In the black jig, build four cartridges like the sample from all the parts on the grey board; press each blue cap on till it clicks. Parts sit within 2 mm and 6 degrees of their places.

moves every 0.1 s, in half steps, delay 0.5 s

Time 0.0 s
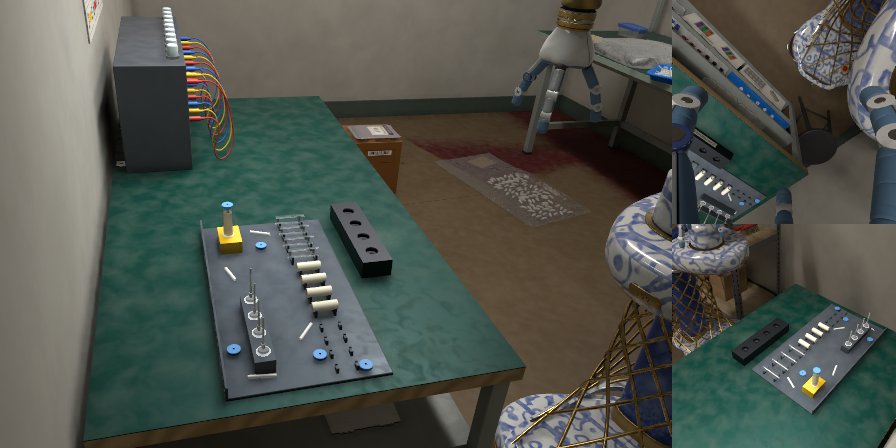C531 R604589504499600501552501415142t500418647i571541647m429541647e682506492

hold
R500494500
R500480500e500482500
R500464500e500464500
R500456500e500456500
R500458500e500458500
R500466500e497458499
R500482500e497474499
R500496500
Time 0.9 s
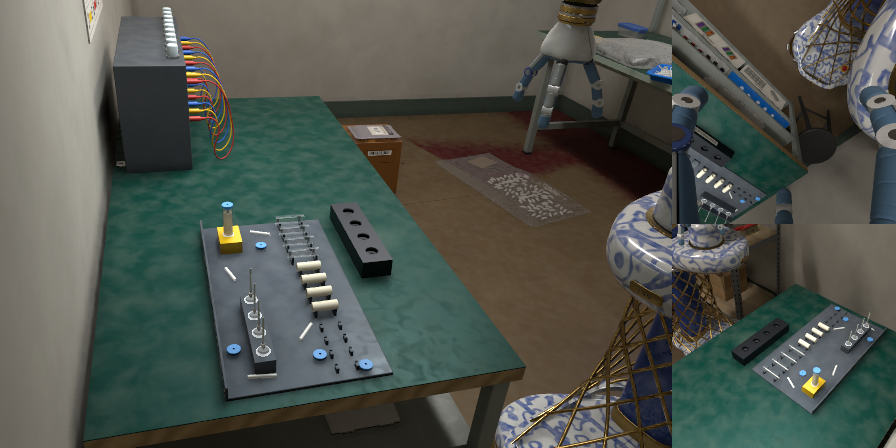C531 R604586504499600501552501415142t500418647i571541647m429541647e683504492

hold
hold
hold
B501499499
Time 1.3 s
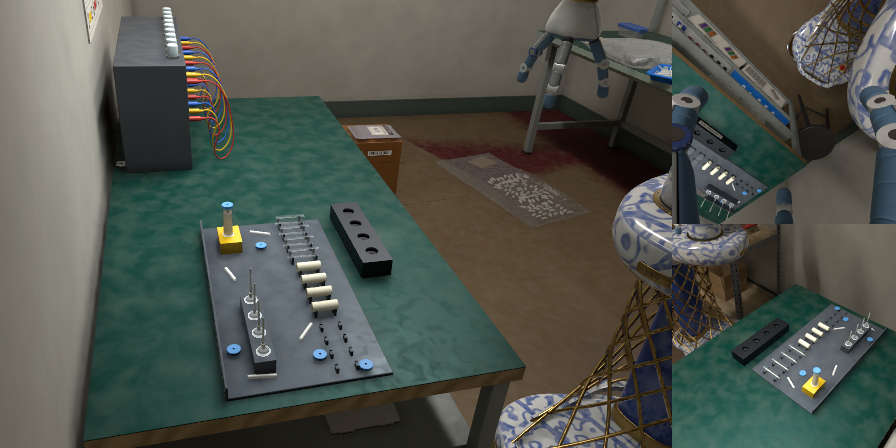C531 R604577504499600501552501415142t500418647i571541647m429541647e682495492

B506494494
B515487485
B524479476
B531471468
B537465463
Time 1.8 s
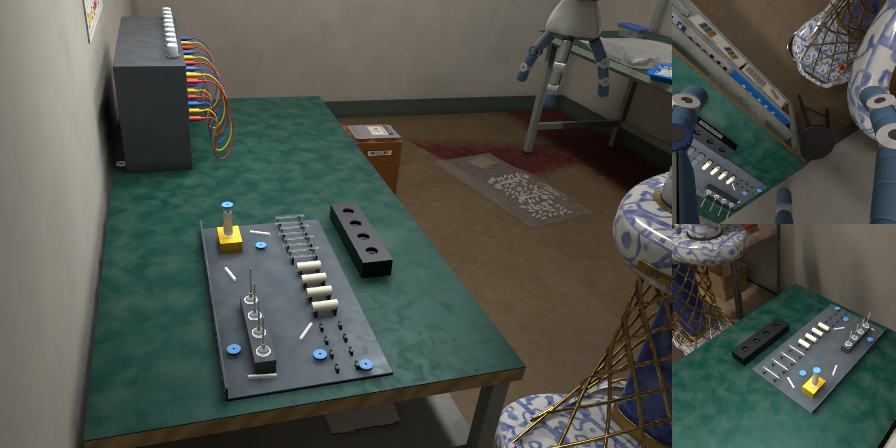C531 R604577504499600501552501415142t500418647i571541647m429541647e682494492

B540462459
B541461457
B540462458
B539464460
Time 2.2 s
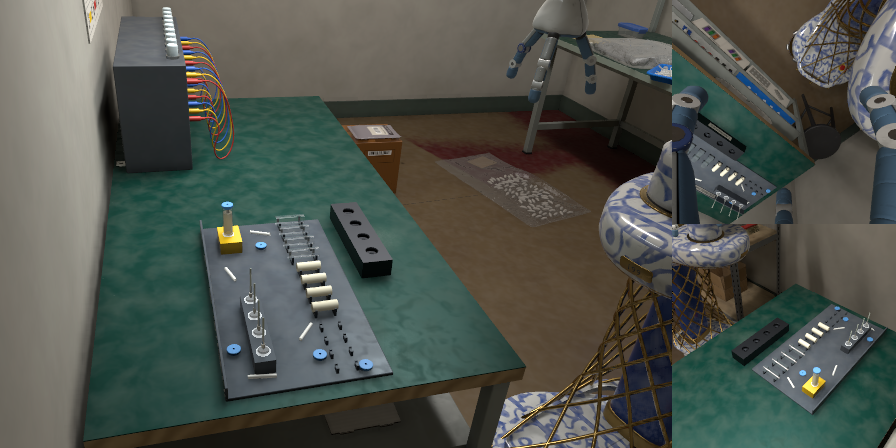C531 R597577509499600501549501413142t500418647i571541647m429541647e675494493

B534468465
B528474472
B520482480
B512490488
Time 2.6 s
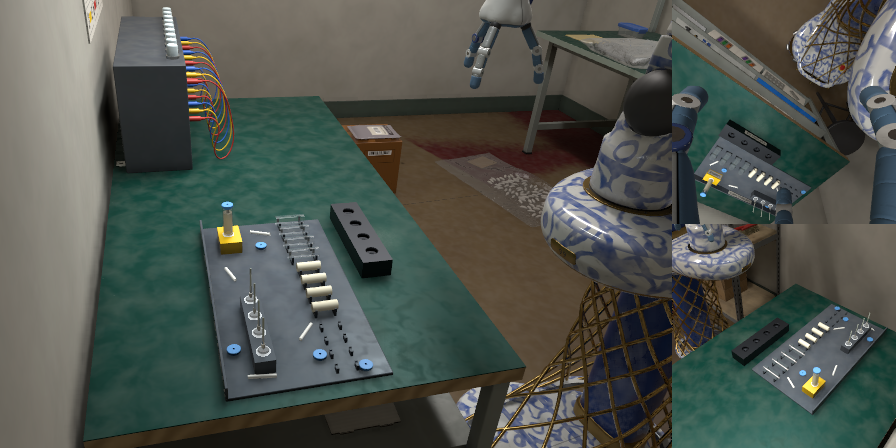C531 R577577525499600501538501407142t500418647i571541647m429541647e653494500

hold
hold
hold
hold
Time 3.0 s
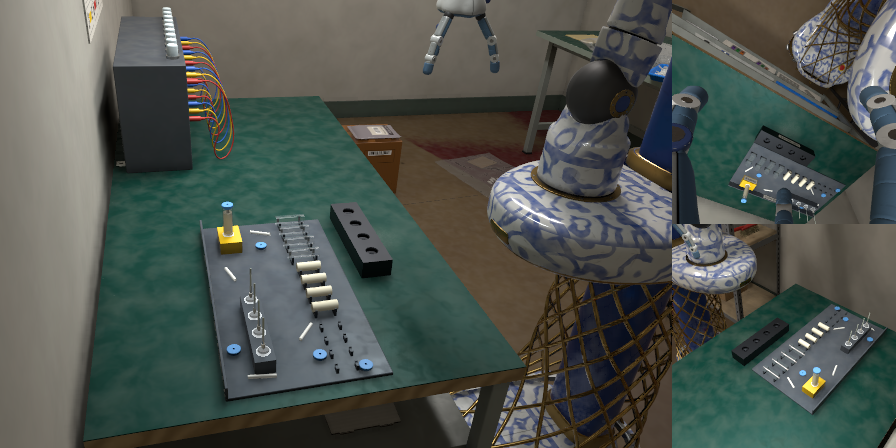C531 R561577541500600501527501404142t500418647i571541647m429541647e634494508

R492492491500504500500
R484486480500510500500t500506502i493496503m507496503
R476498468500516500500t500502500i498499500m502499500
R469512461500522500500t500504501i495497502m505497502
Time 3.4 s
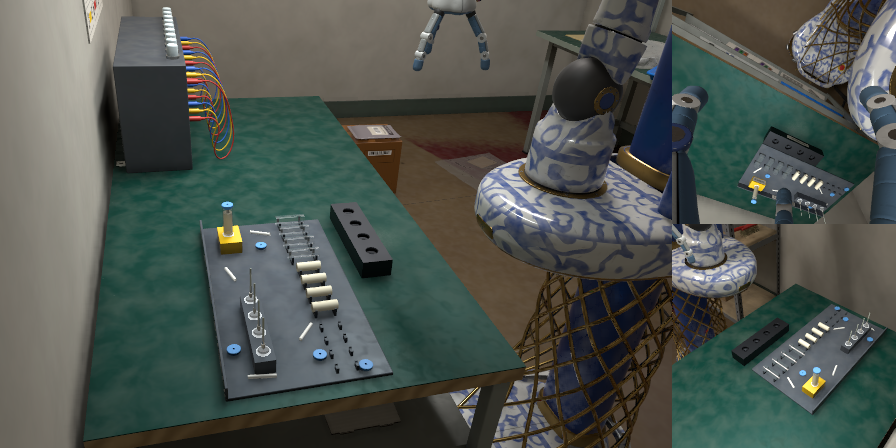C531 R559577543499600501525501403142t500418647i571541647m429541647e631494509

R466518458500524500500t500515503i480488504m520488504
R466520458500524500500t500503499i499499499m501499499
R468520459500524500500t500501498i502501497m498501497
R468518459498524501500t500496497i507504496m493504496
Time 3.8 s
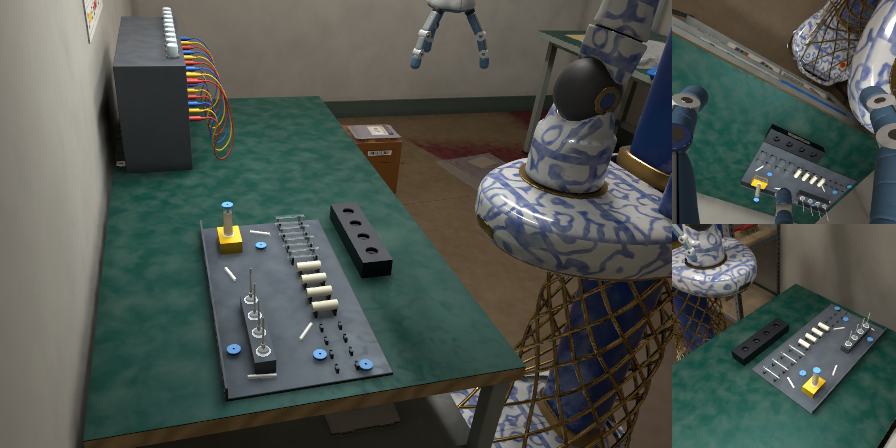C531 R557576541499600501522501402142t500419647i570540647m430540647e630494509

R468518459498524501500t500501499i501501498m499501498
R465518459498524501500t500505500i497499499m503499499
R466518458500522500500t500507500i497498500m503498500
R466520458500524500500i496498500m503498500
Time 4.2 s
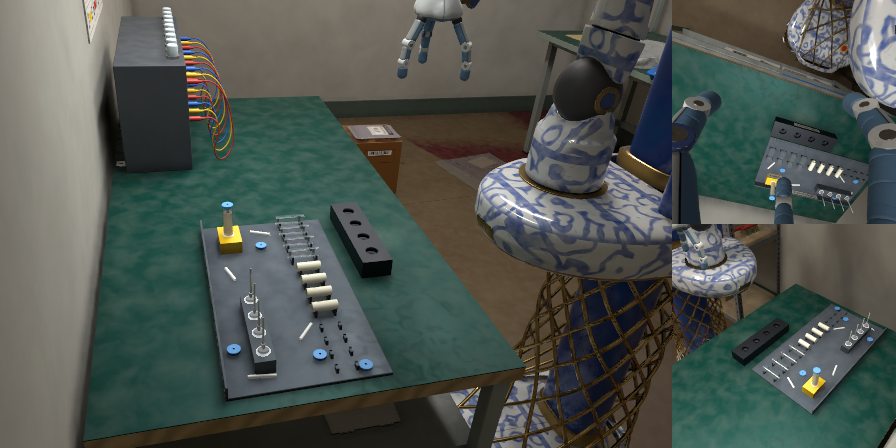C531 R551579533500600501507501400122t500429649i559534650m441534650e624493506

R468520459500524500500t500503500i496498500m504498500
R468518459499524503500t500503500i494497500m506497500
R468518459499522503500t500506500i496498500m504498500
R468520459498522501500t500504500i496498500m504498500
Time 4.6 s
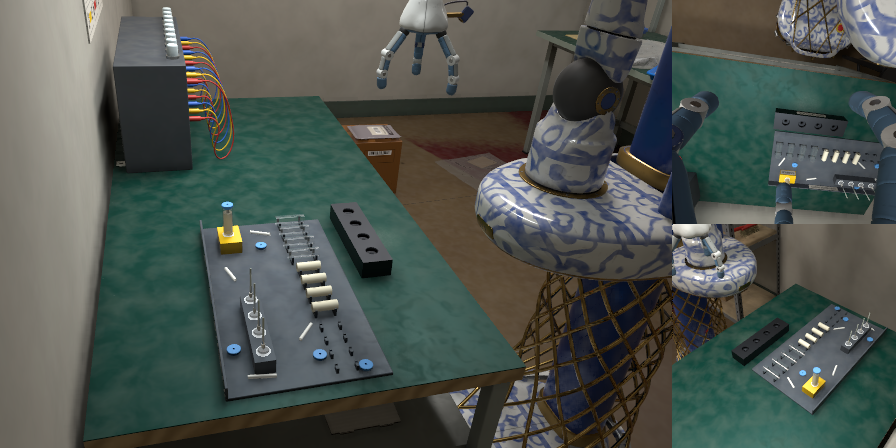C531 R544583524500600501488501401129t500427647i563536647m437536647e617492504

R465520459500524500500t500507500i496498500m504498500
R466518458500524500500t500507500i496498500m506496500
R466518458498524501500t500507500i496497500m504498500
R468518459498524501500t500507500i496497500m504497500
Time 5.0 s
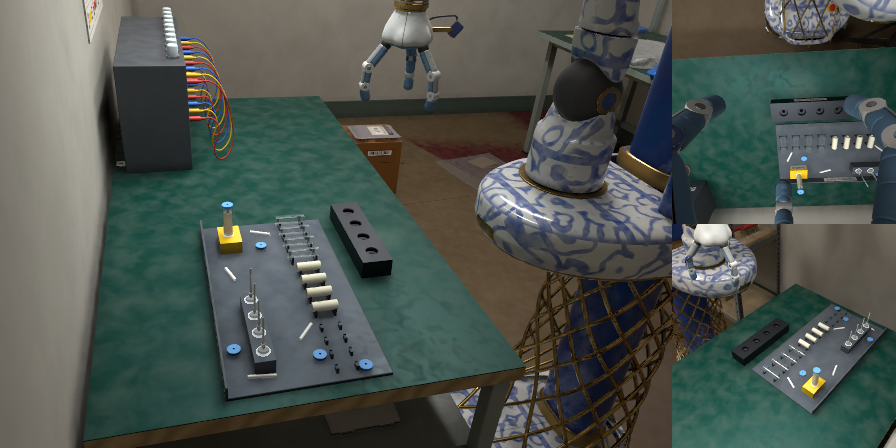C531 R535588514500600501468501405117t500434647i557533647m442533647e609492500

R468520459500524500500i496497500m504498500
R466520458500524500500t500505500i494497500m506496500
R466518458499524503500t500504500i496498500m504498500
R468518459499522503500t500506500i494497500m504498500
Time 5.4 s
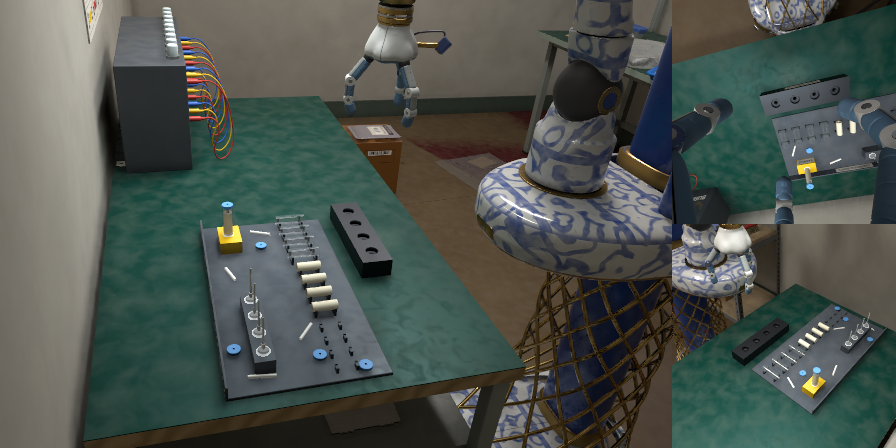C531 R528593504501600501451501413104t500442647i553531647m447531647e600493496

R468518459500522500500t500504500m504498500
R468520459500524500500t500504500i494496500m504498500
R468520459498524501500t500504500m504497500
R468520459498524501500t500505500i496497500m506496500
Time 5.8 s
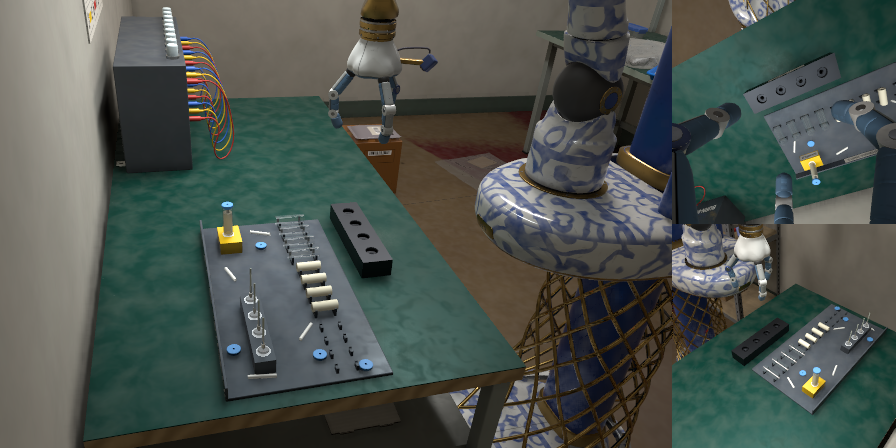C531 R521597496501600501437501422094t500448647i549528647m451528647e592495491

R466518458500524500500t500505500i496498500m504497500
R466518458501524502500t500505500i496498500m506497500
R468518459499522503500t500505500i496498500e472522466
R468518459498522501500t500505500i496497500m505498500e472526466
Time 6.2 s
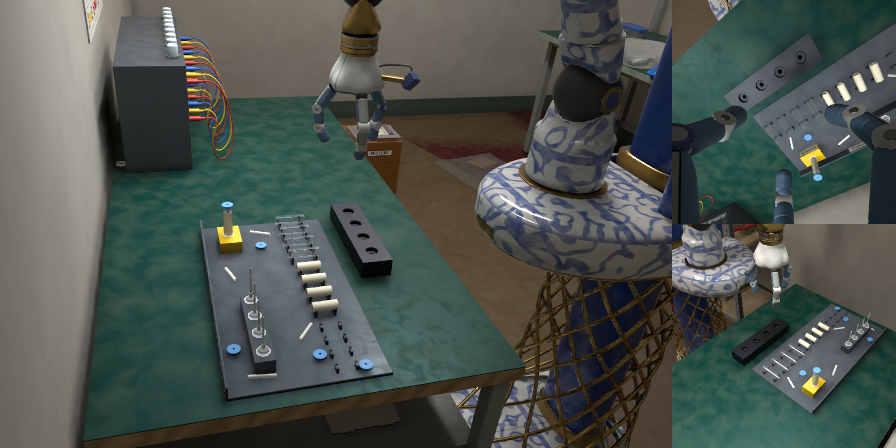C531 R514601487501600501424501435082t500454647i543525647m456525647e584498485

R468520459498524501500t500505500i496497500m505497500
R466520458498524501500t500505500i494496500
R468518459500524500500t500505500i495498500m505497500
R466520458501524502500t500505500i495498500m505497500
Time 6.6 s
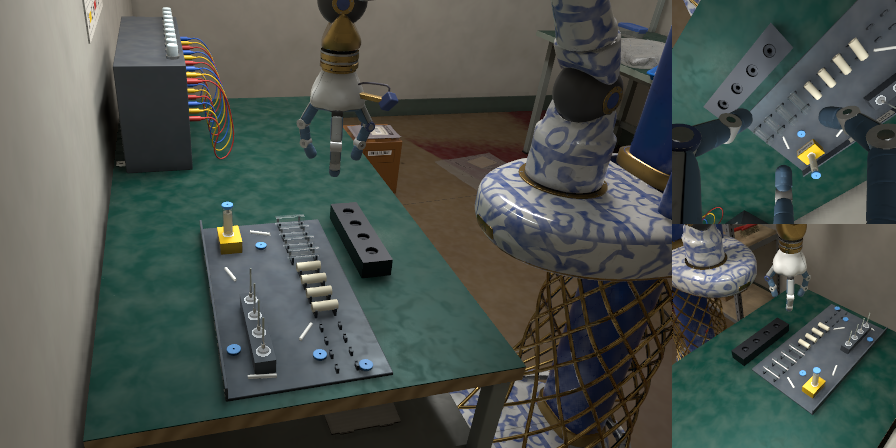C531 R505606476501600501412501452069t500460647i538522647m462522647e577503479

R465520459499524503500t500505500i495498500m505497500
R468518459498524501500t500505500i495497500m505497500
R468518459500524500500t500505500i495497500m505497500
R466520458498524501500t500505500i495497500m505497500
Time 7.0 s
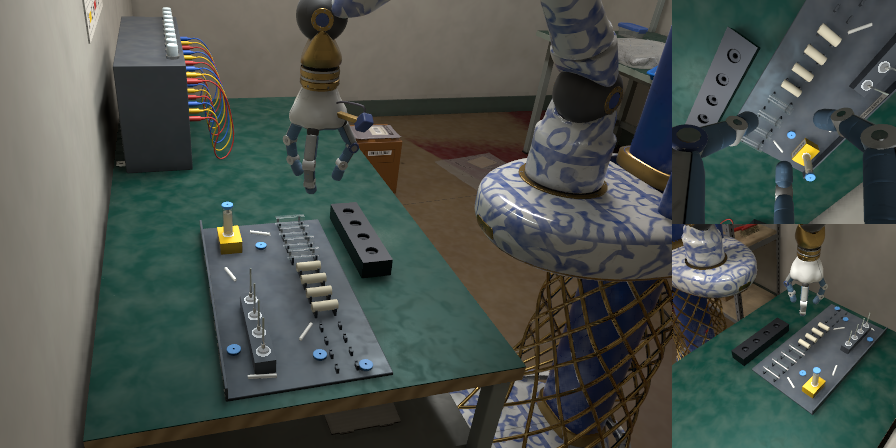C531 R498611467501600500405501469058t500466647i533519647m467519647e570509472

R466520458498522501500t500505500i495497500m505497500
R468518459499522503500t500505500i495497500m505497500
R468520459501524502500t500505500i495497500m505497500
R466520460500524500500t500505500i495497500m505497500
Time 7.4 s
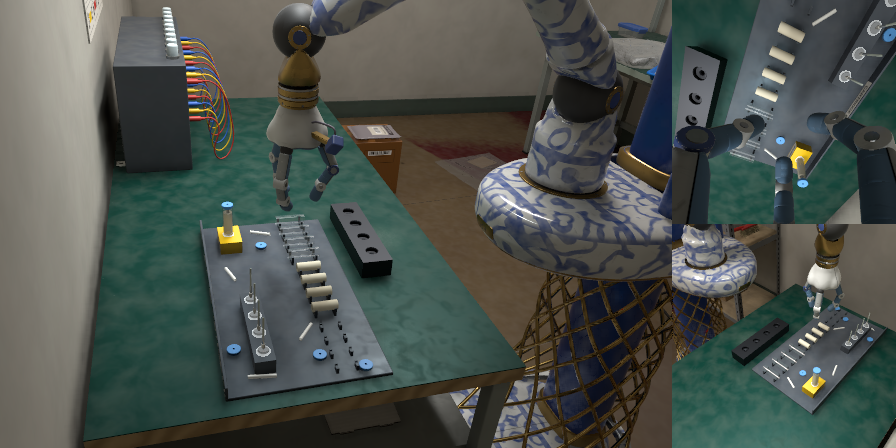C531 R490615458501600500401501487045t500472647i527516647m473516647e564517465

R466520458498524501500t500504500i495497500m505497500
R470520463498522501500t500503500i495497500m505497500
R479522473498514501500t500506497i492495496m508495496
R487524485t500513494i485491491m515491491
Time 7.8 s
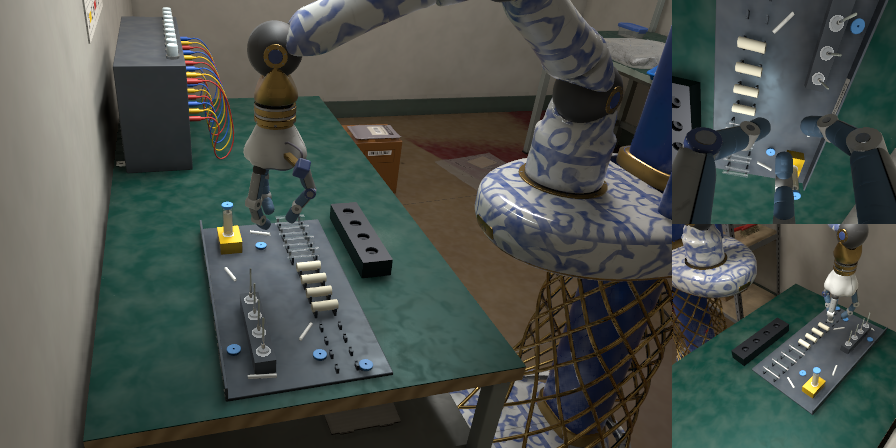C531 R484619450501600500400501503034t500477647i523513647m478513647e558526460

R494514494499502503500t500500501i499499500m501500500
R499504498t500496502m496502503
R500500500500500500500
Rt500497501
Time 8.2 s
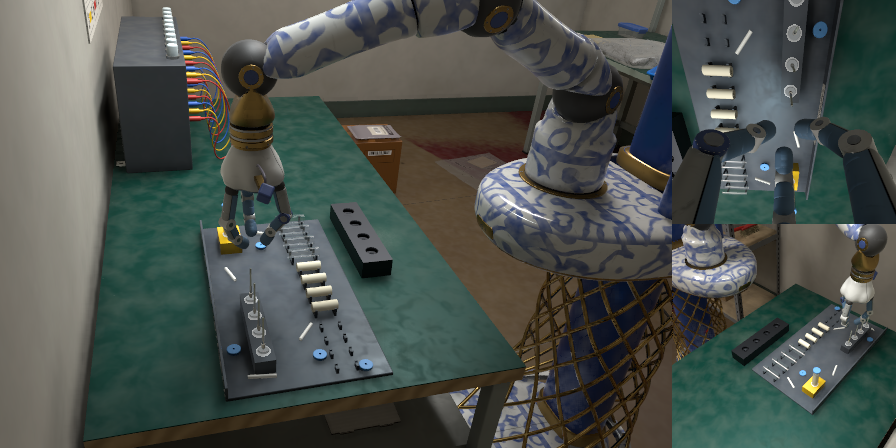C531 R476624440501600500403501523020t500483647i516510647m484509647e552537456

hold
R502500499
R508512497499498503500
R513524494498498504500
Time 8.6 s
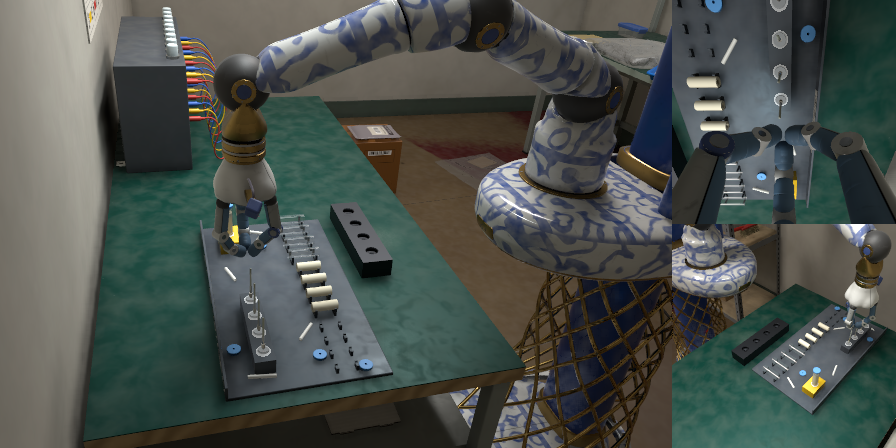C531 R474628438500600500404500526009t500487646i510506645m490506645e551541455

R510528493
R505528497
R502524499
R500520500
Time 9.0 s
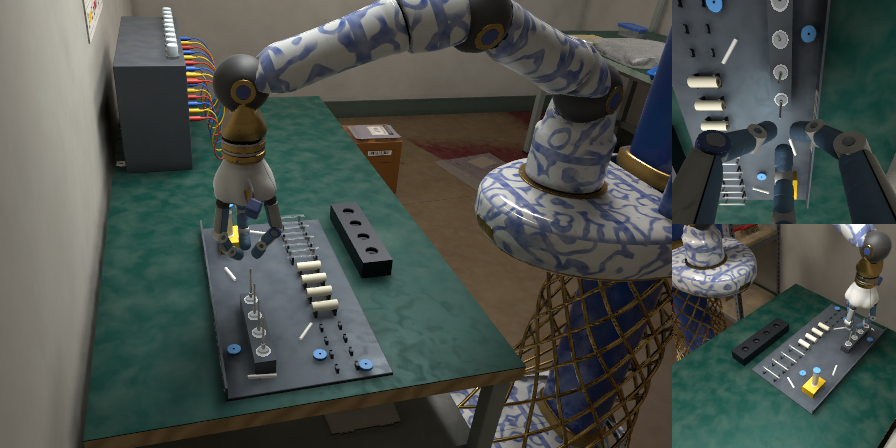C531 R474628438500600500404500526015t500484647i513507646m486508647e550541455

hold
hold
R500500500t500503500i498499500m502499500
Rt500505500i496498500m504498500
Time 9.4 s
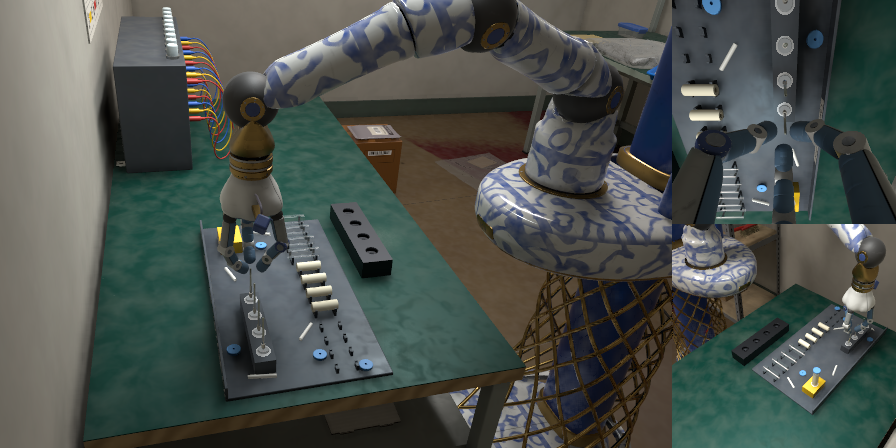C531 R476634436499600499403499525015t500484647i513507646m486508647e551541454

Rt500505500
Rt500505500i496498500m505498500
Rt500505500i496498500m505497500
Rt500505500i496498500
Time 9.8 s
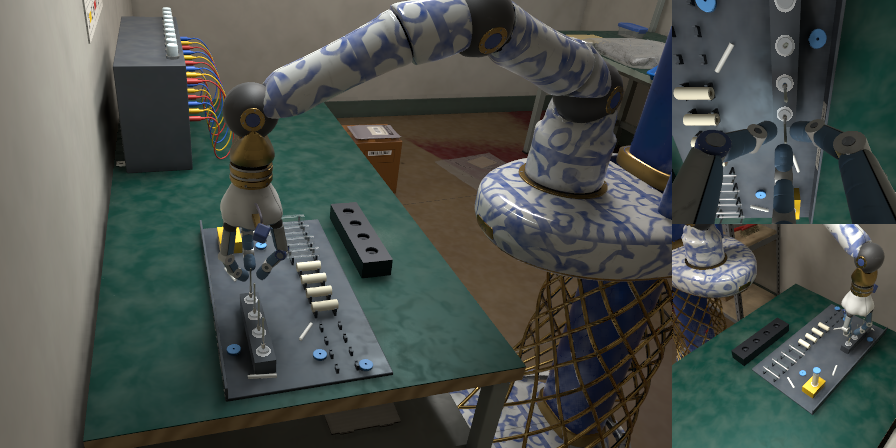C531 R476636436499600499403499525015t500484647i513507646m486508647e551542454

Rt500505500i496498500m505497500
Rt500501500i499499500m501499500
Rt500503498i495497497m506497497
Rt500506496i491495494m510494493
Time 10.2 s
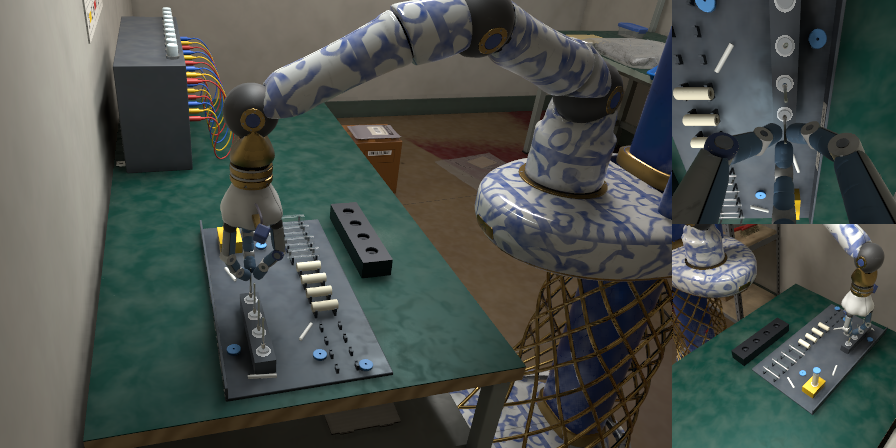C531 R476637436499600499403499525005t500490647i509505646m490506647e551542454

Rt500509494i489493492m512493491
Ri489494493m511494492
Rm510495493
Rt500508496
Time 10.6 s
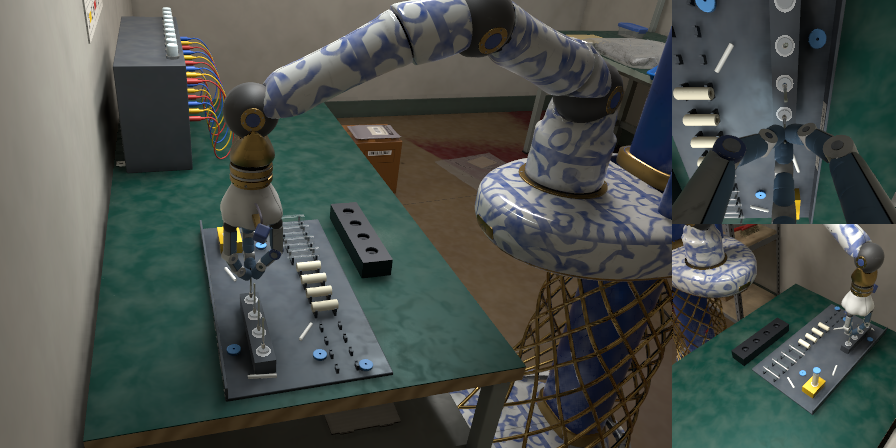C531 R476636436499600499403499525000t500493647i508505647m493504648e551542454

hold
R500496500
R500480500
R502460503
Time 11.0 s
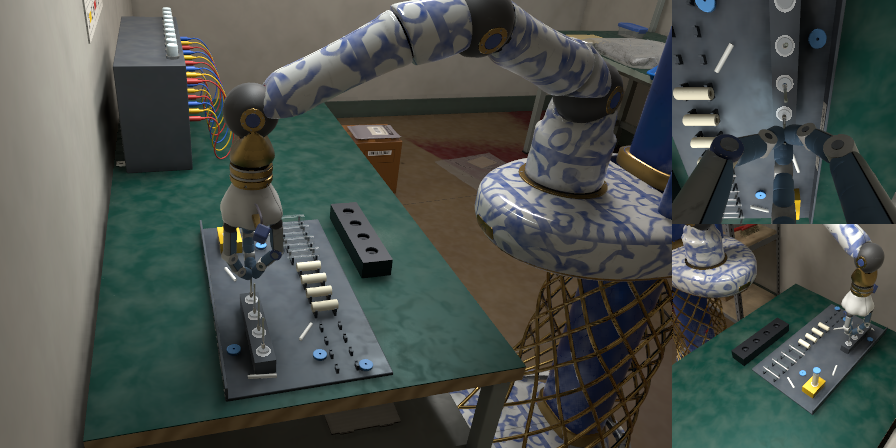C531 R476637436499600499403499525000t500494646i507503646m494503646e551542454

R505448511500502500500
R511448524499506498500
R527468554496514491500e513460520
R539488582494520487500
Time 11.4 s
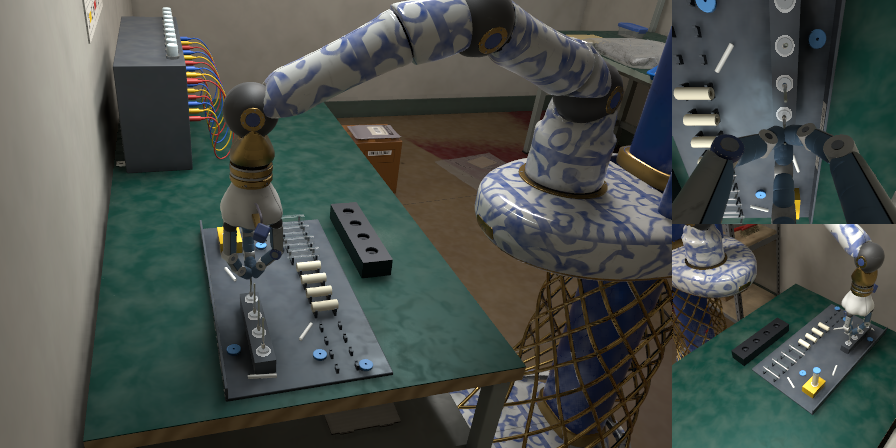C531 R476636436499600499403499525000t500494646i507504646m494503646e551542454

R545498595494524487500
R547500598497524488500
R546500597499522491500
R546500597500522493500
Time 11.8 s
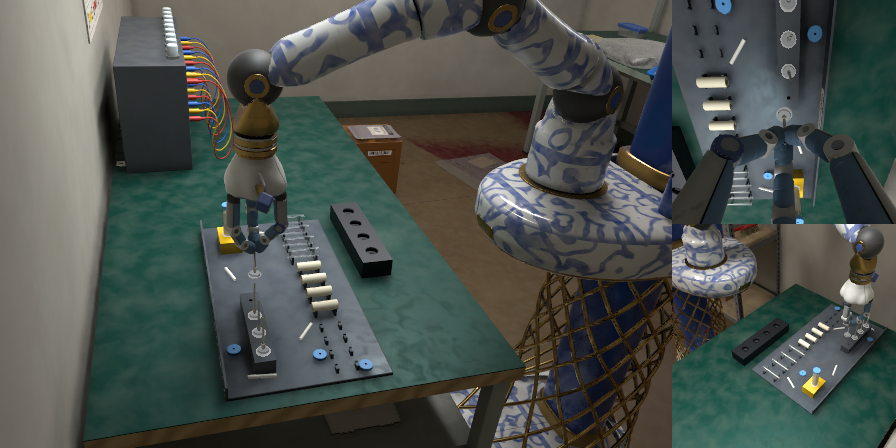C531 R478625440499600498404500529000t500494646i507504646m494503646e554535456

R547500598502522496500
R549500597504520499500
R548500596504518502500
R547500594505518504500e521472524
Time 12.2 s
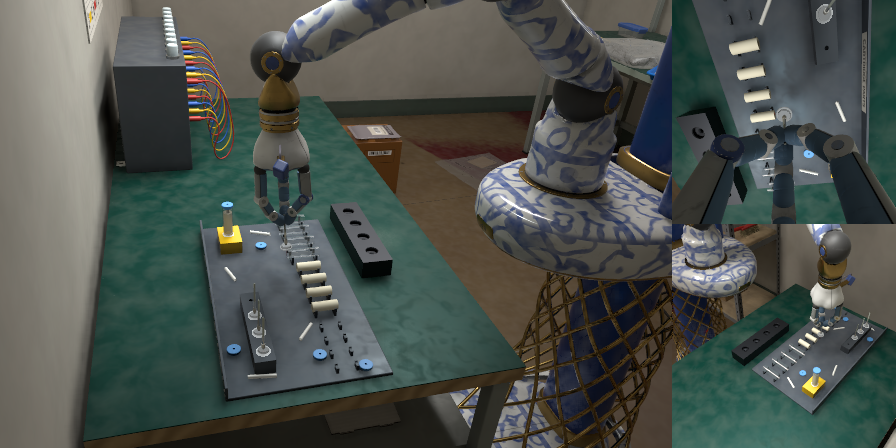C531 R488625461507600494411509545000t500494646i506504646m494503646e556525464

R548500596508516504500
R547500591509516506500
R543500585507516507500
R534504569507512507500
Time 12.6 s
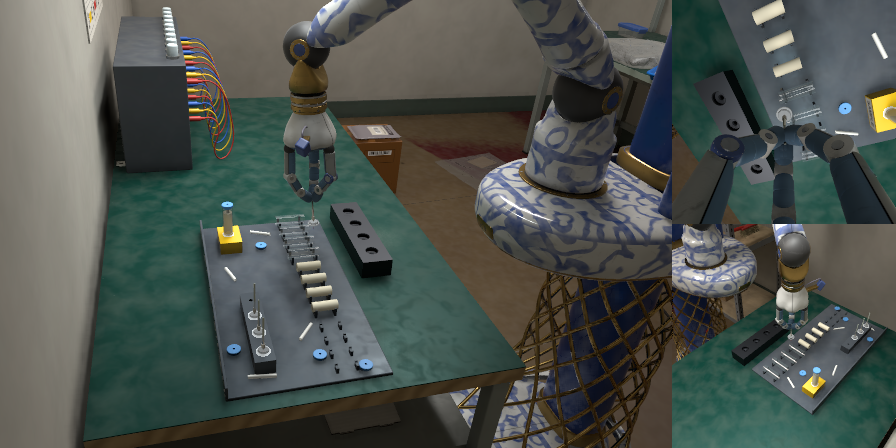C531 R499625483507600493420510559000t500494646i506504646m494503646e560517472

R521512541505506504500
R510518522504502502500
R504512509
R501504502500500500500
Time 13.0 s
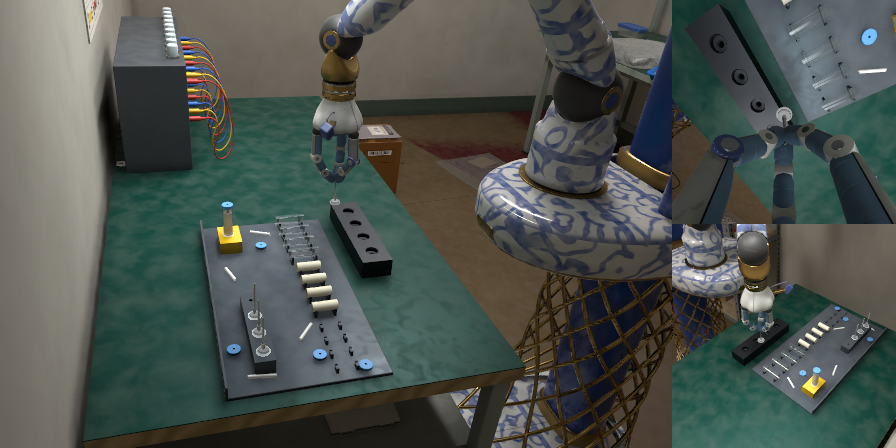C531 R510625504502600497428503569000t500494646i506504646m494503646e566510478

Rt500507496m511496494
hold
hold
R504502499
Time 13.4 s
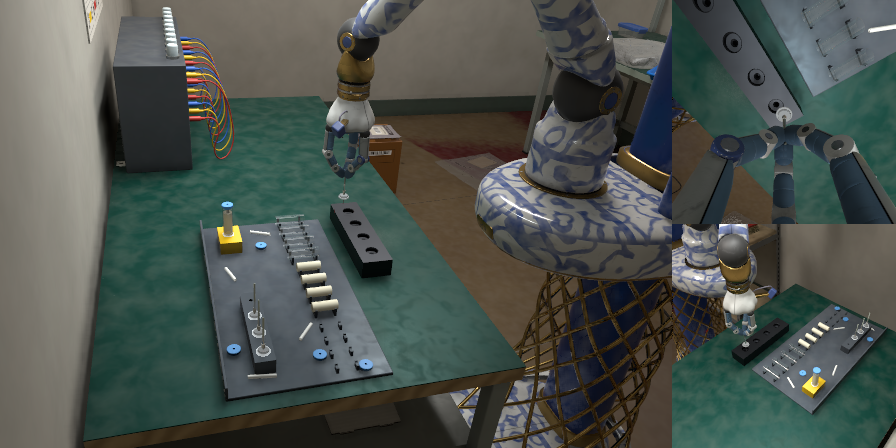C531 R514628512498600501431498572000t500494646i506504646m494503646e567508482

R509504499
R508506497
R508506497
R508506497502500499500
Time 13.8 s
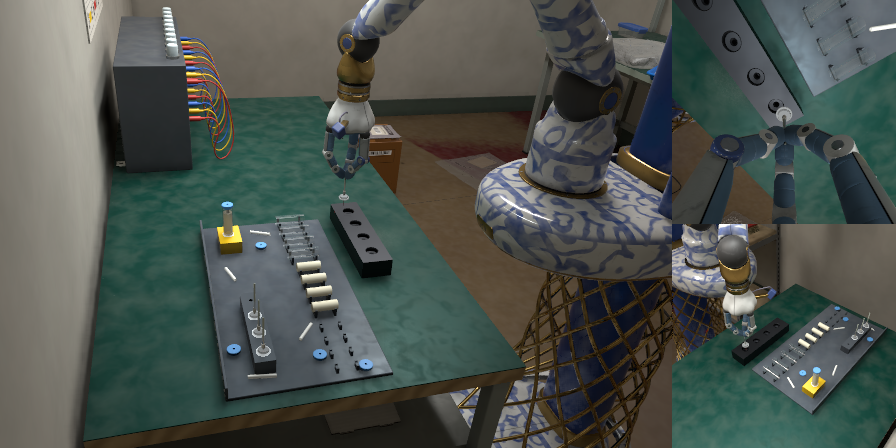C531 R514628512498600500431499572000t500494646i507504646m494504646e567509482

R508506497
R504510499
R503510501i488495493m510494494
R500510500
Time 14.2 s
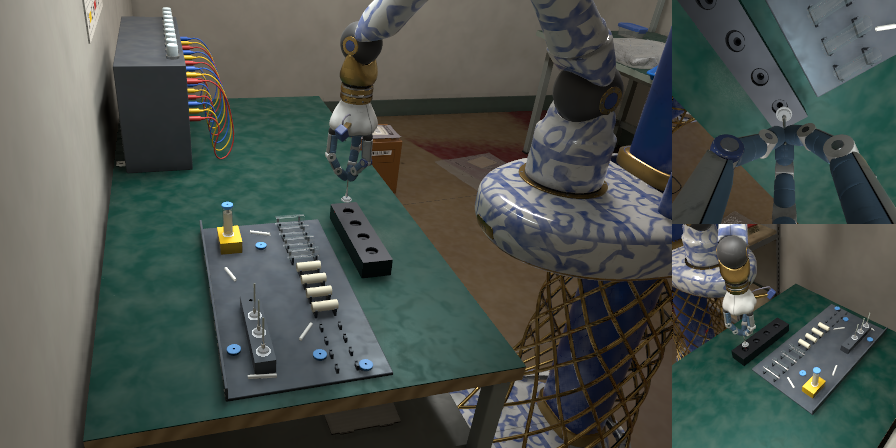C531 R515629512498600500431499572000t500494646i507504646m494504646e567508482

R500510500
R498510501
R500510500
R500510500
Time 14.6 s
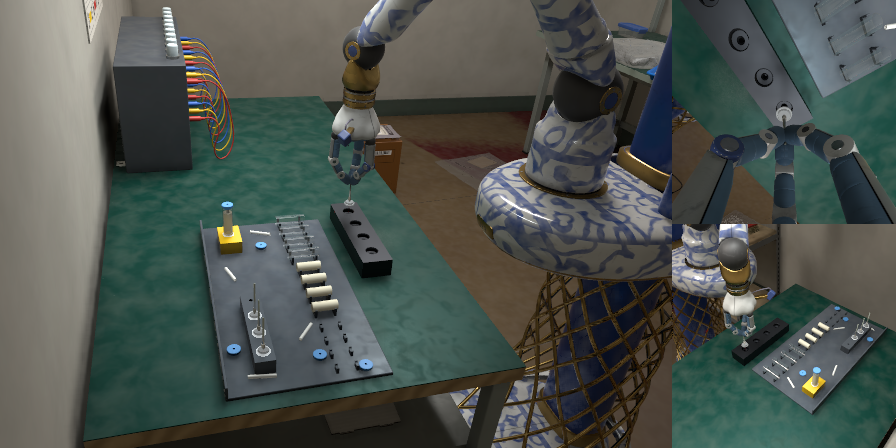C531 R517630511499600501431498572000t500494646i507504646m494504646e567509481

R500510500
R500510500
R500510500
R500508500
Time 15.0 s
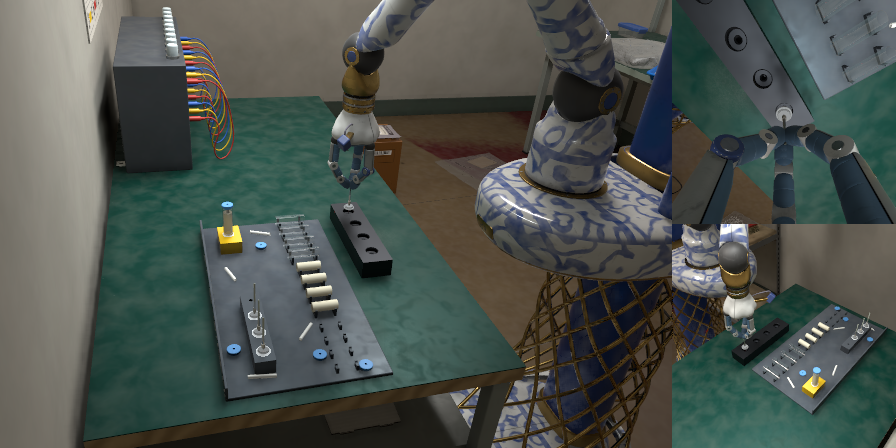C531 R517633512499600501431498572000t500494646i506504646m494504646e565510482

R500508500
hold
R500502500
hold
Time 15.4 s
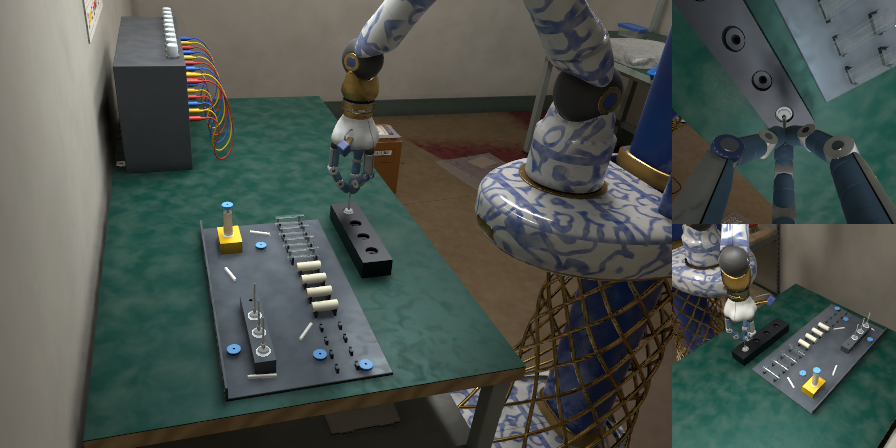C531 R517636511499600501431498572000t500494646i506504646m494504646e564511482

hold
Rt500505498i492495495m508497496
R500500500t500502499i497498498m503499498
Rt500499500i501500500m499500500
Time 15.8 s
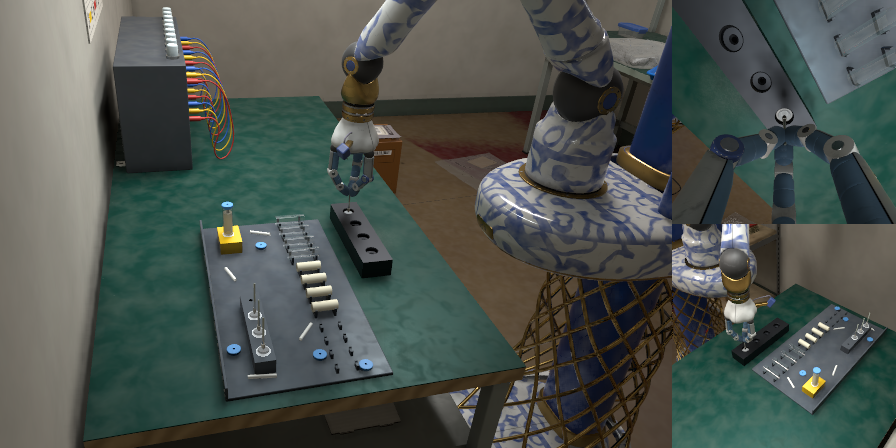C531 R517637511499600501431498572000t500494646i506504646m493504646e563512482

R500500500t500499500i501501500m499500500
Rt500498500i501501500m498501500
Rt500498500i502501500m498501500
Rt500494500i505503500m495503500
Rt500493500i505503500m495503500
hold
Ri503501500
R500496500
R500484500
R499470498
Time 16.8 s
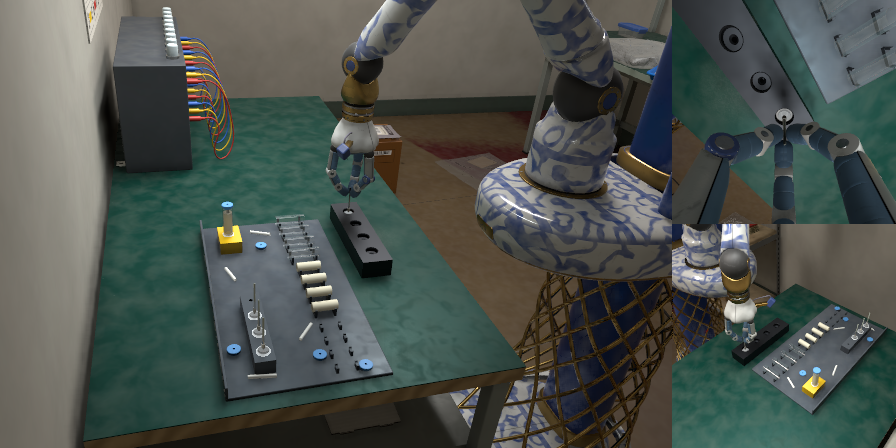C531 R517637511499600501431498572007t500489646i510506646m489506646e563512482

R496452491
R490442478500496500500
R477458448496488501500
R463482421493478500500
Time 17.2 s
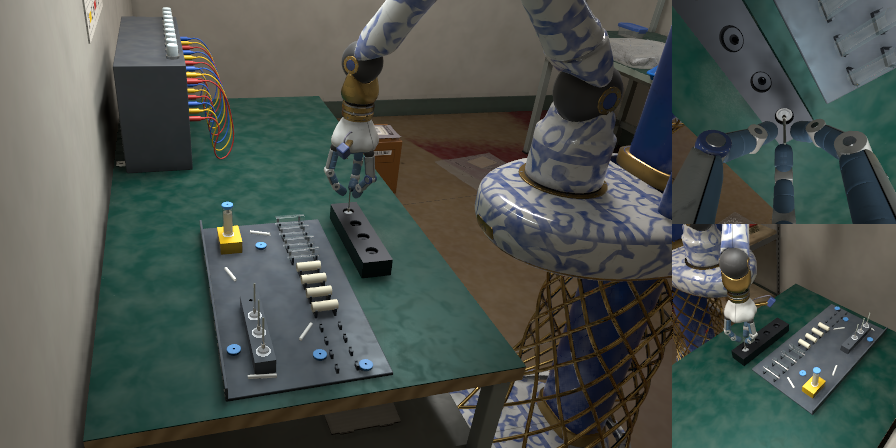C531 R517636511499600501431498572015t500485646i514508646m486508646e563511482

R457498408494474499500
R459504407494472499500
R459504407494472499500e481526465
R457504408497472499500
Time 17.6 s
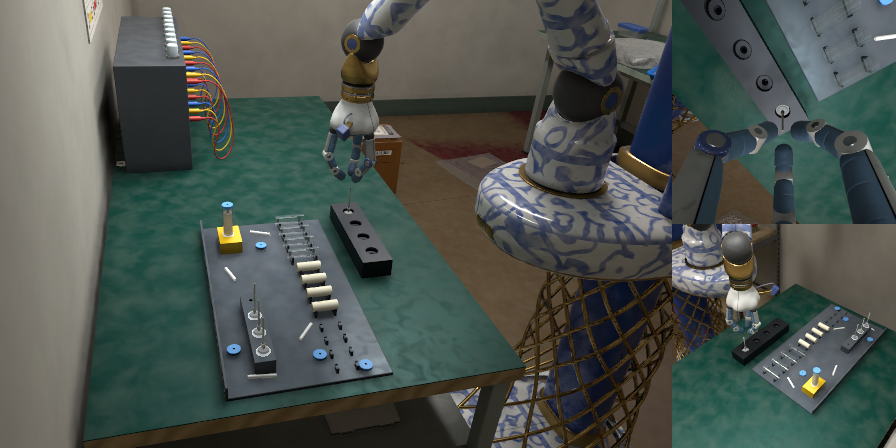C531 R515626507498600500429498570015t500485646i514508646m486508646e569507481

R458506405499472498500
R459504407499472498500
R458504405500472500500
R458504405500476500500
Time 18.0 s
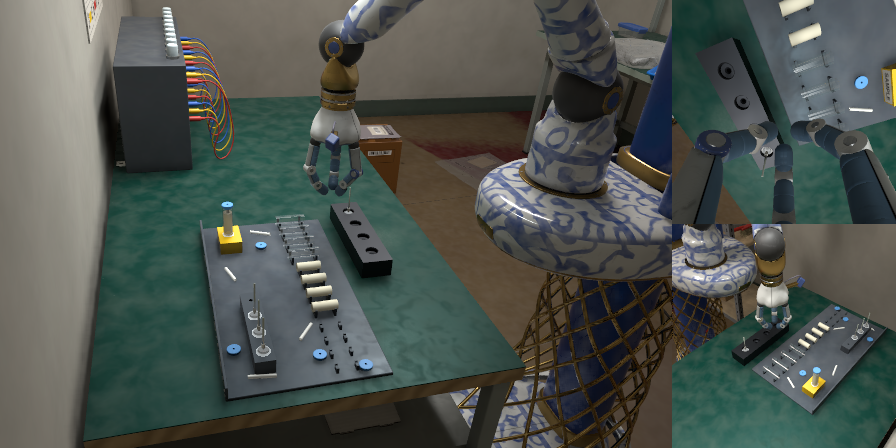C531 R505625487500600496416502555015t500485646i514508646m486508646e568510476

R458504405501478502500
R458504405501478502500
R459504407501480504500
R460506409502482506500
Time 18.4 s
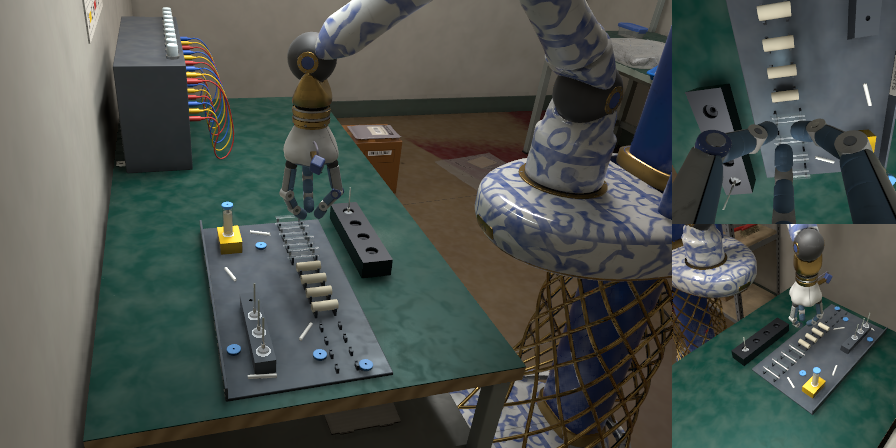C531 R497626469502600496407504538015t500485646i514508646m486508646e563517467

R465506420502486506500
R471508435502490506500
R481514457
R491518480
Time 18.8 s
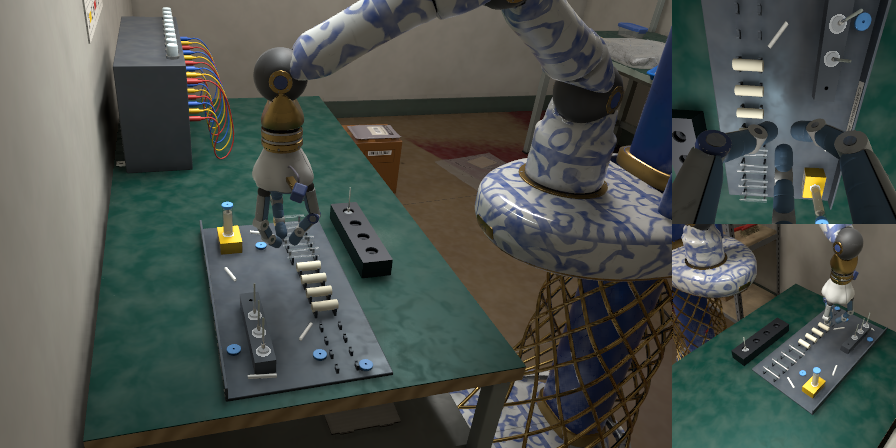C531 R488627448503600497402504520015t500485646i514508646m486508646e558527459

R497512495
hold
R500500500
hold
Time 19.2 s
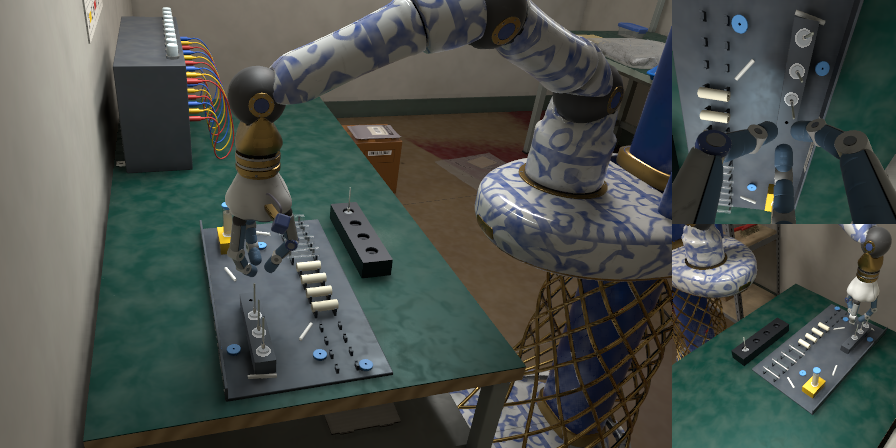C531 R479629429500600500400500509015t500485646i514508646m486508646e554539452

R500500500498498501500
R502510499
R502520499499498503500
R502522499
R502518499
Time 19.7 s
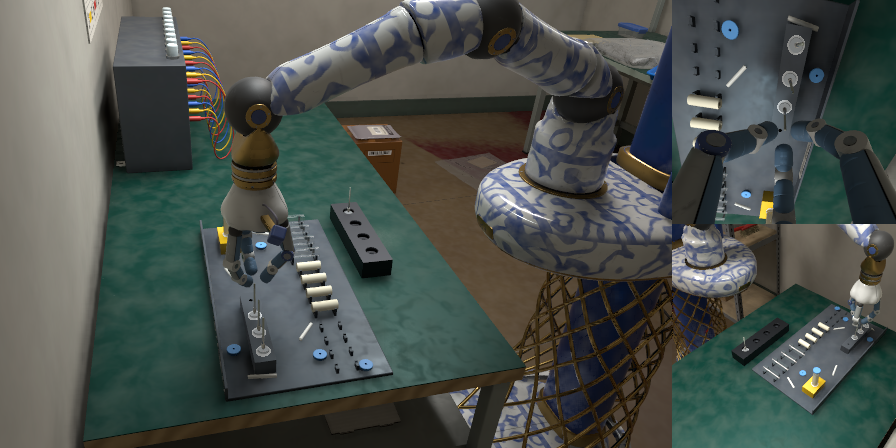C531 R478632427499600499400499509015t500485646i514508646m486508646e553542451

R500510500
hold
hold
Rt500502500i498499500m502499500
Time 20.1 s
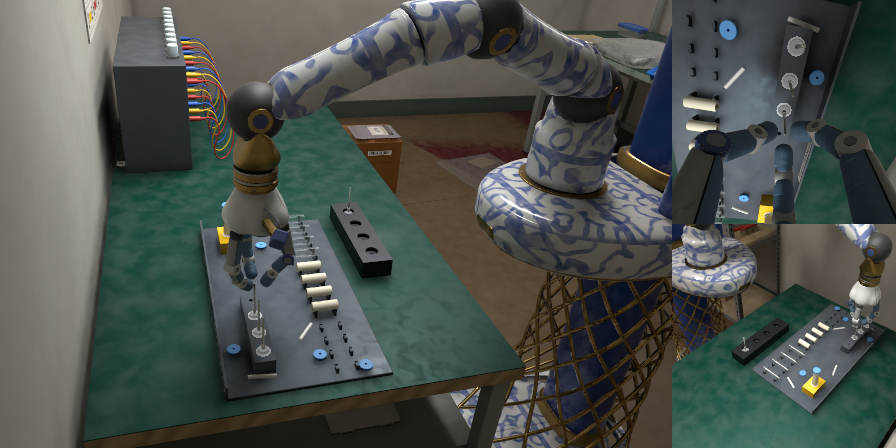C531 R478634427498600499400498508015t500485646i514508646m486508646e553542451

Rt500504500i496498500m504498500
hold
Rt500504500i496498500m504498500
Rt500504500i496498500m504498500
Rt500504500i496498500m504498500
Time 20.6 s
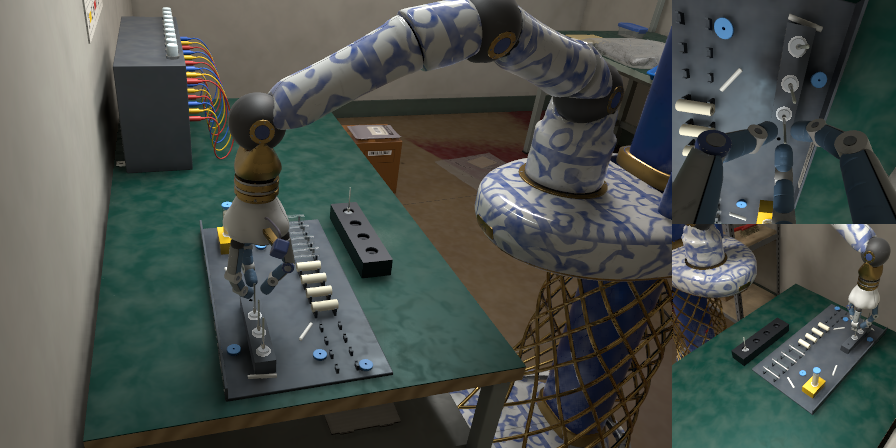C531 R479637427498600499400498508015t500485646i514508646m486508646e553543451

Rt500504500i496498500m504497500
Rt500504500i496497500m505497500
Rt500501500i498499499m502499499
Rt500503498i494497496m506497496
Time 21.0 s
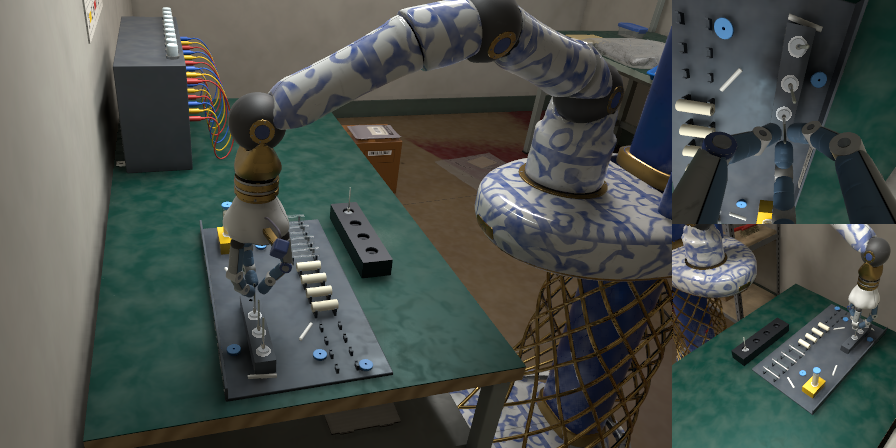C531 R479637427498600499400498508006t500489646i510506646m490506647e553543451

Rt500507496i490494493m510495493
Rt500508495i489494493m511494493
hold
hold
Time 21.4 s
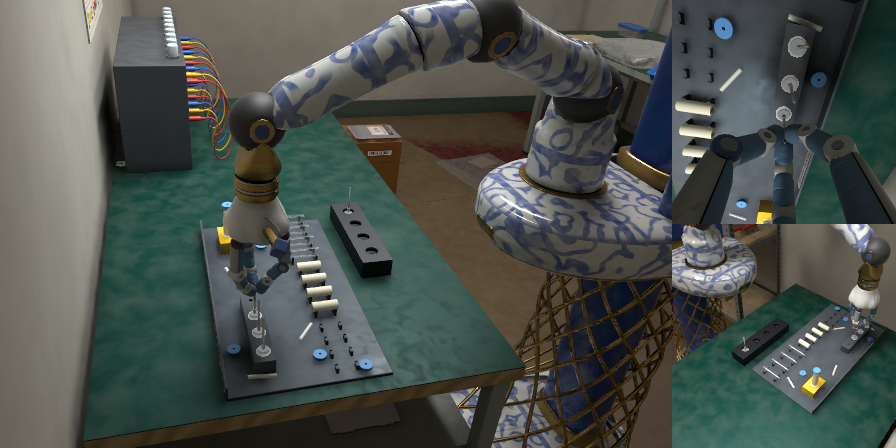C531 R478636427498600499400498508000t500493647i507504647m493504648e553543451

R500480500i490494494
R501460502
R506448508499502498500
R512448521499504496500
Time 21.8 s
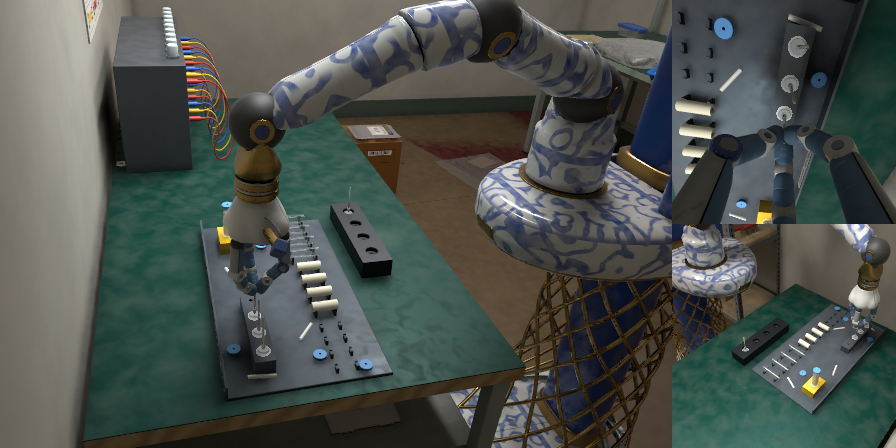C531 R479637427498600499400498508000t500493646i506504646m494503646e553543451

R528468551498512489500e514458517
R542490580495520486500
R550498592495522486500
R551500593499522488500
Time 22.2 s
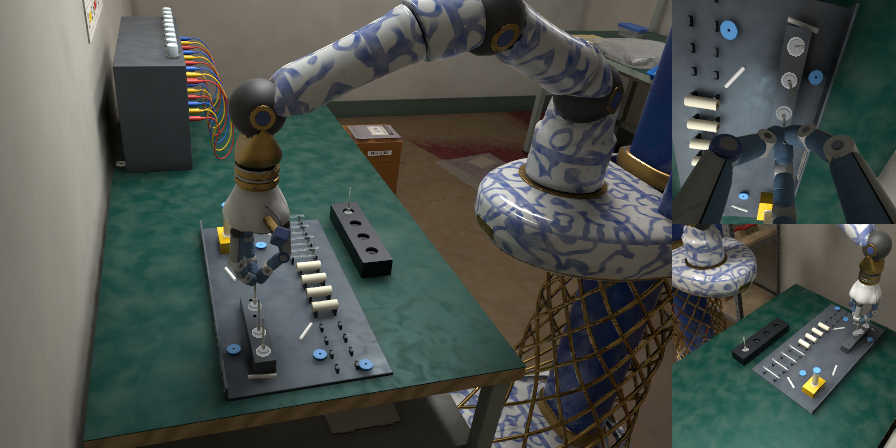C531 R479632427497600499400498508000t500493646i506504646m494503646e553541451

R551500593500520490500
R551500593500518493500
R552502595502518496500
R554502594504518499500
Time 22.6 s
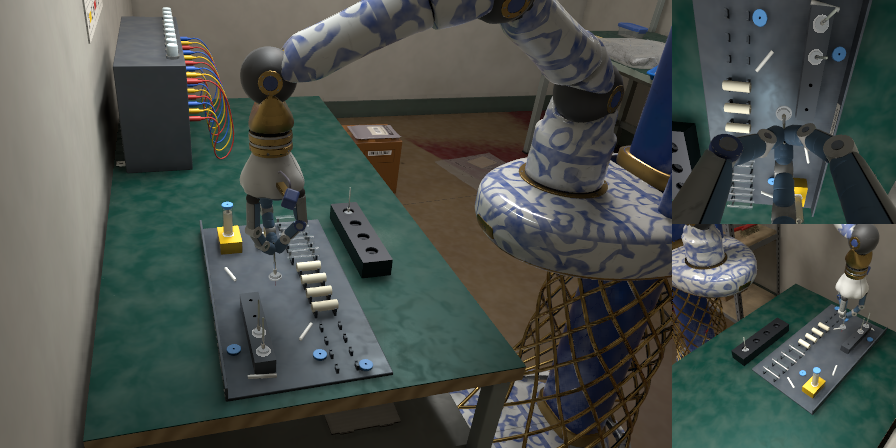C531 R486625440504600496402505518000t500493646i506504646m494503646e557531456

R551500593506516501500
R551500593505516504500
R553500592506516508500
R553500589506514508500
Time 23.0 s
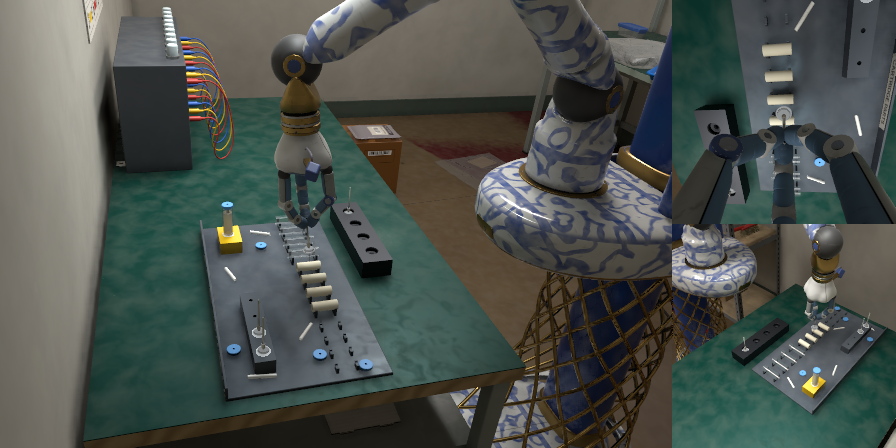C531 R498625460509599494406511533000t500493646i506504646m494503646e561520464

R547500580507512507500
R538504566507512507500e523484516
R524512542e509494506
R511516519501502502500
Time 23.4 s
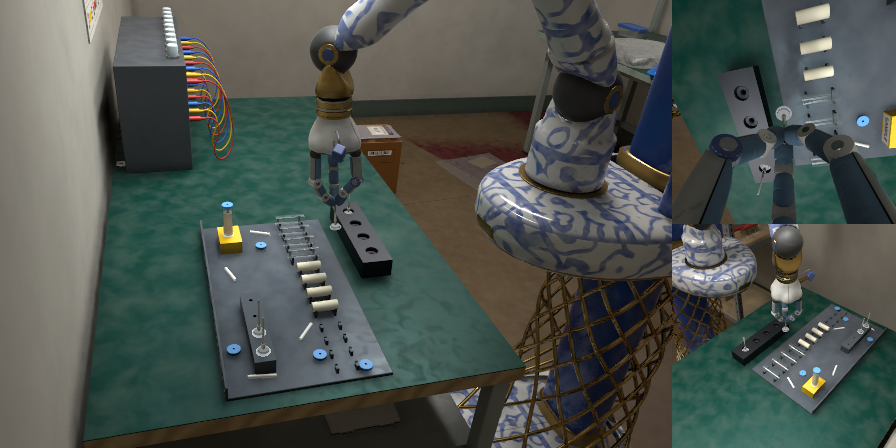C531 R509625481505600496411507545000t500493646i506504646m494503646e567511472

R503512508
hold
R500500500503500501500
hold
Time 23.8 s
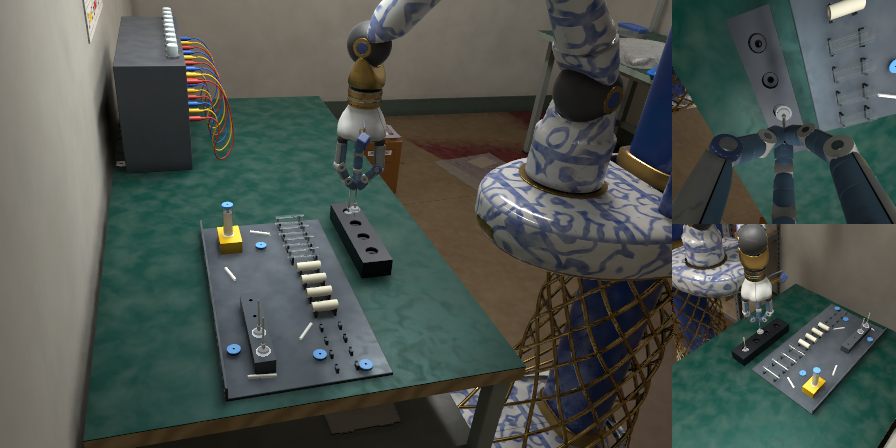C531 R519626498499600500415499553000t500493646i506504646m494503646e574505478

hold
hold
R501504502
R499508503
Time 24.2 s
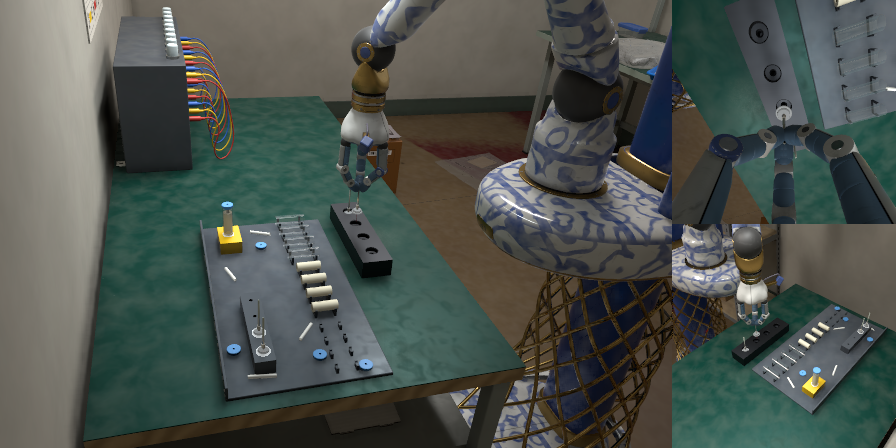C531 R520628499498600500415499553000t500493646i506504646m494503646e573505479

R499510503
R499510503
R501510502
R500508500
R500508500
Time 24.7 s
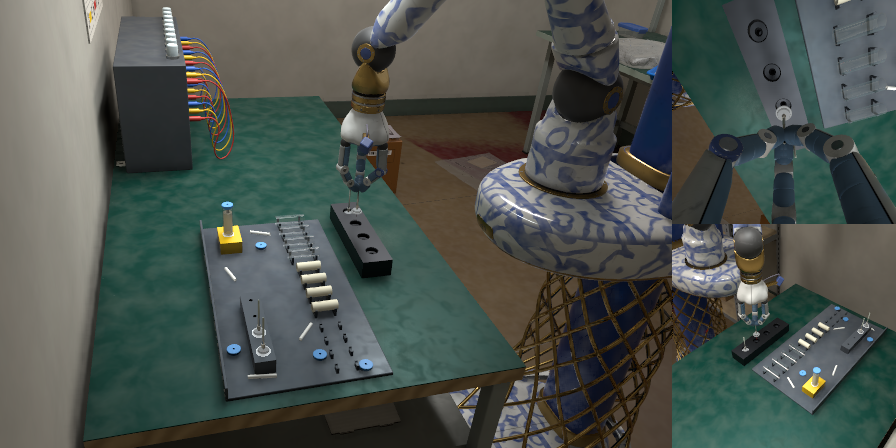C531 R520628499498600501415498553000t500493646i506504646m494503646e573505479

R500510500
R500510500
R500510500
R500510500
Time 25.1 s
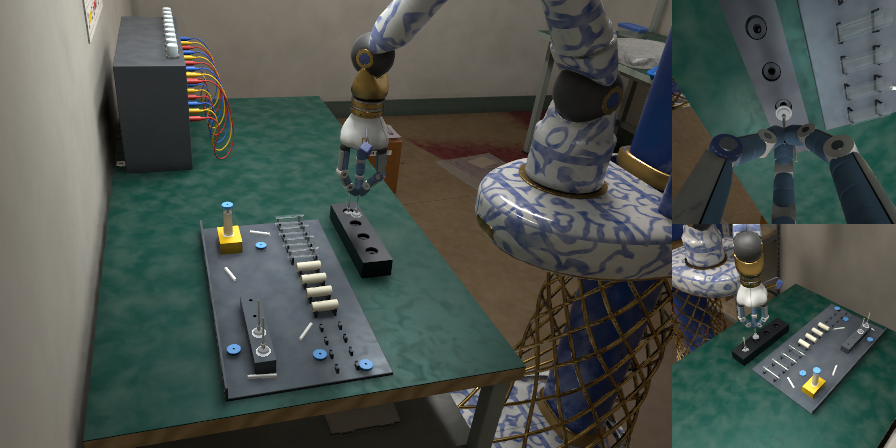C531 R520631500498600501415498553000t500493646i506504646m494503646e571506479

R500510500
R500510500
R500510500
R500508500
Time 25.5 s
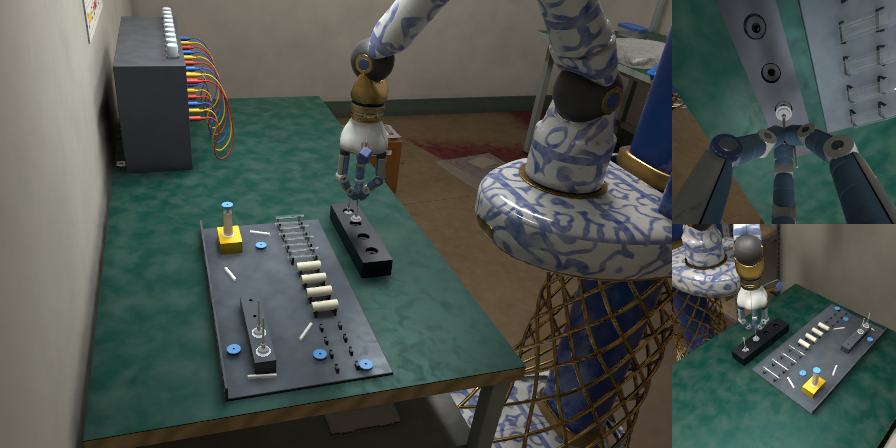C531 R520633500498600501415498553000t500493646i506504646m494503646e570507479

R500508500
hold
hold
hold
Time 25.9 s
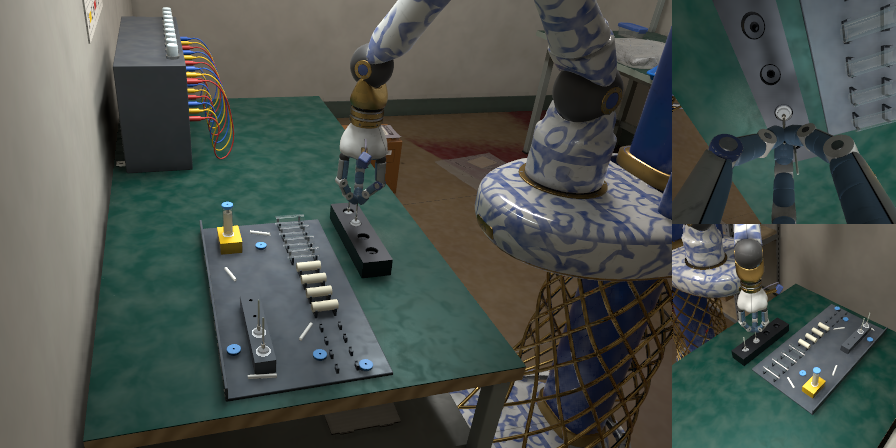C531 R520635500498600501415498553000t500493646i506504646m494503646e568508479

hold
hold
hold
hold
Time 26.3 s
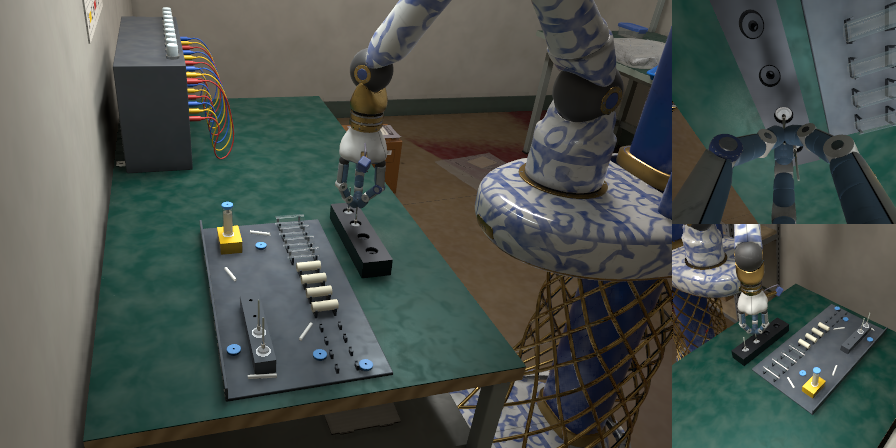C531 R520637500498600501415498553000t500493646i506504646m494503646e567509479

hold
Rt500504498i494496497m506497497
Rt500501500i499500500m501500500
R501498502t500499500i501500500m499500500
Rt500498500i501501500m499501500
R500500500t500498499i502501499m498501499
Rt500497499i502501499m498501499
Rt500494500i505503500m494504500
hold
Rt500496501
hold
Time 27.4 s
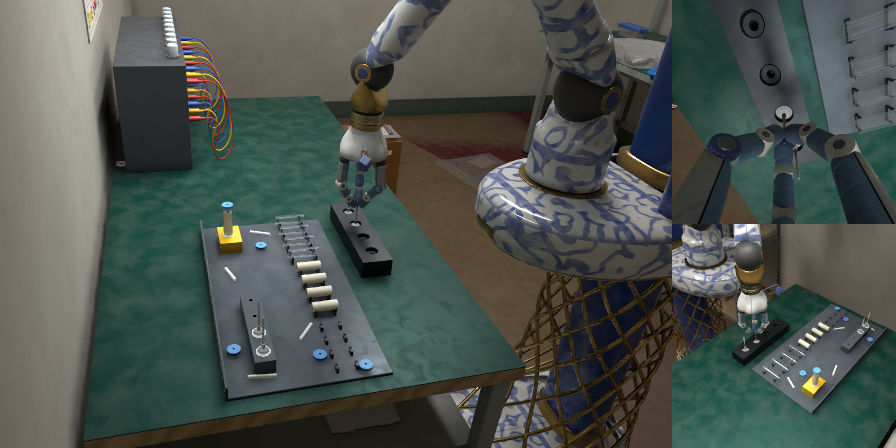C531 R520636500498600501415498553002t500491646i508505647m493504647e567509479

R500494500i501501500
R500480500t500499500
R498462497
R494448487
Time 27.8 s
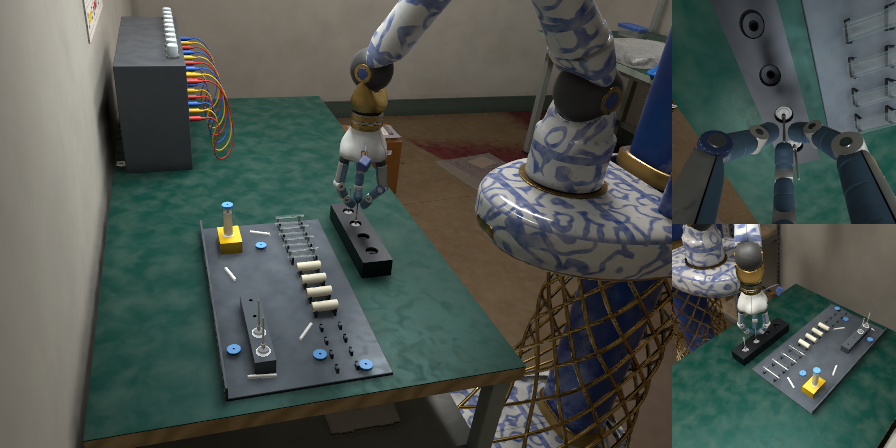C531 R520637500498600501415498553012t500485646i512507646m488507646e567509479

R485448467497494499500
R472468437496484501500
R461488418496478501500
R457500411497478499500
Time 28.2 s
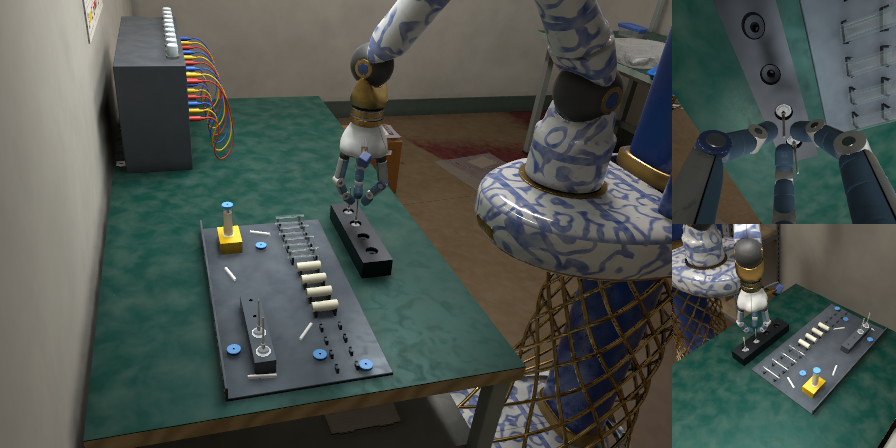C531 R520634500498600501416498553015t500484646i513508646m487508647e569508479

R456504407496476498500
R457506408496478498500
R456506407497478499500
R459504407497480499500
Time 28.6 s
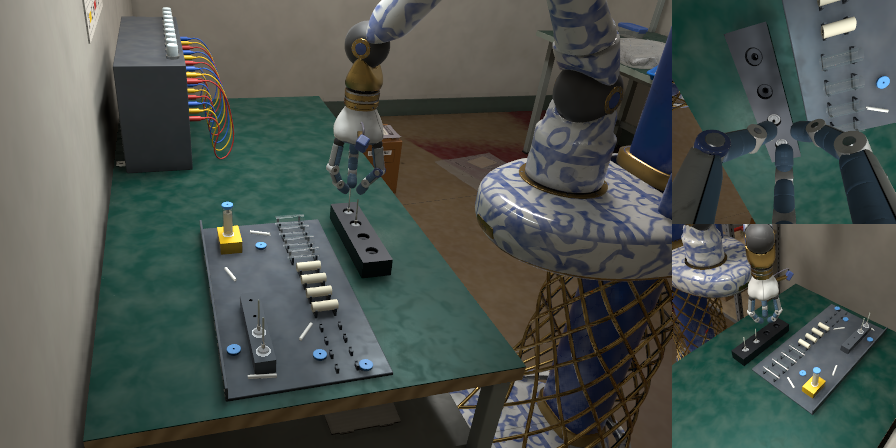C531 R515625490498600499412499547016t500484646i514508646m487508647e574505477

R459504407499482498500
R457504408499484498500
R457504408500484500500
R457504408501486502500e480552456
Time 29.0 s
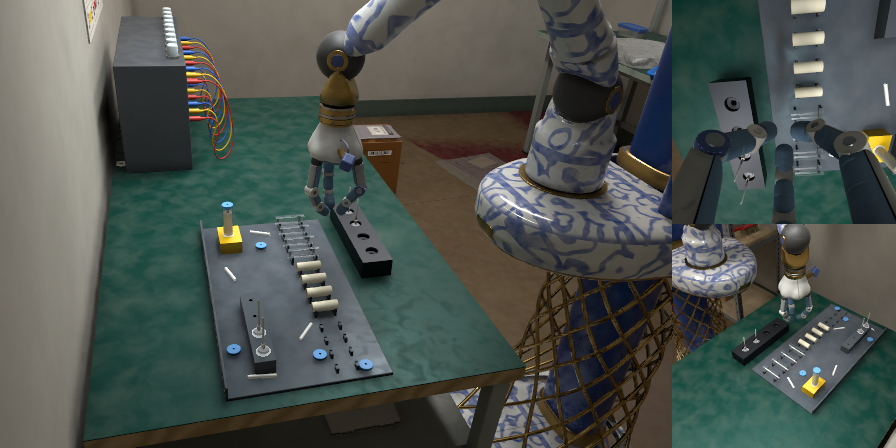C531 R505626469500600497405501531016t500484646i514508646m487508647e570510470

R457504408502490503500
R459506407502492503500
R462506415501494504500
R465506427499496506500
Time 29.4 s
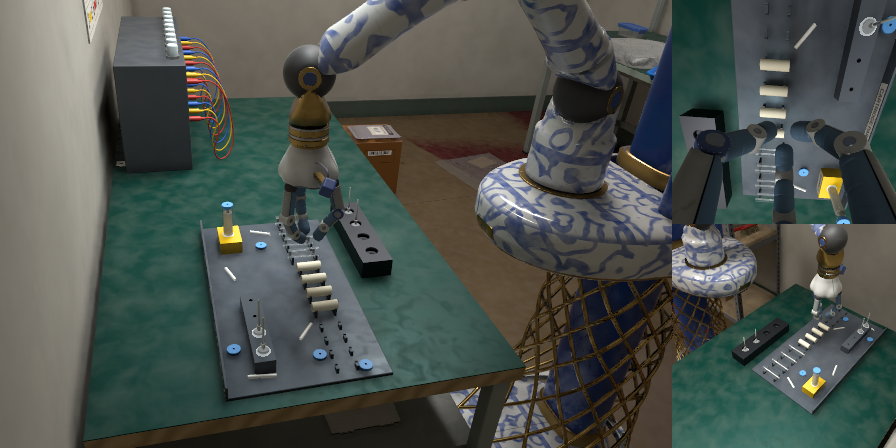C531 R495627448502600497402503517016t500484646i514508646m487508647e564519461

R473510446499498506500
R485516471
R492516488
hold
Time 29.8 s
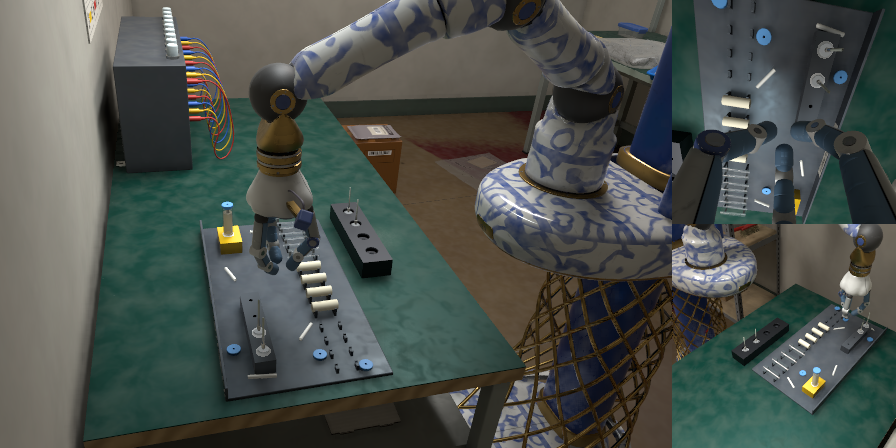C531 R486628428502600499400502509016t500484646i514508646m487508647e559532452

R500502500
hold
hold
R500510500501500502500
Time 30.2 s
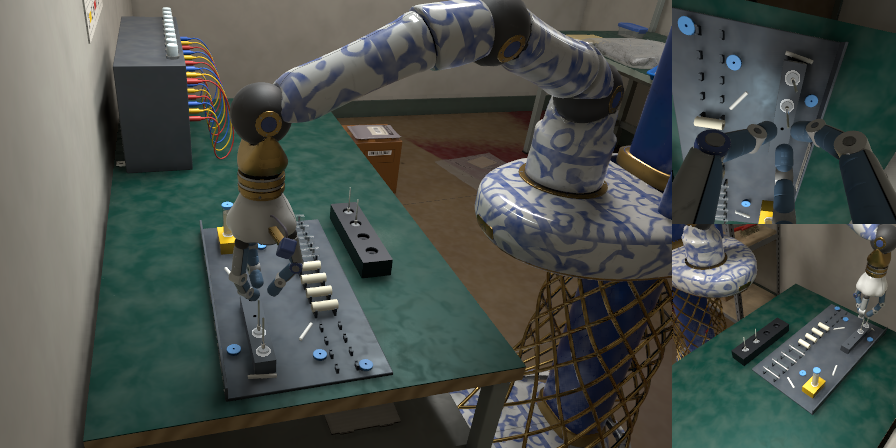C531 R482631418499600499400499508016t500484646i514508646m487508647e555543448

R500522500
R500524500
R499518498
R500510500
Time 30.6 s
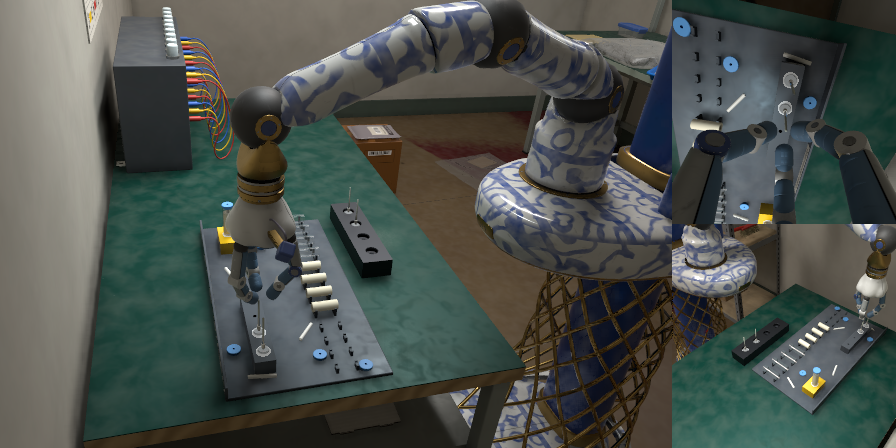C531 R481632417499600499400499508016t500484646i514508646m487508647e554544448

hold
hold
Rt500502500i498499500m502498500
Rt500504500i496498500m504497500
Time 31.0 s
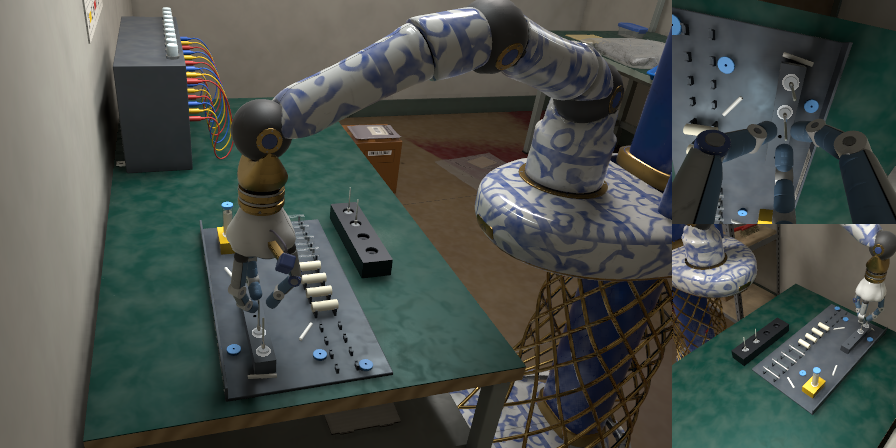C531 R481636417498600499400498508016t500484646i514508646m487508647e554546447

Rt500504500
Rt500504500i496497500m505498500
Rt500504500i496497500m505498500
Rt500504500i496497500m505498500
Rt500504500i495497500m505497500
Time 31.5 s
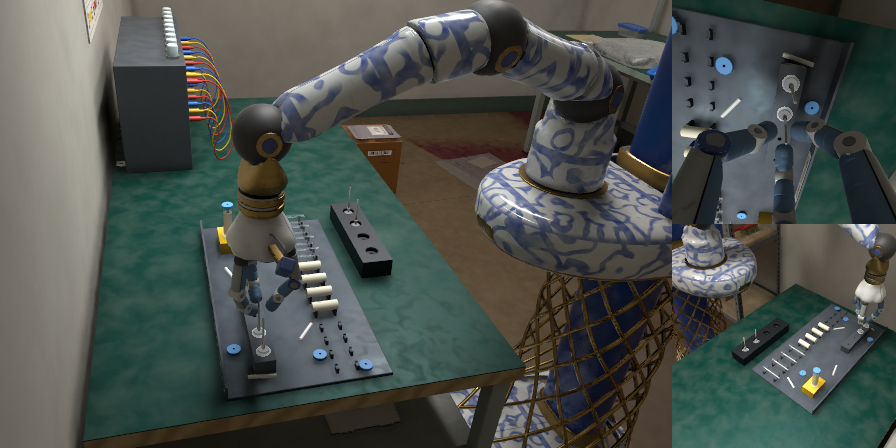C531 R481637417498600499400498508014t500485646i513508646m487507647e554546447

Rt500505500
Rt500502499i497498498m503498498
Rt500505497i493496495m507495495
R500500500t500507495i488494492m512493492
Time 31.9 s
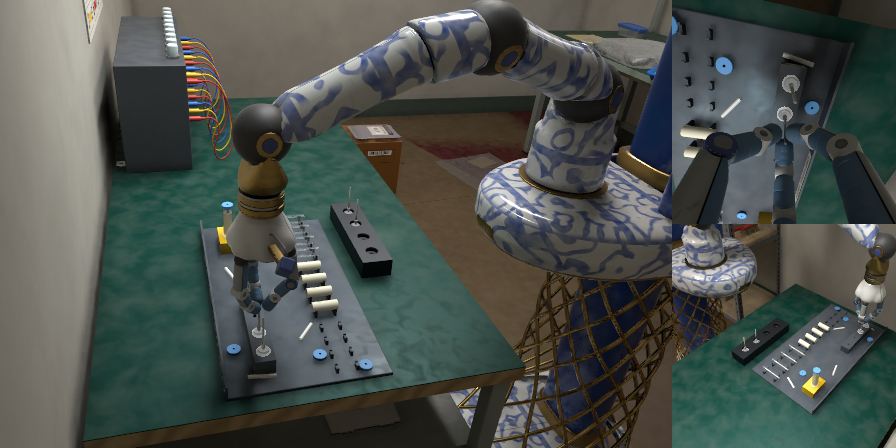C531 R481637417498600499400498508005t500489646i509505647m492505647e554546447

Rt500508495
Ri490494493m511494493
Rm510494493
hold
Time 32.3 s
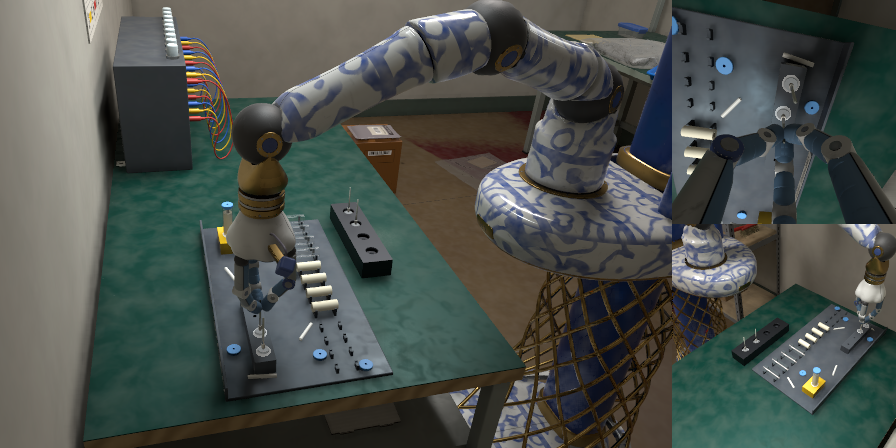C531 R481637417498600499400498508000t500492647i507504648m494504648e554546447

hold
R500480500
R501460502
R506448508500502500500
R511446519499504498500
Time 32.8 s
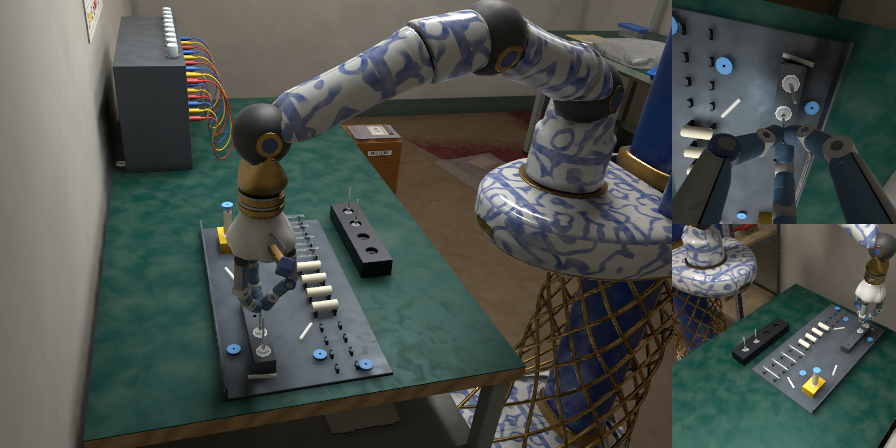C531 R481637417498600499400498508000t500492646i506503646m495503646e554546447

R527466547498512489500
R543488577499518484500
R551500589497520485500
R553500589498520487500e522448529
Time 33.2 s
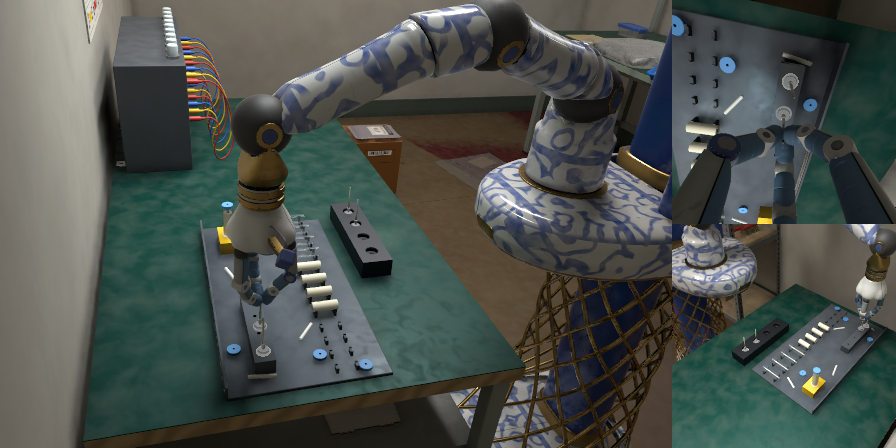C531 R481633417498600499400498508000t500492646i506503646m496503646e555544447

R554500591500518490500i491493494m509494494
R552500591503518493500
R552500591503516498500
R554502591503514501500
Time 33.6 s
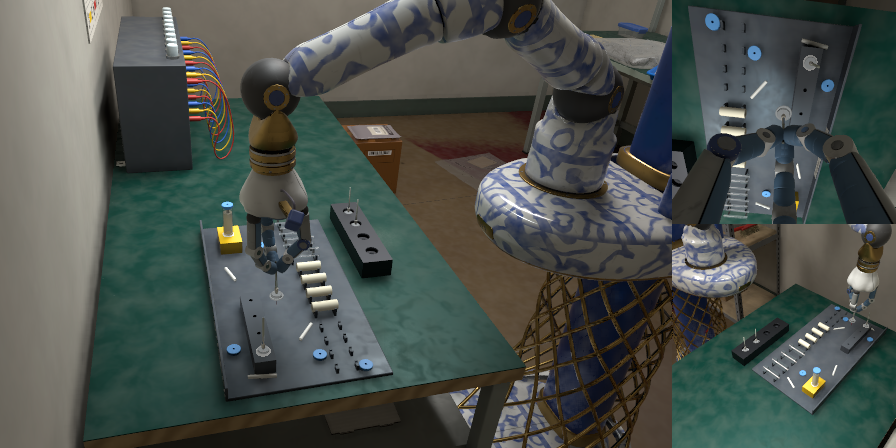C531 R487625427504600498401504516000t500492646i506503646m496503646e558533452

R554500591504514502500
R553500589505514504500
R554500591504512507500
R552500588504510509500
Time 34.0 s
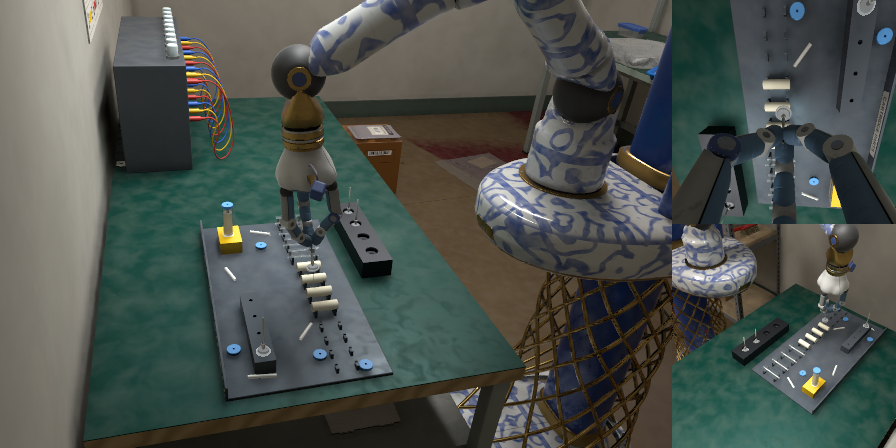C531 R499625447510599496405511530000t500492646i506503646m495503646e563521459

R548500578505510511500
R541504564506508508500
R524512539503504505500
R511518519
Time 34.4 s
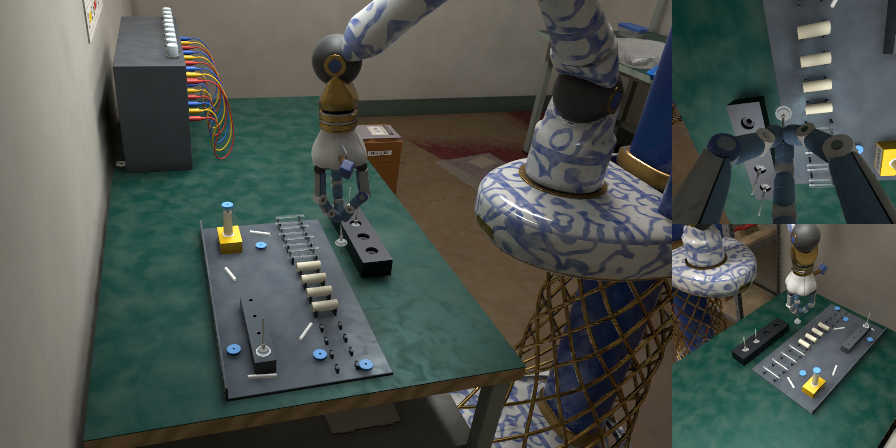C531 R511625467507600497409508541000t500492646i506503646m495503646e571511467

R503512508m508493494
hold
R500500500
hold
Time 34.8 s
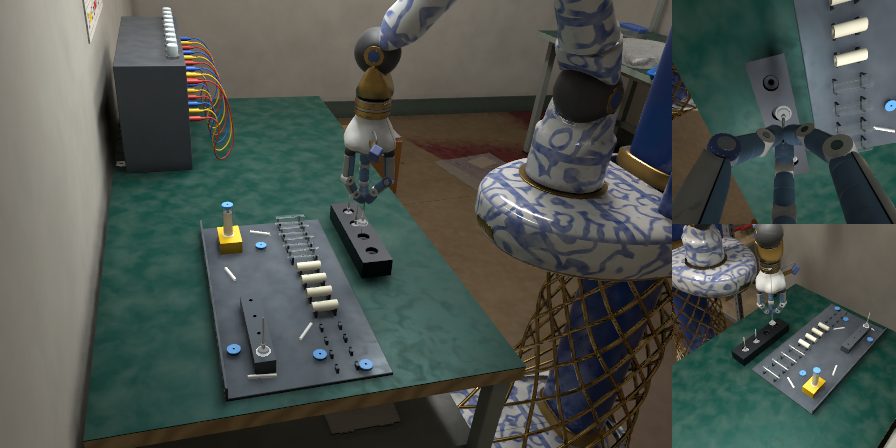C531 R522625484499600499412500547000t500492646i506503646m495503646e578503475

hold
R498504501
R497508502
R497510502501500502500
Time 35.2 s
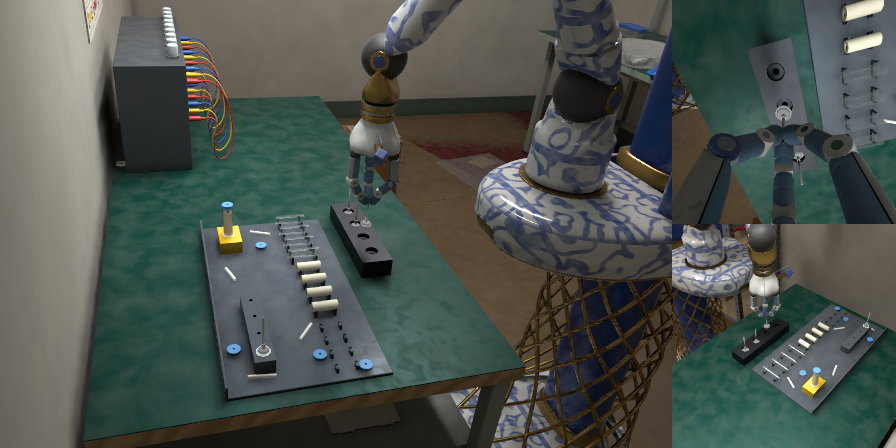C531 R523628487498600500412499548000t500492646i506503646m495502646e577504476

R498510501
R500508500
R500508500
R500510500t500509495m509495494
R500510500
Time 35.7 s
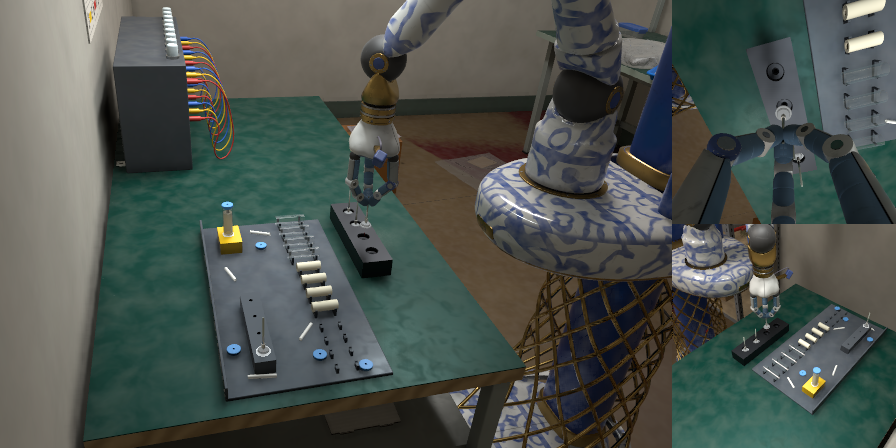C531 R523629487498600500412499548000t500492646i506503646m495502646e576504476

R501510502
R501510502
R500510500
R500510500
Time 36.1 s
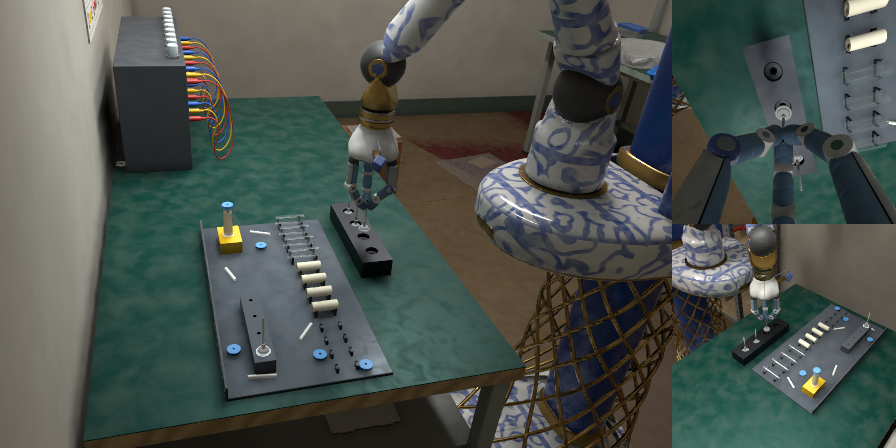C531 R523631488498600501412498548000t500492646i506503646m495502646e575505475

R500510500
R500508500
R500508500
R500508500
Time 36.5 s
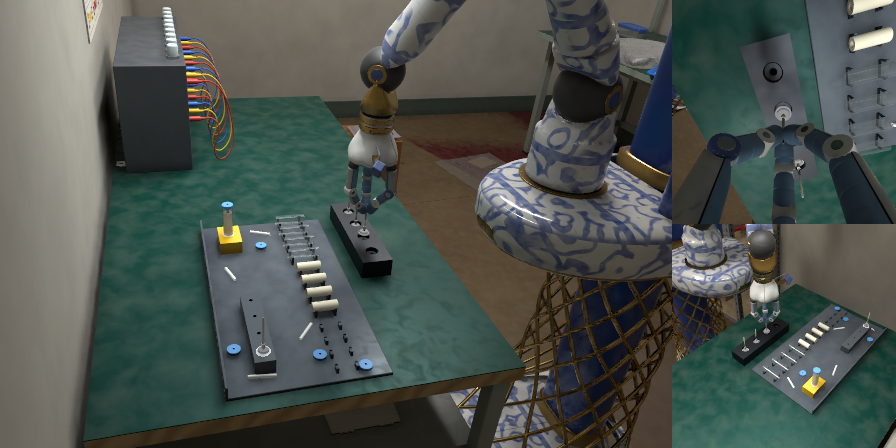C531 R523634488498600501412498548000t500492646i506503646m495503646e573506475

hold
R500502500
hold
hold
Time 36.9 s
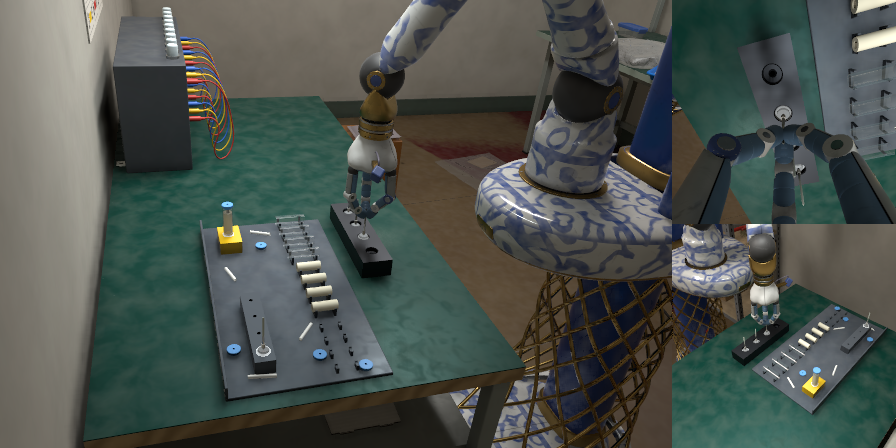C531 R523636488498600501412498548000t500492646i506503646m495503646e572507475

Rt500506497i493495496m506496496
R500498500t500502499i498498499m502498499
Rt500499500i501500500m499500500
Rt500499500i501501500m499501500
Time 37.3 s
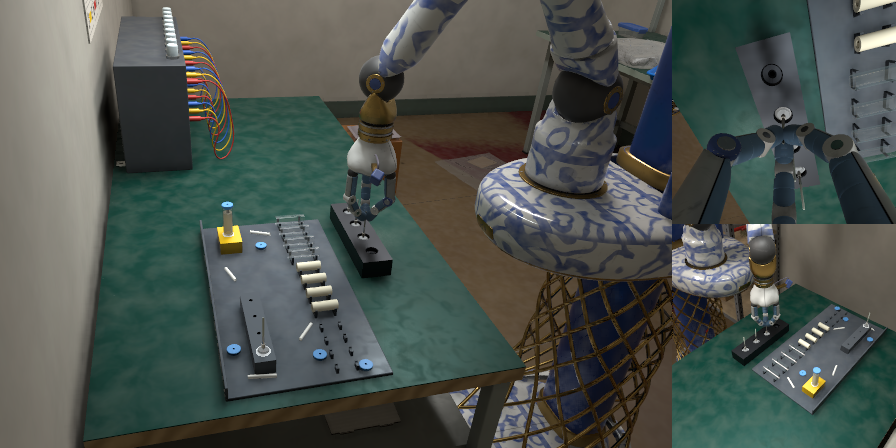C531 R523637488498600501412498548000t500492646i506503646m495503646e571508475

Rt500498500i502501500m499501500
Rt500498500m498501500
Rt500494500i505503500m494503500
Ri505503500m493504500
Ri504503500
hold
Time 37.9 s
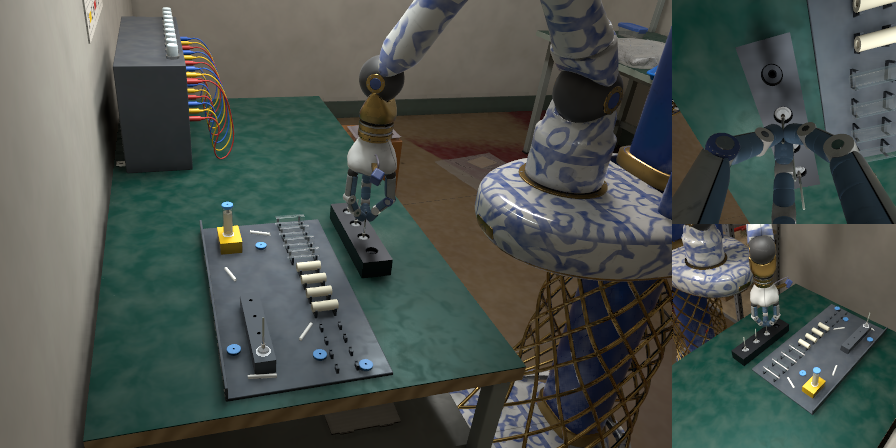C531 R523637488498600501412498548001t500490646i508503647m494504647e571508475

R500496500
R500484500i501501500
R498468497
R493448486502498499500
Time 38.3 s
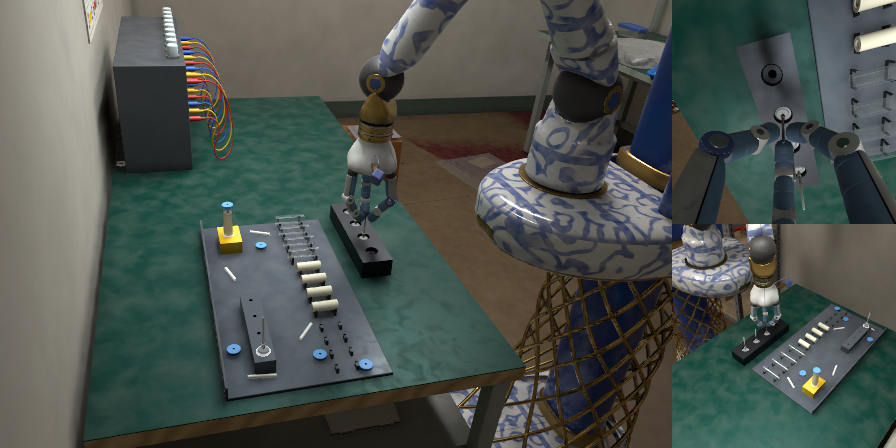C531 R523637488498600501412498548010t500486646i511506646m490506646e571508475

R484440470501494497500e533486485
R471462440501484494500
R458488413502474492500
R450502401502470492500
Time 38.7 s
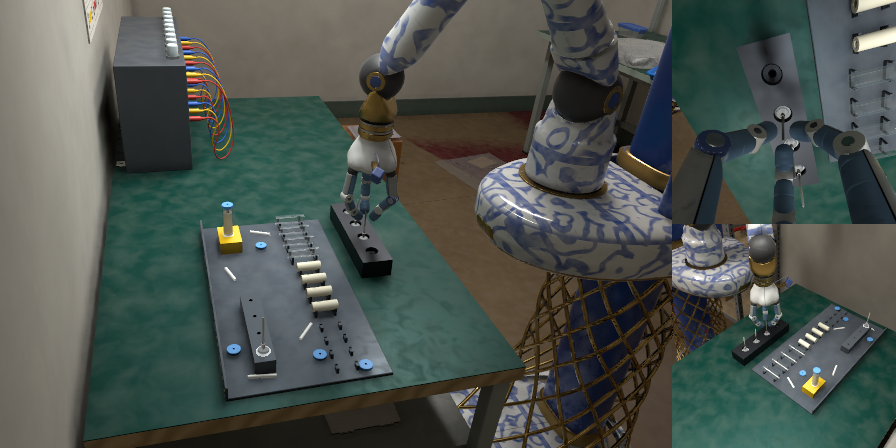C531 R523636488498600501412498548015t500484646i513507647m486508647e572507475

R450506398503470493500
R453506399502474496500
R453506399502476496500
R452506400502478499500
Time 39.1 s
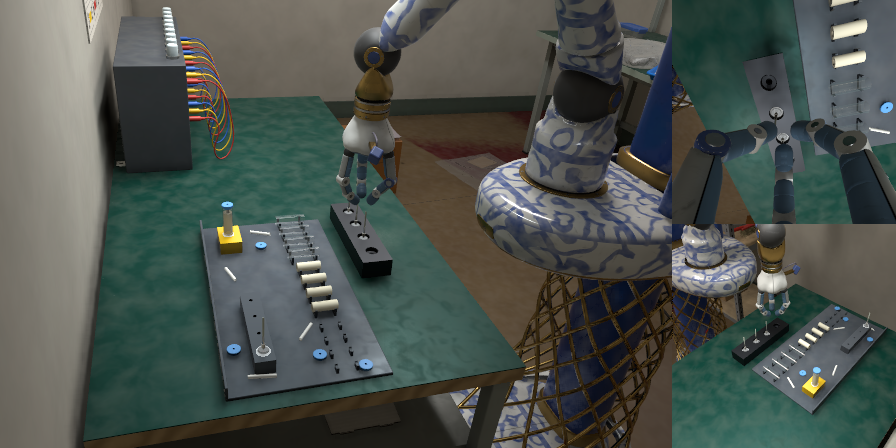C531 R519625480500600501409499542016t500484646i514508646m486508647e577505472

R452506400499482503500
R453504402498488504500
R453504402496490505500
R452504400494494506500
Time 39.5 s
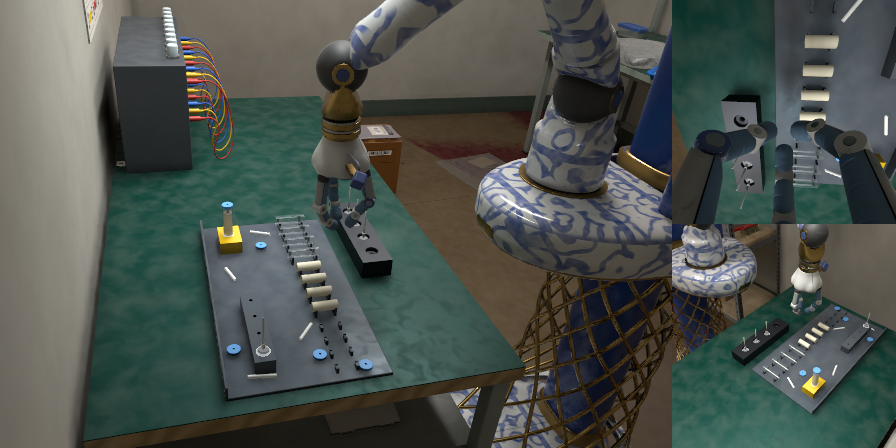C531 R508626458505600504403504522016t500484646i514508646m486508647e571514461

R453506402493498507500
R457506415491502508500
R463506428490506507500
R476514454
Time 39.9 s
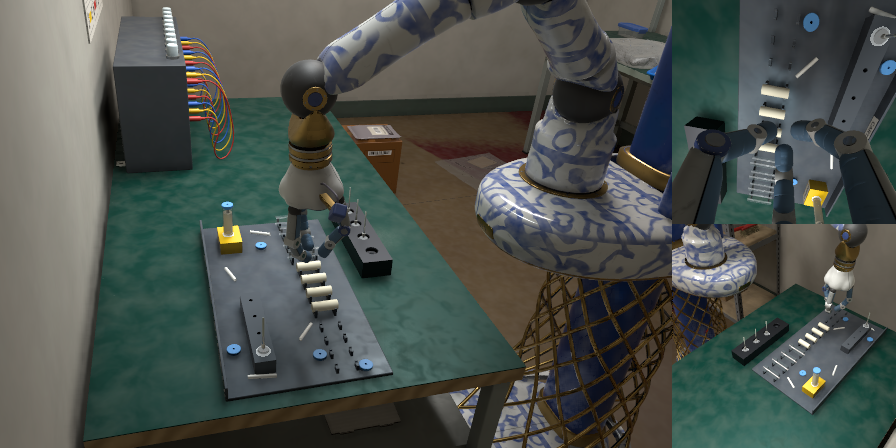C531 R498627436505600506400504508016t500484646i514508647m486508647e564526452

R486520476
R494512492
hold
R498500501
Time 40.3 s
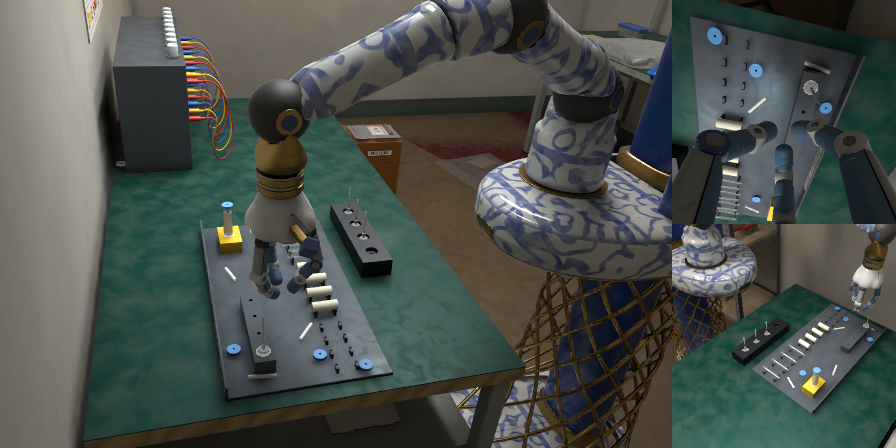C531 R487628415501600502400500506016t500484646i514508647m486508647e558540446

R498500501498500501500
hold
hold
R499510498
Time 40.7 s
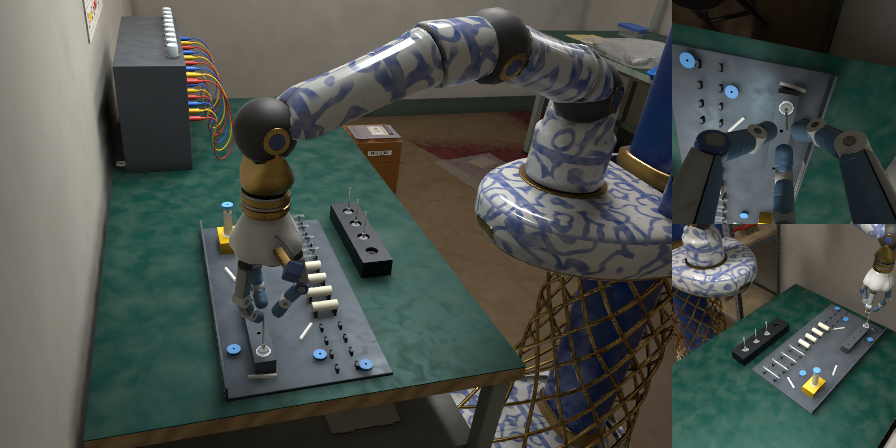C531 R484632408500600499400500508016t500484646i514508647m486508647e555548445

R499522498
R499522498
R500518500
hold
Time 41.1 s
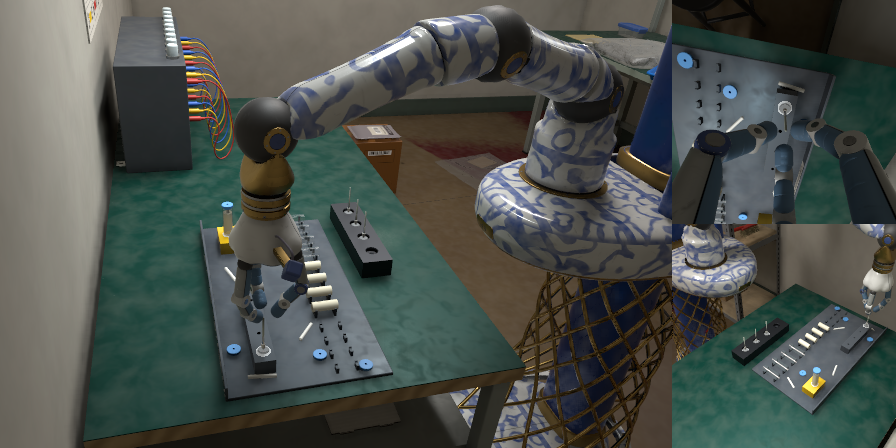C531 R484632408499600499400499508016t500484646i514508647m486508647e555548445

R500502500
hold
Rt500504500i496498500m504497500
hold
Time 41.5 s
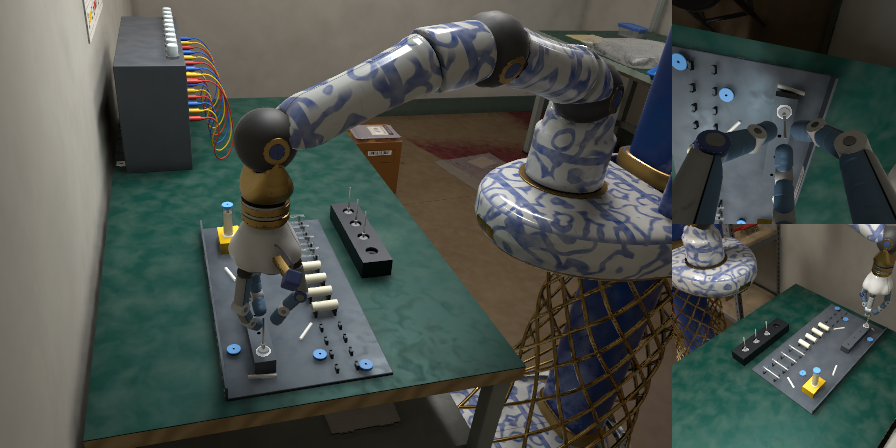C531 R484635407499600499400499508016t500484646i514508647m486508647e555550444

Rt500504500i496498500m504497500
Rt500504500i495498500m505498500
Rt500504500i496498500m505498500
Rt500504500i496497500m505498500
Rt500504501i495497500m505497500
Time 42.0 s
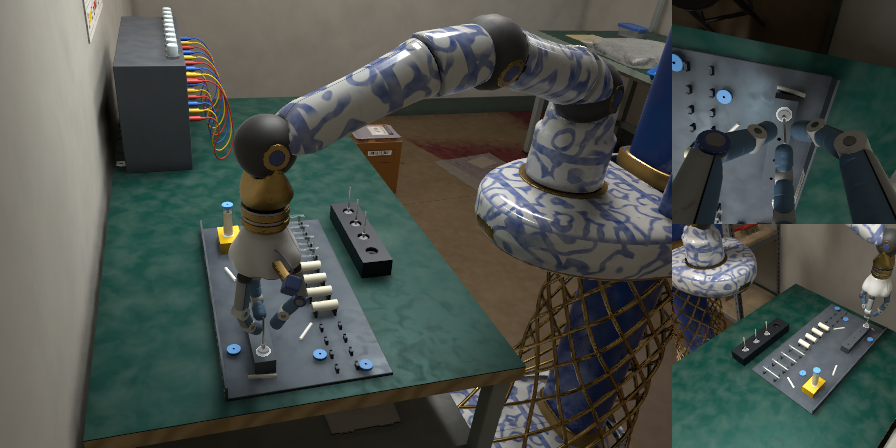C531 R484637407499600499400499508015t500485646i514508647m487508647e554550444

Rt500503500i499499499m501499499
Rt500503498i495497497m505497497
Rt500506496i491495494m509495494
Rt500508495i488493492m512493492
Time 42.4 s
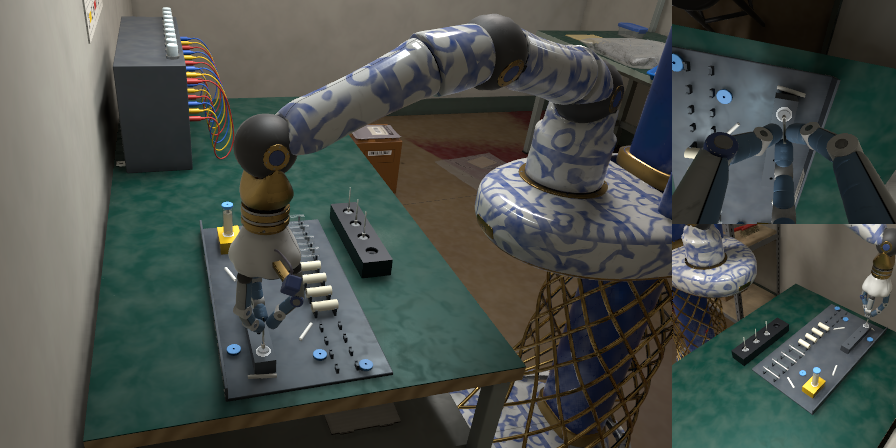C531 R484637407499600499400499508004t500490646i508505647m492505647e554550444

hold
Ri489494493
Rm510494494
Ri490494494
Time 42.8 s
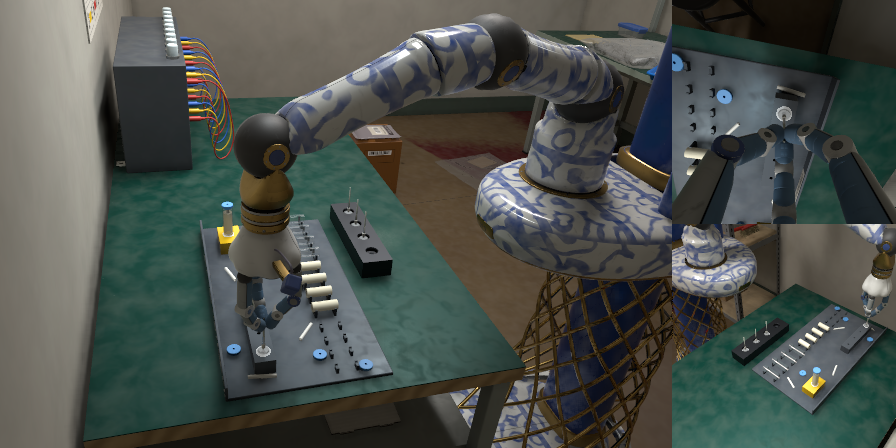C531 R484636407499600498400499508000t500492647i507504647m494504647e554550444

hold
hold
R500482500
R501462502
R506448508500502500500
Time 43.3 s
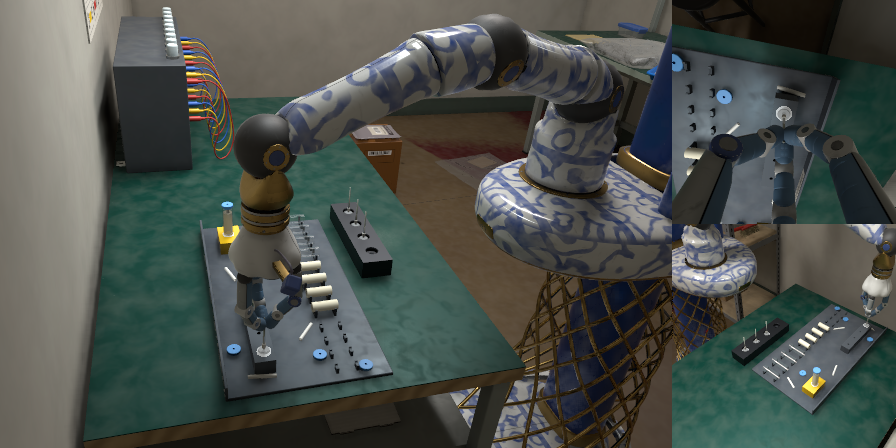C531 R484637407499600499400499508000t500492646i506504646m495503646e554550444

R511446519501504497500
R526466545500510490500e518452512
R542488573499518484500
R551498586499520484500
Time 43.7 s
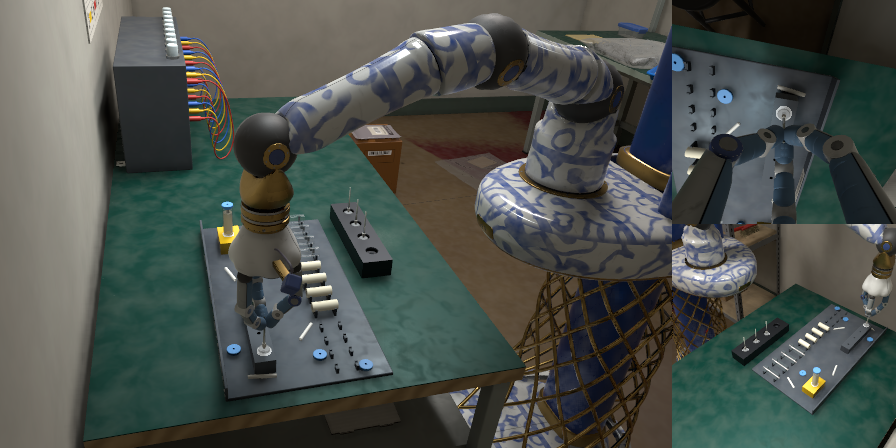C531 R484635407499600498400499508000t500493646i506504646m495503646e555550444

R553500589501518487500
R555500588502516489500
R556500590503516493500
R556500590503514498500
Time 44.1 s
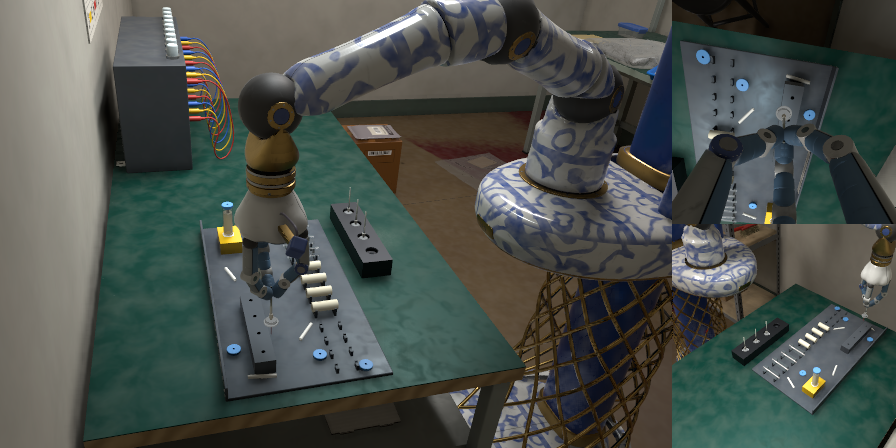C531 R486626410500600498401500510000t500493646i506504646m495503646e558541446

R555500588503512501500
R555502588504510502500
R556502590503510505500
R557500587504508509500
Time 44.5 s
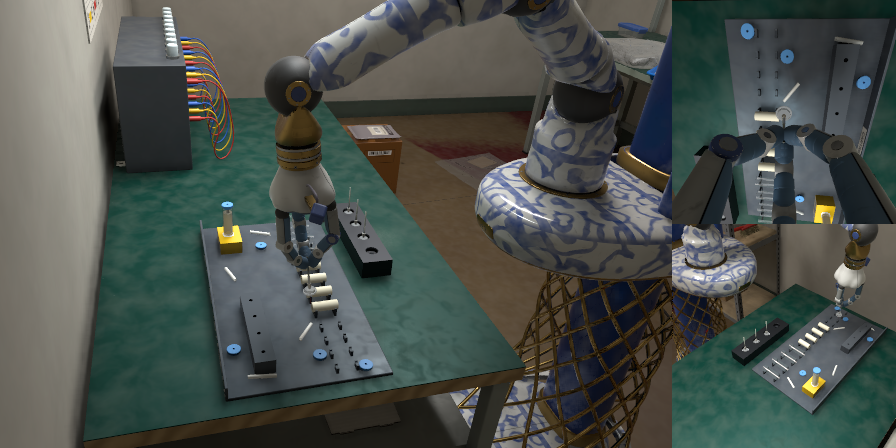C531 R499625431511599497404511526000t500493646i506504646m495503646e563526453

R554500584505508511500
R549502576504506509500e540466531
R540504562504506509500e531476525
R524510539e515488514
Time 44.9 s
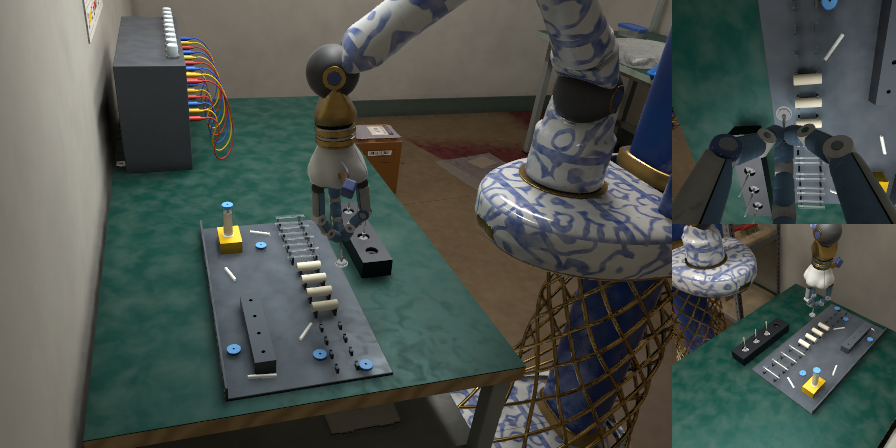C531 R511625451510599497407510535000t500493646i506504646m495503646e571514461

R512516521e498500501
R503514508501500502500
hold
hold
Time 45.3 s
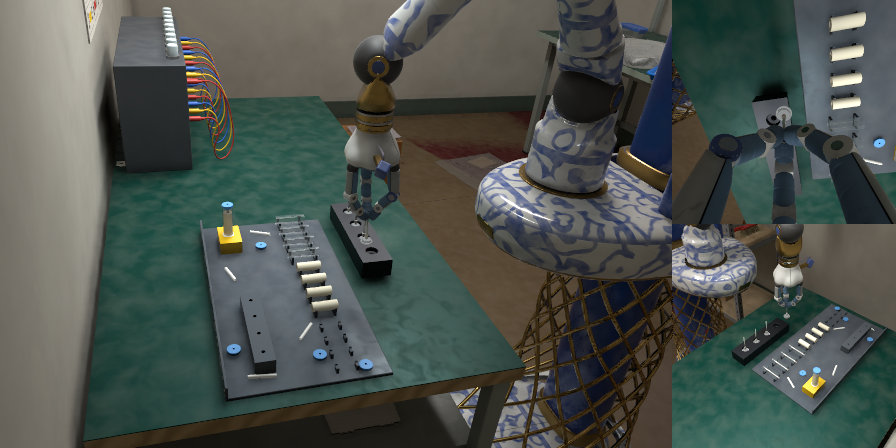C531 R523625469501600499409502541000t500493646i506504646m495503646e580504470

hold
Rt500508495i491493494m509494494
R500504500
R498508501
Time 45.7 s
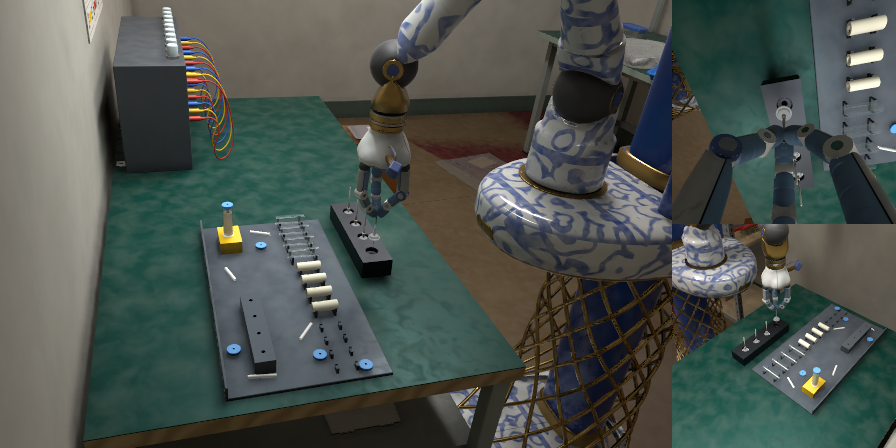C531 R526628475498600500409498542000t500493646i506504646m495503646e581503472

R498510501
R500508500
R500508500
R500510500
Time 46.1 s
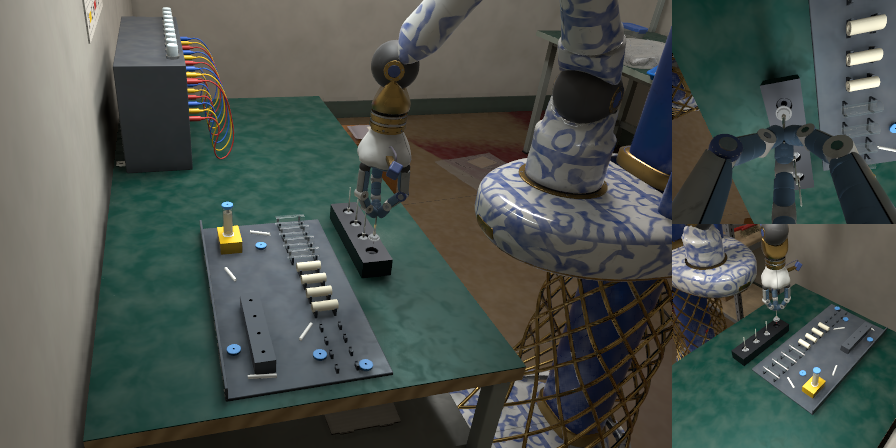C531 R526628475498600500409498542000t500493646i506504646m495503646e581503472

R500510500
R500510500
R500510500
R500508500
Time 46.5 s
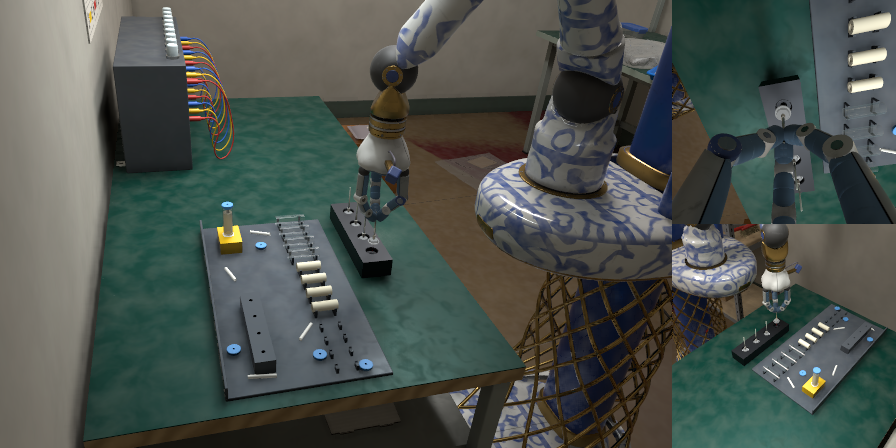C531 R526630475498600500409498542000t500493646i507503646m495503646e580504471

R501508502
R501510502
R500510500
R500510500
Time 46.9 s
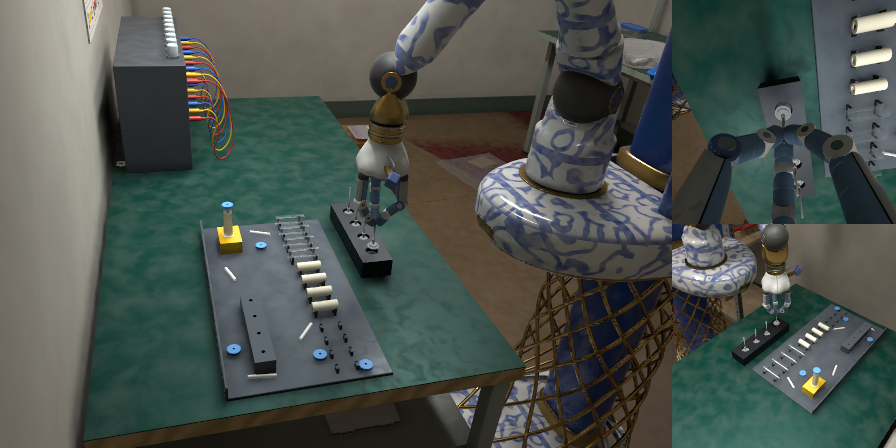C531 R526632475498600500409498542000t500493646i507503646m495503646e578505470

R500508500
R500508500
hold
R498500501502500499500
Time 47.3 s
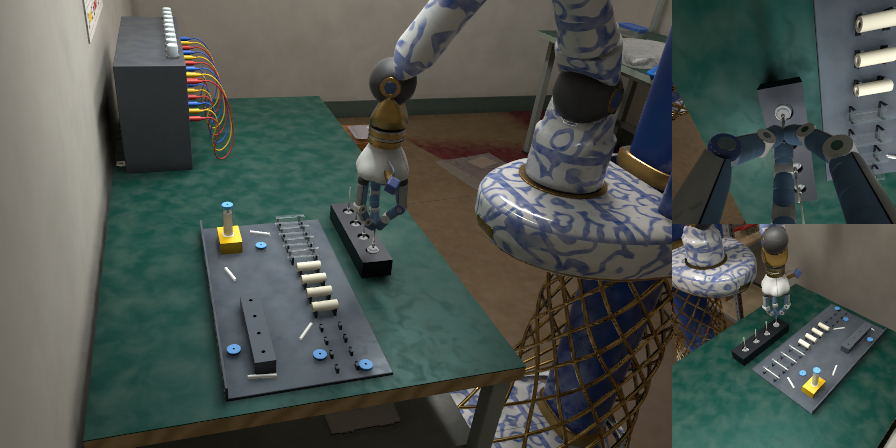C531 R526634476498600500409498542000t500493646i507503646m495503646e577506470

hold
R500500500
Rt500506497i492496496m507496496
Rt500502499i497498499m502499499
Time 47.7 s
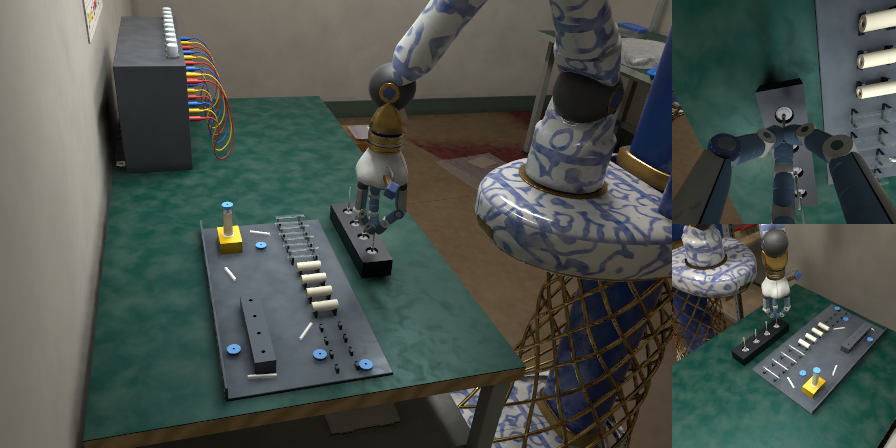C531 R526637475498600500409498542000t500493646i507503646m495503646e575507470

Rt500499500i501500500m499500500
R500498500t500499500i501500500m499501500
Rt500498500i502501500m498501500
Rt500498499i502501499
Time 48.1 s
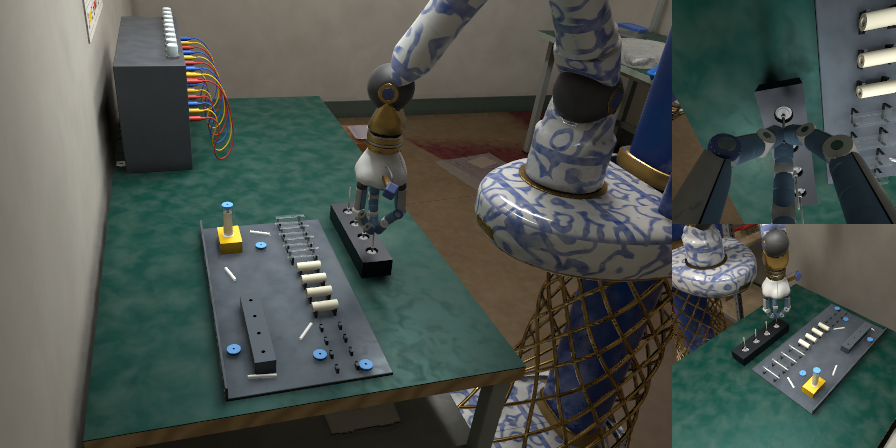C531 R526637476499600501409498542000t500492646i507503646m495503646e575507469

Rt500494500i505503500m494503500
Ri505503500m494504500
hold
Ri502502500
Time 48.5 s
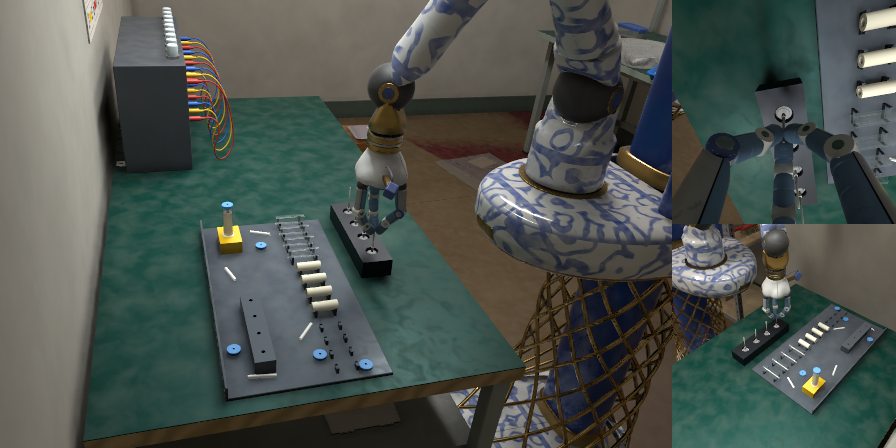C531 R526636476499600501409498542001t500491646i508504647m493504647e575507469

R500498500i501501500
R500484500
R498468501
R486452505498502501500
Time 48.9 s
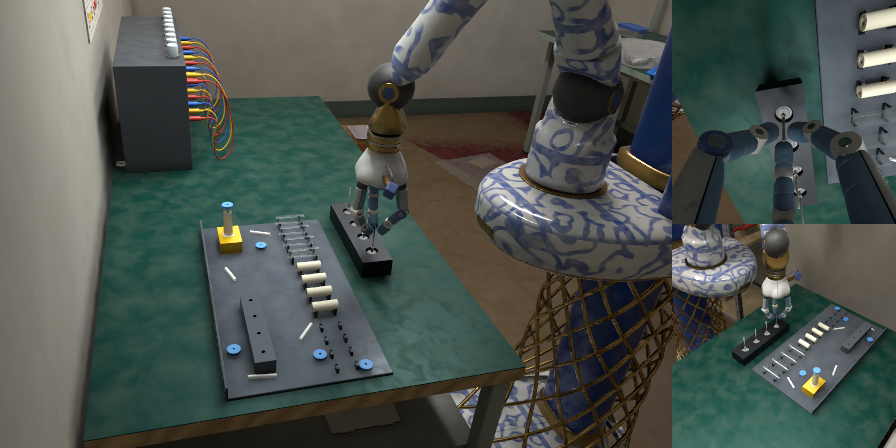C531 R526636476499600501409498542010t500486646i511506647m489506646e575507469

R471446510500506500500
R445474523500518500500
R424512530500530500500
R419526531500536500500
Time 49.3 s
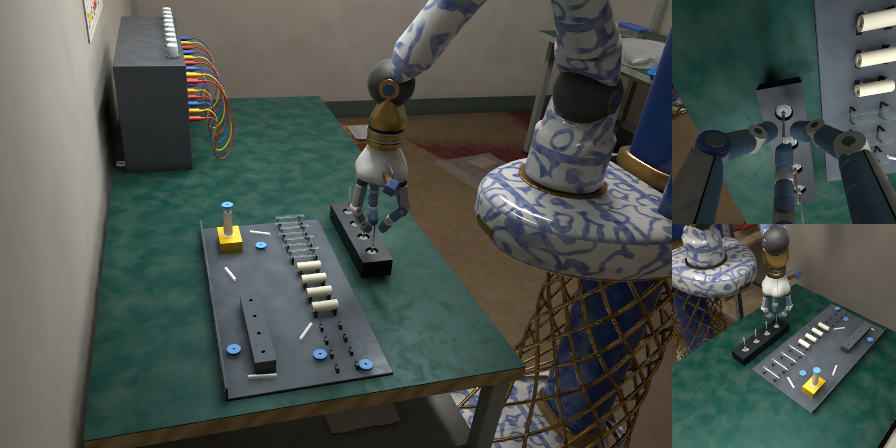C531 R526634475499600501409498542015t500485646i514508647m487508647e576507469

R430526528500536500500
R439524524500536500500
R442522522500538500500i499500499m501499499
R445520523498538501500i499500500m500499500
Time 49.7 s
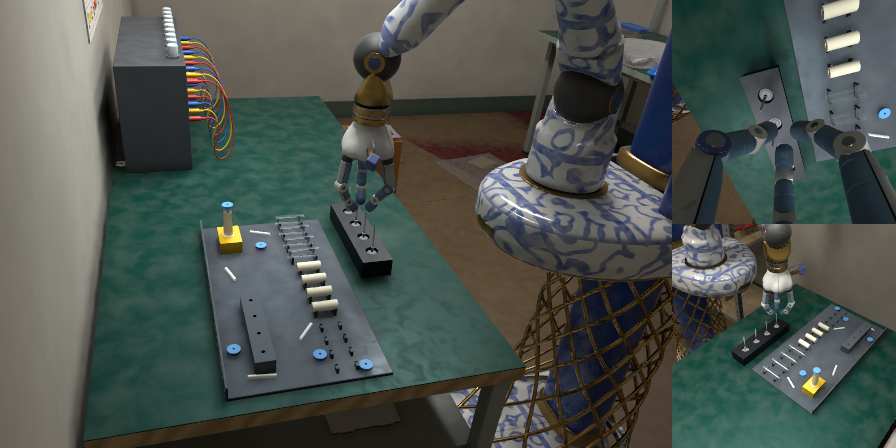C531 R517627479498600500414498551015t500485646i514508647m487508647e578505471

R450518522498536501500
R451518521500536500500
R452518518501536502500
R454518517499538503500
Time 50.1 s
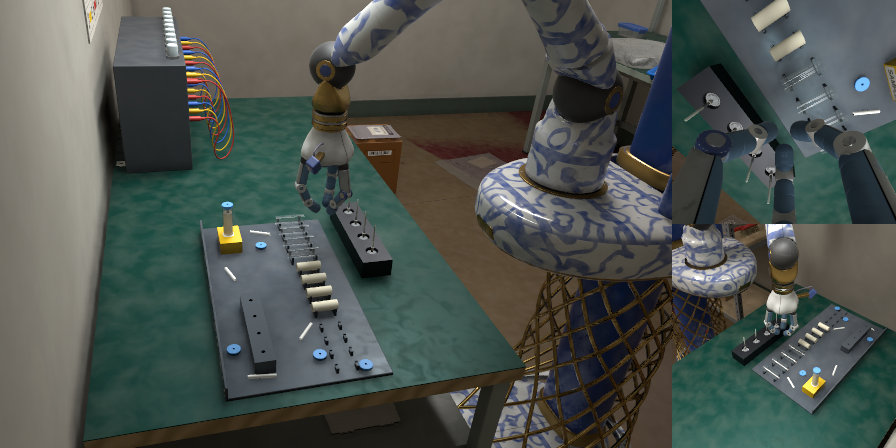C531 R504632485500600501429499570015t500485646i514508647m487508647e564515469

R456516518499536503500
R457516519501536502500
R459516518501536502500
R460514515499536503500
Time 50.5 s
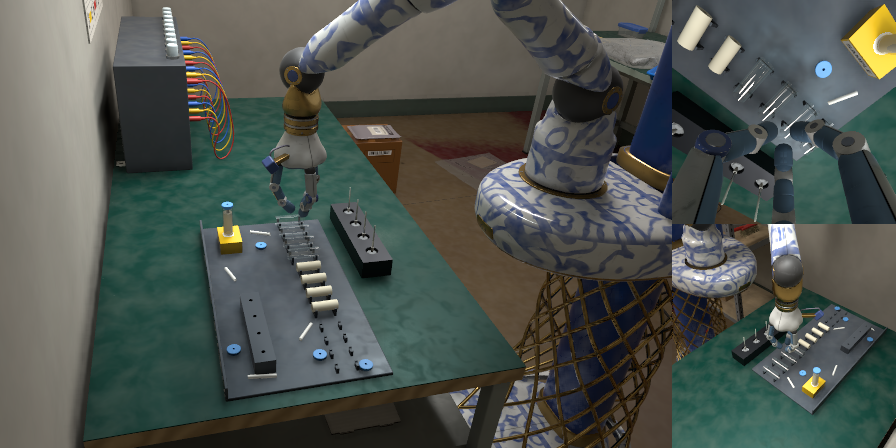C531 R491637490501600500455500589015t500485646i513508647m486507647e554525468

R461512514499536503500
R467512512501532502500e481536501
R473514511501526502500e484534498
R481518508499516503500
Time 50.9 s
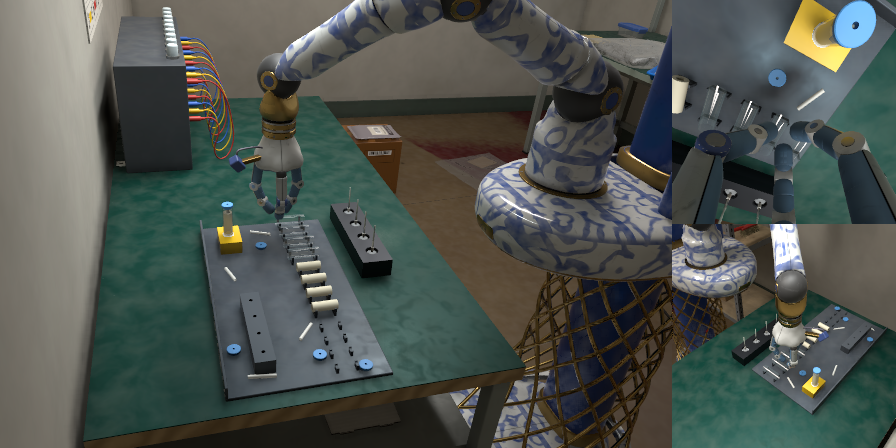C531 R481641494500600500482500598015t500485646i513508647m487507647e547534469

R487522506499508503500
R495514503
R497504499500500500500
hold
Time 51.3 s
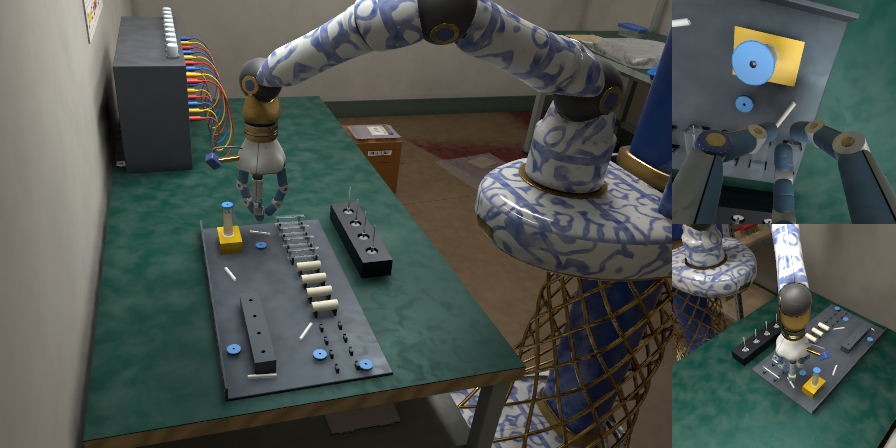C531 R473644497499600501508499600014t500485646i513508647m487507647e542542470

hold
R502510499
R502520499
R500522500
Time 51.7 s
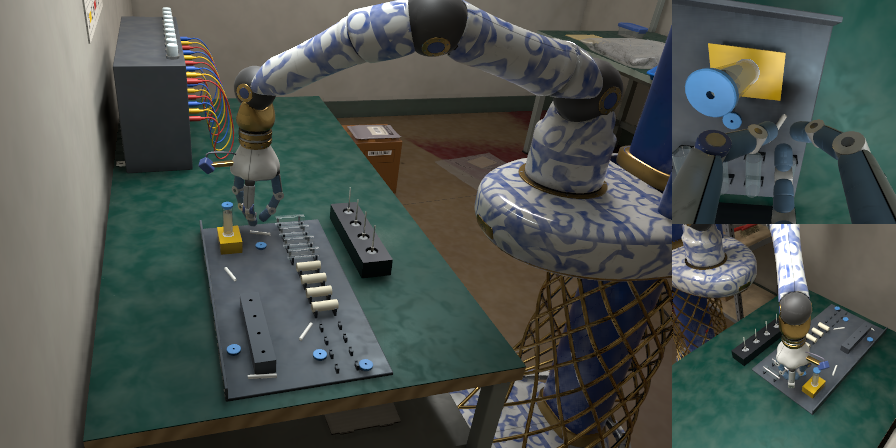C531 R471648498498600501514500599014t500485646i513508647m487507647e540547471

R500520500
R500516500
R500512500
hold
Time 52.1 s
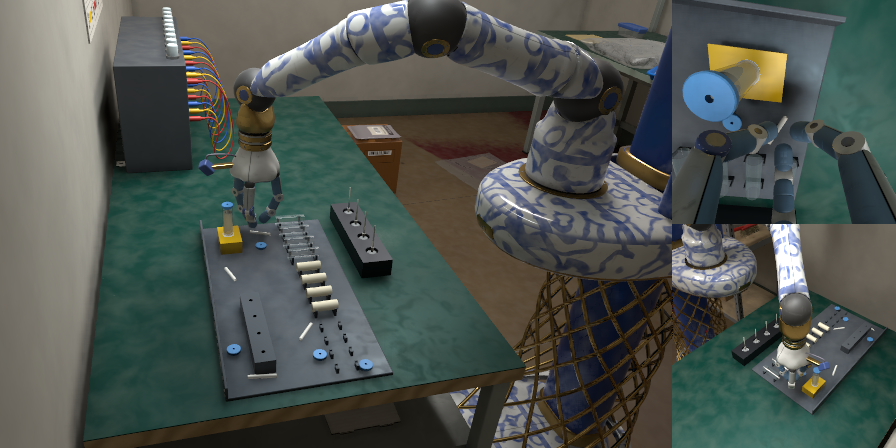C531 R471649498499600501514500599014t500485646i513508647m487507647e540548471

hold
R501500502
hold
hold
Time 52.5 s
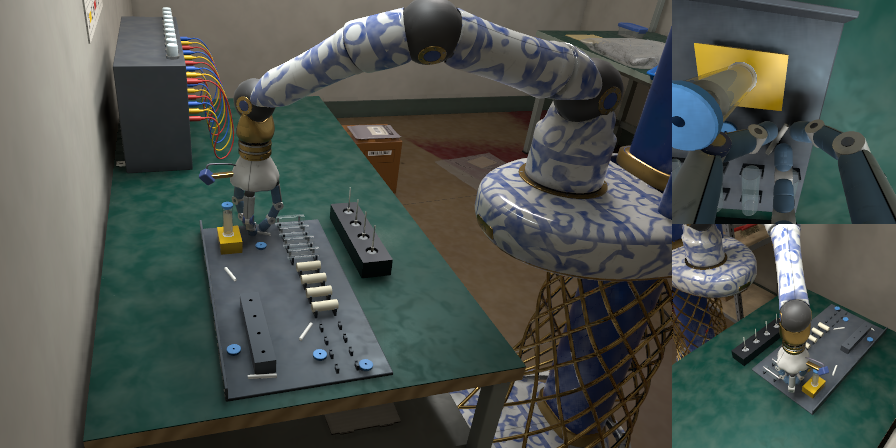C531 R471653498499600501514500599014t500485646i513508647m487507647e539550472

R500502500m500501500
Rt500502500i498498500m503499500
Rt500504500i496497500m504498500
R500502500m504498500
Rt500501500i499499500m501500500
Rt500503499i495497498m505498498
R500504500t500505498i493496496m507496496
hold
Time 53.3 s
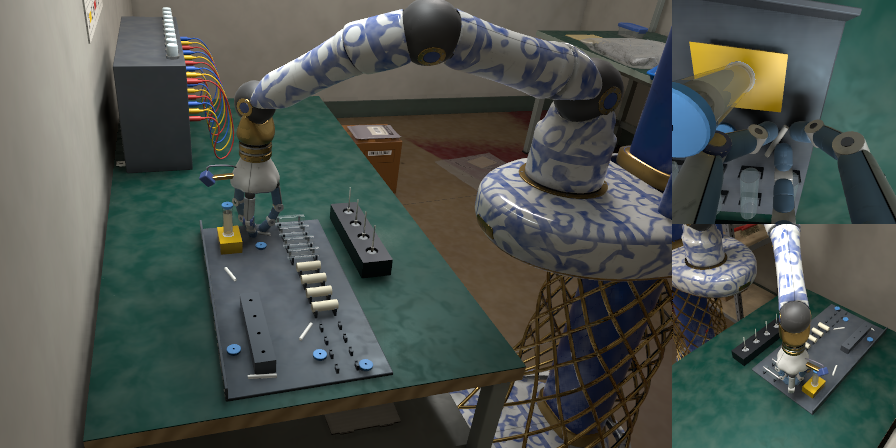C531 R471654498498600501514500599014t500485646i513508647m487507646e538551472

hold
hold
R500504500
hold
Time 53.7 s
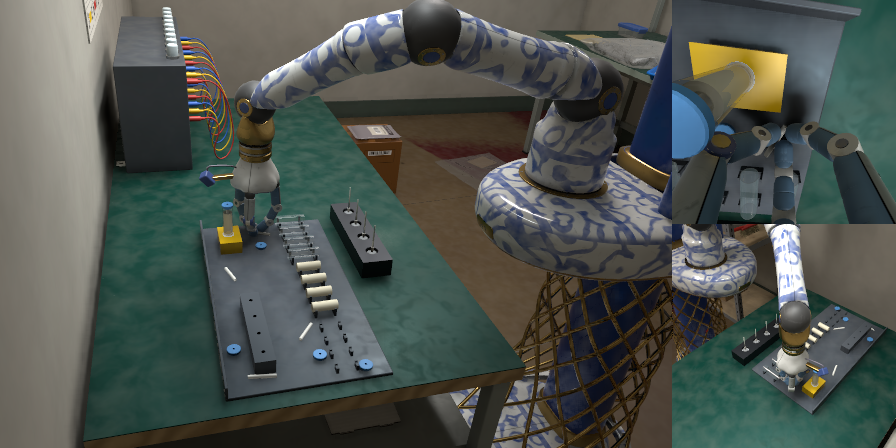C531 R471654498498600501514500599004t500489646i508505646m492505646e538551472

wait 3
R500488500500498500500
R498478501500494500500
R496484505500484500500
R493498507500474500500
R492508506500468500500
R492510506500466500500
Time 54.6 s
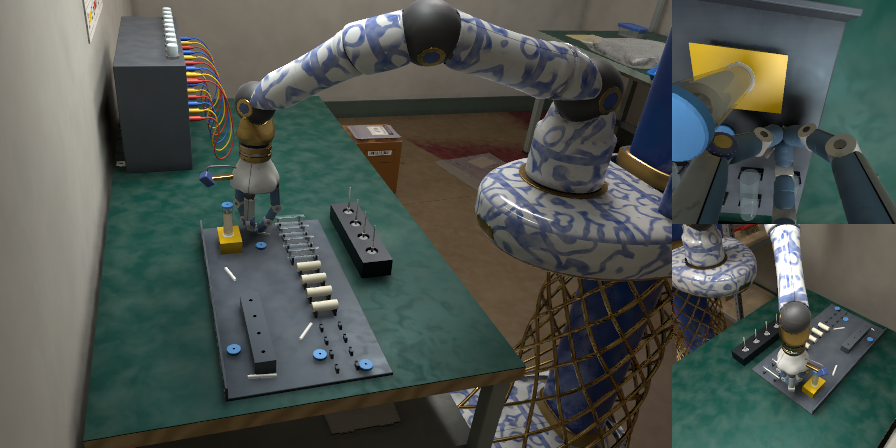C531 R471654498499600500514500599001t500490645i506504645m493504645e538551472

R492508506500470500500
R493506507500476500500
R495504503500482500500
R498504501500488500500
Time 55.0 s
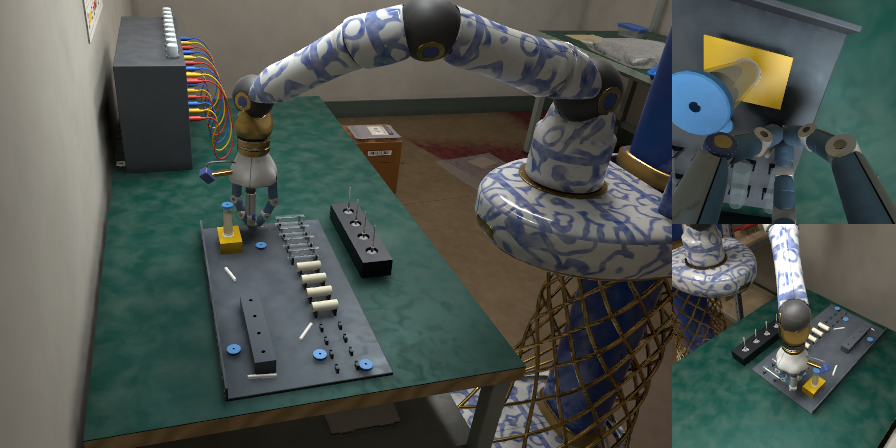C531 R470652499499600500499500600001t500490645i506504645m493504645e538549473

R498502501
hold
hold
hold
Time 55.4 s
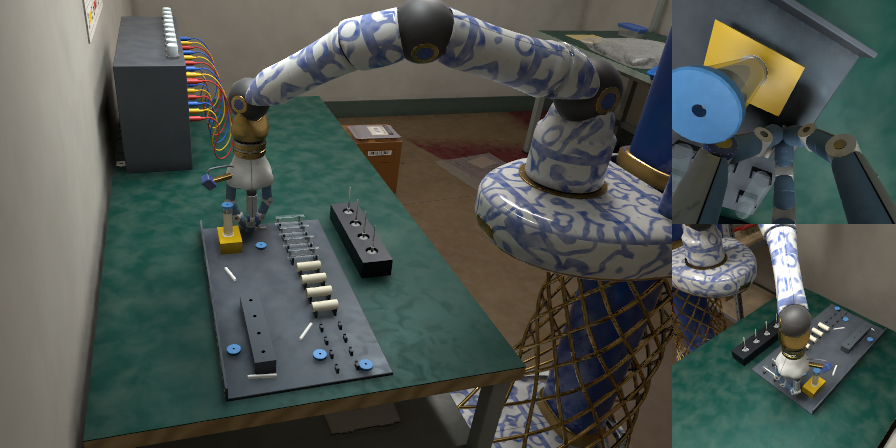C531 R468654500499600500478500597001t500490645i506504645m493504645e537551476

Rt500502499i497498498m503498498
Rt500499500i501500500m499500500
Rt500496501i505503501m495503501
Rt500495501i506503502m494503502
Rt500495501
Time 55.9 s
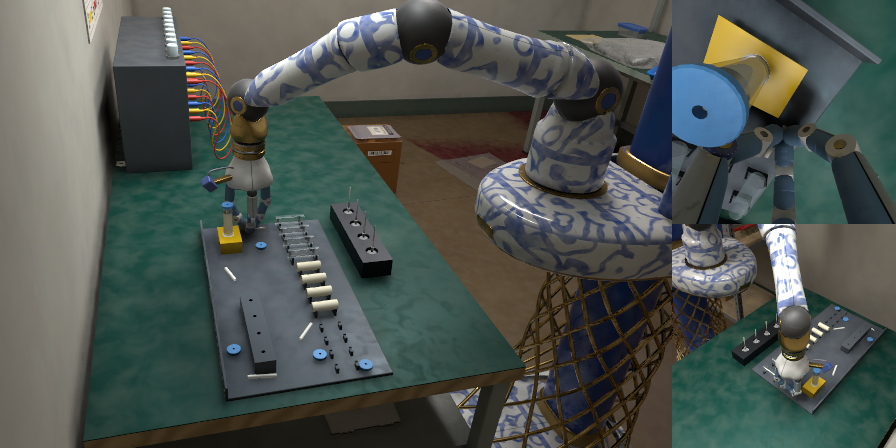C531 R468654500499600500474500597001t500490645i506504645m493504645e536552477

Rt500496501
R500492500t500497501
R500478500i502501500
R502456496t500501500
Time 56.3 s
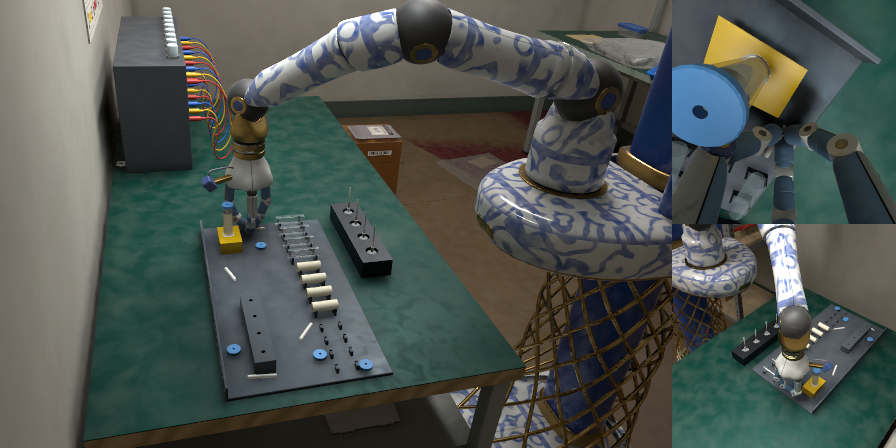C531 R468654500499600500474500597005t500488646i509505645m491505645e537551477

R507436488
R509420482500498500500
R509408477
R516422460501492497500
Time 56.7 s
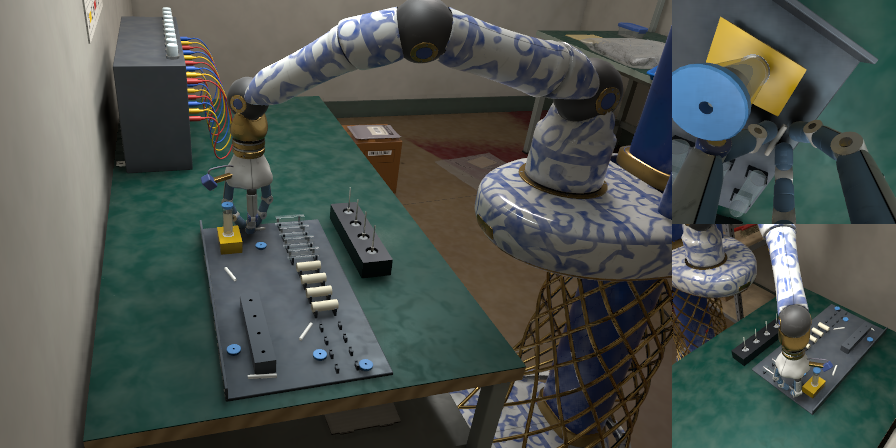C531 R468653500499600500474500597013t500484647i512507647m488507647e537551477

R528462430499482496500e529472461
R536498410499474496500
R540518405499468496500
R540522405499466496500
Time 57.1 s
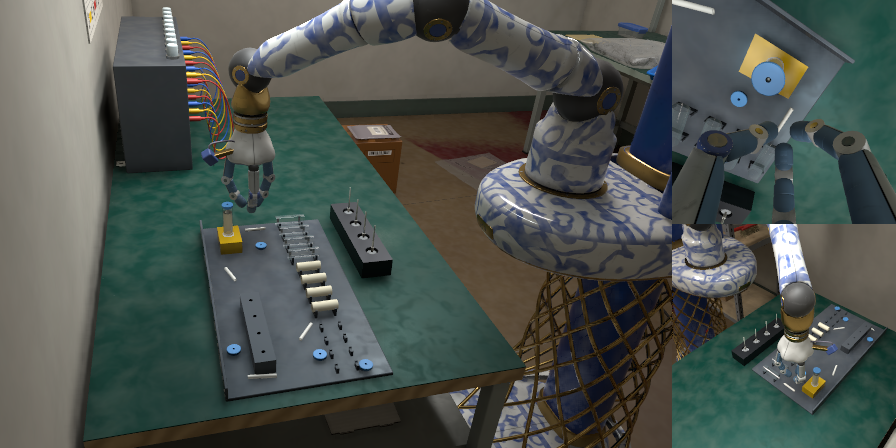C531 R469638497498600500473500596014t500485647i513508646m487507647e541542475

R539524404499466496500
R539524404499464498500
R538524407500464500500
R539524408500464500500
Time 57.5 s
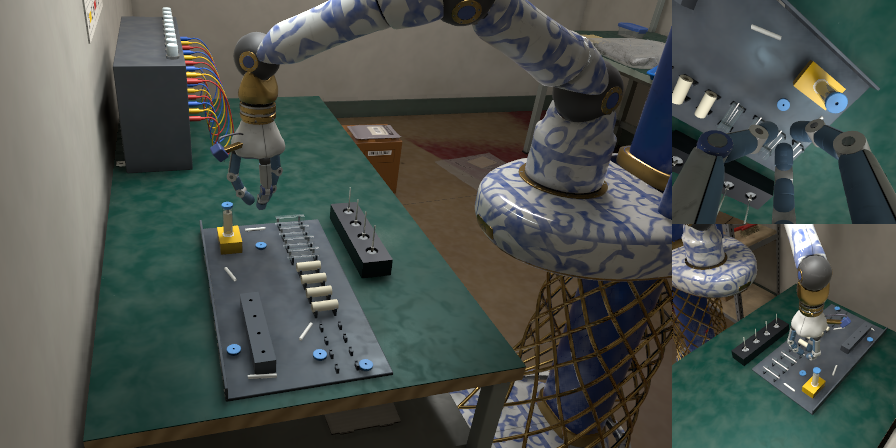C531 R475631481500600500459500591014t500485647i513508646m487507647e547535468

R538522409498464501500e528504459
R537522412498464501500
R537522412499464503500
R533520420498466504500
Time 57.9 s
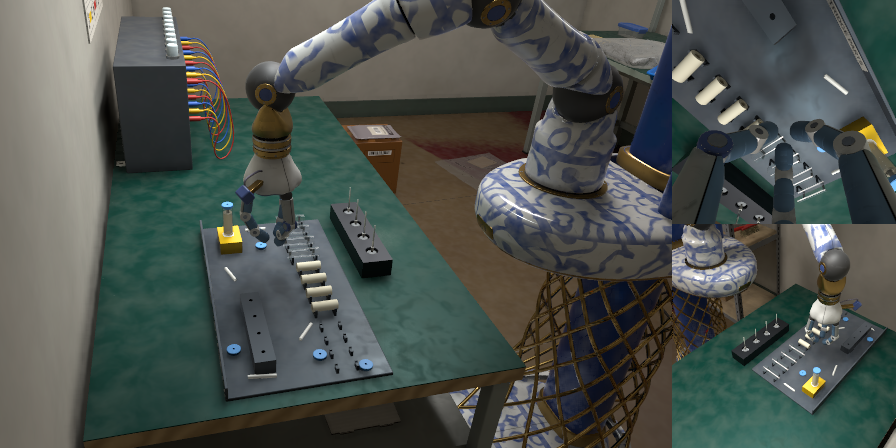C531 R484637460502600500436501577014t500485647i513508646m487507647e553533458

R529518432498470504500
R521520449499480503500
R511522471498490501500
R507518488
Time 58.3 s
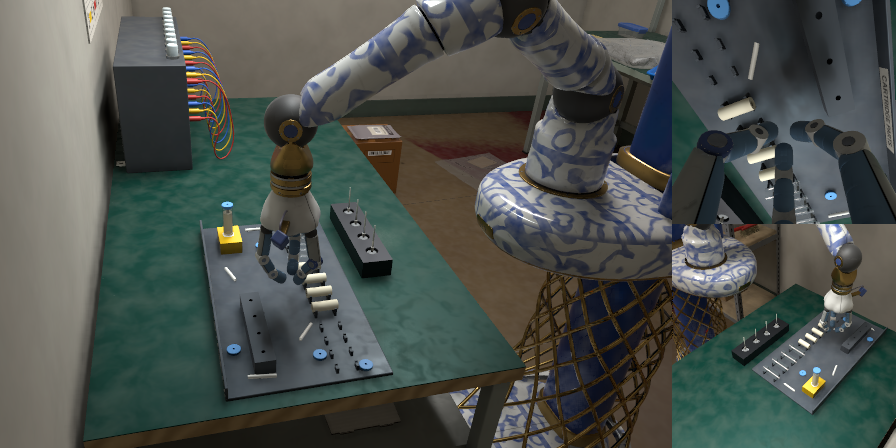C531 R492642440501600501417501556014t500485647i513508646m487507647e559534450

hold
R500502500500500500500
hold
hold
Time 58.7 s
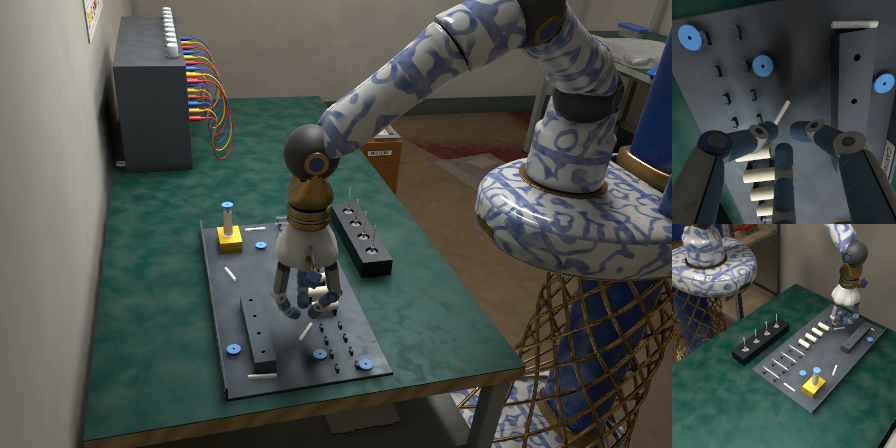C531 R497646426499600500408499539014t500485647i513508646m487507647e563536444

hold
R498508501
R497518499
R497520499
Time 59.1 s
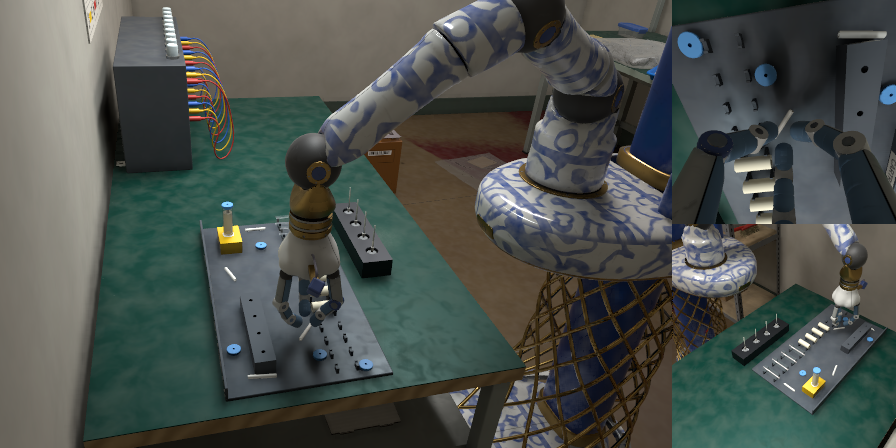C531 R498648425499600499408499538014t500485647i513508646m487507647e563537443

R498518501
R500514500
R499510498
R500506500
hold
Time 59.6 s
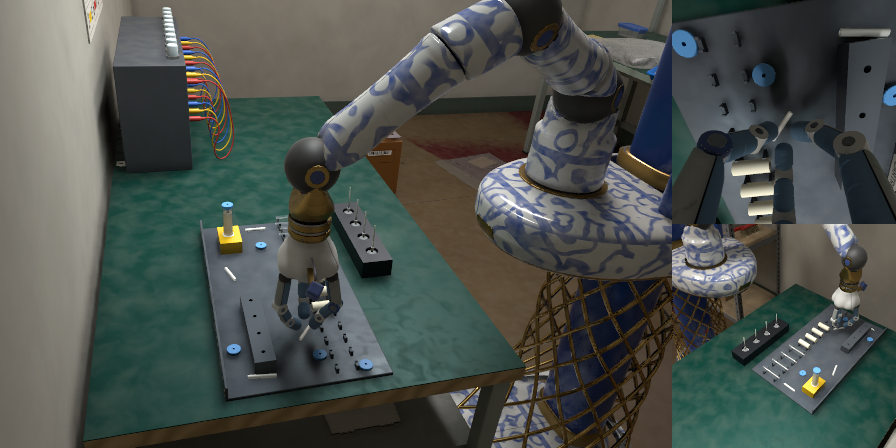C531 R497650425499600499408499538014t500485647i513508646m487507647e562539443

hold
hold
hold
R500502500m499501500
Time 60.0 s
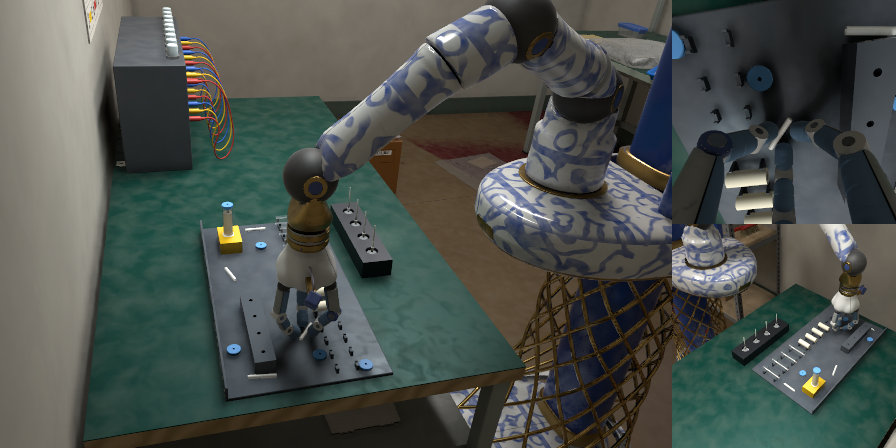C531 R497654425499600500408499538014t500485647i513508646m487507647e561541443

Rt500505500i496498500m504498500
R500504500
hold
Rt500503499i496497498m504497498
Rt500505497i493496496m507496496
hold
Rt500505498
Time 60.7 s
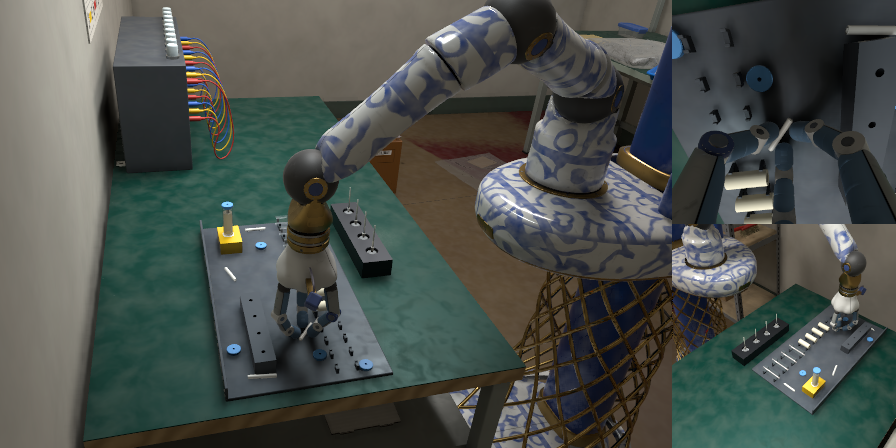C531 R497654425499600499408499538011t500487647i512507647m489507647e561541443

hold
hold
R500484500
R499470496
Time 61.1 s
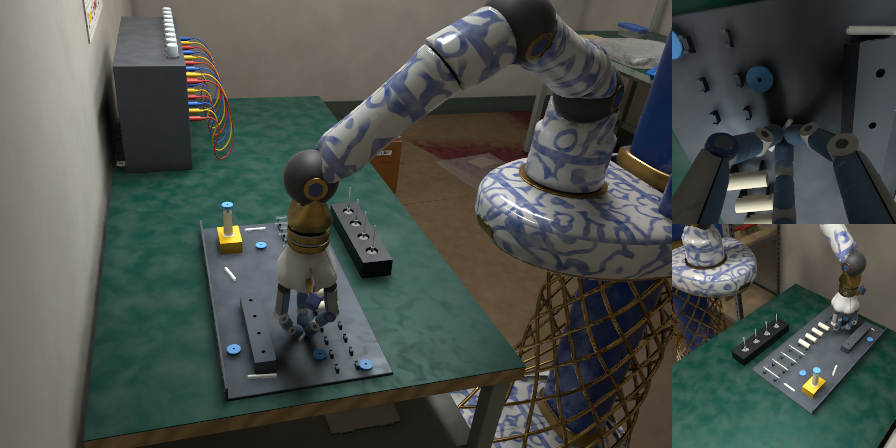C531 R497654425499600499408499538001t500491646i508505645m493504645e561541443

R499470474500494500500
R500482450502490499500
R499498431502488499500
R497510425500486500500
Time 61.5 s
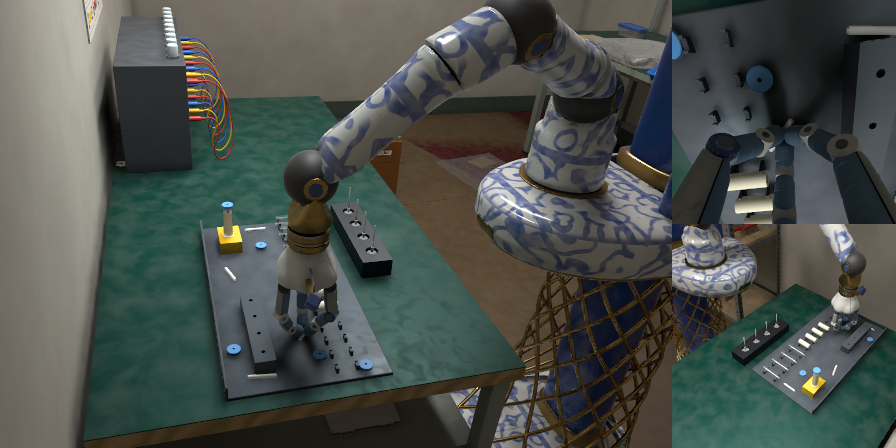C531 R497654425499600499408499538001t500492646i507505645m493505645e561541443

R498516433500488500500
R498516451498492501500
R500516471
R501516487500498500500
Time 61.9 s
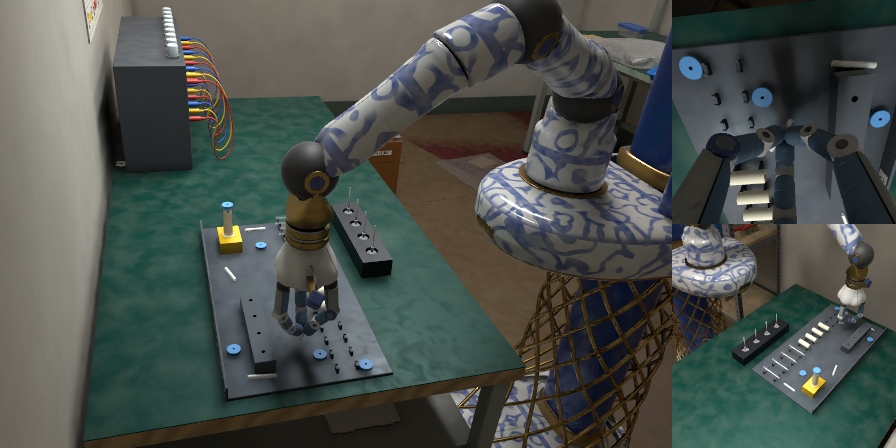C531 R497649417499600500406499534001t500492646i507505645m493505645e562540441

R499510496
hold
hold
hold
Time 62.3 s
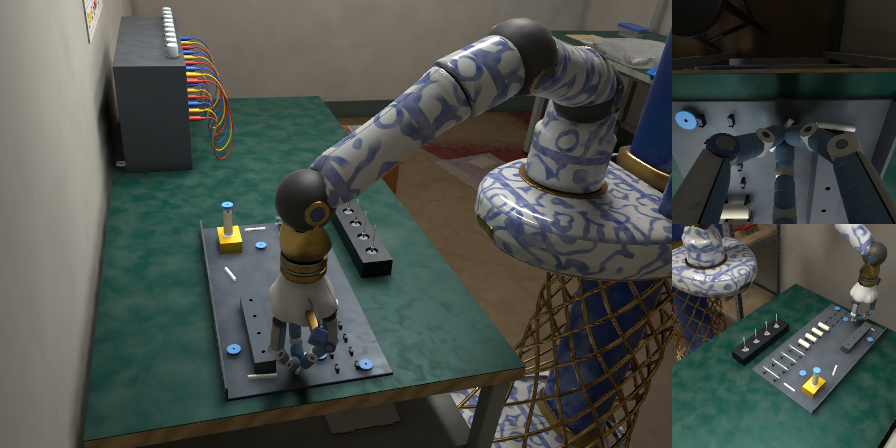C531 R497652404499600500404500526001t500492646i507505645m493505645e562550437

hold
Rt500501499i498498499m502498499
Rt500496500i502500500m497501500
Rt500494501i505502501m494502501
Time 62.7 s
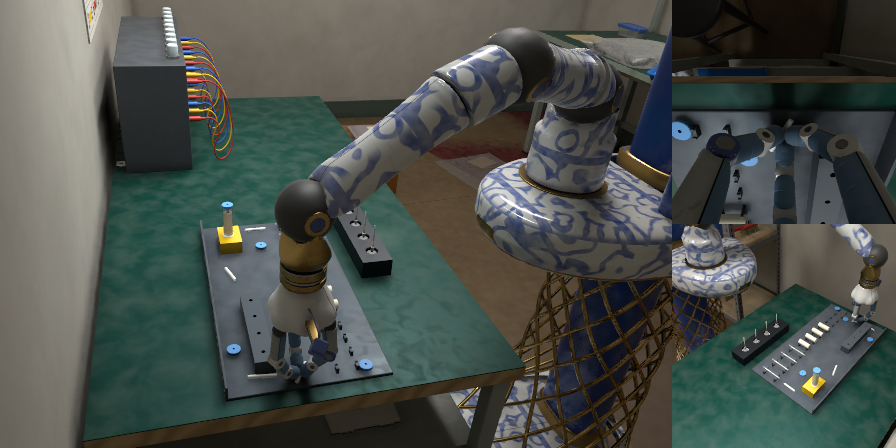C531 R497654403500600500403500526001t500492646i507505645m493505645e561553436

Rt500494501i506502501m494503501
hold
R500496500m498501501
R500484500
R499468503
R493448512499502498500
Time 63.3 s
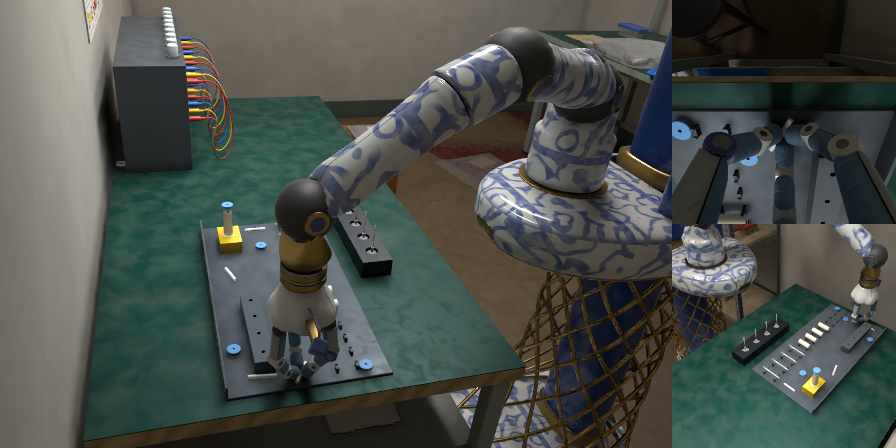C531 R497654403500600500403500526005t500489646i509505645m492505645e561552437

R486438522499506498500
R478458539498518497500
R472486548497530495500
R472500548497536495500
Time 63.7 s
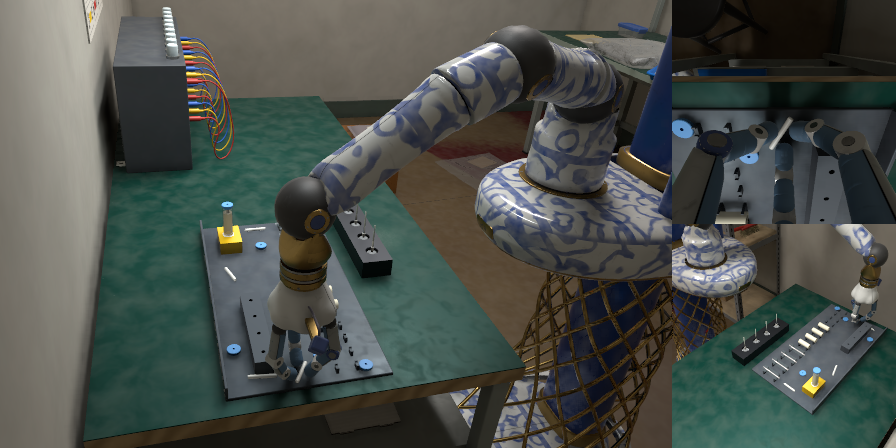C531 R496652403499600500403500526014t500485647i513507646m487508647e561551437

R475504546498538494500
R478502542499538496500
R478502539501536497500
R480502538501536497500
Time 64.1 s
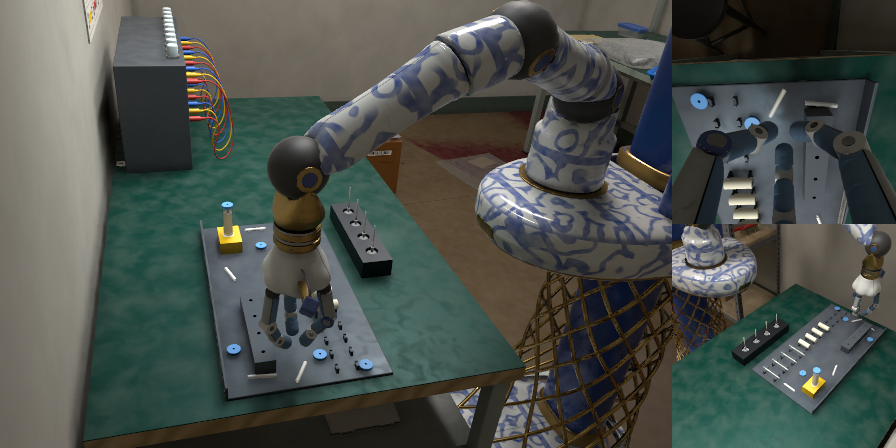C531 R494642408501600499405501532014t500485647i513507646m487508647e561545440

R479502536501536497500
R480502535501536497500e492510506
R482502534502536499500
R482502531502536499500
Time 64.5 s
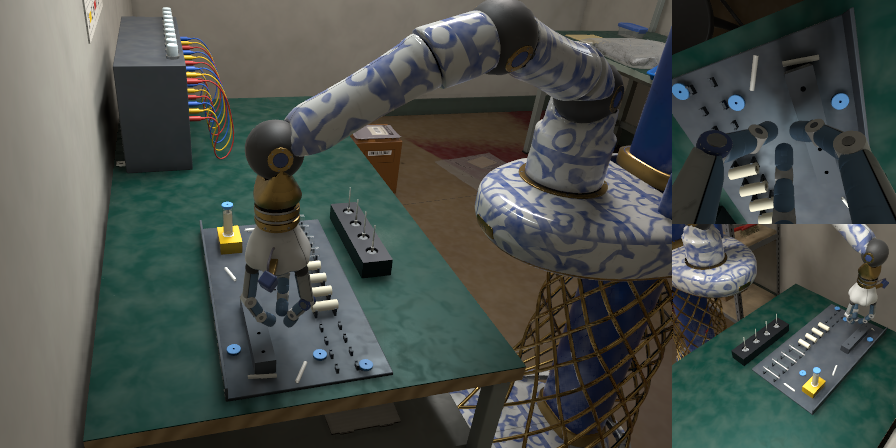C531 R488642418504600496419505558014t500485647i513507646m487508647e556545445

R482500531502536499500
R482502531502536499500
R484502530502536499500
R484502530502538499500
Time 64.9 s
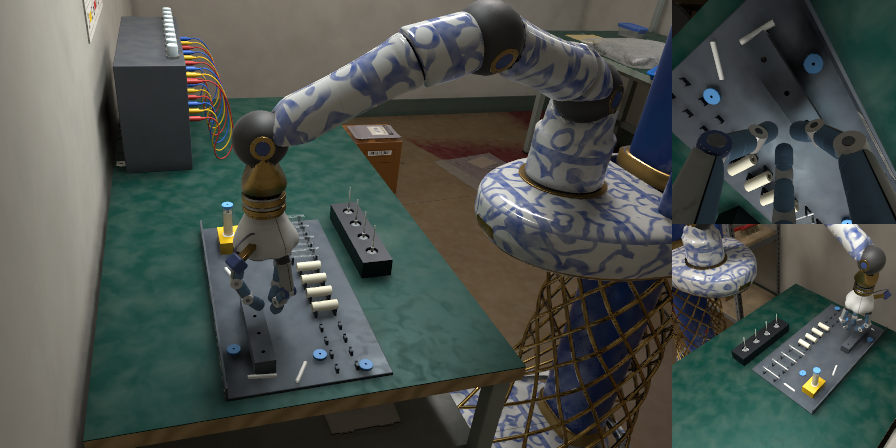C531 R483643426505600495438507578014t500485647i513507646m487508647e553547447

R484502530503538498500
R483502528504536499500
R485500527503536501500
R485500527503536501500
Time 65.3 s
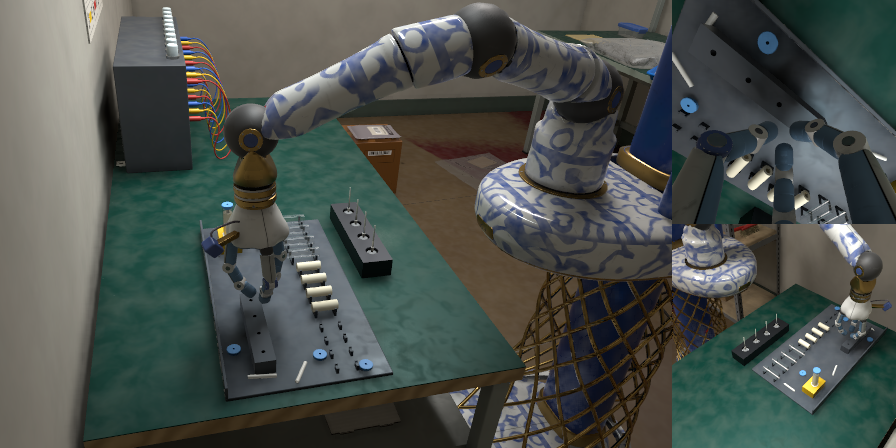C531 R480643433505600495462506592014t500485647i513507646m487508647e551548449

R485502527503536501500
R486502526503536501500
R486502526503536501500
R486500526503536501500
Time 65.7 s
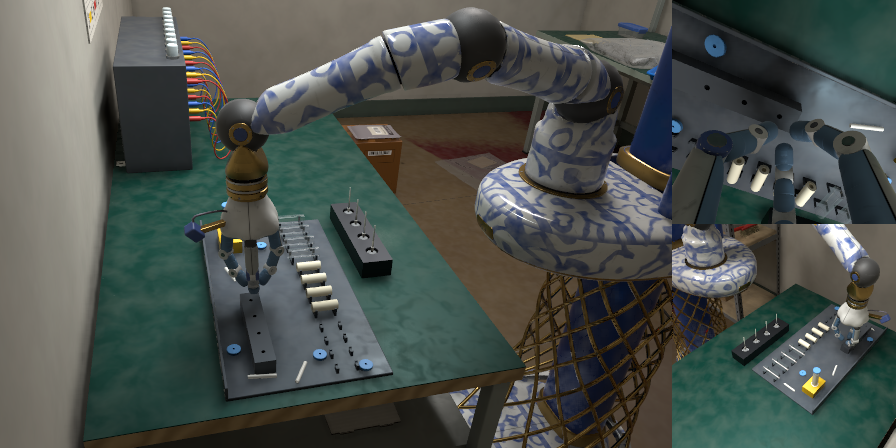C531 R476644440504600496490504599014t500485647i513507646m487508647e549550451

R486500526503536501500
R485502525501536502500
R485502525501538502500
R487500523503536501500
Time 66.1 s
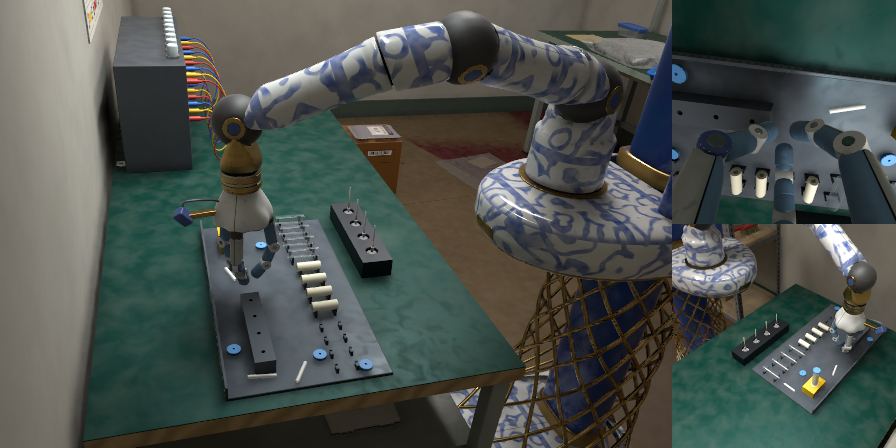C531 R473644445503600497515503599014t500485647i513507646m487508647e547552453

R488500525503536501500
R486502526503536501500
R487502523501534502500
R489502519501532502500
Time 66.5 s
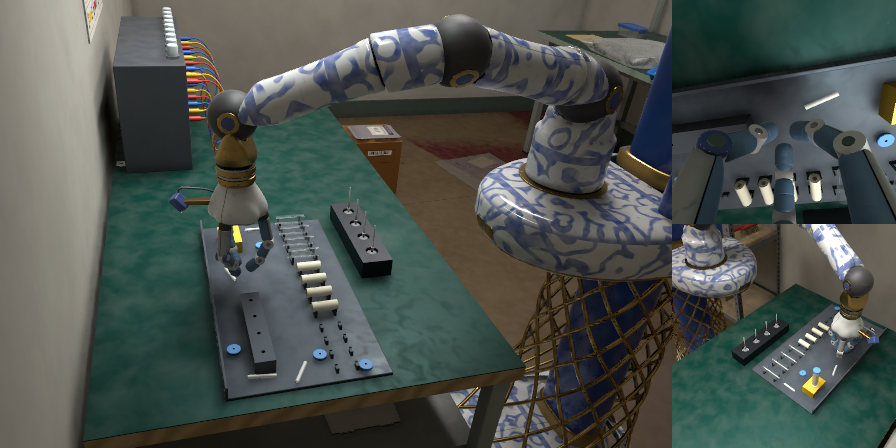C531 R470644452502600497545501589014t500485647i513507646m487508647e545553455

R491502518503526501500
R493512514501516502500
R496520508501508502500
R498514504
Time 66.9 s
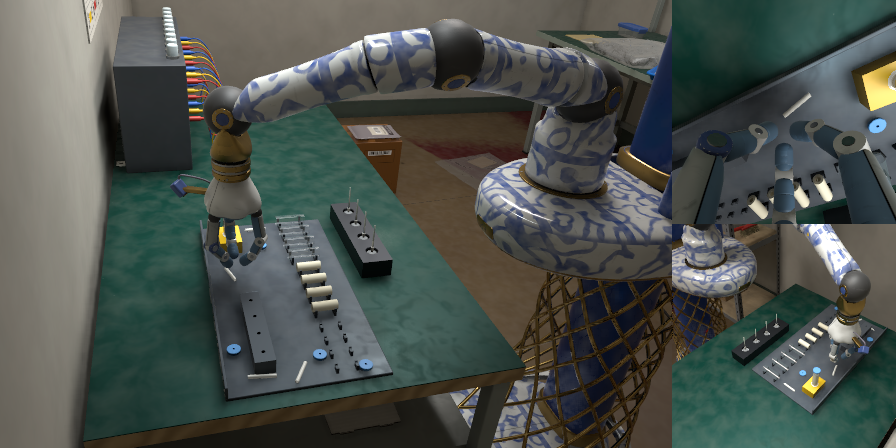C531 R466645458501600499568500573014t500485647i513507646m487508647e544555457

hold
hold
hold
R502508499499504503500
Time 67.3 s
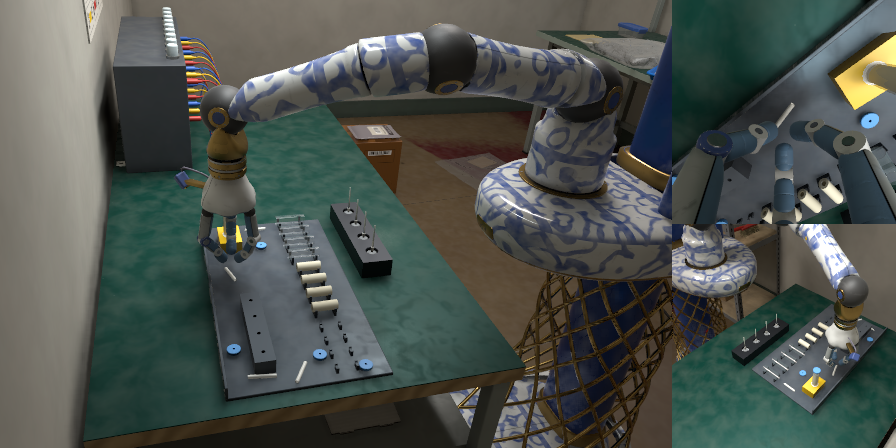C531 R464646462500600499581500558014t500485647i513507646m487508647e542557458

R502516499499508503500
R500520500
R499520503500502500500e499516496
R501516502500502500500
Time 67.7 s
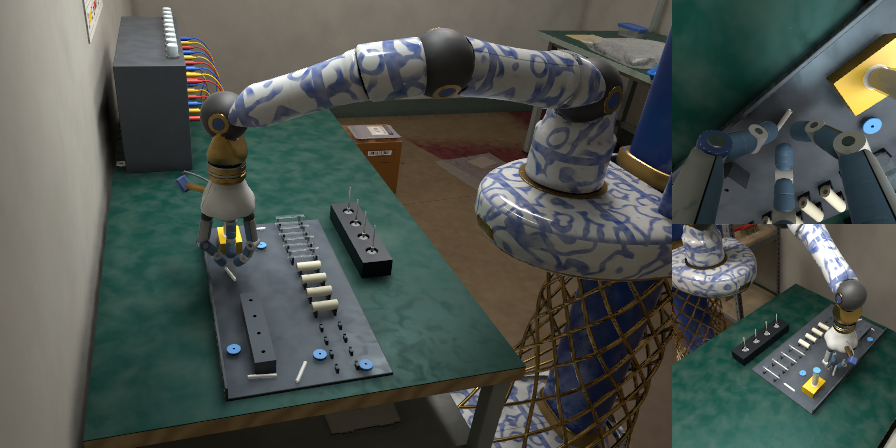C531 R464648462500600500582500558014t500485647i513507646m487508647e542559459

R502512499
R498506501
hold
hold
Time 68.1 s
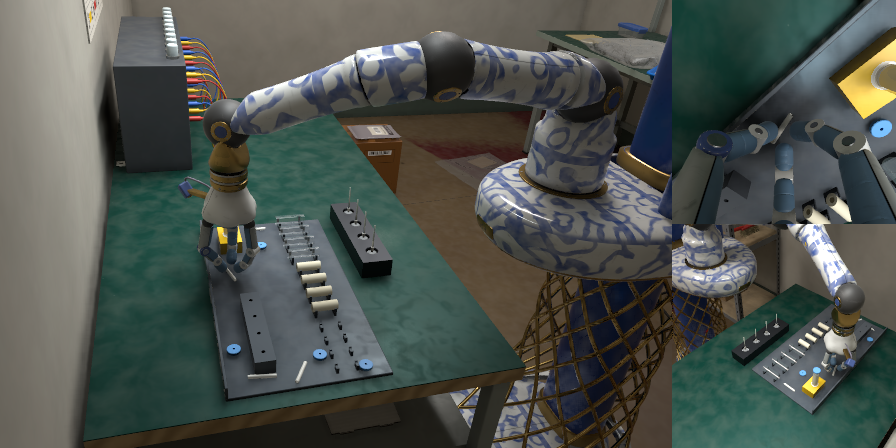C531 R464651462499600500584501555014t500485647i513507646m487508647e542560458

hold
R500500500
R500502500
Rt500505500i496498500m504497500
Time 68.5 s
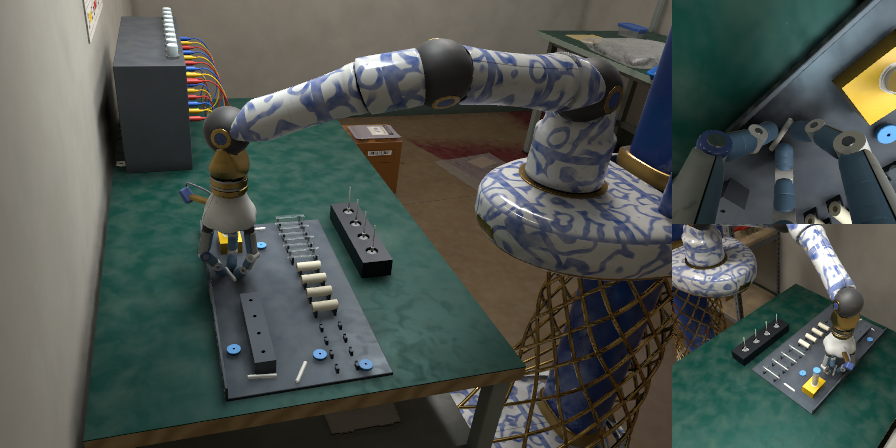C531 R464654462499600500584501554014t500485647i513507646m487508647e542562457

R500502500
Ri496498500
Rt500503498i497498498m504498498
Rt500506497i493496496m507496496
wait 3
R500486500
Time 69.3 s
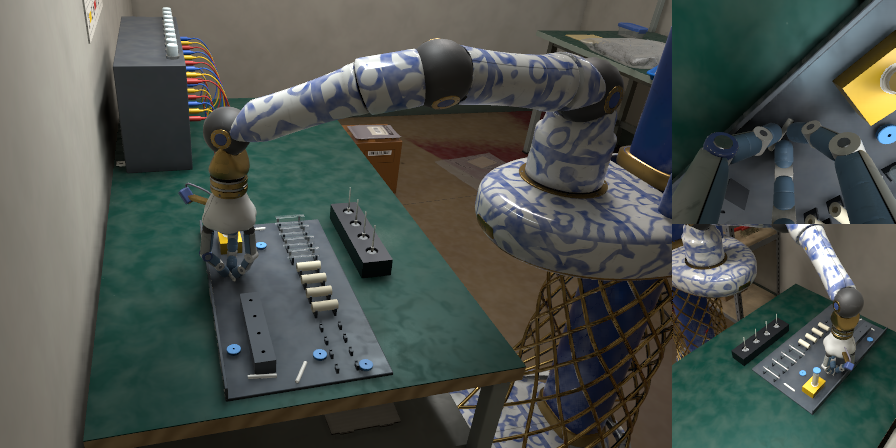C531 R464654462499600500584501554006t500489647i510506646m491505647e542562457

R503470501500498500500t500503499
R516470506500492500500
R529480511500486500500
R542494512500482500500
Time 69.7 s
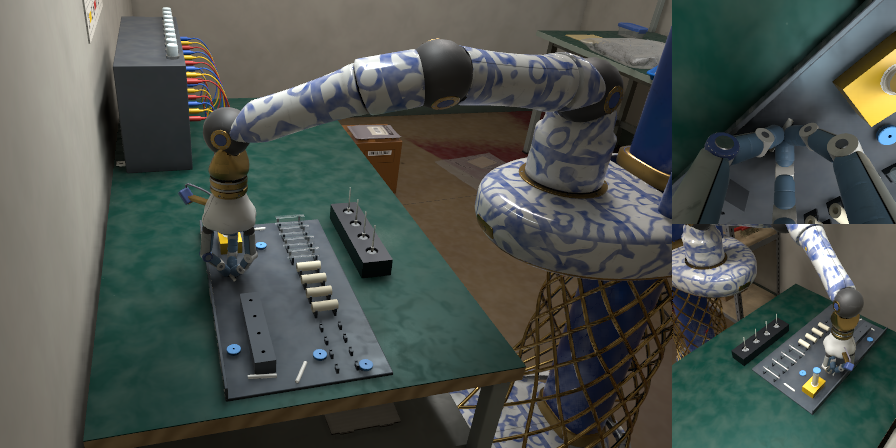C531 R464654462499600500584501554001t500492645i507505645m494505645e542562457

R549508515502478499500
R543514514502480499500
R532514512502484499500
R519516507500490500500
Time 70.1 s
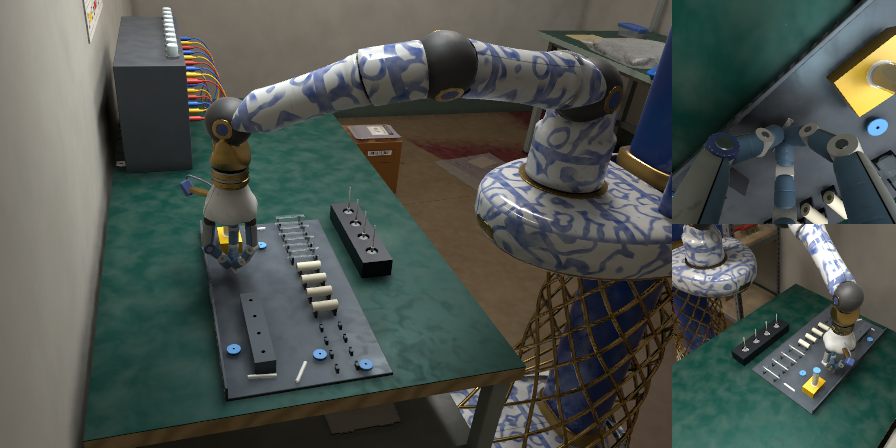C531 R466650463498600500583501556001t500491646i507505645m494505645e543558457

R508518502
hold
R500504500
R500500500
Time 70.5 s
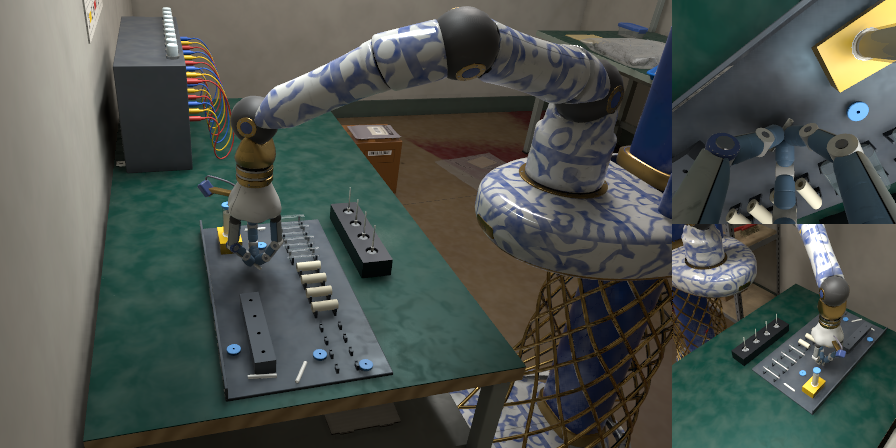C531 R475650466498600500574501568001t500491646i507505645m494505645e548549453

hold
hold
Rt500501499i499498499m501498499
R500498500t500497500i503501500m497501500
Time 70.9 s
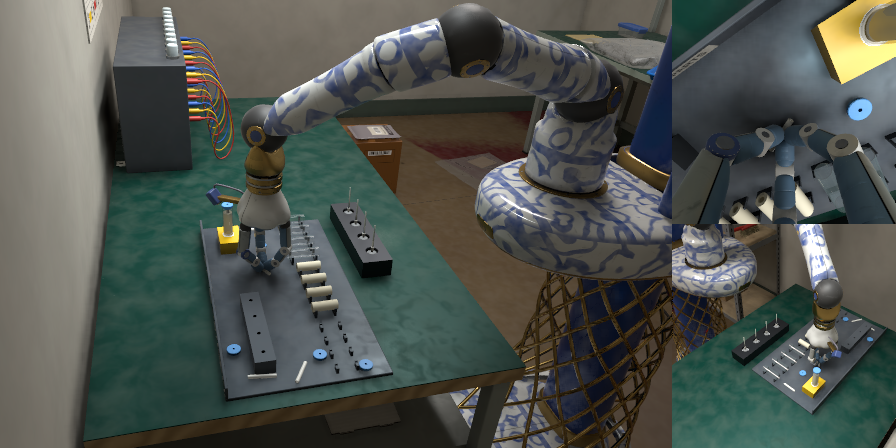C531 R478654467498600500570501571001t500491646i507505645m494505645e548549453

Rt500494501i506502502m494503502
Rt500494501m494503501
Ri504502501
R500498500
R500486500i501501500
R500474500
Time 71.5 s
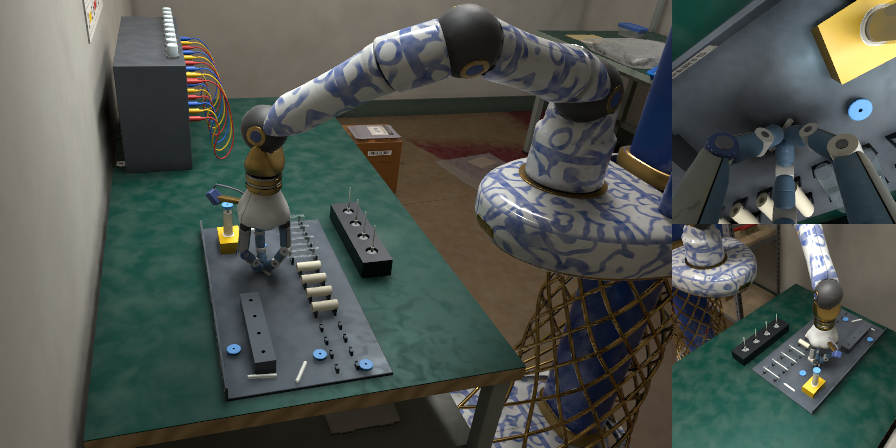C531 R478654467498600500571501571002t500490646i508505645m493505645e548549453

R501462502
R501454502
R501458502
R500472500
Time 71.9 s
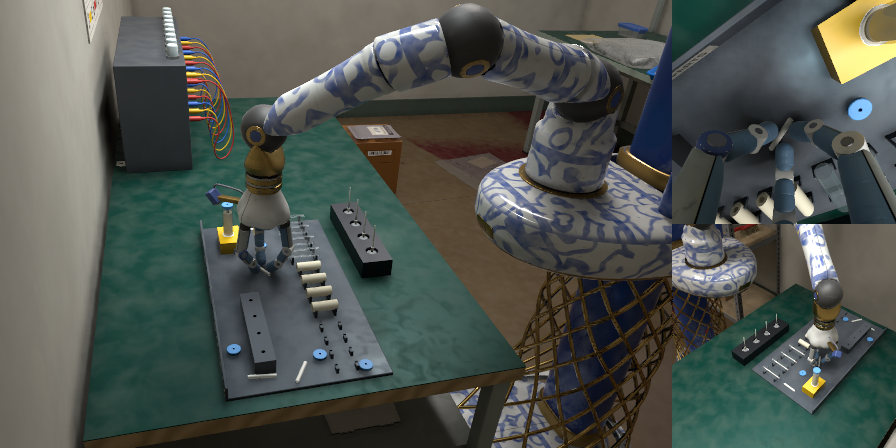C531 R478654467498600500571501571014t500485647i513507646m488508646e548549453

R497486499
R500496500
hold
hold
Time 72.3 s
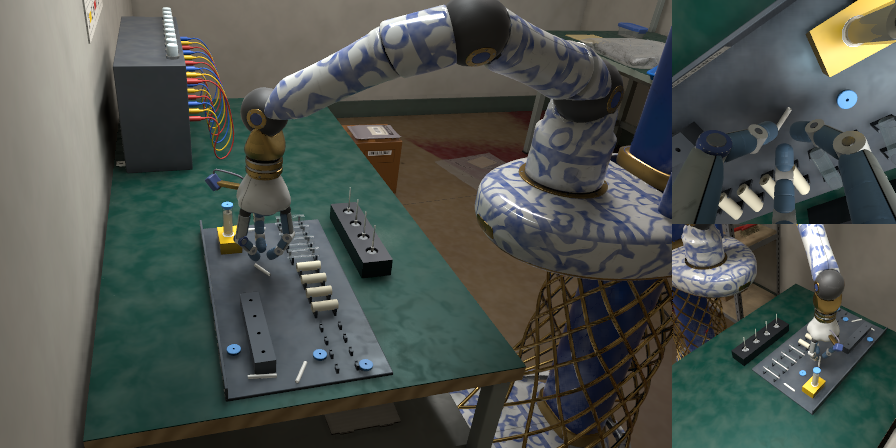C531 R478646467498600500571501571014t500485647i513507646m487508646e550544453

hold
Rt500491504i508505504m491504504
Rt500469507i527516507m473515507
Rt500447504i546527504m454526504
Rt500446497i549528497m451529497
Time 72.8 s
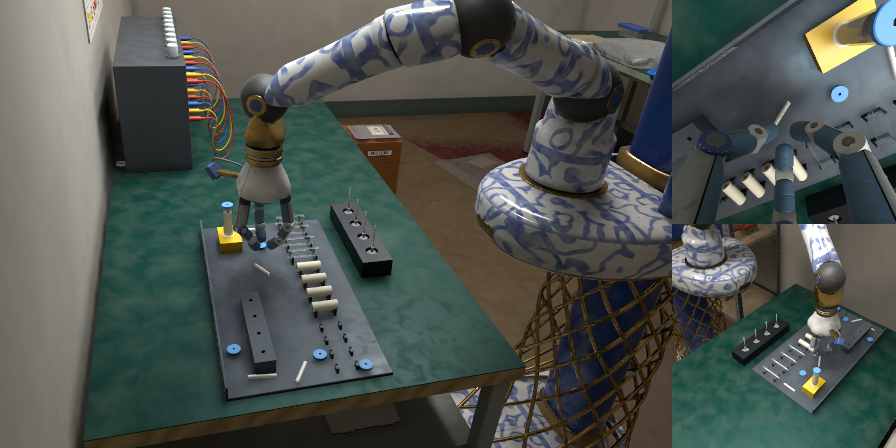C531 R477642467498600500571501571014t500485647i513507646m487508646e551542453

Rt500461493i536521493m464521493
Rt500479494
Rt500492497
Rt500497499
hold
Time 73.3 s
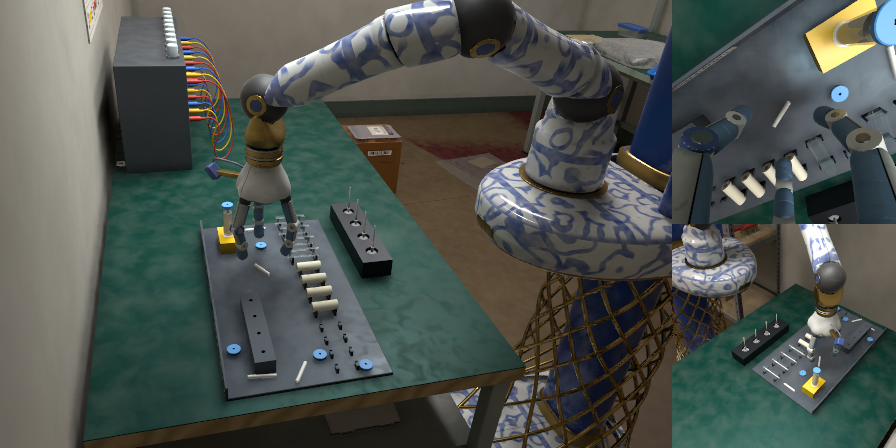C531 R477642467498600500571501571087t500446654i544525654m457525654e551542453

R500498500t500503500i499499500m501499500
R500492500t500503500
R500488500t500503500i498498500m503498500
R500490500t500502501i498499501m503498501
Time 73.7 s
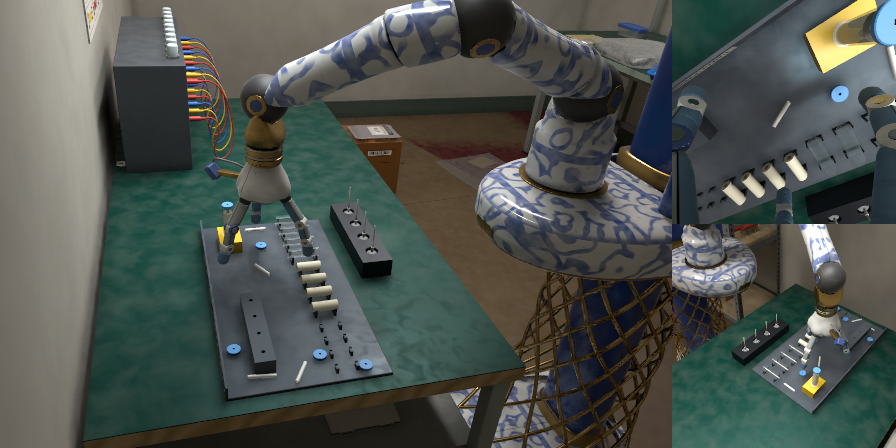C531 R477642467498600500571501571142t500417647i570541647m430541647e551542453

Rt500506502i493496503m508496503
Rt500501500i499500500m501499500
Rt500503500i495497501m505497501
Rt500503501i495497501m505497501
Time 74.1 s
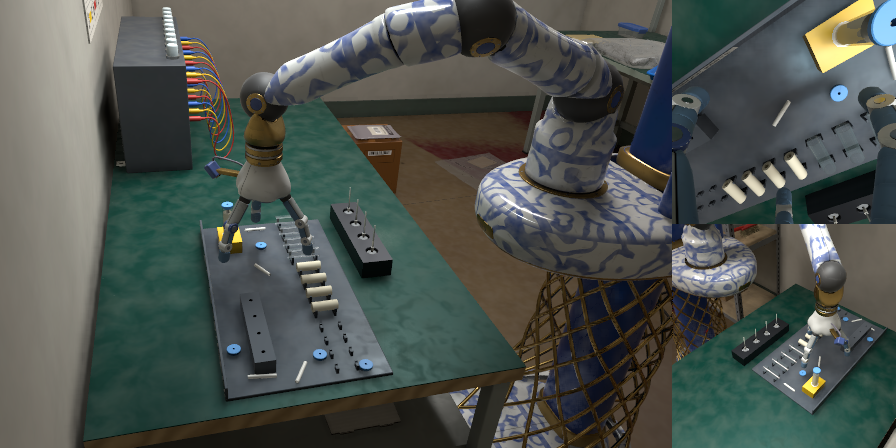C531 R477641467498600500571501571142t500420647i570540647m431540646e551542453

Rt500502499i500500499m500500499
Rt500501500i500500499m501500500
R498502501t500504500i496498500m504498500
Rt500499499i502501499m498501499
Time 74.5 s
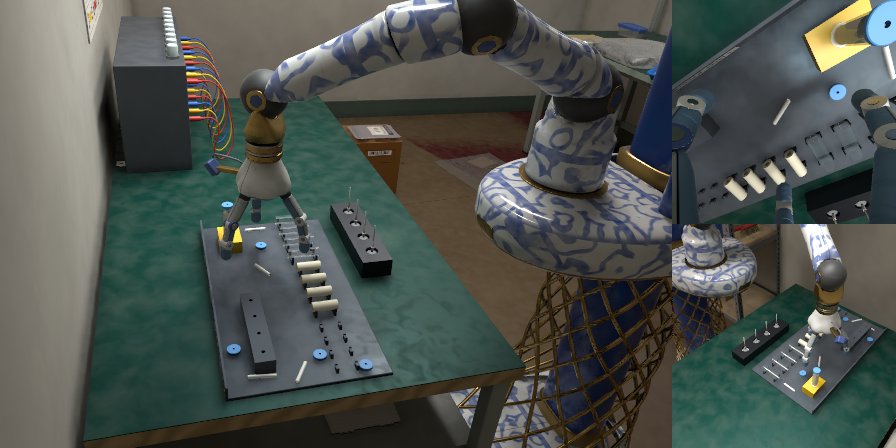C531 R477640467498600500571501571135t500423648i565538648m436537648e551541453

R501500502t500504500i497498500m503498500
Rt500500499i502501499m498501499
R500502500t500502500i499499500m501499500
Rt500506501i494497501m506497501
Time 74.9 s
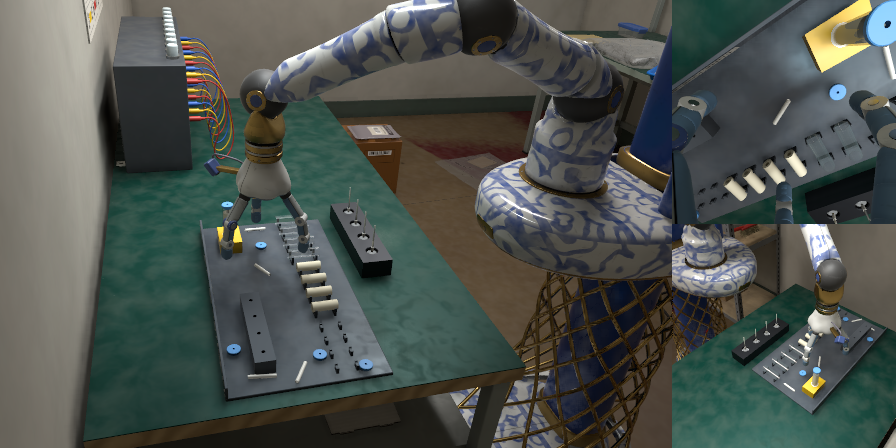C531 R477640467498600500571501571130t500426647i563537648m438536648e551541453

R500502500t500504499i498499499m502499499
R501504502t500504499i498499499m502499499
Rt500502499i499500499m501500499
R500504500t500502500i497499499m503498499
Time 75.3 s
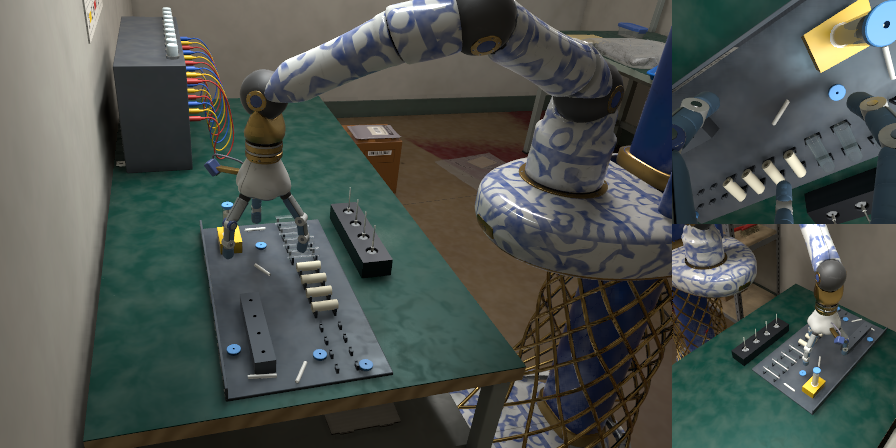C531 R477640467498600500571501571126t500428647i562535648m439535648e551541454

R500504500t500503500i497498500
R498504501t500503500i497498500m504498500
Rt500503500i496497500m504497500
R501504502t500503500m505497500
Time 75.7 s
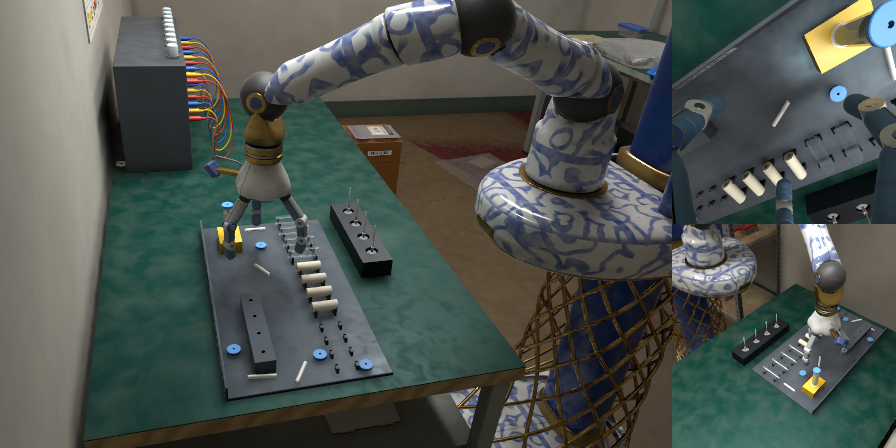C531 R477641467498600500571501571118t500433646i559534647m442533647e551542454

R501504502t500505500i496498500
R500504500t500508500i496498500m505498500
R500504500t500505500i496498500m505497500e498510494
Rt500507500i496498500m505497500
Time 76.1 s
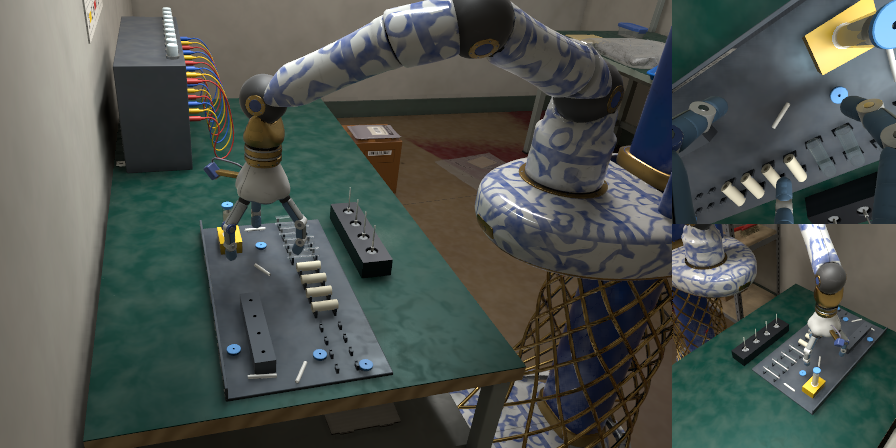C531 R477642467498600500571501571111t500436646i555532647m446531647e551542454

R500502500t500503500i496498500m504497500
R498502501t500507500i496497500m504498500
R500504500t500503500i496497500m505497500
R500504500t500507500i496497500
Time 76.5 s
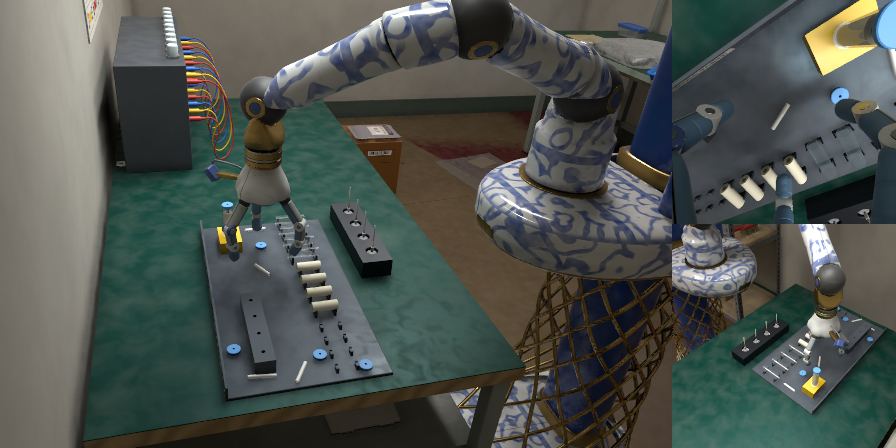C531 R477643467498600500571501571099t500443646i551529647m451528646e550543454

R500504500t500504500i496498500m504498500
R500504500t500505500i496498500m504498499
R500504500t500505498i494497499m504498498
R501504502t500505497i496498500m504498497
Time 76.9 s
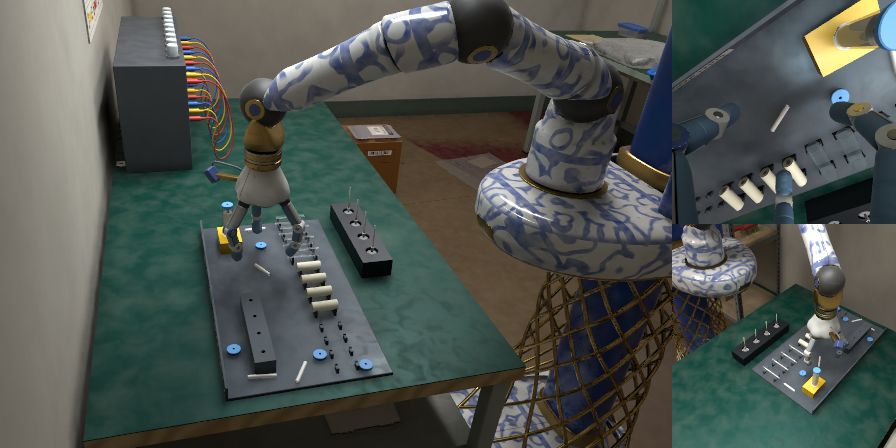C531 R477644467498600500571501571088t500449647i546527647m456525646e550544453

Rt500505496i494497496m505497494
R498504501t500505494i495497495m505497494
R498504501t500505494i495497494m504497494
R500504500t500505494i496497494m503498495
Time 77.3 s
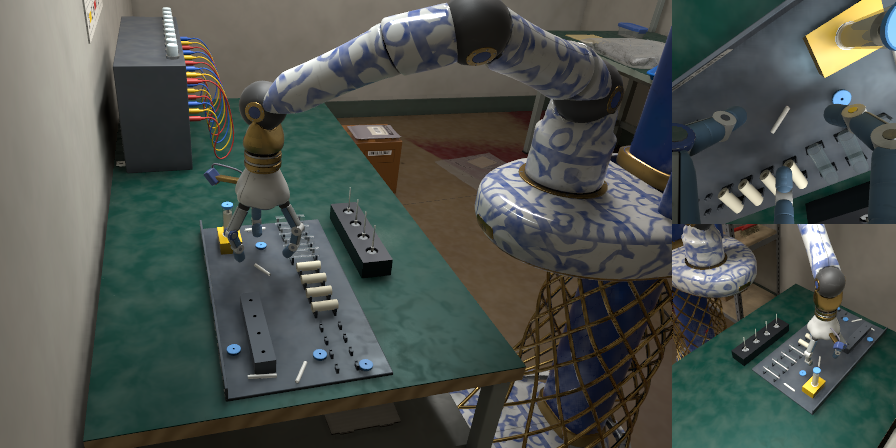C531 R477645467498600500571501571077t500454646i542524647m461523646e550545453

Ri496498494m504498494
R500502500i496498494m504498495
R500504500t500503497i496498495m504498497
R498504501t500502498i496497497m503498499
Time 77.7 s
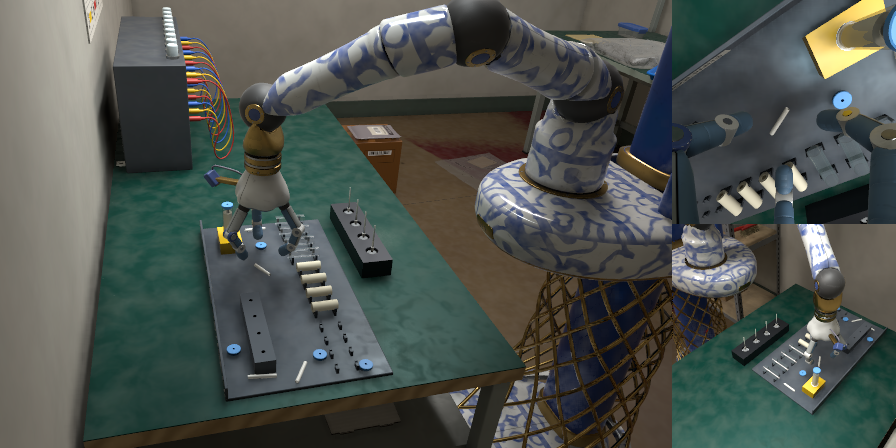C531 R477646467498600500571501571062t500461641i535520643m467519640e550545453

R498504501t500504497i496497498m504498500
R500504500t500502498i496498499m504498500
R500504500t500505498m505497499
R501504502t500508500i495498500m504497500
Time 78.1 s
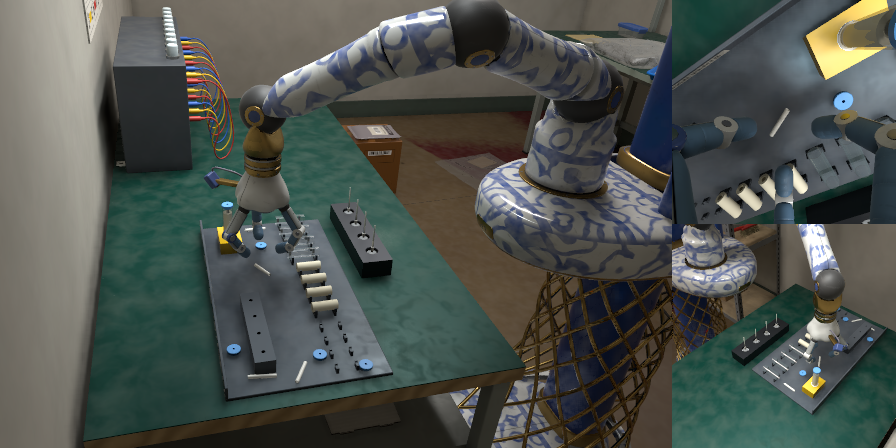C531 R477646467498600500571501571052t500465636i530517635m472516633e550546453

R501504502t500509500i495497500m505497500
R500504500m504497500
R498506501i495497500m505497500
R498508501t500502500i495497500m504498500
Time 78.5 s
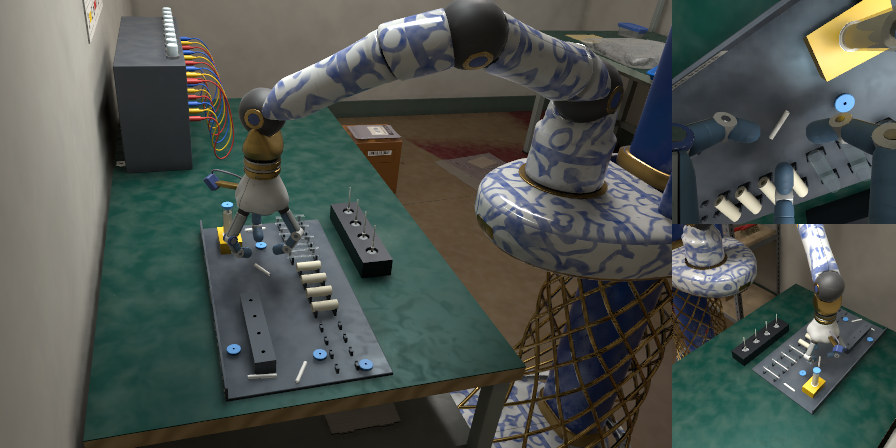C531 R477648468498600500571501571043t500469633i525514633m476514633e549546453

R500510500t500502500i495497500m504498500
R500512500t500503500i495497500
R500514500t500504500
R500510500t500502500i499500500
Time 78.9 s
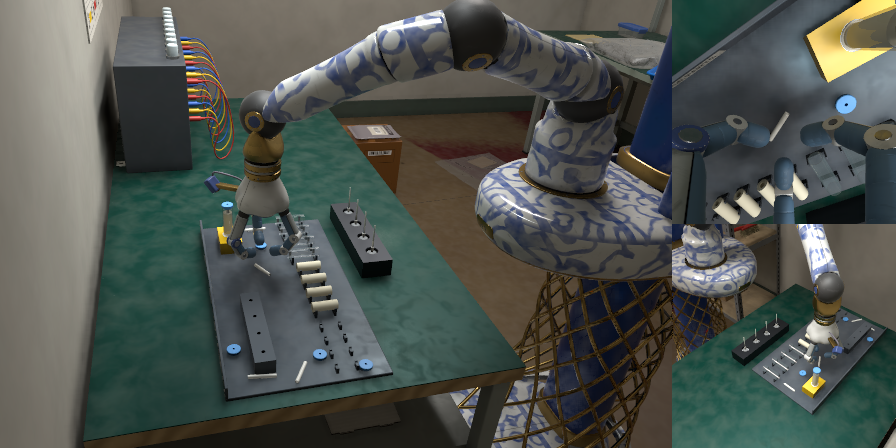C531 R477649468498600500571501571029t500478633i521512633m481511633e549547453

Rt500502499i497498498m504498498
Rt500501500i500500499m501500500
Rt500501499i498498499m502499499
R500502500t500501501i501500501m499501501
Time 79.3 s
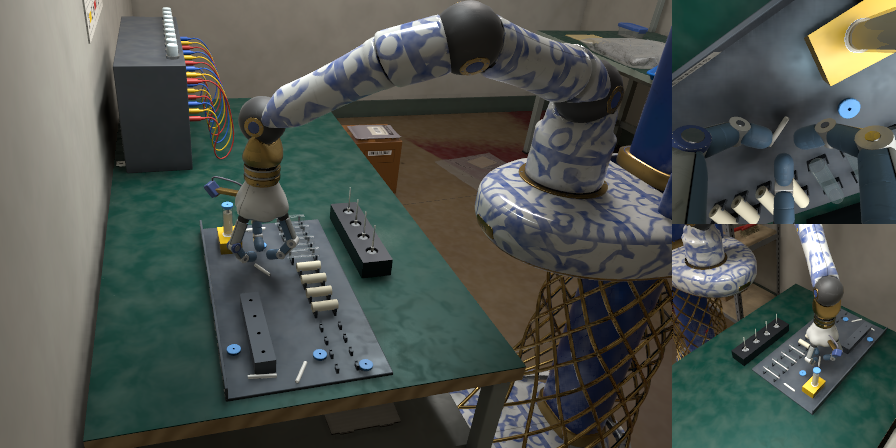C531 R477651468498600500571501571020t500480633i515509633m485508633e548548453

R500510500502500499500t500501500
R501516502
R501518502
R500518500
R500514500
R500510500
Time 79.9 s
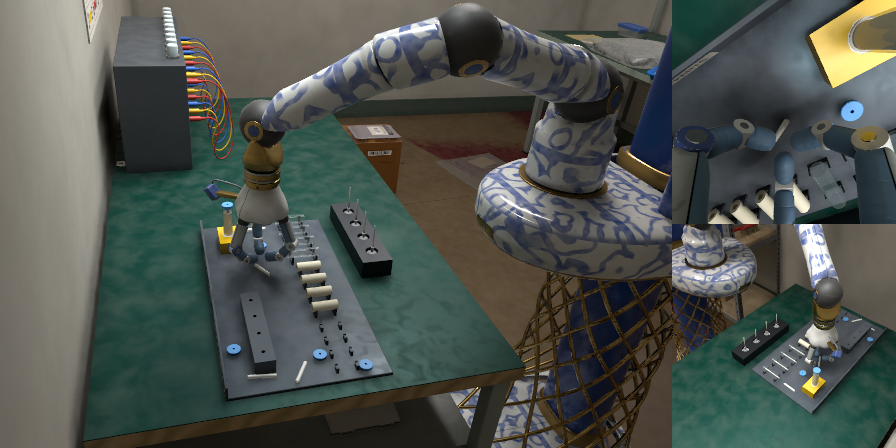C531 R477652468498600500571501571015t500483632i513507632m487507632e548549453

hold
hold
hold
R500500500
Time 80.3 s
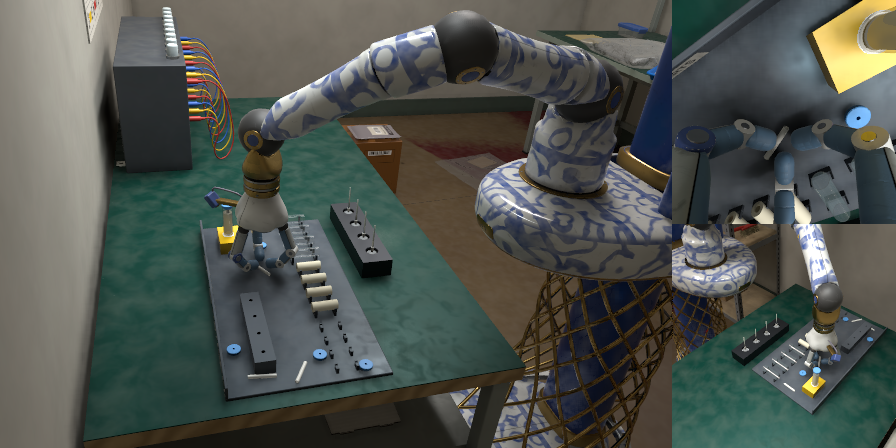C531 R477656468499600501571500571016t500484632i514508633m487508633e547552453

R500502500
Rt500505500i495498500m504497500
hold
Rt500505500i495498500m504497500
Rt500500499i499499499m501499499
Rt500502498i497498497m503498497
Ri497497497m504498497
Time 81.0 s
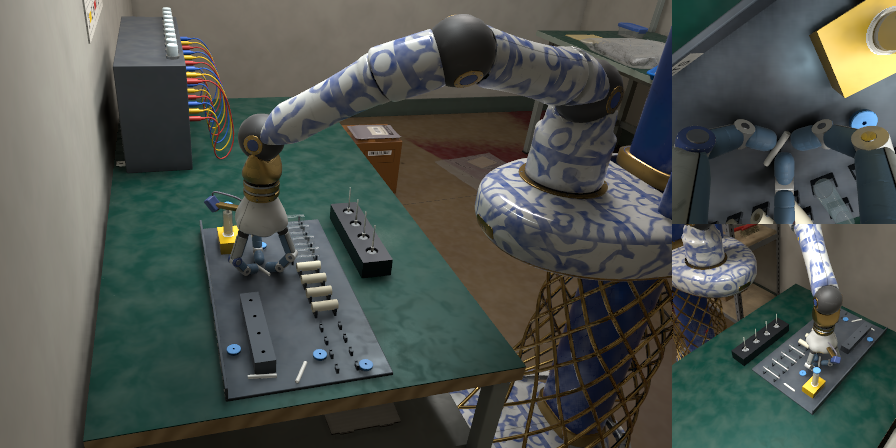C531 R477658468499600501571500571016t500484632i514508633m487508633e547553453

R500502500t500503498i496497497
Rt500503499
R500502500
hold
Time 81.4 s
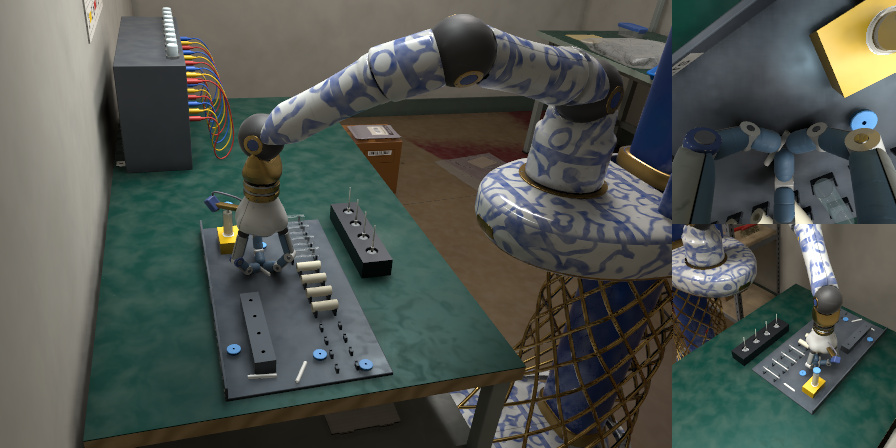C531 R477658468499600501571500571007t500488633i509506633m490506633e547553453

hold
hold
hold
hold
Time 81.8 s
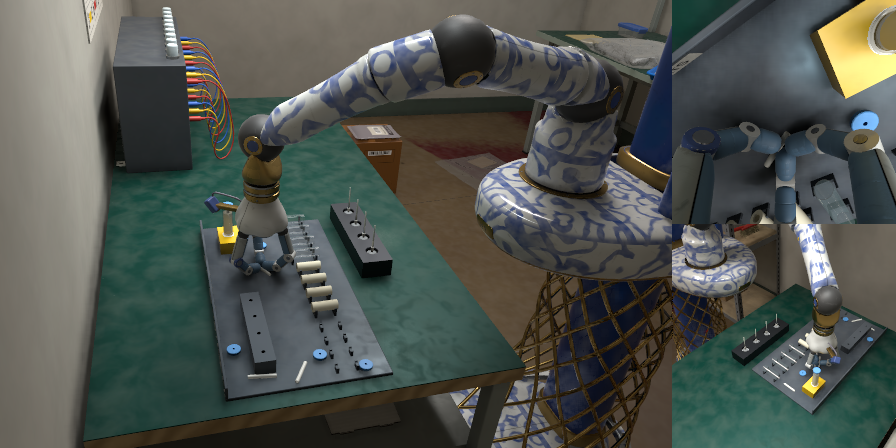C531 R477658468499600501571500571005t500488631i508506631m492506631e547553453

R501482502
R503464505499498498500
R510460510493490497500
R513468515486482497500
R513476520481476496500
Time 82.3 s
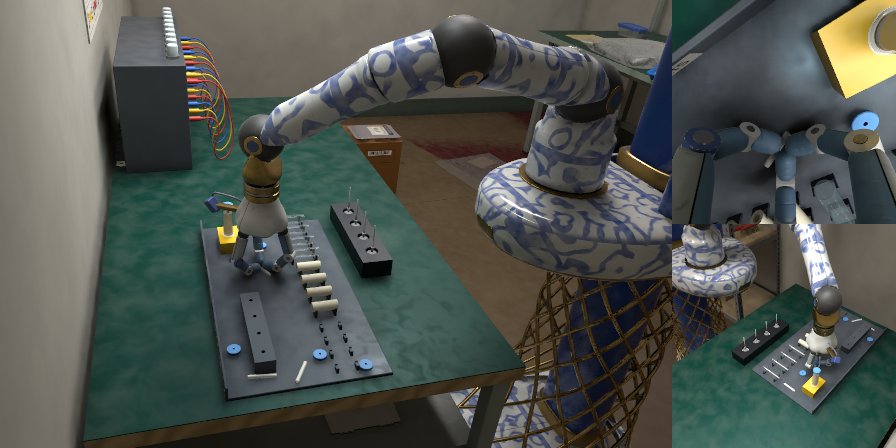C531 R477658468499600501571500571005t500488631i508506631m492506631e547553453

R515480522479472495500
R517482522479470497500
R517484522477470499500
R518484524477472501500
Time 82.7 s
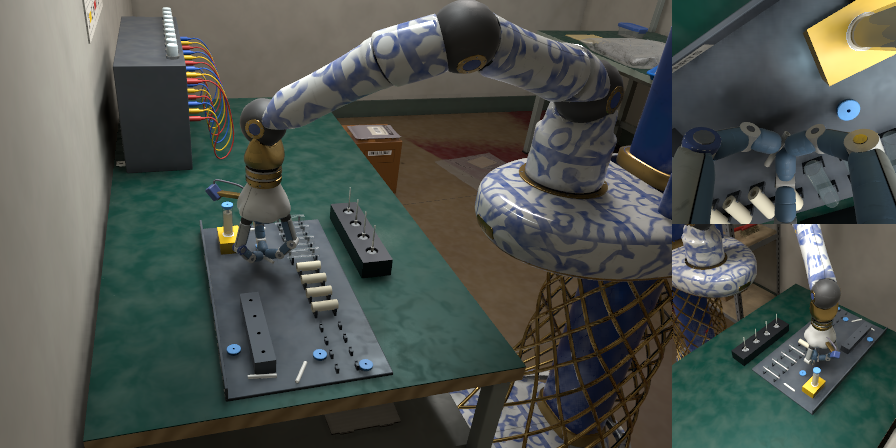C531 R478651469500600497567502574005t500488632i507506631m492506631e547548455

R516484523477472501500
R517484522478474503500
R517484522477474506500
R517484522477474508500
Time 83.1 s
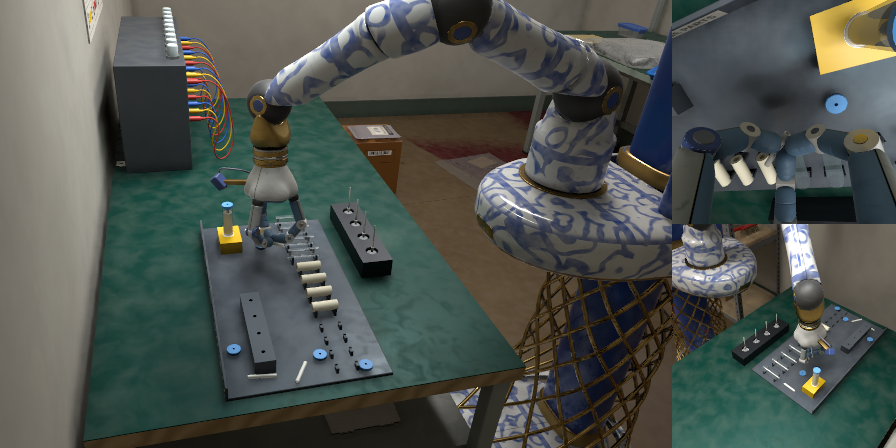C531 R482647473504598482550513586005t500488632i507506631m492506631e546541464

R516484523475474510500
R517486522476474511500
R517486522476476514500
R516486520476478514500
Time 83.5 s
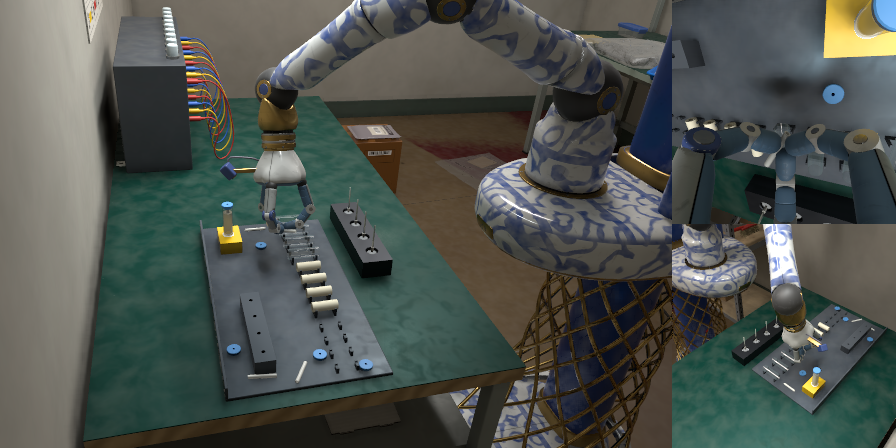C531 R486644478507594467531529591005t500488632i507506631m492506631e544536475

R516486520477478516500
R517484522477480520500
R517484522477482520500
R516486520477482520500e501500538
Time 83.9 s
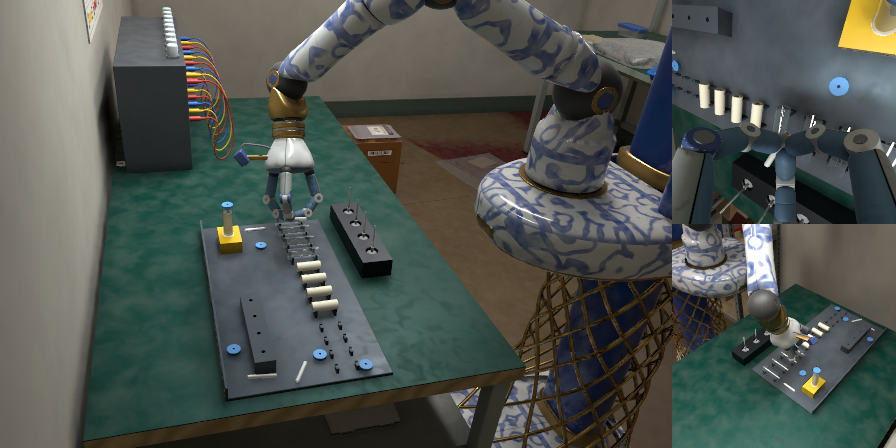C531 R490640482507588452509547588005t500488632i507506631m492506631e543533486

R516488520479482522500
R518486519479484526500
R519486521479486526500
R517486522480486528500
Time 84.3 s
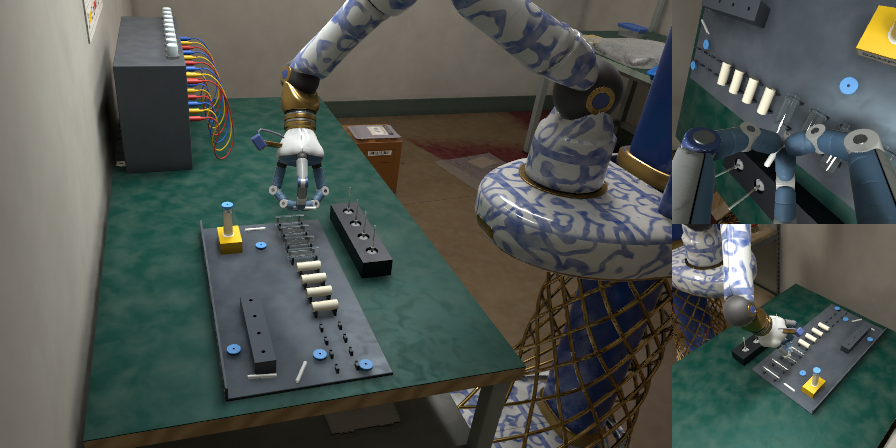C531 R493637486504579439488561578005t500488632i507506631m492506631e544530497

R516486520480488528500
R518486519481490530500
R518488519482492531500
R517488518484494530500
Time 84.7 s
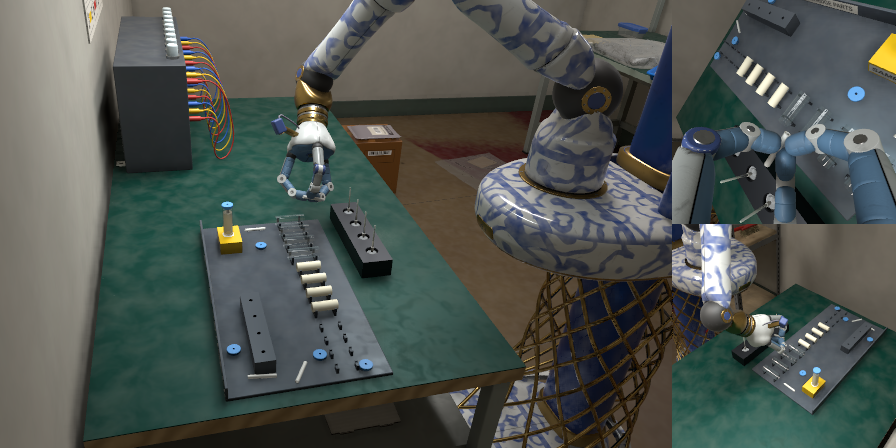C531 R497634490500570429469568567005t500488632i507506631m492506631e545530506

R517486518482494531500
R518486519484496533500
R516488520486498533500
R517488518488500532500
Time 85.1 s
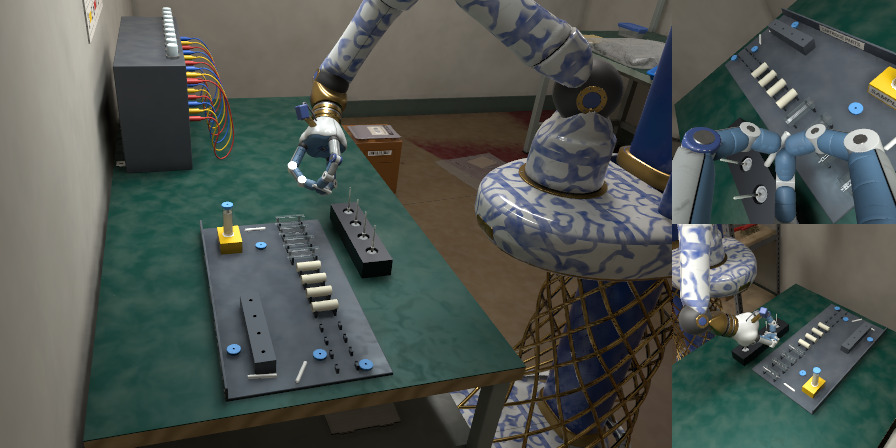C531 R501630494492557418446567551005t500488632i507506631m492506631e547530515

R517488518488502532500
R517488518487502535500
R517488518489504534500
R517488518491506533500
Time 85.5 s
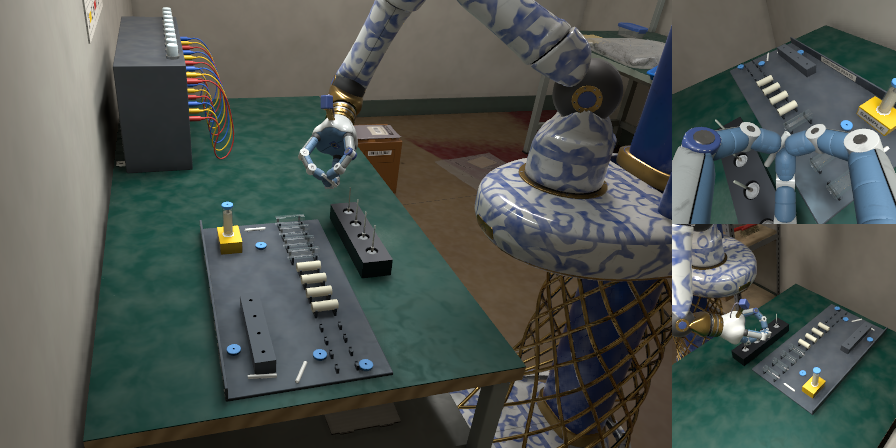C531 R504627498482543412429556542005t500488632i507506631m492506631e549530524

R518488517492508534500
R516488516492510534500
R516490516494510533500e509514528
R516492516494512533500
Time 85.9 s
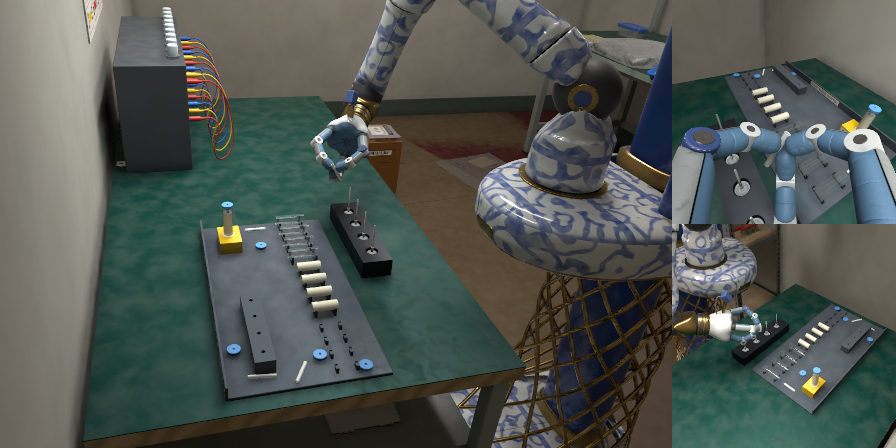C531 R508624502471530409417539539005t500488632i507506631m492506631e552531533

R516496516494512531500
R517518518495510525500
R517540518498506518500
R512542514498502508500
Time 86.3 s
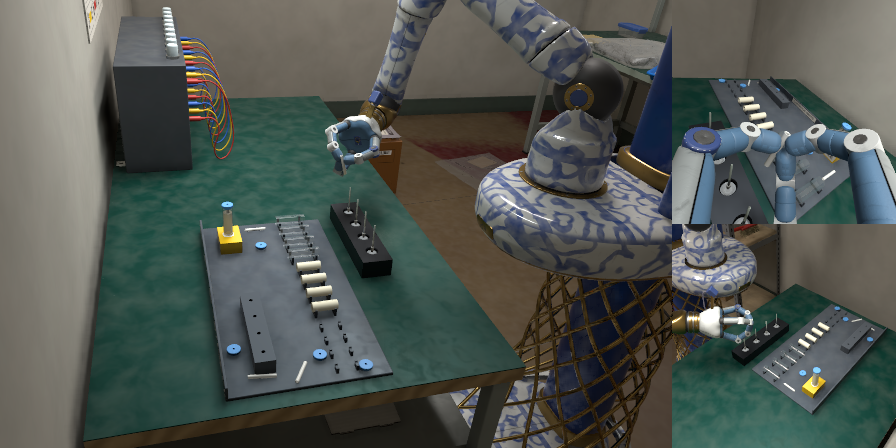C531 R511621506459516410412519543005t500488632i507506631m492506631e556533540

R507532507
R504516502500500500500
hold
hold
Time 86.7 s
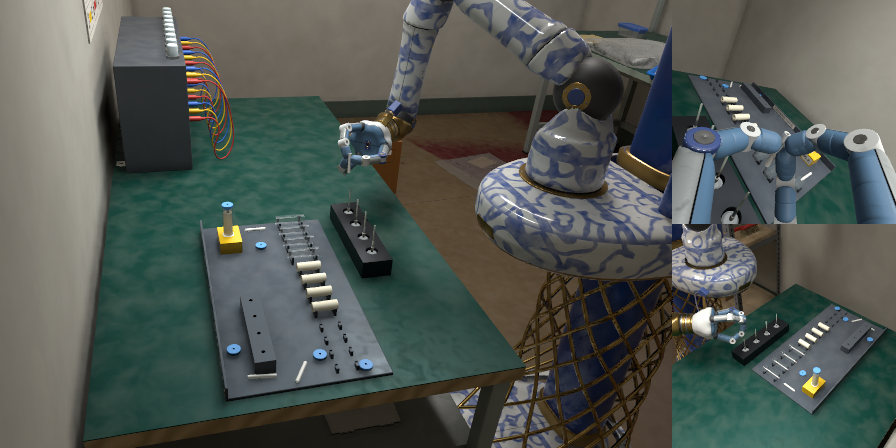C531 R514621509451504413413503549005t500488632i507506631m492506631e558539548

hold
R499502498501500497500
R499506498498500494500
R499510498
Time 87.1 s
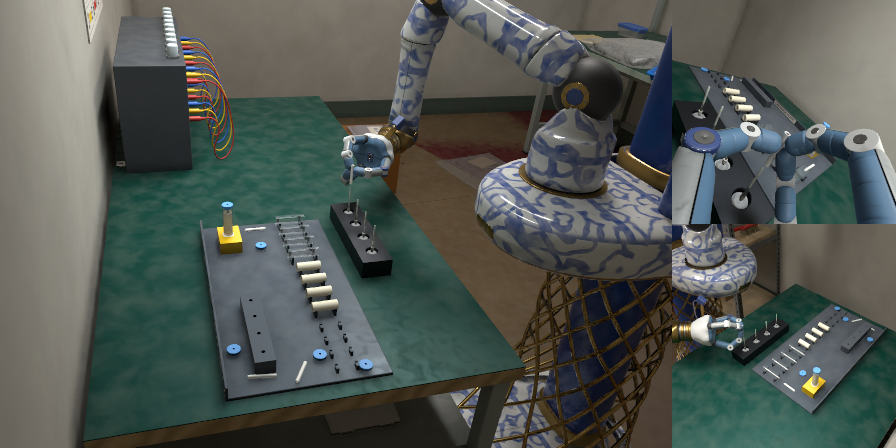C531 R516628511450501414414500550005t500488632i507506631m492506631e557547552

R499510498501500497500
R500510500
R500512500
R500512500
R500510500
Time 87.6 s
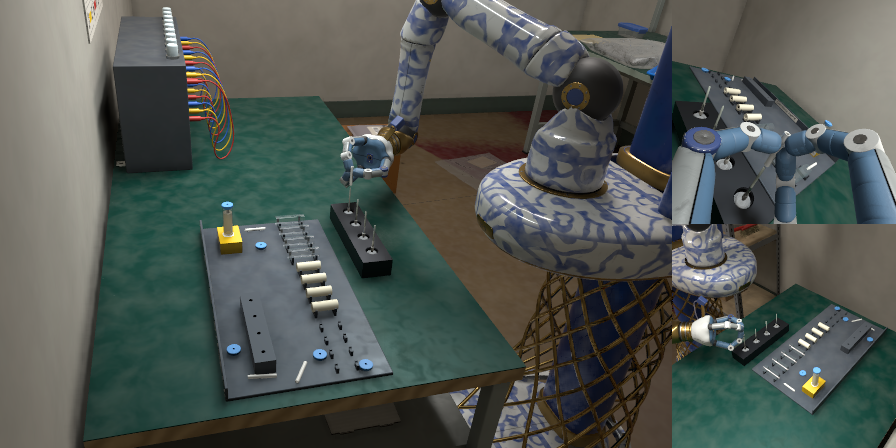C531 R516629511450502414414503550005t500488632i507506631m492506631e557547551

R502510499
R502510499
R500510500
R500510500
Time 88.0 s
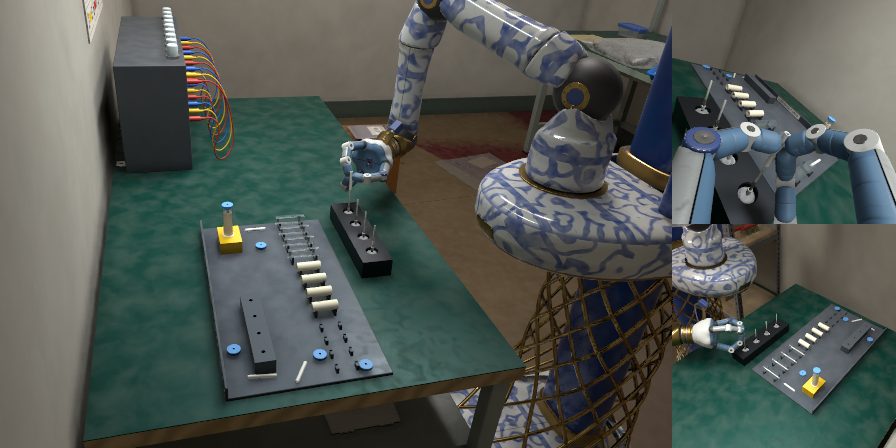C531 R516632510450502414414503550005t500488632i507506631m492506631e556549552

R500512500
R500512500
R500510500
R500508500
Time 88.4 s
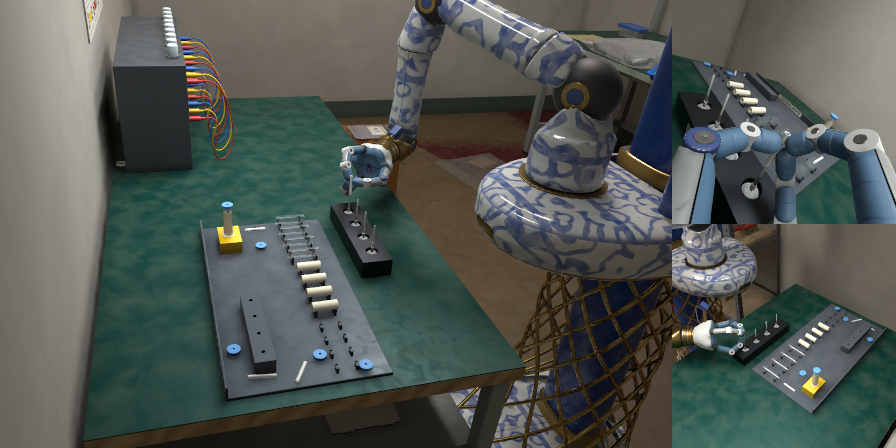C531 R516634510450502414414503550005t500488632i507506631m492506631e555551552

hold
hold
hold
Rt500502499i499498499m501498499
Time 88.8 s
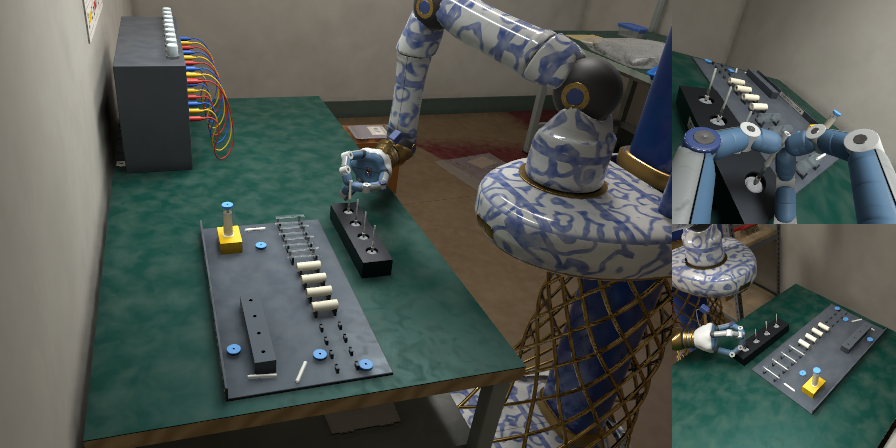C531 R516636510450502414414503550005t500488632i507506631m492506631e555554553

R500498500t500499500i502500500m498499500
R500496500t500497501i505502501m495501501
R501492502t500496500i506502501m494502501
R507486510t500496500i505502501m494502501
R510478518t500498500m497502501
R504472517501498497500
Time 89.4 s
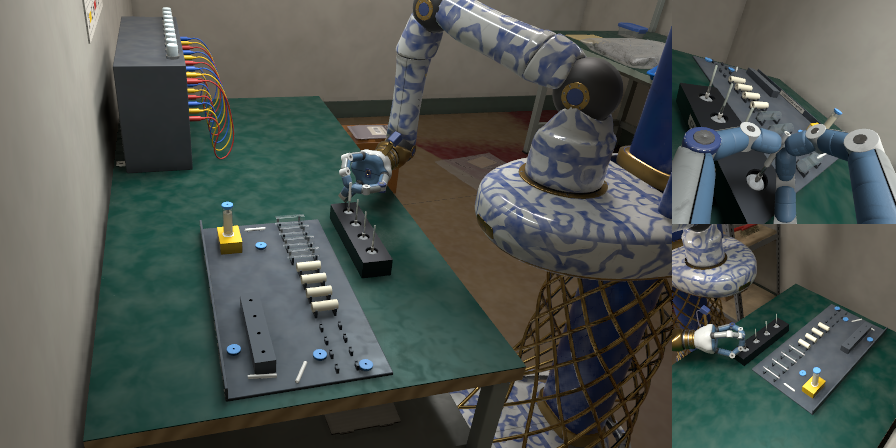C531 R516637510450502414414503550005t500488632i508506631m492506631e555555553

R496470508502496492500
R491482501508490483500
R487496499513484477500
R484502498514482474500
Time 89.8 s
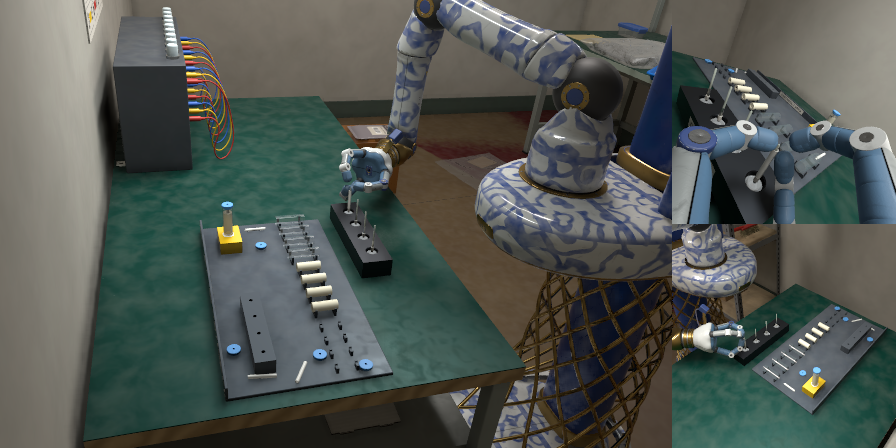C531 R516636511450503414414503550012t500485632i512507632m488507632e556553553

R485502496515480473500
R484502494515480473500
R482504495514482471500
R481504496517484472500e476490454
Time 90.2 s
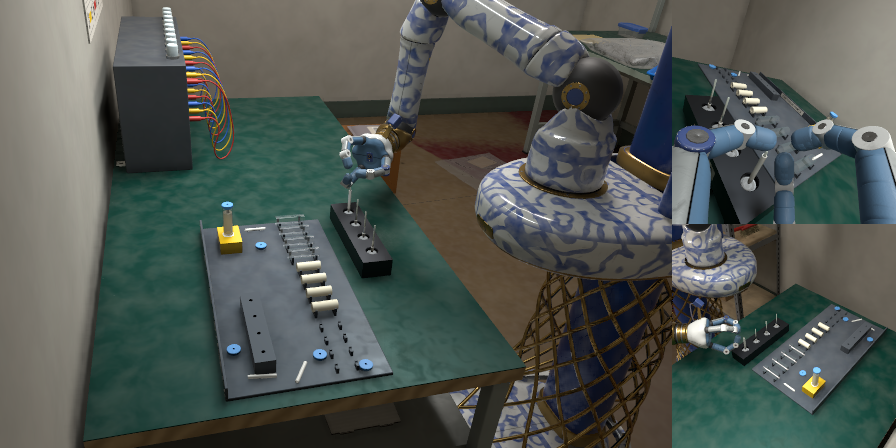C531 R516630513454508412412508547016t500484632i514508632m486508633e556546550

R481504493520486472500
R478504493521488471500
R477504494524490472500
R476506492526492475500
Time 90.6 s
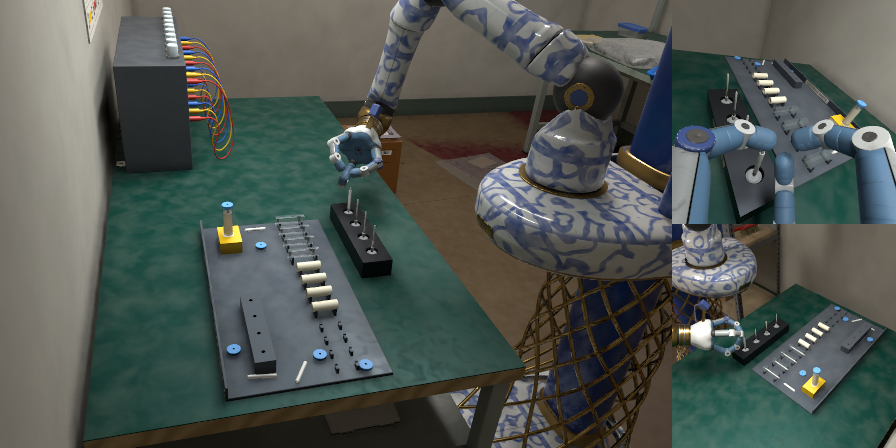C531 R513632513470526408409522536016t500484632i514508632m486508633e552541542

R476506490528494476500
R474508491528498476500
R472508490530500477500
R472508490531502479500
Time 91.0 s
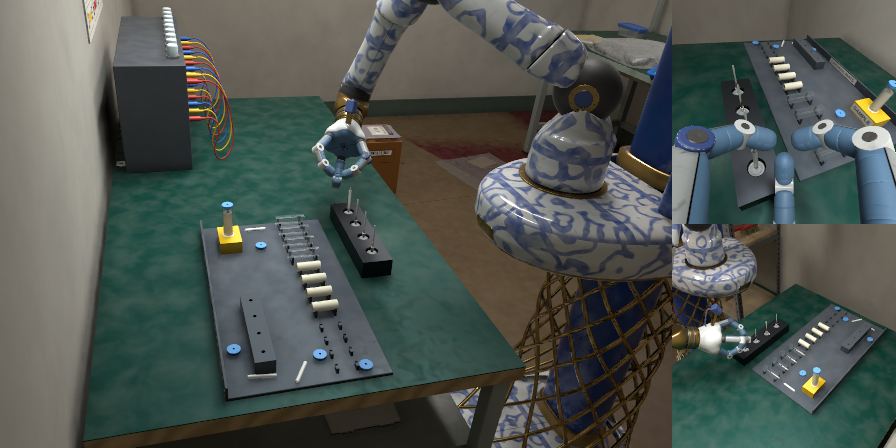C531 R509633512488543411412538530016t500484632i514508632m486508633e548538532

R472508487533504480500
R471510489532508483500
R468510488533510485500
R468510488533512485500
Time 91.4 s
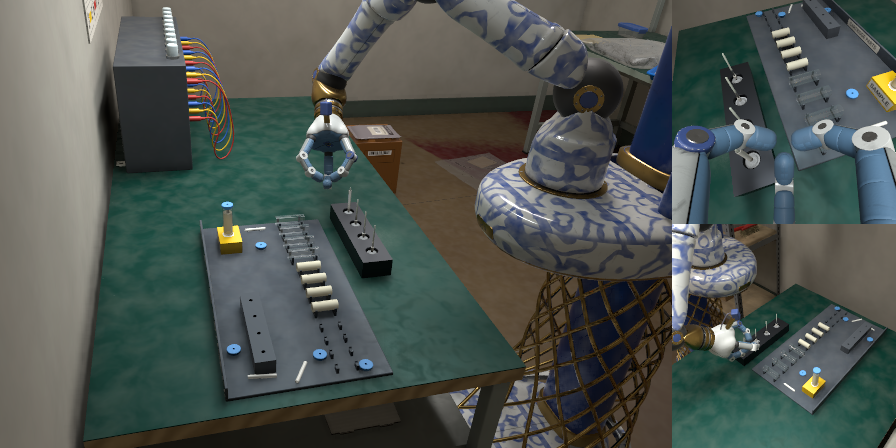C531 R504635511502561421419548535016t500484632i514508632m486508633e544537522

R467512486533512488500
R465514487533514492500
R465514487533518495500
R464512486532520498500
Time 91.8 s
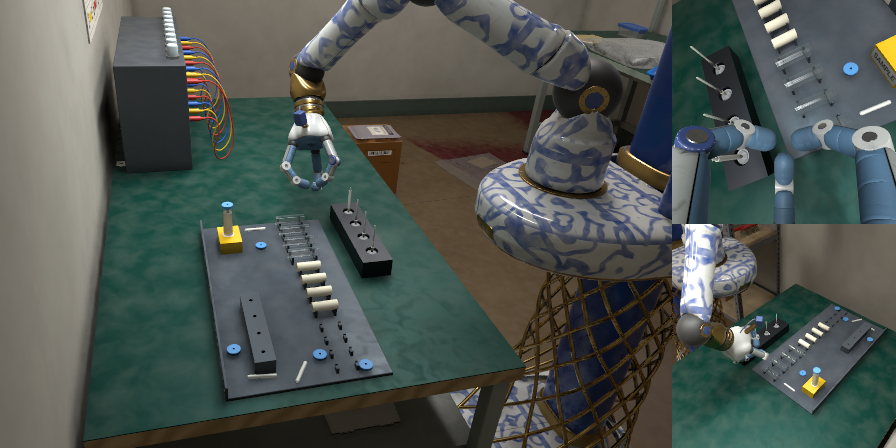C531 R499637509510576435427550547016t500484632i514508632m486508633e542536511

R461514485530520499500
R461516485530522501500e496522440
R458516485529524504500e498522441
R460516484529524507500
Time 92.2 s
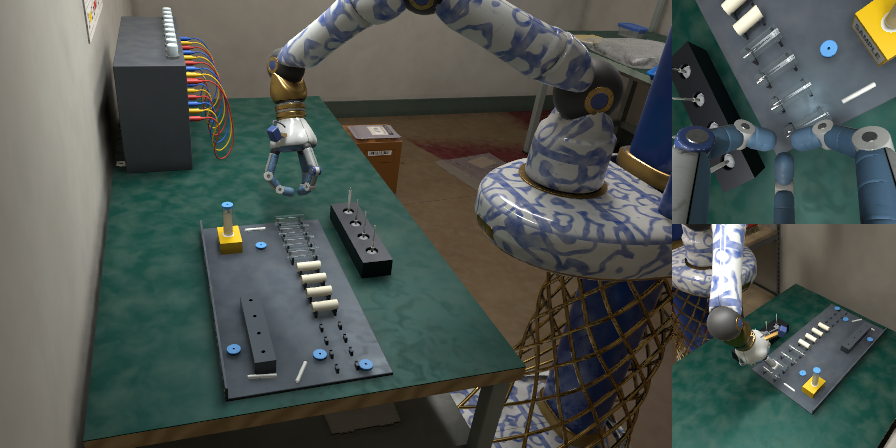C531 R490641507514589457439542567016t500484632i514508632m486508633e539538499

R458518485526526509500
R462518487521524510500
R468516488517520510500
R477518491510512508500
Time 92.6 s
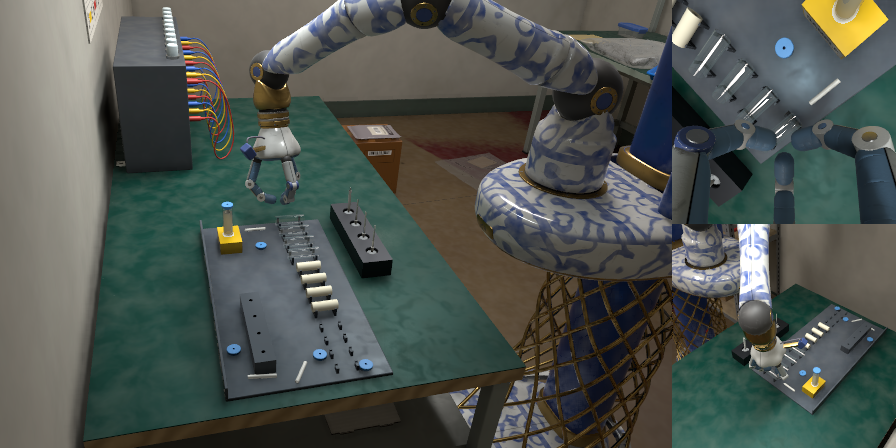C531 R483644505511596475450527582016t500484632i514508632m486508633e538541487

R487522495505504504500
R494516499
R498506501501500502500
hold
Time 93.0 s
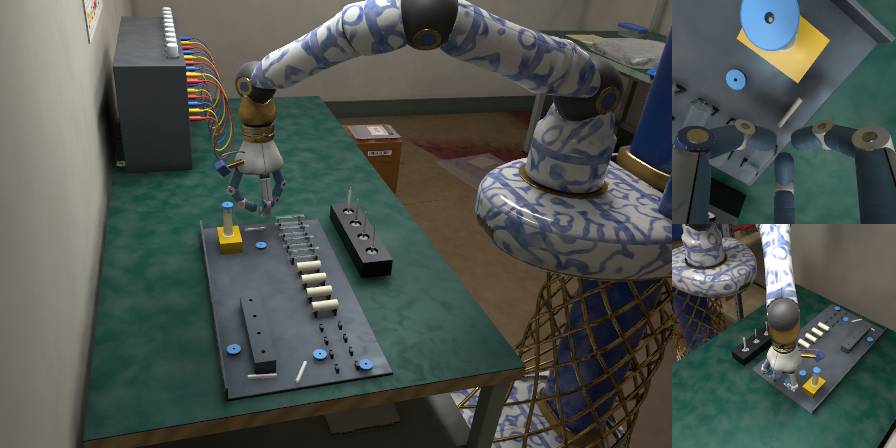C531 R472648502503600495468505594016t500484632i514508632m486508633e538547477

hold
R499508498
R501518497499502498500
R500520500
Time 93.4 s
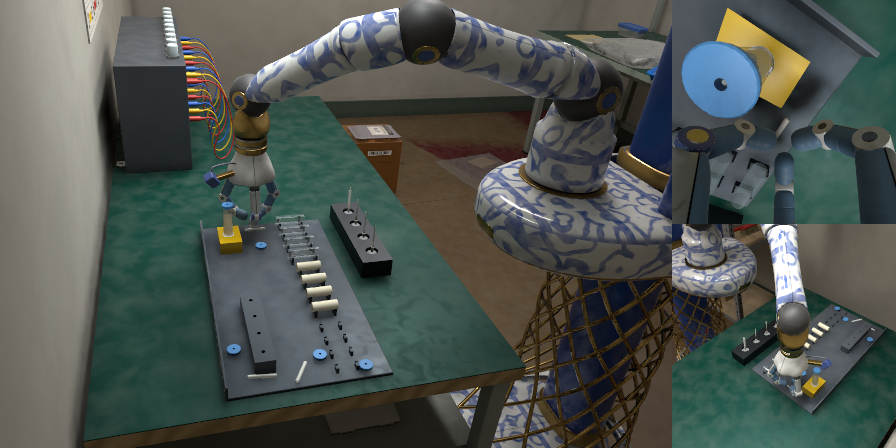C531 R469652501499600500473500596016t500484632i514508632m486508633e537551475

R500516500
R500514500
R500510500
R500504500
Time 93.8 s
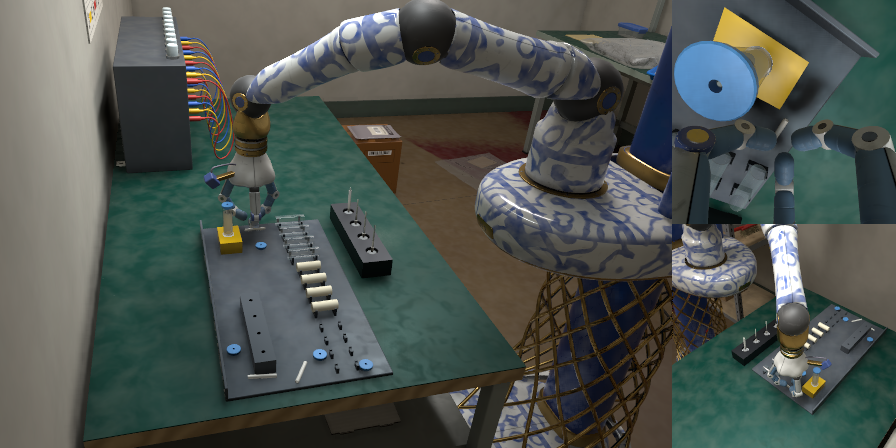C531 R469653501499600500473499596016t500484632i514508632m486508633e537552475

hold
R500500500
Rm500499500
hold
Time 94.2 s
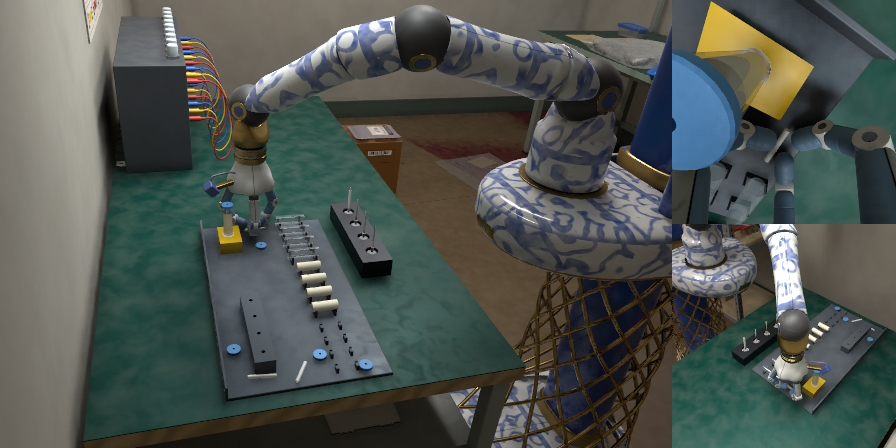C531 R469657501499600500474500597016t500484632i514508632m486508633e536554475

R500502500
Rt500503500i498499500m502499500
Rt500505500i496498500m504498500
hold
R500502500t500504500i496498500m504498500
Rt500500499i499499499m501499499
Rt500502498i497498497m503498497
hold
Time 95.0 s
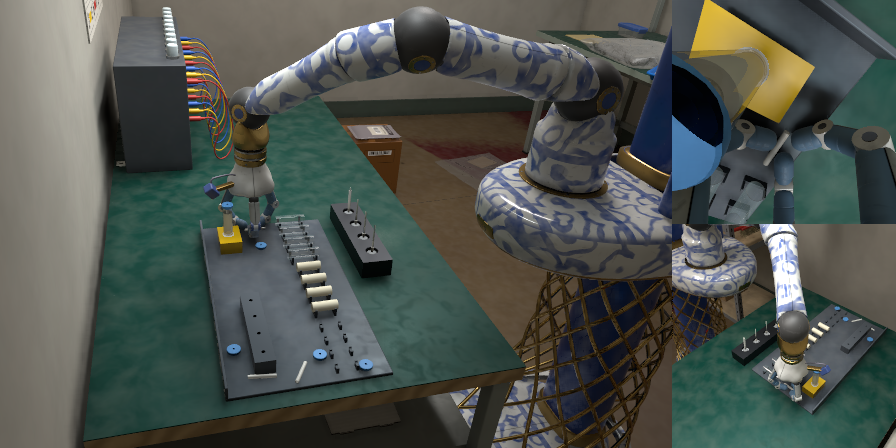C531 R469658501499600500474500597016t500484632i514508632m486508632e536555475

Rt500503499i497497498m503498498
hold
hold
R503480501
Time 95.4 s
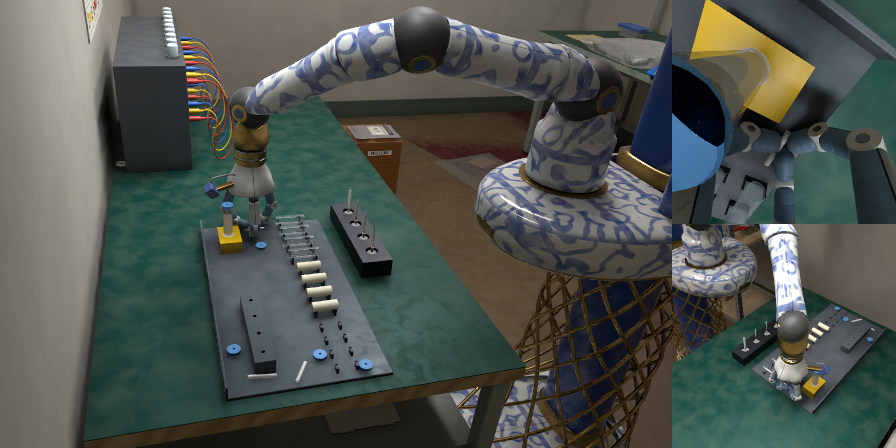C531 R469658501499600500474500597007t500488632i510506632m490506632e536555475

R504460499498498501500
R513456501489494502500
R521462503481488501500
R527470504474482501500
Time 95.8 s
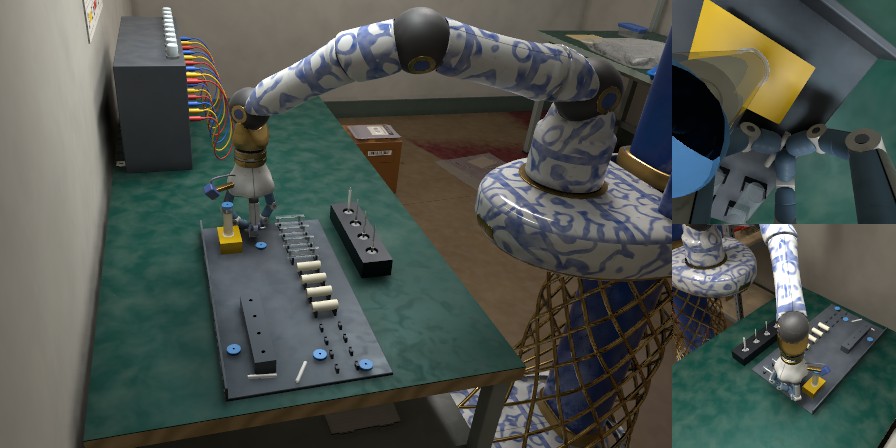C531 R469658501499600500474500597005t500488631i508506631m492506631e536555475

R528472503470480501500
R529474504467480505500
R528474503468482507500
R528474503468480510500
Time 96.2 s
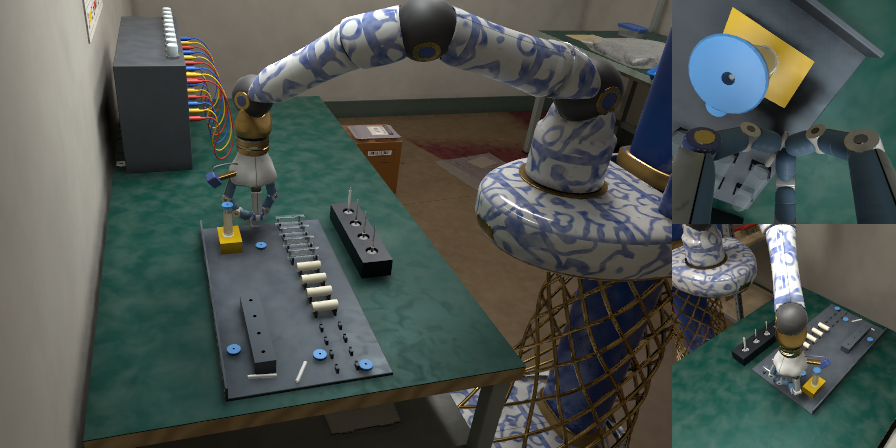C531 R469653500498600498473501596005t500489632i508506631m492506631e538549476

R529474504469480511500
R529474504471482515500
R531476503471484517500
R531476503472484519500
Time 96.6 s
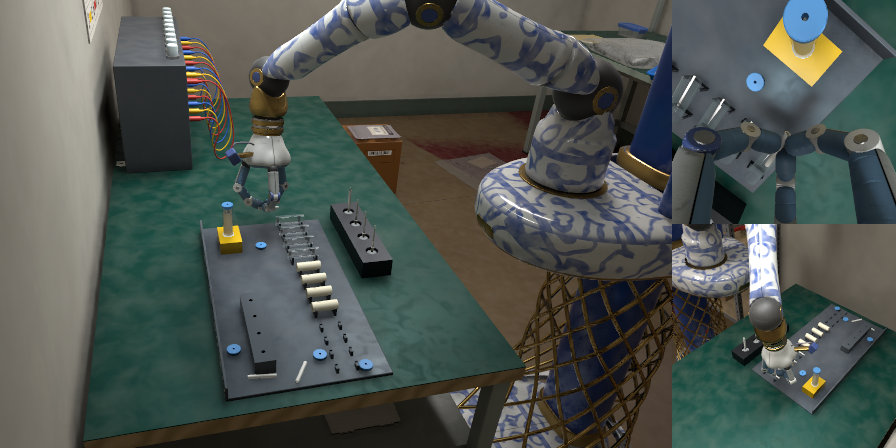C531 R476645501498597475458521588005t500489632i508506631m492506631e540539487

R531474503473486521500
R533474502474488522500e516484542
R533474502474488525500e517488539
R532476500475490527500
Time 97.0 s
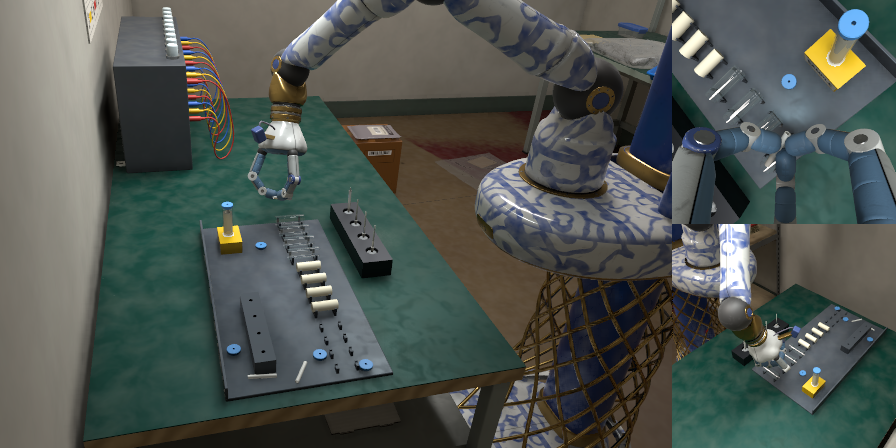C531 R482639500494588454444535575005t500489632i508506631m492506631e542532498

R533474502476492528500
R533474502479494529500
R533476502480498531500
R532476500480500531500
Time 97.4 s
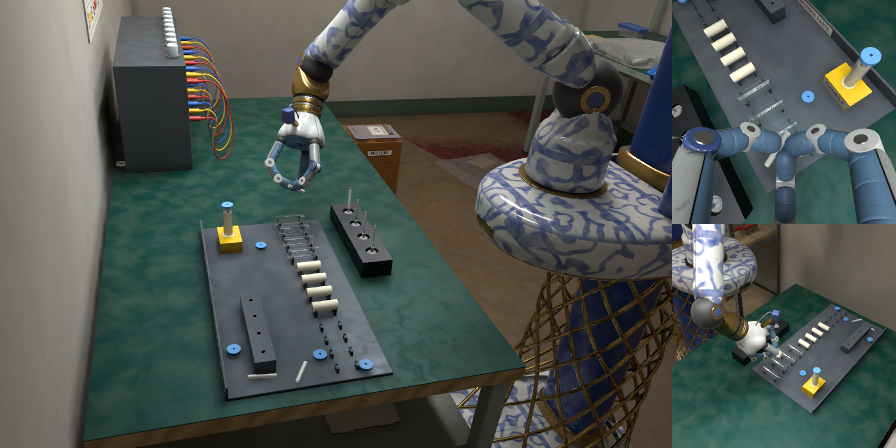C531 R489633500486576436430538560005t500489632i508506631m492506631e547527509

R532474500481502532500
R532476500482506531500
R533476499482510531500
R533476499482512531500
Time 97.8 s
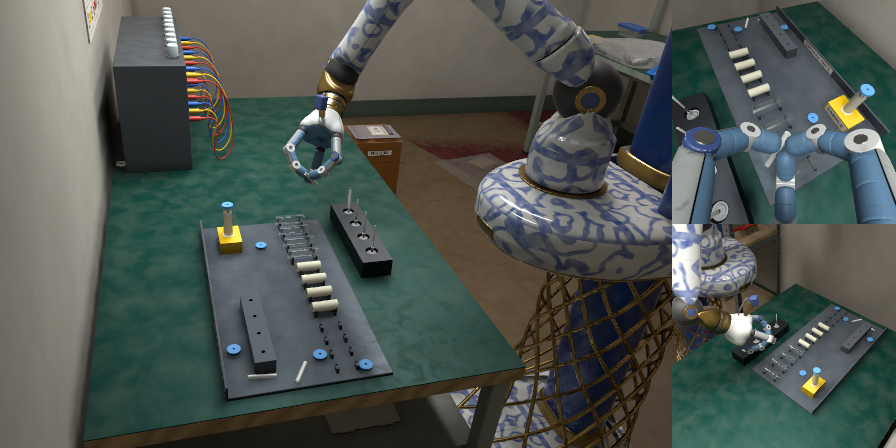C531 R496627500476559423419531550005t500489632i508506631m492506631e551525518

R532476500483514528500
R530478499484518526500
R530484499484520526500
R534502496482520524500
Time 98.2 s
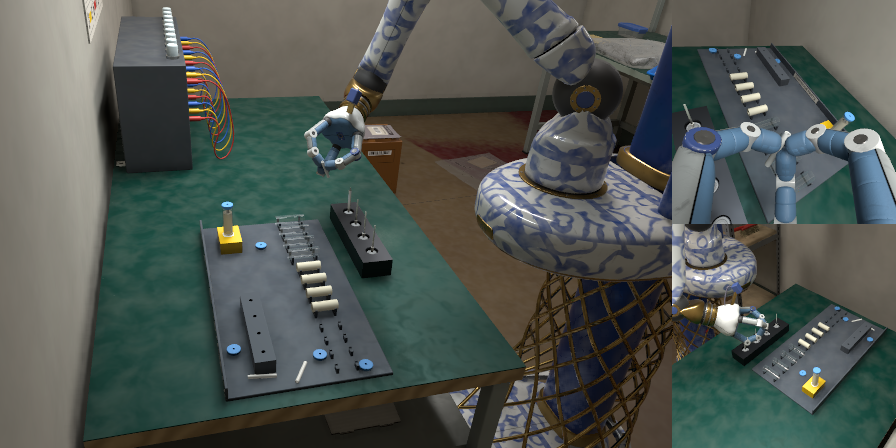C531 R503621500461541417414517549005t500489632i508506631m492506631e556523526

R535524498483520521500
R530548499487514513500
R526564499494506506500
R518556498
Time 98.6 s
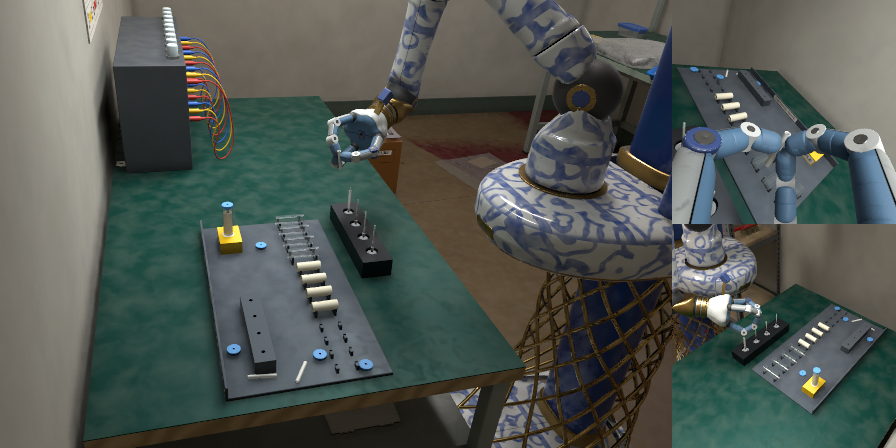C531 R509616499447523418417506556005t500489632i508506631m492506631e559524533

R509536499
R504518499
hold
R500500500
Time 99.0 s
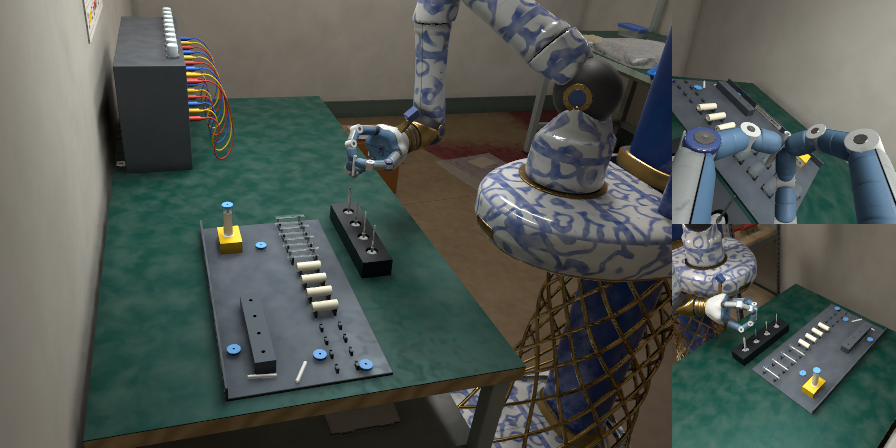C531 R516620499432502427427500568005t500489632i508506631m492506631e557536544

hold
hold
R500502500499500496500
R500504500498500494500
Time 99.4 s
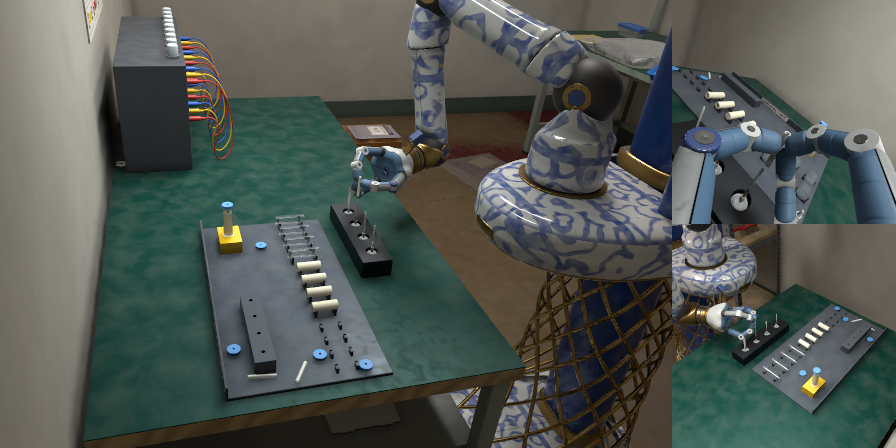C531 R519628499432501427427500568005t500489632i508506631m492506631e554546548

R499506498498500494500
R499508498
R500508500499500498500
R500508500
R500508500
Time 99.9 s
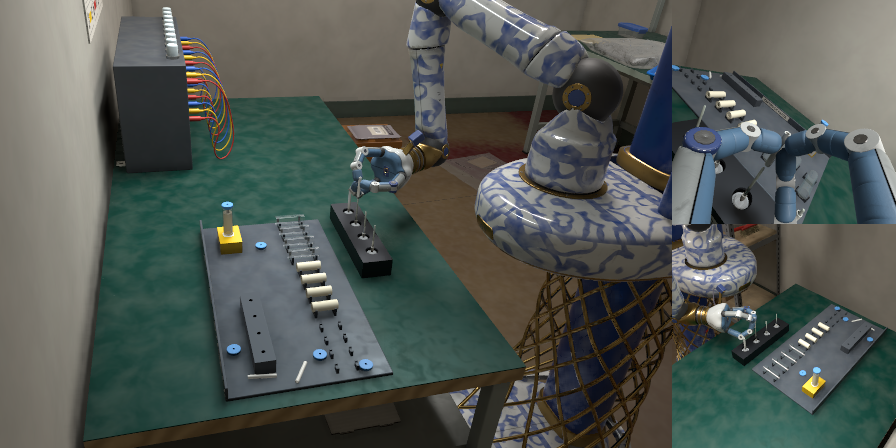C531 R519629499432502427427501568005t500489632i508506631m492506631e554546548

R500510500
R500510500
R500508500
R500508500
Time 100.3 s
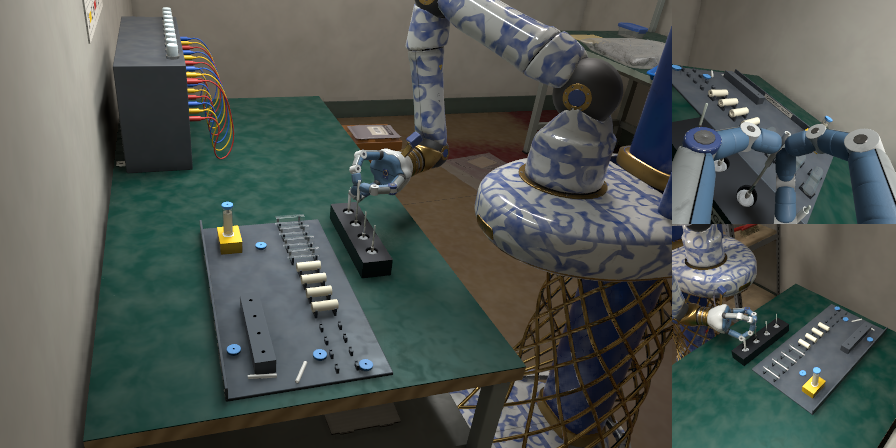C531 R519630498432503427427504568004t500489632i508506631m492506631e553547548

R500510500
R500510500
R500508500
hold
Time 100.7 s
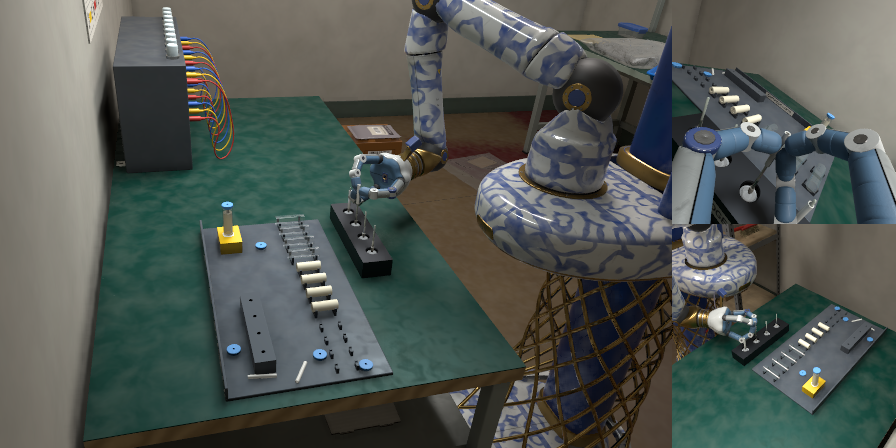C531 R519633498432503427427504568004t500489632i508506631m492506631e553549548

hold
hold
Rt500502499i499498499
R500498500t500499500i502500500m498499500
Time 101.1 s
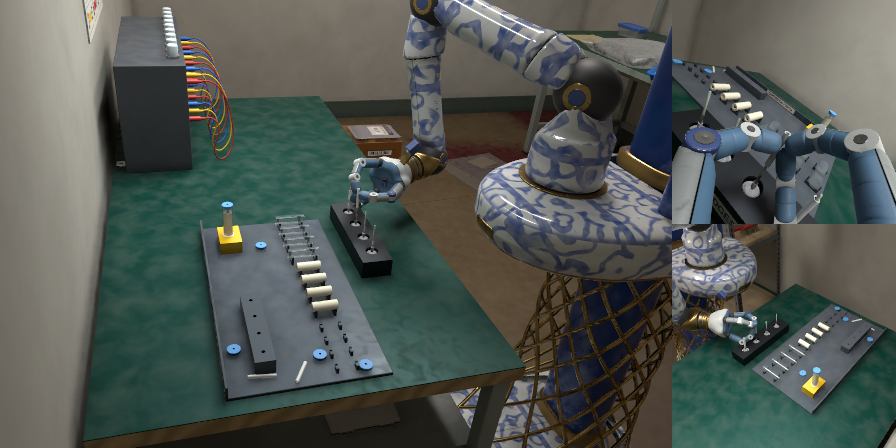C531 R519635498432503427427504568004t500489632i508506631m492506631e552551549

R500496500t500497500i505502501m495501501
R503492501t500496501i506502502m494502502
R507486507t500496501m494502502e502486496
R512478514i503501501m497501501
R513466508t500499500
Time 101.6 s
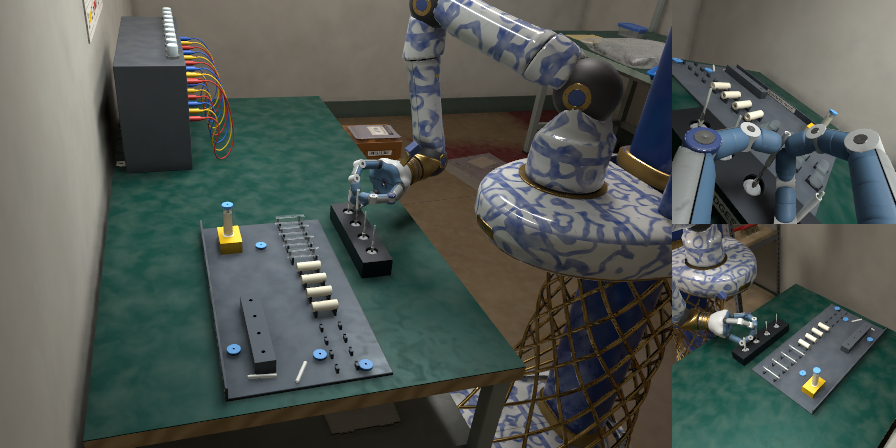C531 R519635498432503427427504568005t500489632i508506631m492506631e552552549

R508450502
R502430489
R497416478499498498500
R492428467501488494500
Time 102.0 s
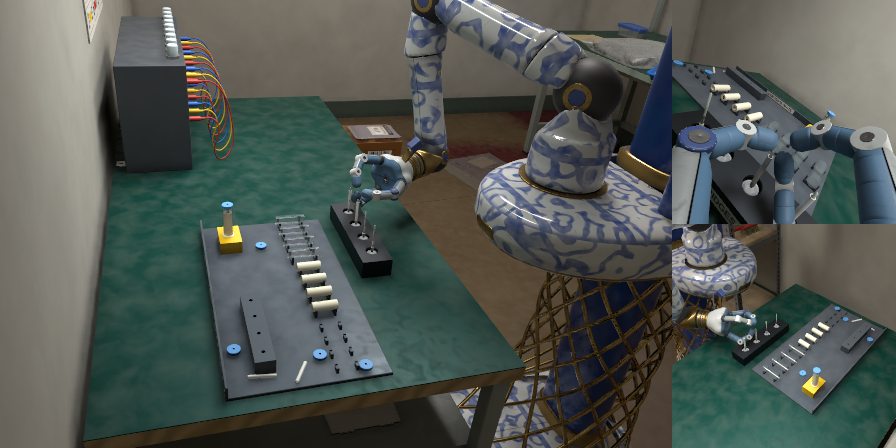C531 R520633499432503427427504568015t500484633i513508633m487508632e553550548

R488448457502476492500
R486478458502470489500
R486504461503468486500
R486514461503468486500
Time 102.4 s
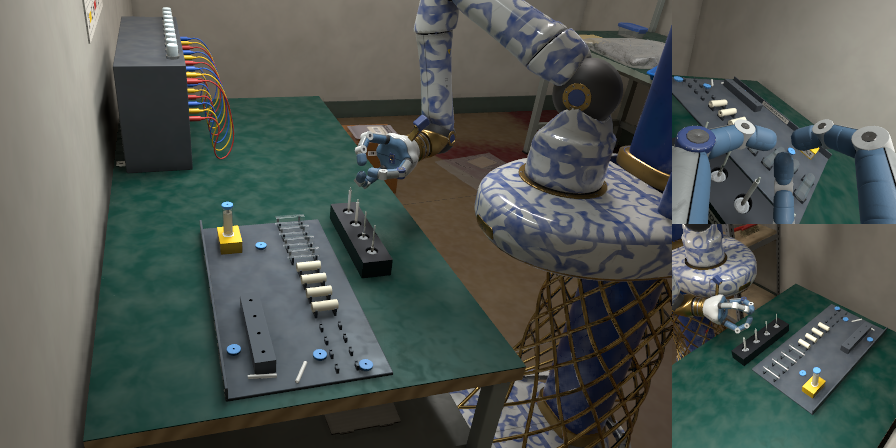C531 R521620499432504427427504568016t500484633i514508633m486508633e557538545

R488516460505468487500
R489516462509468484500
R486516461512470485500
R486516461513472487500
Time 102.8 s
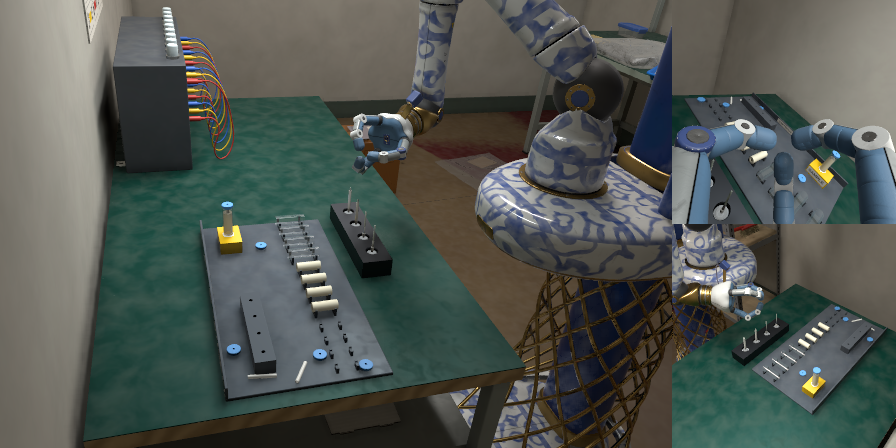C531 R519611490446510416417509554016t500484633i514508633m486508633e560524535

R488516460514472485500
R488516457516472484500
R487516456519472485500
R487516456520474487500
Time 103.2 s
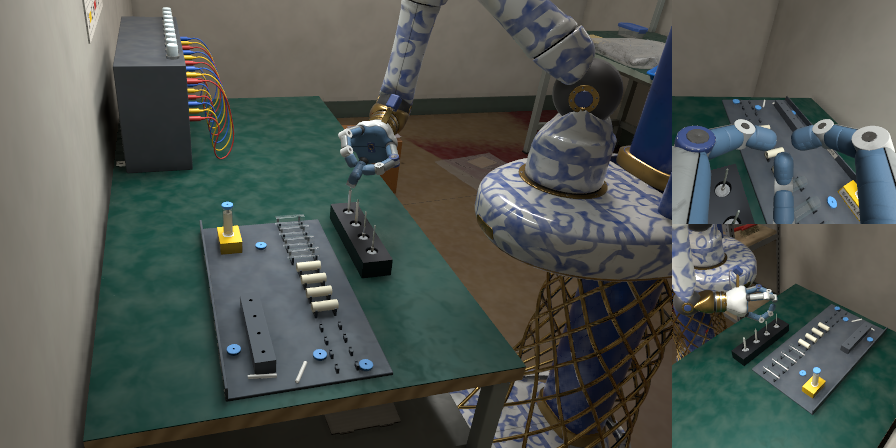C531 R517615481470519406407518533016t500484633i514508633m486508633e555525528

R487516456521476488500
R486516454524478489500
R486518451527478489500
R486518451528480491500
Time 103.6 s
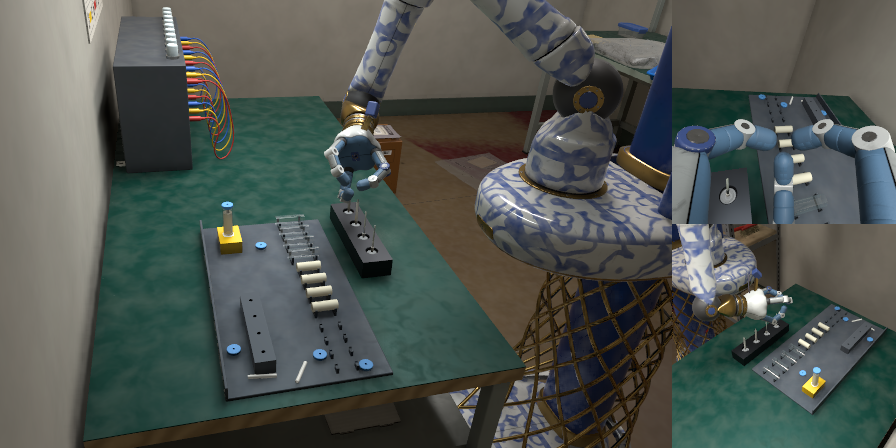C531 R514619472494531405405526515016t500484633i514508633m486508633e551525519

R485518450529482493500
R487518449532484493500
R487518449533486495500
R486518444532486498500e500510425
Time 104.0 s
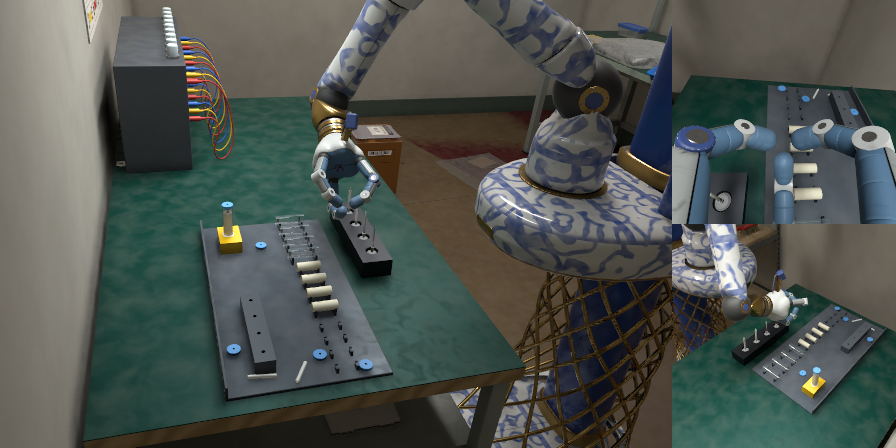C531 R512624462515546413406534502016t500484633i514508633m486508633e548526508

R487520441533488499500
R487522441536492503500
R487522441535494505500
R487522439534498508500
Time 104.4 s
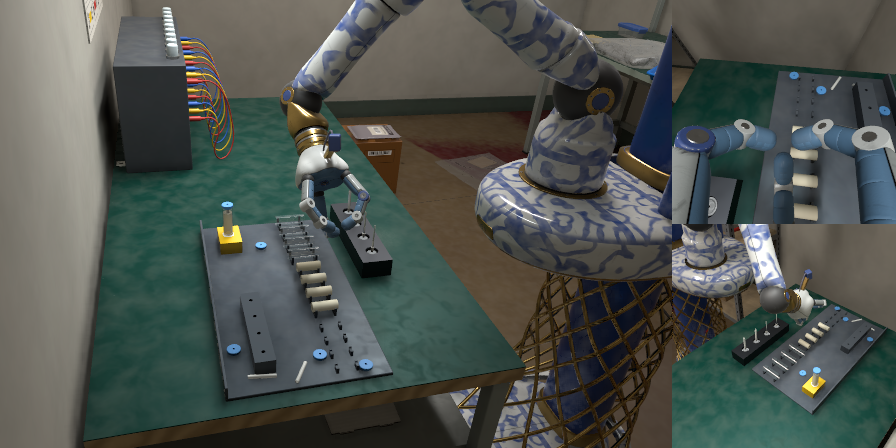C531 R509628451530563428408540497016t500484633i514508633m486508633e546528495

R486522437534500511500
R486524437533500514500
R488526436532502515500
R488526436530506519500
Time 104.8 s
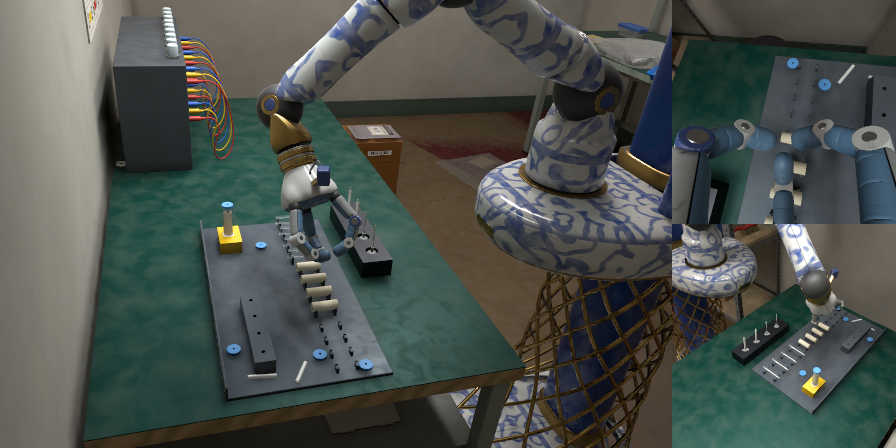C531 R506634439535579450409541500016t500484633i514508633m486508633e546531478

R488526433527508523500
R488526433524510525500
R487526434522510526500
R487526441520510525500
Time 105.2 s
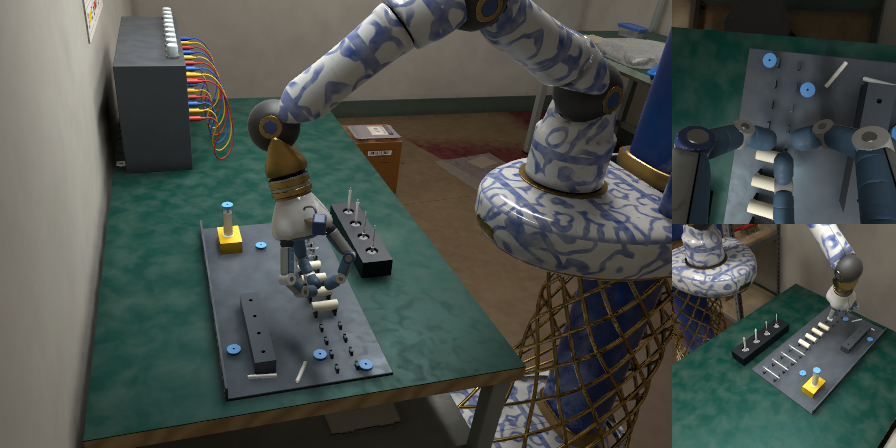C531 R502639425529592472406532509016t500484633i514508633m486508633e550535462

R490524453515508522500
R494524470507506514500
R498524482
R498514494
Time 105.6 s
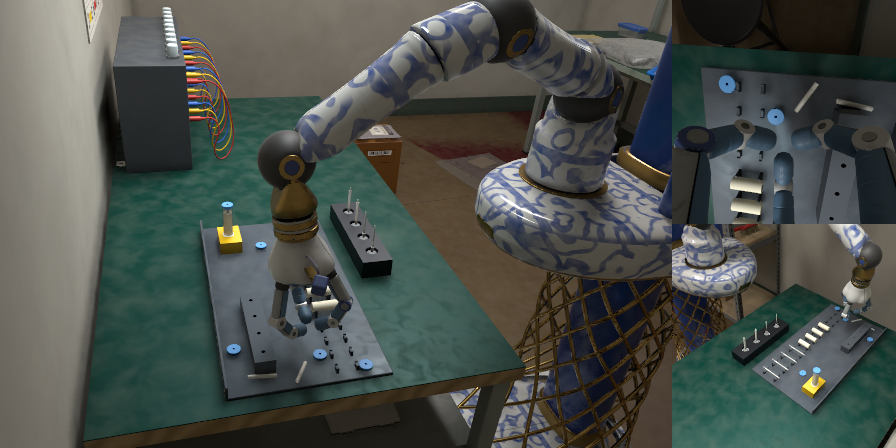C531 R499645411512599490403514520016t500484633i514508633m486508633e556542447

hold
R499500503
hold
hold
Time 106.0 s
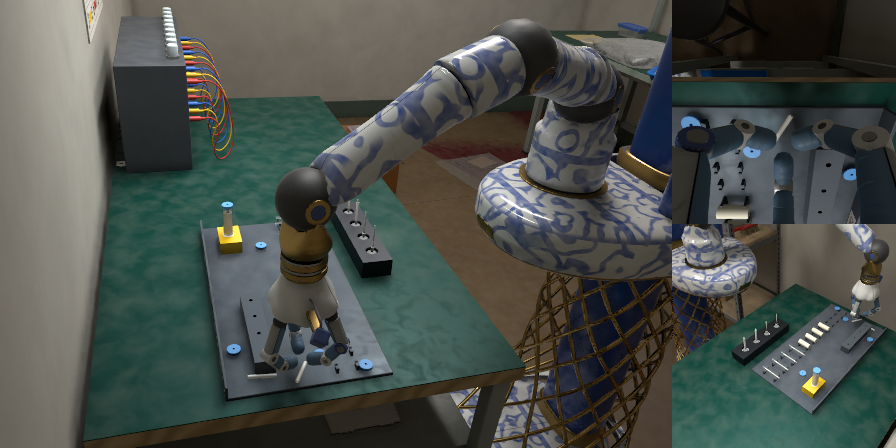C531 R497651402500600499403500525016t500484633i514508633m486508633e562550437

hold
R498510501501500502500
R497518502
R497520502
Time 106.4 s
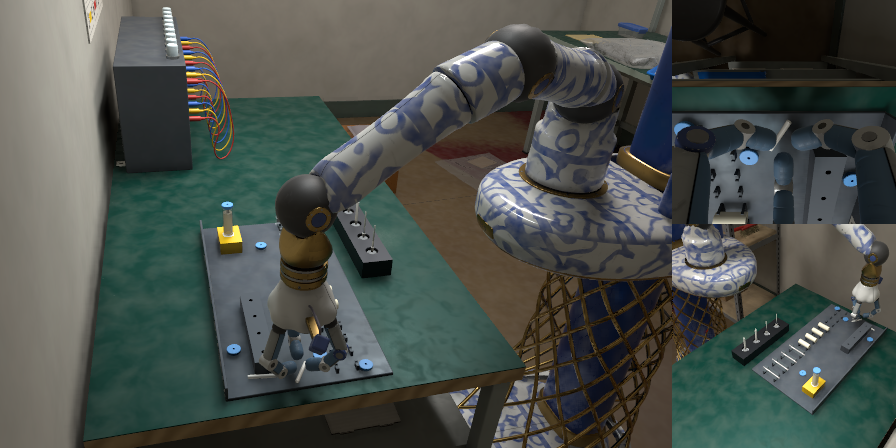C531 R496652402499600499403500526016t500484633i514508633m486508633e561552437

R498518501
R500514500
R500512500
hold
hold
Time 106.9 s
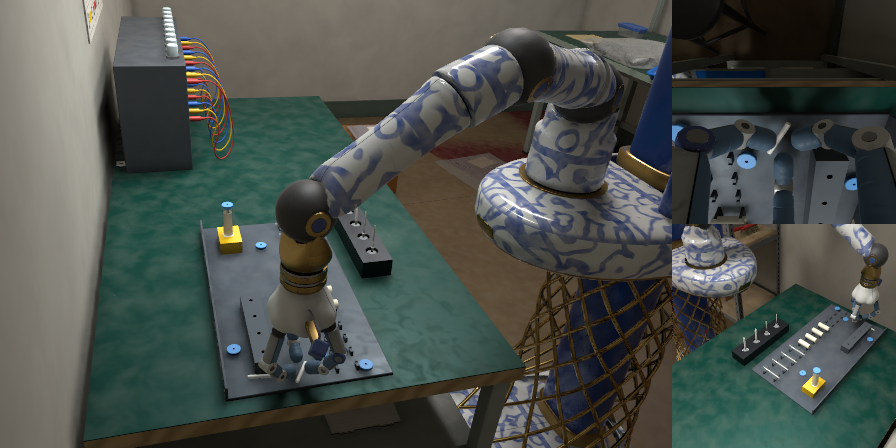C531 R496654402499600500403499526016t500484633i514508633m486508633e561553436

hold
Rm500501500
R501502502t500503500i497499500m502499500
Rt500505500i496498500m504498500
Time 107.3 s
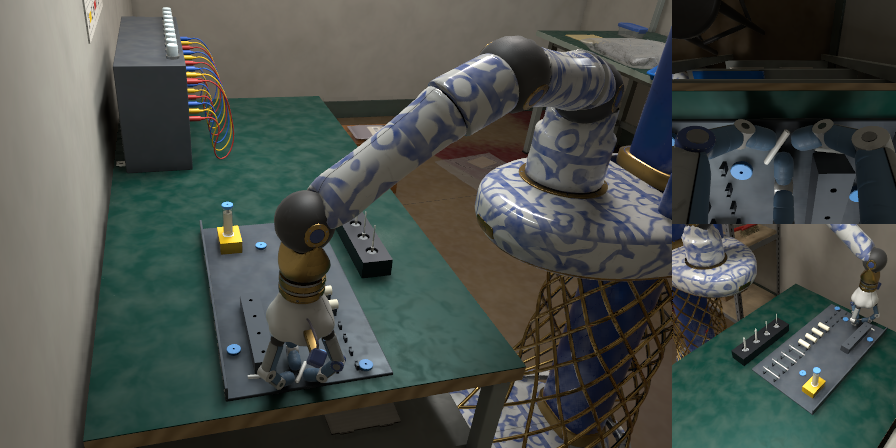C531 R496658402499600499403499526016t500484632i514508633m486508633e560555436

Ri496498500
Rt500504500i496498500m504498500
Rt500500499i498499499m501499499
R500502500t500502498i496498497m503498497
hold
Rt500503499i497497498m504498498
hold
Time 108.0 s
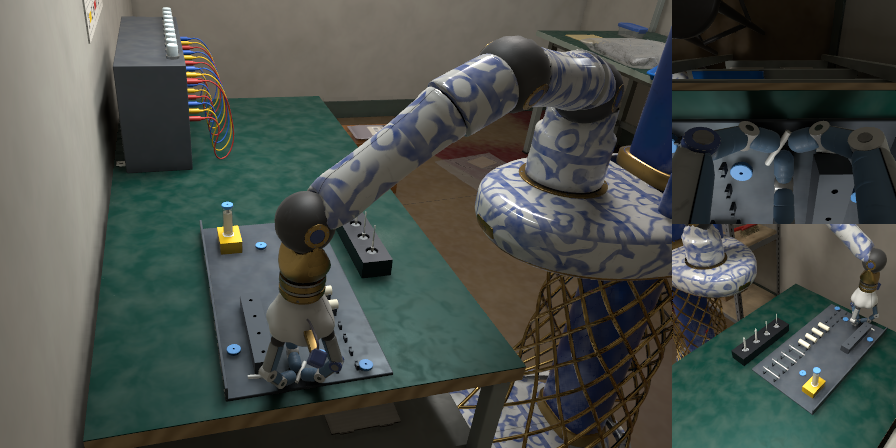C531 R496658402498600499403499526010t500487632i511507632m488507632e560555436

hold
R501480502
R501462504502498499500
R505460514505490497500
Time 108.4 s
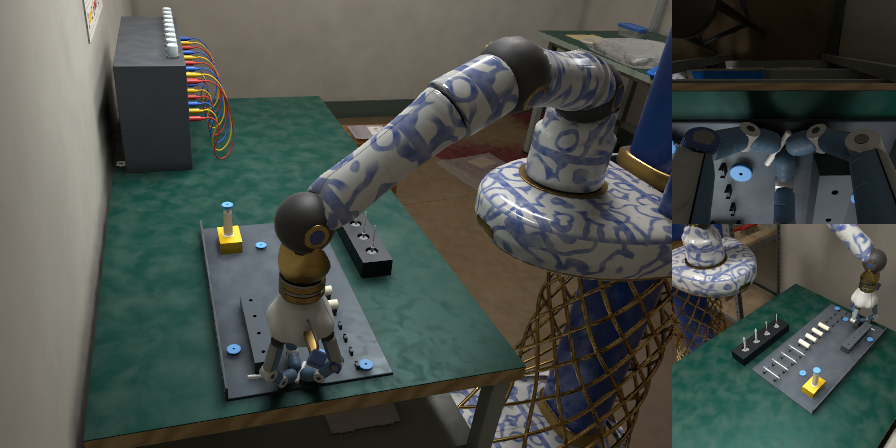C531 R496658402499600499403499526006t500488631i508506631m491506631e560555436

R506468523507480496500
R507478529510472493500
R509482530514466493500
R510484529513466491500
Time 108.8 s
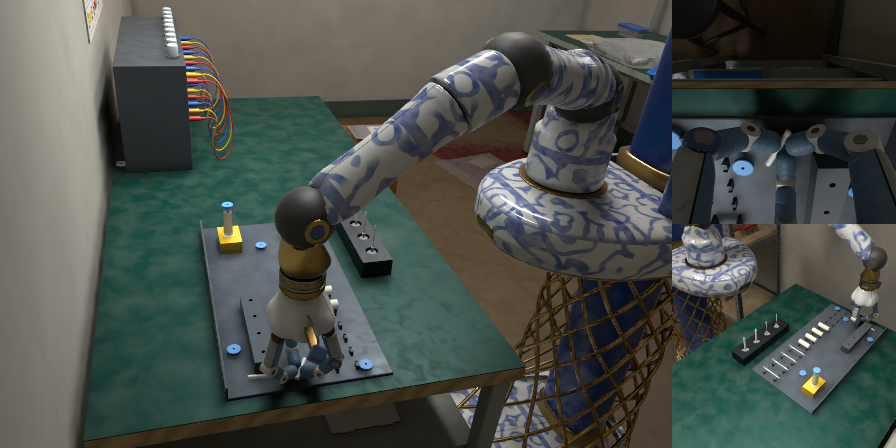C531 R496655403499600499403499525004t500488632i507506632m493506631e561554436

R509484528513466491500
R510484529513466491500
R510484529512466489500
R510486529514468488500
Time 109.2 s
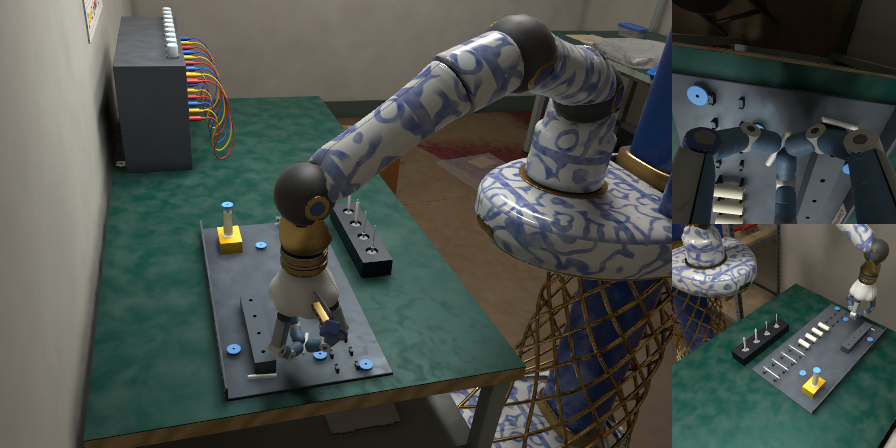C531 R498649408502600506400502508004t500489632i507506631m493506631e561549438

R507486529514468488500
R509486528514466488500
R510484529514468488500
R510484529514470488500
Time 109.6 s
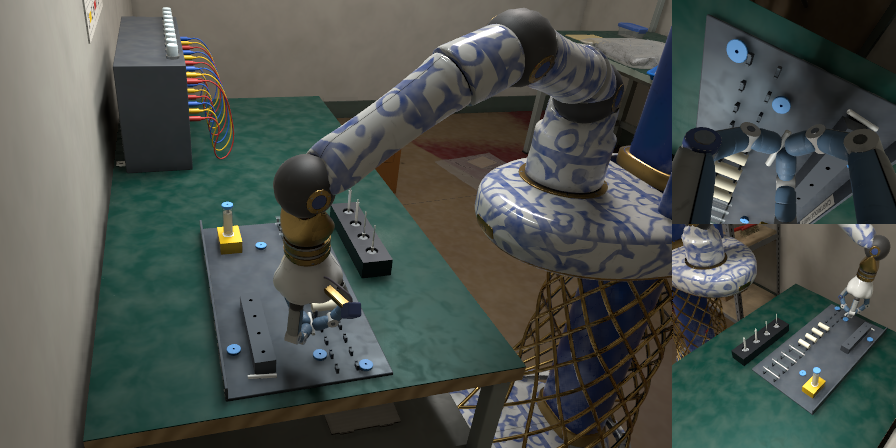C531 R500645414506598516402509482004t500489632i507506631m493506631e561547439

R509486528514468485500
R509486528514468485500
R509486528514470485500
R509484528513470484500
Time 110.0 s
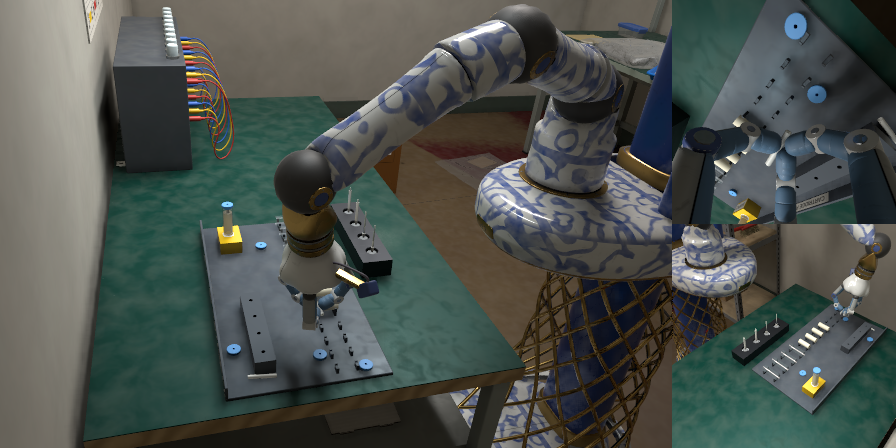C531 R502642421509596528411520459004t500489632i507506631m493506631e561546439

R509486528513470484500
R510486529515470483500
R509486528515470483500
R509488528515470483500
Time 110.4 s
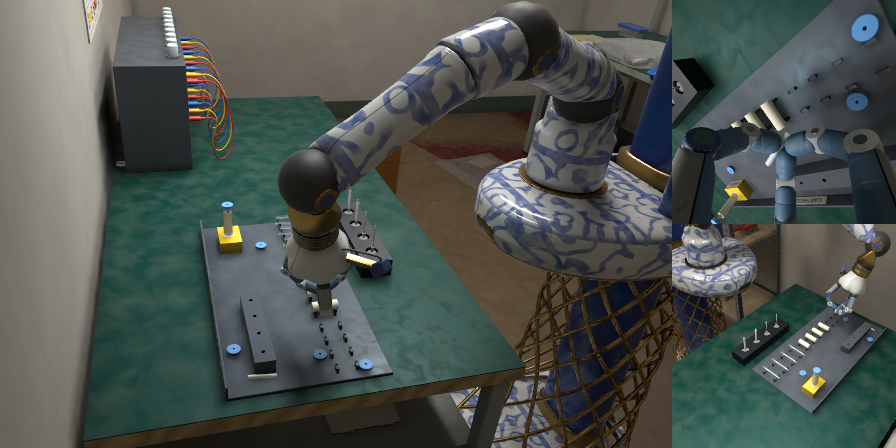C531 R504639428510591540426534442004t500489632i507506631m493506631e562545439

R509488528515472483500
R509486528517472482500e509504489
R508486526515472480500
R510488525515474480500
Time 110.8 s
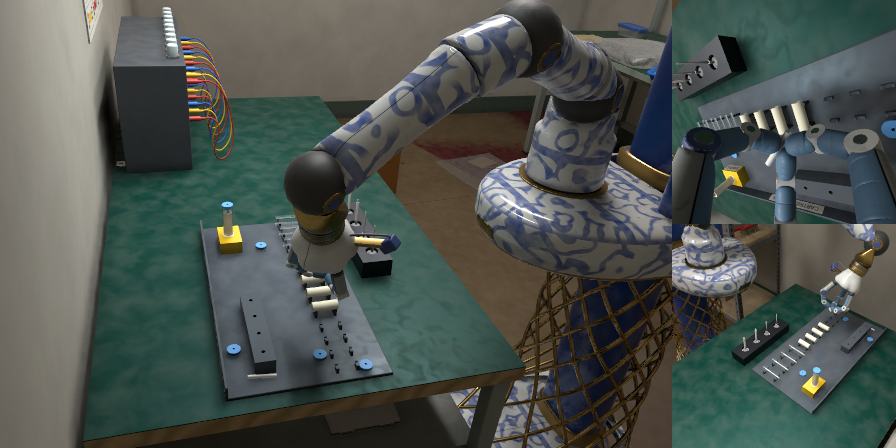C531 R506635435511585551446548431004t500489632i507506631m493506631e563544439

R509488528517474479500
R509486528517474479500
R510486525517476479500
R510488525517476479500
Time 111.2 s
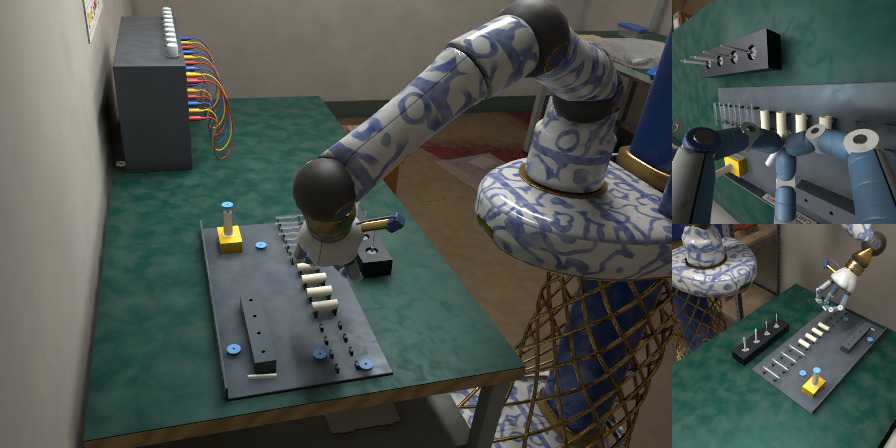C531 R508633441509577563470562428004t500489632i507506631m493506631e564544438

R508488526517476479500
R508488526516476477500
R510488525516476477500
R510488525518478476500
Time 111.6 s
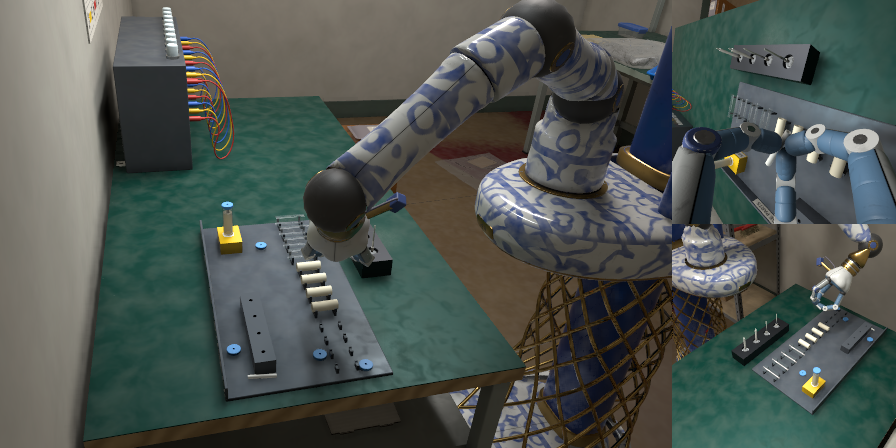C531 R510629447507568573496574432004t500489632i507506631m493506631e566543437

R510488525519480478500
R508490526519478475500
R508488523519478475500
R508488523518480476500
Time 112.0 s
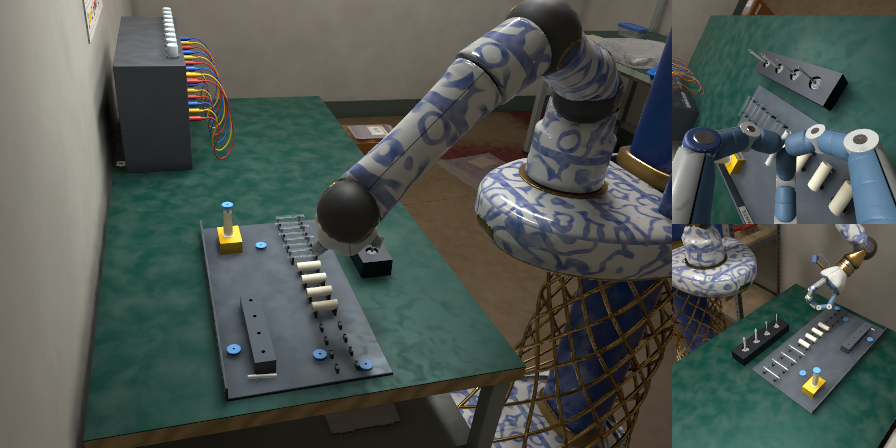C531 R512627452504559581518579442004t500489632i507506631m493506631e567543436

R510490525519480475500
R510490525519480475500
R508488523519482475500
R508488523518482473500
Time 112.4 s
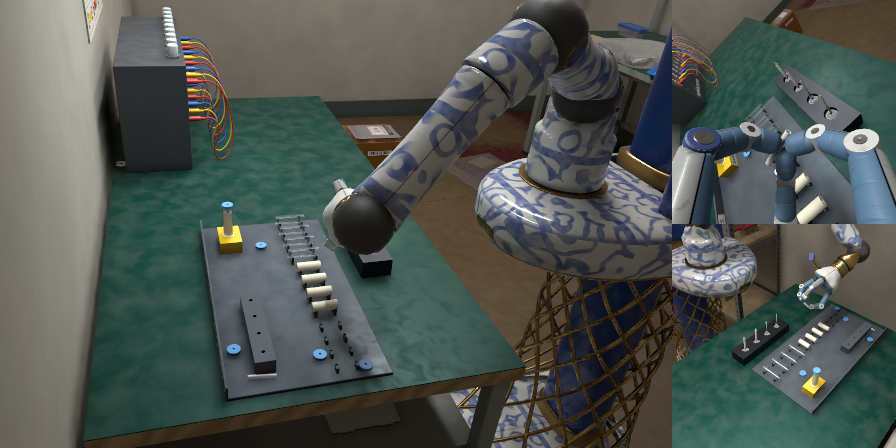C531 R514624458499547588542580458004t500489632i507506631m493506631e569542435

R508490523518482473500
R508490523519484475500
R508490523519484475500
R508490523518482473500
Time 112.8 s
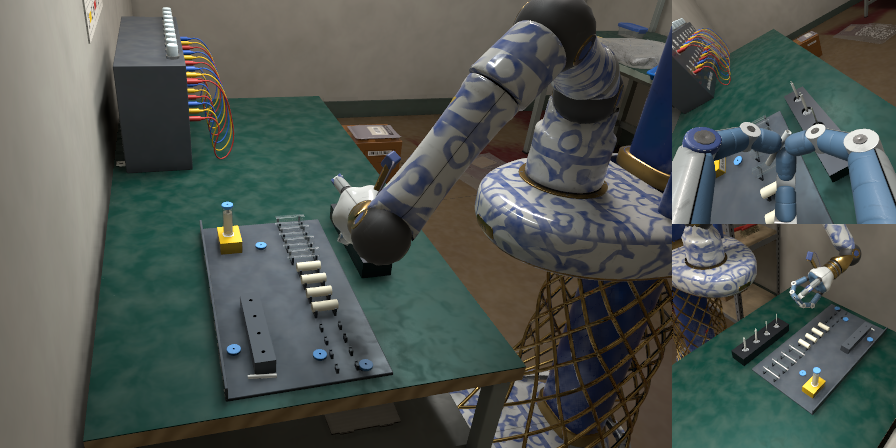C531 R516621464492533594565573480004t500489632i507506631m493506631e570541435

R508490523518482473500
R508488523518484473500e514494495
R510488525520484472500
R510488525520484472500
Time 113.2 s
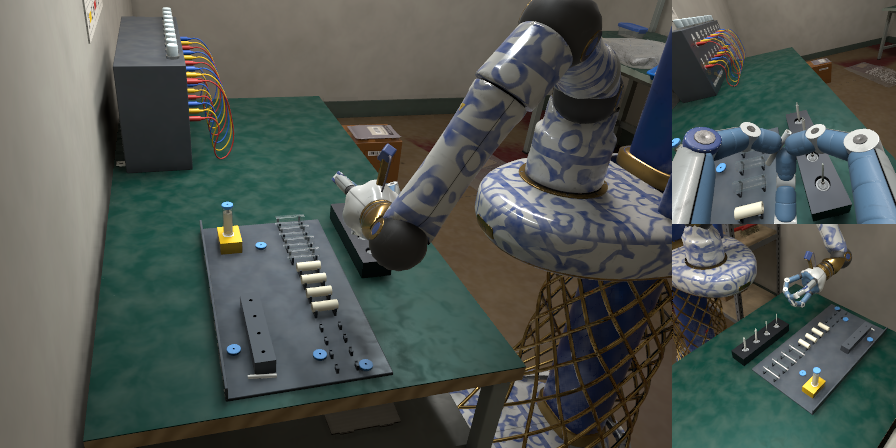C531 R518618470485522596580560499004t500489632i507506631m493506631e572540434

R508490523520486472500
R508490523520486472500
R510492525518484473500
R512510528518486473500
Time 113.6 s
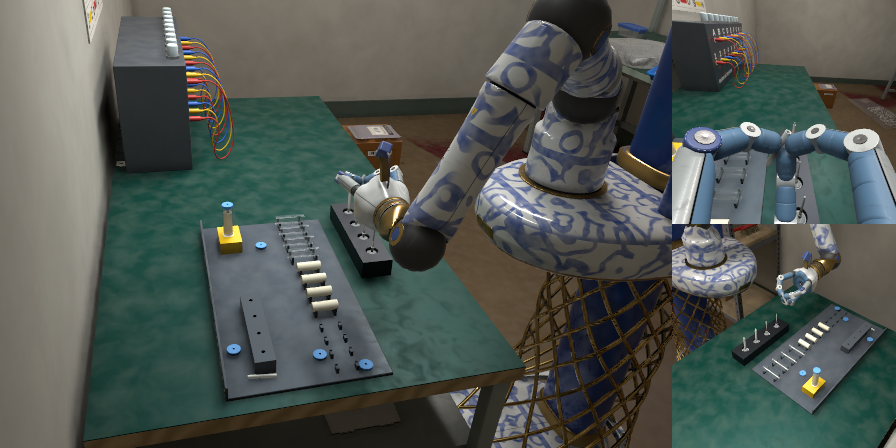C531 R519616475475513596590541518004t500489632i507506631m493506631e574538434

R511534531518488476500
R509556528512492485500
R508566523503496493500
R506554515
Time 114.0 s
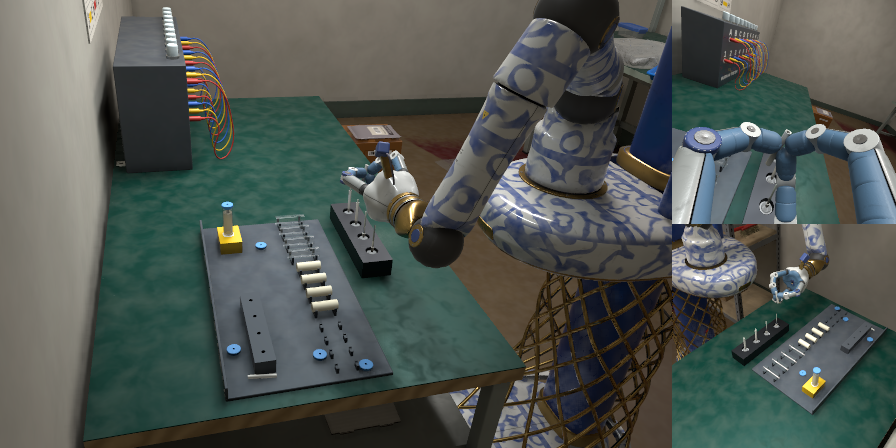C531 R521613480466505594593517533004t500489632i507506631m493506631e576536434

R503534508
R501518504
R501506502500500500500
hold
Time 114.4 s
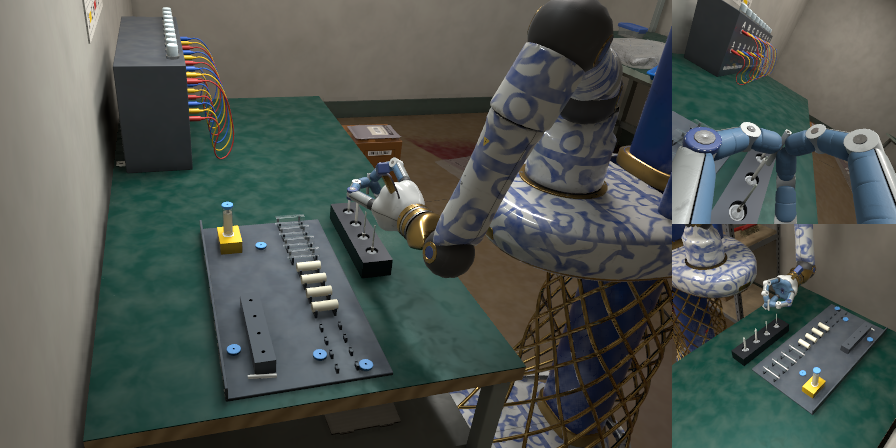C531 R523622487459501591591499541004t500489632i507506631m493506631e574541432

hold
hold
R498502501498500504500
R499506503496500505500
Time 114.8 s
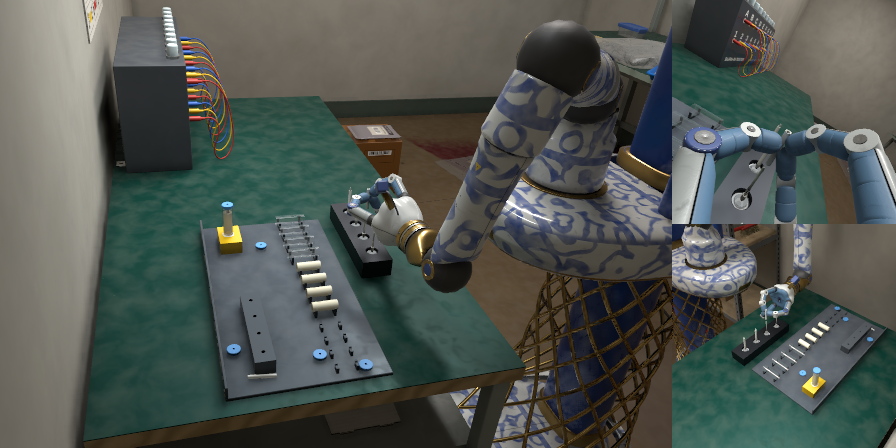C531 R524629488459501591591499541004t500489632i507506631m493506631e572548430

R501508502498500504500
R500508500
R500510500
R500512500498500501500
R500510500
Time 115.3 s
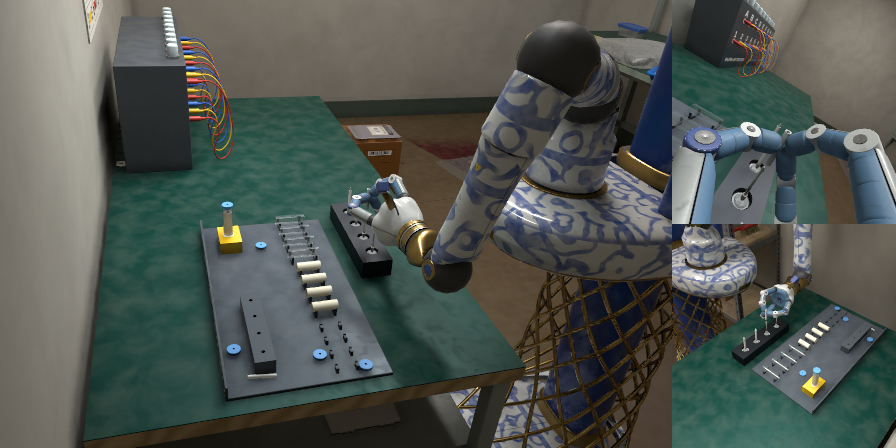C531 R524629488459501591591500541004t500489632i507506631m493506631e572549430

R500510500
R500510500
R498510501
R498510501
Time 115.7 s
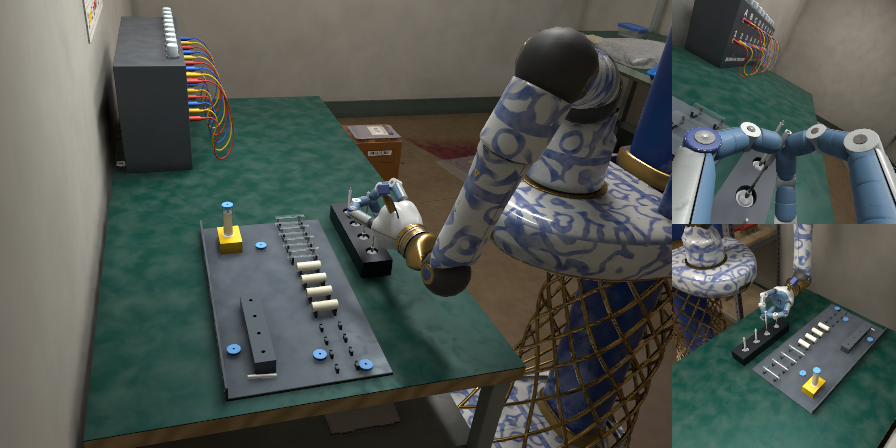C531 R524631489459501591591502541004t500489632i507506631m493506631e572551429

R500510500
hold
hold
hold
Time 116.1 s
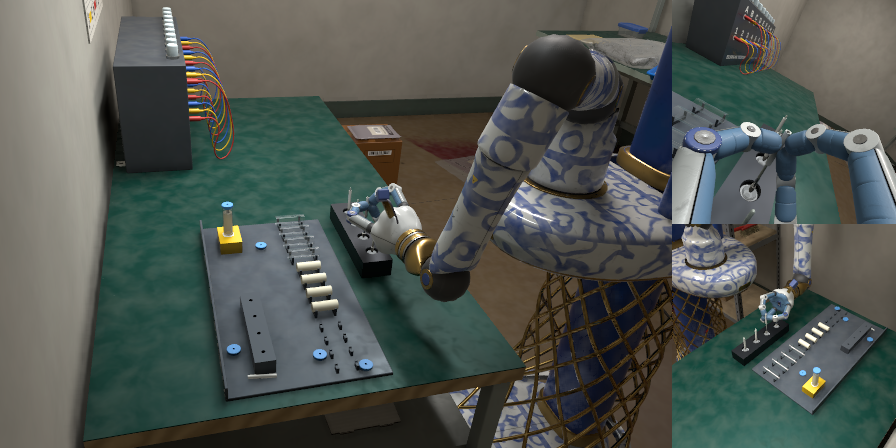C531 R524633489459502591591503541004t500489632i507506631m493506631e571553429

Rt500502499m500498499
R500498500t500499500i502500500m497499500
R500494500t500496501i505502501m494501501
R502492499t500496501i506502501m494502501
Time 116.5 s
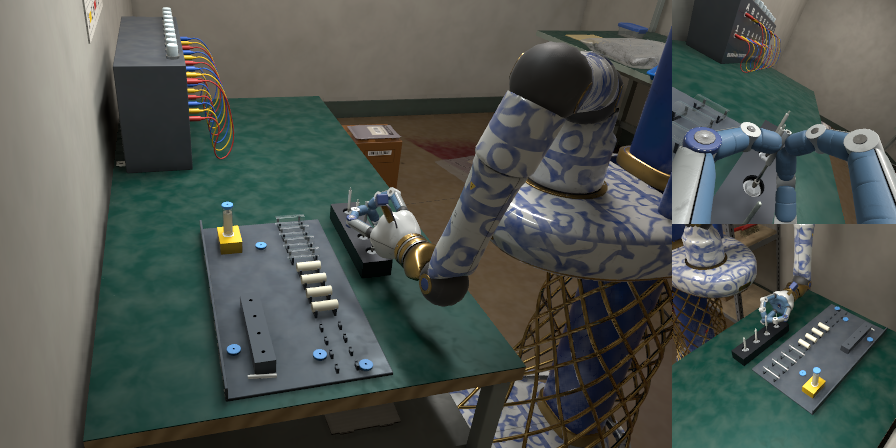C531 R524635489459502591591503541004t500489632i507506631m493506631e571555429

R506486491t500496500i506502501m495502501
R509478482t500498500i503501501
R505464479
R500450478t500499500i501501500m499501500
R494436477498500504500
R488432475493502507500t500498500i502501500m498501500
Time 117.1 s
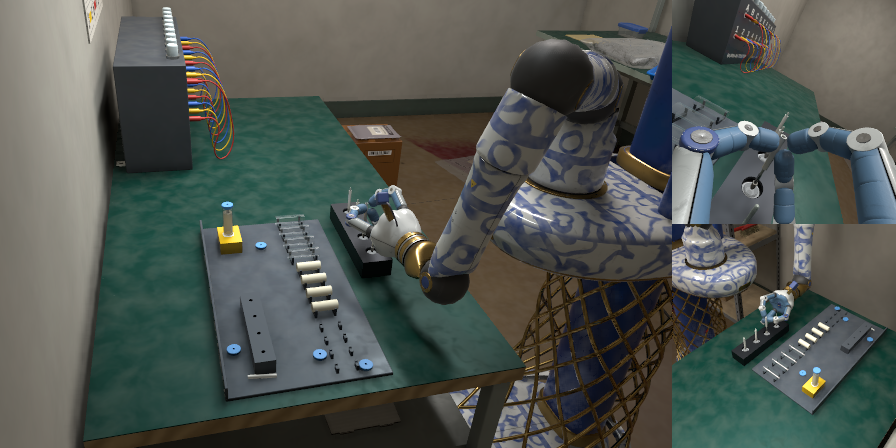C531 R524634489459502591591503541011t500486633i511507632m489507632e571554429

R485456474489504512500t500496500i503502500m497502500
R485488474485504517500t500497500m498501500
R485504474482502520500t500495500i505503500m495503500
R486508476480502521500t500498500i502501500m498501500
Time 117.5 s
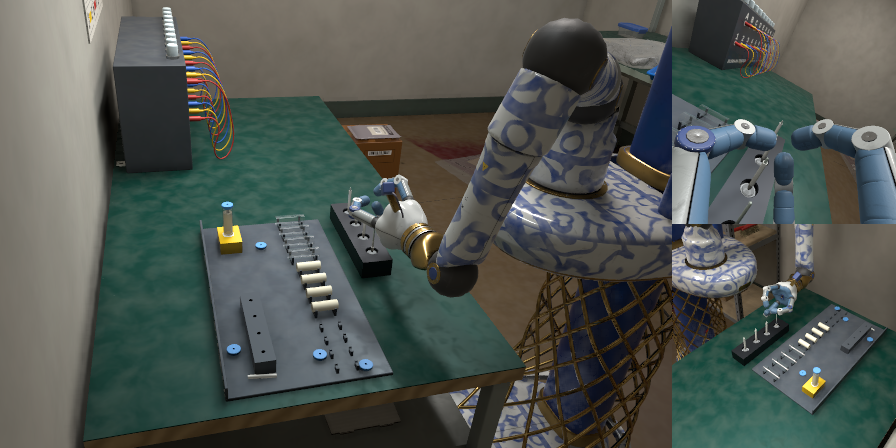C531 R525627484458502591591503542016t500484632i514508633m486508632e574546430

R486508476481504522500t500494500i505503500m494503500
R486508476480506523500t500498500i502501500m498501500
R487508477478506525500t500494500i506503500m494503500
R487506477477508527500t500499500i502501500m499501500
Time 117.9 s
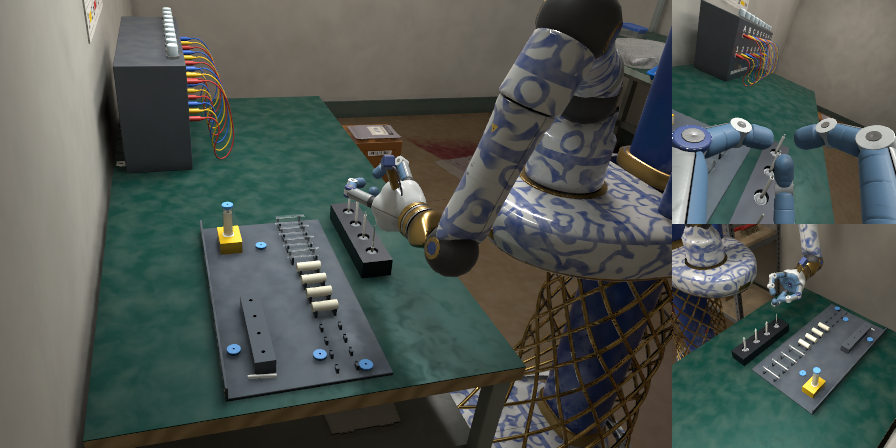C531 R522617479460506591591512539021t500481632i516509633m484509632e576538433

R487506477479508529500t500494500i506503500m494503500
R485508478477508527500t500499500i501501500m499501500
R485508478477510527500t500494502i506503502m494503502
R488506479477512527500t500499500i501501500m499501500
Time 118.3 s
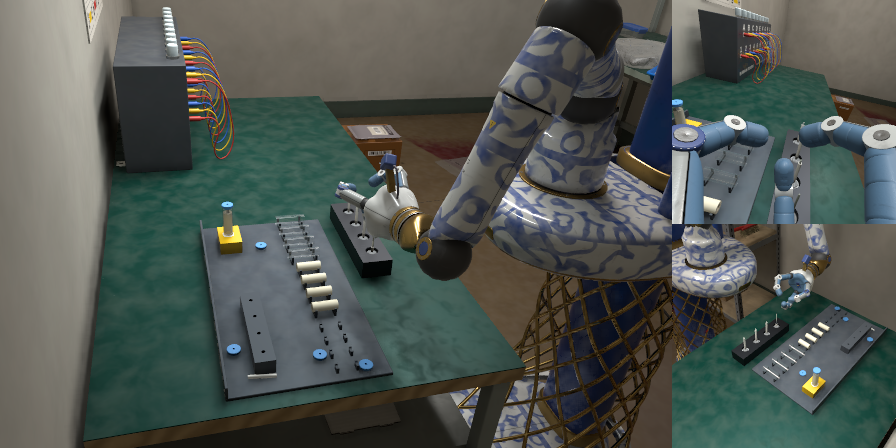C531 R519619473461512591588533533031t500476632i520512633m480512632e576538433

R488506479479512529500t500495503i506503504m494503504
R489506481479512529500i502501501m498502501
R489506481479512529500t500494506i507504507m493504507e506504494
R488504482480512528500t500497503i502501502m498502502
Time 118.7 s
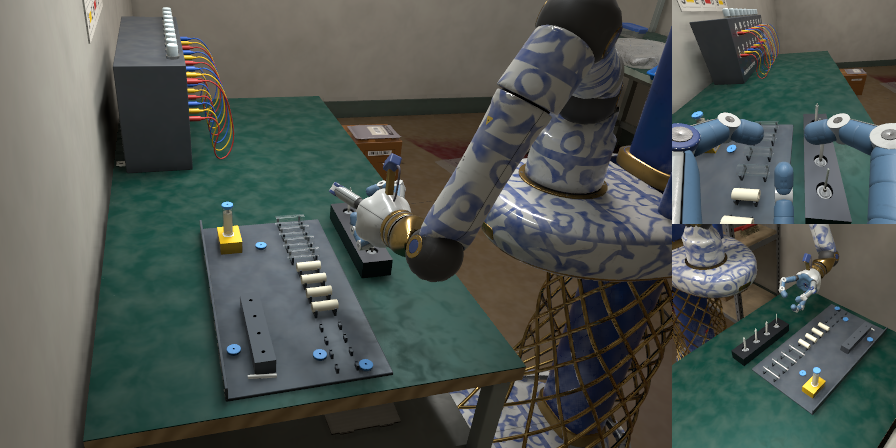C531 R516621467464521591579558519042t500471632i525514633m475514632e576538432

R490506482480512528500t500494506i506503507m494503507
R489506483480514528500t500498502i500501500m500500501
R488504482480514528500t500496505i505503507m495503507
R489506483479514526500t500499500i500501500m500500501
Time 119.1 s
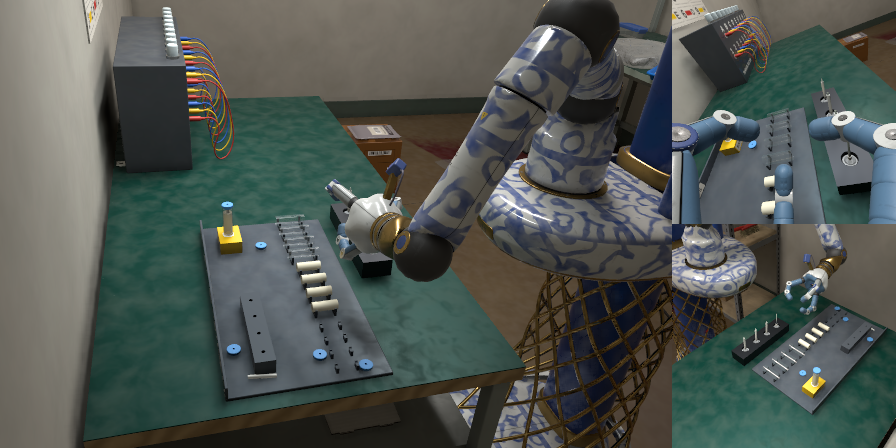C531 R513623463467528590565576500051t500467635i529517636m471517635e576540432

R492506484480516528500t500496504i505503505m495503505
R490504485480518528500t500499500i500500501m500500501
R489504483480518528500t500493504i505503503m495503503
R490506482482516527500t500498502i500500501m500500501
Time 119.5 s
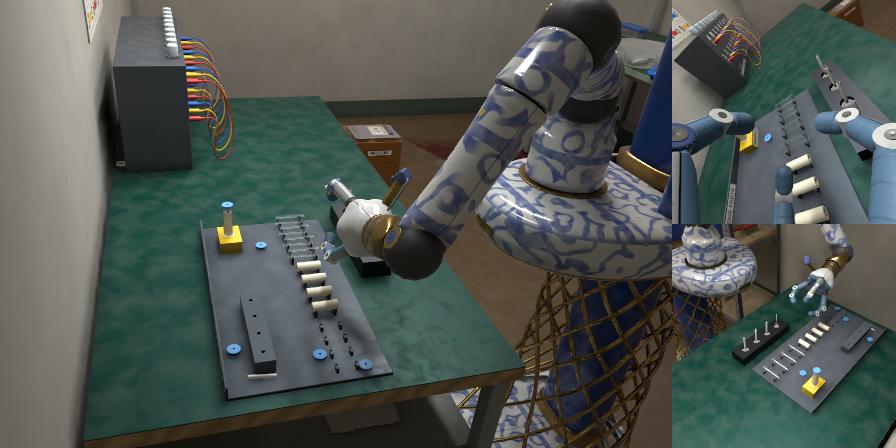C531 R511625458469535589546587482062t500462641i534519641m466520641e576541431

R492506484482516527500t500493503i505503502m495503502
R492504484482518527500t500499501i501500501m499500501
R490504485481518525500t500494501i506503501m495503501
R490504485482520527500t500498500i502501500m498501500
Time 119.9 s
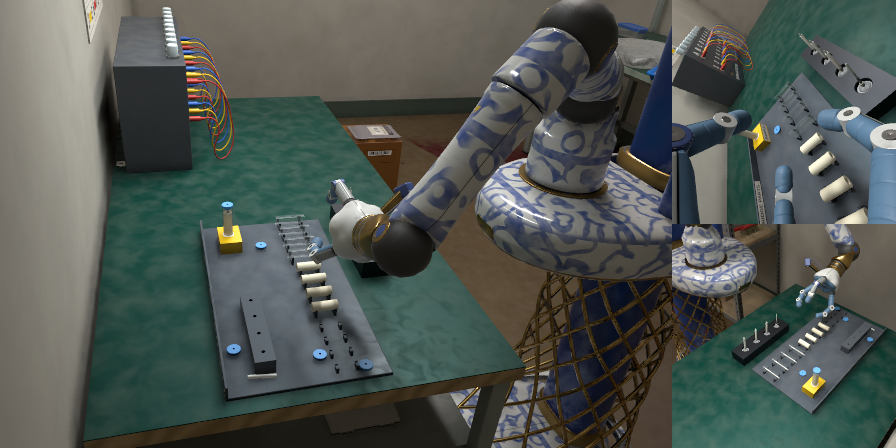C531 R508626455472542587523590464069t500459644i537522645m463522645e575542431

R492504484484520526500t500494500i505503500m495503500
R492504484484520526500t500498500i502501500m498501500
R491504487484520526500t500495500i505503500m495503500
R491506487482522524500t500498500i502501500m498501500
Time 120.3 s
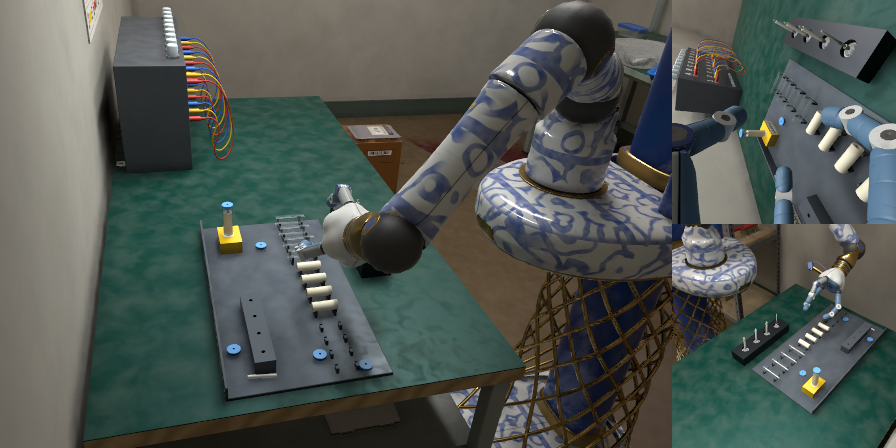C531 R506628451475548584498587450078t500453647i540524647m459523647e575543431

R491506487482522524500t500495500i505503500m495503500
R490504485484522526500t500497500i502501500m498501500
R490504485484522526500t500495500i504502500m496503500
R491504487482522524500t500498500m498501500
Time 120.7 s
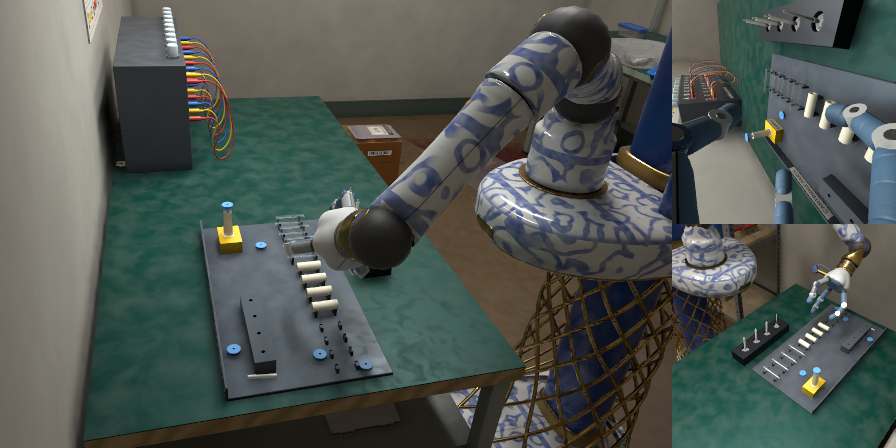C531 R504629447477554581473577442086t500449647i544526647m456525647e574545430

R491504487484524523500t500496500i504502500m496502500
R493504486485524525500t500498500i502501500m498501500
R491504487485524525500t500497500i502501500m497502500
R491504487484526523500i502501500
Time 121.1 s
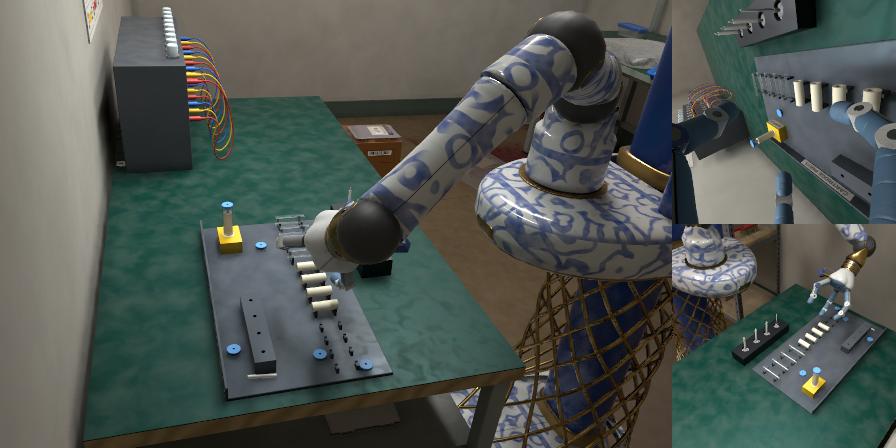C531 R502630444480559578452563439094t500445647i547528647m453527647e573546430

R491504487486526522500
R491504487486526522500t500498500i502501500m498501500
R493504486486526522500t500499500
R494504487486526522500t500499500
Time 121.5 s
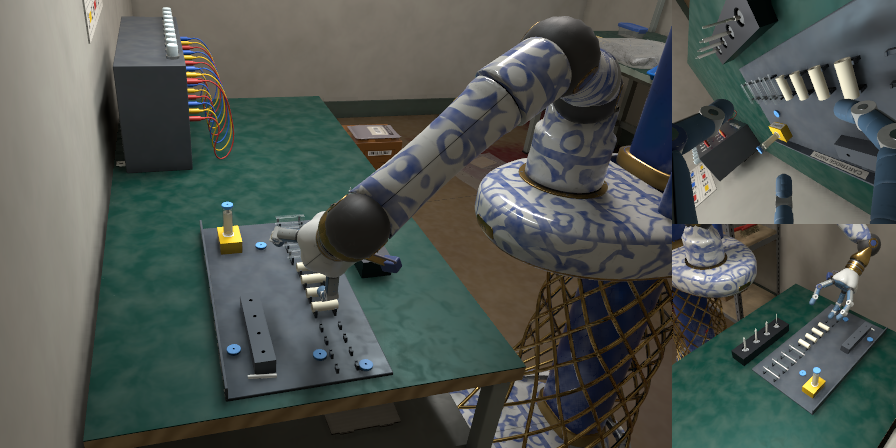C531 R500631440482565574428543445102t500441647i551529647m449529647e572548430

R491504487486526522500t500499500
R491504487485526520500i501501500
R491504487485528520500
R492504488486528522500
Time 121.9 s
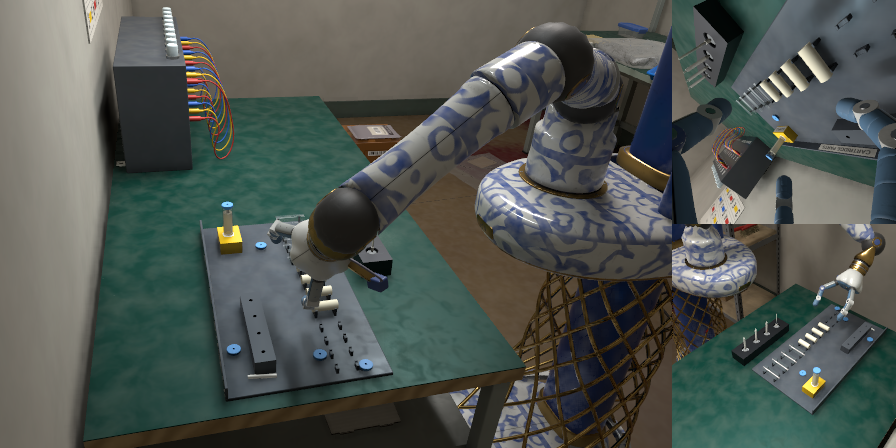C531 R498633437485570569412523457106t500439647i553530647m447531647e570549431

R492504488487528521500
R494504487488528518500
R491504487488530518500
R491504487488530518500
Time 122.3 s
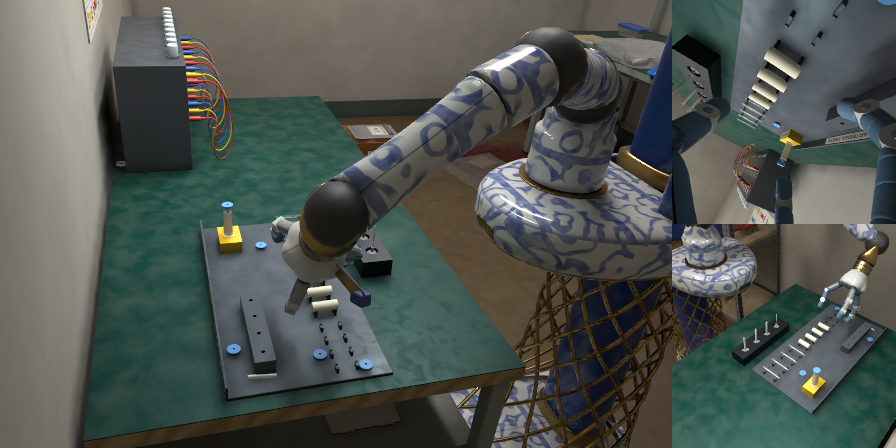C531 R497634434486575564403504475108t500438647i554531647m446531647e569551431

R492504488485530517500
R492504488485530517500
R492504488488530518500
R492504488488530518500
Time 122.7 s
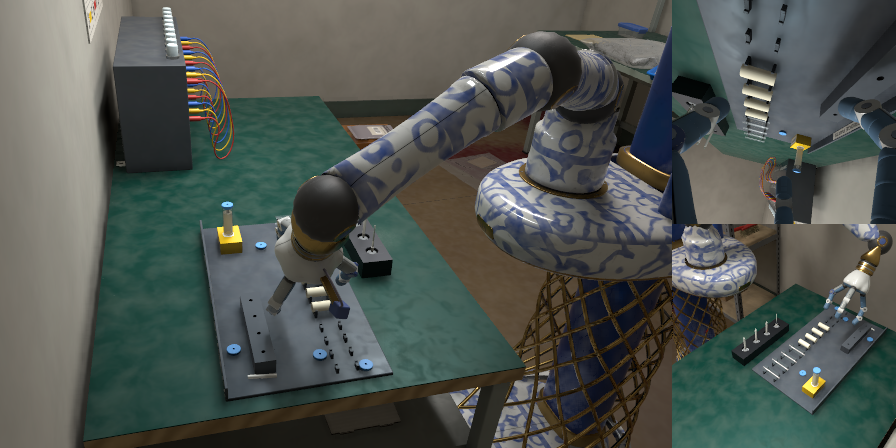C531 R495635431488579560401487498109t500437647i554531647m446531647e567553431

R493504486488530518500
R494504487487530516500
R492504488488532515500
R492504488488532515500
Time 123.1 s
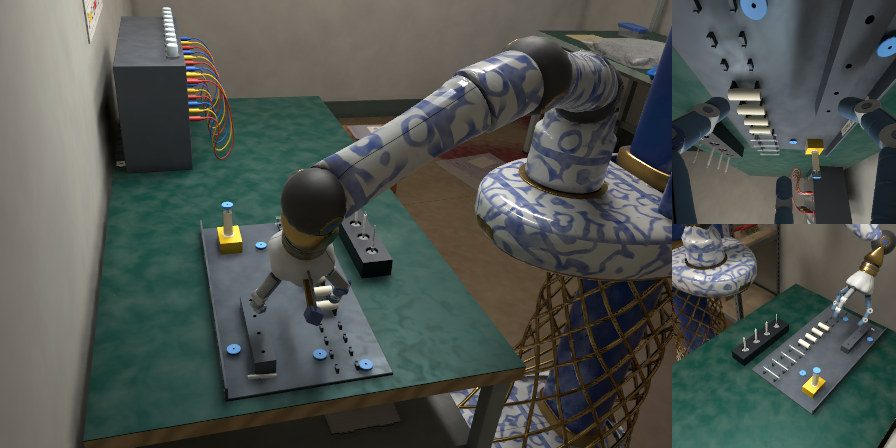C531 R493636428491583555405476520109t500437647i554531647m446531647e565554432

R492504488489532512500
R492502488489534512500
R492504488489534512500
R492504488489532512500
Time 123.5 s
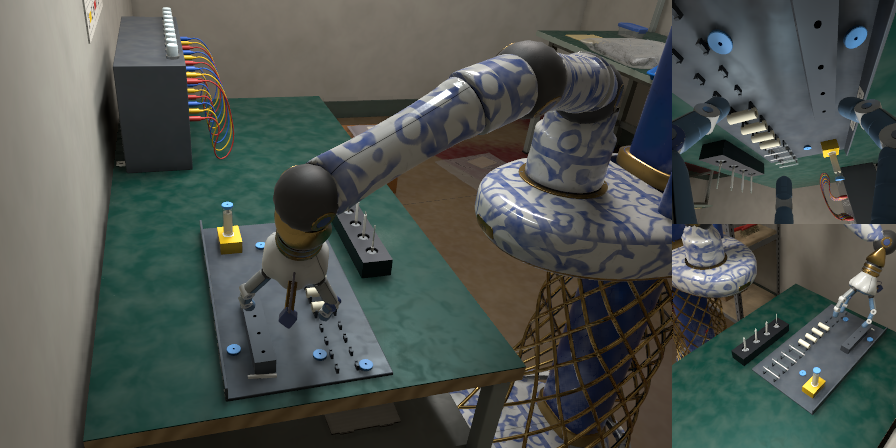C531 R491637425491587548418466547109t500437647i554531647m446531647e564555433

R492504488489532512500
R492504488489532512500
R492504488489534512500
R493504490489532512500
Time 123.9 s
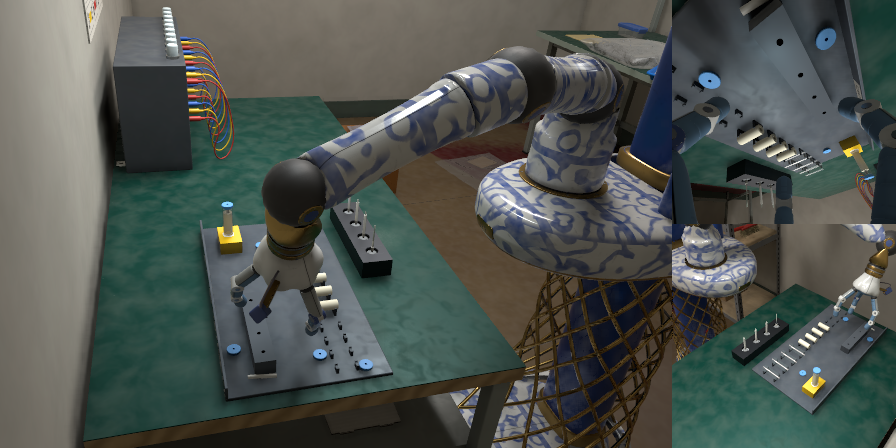C531 R490638422494590543438463569109t500437647i554531647m446531647e562558434

R493504490491528511500
R496502491494524509500
R497502495496514505500
hold
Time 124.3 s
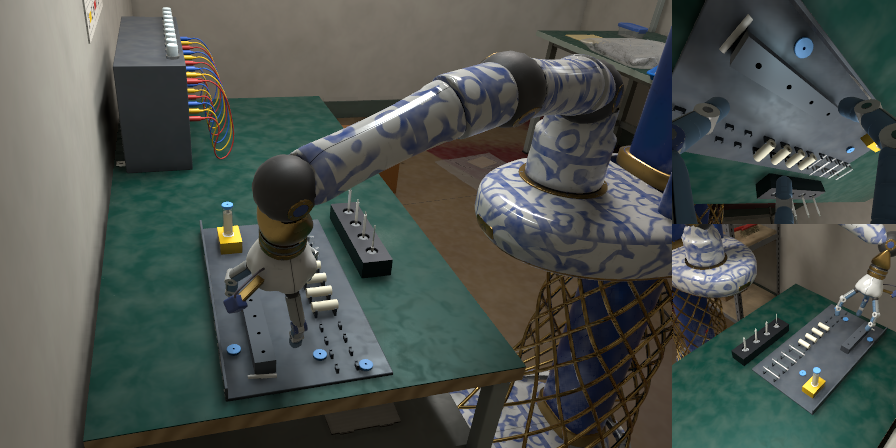C531 R488639419495593536461465585109t500437647i554531647m446531647e560560435

hold
hold
R498510497498502501500
R497520495
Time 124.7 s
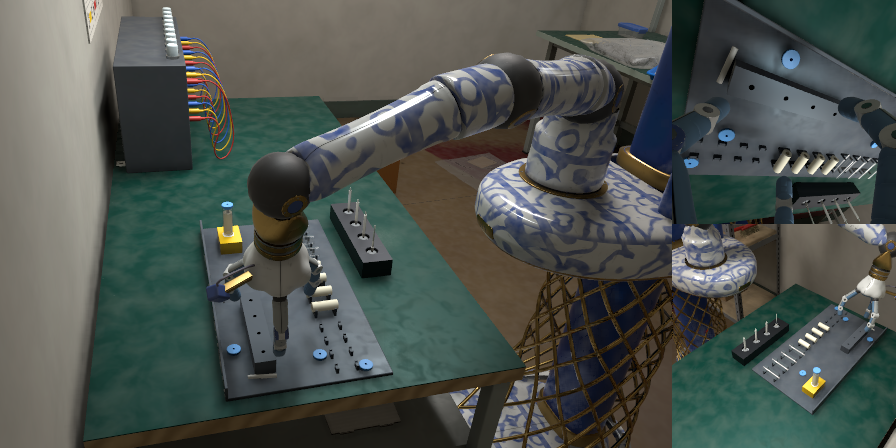C531 R487640417495595531484468594109t500437647i554531647m446531647e559561436

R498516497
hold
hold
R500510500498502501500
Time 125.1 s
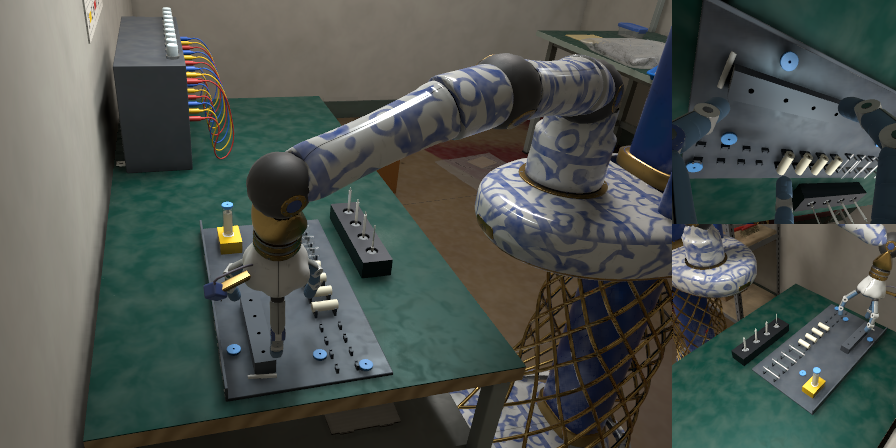C531 R486640417495595531486469594109t500437647i554531647m446531647e559561436

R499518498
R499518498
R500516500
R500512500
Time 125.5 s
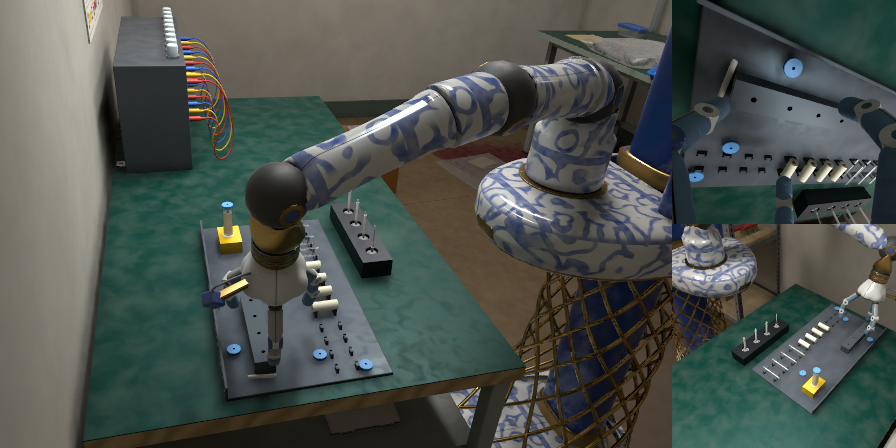C531 R486643416495595530487469594109t500437647i554531647m446531647e558563436

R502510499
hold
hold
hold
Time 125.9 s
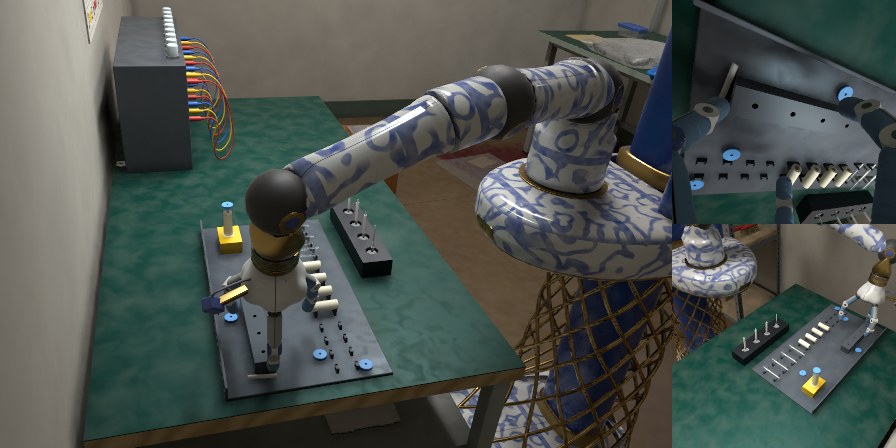C531 R486646416495595530488470595109t500437647i554531647m446531647e558565436

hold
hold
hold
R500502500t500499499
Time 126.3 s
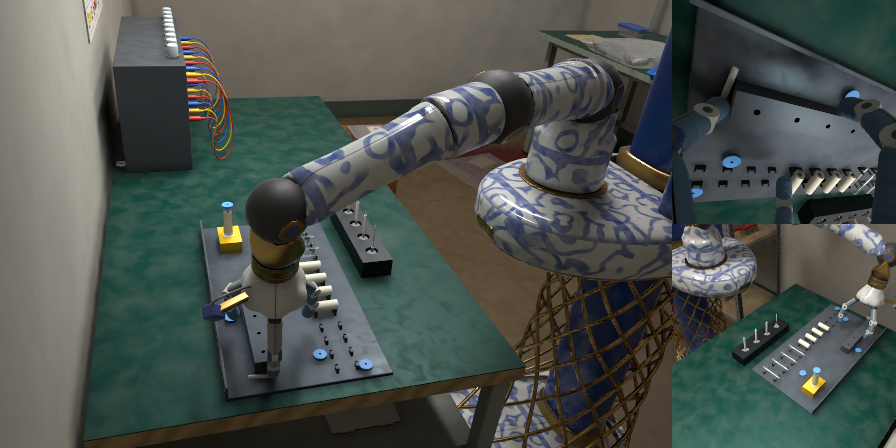C531 R486648416495595529488470595109t500437647i554531647m446531647e557566436

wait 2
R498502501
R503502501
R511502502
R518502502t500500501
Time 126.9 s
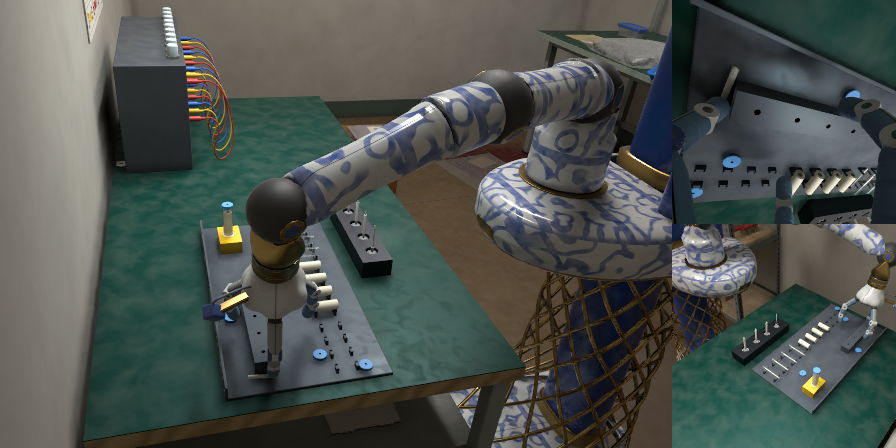C531 R486649415495595529488470595109t500437647i554531647m446531647e557566436

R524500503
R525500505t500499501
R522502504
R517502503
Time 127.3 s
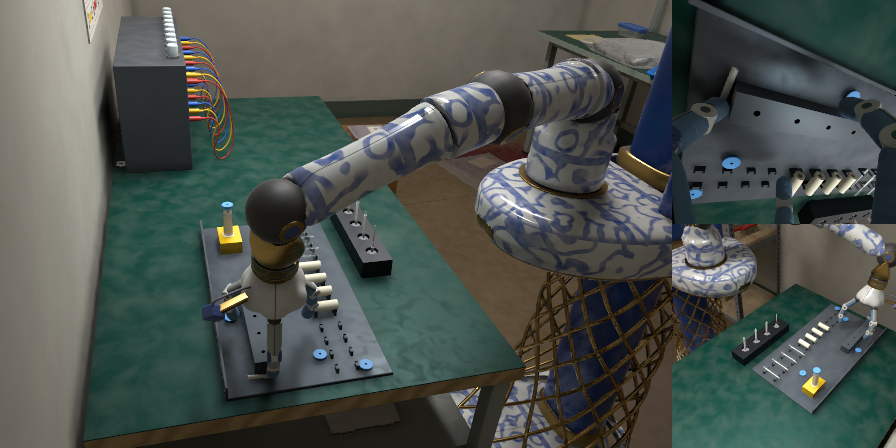C531 R486649416495595529488470595109t500437646i554531647m446531647e558566436

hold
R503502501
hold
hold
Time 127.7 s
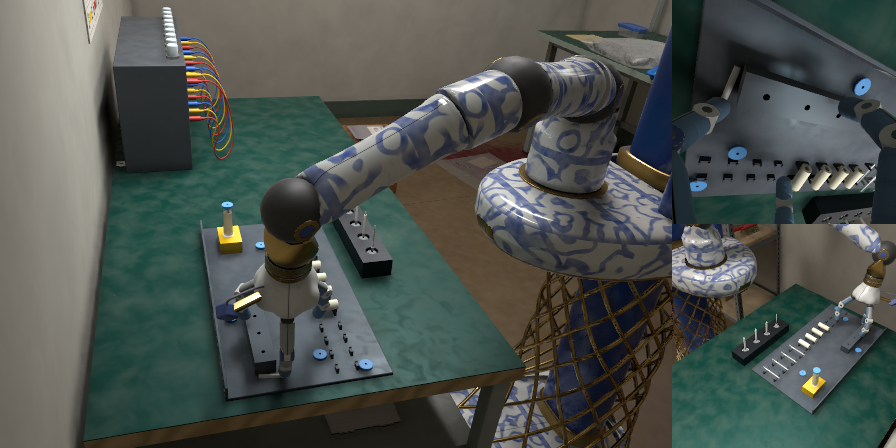C531 R490649416495596529488471595109t500438647i554531647m446531647e562560433

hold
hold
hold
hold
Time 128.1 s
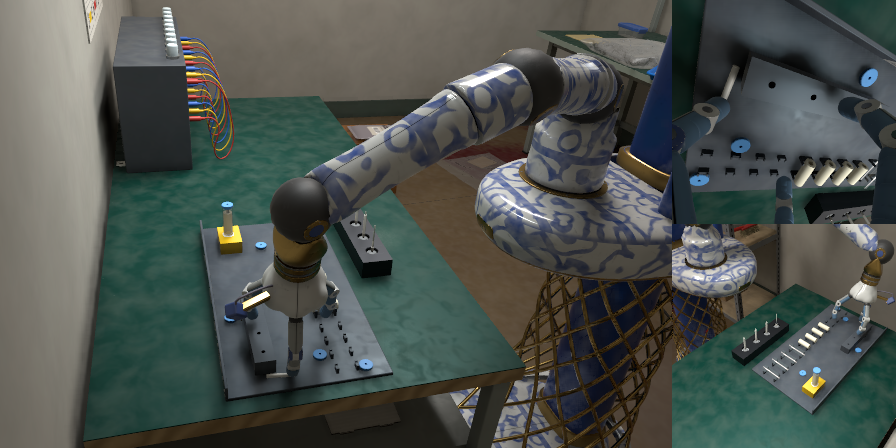C531 R493649416495596529488471595109t500438647i554531647m446531647e564558432

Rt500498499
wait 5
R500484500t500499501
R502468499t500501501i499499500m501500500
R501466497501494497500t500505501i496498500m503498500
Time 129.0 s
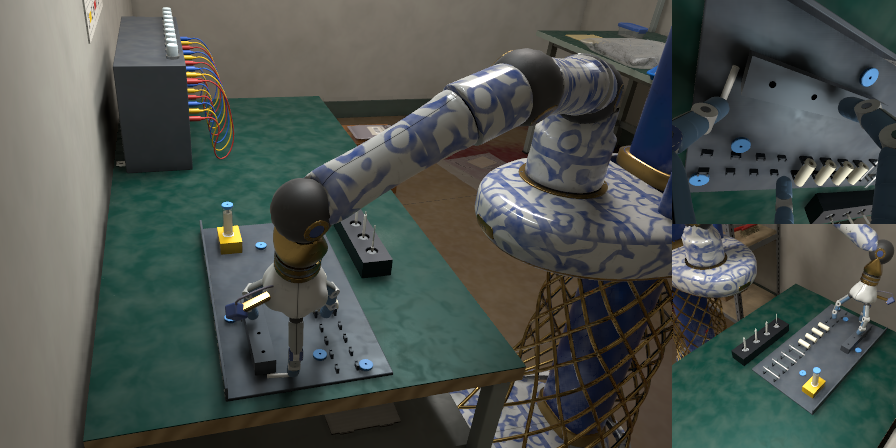C531 R493649416495596529488471595109t500437646i554531647m446531647e564558432

R498476494501484494500t500507500i494496500m505497500
R498488494500476493500t500504500i498498500m502498500
R501496494499470491500t500502500i497498500m503498500
R501500494499468491500t500498500m501500500
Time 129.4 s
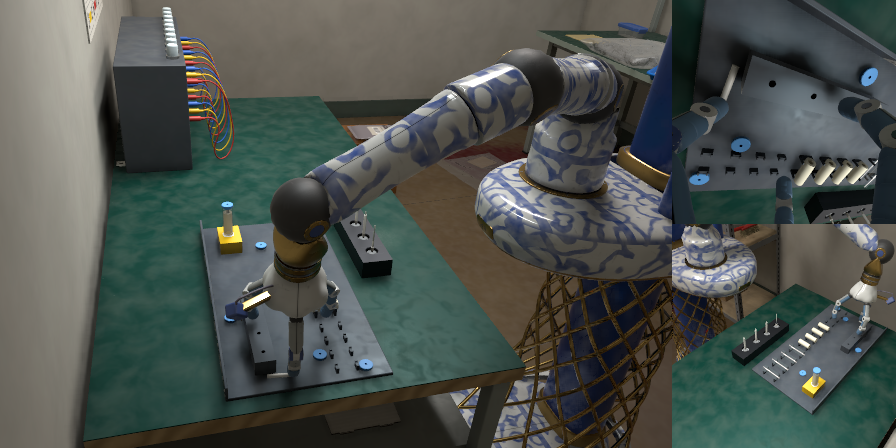C531 R493648416495595529488470595110t500436646i554531647m446531647e564557432

R499502496498468489500t500502500i496498500m503498500
R498504497498468489500t500504500m503498500
R499504496499468491500t500505500i496498500
R501502494499468491500t500504500i496498500m503498500
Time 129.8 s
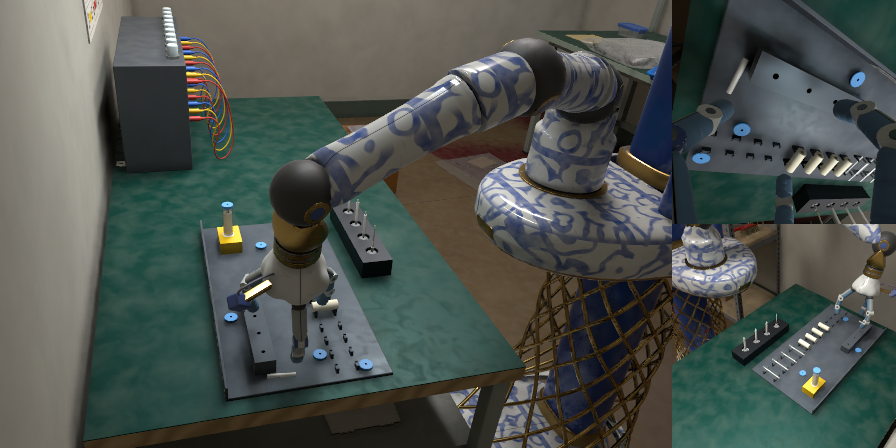C531 R493642415495596529477471593100t500442647i550529647m450529647e564555433

R501502494499468491500t500505500i496498500m504498500
R499502496499468491500t500508500i496498500
R499502496499468491500t500504500i496498500m504498500
R501502497499468491500t500504500i496498500m504498500
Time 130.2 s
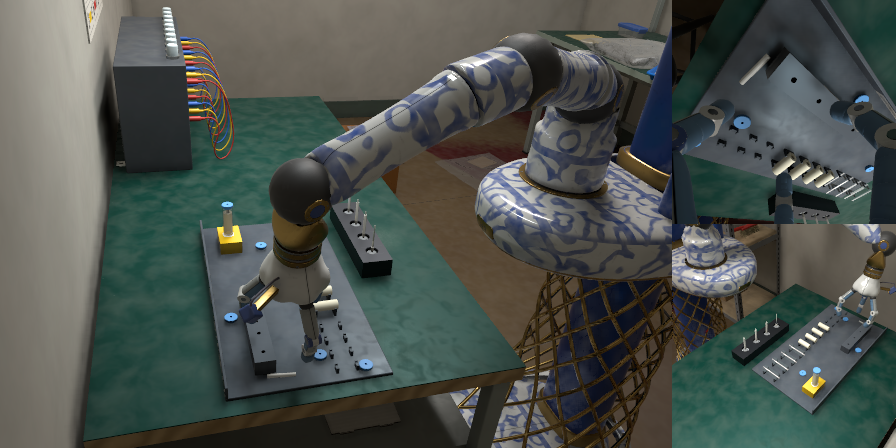C531 R493643414496596526452475584096t500443647i547527647m452528647e563554434

R501502497499466491500t500505500i496497500m504498500
R499502496499468491500i496497498m504498500
R499502496497468492500t500505497i496497496m504497498
R499502496497468492500t500505495i496498495m504497497
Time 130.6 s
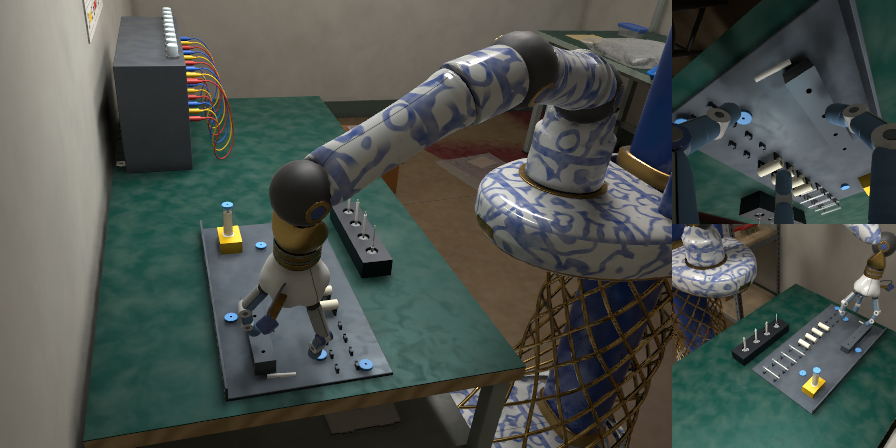C531 R493643413496597525431479570085t500449647i543525647m455526647e562553435

R501502494497468492500t500505494i496498494m505497495
R501502494499468491500t500505494i496498494m505498494
R499502496499468491500t500505494i496498494m504498494
R501504497498468494500t500504495i496498494m504498494
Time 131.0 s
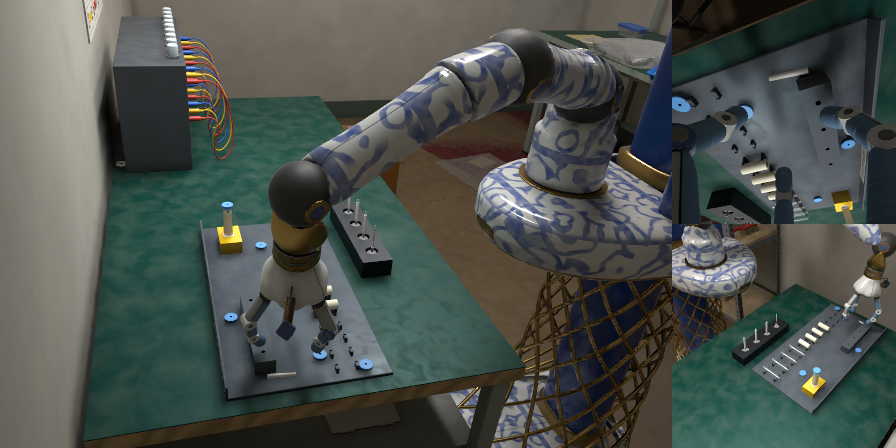C531 R493644412496597523416484553076t500454647i539523647m459524647e561553437

R501502497498468494500t500504494i496498494m504498494
R499502496498468494500t500501498i496498496m504498494
R499504496497466492500t500503497i496498498m504498496
R501502494497466492500t500507499i496497500m504498498
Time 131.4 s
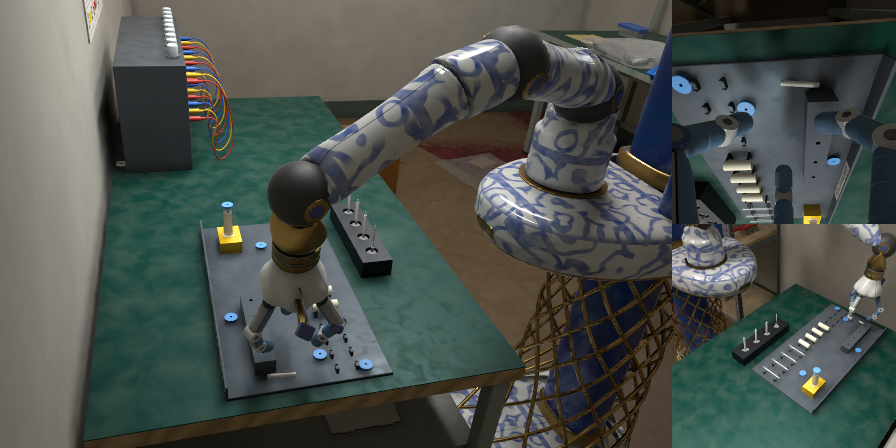C531 R493645410496598520405490530063t500461642i534519641m465520643e560553438

R499502496497468495500t500509498i496497500m504497499
R499502496497468495500t500508499i496497500m504497499
R501502494498466494500t500506500i495498500m505497500
R499502496498466494500t500505500i495498500
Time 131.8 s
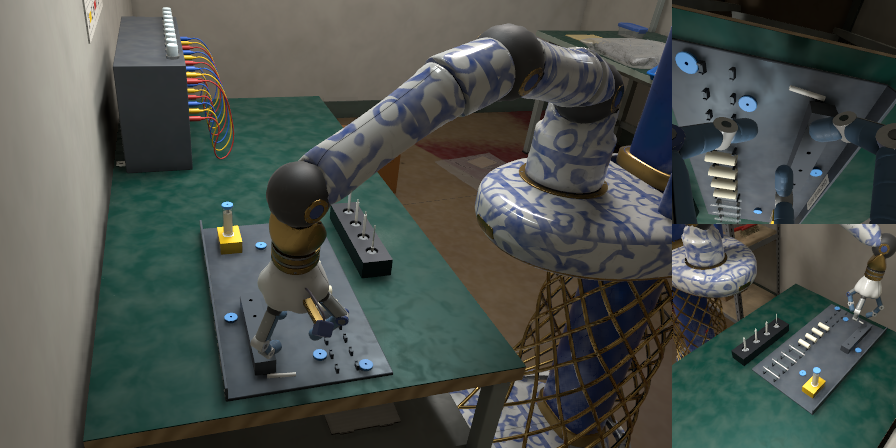C531 R493645409497598518400496502050t500467634i528516633m471517635e558552439

R499502496497466495500t500504500i496498500m504498500
R499502496497466495500i496497500m504497500
R501502494497466495500t500502500i496497500m505497500
R501502494497464495500t500503500
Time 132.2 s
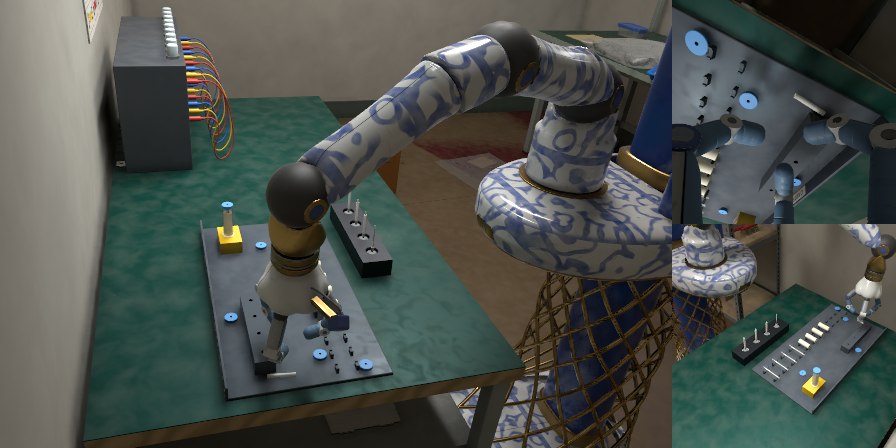C531 R493646408497599515403501477038t500474633i524513633m475514633e557552441

R499502496497464495500t500499499i498499499m502499499
R499502496497464495500t500502498i496498497m504498497
R501502494497464495500t500503500i498499500m503498500
R499502496498464497500t500502500i498499499m502499499
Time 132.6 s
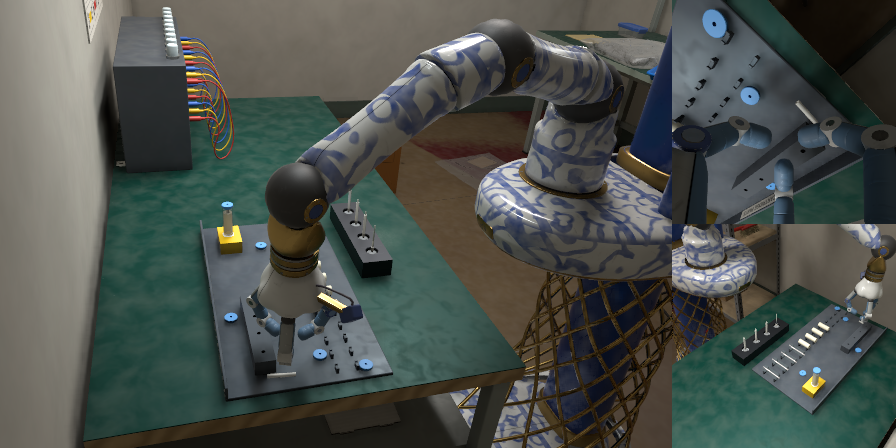C531 R493647407497599513412504452028t500480633i519511633m480512633e556551442

R499502496498464497500t500500501i500500501m500500501
R501504494495464496500t500499500i499500500m501500500
R499504496496464498500t500502499i496498499m503498499
R499502496496464498500t500501500i500500501m500500501
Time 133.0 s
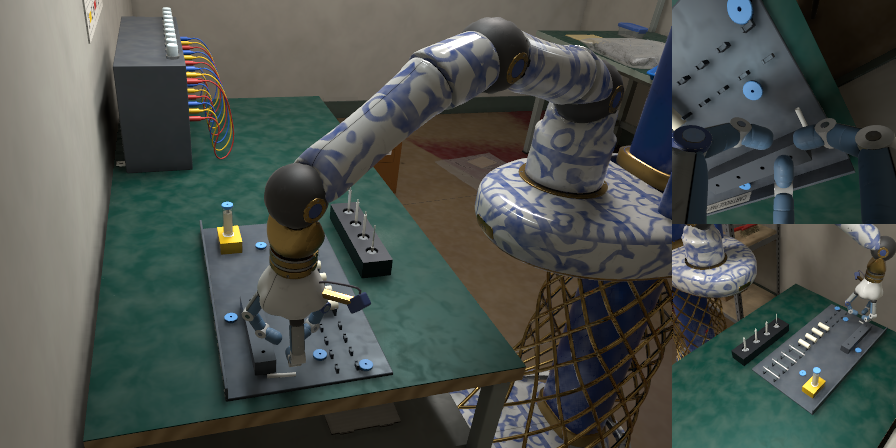C531 R493647406498599510427505432022t500481632i516509632m483509632e554551444

R501502494496464498500t500503499i498499499m502499499
R501502494496464498500t500500501i502501501m499501501
R499502496496464498500
R499504496496464498500
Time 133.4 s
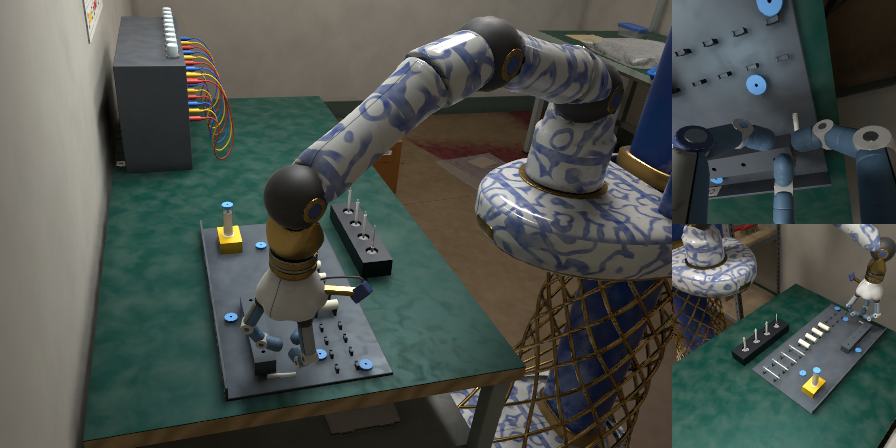C531 R493648404499600506452505412017t500482632i514508632m486508632e553551445

R499504496496464498500
R499502496496468498500
R499504496497474499500
R501512494497484499500
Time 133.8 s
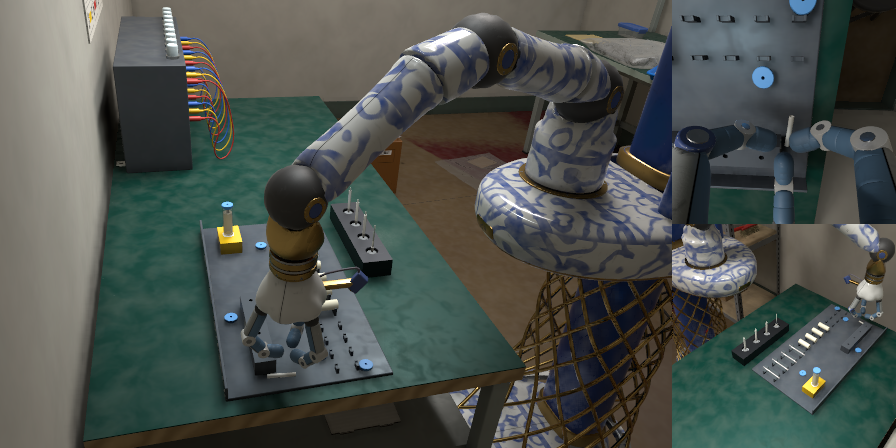C531 R493649403498600504475503403014t500484632i512507631m487507632e552551447

R501520494499492498500
R501516497
hold
hold
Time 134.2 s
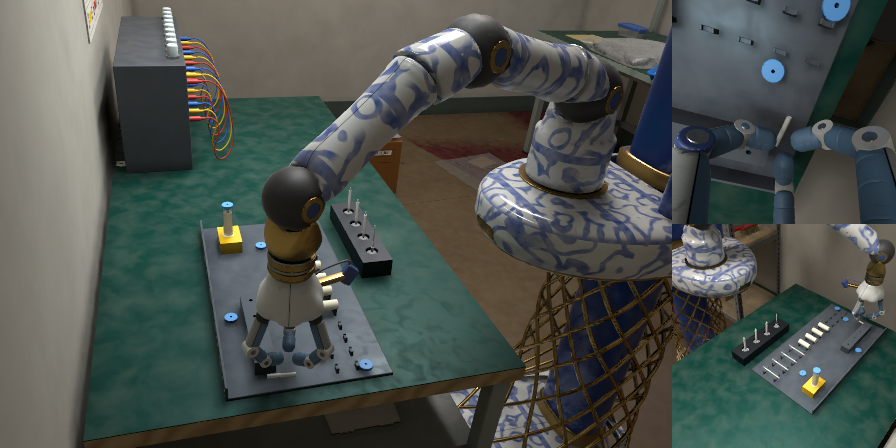C531 R493649402500600500505500400016t500484632i514508632m486508632e550551449

hold
R500508500498500501500
R500516500498498501500
R499518498
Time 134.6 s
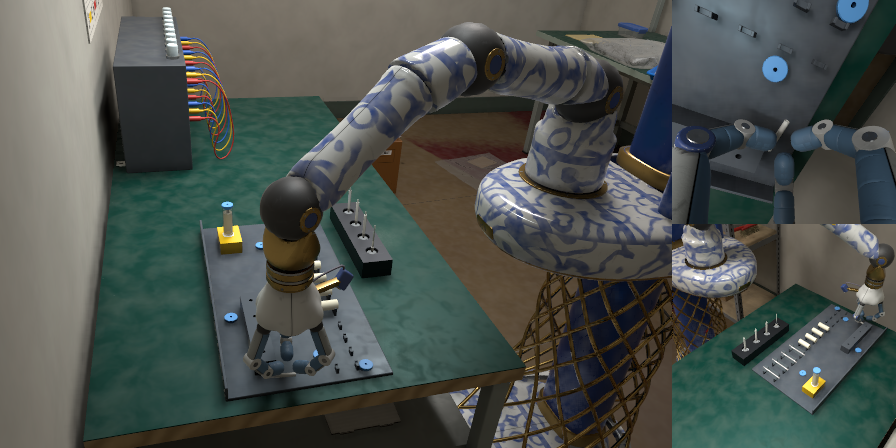C531 R493653401500600499513499401016t500484632i514508632m486508632e549554449

R499516498
R500512500
R501508502
R501506502
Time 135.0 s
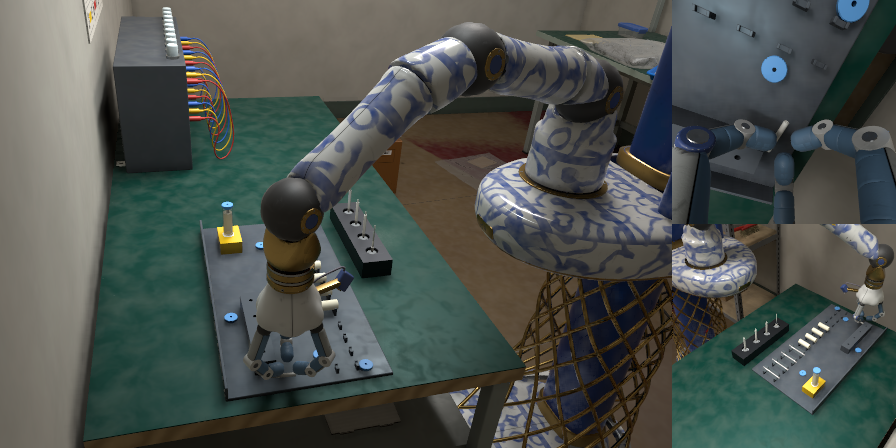C531 R493653401500600499513499401016t500484632i514508632m486508632e549554449

R500502500
hold
hold
hold
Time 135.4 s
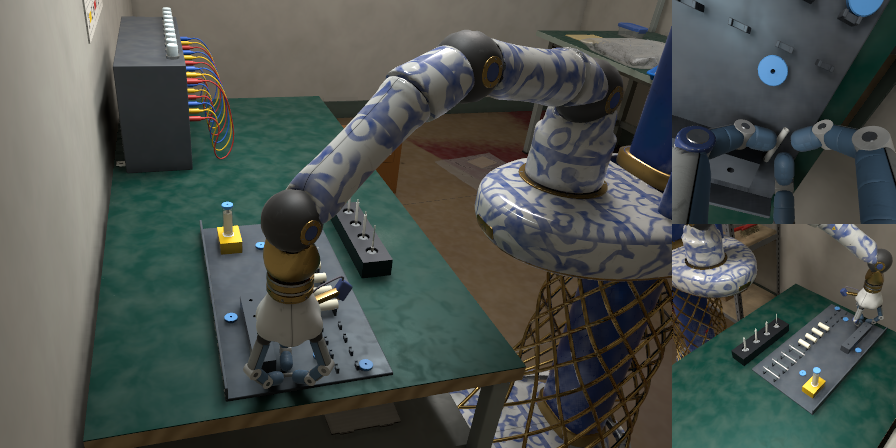C531 R493657400500600499514499401016t500484632i514508632m486508632e549557448

R500500500
R498502501t500503500i498499500m502499500
Rt500505500i496498500m504498500
hold
Rt500504500i496498500m504498500
R502502499t500500499i499499499m501499499
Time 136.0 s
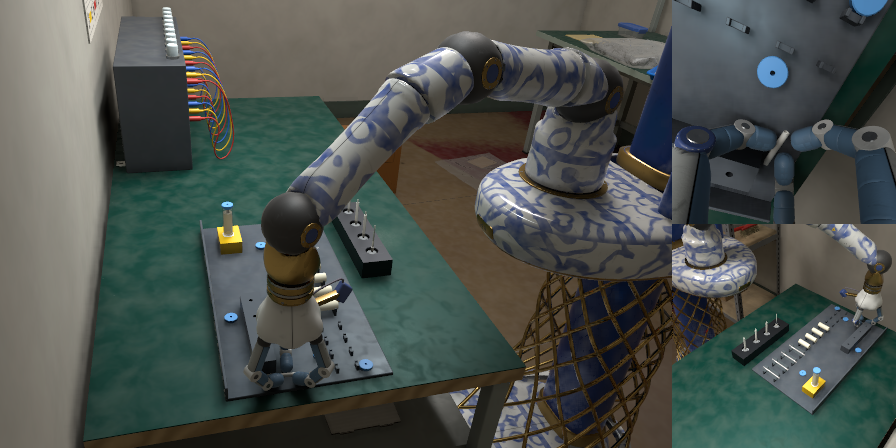C531 R493658401500600498514499401016t500484632i514508632m486508632e549557448

Rt500502498i497498497m503498497
hold
Rt500503499i497498498m503497498
hold
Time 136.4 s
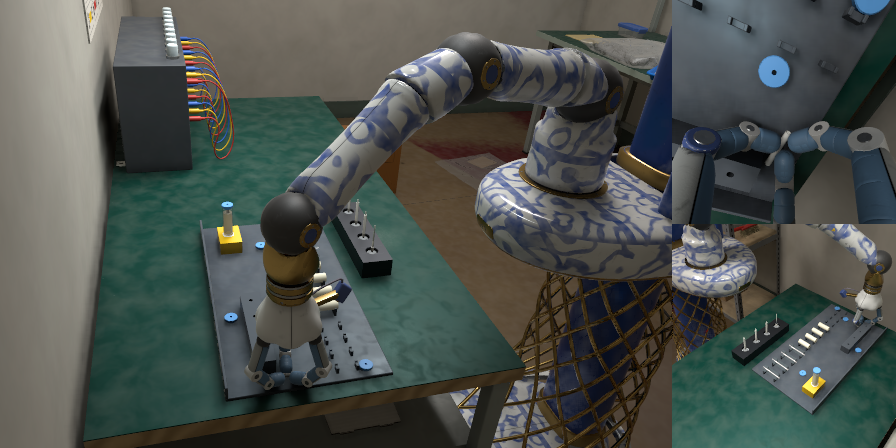C531 R493658401500600498514499401008t500488632i510506632m489507632e548557448

hold
R501480502
R501460504501498502500
R505442514504496502500
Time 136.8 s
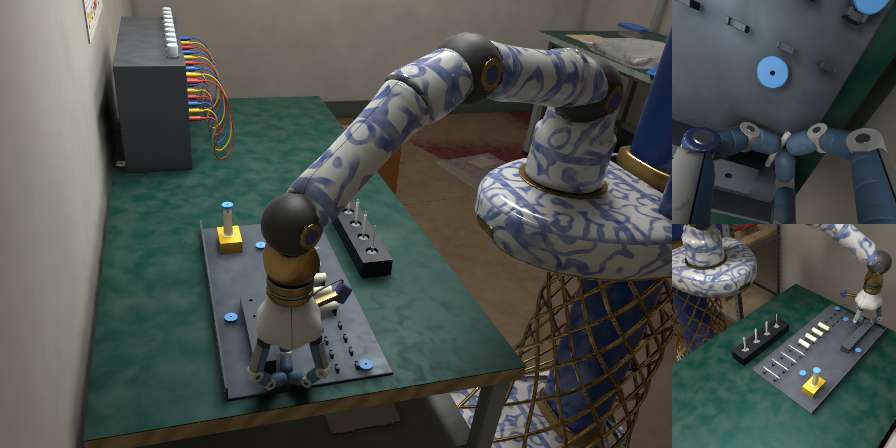C531 R493658401500600498514499401006t500488631i509506631m491506631e548557448

R509436520509490499500
R511454524514482500500
R513480523521476503500
R513492523526472502500
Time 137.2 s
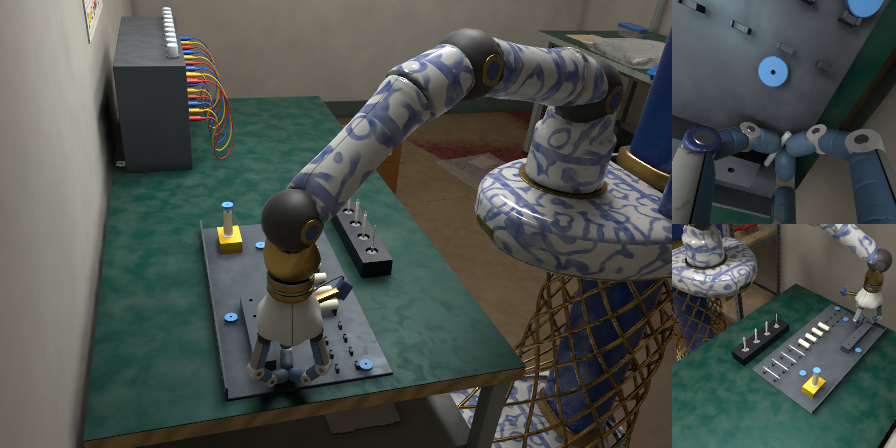C531 R493657401500600498514499401005t500489632i508506631m492506631e549556449

R511492524524472500500
R512492525524472500500
R515492529524472500500
R517492529526474499500
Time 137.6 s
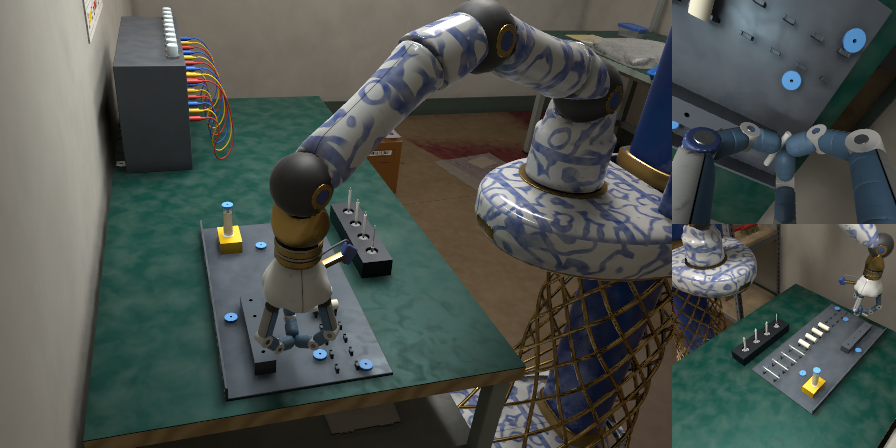C531 R494645405498600504522505403005t500489632i508506631m492506631e551547450

R517490532528476498500
R518490534528476498500
R519490538528476498500
R519490538528476495500
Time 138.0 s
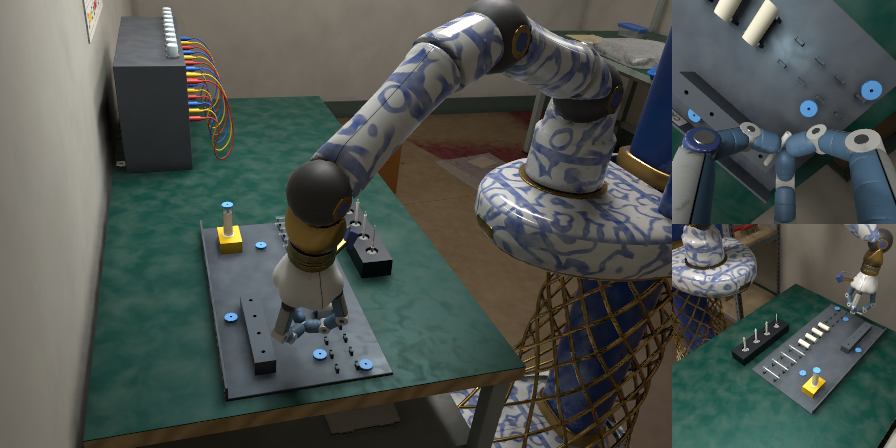C531 R497643411494597524545524414005t500489632i508506631m492506631e555546446

R519490538530478494500
R519490538530478494500
R520490540528478495500
R520490540530480494500
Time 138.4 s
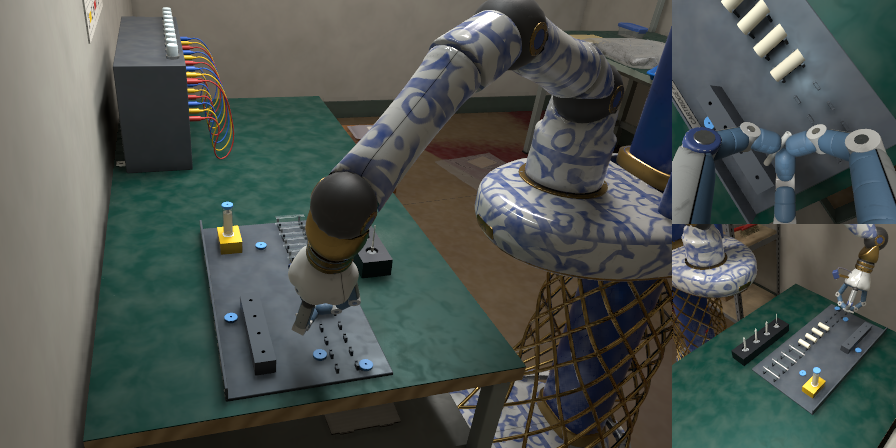C531 R501641419489591541560539430005t500489632i508506631m492506631e559543443

R520490540530480494500
R521490541530480491500
R521488541530482491500
R521490541530482491500
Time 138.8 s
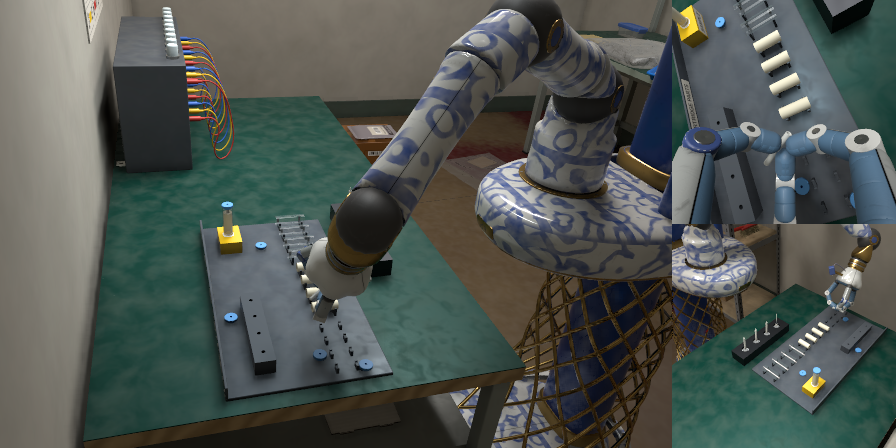C531 R505638428483580557573549453005t500489632i508506631m492506631e562542441

R520490540530482491500
R521490541532482490500
R521490541531482489500
R520490540531482489500
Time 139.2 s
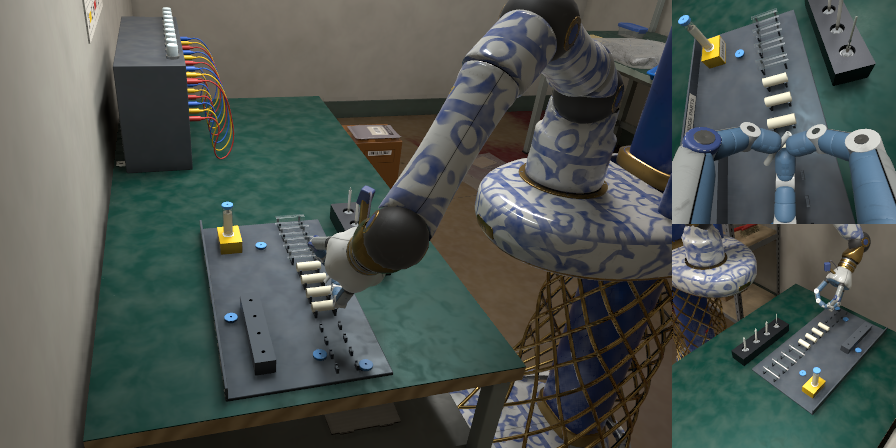C531 R510636438477567571582553476005t500489632i508506631m492506631e566540439

R518490541530484491500
R518492541529484490500
R521490541531484489500
R521490541533486488500
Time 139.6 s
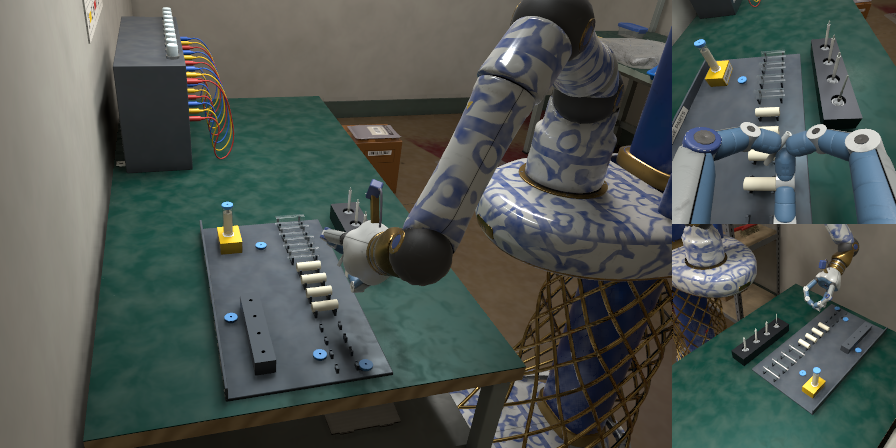C531 R513634446471553580586550498005t500489632i508506631m492506631e570539436

R520492540533486488500
R520492540532486486500
R520490540530486487500
R517490539530486487500
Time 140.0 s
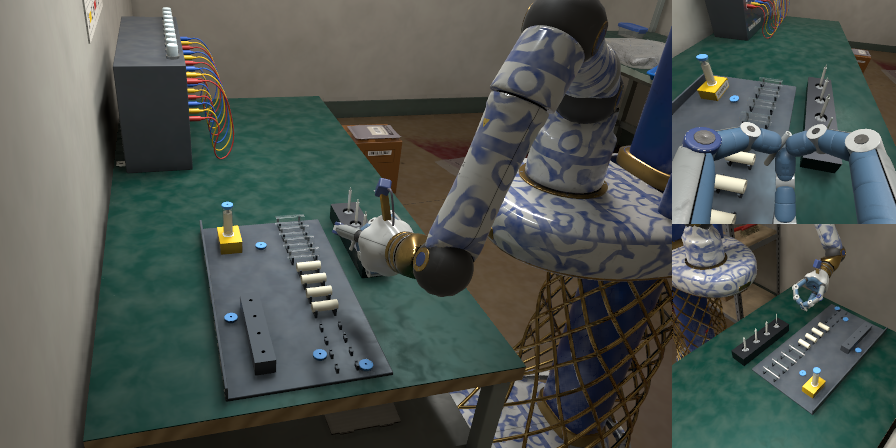C531 R518631457463535586589539523005t500489632i508506631m492506631e573539434

R517490539530488487500
R516492535528490488500
R515498529522492490500
R511508519514494493500
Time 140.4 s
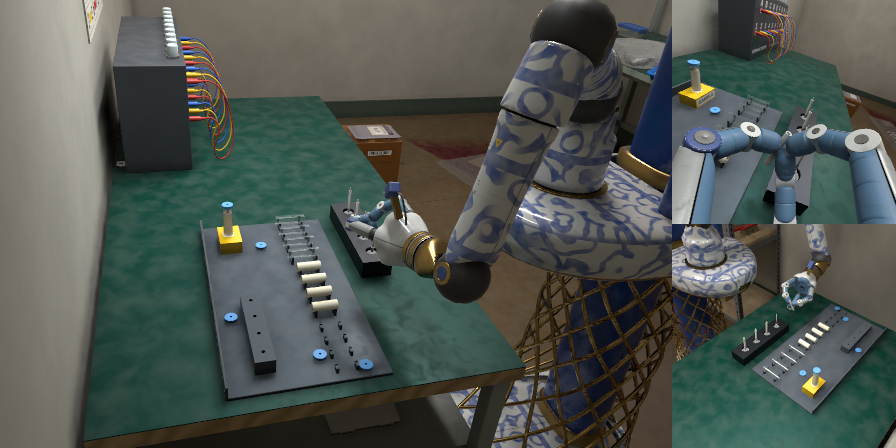C531 R522629465456520588589524539005t500489632i508506631m492506631e575541432

R507516514e502524489
R503514508502500499500e506514491
Re501506497
hold
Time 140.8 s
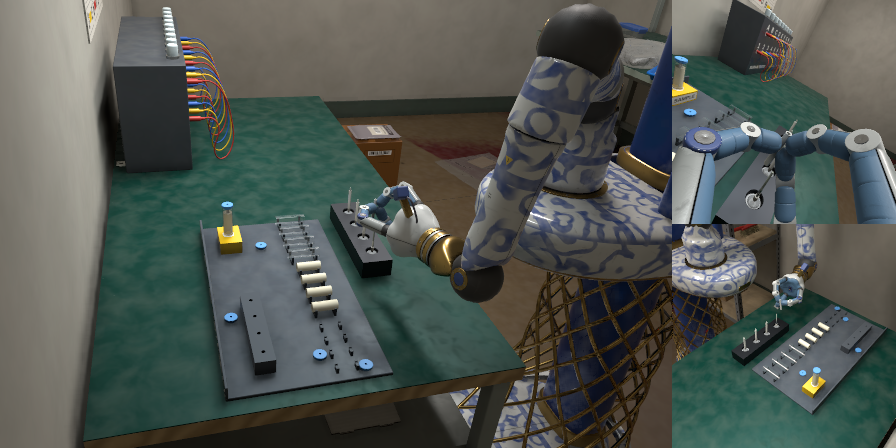C531 R526626474448504585585503552005t500489632i508506631m492506631e577543429

hold
hold
R499502498499500498500
R499506498499500496500
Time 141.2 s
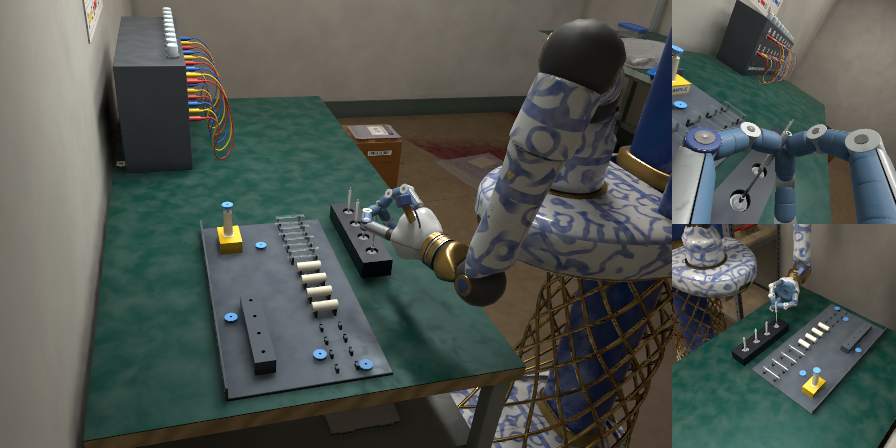C531 R527628477446501584584499554005t500489632i508506631m492506631e578547427

R500510500499500496500
R500510500
R500510500
R500510500
R500510500
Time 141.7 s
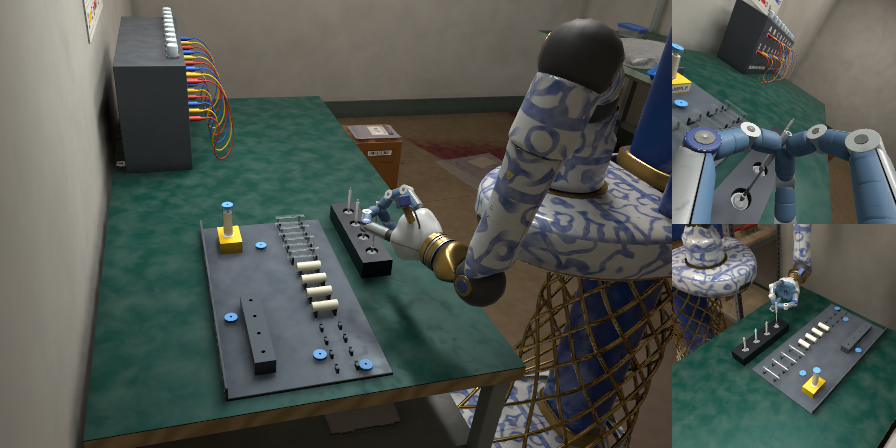C531 R527629476447502584584498554005t500489632i508506631m492506631e577547427

R500512500
R500512500
R500510500
R500510500
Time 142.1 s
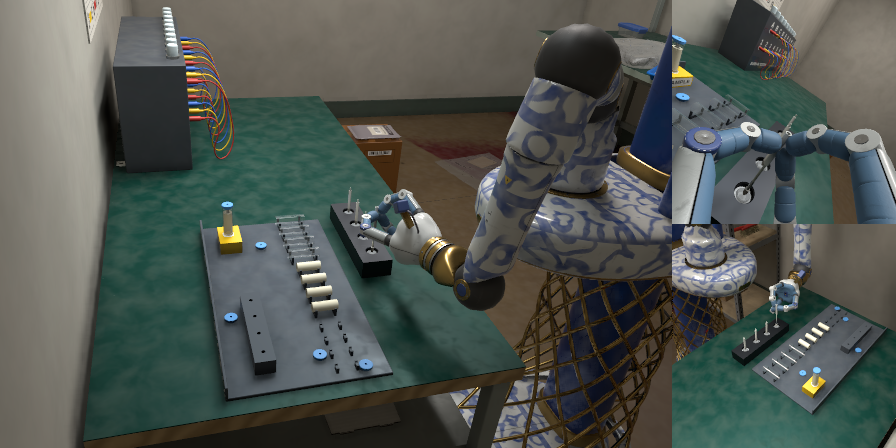C531 R527631476447503584584497553005t500489632i508506631m492506631e577549427

R500510500
R501510502
R501512502
R500510500
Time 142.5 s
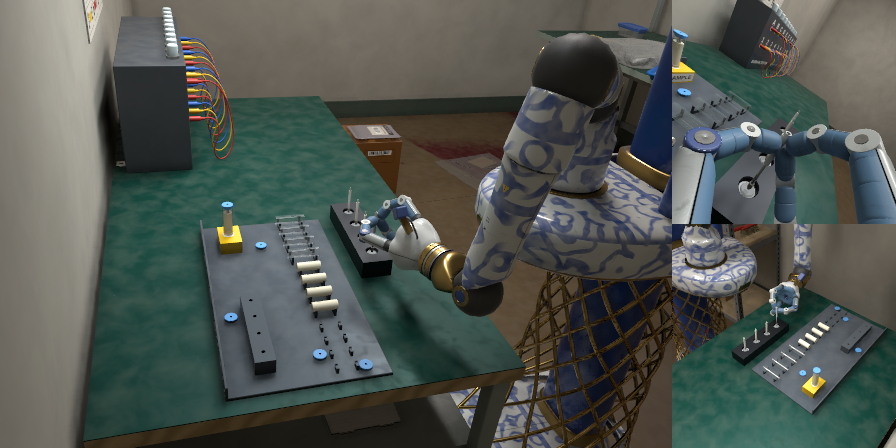C531 R527634476447503585584497553005t500489632i508506631m492506631e576551426

R498508501
hold
R500502500
hold
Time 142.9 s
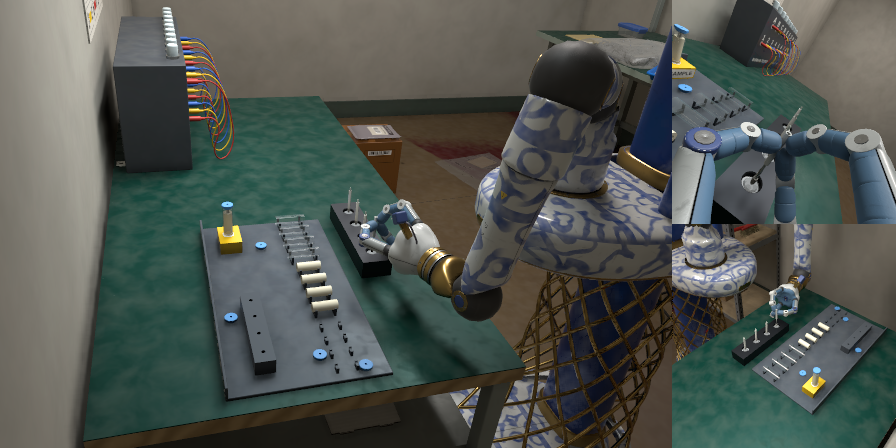C531 R527636476447503585584497553005t500489632i508506631m492506631e576553426

hold
R500498500
Rt500501499i500498499m500499499
R500496500t500498500i504500501m497501501
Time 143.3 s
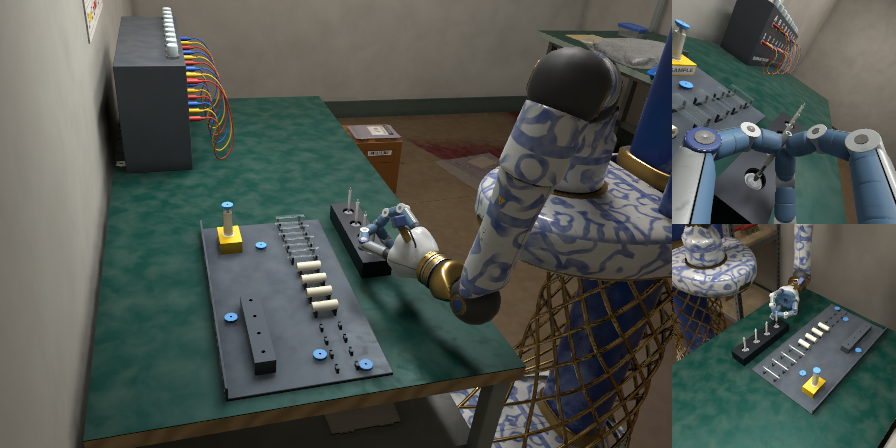C531 R527638477447503585584497553005t500489632i508506631m492506631e575555426

R502492499t500496501i506502502m494502502
R507486493t500496501i506502502
R510478486
R509466484m498501500
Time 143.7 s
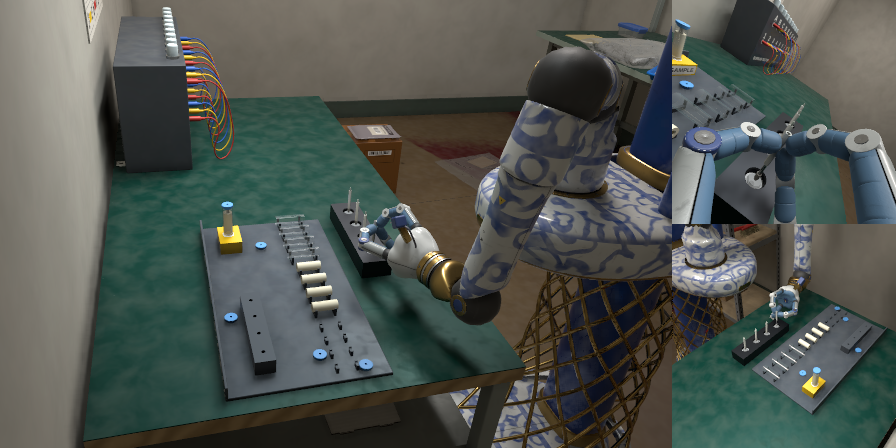C531 R527638476447503585584497553005t500489632i508506631m492506631e575555426

R507460488
R504462495
R502468499
R500482500
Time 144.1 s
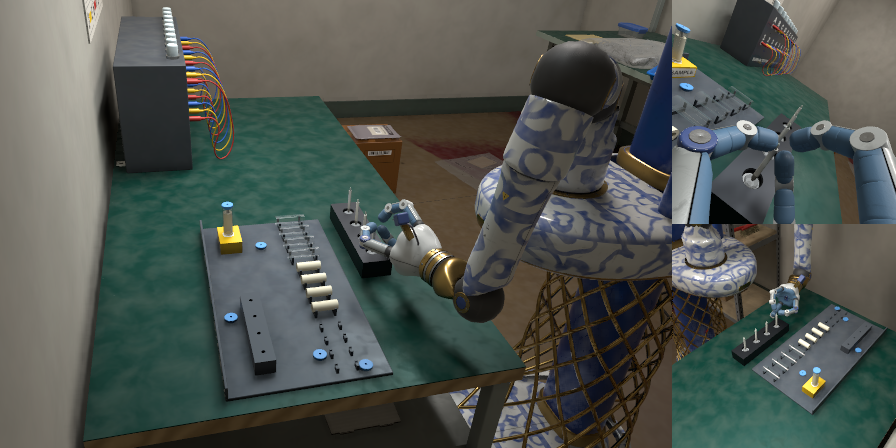C531 R528635475447503584584497554014t500485633i513508632m487508633e576553426

hold
hold
hold
hold
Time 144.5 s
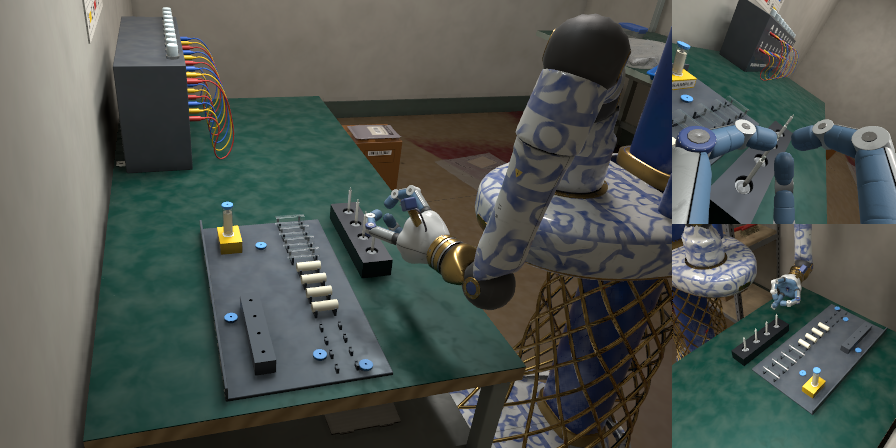C531 R529627473446503584584497554016t500484633i514508633m486508633e579546427

B496500500
B484500500
B468500500
B455500501
B450500501
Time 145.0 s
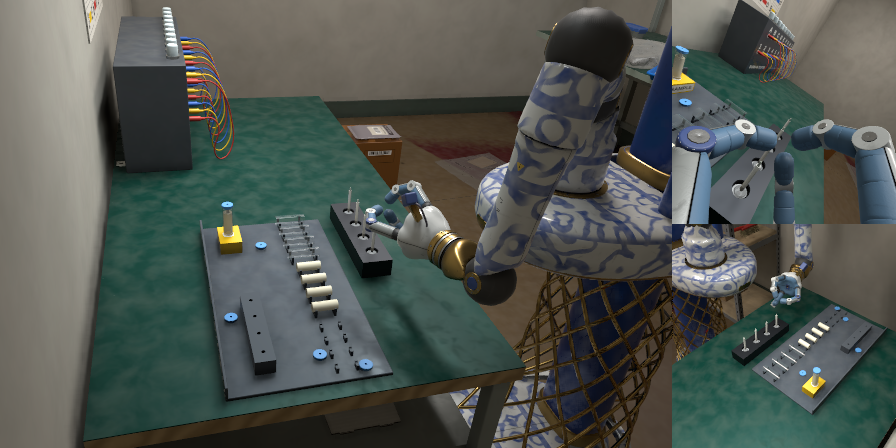C531 R529626473447503584584497554016t500484633i514508633m486508633e579544428

B450499500
B457499500
B468500501
B484500500
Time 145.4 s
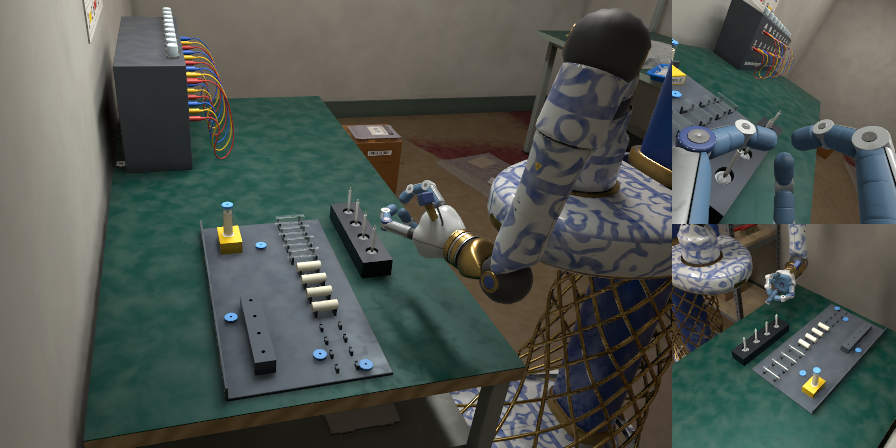C531 R538626475447503585584497553016t500484633i514508633m486508633e586544430

hold
hold
hold
hold
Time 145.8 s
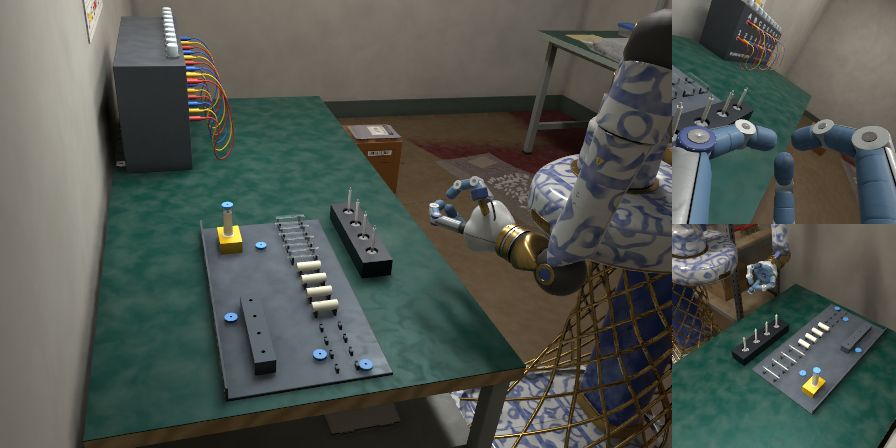C531 R559626481446503584584497554016t500484633i514508633m486508633e607544435

hold
hold
Rt500496504i504502504m497502504
Rt500480513i518510513m482510513
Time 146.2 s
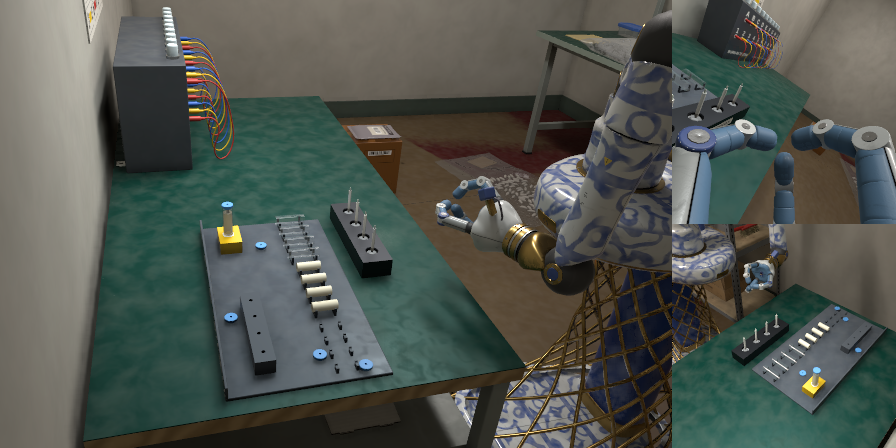C531 R560626481446503584584497554016t500484633i514508633m486508633e610544436

Rt500460516i539522517m461522517
Rt500444510i550529510m450529510
Rt500453502
Rt500470497i524514496m475514496
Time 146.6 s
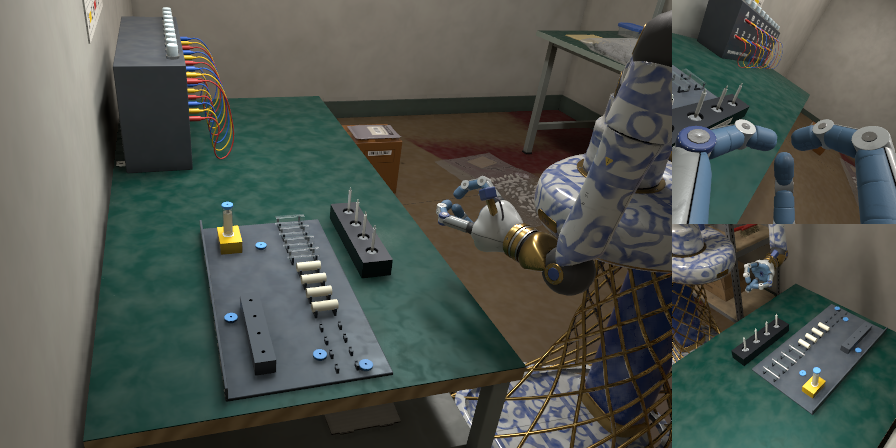C531 R560626481446503584584497554016t500484633i514508633m486508633e610544436

hold
Rt500496499
hold
Ri501501500
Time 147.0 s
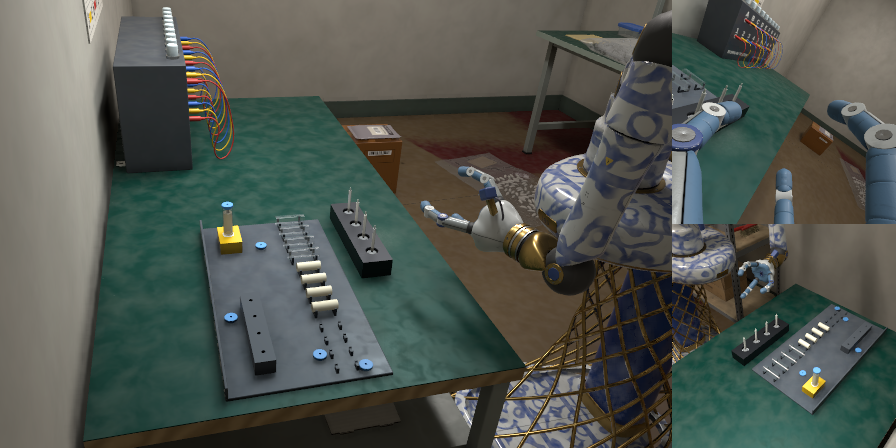C531 R560626481446503584584497554110t500438650i555531650m445531650e611544436

R497486499
R492466498498500501500t500502500i499500500m502500500
R486460497493504507500t500504501i495497502m505497502
R483464497486510515500t500501500i500499500m501500500
R482478495479512519500t500501500i499499500m501499500
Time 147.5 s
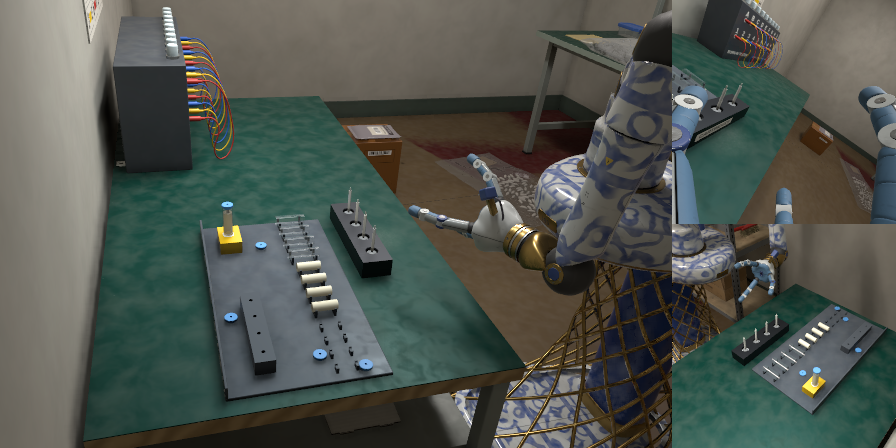C531 R560626481446503584584497554142t500418647i570540647m429541646e611544436

R485494496477514523500t500504501i495497502m505497502
R486502497477514523500t500502500i498499500m502499500
R485502496477514523500t500501500m502499500
R486502497475514524500t500498499i503502498m498501499
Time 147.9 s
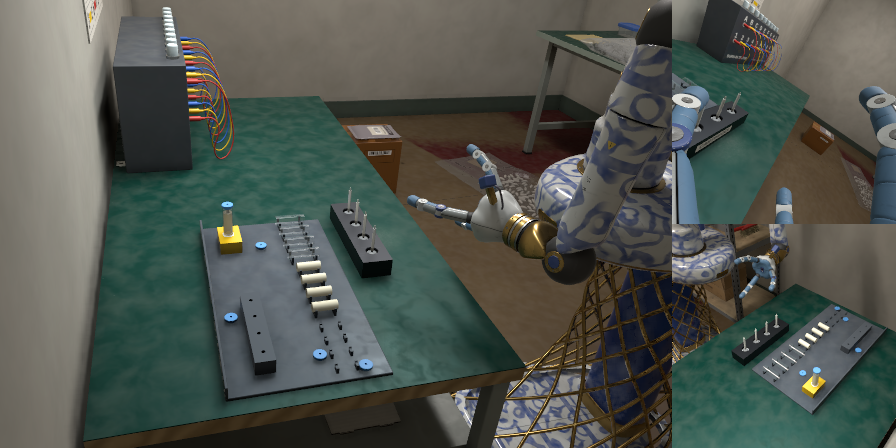C531 R559620481447504585585500553142t500420647i569540647m431540647e611539439

R486502497475514524500t500503499i498499499m502499499
R484502498475516524500t500504499
R486502497475516524500t500505500i496498500
R486502497478516525500t500504500i496498500m504498500
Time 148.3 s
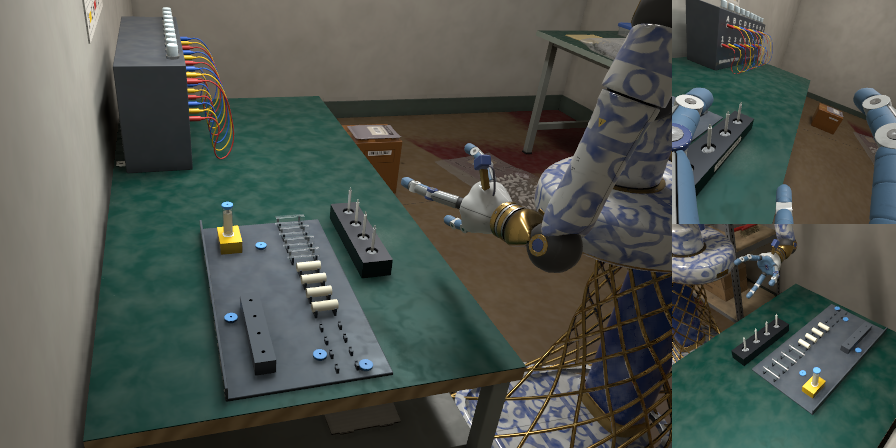C531 R555618480455511589588523542137t500423648i566538648m434538648e609535442

R485502496478516525500t500503500m504498500
R483504497478518525500t500503500i497498500m504498500
R484502498480518523500t500503500i497498500m504498500
R486502497480518523500t500503500i497498500m504498500
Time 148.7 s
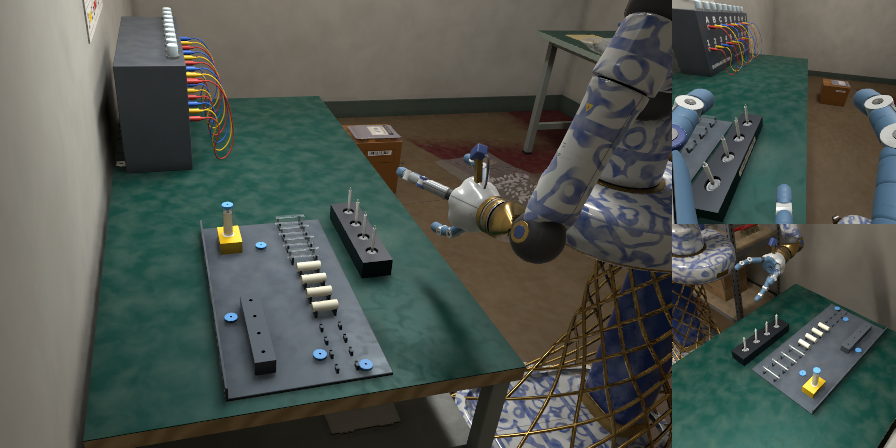C531 R552619479463520591586545525134t500425647i565537647m436537647e607534444

R486502497481518525500t500503500i497498500m504498500
R484502498481518525500t500503500i497498500m504497500
R484502498481520525500t500503500i497498500m504498500
R486502497481520525500t500503500i497498500m504498500
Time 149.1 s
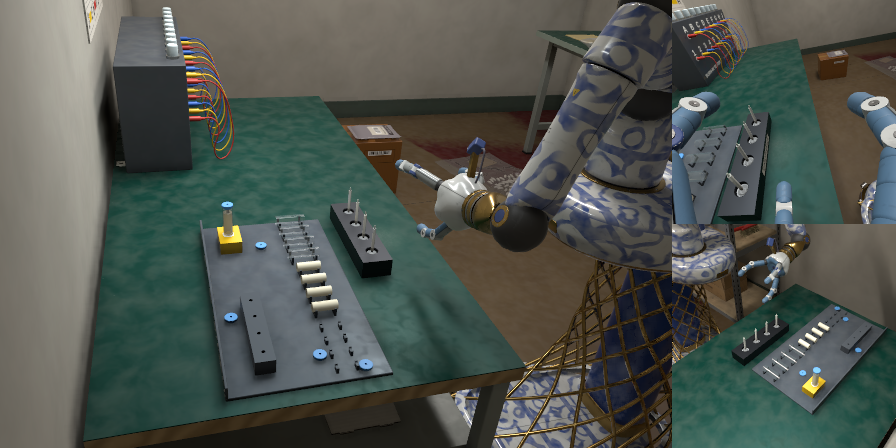C531 R549620478471529591577564504125t500429647i561535647m440535647e605533446

R485504496481520525500t500503500i496498500m504498500
R483504497482520524500t500503500m504498500
R484502498482522524500t500504500i496498500m503498500
R484502498482522524500i496498500m503498500
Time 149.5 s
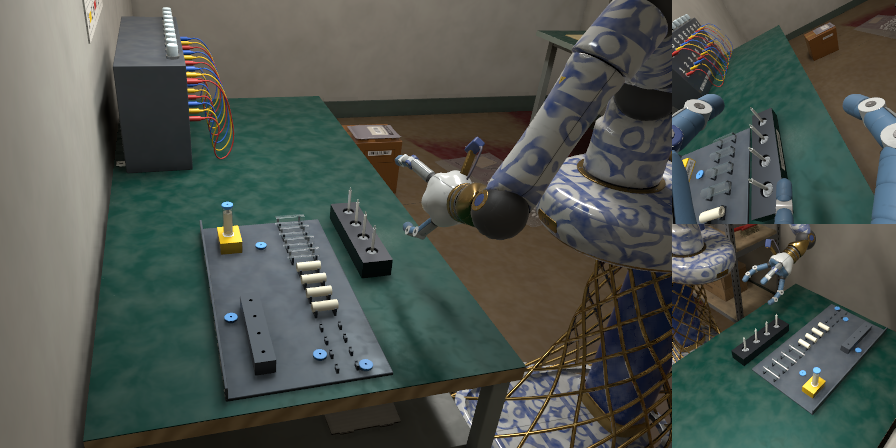C531 R546621478477538590562577484116t500433647i558533647m444533647e604532447

R483502497482522524500t500504500m504498500
R483502497484524523500t500503500i496498500m504497500
R484502498485524525500t500505500i496498500m504497500
R484504498485524525500i496498500m504498500
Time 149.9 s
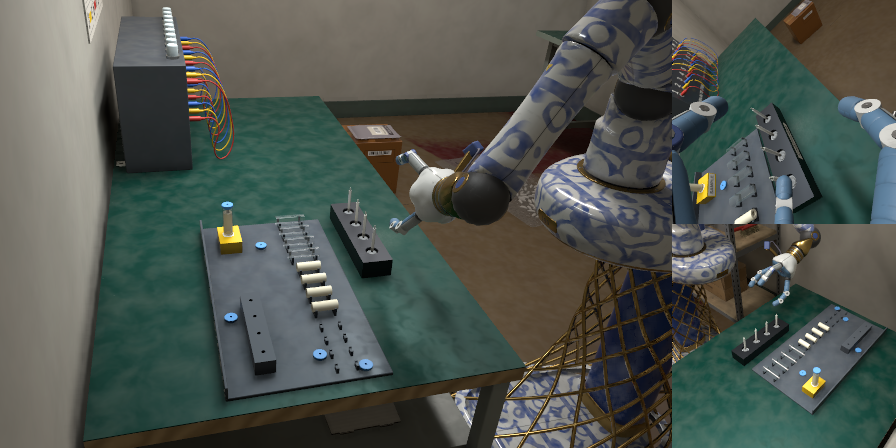C531 R543622477483546587542583464108t500436647i554531647m448530647e602532449

R484504498484524523500t500504500i496498500m504498500
R484502498484524523500t500508500i496498500m504498500
R486502497485524525500t500504500i496498500m504498500
R485504496487524523500t500508500i496497500m504498500
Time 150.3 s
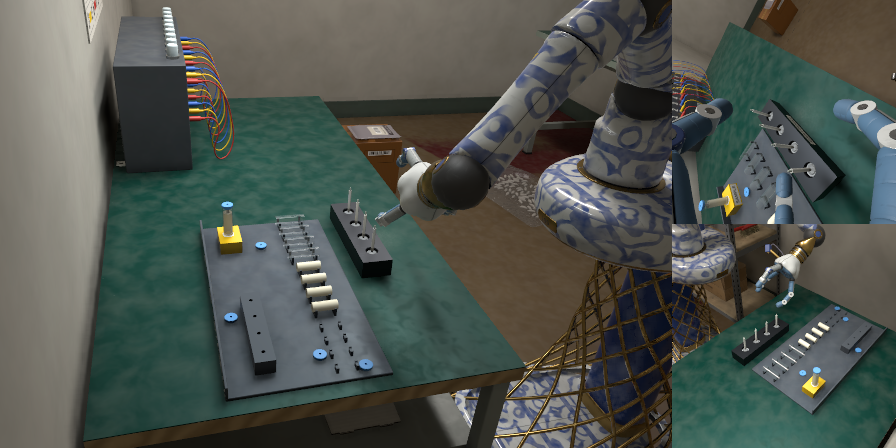C531 R539623476490555583519583448099t500441647i550529647m452528647e599532451

R483504497486526522500t500504500i496497500m504498500
R483504500486528522500t500505500i496497500m504497500
R484502498487528521500t500505500i496498500m504497500
R486502497487526521500t500505500i496498500m504497500
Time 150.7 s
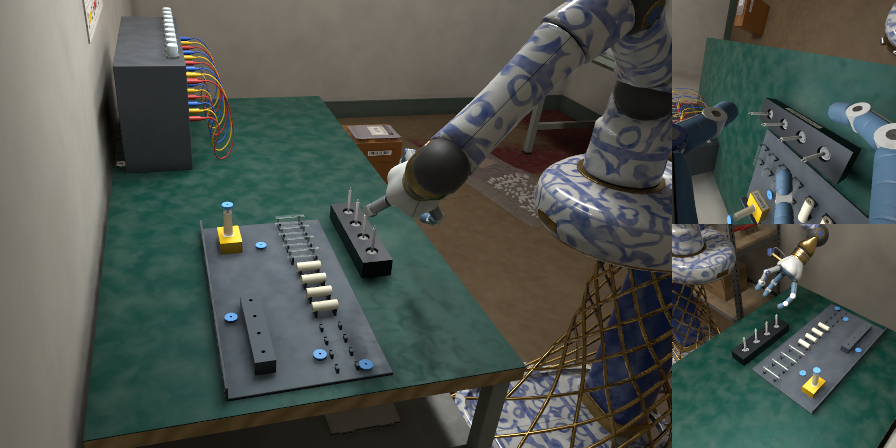C531 R536624476494561579496579438090t500445647i546527647m456526647e597532453

R483502497487526521500t500505500i496498500m504498500
R484504498487528521500t500505500i496497500m504498500
R484504498487528521500t500505500i495497500m504498500
R484504498487528521500t500505500i495497500m504498500
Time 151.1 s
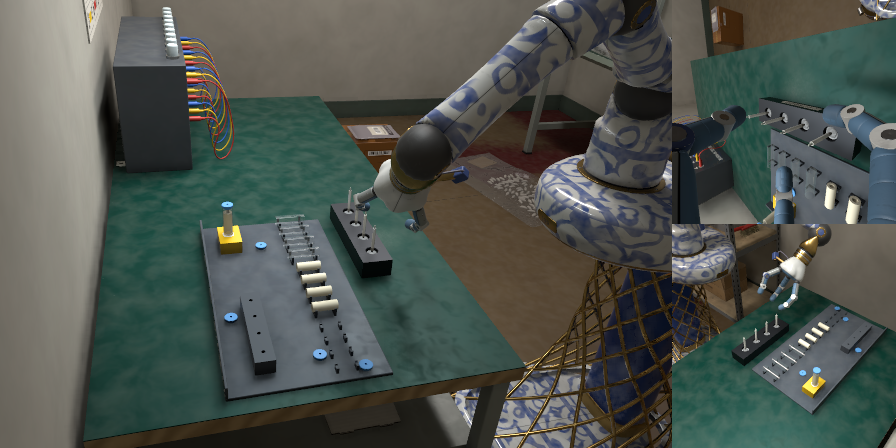C531 R532625475498570572466567434077t500453647i541524647m461523647e595533454

R483502497489530519500t500505500i495497500m504498500
R483502497488530518500t500505500i495497500m504498500
R484504498488530518500t500502499i497499499
R483504500489530519500t500505499i493496498m507496498
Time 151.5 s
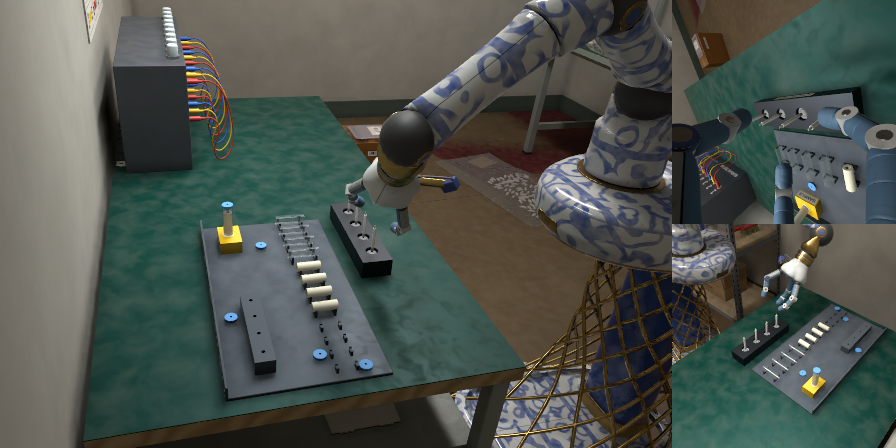C531 R529625474501575566445556437068t500458647i538522647m464520647e593533456

R483504497491530518500t500503500i497498500m503498500
R483504497490530517500t500503500i496498500m504498500
R484504498490532517500t500500501i500500501m500500501
R484504498490532517500t500504499i495497498m506497498
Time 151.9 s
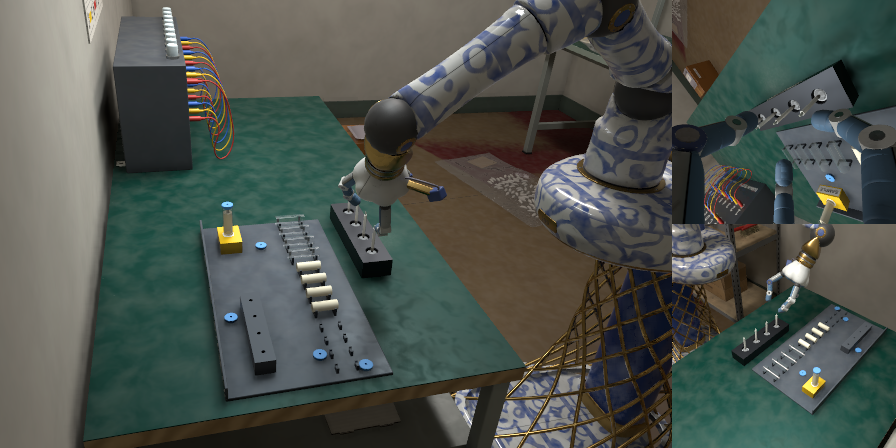C531 R525627473503582558422539450055t500465647i532518647m469518647e591534458

R483504497488532515500t500502500i498499500m502499500
R483504497488532515500m502499500e492508503
R482502498490532514500t500499501i502501501m498501501
R483502497490532514500i501500500m499500500
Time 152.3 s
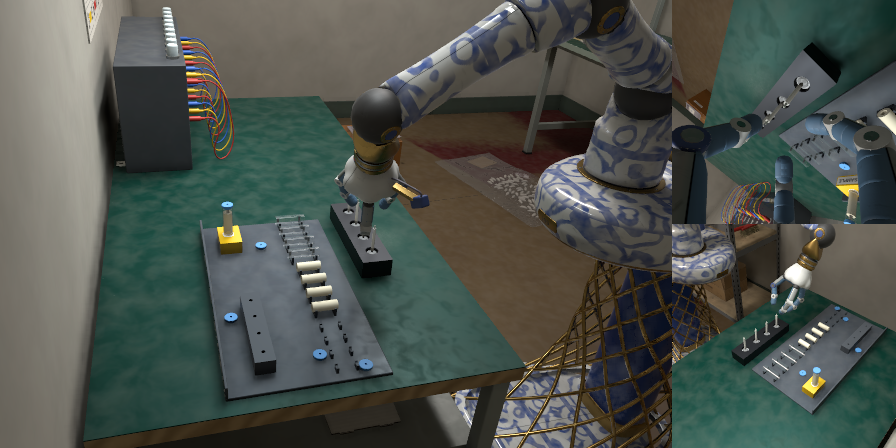C531 R521628472504586550408524468046t500469646i527515646m474515646e589535459

R484504498490532514500t500503499i496498499m504497499
R484504498490534514500t500503500i498499500m502499500
R483504497490534514500i498499500m502499500
R482504498491534511500t500499501i501501501m499501501
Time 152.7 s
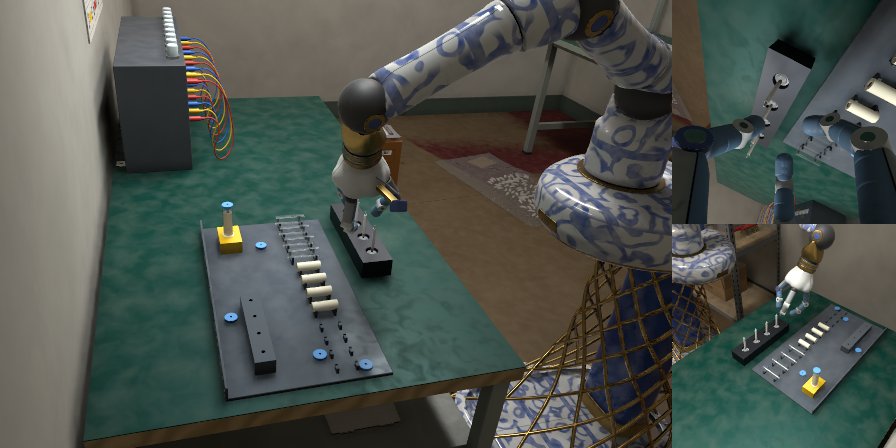C531 R518629471506591542401510491040t500471646i524514646m477514646e587536461

R483504497491534511500t500501500i499500500m501500500
R484506498491532511500t500504498i495497498m505497498
R484504498490534510500t500501500i501500500m500499500
R483504500490534510500t500503499i497498499m503498499
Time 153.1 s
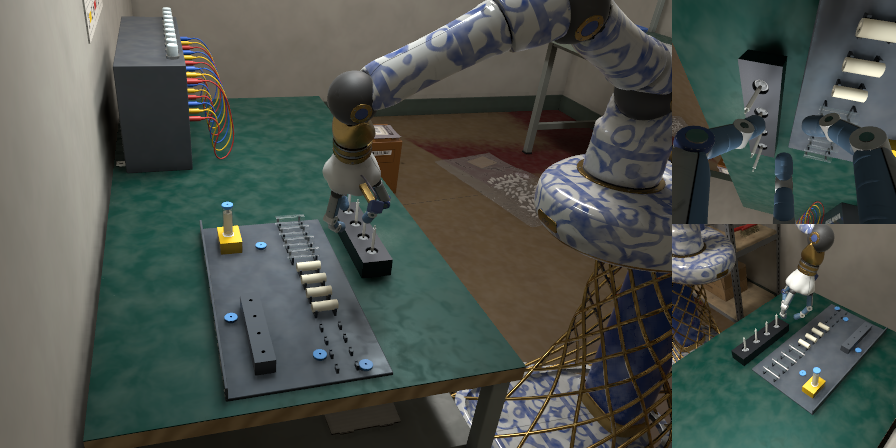C531 R514630471506594534401500516037t500473646i523513646m478513646e585538462

R483504497490534510500t500504499i496497499m504497499
R483504497490536510500t500499501i501500501m498502501
R483504497491536508500t500498501i502501501m497502501
R483504497491534508500
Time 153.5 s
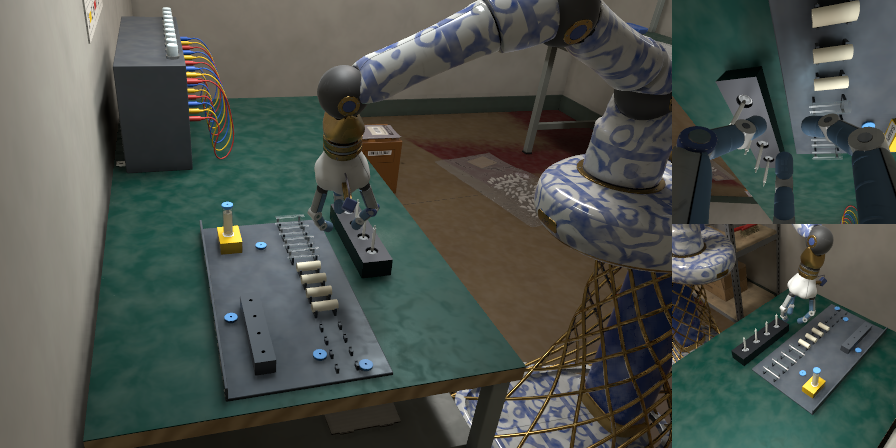C531 R511631470505596527408494539037t500473647i523514646m478513646e582539464

R483504497490534507500
R482504498489534505500
R482506498489534505500
R483506497490536507500
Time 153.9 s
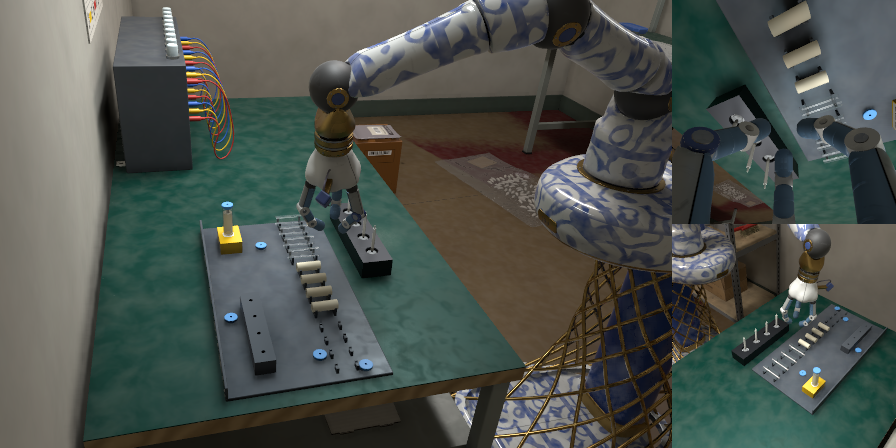C531 R506632469504598517424492565028t500477645i519511645m482510645e580541467

R484506498490536507500
R483522497492528506500
R481544496495520503500
R481548496497512502500
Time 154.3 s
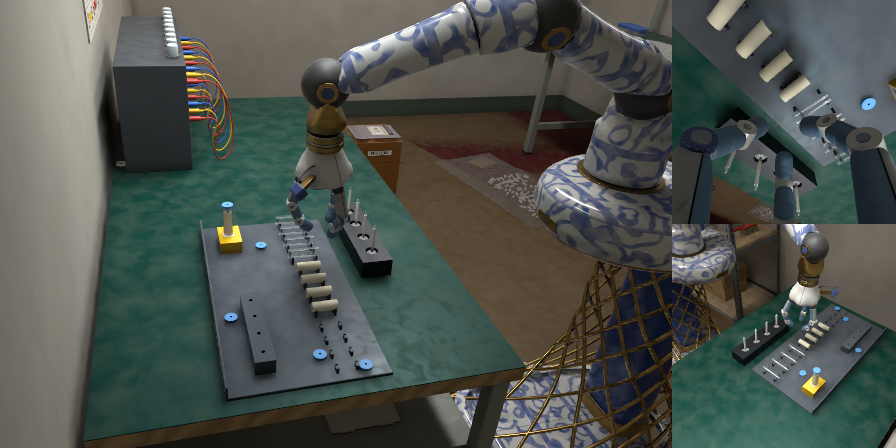C531 R503633468503600509445494583035t500475646i522512646m478513646e578543469

R486538497
R494520499
hold
R500500500
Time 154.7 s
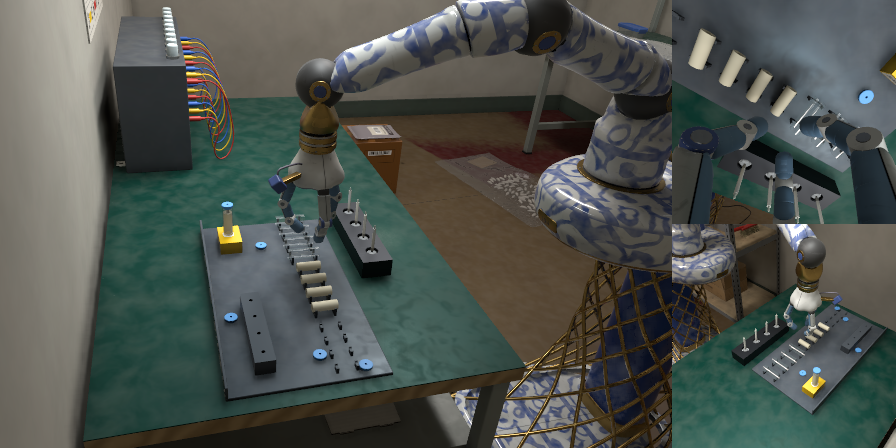C531 R499636467500600501469499595035t500475646i522512646m478513646e576545470

hold
R500500500
R500508500
R500518500
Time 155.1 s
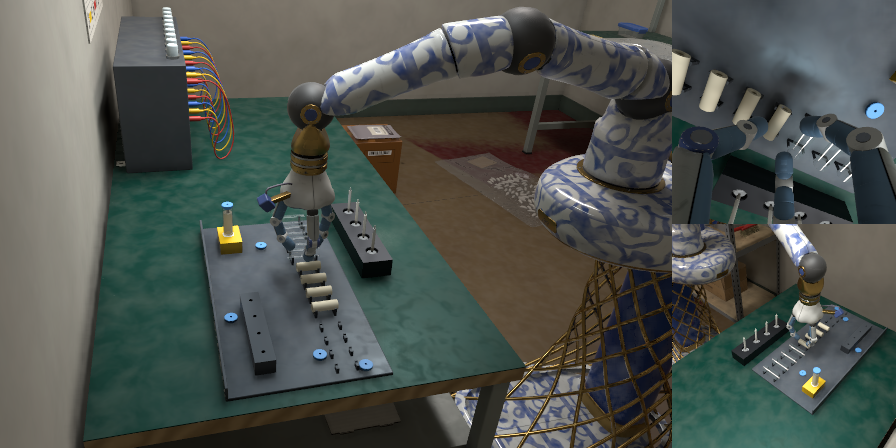C531 R496644467499600500474500597035t500475646i522512646m478513646e573552471

R500524500
R500522500
R500520500
R500518500
R500510500
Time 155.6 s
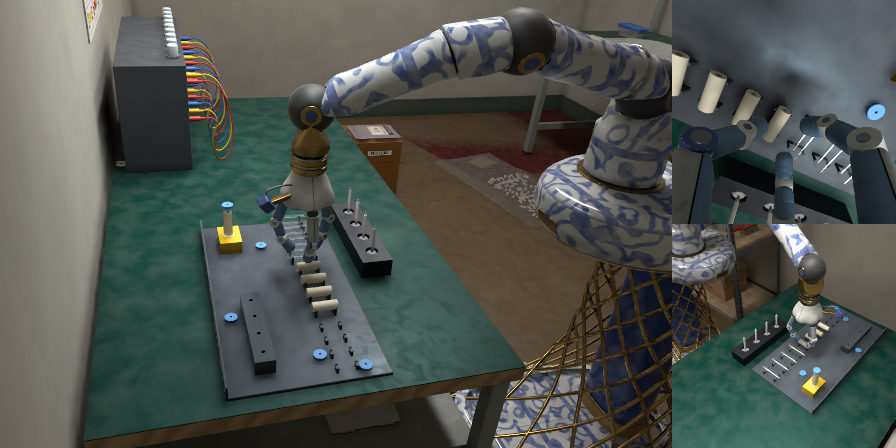C531 R496645467499600500474500596035t500475646i522512646m478513646e573552471

hold
Rt500501500
R500500500t500506500i495497500m505497500
Rt500511500i490495500m510494500
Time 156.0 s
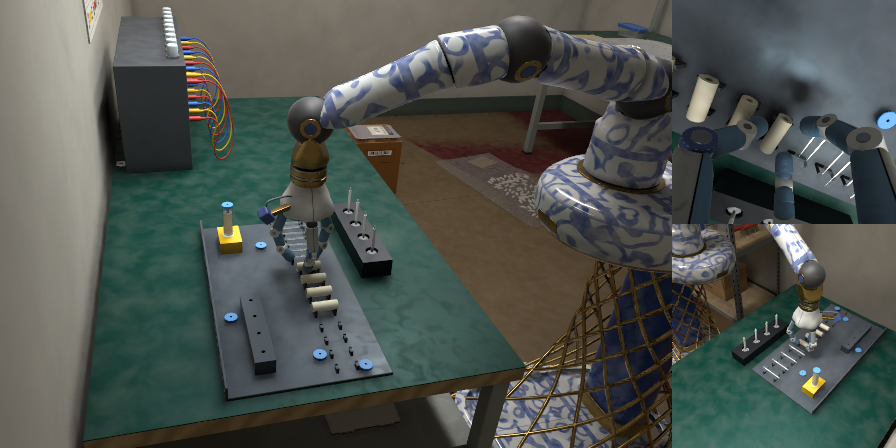C531 R496650467499600500474500596035t500475646i522512646m478513646e572555471

Rt500508500i492496500m507496500
Rt500503498i496498498m504497498
Rt500505497i495497496m505496496
R500500500499502498500
Rt500507498i494496498m505496498
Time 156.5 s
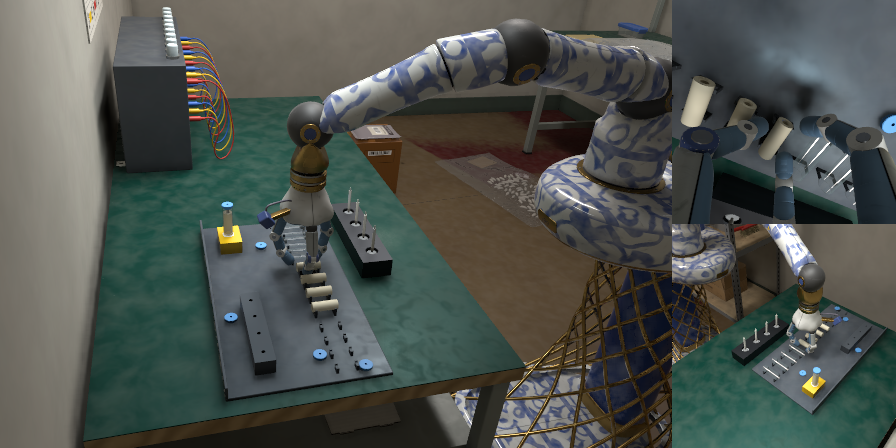C531 R496652467499600500474500596033t500476646i522512646m479512646e572556471

R501500502500500500500
Ri496495498m503497499
R500500500i498496499m501498500
Rt500505498i498498499m502497499
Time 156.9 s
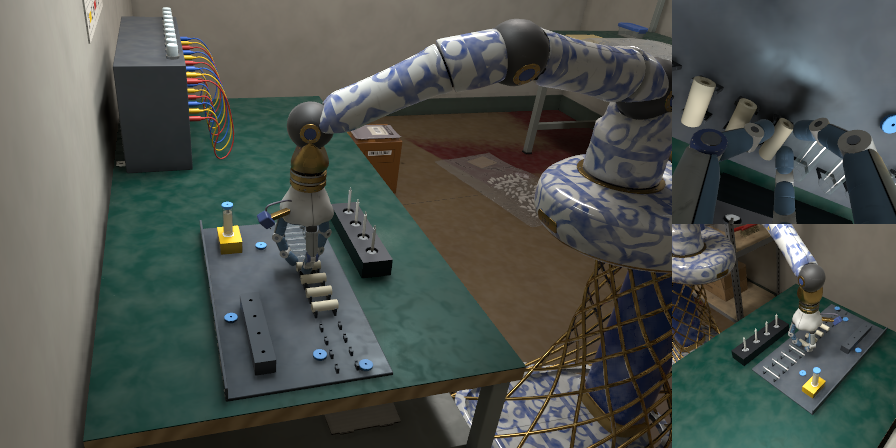C531 R496652467499600500474500596020t500481646i515509646m485509646e572556471

R501486502
R501468502
R504460509503502508500t500506498i497497499m503496498
R511464519507504517500t500505498i499497499m502497499
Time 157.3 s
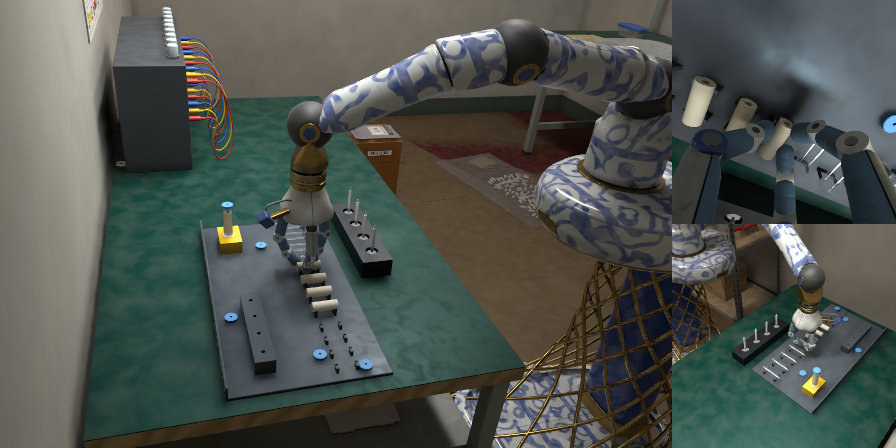C531 R496651467499600500474500597016t500482646i513508645m487509645e571556471

R517470525510506525500i499497499
R519476528510508529500t500506498i498497499m503497499e555434463
R520478533511506534500t500507497i497496498m503496498e559438465
R520480533509502535500t500506497i498497498
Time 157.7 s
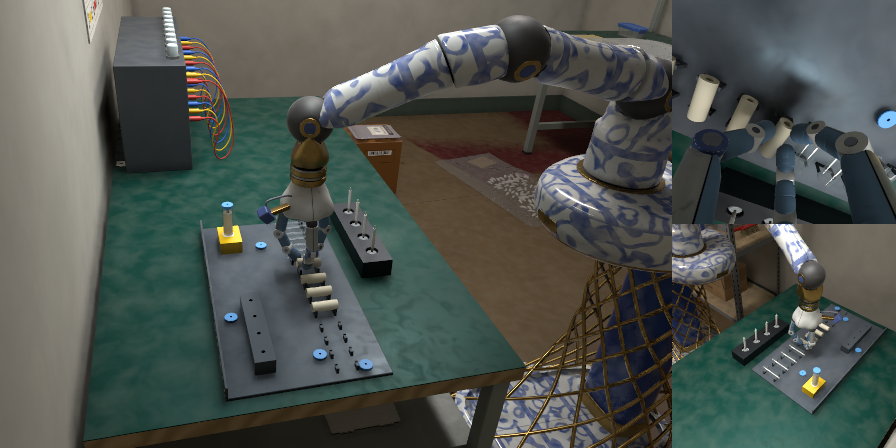C531 R496648467499600500474500597015t500482646i512509645m488509645e572554471

R520480533509498535500m502497498
R520480533507496536500t500505498i498497499
R521482534505496535500t500506498i498496499m503496498
R520482537504494534500t500505498i499497499m501497499
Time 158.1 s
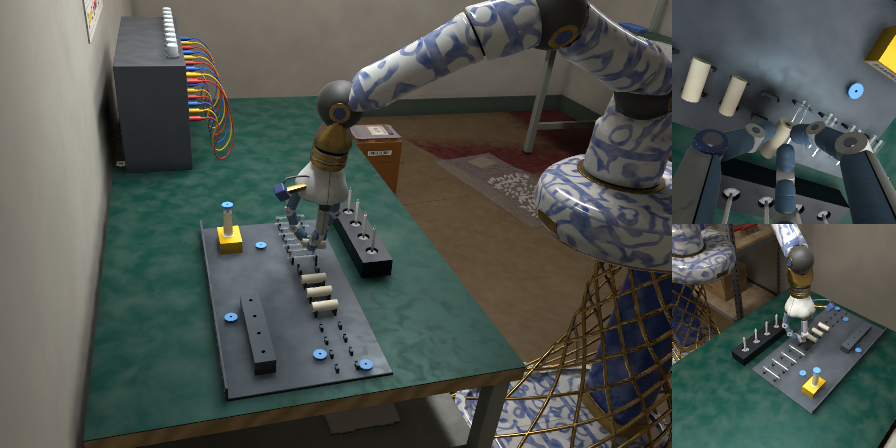C531 R498642471485599505478492597015t500482646i511509645m488508645e581539466

R519482538502492535500
R519480538500492536500
R519478538497492536500
R516478535495490535500
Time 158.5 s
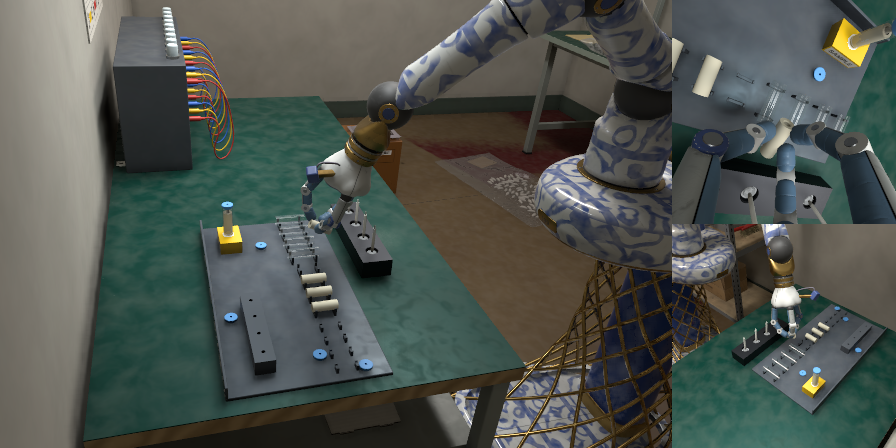C531 R502636480456589512483479596014t500483646i511509644m489509645e592527464

R516478535491490533500t500506498i498496499m502496499
R517480536486490533500t500507497i497495498m503496498
R517482536486490533500
R516482538484490533500i497496498
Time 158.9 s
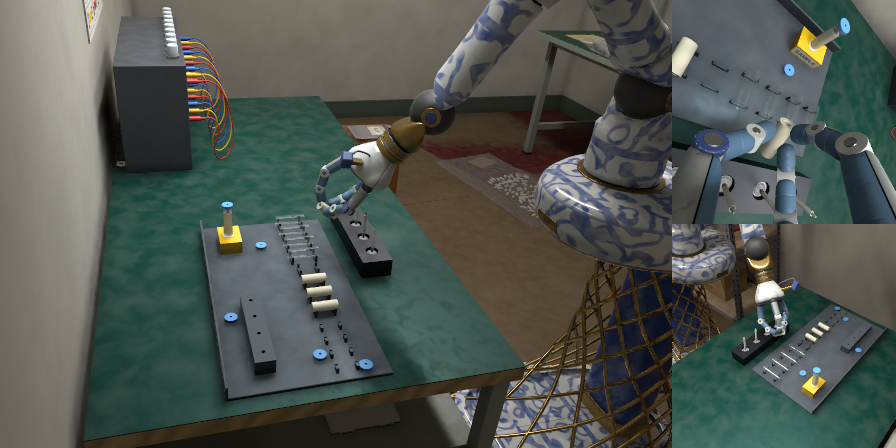C531 R506632488433574510485473595014t500483646i511509645m489509645e592516481

R515482536482492531500t500506498i498496499
R515484536480492531500m502496499e466536542
R514486534480492531500
R512488533479492529500t500507497i497496498m503496498
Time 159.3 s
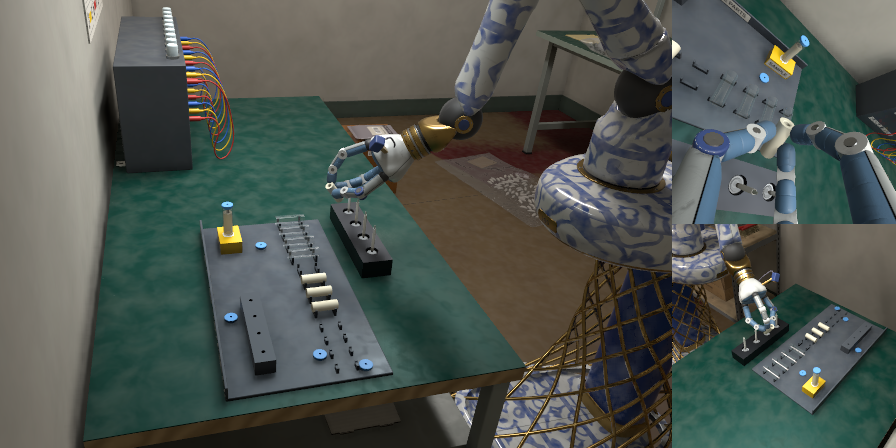C531 R510626495416555501484475596014t500483646i511509645m489509645e589514497

R511490531479492529500
R511492531481492530500t500508497i496495498m504495498
R511512531484492526500
R510538529488494518500
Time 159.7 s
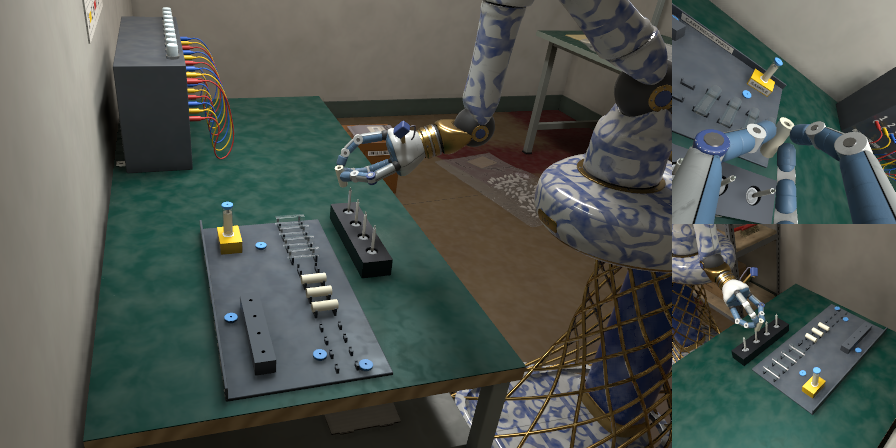C531 R514621502406533489483484597014t500483647i511509645m490509645e583519507

R507546522494498509500
R505538514t500506498i499496499m500496499
R502522506499500503500i500496499
Rm499496499
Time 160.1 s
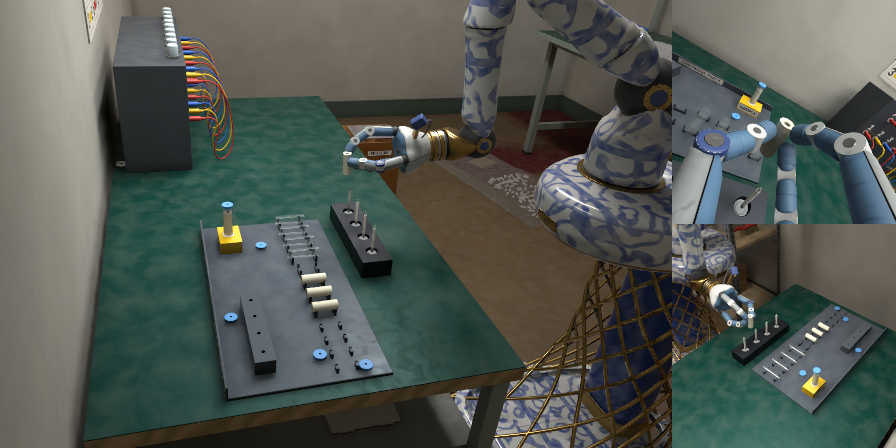C531 R517617508402509480479496598013t500483647i510509645m491509644e576530517

R500502500t500506497
hold
hold
R501502502502500496500
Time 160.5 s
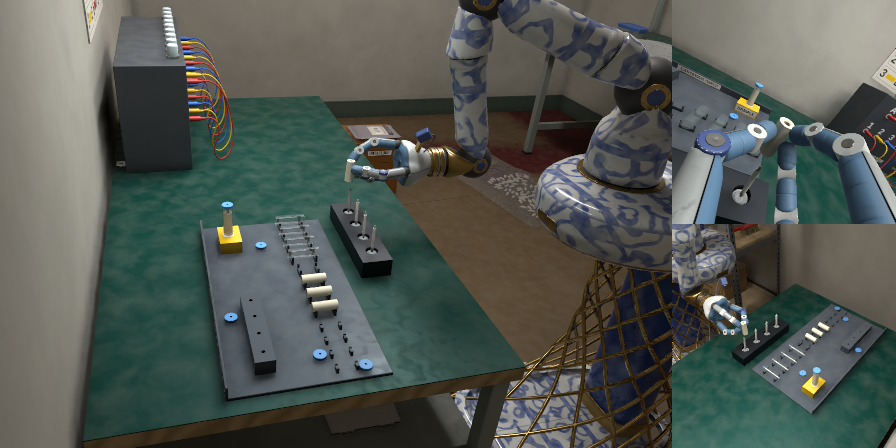C531 R519625513403499477477500597012t500483647i509509645m491508645e570544524

R501502502504500495500
R503504501504500492500
R503506501506500491500
R503508501
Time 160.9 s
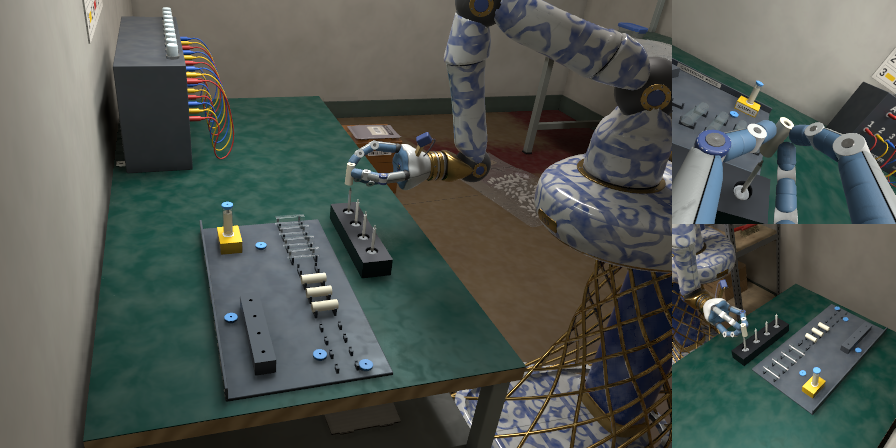C531 R519626513403499477477500597012t500483647i510509645m491508645e569546524

R502510499
R500510500501500497500
R500510500
R500510500500500500500i501495499m499496500e494512494
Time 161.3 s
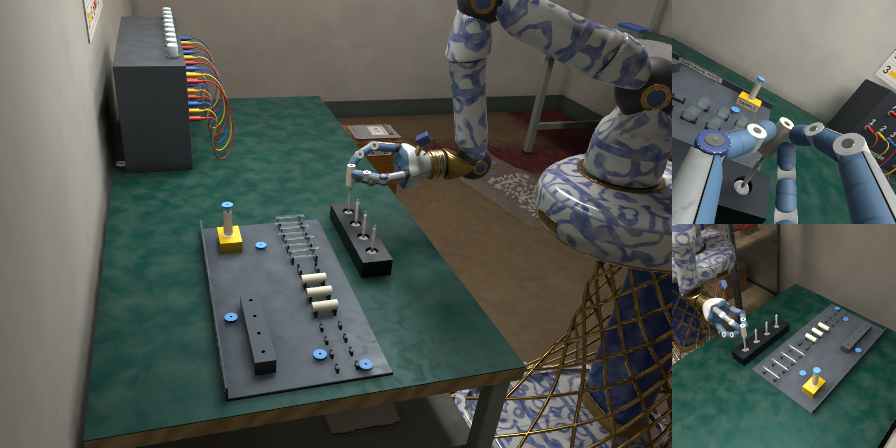C531 R519627513403503477477499597012t500483647i510509645m491508645e570544524

R500510500
R500510500
R501510502i499497499m501497499
R500510500
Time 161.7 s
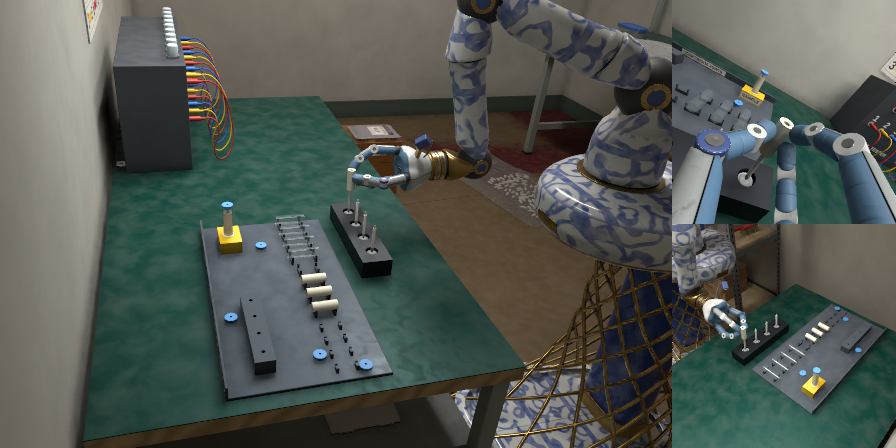C531 R520629513403506477477498597012t500483647i510509645m491508645e570544523

R500510500
R500510500
R500510500
R500510500
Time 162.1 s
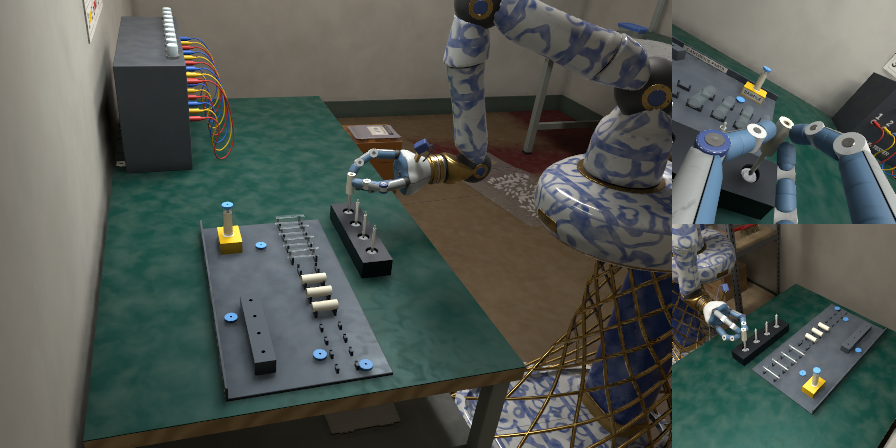C531 R520631513403506477477498597013t500483647i511508645m490508645e569547523

R500510500
R500510500
R500510500
R500510500
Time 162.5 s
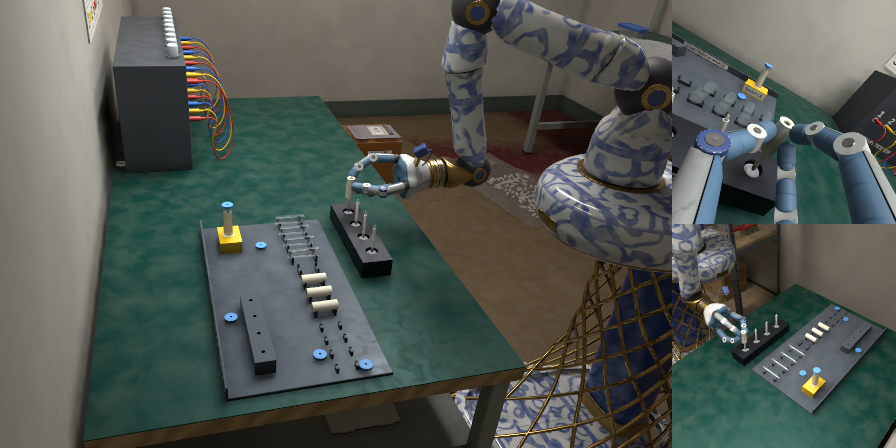C531 R520634513403506477477498597013t500483647i511508645m490509645e568549523

R500510500
R500510500
R500508500
hold
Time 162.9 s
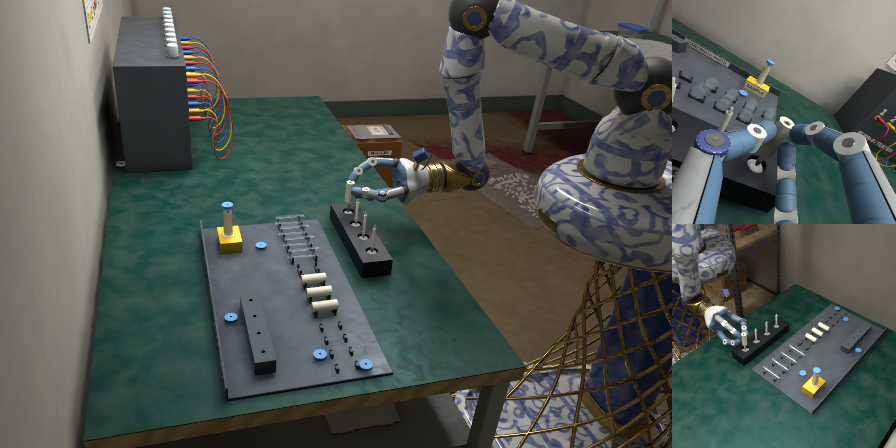C531 R520636513403506477477498597013t500483647i511508645m490509645e567551524

hold
hold
Rt500505498
R500498500t500502499i499499499m501498499
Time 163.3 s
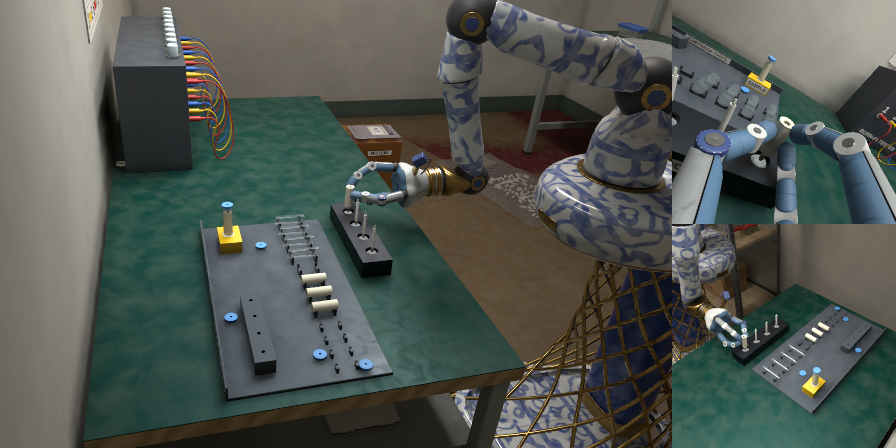C531 R520639513403506477477498597013t500483647i511508645m490509645e566554524

R500496500t500499500i501500500m499500500
R503492501t500499500i501501500m499501500
R511486502t500498500i502501500m498501500
R518478505t500498500i503501500m497502500
R517464500t500496500i504502500m496502500
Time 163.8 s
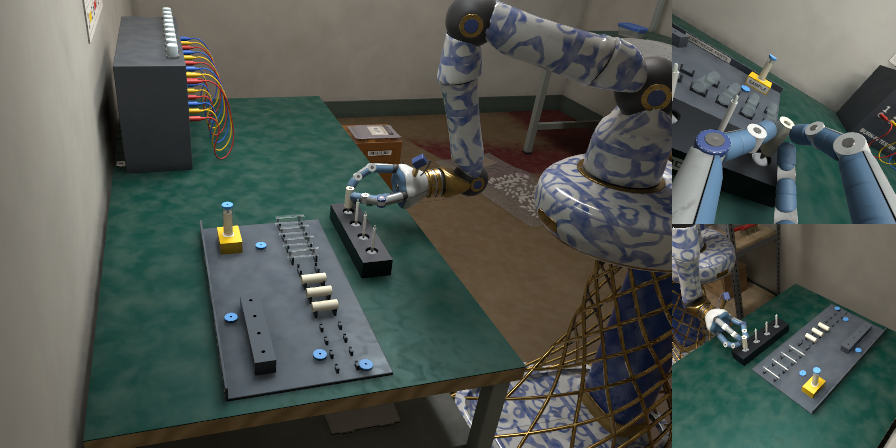C531 R520639513403506477477498597013t500483647i511508645m490509645e566554524

R510450493t500494500i508503501m492503501
R500434478502498499500i508503501m492503501e525428476
R490430463502494496500m493502501e533414463
R484458441503488486500e535422455
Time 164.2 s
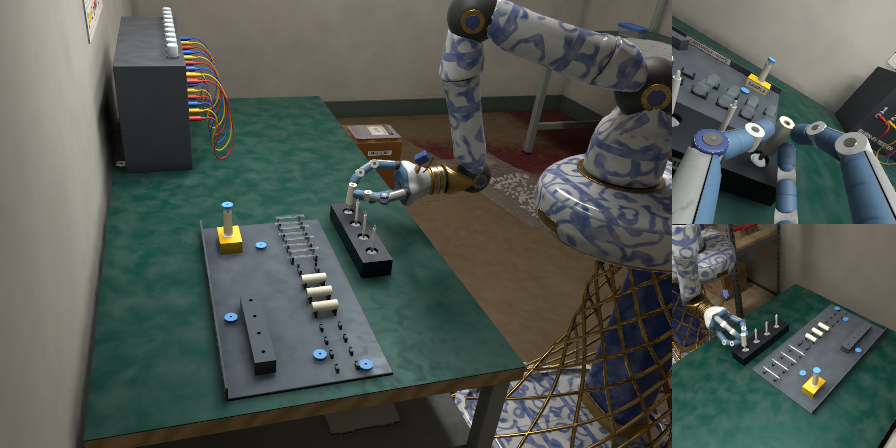C531 R521637513403506477477498597016t500481647i512510645m489509645e567553524

R480492424506484477500
R479508422511484471500
R482508430513486469500
R482508437515488468500
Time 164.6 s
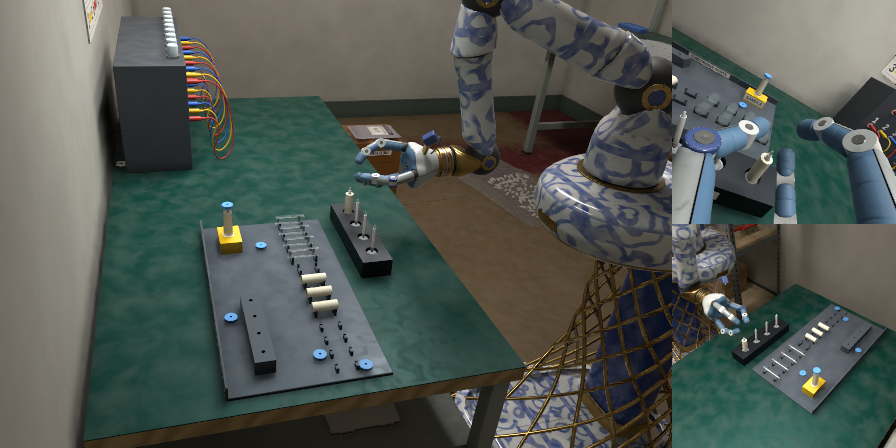C531 R522624510403507476476497597030t500475647i519512646m482512646e571541522

R482508442518490469500
R484508441519492468500
R485508442518494469500
R486508447519496468500
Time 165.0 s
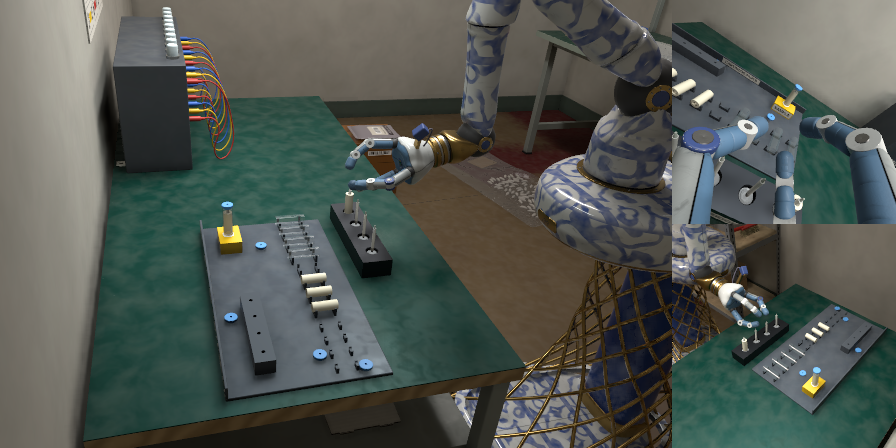C531 R518623494409526466464497593034t500475647i521513646m479513646e578526511

R484506448519498468500i501500500m499500500
R486506447519500468500
R486508451519502468500
R486508451519504468500
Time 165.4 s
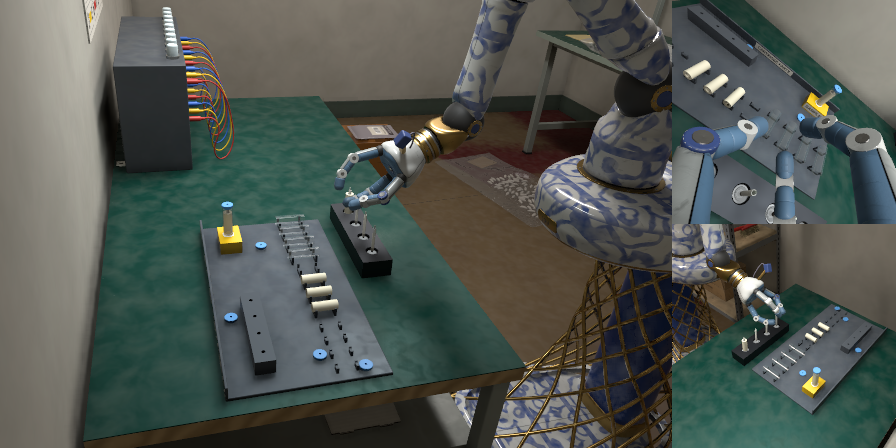C531 R514626480421550465457495590034t500475647i521513646m479513646e586516502

R486508451519506468500
R487508453520508469500
R489506455519510470500
R487506456519512470500
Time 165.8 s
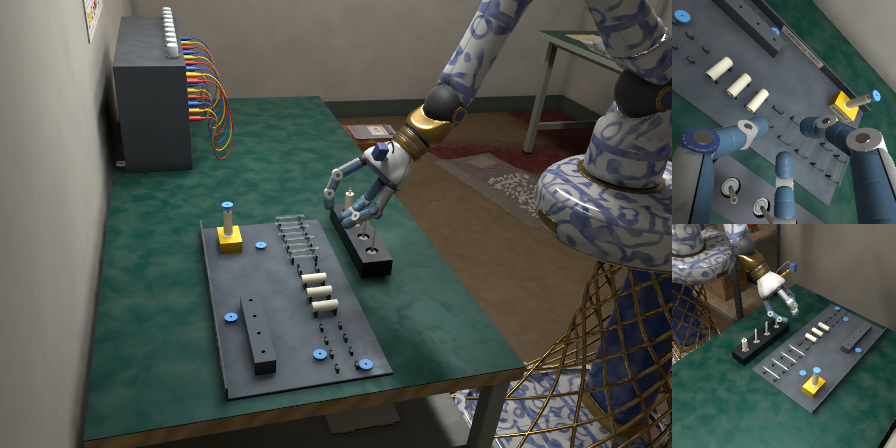C531 R511628469436572473454493589035t500475647i522513646m478513647e592512495

R486508458518514469500e468546466
R488508457516516470500e463556467
R486508458515516473500
R487510456513518472500
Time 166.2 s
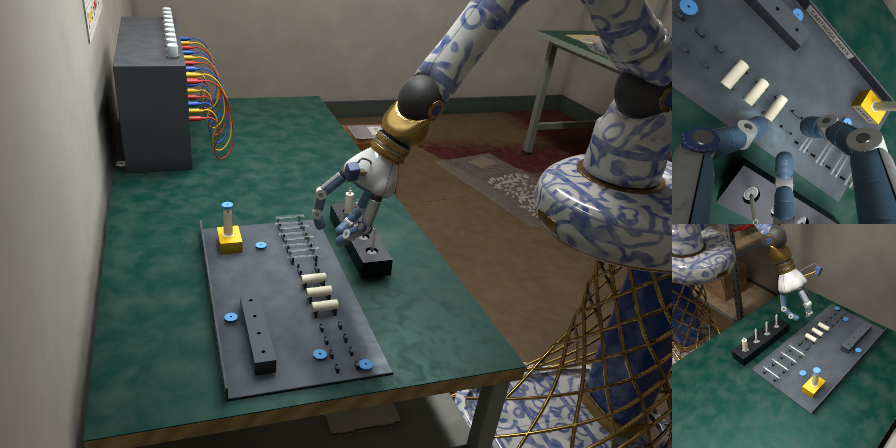C531 R508631458455588487456491590035t500475647i522513646m478513647e590515488

R487514456511518473500
R489532462508514480500
R490548468507510488500
R494546480504504495500
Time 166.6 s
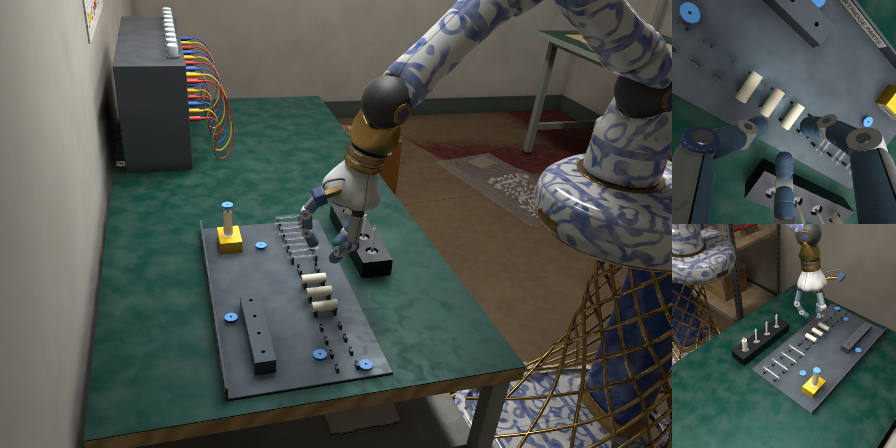C531 R506633450473596500463489592035t500475647i522513646m478513647e584525480

R498532489
R499514496500500500500
hold
R498500501
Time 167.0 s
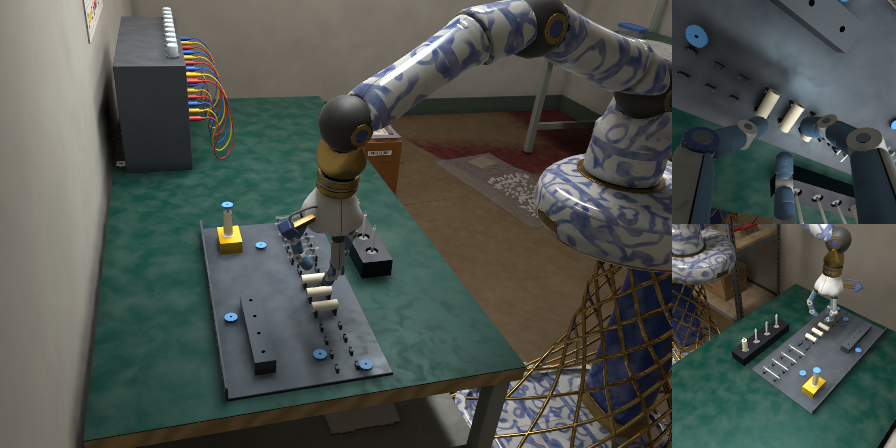C531 R504639440494599512473487595035t500475647i522513646m478513647e576545471

hold
hold
hold
R500510500498500501500
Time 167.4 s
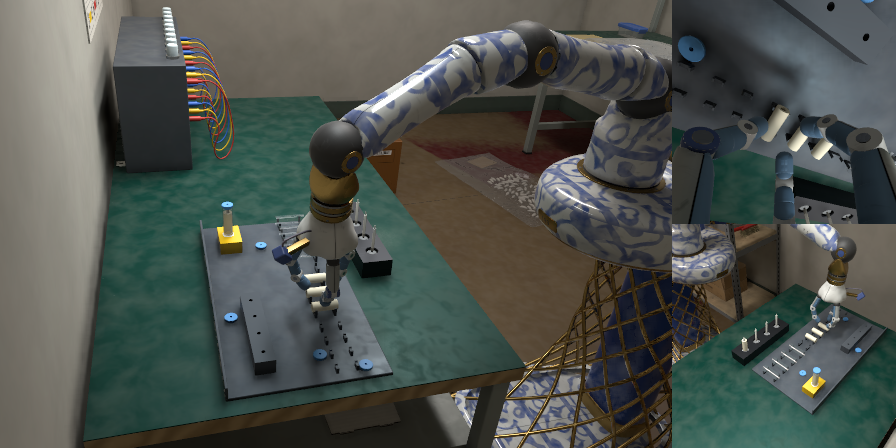C531 R503645438496599513474487596035t500475647i522513646m478513647e573556467

R501522502
R501524502498500501500
R500522500
R500518500
R500514500
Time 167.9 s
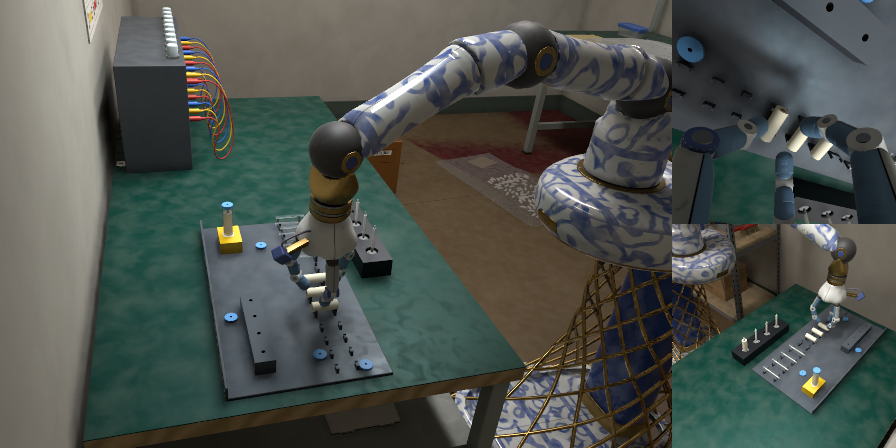C531 R503645438496599513474487596035t500475647i522513646m478513647e573556468

R500508500
hold
hold
Rt500507499i496497500m505497500
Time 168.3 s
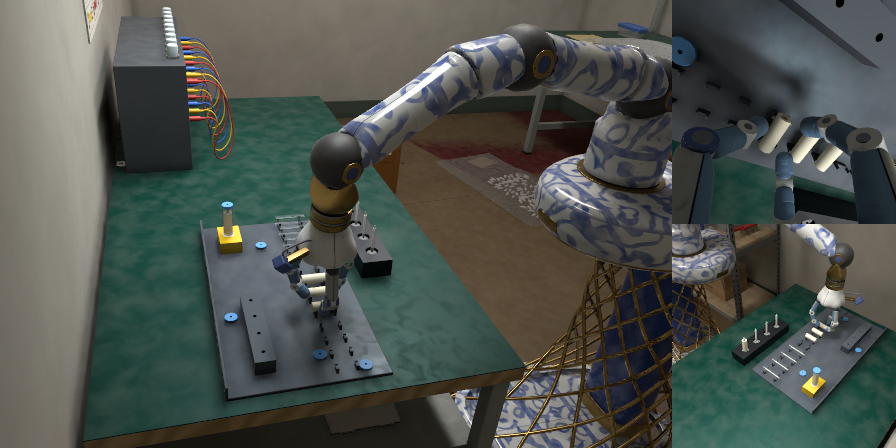C531 R503650438495599512474488596035t500475647i522513646m478513647e573557468

Rt500511499i491494500m509494500
Rt500506500i493495500m507495500
Rt500503499i496498498m504497498
Rt500505497i495497496m505496496
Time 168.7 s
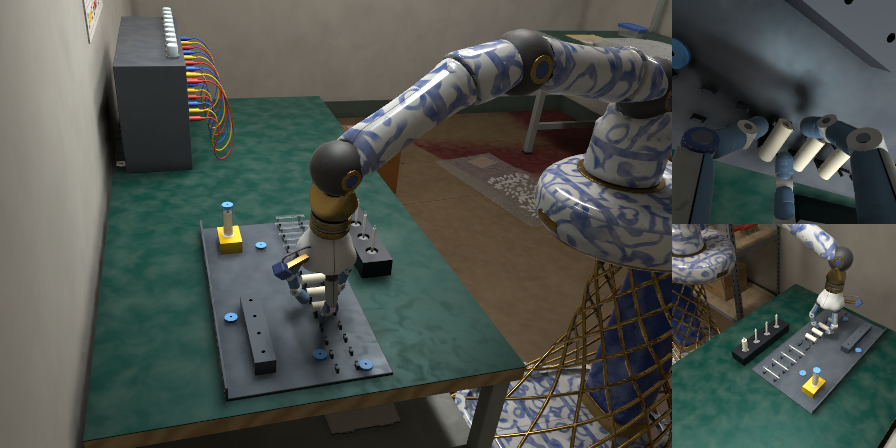C531 R503652438495599512474487596035t500475647i522513646m478513647e573559467

Rt500506496m503497496
Rt500509497i494495498m505496498
Ri496495498m503496499
hold
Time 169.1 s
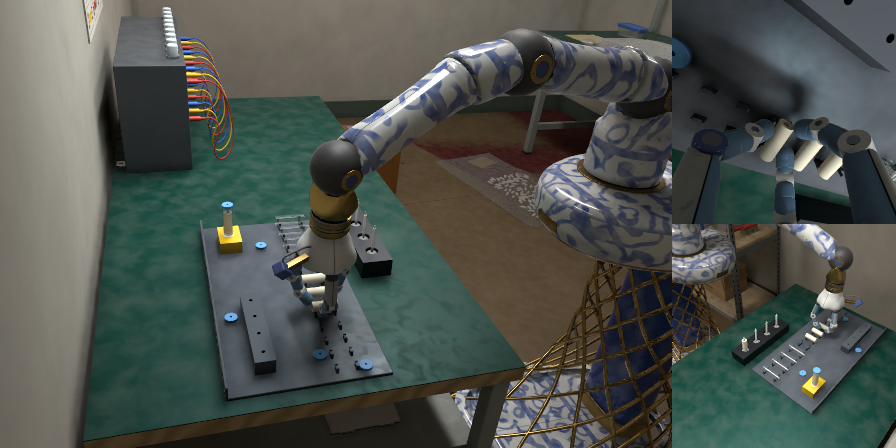C531 R503652438495599512474488596022t500481647i516510647m485510647e573559467

Rt500507497
hold
R499488503
R499470503
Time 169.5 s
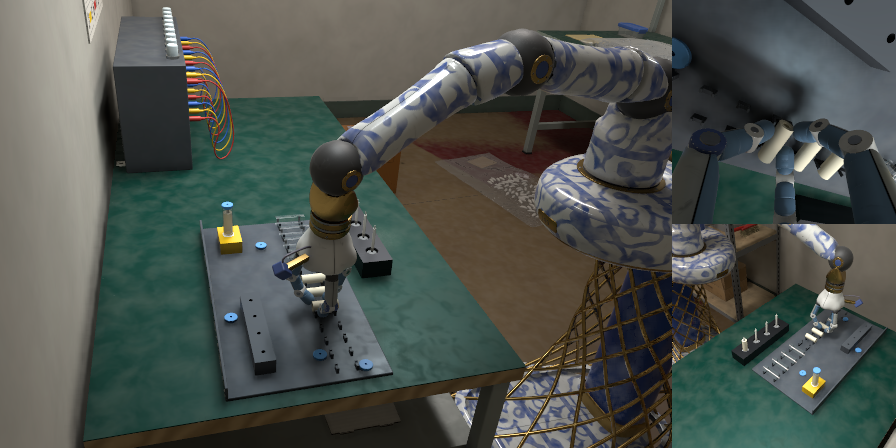C531 R503652438495599512474488596019t500482646i515509645m486509645e573559467

R503450508499498503500i497494498
R507436517497494507500
R508444526495488513500
R509470528492482520500
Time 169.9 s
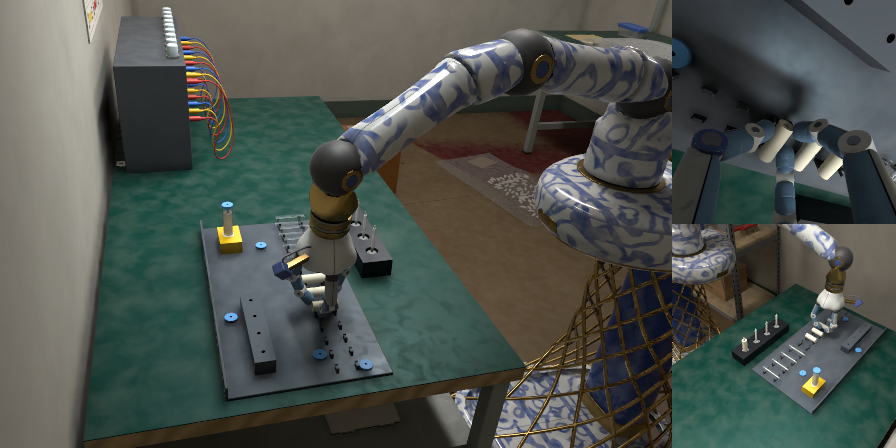C531 R503652438495599512474488596019t500482647i515509645m486509645e573559467

R511486527490478524500
R512490528488476525500
R511490531486478526500t500508497i497494498m501495499
R512490535485480527500
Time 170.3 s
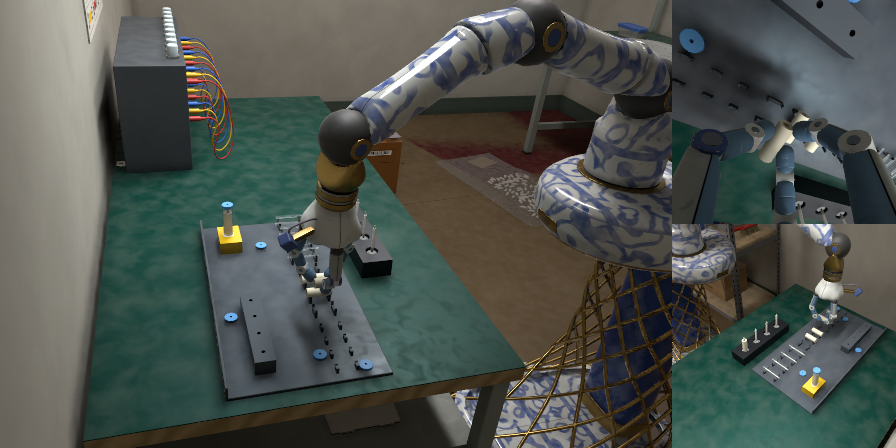C531 R504640441490599510471488595019t500482647i515509645m486509645e575548470

R514488539484480526500
R514488542482482527500
R514486546480486528500
R515486548480488528500
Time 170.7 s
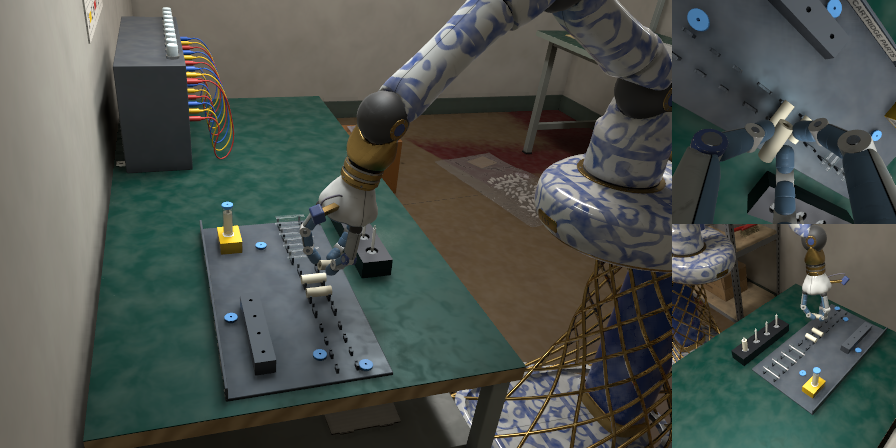C531 R506637447471596499458489590019t500481647i515509645m486509645e582530476

R514486549479490529500e508482550
R513484551477494527500
R516484552476496528500
R517484554477498530500
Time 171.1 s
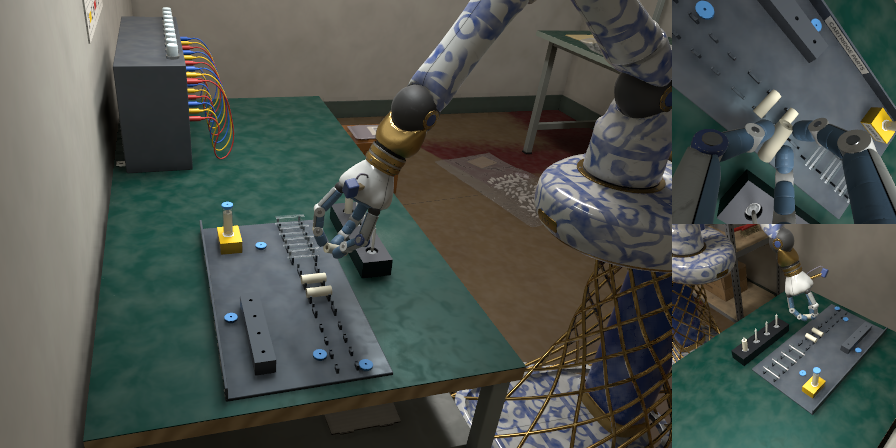C531 R508633455453586481448490585019t500481647i515509646m486509646e587519486

R514484553476500528500
R515484555476502528500
R517486556476506528500
R514484553477508530500
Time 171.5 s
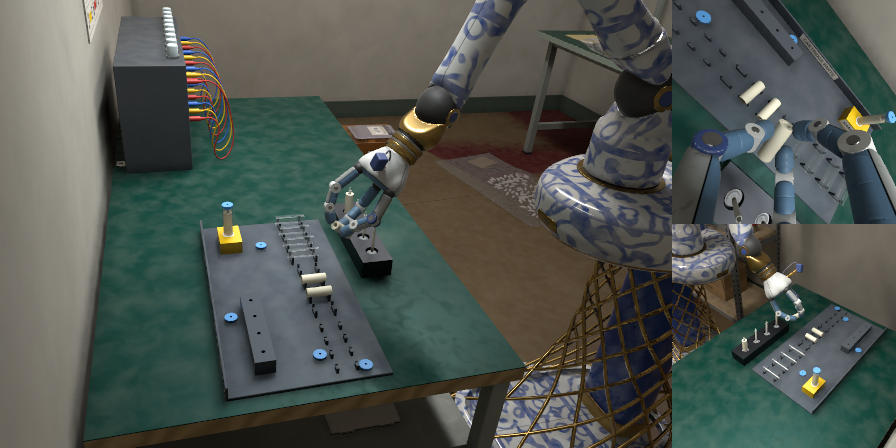C531 R511630464439572467445491583019t500481647i515509646m486509646e589514497

R514486553477508530500
R513486551479508529500
R512488550480510531500
R512490550481510532500
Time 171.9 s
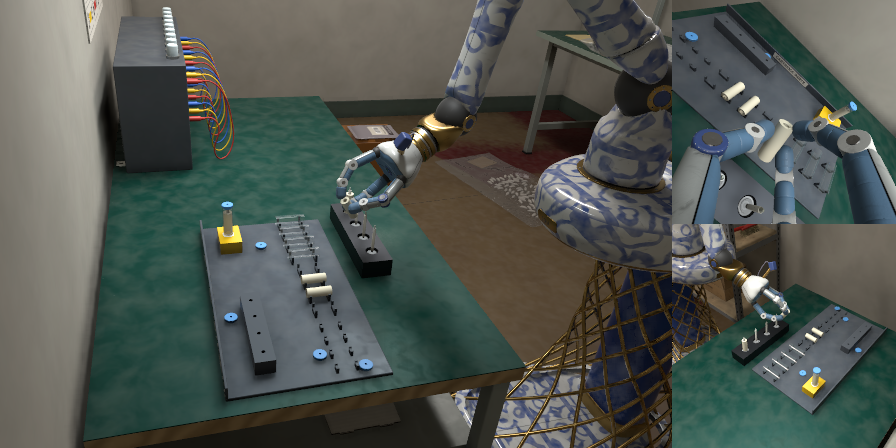C531 R515624478424547456448495585019t500481647i515509646m486509646e587516508

R511504548483510528500
R511532541487508521500
R509546530492504513500e465580524
R503540519e476558511
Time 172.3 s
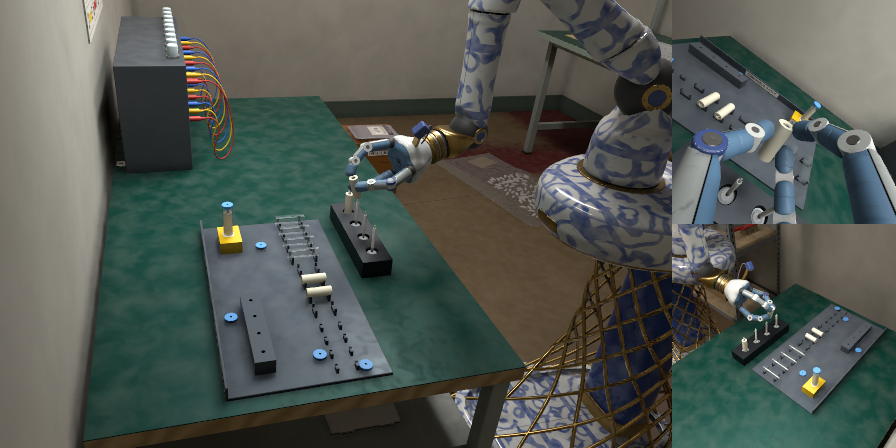C531 R518620489413522456454498589019t500481647i515509646m486509646e581523518

R500526507
hold
hold
hold
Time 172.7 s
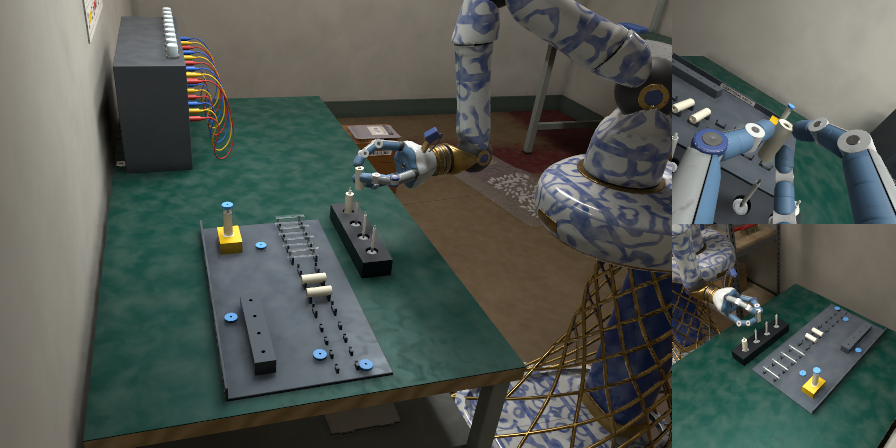C531 R521623499408501461461500592019t500481647i515509646m486509646e574538528

R500500500501500502500
R500504500503500505500
R500506500502500506500
R500508500502500506500
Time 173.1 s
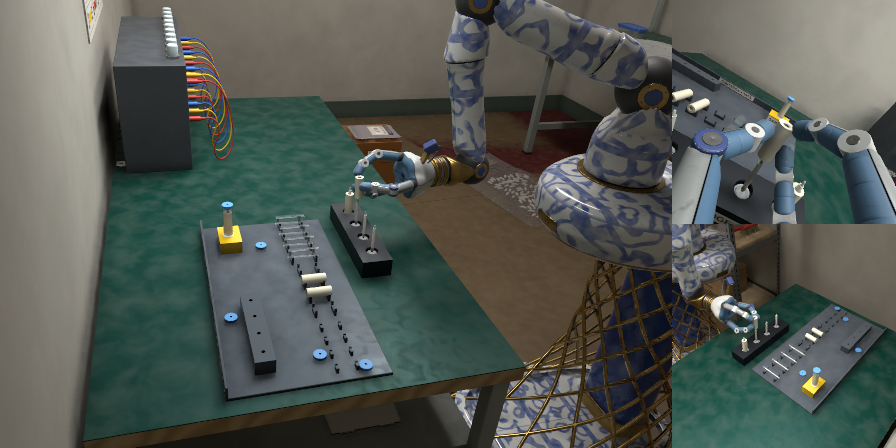C531 R521627501408499461461501592019t500481647i515509646m486509646e570546530

R501508502
R500510500501500502500
R500510500
R500510500
R500508500
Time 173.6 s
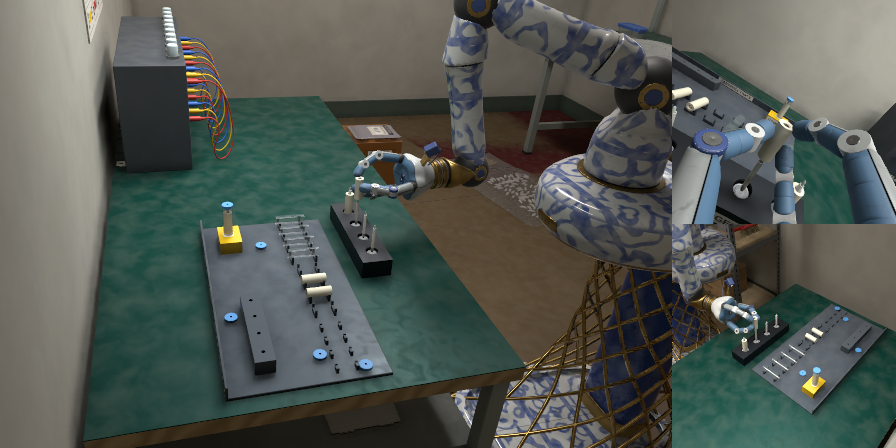C531 R521628501408497461461498592019t500481647i515509646m486509646e570548530

R500510500
R502510499
R500510500
R500510500
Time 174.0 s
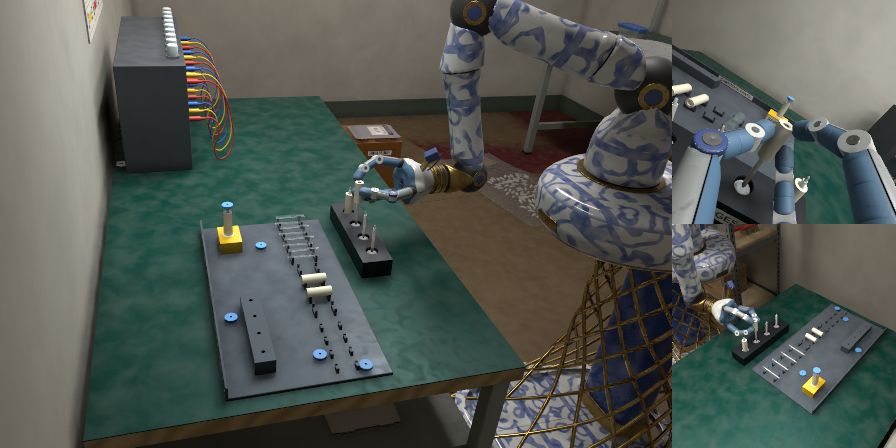C531 R522630501408496461461497592019t500481647i515509646m486509646e569551530

R500510500
R500510500
R500510500
R500510500
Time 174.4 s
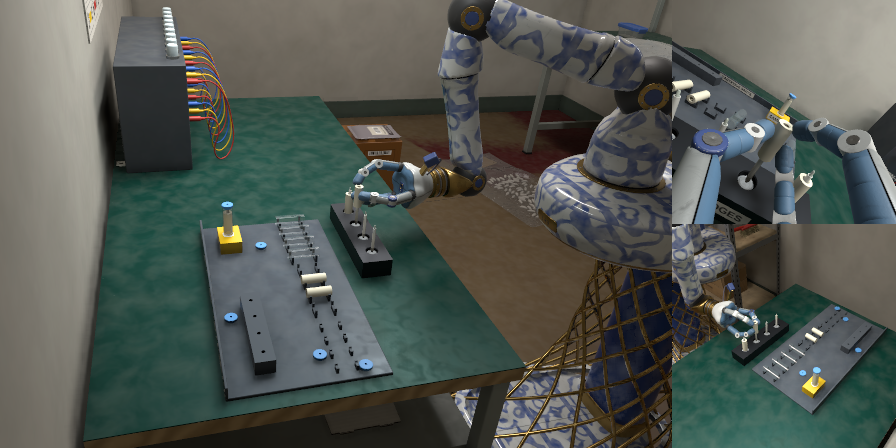C531 R522632501408495461461497592019t500481647i515509646m486509646e568554530

R500510500
R502510499
R502508499e501510509
R500504500e503506512
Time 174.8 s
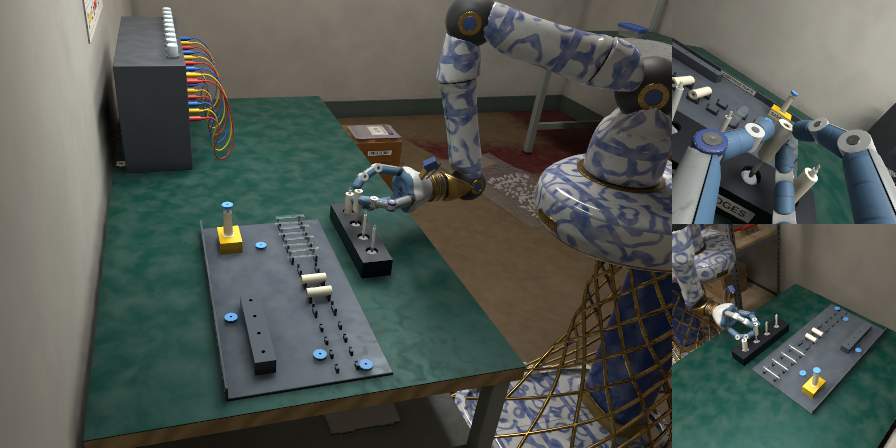C531 R522634501408495461461497592019t500481647i515509646m486509646e567556530

hold
hold
Rt500507497i498495498m501497499
Rt500502499i499498500m500499500
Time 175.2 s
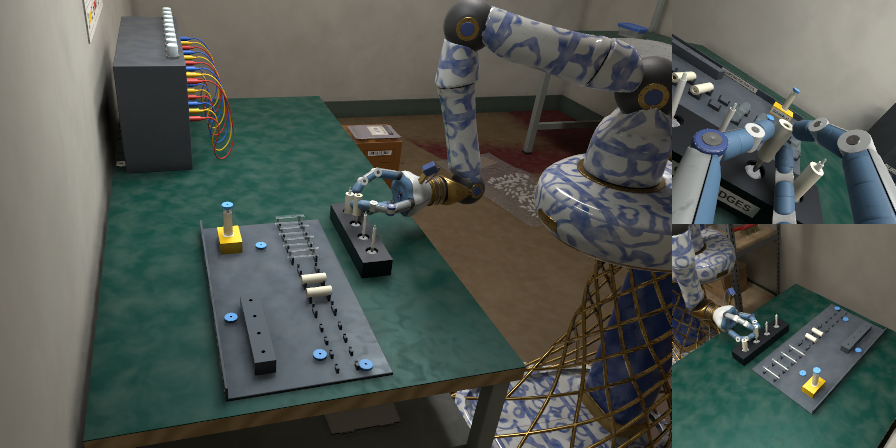C531 R522637501408495461461497592019t500481647i515509646m486509646e567559531

R500496500t500499500i501500500m499500500
R501492502t500499500i501501500m499501500
R511486505t500498500i502501500m498501500e510488522
R519478507t500498500i503501500m497501500e516480535
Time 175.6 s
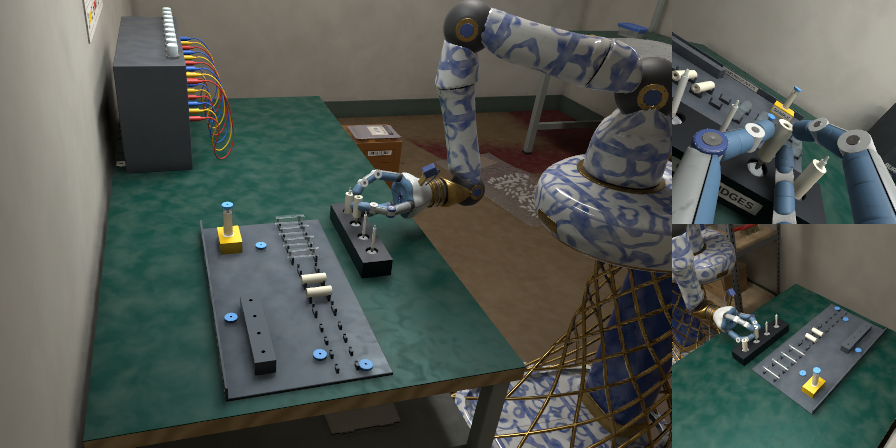C531 R522637501408496461461497592019t500481647i515509646m486509646e567559532

R516462502t500495500i505502500m495502500e517464522
R504446492m495502500e516444499
R493434476503496498500t500498500
R484434462507492493500i502501501
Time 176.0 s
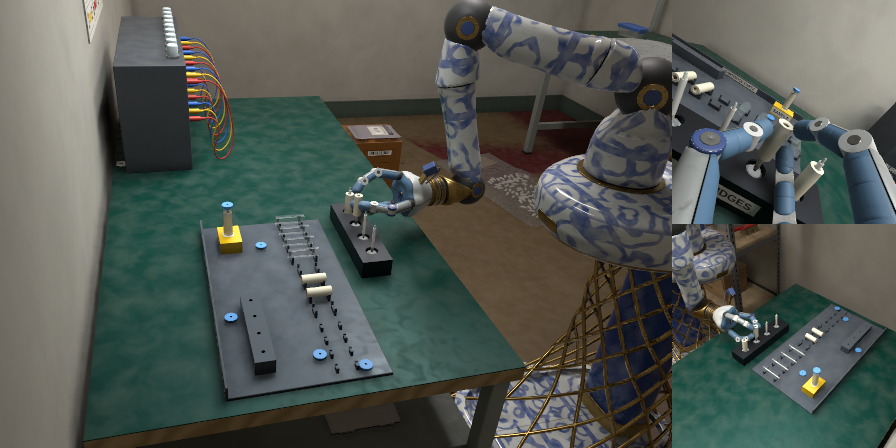C531 R522636501408496461461497592022t500479647i516510646m485510646e568558532

R480464453513488484500m499501501
R477496448519484478500
R477510452521486474500
R481510457523488473500
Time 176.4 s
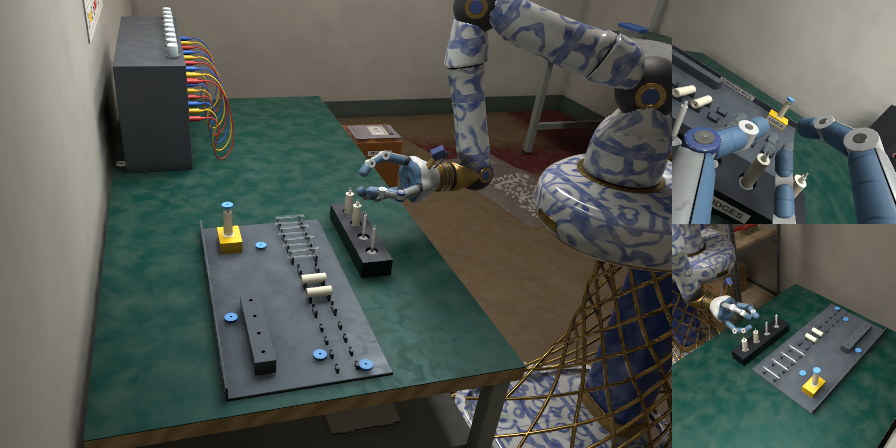C531 R524627500408496461461496592031t500475647i520511646m480511646e571550536

R483508461523490473500
R483506464524492472500
R483506464526494470500
R485508464527496472500
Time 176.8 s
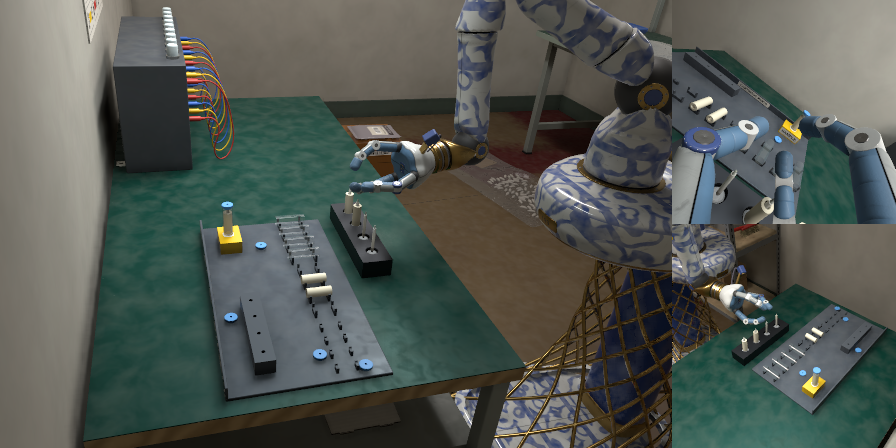C531 R519621490413513452451492587034t500475647i522512647m479513647e576533527

R485506464527498472500
R484506462527500472500t500499500m499500500
R485506464526504470500
R485508464526506470500
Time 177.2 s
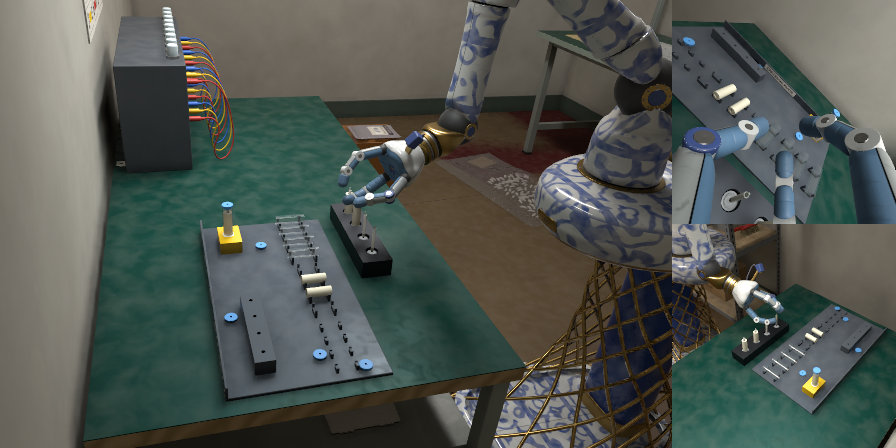C531 R515624481422539451443489581034t500475647i522512647m479513647e583521517

R485506467525510473500
R485508467525512473500
R486508466524514474500
R488506467524516474500
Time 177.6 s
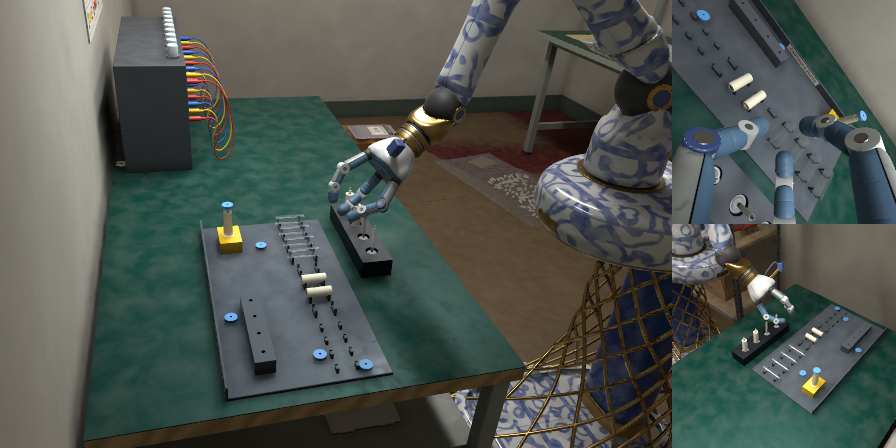C531 R512627472434563460439486578034t500475647i522512647m478513647e589514508

R487506470522518475500
R487508470522520475500
R487508470520522477500e479540451
R487506470519524478500e475548456
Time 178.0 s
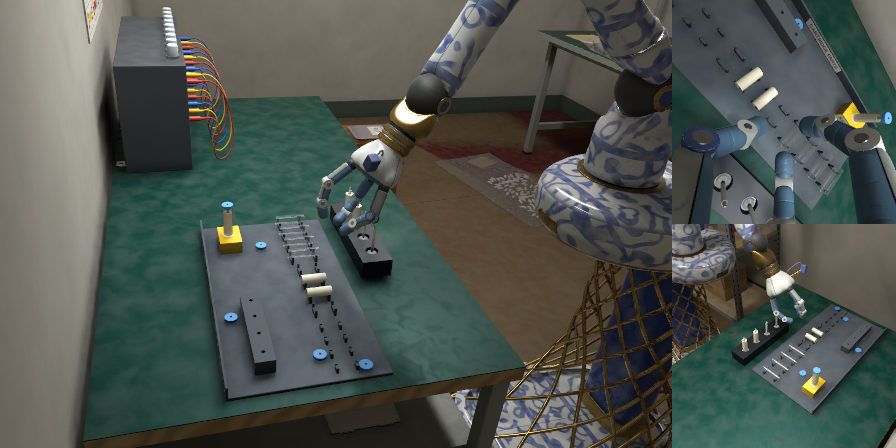C531 R509629465447582477441484579035t500474647i522512647m478513647e590513498

R486506473520526479500e471556454
R486508473518526480500
R486510473515528480500
R489514473514528481500
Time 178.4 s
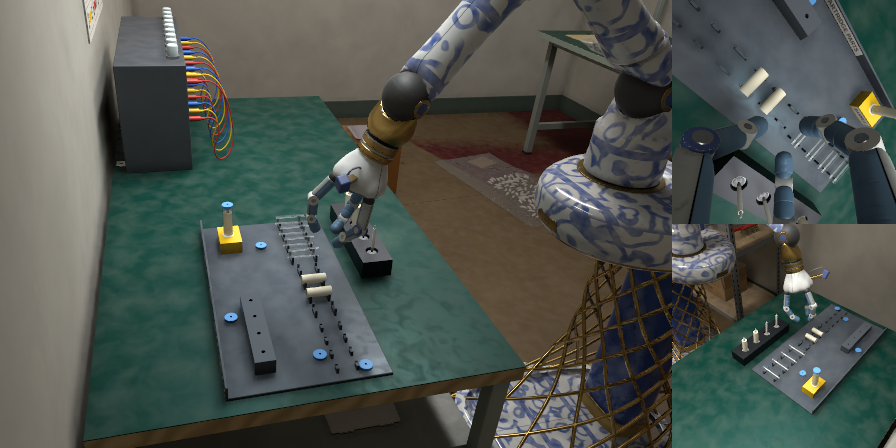C531 R506631460460592496448482583035t500474647i522512647m478513647e588518485

R489532473511522488500
R489548476507514493500
R492546484504508495500
R494534492
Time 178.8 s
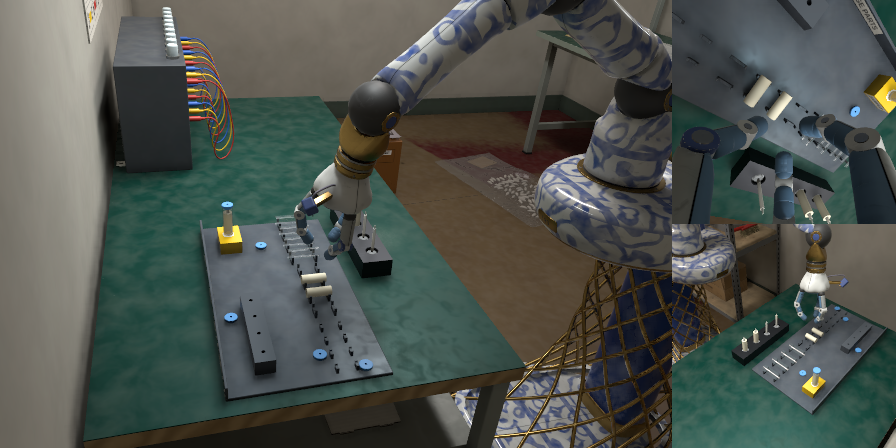C531 R504633453479596517463477590035t500474647i522512647m478513647e582530475

R498516497
hold
hold
hold
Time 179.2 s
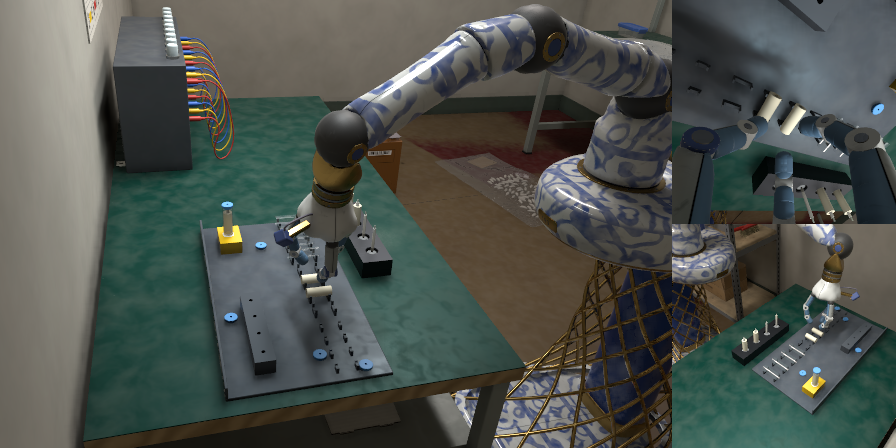C531 R502642448492596526474473593035t500474647i522512647m478513647e575550468

hold
R500510500
R500522500498498501500
R500524500
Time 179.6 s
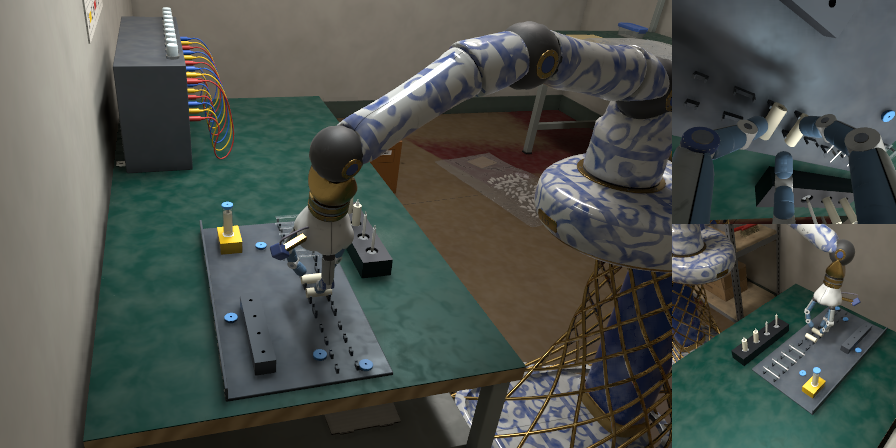C531 R501645447493596526475473593035t500474647i522512647m478513647e574556467

R501520502
R501518502
R500516500
R499508498
hold
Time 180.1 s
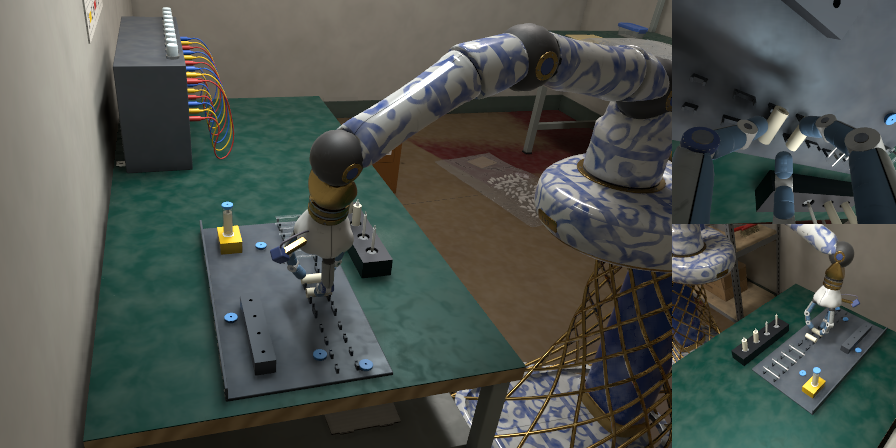C531 R501647447492596525474473593035t500474647i522512647m478513647e574557466

R500500500
Rt500504500i497499500m503498500
Rt500510500i492496500m508496500
Rt500503499i497499499m503498499
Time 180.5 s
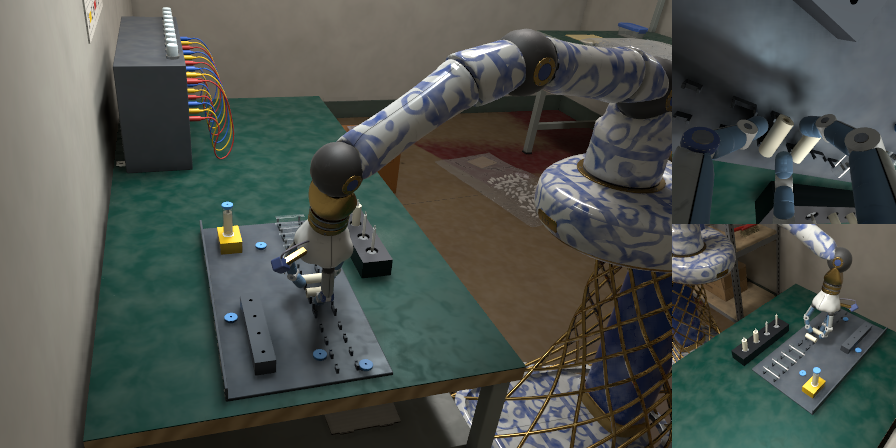C531 R501652447492596525474474593035t500474647i522512647m478513647e573559466

Rt500506498i492496497m508496497
Rt500507496i491494495m509494495
hold
Ri494495497m505496498
Rt500507497i496495498m502497499
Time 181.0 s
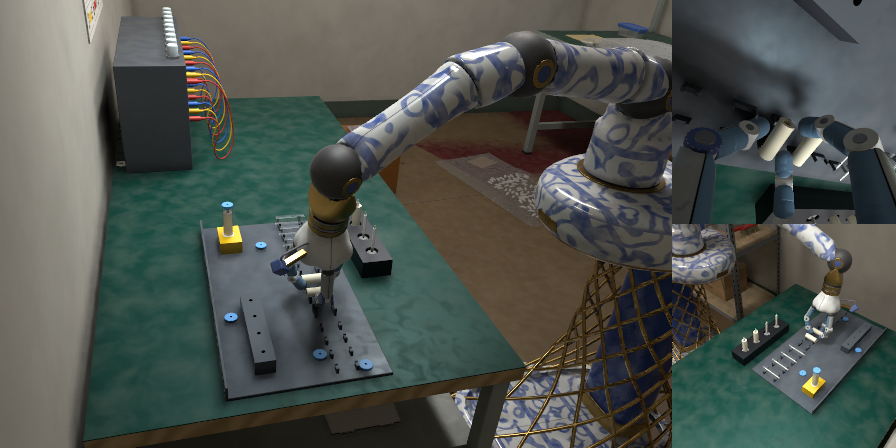C531 R501652447492596525474474593029t500478647i520511647m480511647e573559466

Ri498496499m501497500
Rt500506498i499496499m500497500
Rt500505498i500496500m499498500
R500496500
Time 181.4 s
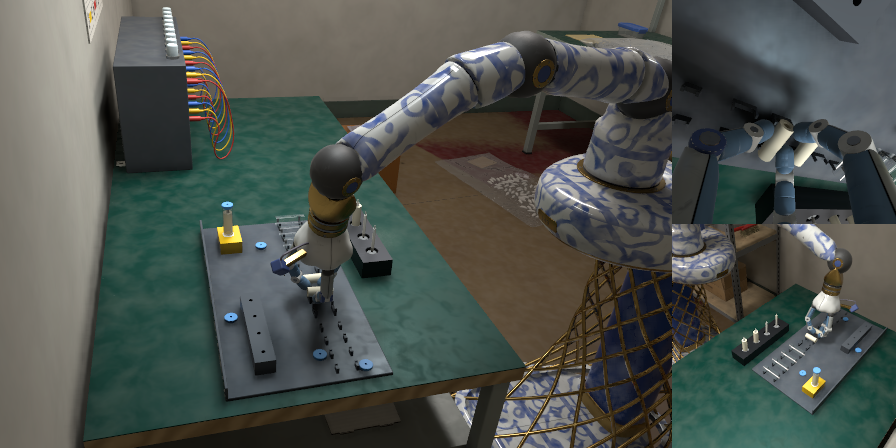C531 R501652447492596525474474593018t500481646i514509645m487508644e573559466

R501478502
R503458505m499497500
R509442513495500503500t500504498i497497498m502498498
R512434521487500506500
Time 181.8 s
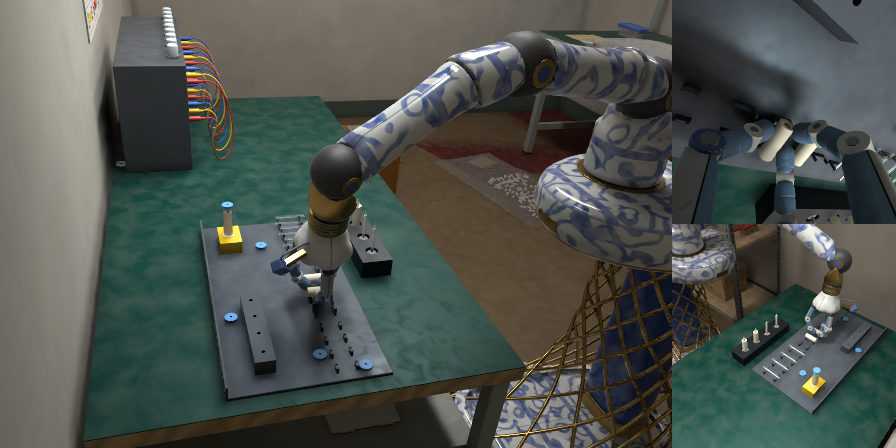C531 R501652447492596525474474593018t500481646i513509645m487509645e573559466

R516452528477500508500
R516476530469502511500t500506498i496497498m503497499
R516484530467504515500i496496498
R517484529469504519500t500507498m504496499
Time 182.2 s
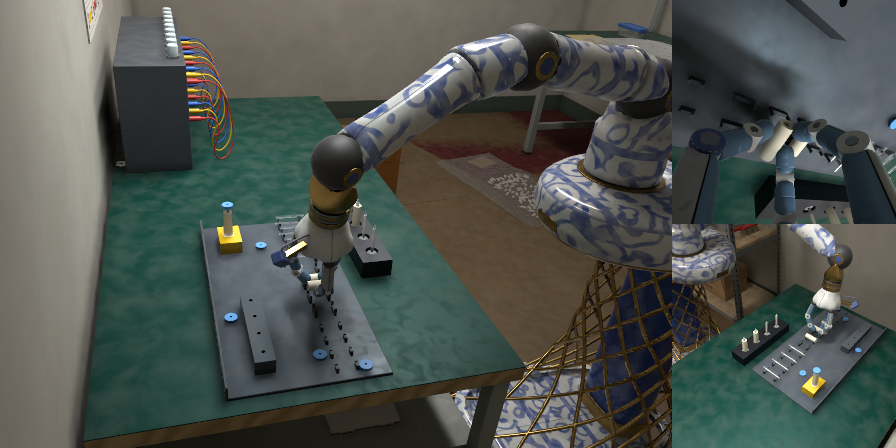C531 R502647448492596525474474593019t500481646i514509646m487509645e574555467

R519484528471506522500i496496497m504496498
R517486529472508524500
R519488528476508526500t500505498i498497499m501498499
R519488528479510529500
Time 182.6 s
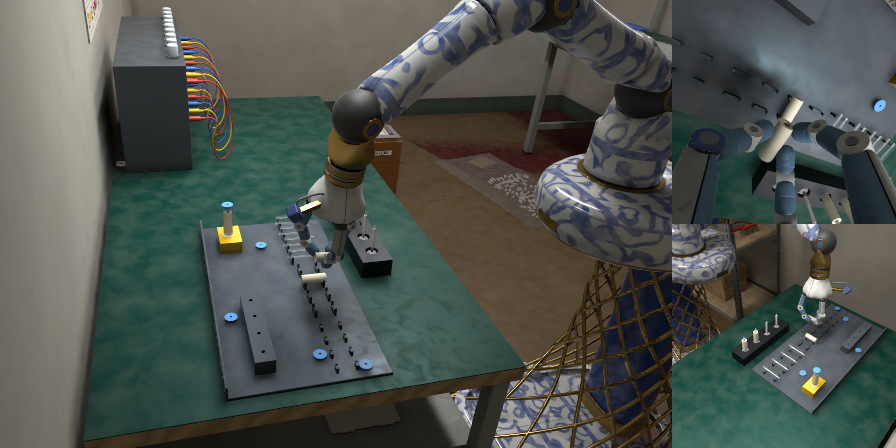C531 R504637452485598509476487596018t500480646i513509645m487509644e579534476

R518488526481510530500i499497500
R516488528484512530500i498497499
R518488526488512532500
R518486524489512534500
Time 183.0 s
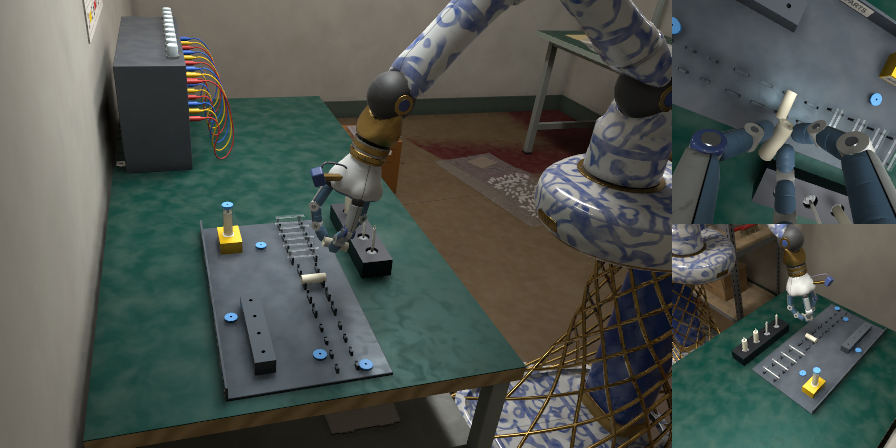C531 R507634457470595491481503598017t500481647i512509645m488508645e585520488

R517486525492514534500t500506498i496496498m502497499
R516486528497514536500t500506497i496496497m503496498e510502462
R518488526502514535500t500507497i495495497m504496498e505510458
R517488525502514535500i495495497e496518459
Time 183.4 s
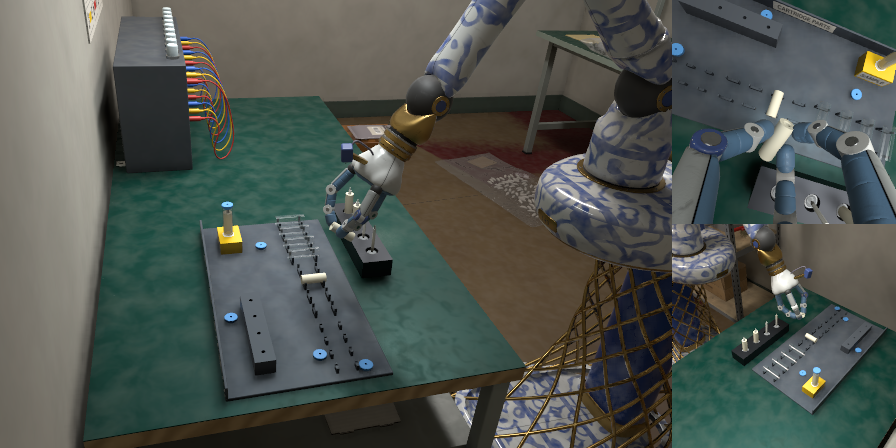C531 R511630464446582480487516598018t500481647i513509646m488509645e591513493

R515488526505514535500e489524459
R515488526507516536500
R516490523511516534500
R515490522512516533500
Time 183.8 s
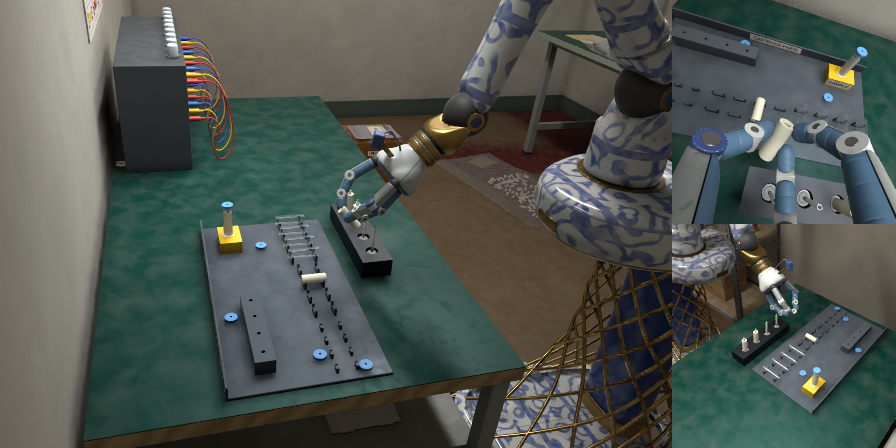C531 R515626470425564482492518598017t500481647i513509645m488509645e595511488

R513490520512516533500
R513492520512518533500
R512494518512518533500
R511498517511518531500
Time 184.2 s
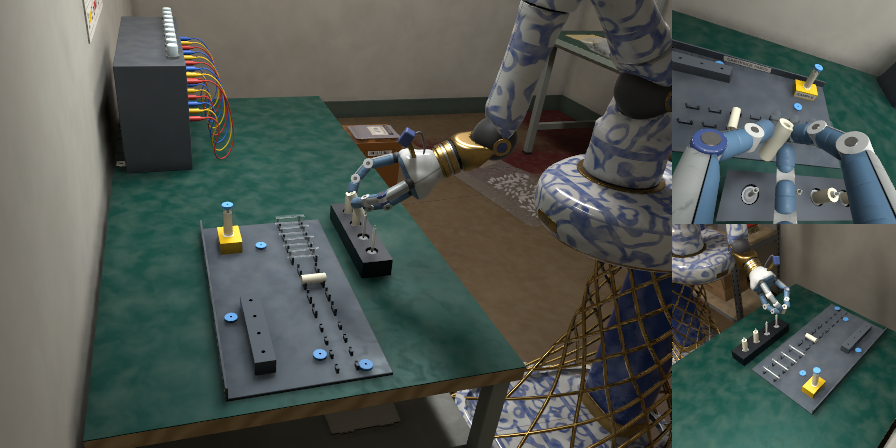C531 R518623477410543493499513599016t500481646i512509645m488509645e593516479

R511522517510514525500
R511544519508510519500
R507546514504506509500i497496499m502496499
R506534508t500505498i499497499m501497499
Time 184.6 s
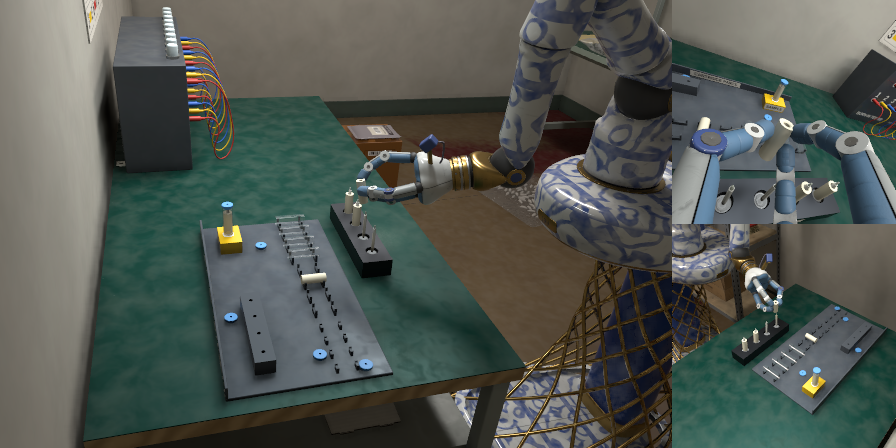C531 R522619482402520508509505600016t500481646i512509645m488509645e589525469

R503518505
hold
hold
hold
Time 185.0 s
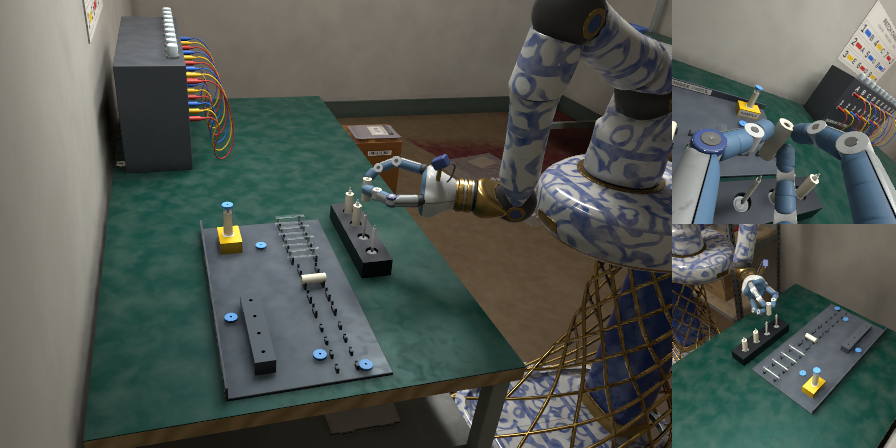C531 R525623487402500518518499598016t500481646i512509645m488509645e583542461

R500500500502500499500
R500504500503500498500
R501508502
R501508502
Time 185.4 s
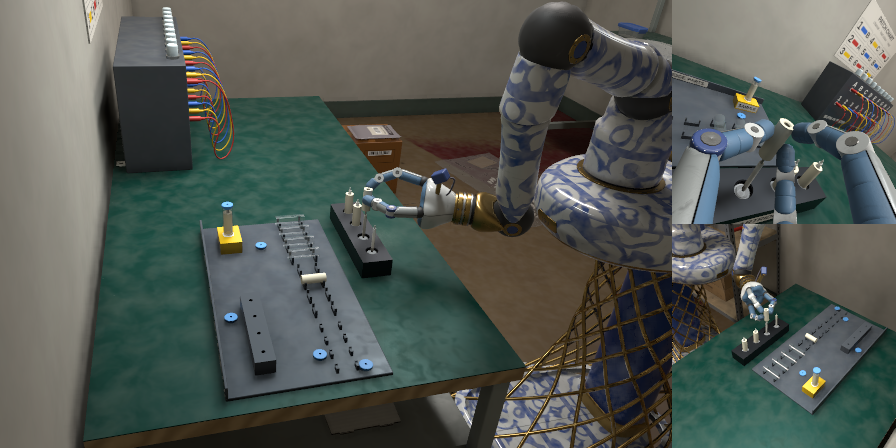C531 R526628488402499519519499598017t500481646i513509645m488509645e581548460

R500510500
R500510500
R500510500
R500512500
R500512500
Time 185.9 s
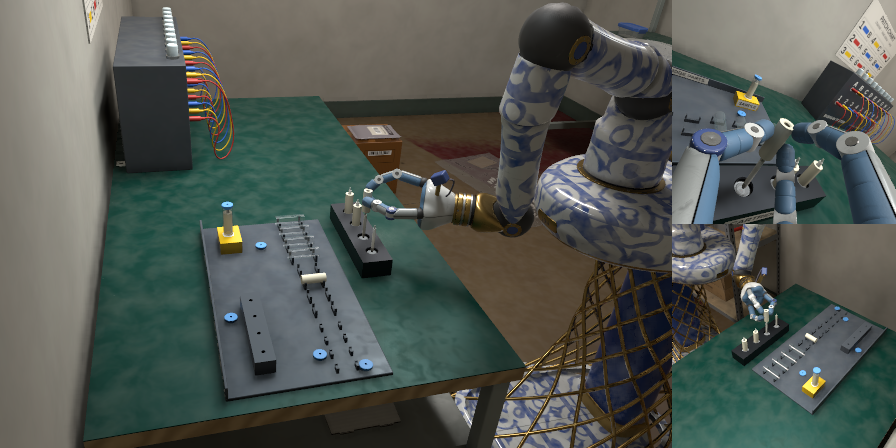C531 R526629488402500519519497598017t500481646i513509645m488509645e581548460

R500510500
R500510500
R500510500
R500510500
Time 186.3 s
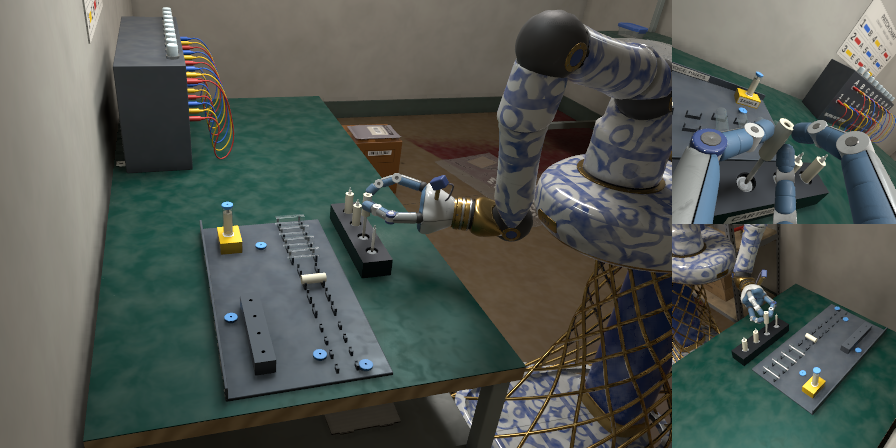C531 R526630488402500519519497598017t500481646i513509645m488509645e580551460

R500510500
R500510500
R500512500
R500512500
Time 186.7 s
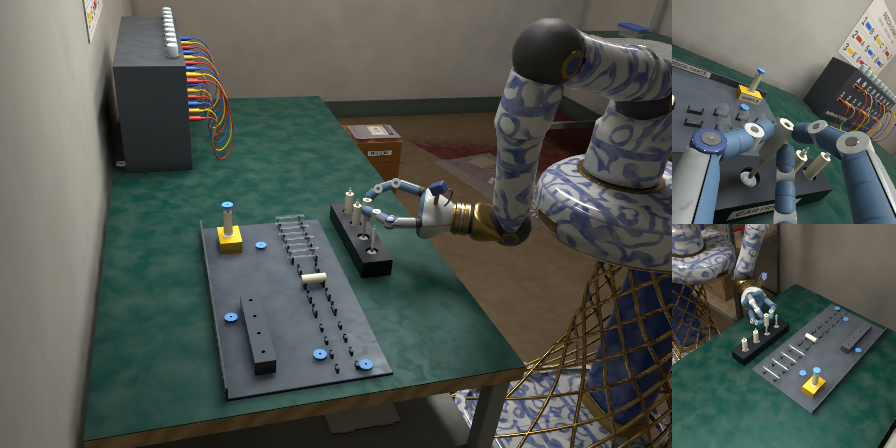C531 R526633488402500519519497598017t500481646i513509645m488509645e579553459

R500510500
R500510500
R500508500
R500506500
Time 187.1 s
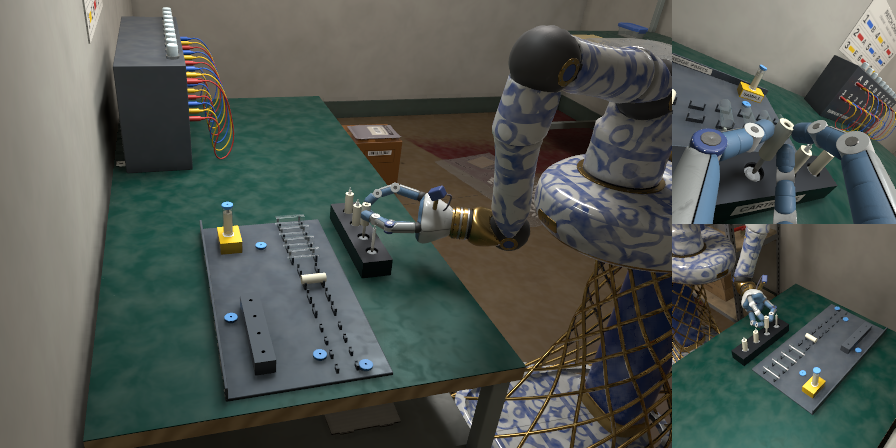C531 R526636488402500519519497598017t500481646i513509645m488509645e579556459

hold
hold
hold
Rt500503499i499498499m501499499
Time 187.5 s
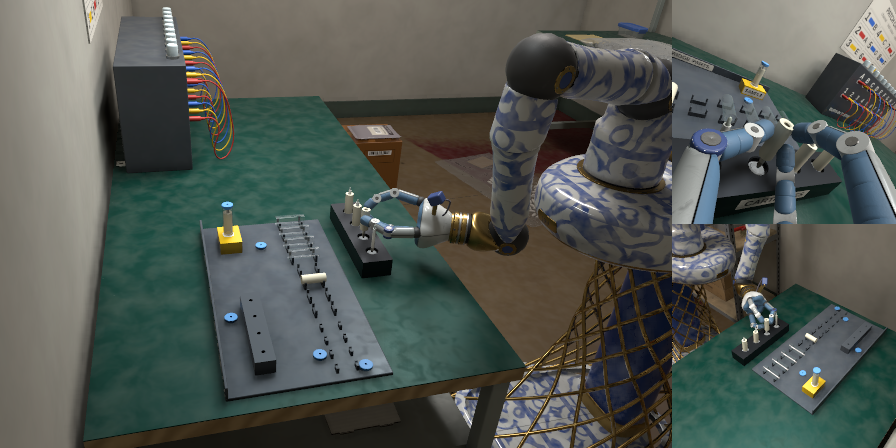C531 R526638488402500519519497598017t500481646i513509645m488509645e578558459

R500498500t500499500i499500500m501500500
R500494500i501500500m499500500
R503492501t500498500i502501500m498501500
R512486499t500498500i503501500m497501500
R517478496t500497500i503502500m497501500
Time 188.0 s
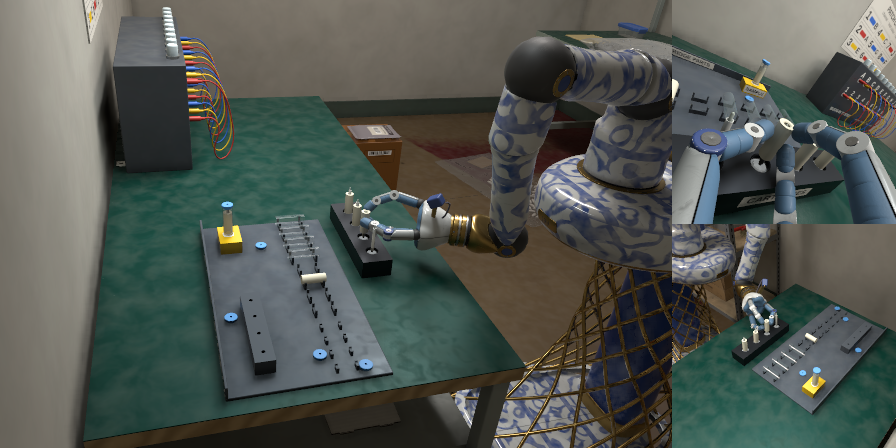C531 R526639488402500519519497598017t500481646i513509645m488509645e578559459

R514466493t500497500i505502501m494502501
R506452491i505502501m494502501
R494434487498500497500i505501501m495502501
R484426484492500491500m497501501
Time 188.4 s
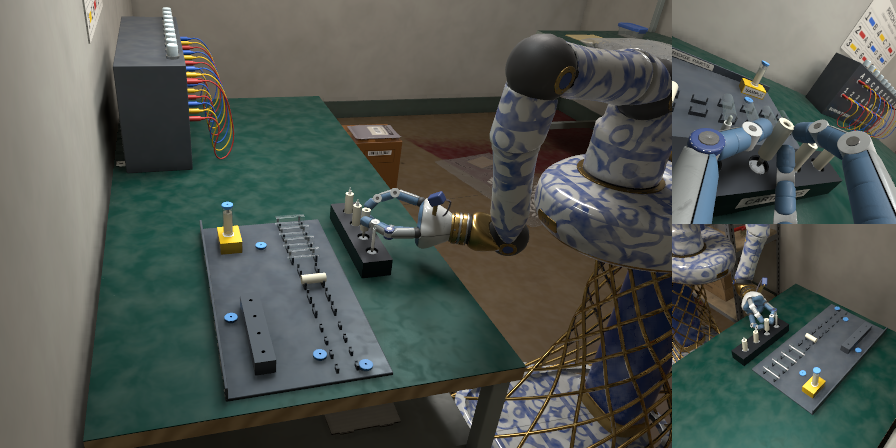C531 R526638488402500519519497598021t500479647i514510645m487510645e578558459

R484450487484500484500m498501501
R488482489477498477500
R488498489475498474500
R489502491476498472500
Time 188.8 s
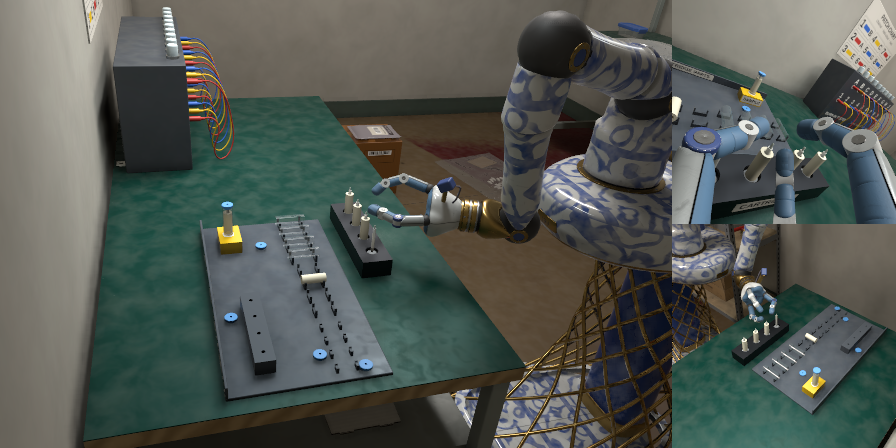C531 R528629486402501519519498598030t500476647i519512646m481512646e581550459

R489502491476496472500
R488502489476494472500
R485502488476494472500
R485504488476494472500
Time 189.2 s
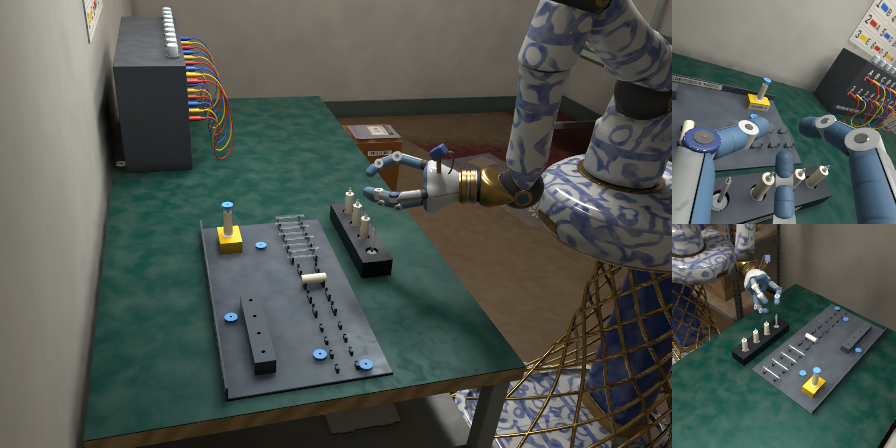C531 R525621483403514518519506598033t500475647i521512646m479512647e587530467

R487504487480492470500
R484504487481490469500
R483504485484488470500
R483506485488484467500
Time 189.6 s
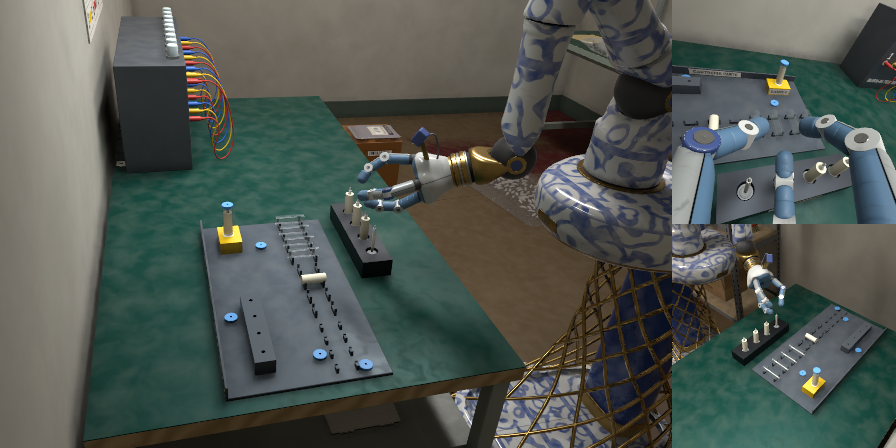C531 R522622480408539510520522596033t500475647i521512646m479513647e592518477

R483506485492482467500
R480506485496480469500
R480506485501480470500
R482508483504478471500t500499500i501500500m499500500
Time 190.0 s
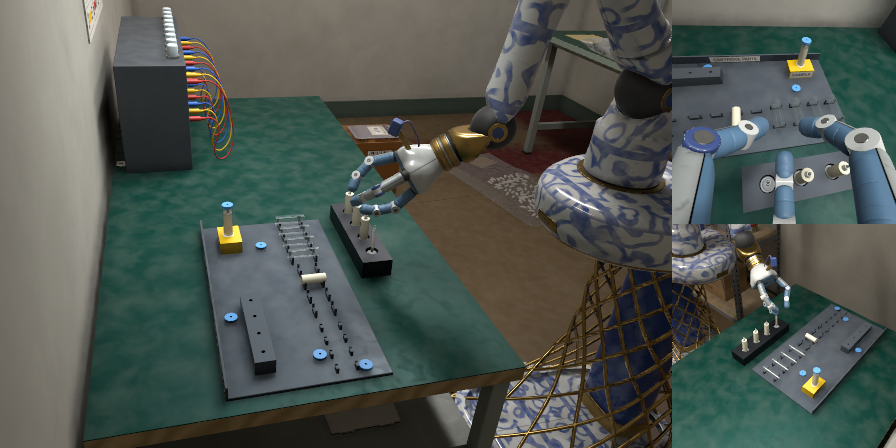C531 R519624478417556499520531593033t500475647i521512646m479513647e596511487

R483508482508476473500
R483506485512478475500
R482506483516478477500
R483508482519478478500
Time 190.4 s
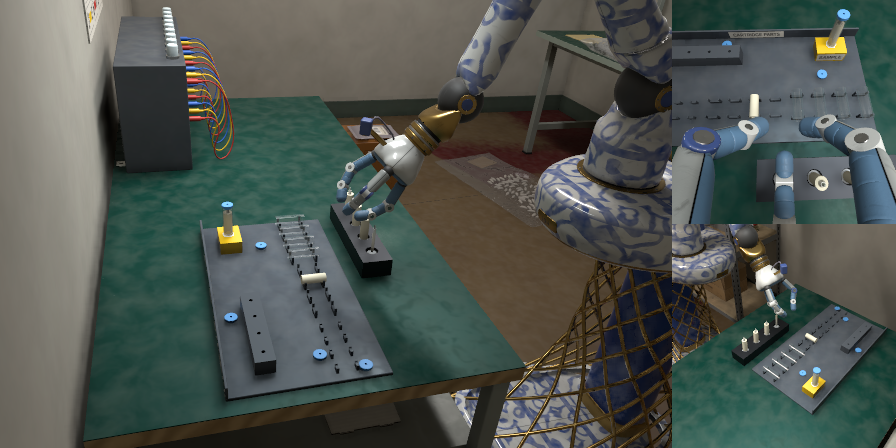C531 R515626473436575484515532593033t500475647i521512646m479513647e596509496

R484508484520480479500e474526476
R484506484524480482500e475530471
R483506482525482483500
R484506480528484484500
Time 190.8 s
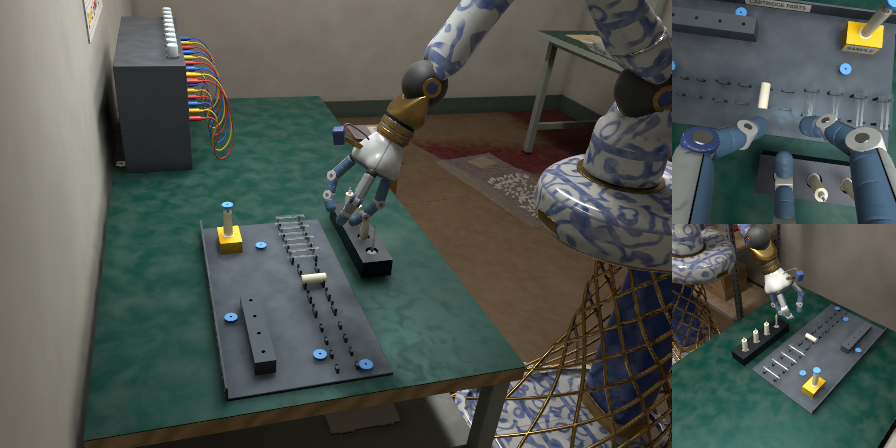C531 R511628469456588482505523597035t500475647i522512646m478513647e592512498

R485506481529484485500
R486508483531486489500
R486508483534490489500
R484508480535494491500
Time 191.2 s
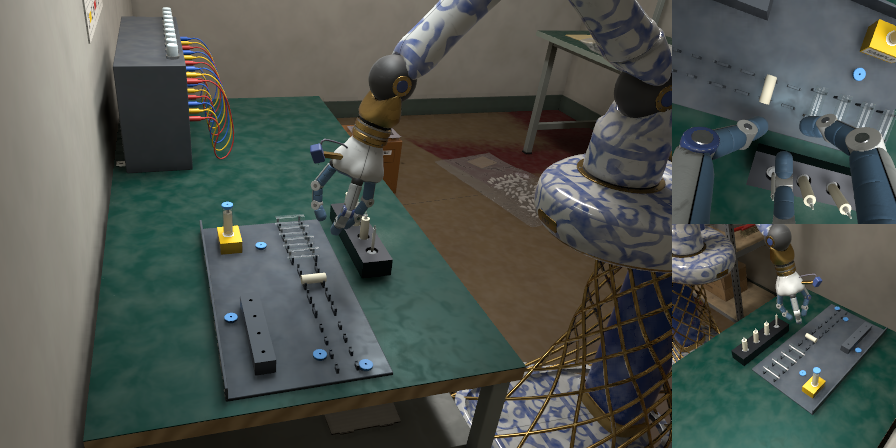C531 R508630466472596491491507599035t500475647i522512646m478513647e587517493

R484510480534496494500
R484516480534498496500
R484534480528500498500
R487550480519500499500
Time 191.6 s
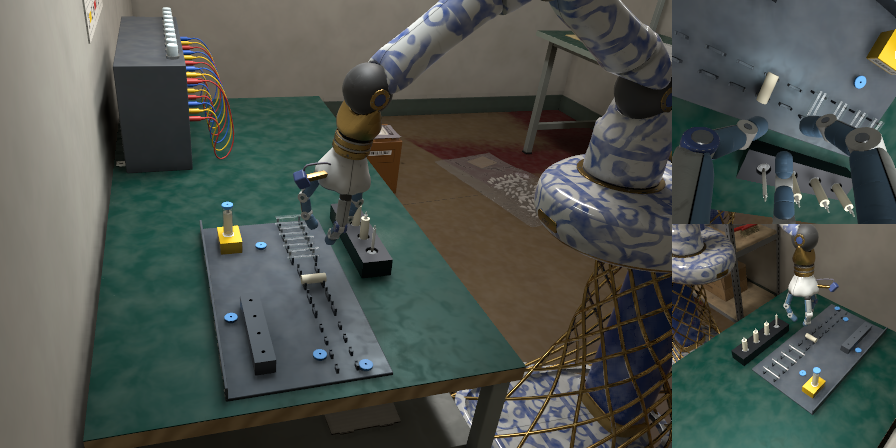C531 R505632463482598507481489598035t500475647i522512646m478513647e582527482

R489546488509500499500
R494532494
R496516498
R499506498
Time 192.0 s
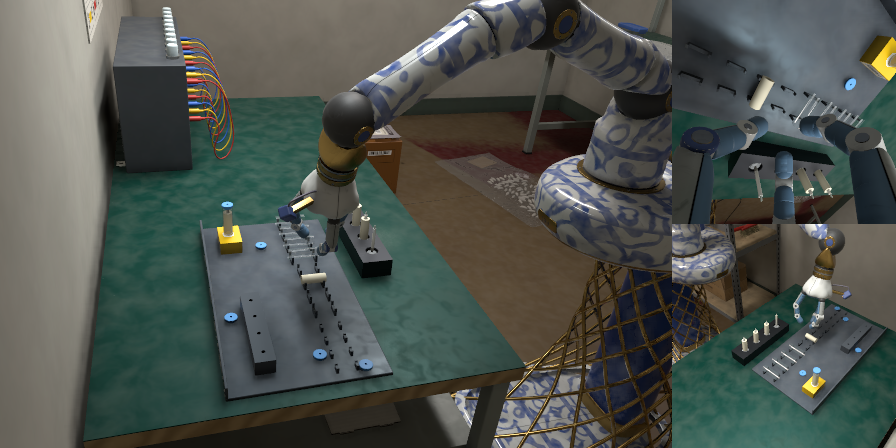C531 R501635459488593534476464590035t500475647i522512646m478513647e578542469

hold
hold
R504510502
R507520503
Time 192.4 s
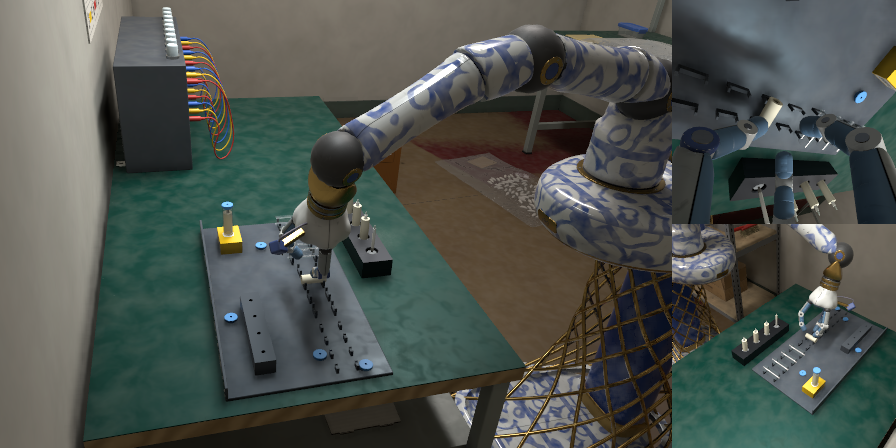C531 R500644457489591540476458588035t500475647i522512646m478513647e575556464

R504522499
R502522499
R500520500
R498514501
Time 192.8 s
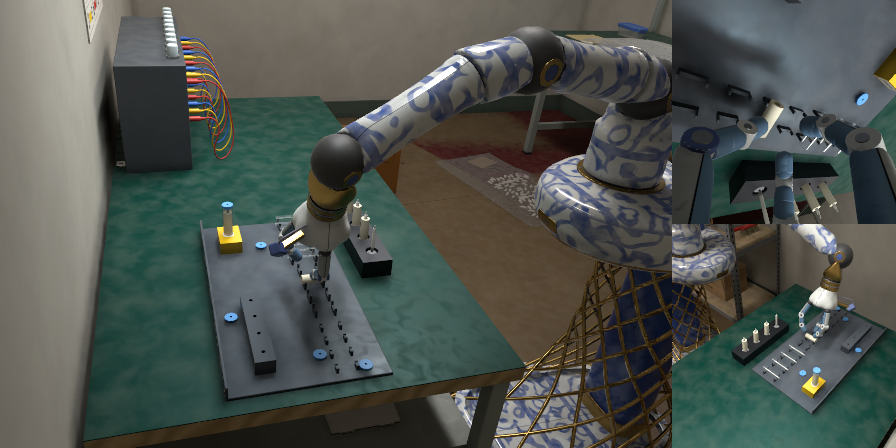C531 R499645456489591540476459588035t500475647i522512646m478513647e575557464

R500506500
R501502502
hold
Rt500503500i498499500m503498500
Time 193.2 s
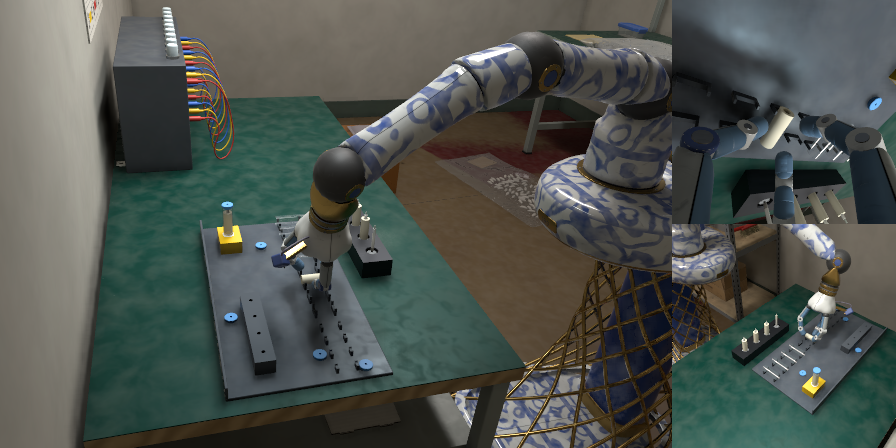C531 R500650456489591540476459588035t500475647i522512646m478513647e575559464

Rt500509500i493496500m508495500
Rt500505500i497498500m503498500
Rt500505498i494497498m506496497
R500500500t500506496i492495496m508495495
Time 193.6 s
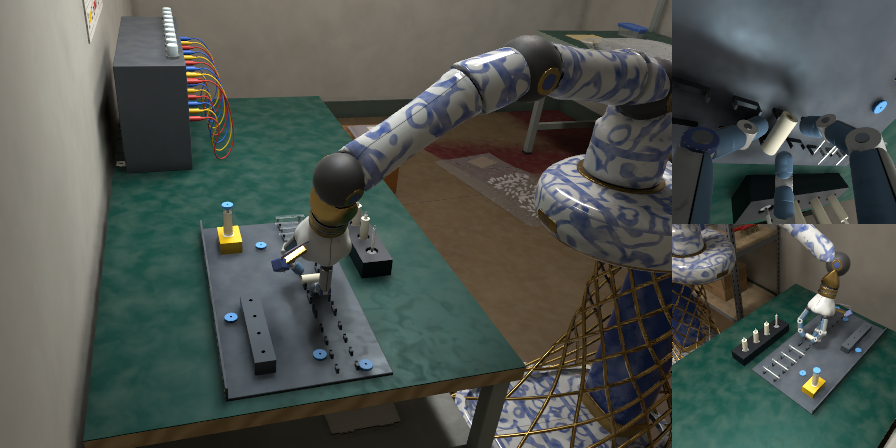C531 R500652457489591540476459588035t500475647i522512646m478513647e575560464

hold
Rt500506498m506496498
Rt500507498i497496498m503497499
hold
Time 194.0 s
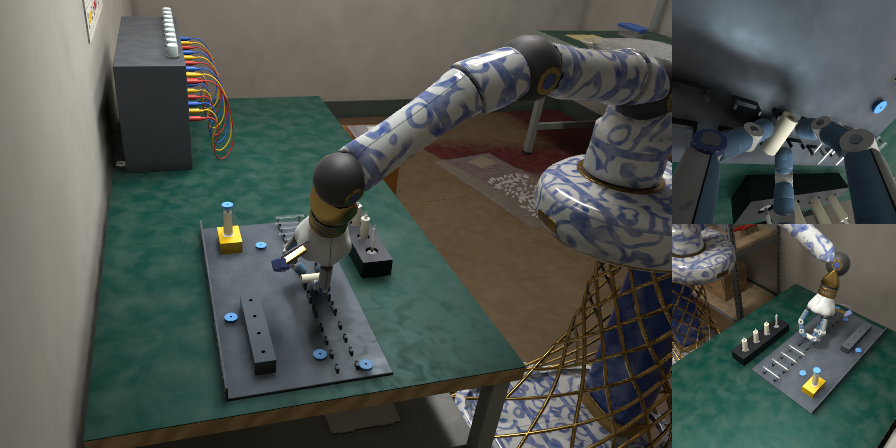C531 R500652457489591540476459588025t500480647i518510647m482510647e575560464

Ri497496499m502496499
Rt500506498i496497498m504496498
R500496500
R501480502
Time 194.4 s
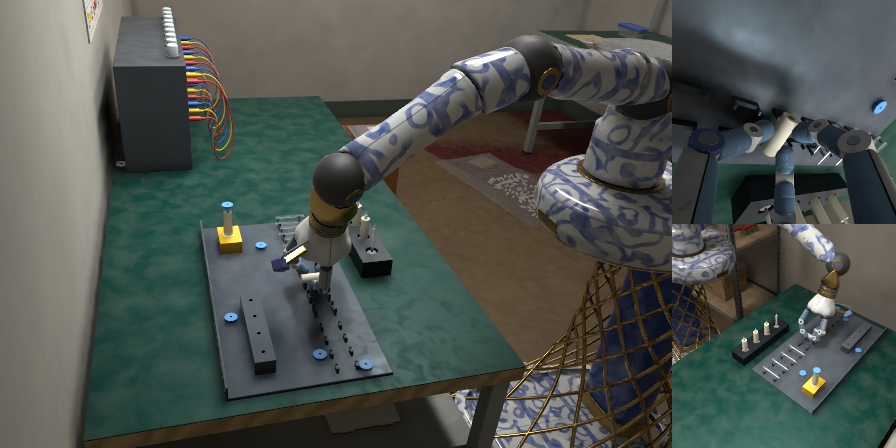C531 R500652457489591540476459588019t500481646i514509645m487509645e575560464

R504460502498500501500t500507497i495496498m505496498
R510442508495500503500
R515434512488500503500
R516452513479500505500
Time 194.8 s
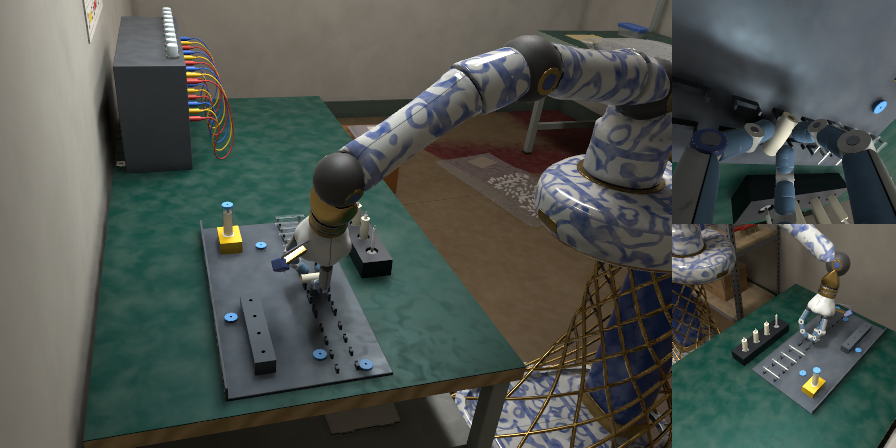C531 R500651457489591540476459588018t500481646i514509645m487509645e575560464

R516476513470502506500
R516488513465502509500
R515488514466502514500
R516488513467502515500
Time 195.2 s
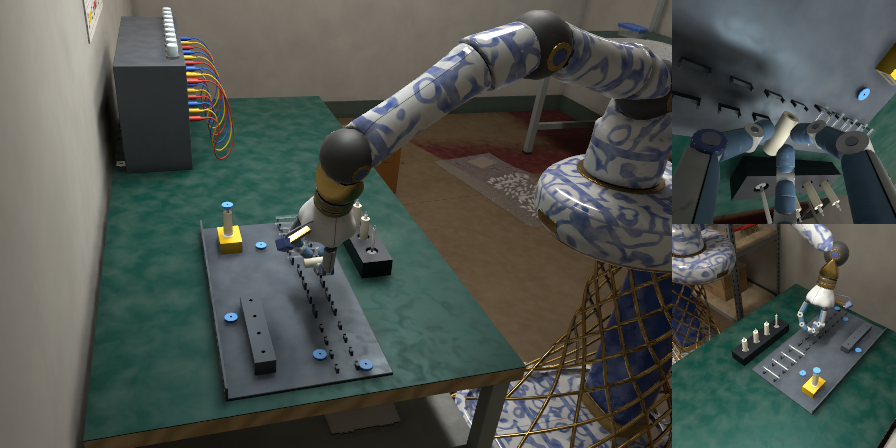C531 R502642457487592537476461589016t500481646i512508644m488509645e577551465

R516488513468504517500
R516488513470506520500
R518488512471508522500
R518490512475508524500
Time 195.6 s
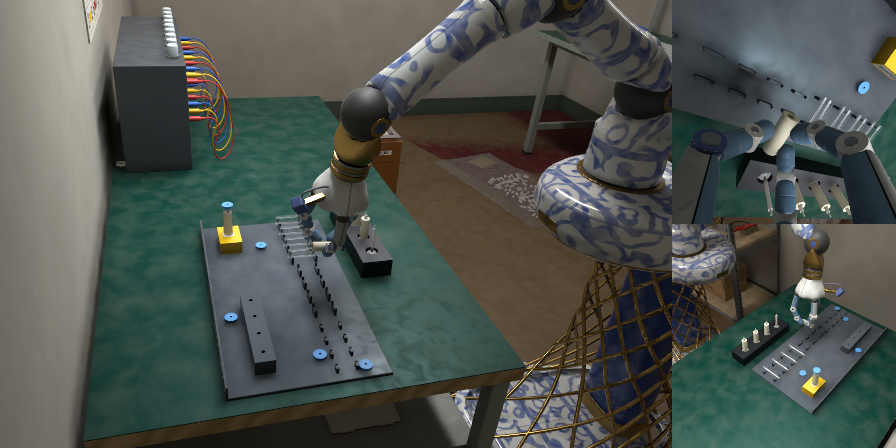C531 R505636460481597516479480596016t500481646i512508645m488509645e581533474

R519490514479510526500
R519488514480510528500
R519488511481510530500
R519488511485512532500
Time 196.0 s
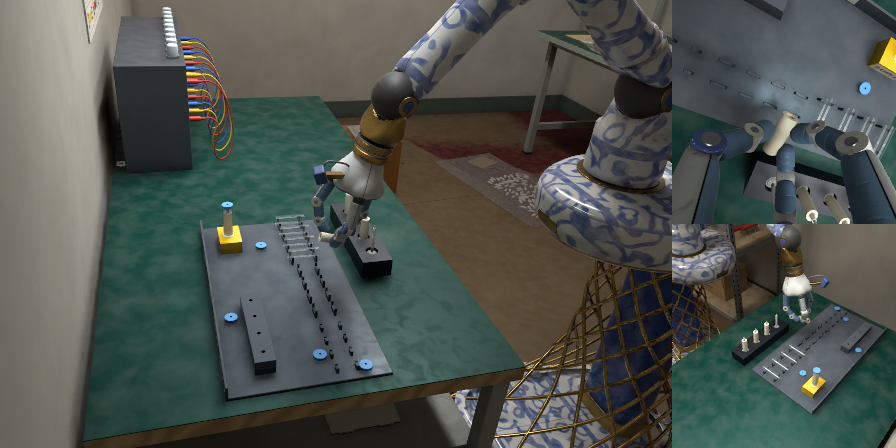C531 R508633462466594494484500599016t500481646i512508645m488509645e586520484

R519490511491512533500e522494458
R519488511494512533500e518500452
R519488511496512534500e512508453
R518488512500512536500e506516452
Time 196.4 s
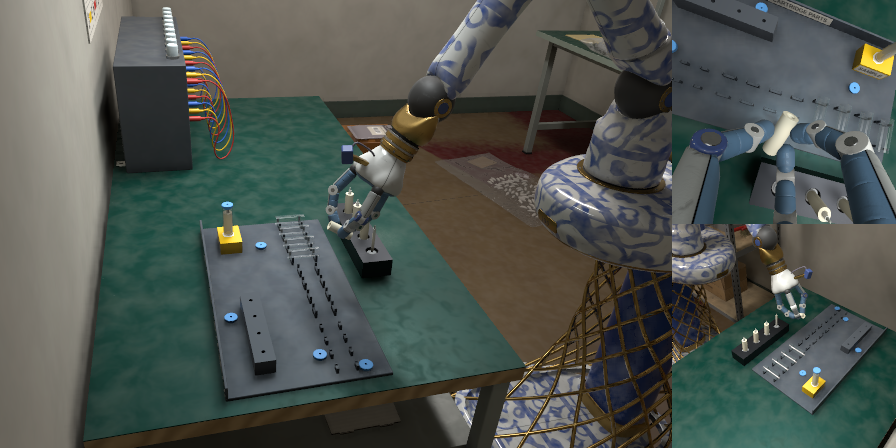C531 R512630464447583483490514599016t500481646i512508645m488509645e592513489

R519490511505512535500e502522450
R519490511506512534500e497528446
R518490509508512533500
R516492509511512534500
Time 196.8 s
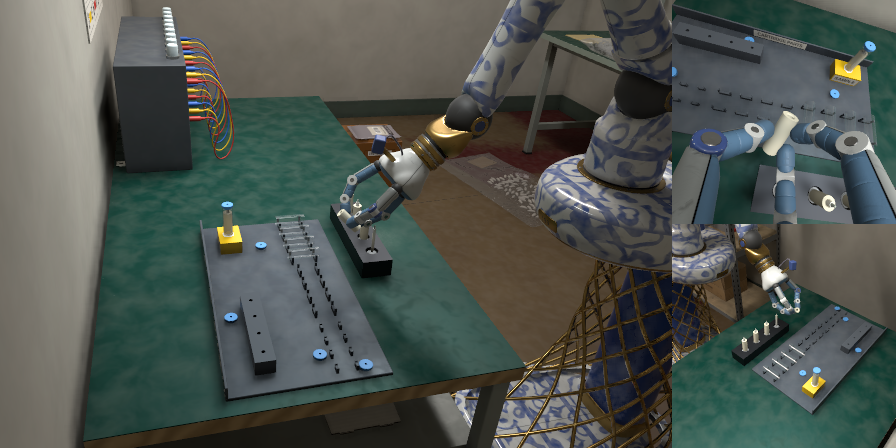C531 R516627467427566484495519598016t500481646i512508645m488509645e597511483

R516492509511514534500
R517492508512514533500
R516494506514514532500
R513496505514516532500
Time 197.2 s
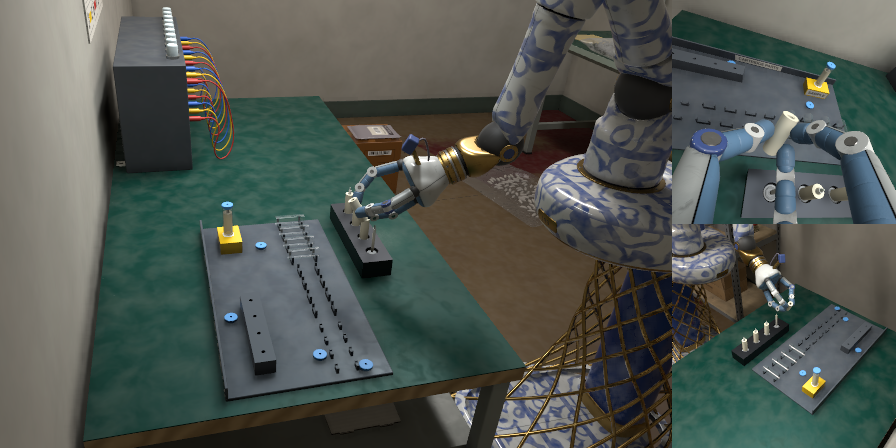C531 R520624470411545492499515599016t500481646i512508645m488509645e598515472

R513502505513516530500
R514524507510512525500
R516544509507510517500
R513544508504506509500
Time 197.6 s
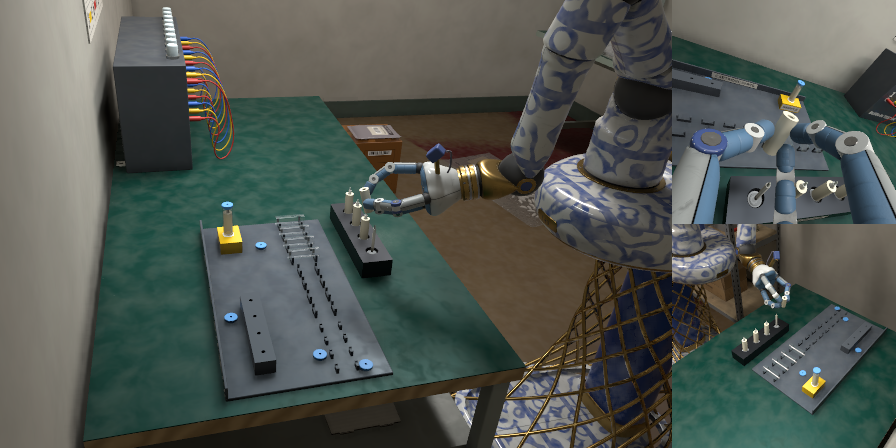C531 R524621473403522504506506600016t500481646i512508645m488509645e596525461

R509532506
R502518503
R500506500
hold
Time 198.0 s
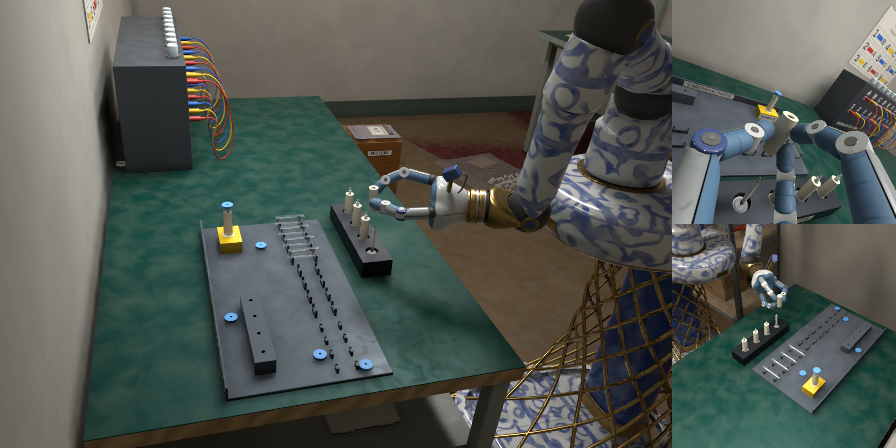C531 R527622475401503514514500599016t500481646i512508645m488509645e595539450

hold
hold
R501504502499500503500
R501506502496500505500
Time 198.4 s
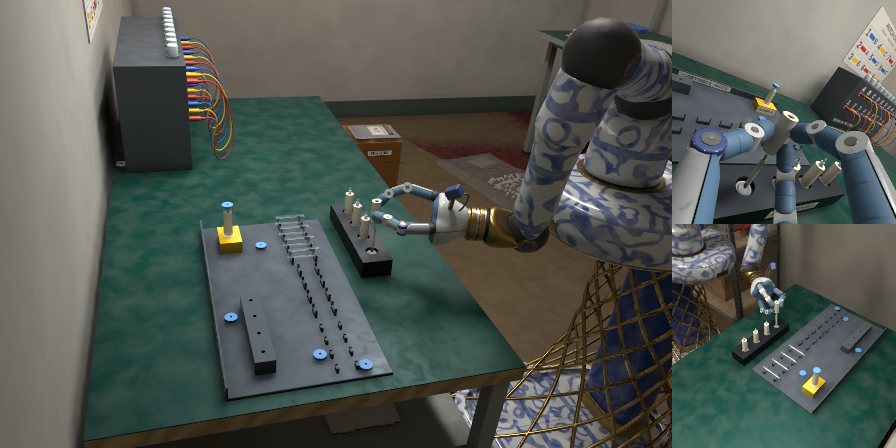C531 R529629476401499517517499599016t500481646i512508645m488509645e592549446

R500508500496500505500
R500508500
R501510502
R501510502
R500510500
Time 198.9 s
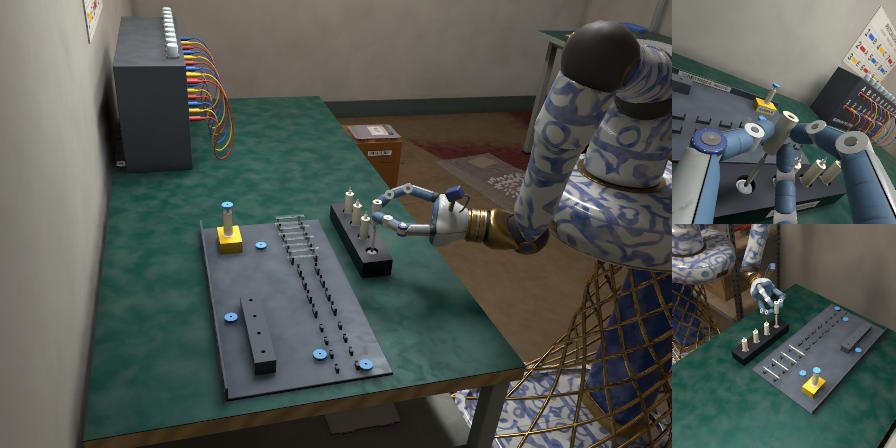C531 R529630476401498517517499599016t500481646i512508645m488509645e592550446

R500510500
R500510500
R500510500i497496498m504495497
R500510500
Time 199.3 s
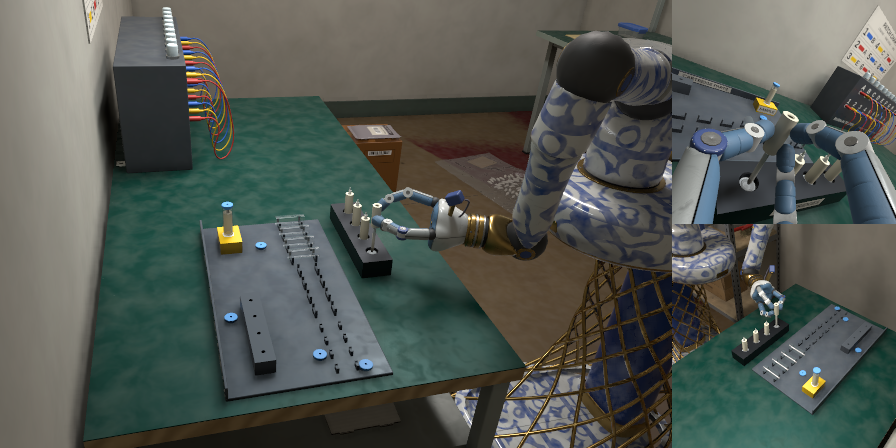C531 R529632476402496517517501599016t500481646i512508645m488509645e591554446

R500510500
R500510500
R500510500
R500510500
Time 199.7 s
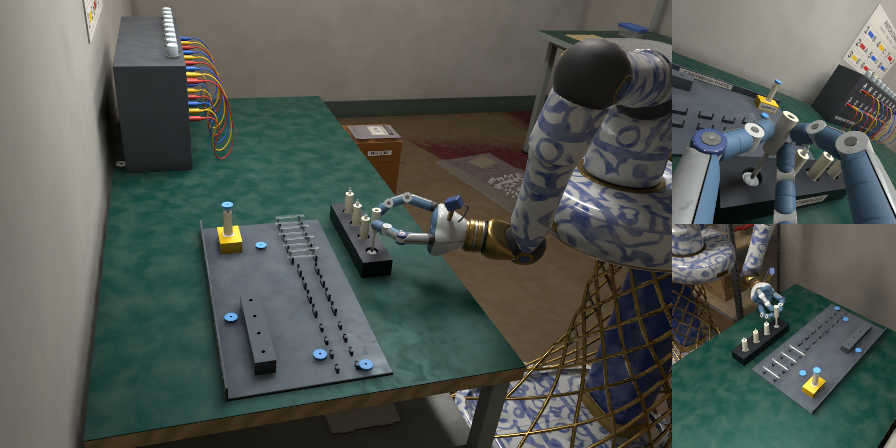C531 R529634476402496517517501599016t500481646i512508645m488509645e591556445

R500510500
R501508502
R501508502
R500504500
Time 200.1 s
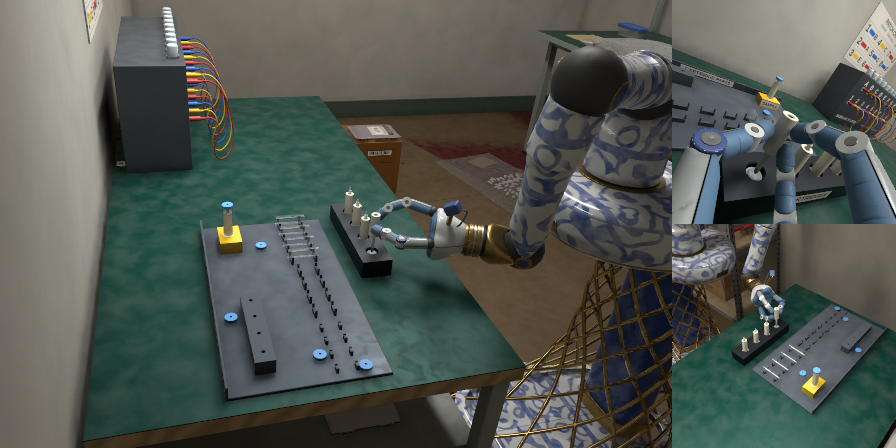C531 R529636476402496517517501599016t500481646i512508645m488509645e590558445

Rm503495498
hold
hold
Ri497497498m504496498
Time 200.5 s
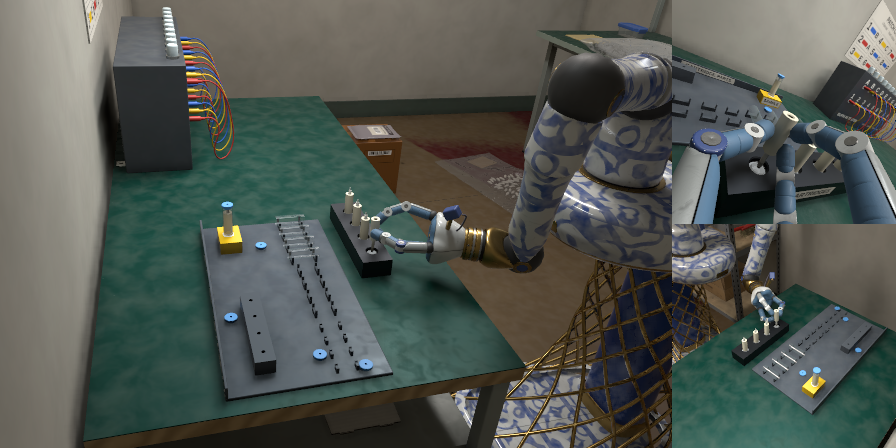C531 R529638476402496517517501599016t500481646i512508645m488509645e590561445

Rt500506497m503497498
Rt500501499i502500500m498499500
R500496500t500496500i507503502m493503501
R500494500t500494500i509504502m491504502
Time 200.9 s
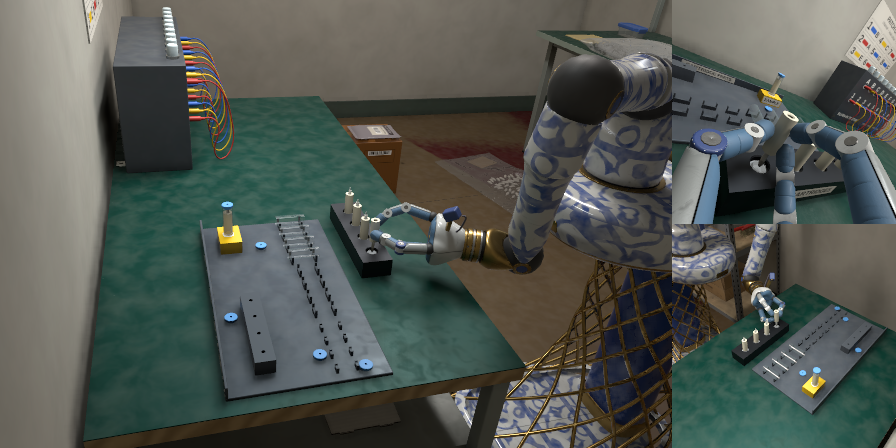C531 R529639476402496517517501599016t500481646i512508645m488508645e590561445

R504490499t500495500i509504502m491504502
R515484497m495502501
R518474498i502501500e515478494
R509458499e518462498
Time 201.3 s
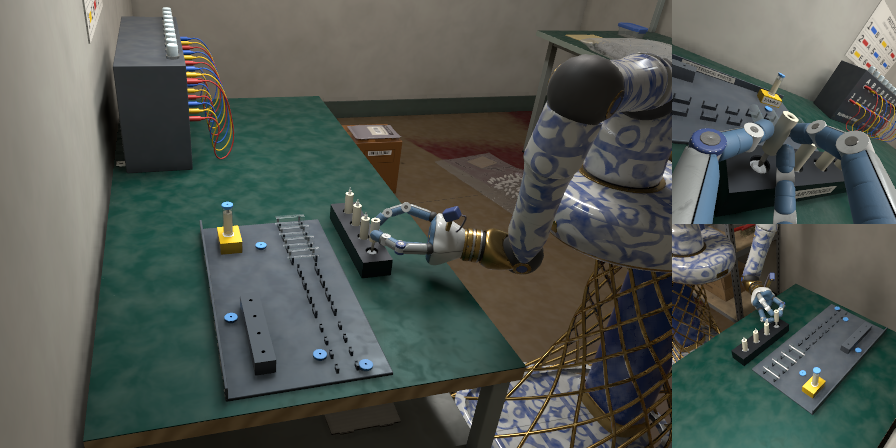C531 R529639476402496517517501599018t500480646i513509645m487509645e590561445

R496442501499500498500
R484428501494500494500
R478434500488500486500
R481466501481502479500
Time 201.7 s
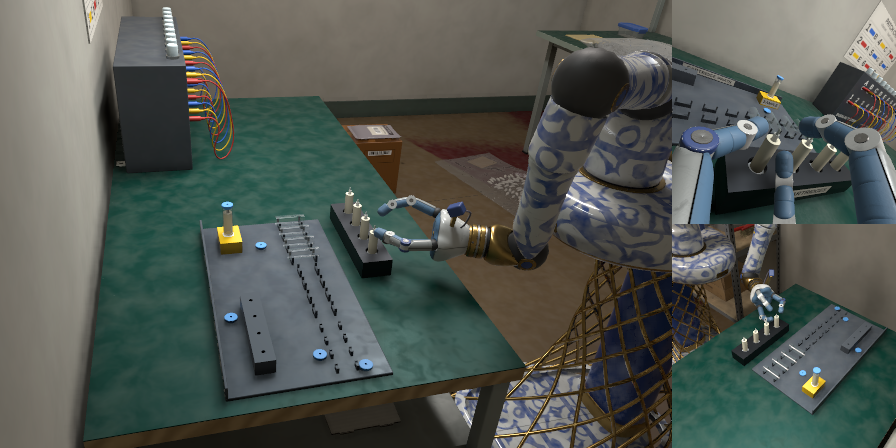C531 R531636476401497517517501599034t500475646i522513647m478513647e590559445

R484492501478502474500
R486500500476500472500
R487500502476500472500i501500500
R487502502476500472500
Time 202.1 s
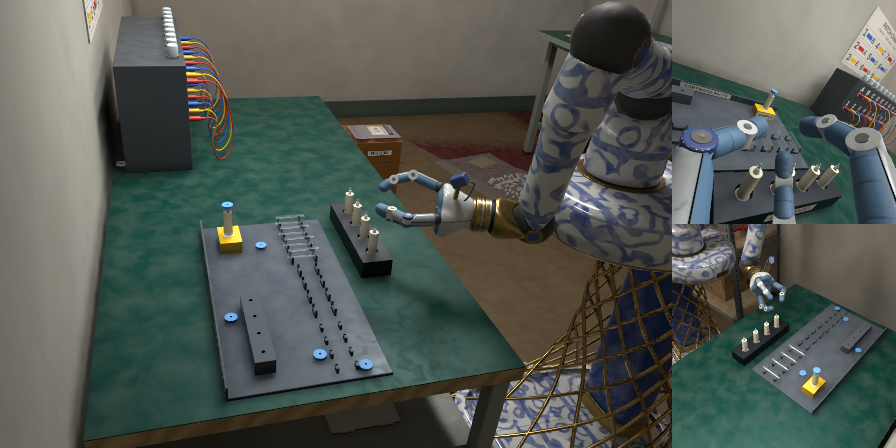C531 R530622475401501517517504599034t500475646i521513646m478513647e594544447

R484504501477498470500
R482502502477498470500
R482502502478496471500t500499500m499500500
R481504501480494470500
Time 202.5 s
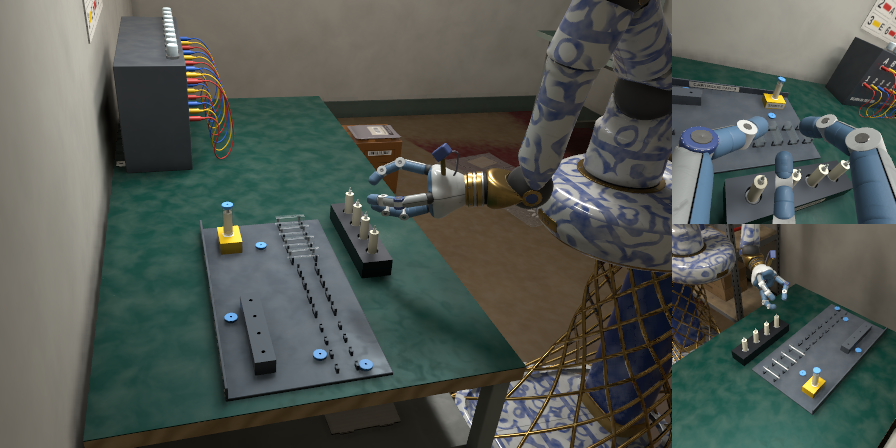C531 R526621476403519516520515597034t500475646i521513646m478513647e596527458

R478504503480492467500
R477504501483488468500
R477506501488486467500i501501500m499501500
R475506502492484467500
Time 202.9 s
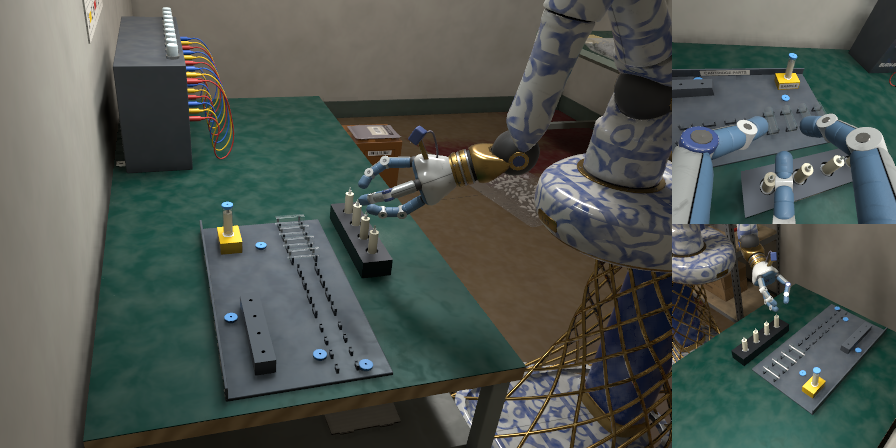C531 R522622476411545510524529593035t500475646i522513646m478513647e598516471

R476506504496480469500
R475506502500478471500
R475508502505476472500t500499500
R477508501511476473500
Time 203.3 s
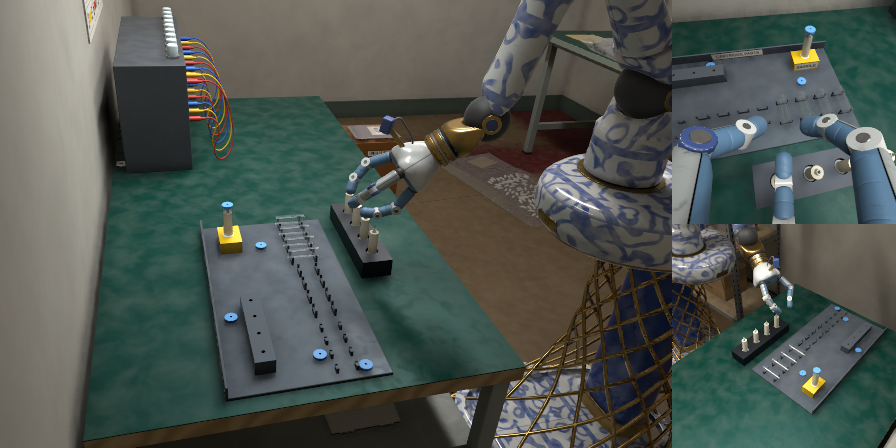C531 R518624476424565496526535590036t500474646i522513646m477513647e599509484

R478506500512476475500
R477506499516476477500
R478506500520476479500
R480506499521478481500
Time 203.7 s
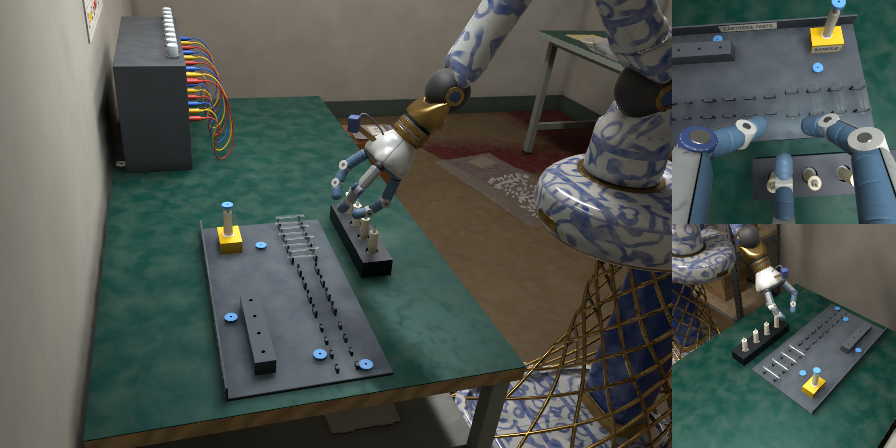C531 R513626476442580485520531593037t500474646i523513646m477513647e596509495

R482506498524480482500
R481508496526480482500e472534473
R481508496528482484500i501500500
R479506497530484487500
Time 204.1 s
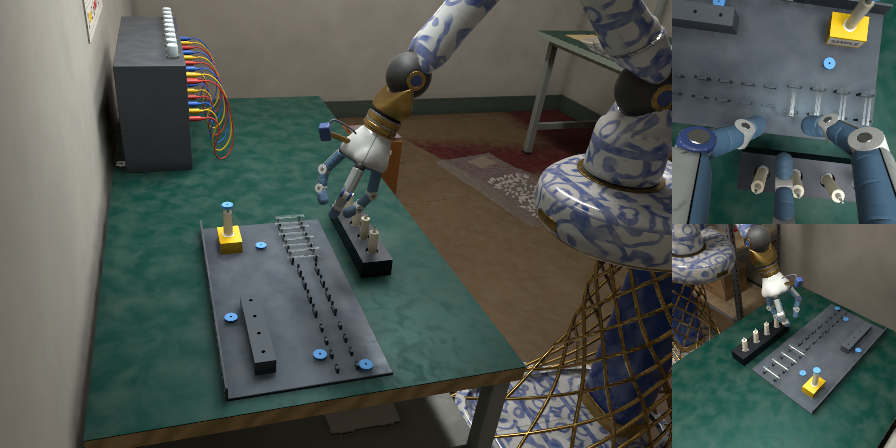C531 R508628476461591486507518598038t500473646i523513646m476513647e590513500

R481506496531486489500
R482506495531490489500
R481508496532492490500
R481510496535492491500
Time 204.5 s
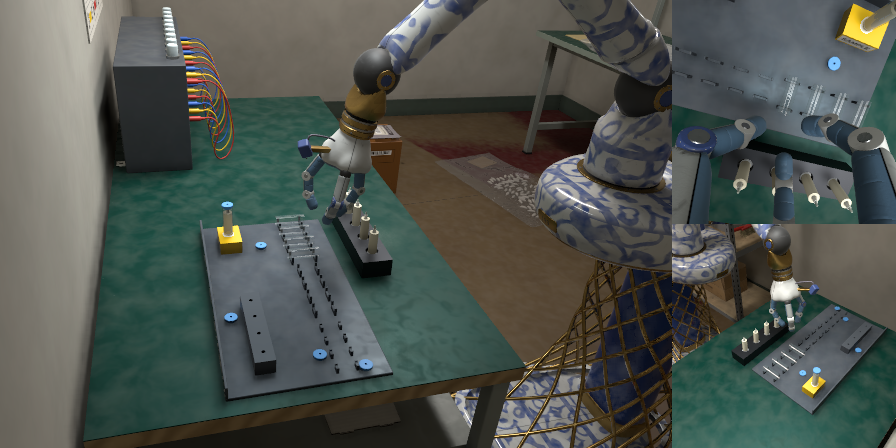C531 R504630476476597498492500600038t500473646i523513646m476513647e584520496

R481522496532496493500
R479542497524498496500
R480550499516498499500
R487542499507498500500
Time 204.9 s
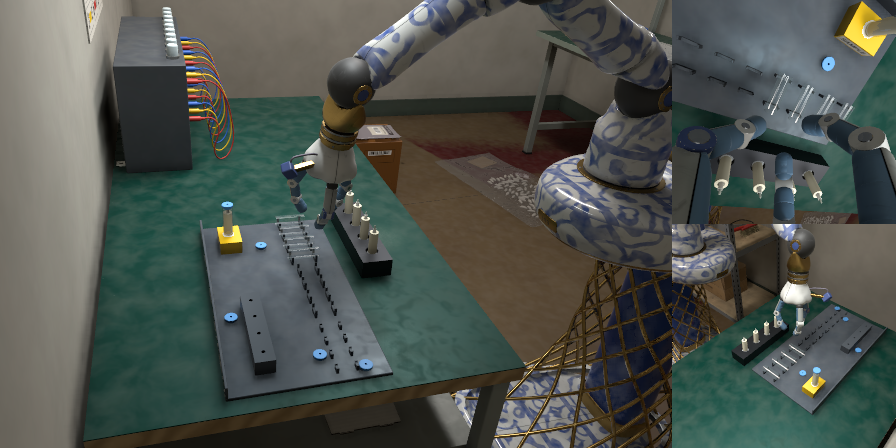C531 R500632476485597519481478596039t500473646i524513646m476513647e578529487

R494526499
R498510501
R498502501
hold
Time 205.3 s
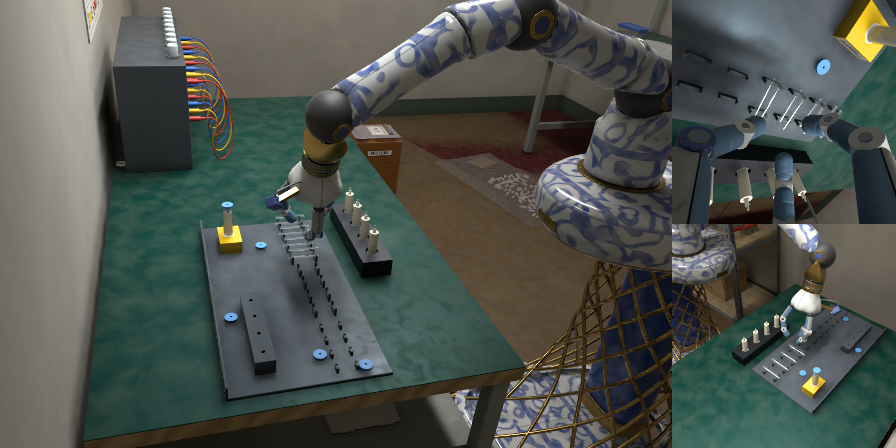C531 R496639476489592538476460589039t500473646i524513646m476513647e573544477

hold
R499510498
R497522499
R497526499
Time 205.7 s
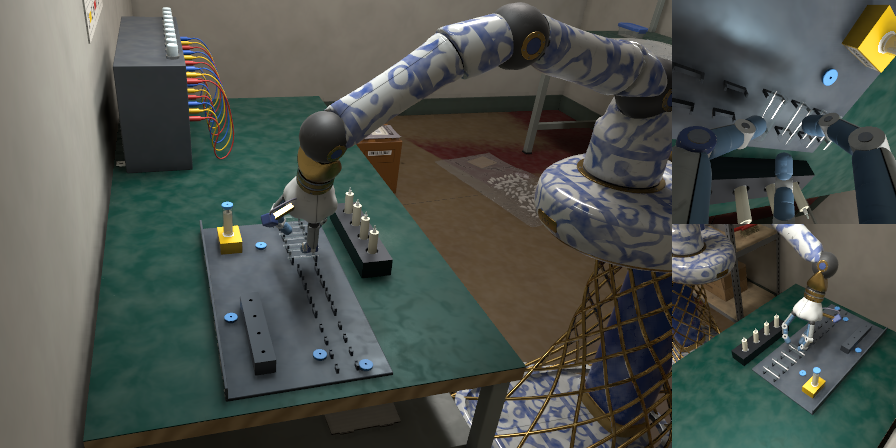C531 R495644476489591540476458588039t500473646i524513646m476513647e571551475

R500524500
R500520500
R500518500
hold
hold
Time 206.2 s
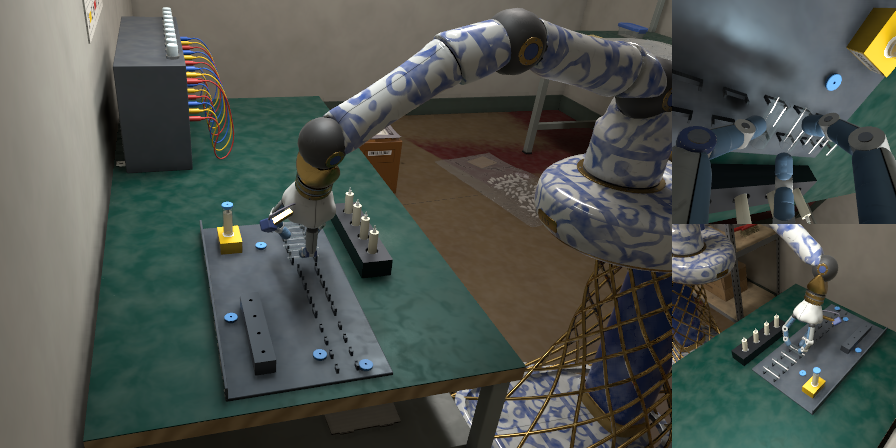C531 R494647476488591540476458588039t500473646i524513646m476513647e571553475

Rt500502500i498499500m503498500
R500500500t500508500i493496500m508496500
Rt500507500i494497500m505497500
Rt500504499i495497498m505497498
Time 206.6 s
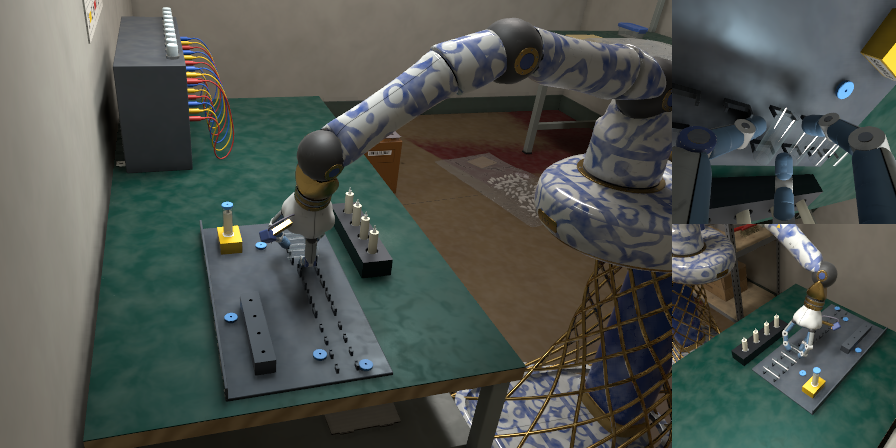C531 R494651476489591540476458588039t500473646i524513646m476513647e570556474

Rt500506497i492496496m508495495
Rm508495496
Rt500507497i495496498
Rt500506498i496496499m505496498
Ri497497499
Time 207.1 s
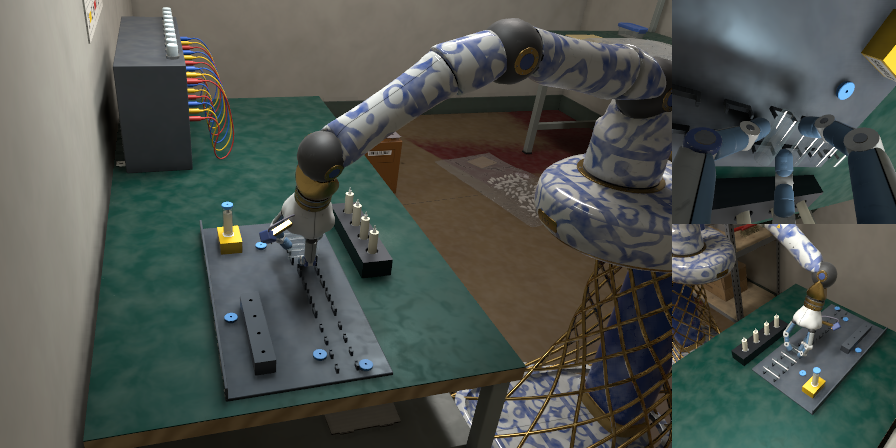C531 R494651476488591540476459588028t500478647i520511647m481511647e570556474

hold
hold
R501480502
R502462503498498501500
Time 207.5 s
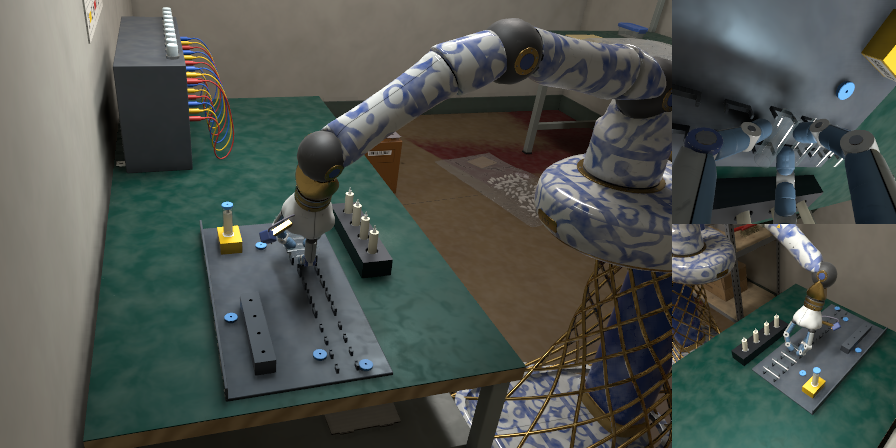C531 R494651476488591540476459588021t500479646i514510644m486510645e570556474

R506458513492492506500
R513462523485486510500
R520468530480482513500
R520474530478482517500
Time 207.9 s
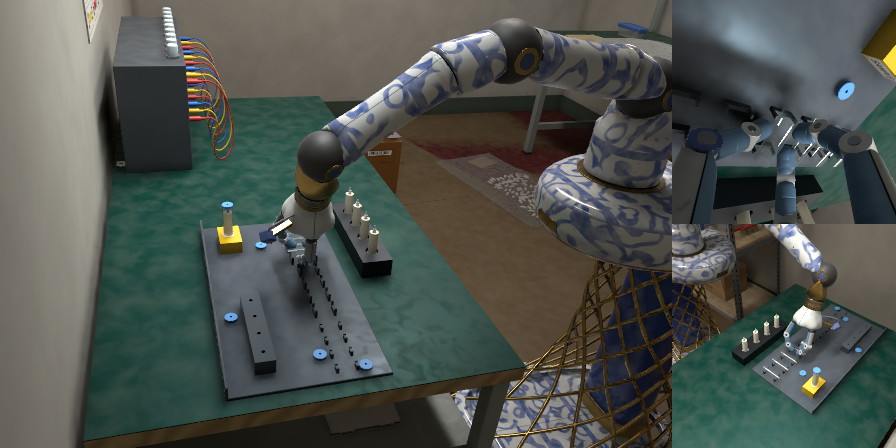C531 R494651476488591540476459588020t500479646i514510644m487510644e570556474

R520478530477484520500
R522478529477484520500
R520478530477484523500
R520480530475488524500
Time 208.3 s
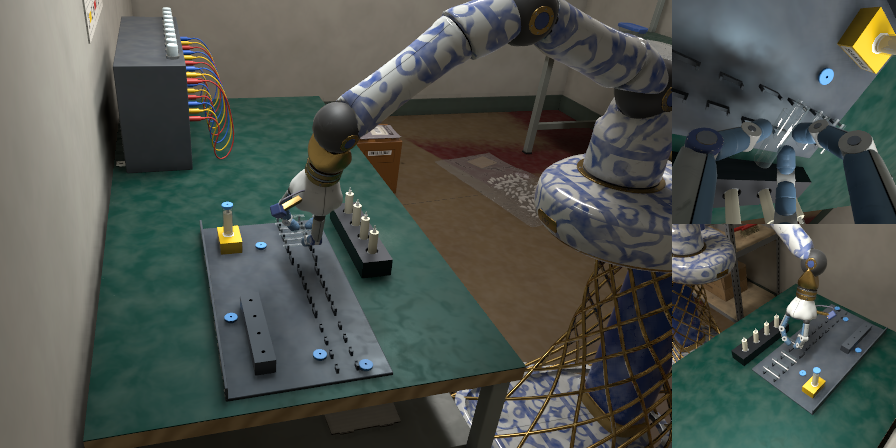C531 R495643478482592534473463589020t500479646i513509644m487510644e574543478

R519482528475490524500
R519482528476492526500
R519480528477492527500
R519480528479494529500e516482528
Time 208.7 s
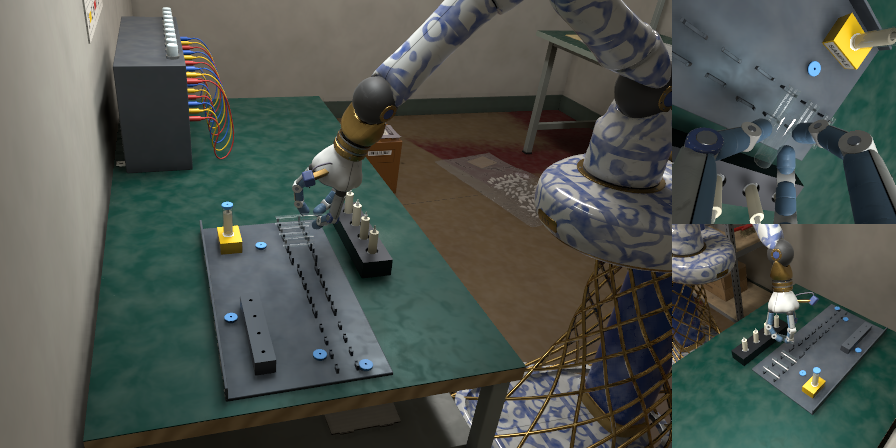C531 R500637485462592512465474590020t500479646i513509644m487510644e581525487

R519482528479496529500e511490519
R517482525479498529500
R518482526480500531500
R517482529480500531500
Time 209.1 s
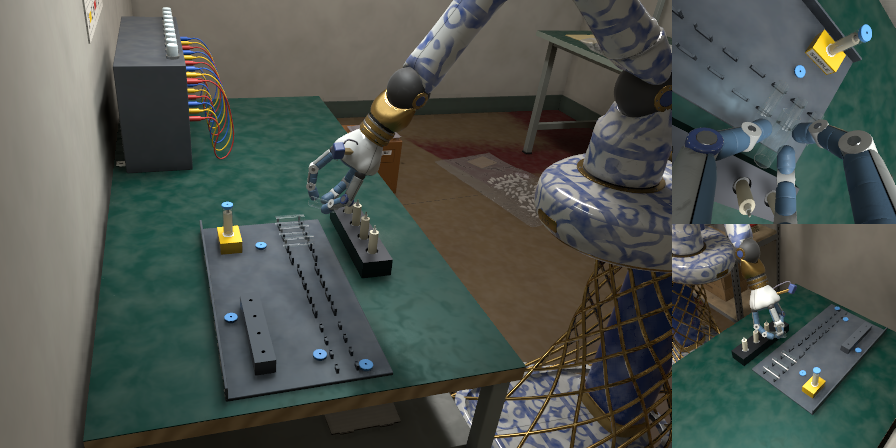C531 R504632490444583493463483591020t500479646i513509644m487510644e588515497

R517482525481500530500
R517482525481502532500
R516484523481504532500
R516486523482504531500
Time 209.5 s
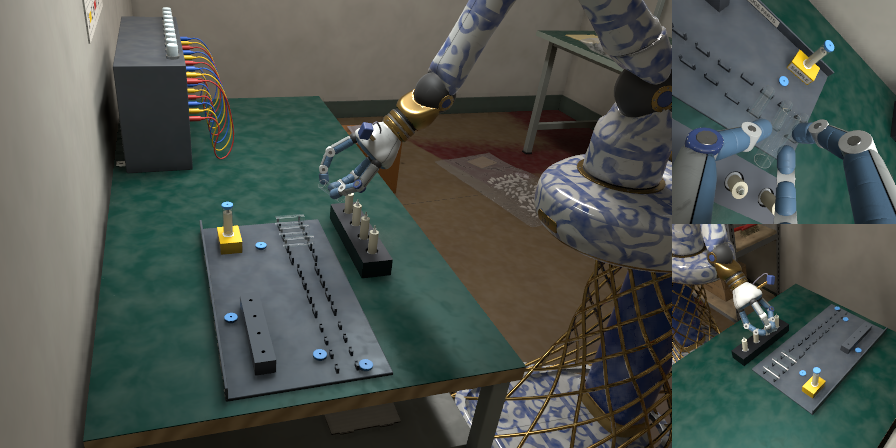C531 R507627496428566479464489593020t500479646i513509644m487510644e590513503

R514486524484506533500
R514486524485506535500
R513488523486506533500
R515494522488506532500e459560525
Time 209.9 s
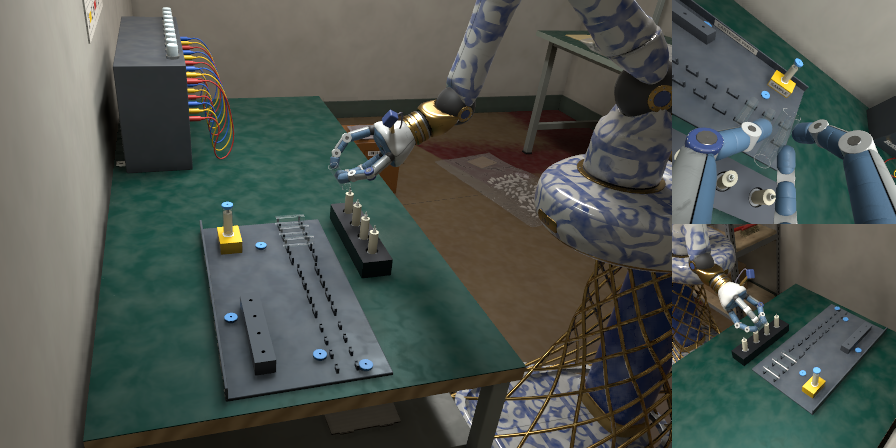C531 R511622502414544473467494594020t500479646i513509644m487510644e587515509

R515518522489506527500e455576526
R513542520493504519500e456584525
R507542514495502511500
R504532507
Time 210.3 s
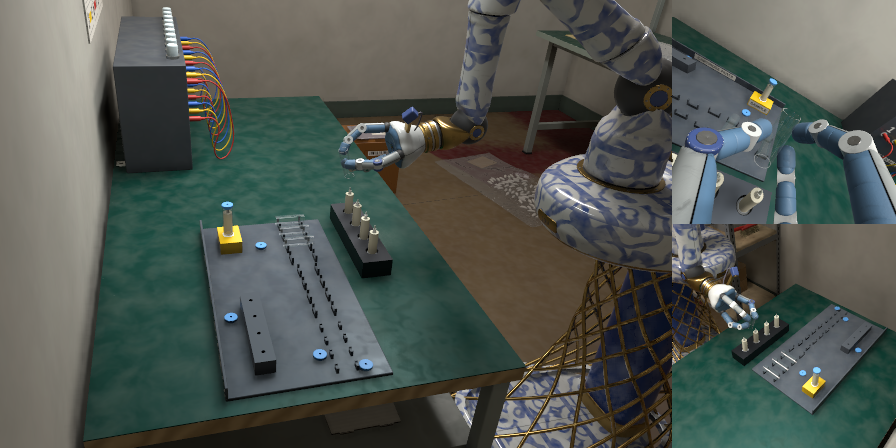C531 R515618507405518474473498596020t500479646i513509644m487510644e581523516

R502518503
hold
hold
hold
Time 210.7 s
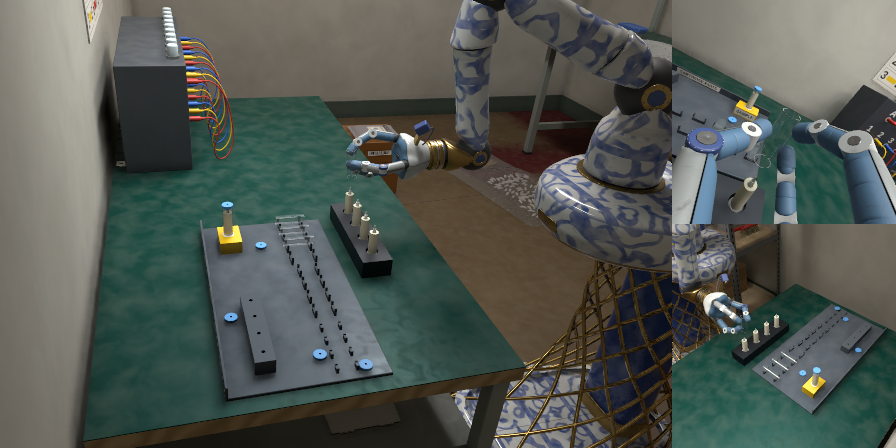C531 R518622512403501477477500597020t500479646i513509644m487510644e572538522

R500504500499500506500
R500508500500500510500
R498508501498500511500
R500506500498500508500e495526518
R500502500499500506500
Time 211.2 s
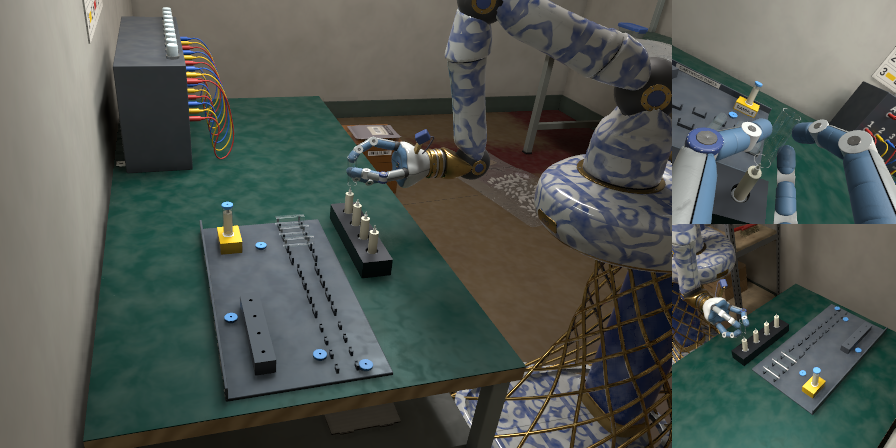C531 R518625513403499477477501597020t500479646i513509644m487510644e570544523

R501500502
hold
hold
R500504500e501504509
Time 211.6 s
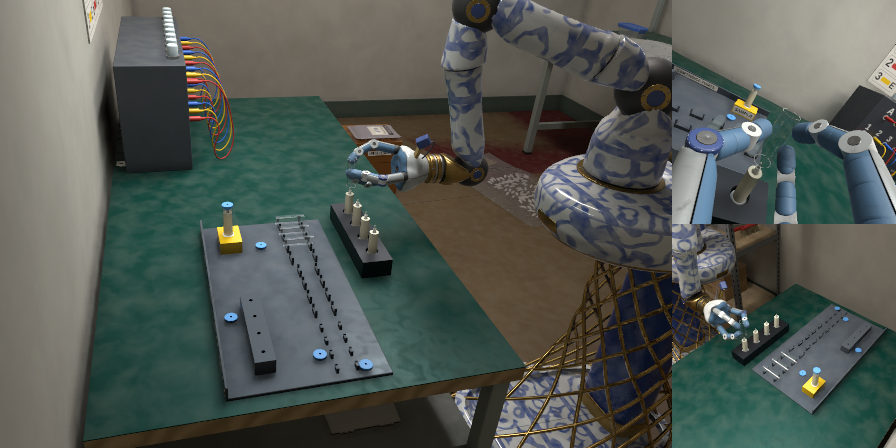C531 R518626513403494477477500597020t500479646i513509644m487510644e568549524

R499508498e502508518
R498510501e502510518
R500510500e501512516
R502510499e502510518
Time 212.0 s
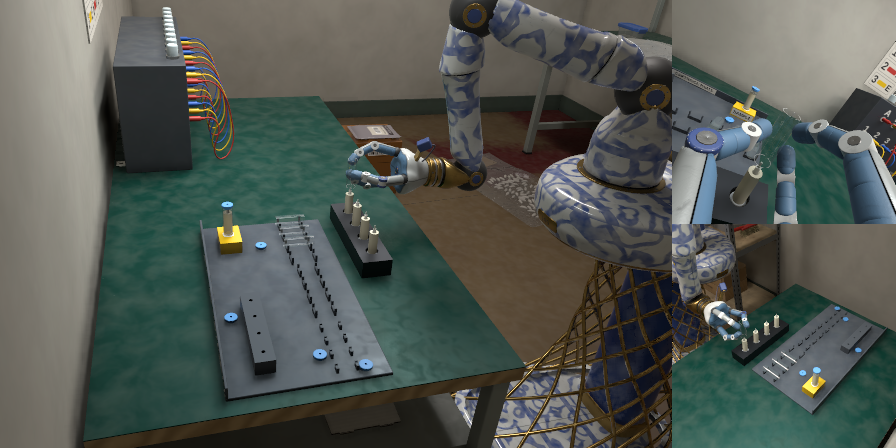C531 R519627513403491477477500597020t500479646i513509644m487510644e568551526

R501508502e503508519
Re505504518
R500502500
Re503502508
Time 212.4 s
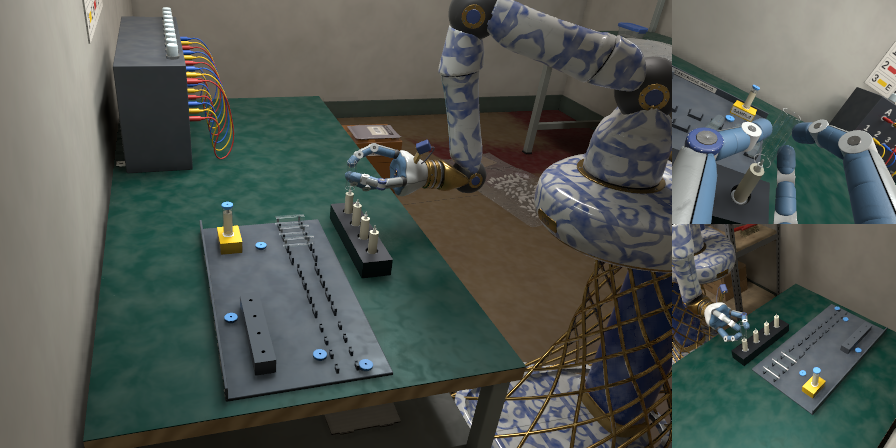C531 R518628513403491478477500597020t500479646i513509644m487510644e568552529

hold
hold
hold
hold
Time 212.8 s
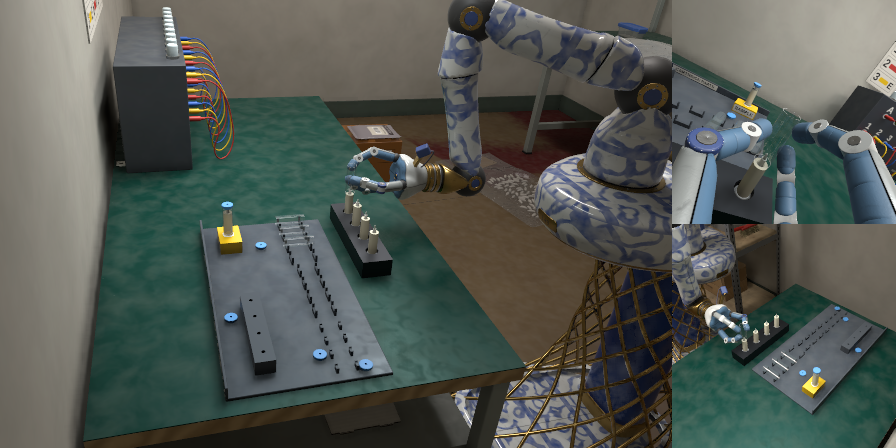C531 R518630513403491478478500597020t500479646i513509644m487510644e569554533

hold
R501500502
R501502502
R500504500
R500504500e502506511
R500506500e504508517
R500506500e505508518
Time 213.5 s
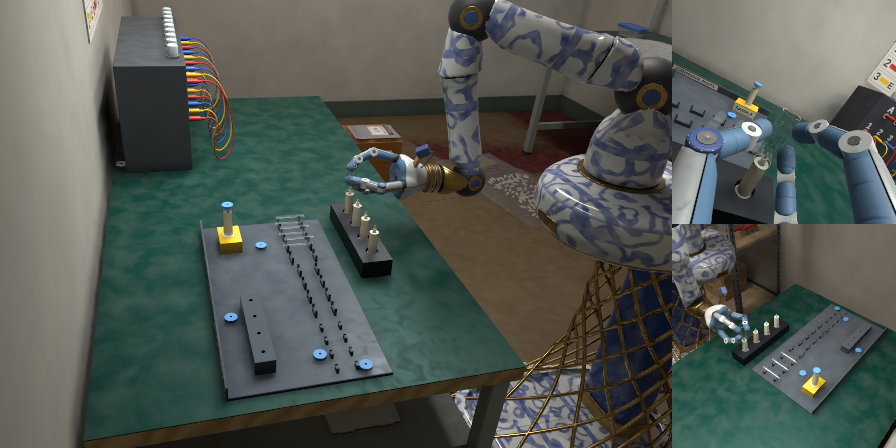C531 R518630513403491478477500597020t500479646i513509644m487510644e569554534

R500508500e505510518
R500508500
R500510500500498500500
R502510499
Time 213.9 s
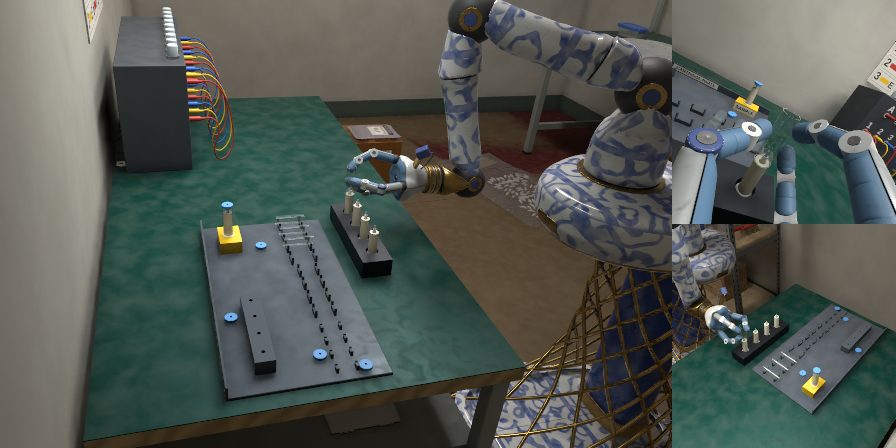C531 R518631513403491478478500597020t500479646i513509644m487510644e569555535

R500510500
R500510500
R500510500
R500510500
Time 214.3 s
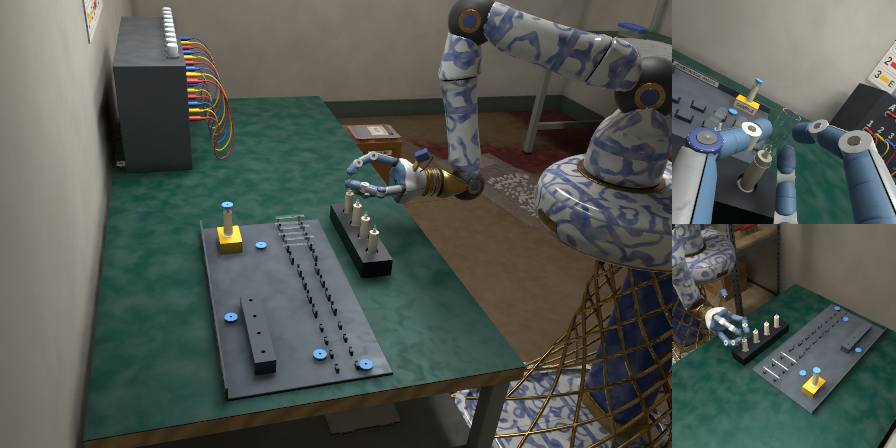C531 R518632513403491478478500597020t500479646i513509644m487510644e570557538

R500508500
R500504500
hold
hold
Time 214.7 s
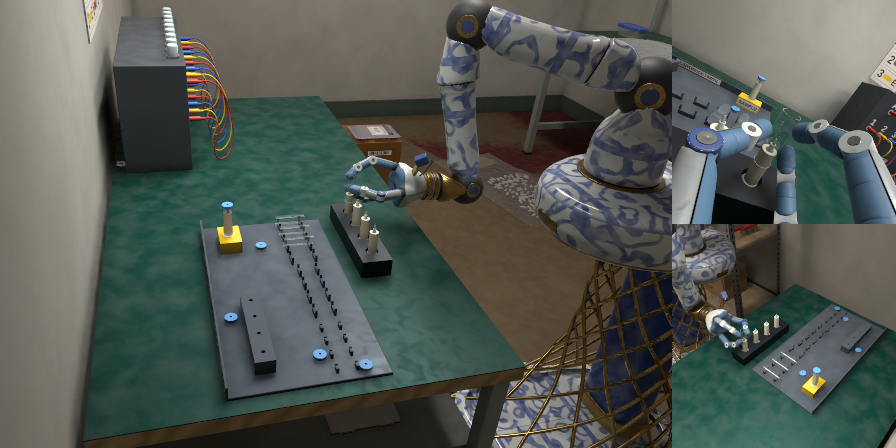C531 R518635513403491477477500597020t500479646i513509644m487510644e570560539

hold
hold
hold
hold
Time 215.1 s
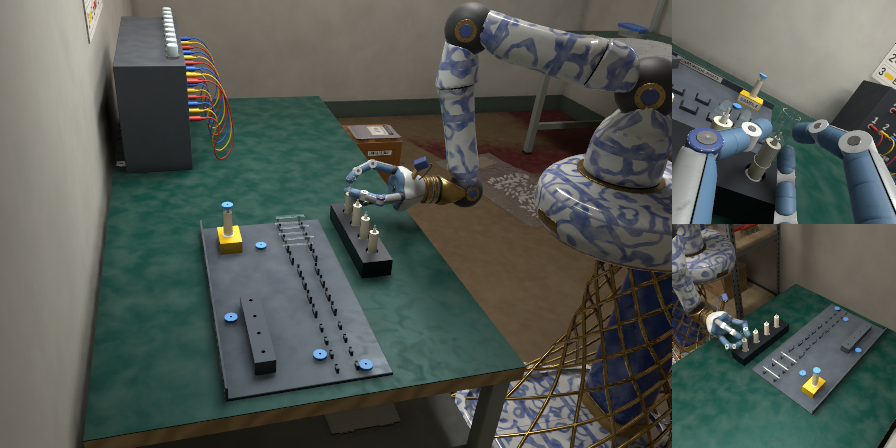C531 R518637513403491477477500597020t500479646i513509644m487510644e569562539

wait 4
R500498500t500503499i501499500m500498500
R500496500t500498500i506502501m494501501
R503492501t500495500i509504502m490503502
R512486504t500495500i510504502m490503502e511488519
R518480505t500496500e517488529
R514464500i503501501e517472518
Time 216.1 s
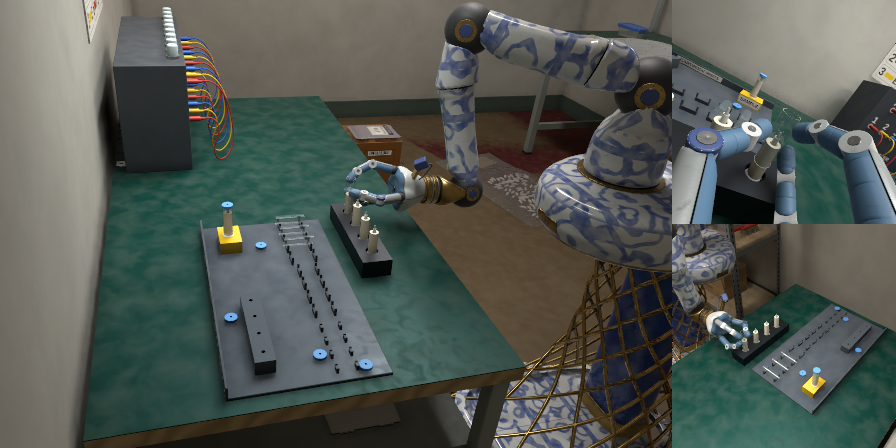C531 R518637513403491477477500597020t500479646i513509644m487510644e569562539

R504448495m499501500
R491434487504498495500
R482430483507496488500
R480454482510492479500
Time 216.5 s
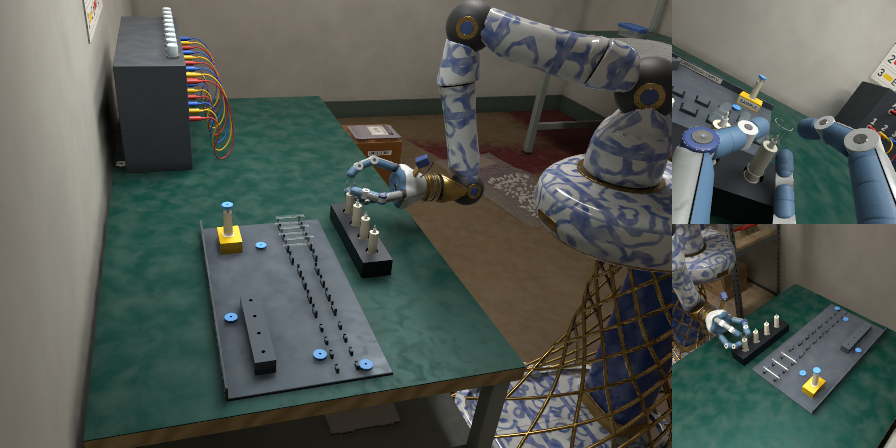C531 R519635513403491477477500597033t500475646i521512646m480512646e570560540

R483488485514492471500
R482502488518492469500
R482504488518492469500
R483504485518492469500
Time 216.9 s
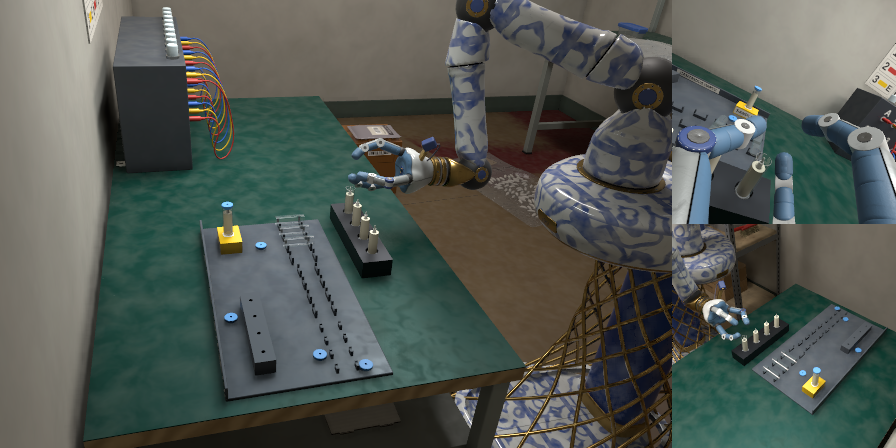C531 R520624512403493477477500597038t500473646i524514647m477513647e574548541

R483506485519492470500
R482506483520492469500
R480506482520494469500
R480506482520496469500
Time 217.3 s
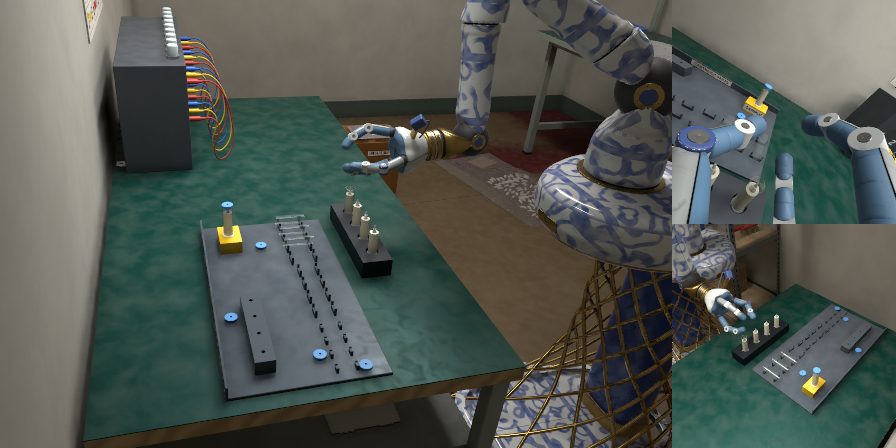C531 R516620509405514471470495595038t500473646i524514647m477514647e581529534

R479506483522498468500
R479506483522500468500
R479506480521500471500
R479508480521502471500
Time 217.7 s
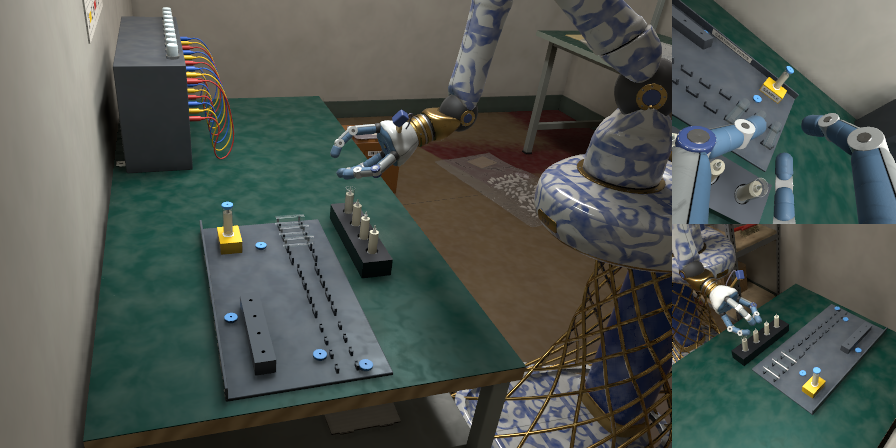C531 R512622505413539469462490592038t500473646i524514647m477514647e588518526

R479508480520504469500
R479508480520508469500
R478510481521510471500
R478510479521510471500
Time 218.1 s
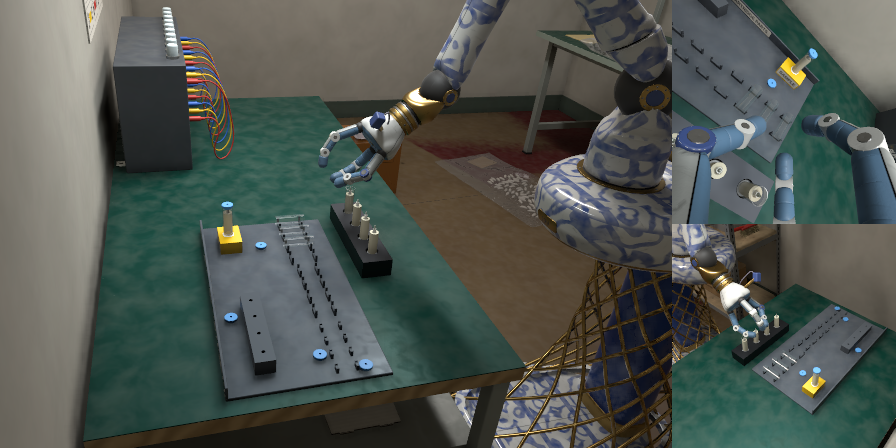C531 R508624502424560474457485589038t500473646i524514647m477514647e592512518

R479508480520512472500
R478510479520516472500
R477510480521518474500
R477510480519518475500
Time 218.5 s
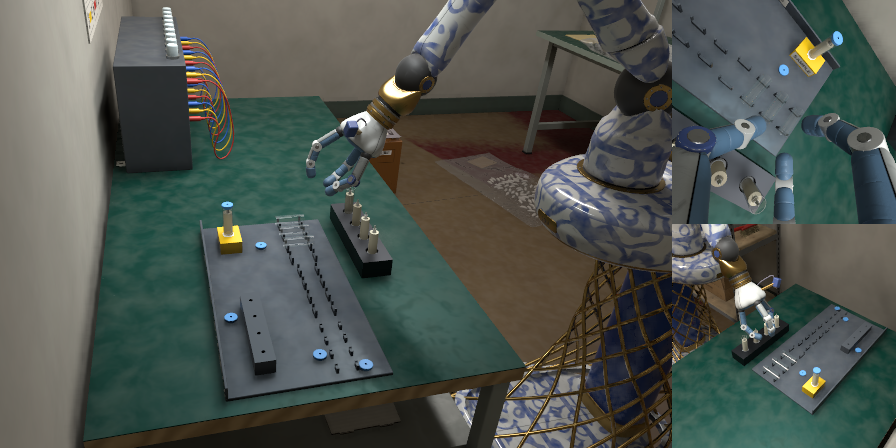C531 R503627497442580488456481588038t500473646i524514647m477514647e591513511

R478512481518520476500
R477514480519524478500
R477518477518524480500
R479534480513518487500
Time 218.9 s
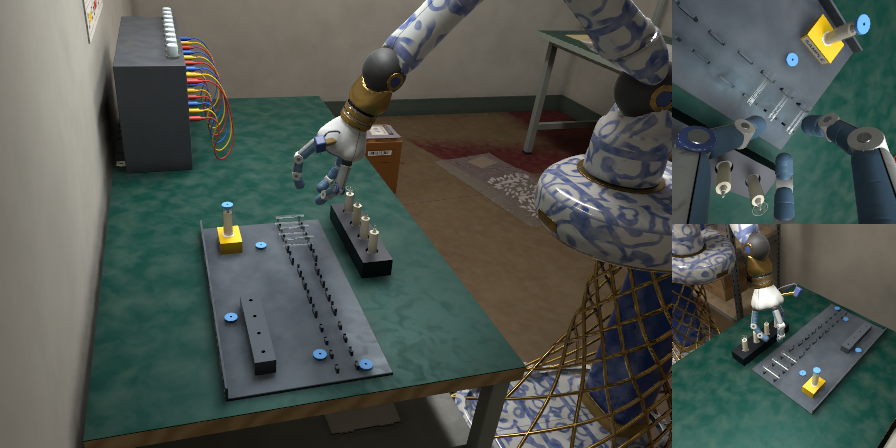C531 R498630493460592505459477588038t500473646i524514647m477514647e584519501

R482550483507512493500
R485548488504506495500
R491532494
R496516498
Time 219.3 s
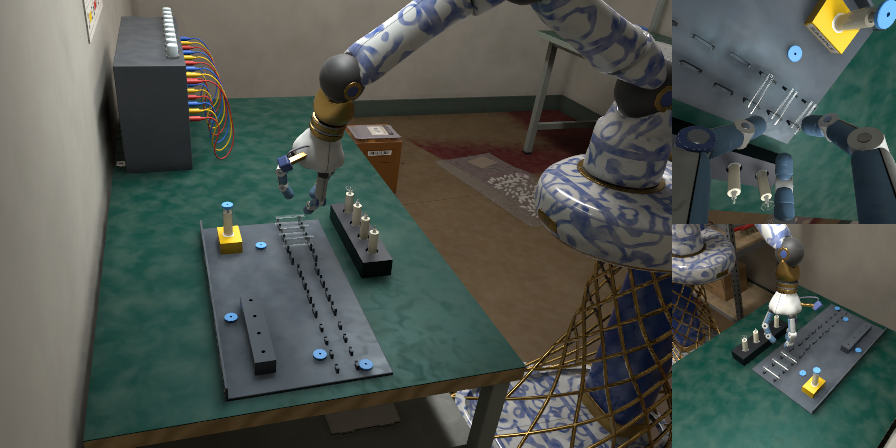C531 R494633489481595523468472591038t500473646i524514647m477514647e575533492

hold
hold
hold
R501512502
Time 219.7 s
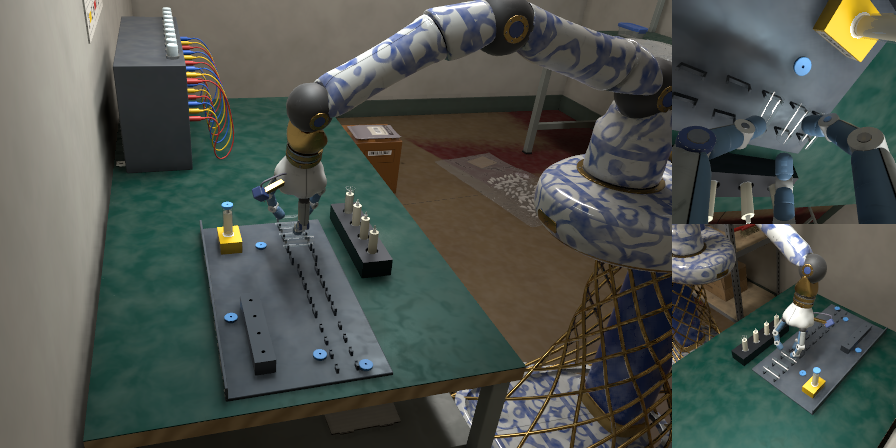C531 R490641486491595530475468592038t500473646i524514647m477514647e568550486

R503522501499500503500
R500524500
R500522500
R500520500
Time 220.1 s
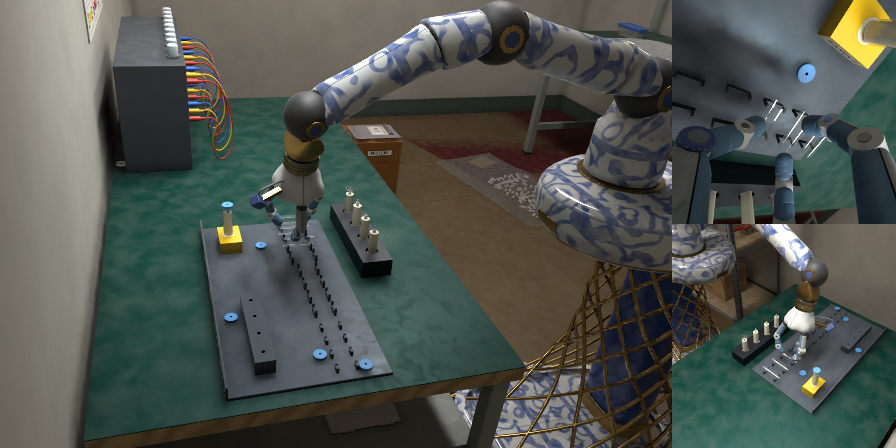C531 R490644485492595531475468591038t500473646i524514647m477514647e568552485

R500516500
R500510500
hold
hold
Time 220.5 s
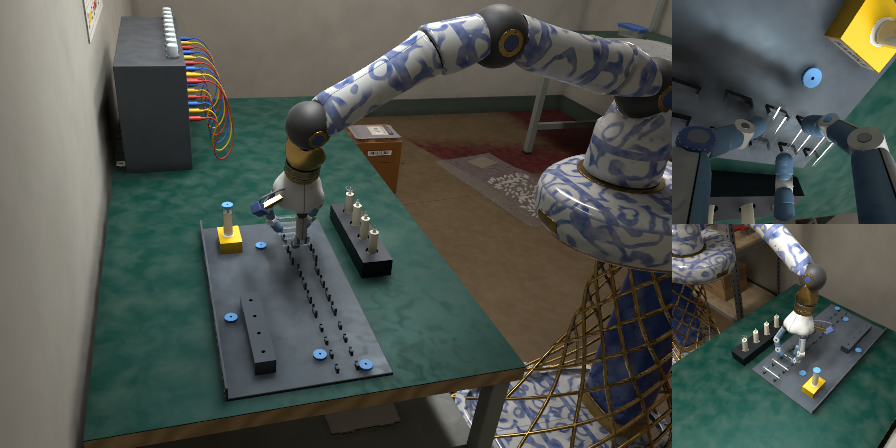C531 R490649485490595530475468592038t500473646i524514647m477514647e567553485

Rt500502500i497498500m502498500
Rt500508500i492496500m507496500
Rt500507501i495497500m505497500
Rt500503499i494497498m506497498
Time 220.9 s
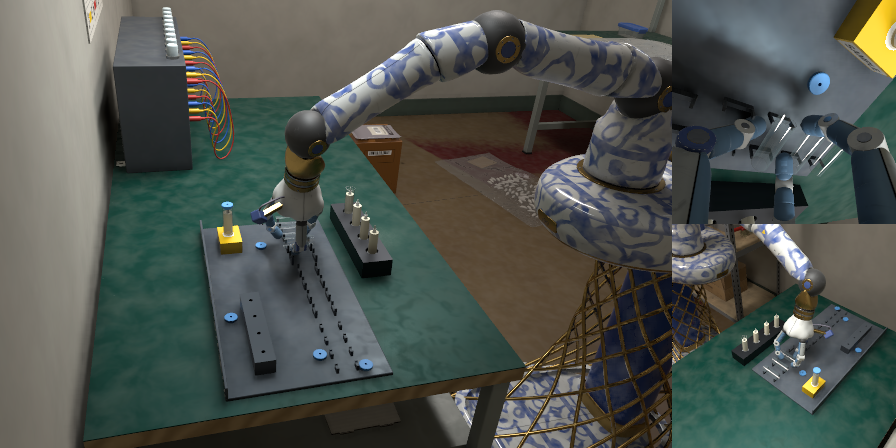C531 R490652485490595530475468592038t500473646i524514647m477514647e567556485

Rt500506497i491495496m509495496
Ri492495496m508495496
Rt500507497i494495497m505496498
Rt500507498i499496499m501496499
hold
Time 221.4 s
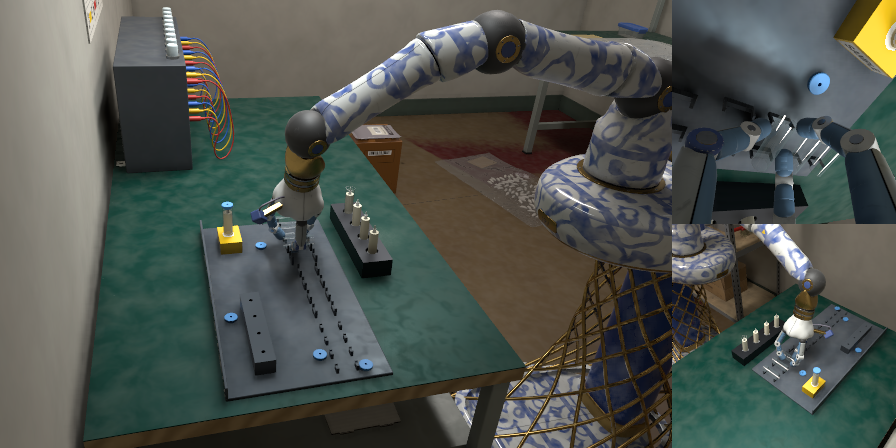C531 R490652485490595530475468592028t500478647i519511647m481511647e567556485

Ri500495500m499495500
hold
R500496500e498498508
R503480501t500506498i497496498m504497498
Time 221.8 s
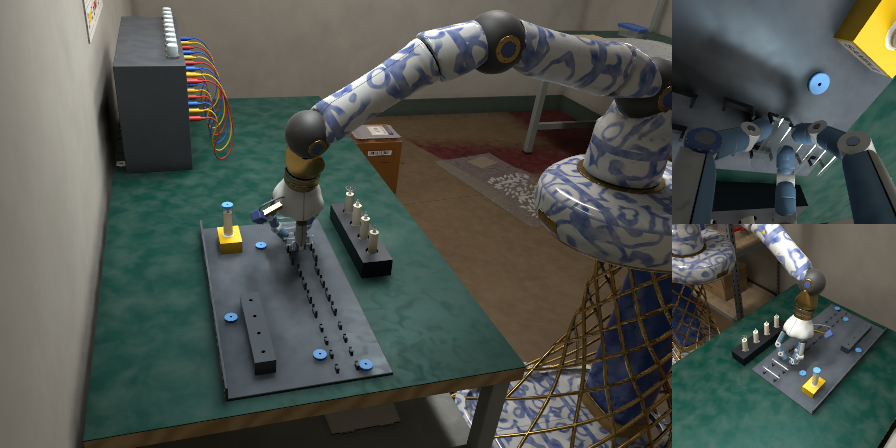C531 R490652485490595530475468592020t500478646i513509644m487510644e567556485

R504464502498498501500
R508462504496492508500
R510470508492486513500
R514478510488480518500
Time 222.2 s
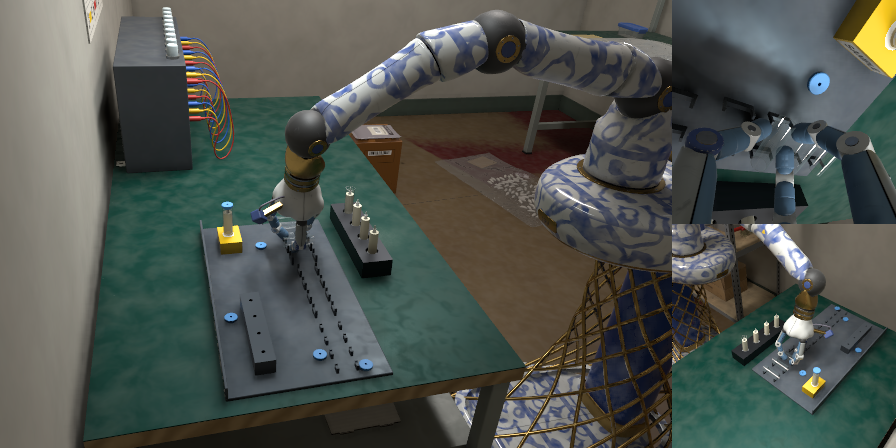C531 R490651485490595530475468592020t500478646i513509645m486509645e567556485

R516484509486478522500t500507497m500496499
R516486509482478524500
R516486509482478524500
R518486509482480524500
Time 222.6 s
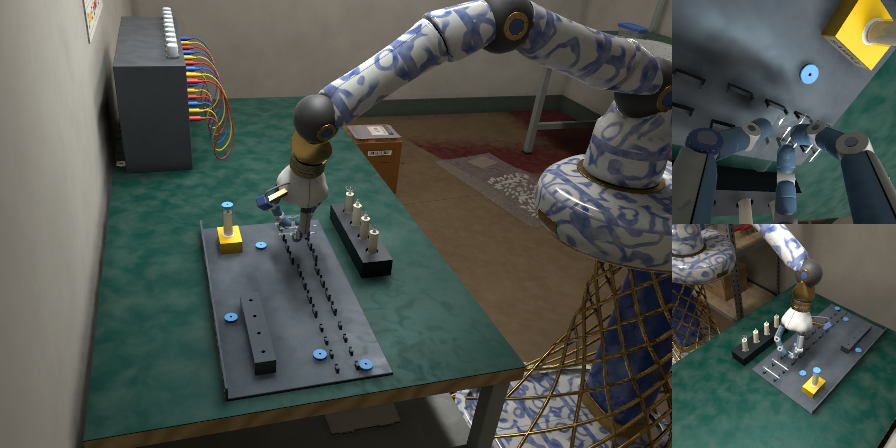C531 R491645486485595528473469591018t500478647i511509644m488509644e569548487

R519484511481482525500
R519482511479484526500t500506498m501497499
R521482513479486526500
R523482513479486526500
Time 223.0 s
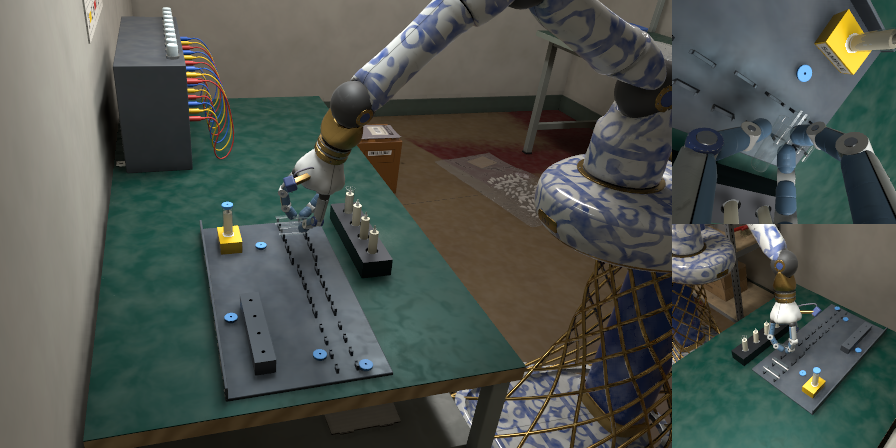C531 R493641487468594515464473589018t500478646i511509644m489509644e575532492

R523480513477488527500
R523478513477492527500
R523478513477494527500
R523478513477494527500
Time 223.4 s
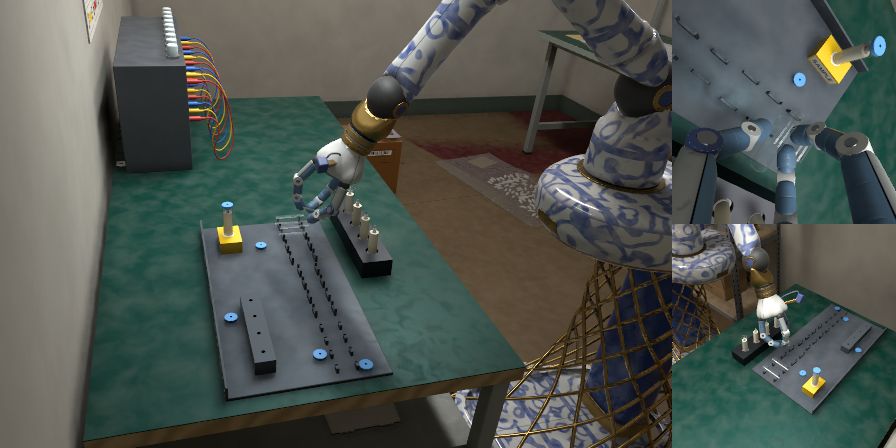C531 R497637489447585494456478587018t500478646i511509644m489509644e582522498

R526478514476494528500
R526478514476496528500
R525478512476498528500e485516527
R525478512476500528500
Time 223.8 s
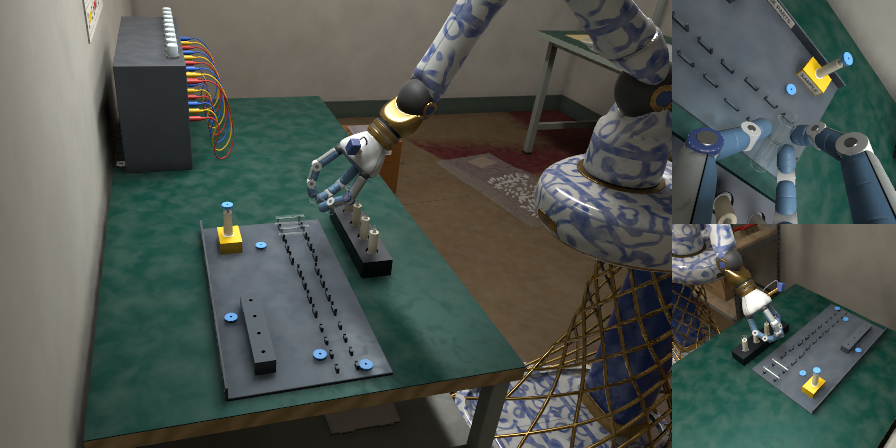C531 R502632491432570478454483587018t500478647i511509644m489509644e586517503

R525478512476502528500
R523478513476502528500
R525480512476502528500
R525482512479502529500
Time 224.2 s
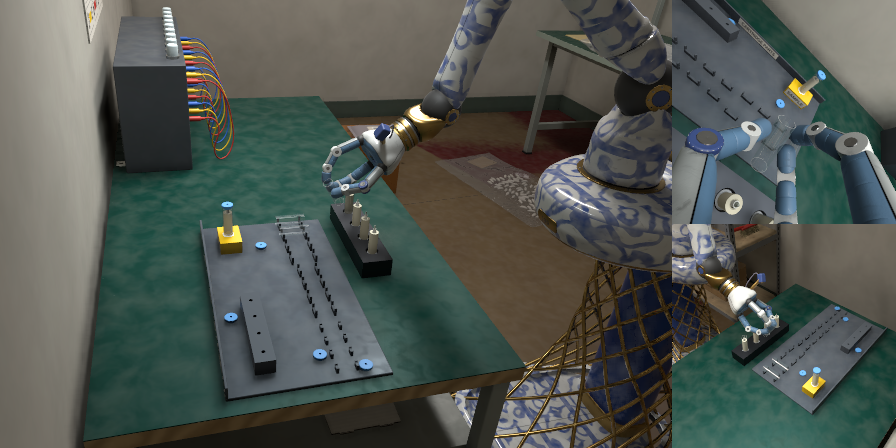C531 R507626494421551466454488588018t500478647i511509644m489509644e585517511

R523486513480504528500
R525512512482502524500
R522536511487502516500
R514542507
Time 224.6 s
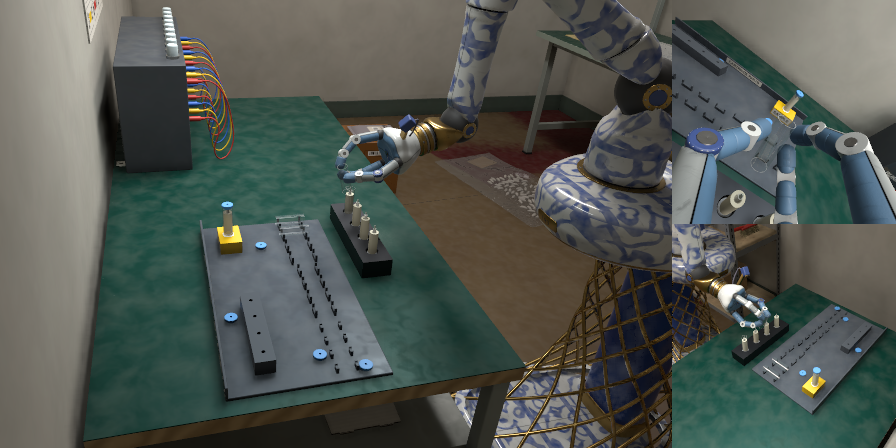C531 R514620497411523460458495591018t500478647i511509644m489509644e581523517

R508532502
R506518501
hold
hold
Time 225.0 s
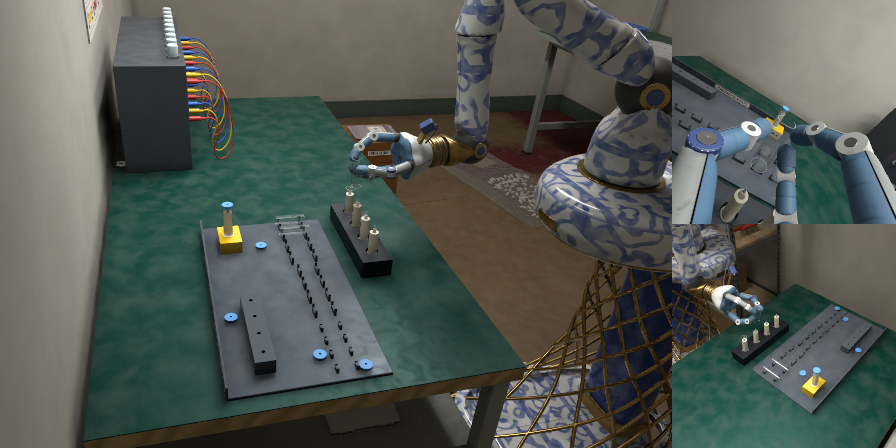C531 R519619500408501461461500592018t500478647i510509644m489509644e575534525

hold
R498504501499500503500
R499508503499500506500
R499512503
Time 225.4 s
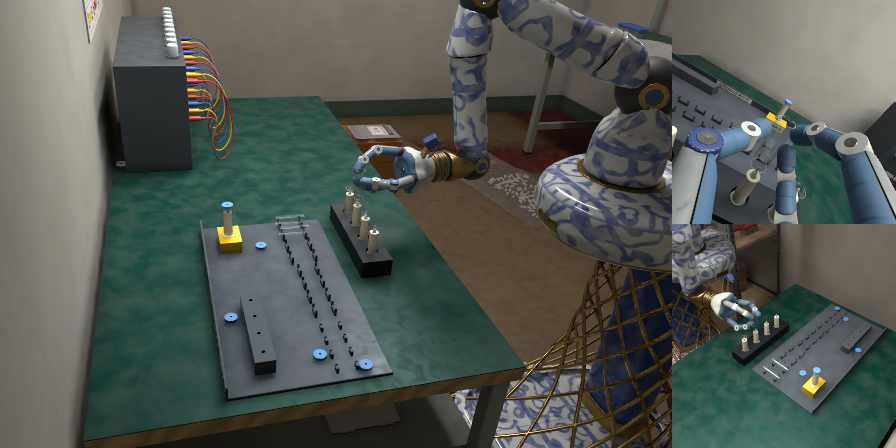C531 R521624501408499462462501592018t500478647i510509644m489509644e571543528

R500512500
R500510500t500507497m500496499
R500508500
hold
hold
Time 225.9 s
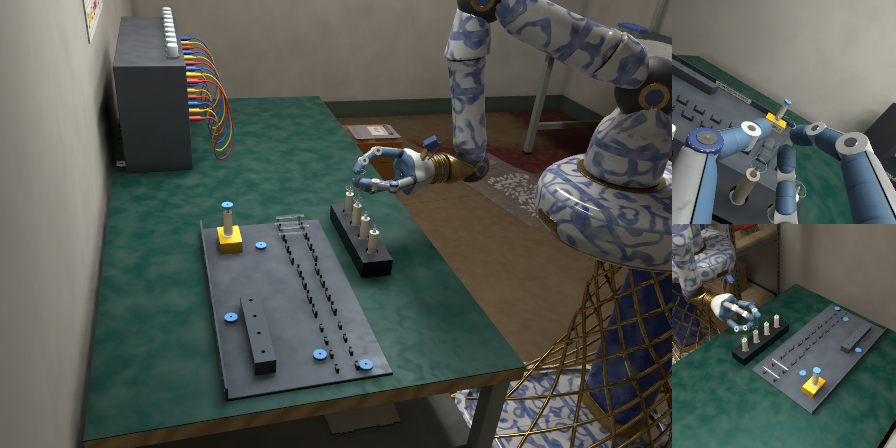C531 R521625501408498462462500592018t500478647i510509644m489509644e570545528

R500500500
hold
hold
hold
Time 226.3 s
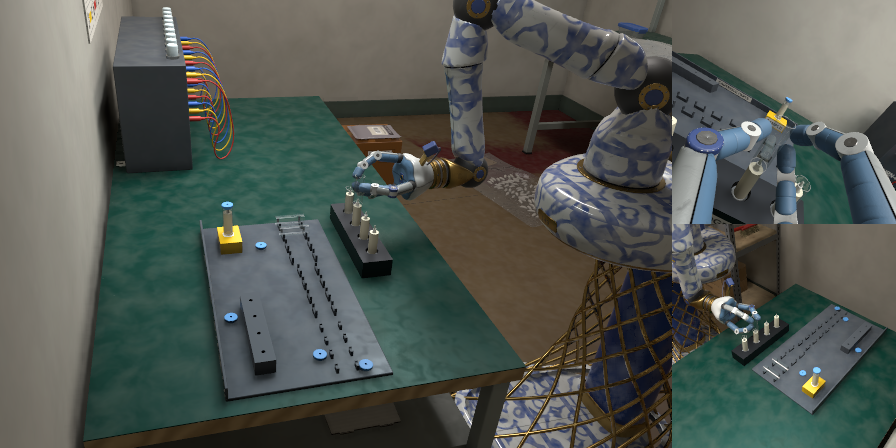C531 R521628501408497462462500592017t500478646i510509644m489509644e569548529

R502502499
R503502501
R501504502
R500504500
R500504500
R500506500
R500508500e496508493
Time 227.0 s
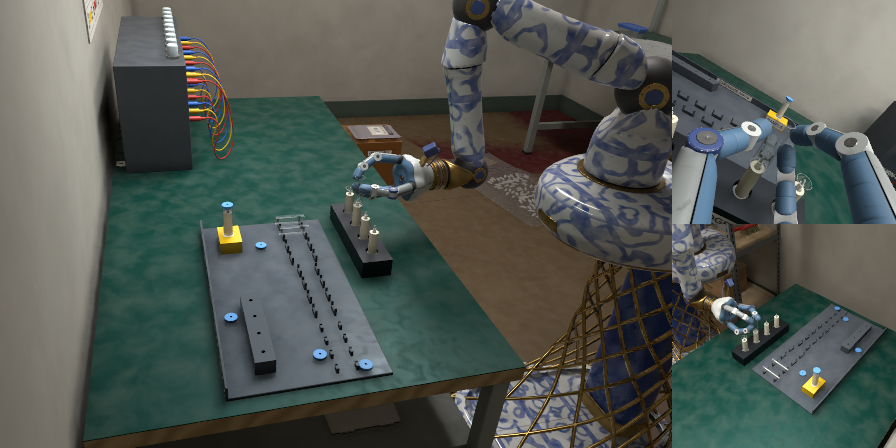C531 R521628501408497462462500592017t500478646i510509644m489509644e569549529

R500508500
R500508500
R500508500
R500508500
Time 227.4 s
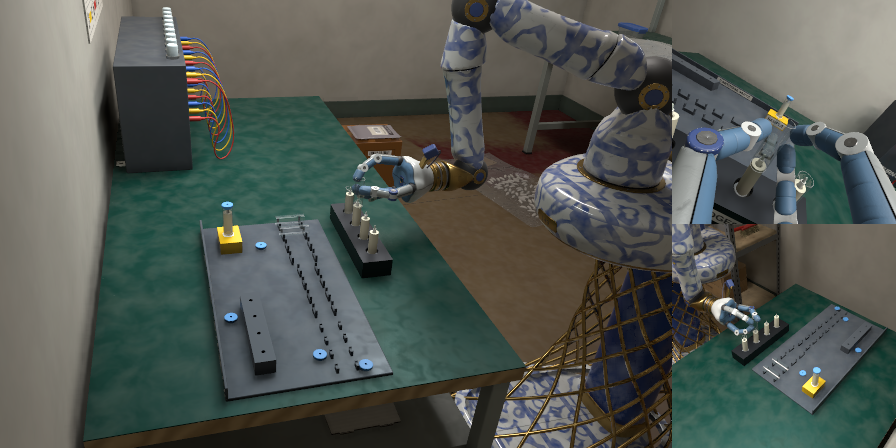C531 R521629501408497462462500592017t500478646i510509644m489509644e569549529

R500508500
R500510500m501497499
R500510500
R500508500
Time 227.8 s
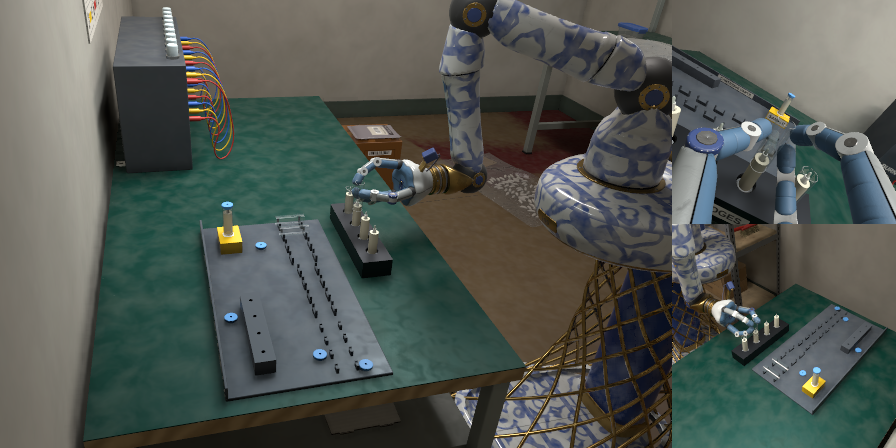C531 R521631501408497462462500592017t500478646i510509644m489509644e568551528

R500508500
R502510499
R502510499
R500508500
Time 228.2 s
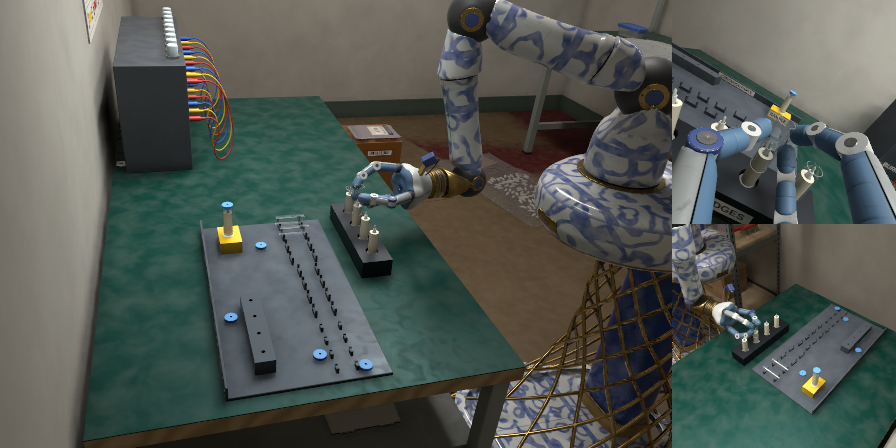C531 R521633501408497462462500592017t500478646i510509644m489509644e568554529

R500508500
hold
R500502500
hold
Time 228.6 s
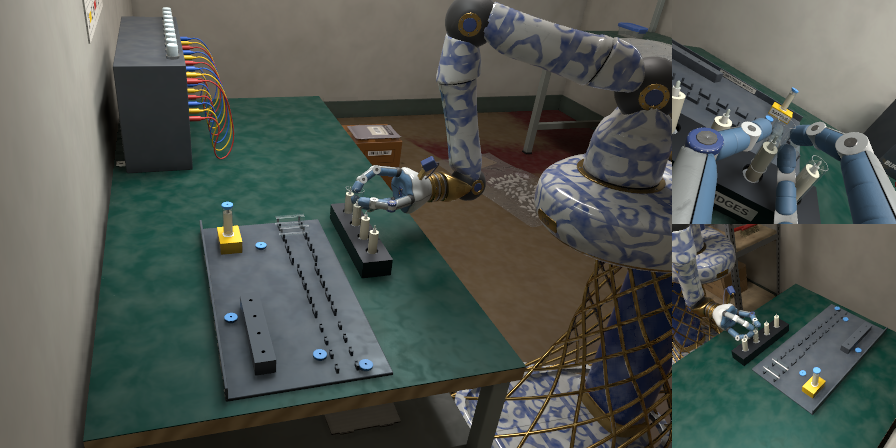C531 R521635501408497462462500592017t500478646i510509644m489509644e567556529

hold
hold
hold
hold
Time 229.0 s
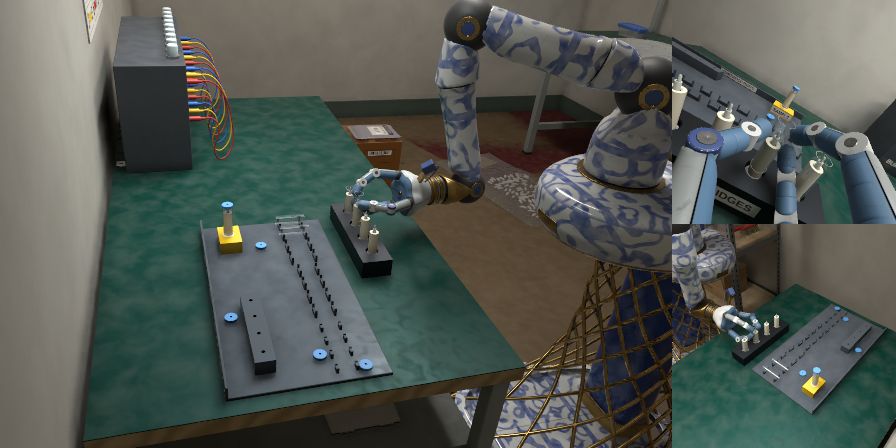C531 R521637501408497462462500592017t500478646i510509644m489509644e567558529

hold
hold
hold
hold
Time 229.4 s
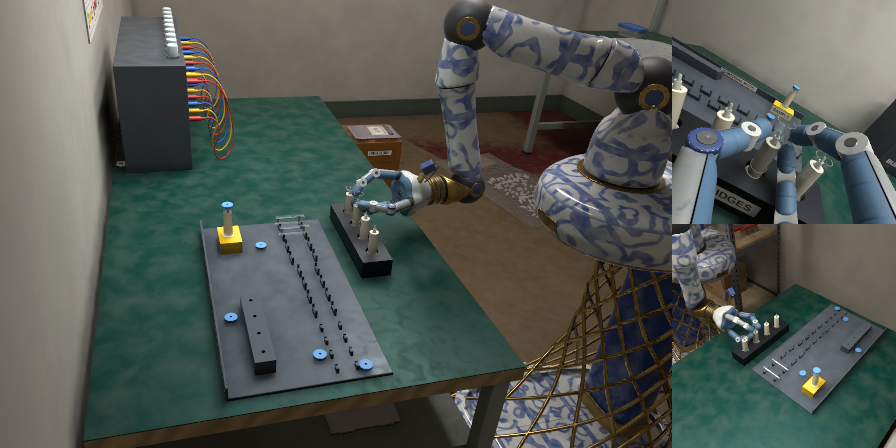C531 R521637501408497462462500592017t500478646i510509644m489509644e567558529

hold
R500498500t500505498i499497499
Rt500502500i500499500m500499500
R500496500t500499500i501500500m499500500
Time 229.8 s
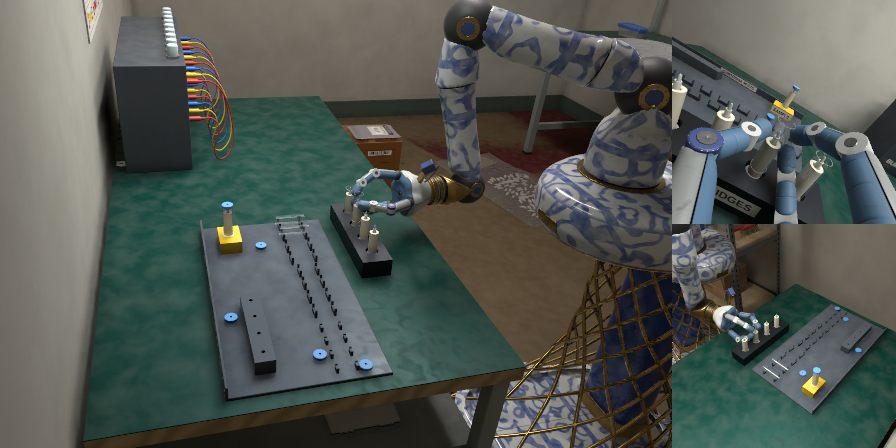C531 R521637501408497462462500592017t500478646i510509644m489509644e567558529

R503492501t500499500i502501500m499501500
R511486505t500498499i502501500m498501500e508488516
R517478508t500498499i503501500m497501500e515482529
R512464507t500496500i507503501m494503501e517466522
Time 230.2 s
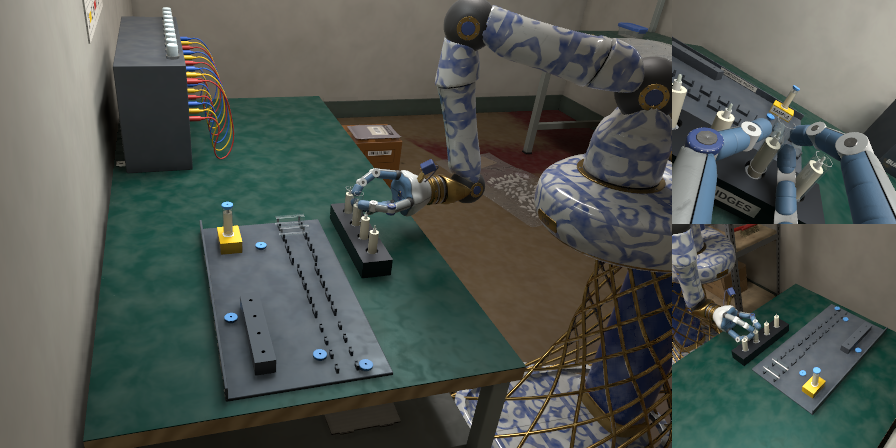C531 R521637501408497462462500592017t500478646i510509644m489509644e567557529

R499450503i509503502m492503502
R484434498502498499500t500499500i508503502m492502502
R472430495504496495500i506501502m494501502
R463460491514496488500i504501501
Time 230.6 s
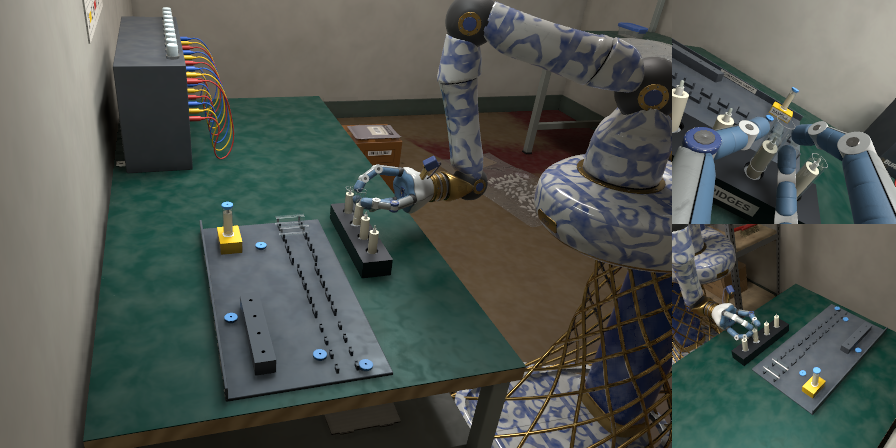C531 R523634502408497462462500592021t500476647i512510644m488510644e568556530

R460496491523496480500
R462510494524496474500m498501500
R469510494524496474500
R473510496525498473500m499500500
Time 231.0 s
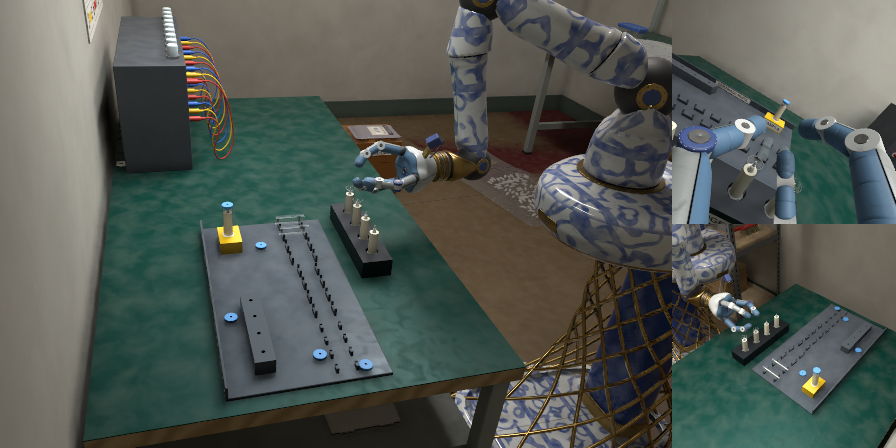C531 R521622502408498461461500592034t500473646i520513646m480513646e572544532

R475508495524500472500
R477506494524500472500
R477506494524500472500t500499500
R477506494524502472500
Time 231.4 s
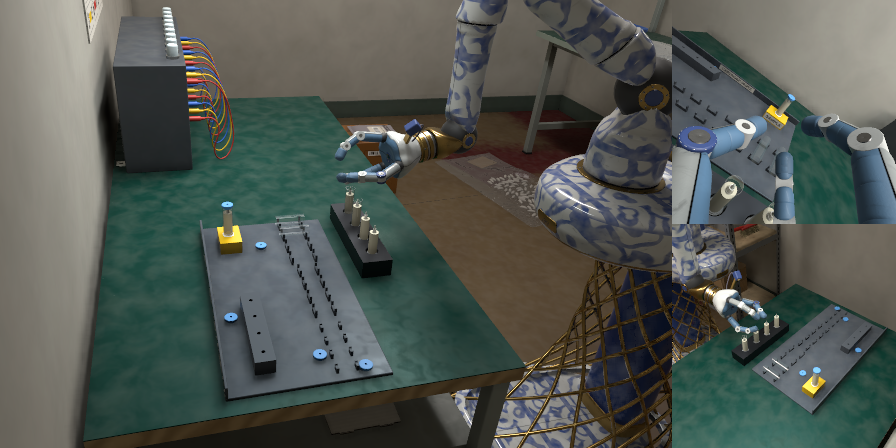C531 R513621500411518459457492590037t500473646i523514647m477513646e578530525

R478506496524504472500
R479506495524506472500
R479508495523508473500
R478508493523508473500
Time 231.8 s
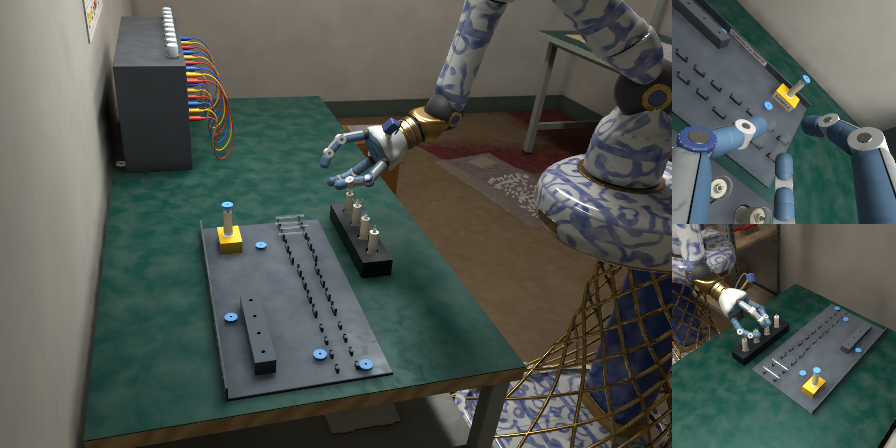C531 R507624499418544463453485587038t500473646i523514647m477513646e584520518

R480508492524510472500
R481506493523512473500
R479506495520514472500
R481506496520516472500
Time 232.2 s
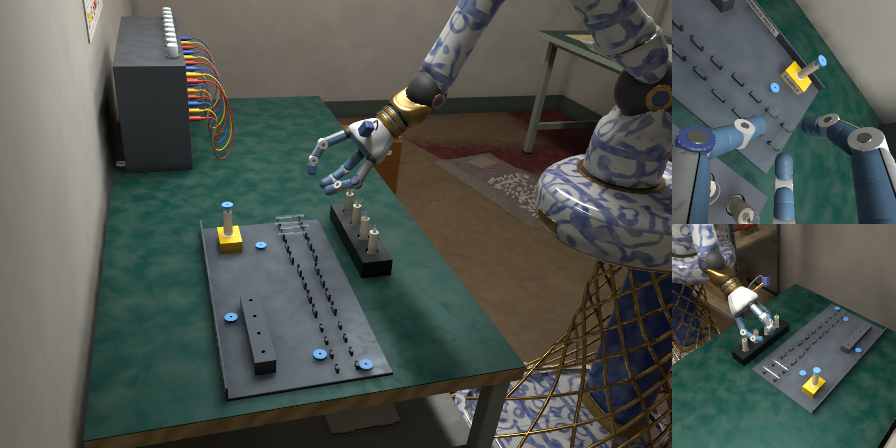C531 R503627498429565475452480585038t500472646i523514647m477513646e588515511

R481508496520516472500e471528493
R481508493519518475500e468536488
R481508496518520476500e465542480
R481506493516522474500
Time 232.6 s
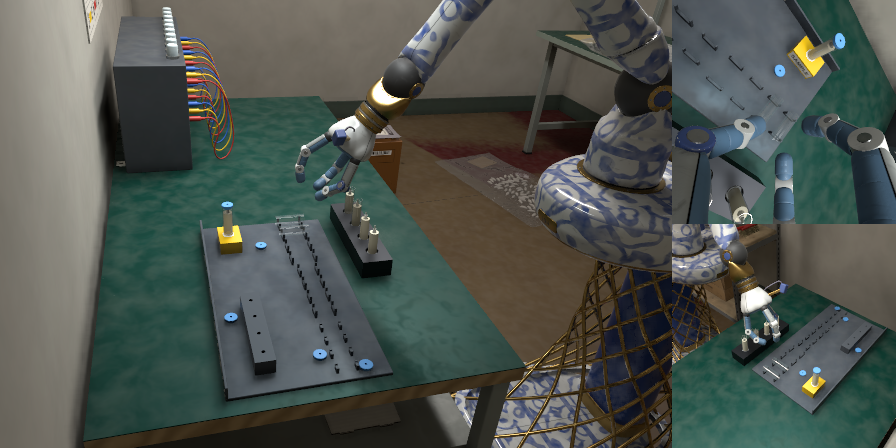C531 R498629497443582492454476585038t500472646i523514647m477513646e588515507

R482506495515522475500
R482510495513524477500
R482514495513524479500
R479534495510518483500
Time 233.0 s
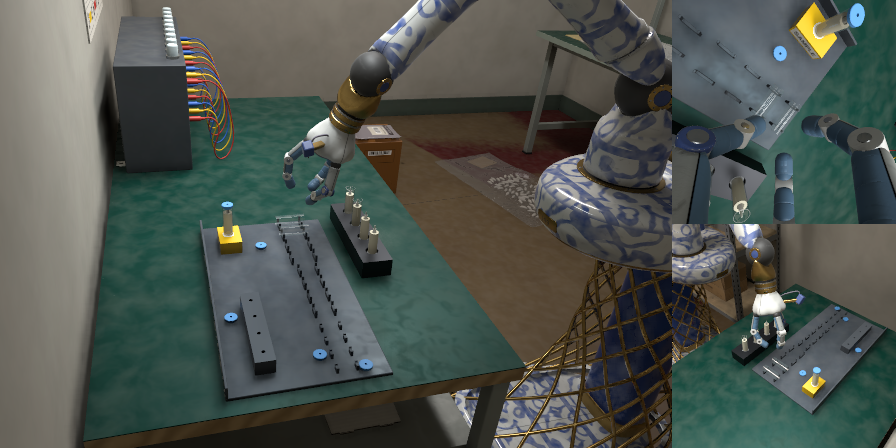C531 R495631496459591508459473587038t500472646i523514647m477513646e582521506

R481550496508512490500
R484546498
R490530500500502500500
R496514501
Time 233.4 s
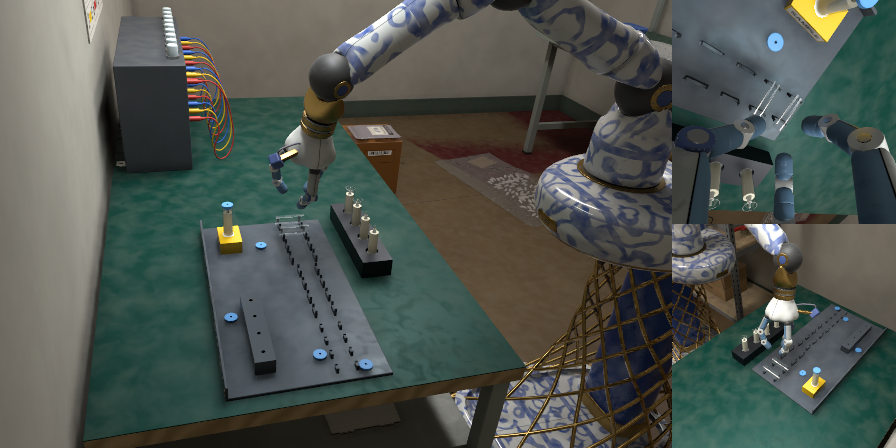C531 R491633496482595525470470591038t500472646i523514647m477513646e573534500

hold
R500500500
hold
R500502500
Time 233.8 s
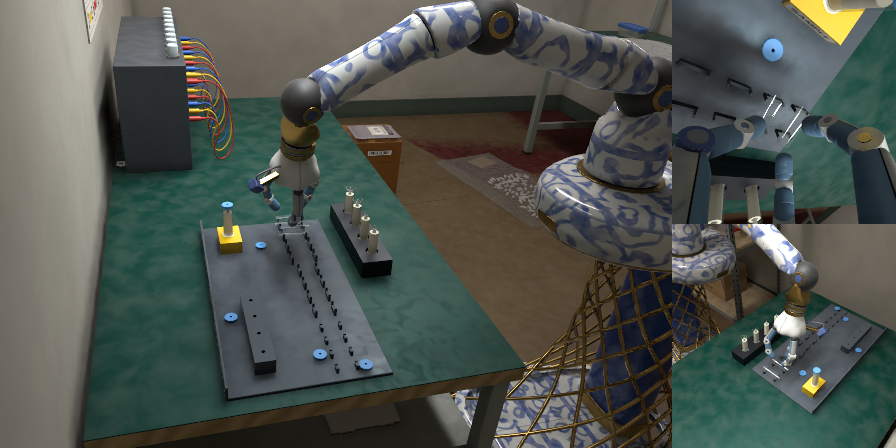C531 R487643495491595530475468591038t500472646i523514647m477513646e566551495

R500512500501500502500
R502522499
R502524499
R500522500
R500520500
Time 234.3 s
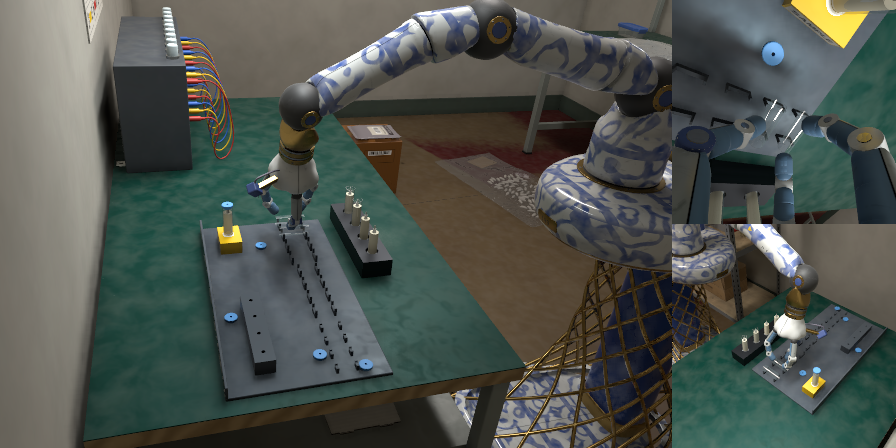C531 R487644495491595530475469592038t500472646i523514647m477513646e566553495

R499516498
R499508498
hold
hold
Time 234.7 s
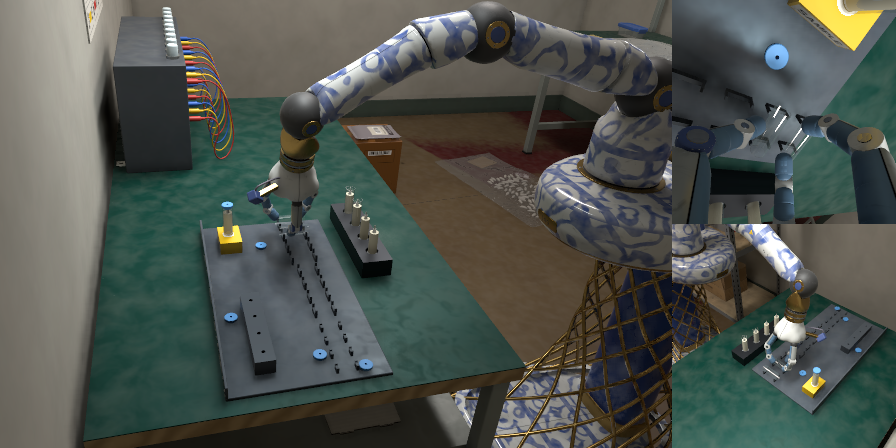C531 R487648495491595531475468591038t500472646i523514647m477513646e565554494

Rt500502500i498498500m502499500
Rt500508500i493495500m507496500
Rt500511500i491494500m509495500
Rt500502500i496498499m503498499
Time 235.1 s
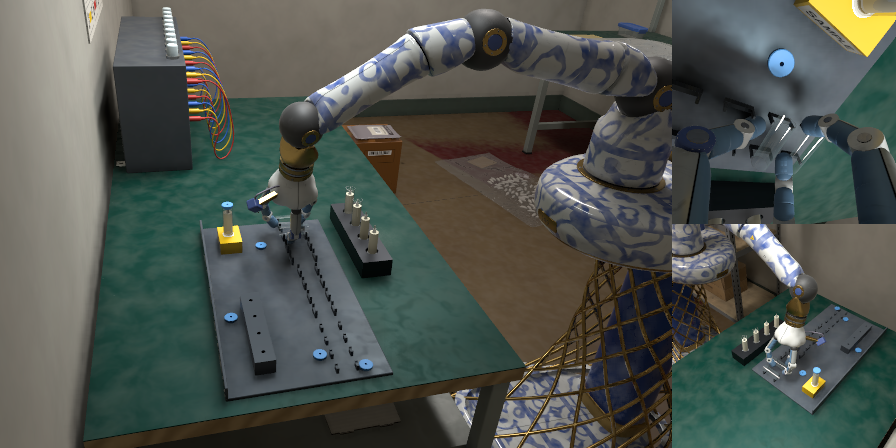C531 R487652495491595531475468591038t500472646i523514647m477513646e565557494

Rt500504498i493496496m506496497
Rt500505497i493495495m506496496
Rt500508497i493495497m506495497
Rm506496498
Ri497496499m504496498
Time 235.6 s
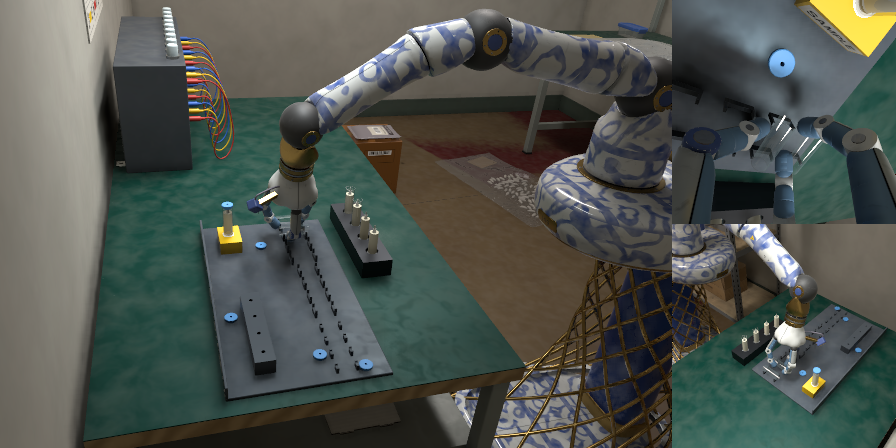C531 R487652495490595530475468591031t500477646i520511647m480512647e565557494

Rt500506498i499497499m502496499
Ri499496499
R501496502m500496499
R503480501
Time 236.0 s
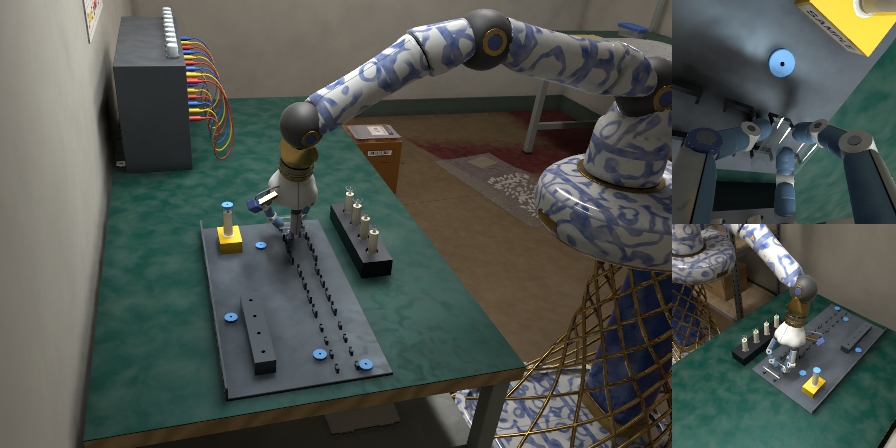C531 R487652495491595530475468591021t500478646i513509644m486510645e565557494

R503462501
R507462500496492508500t500504498i498498499m502498499
R513472498490484514500
R517478500485480517500
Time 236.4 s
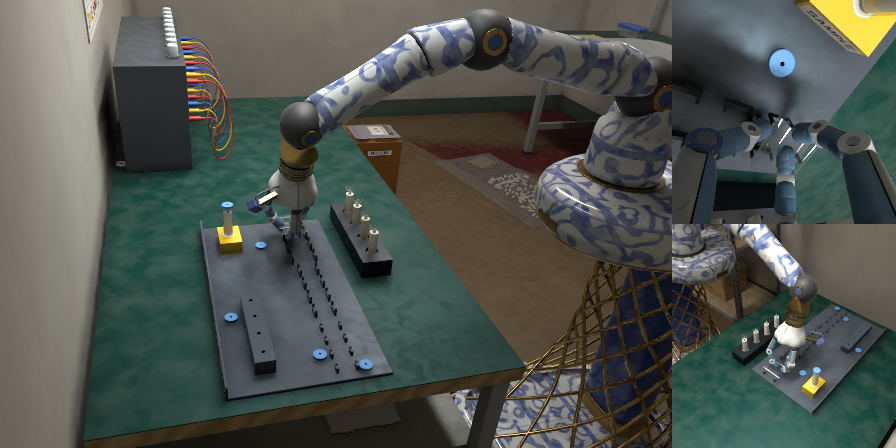C531 R487652495490595530475468591020t500478646i513509645m487510645e565557494

R516484502485478520500t500505498i498496499m502497499
R517488500483476521500t500506498i497496498m503496498
R519488499481476522500i496495498
R520486501480478523500i496496498m504496498
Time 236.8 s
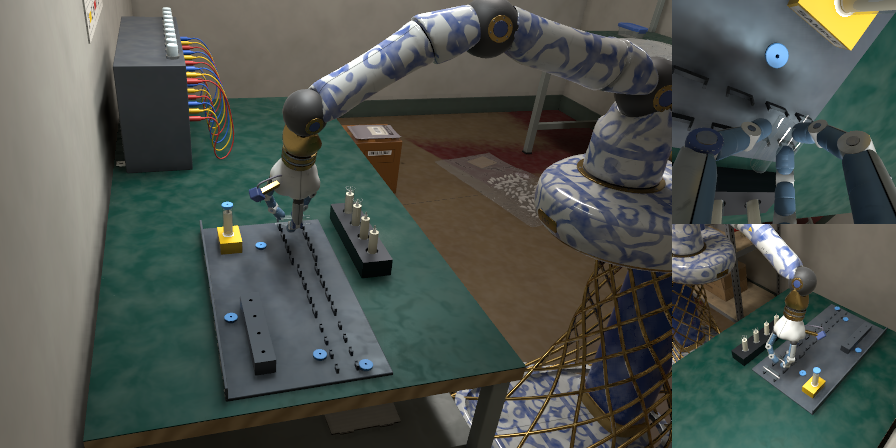C531 R488646495487595529474469591021t500478646i513509645m486509645e567549495

R520484501480480523500
R522482500480484523500t500507498
R523482499478486525500
R527482496476486526500t500506498i499497499m501497499
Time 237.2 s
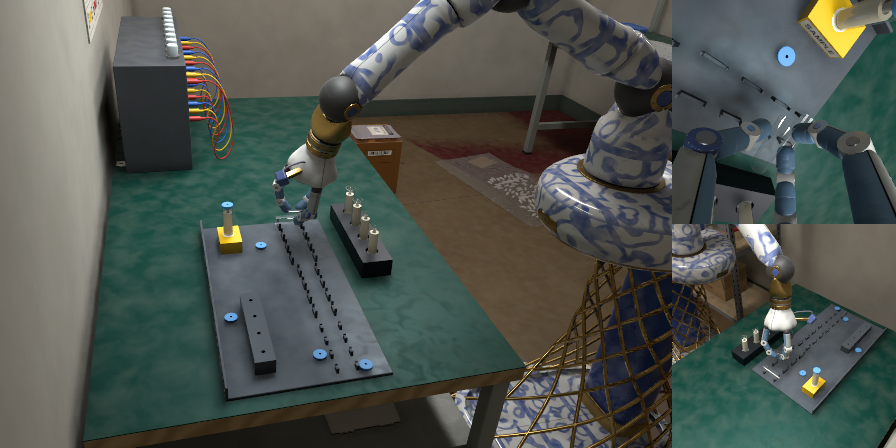C531 R491642494469594515463474589020t500478646i513509645m487510645e573533501

R528482498477488527500t500505498e521478505
R528480498477490527500e514484503
R527478496476490526500e509492513
R528480498475492527500t500506497i497496498m503496498
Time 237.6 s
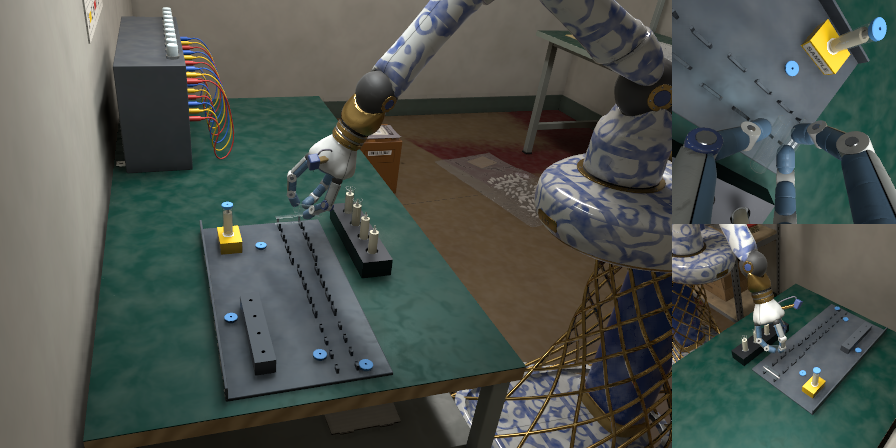C531 R495638493451587495454479586019t500478646i512509645m487509644e580523507

R528478495475494527500t500507497
R528478495475496527500
R531478496475496527500
R531476496476498528500
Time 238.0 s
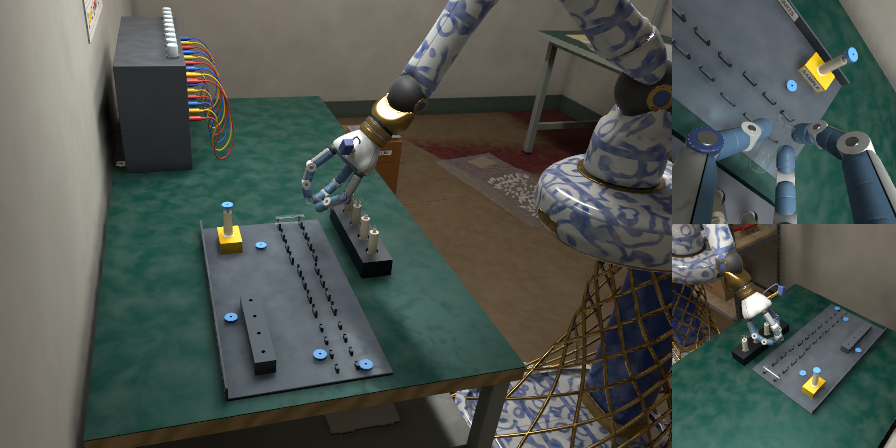C531 R501633492436573477451484585020t500478647i512509645m487509644e585518509

R531476496474498530500
R530478494474498530500
R533478495476500528500
R532478493476500528500
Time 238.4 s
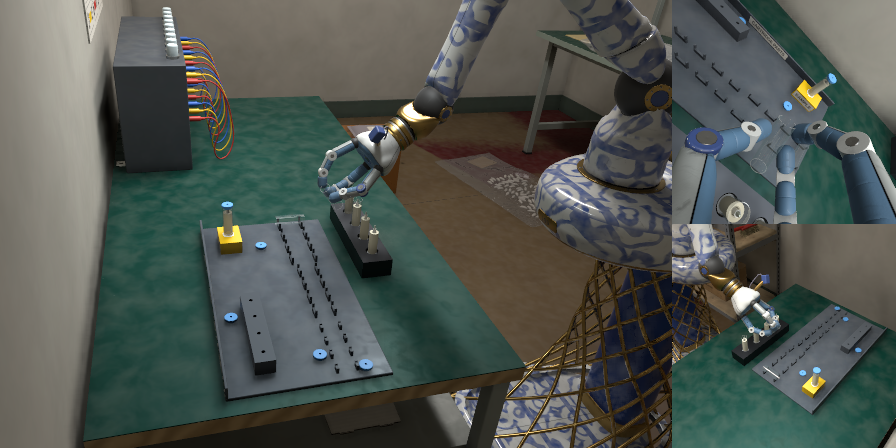C531 R507627491424553462450489586019t500478646i512509645m487509644e585518513

R532482493476500528500
R530510494481500522500
R527536494487500513500
R518540495493500507500
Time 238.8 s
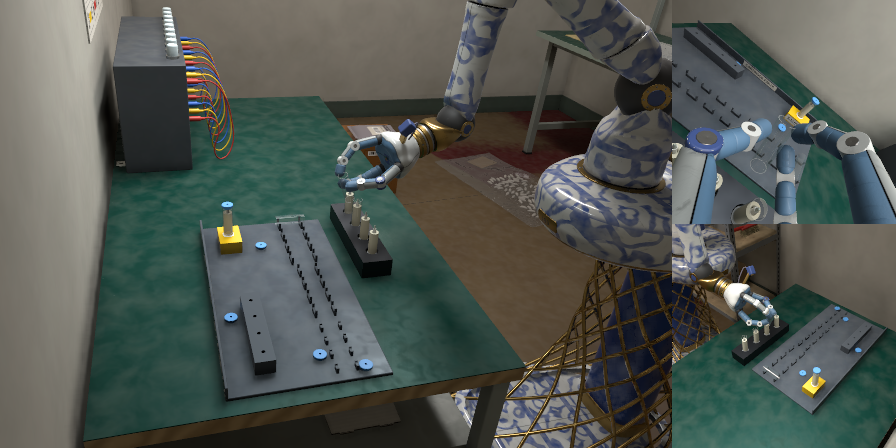C531 R514621491415527454451495587019t500478646i512509645m487509644e582523520

R511532498t500504499i500497500m500498500
R504518499
R500506500
Ri499497499
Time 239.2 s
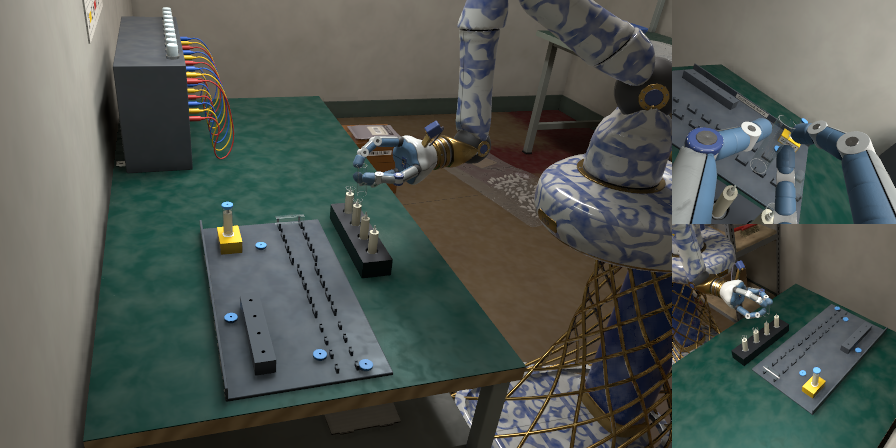C531 R521617490412503453453499588019t500478646i512509645m487509644e576534526

hold
R500500500498500501500
R502504499497500507500
R502510499497500509500e487532499
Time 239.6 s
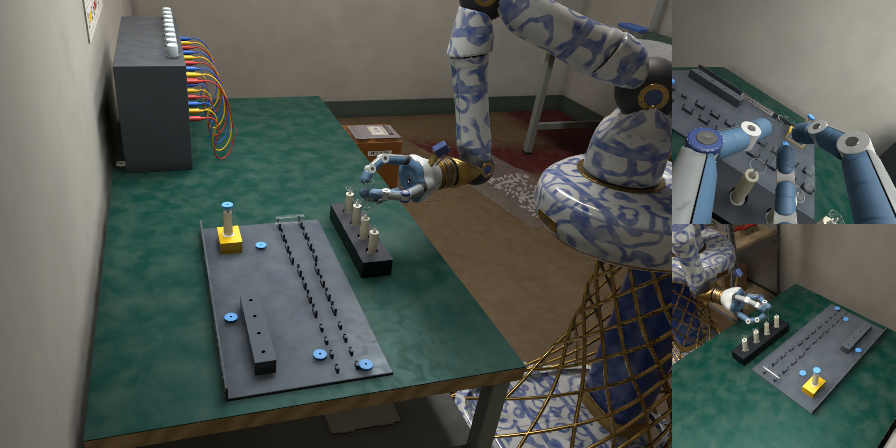C531 R524624489412499453453500588020t500478647i513509645m487510645e571544528

R501512502496500505500e489528498
R500512500
R500510500
R500508500
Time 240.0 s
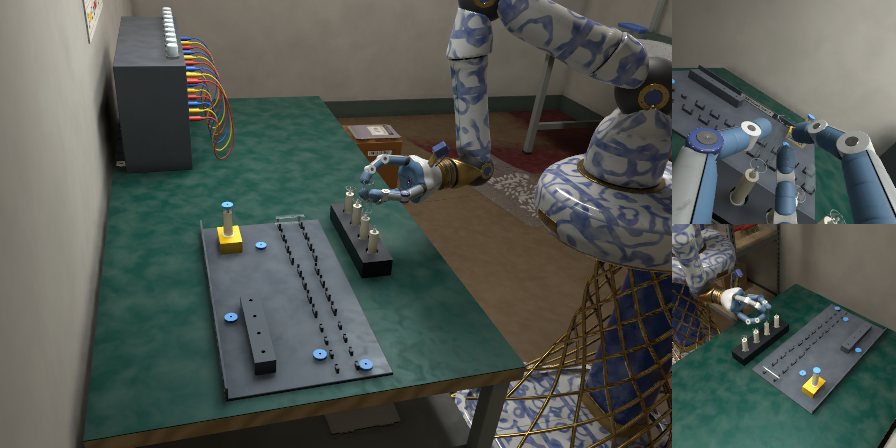C531 R524624489412498453453500588020t500478647i513509645m487510645e571544528

R500504500
hold
R500500500
hold
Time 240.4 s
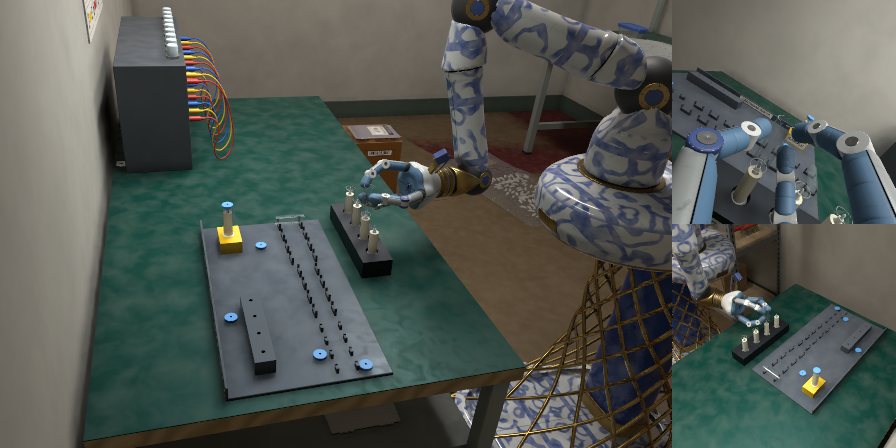C531 R524627489412494453453501588020t500478647i513509645m487510645e569550528

hold
R501500502
R501502502
R501504502
R500504500
R500504500
R500506500
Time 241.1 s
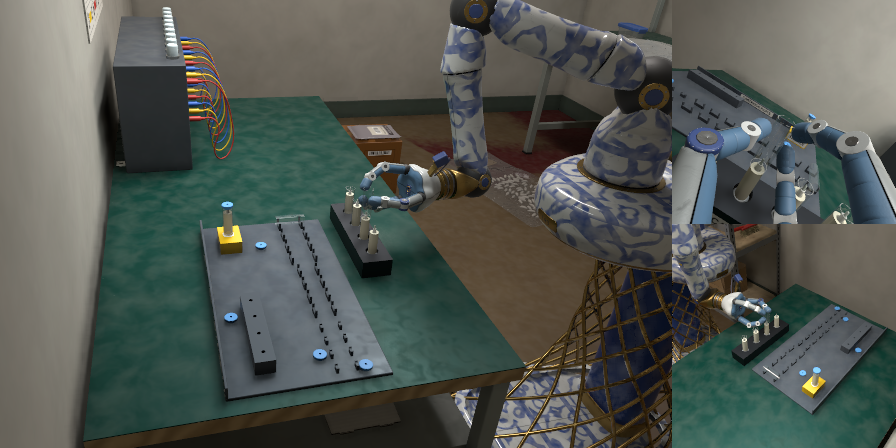C531 R524628489412494453453501588020t500478647i513509645m487510645e568551529

R500506500
R500508500
R500508500
R500508500
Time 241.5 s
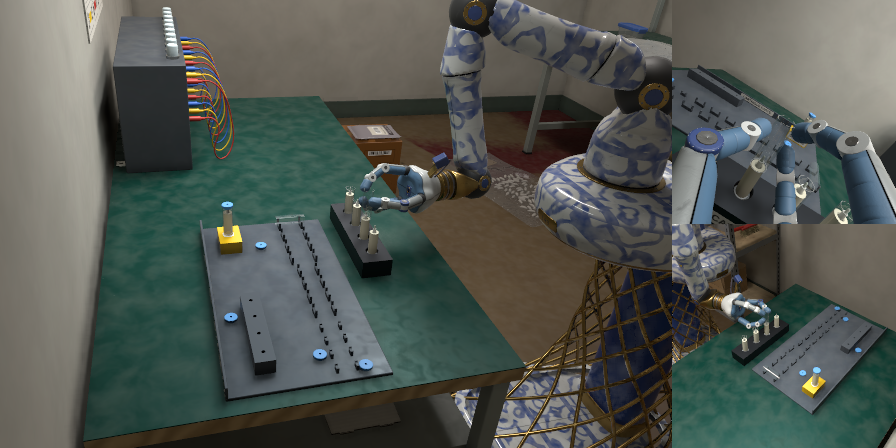C531 R524629489412494453453501588020t500478647i513509645m487510645e568552529

R500508500
R500508500
R500510500
R500510500
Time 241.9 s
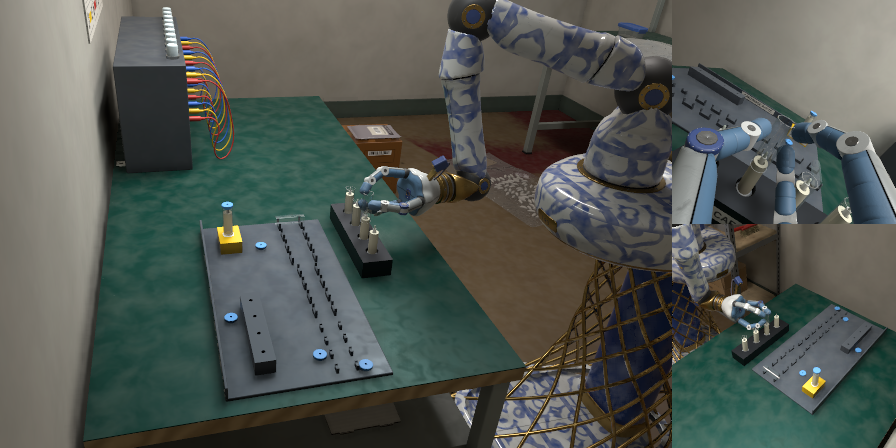C531 R524630489412494453453501588020t500478647i513509645m487510645e568553529

R500508500
R501508502
R501508502
R500508500
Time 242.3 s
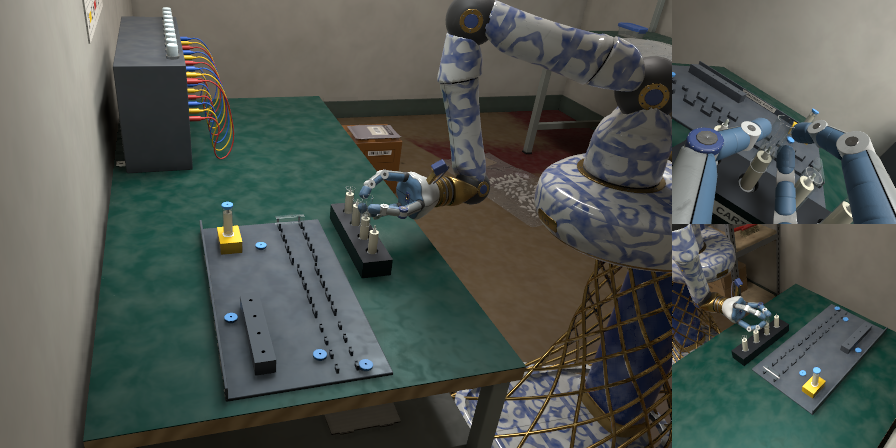C531 R524632489412494453453501588020t500478647i513509645m487510645e567555529

R500506500
hold
R500500500t500505498i499498499m501497499
hold
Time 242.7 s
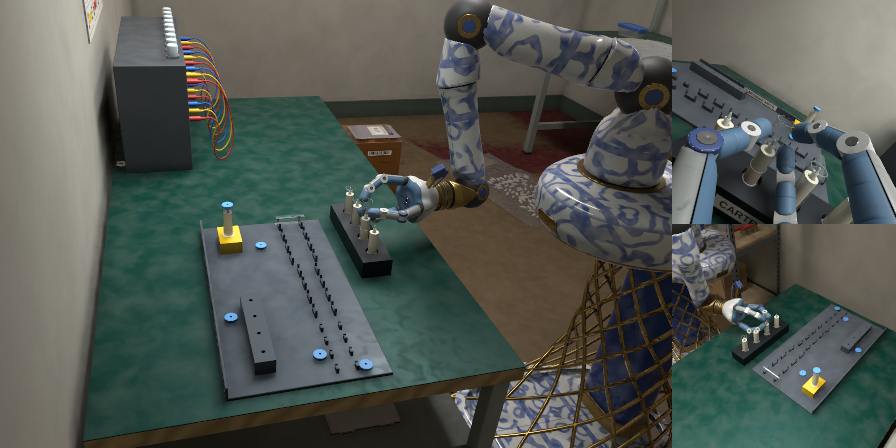C531 R524634489412494453453501588020t500478647i513509645m487510645e567557529

hold
Rt500502499i499499499m500499499
R500498500t500499500i500499500m500500501
R500494500i501500500m499501500
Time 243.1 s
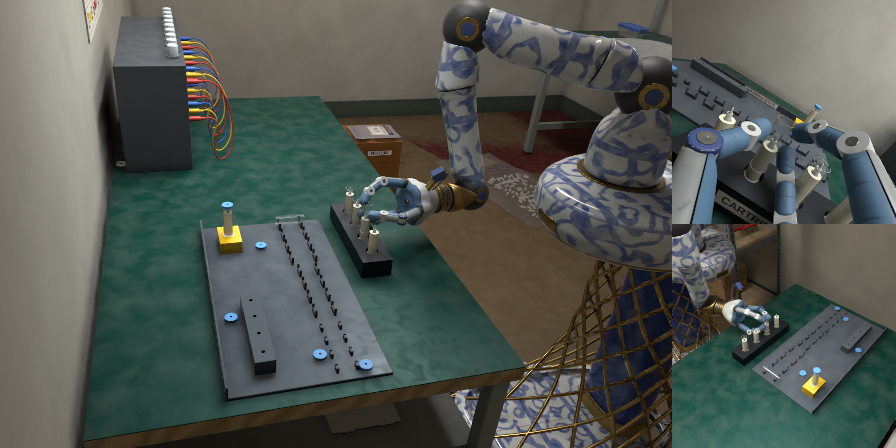C531 R524635489412494453453501588020t500478647i513509645m487510645e566559529

R501492502t500498500i502501500m498501500
R509488506t500498500i503501500m498501500e507492514
R517480510t500497500i503501500m497501500e515486533
R514464510t500496500i507503501m494503501e518468526
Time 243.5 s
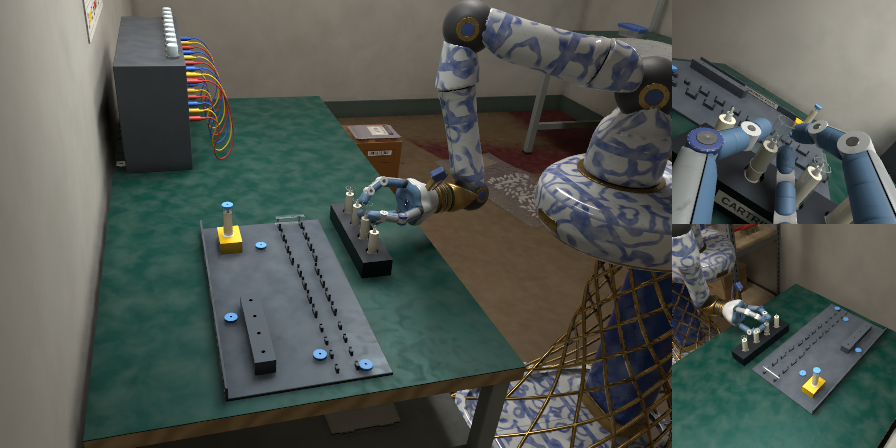C531 R524635489412494453453501588021t500478647i513510645m487510645e566559529

R501448509t500498500i507503501m493502501
R484434508504500495500i506502501m494502501
R472432509508502490500i504501501m496501501
R470460509512506482500
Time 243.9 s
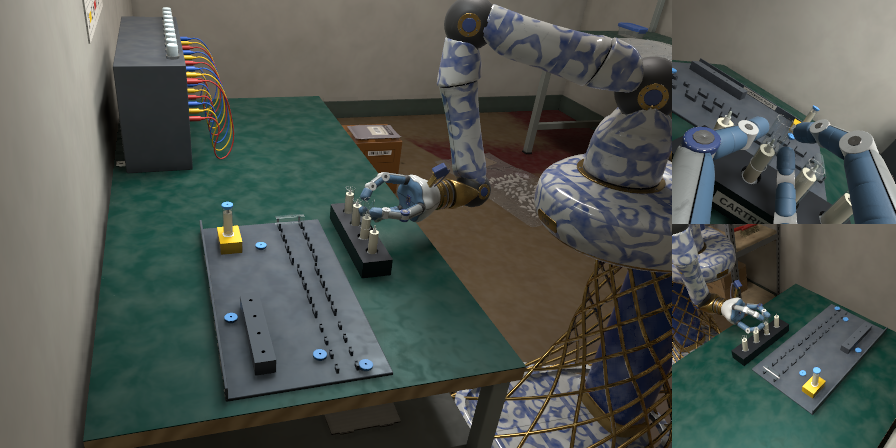C531 R526633490412494453453501588025t500475647i515511645m485511645e567557531

R468494507515508473500
R471510507518510469500
R472514509519510470500
R472514509519510470500
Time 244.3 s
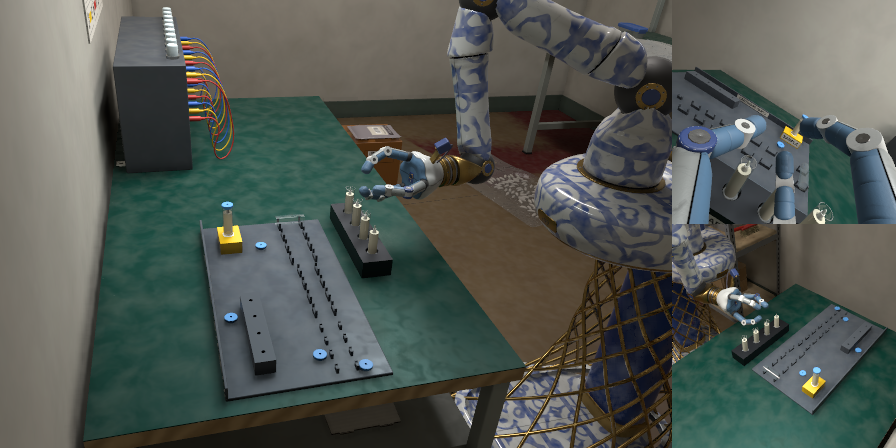C531 R525623492412496453453500588035t500472647i521513646m479513646e572545533

R470512509519510470500
R471512507518510469500
R471512507519512468500
R471512507520512469500
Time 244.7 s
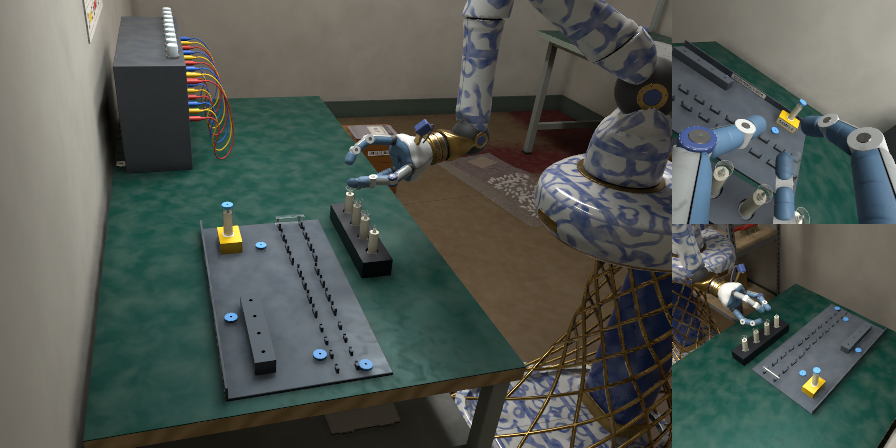C531 R518620494411517458458499591038t500473647i523513647m477514647e580528528

R471514507519510470500
R470514509518510469500
R470514509519510468500
R471514507520510469500
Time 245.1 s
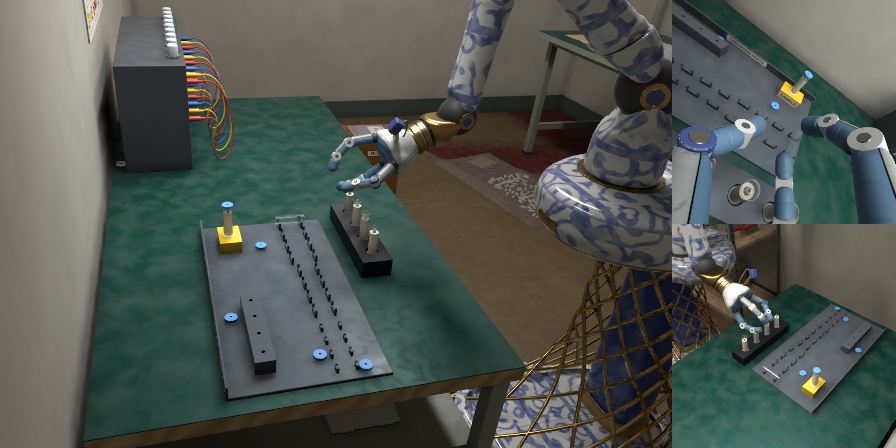C531 R512624496415542468463495593038t500473647i523513647m477514647e586518520

R470514506519510470500
R470514506518510469500
R471514507519510470500i501500500m499500500
R471516507519510470500
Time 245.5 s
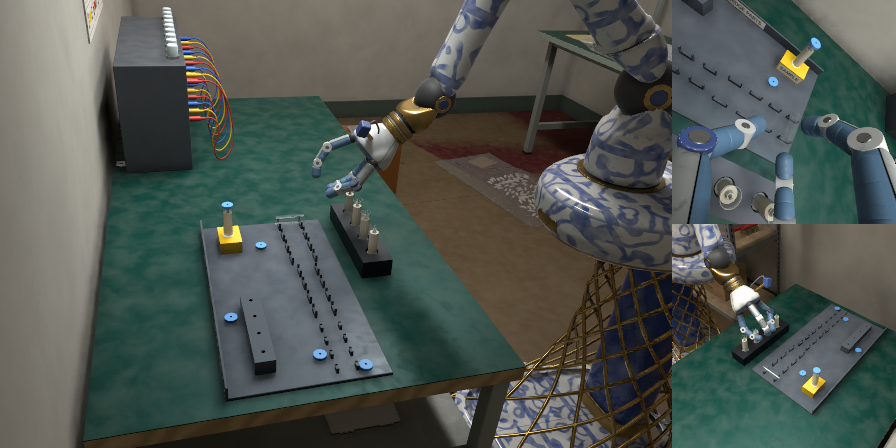C531 R504628498427566484469489595038t500473647i523513647m477514647e589514513

R468516507520510469500
R468516507520510469500
R468516507519510470500
R470516509519510470500
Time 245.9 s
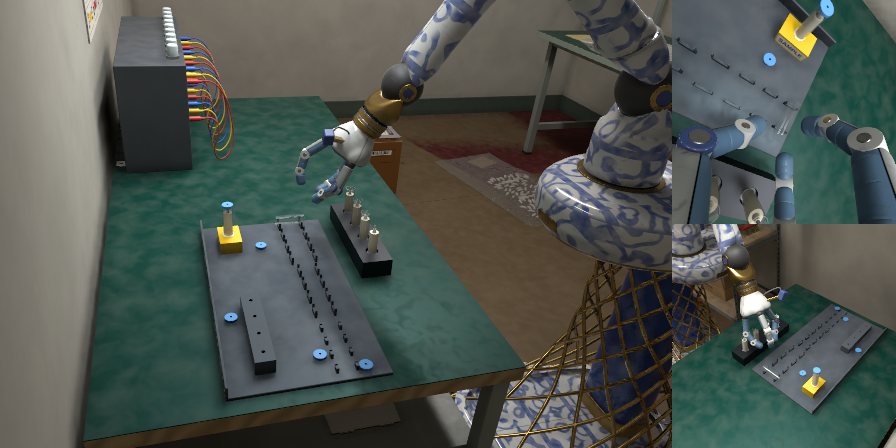C531 R498632500444583498472483595038t500473647i523513647m477514647e586516504

R470516509520510472500
R473516506518508476500
R477514506513508479500
R485518506508504487500
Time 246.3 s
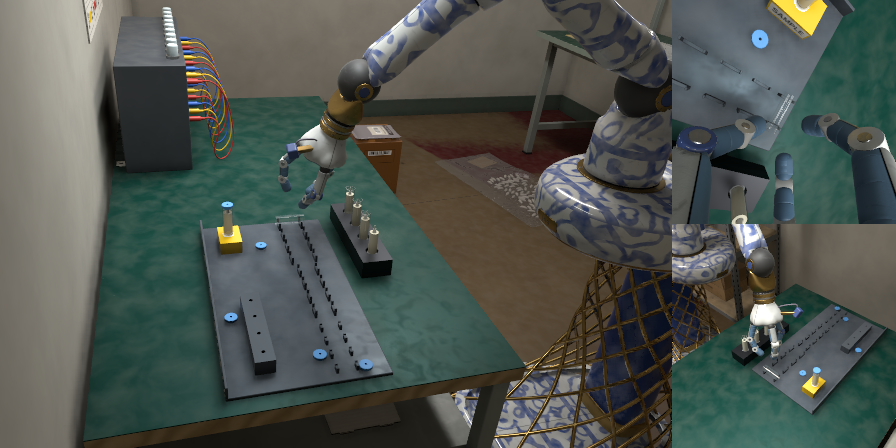C531 R491637502465593514474476594039t500473647i524513647m476514647e579526494

R489522502504502495500
R496514501
hold
hold
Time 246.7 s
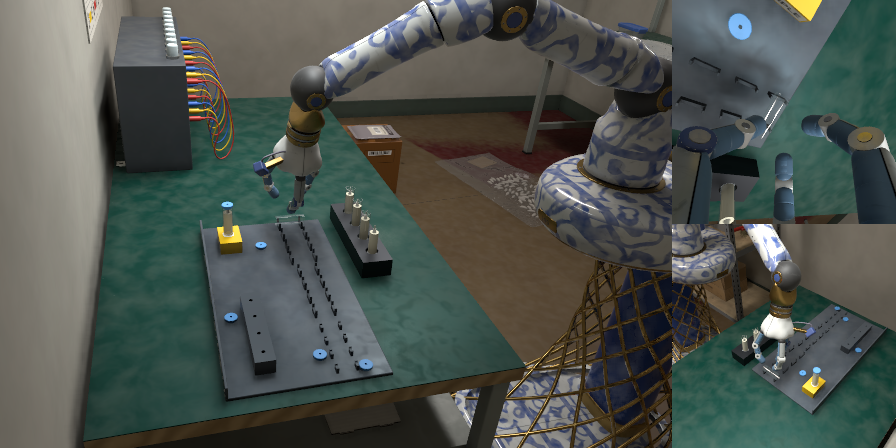C531 R486641504486595528475469592039t500473647i524513647m476514647e570544490

hold
hold
hold
R500510500
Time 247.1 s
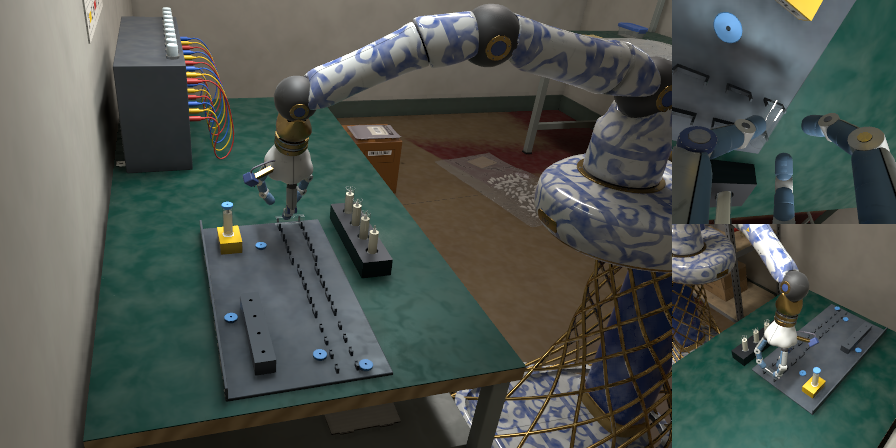C531 R484644505491595531475468591039t500473647i524513647m476514647e566554490

R500522500
R498526501
R500524500
R500520500
R500516500
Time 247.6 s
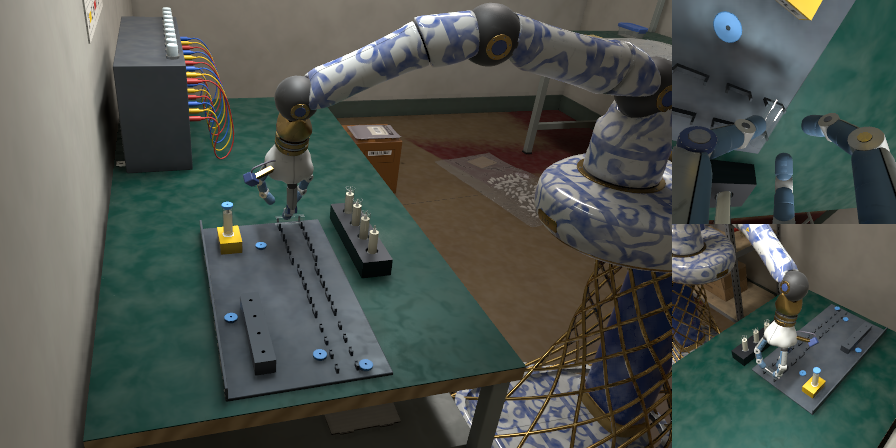C531 R484644505491595531475468591039t500473647i524513647m476514647e566554490

R500508500
hold
hold
Rt500503500i497499500m502499500
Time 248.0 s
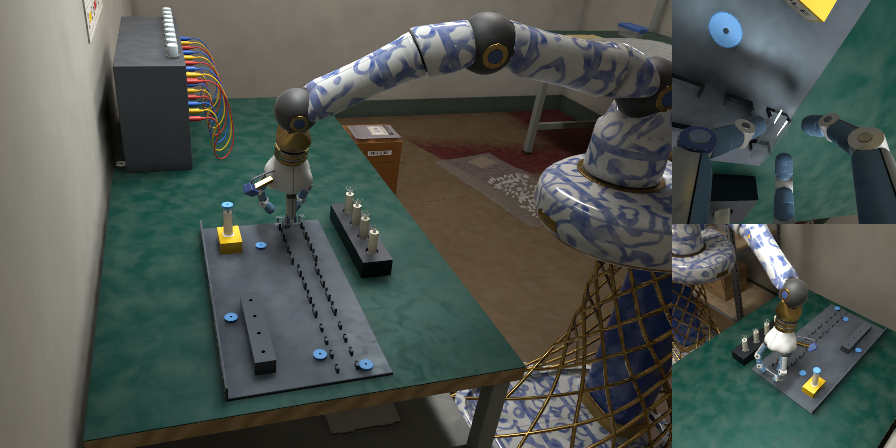C531 R484650505491595531475468591039t500473647i524513647m476514647e565557490

Rt500509500i493496500m507496500
Rt500503499i498499499m502499499
Rt500505498i494496498m507496498
Rt500501500i499500500m503498500
Rt500499501i501501501
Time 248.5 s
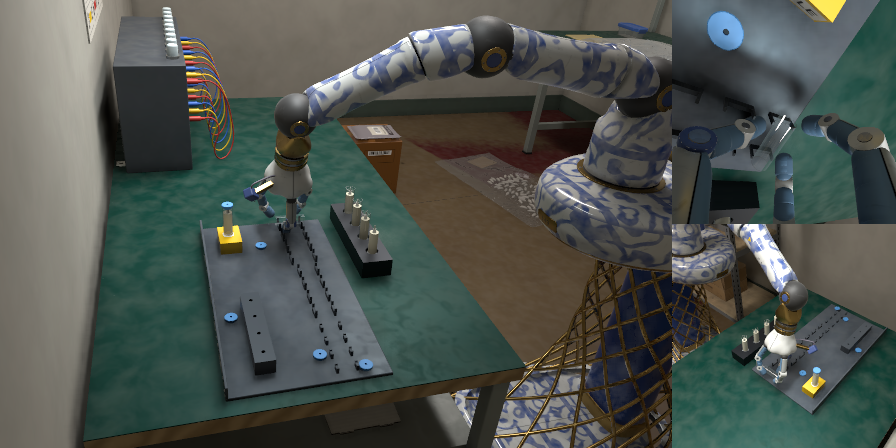C531 R484652505491595531475468591039t500473647i524513647m476514647e565559490

Rt500501500i500499500m499500500
Rt500504498i495497498m504498498
Rt500506497i492495496m506496496
hold
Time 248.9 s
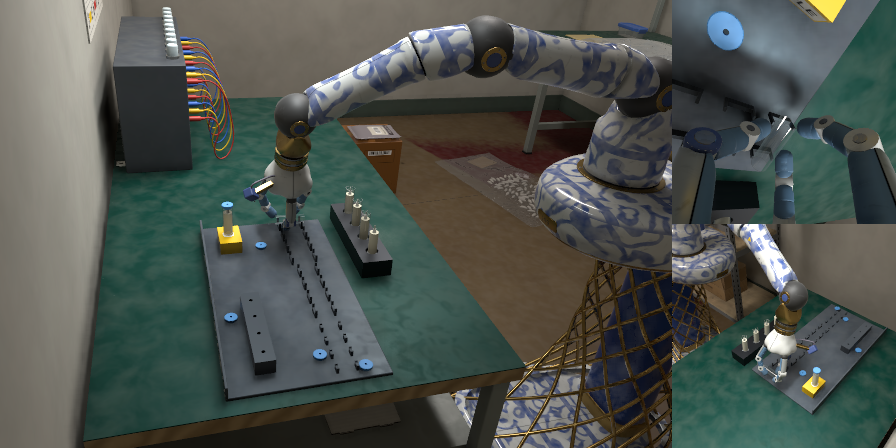C531 R484651505491595531475468591028t500478646i519511646m481511646e565559490

Rt500506498m505496498
Rt500507498i499497500m502496499
Rt500506498i502497501m500497500
R500496500t500505498i503498501m498497500
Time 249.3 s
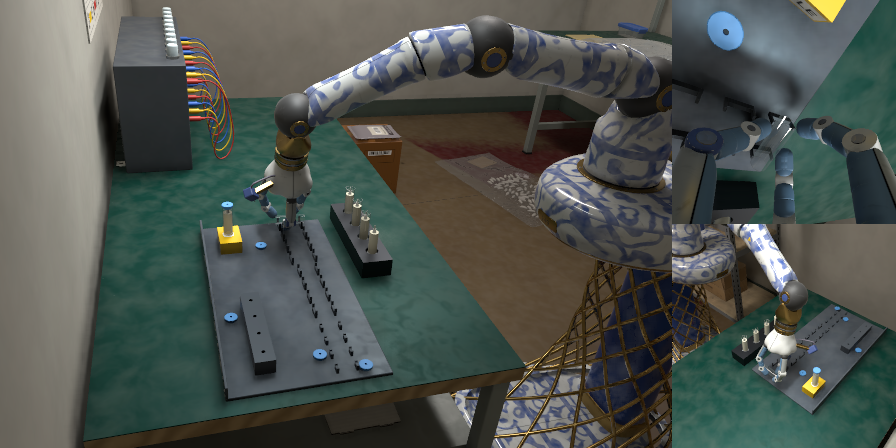C531 R484651505491595531475468591026t500478646i518511646m483511646e565559490

R500480500i502497500
R503462498498500501500
R513460494491502508500
R519466489483504514500
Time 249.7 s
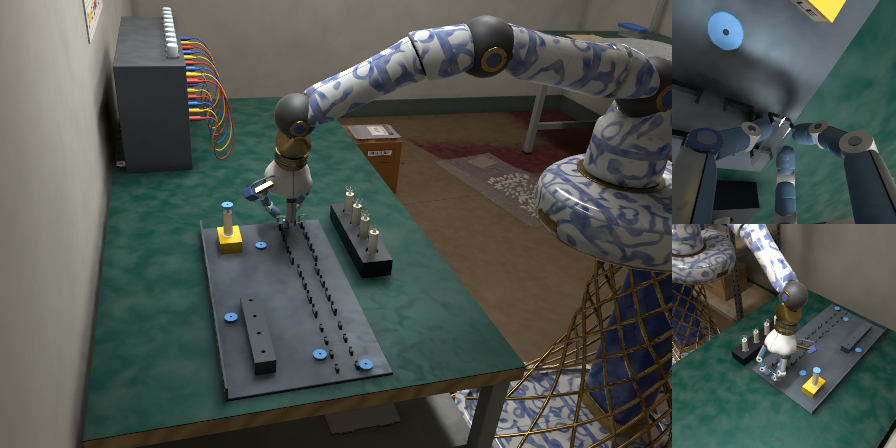C531 R484651505491595531475468591020t500479646i513510644m487510644e565559490

R527474486476506518500
R530480487473508521500e534416532
R530480487472508524500t500506498i502497500m499496500
R529480485474510525500
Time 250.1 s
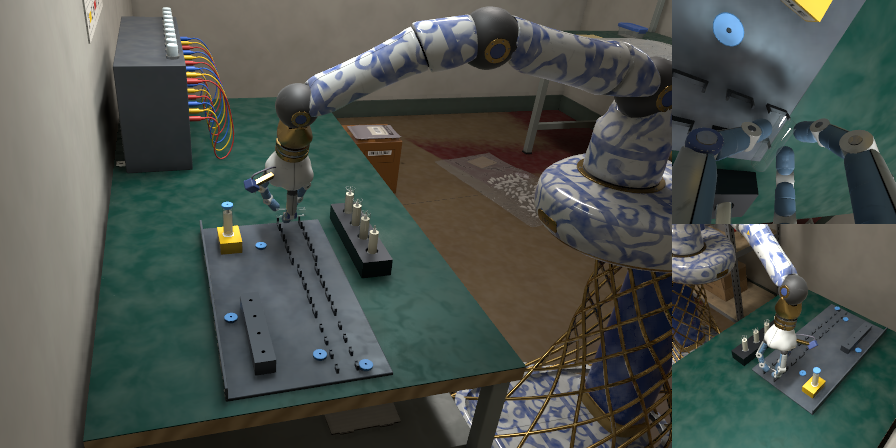C531 R485646505489595529476469592022t500479646i515510645m485510645e566555490

R530482484477510527500
R532482483480510528500
R532480483483512528500
R531480481484512530500
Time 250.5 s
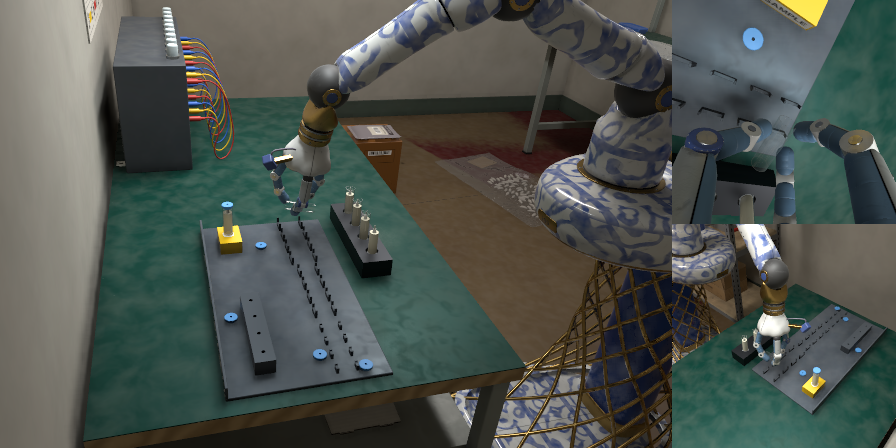C531 R490641501476596513484483597022t500479646i515510645m485510645e572537493

R533482480487512531500
R534482479488512532500
R535480476492512534500
R535478476496512534500i501496500
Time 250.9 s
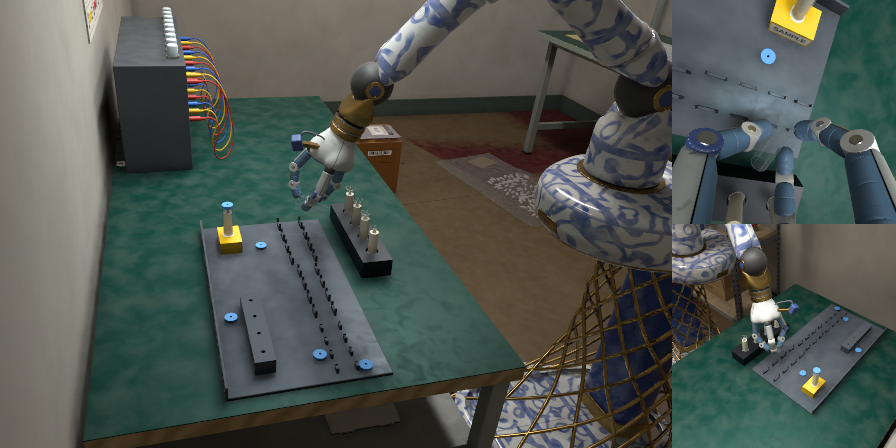C531 R496636497456590501495497600023t500479646i516510645m484510645e581523498

R535478476499512534500t500507497i500496499m501496499
R535478476502512535500i499495499m502495499
R536478475506510537500t500508497i498495498m502494498
R536480475507508536500t500507497
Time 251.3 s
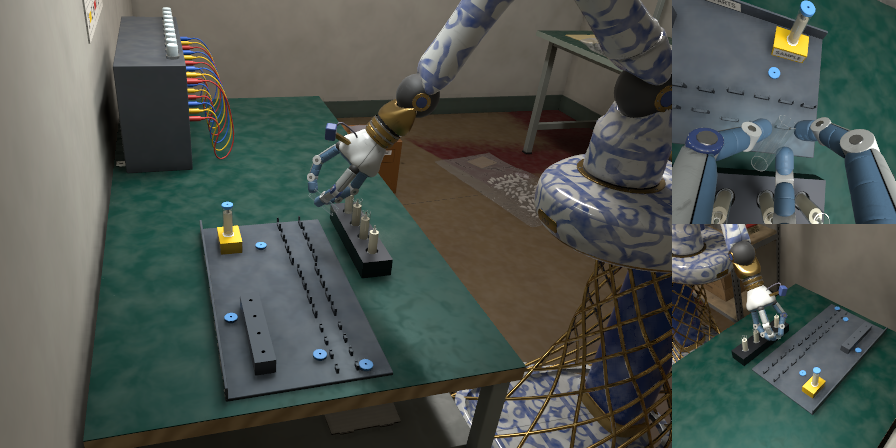C531 R503631492435576498504506600023t500479646i516510645m484510645e588515496

R535482476509508535500
R532482476510510537500i499496499
R532482476510510537500
R532482476512508535500
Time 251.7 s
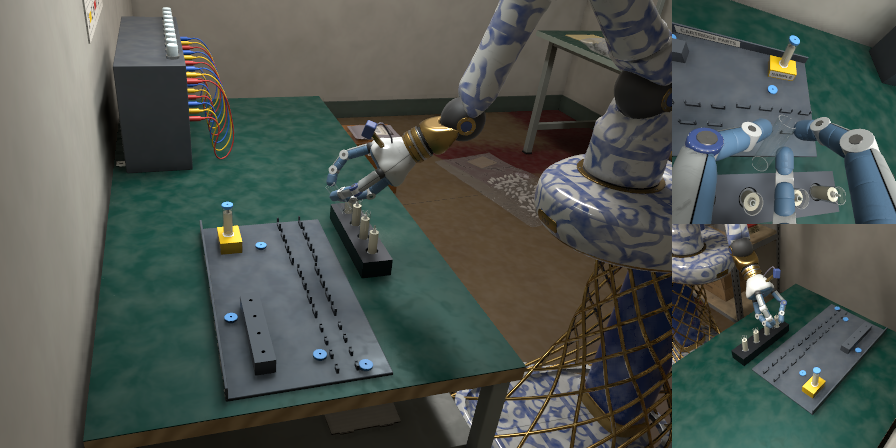C531 R511625488418556504511508599023t500479646i516509645m484510646e593513487

R530484477512510535500
R528492476511512534500e498562429
R526516478509510528500
R524540482506506520500i500496500
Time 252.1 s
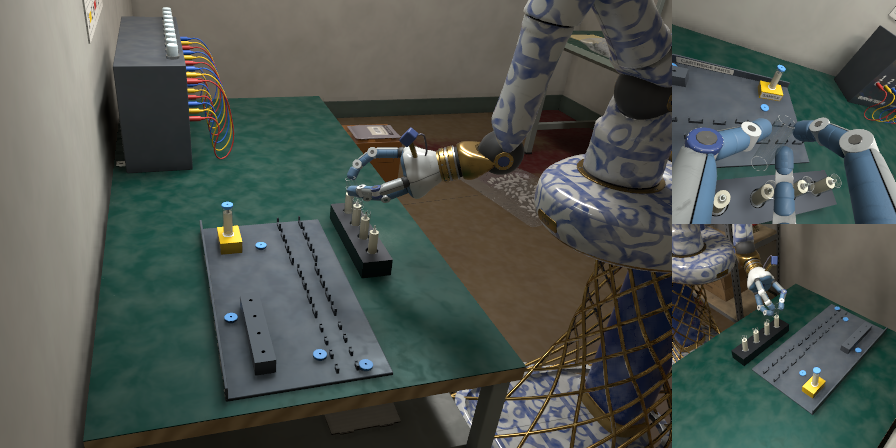C531 R517621483407535512515505599022t500478646i515509645m485509645e593518475

R515544487503504512500
R509532492t500506497i501497500m500496499
R503518498500500500500t500505498i502498500m499497500
hold
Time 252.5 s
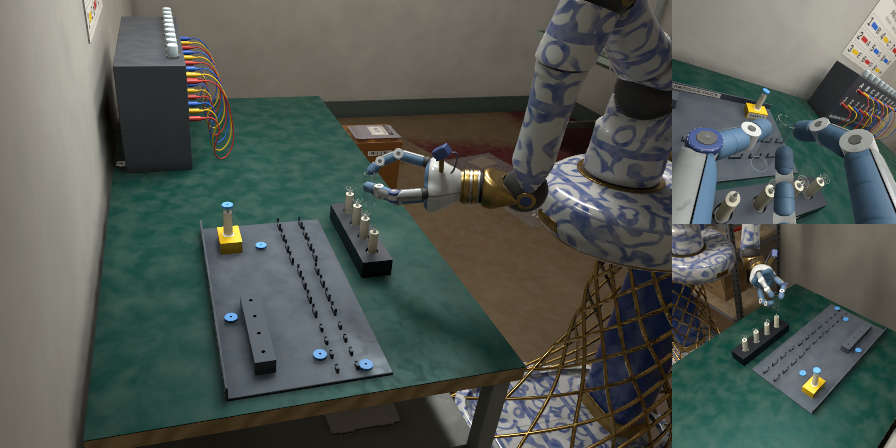C531 R525616478403507522522500598022t500478646i515509645m485509645e593529461

Rt500506498
Rt500507498
R500500500
R501504502501500497500
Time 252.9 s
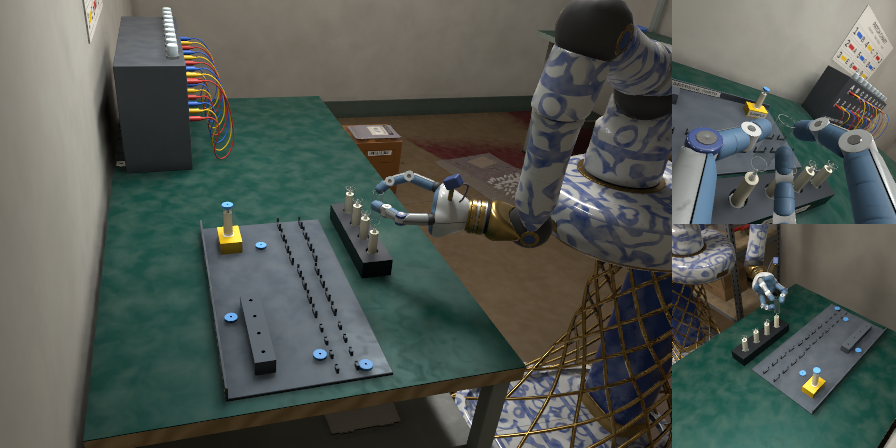C531 R529624476403499524524500597022t500478646i516509646m485509645e590543452

R503508501
R501510502
R500512500
R500510500
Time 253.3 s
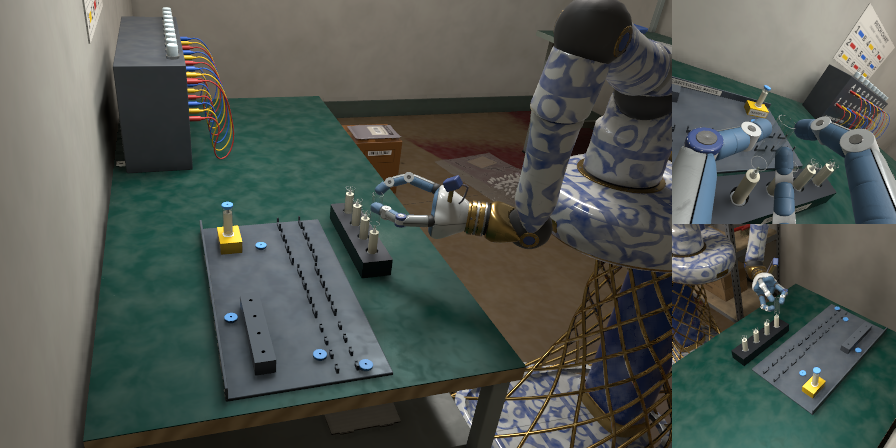C531 R529624476403499524524500597024t500479646i517510646m484510646e590543452

R500508500
hold
R500502500
hold
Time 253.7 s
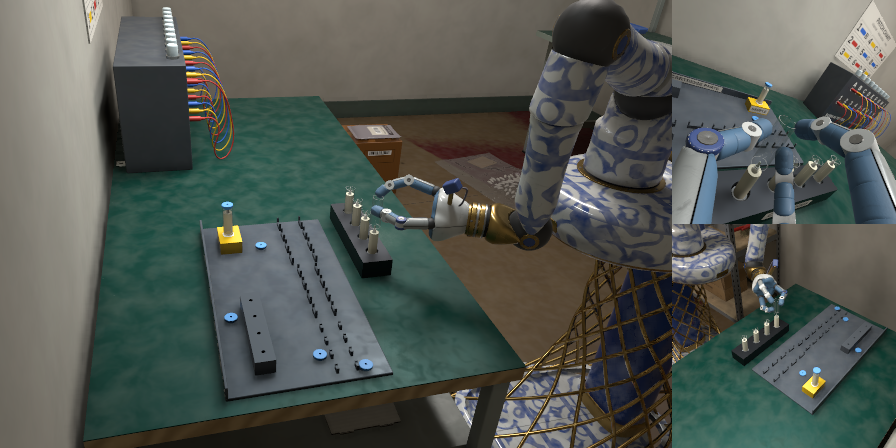C531 R529626476403500524524499597024t500479646i517510646m484510646e589544452

hold
hold
hold
R501502502
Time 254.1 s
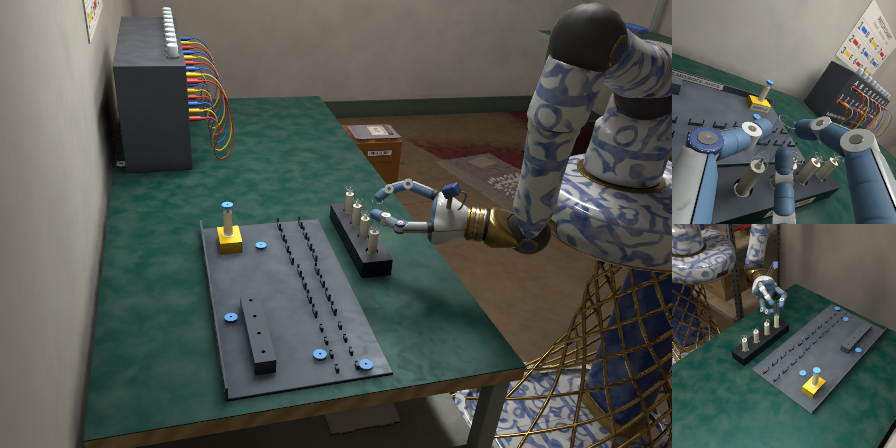C531 R529628476403500524524499597024t500479646i517510646m484510646e589546451

R501504502
R500504500
R500504500
R500506500t500506497i500497499m501496498
R500506500
R500506500
R500508500
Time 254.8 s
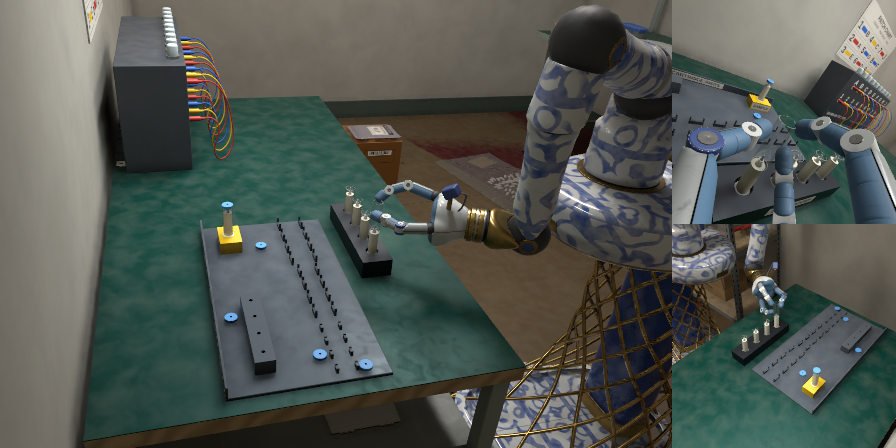C531 R529629476403500524524499597024t500479646i517510646m484510646e589547451

R500510500
R500510500
R500510500
R500510500
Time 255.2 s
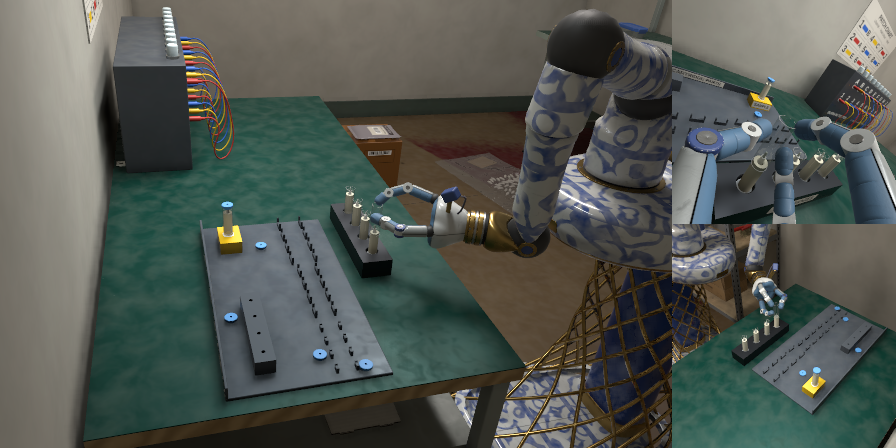C531 R529630476403500524524499597024t500479646i517510645m484510645e588548451

R500510500
R501510502t500504499i496498499m503498499
R501510502
R500510500
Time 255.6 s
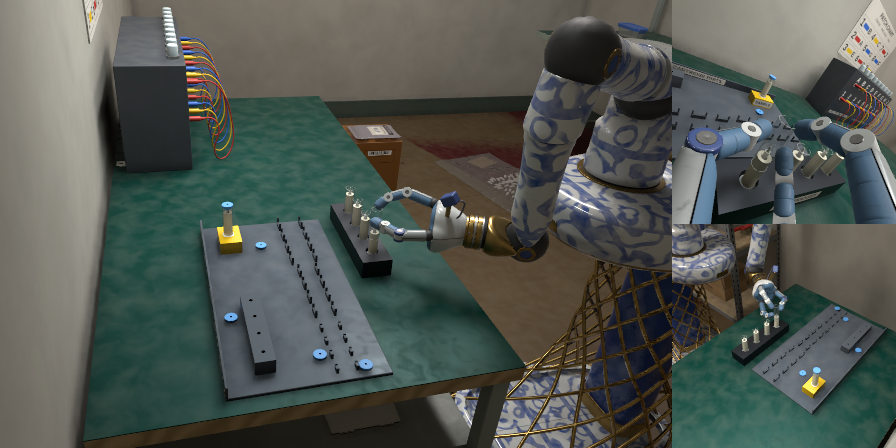C531 R529632476403500524524499597024t500479646i517510645m484510645e588550451

R500510500i499497499
R500510500
R500510500
R500510500
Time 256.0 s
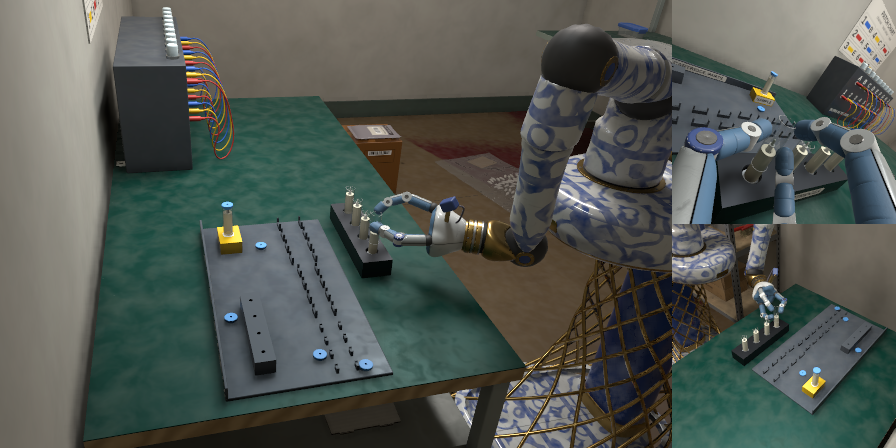C531 R529635476403500524524499597023t500478646i516510645m484510645e587553450

R500508500m501496499
R500506500
hold
hold
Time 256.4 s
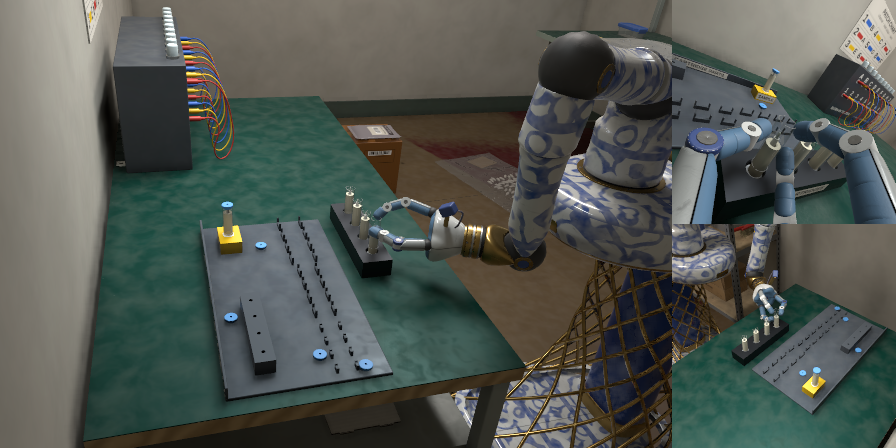C531 R529637476403500524524499597023t500478646i515510645m485510645e586555450

Ri498498499m502498499
hold
Rt500502499i499499499m501499499
Rt500499500i500499500m500499500
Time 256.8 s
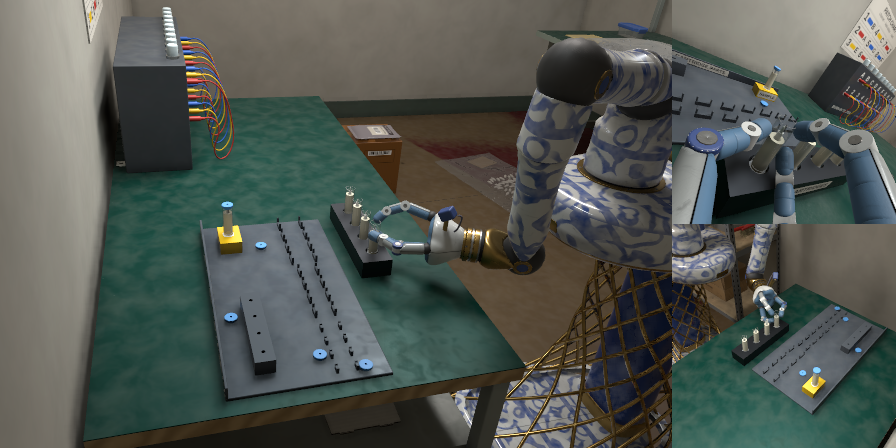C531 R529638476403500524524499597023t500478647i515510645m484510645e586557449

R500496500i501500500m499500500
R500494500t500498500i502501500m498501500
R506490498t500498500i503501500m497501500
R515486497t500497500i503502500m497501500
R518478498i504502501m497502501
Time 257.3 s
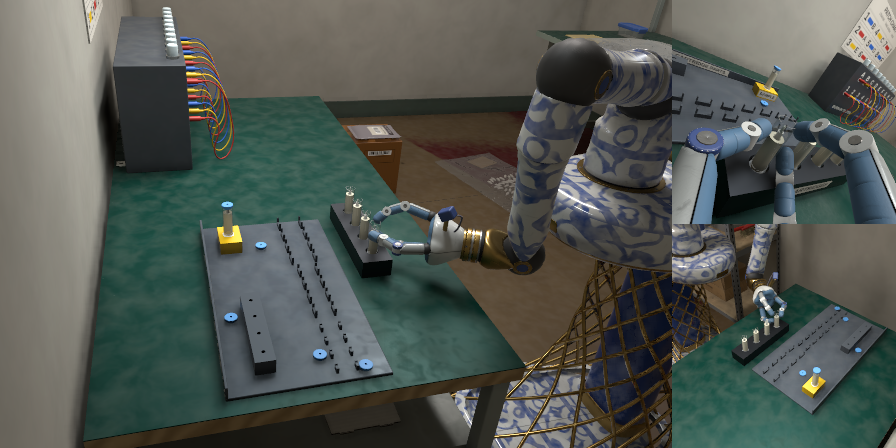C531 R529639476403500524524499597023t500478647i515510645m484510645e586557449

R515470497i504502501m496502501
R511454498i504502501
R506440498i503501501m497501501
R503434501i503501501
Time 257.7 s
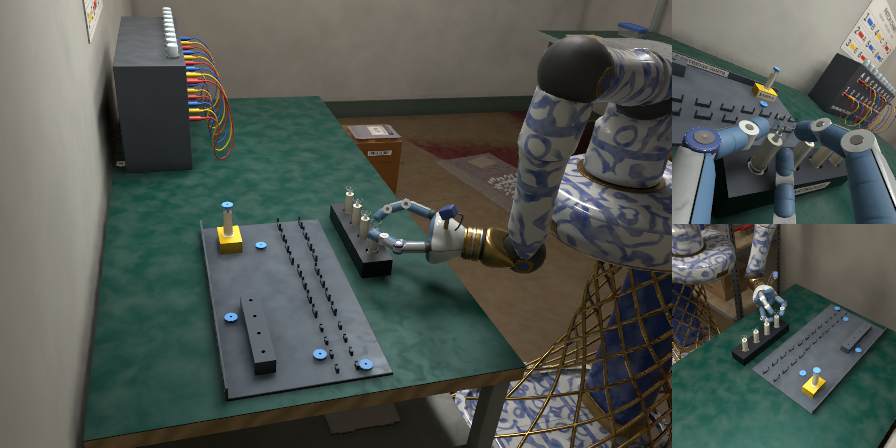C531 R529638476403500524524499597026t500476647i516510645m483510645e586556449

R500436500
R500448500m499501500
R500464500
R500480500
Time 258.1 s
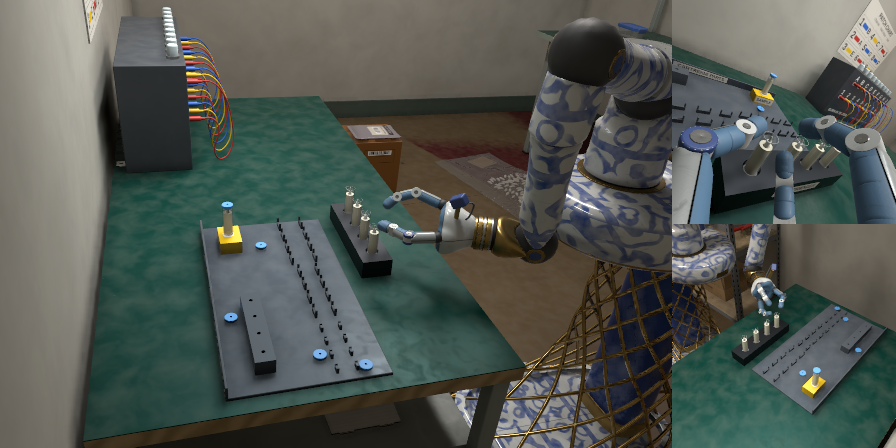C531 R533630475403500524524499597034t500473647i521513646m479512646e589549450

hold
hold
hold
B502500500
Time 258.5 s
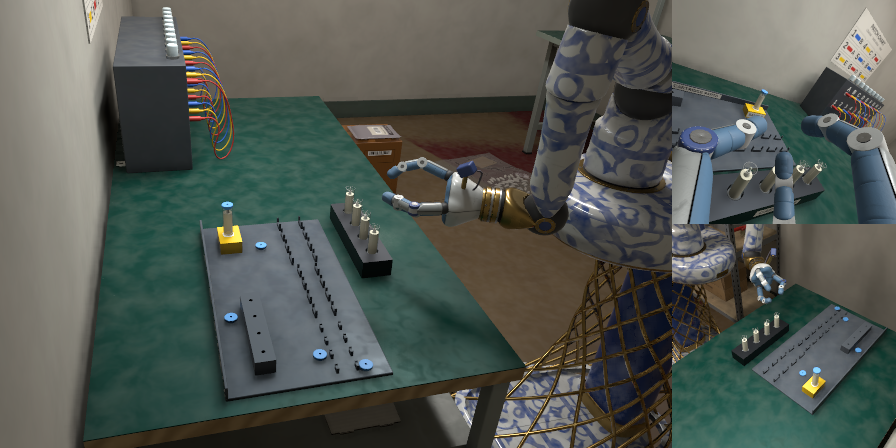C531 R533618475403501524524499597037t500473647i523514647m478513647e594535454

B509500500
B518500500
B526500500
B532500500
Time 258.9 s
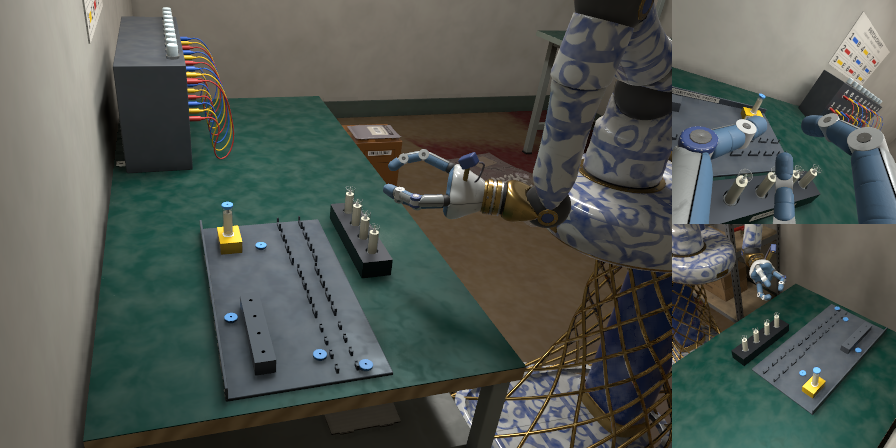C531 R533614475403500524524499597038t500473647i523514647m477514646e595532455

B536500500
B538500499
B538500499
B535500500
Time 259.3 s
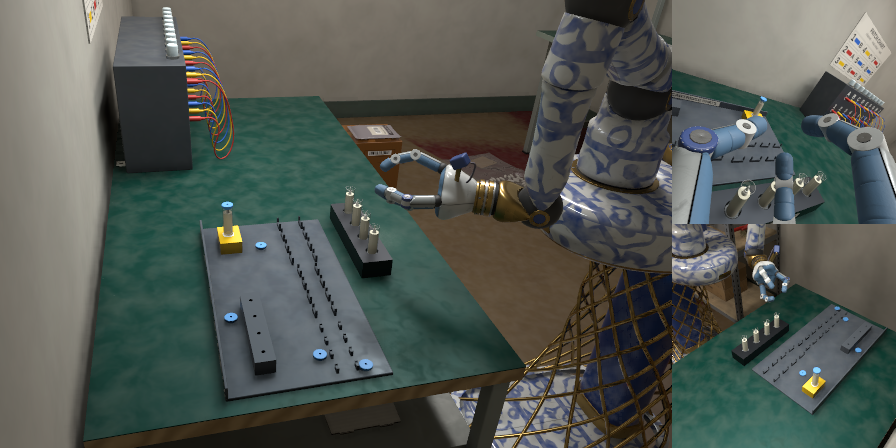C531 R529614474403500524524499597038t500473647i523514647m477514646e591532454

B529500500
B522500500
B513500500
hold
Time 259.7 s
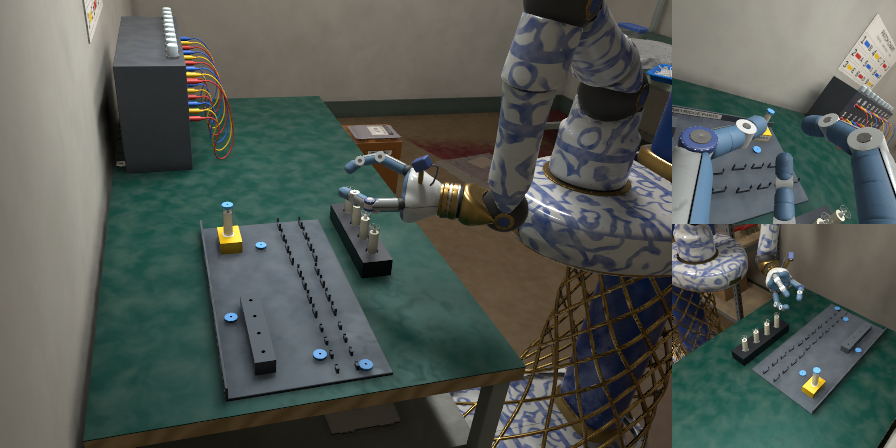C531 R512614470403500524524499597038t500473647i523514647m477514646e576532450

hold
R498488504502500496500 B500500500
R490484507503500491500i500499500
R487494509504500481500m500499500
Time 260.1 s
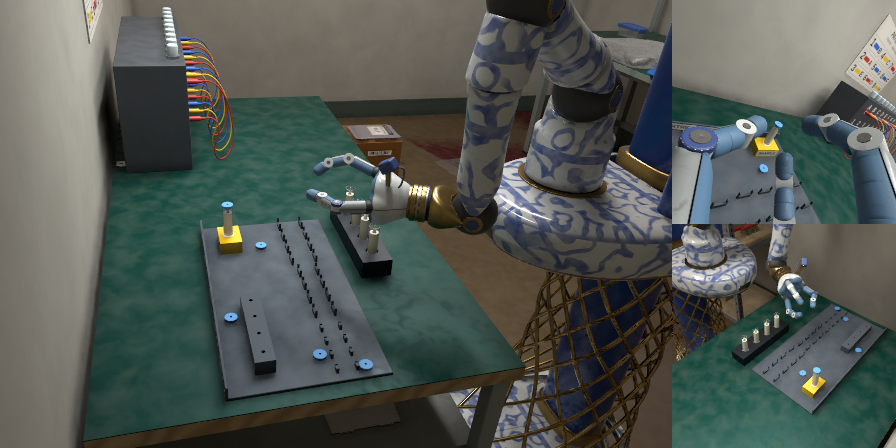C531 R501614467403500524524499597038t500473647i523514647m477514646e563532447

R488506511506498474500t500501500
R488514511509496467500i499500500m501499500
R485516510510496464500t500502500i498500500m502499500
R483516511510494464500t500504499i495498499m504498499
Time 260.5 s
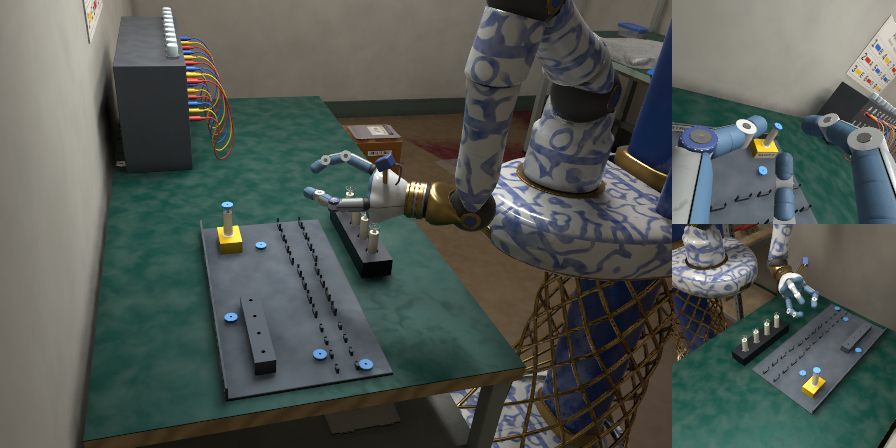C531 R500613467403502524524498597038t500473647i523514647m477514646e563531447

R483518511509492463500t500501500i498499500m502499500
R483518511508490466500t500503499i496498499m503498499
R485516513508488466500t500499500i501500500m499501500
R485518513508488466500t500500501i501500500m500500501
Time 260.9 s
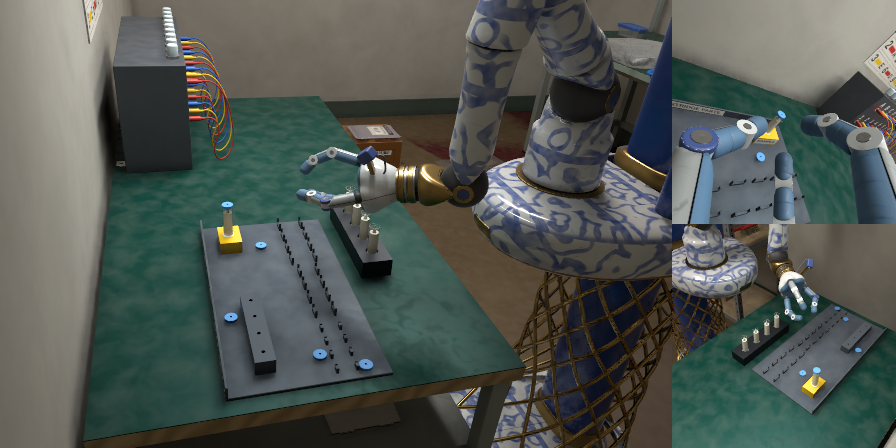C531 R497615469405521524521487597036t500474647i523513647m477513646e565522454

R483518511509486467500t500499500i501500500
R482516512509482467500t500503499i496498499m504498499
R485518513508480468500t500502500i499499500m502499500
R485518513509480470500t500503499i497499499m504498498
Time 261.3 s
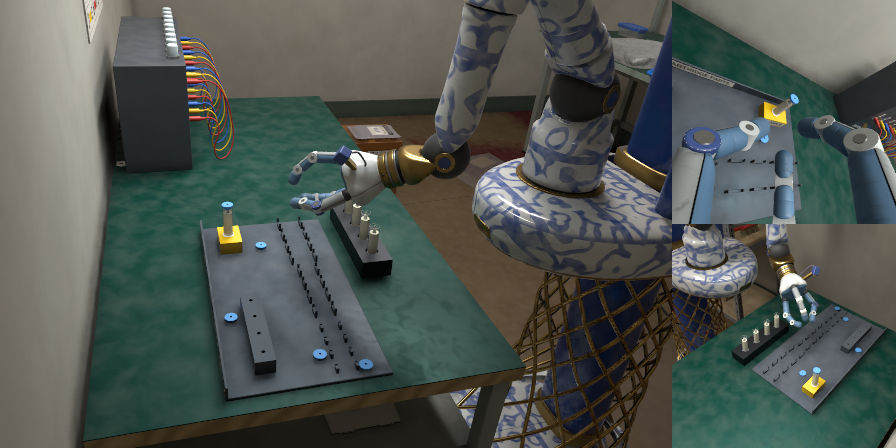C531 R493620472412544520510476597030t500477646i519512646m480511646e567514463

R483518511510478472500t500500501i500500501m500500501
R483516511508476473500t500502499i497498499m503498499
R483516511506476474500t500500501i500500501m499500501
R483516511506476474500
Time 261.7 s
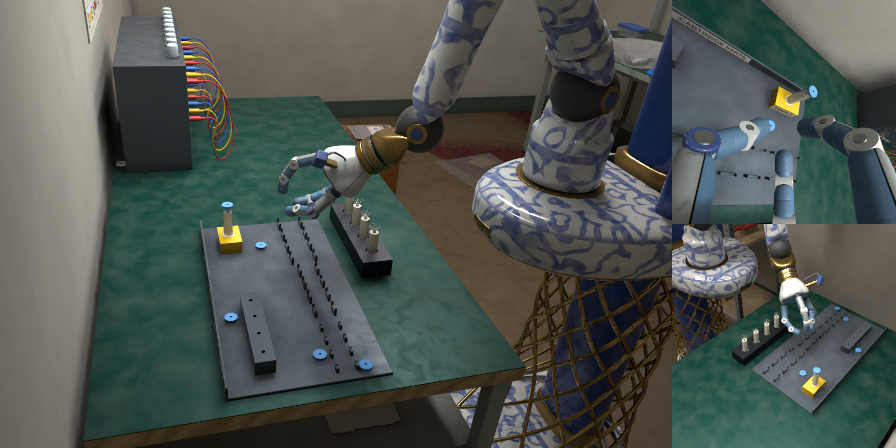C531 R489625474424563514492469595028t500478646i519511646m481511646e568510470

R485516510508474476500
R485516510509472477500
R485516510509472477500
R485516510507472478500
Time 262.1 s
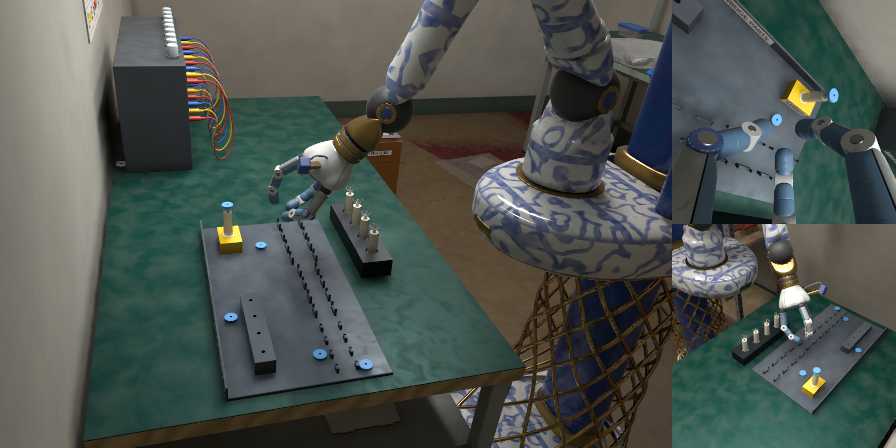C531 R486630477437578507469467589024t500479646i517510646m483510646e567509475

R485516510507470478500t500501500
R485514510507470478500
R486514507505470479500
R487514506507470481500
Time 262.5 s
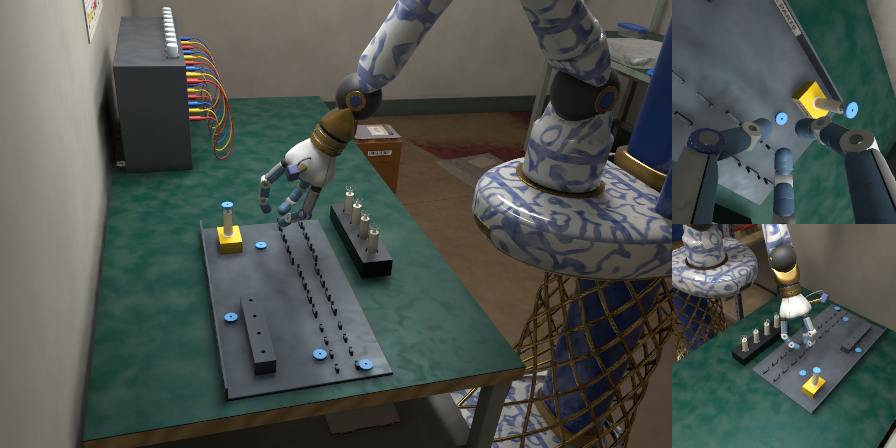C531 R483634479452588501446469578026t500479647i518510647m482510647e562512478

R487514509507470481500
R487516509507470481500
R487516509507470481500
R486514507507470481500
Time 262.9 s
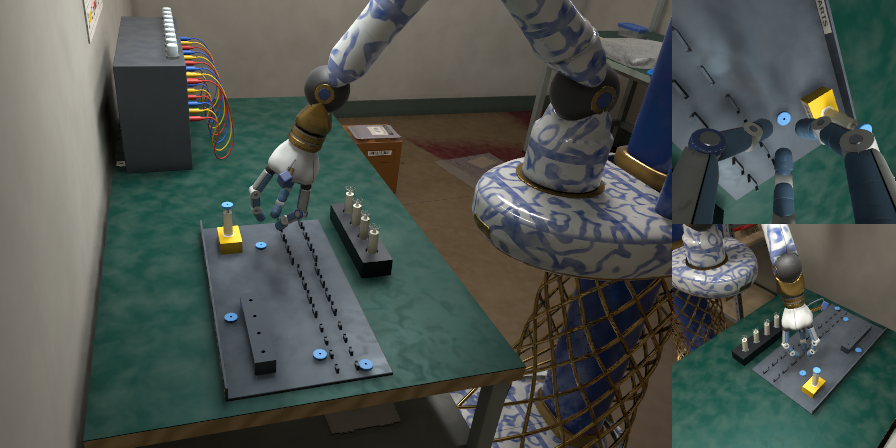C531 R480638481468595497425476562025t500480647i518510647m482510647e556516482

R487514506506470484500
R490514507506472484500
R492512506505478487500
R491518504503486493500
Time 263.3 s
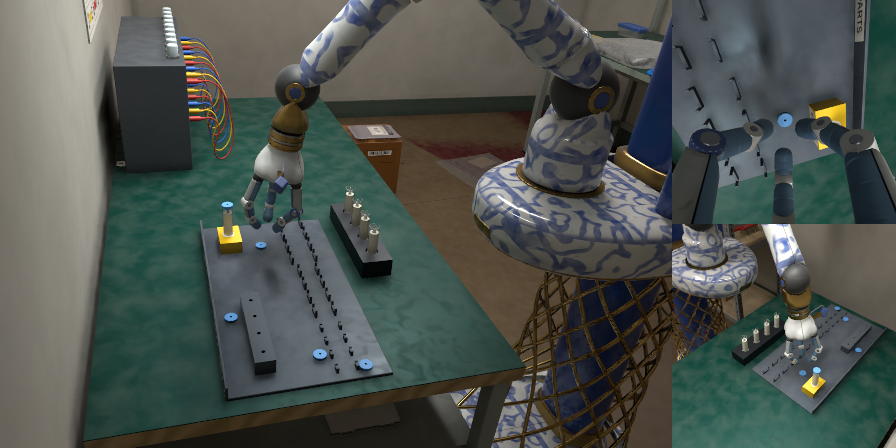C531 R478642483483598496410486542025t500480647i518510647m482510647e549522486

R492522503501494497500
R497514502
R500504500500500500500
hold
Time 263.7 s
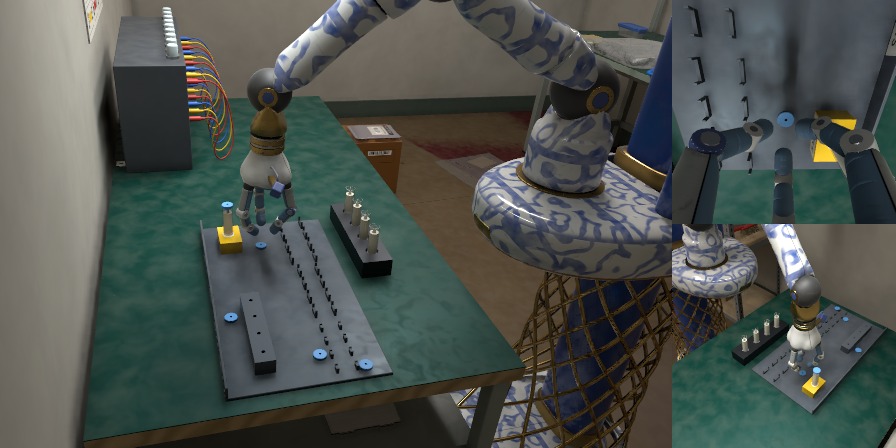C531 R476645484497600499402497521025t500480647i518510647m482510647e543530487

R500500500
R500502500
R501510497500498500500
R501516494
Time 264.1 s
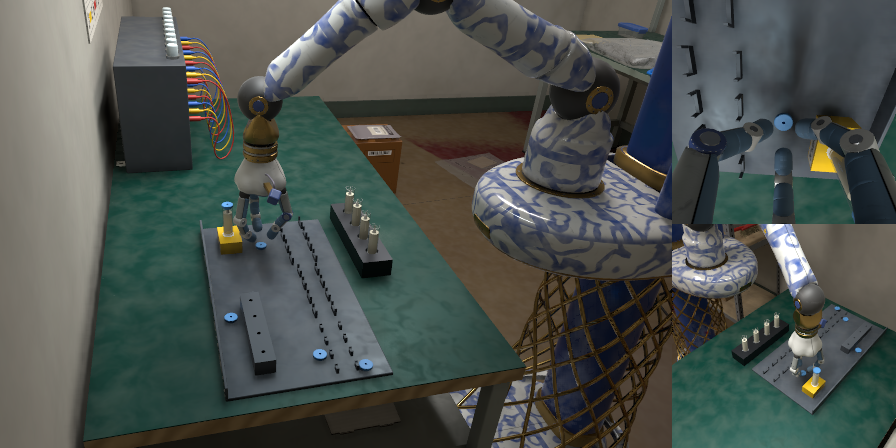C531 R475648485499600499401499516025t500480647i518510647m482510647e540535487

R501518497
R500514500
R500508500
hold
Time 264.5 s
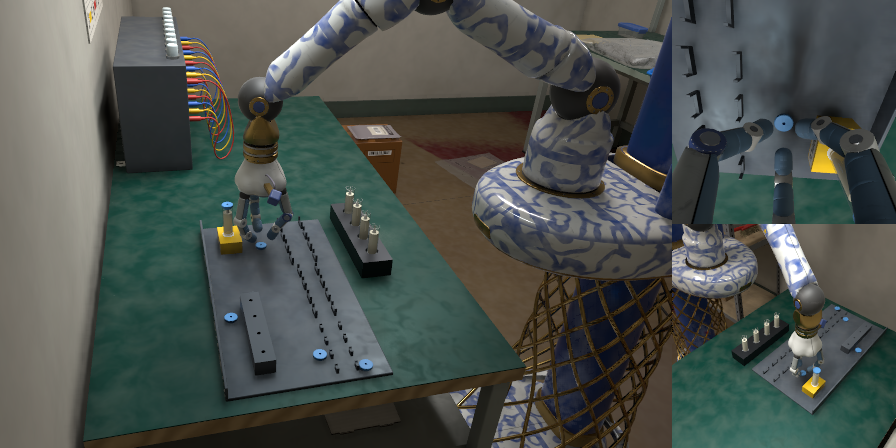C531 R475649485499600499401499516025t500480647i518510647m482510647e540535487

R500500500
Rt500503500i497499500m503499500
Rt500506500i496497500m504498500
Ri496497500m505498500
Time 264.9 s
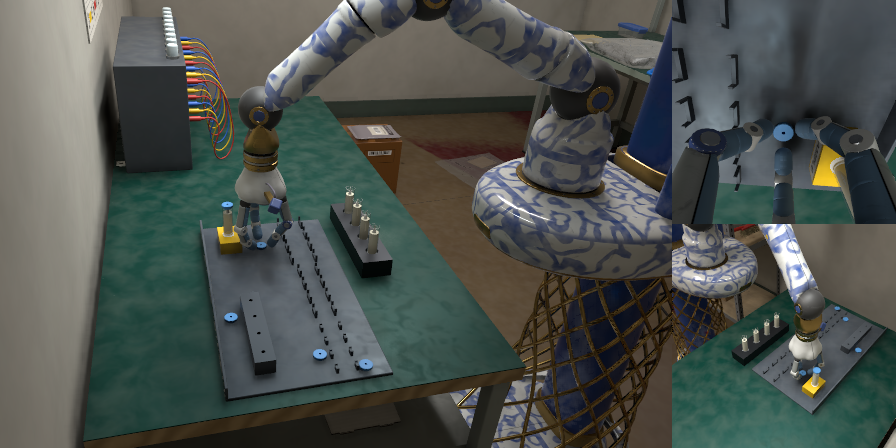C531 R475652484499600499401499515025t500480647i518510647m482510647e539537487

Rt500506500i495497500m505498500
Rt500506500i495497500m505498500
Rt500506500i495498500m505497500
Rt500501499i499499499m501499499
Rt500505498i494497497m506496497
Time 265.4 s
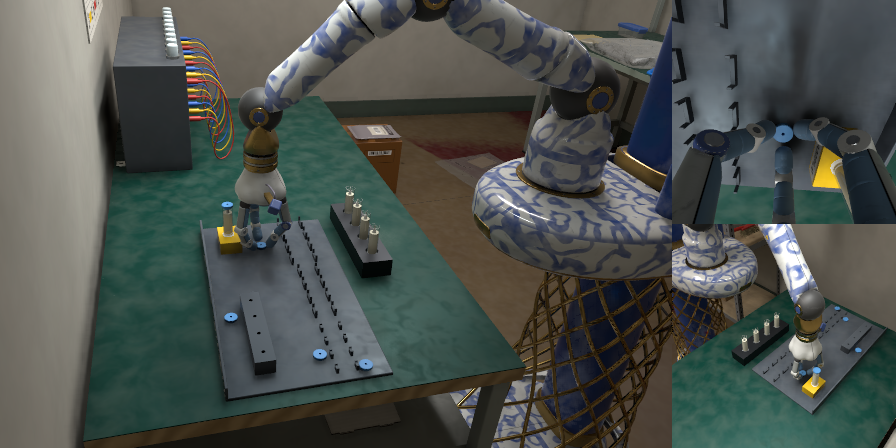C531 R475653484499600499401499515019t500484647i516509647m484509647e539538487

Rt500508496i490494494m510494494
Rt500509496i489494494m511494494
Rt500509496i488493494m512493494
Rt500510495i487492493m513492493
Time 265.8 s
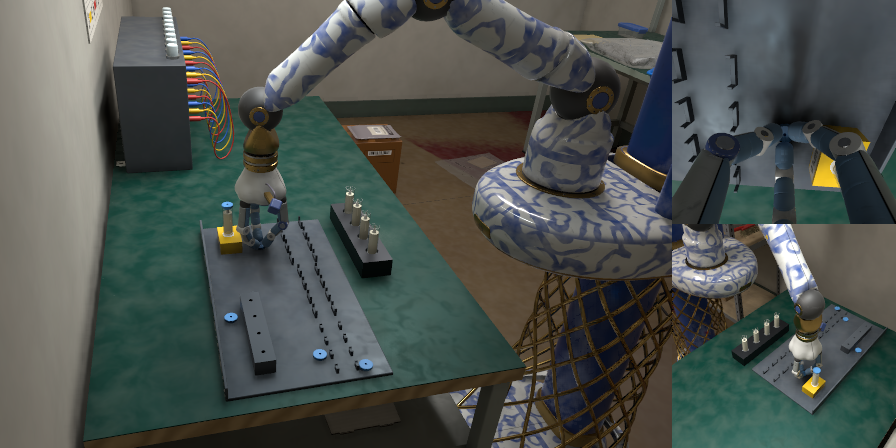C531 R475652484499600499401499515007t500490647i511506647m489507647e539537487

hold
hold
R501482502
R507462503
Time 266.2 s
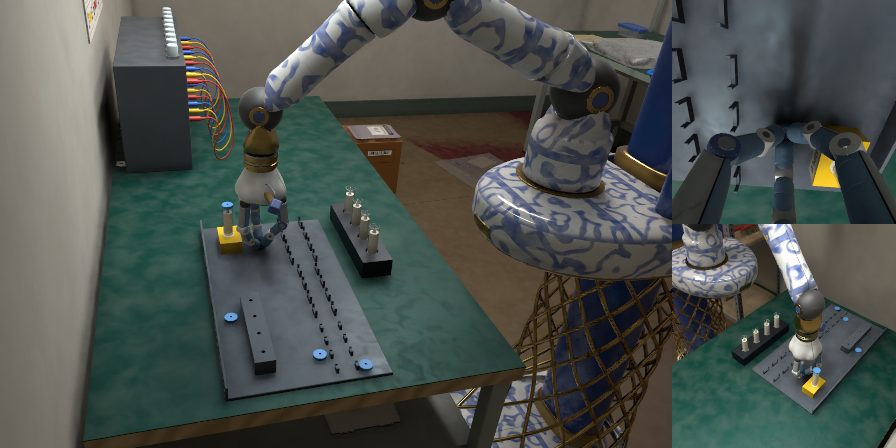C531 R475652484499600499401499515006t500491646i510506646m490506646e539538487

R527452518499504498500
R550452534497510495500
R567454546495514496500
R578456551497514495500
R582456553498514497500
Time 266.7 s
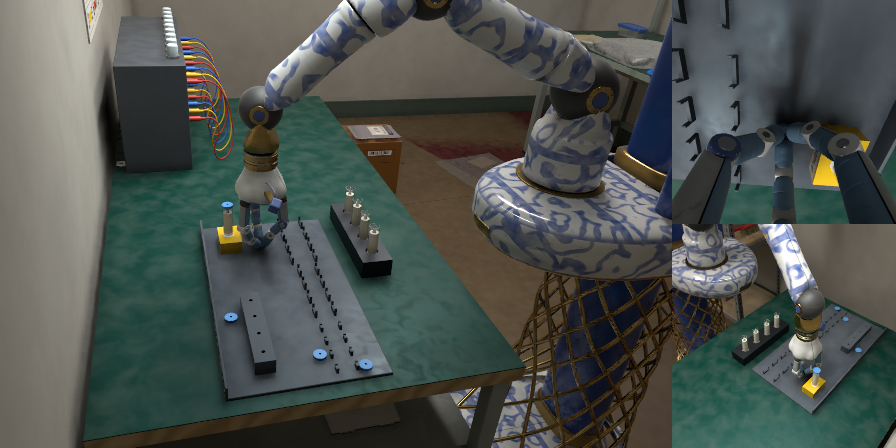C531 R475651484499600499401499515005t500491646i510506647m490506647e539536487

R583458555499514498500
R582458553502512499500
R578458551504512499500
R570464547504510499500
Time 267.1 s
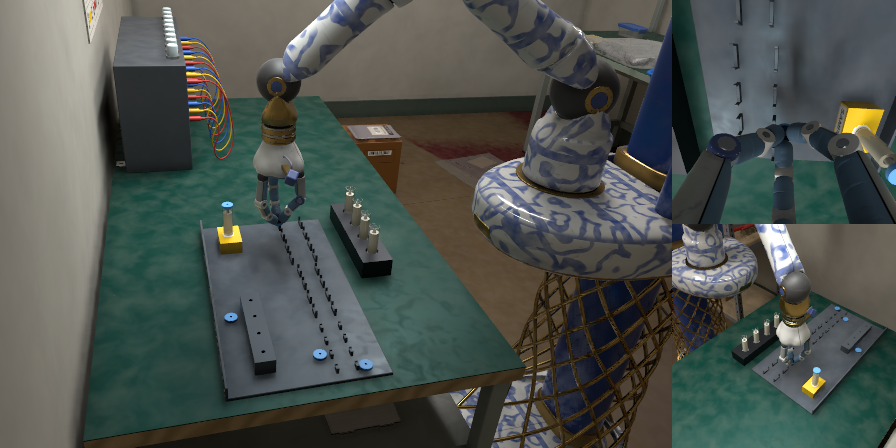C531 R485641491500600497402501521005t500491646i510506647m490506647e547524491

R560472539506508501500
R540492526
R523510513502502499500
R509512506
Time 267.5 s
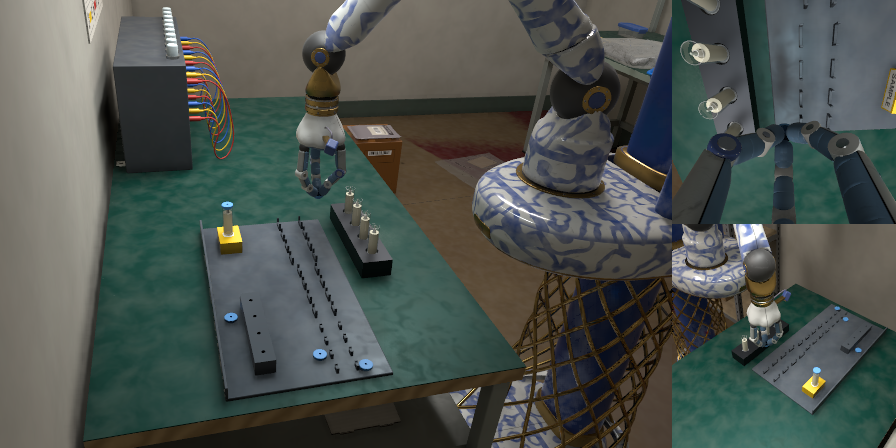C531 R503631502500600496405502531005t500491646i510506647m490506647e560510497

hold
R500500500
hold
hold
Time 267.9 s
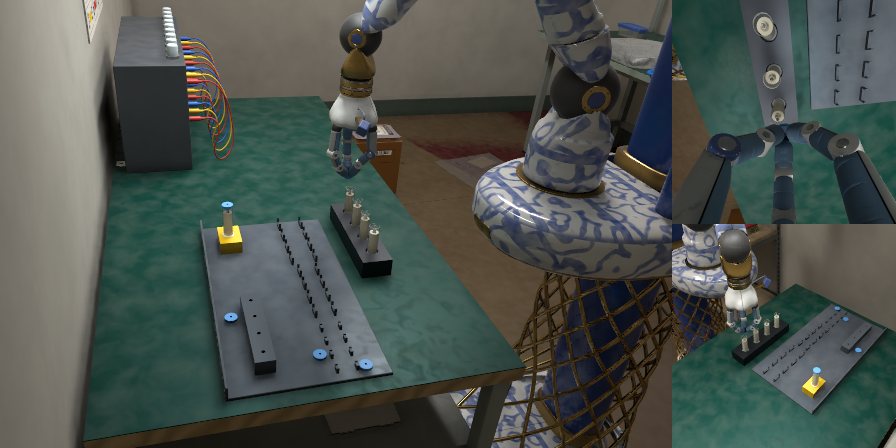C531 R515625510499600499407499537005t500491646i510506647m490506647e571503499

R500504500
R500508500
R499508498
R499508498
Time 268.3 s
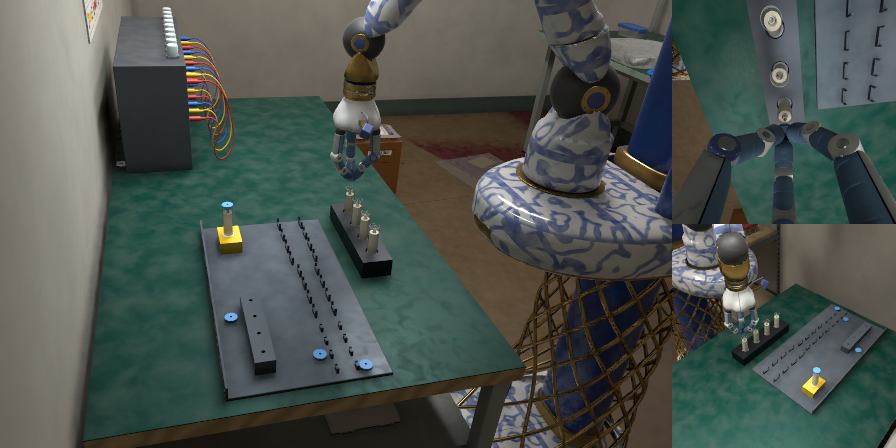C531 R517627511499600500407499537005t500491646i510506647m490506647e571503499

R500508500
R500510500
R500510500
R500510500
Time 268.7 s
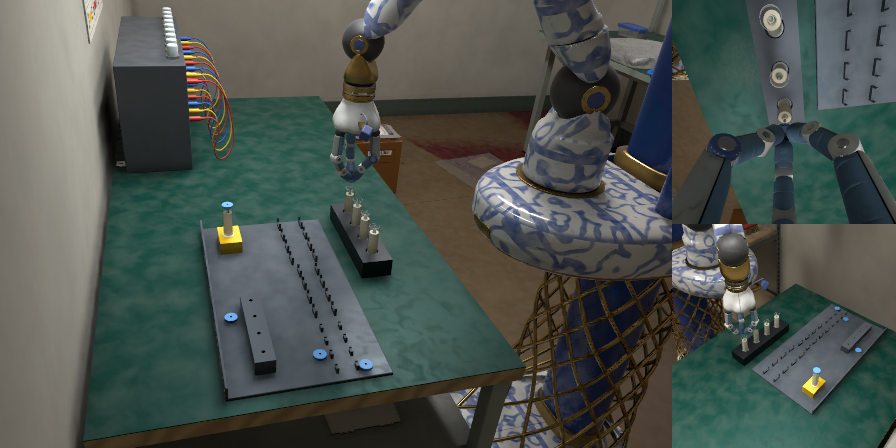C531 R517628511499600500407500537005t500491646i510506647m490506647e570504499

R500508500
R500506500
R500504500
hold
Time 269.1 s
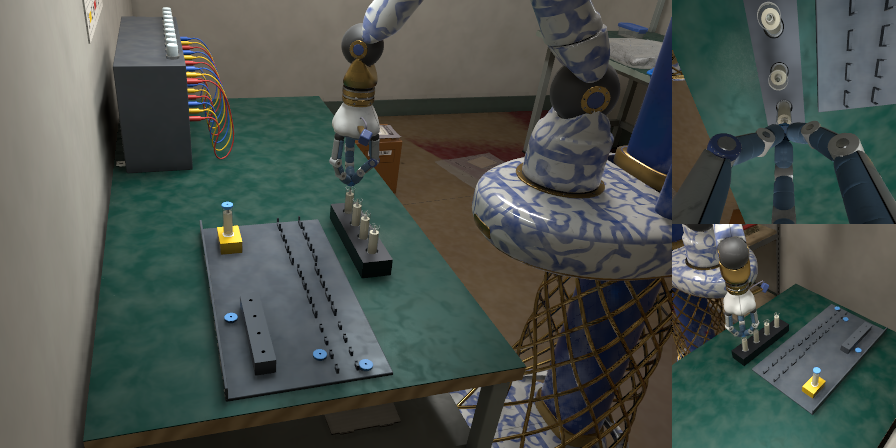C531 R516630511499600500407499537005t500491647i510506647m490506647e568504499

R500500500
hold
hold
hold
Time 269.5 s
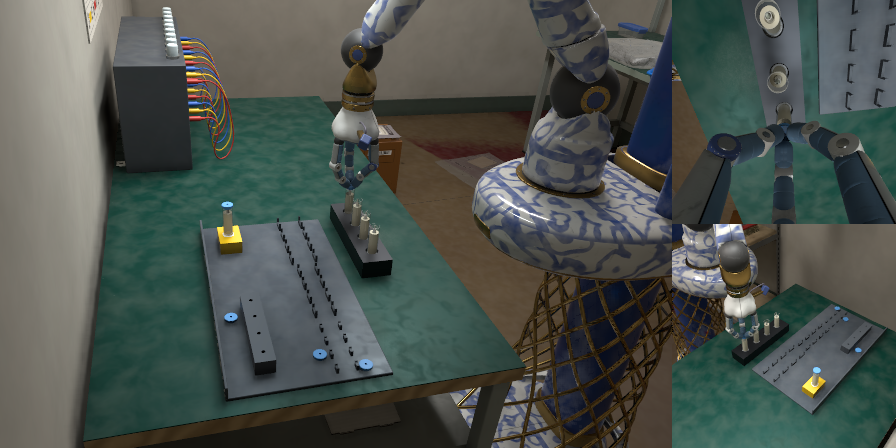C531 R516632511499600500407500537005t500491647i510506647m490506647e567505499

hold
hold
R500504500
R500508500
R500512500
R499516498
R499518498500500500500
R500520500
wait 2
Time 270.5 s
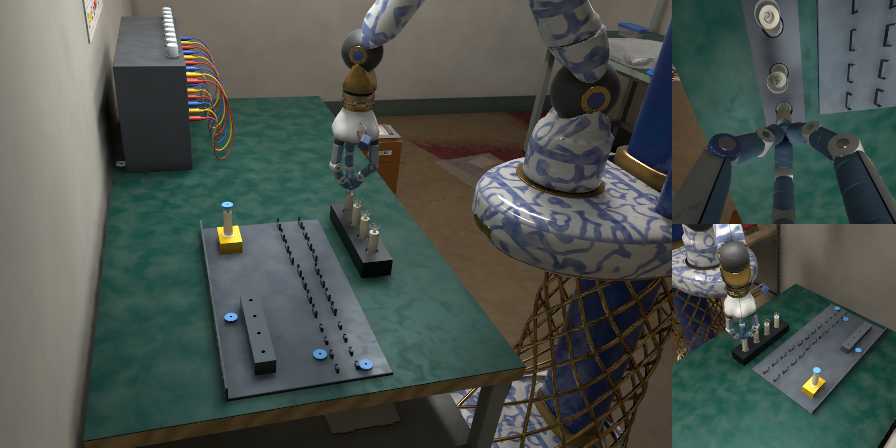C531 R516632511499600500407499537006t500491647i510506647m490506647e567505499

R502514499
R502508499
R500504500
R500498500t500510495m513493492
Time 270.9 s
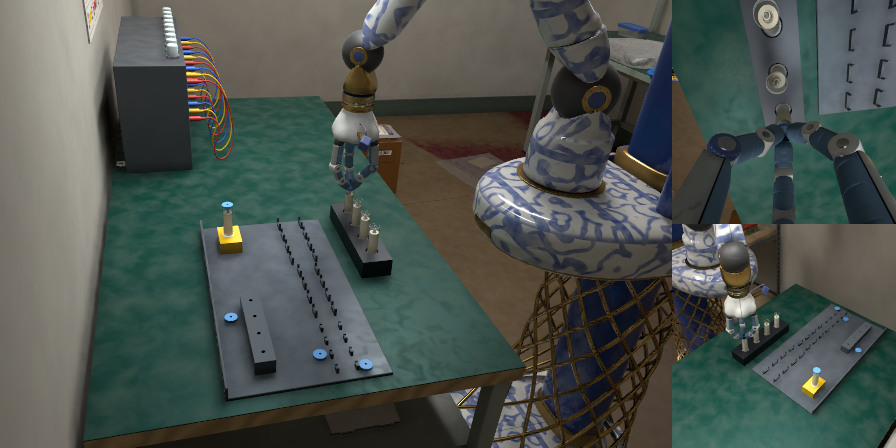C531 R516632511498600500407499537006t500491646i510506647m490506647e567505499

Rt500505497i492495495m508496495
R500498500t500496499i500500498m500501498
Rt500490500i506504500m494504500
R500498500t500489500i508505500m492505500
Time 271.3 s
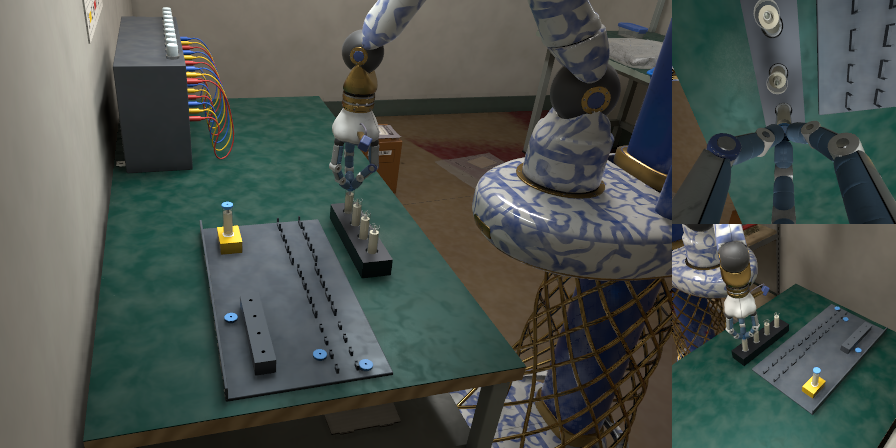C531 R516632511499600500407499537006t500491647i510506647m490506647e567505499

hold
Rt500497500i504502500m496502500
Ri501501500
R500498500
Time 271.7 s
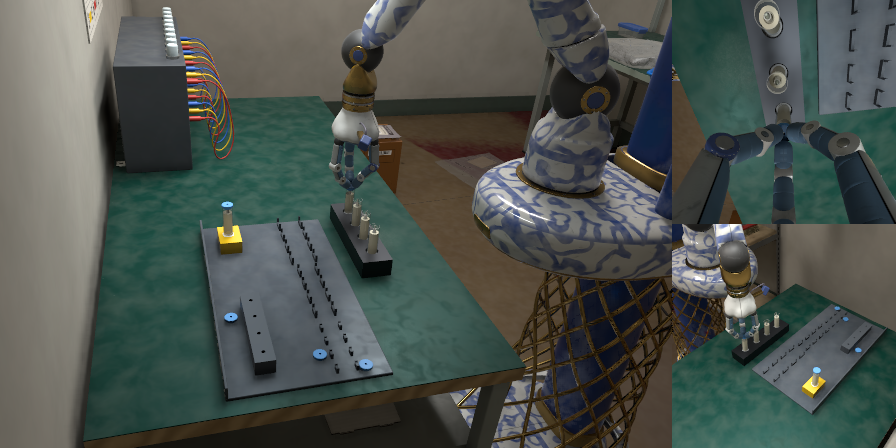C531 R516632511499600500407499537007t500489646i510505646m490506646e567505499

R499484498
R499472496500498500500
R499472477499492498500
R495482457498482497500
R492498438499472496500
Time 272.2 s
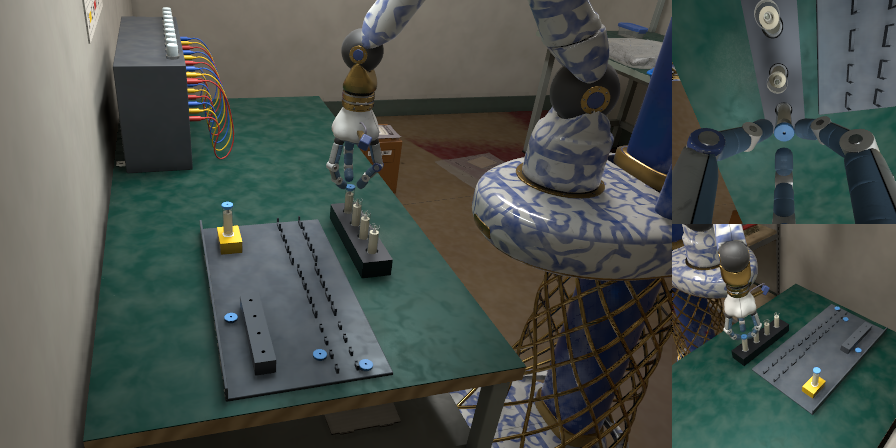C531 R516632511499600500407499537024t500480646i518510646m482510646e567505499

R489512427499466496500
R491516422498464494500
R489516420498464494500
R490518417498464497500
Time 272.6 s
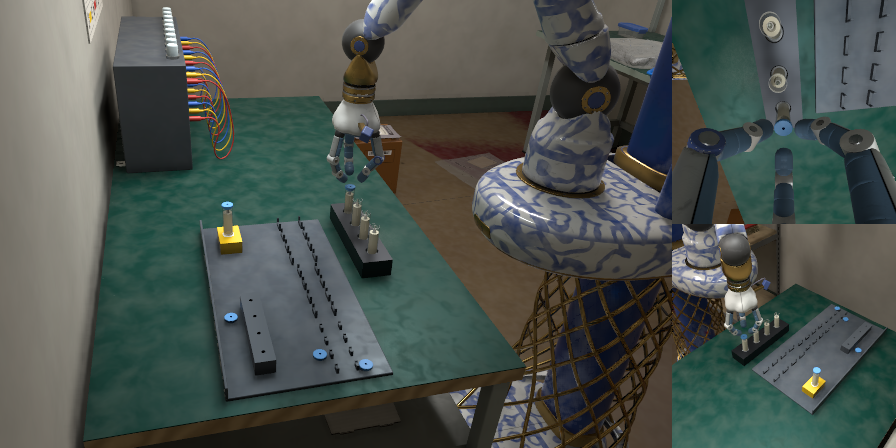C531 R516627509499600499406499535024t500480646i517510646m482510646e570503498

R491516419498462497500
R489516420499462498500
R490518417497464499500
R490518415497464499500
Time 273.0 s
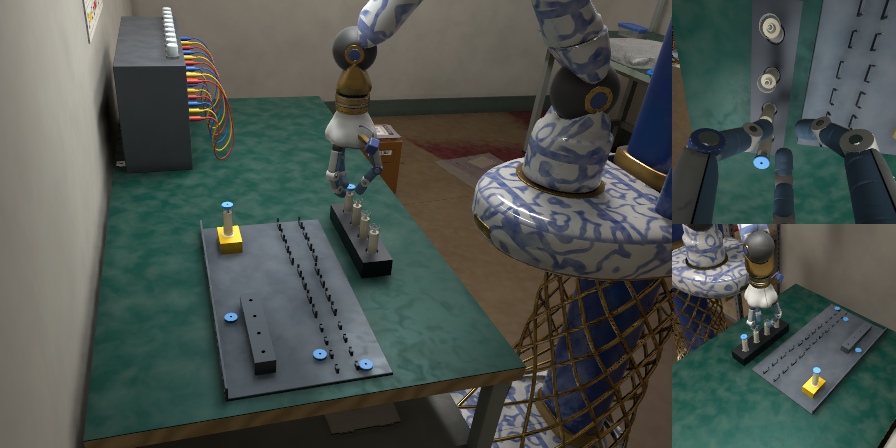C531 R514628493503600499401503511024t500480646i517510646m482510646e568505493

R490516415497462499500
R490516415498462501500
R490516415498464501500
R490518415498464501500
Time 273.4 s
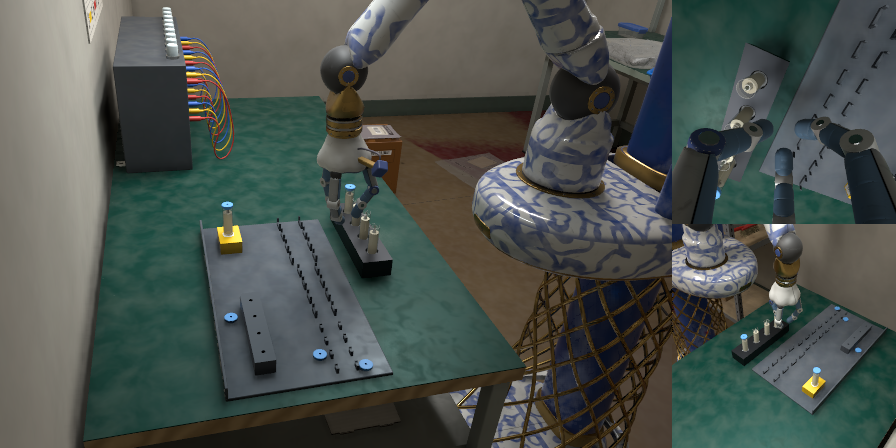C531 R512632477506600500401506486024t500480646i517510646m482510646e563509487

R489518413497464502500
R490518410496462505500
R491518412496462505500
R491518412496464505500
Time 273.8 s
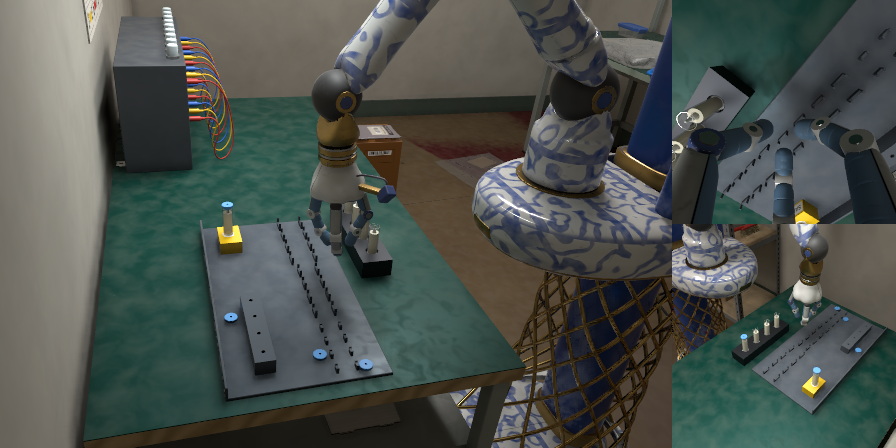C531 R510636458507600500409507458024t500480646i517510646m482510646e558515479

R489518413496466505500
R492516424497470507500
R494516434496474505500
R496520455498482504500
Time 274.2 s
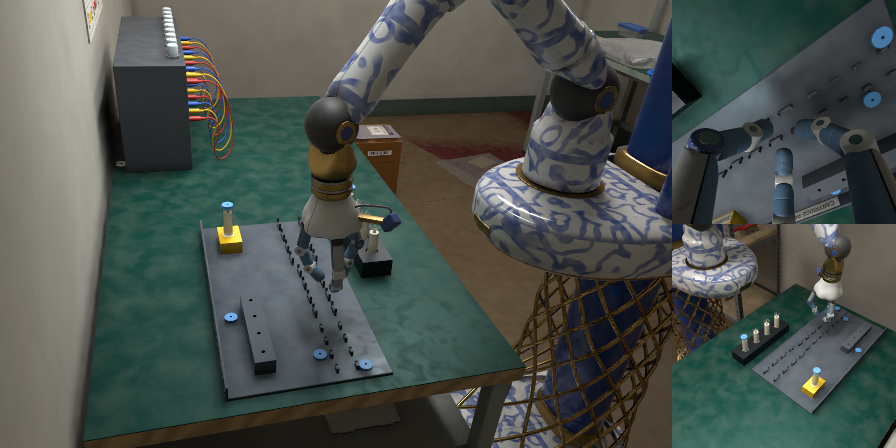C531 R507640436505600501427504431024t500480646i517510646m482510646e554522470

R497522481
R500514493498498501500
hold
hold
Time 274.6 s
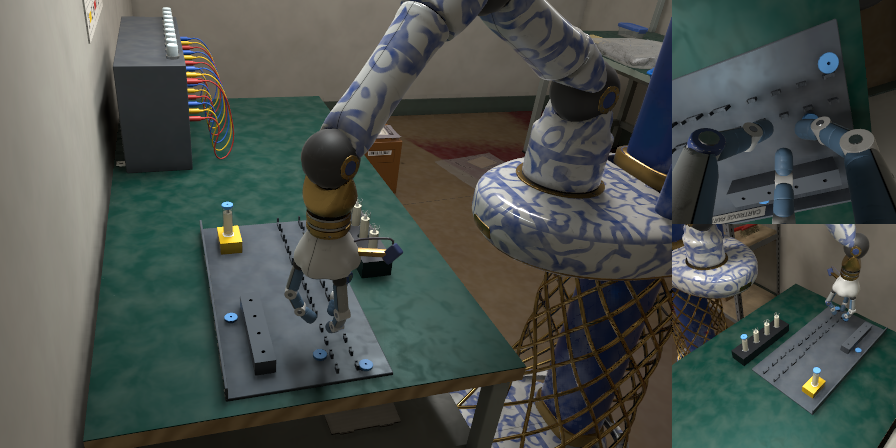C531 R505644418502600500447501415024t500480646i517510646m482510646e552531461

hold
hold
R497508502
R495516503
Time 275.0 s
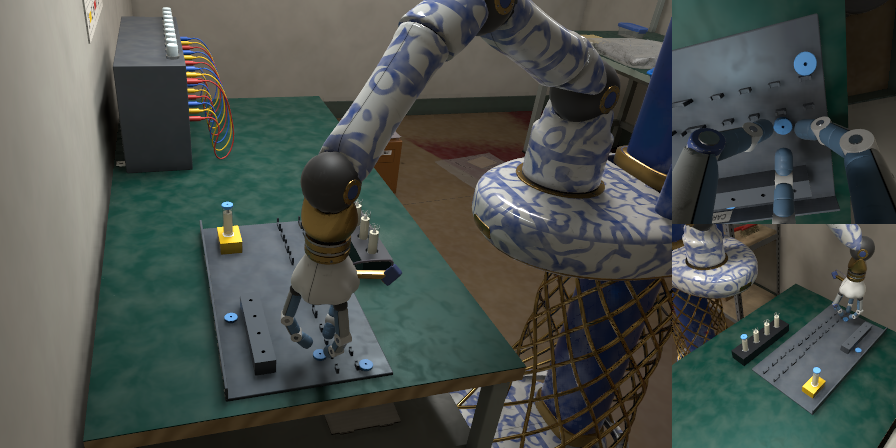C531 R504648411500600499455499411024t500480646i517510646m482510646e551536457

R497518502
R500516500
hold
R500502500
Rt500502500i498499500m501499500
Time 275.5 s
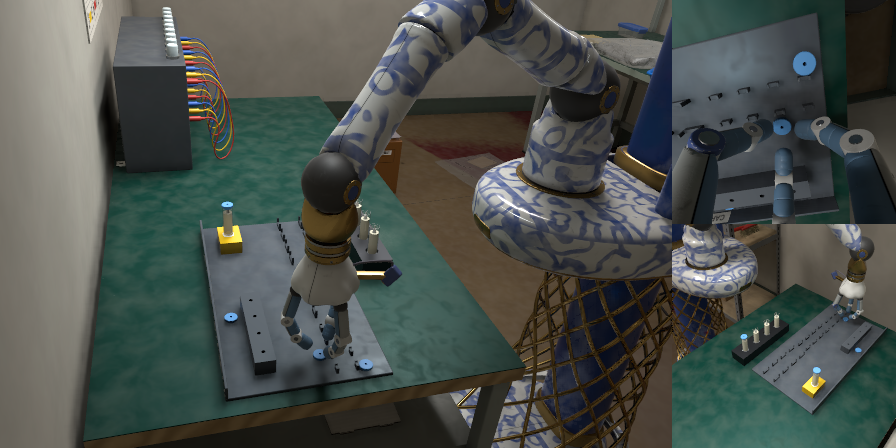C531 R504649411500600499455499411024t500480646i517510646m482510646e550536457

Rt500504500i496498500m503498500
Rt500504500
Rt500504500i496498500m503498500
Rt500504500i496498500m504498500
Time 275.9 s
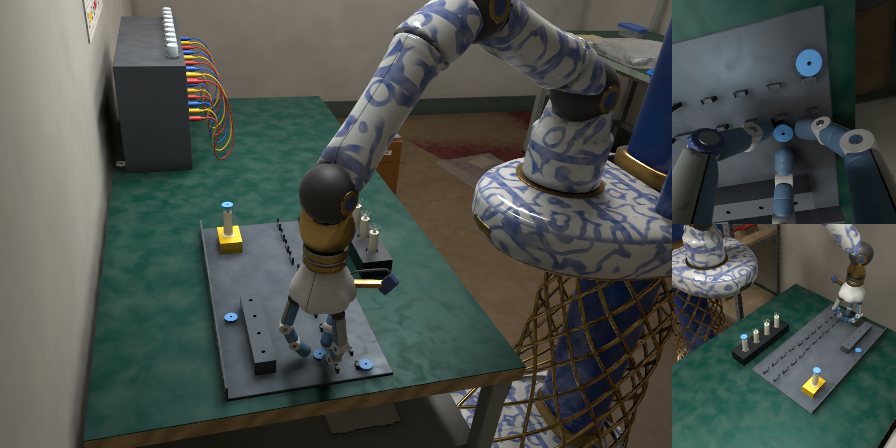C531 R504652411500600499455499411024t500480646i517510646m482510646e549538457

Rt500504500i496498500
Rt500504500i496497500m504498500
Rt500504500i496497500m504498500
Rt500504500i496497500
Rt500504500i496497500m504498500
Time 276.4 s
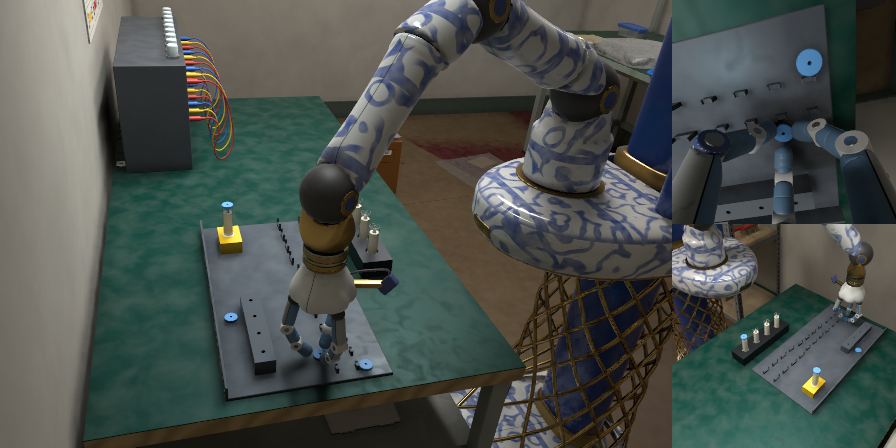C531 R504652411500600499455499411018t500484646i514509646m485509646e549538457

Rt500499500i495497500m499500500
Rt500503499i496498498m504498498
Rt500506496i492495494m509495495
Rt500511494i488493491m513493492
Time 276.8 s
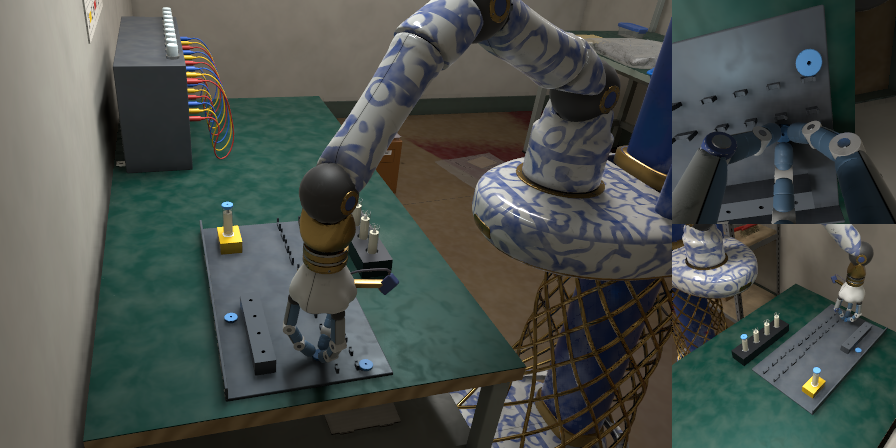C531 R504652411500600499455499411008t500489646i510506647m489506646e549538457

hold
hold
R501480502
R502458506m513492492
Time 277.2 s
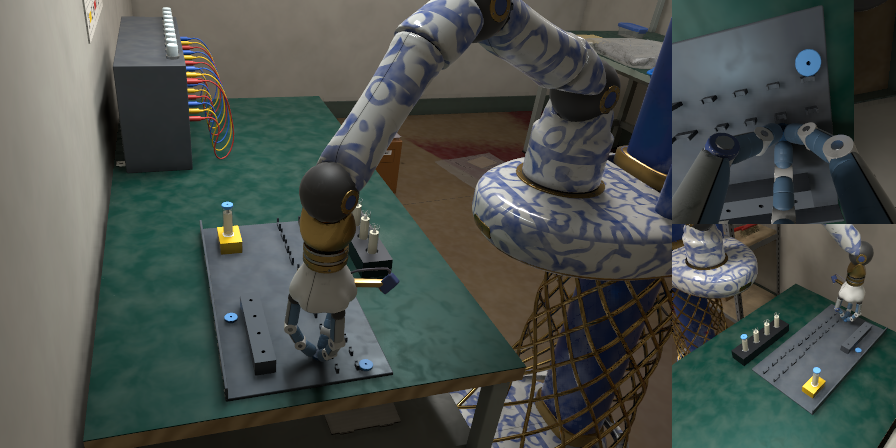C531 R504652411500600499455499411005t500489647i508504648m489506647e549538457

R504440524503502501500
R508436548504504499500
R513450573505508497500
R516470595508512494500
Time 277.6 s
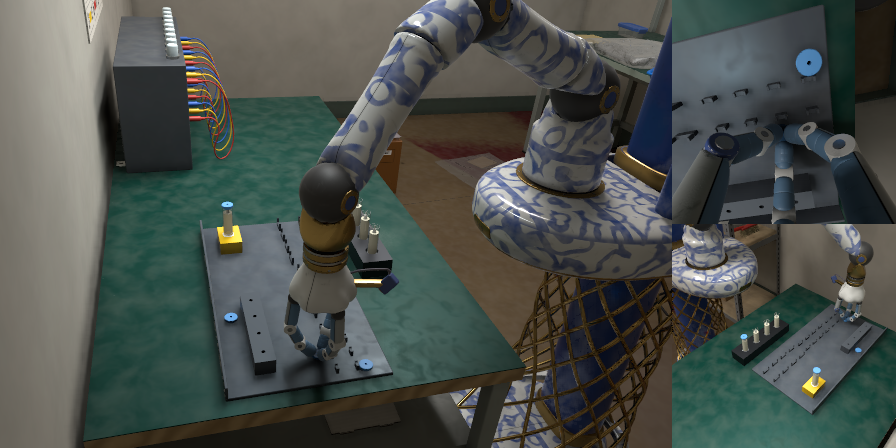C531 R504652411500600499455499411005t500490647i508504647m489506647e549538457

R517480607508514494500
R520482607507516496500
R520482607505518497500
R520482607504520495500
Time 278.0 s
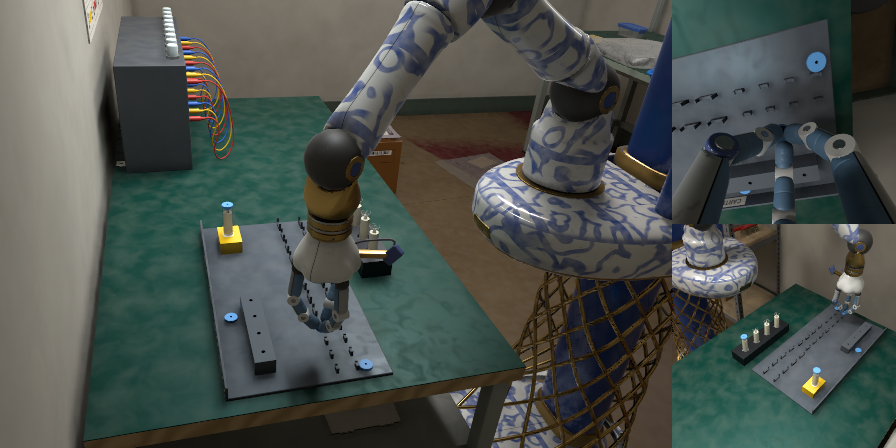C531 R505641417500600500454500411005t500490647i508504647m490506647e553529462

R519482606502524496500
R517482607501526497500
R518482609498528501500
R520482607497530502500
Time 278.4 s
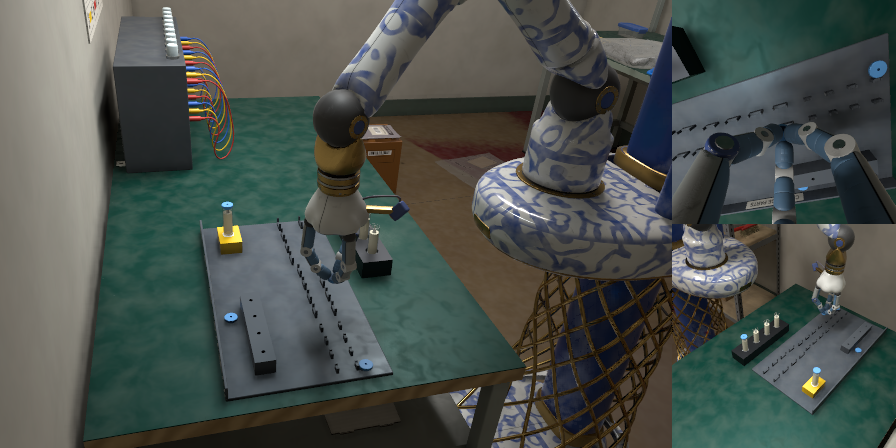C531 R509635439503600504445505417005t500490647i508504647m490506647e557518472

R520482607498532504500
R519482603498534504500
R517484593497530507500
R514490578497526507500
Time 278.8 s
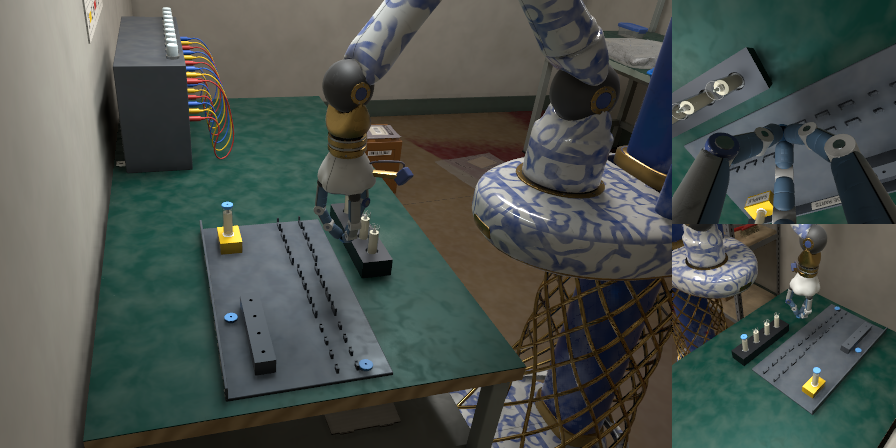C531 R513631463505600505431507428005t500490647i508504647m490506647e562510483

R509504549499516503500
R504516524500508500500
R501512509
hold
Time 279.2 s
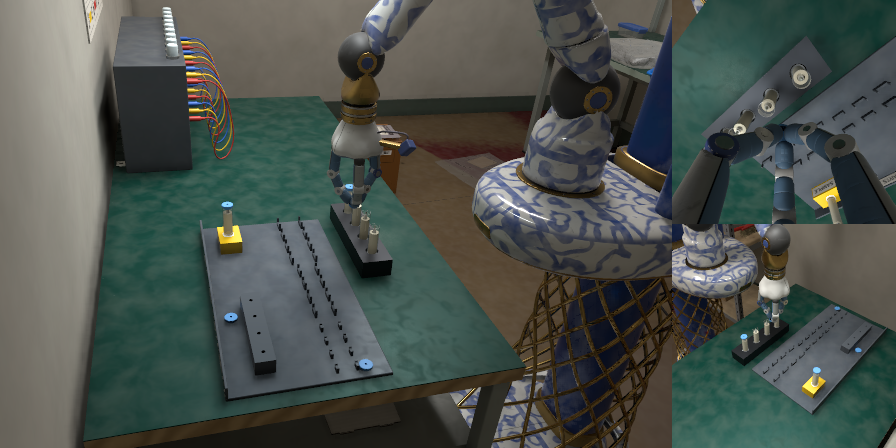C531 R517627486503600501415503447005t500490647i508504647m489506647e570503494

R500500500
hold
hold
R500504500
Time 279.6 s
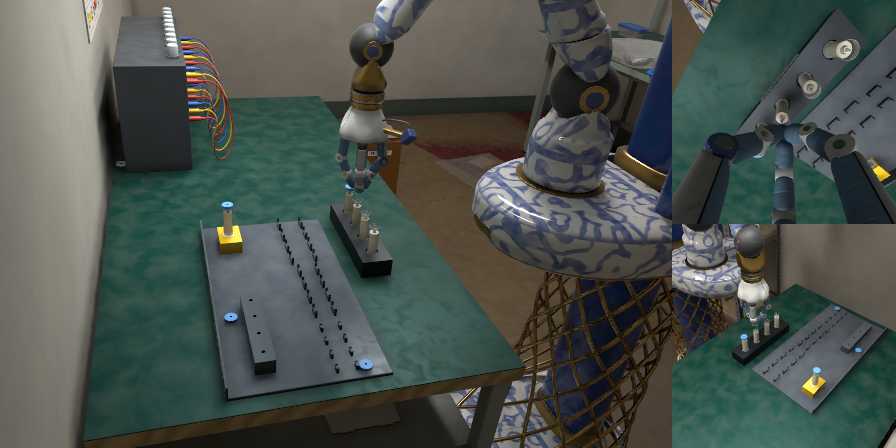C531 R519627498500600499409499459005t500490647i508504647m489506647e573502499

R501508497501500502500
R501508497
R499508498
R499510498
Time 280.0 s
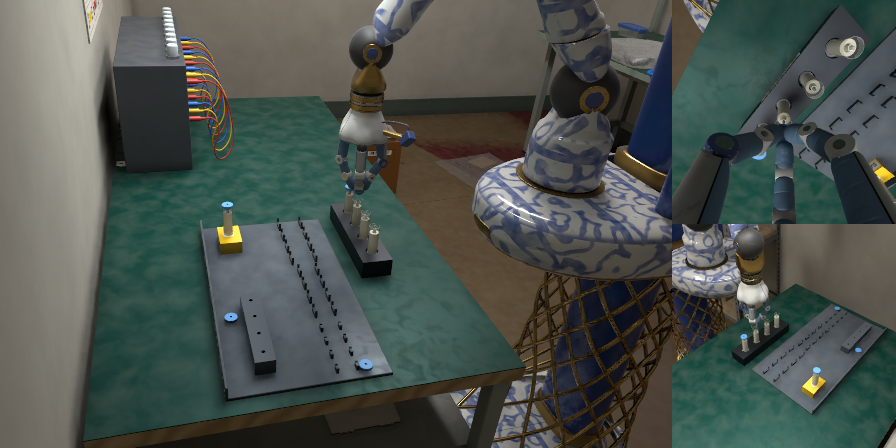C531 R519628499500600499409500459005t500490647i508504647m489507647e572502499

R499510498
R500510500
R500508500
R500504500
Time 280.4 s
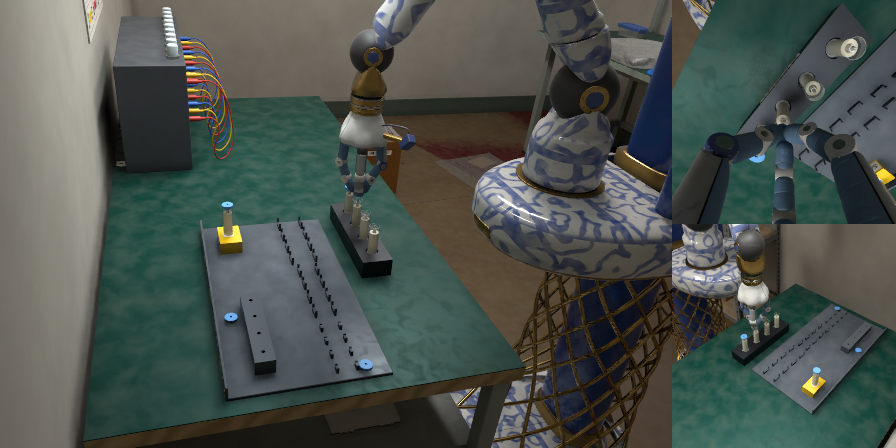C531 R520629498499600500409499459005t500490647i508504647m489507647e572503499

R500500500
hold
hold
hold
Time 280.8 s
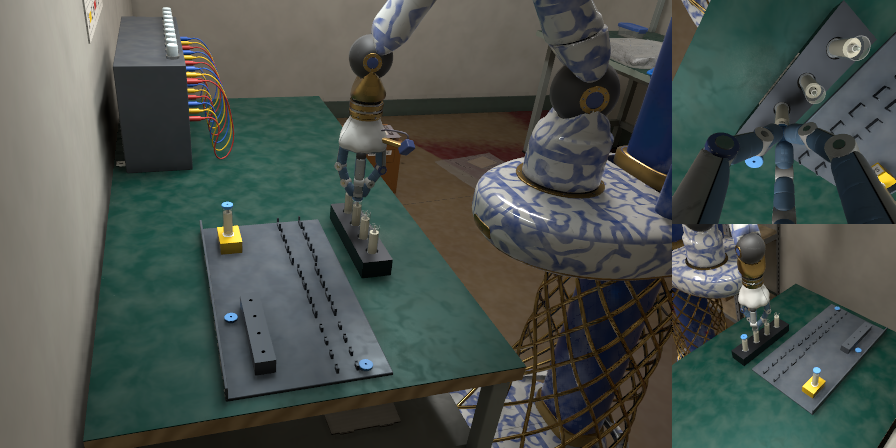C531 R519632498499600500409499459005t500490647i508504647m489507647e570504499

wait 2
R500504500
R500508500
R500512500
R500514500
R500518500
R500520500
hold
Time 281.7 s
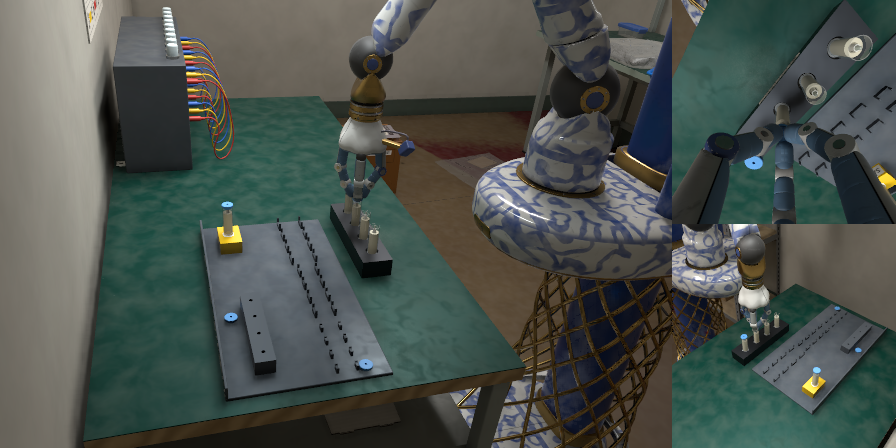C531 R519632498499600500409499459005t500490647i508504647m489507647e570504499

R500520500
hold
hold
R500514500
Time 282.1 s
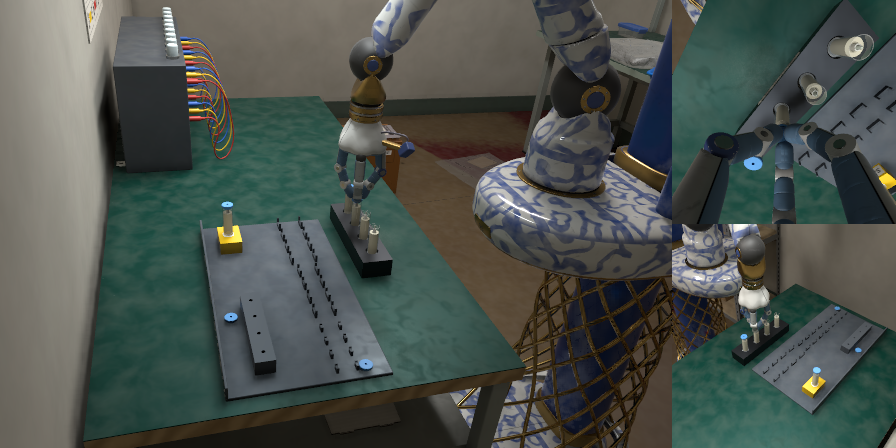C531 R519632498499600500409499459006t500490646i508504646m489507647e569504499

R500508500
R500502500
R500498500t500510495
R500496500t500505497i492496495m509495495
Rt500497499i502501498m500499498
R500498500t500491500i508505500m494503500
Rt500490500i510506500m493504500
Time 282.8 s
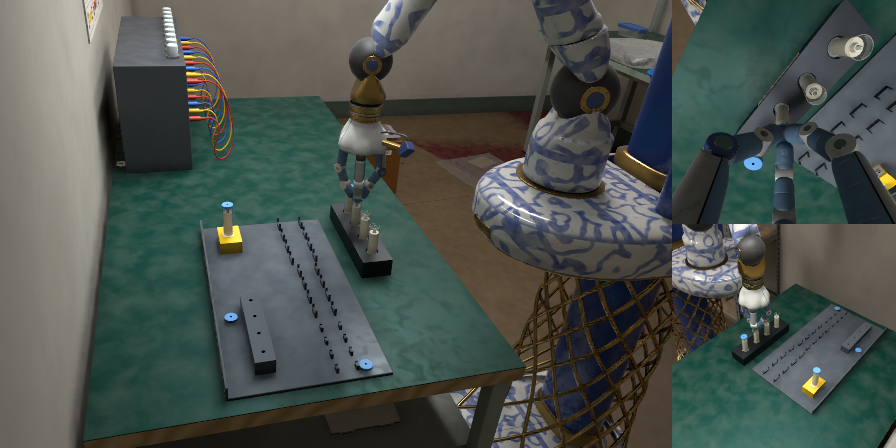C531 R519632498499600500409499459006t500490646i508504646m489507647e569504499

Rt500492501i509506502
Rt500497501i504503501
hold
R500496500
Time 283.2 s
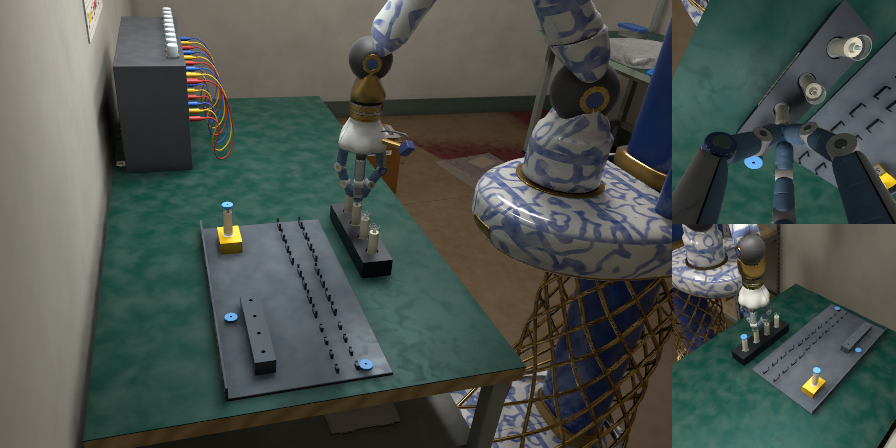C531 R519632498499600500409499459007t500488646i509504645m489506646e570504499

R500484500
R501470497500498500500
R501470487499490498500
R500478476499482498500
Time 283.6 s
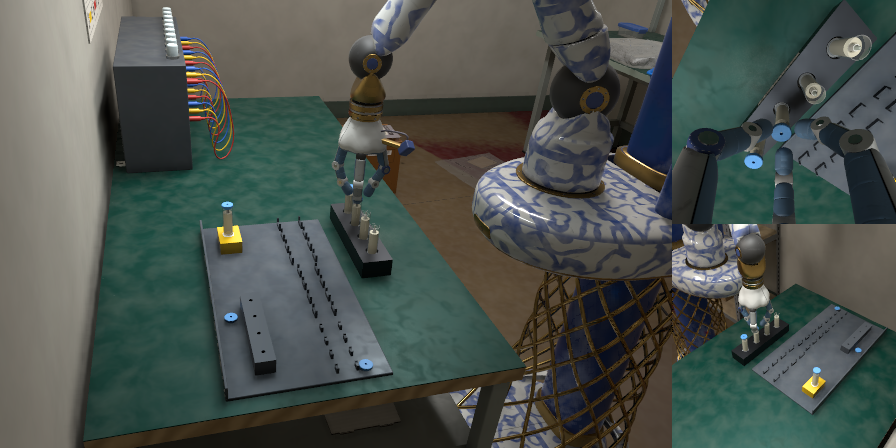C531 R519632498499600500409499459025t500479647i518510647m482510646e570504499

R501492466501474497500
R501502458499466496500
R501508456499462496500
R500508454499462496500
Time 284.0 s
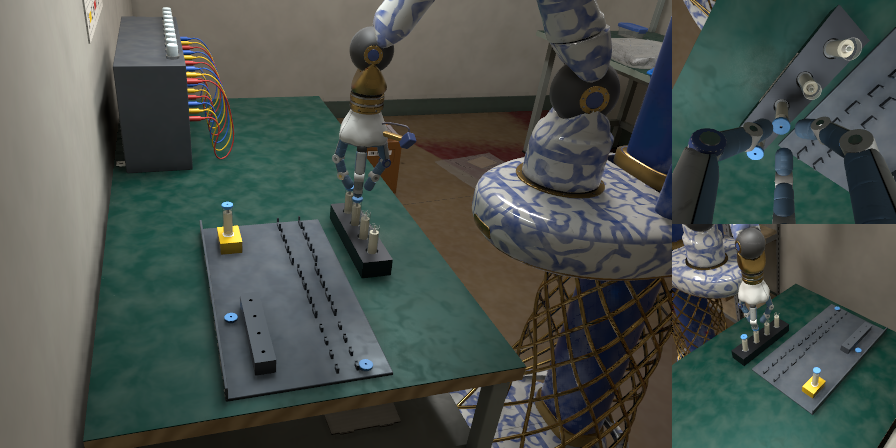C531 R519627497499600500410499457025t500480647i518510647m482510646e572502498

R500506450499462496500
R500508447499462498500
R501510444499464498500
R501508441498464497500
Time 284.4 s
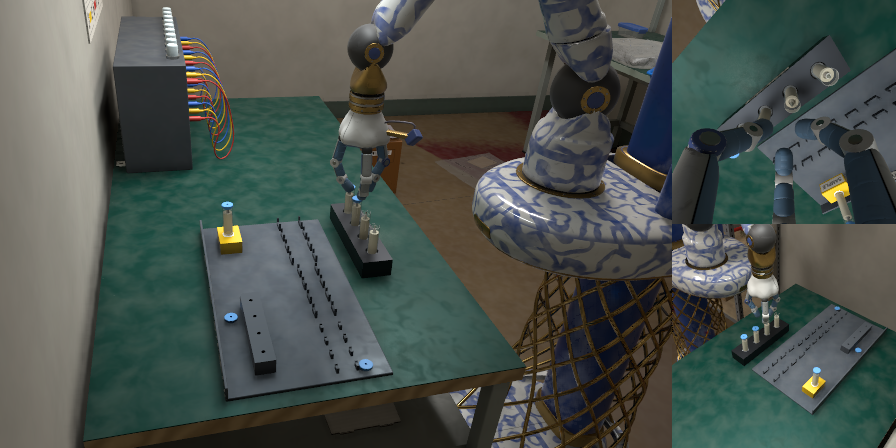C531 R519626489502600499421501438025t500480647i518510647m482510646e573502497

R502508438498462497500
R502510438499462498500
R502510436499462498500
R501510434499464498500
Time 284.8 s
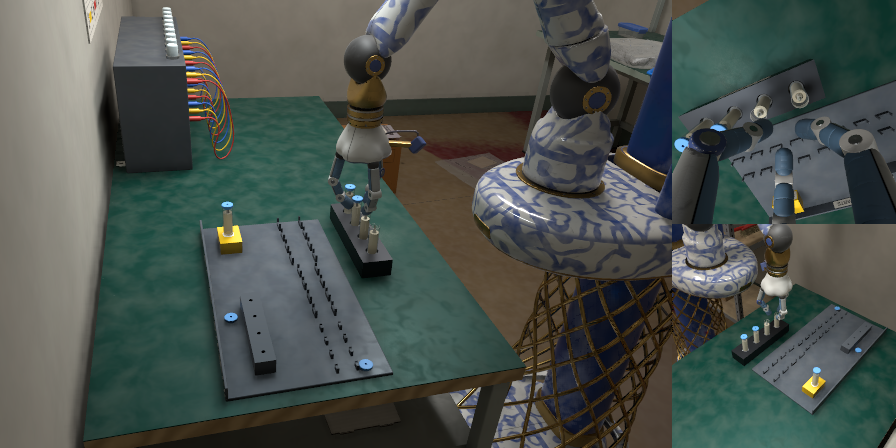C531 R520628478504600500443502418025t500480647i518510647m482510646e570504494

R502510431497464499500
R501510430498462501500
R501510430498464501500
R502510424498464501500
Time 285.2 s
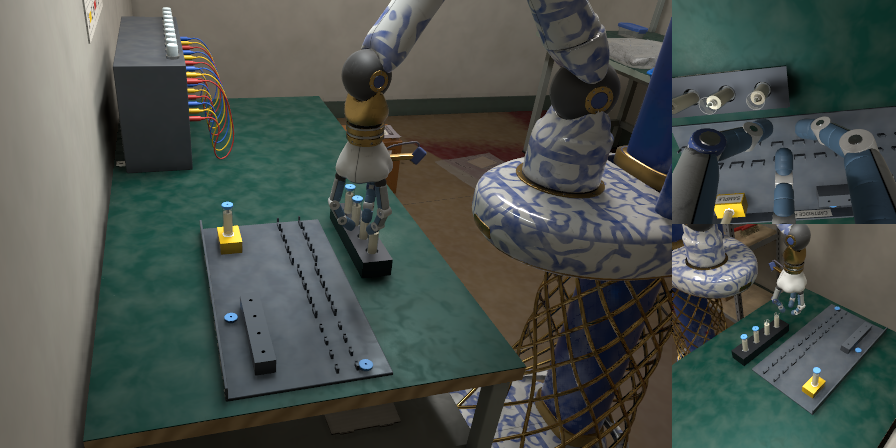C531 R520630464506600501468503405025t500480647i518510647m482510646e566506490

R502512424497462502500
R502512421497462502500
R503512418497464502500
R502512417495464503500
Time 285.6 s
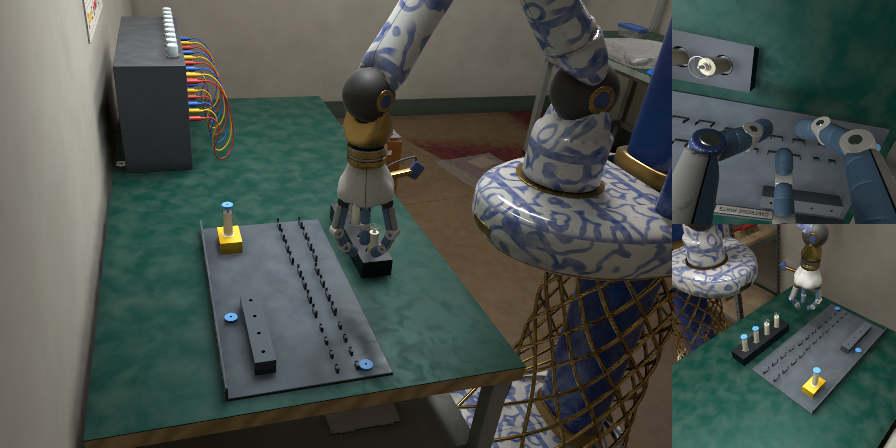C531 R520632448506600502497502400025t500480647i518510647m482510646e562510484

R502514414496464505500
R502518414496464505500
R503534430495474503500
R501550451495484503500
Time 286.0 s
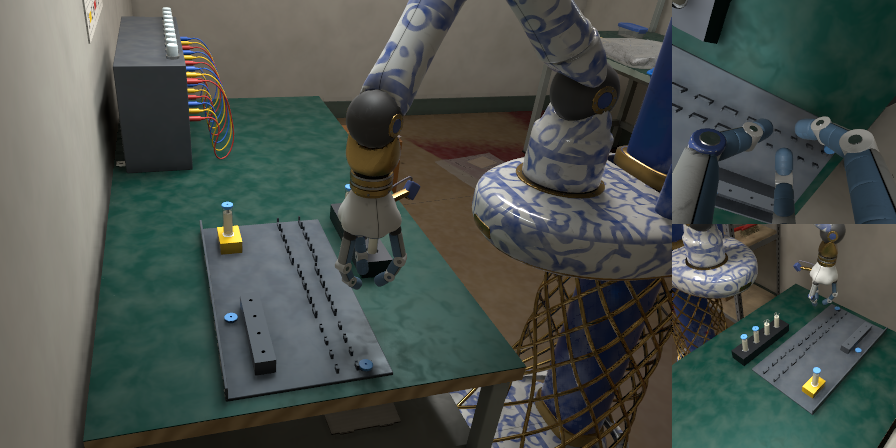C531 R520634433505600502522501402025t500480647i518510647m482510646e558516476

R501548473
R501534487
R501516497
R500504500500500500500
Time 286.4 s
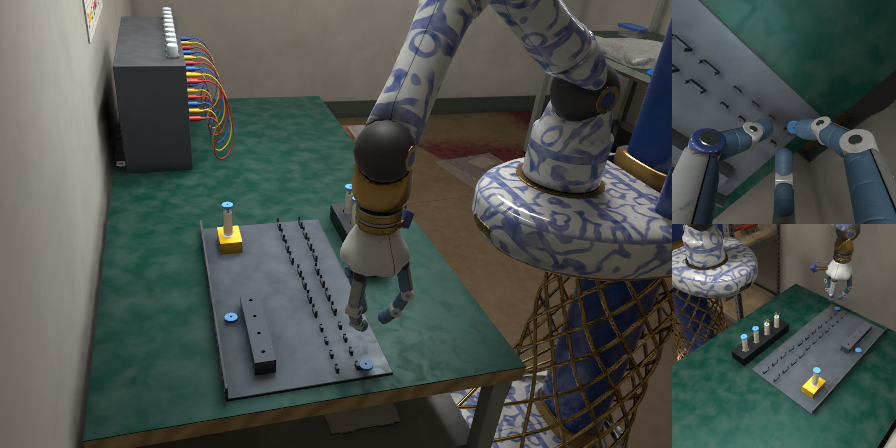C531 R521638414502600501548500412025t500480647i518510647m482510646e555523466

hold
hold
R500508500
R500518500499500503500
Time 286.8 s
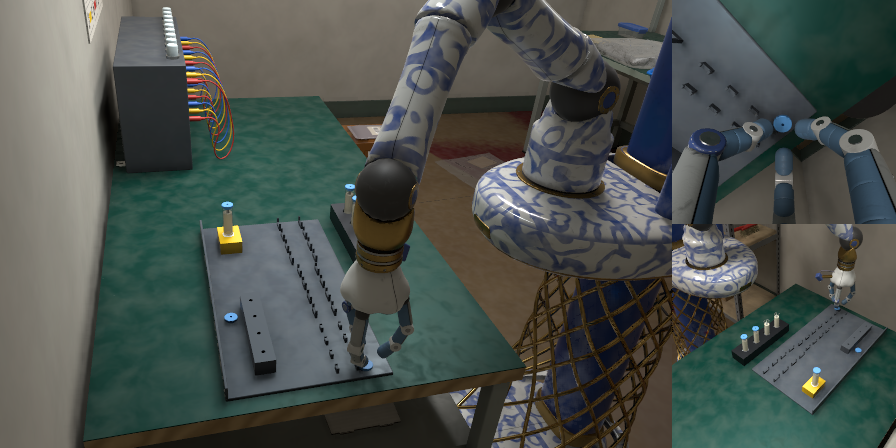C531 R521648407501600499554499416025t500480647i517510647m482510646e552531460

R500520500
R501516502
hold
R500502500
Rt500504500i498498500m502499500
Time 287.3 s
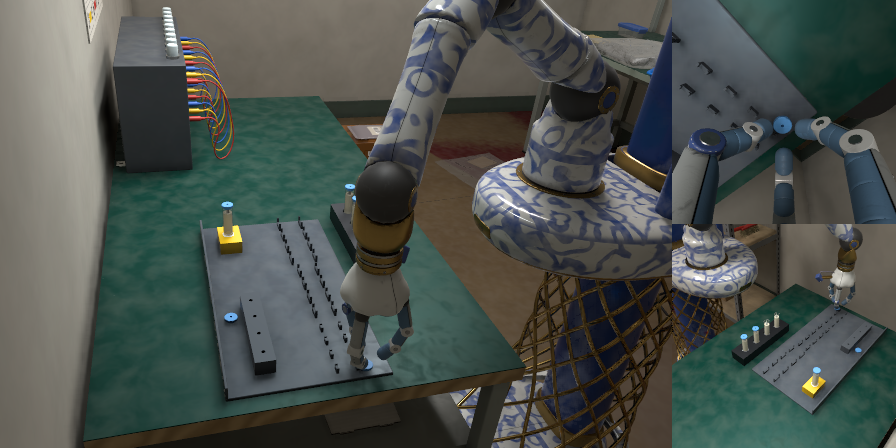C531 R521648407501600499554499416025t500480647i517510647m482510646e552532460

Rt500506500i496497500m504498500
Ri496497500
Rt500506500i495498500m504497500
Rt500506500i495498500m504497500
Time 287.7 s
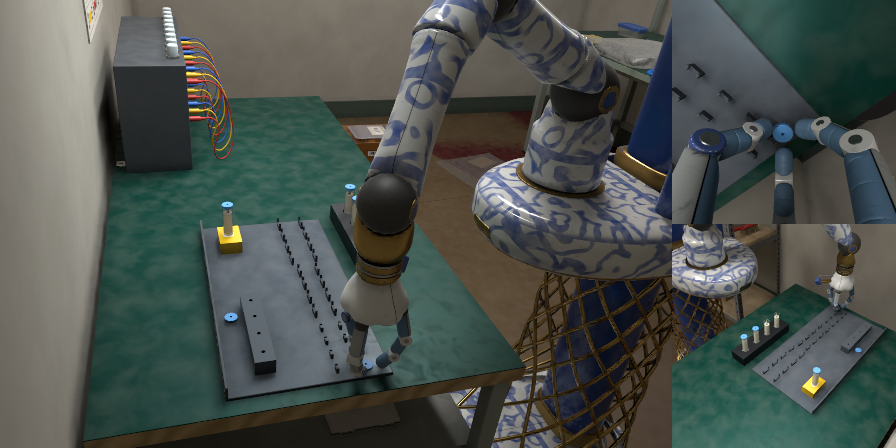C531 R521652407500600499554499416025t500480647i517510647m482510646e551533459

Rt500506500i495497500m504497500
Rt500500499i500499499m502499500
Rt500505497i494496497m506497497
Rt500508496i490494495m509495495
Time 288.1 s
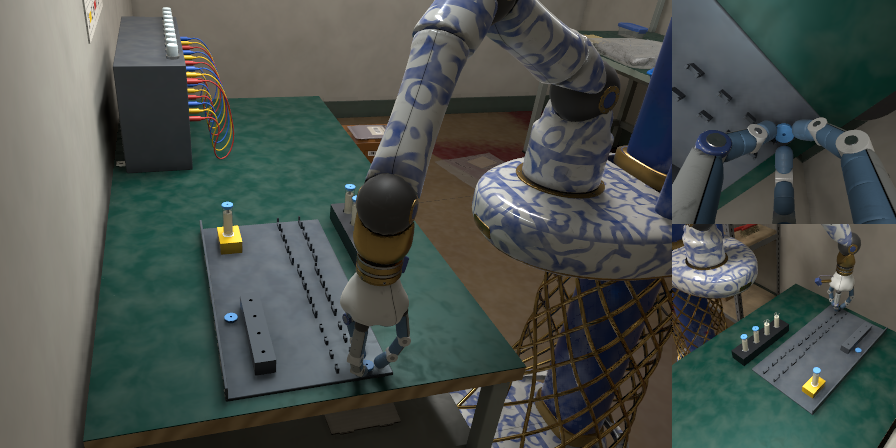C531 R521652407500600499554499416017t500485647i515508647m485509647e551533459

Ri489494495m510494495
Rt500509496i489494494m511494494
Rt500509495i488493493m512494493
Rt500510495m513493493
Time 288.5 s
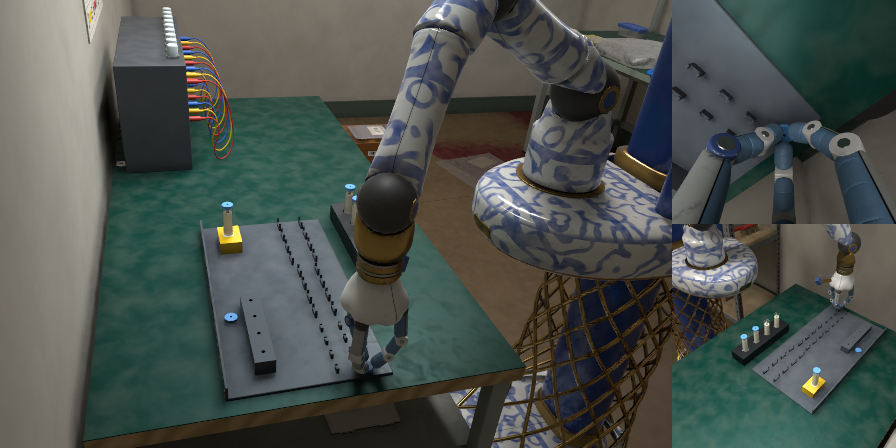C531 R521652407500600499554499416007t500490647i511506647m489506647e552533459

hold
hold
R498482501
R498460508500502500500
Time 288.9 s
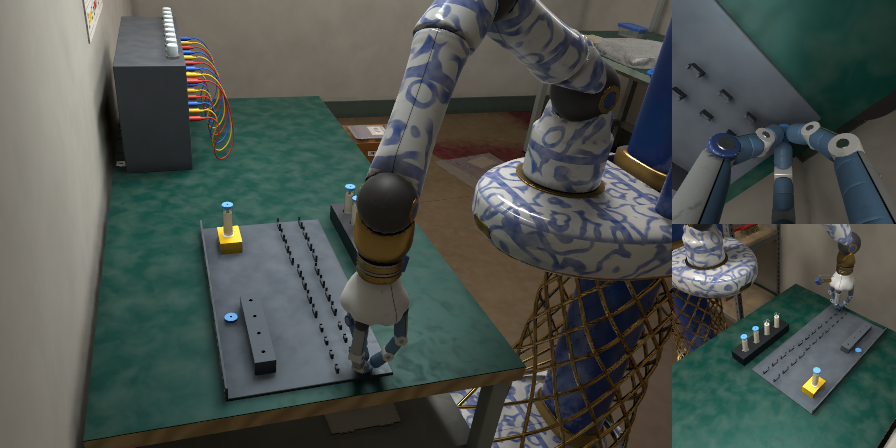C531 R521652407500600499554499416006t500491646i509506646m489506646e552533459

R501452538504510499500
R503456568509522499500
R501460587509530499500
R501464594509534499500
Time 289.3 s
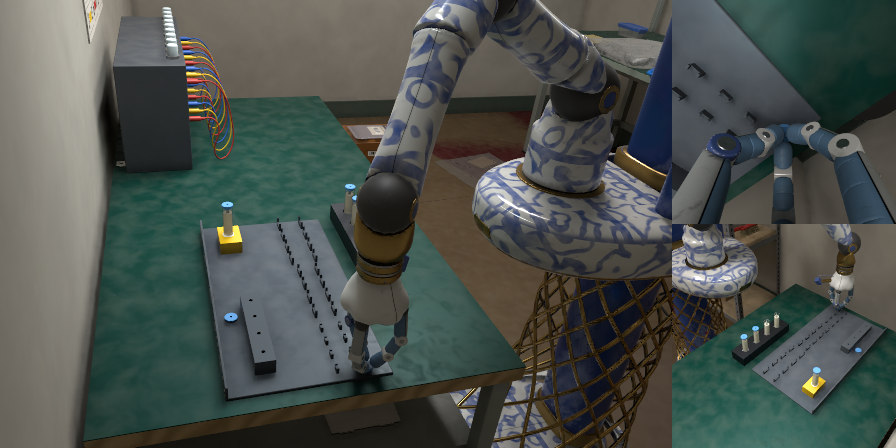C531 R521652407500600499554499416005t500492646i509506646m489506647e552533459

R501466591507538500500
R502468588506540498500
R503470583504538499500
R501472579503538501500
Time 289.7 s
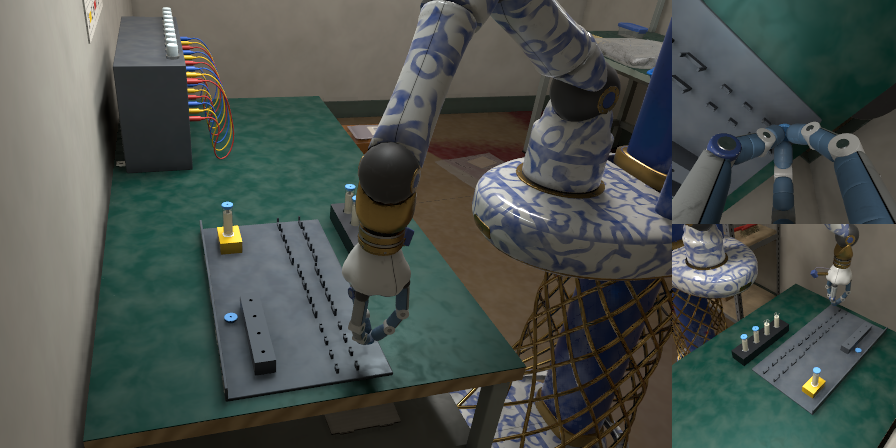C531 R521643415500600502547502412005t500492646i509506647m489506647e555525464

R503472575502538499500
R502474574502538499500
R501476569500538500500
R500476568498538501500
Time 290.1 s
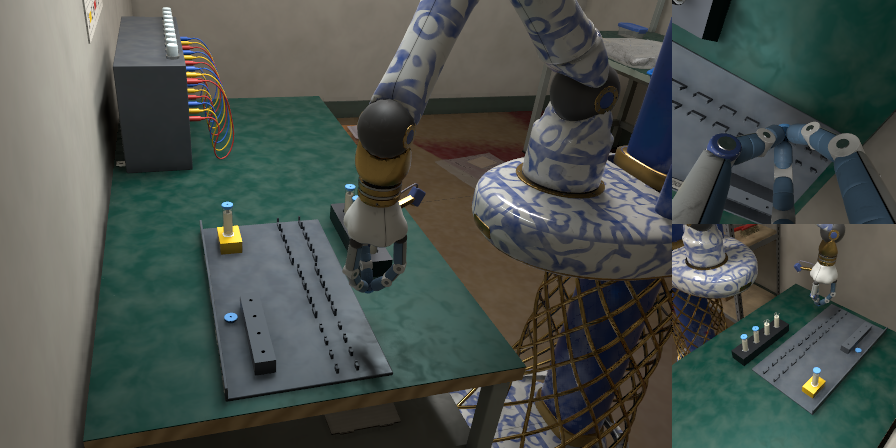C531 R522635435501600506521506402005t500492646i509506647m489506647e560515473

R500476565499536503500
R501476562499536503500
R501478562497538502500
R501478562495538503500
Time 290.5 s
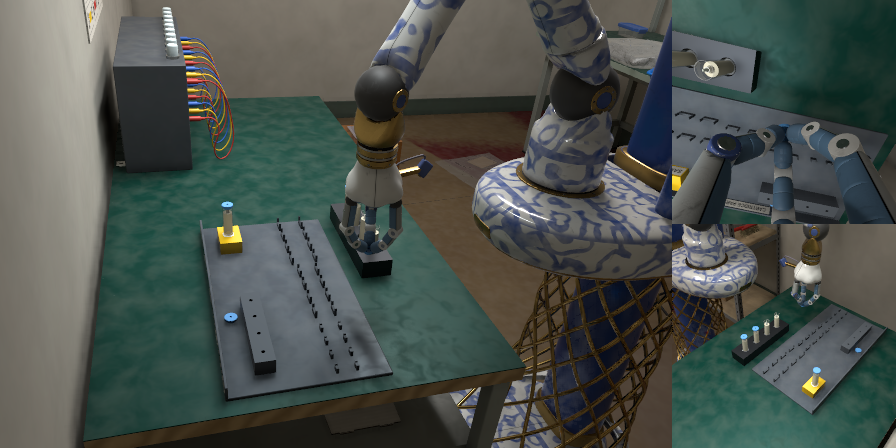C531 R522629452503600507492507401005t500492646i509506647m489506647e566508482

R502480559495536503500
R502484557497536502500
R500510550498528504500
R500534543499520503500
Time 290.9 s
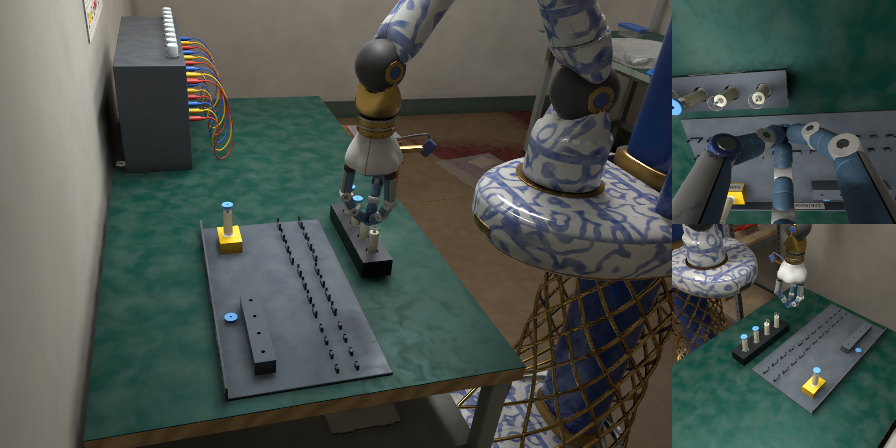C531 R522624466503600504464505407005t500492646i509506647m489506647e572503488

R500538529498510501500
R500532514
R501518504
hold
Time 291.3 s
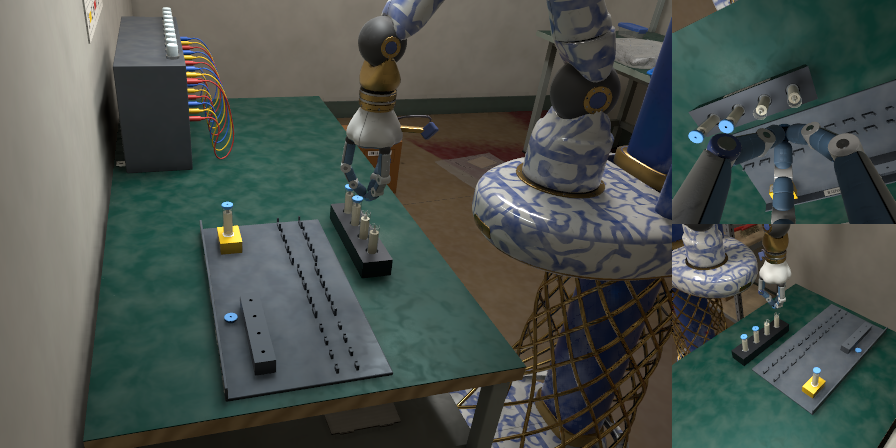C531 R523620479501600500439501421005t500492646i509506647m489506647e578499494

hold
hold
R500500500
R500504500
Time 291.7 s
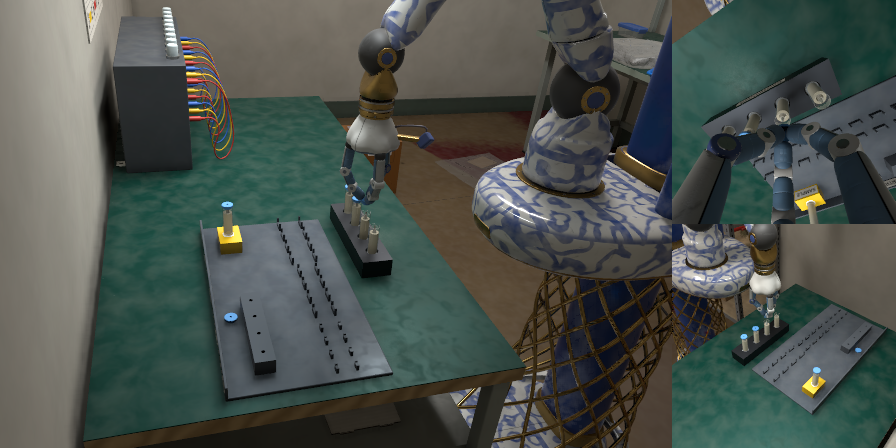C531 R523627486500600499432499427005t500492646i509506647m489506647e574501496

R502508499503500501500
R503510501
R503510501
R501510502
R500508500
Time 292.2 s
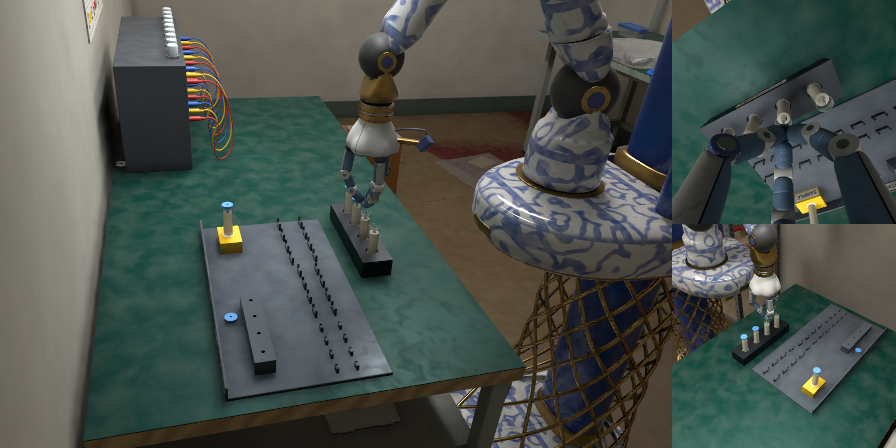C531 R523628486499600499432499427006t500492646i509506647m489506647e574501496

R500508500
R500506500
hold
hold
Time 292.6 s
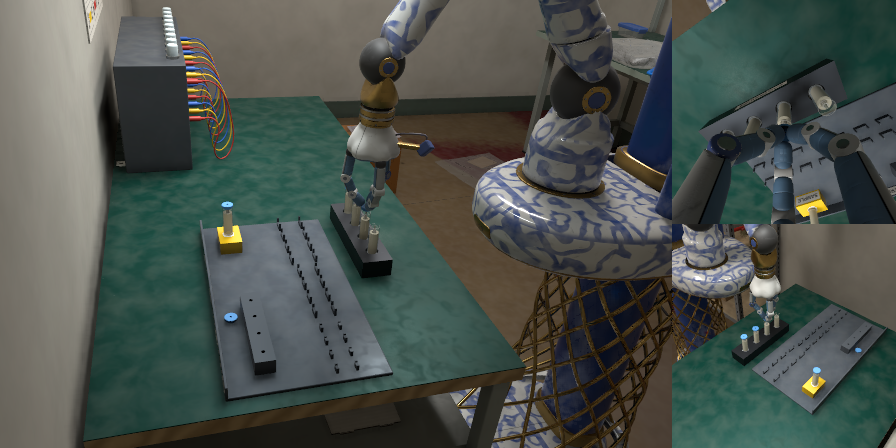C531 R523630486499600500432499427006t500492646i509506647m489506647e573502495

hold
R500504500
R500508500
R500510500
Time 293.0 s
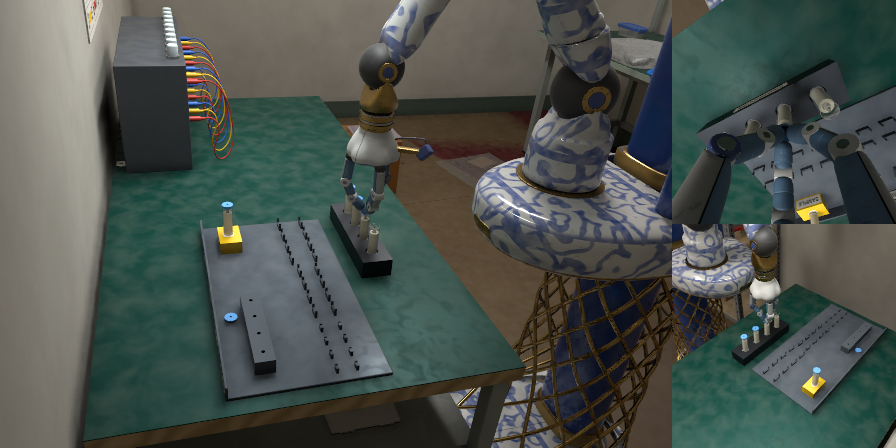C531 R523632486499600500432499427006t500492646i509506647m489506647e571503495

R500514500
R500516500
R500518500
R500518500
hold
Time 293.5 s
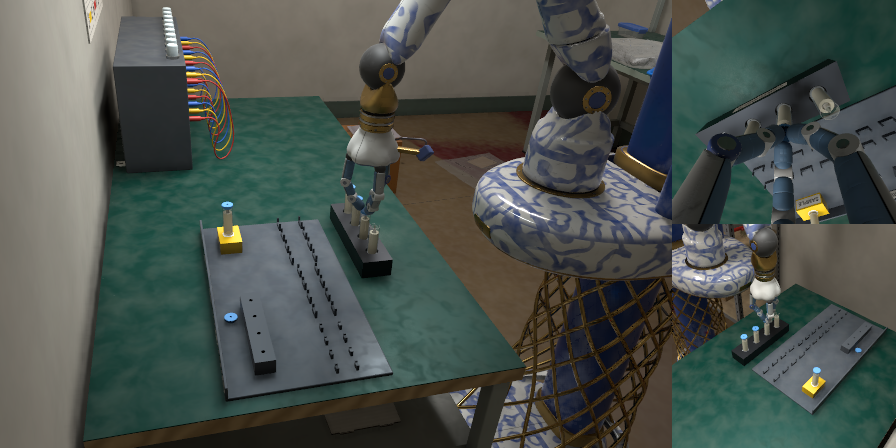C531 R523632486499600500432499427006t500492646i509506647m489506647e571503495

hold
R500512500
R500506500
R500500500
R500496500
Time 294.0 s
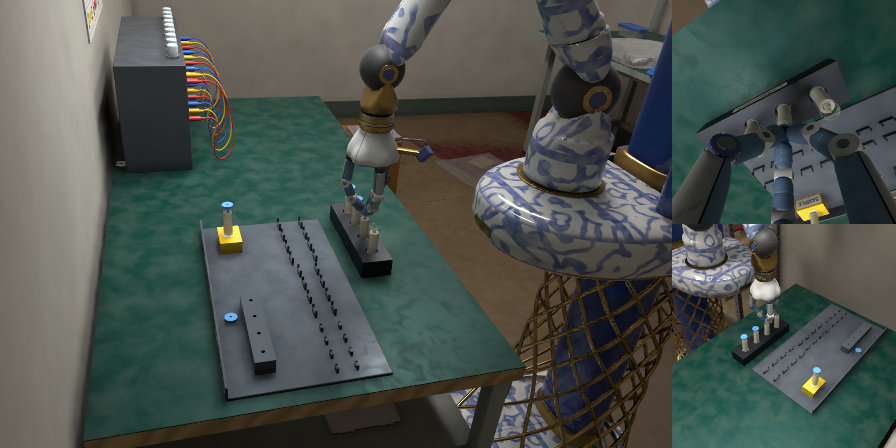C531 R523632486499600500432499427006t500491646i510506646m489506647e571503495

R500494500t500505497i492495495m508496495
Rt500496499i501500498m500501498
Rt500489500i507503500m495504500
Rt500488500i508504500m493505500
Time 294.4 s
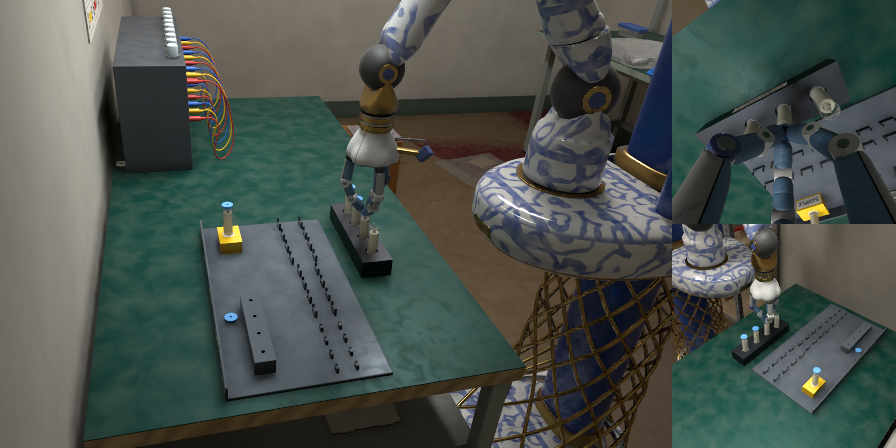C531 R523632486499600500432499427006t500491646i510506646m489505647e571503495

Rt500491501
Rt500497501m497502501
hold
R500496500
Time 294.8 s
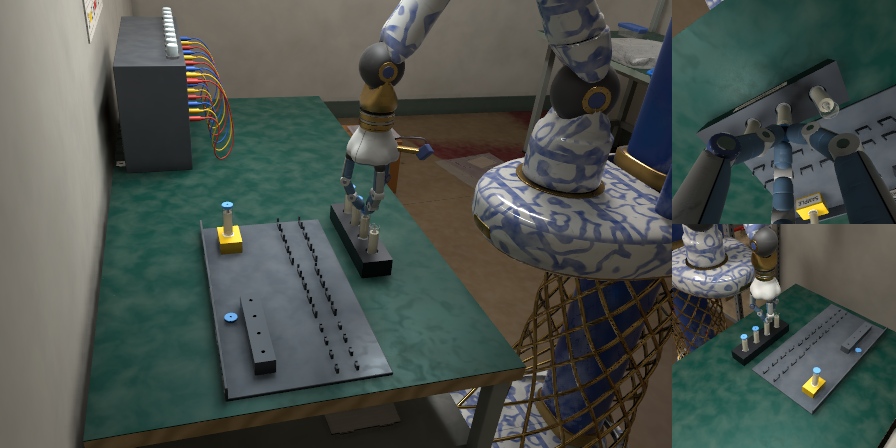C531 R523631486499600500432499427006t500491646i510506646m489505646e572503495

R500484500
R498472497499500498500t500499500i501501501m499501500
R487474477493494497500
R471482454489488495500t500498499i502501500m498501499
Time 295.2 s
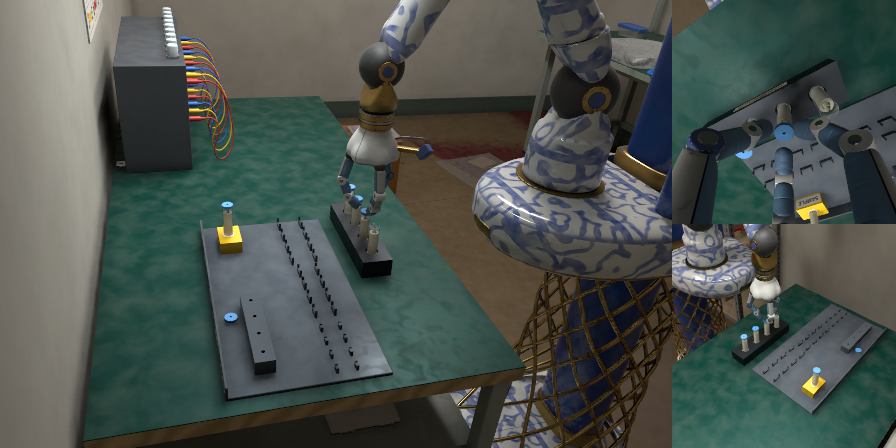C531 R523631486499600500432499427024t500479646i517510646m483510646e572503495

R458498432484482494500t500496500i503502500m497502500
R451514417479476495500t500498500i501501500m498501500
R447518411481476496500t500495500i505503500m495503500
R444518407480476499500t500498500i502501500m498501500
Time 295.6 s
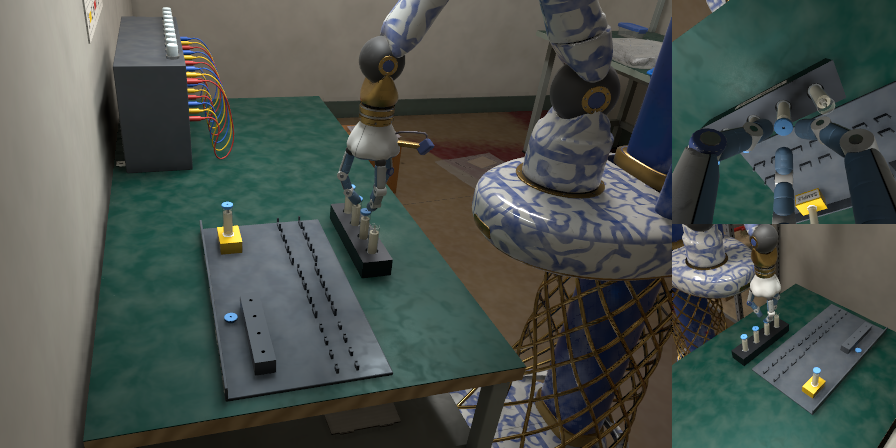C531 R523628486500600500432499427025t500480647i518510646m483510647e574501495

R444518407481476503500t500494500i506503500m494503500
R447518411482478505500t500498500i502501500m498501500
R447520408482480505500t500493500i506503500m494503500
R447520408483480507500t500498500i502501500m498501500
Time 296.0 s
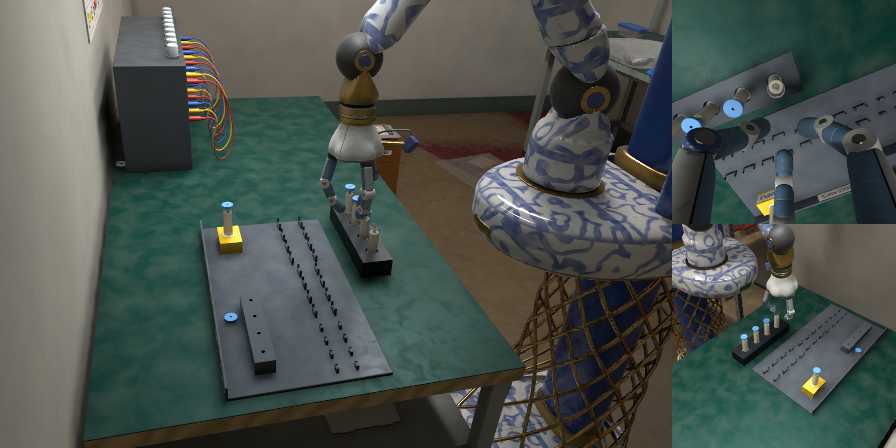C531 R515627472504599489442493419031t500476647i520512647m480512647e566506496

R446518409482480510500t500494500i506503500m494503500
R446518409481480511500t500498500i502501500m498501500
R446518409482480512500t500495500i504502500m496503500
R447520408483482514500t500497500
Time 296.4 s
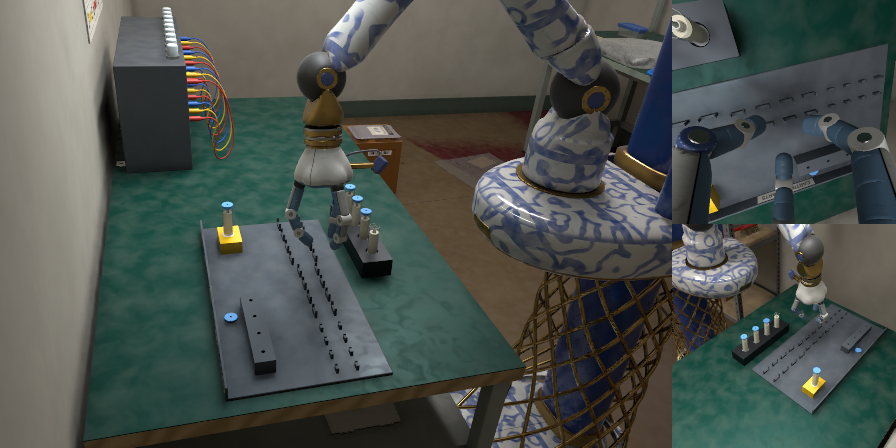C531 R502631451507597477458482411040t500472647i524514647m476514647e554516493

R447520408482482517500
R447518411482482517500
R453518420484484516500
R462518434486486515500
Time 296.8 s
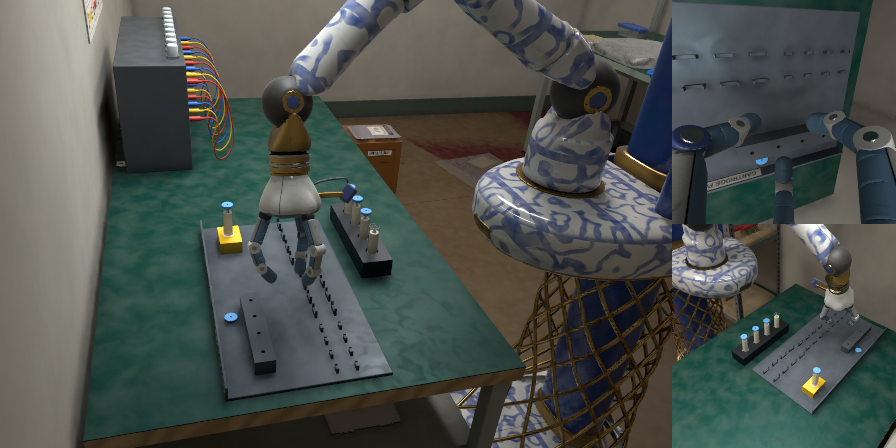C531 R490635431507594466473469409050t500467647i529516647m471516647e543530489

R474520457491492511500
R485522478
R494516492498500504500
hold
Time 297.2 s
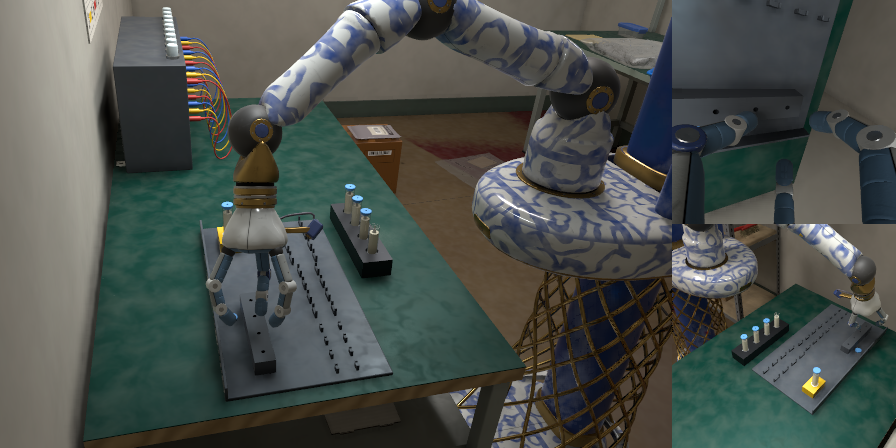C531 R479639411503589455490456411055t500464647i531518647m469518647e536546481

hold
hold
R498480504
R498460508500502500500i501501500m499500500
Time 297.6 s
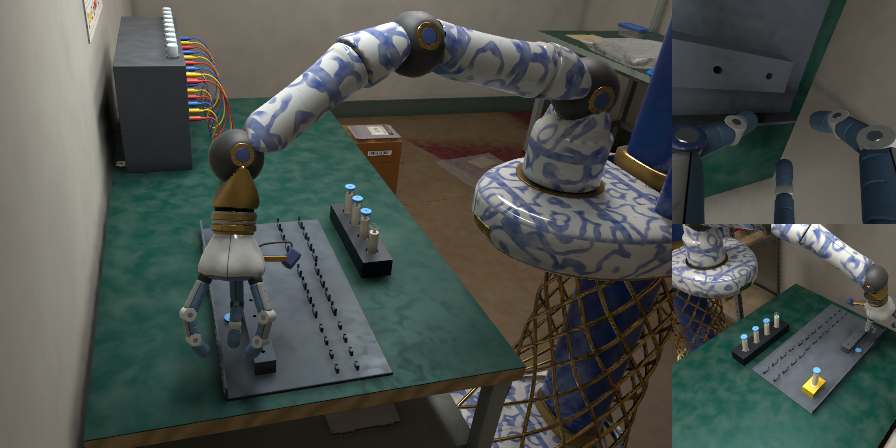C531 R473643401500587450499450413056t500464647i531518647m469518647e534557475

R499454513502508496500
R497460517506516491500t500499500
R494478516508524490500
R496494515508530487500t500498500i501501500m499501500
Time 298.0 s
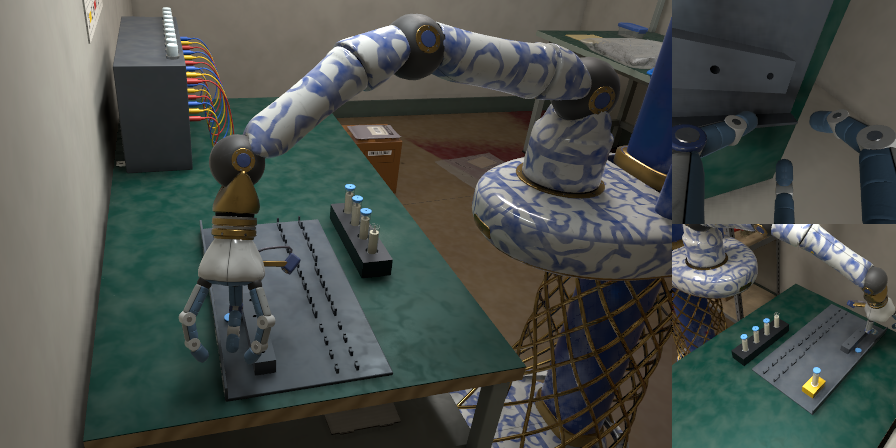C531 R472644400500586449500449414056t500464647i531518647m469518647e534557475

R497502514510534486500
R499502513511534488500i502501500m498501500
R499502513511532488500t500499500
R497502514509532489500t500499500
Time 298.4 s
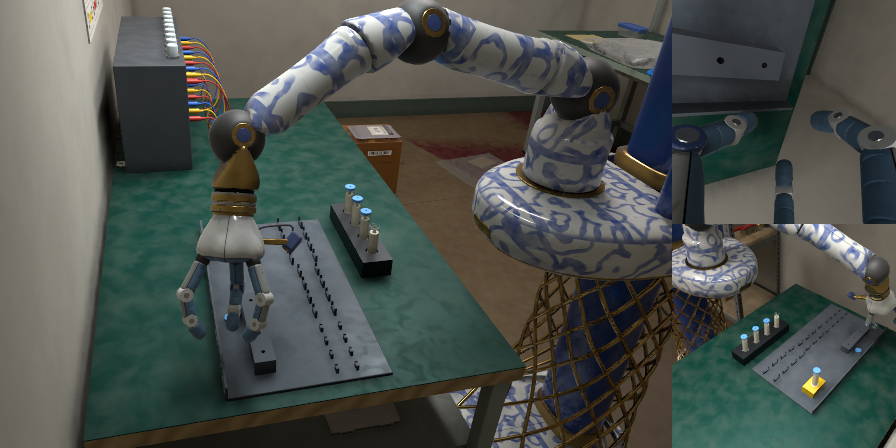C531 R472636402499587450495450413057t500464647i531518647m468518647e535551476

R497502514510534490500
R499502513509534492500t500498500i501501500m499501500
R499502513509534492500
R497502514510534493500t500498500i502501500m498501500
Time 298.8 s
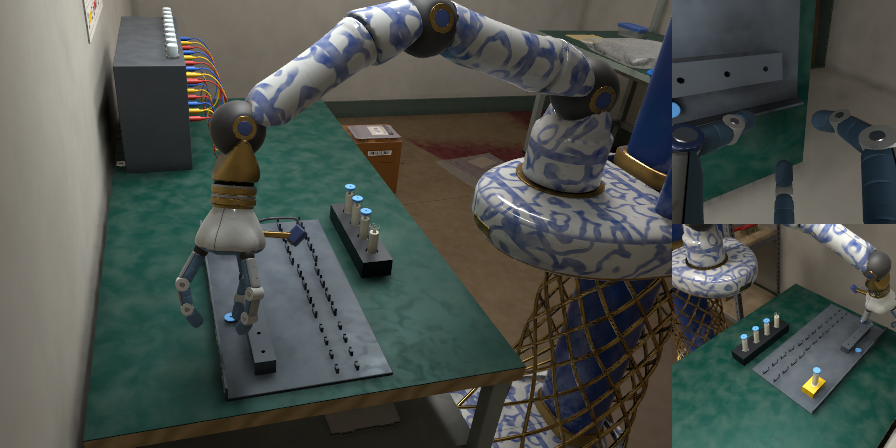C531 R471635406497591458467459415060t500462647i532519647m468519647e537548474

R497502514510534493500
R497502514508534494500t500499500m498501500
R495502513507534496500
R496502512508534497500t500499500i502501500
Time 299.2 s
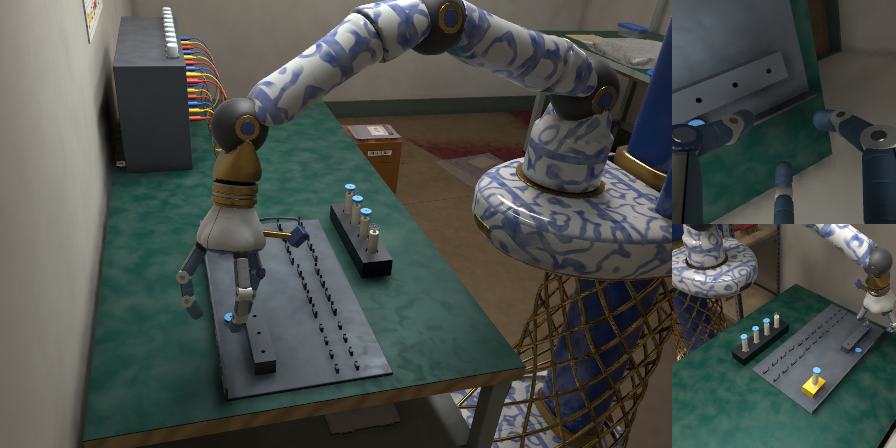C531 R470636410494594465443468424062t500461647i534519647m466519647e539546470

R499502513508536497500t500499500
R499502513508534497500t500498500m499501500
R497502514508536497500
R498504511507536500500t500498500i501501500m498501500
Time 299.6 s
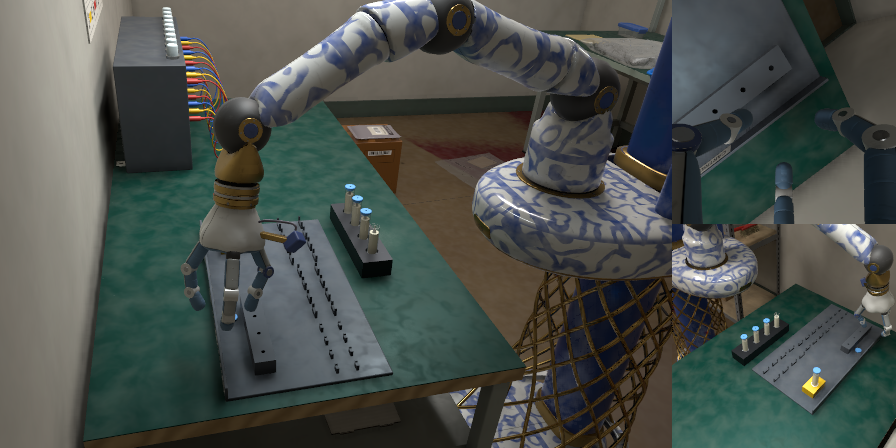C531 R470637413492596474423477440065t500459647i535520647m465520647e541545467

R497502514506536501500
R497502514506534501500t500498500i502501500m498501500
R497502514506534501500t500499500
R499504513507536503500t500499500
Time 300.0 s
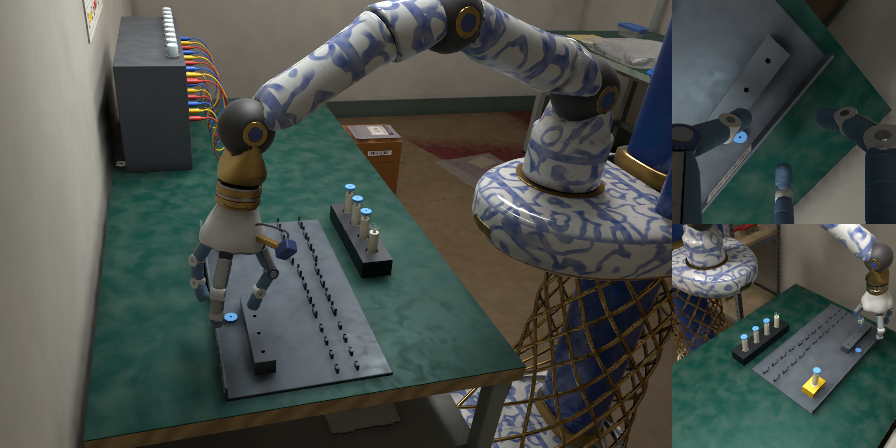C531 R469637416488598482409482462068t500458647i536521647m464521647e543544463

R499502513505536504500
R497502514505536504500
R497502514503536505500
R496504512504536507500t500499500m499501500
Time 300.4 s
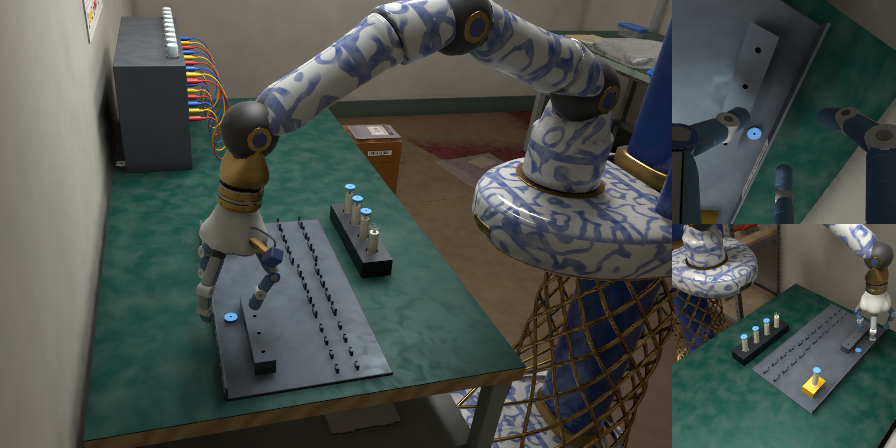C531 R468638419485598490402483487071t500456647i537522647m462522647e545543459

R498502511504534507500
R499502513503534508500
R498504516501536509500
R497504514502536511500
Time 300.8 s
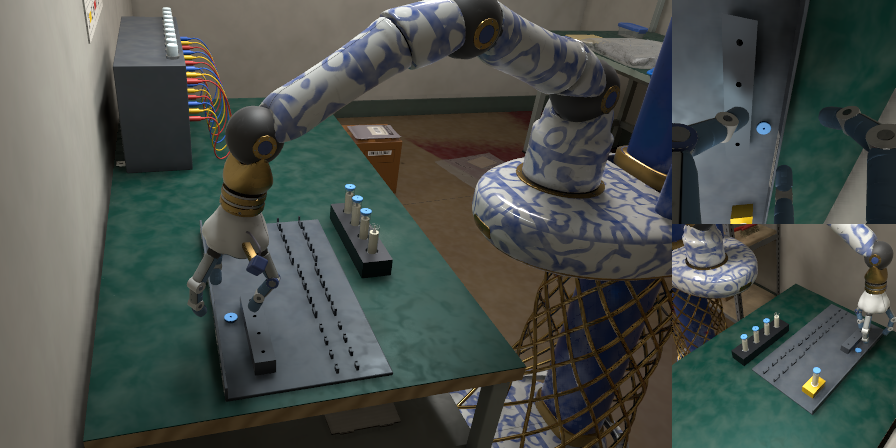C531 R468639422481598497402482510073t500456647i538522647m462522647e548544455

R496504512502534511500
R499502513502534511500
R499502513501534512500
R497502514499534513500
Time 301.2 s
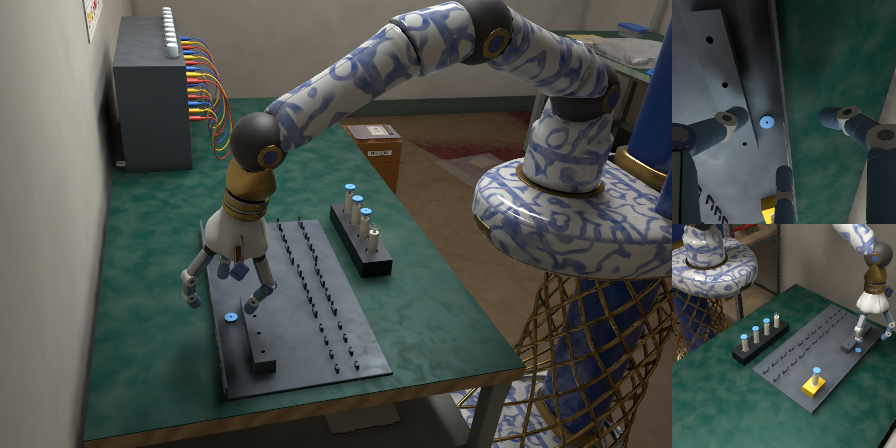C531 R467639426477597506411476539074t500455647i538522647m461523647e550544451

R496504512499532513500
R497504514499532513500
R499504513501528512500
R500504510500524510500
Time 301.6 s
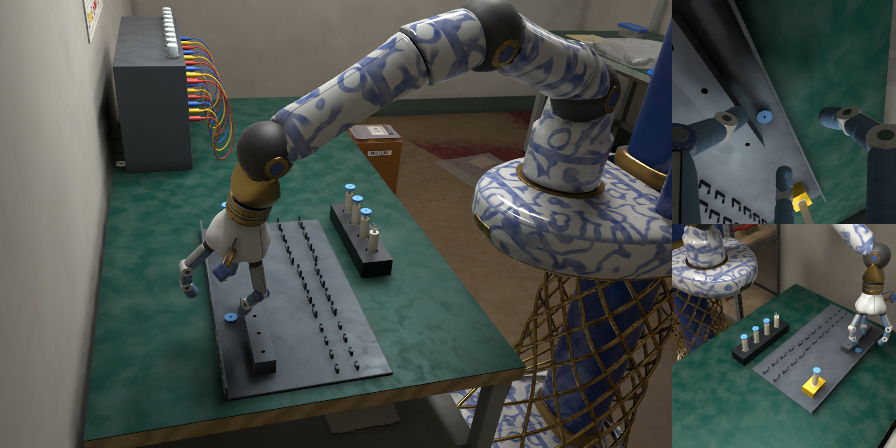C531 R466640429472595514426470561074t500455647i538522647m461523647e553545447

R498512508500514507500
R498520508501506504500
R498514504
R500504500500500500500
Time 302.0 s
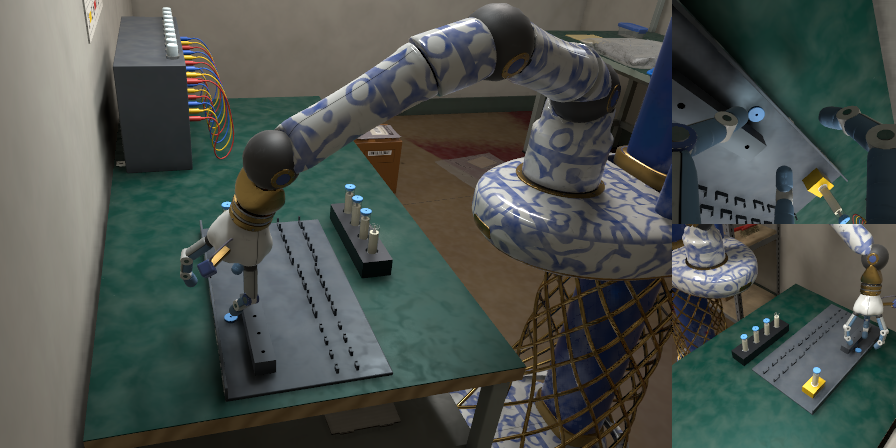C531 R466641432468593520445465576074t500455647i538522647m461523647e556547443

hold
hold
R498508501
R498518501
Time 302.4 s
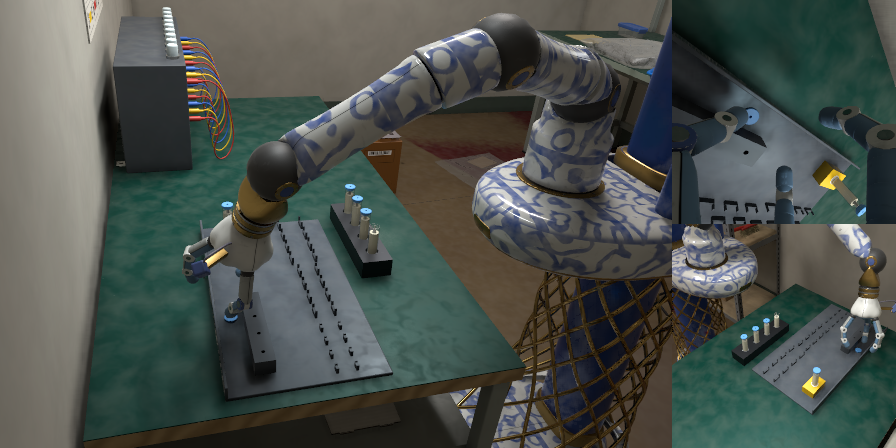C531 R465643434466591525459462583074t500455647i538522647m461523647e557550440

R498520501
R499516503
R500512507
R499508513
R495504518
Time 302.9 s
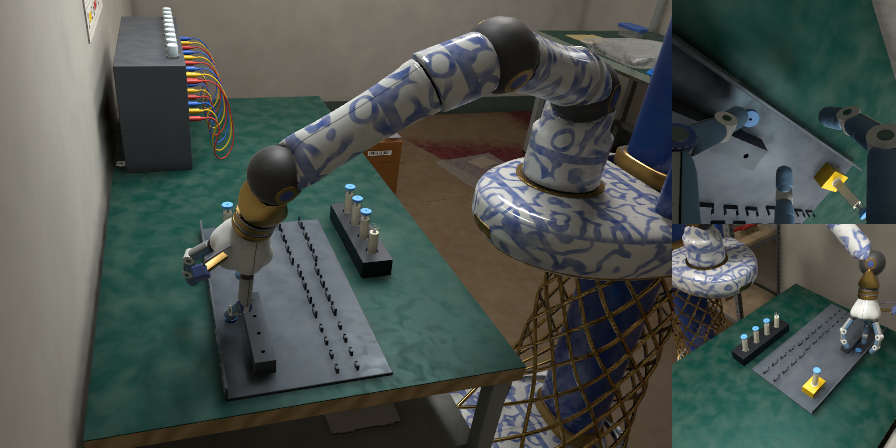C531 R465645434466591525459462583074t500455647i538522647m461523647e557551440

R495500521
R497498521
R497498521
R497500521
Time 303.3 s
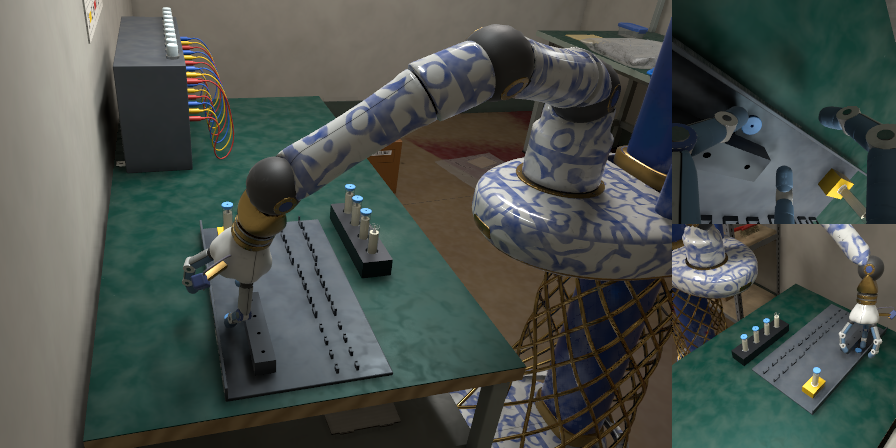C531 R465649435466591525459462583074t500455647i538522647m461523647e556553440

R496500522
R495500521
R496500519
R497500521
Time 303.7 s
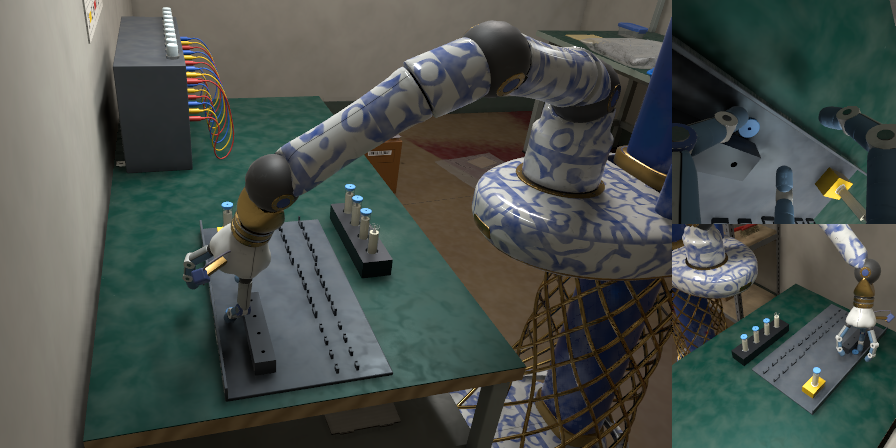C531 R464649439466591525459462583074t500455647i538522647m461523647e555552441

R497498521
R497498517
R498500511
hold
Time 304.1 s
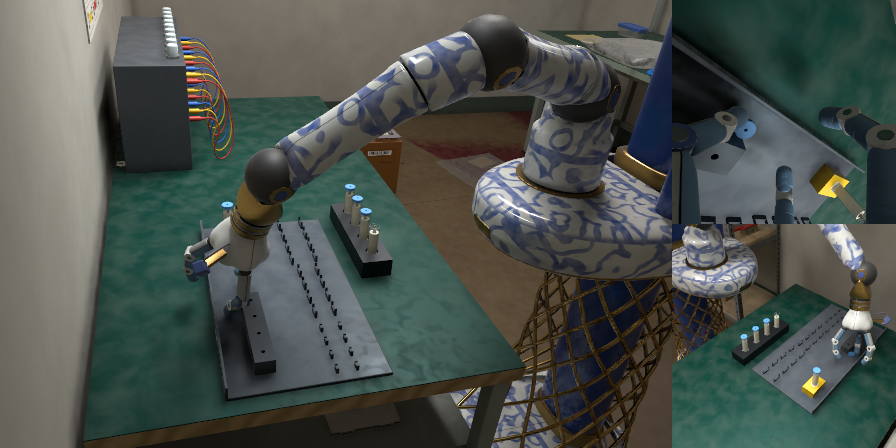C531 R463649444466591525459462583074t500455647i538522647m461523647e554550443

hold
hold
R500482500
R502462499
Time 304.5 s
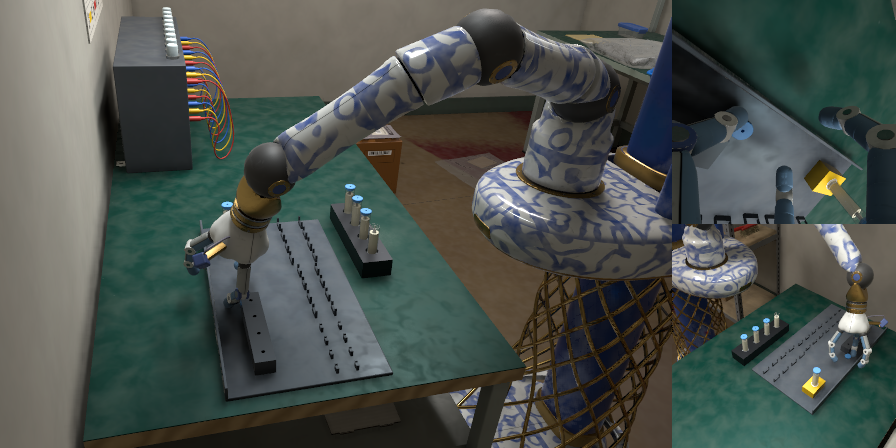C531 R463649448466590525459462583074t500455647i538522647m461523647e553549445

R507446496501498497500
R510442490501492497500t500503500i498499500m502498500
R509462492500482493500i496497499m504497499
R507490496499472488500t500502500i498499500m502499500
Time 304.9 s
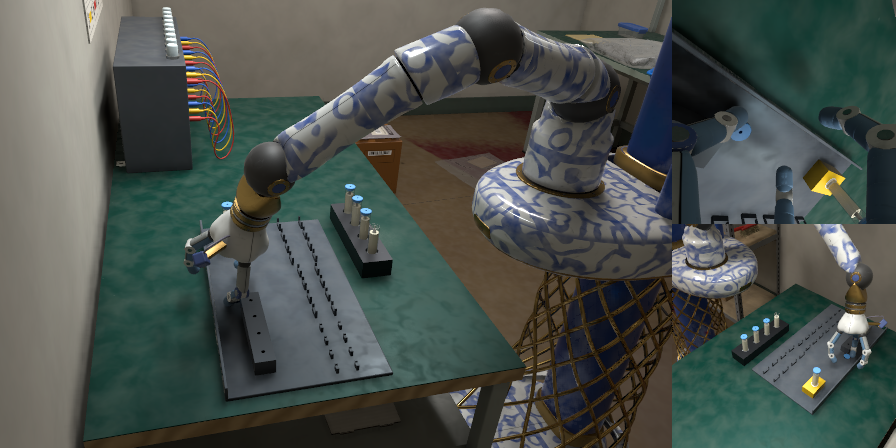C531 R462649449466590525459462583074t500455647i538522647m461523647e553549445

R503504498500466486500t500501500m501499500
R503506498500464486500t500505499i495497499m505497499
R503508498498464487500t500502500i498499500m502499500
R502508499498466487500t500505500i496498500m504498500
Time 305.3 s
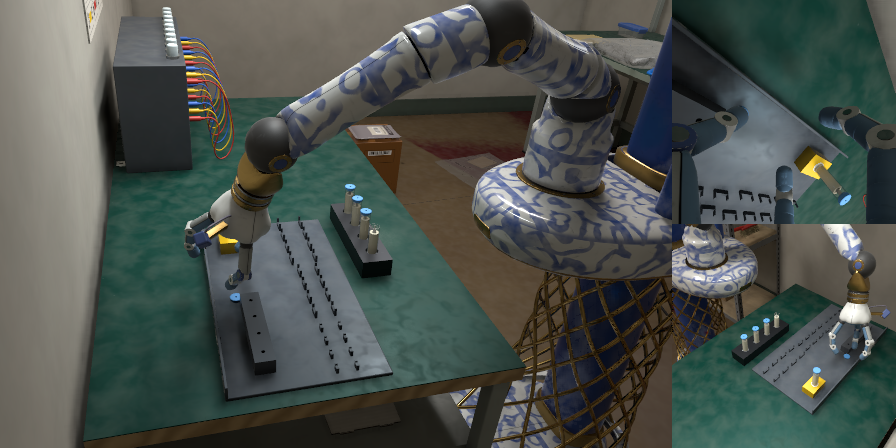C531 R464639448466591524457462582074t500455647i538522647m461523647e556542446

R502508499498466487500t500504501i496498501m503498501
R503508498498466487500t500505500i496498500m504498500
R504508499500464486500t500505500i496497500m504498500
R504508499500464486500t500506500i495497500m504498500
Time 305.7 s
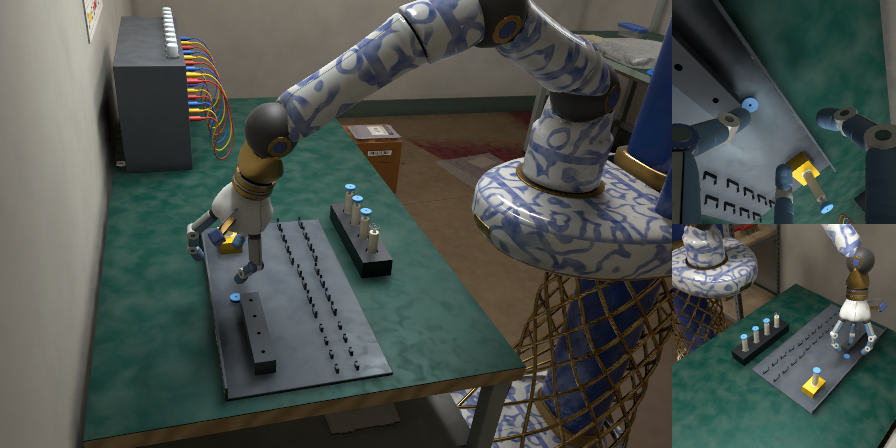C531 R465638447469594518438466571069t500457647i536521647m463521646e553538452

R503508498498466487500t500505500m504498500
R503508498499466488500t500505500i496498500m504498500
R503508498499466488500t500505500i495497500m504498500
R502510496500466486500t500505500m504498500
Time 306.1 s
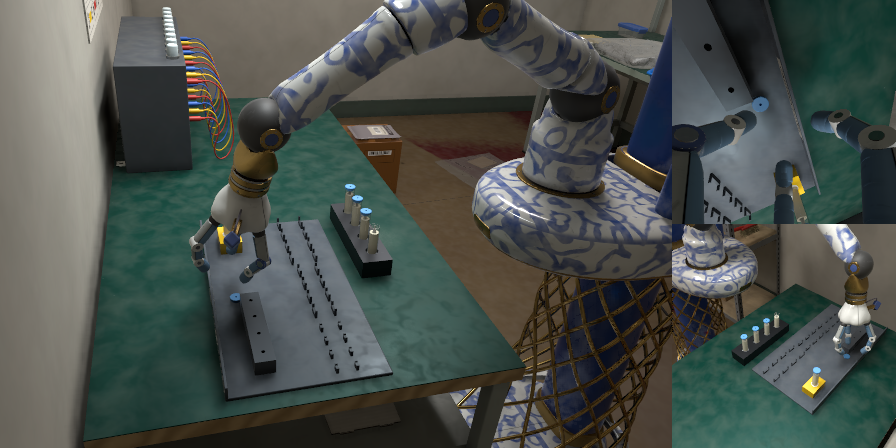C531 R466640446476597508416475549057t500464647i531518647m468518647e549537459

R502510499500466486500t500505500i496497500m504498500
R502508499498466487500t500505500i495497500m504498500
R503508498499470488500t500505500m504497500
R503510498500474490500i496498500m504497500
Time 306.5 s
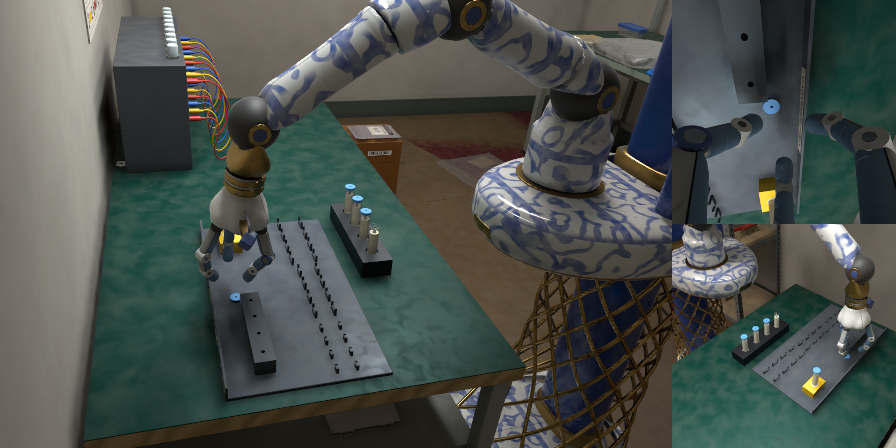C531 R467642445484599503404484524046t500470647i526515647m473516646e545539464

R504516495500484493500i498499500m504497500
R505520497499492496500t500503499i496498499m502499499
R503514498t500500499i499500500m502499500
Rt500499500
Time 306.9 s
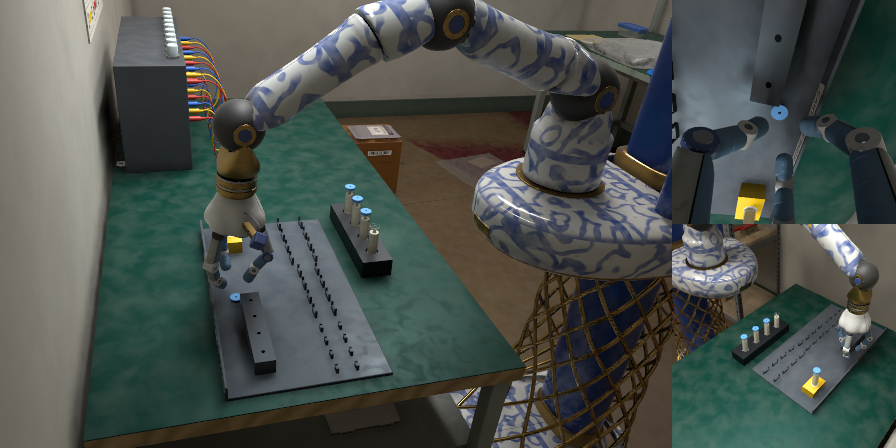C531 R468644444494600500400494498035t500476647i522512647m477514646e541545468

Rt500499501
Ri501501500
R500502500
R500508500i501500500
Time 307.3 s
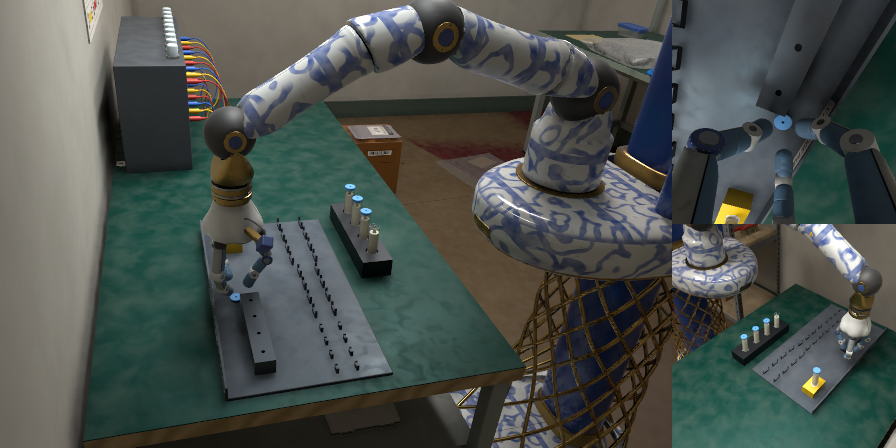C531 R468647443500600499401499485027t500479647i518510647m481511646e538550469

R500516500498500501500
R500516500
R500514500
R500508500
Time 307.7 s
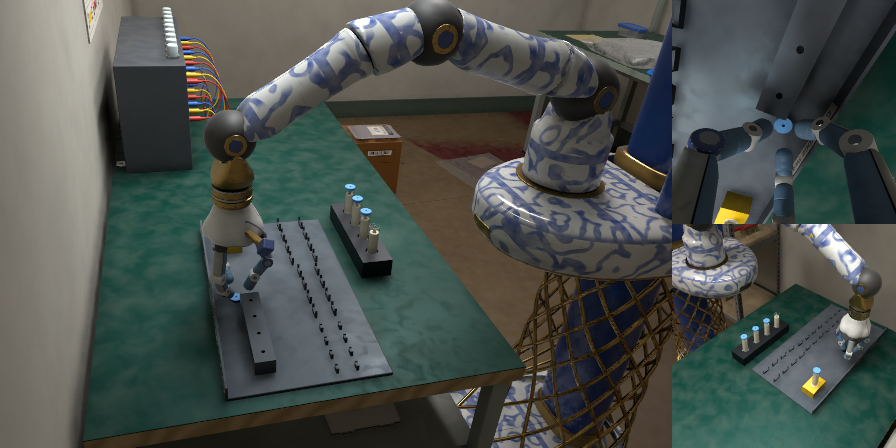C531 R469649443500600499401500484025t500479647i517510647m482510646e538550469

hold
Rt500504499i498499500m502499500
Rt500506499i496498500m504498500
Rt500506500
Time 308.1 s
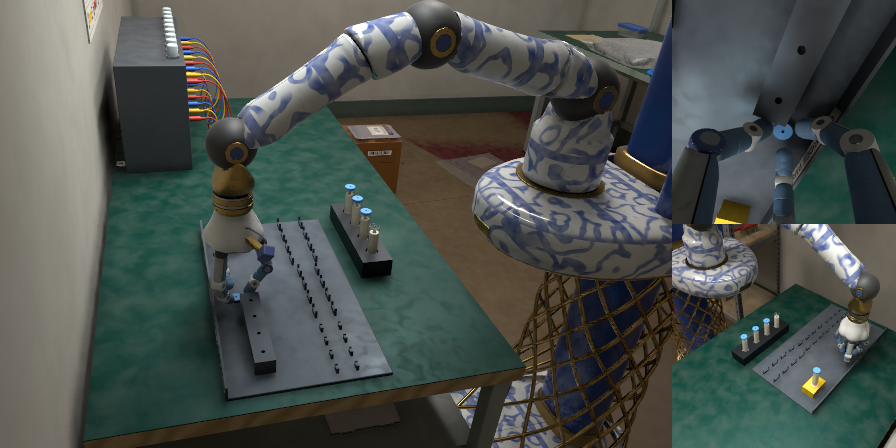C531 R469651443499600498401499484025t500479647i518510647m482510646e538551469

Rt500504500i496498500m504498500
Rt500504500i496498500m504498500
Rt500505500i496498500m504498500
Ri495497500m504497500
Rt500505500i495497500m504497500
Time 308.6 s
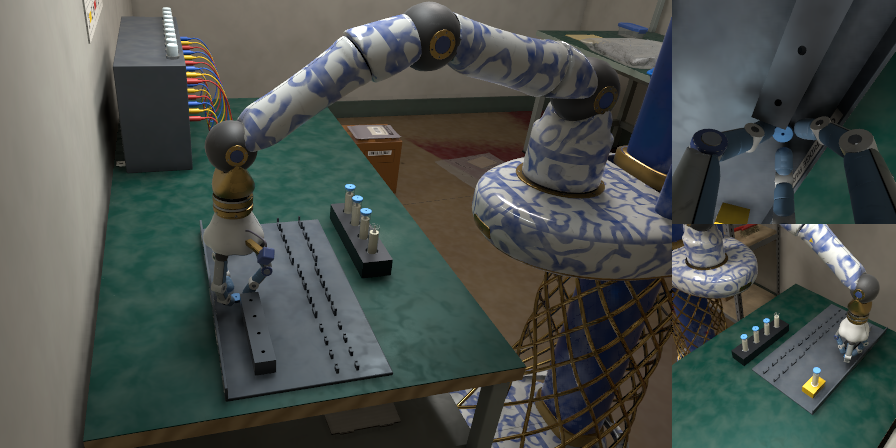C531 R469652443499600498401499484021t500482646i517509647m483510646e538552469

Rt500505500i495497500m504497500
Rt500505500i499500500m501500500
Rt500502498i495498497m504498497
Rt500506496i491495494m509495494
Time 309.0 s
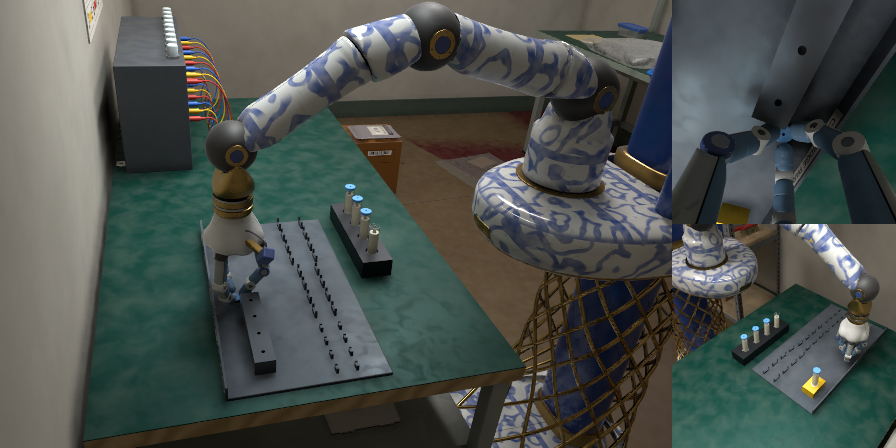C531 R469652443499600498401499484011t500488646i512507647m488507647e538552469

Rt500509494i486492491m513492492
Rm514492492
hold
R501498502
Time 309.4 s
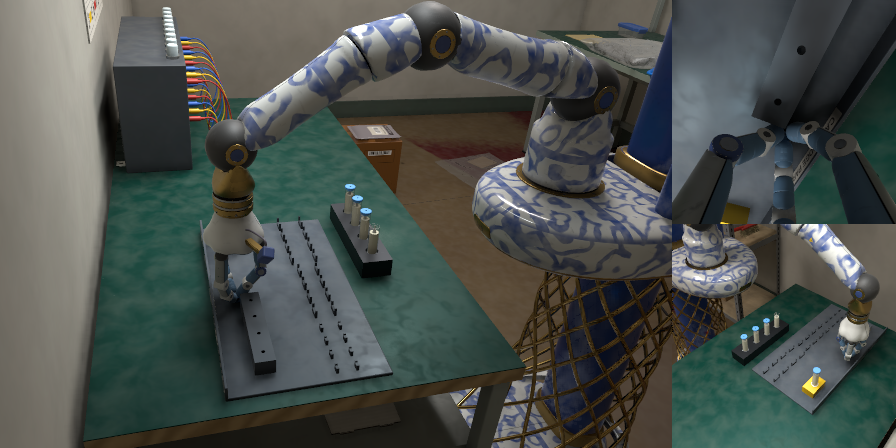C531 R469652443499600498401499484005t500492648i510506648m489506648e538552469

R503480501
R507462503
R531454518502502496500
R558458533503502491500
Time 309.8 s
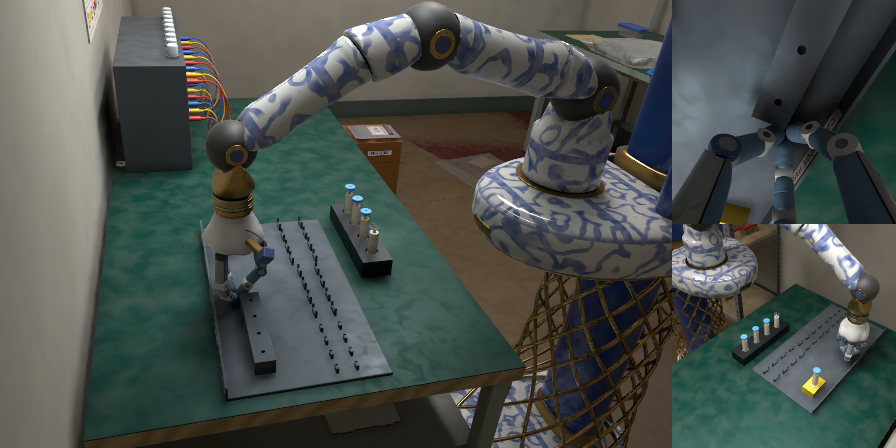C531 R469652443499600498401499484005t500492647i510505647m490506647e538552469

R575462543503502491500
R586464548503504491500
R592464551503504491500
R592466551503504493500
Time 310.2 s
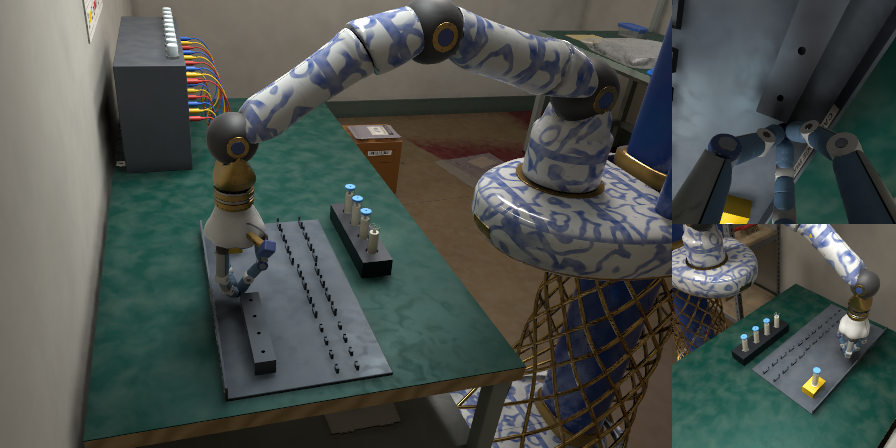C531 R469648443499600498401499484005t500492647i511505647m490506647e539548469

R592468551501504497500
R592466551500506500500
R592466551499506503500
R590468548499506506500
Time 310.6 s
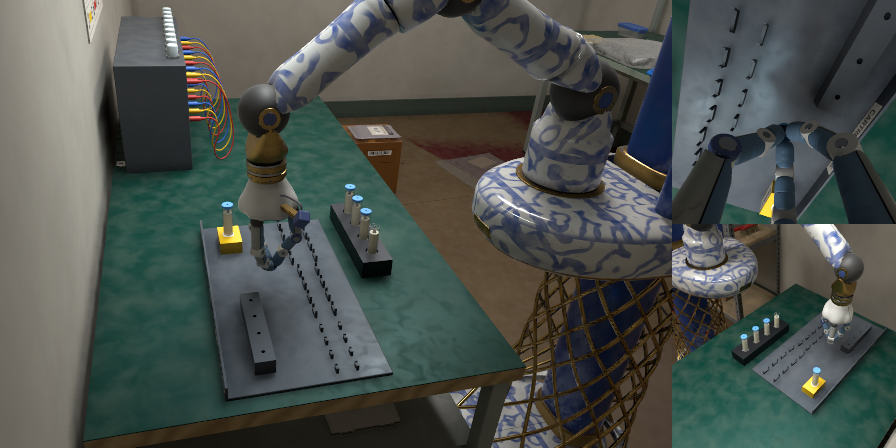C531 R485640452505600500401505486005t500492647i511505647m490507647e546531473

R582472543499506506500
R569478538499504506500
R544496526499502503500
R523512513500502500500
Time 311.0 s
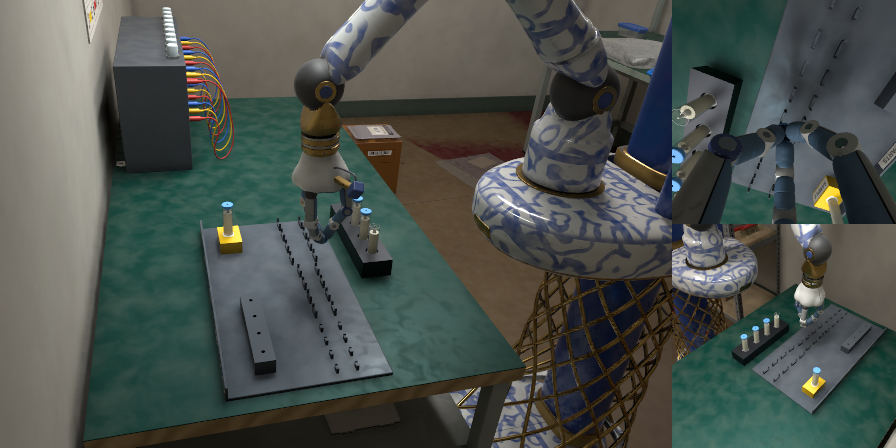C531 R505632463506600501401506490005t500492647i511505647m490507647e559513480

R508512504
R503504501
hold
hold
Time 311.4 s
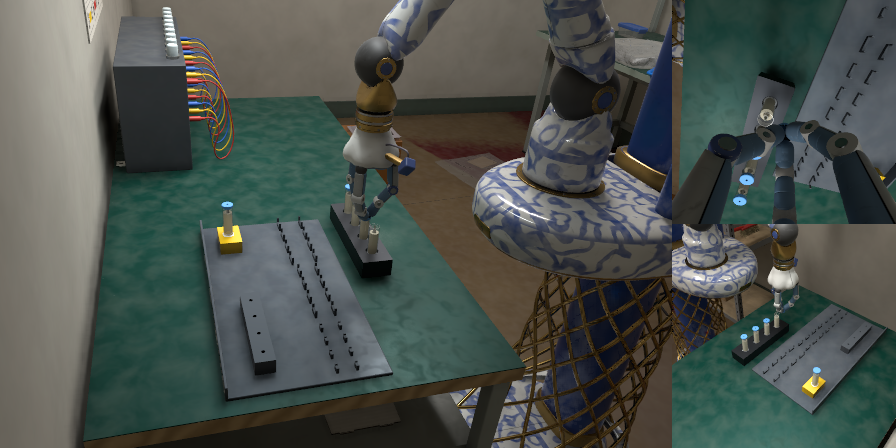C531 R523626473500600499400500493005t500492647i511505647m490507647e575501486

R500500500
R501504502
R503508501501500502500
R503510501
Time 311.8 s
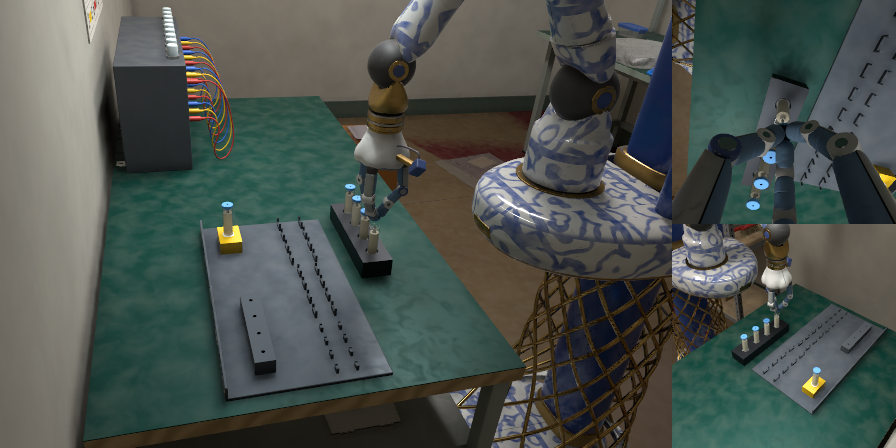C531 R526628474500600499400500494005t500492647i511505647m490507647e576501487

R502510499
R500508500
R500508500
R500510500
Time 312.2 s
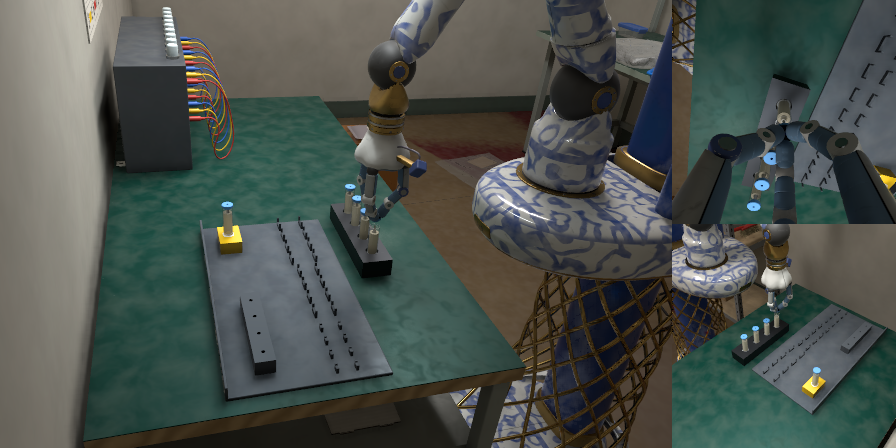C531 R526628474500600499400500494005t500492647i511505647m490507647e576501486

R500510500
hold
R500500500
hold
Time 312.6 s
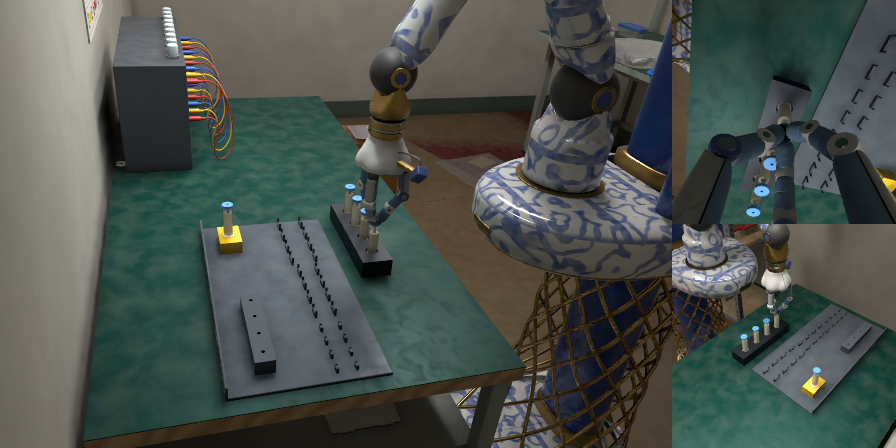C531 R526630474499600500400499494005t500492647i511505647m490507647e575502486

hold
hold
hold
hold
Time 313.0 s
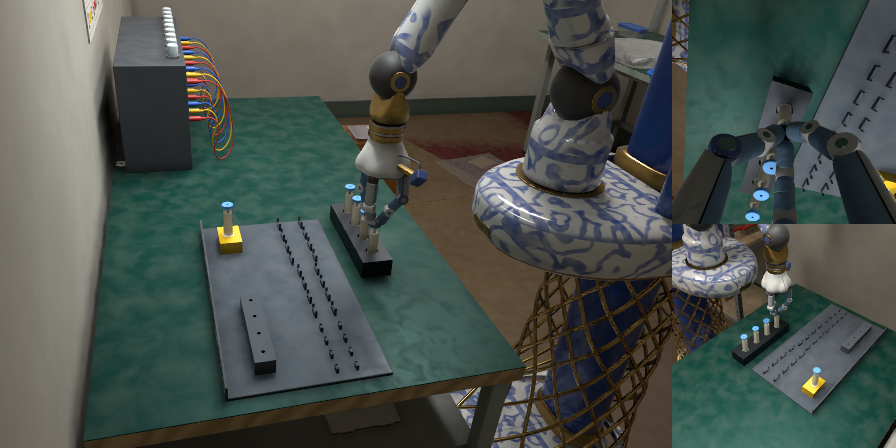C531 R526632474499600500400499494006t500492647i511505647m490507647e574502485

hold
R501504502
R501508502
R501512502
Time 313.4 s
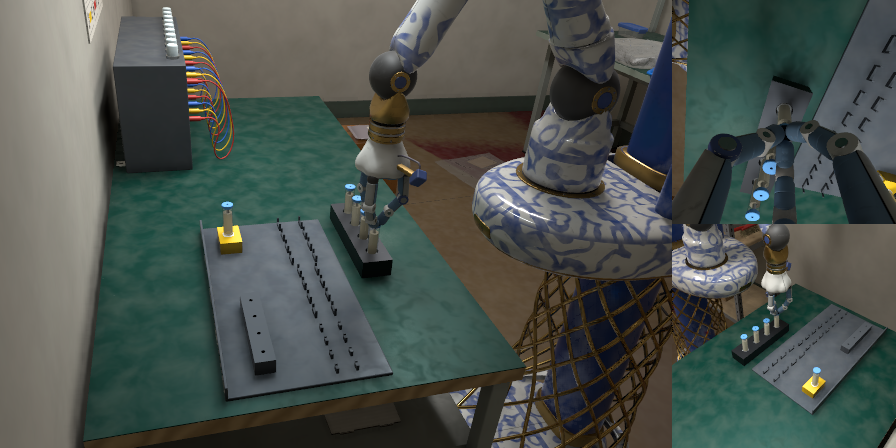C531 R526632474499600500400499494006t500492647i511505647m490507647e574502485

R499516503
R499518503
R501520502
hold
hold
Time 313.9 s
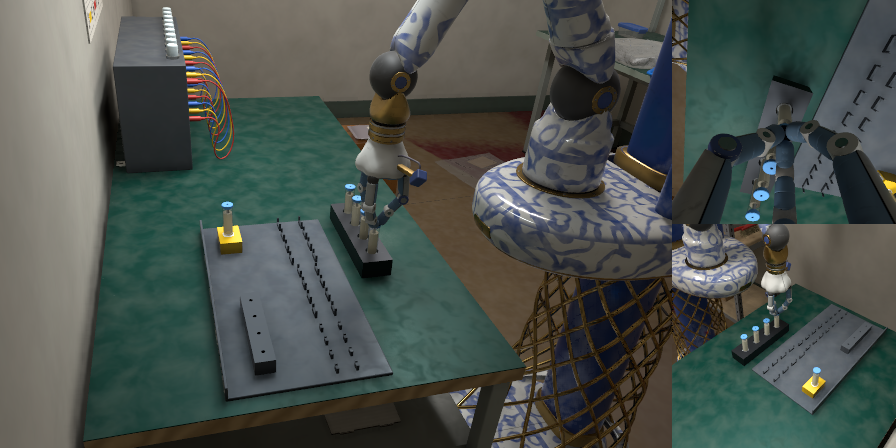C531 R526632474499600500400499494006t500492647i511505647m490507647e574502485

R501514502
R501508502
R501502502
R501498502
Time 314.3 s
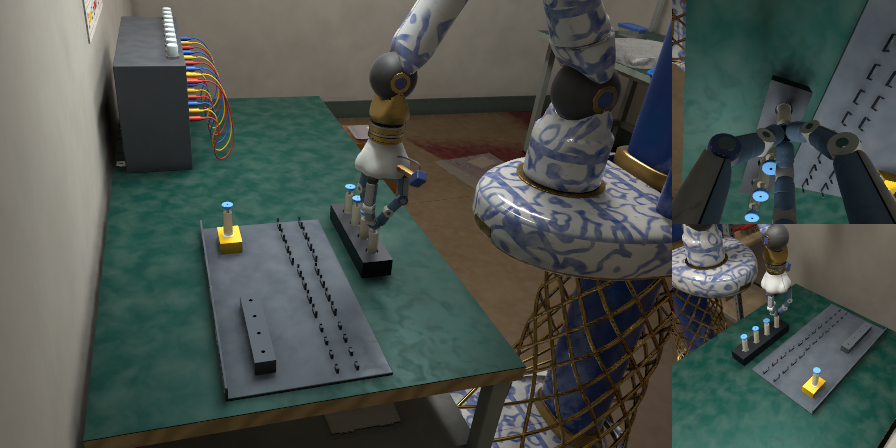C531 R526632474498600499400498494006t500491646i511505647m490507647e573502485

R501496502t500505496i490496494m508494494
Rt500496499i500501498m500499498
Rt500490500i506505500m494503500
Rt500489500i508506500m493504500
Rt500491501i507505501
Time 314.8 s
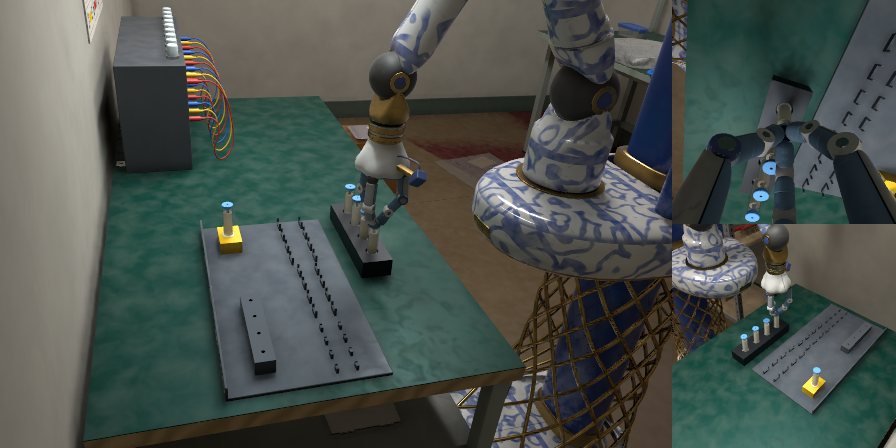C531 R526632475499600500400499494006t500491647i511505647m490507647e574502486

Rt500497500
hold
R500498500
R502486499
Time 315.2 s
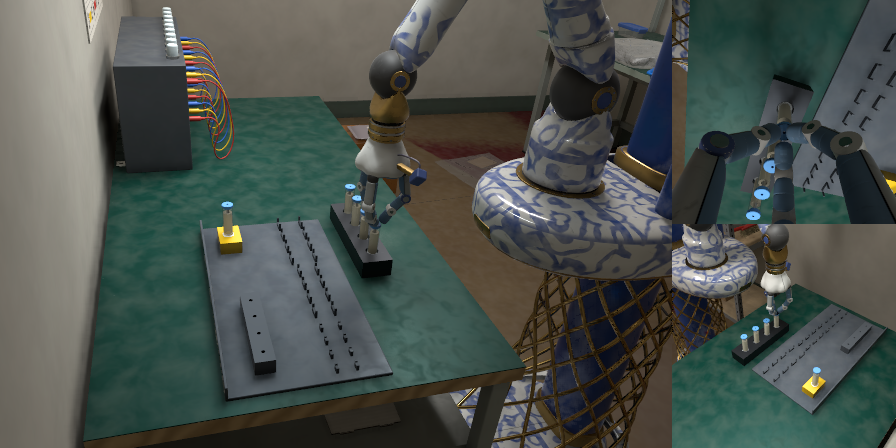C531 R526632475499600500400499494012t500485646i512507646m488507646e574502486

R504472499t500497500i502501500m498502500
R512462504
R519458507i503502500m497502500
R524460508t500496500i504502500m496502500
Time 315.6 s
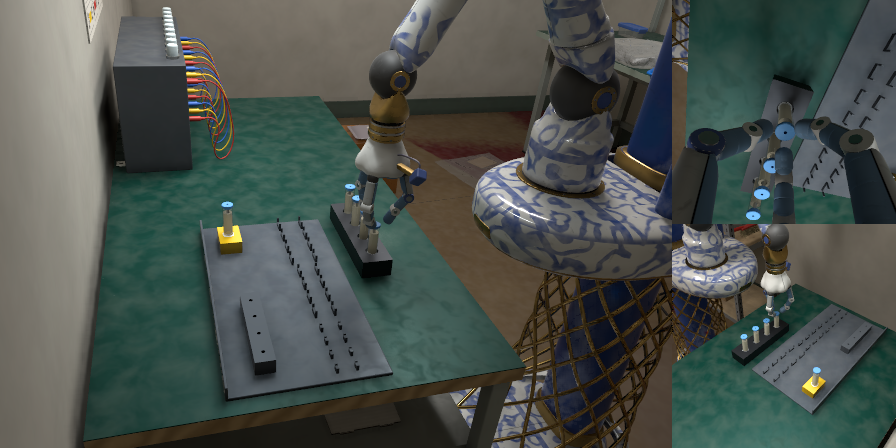C531 R526632475499600500400499494024t500480646i517510646m483510647e574502486

R523462506
R523460506t500495500i504503500m496502500
R523460506t500497500i503502500
R523460506t500495500i505503500m495503500
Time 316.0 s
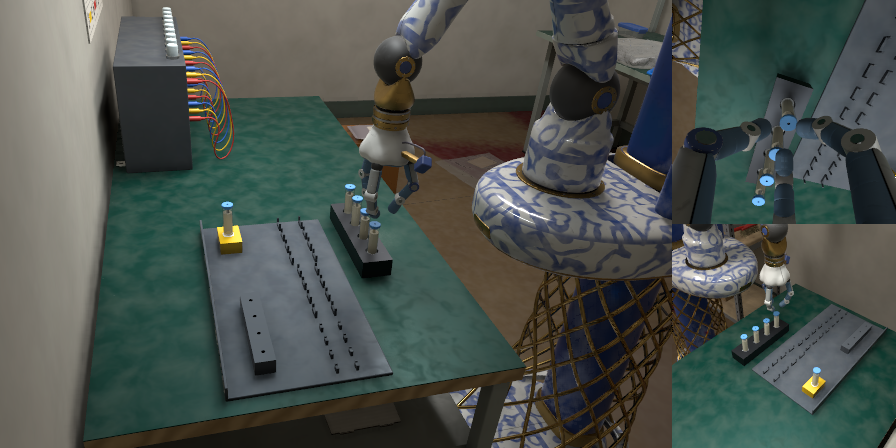C531 R528626475499600500400499494027t500478646i519511646m481511646e579500487

R523462506t500497500i503501500m497501500
R521468505t500495500i504502500m496502500
R515476504
R507488503
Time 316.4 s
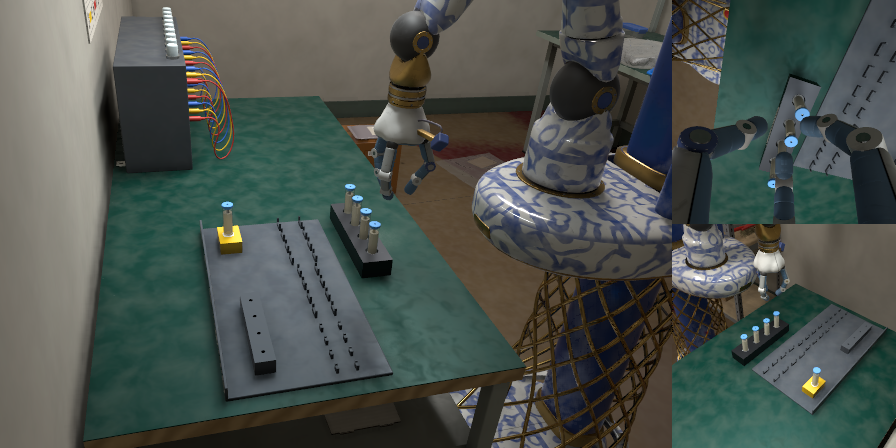C531 R533616476499600500400499494037t500473646i523513646m477513647e589495490

hold
hold
hold
hold
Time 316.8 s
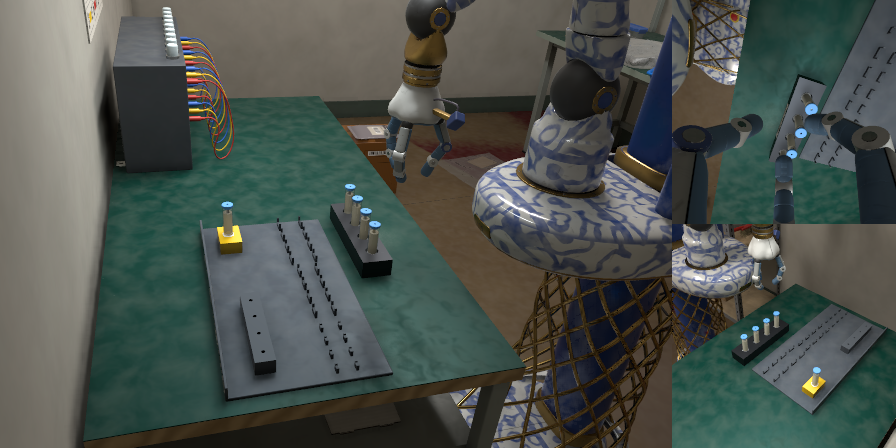C531 R538608478499600500400499494046t500469646i527515646m473515647e599493493

hold
hold
hold
hold
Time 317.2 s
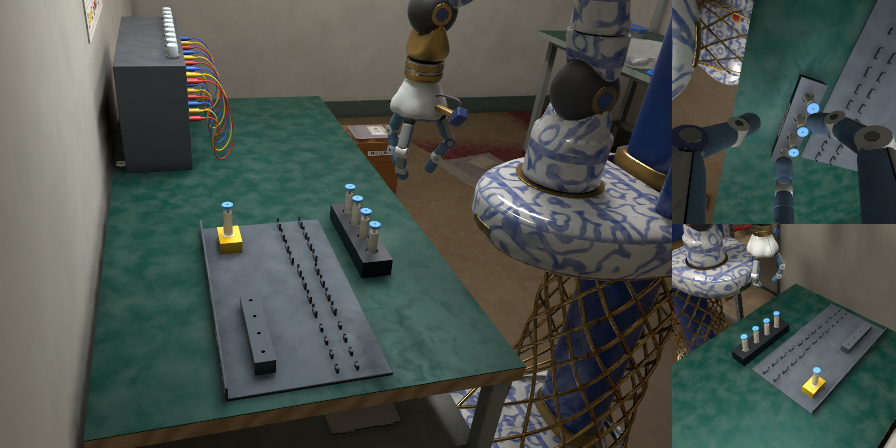C531 R539607478499600500400499494049t500467646i528516646m472516647e601492494

hold
hold
hold
hold
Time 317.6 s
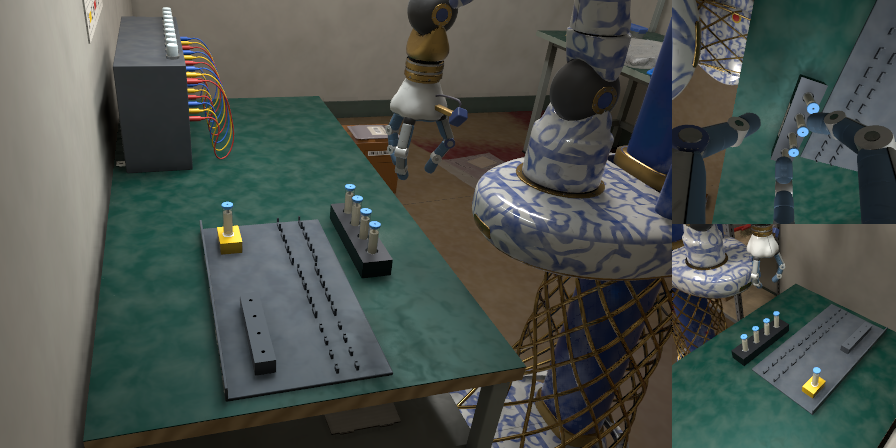C531 R539607478499600500400499494049t500467646i528516646m472516647e601493494

hold
hold
hold
hold
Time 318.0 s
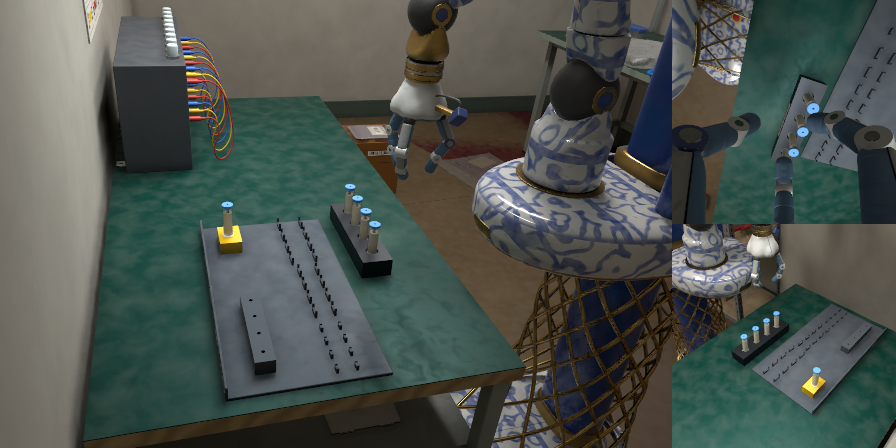C531 R539607478499600500400499494049t500467646i528516646m472516647e601493494

done
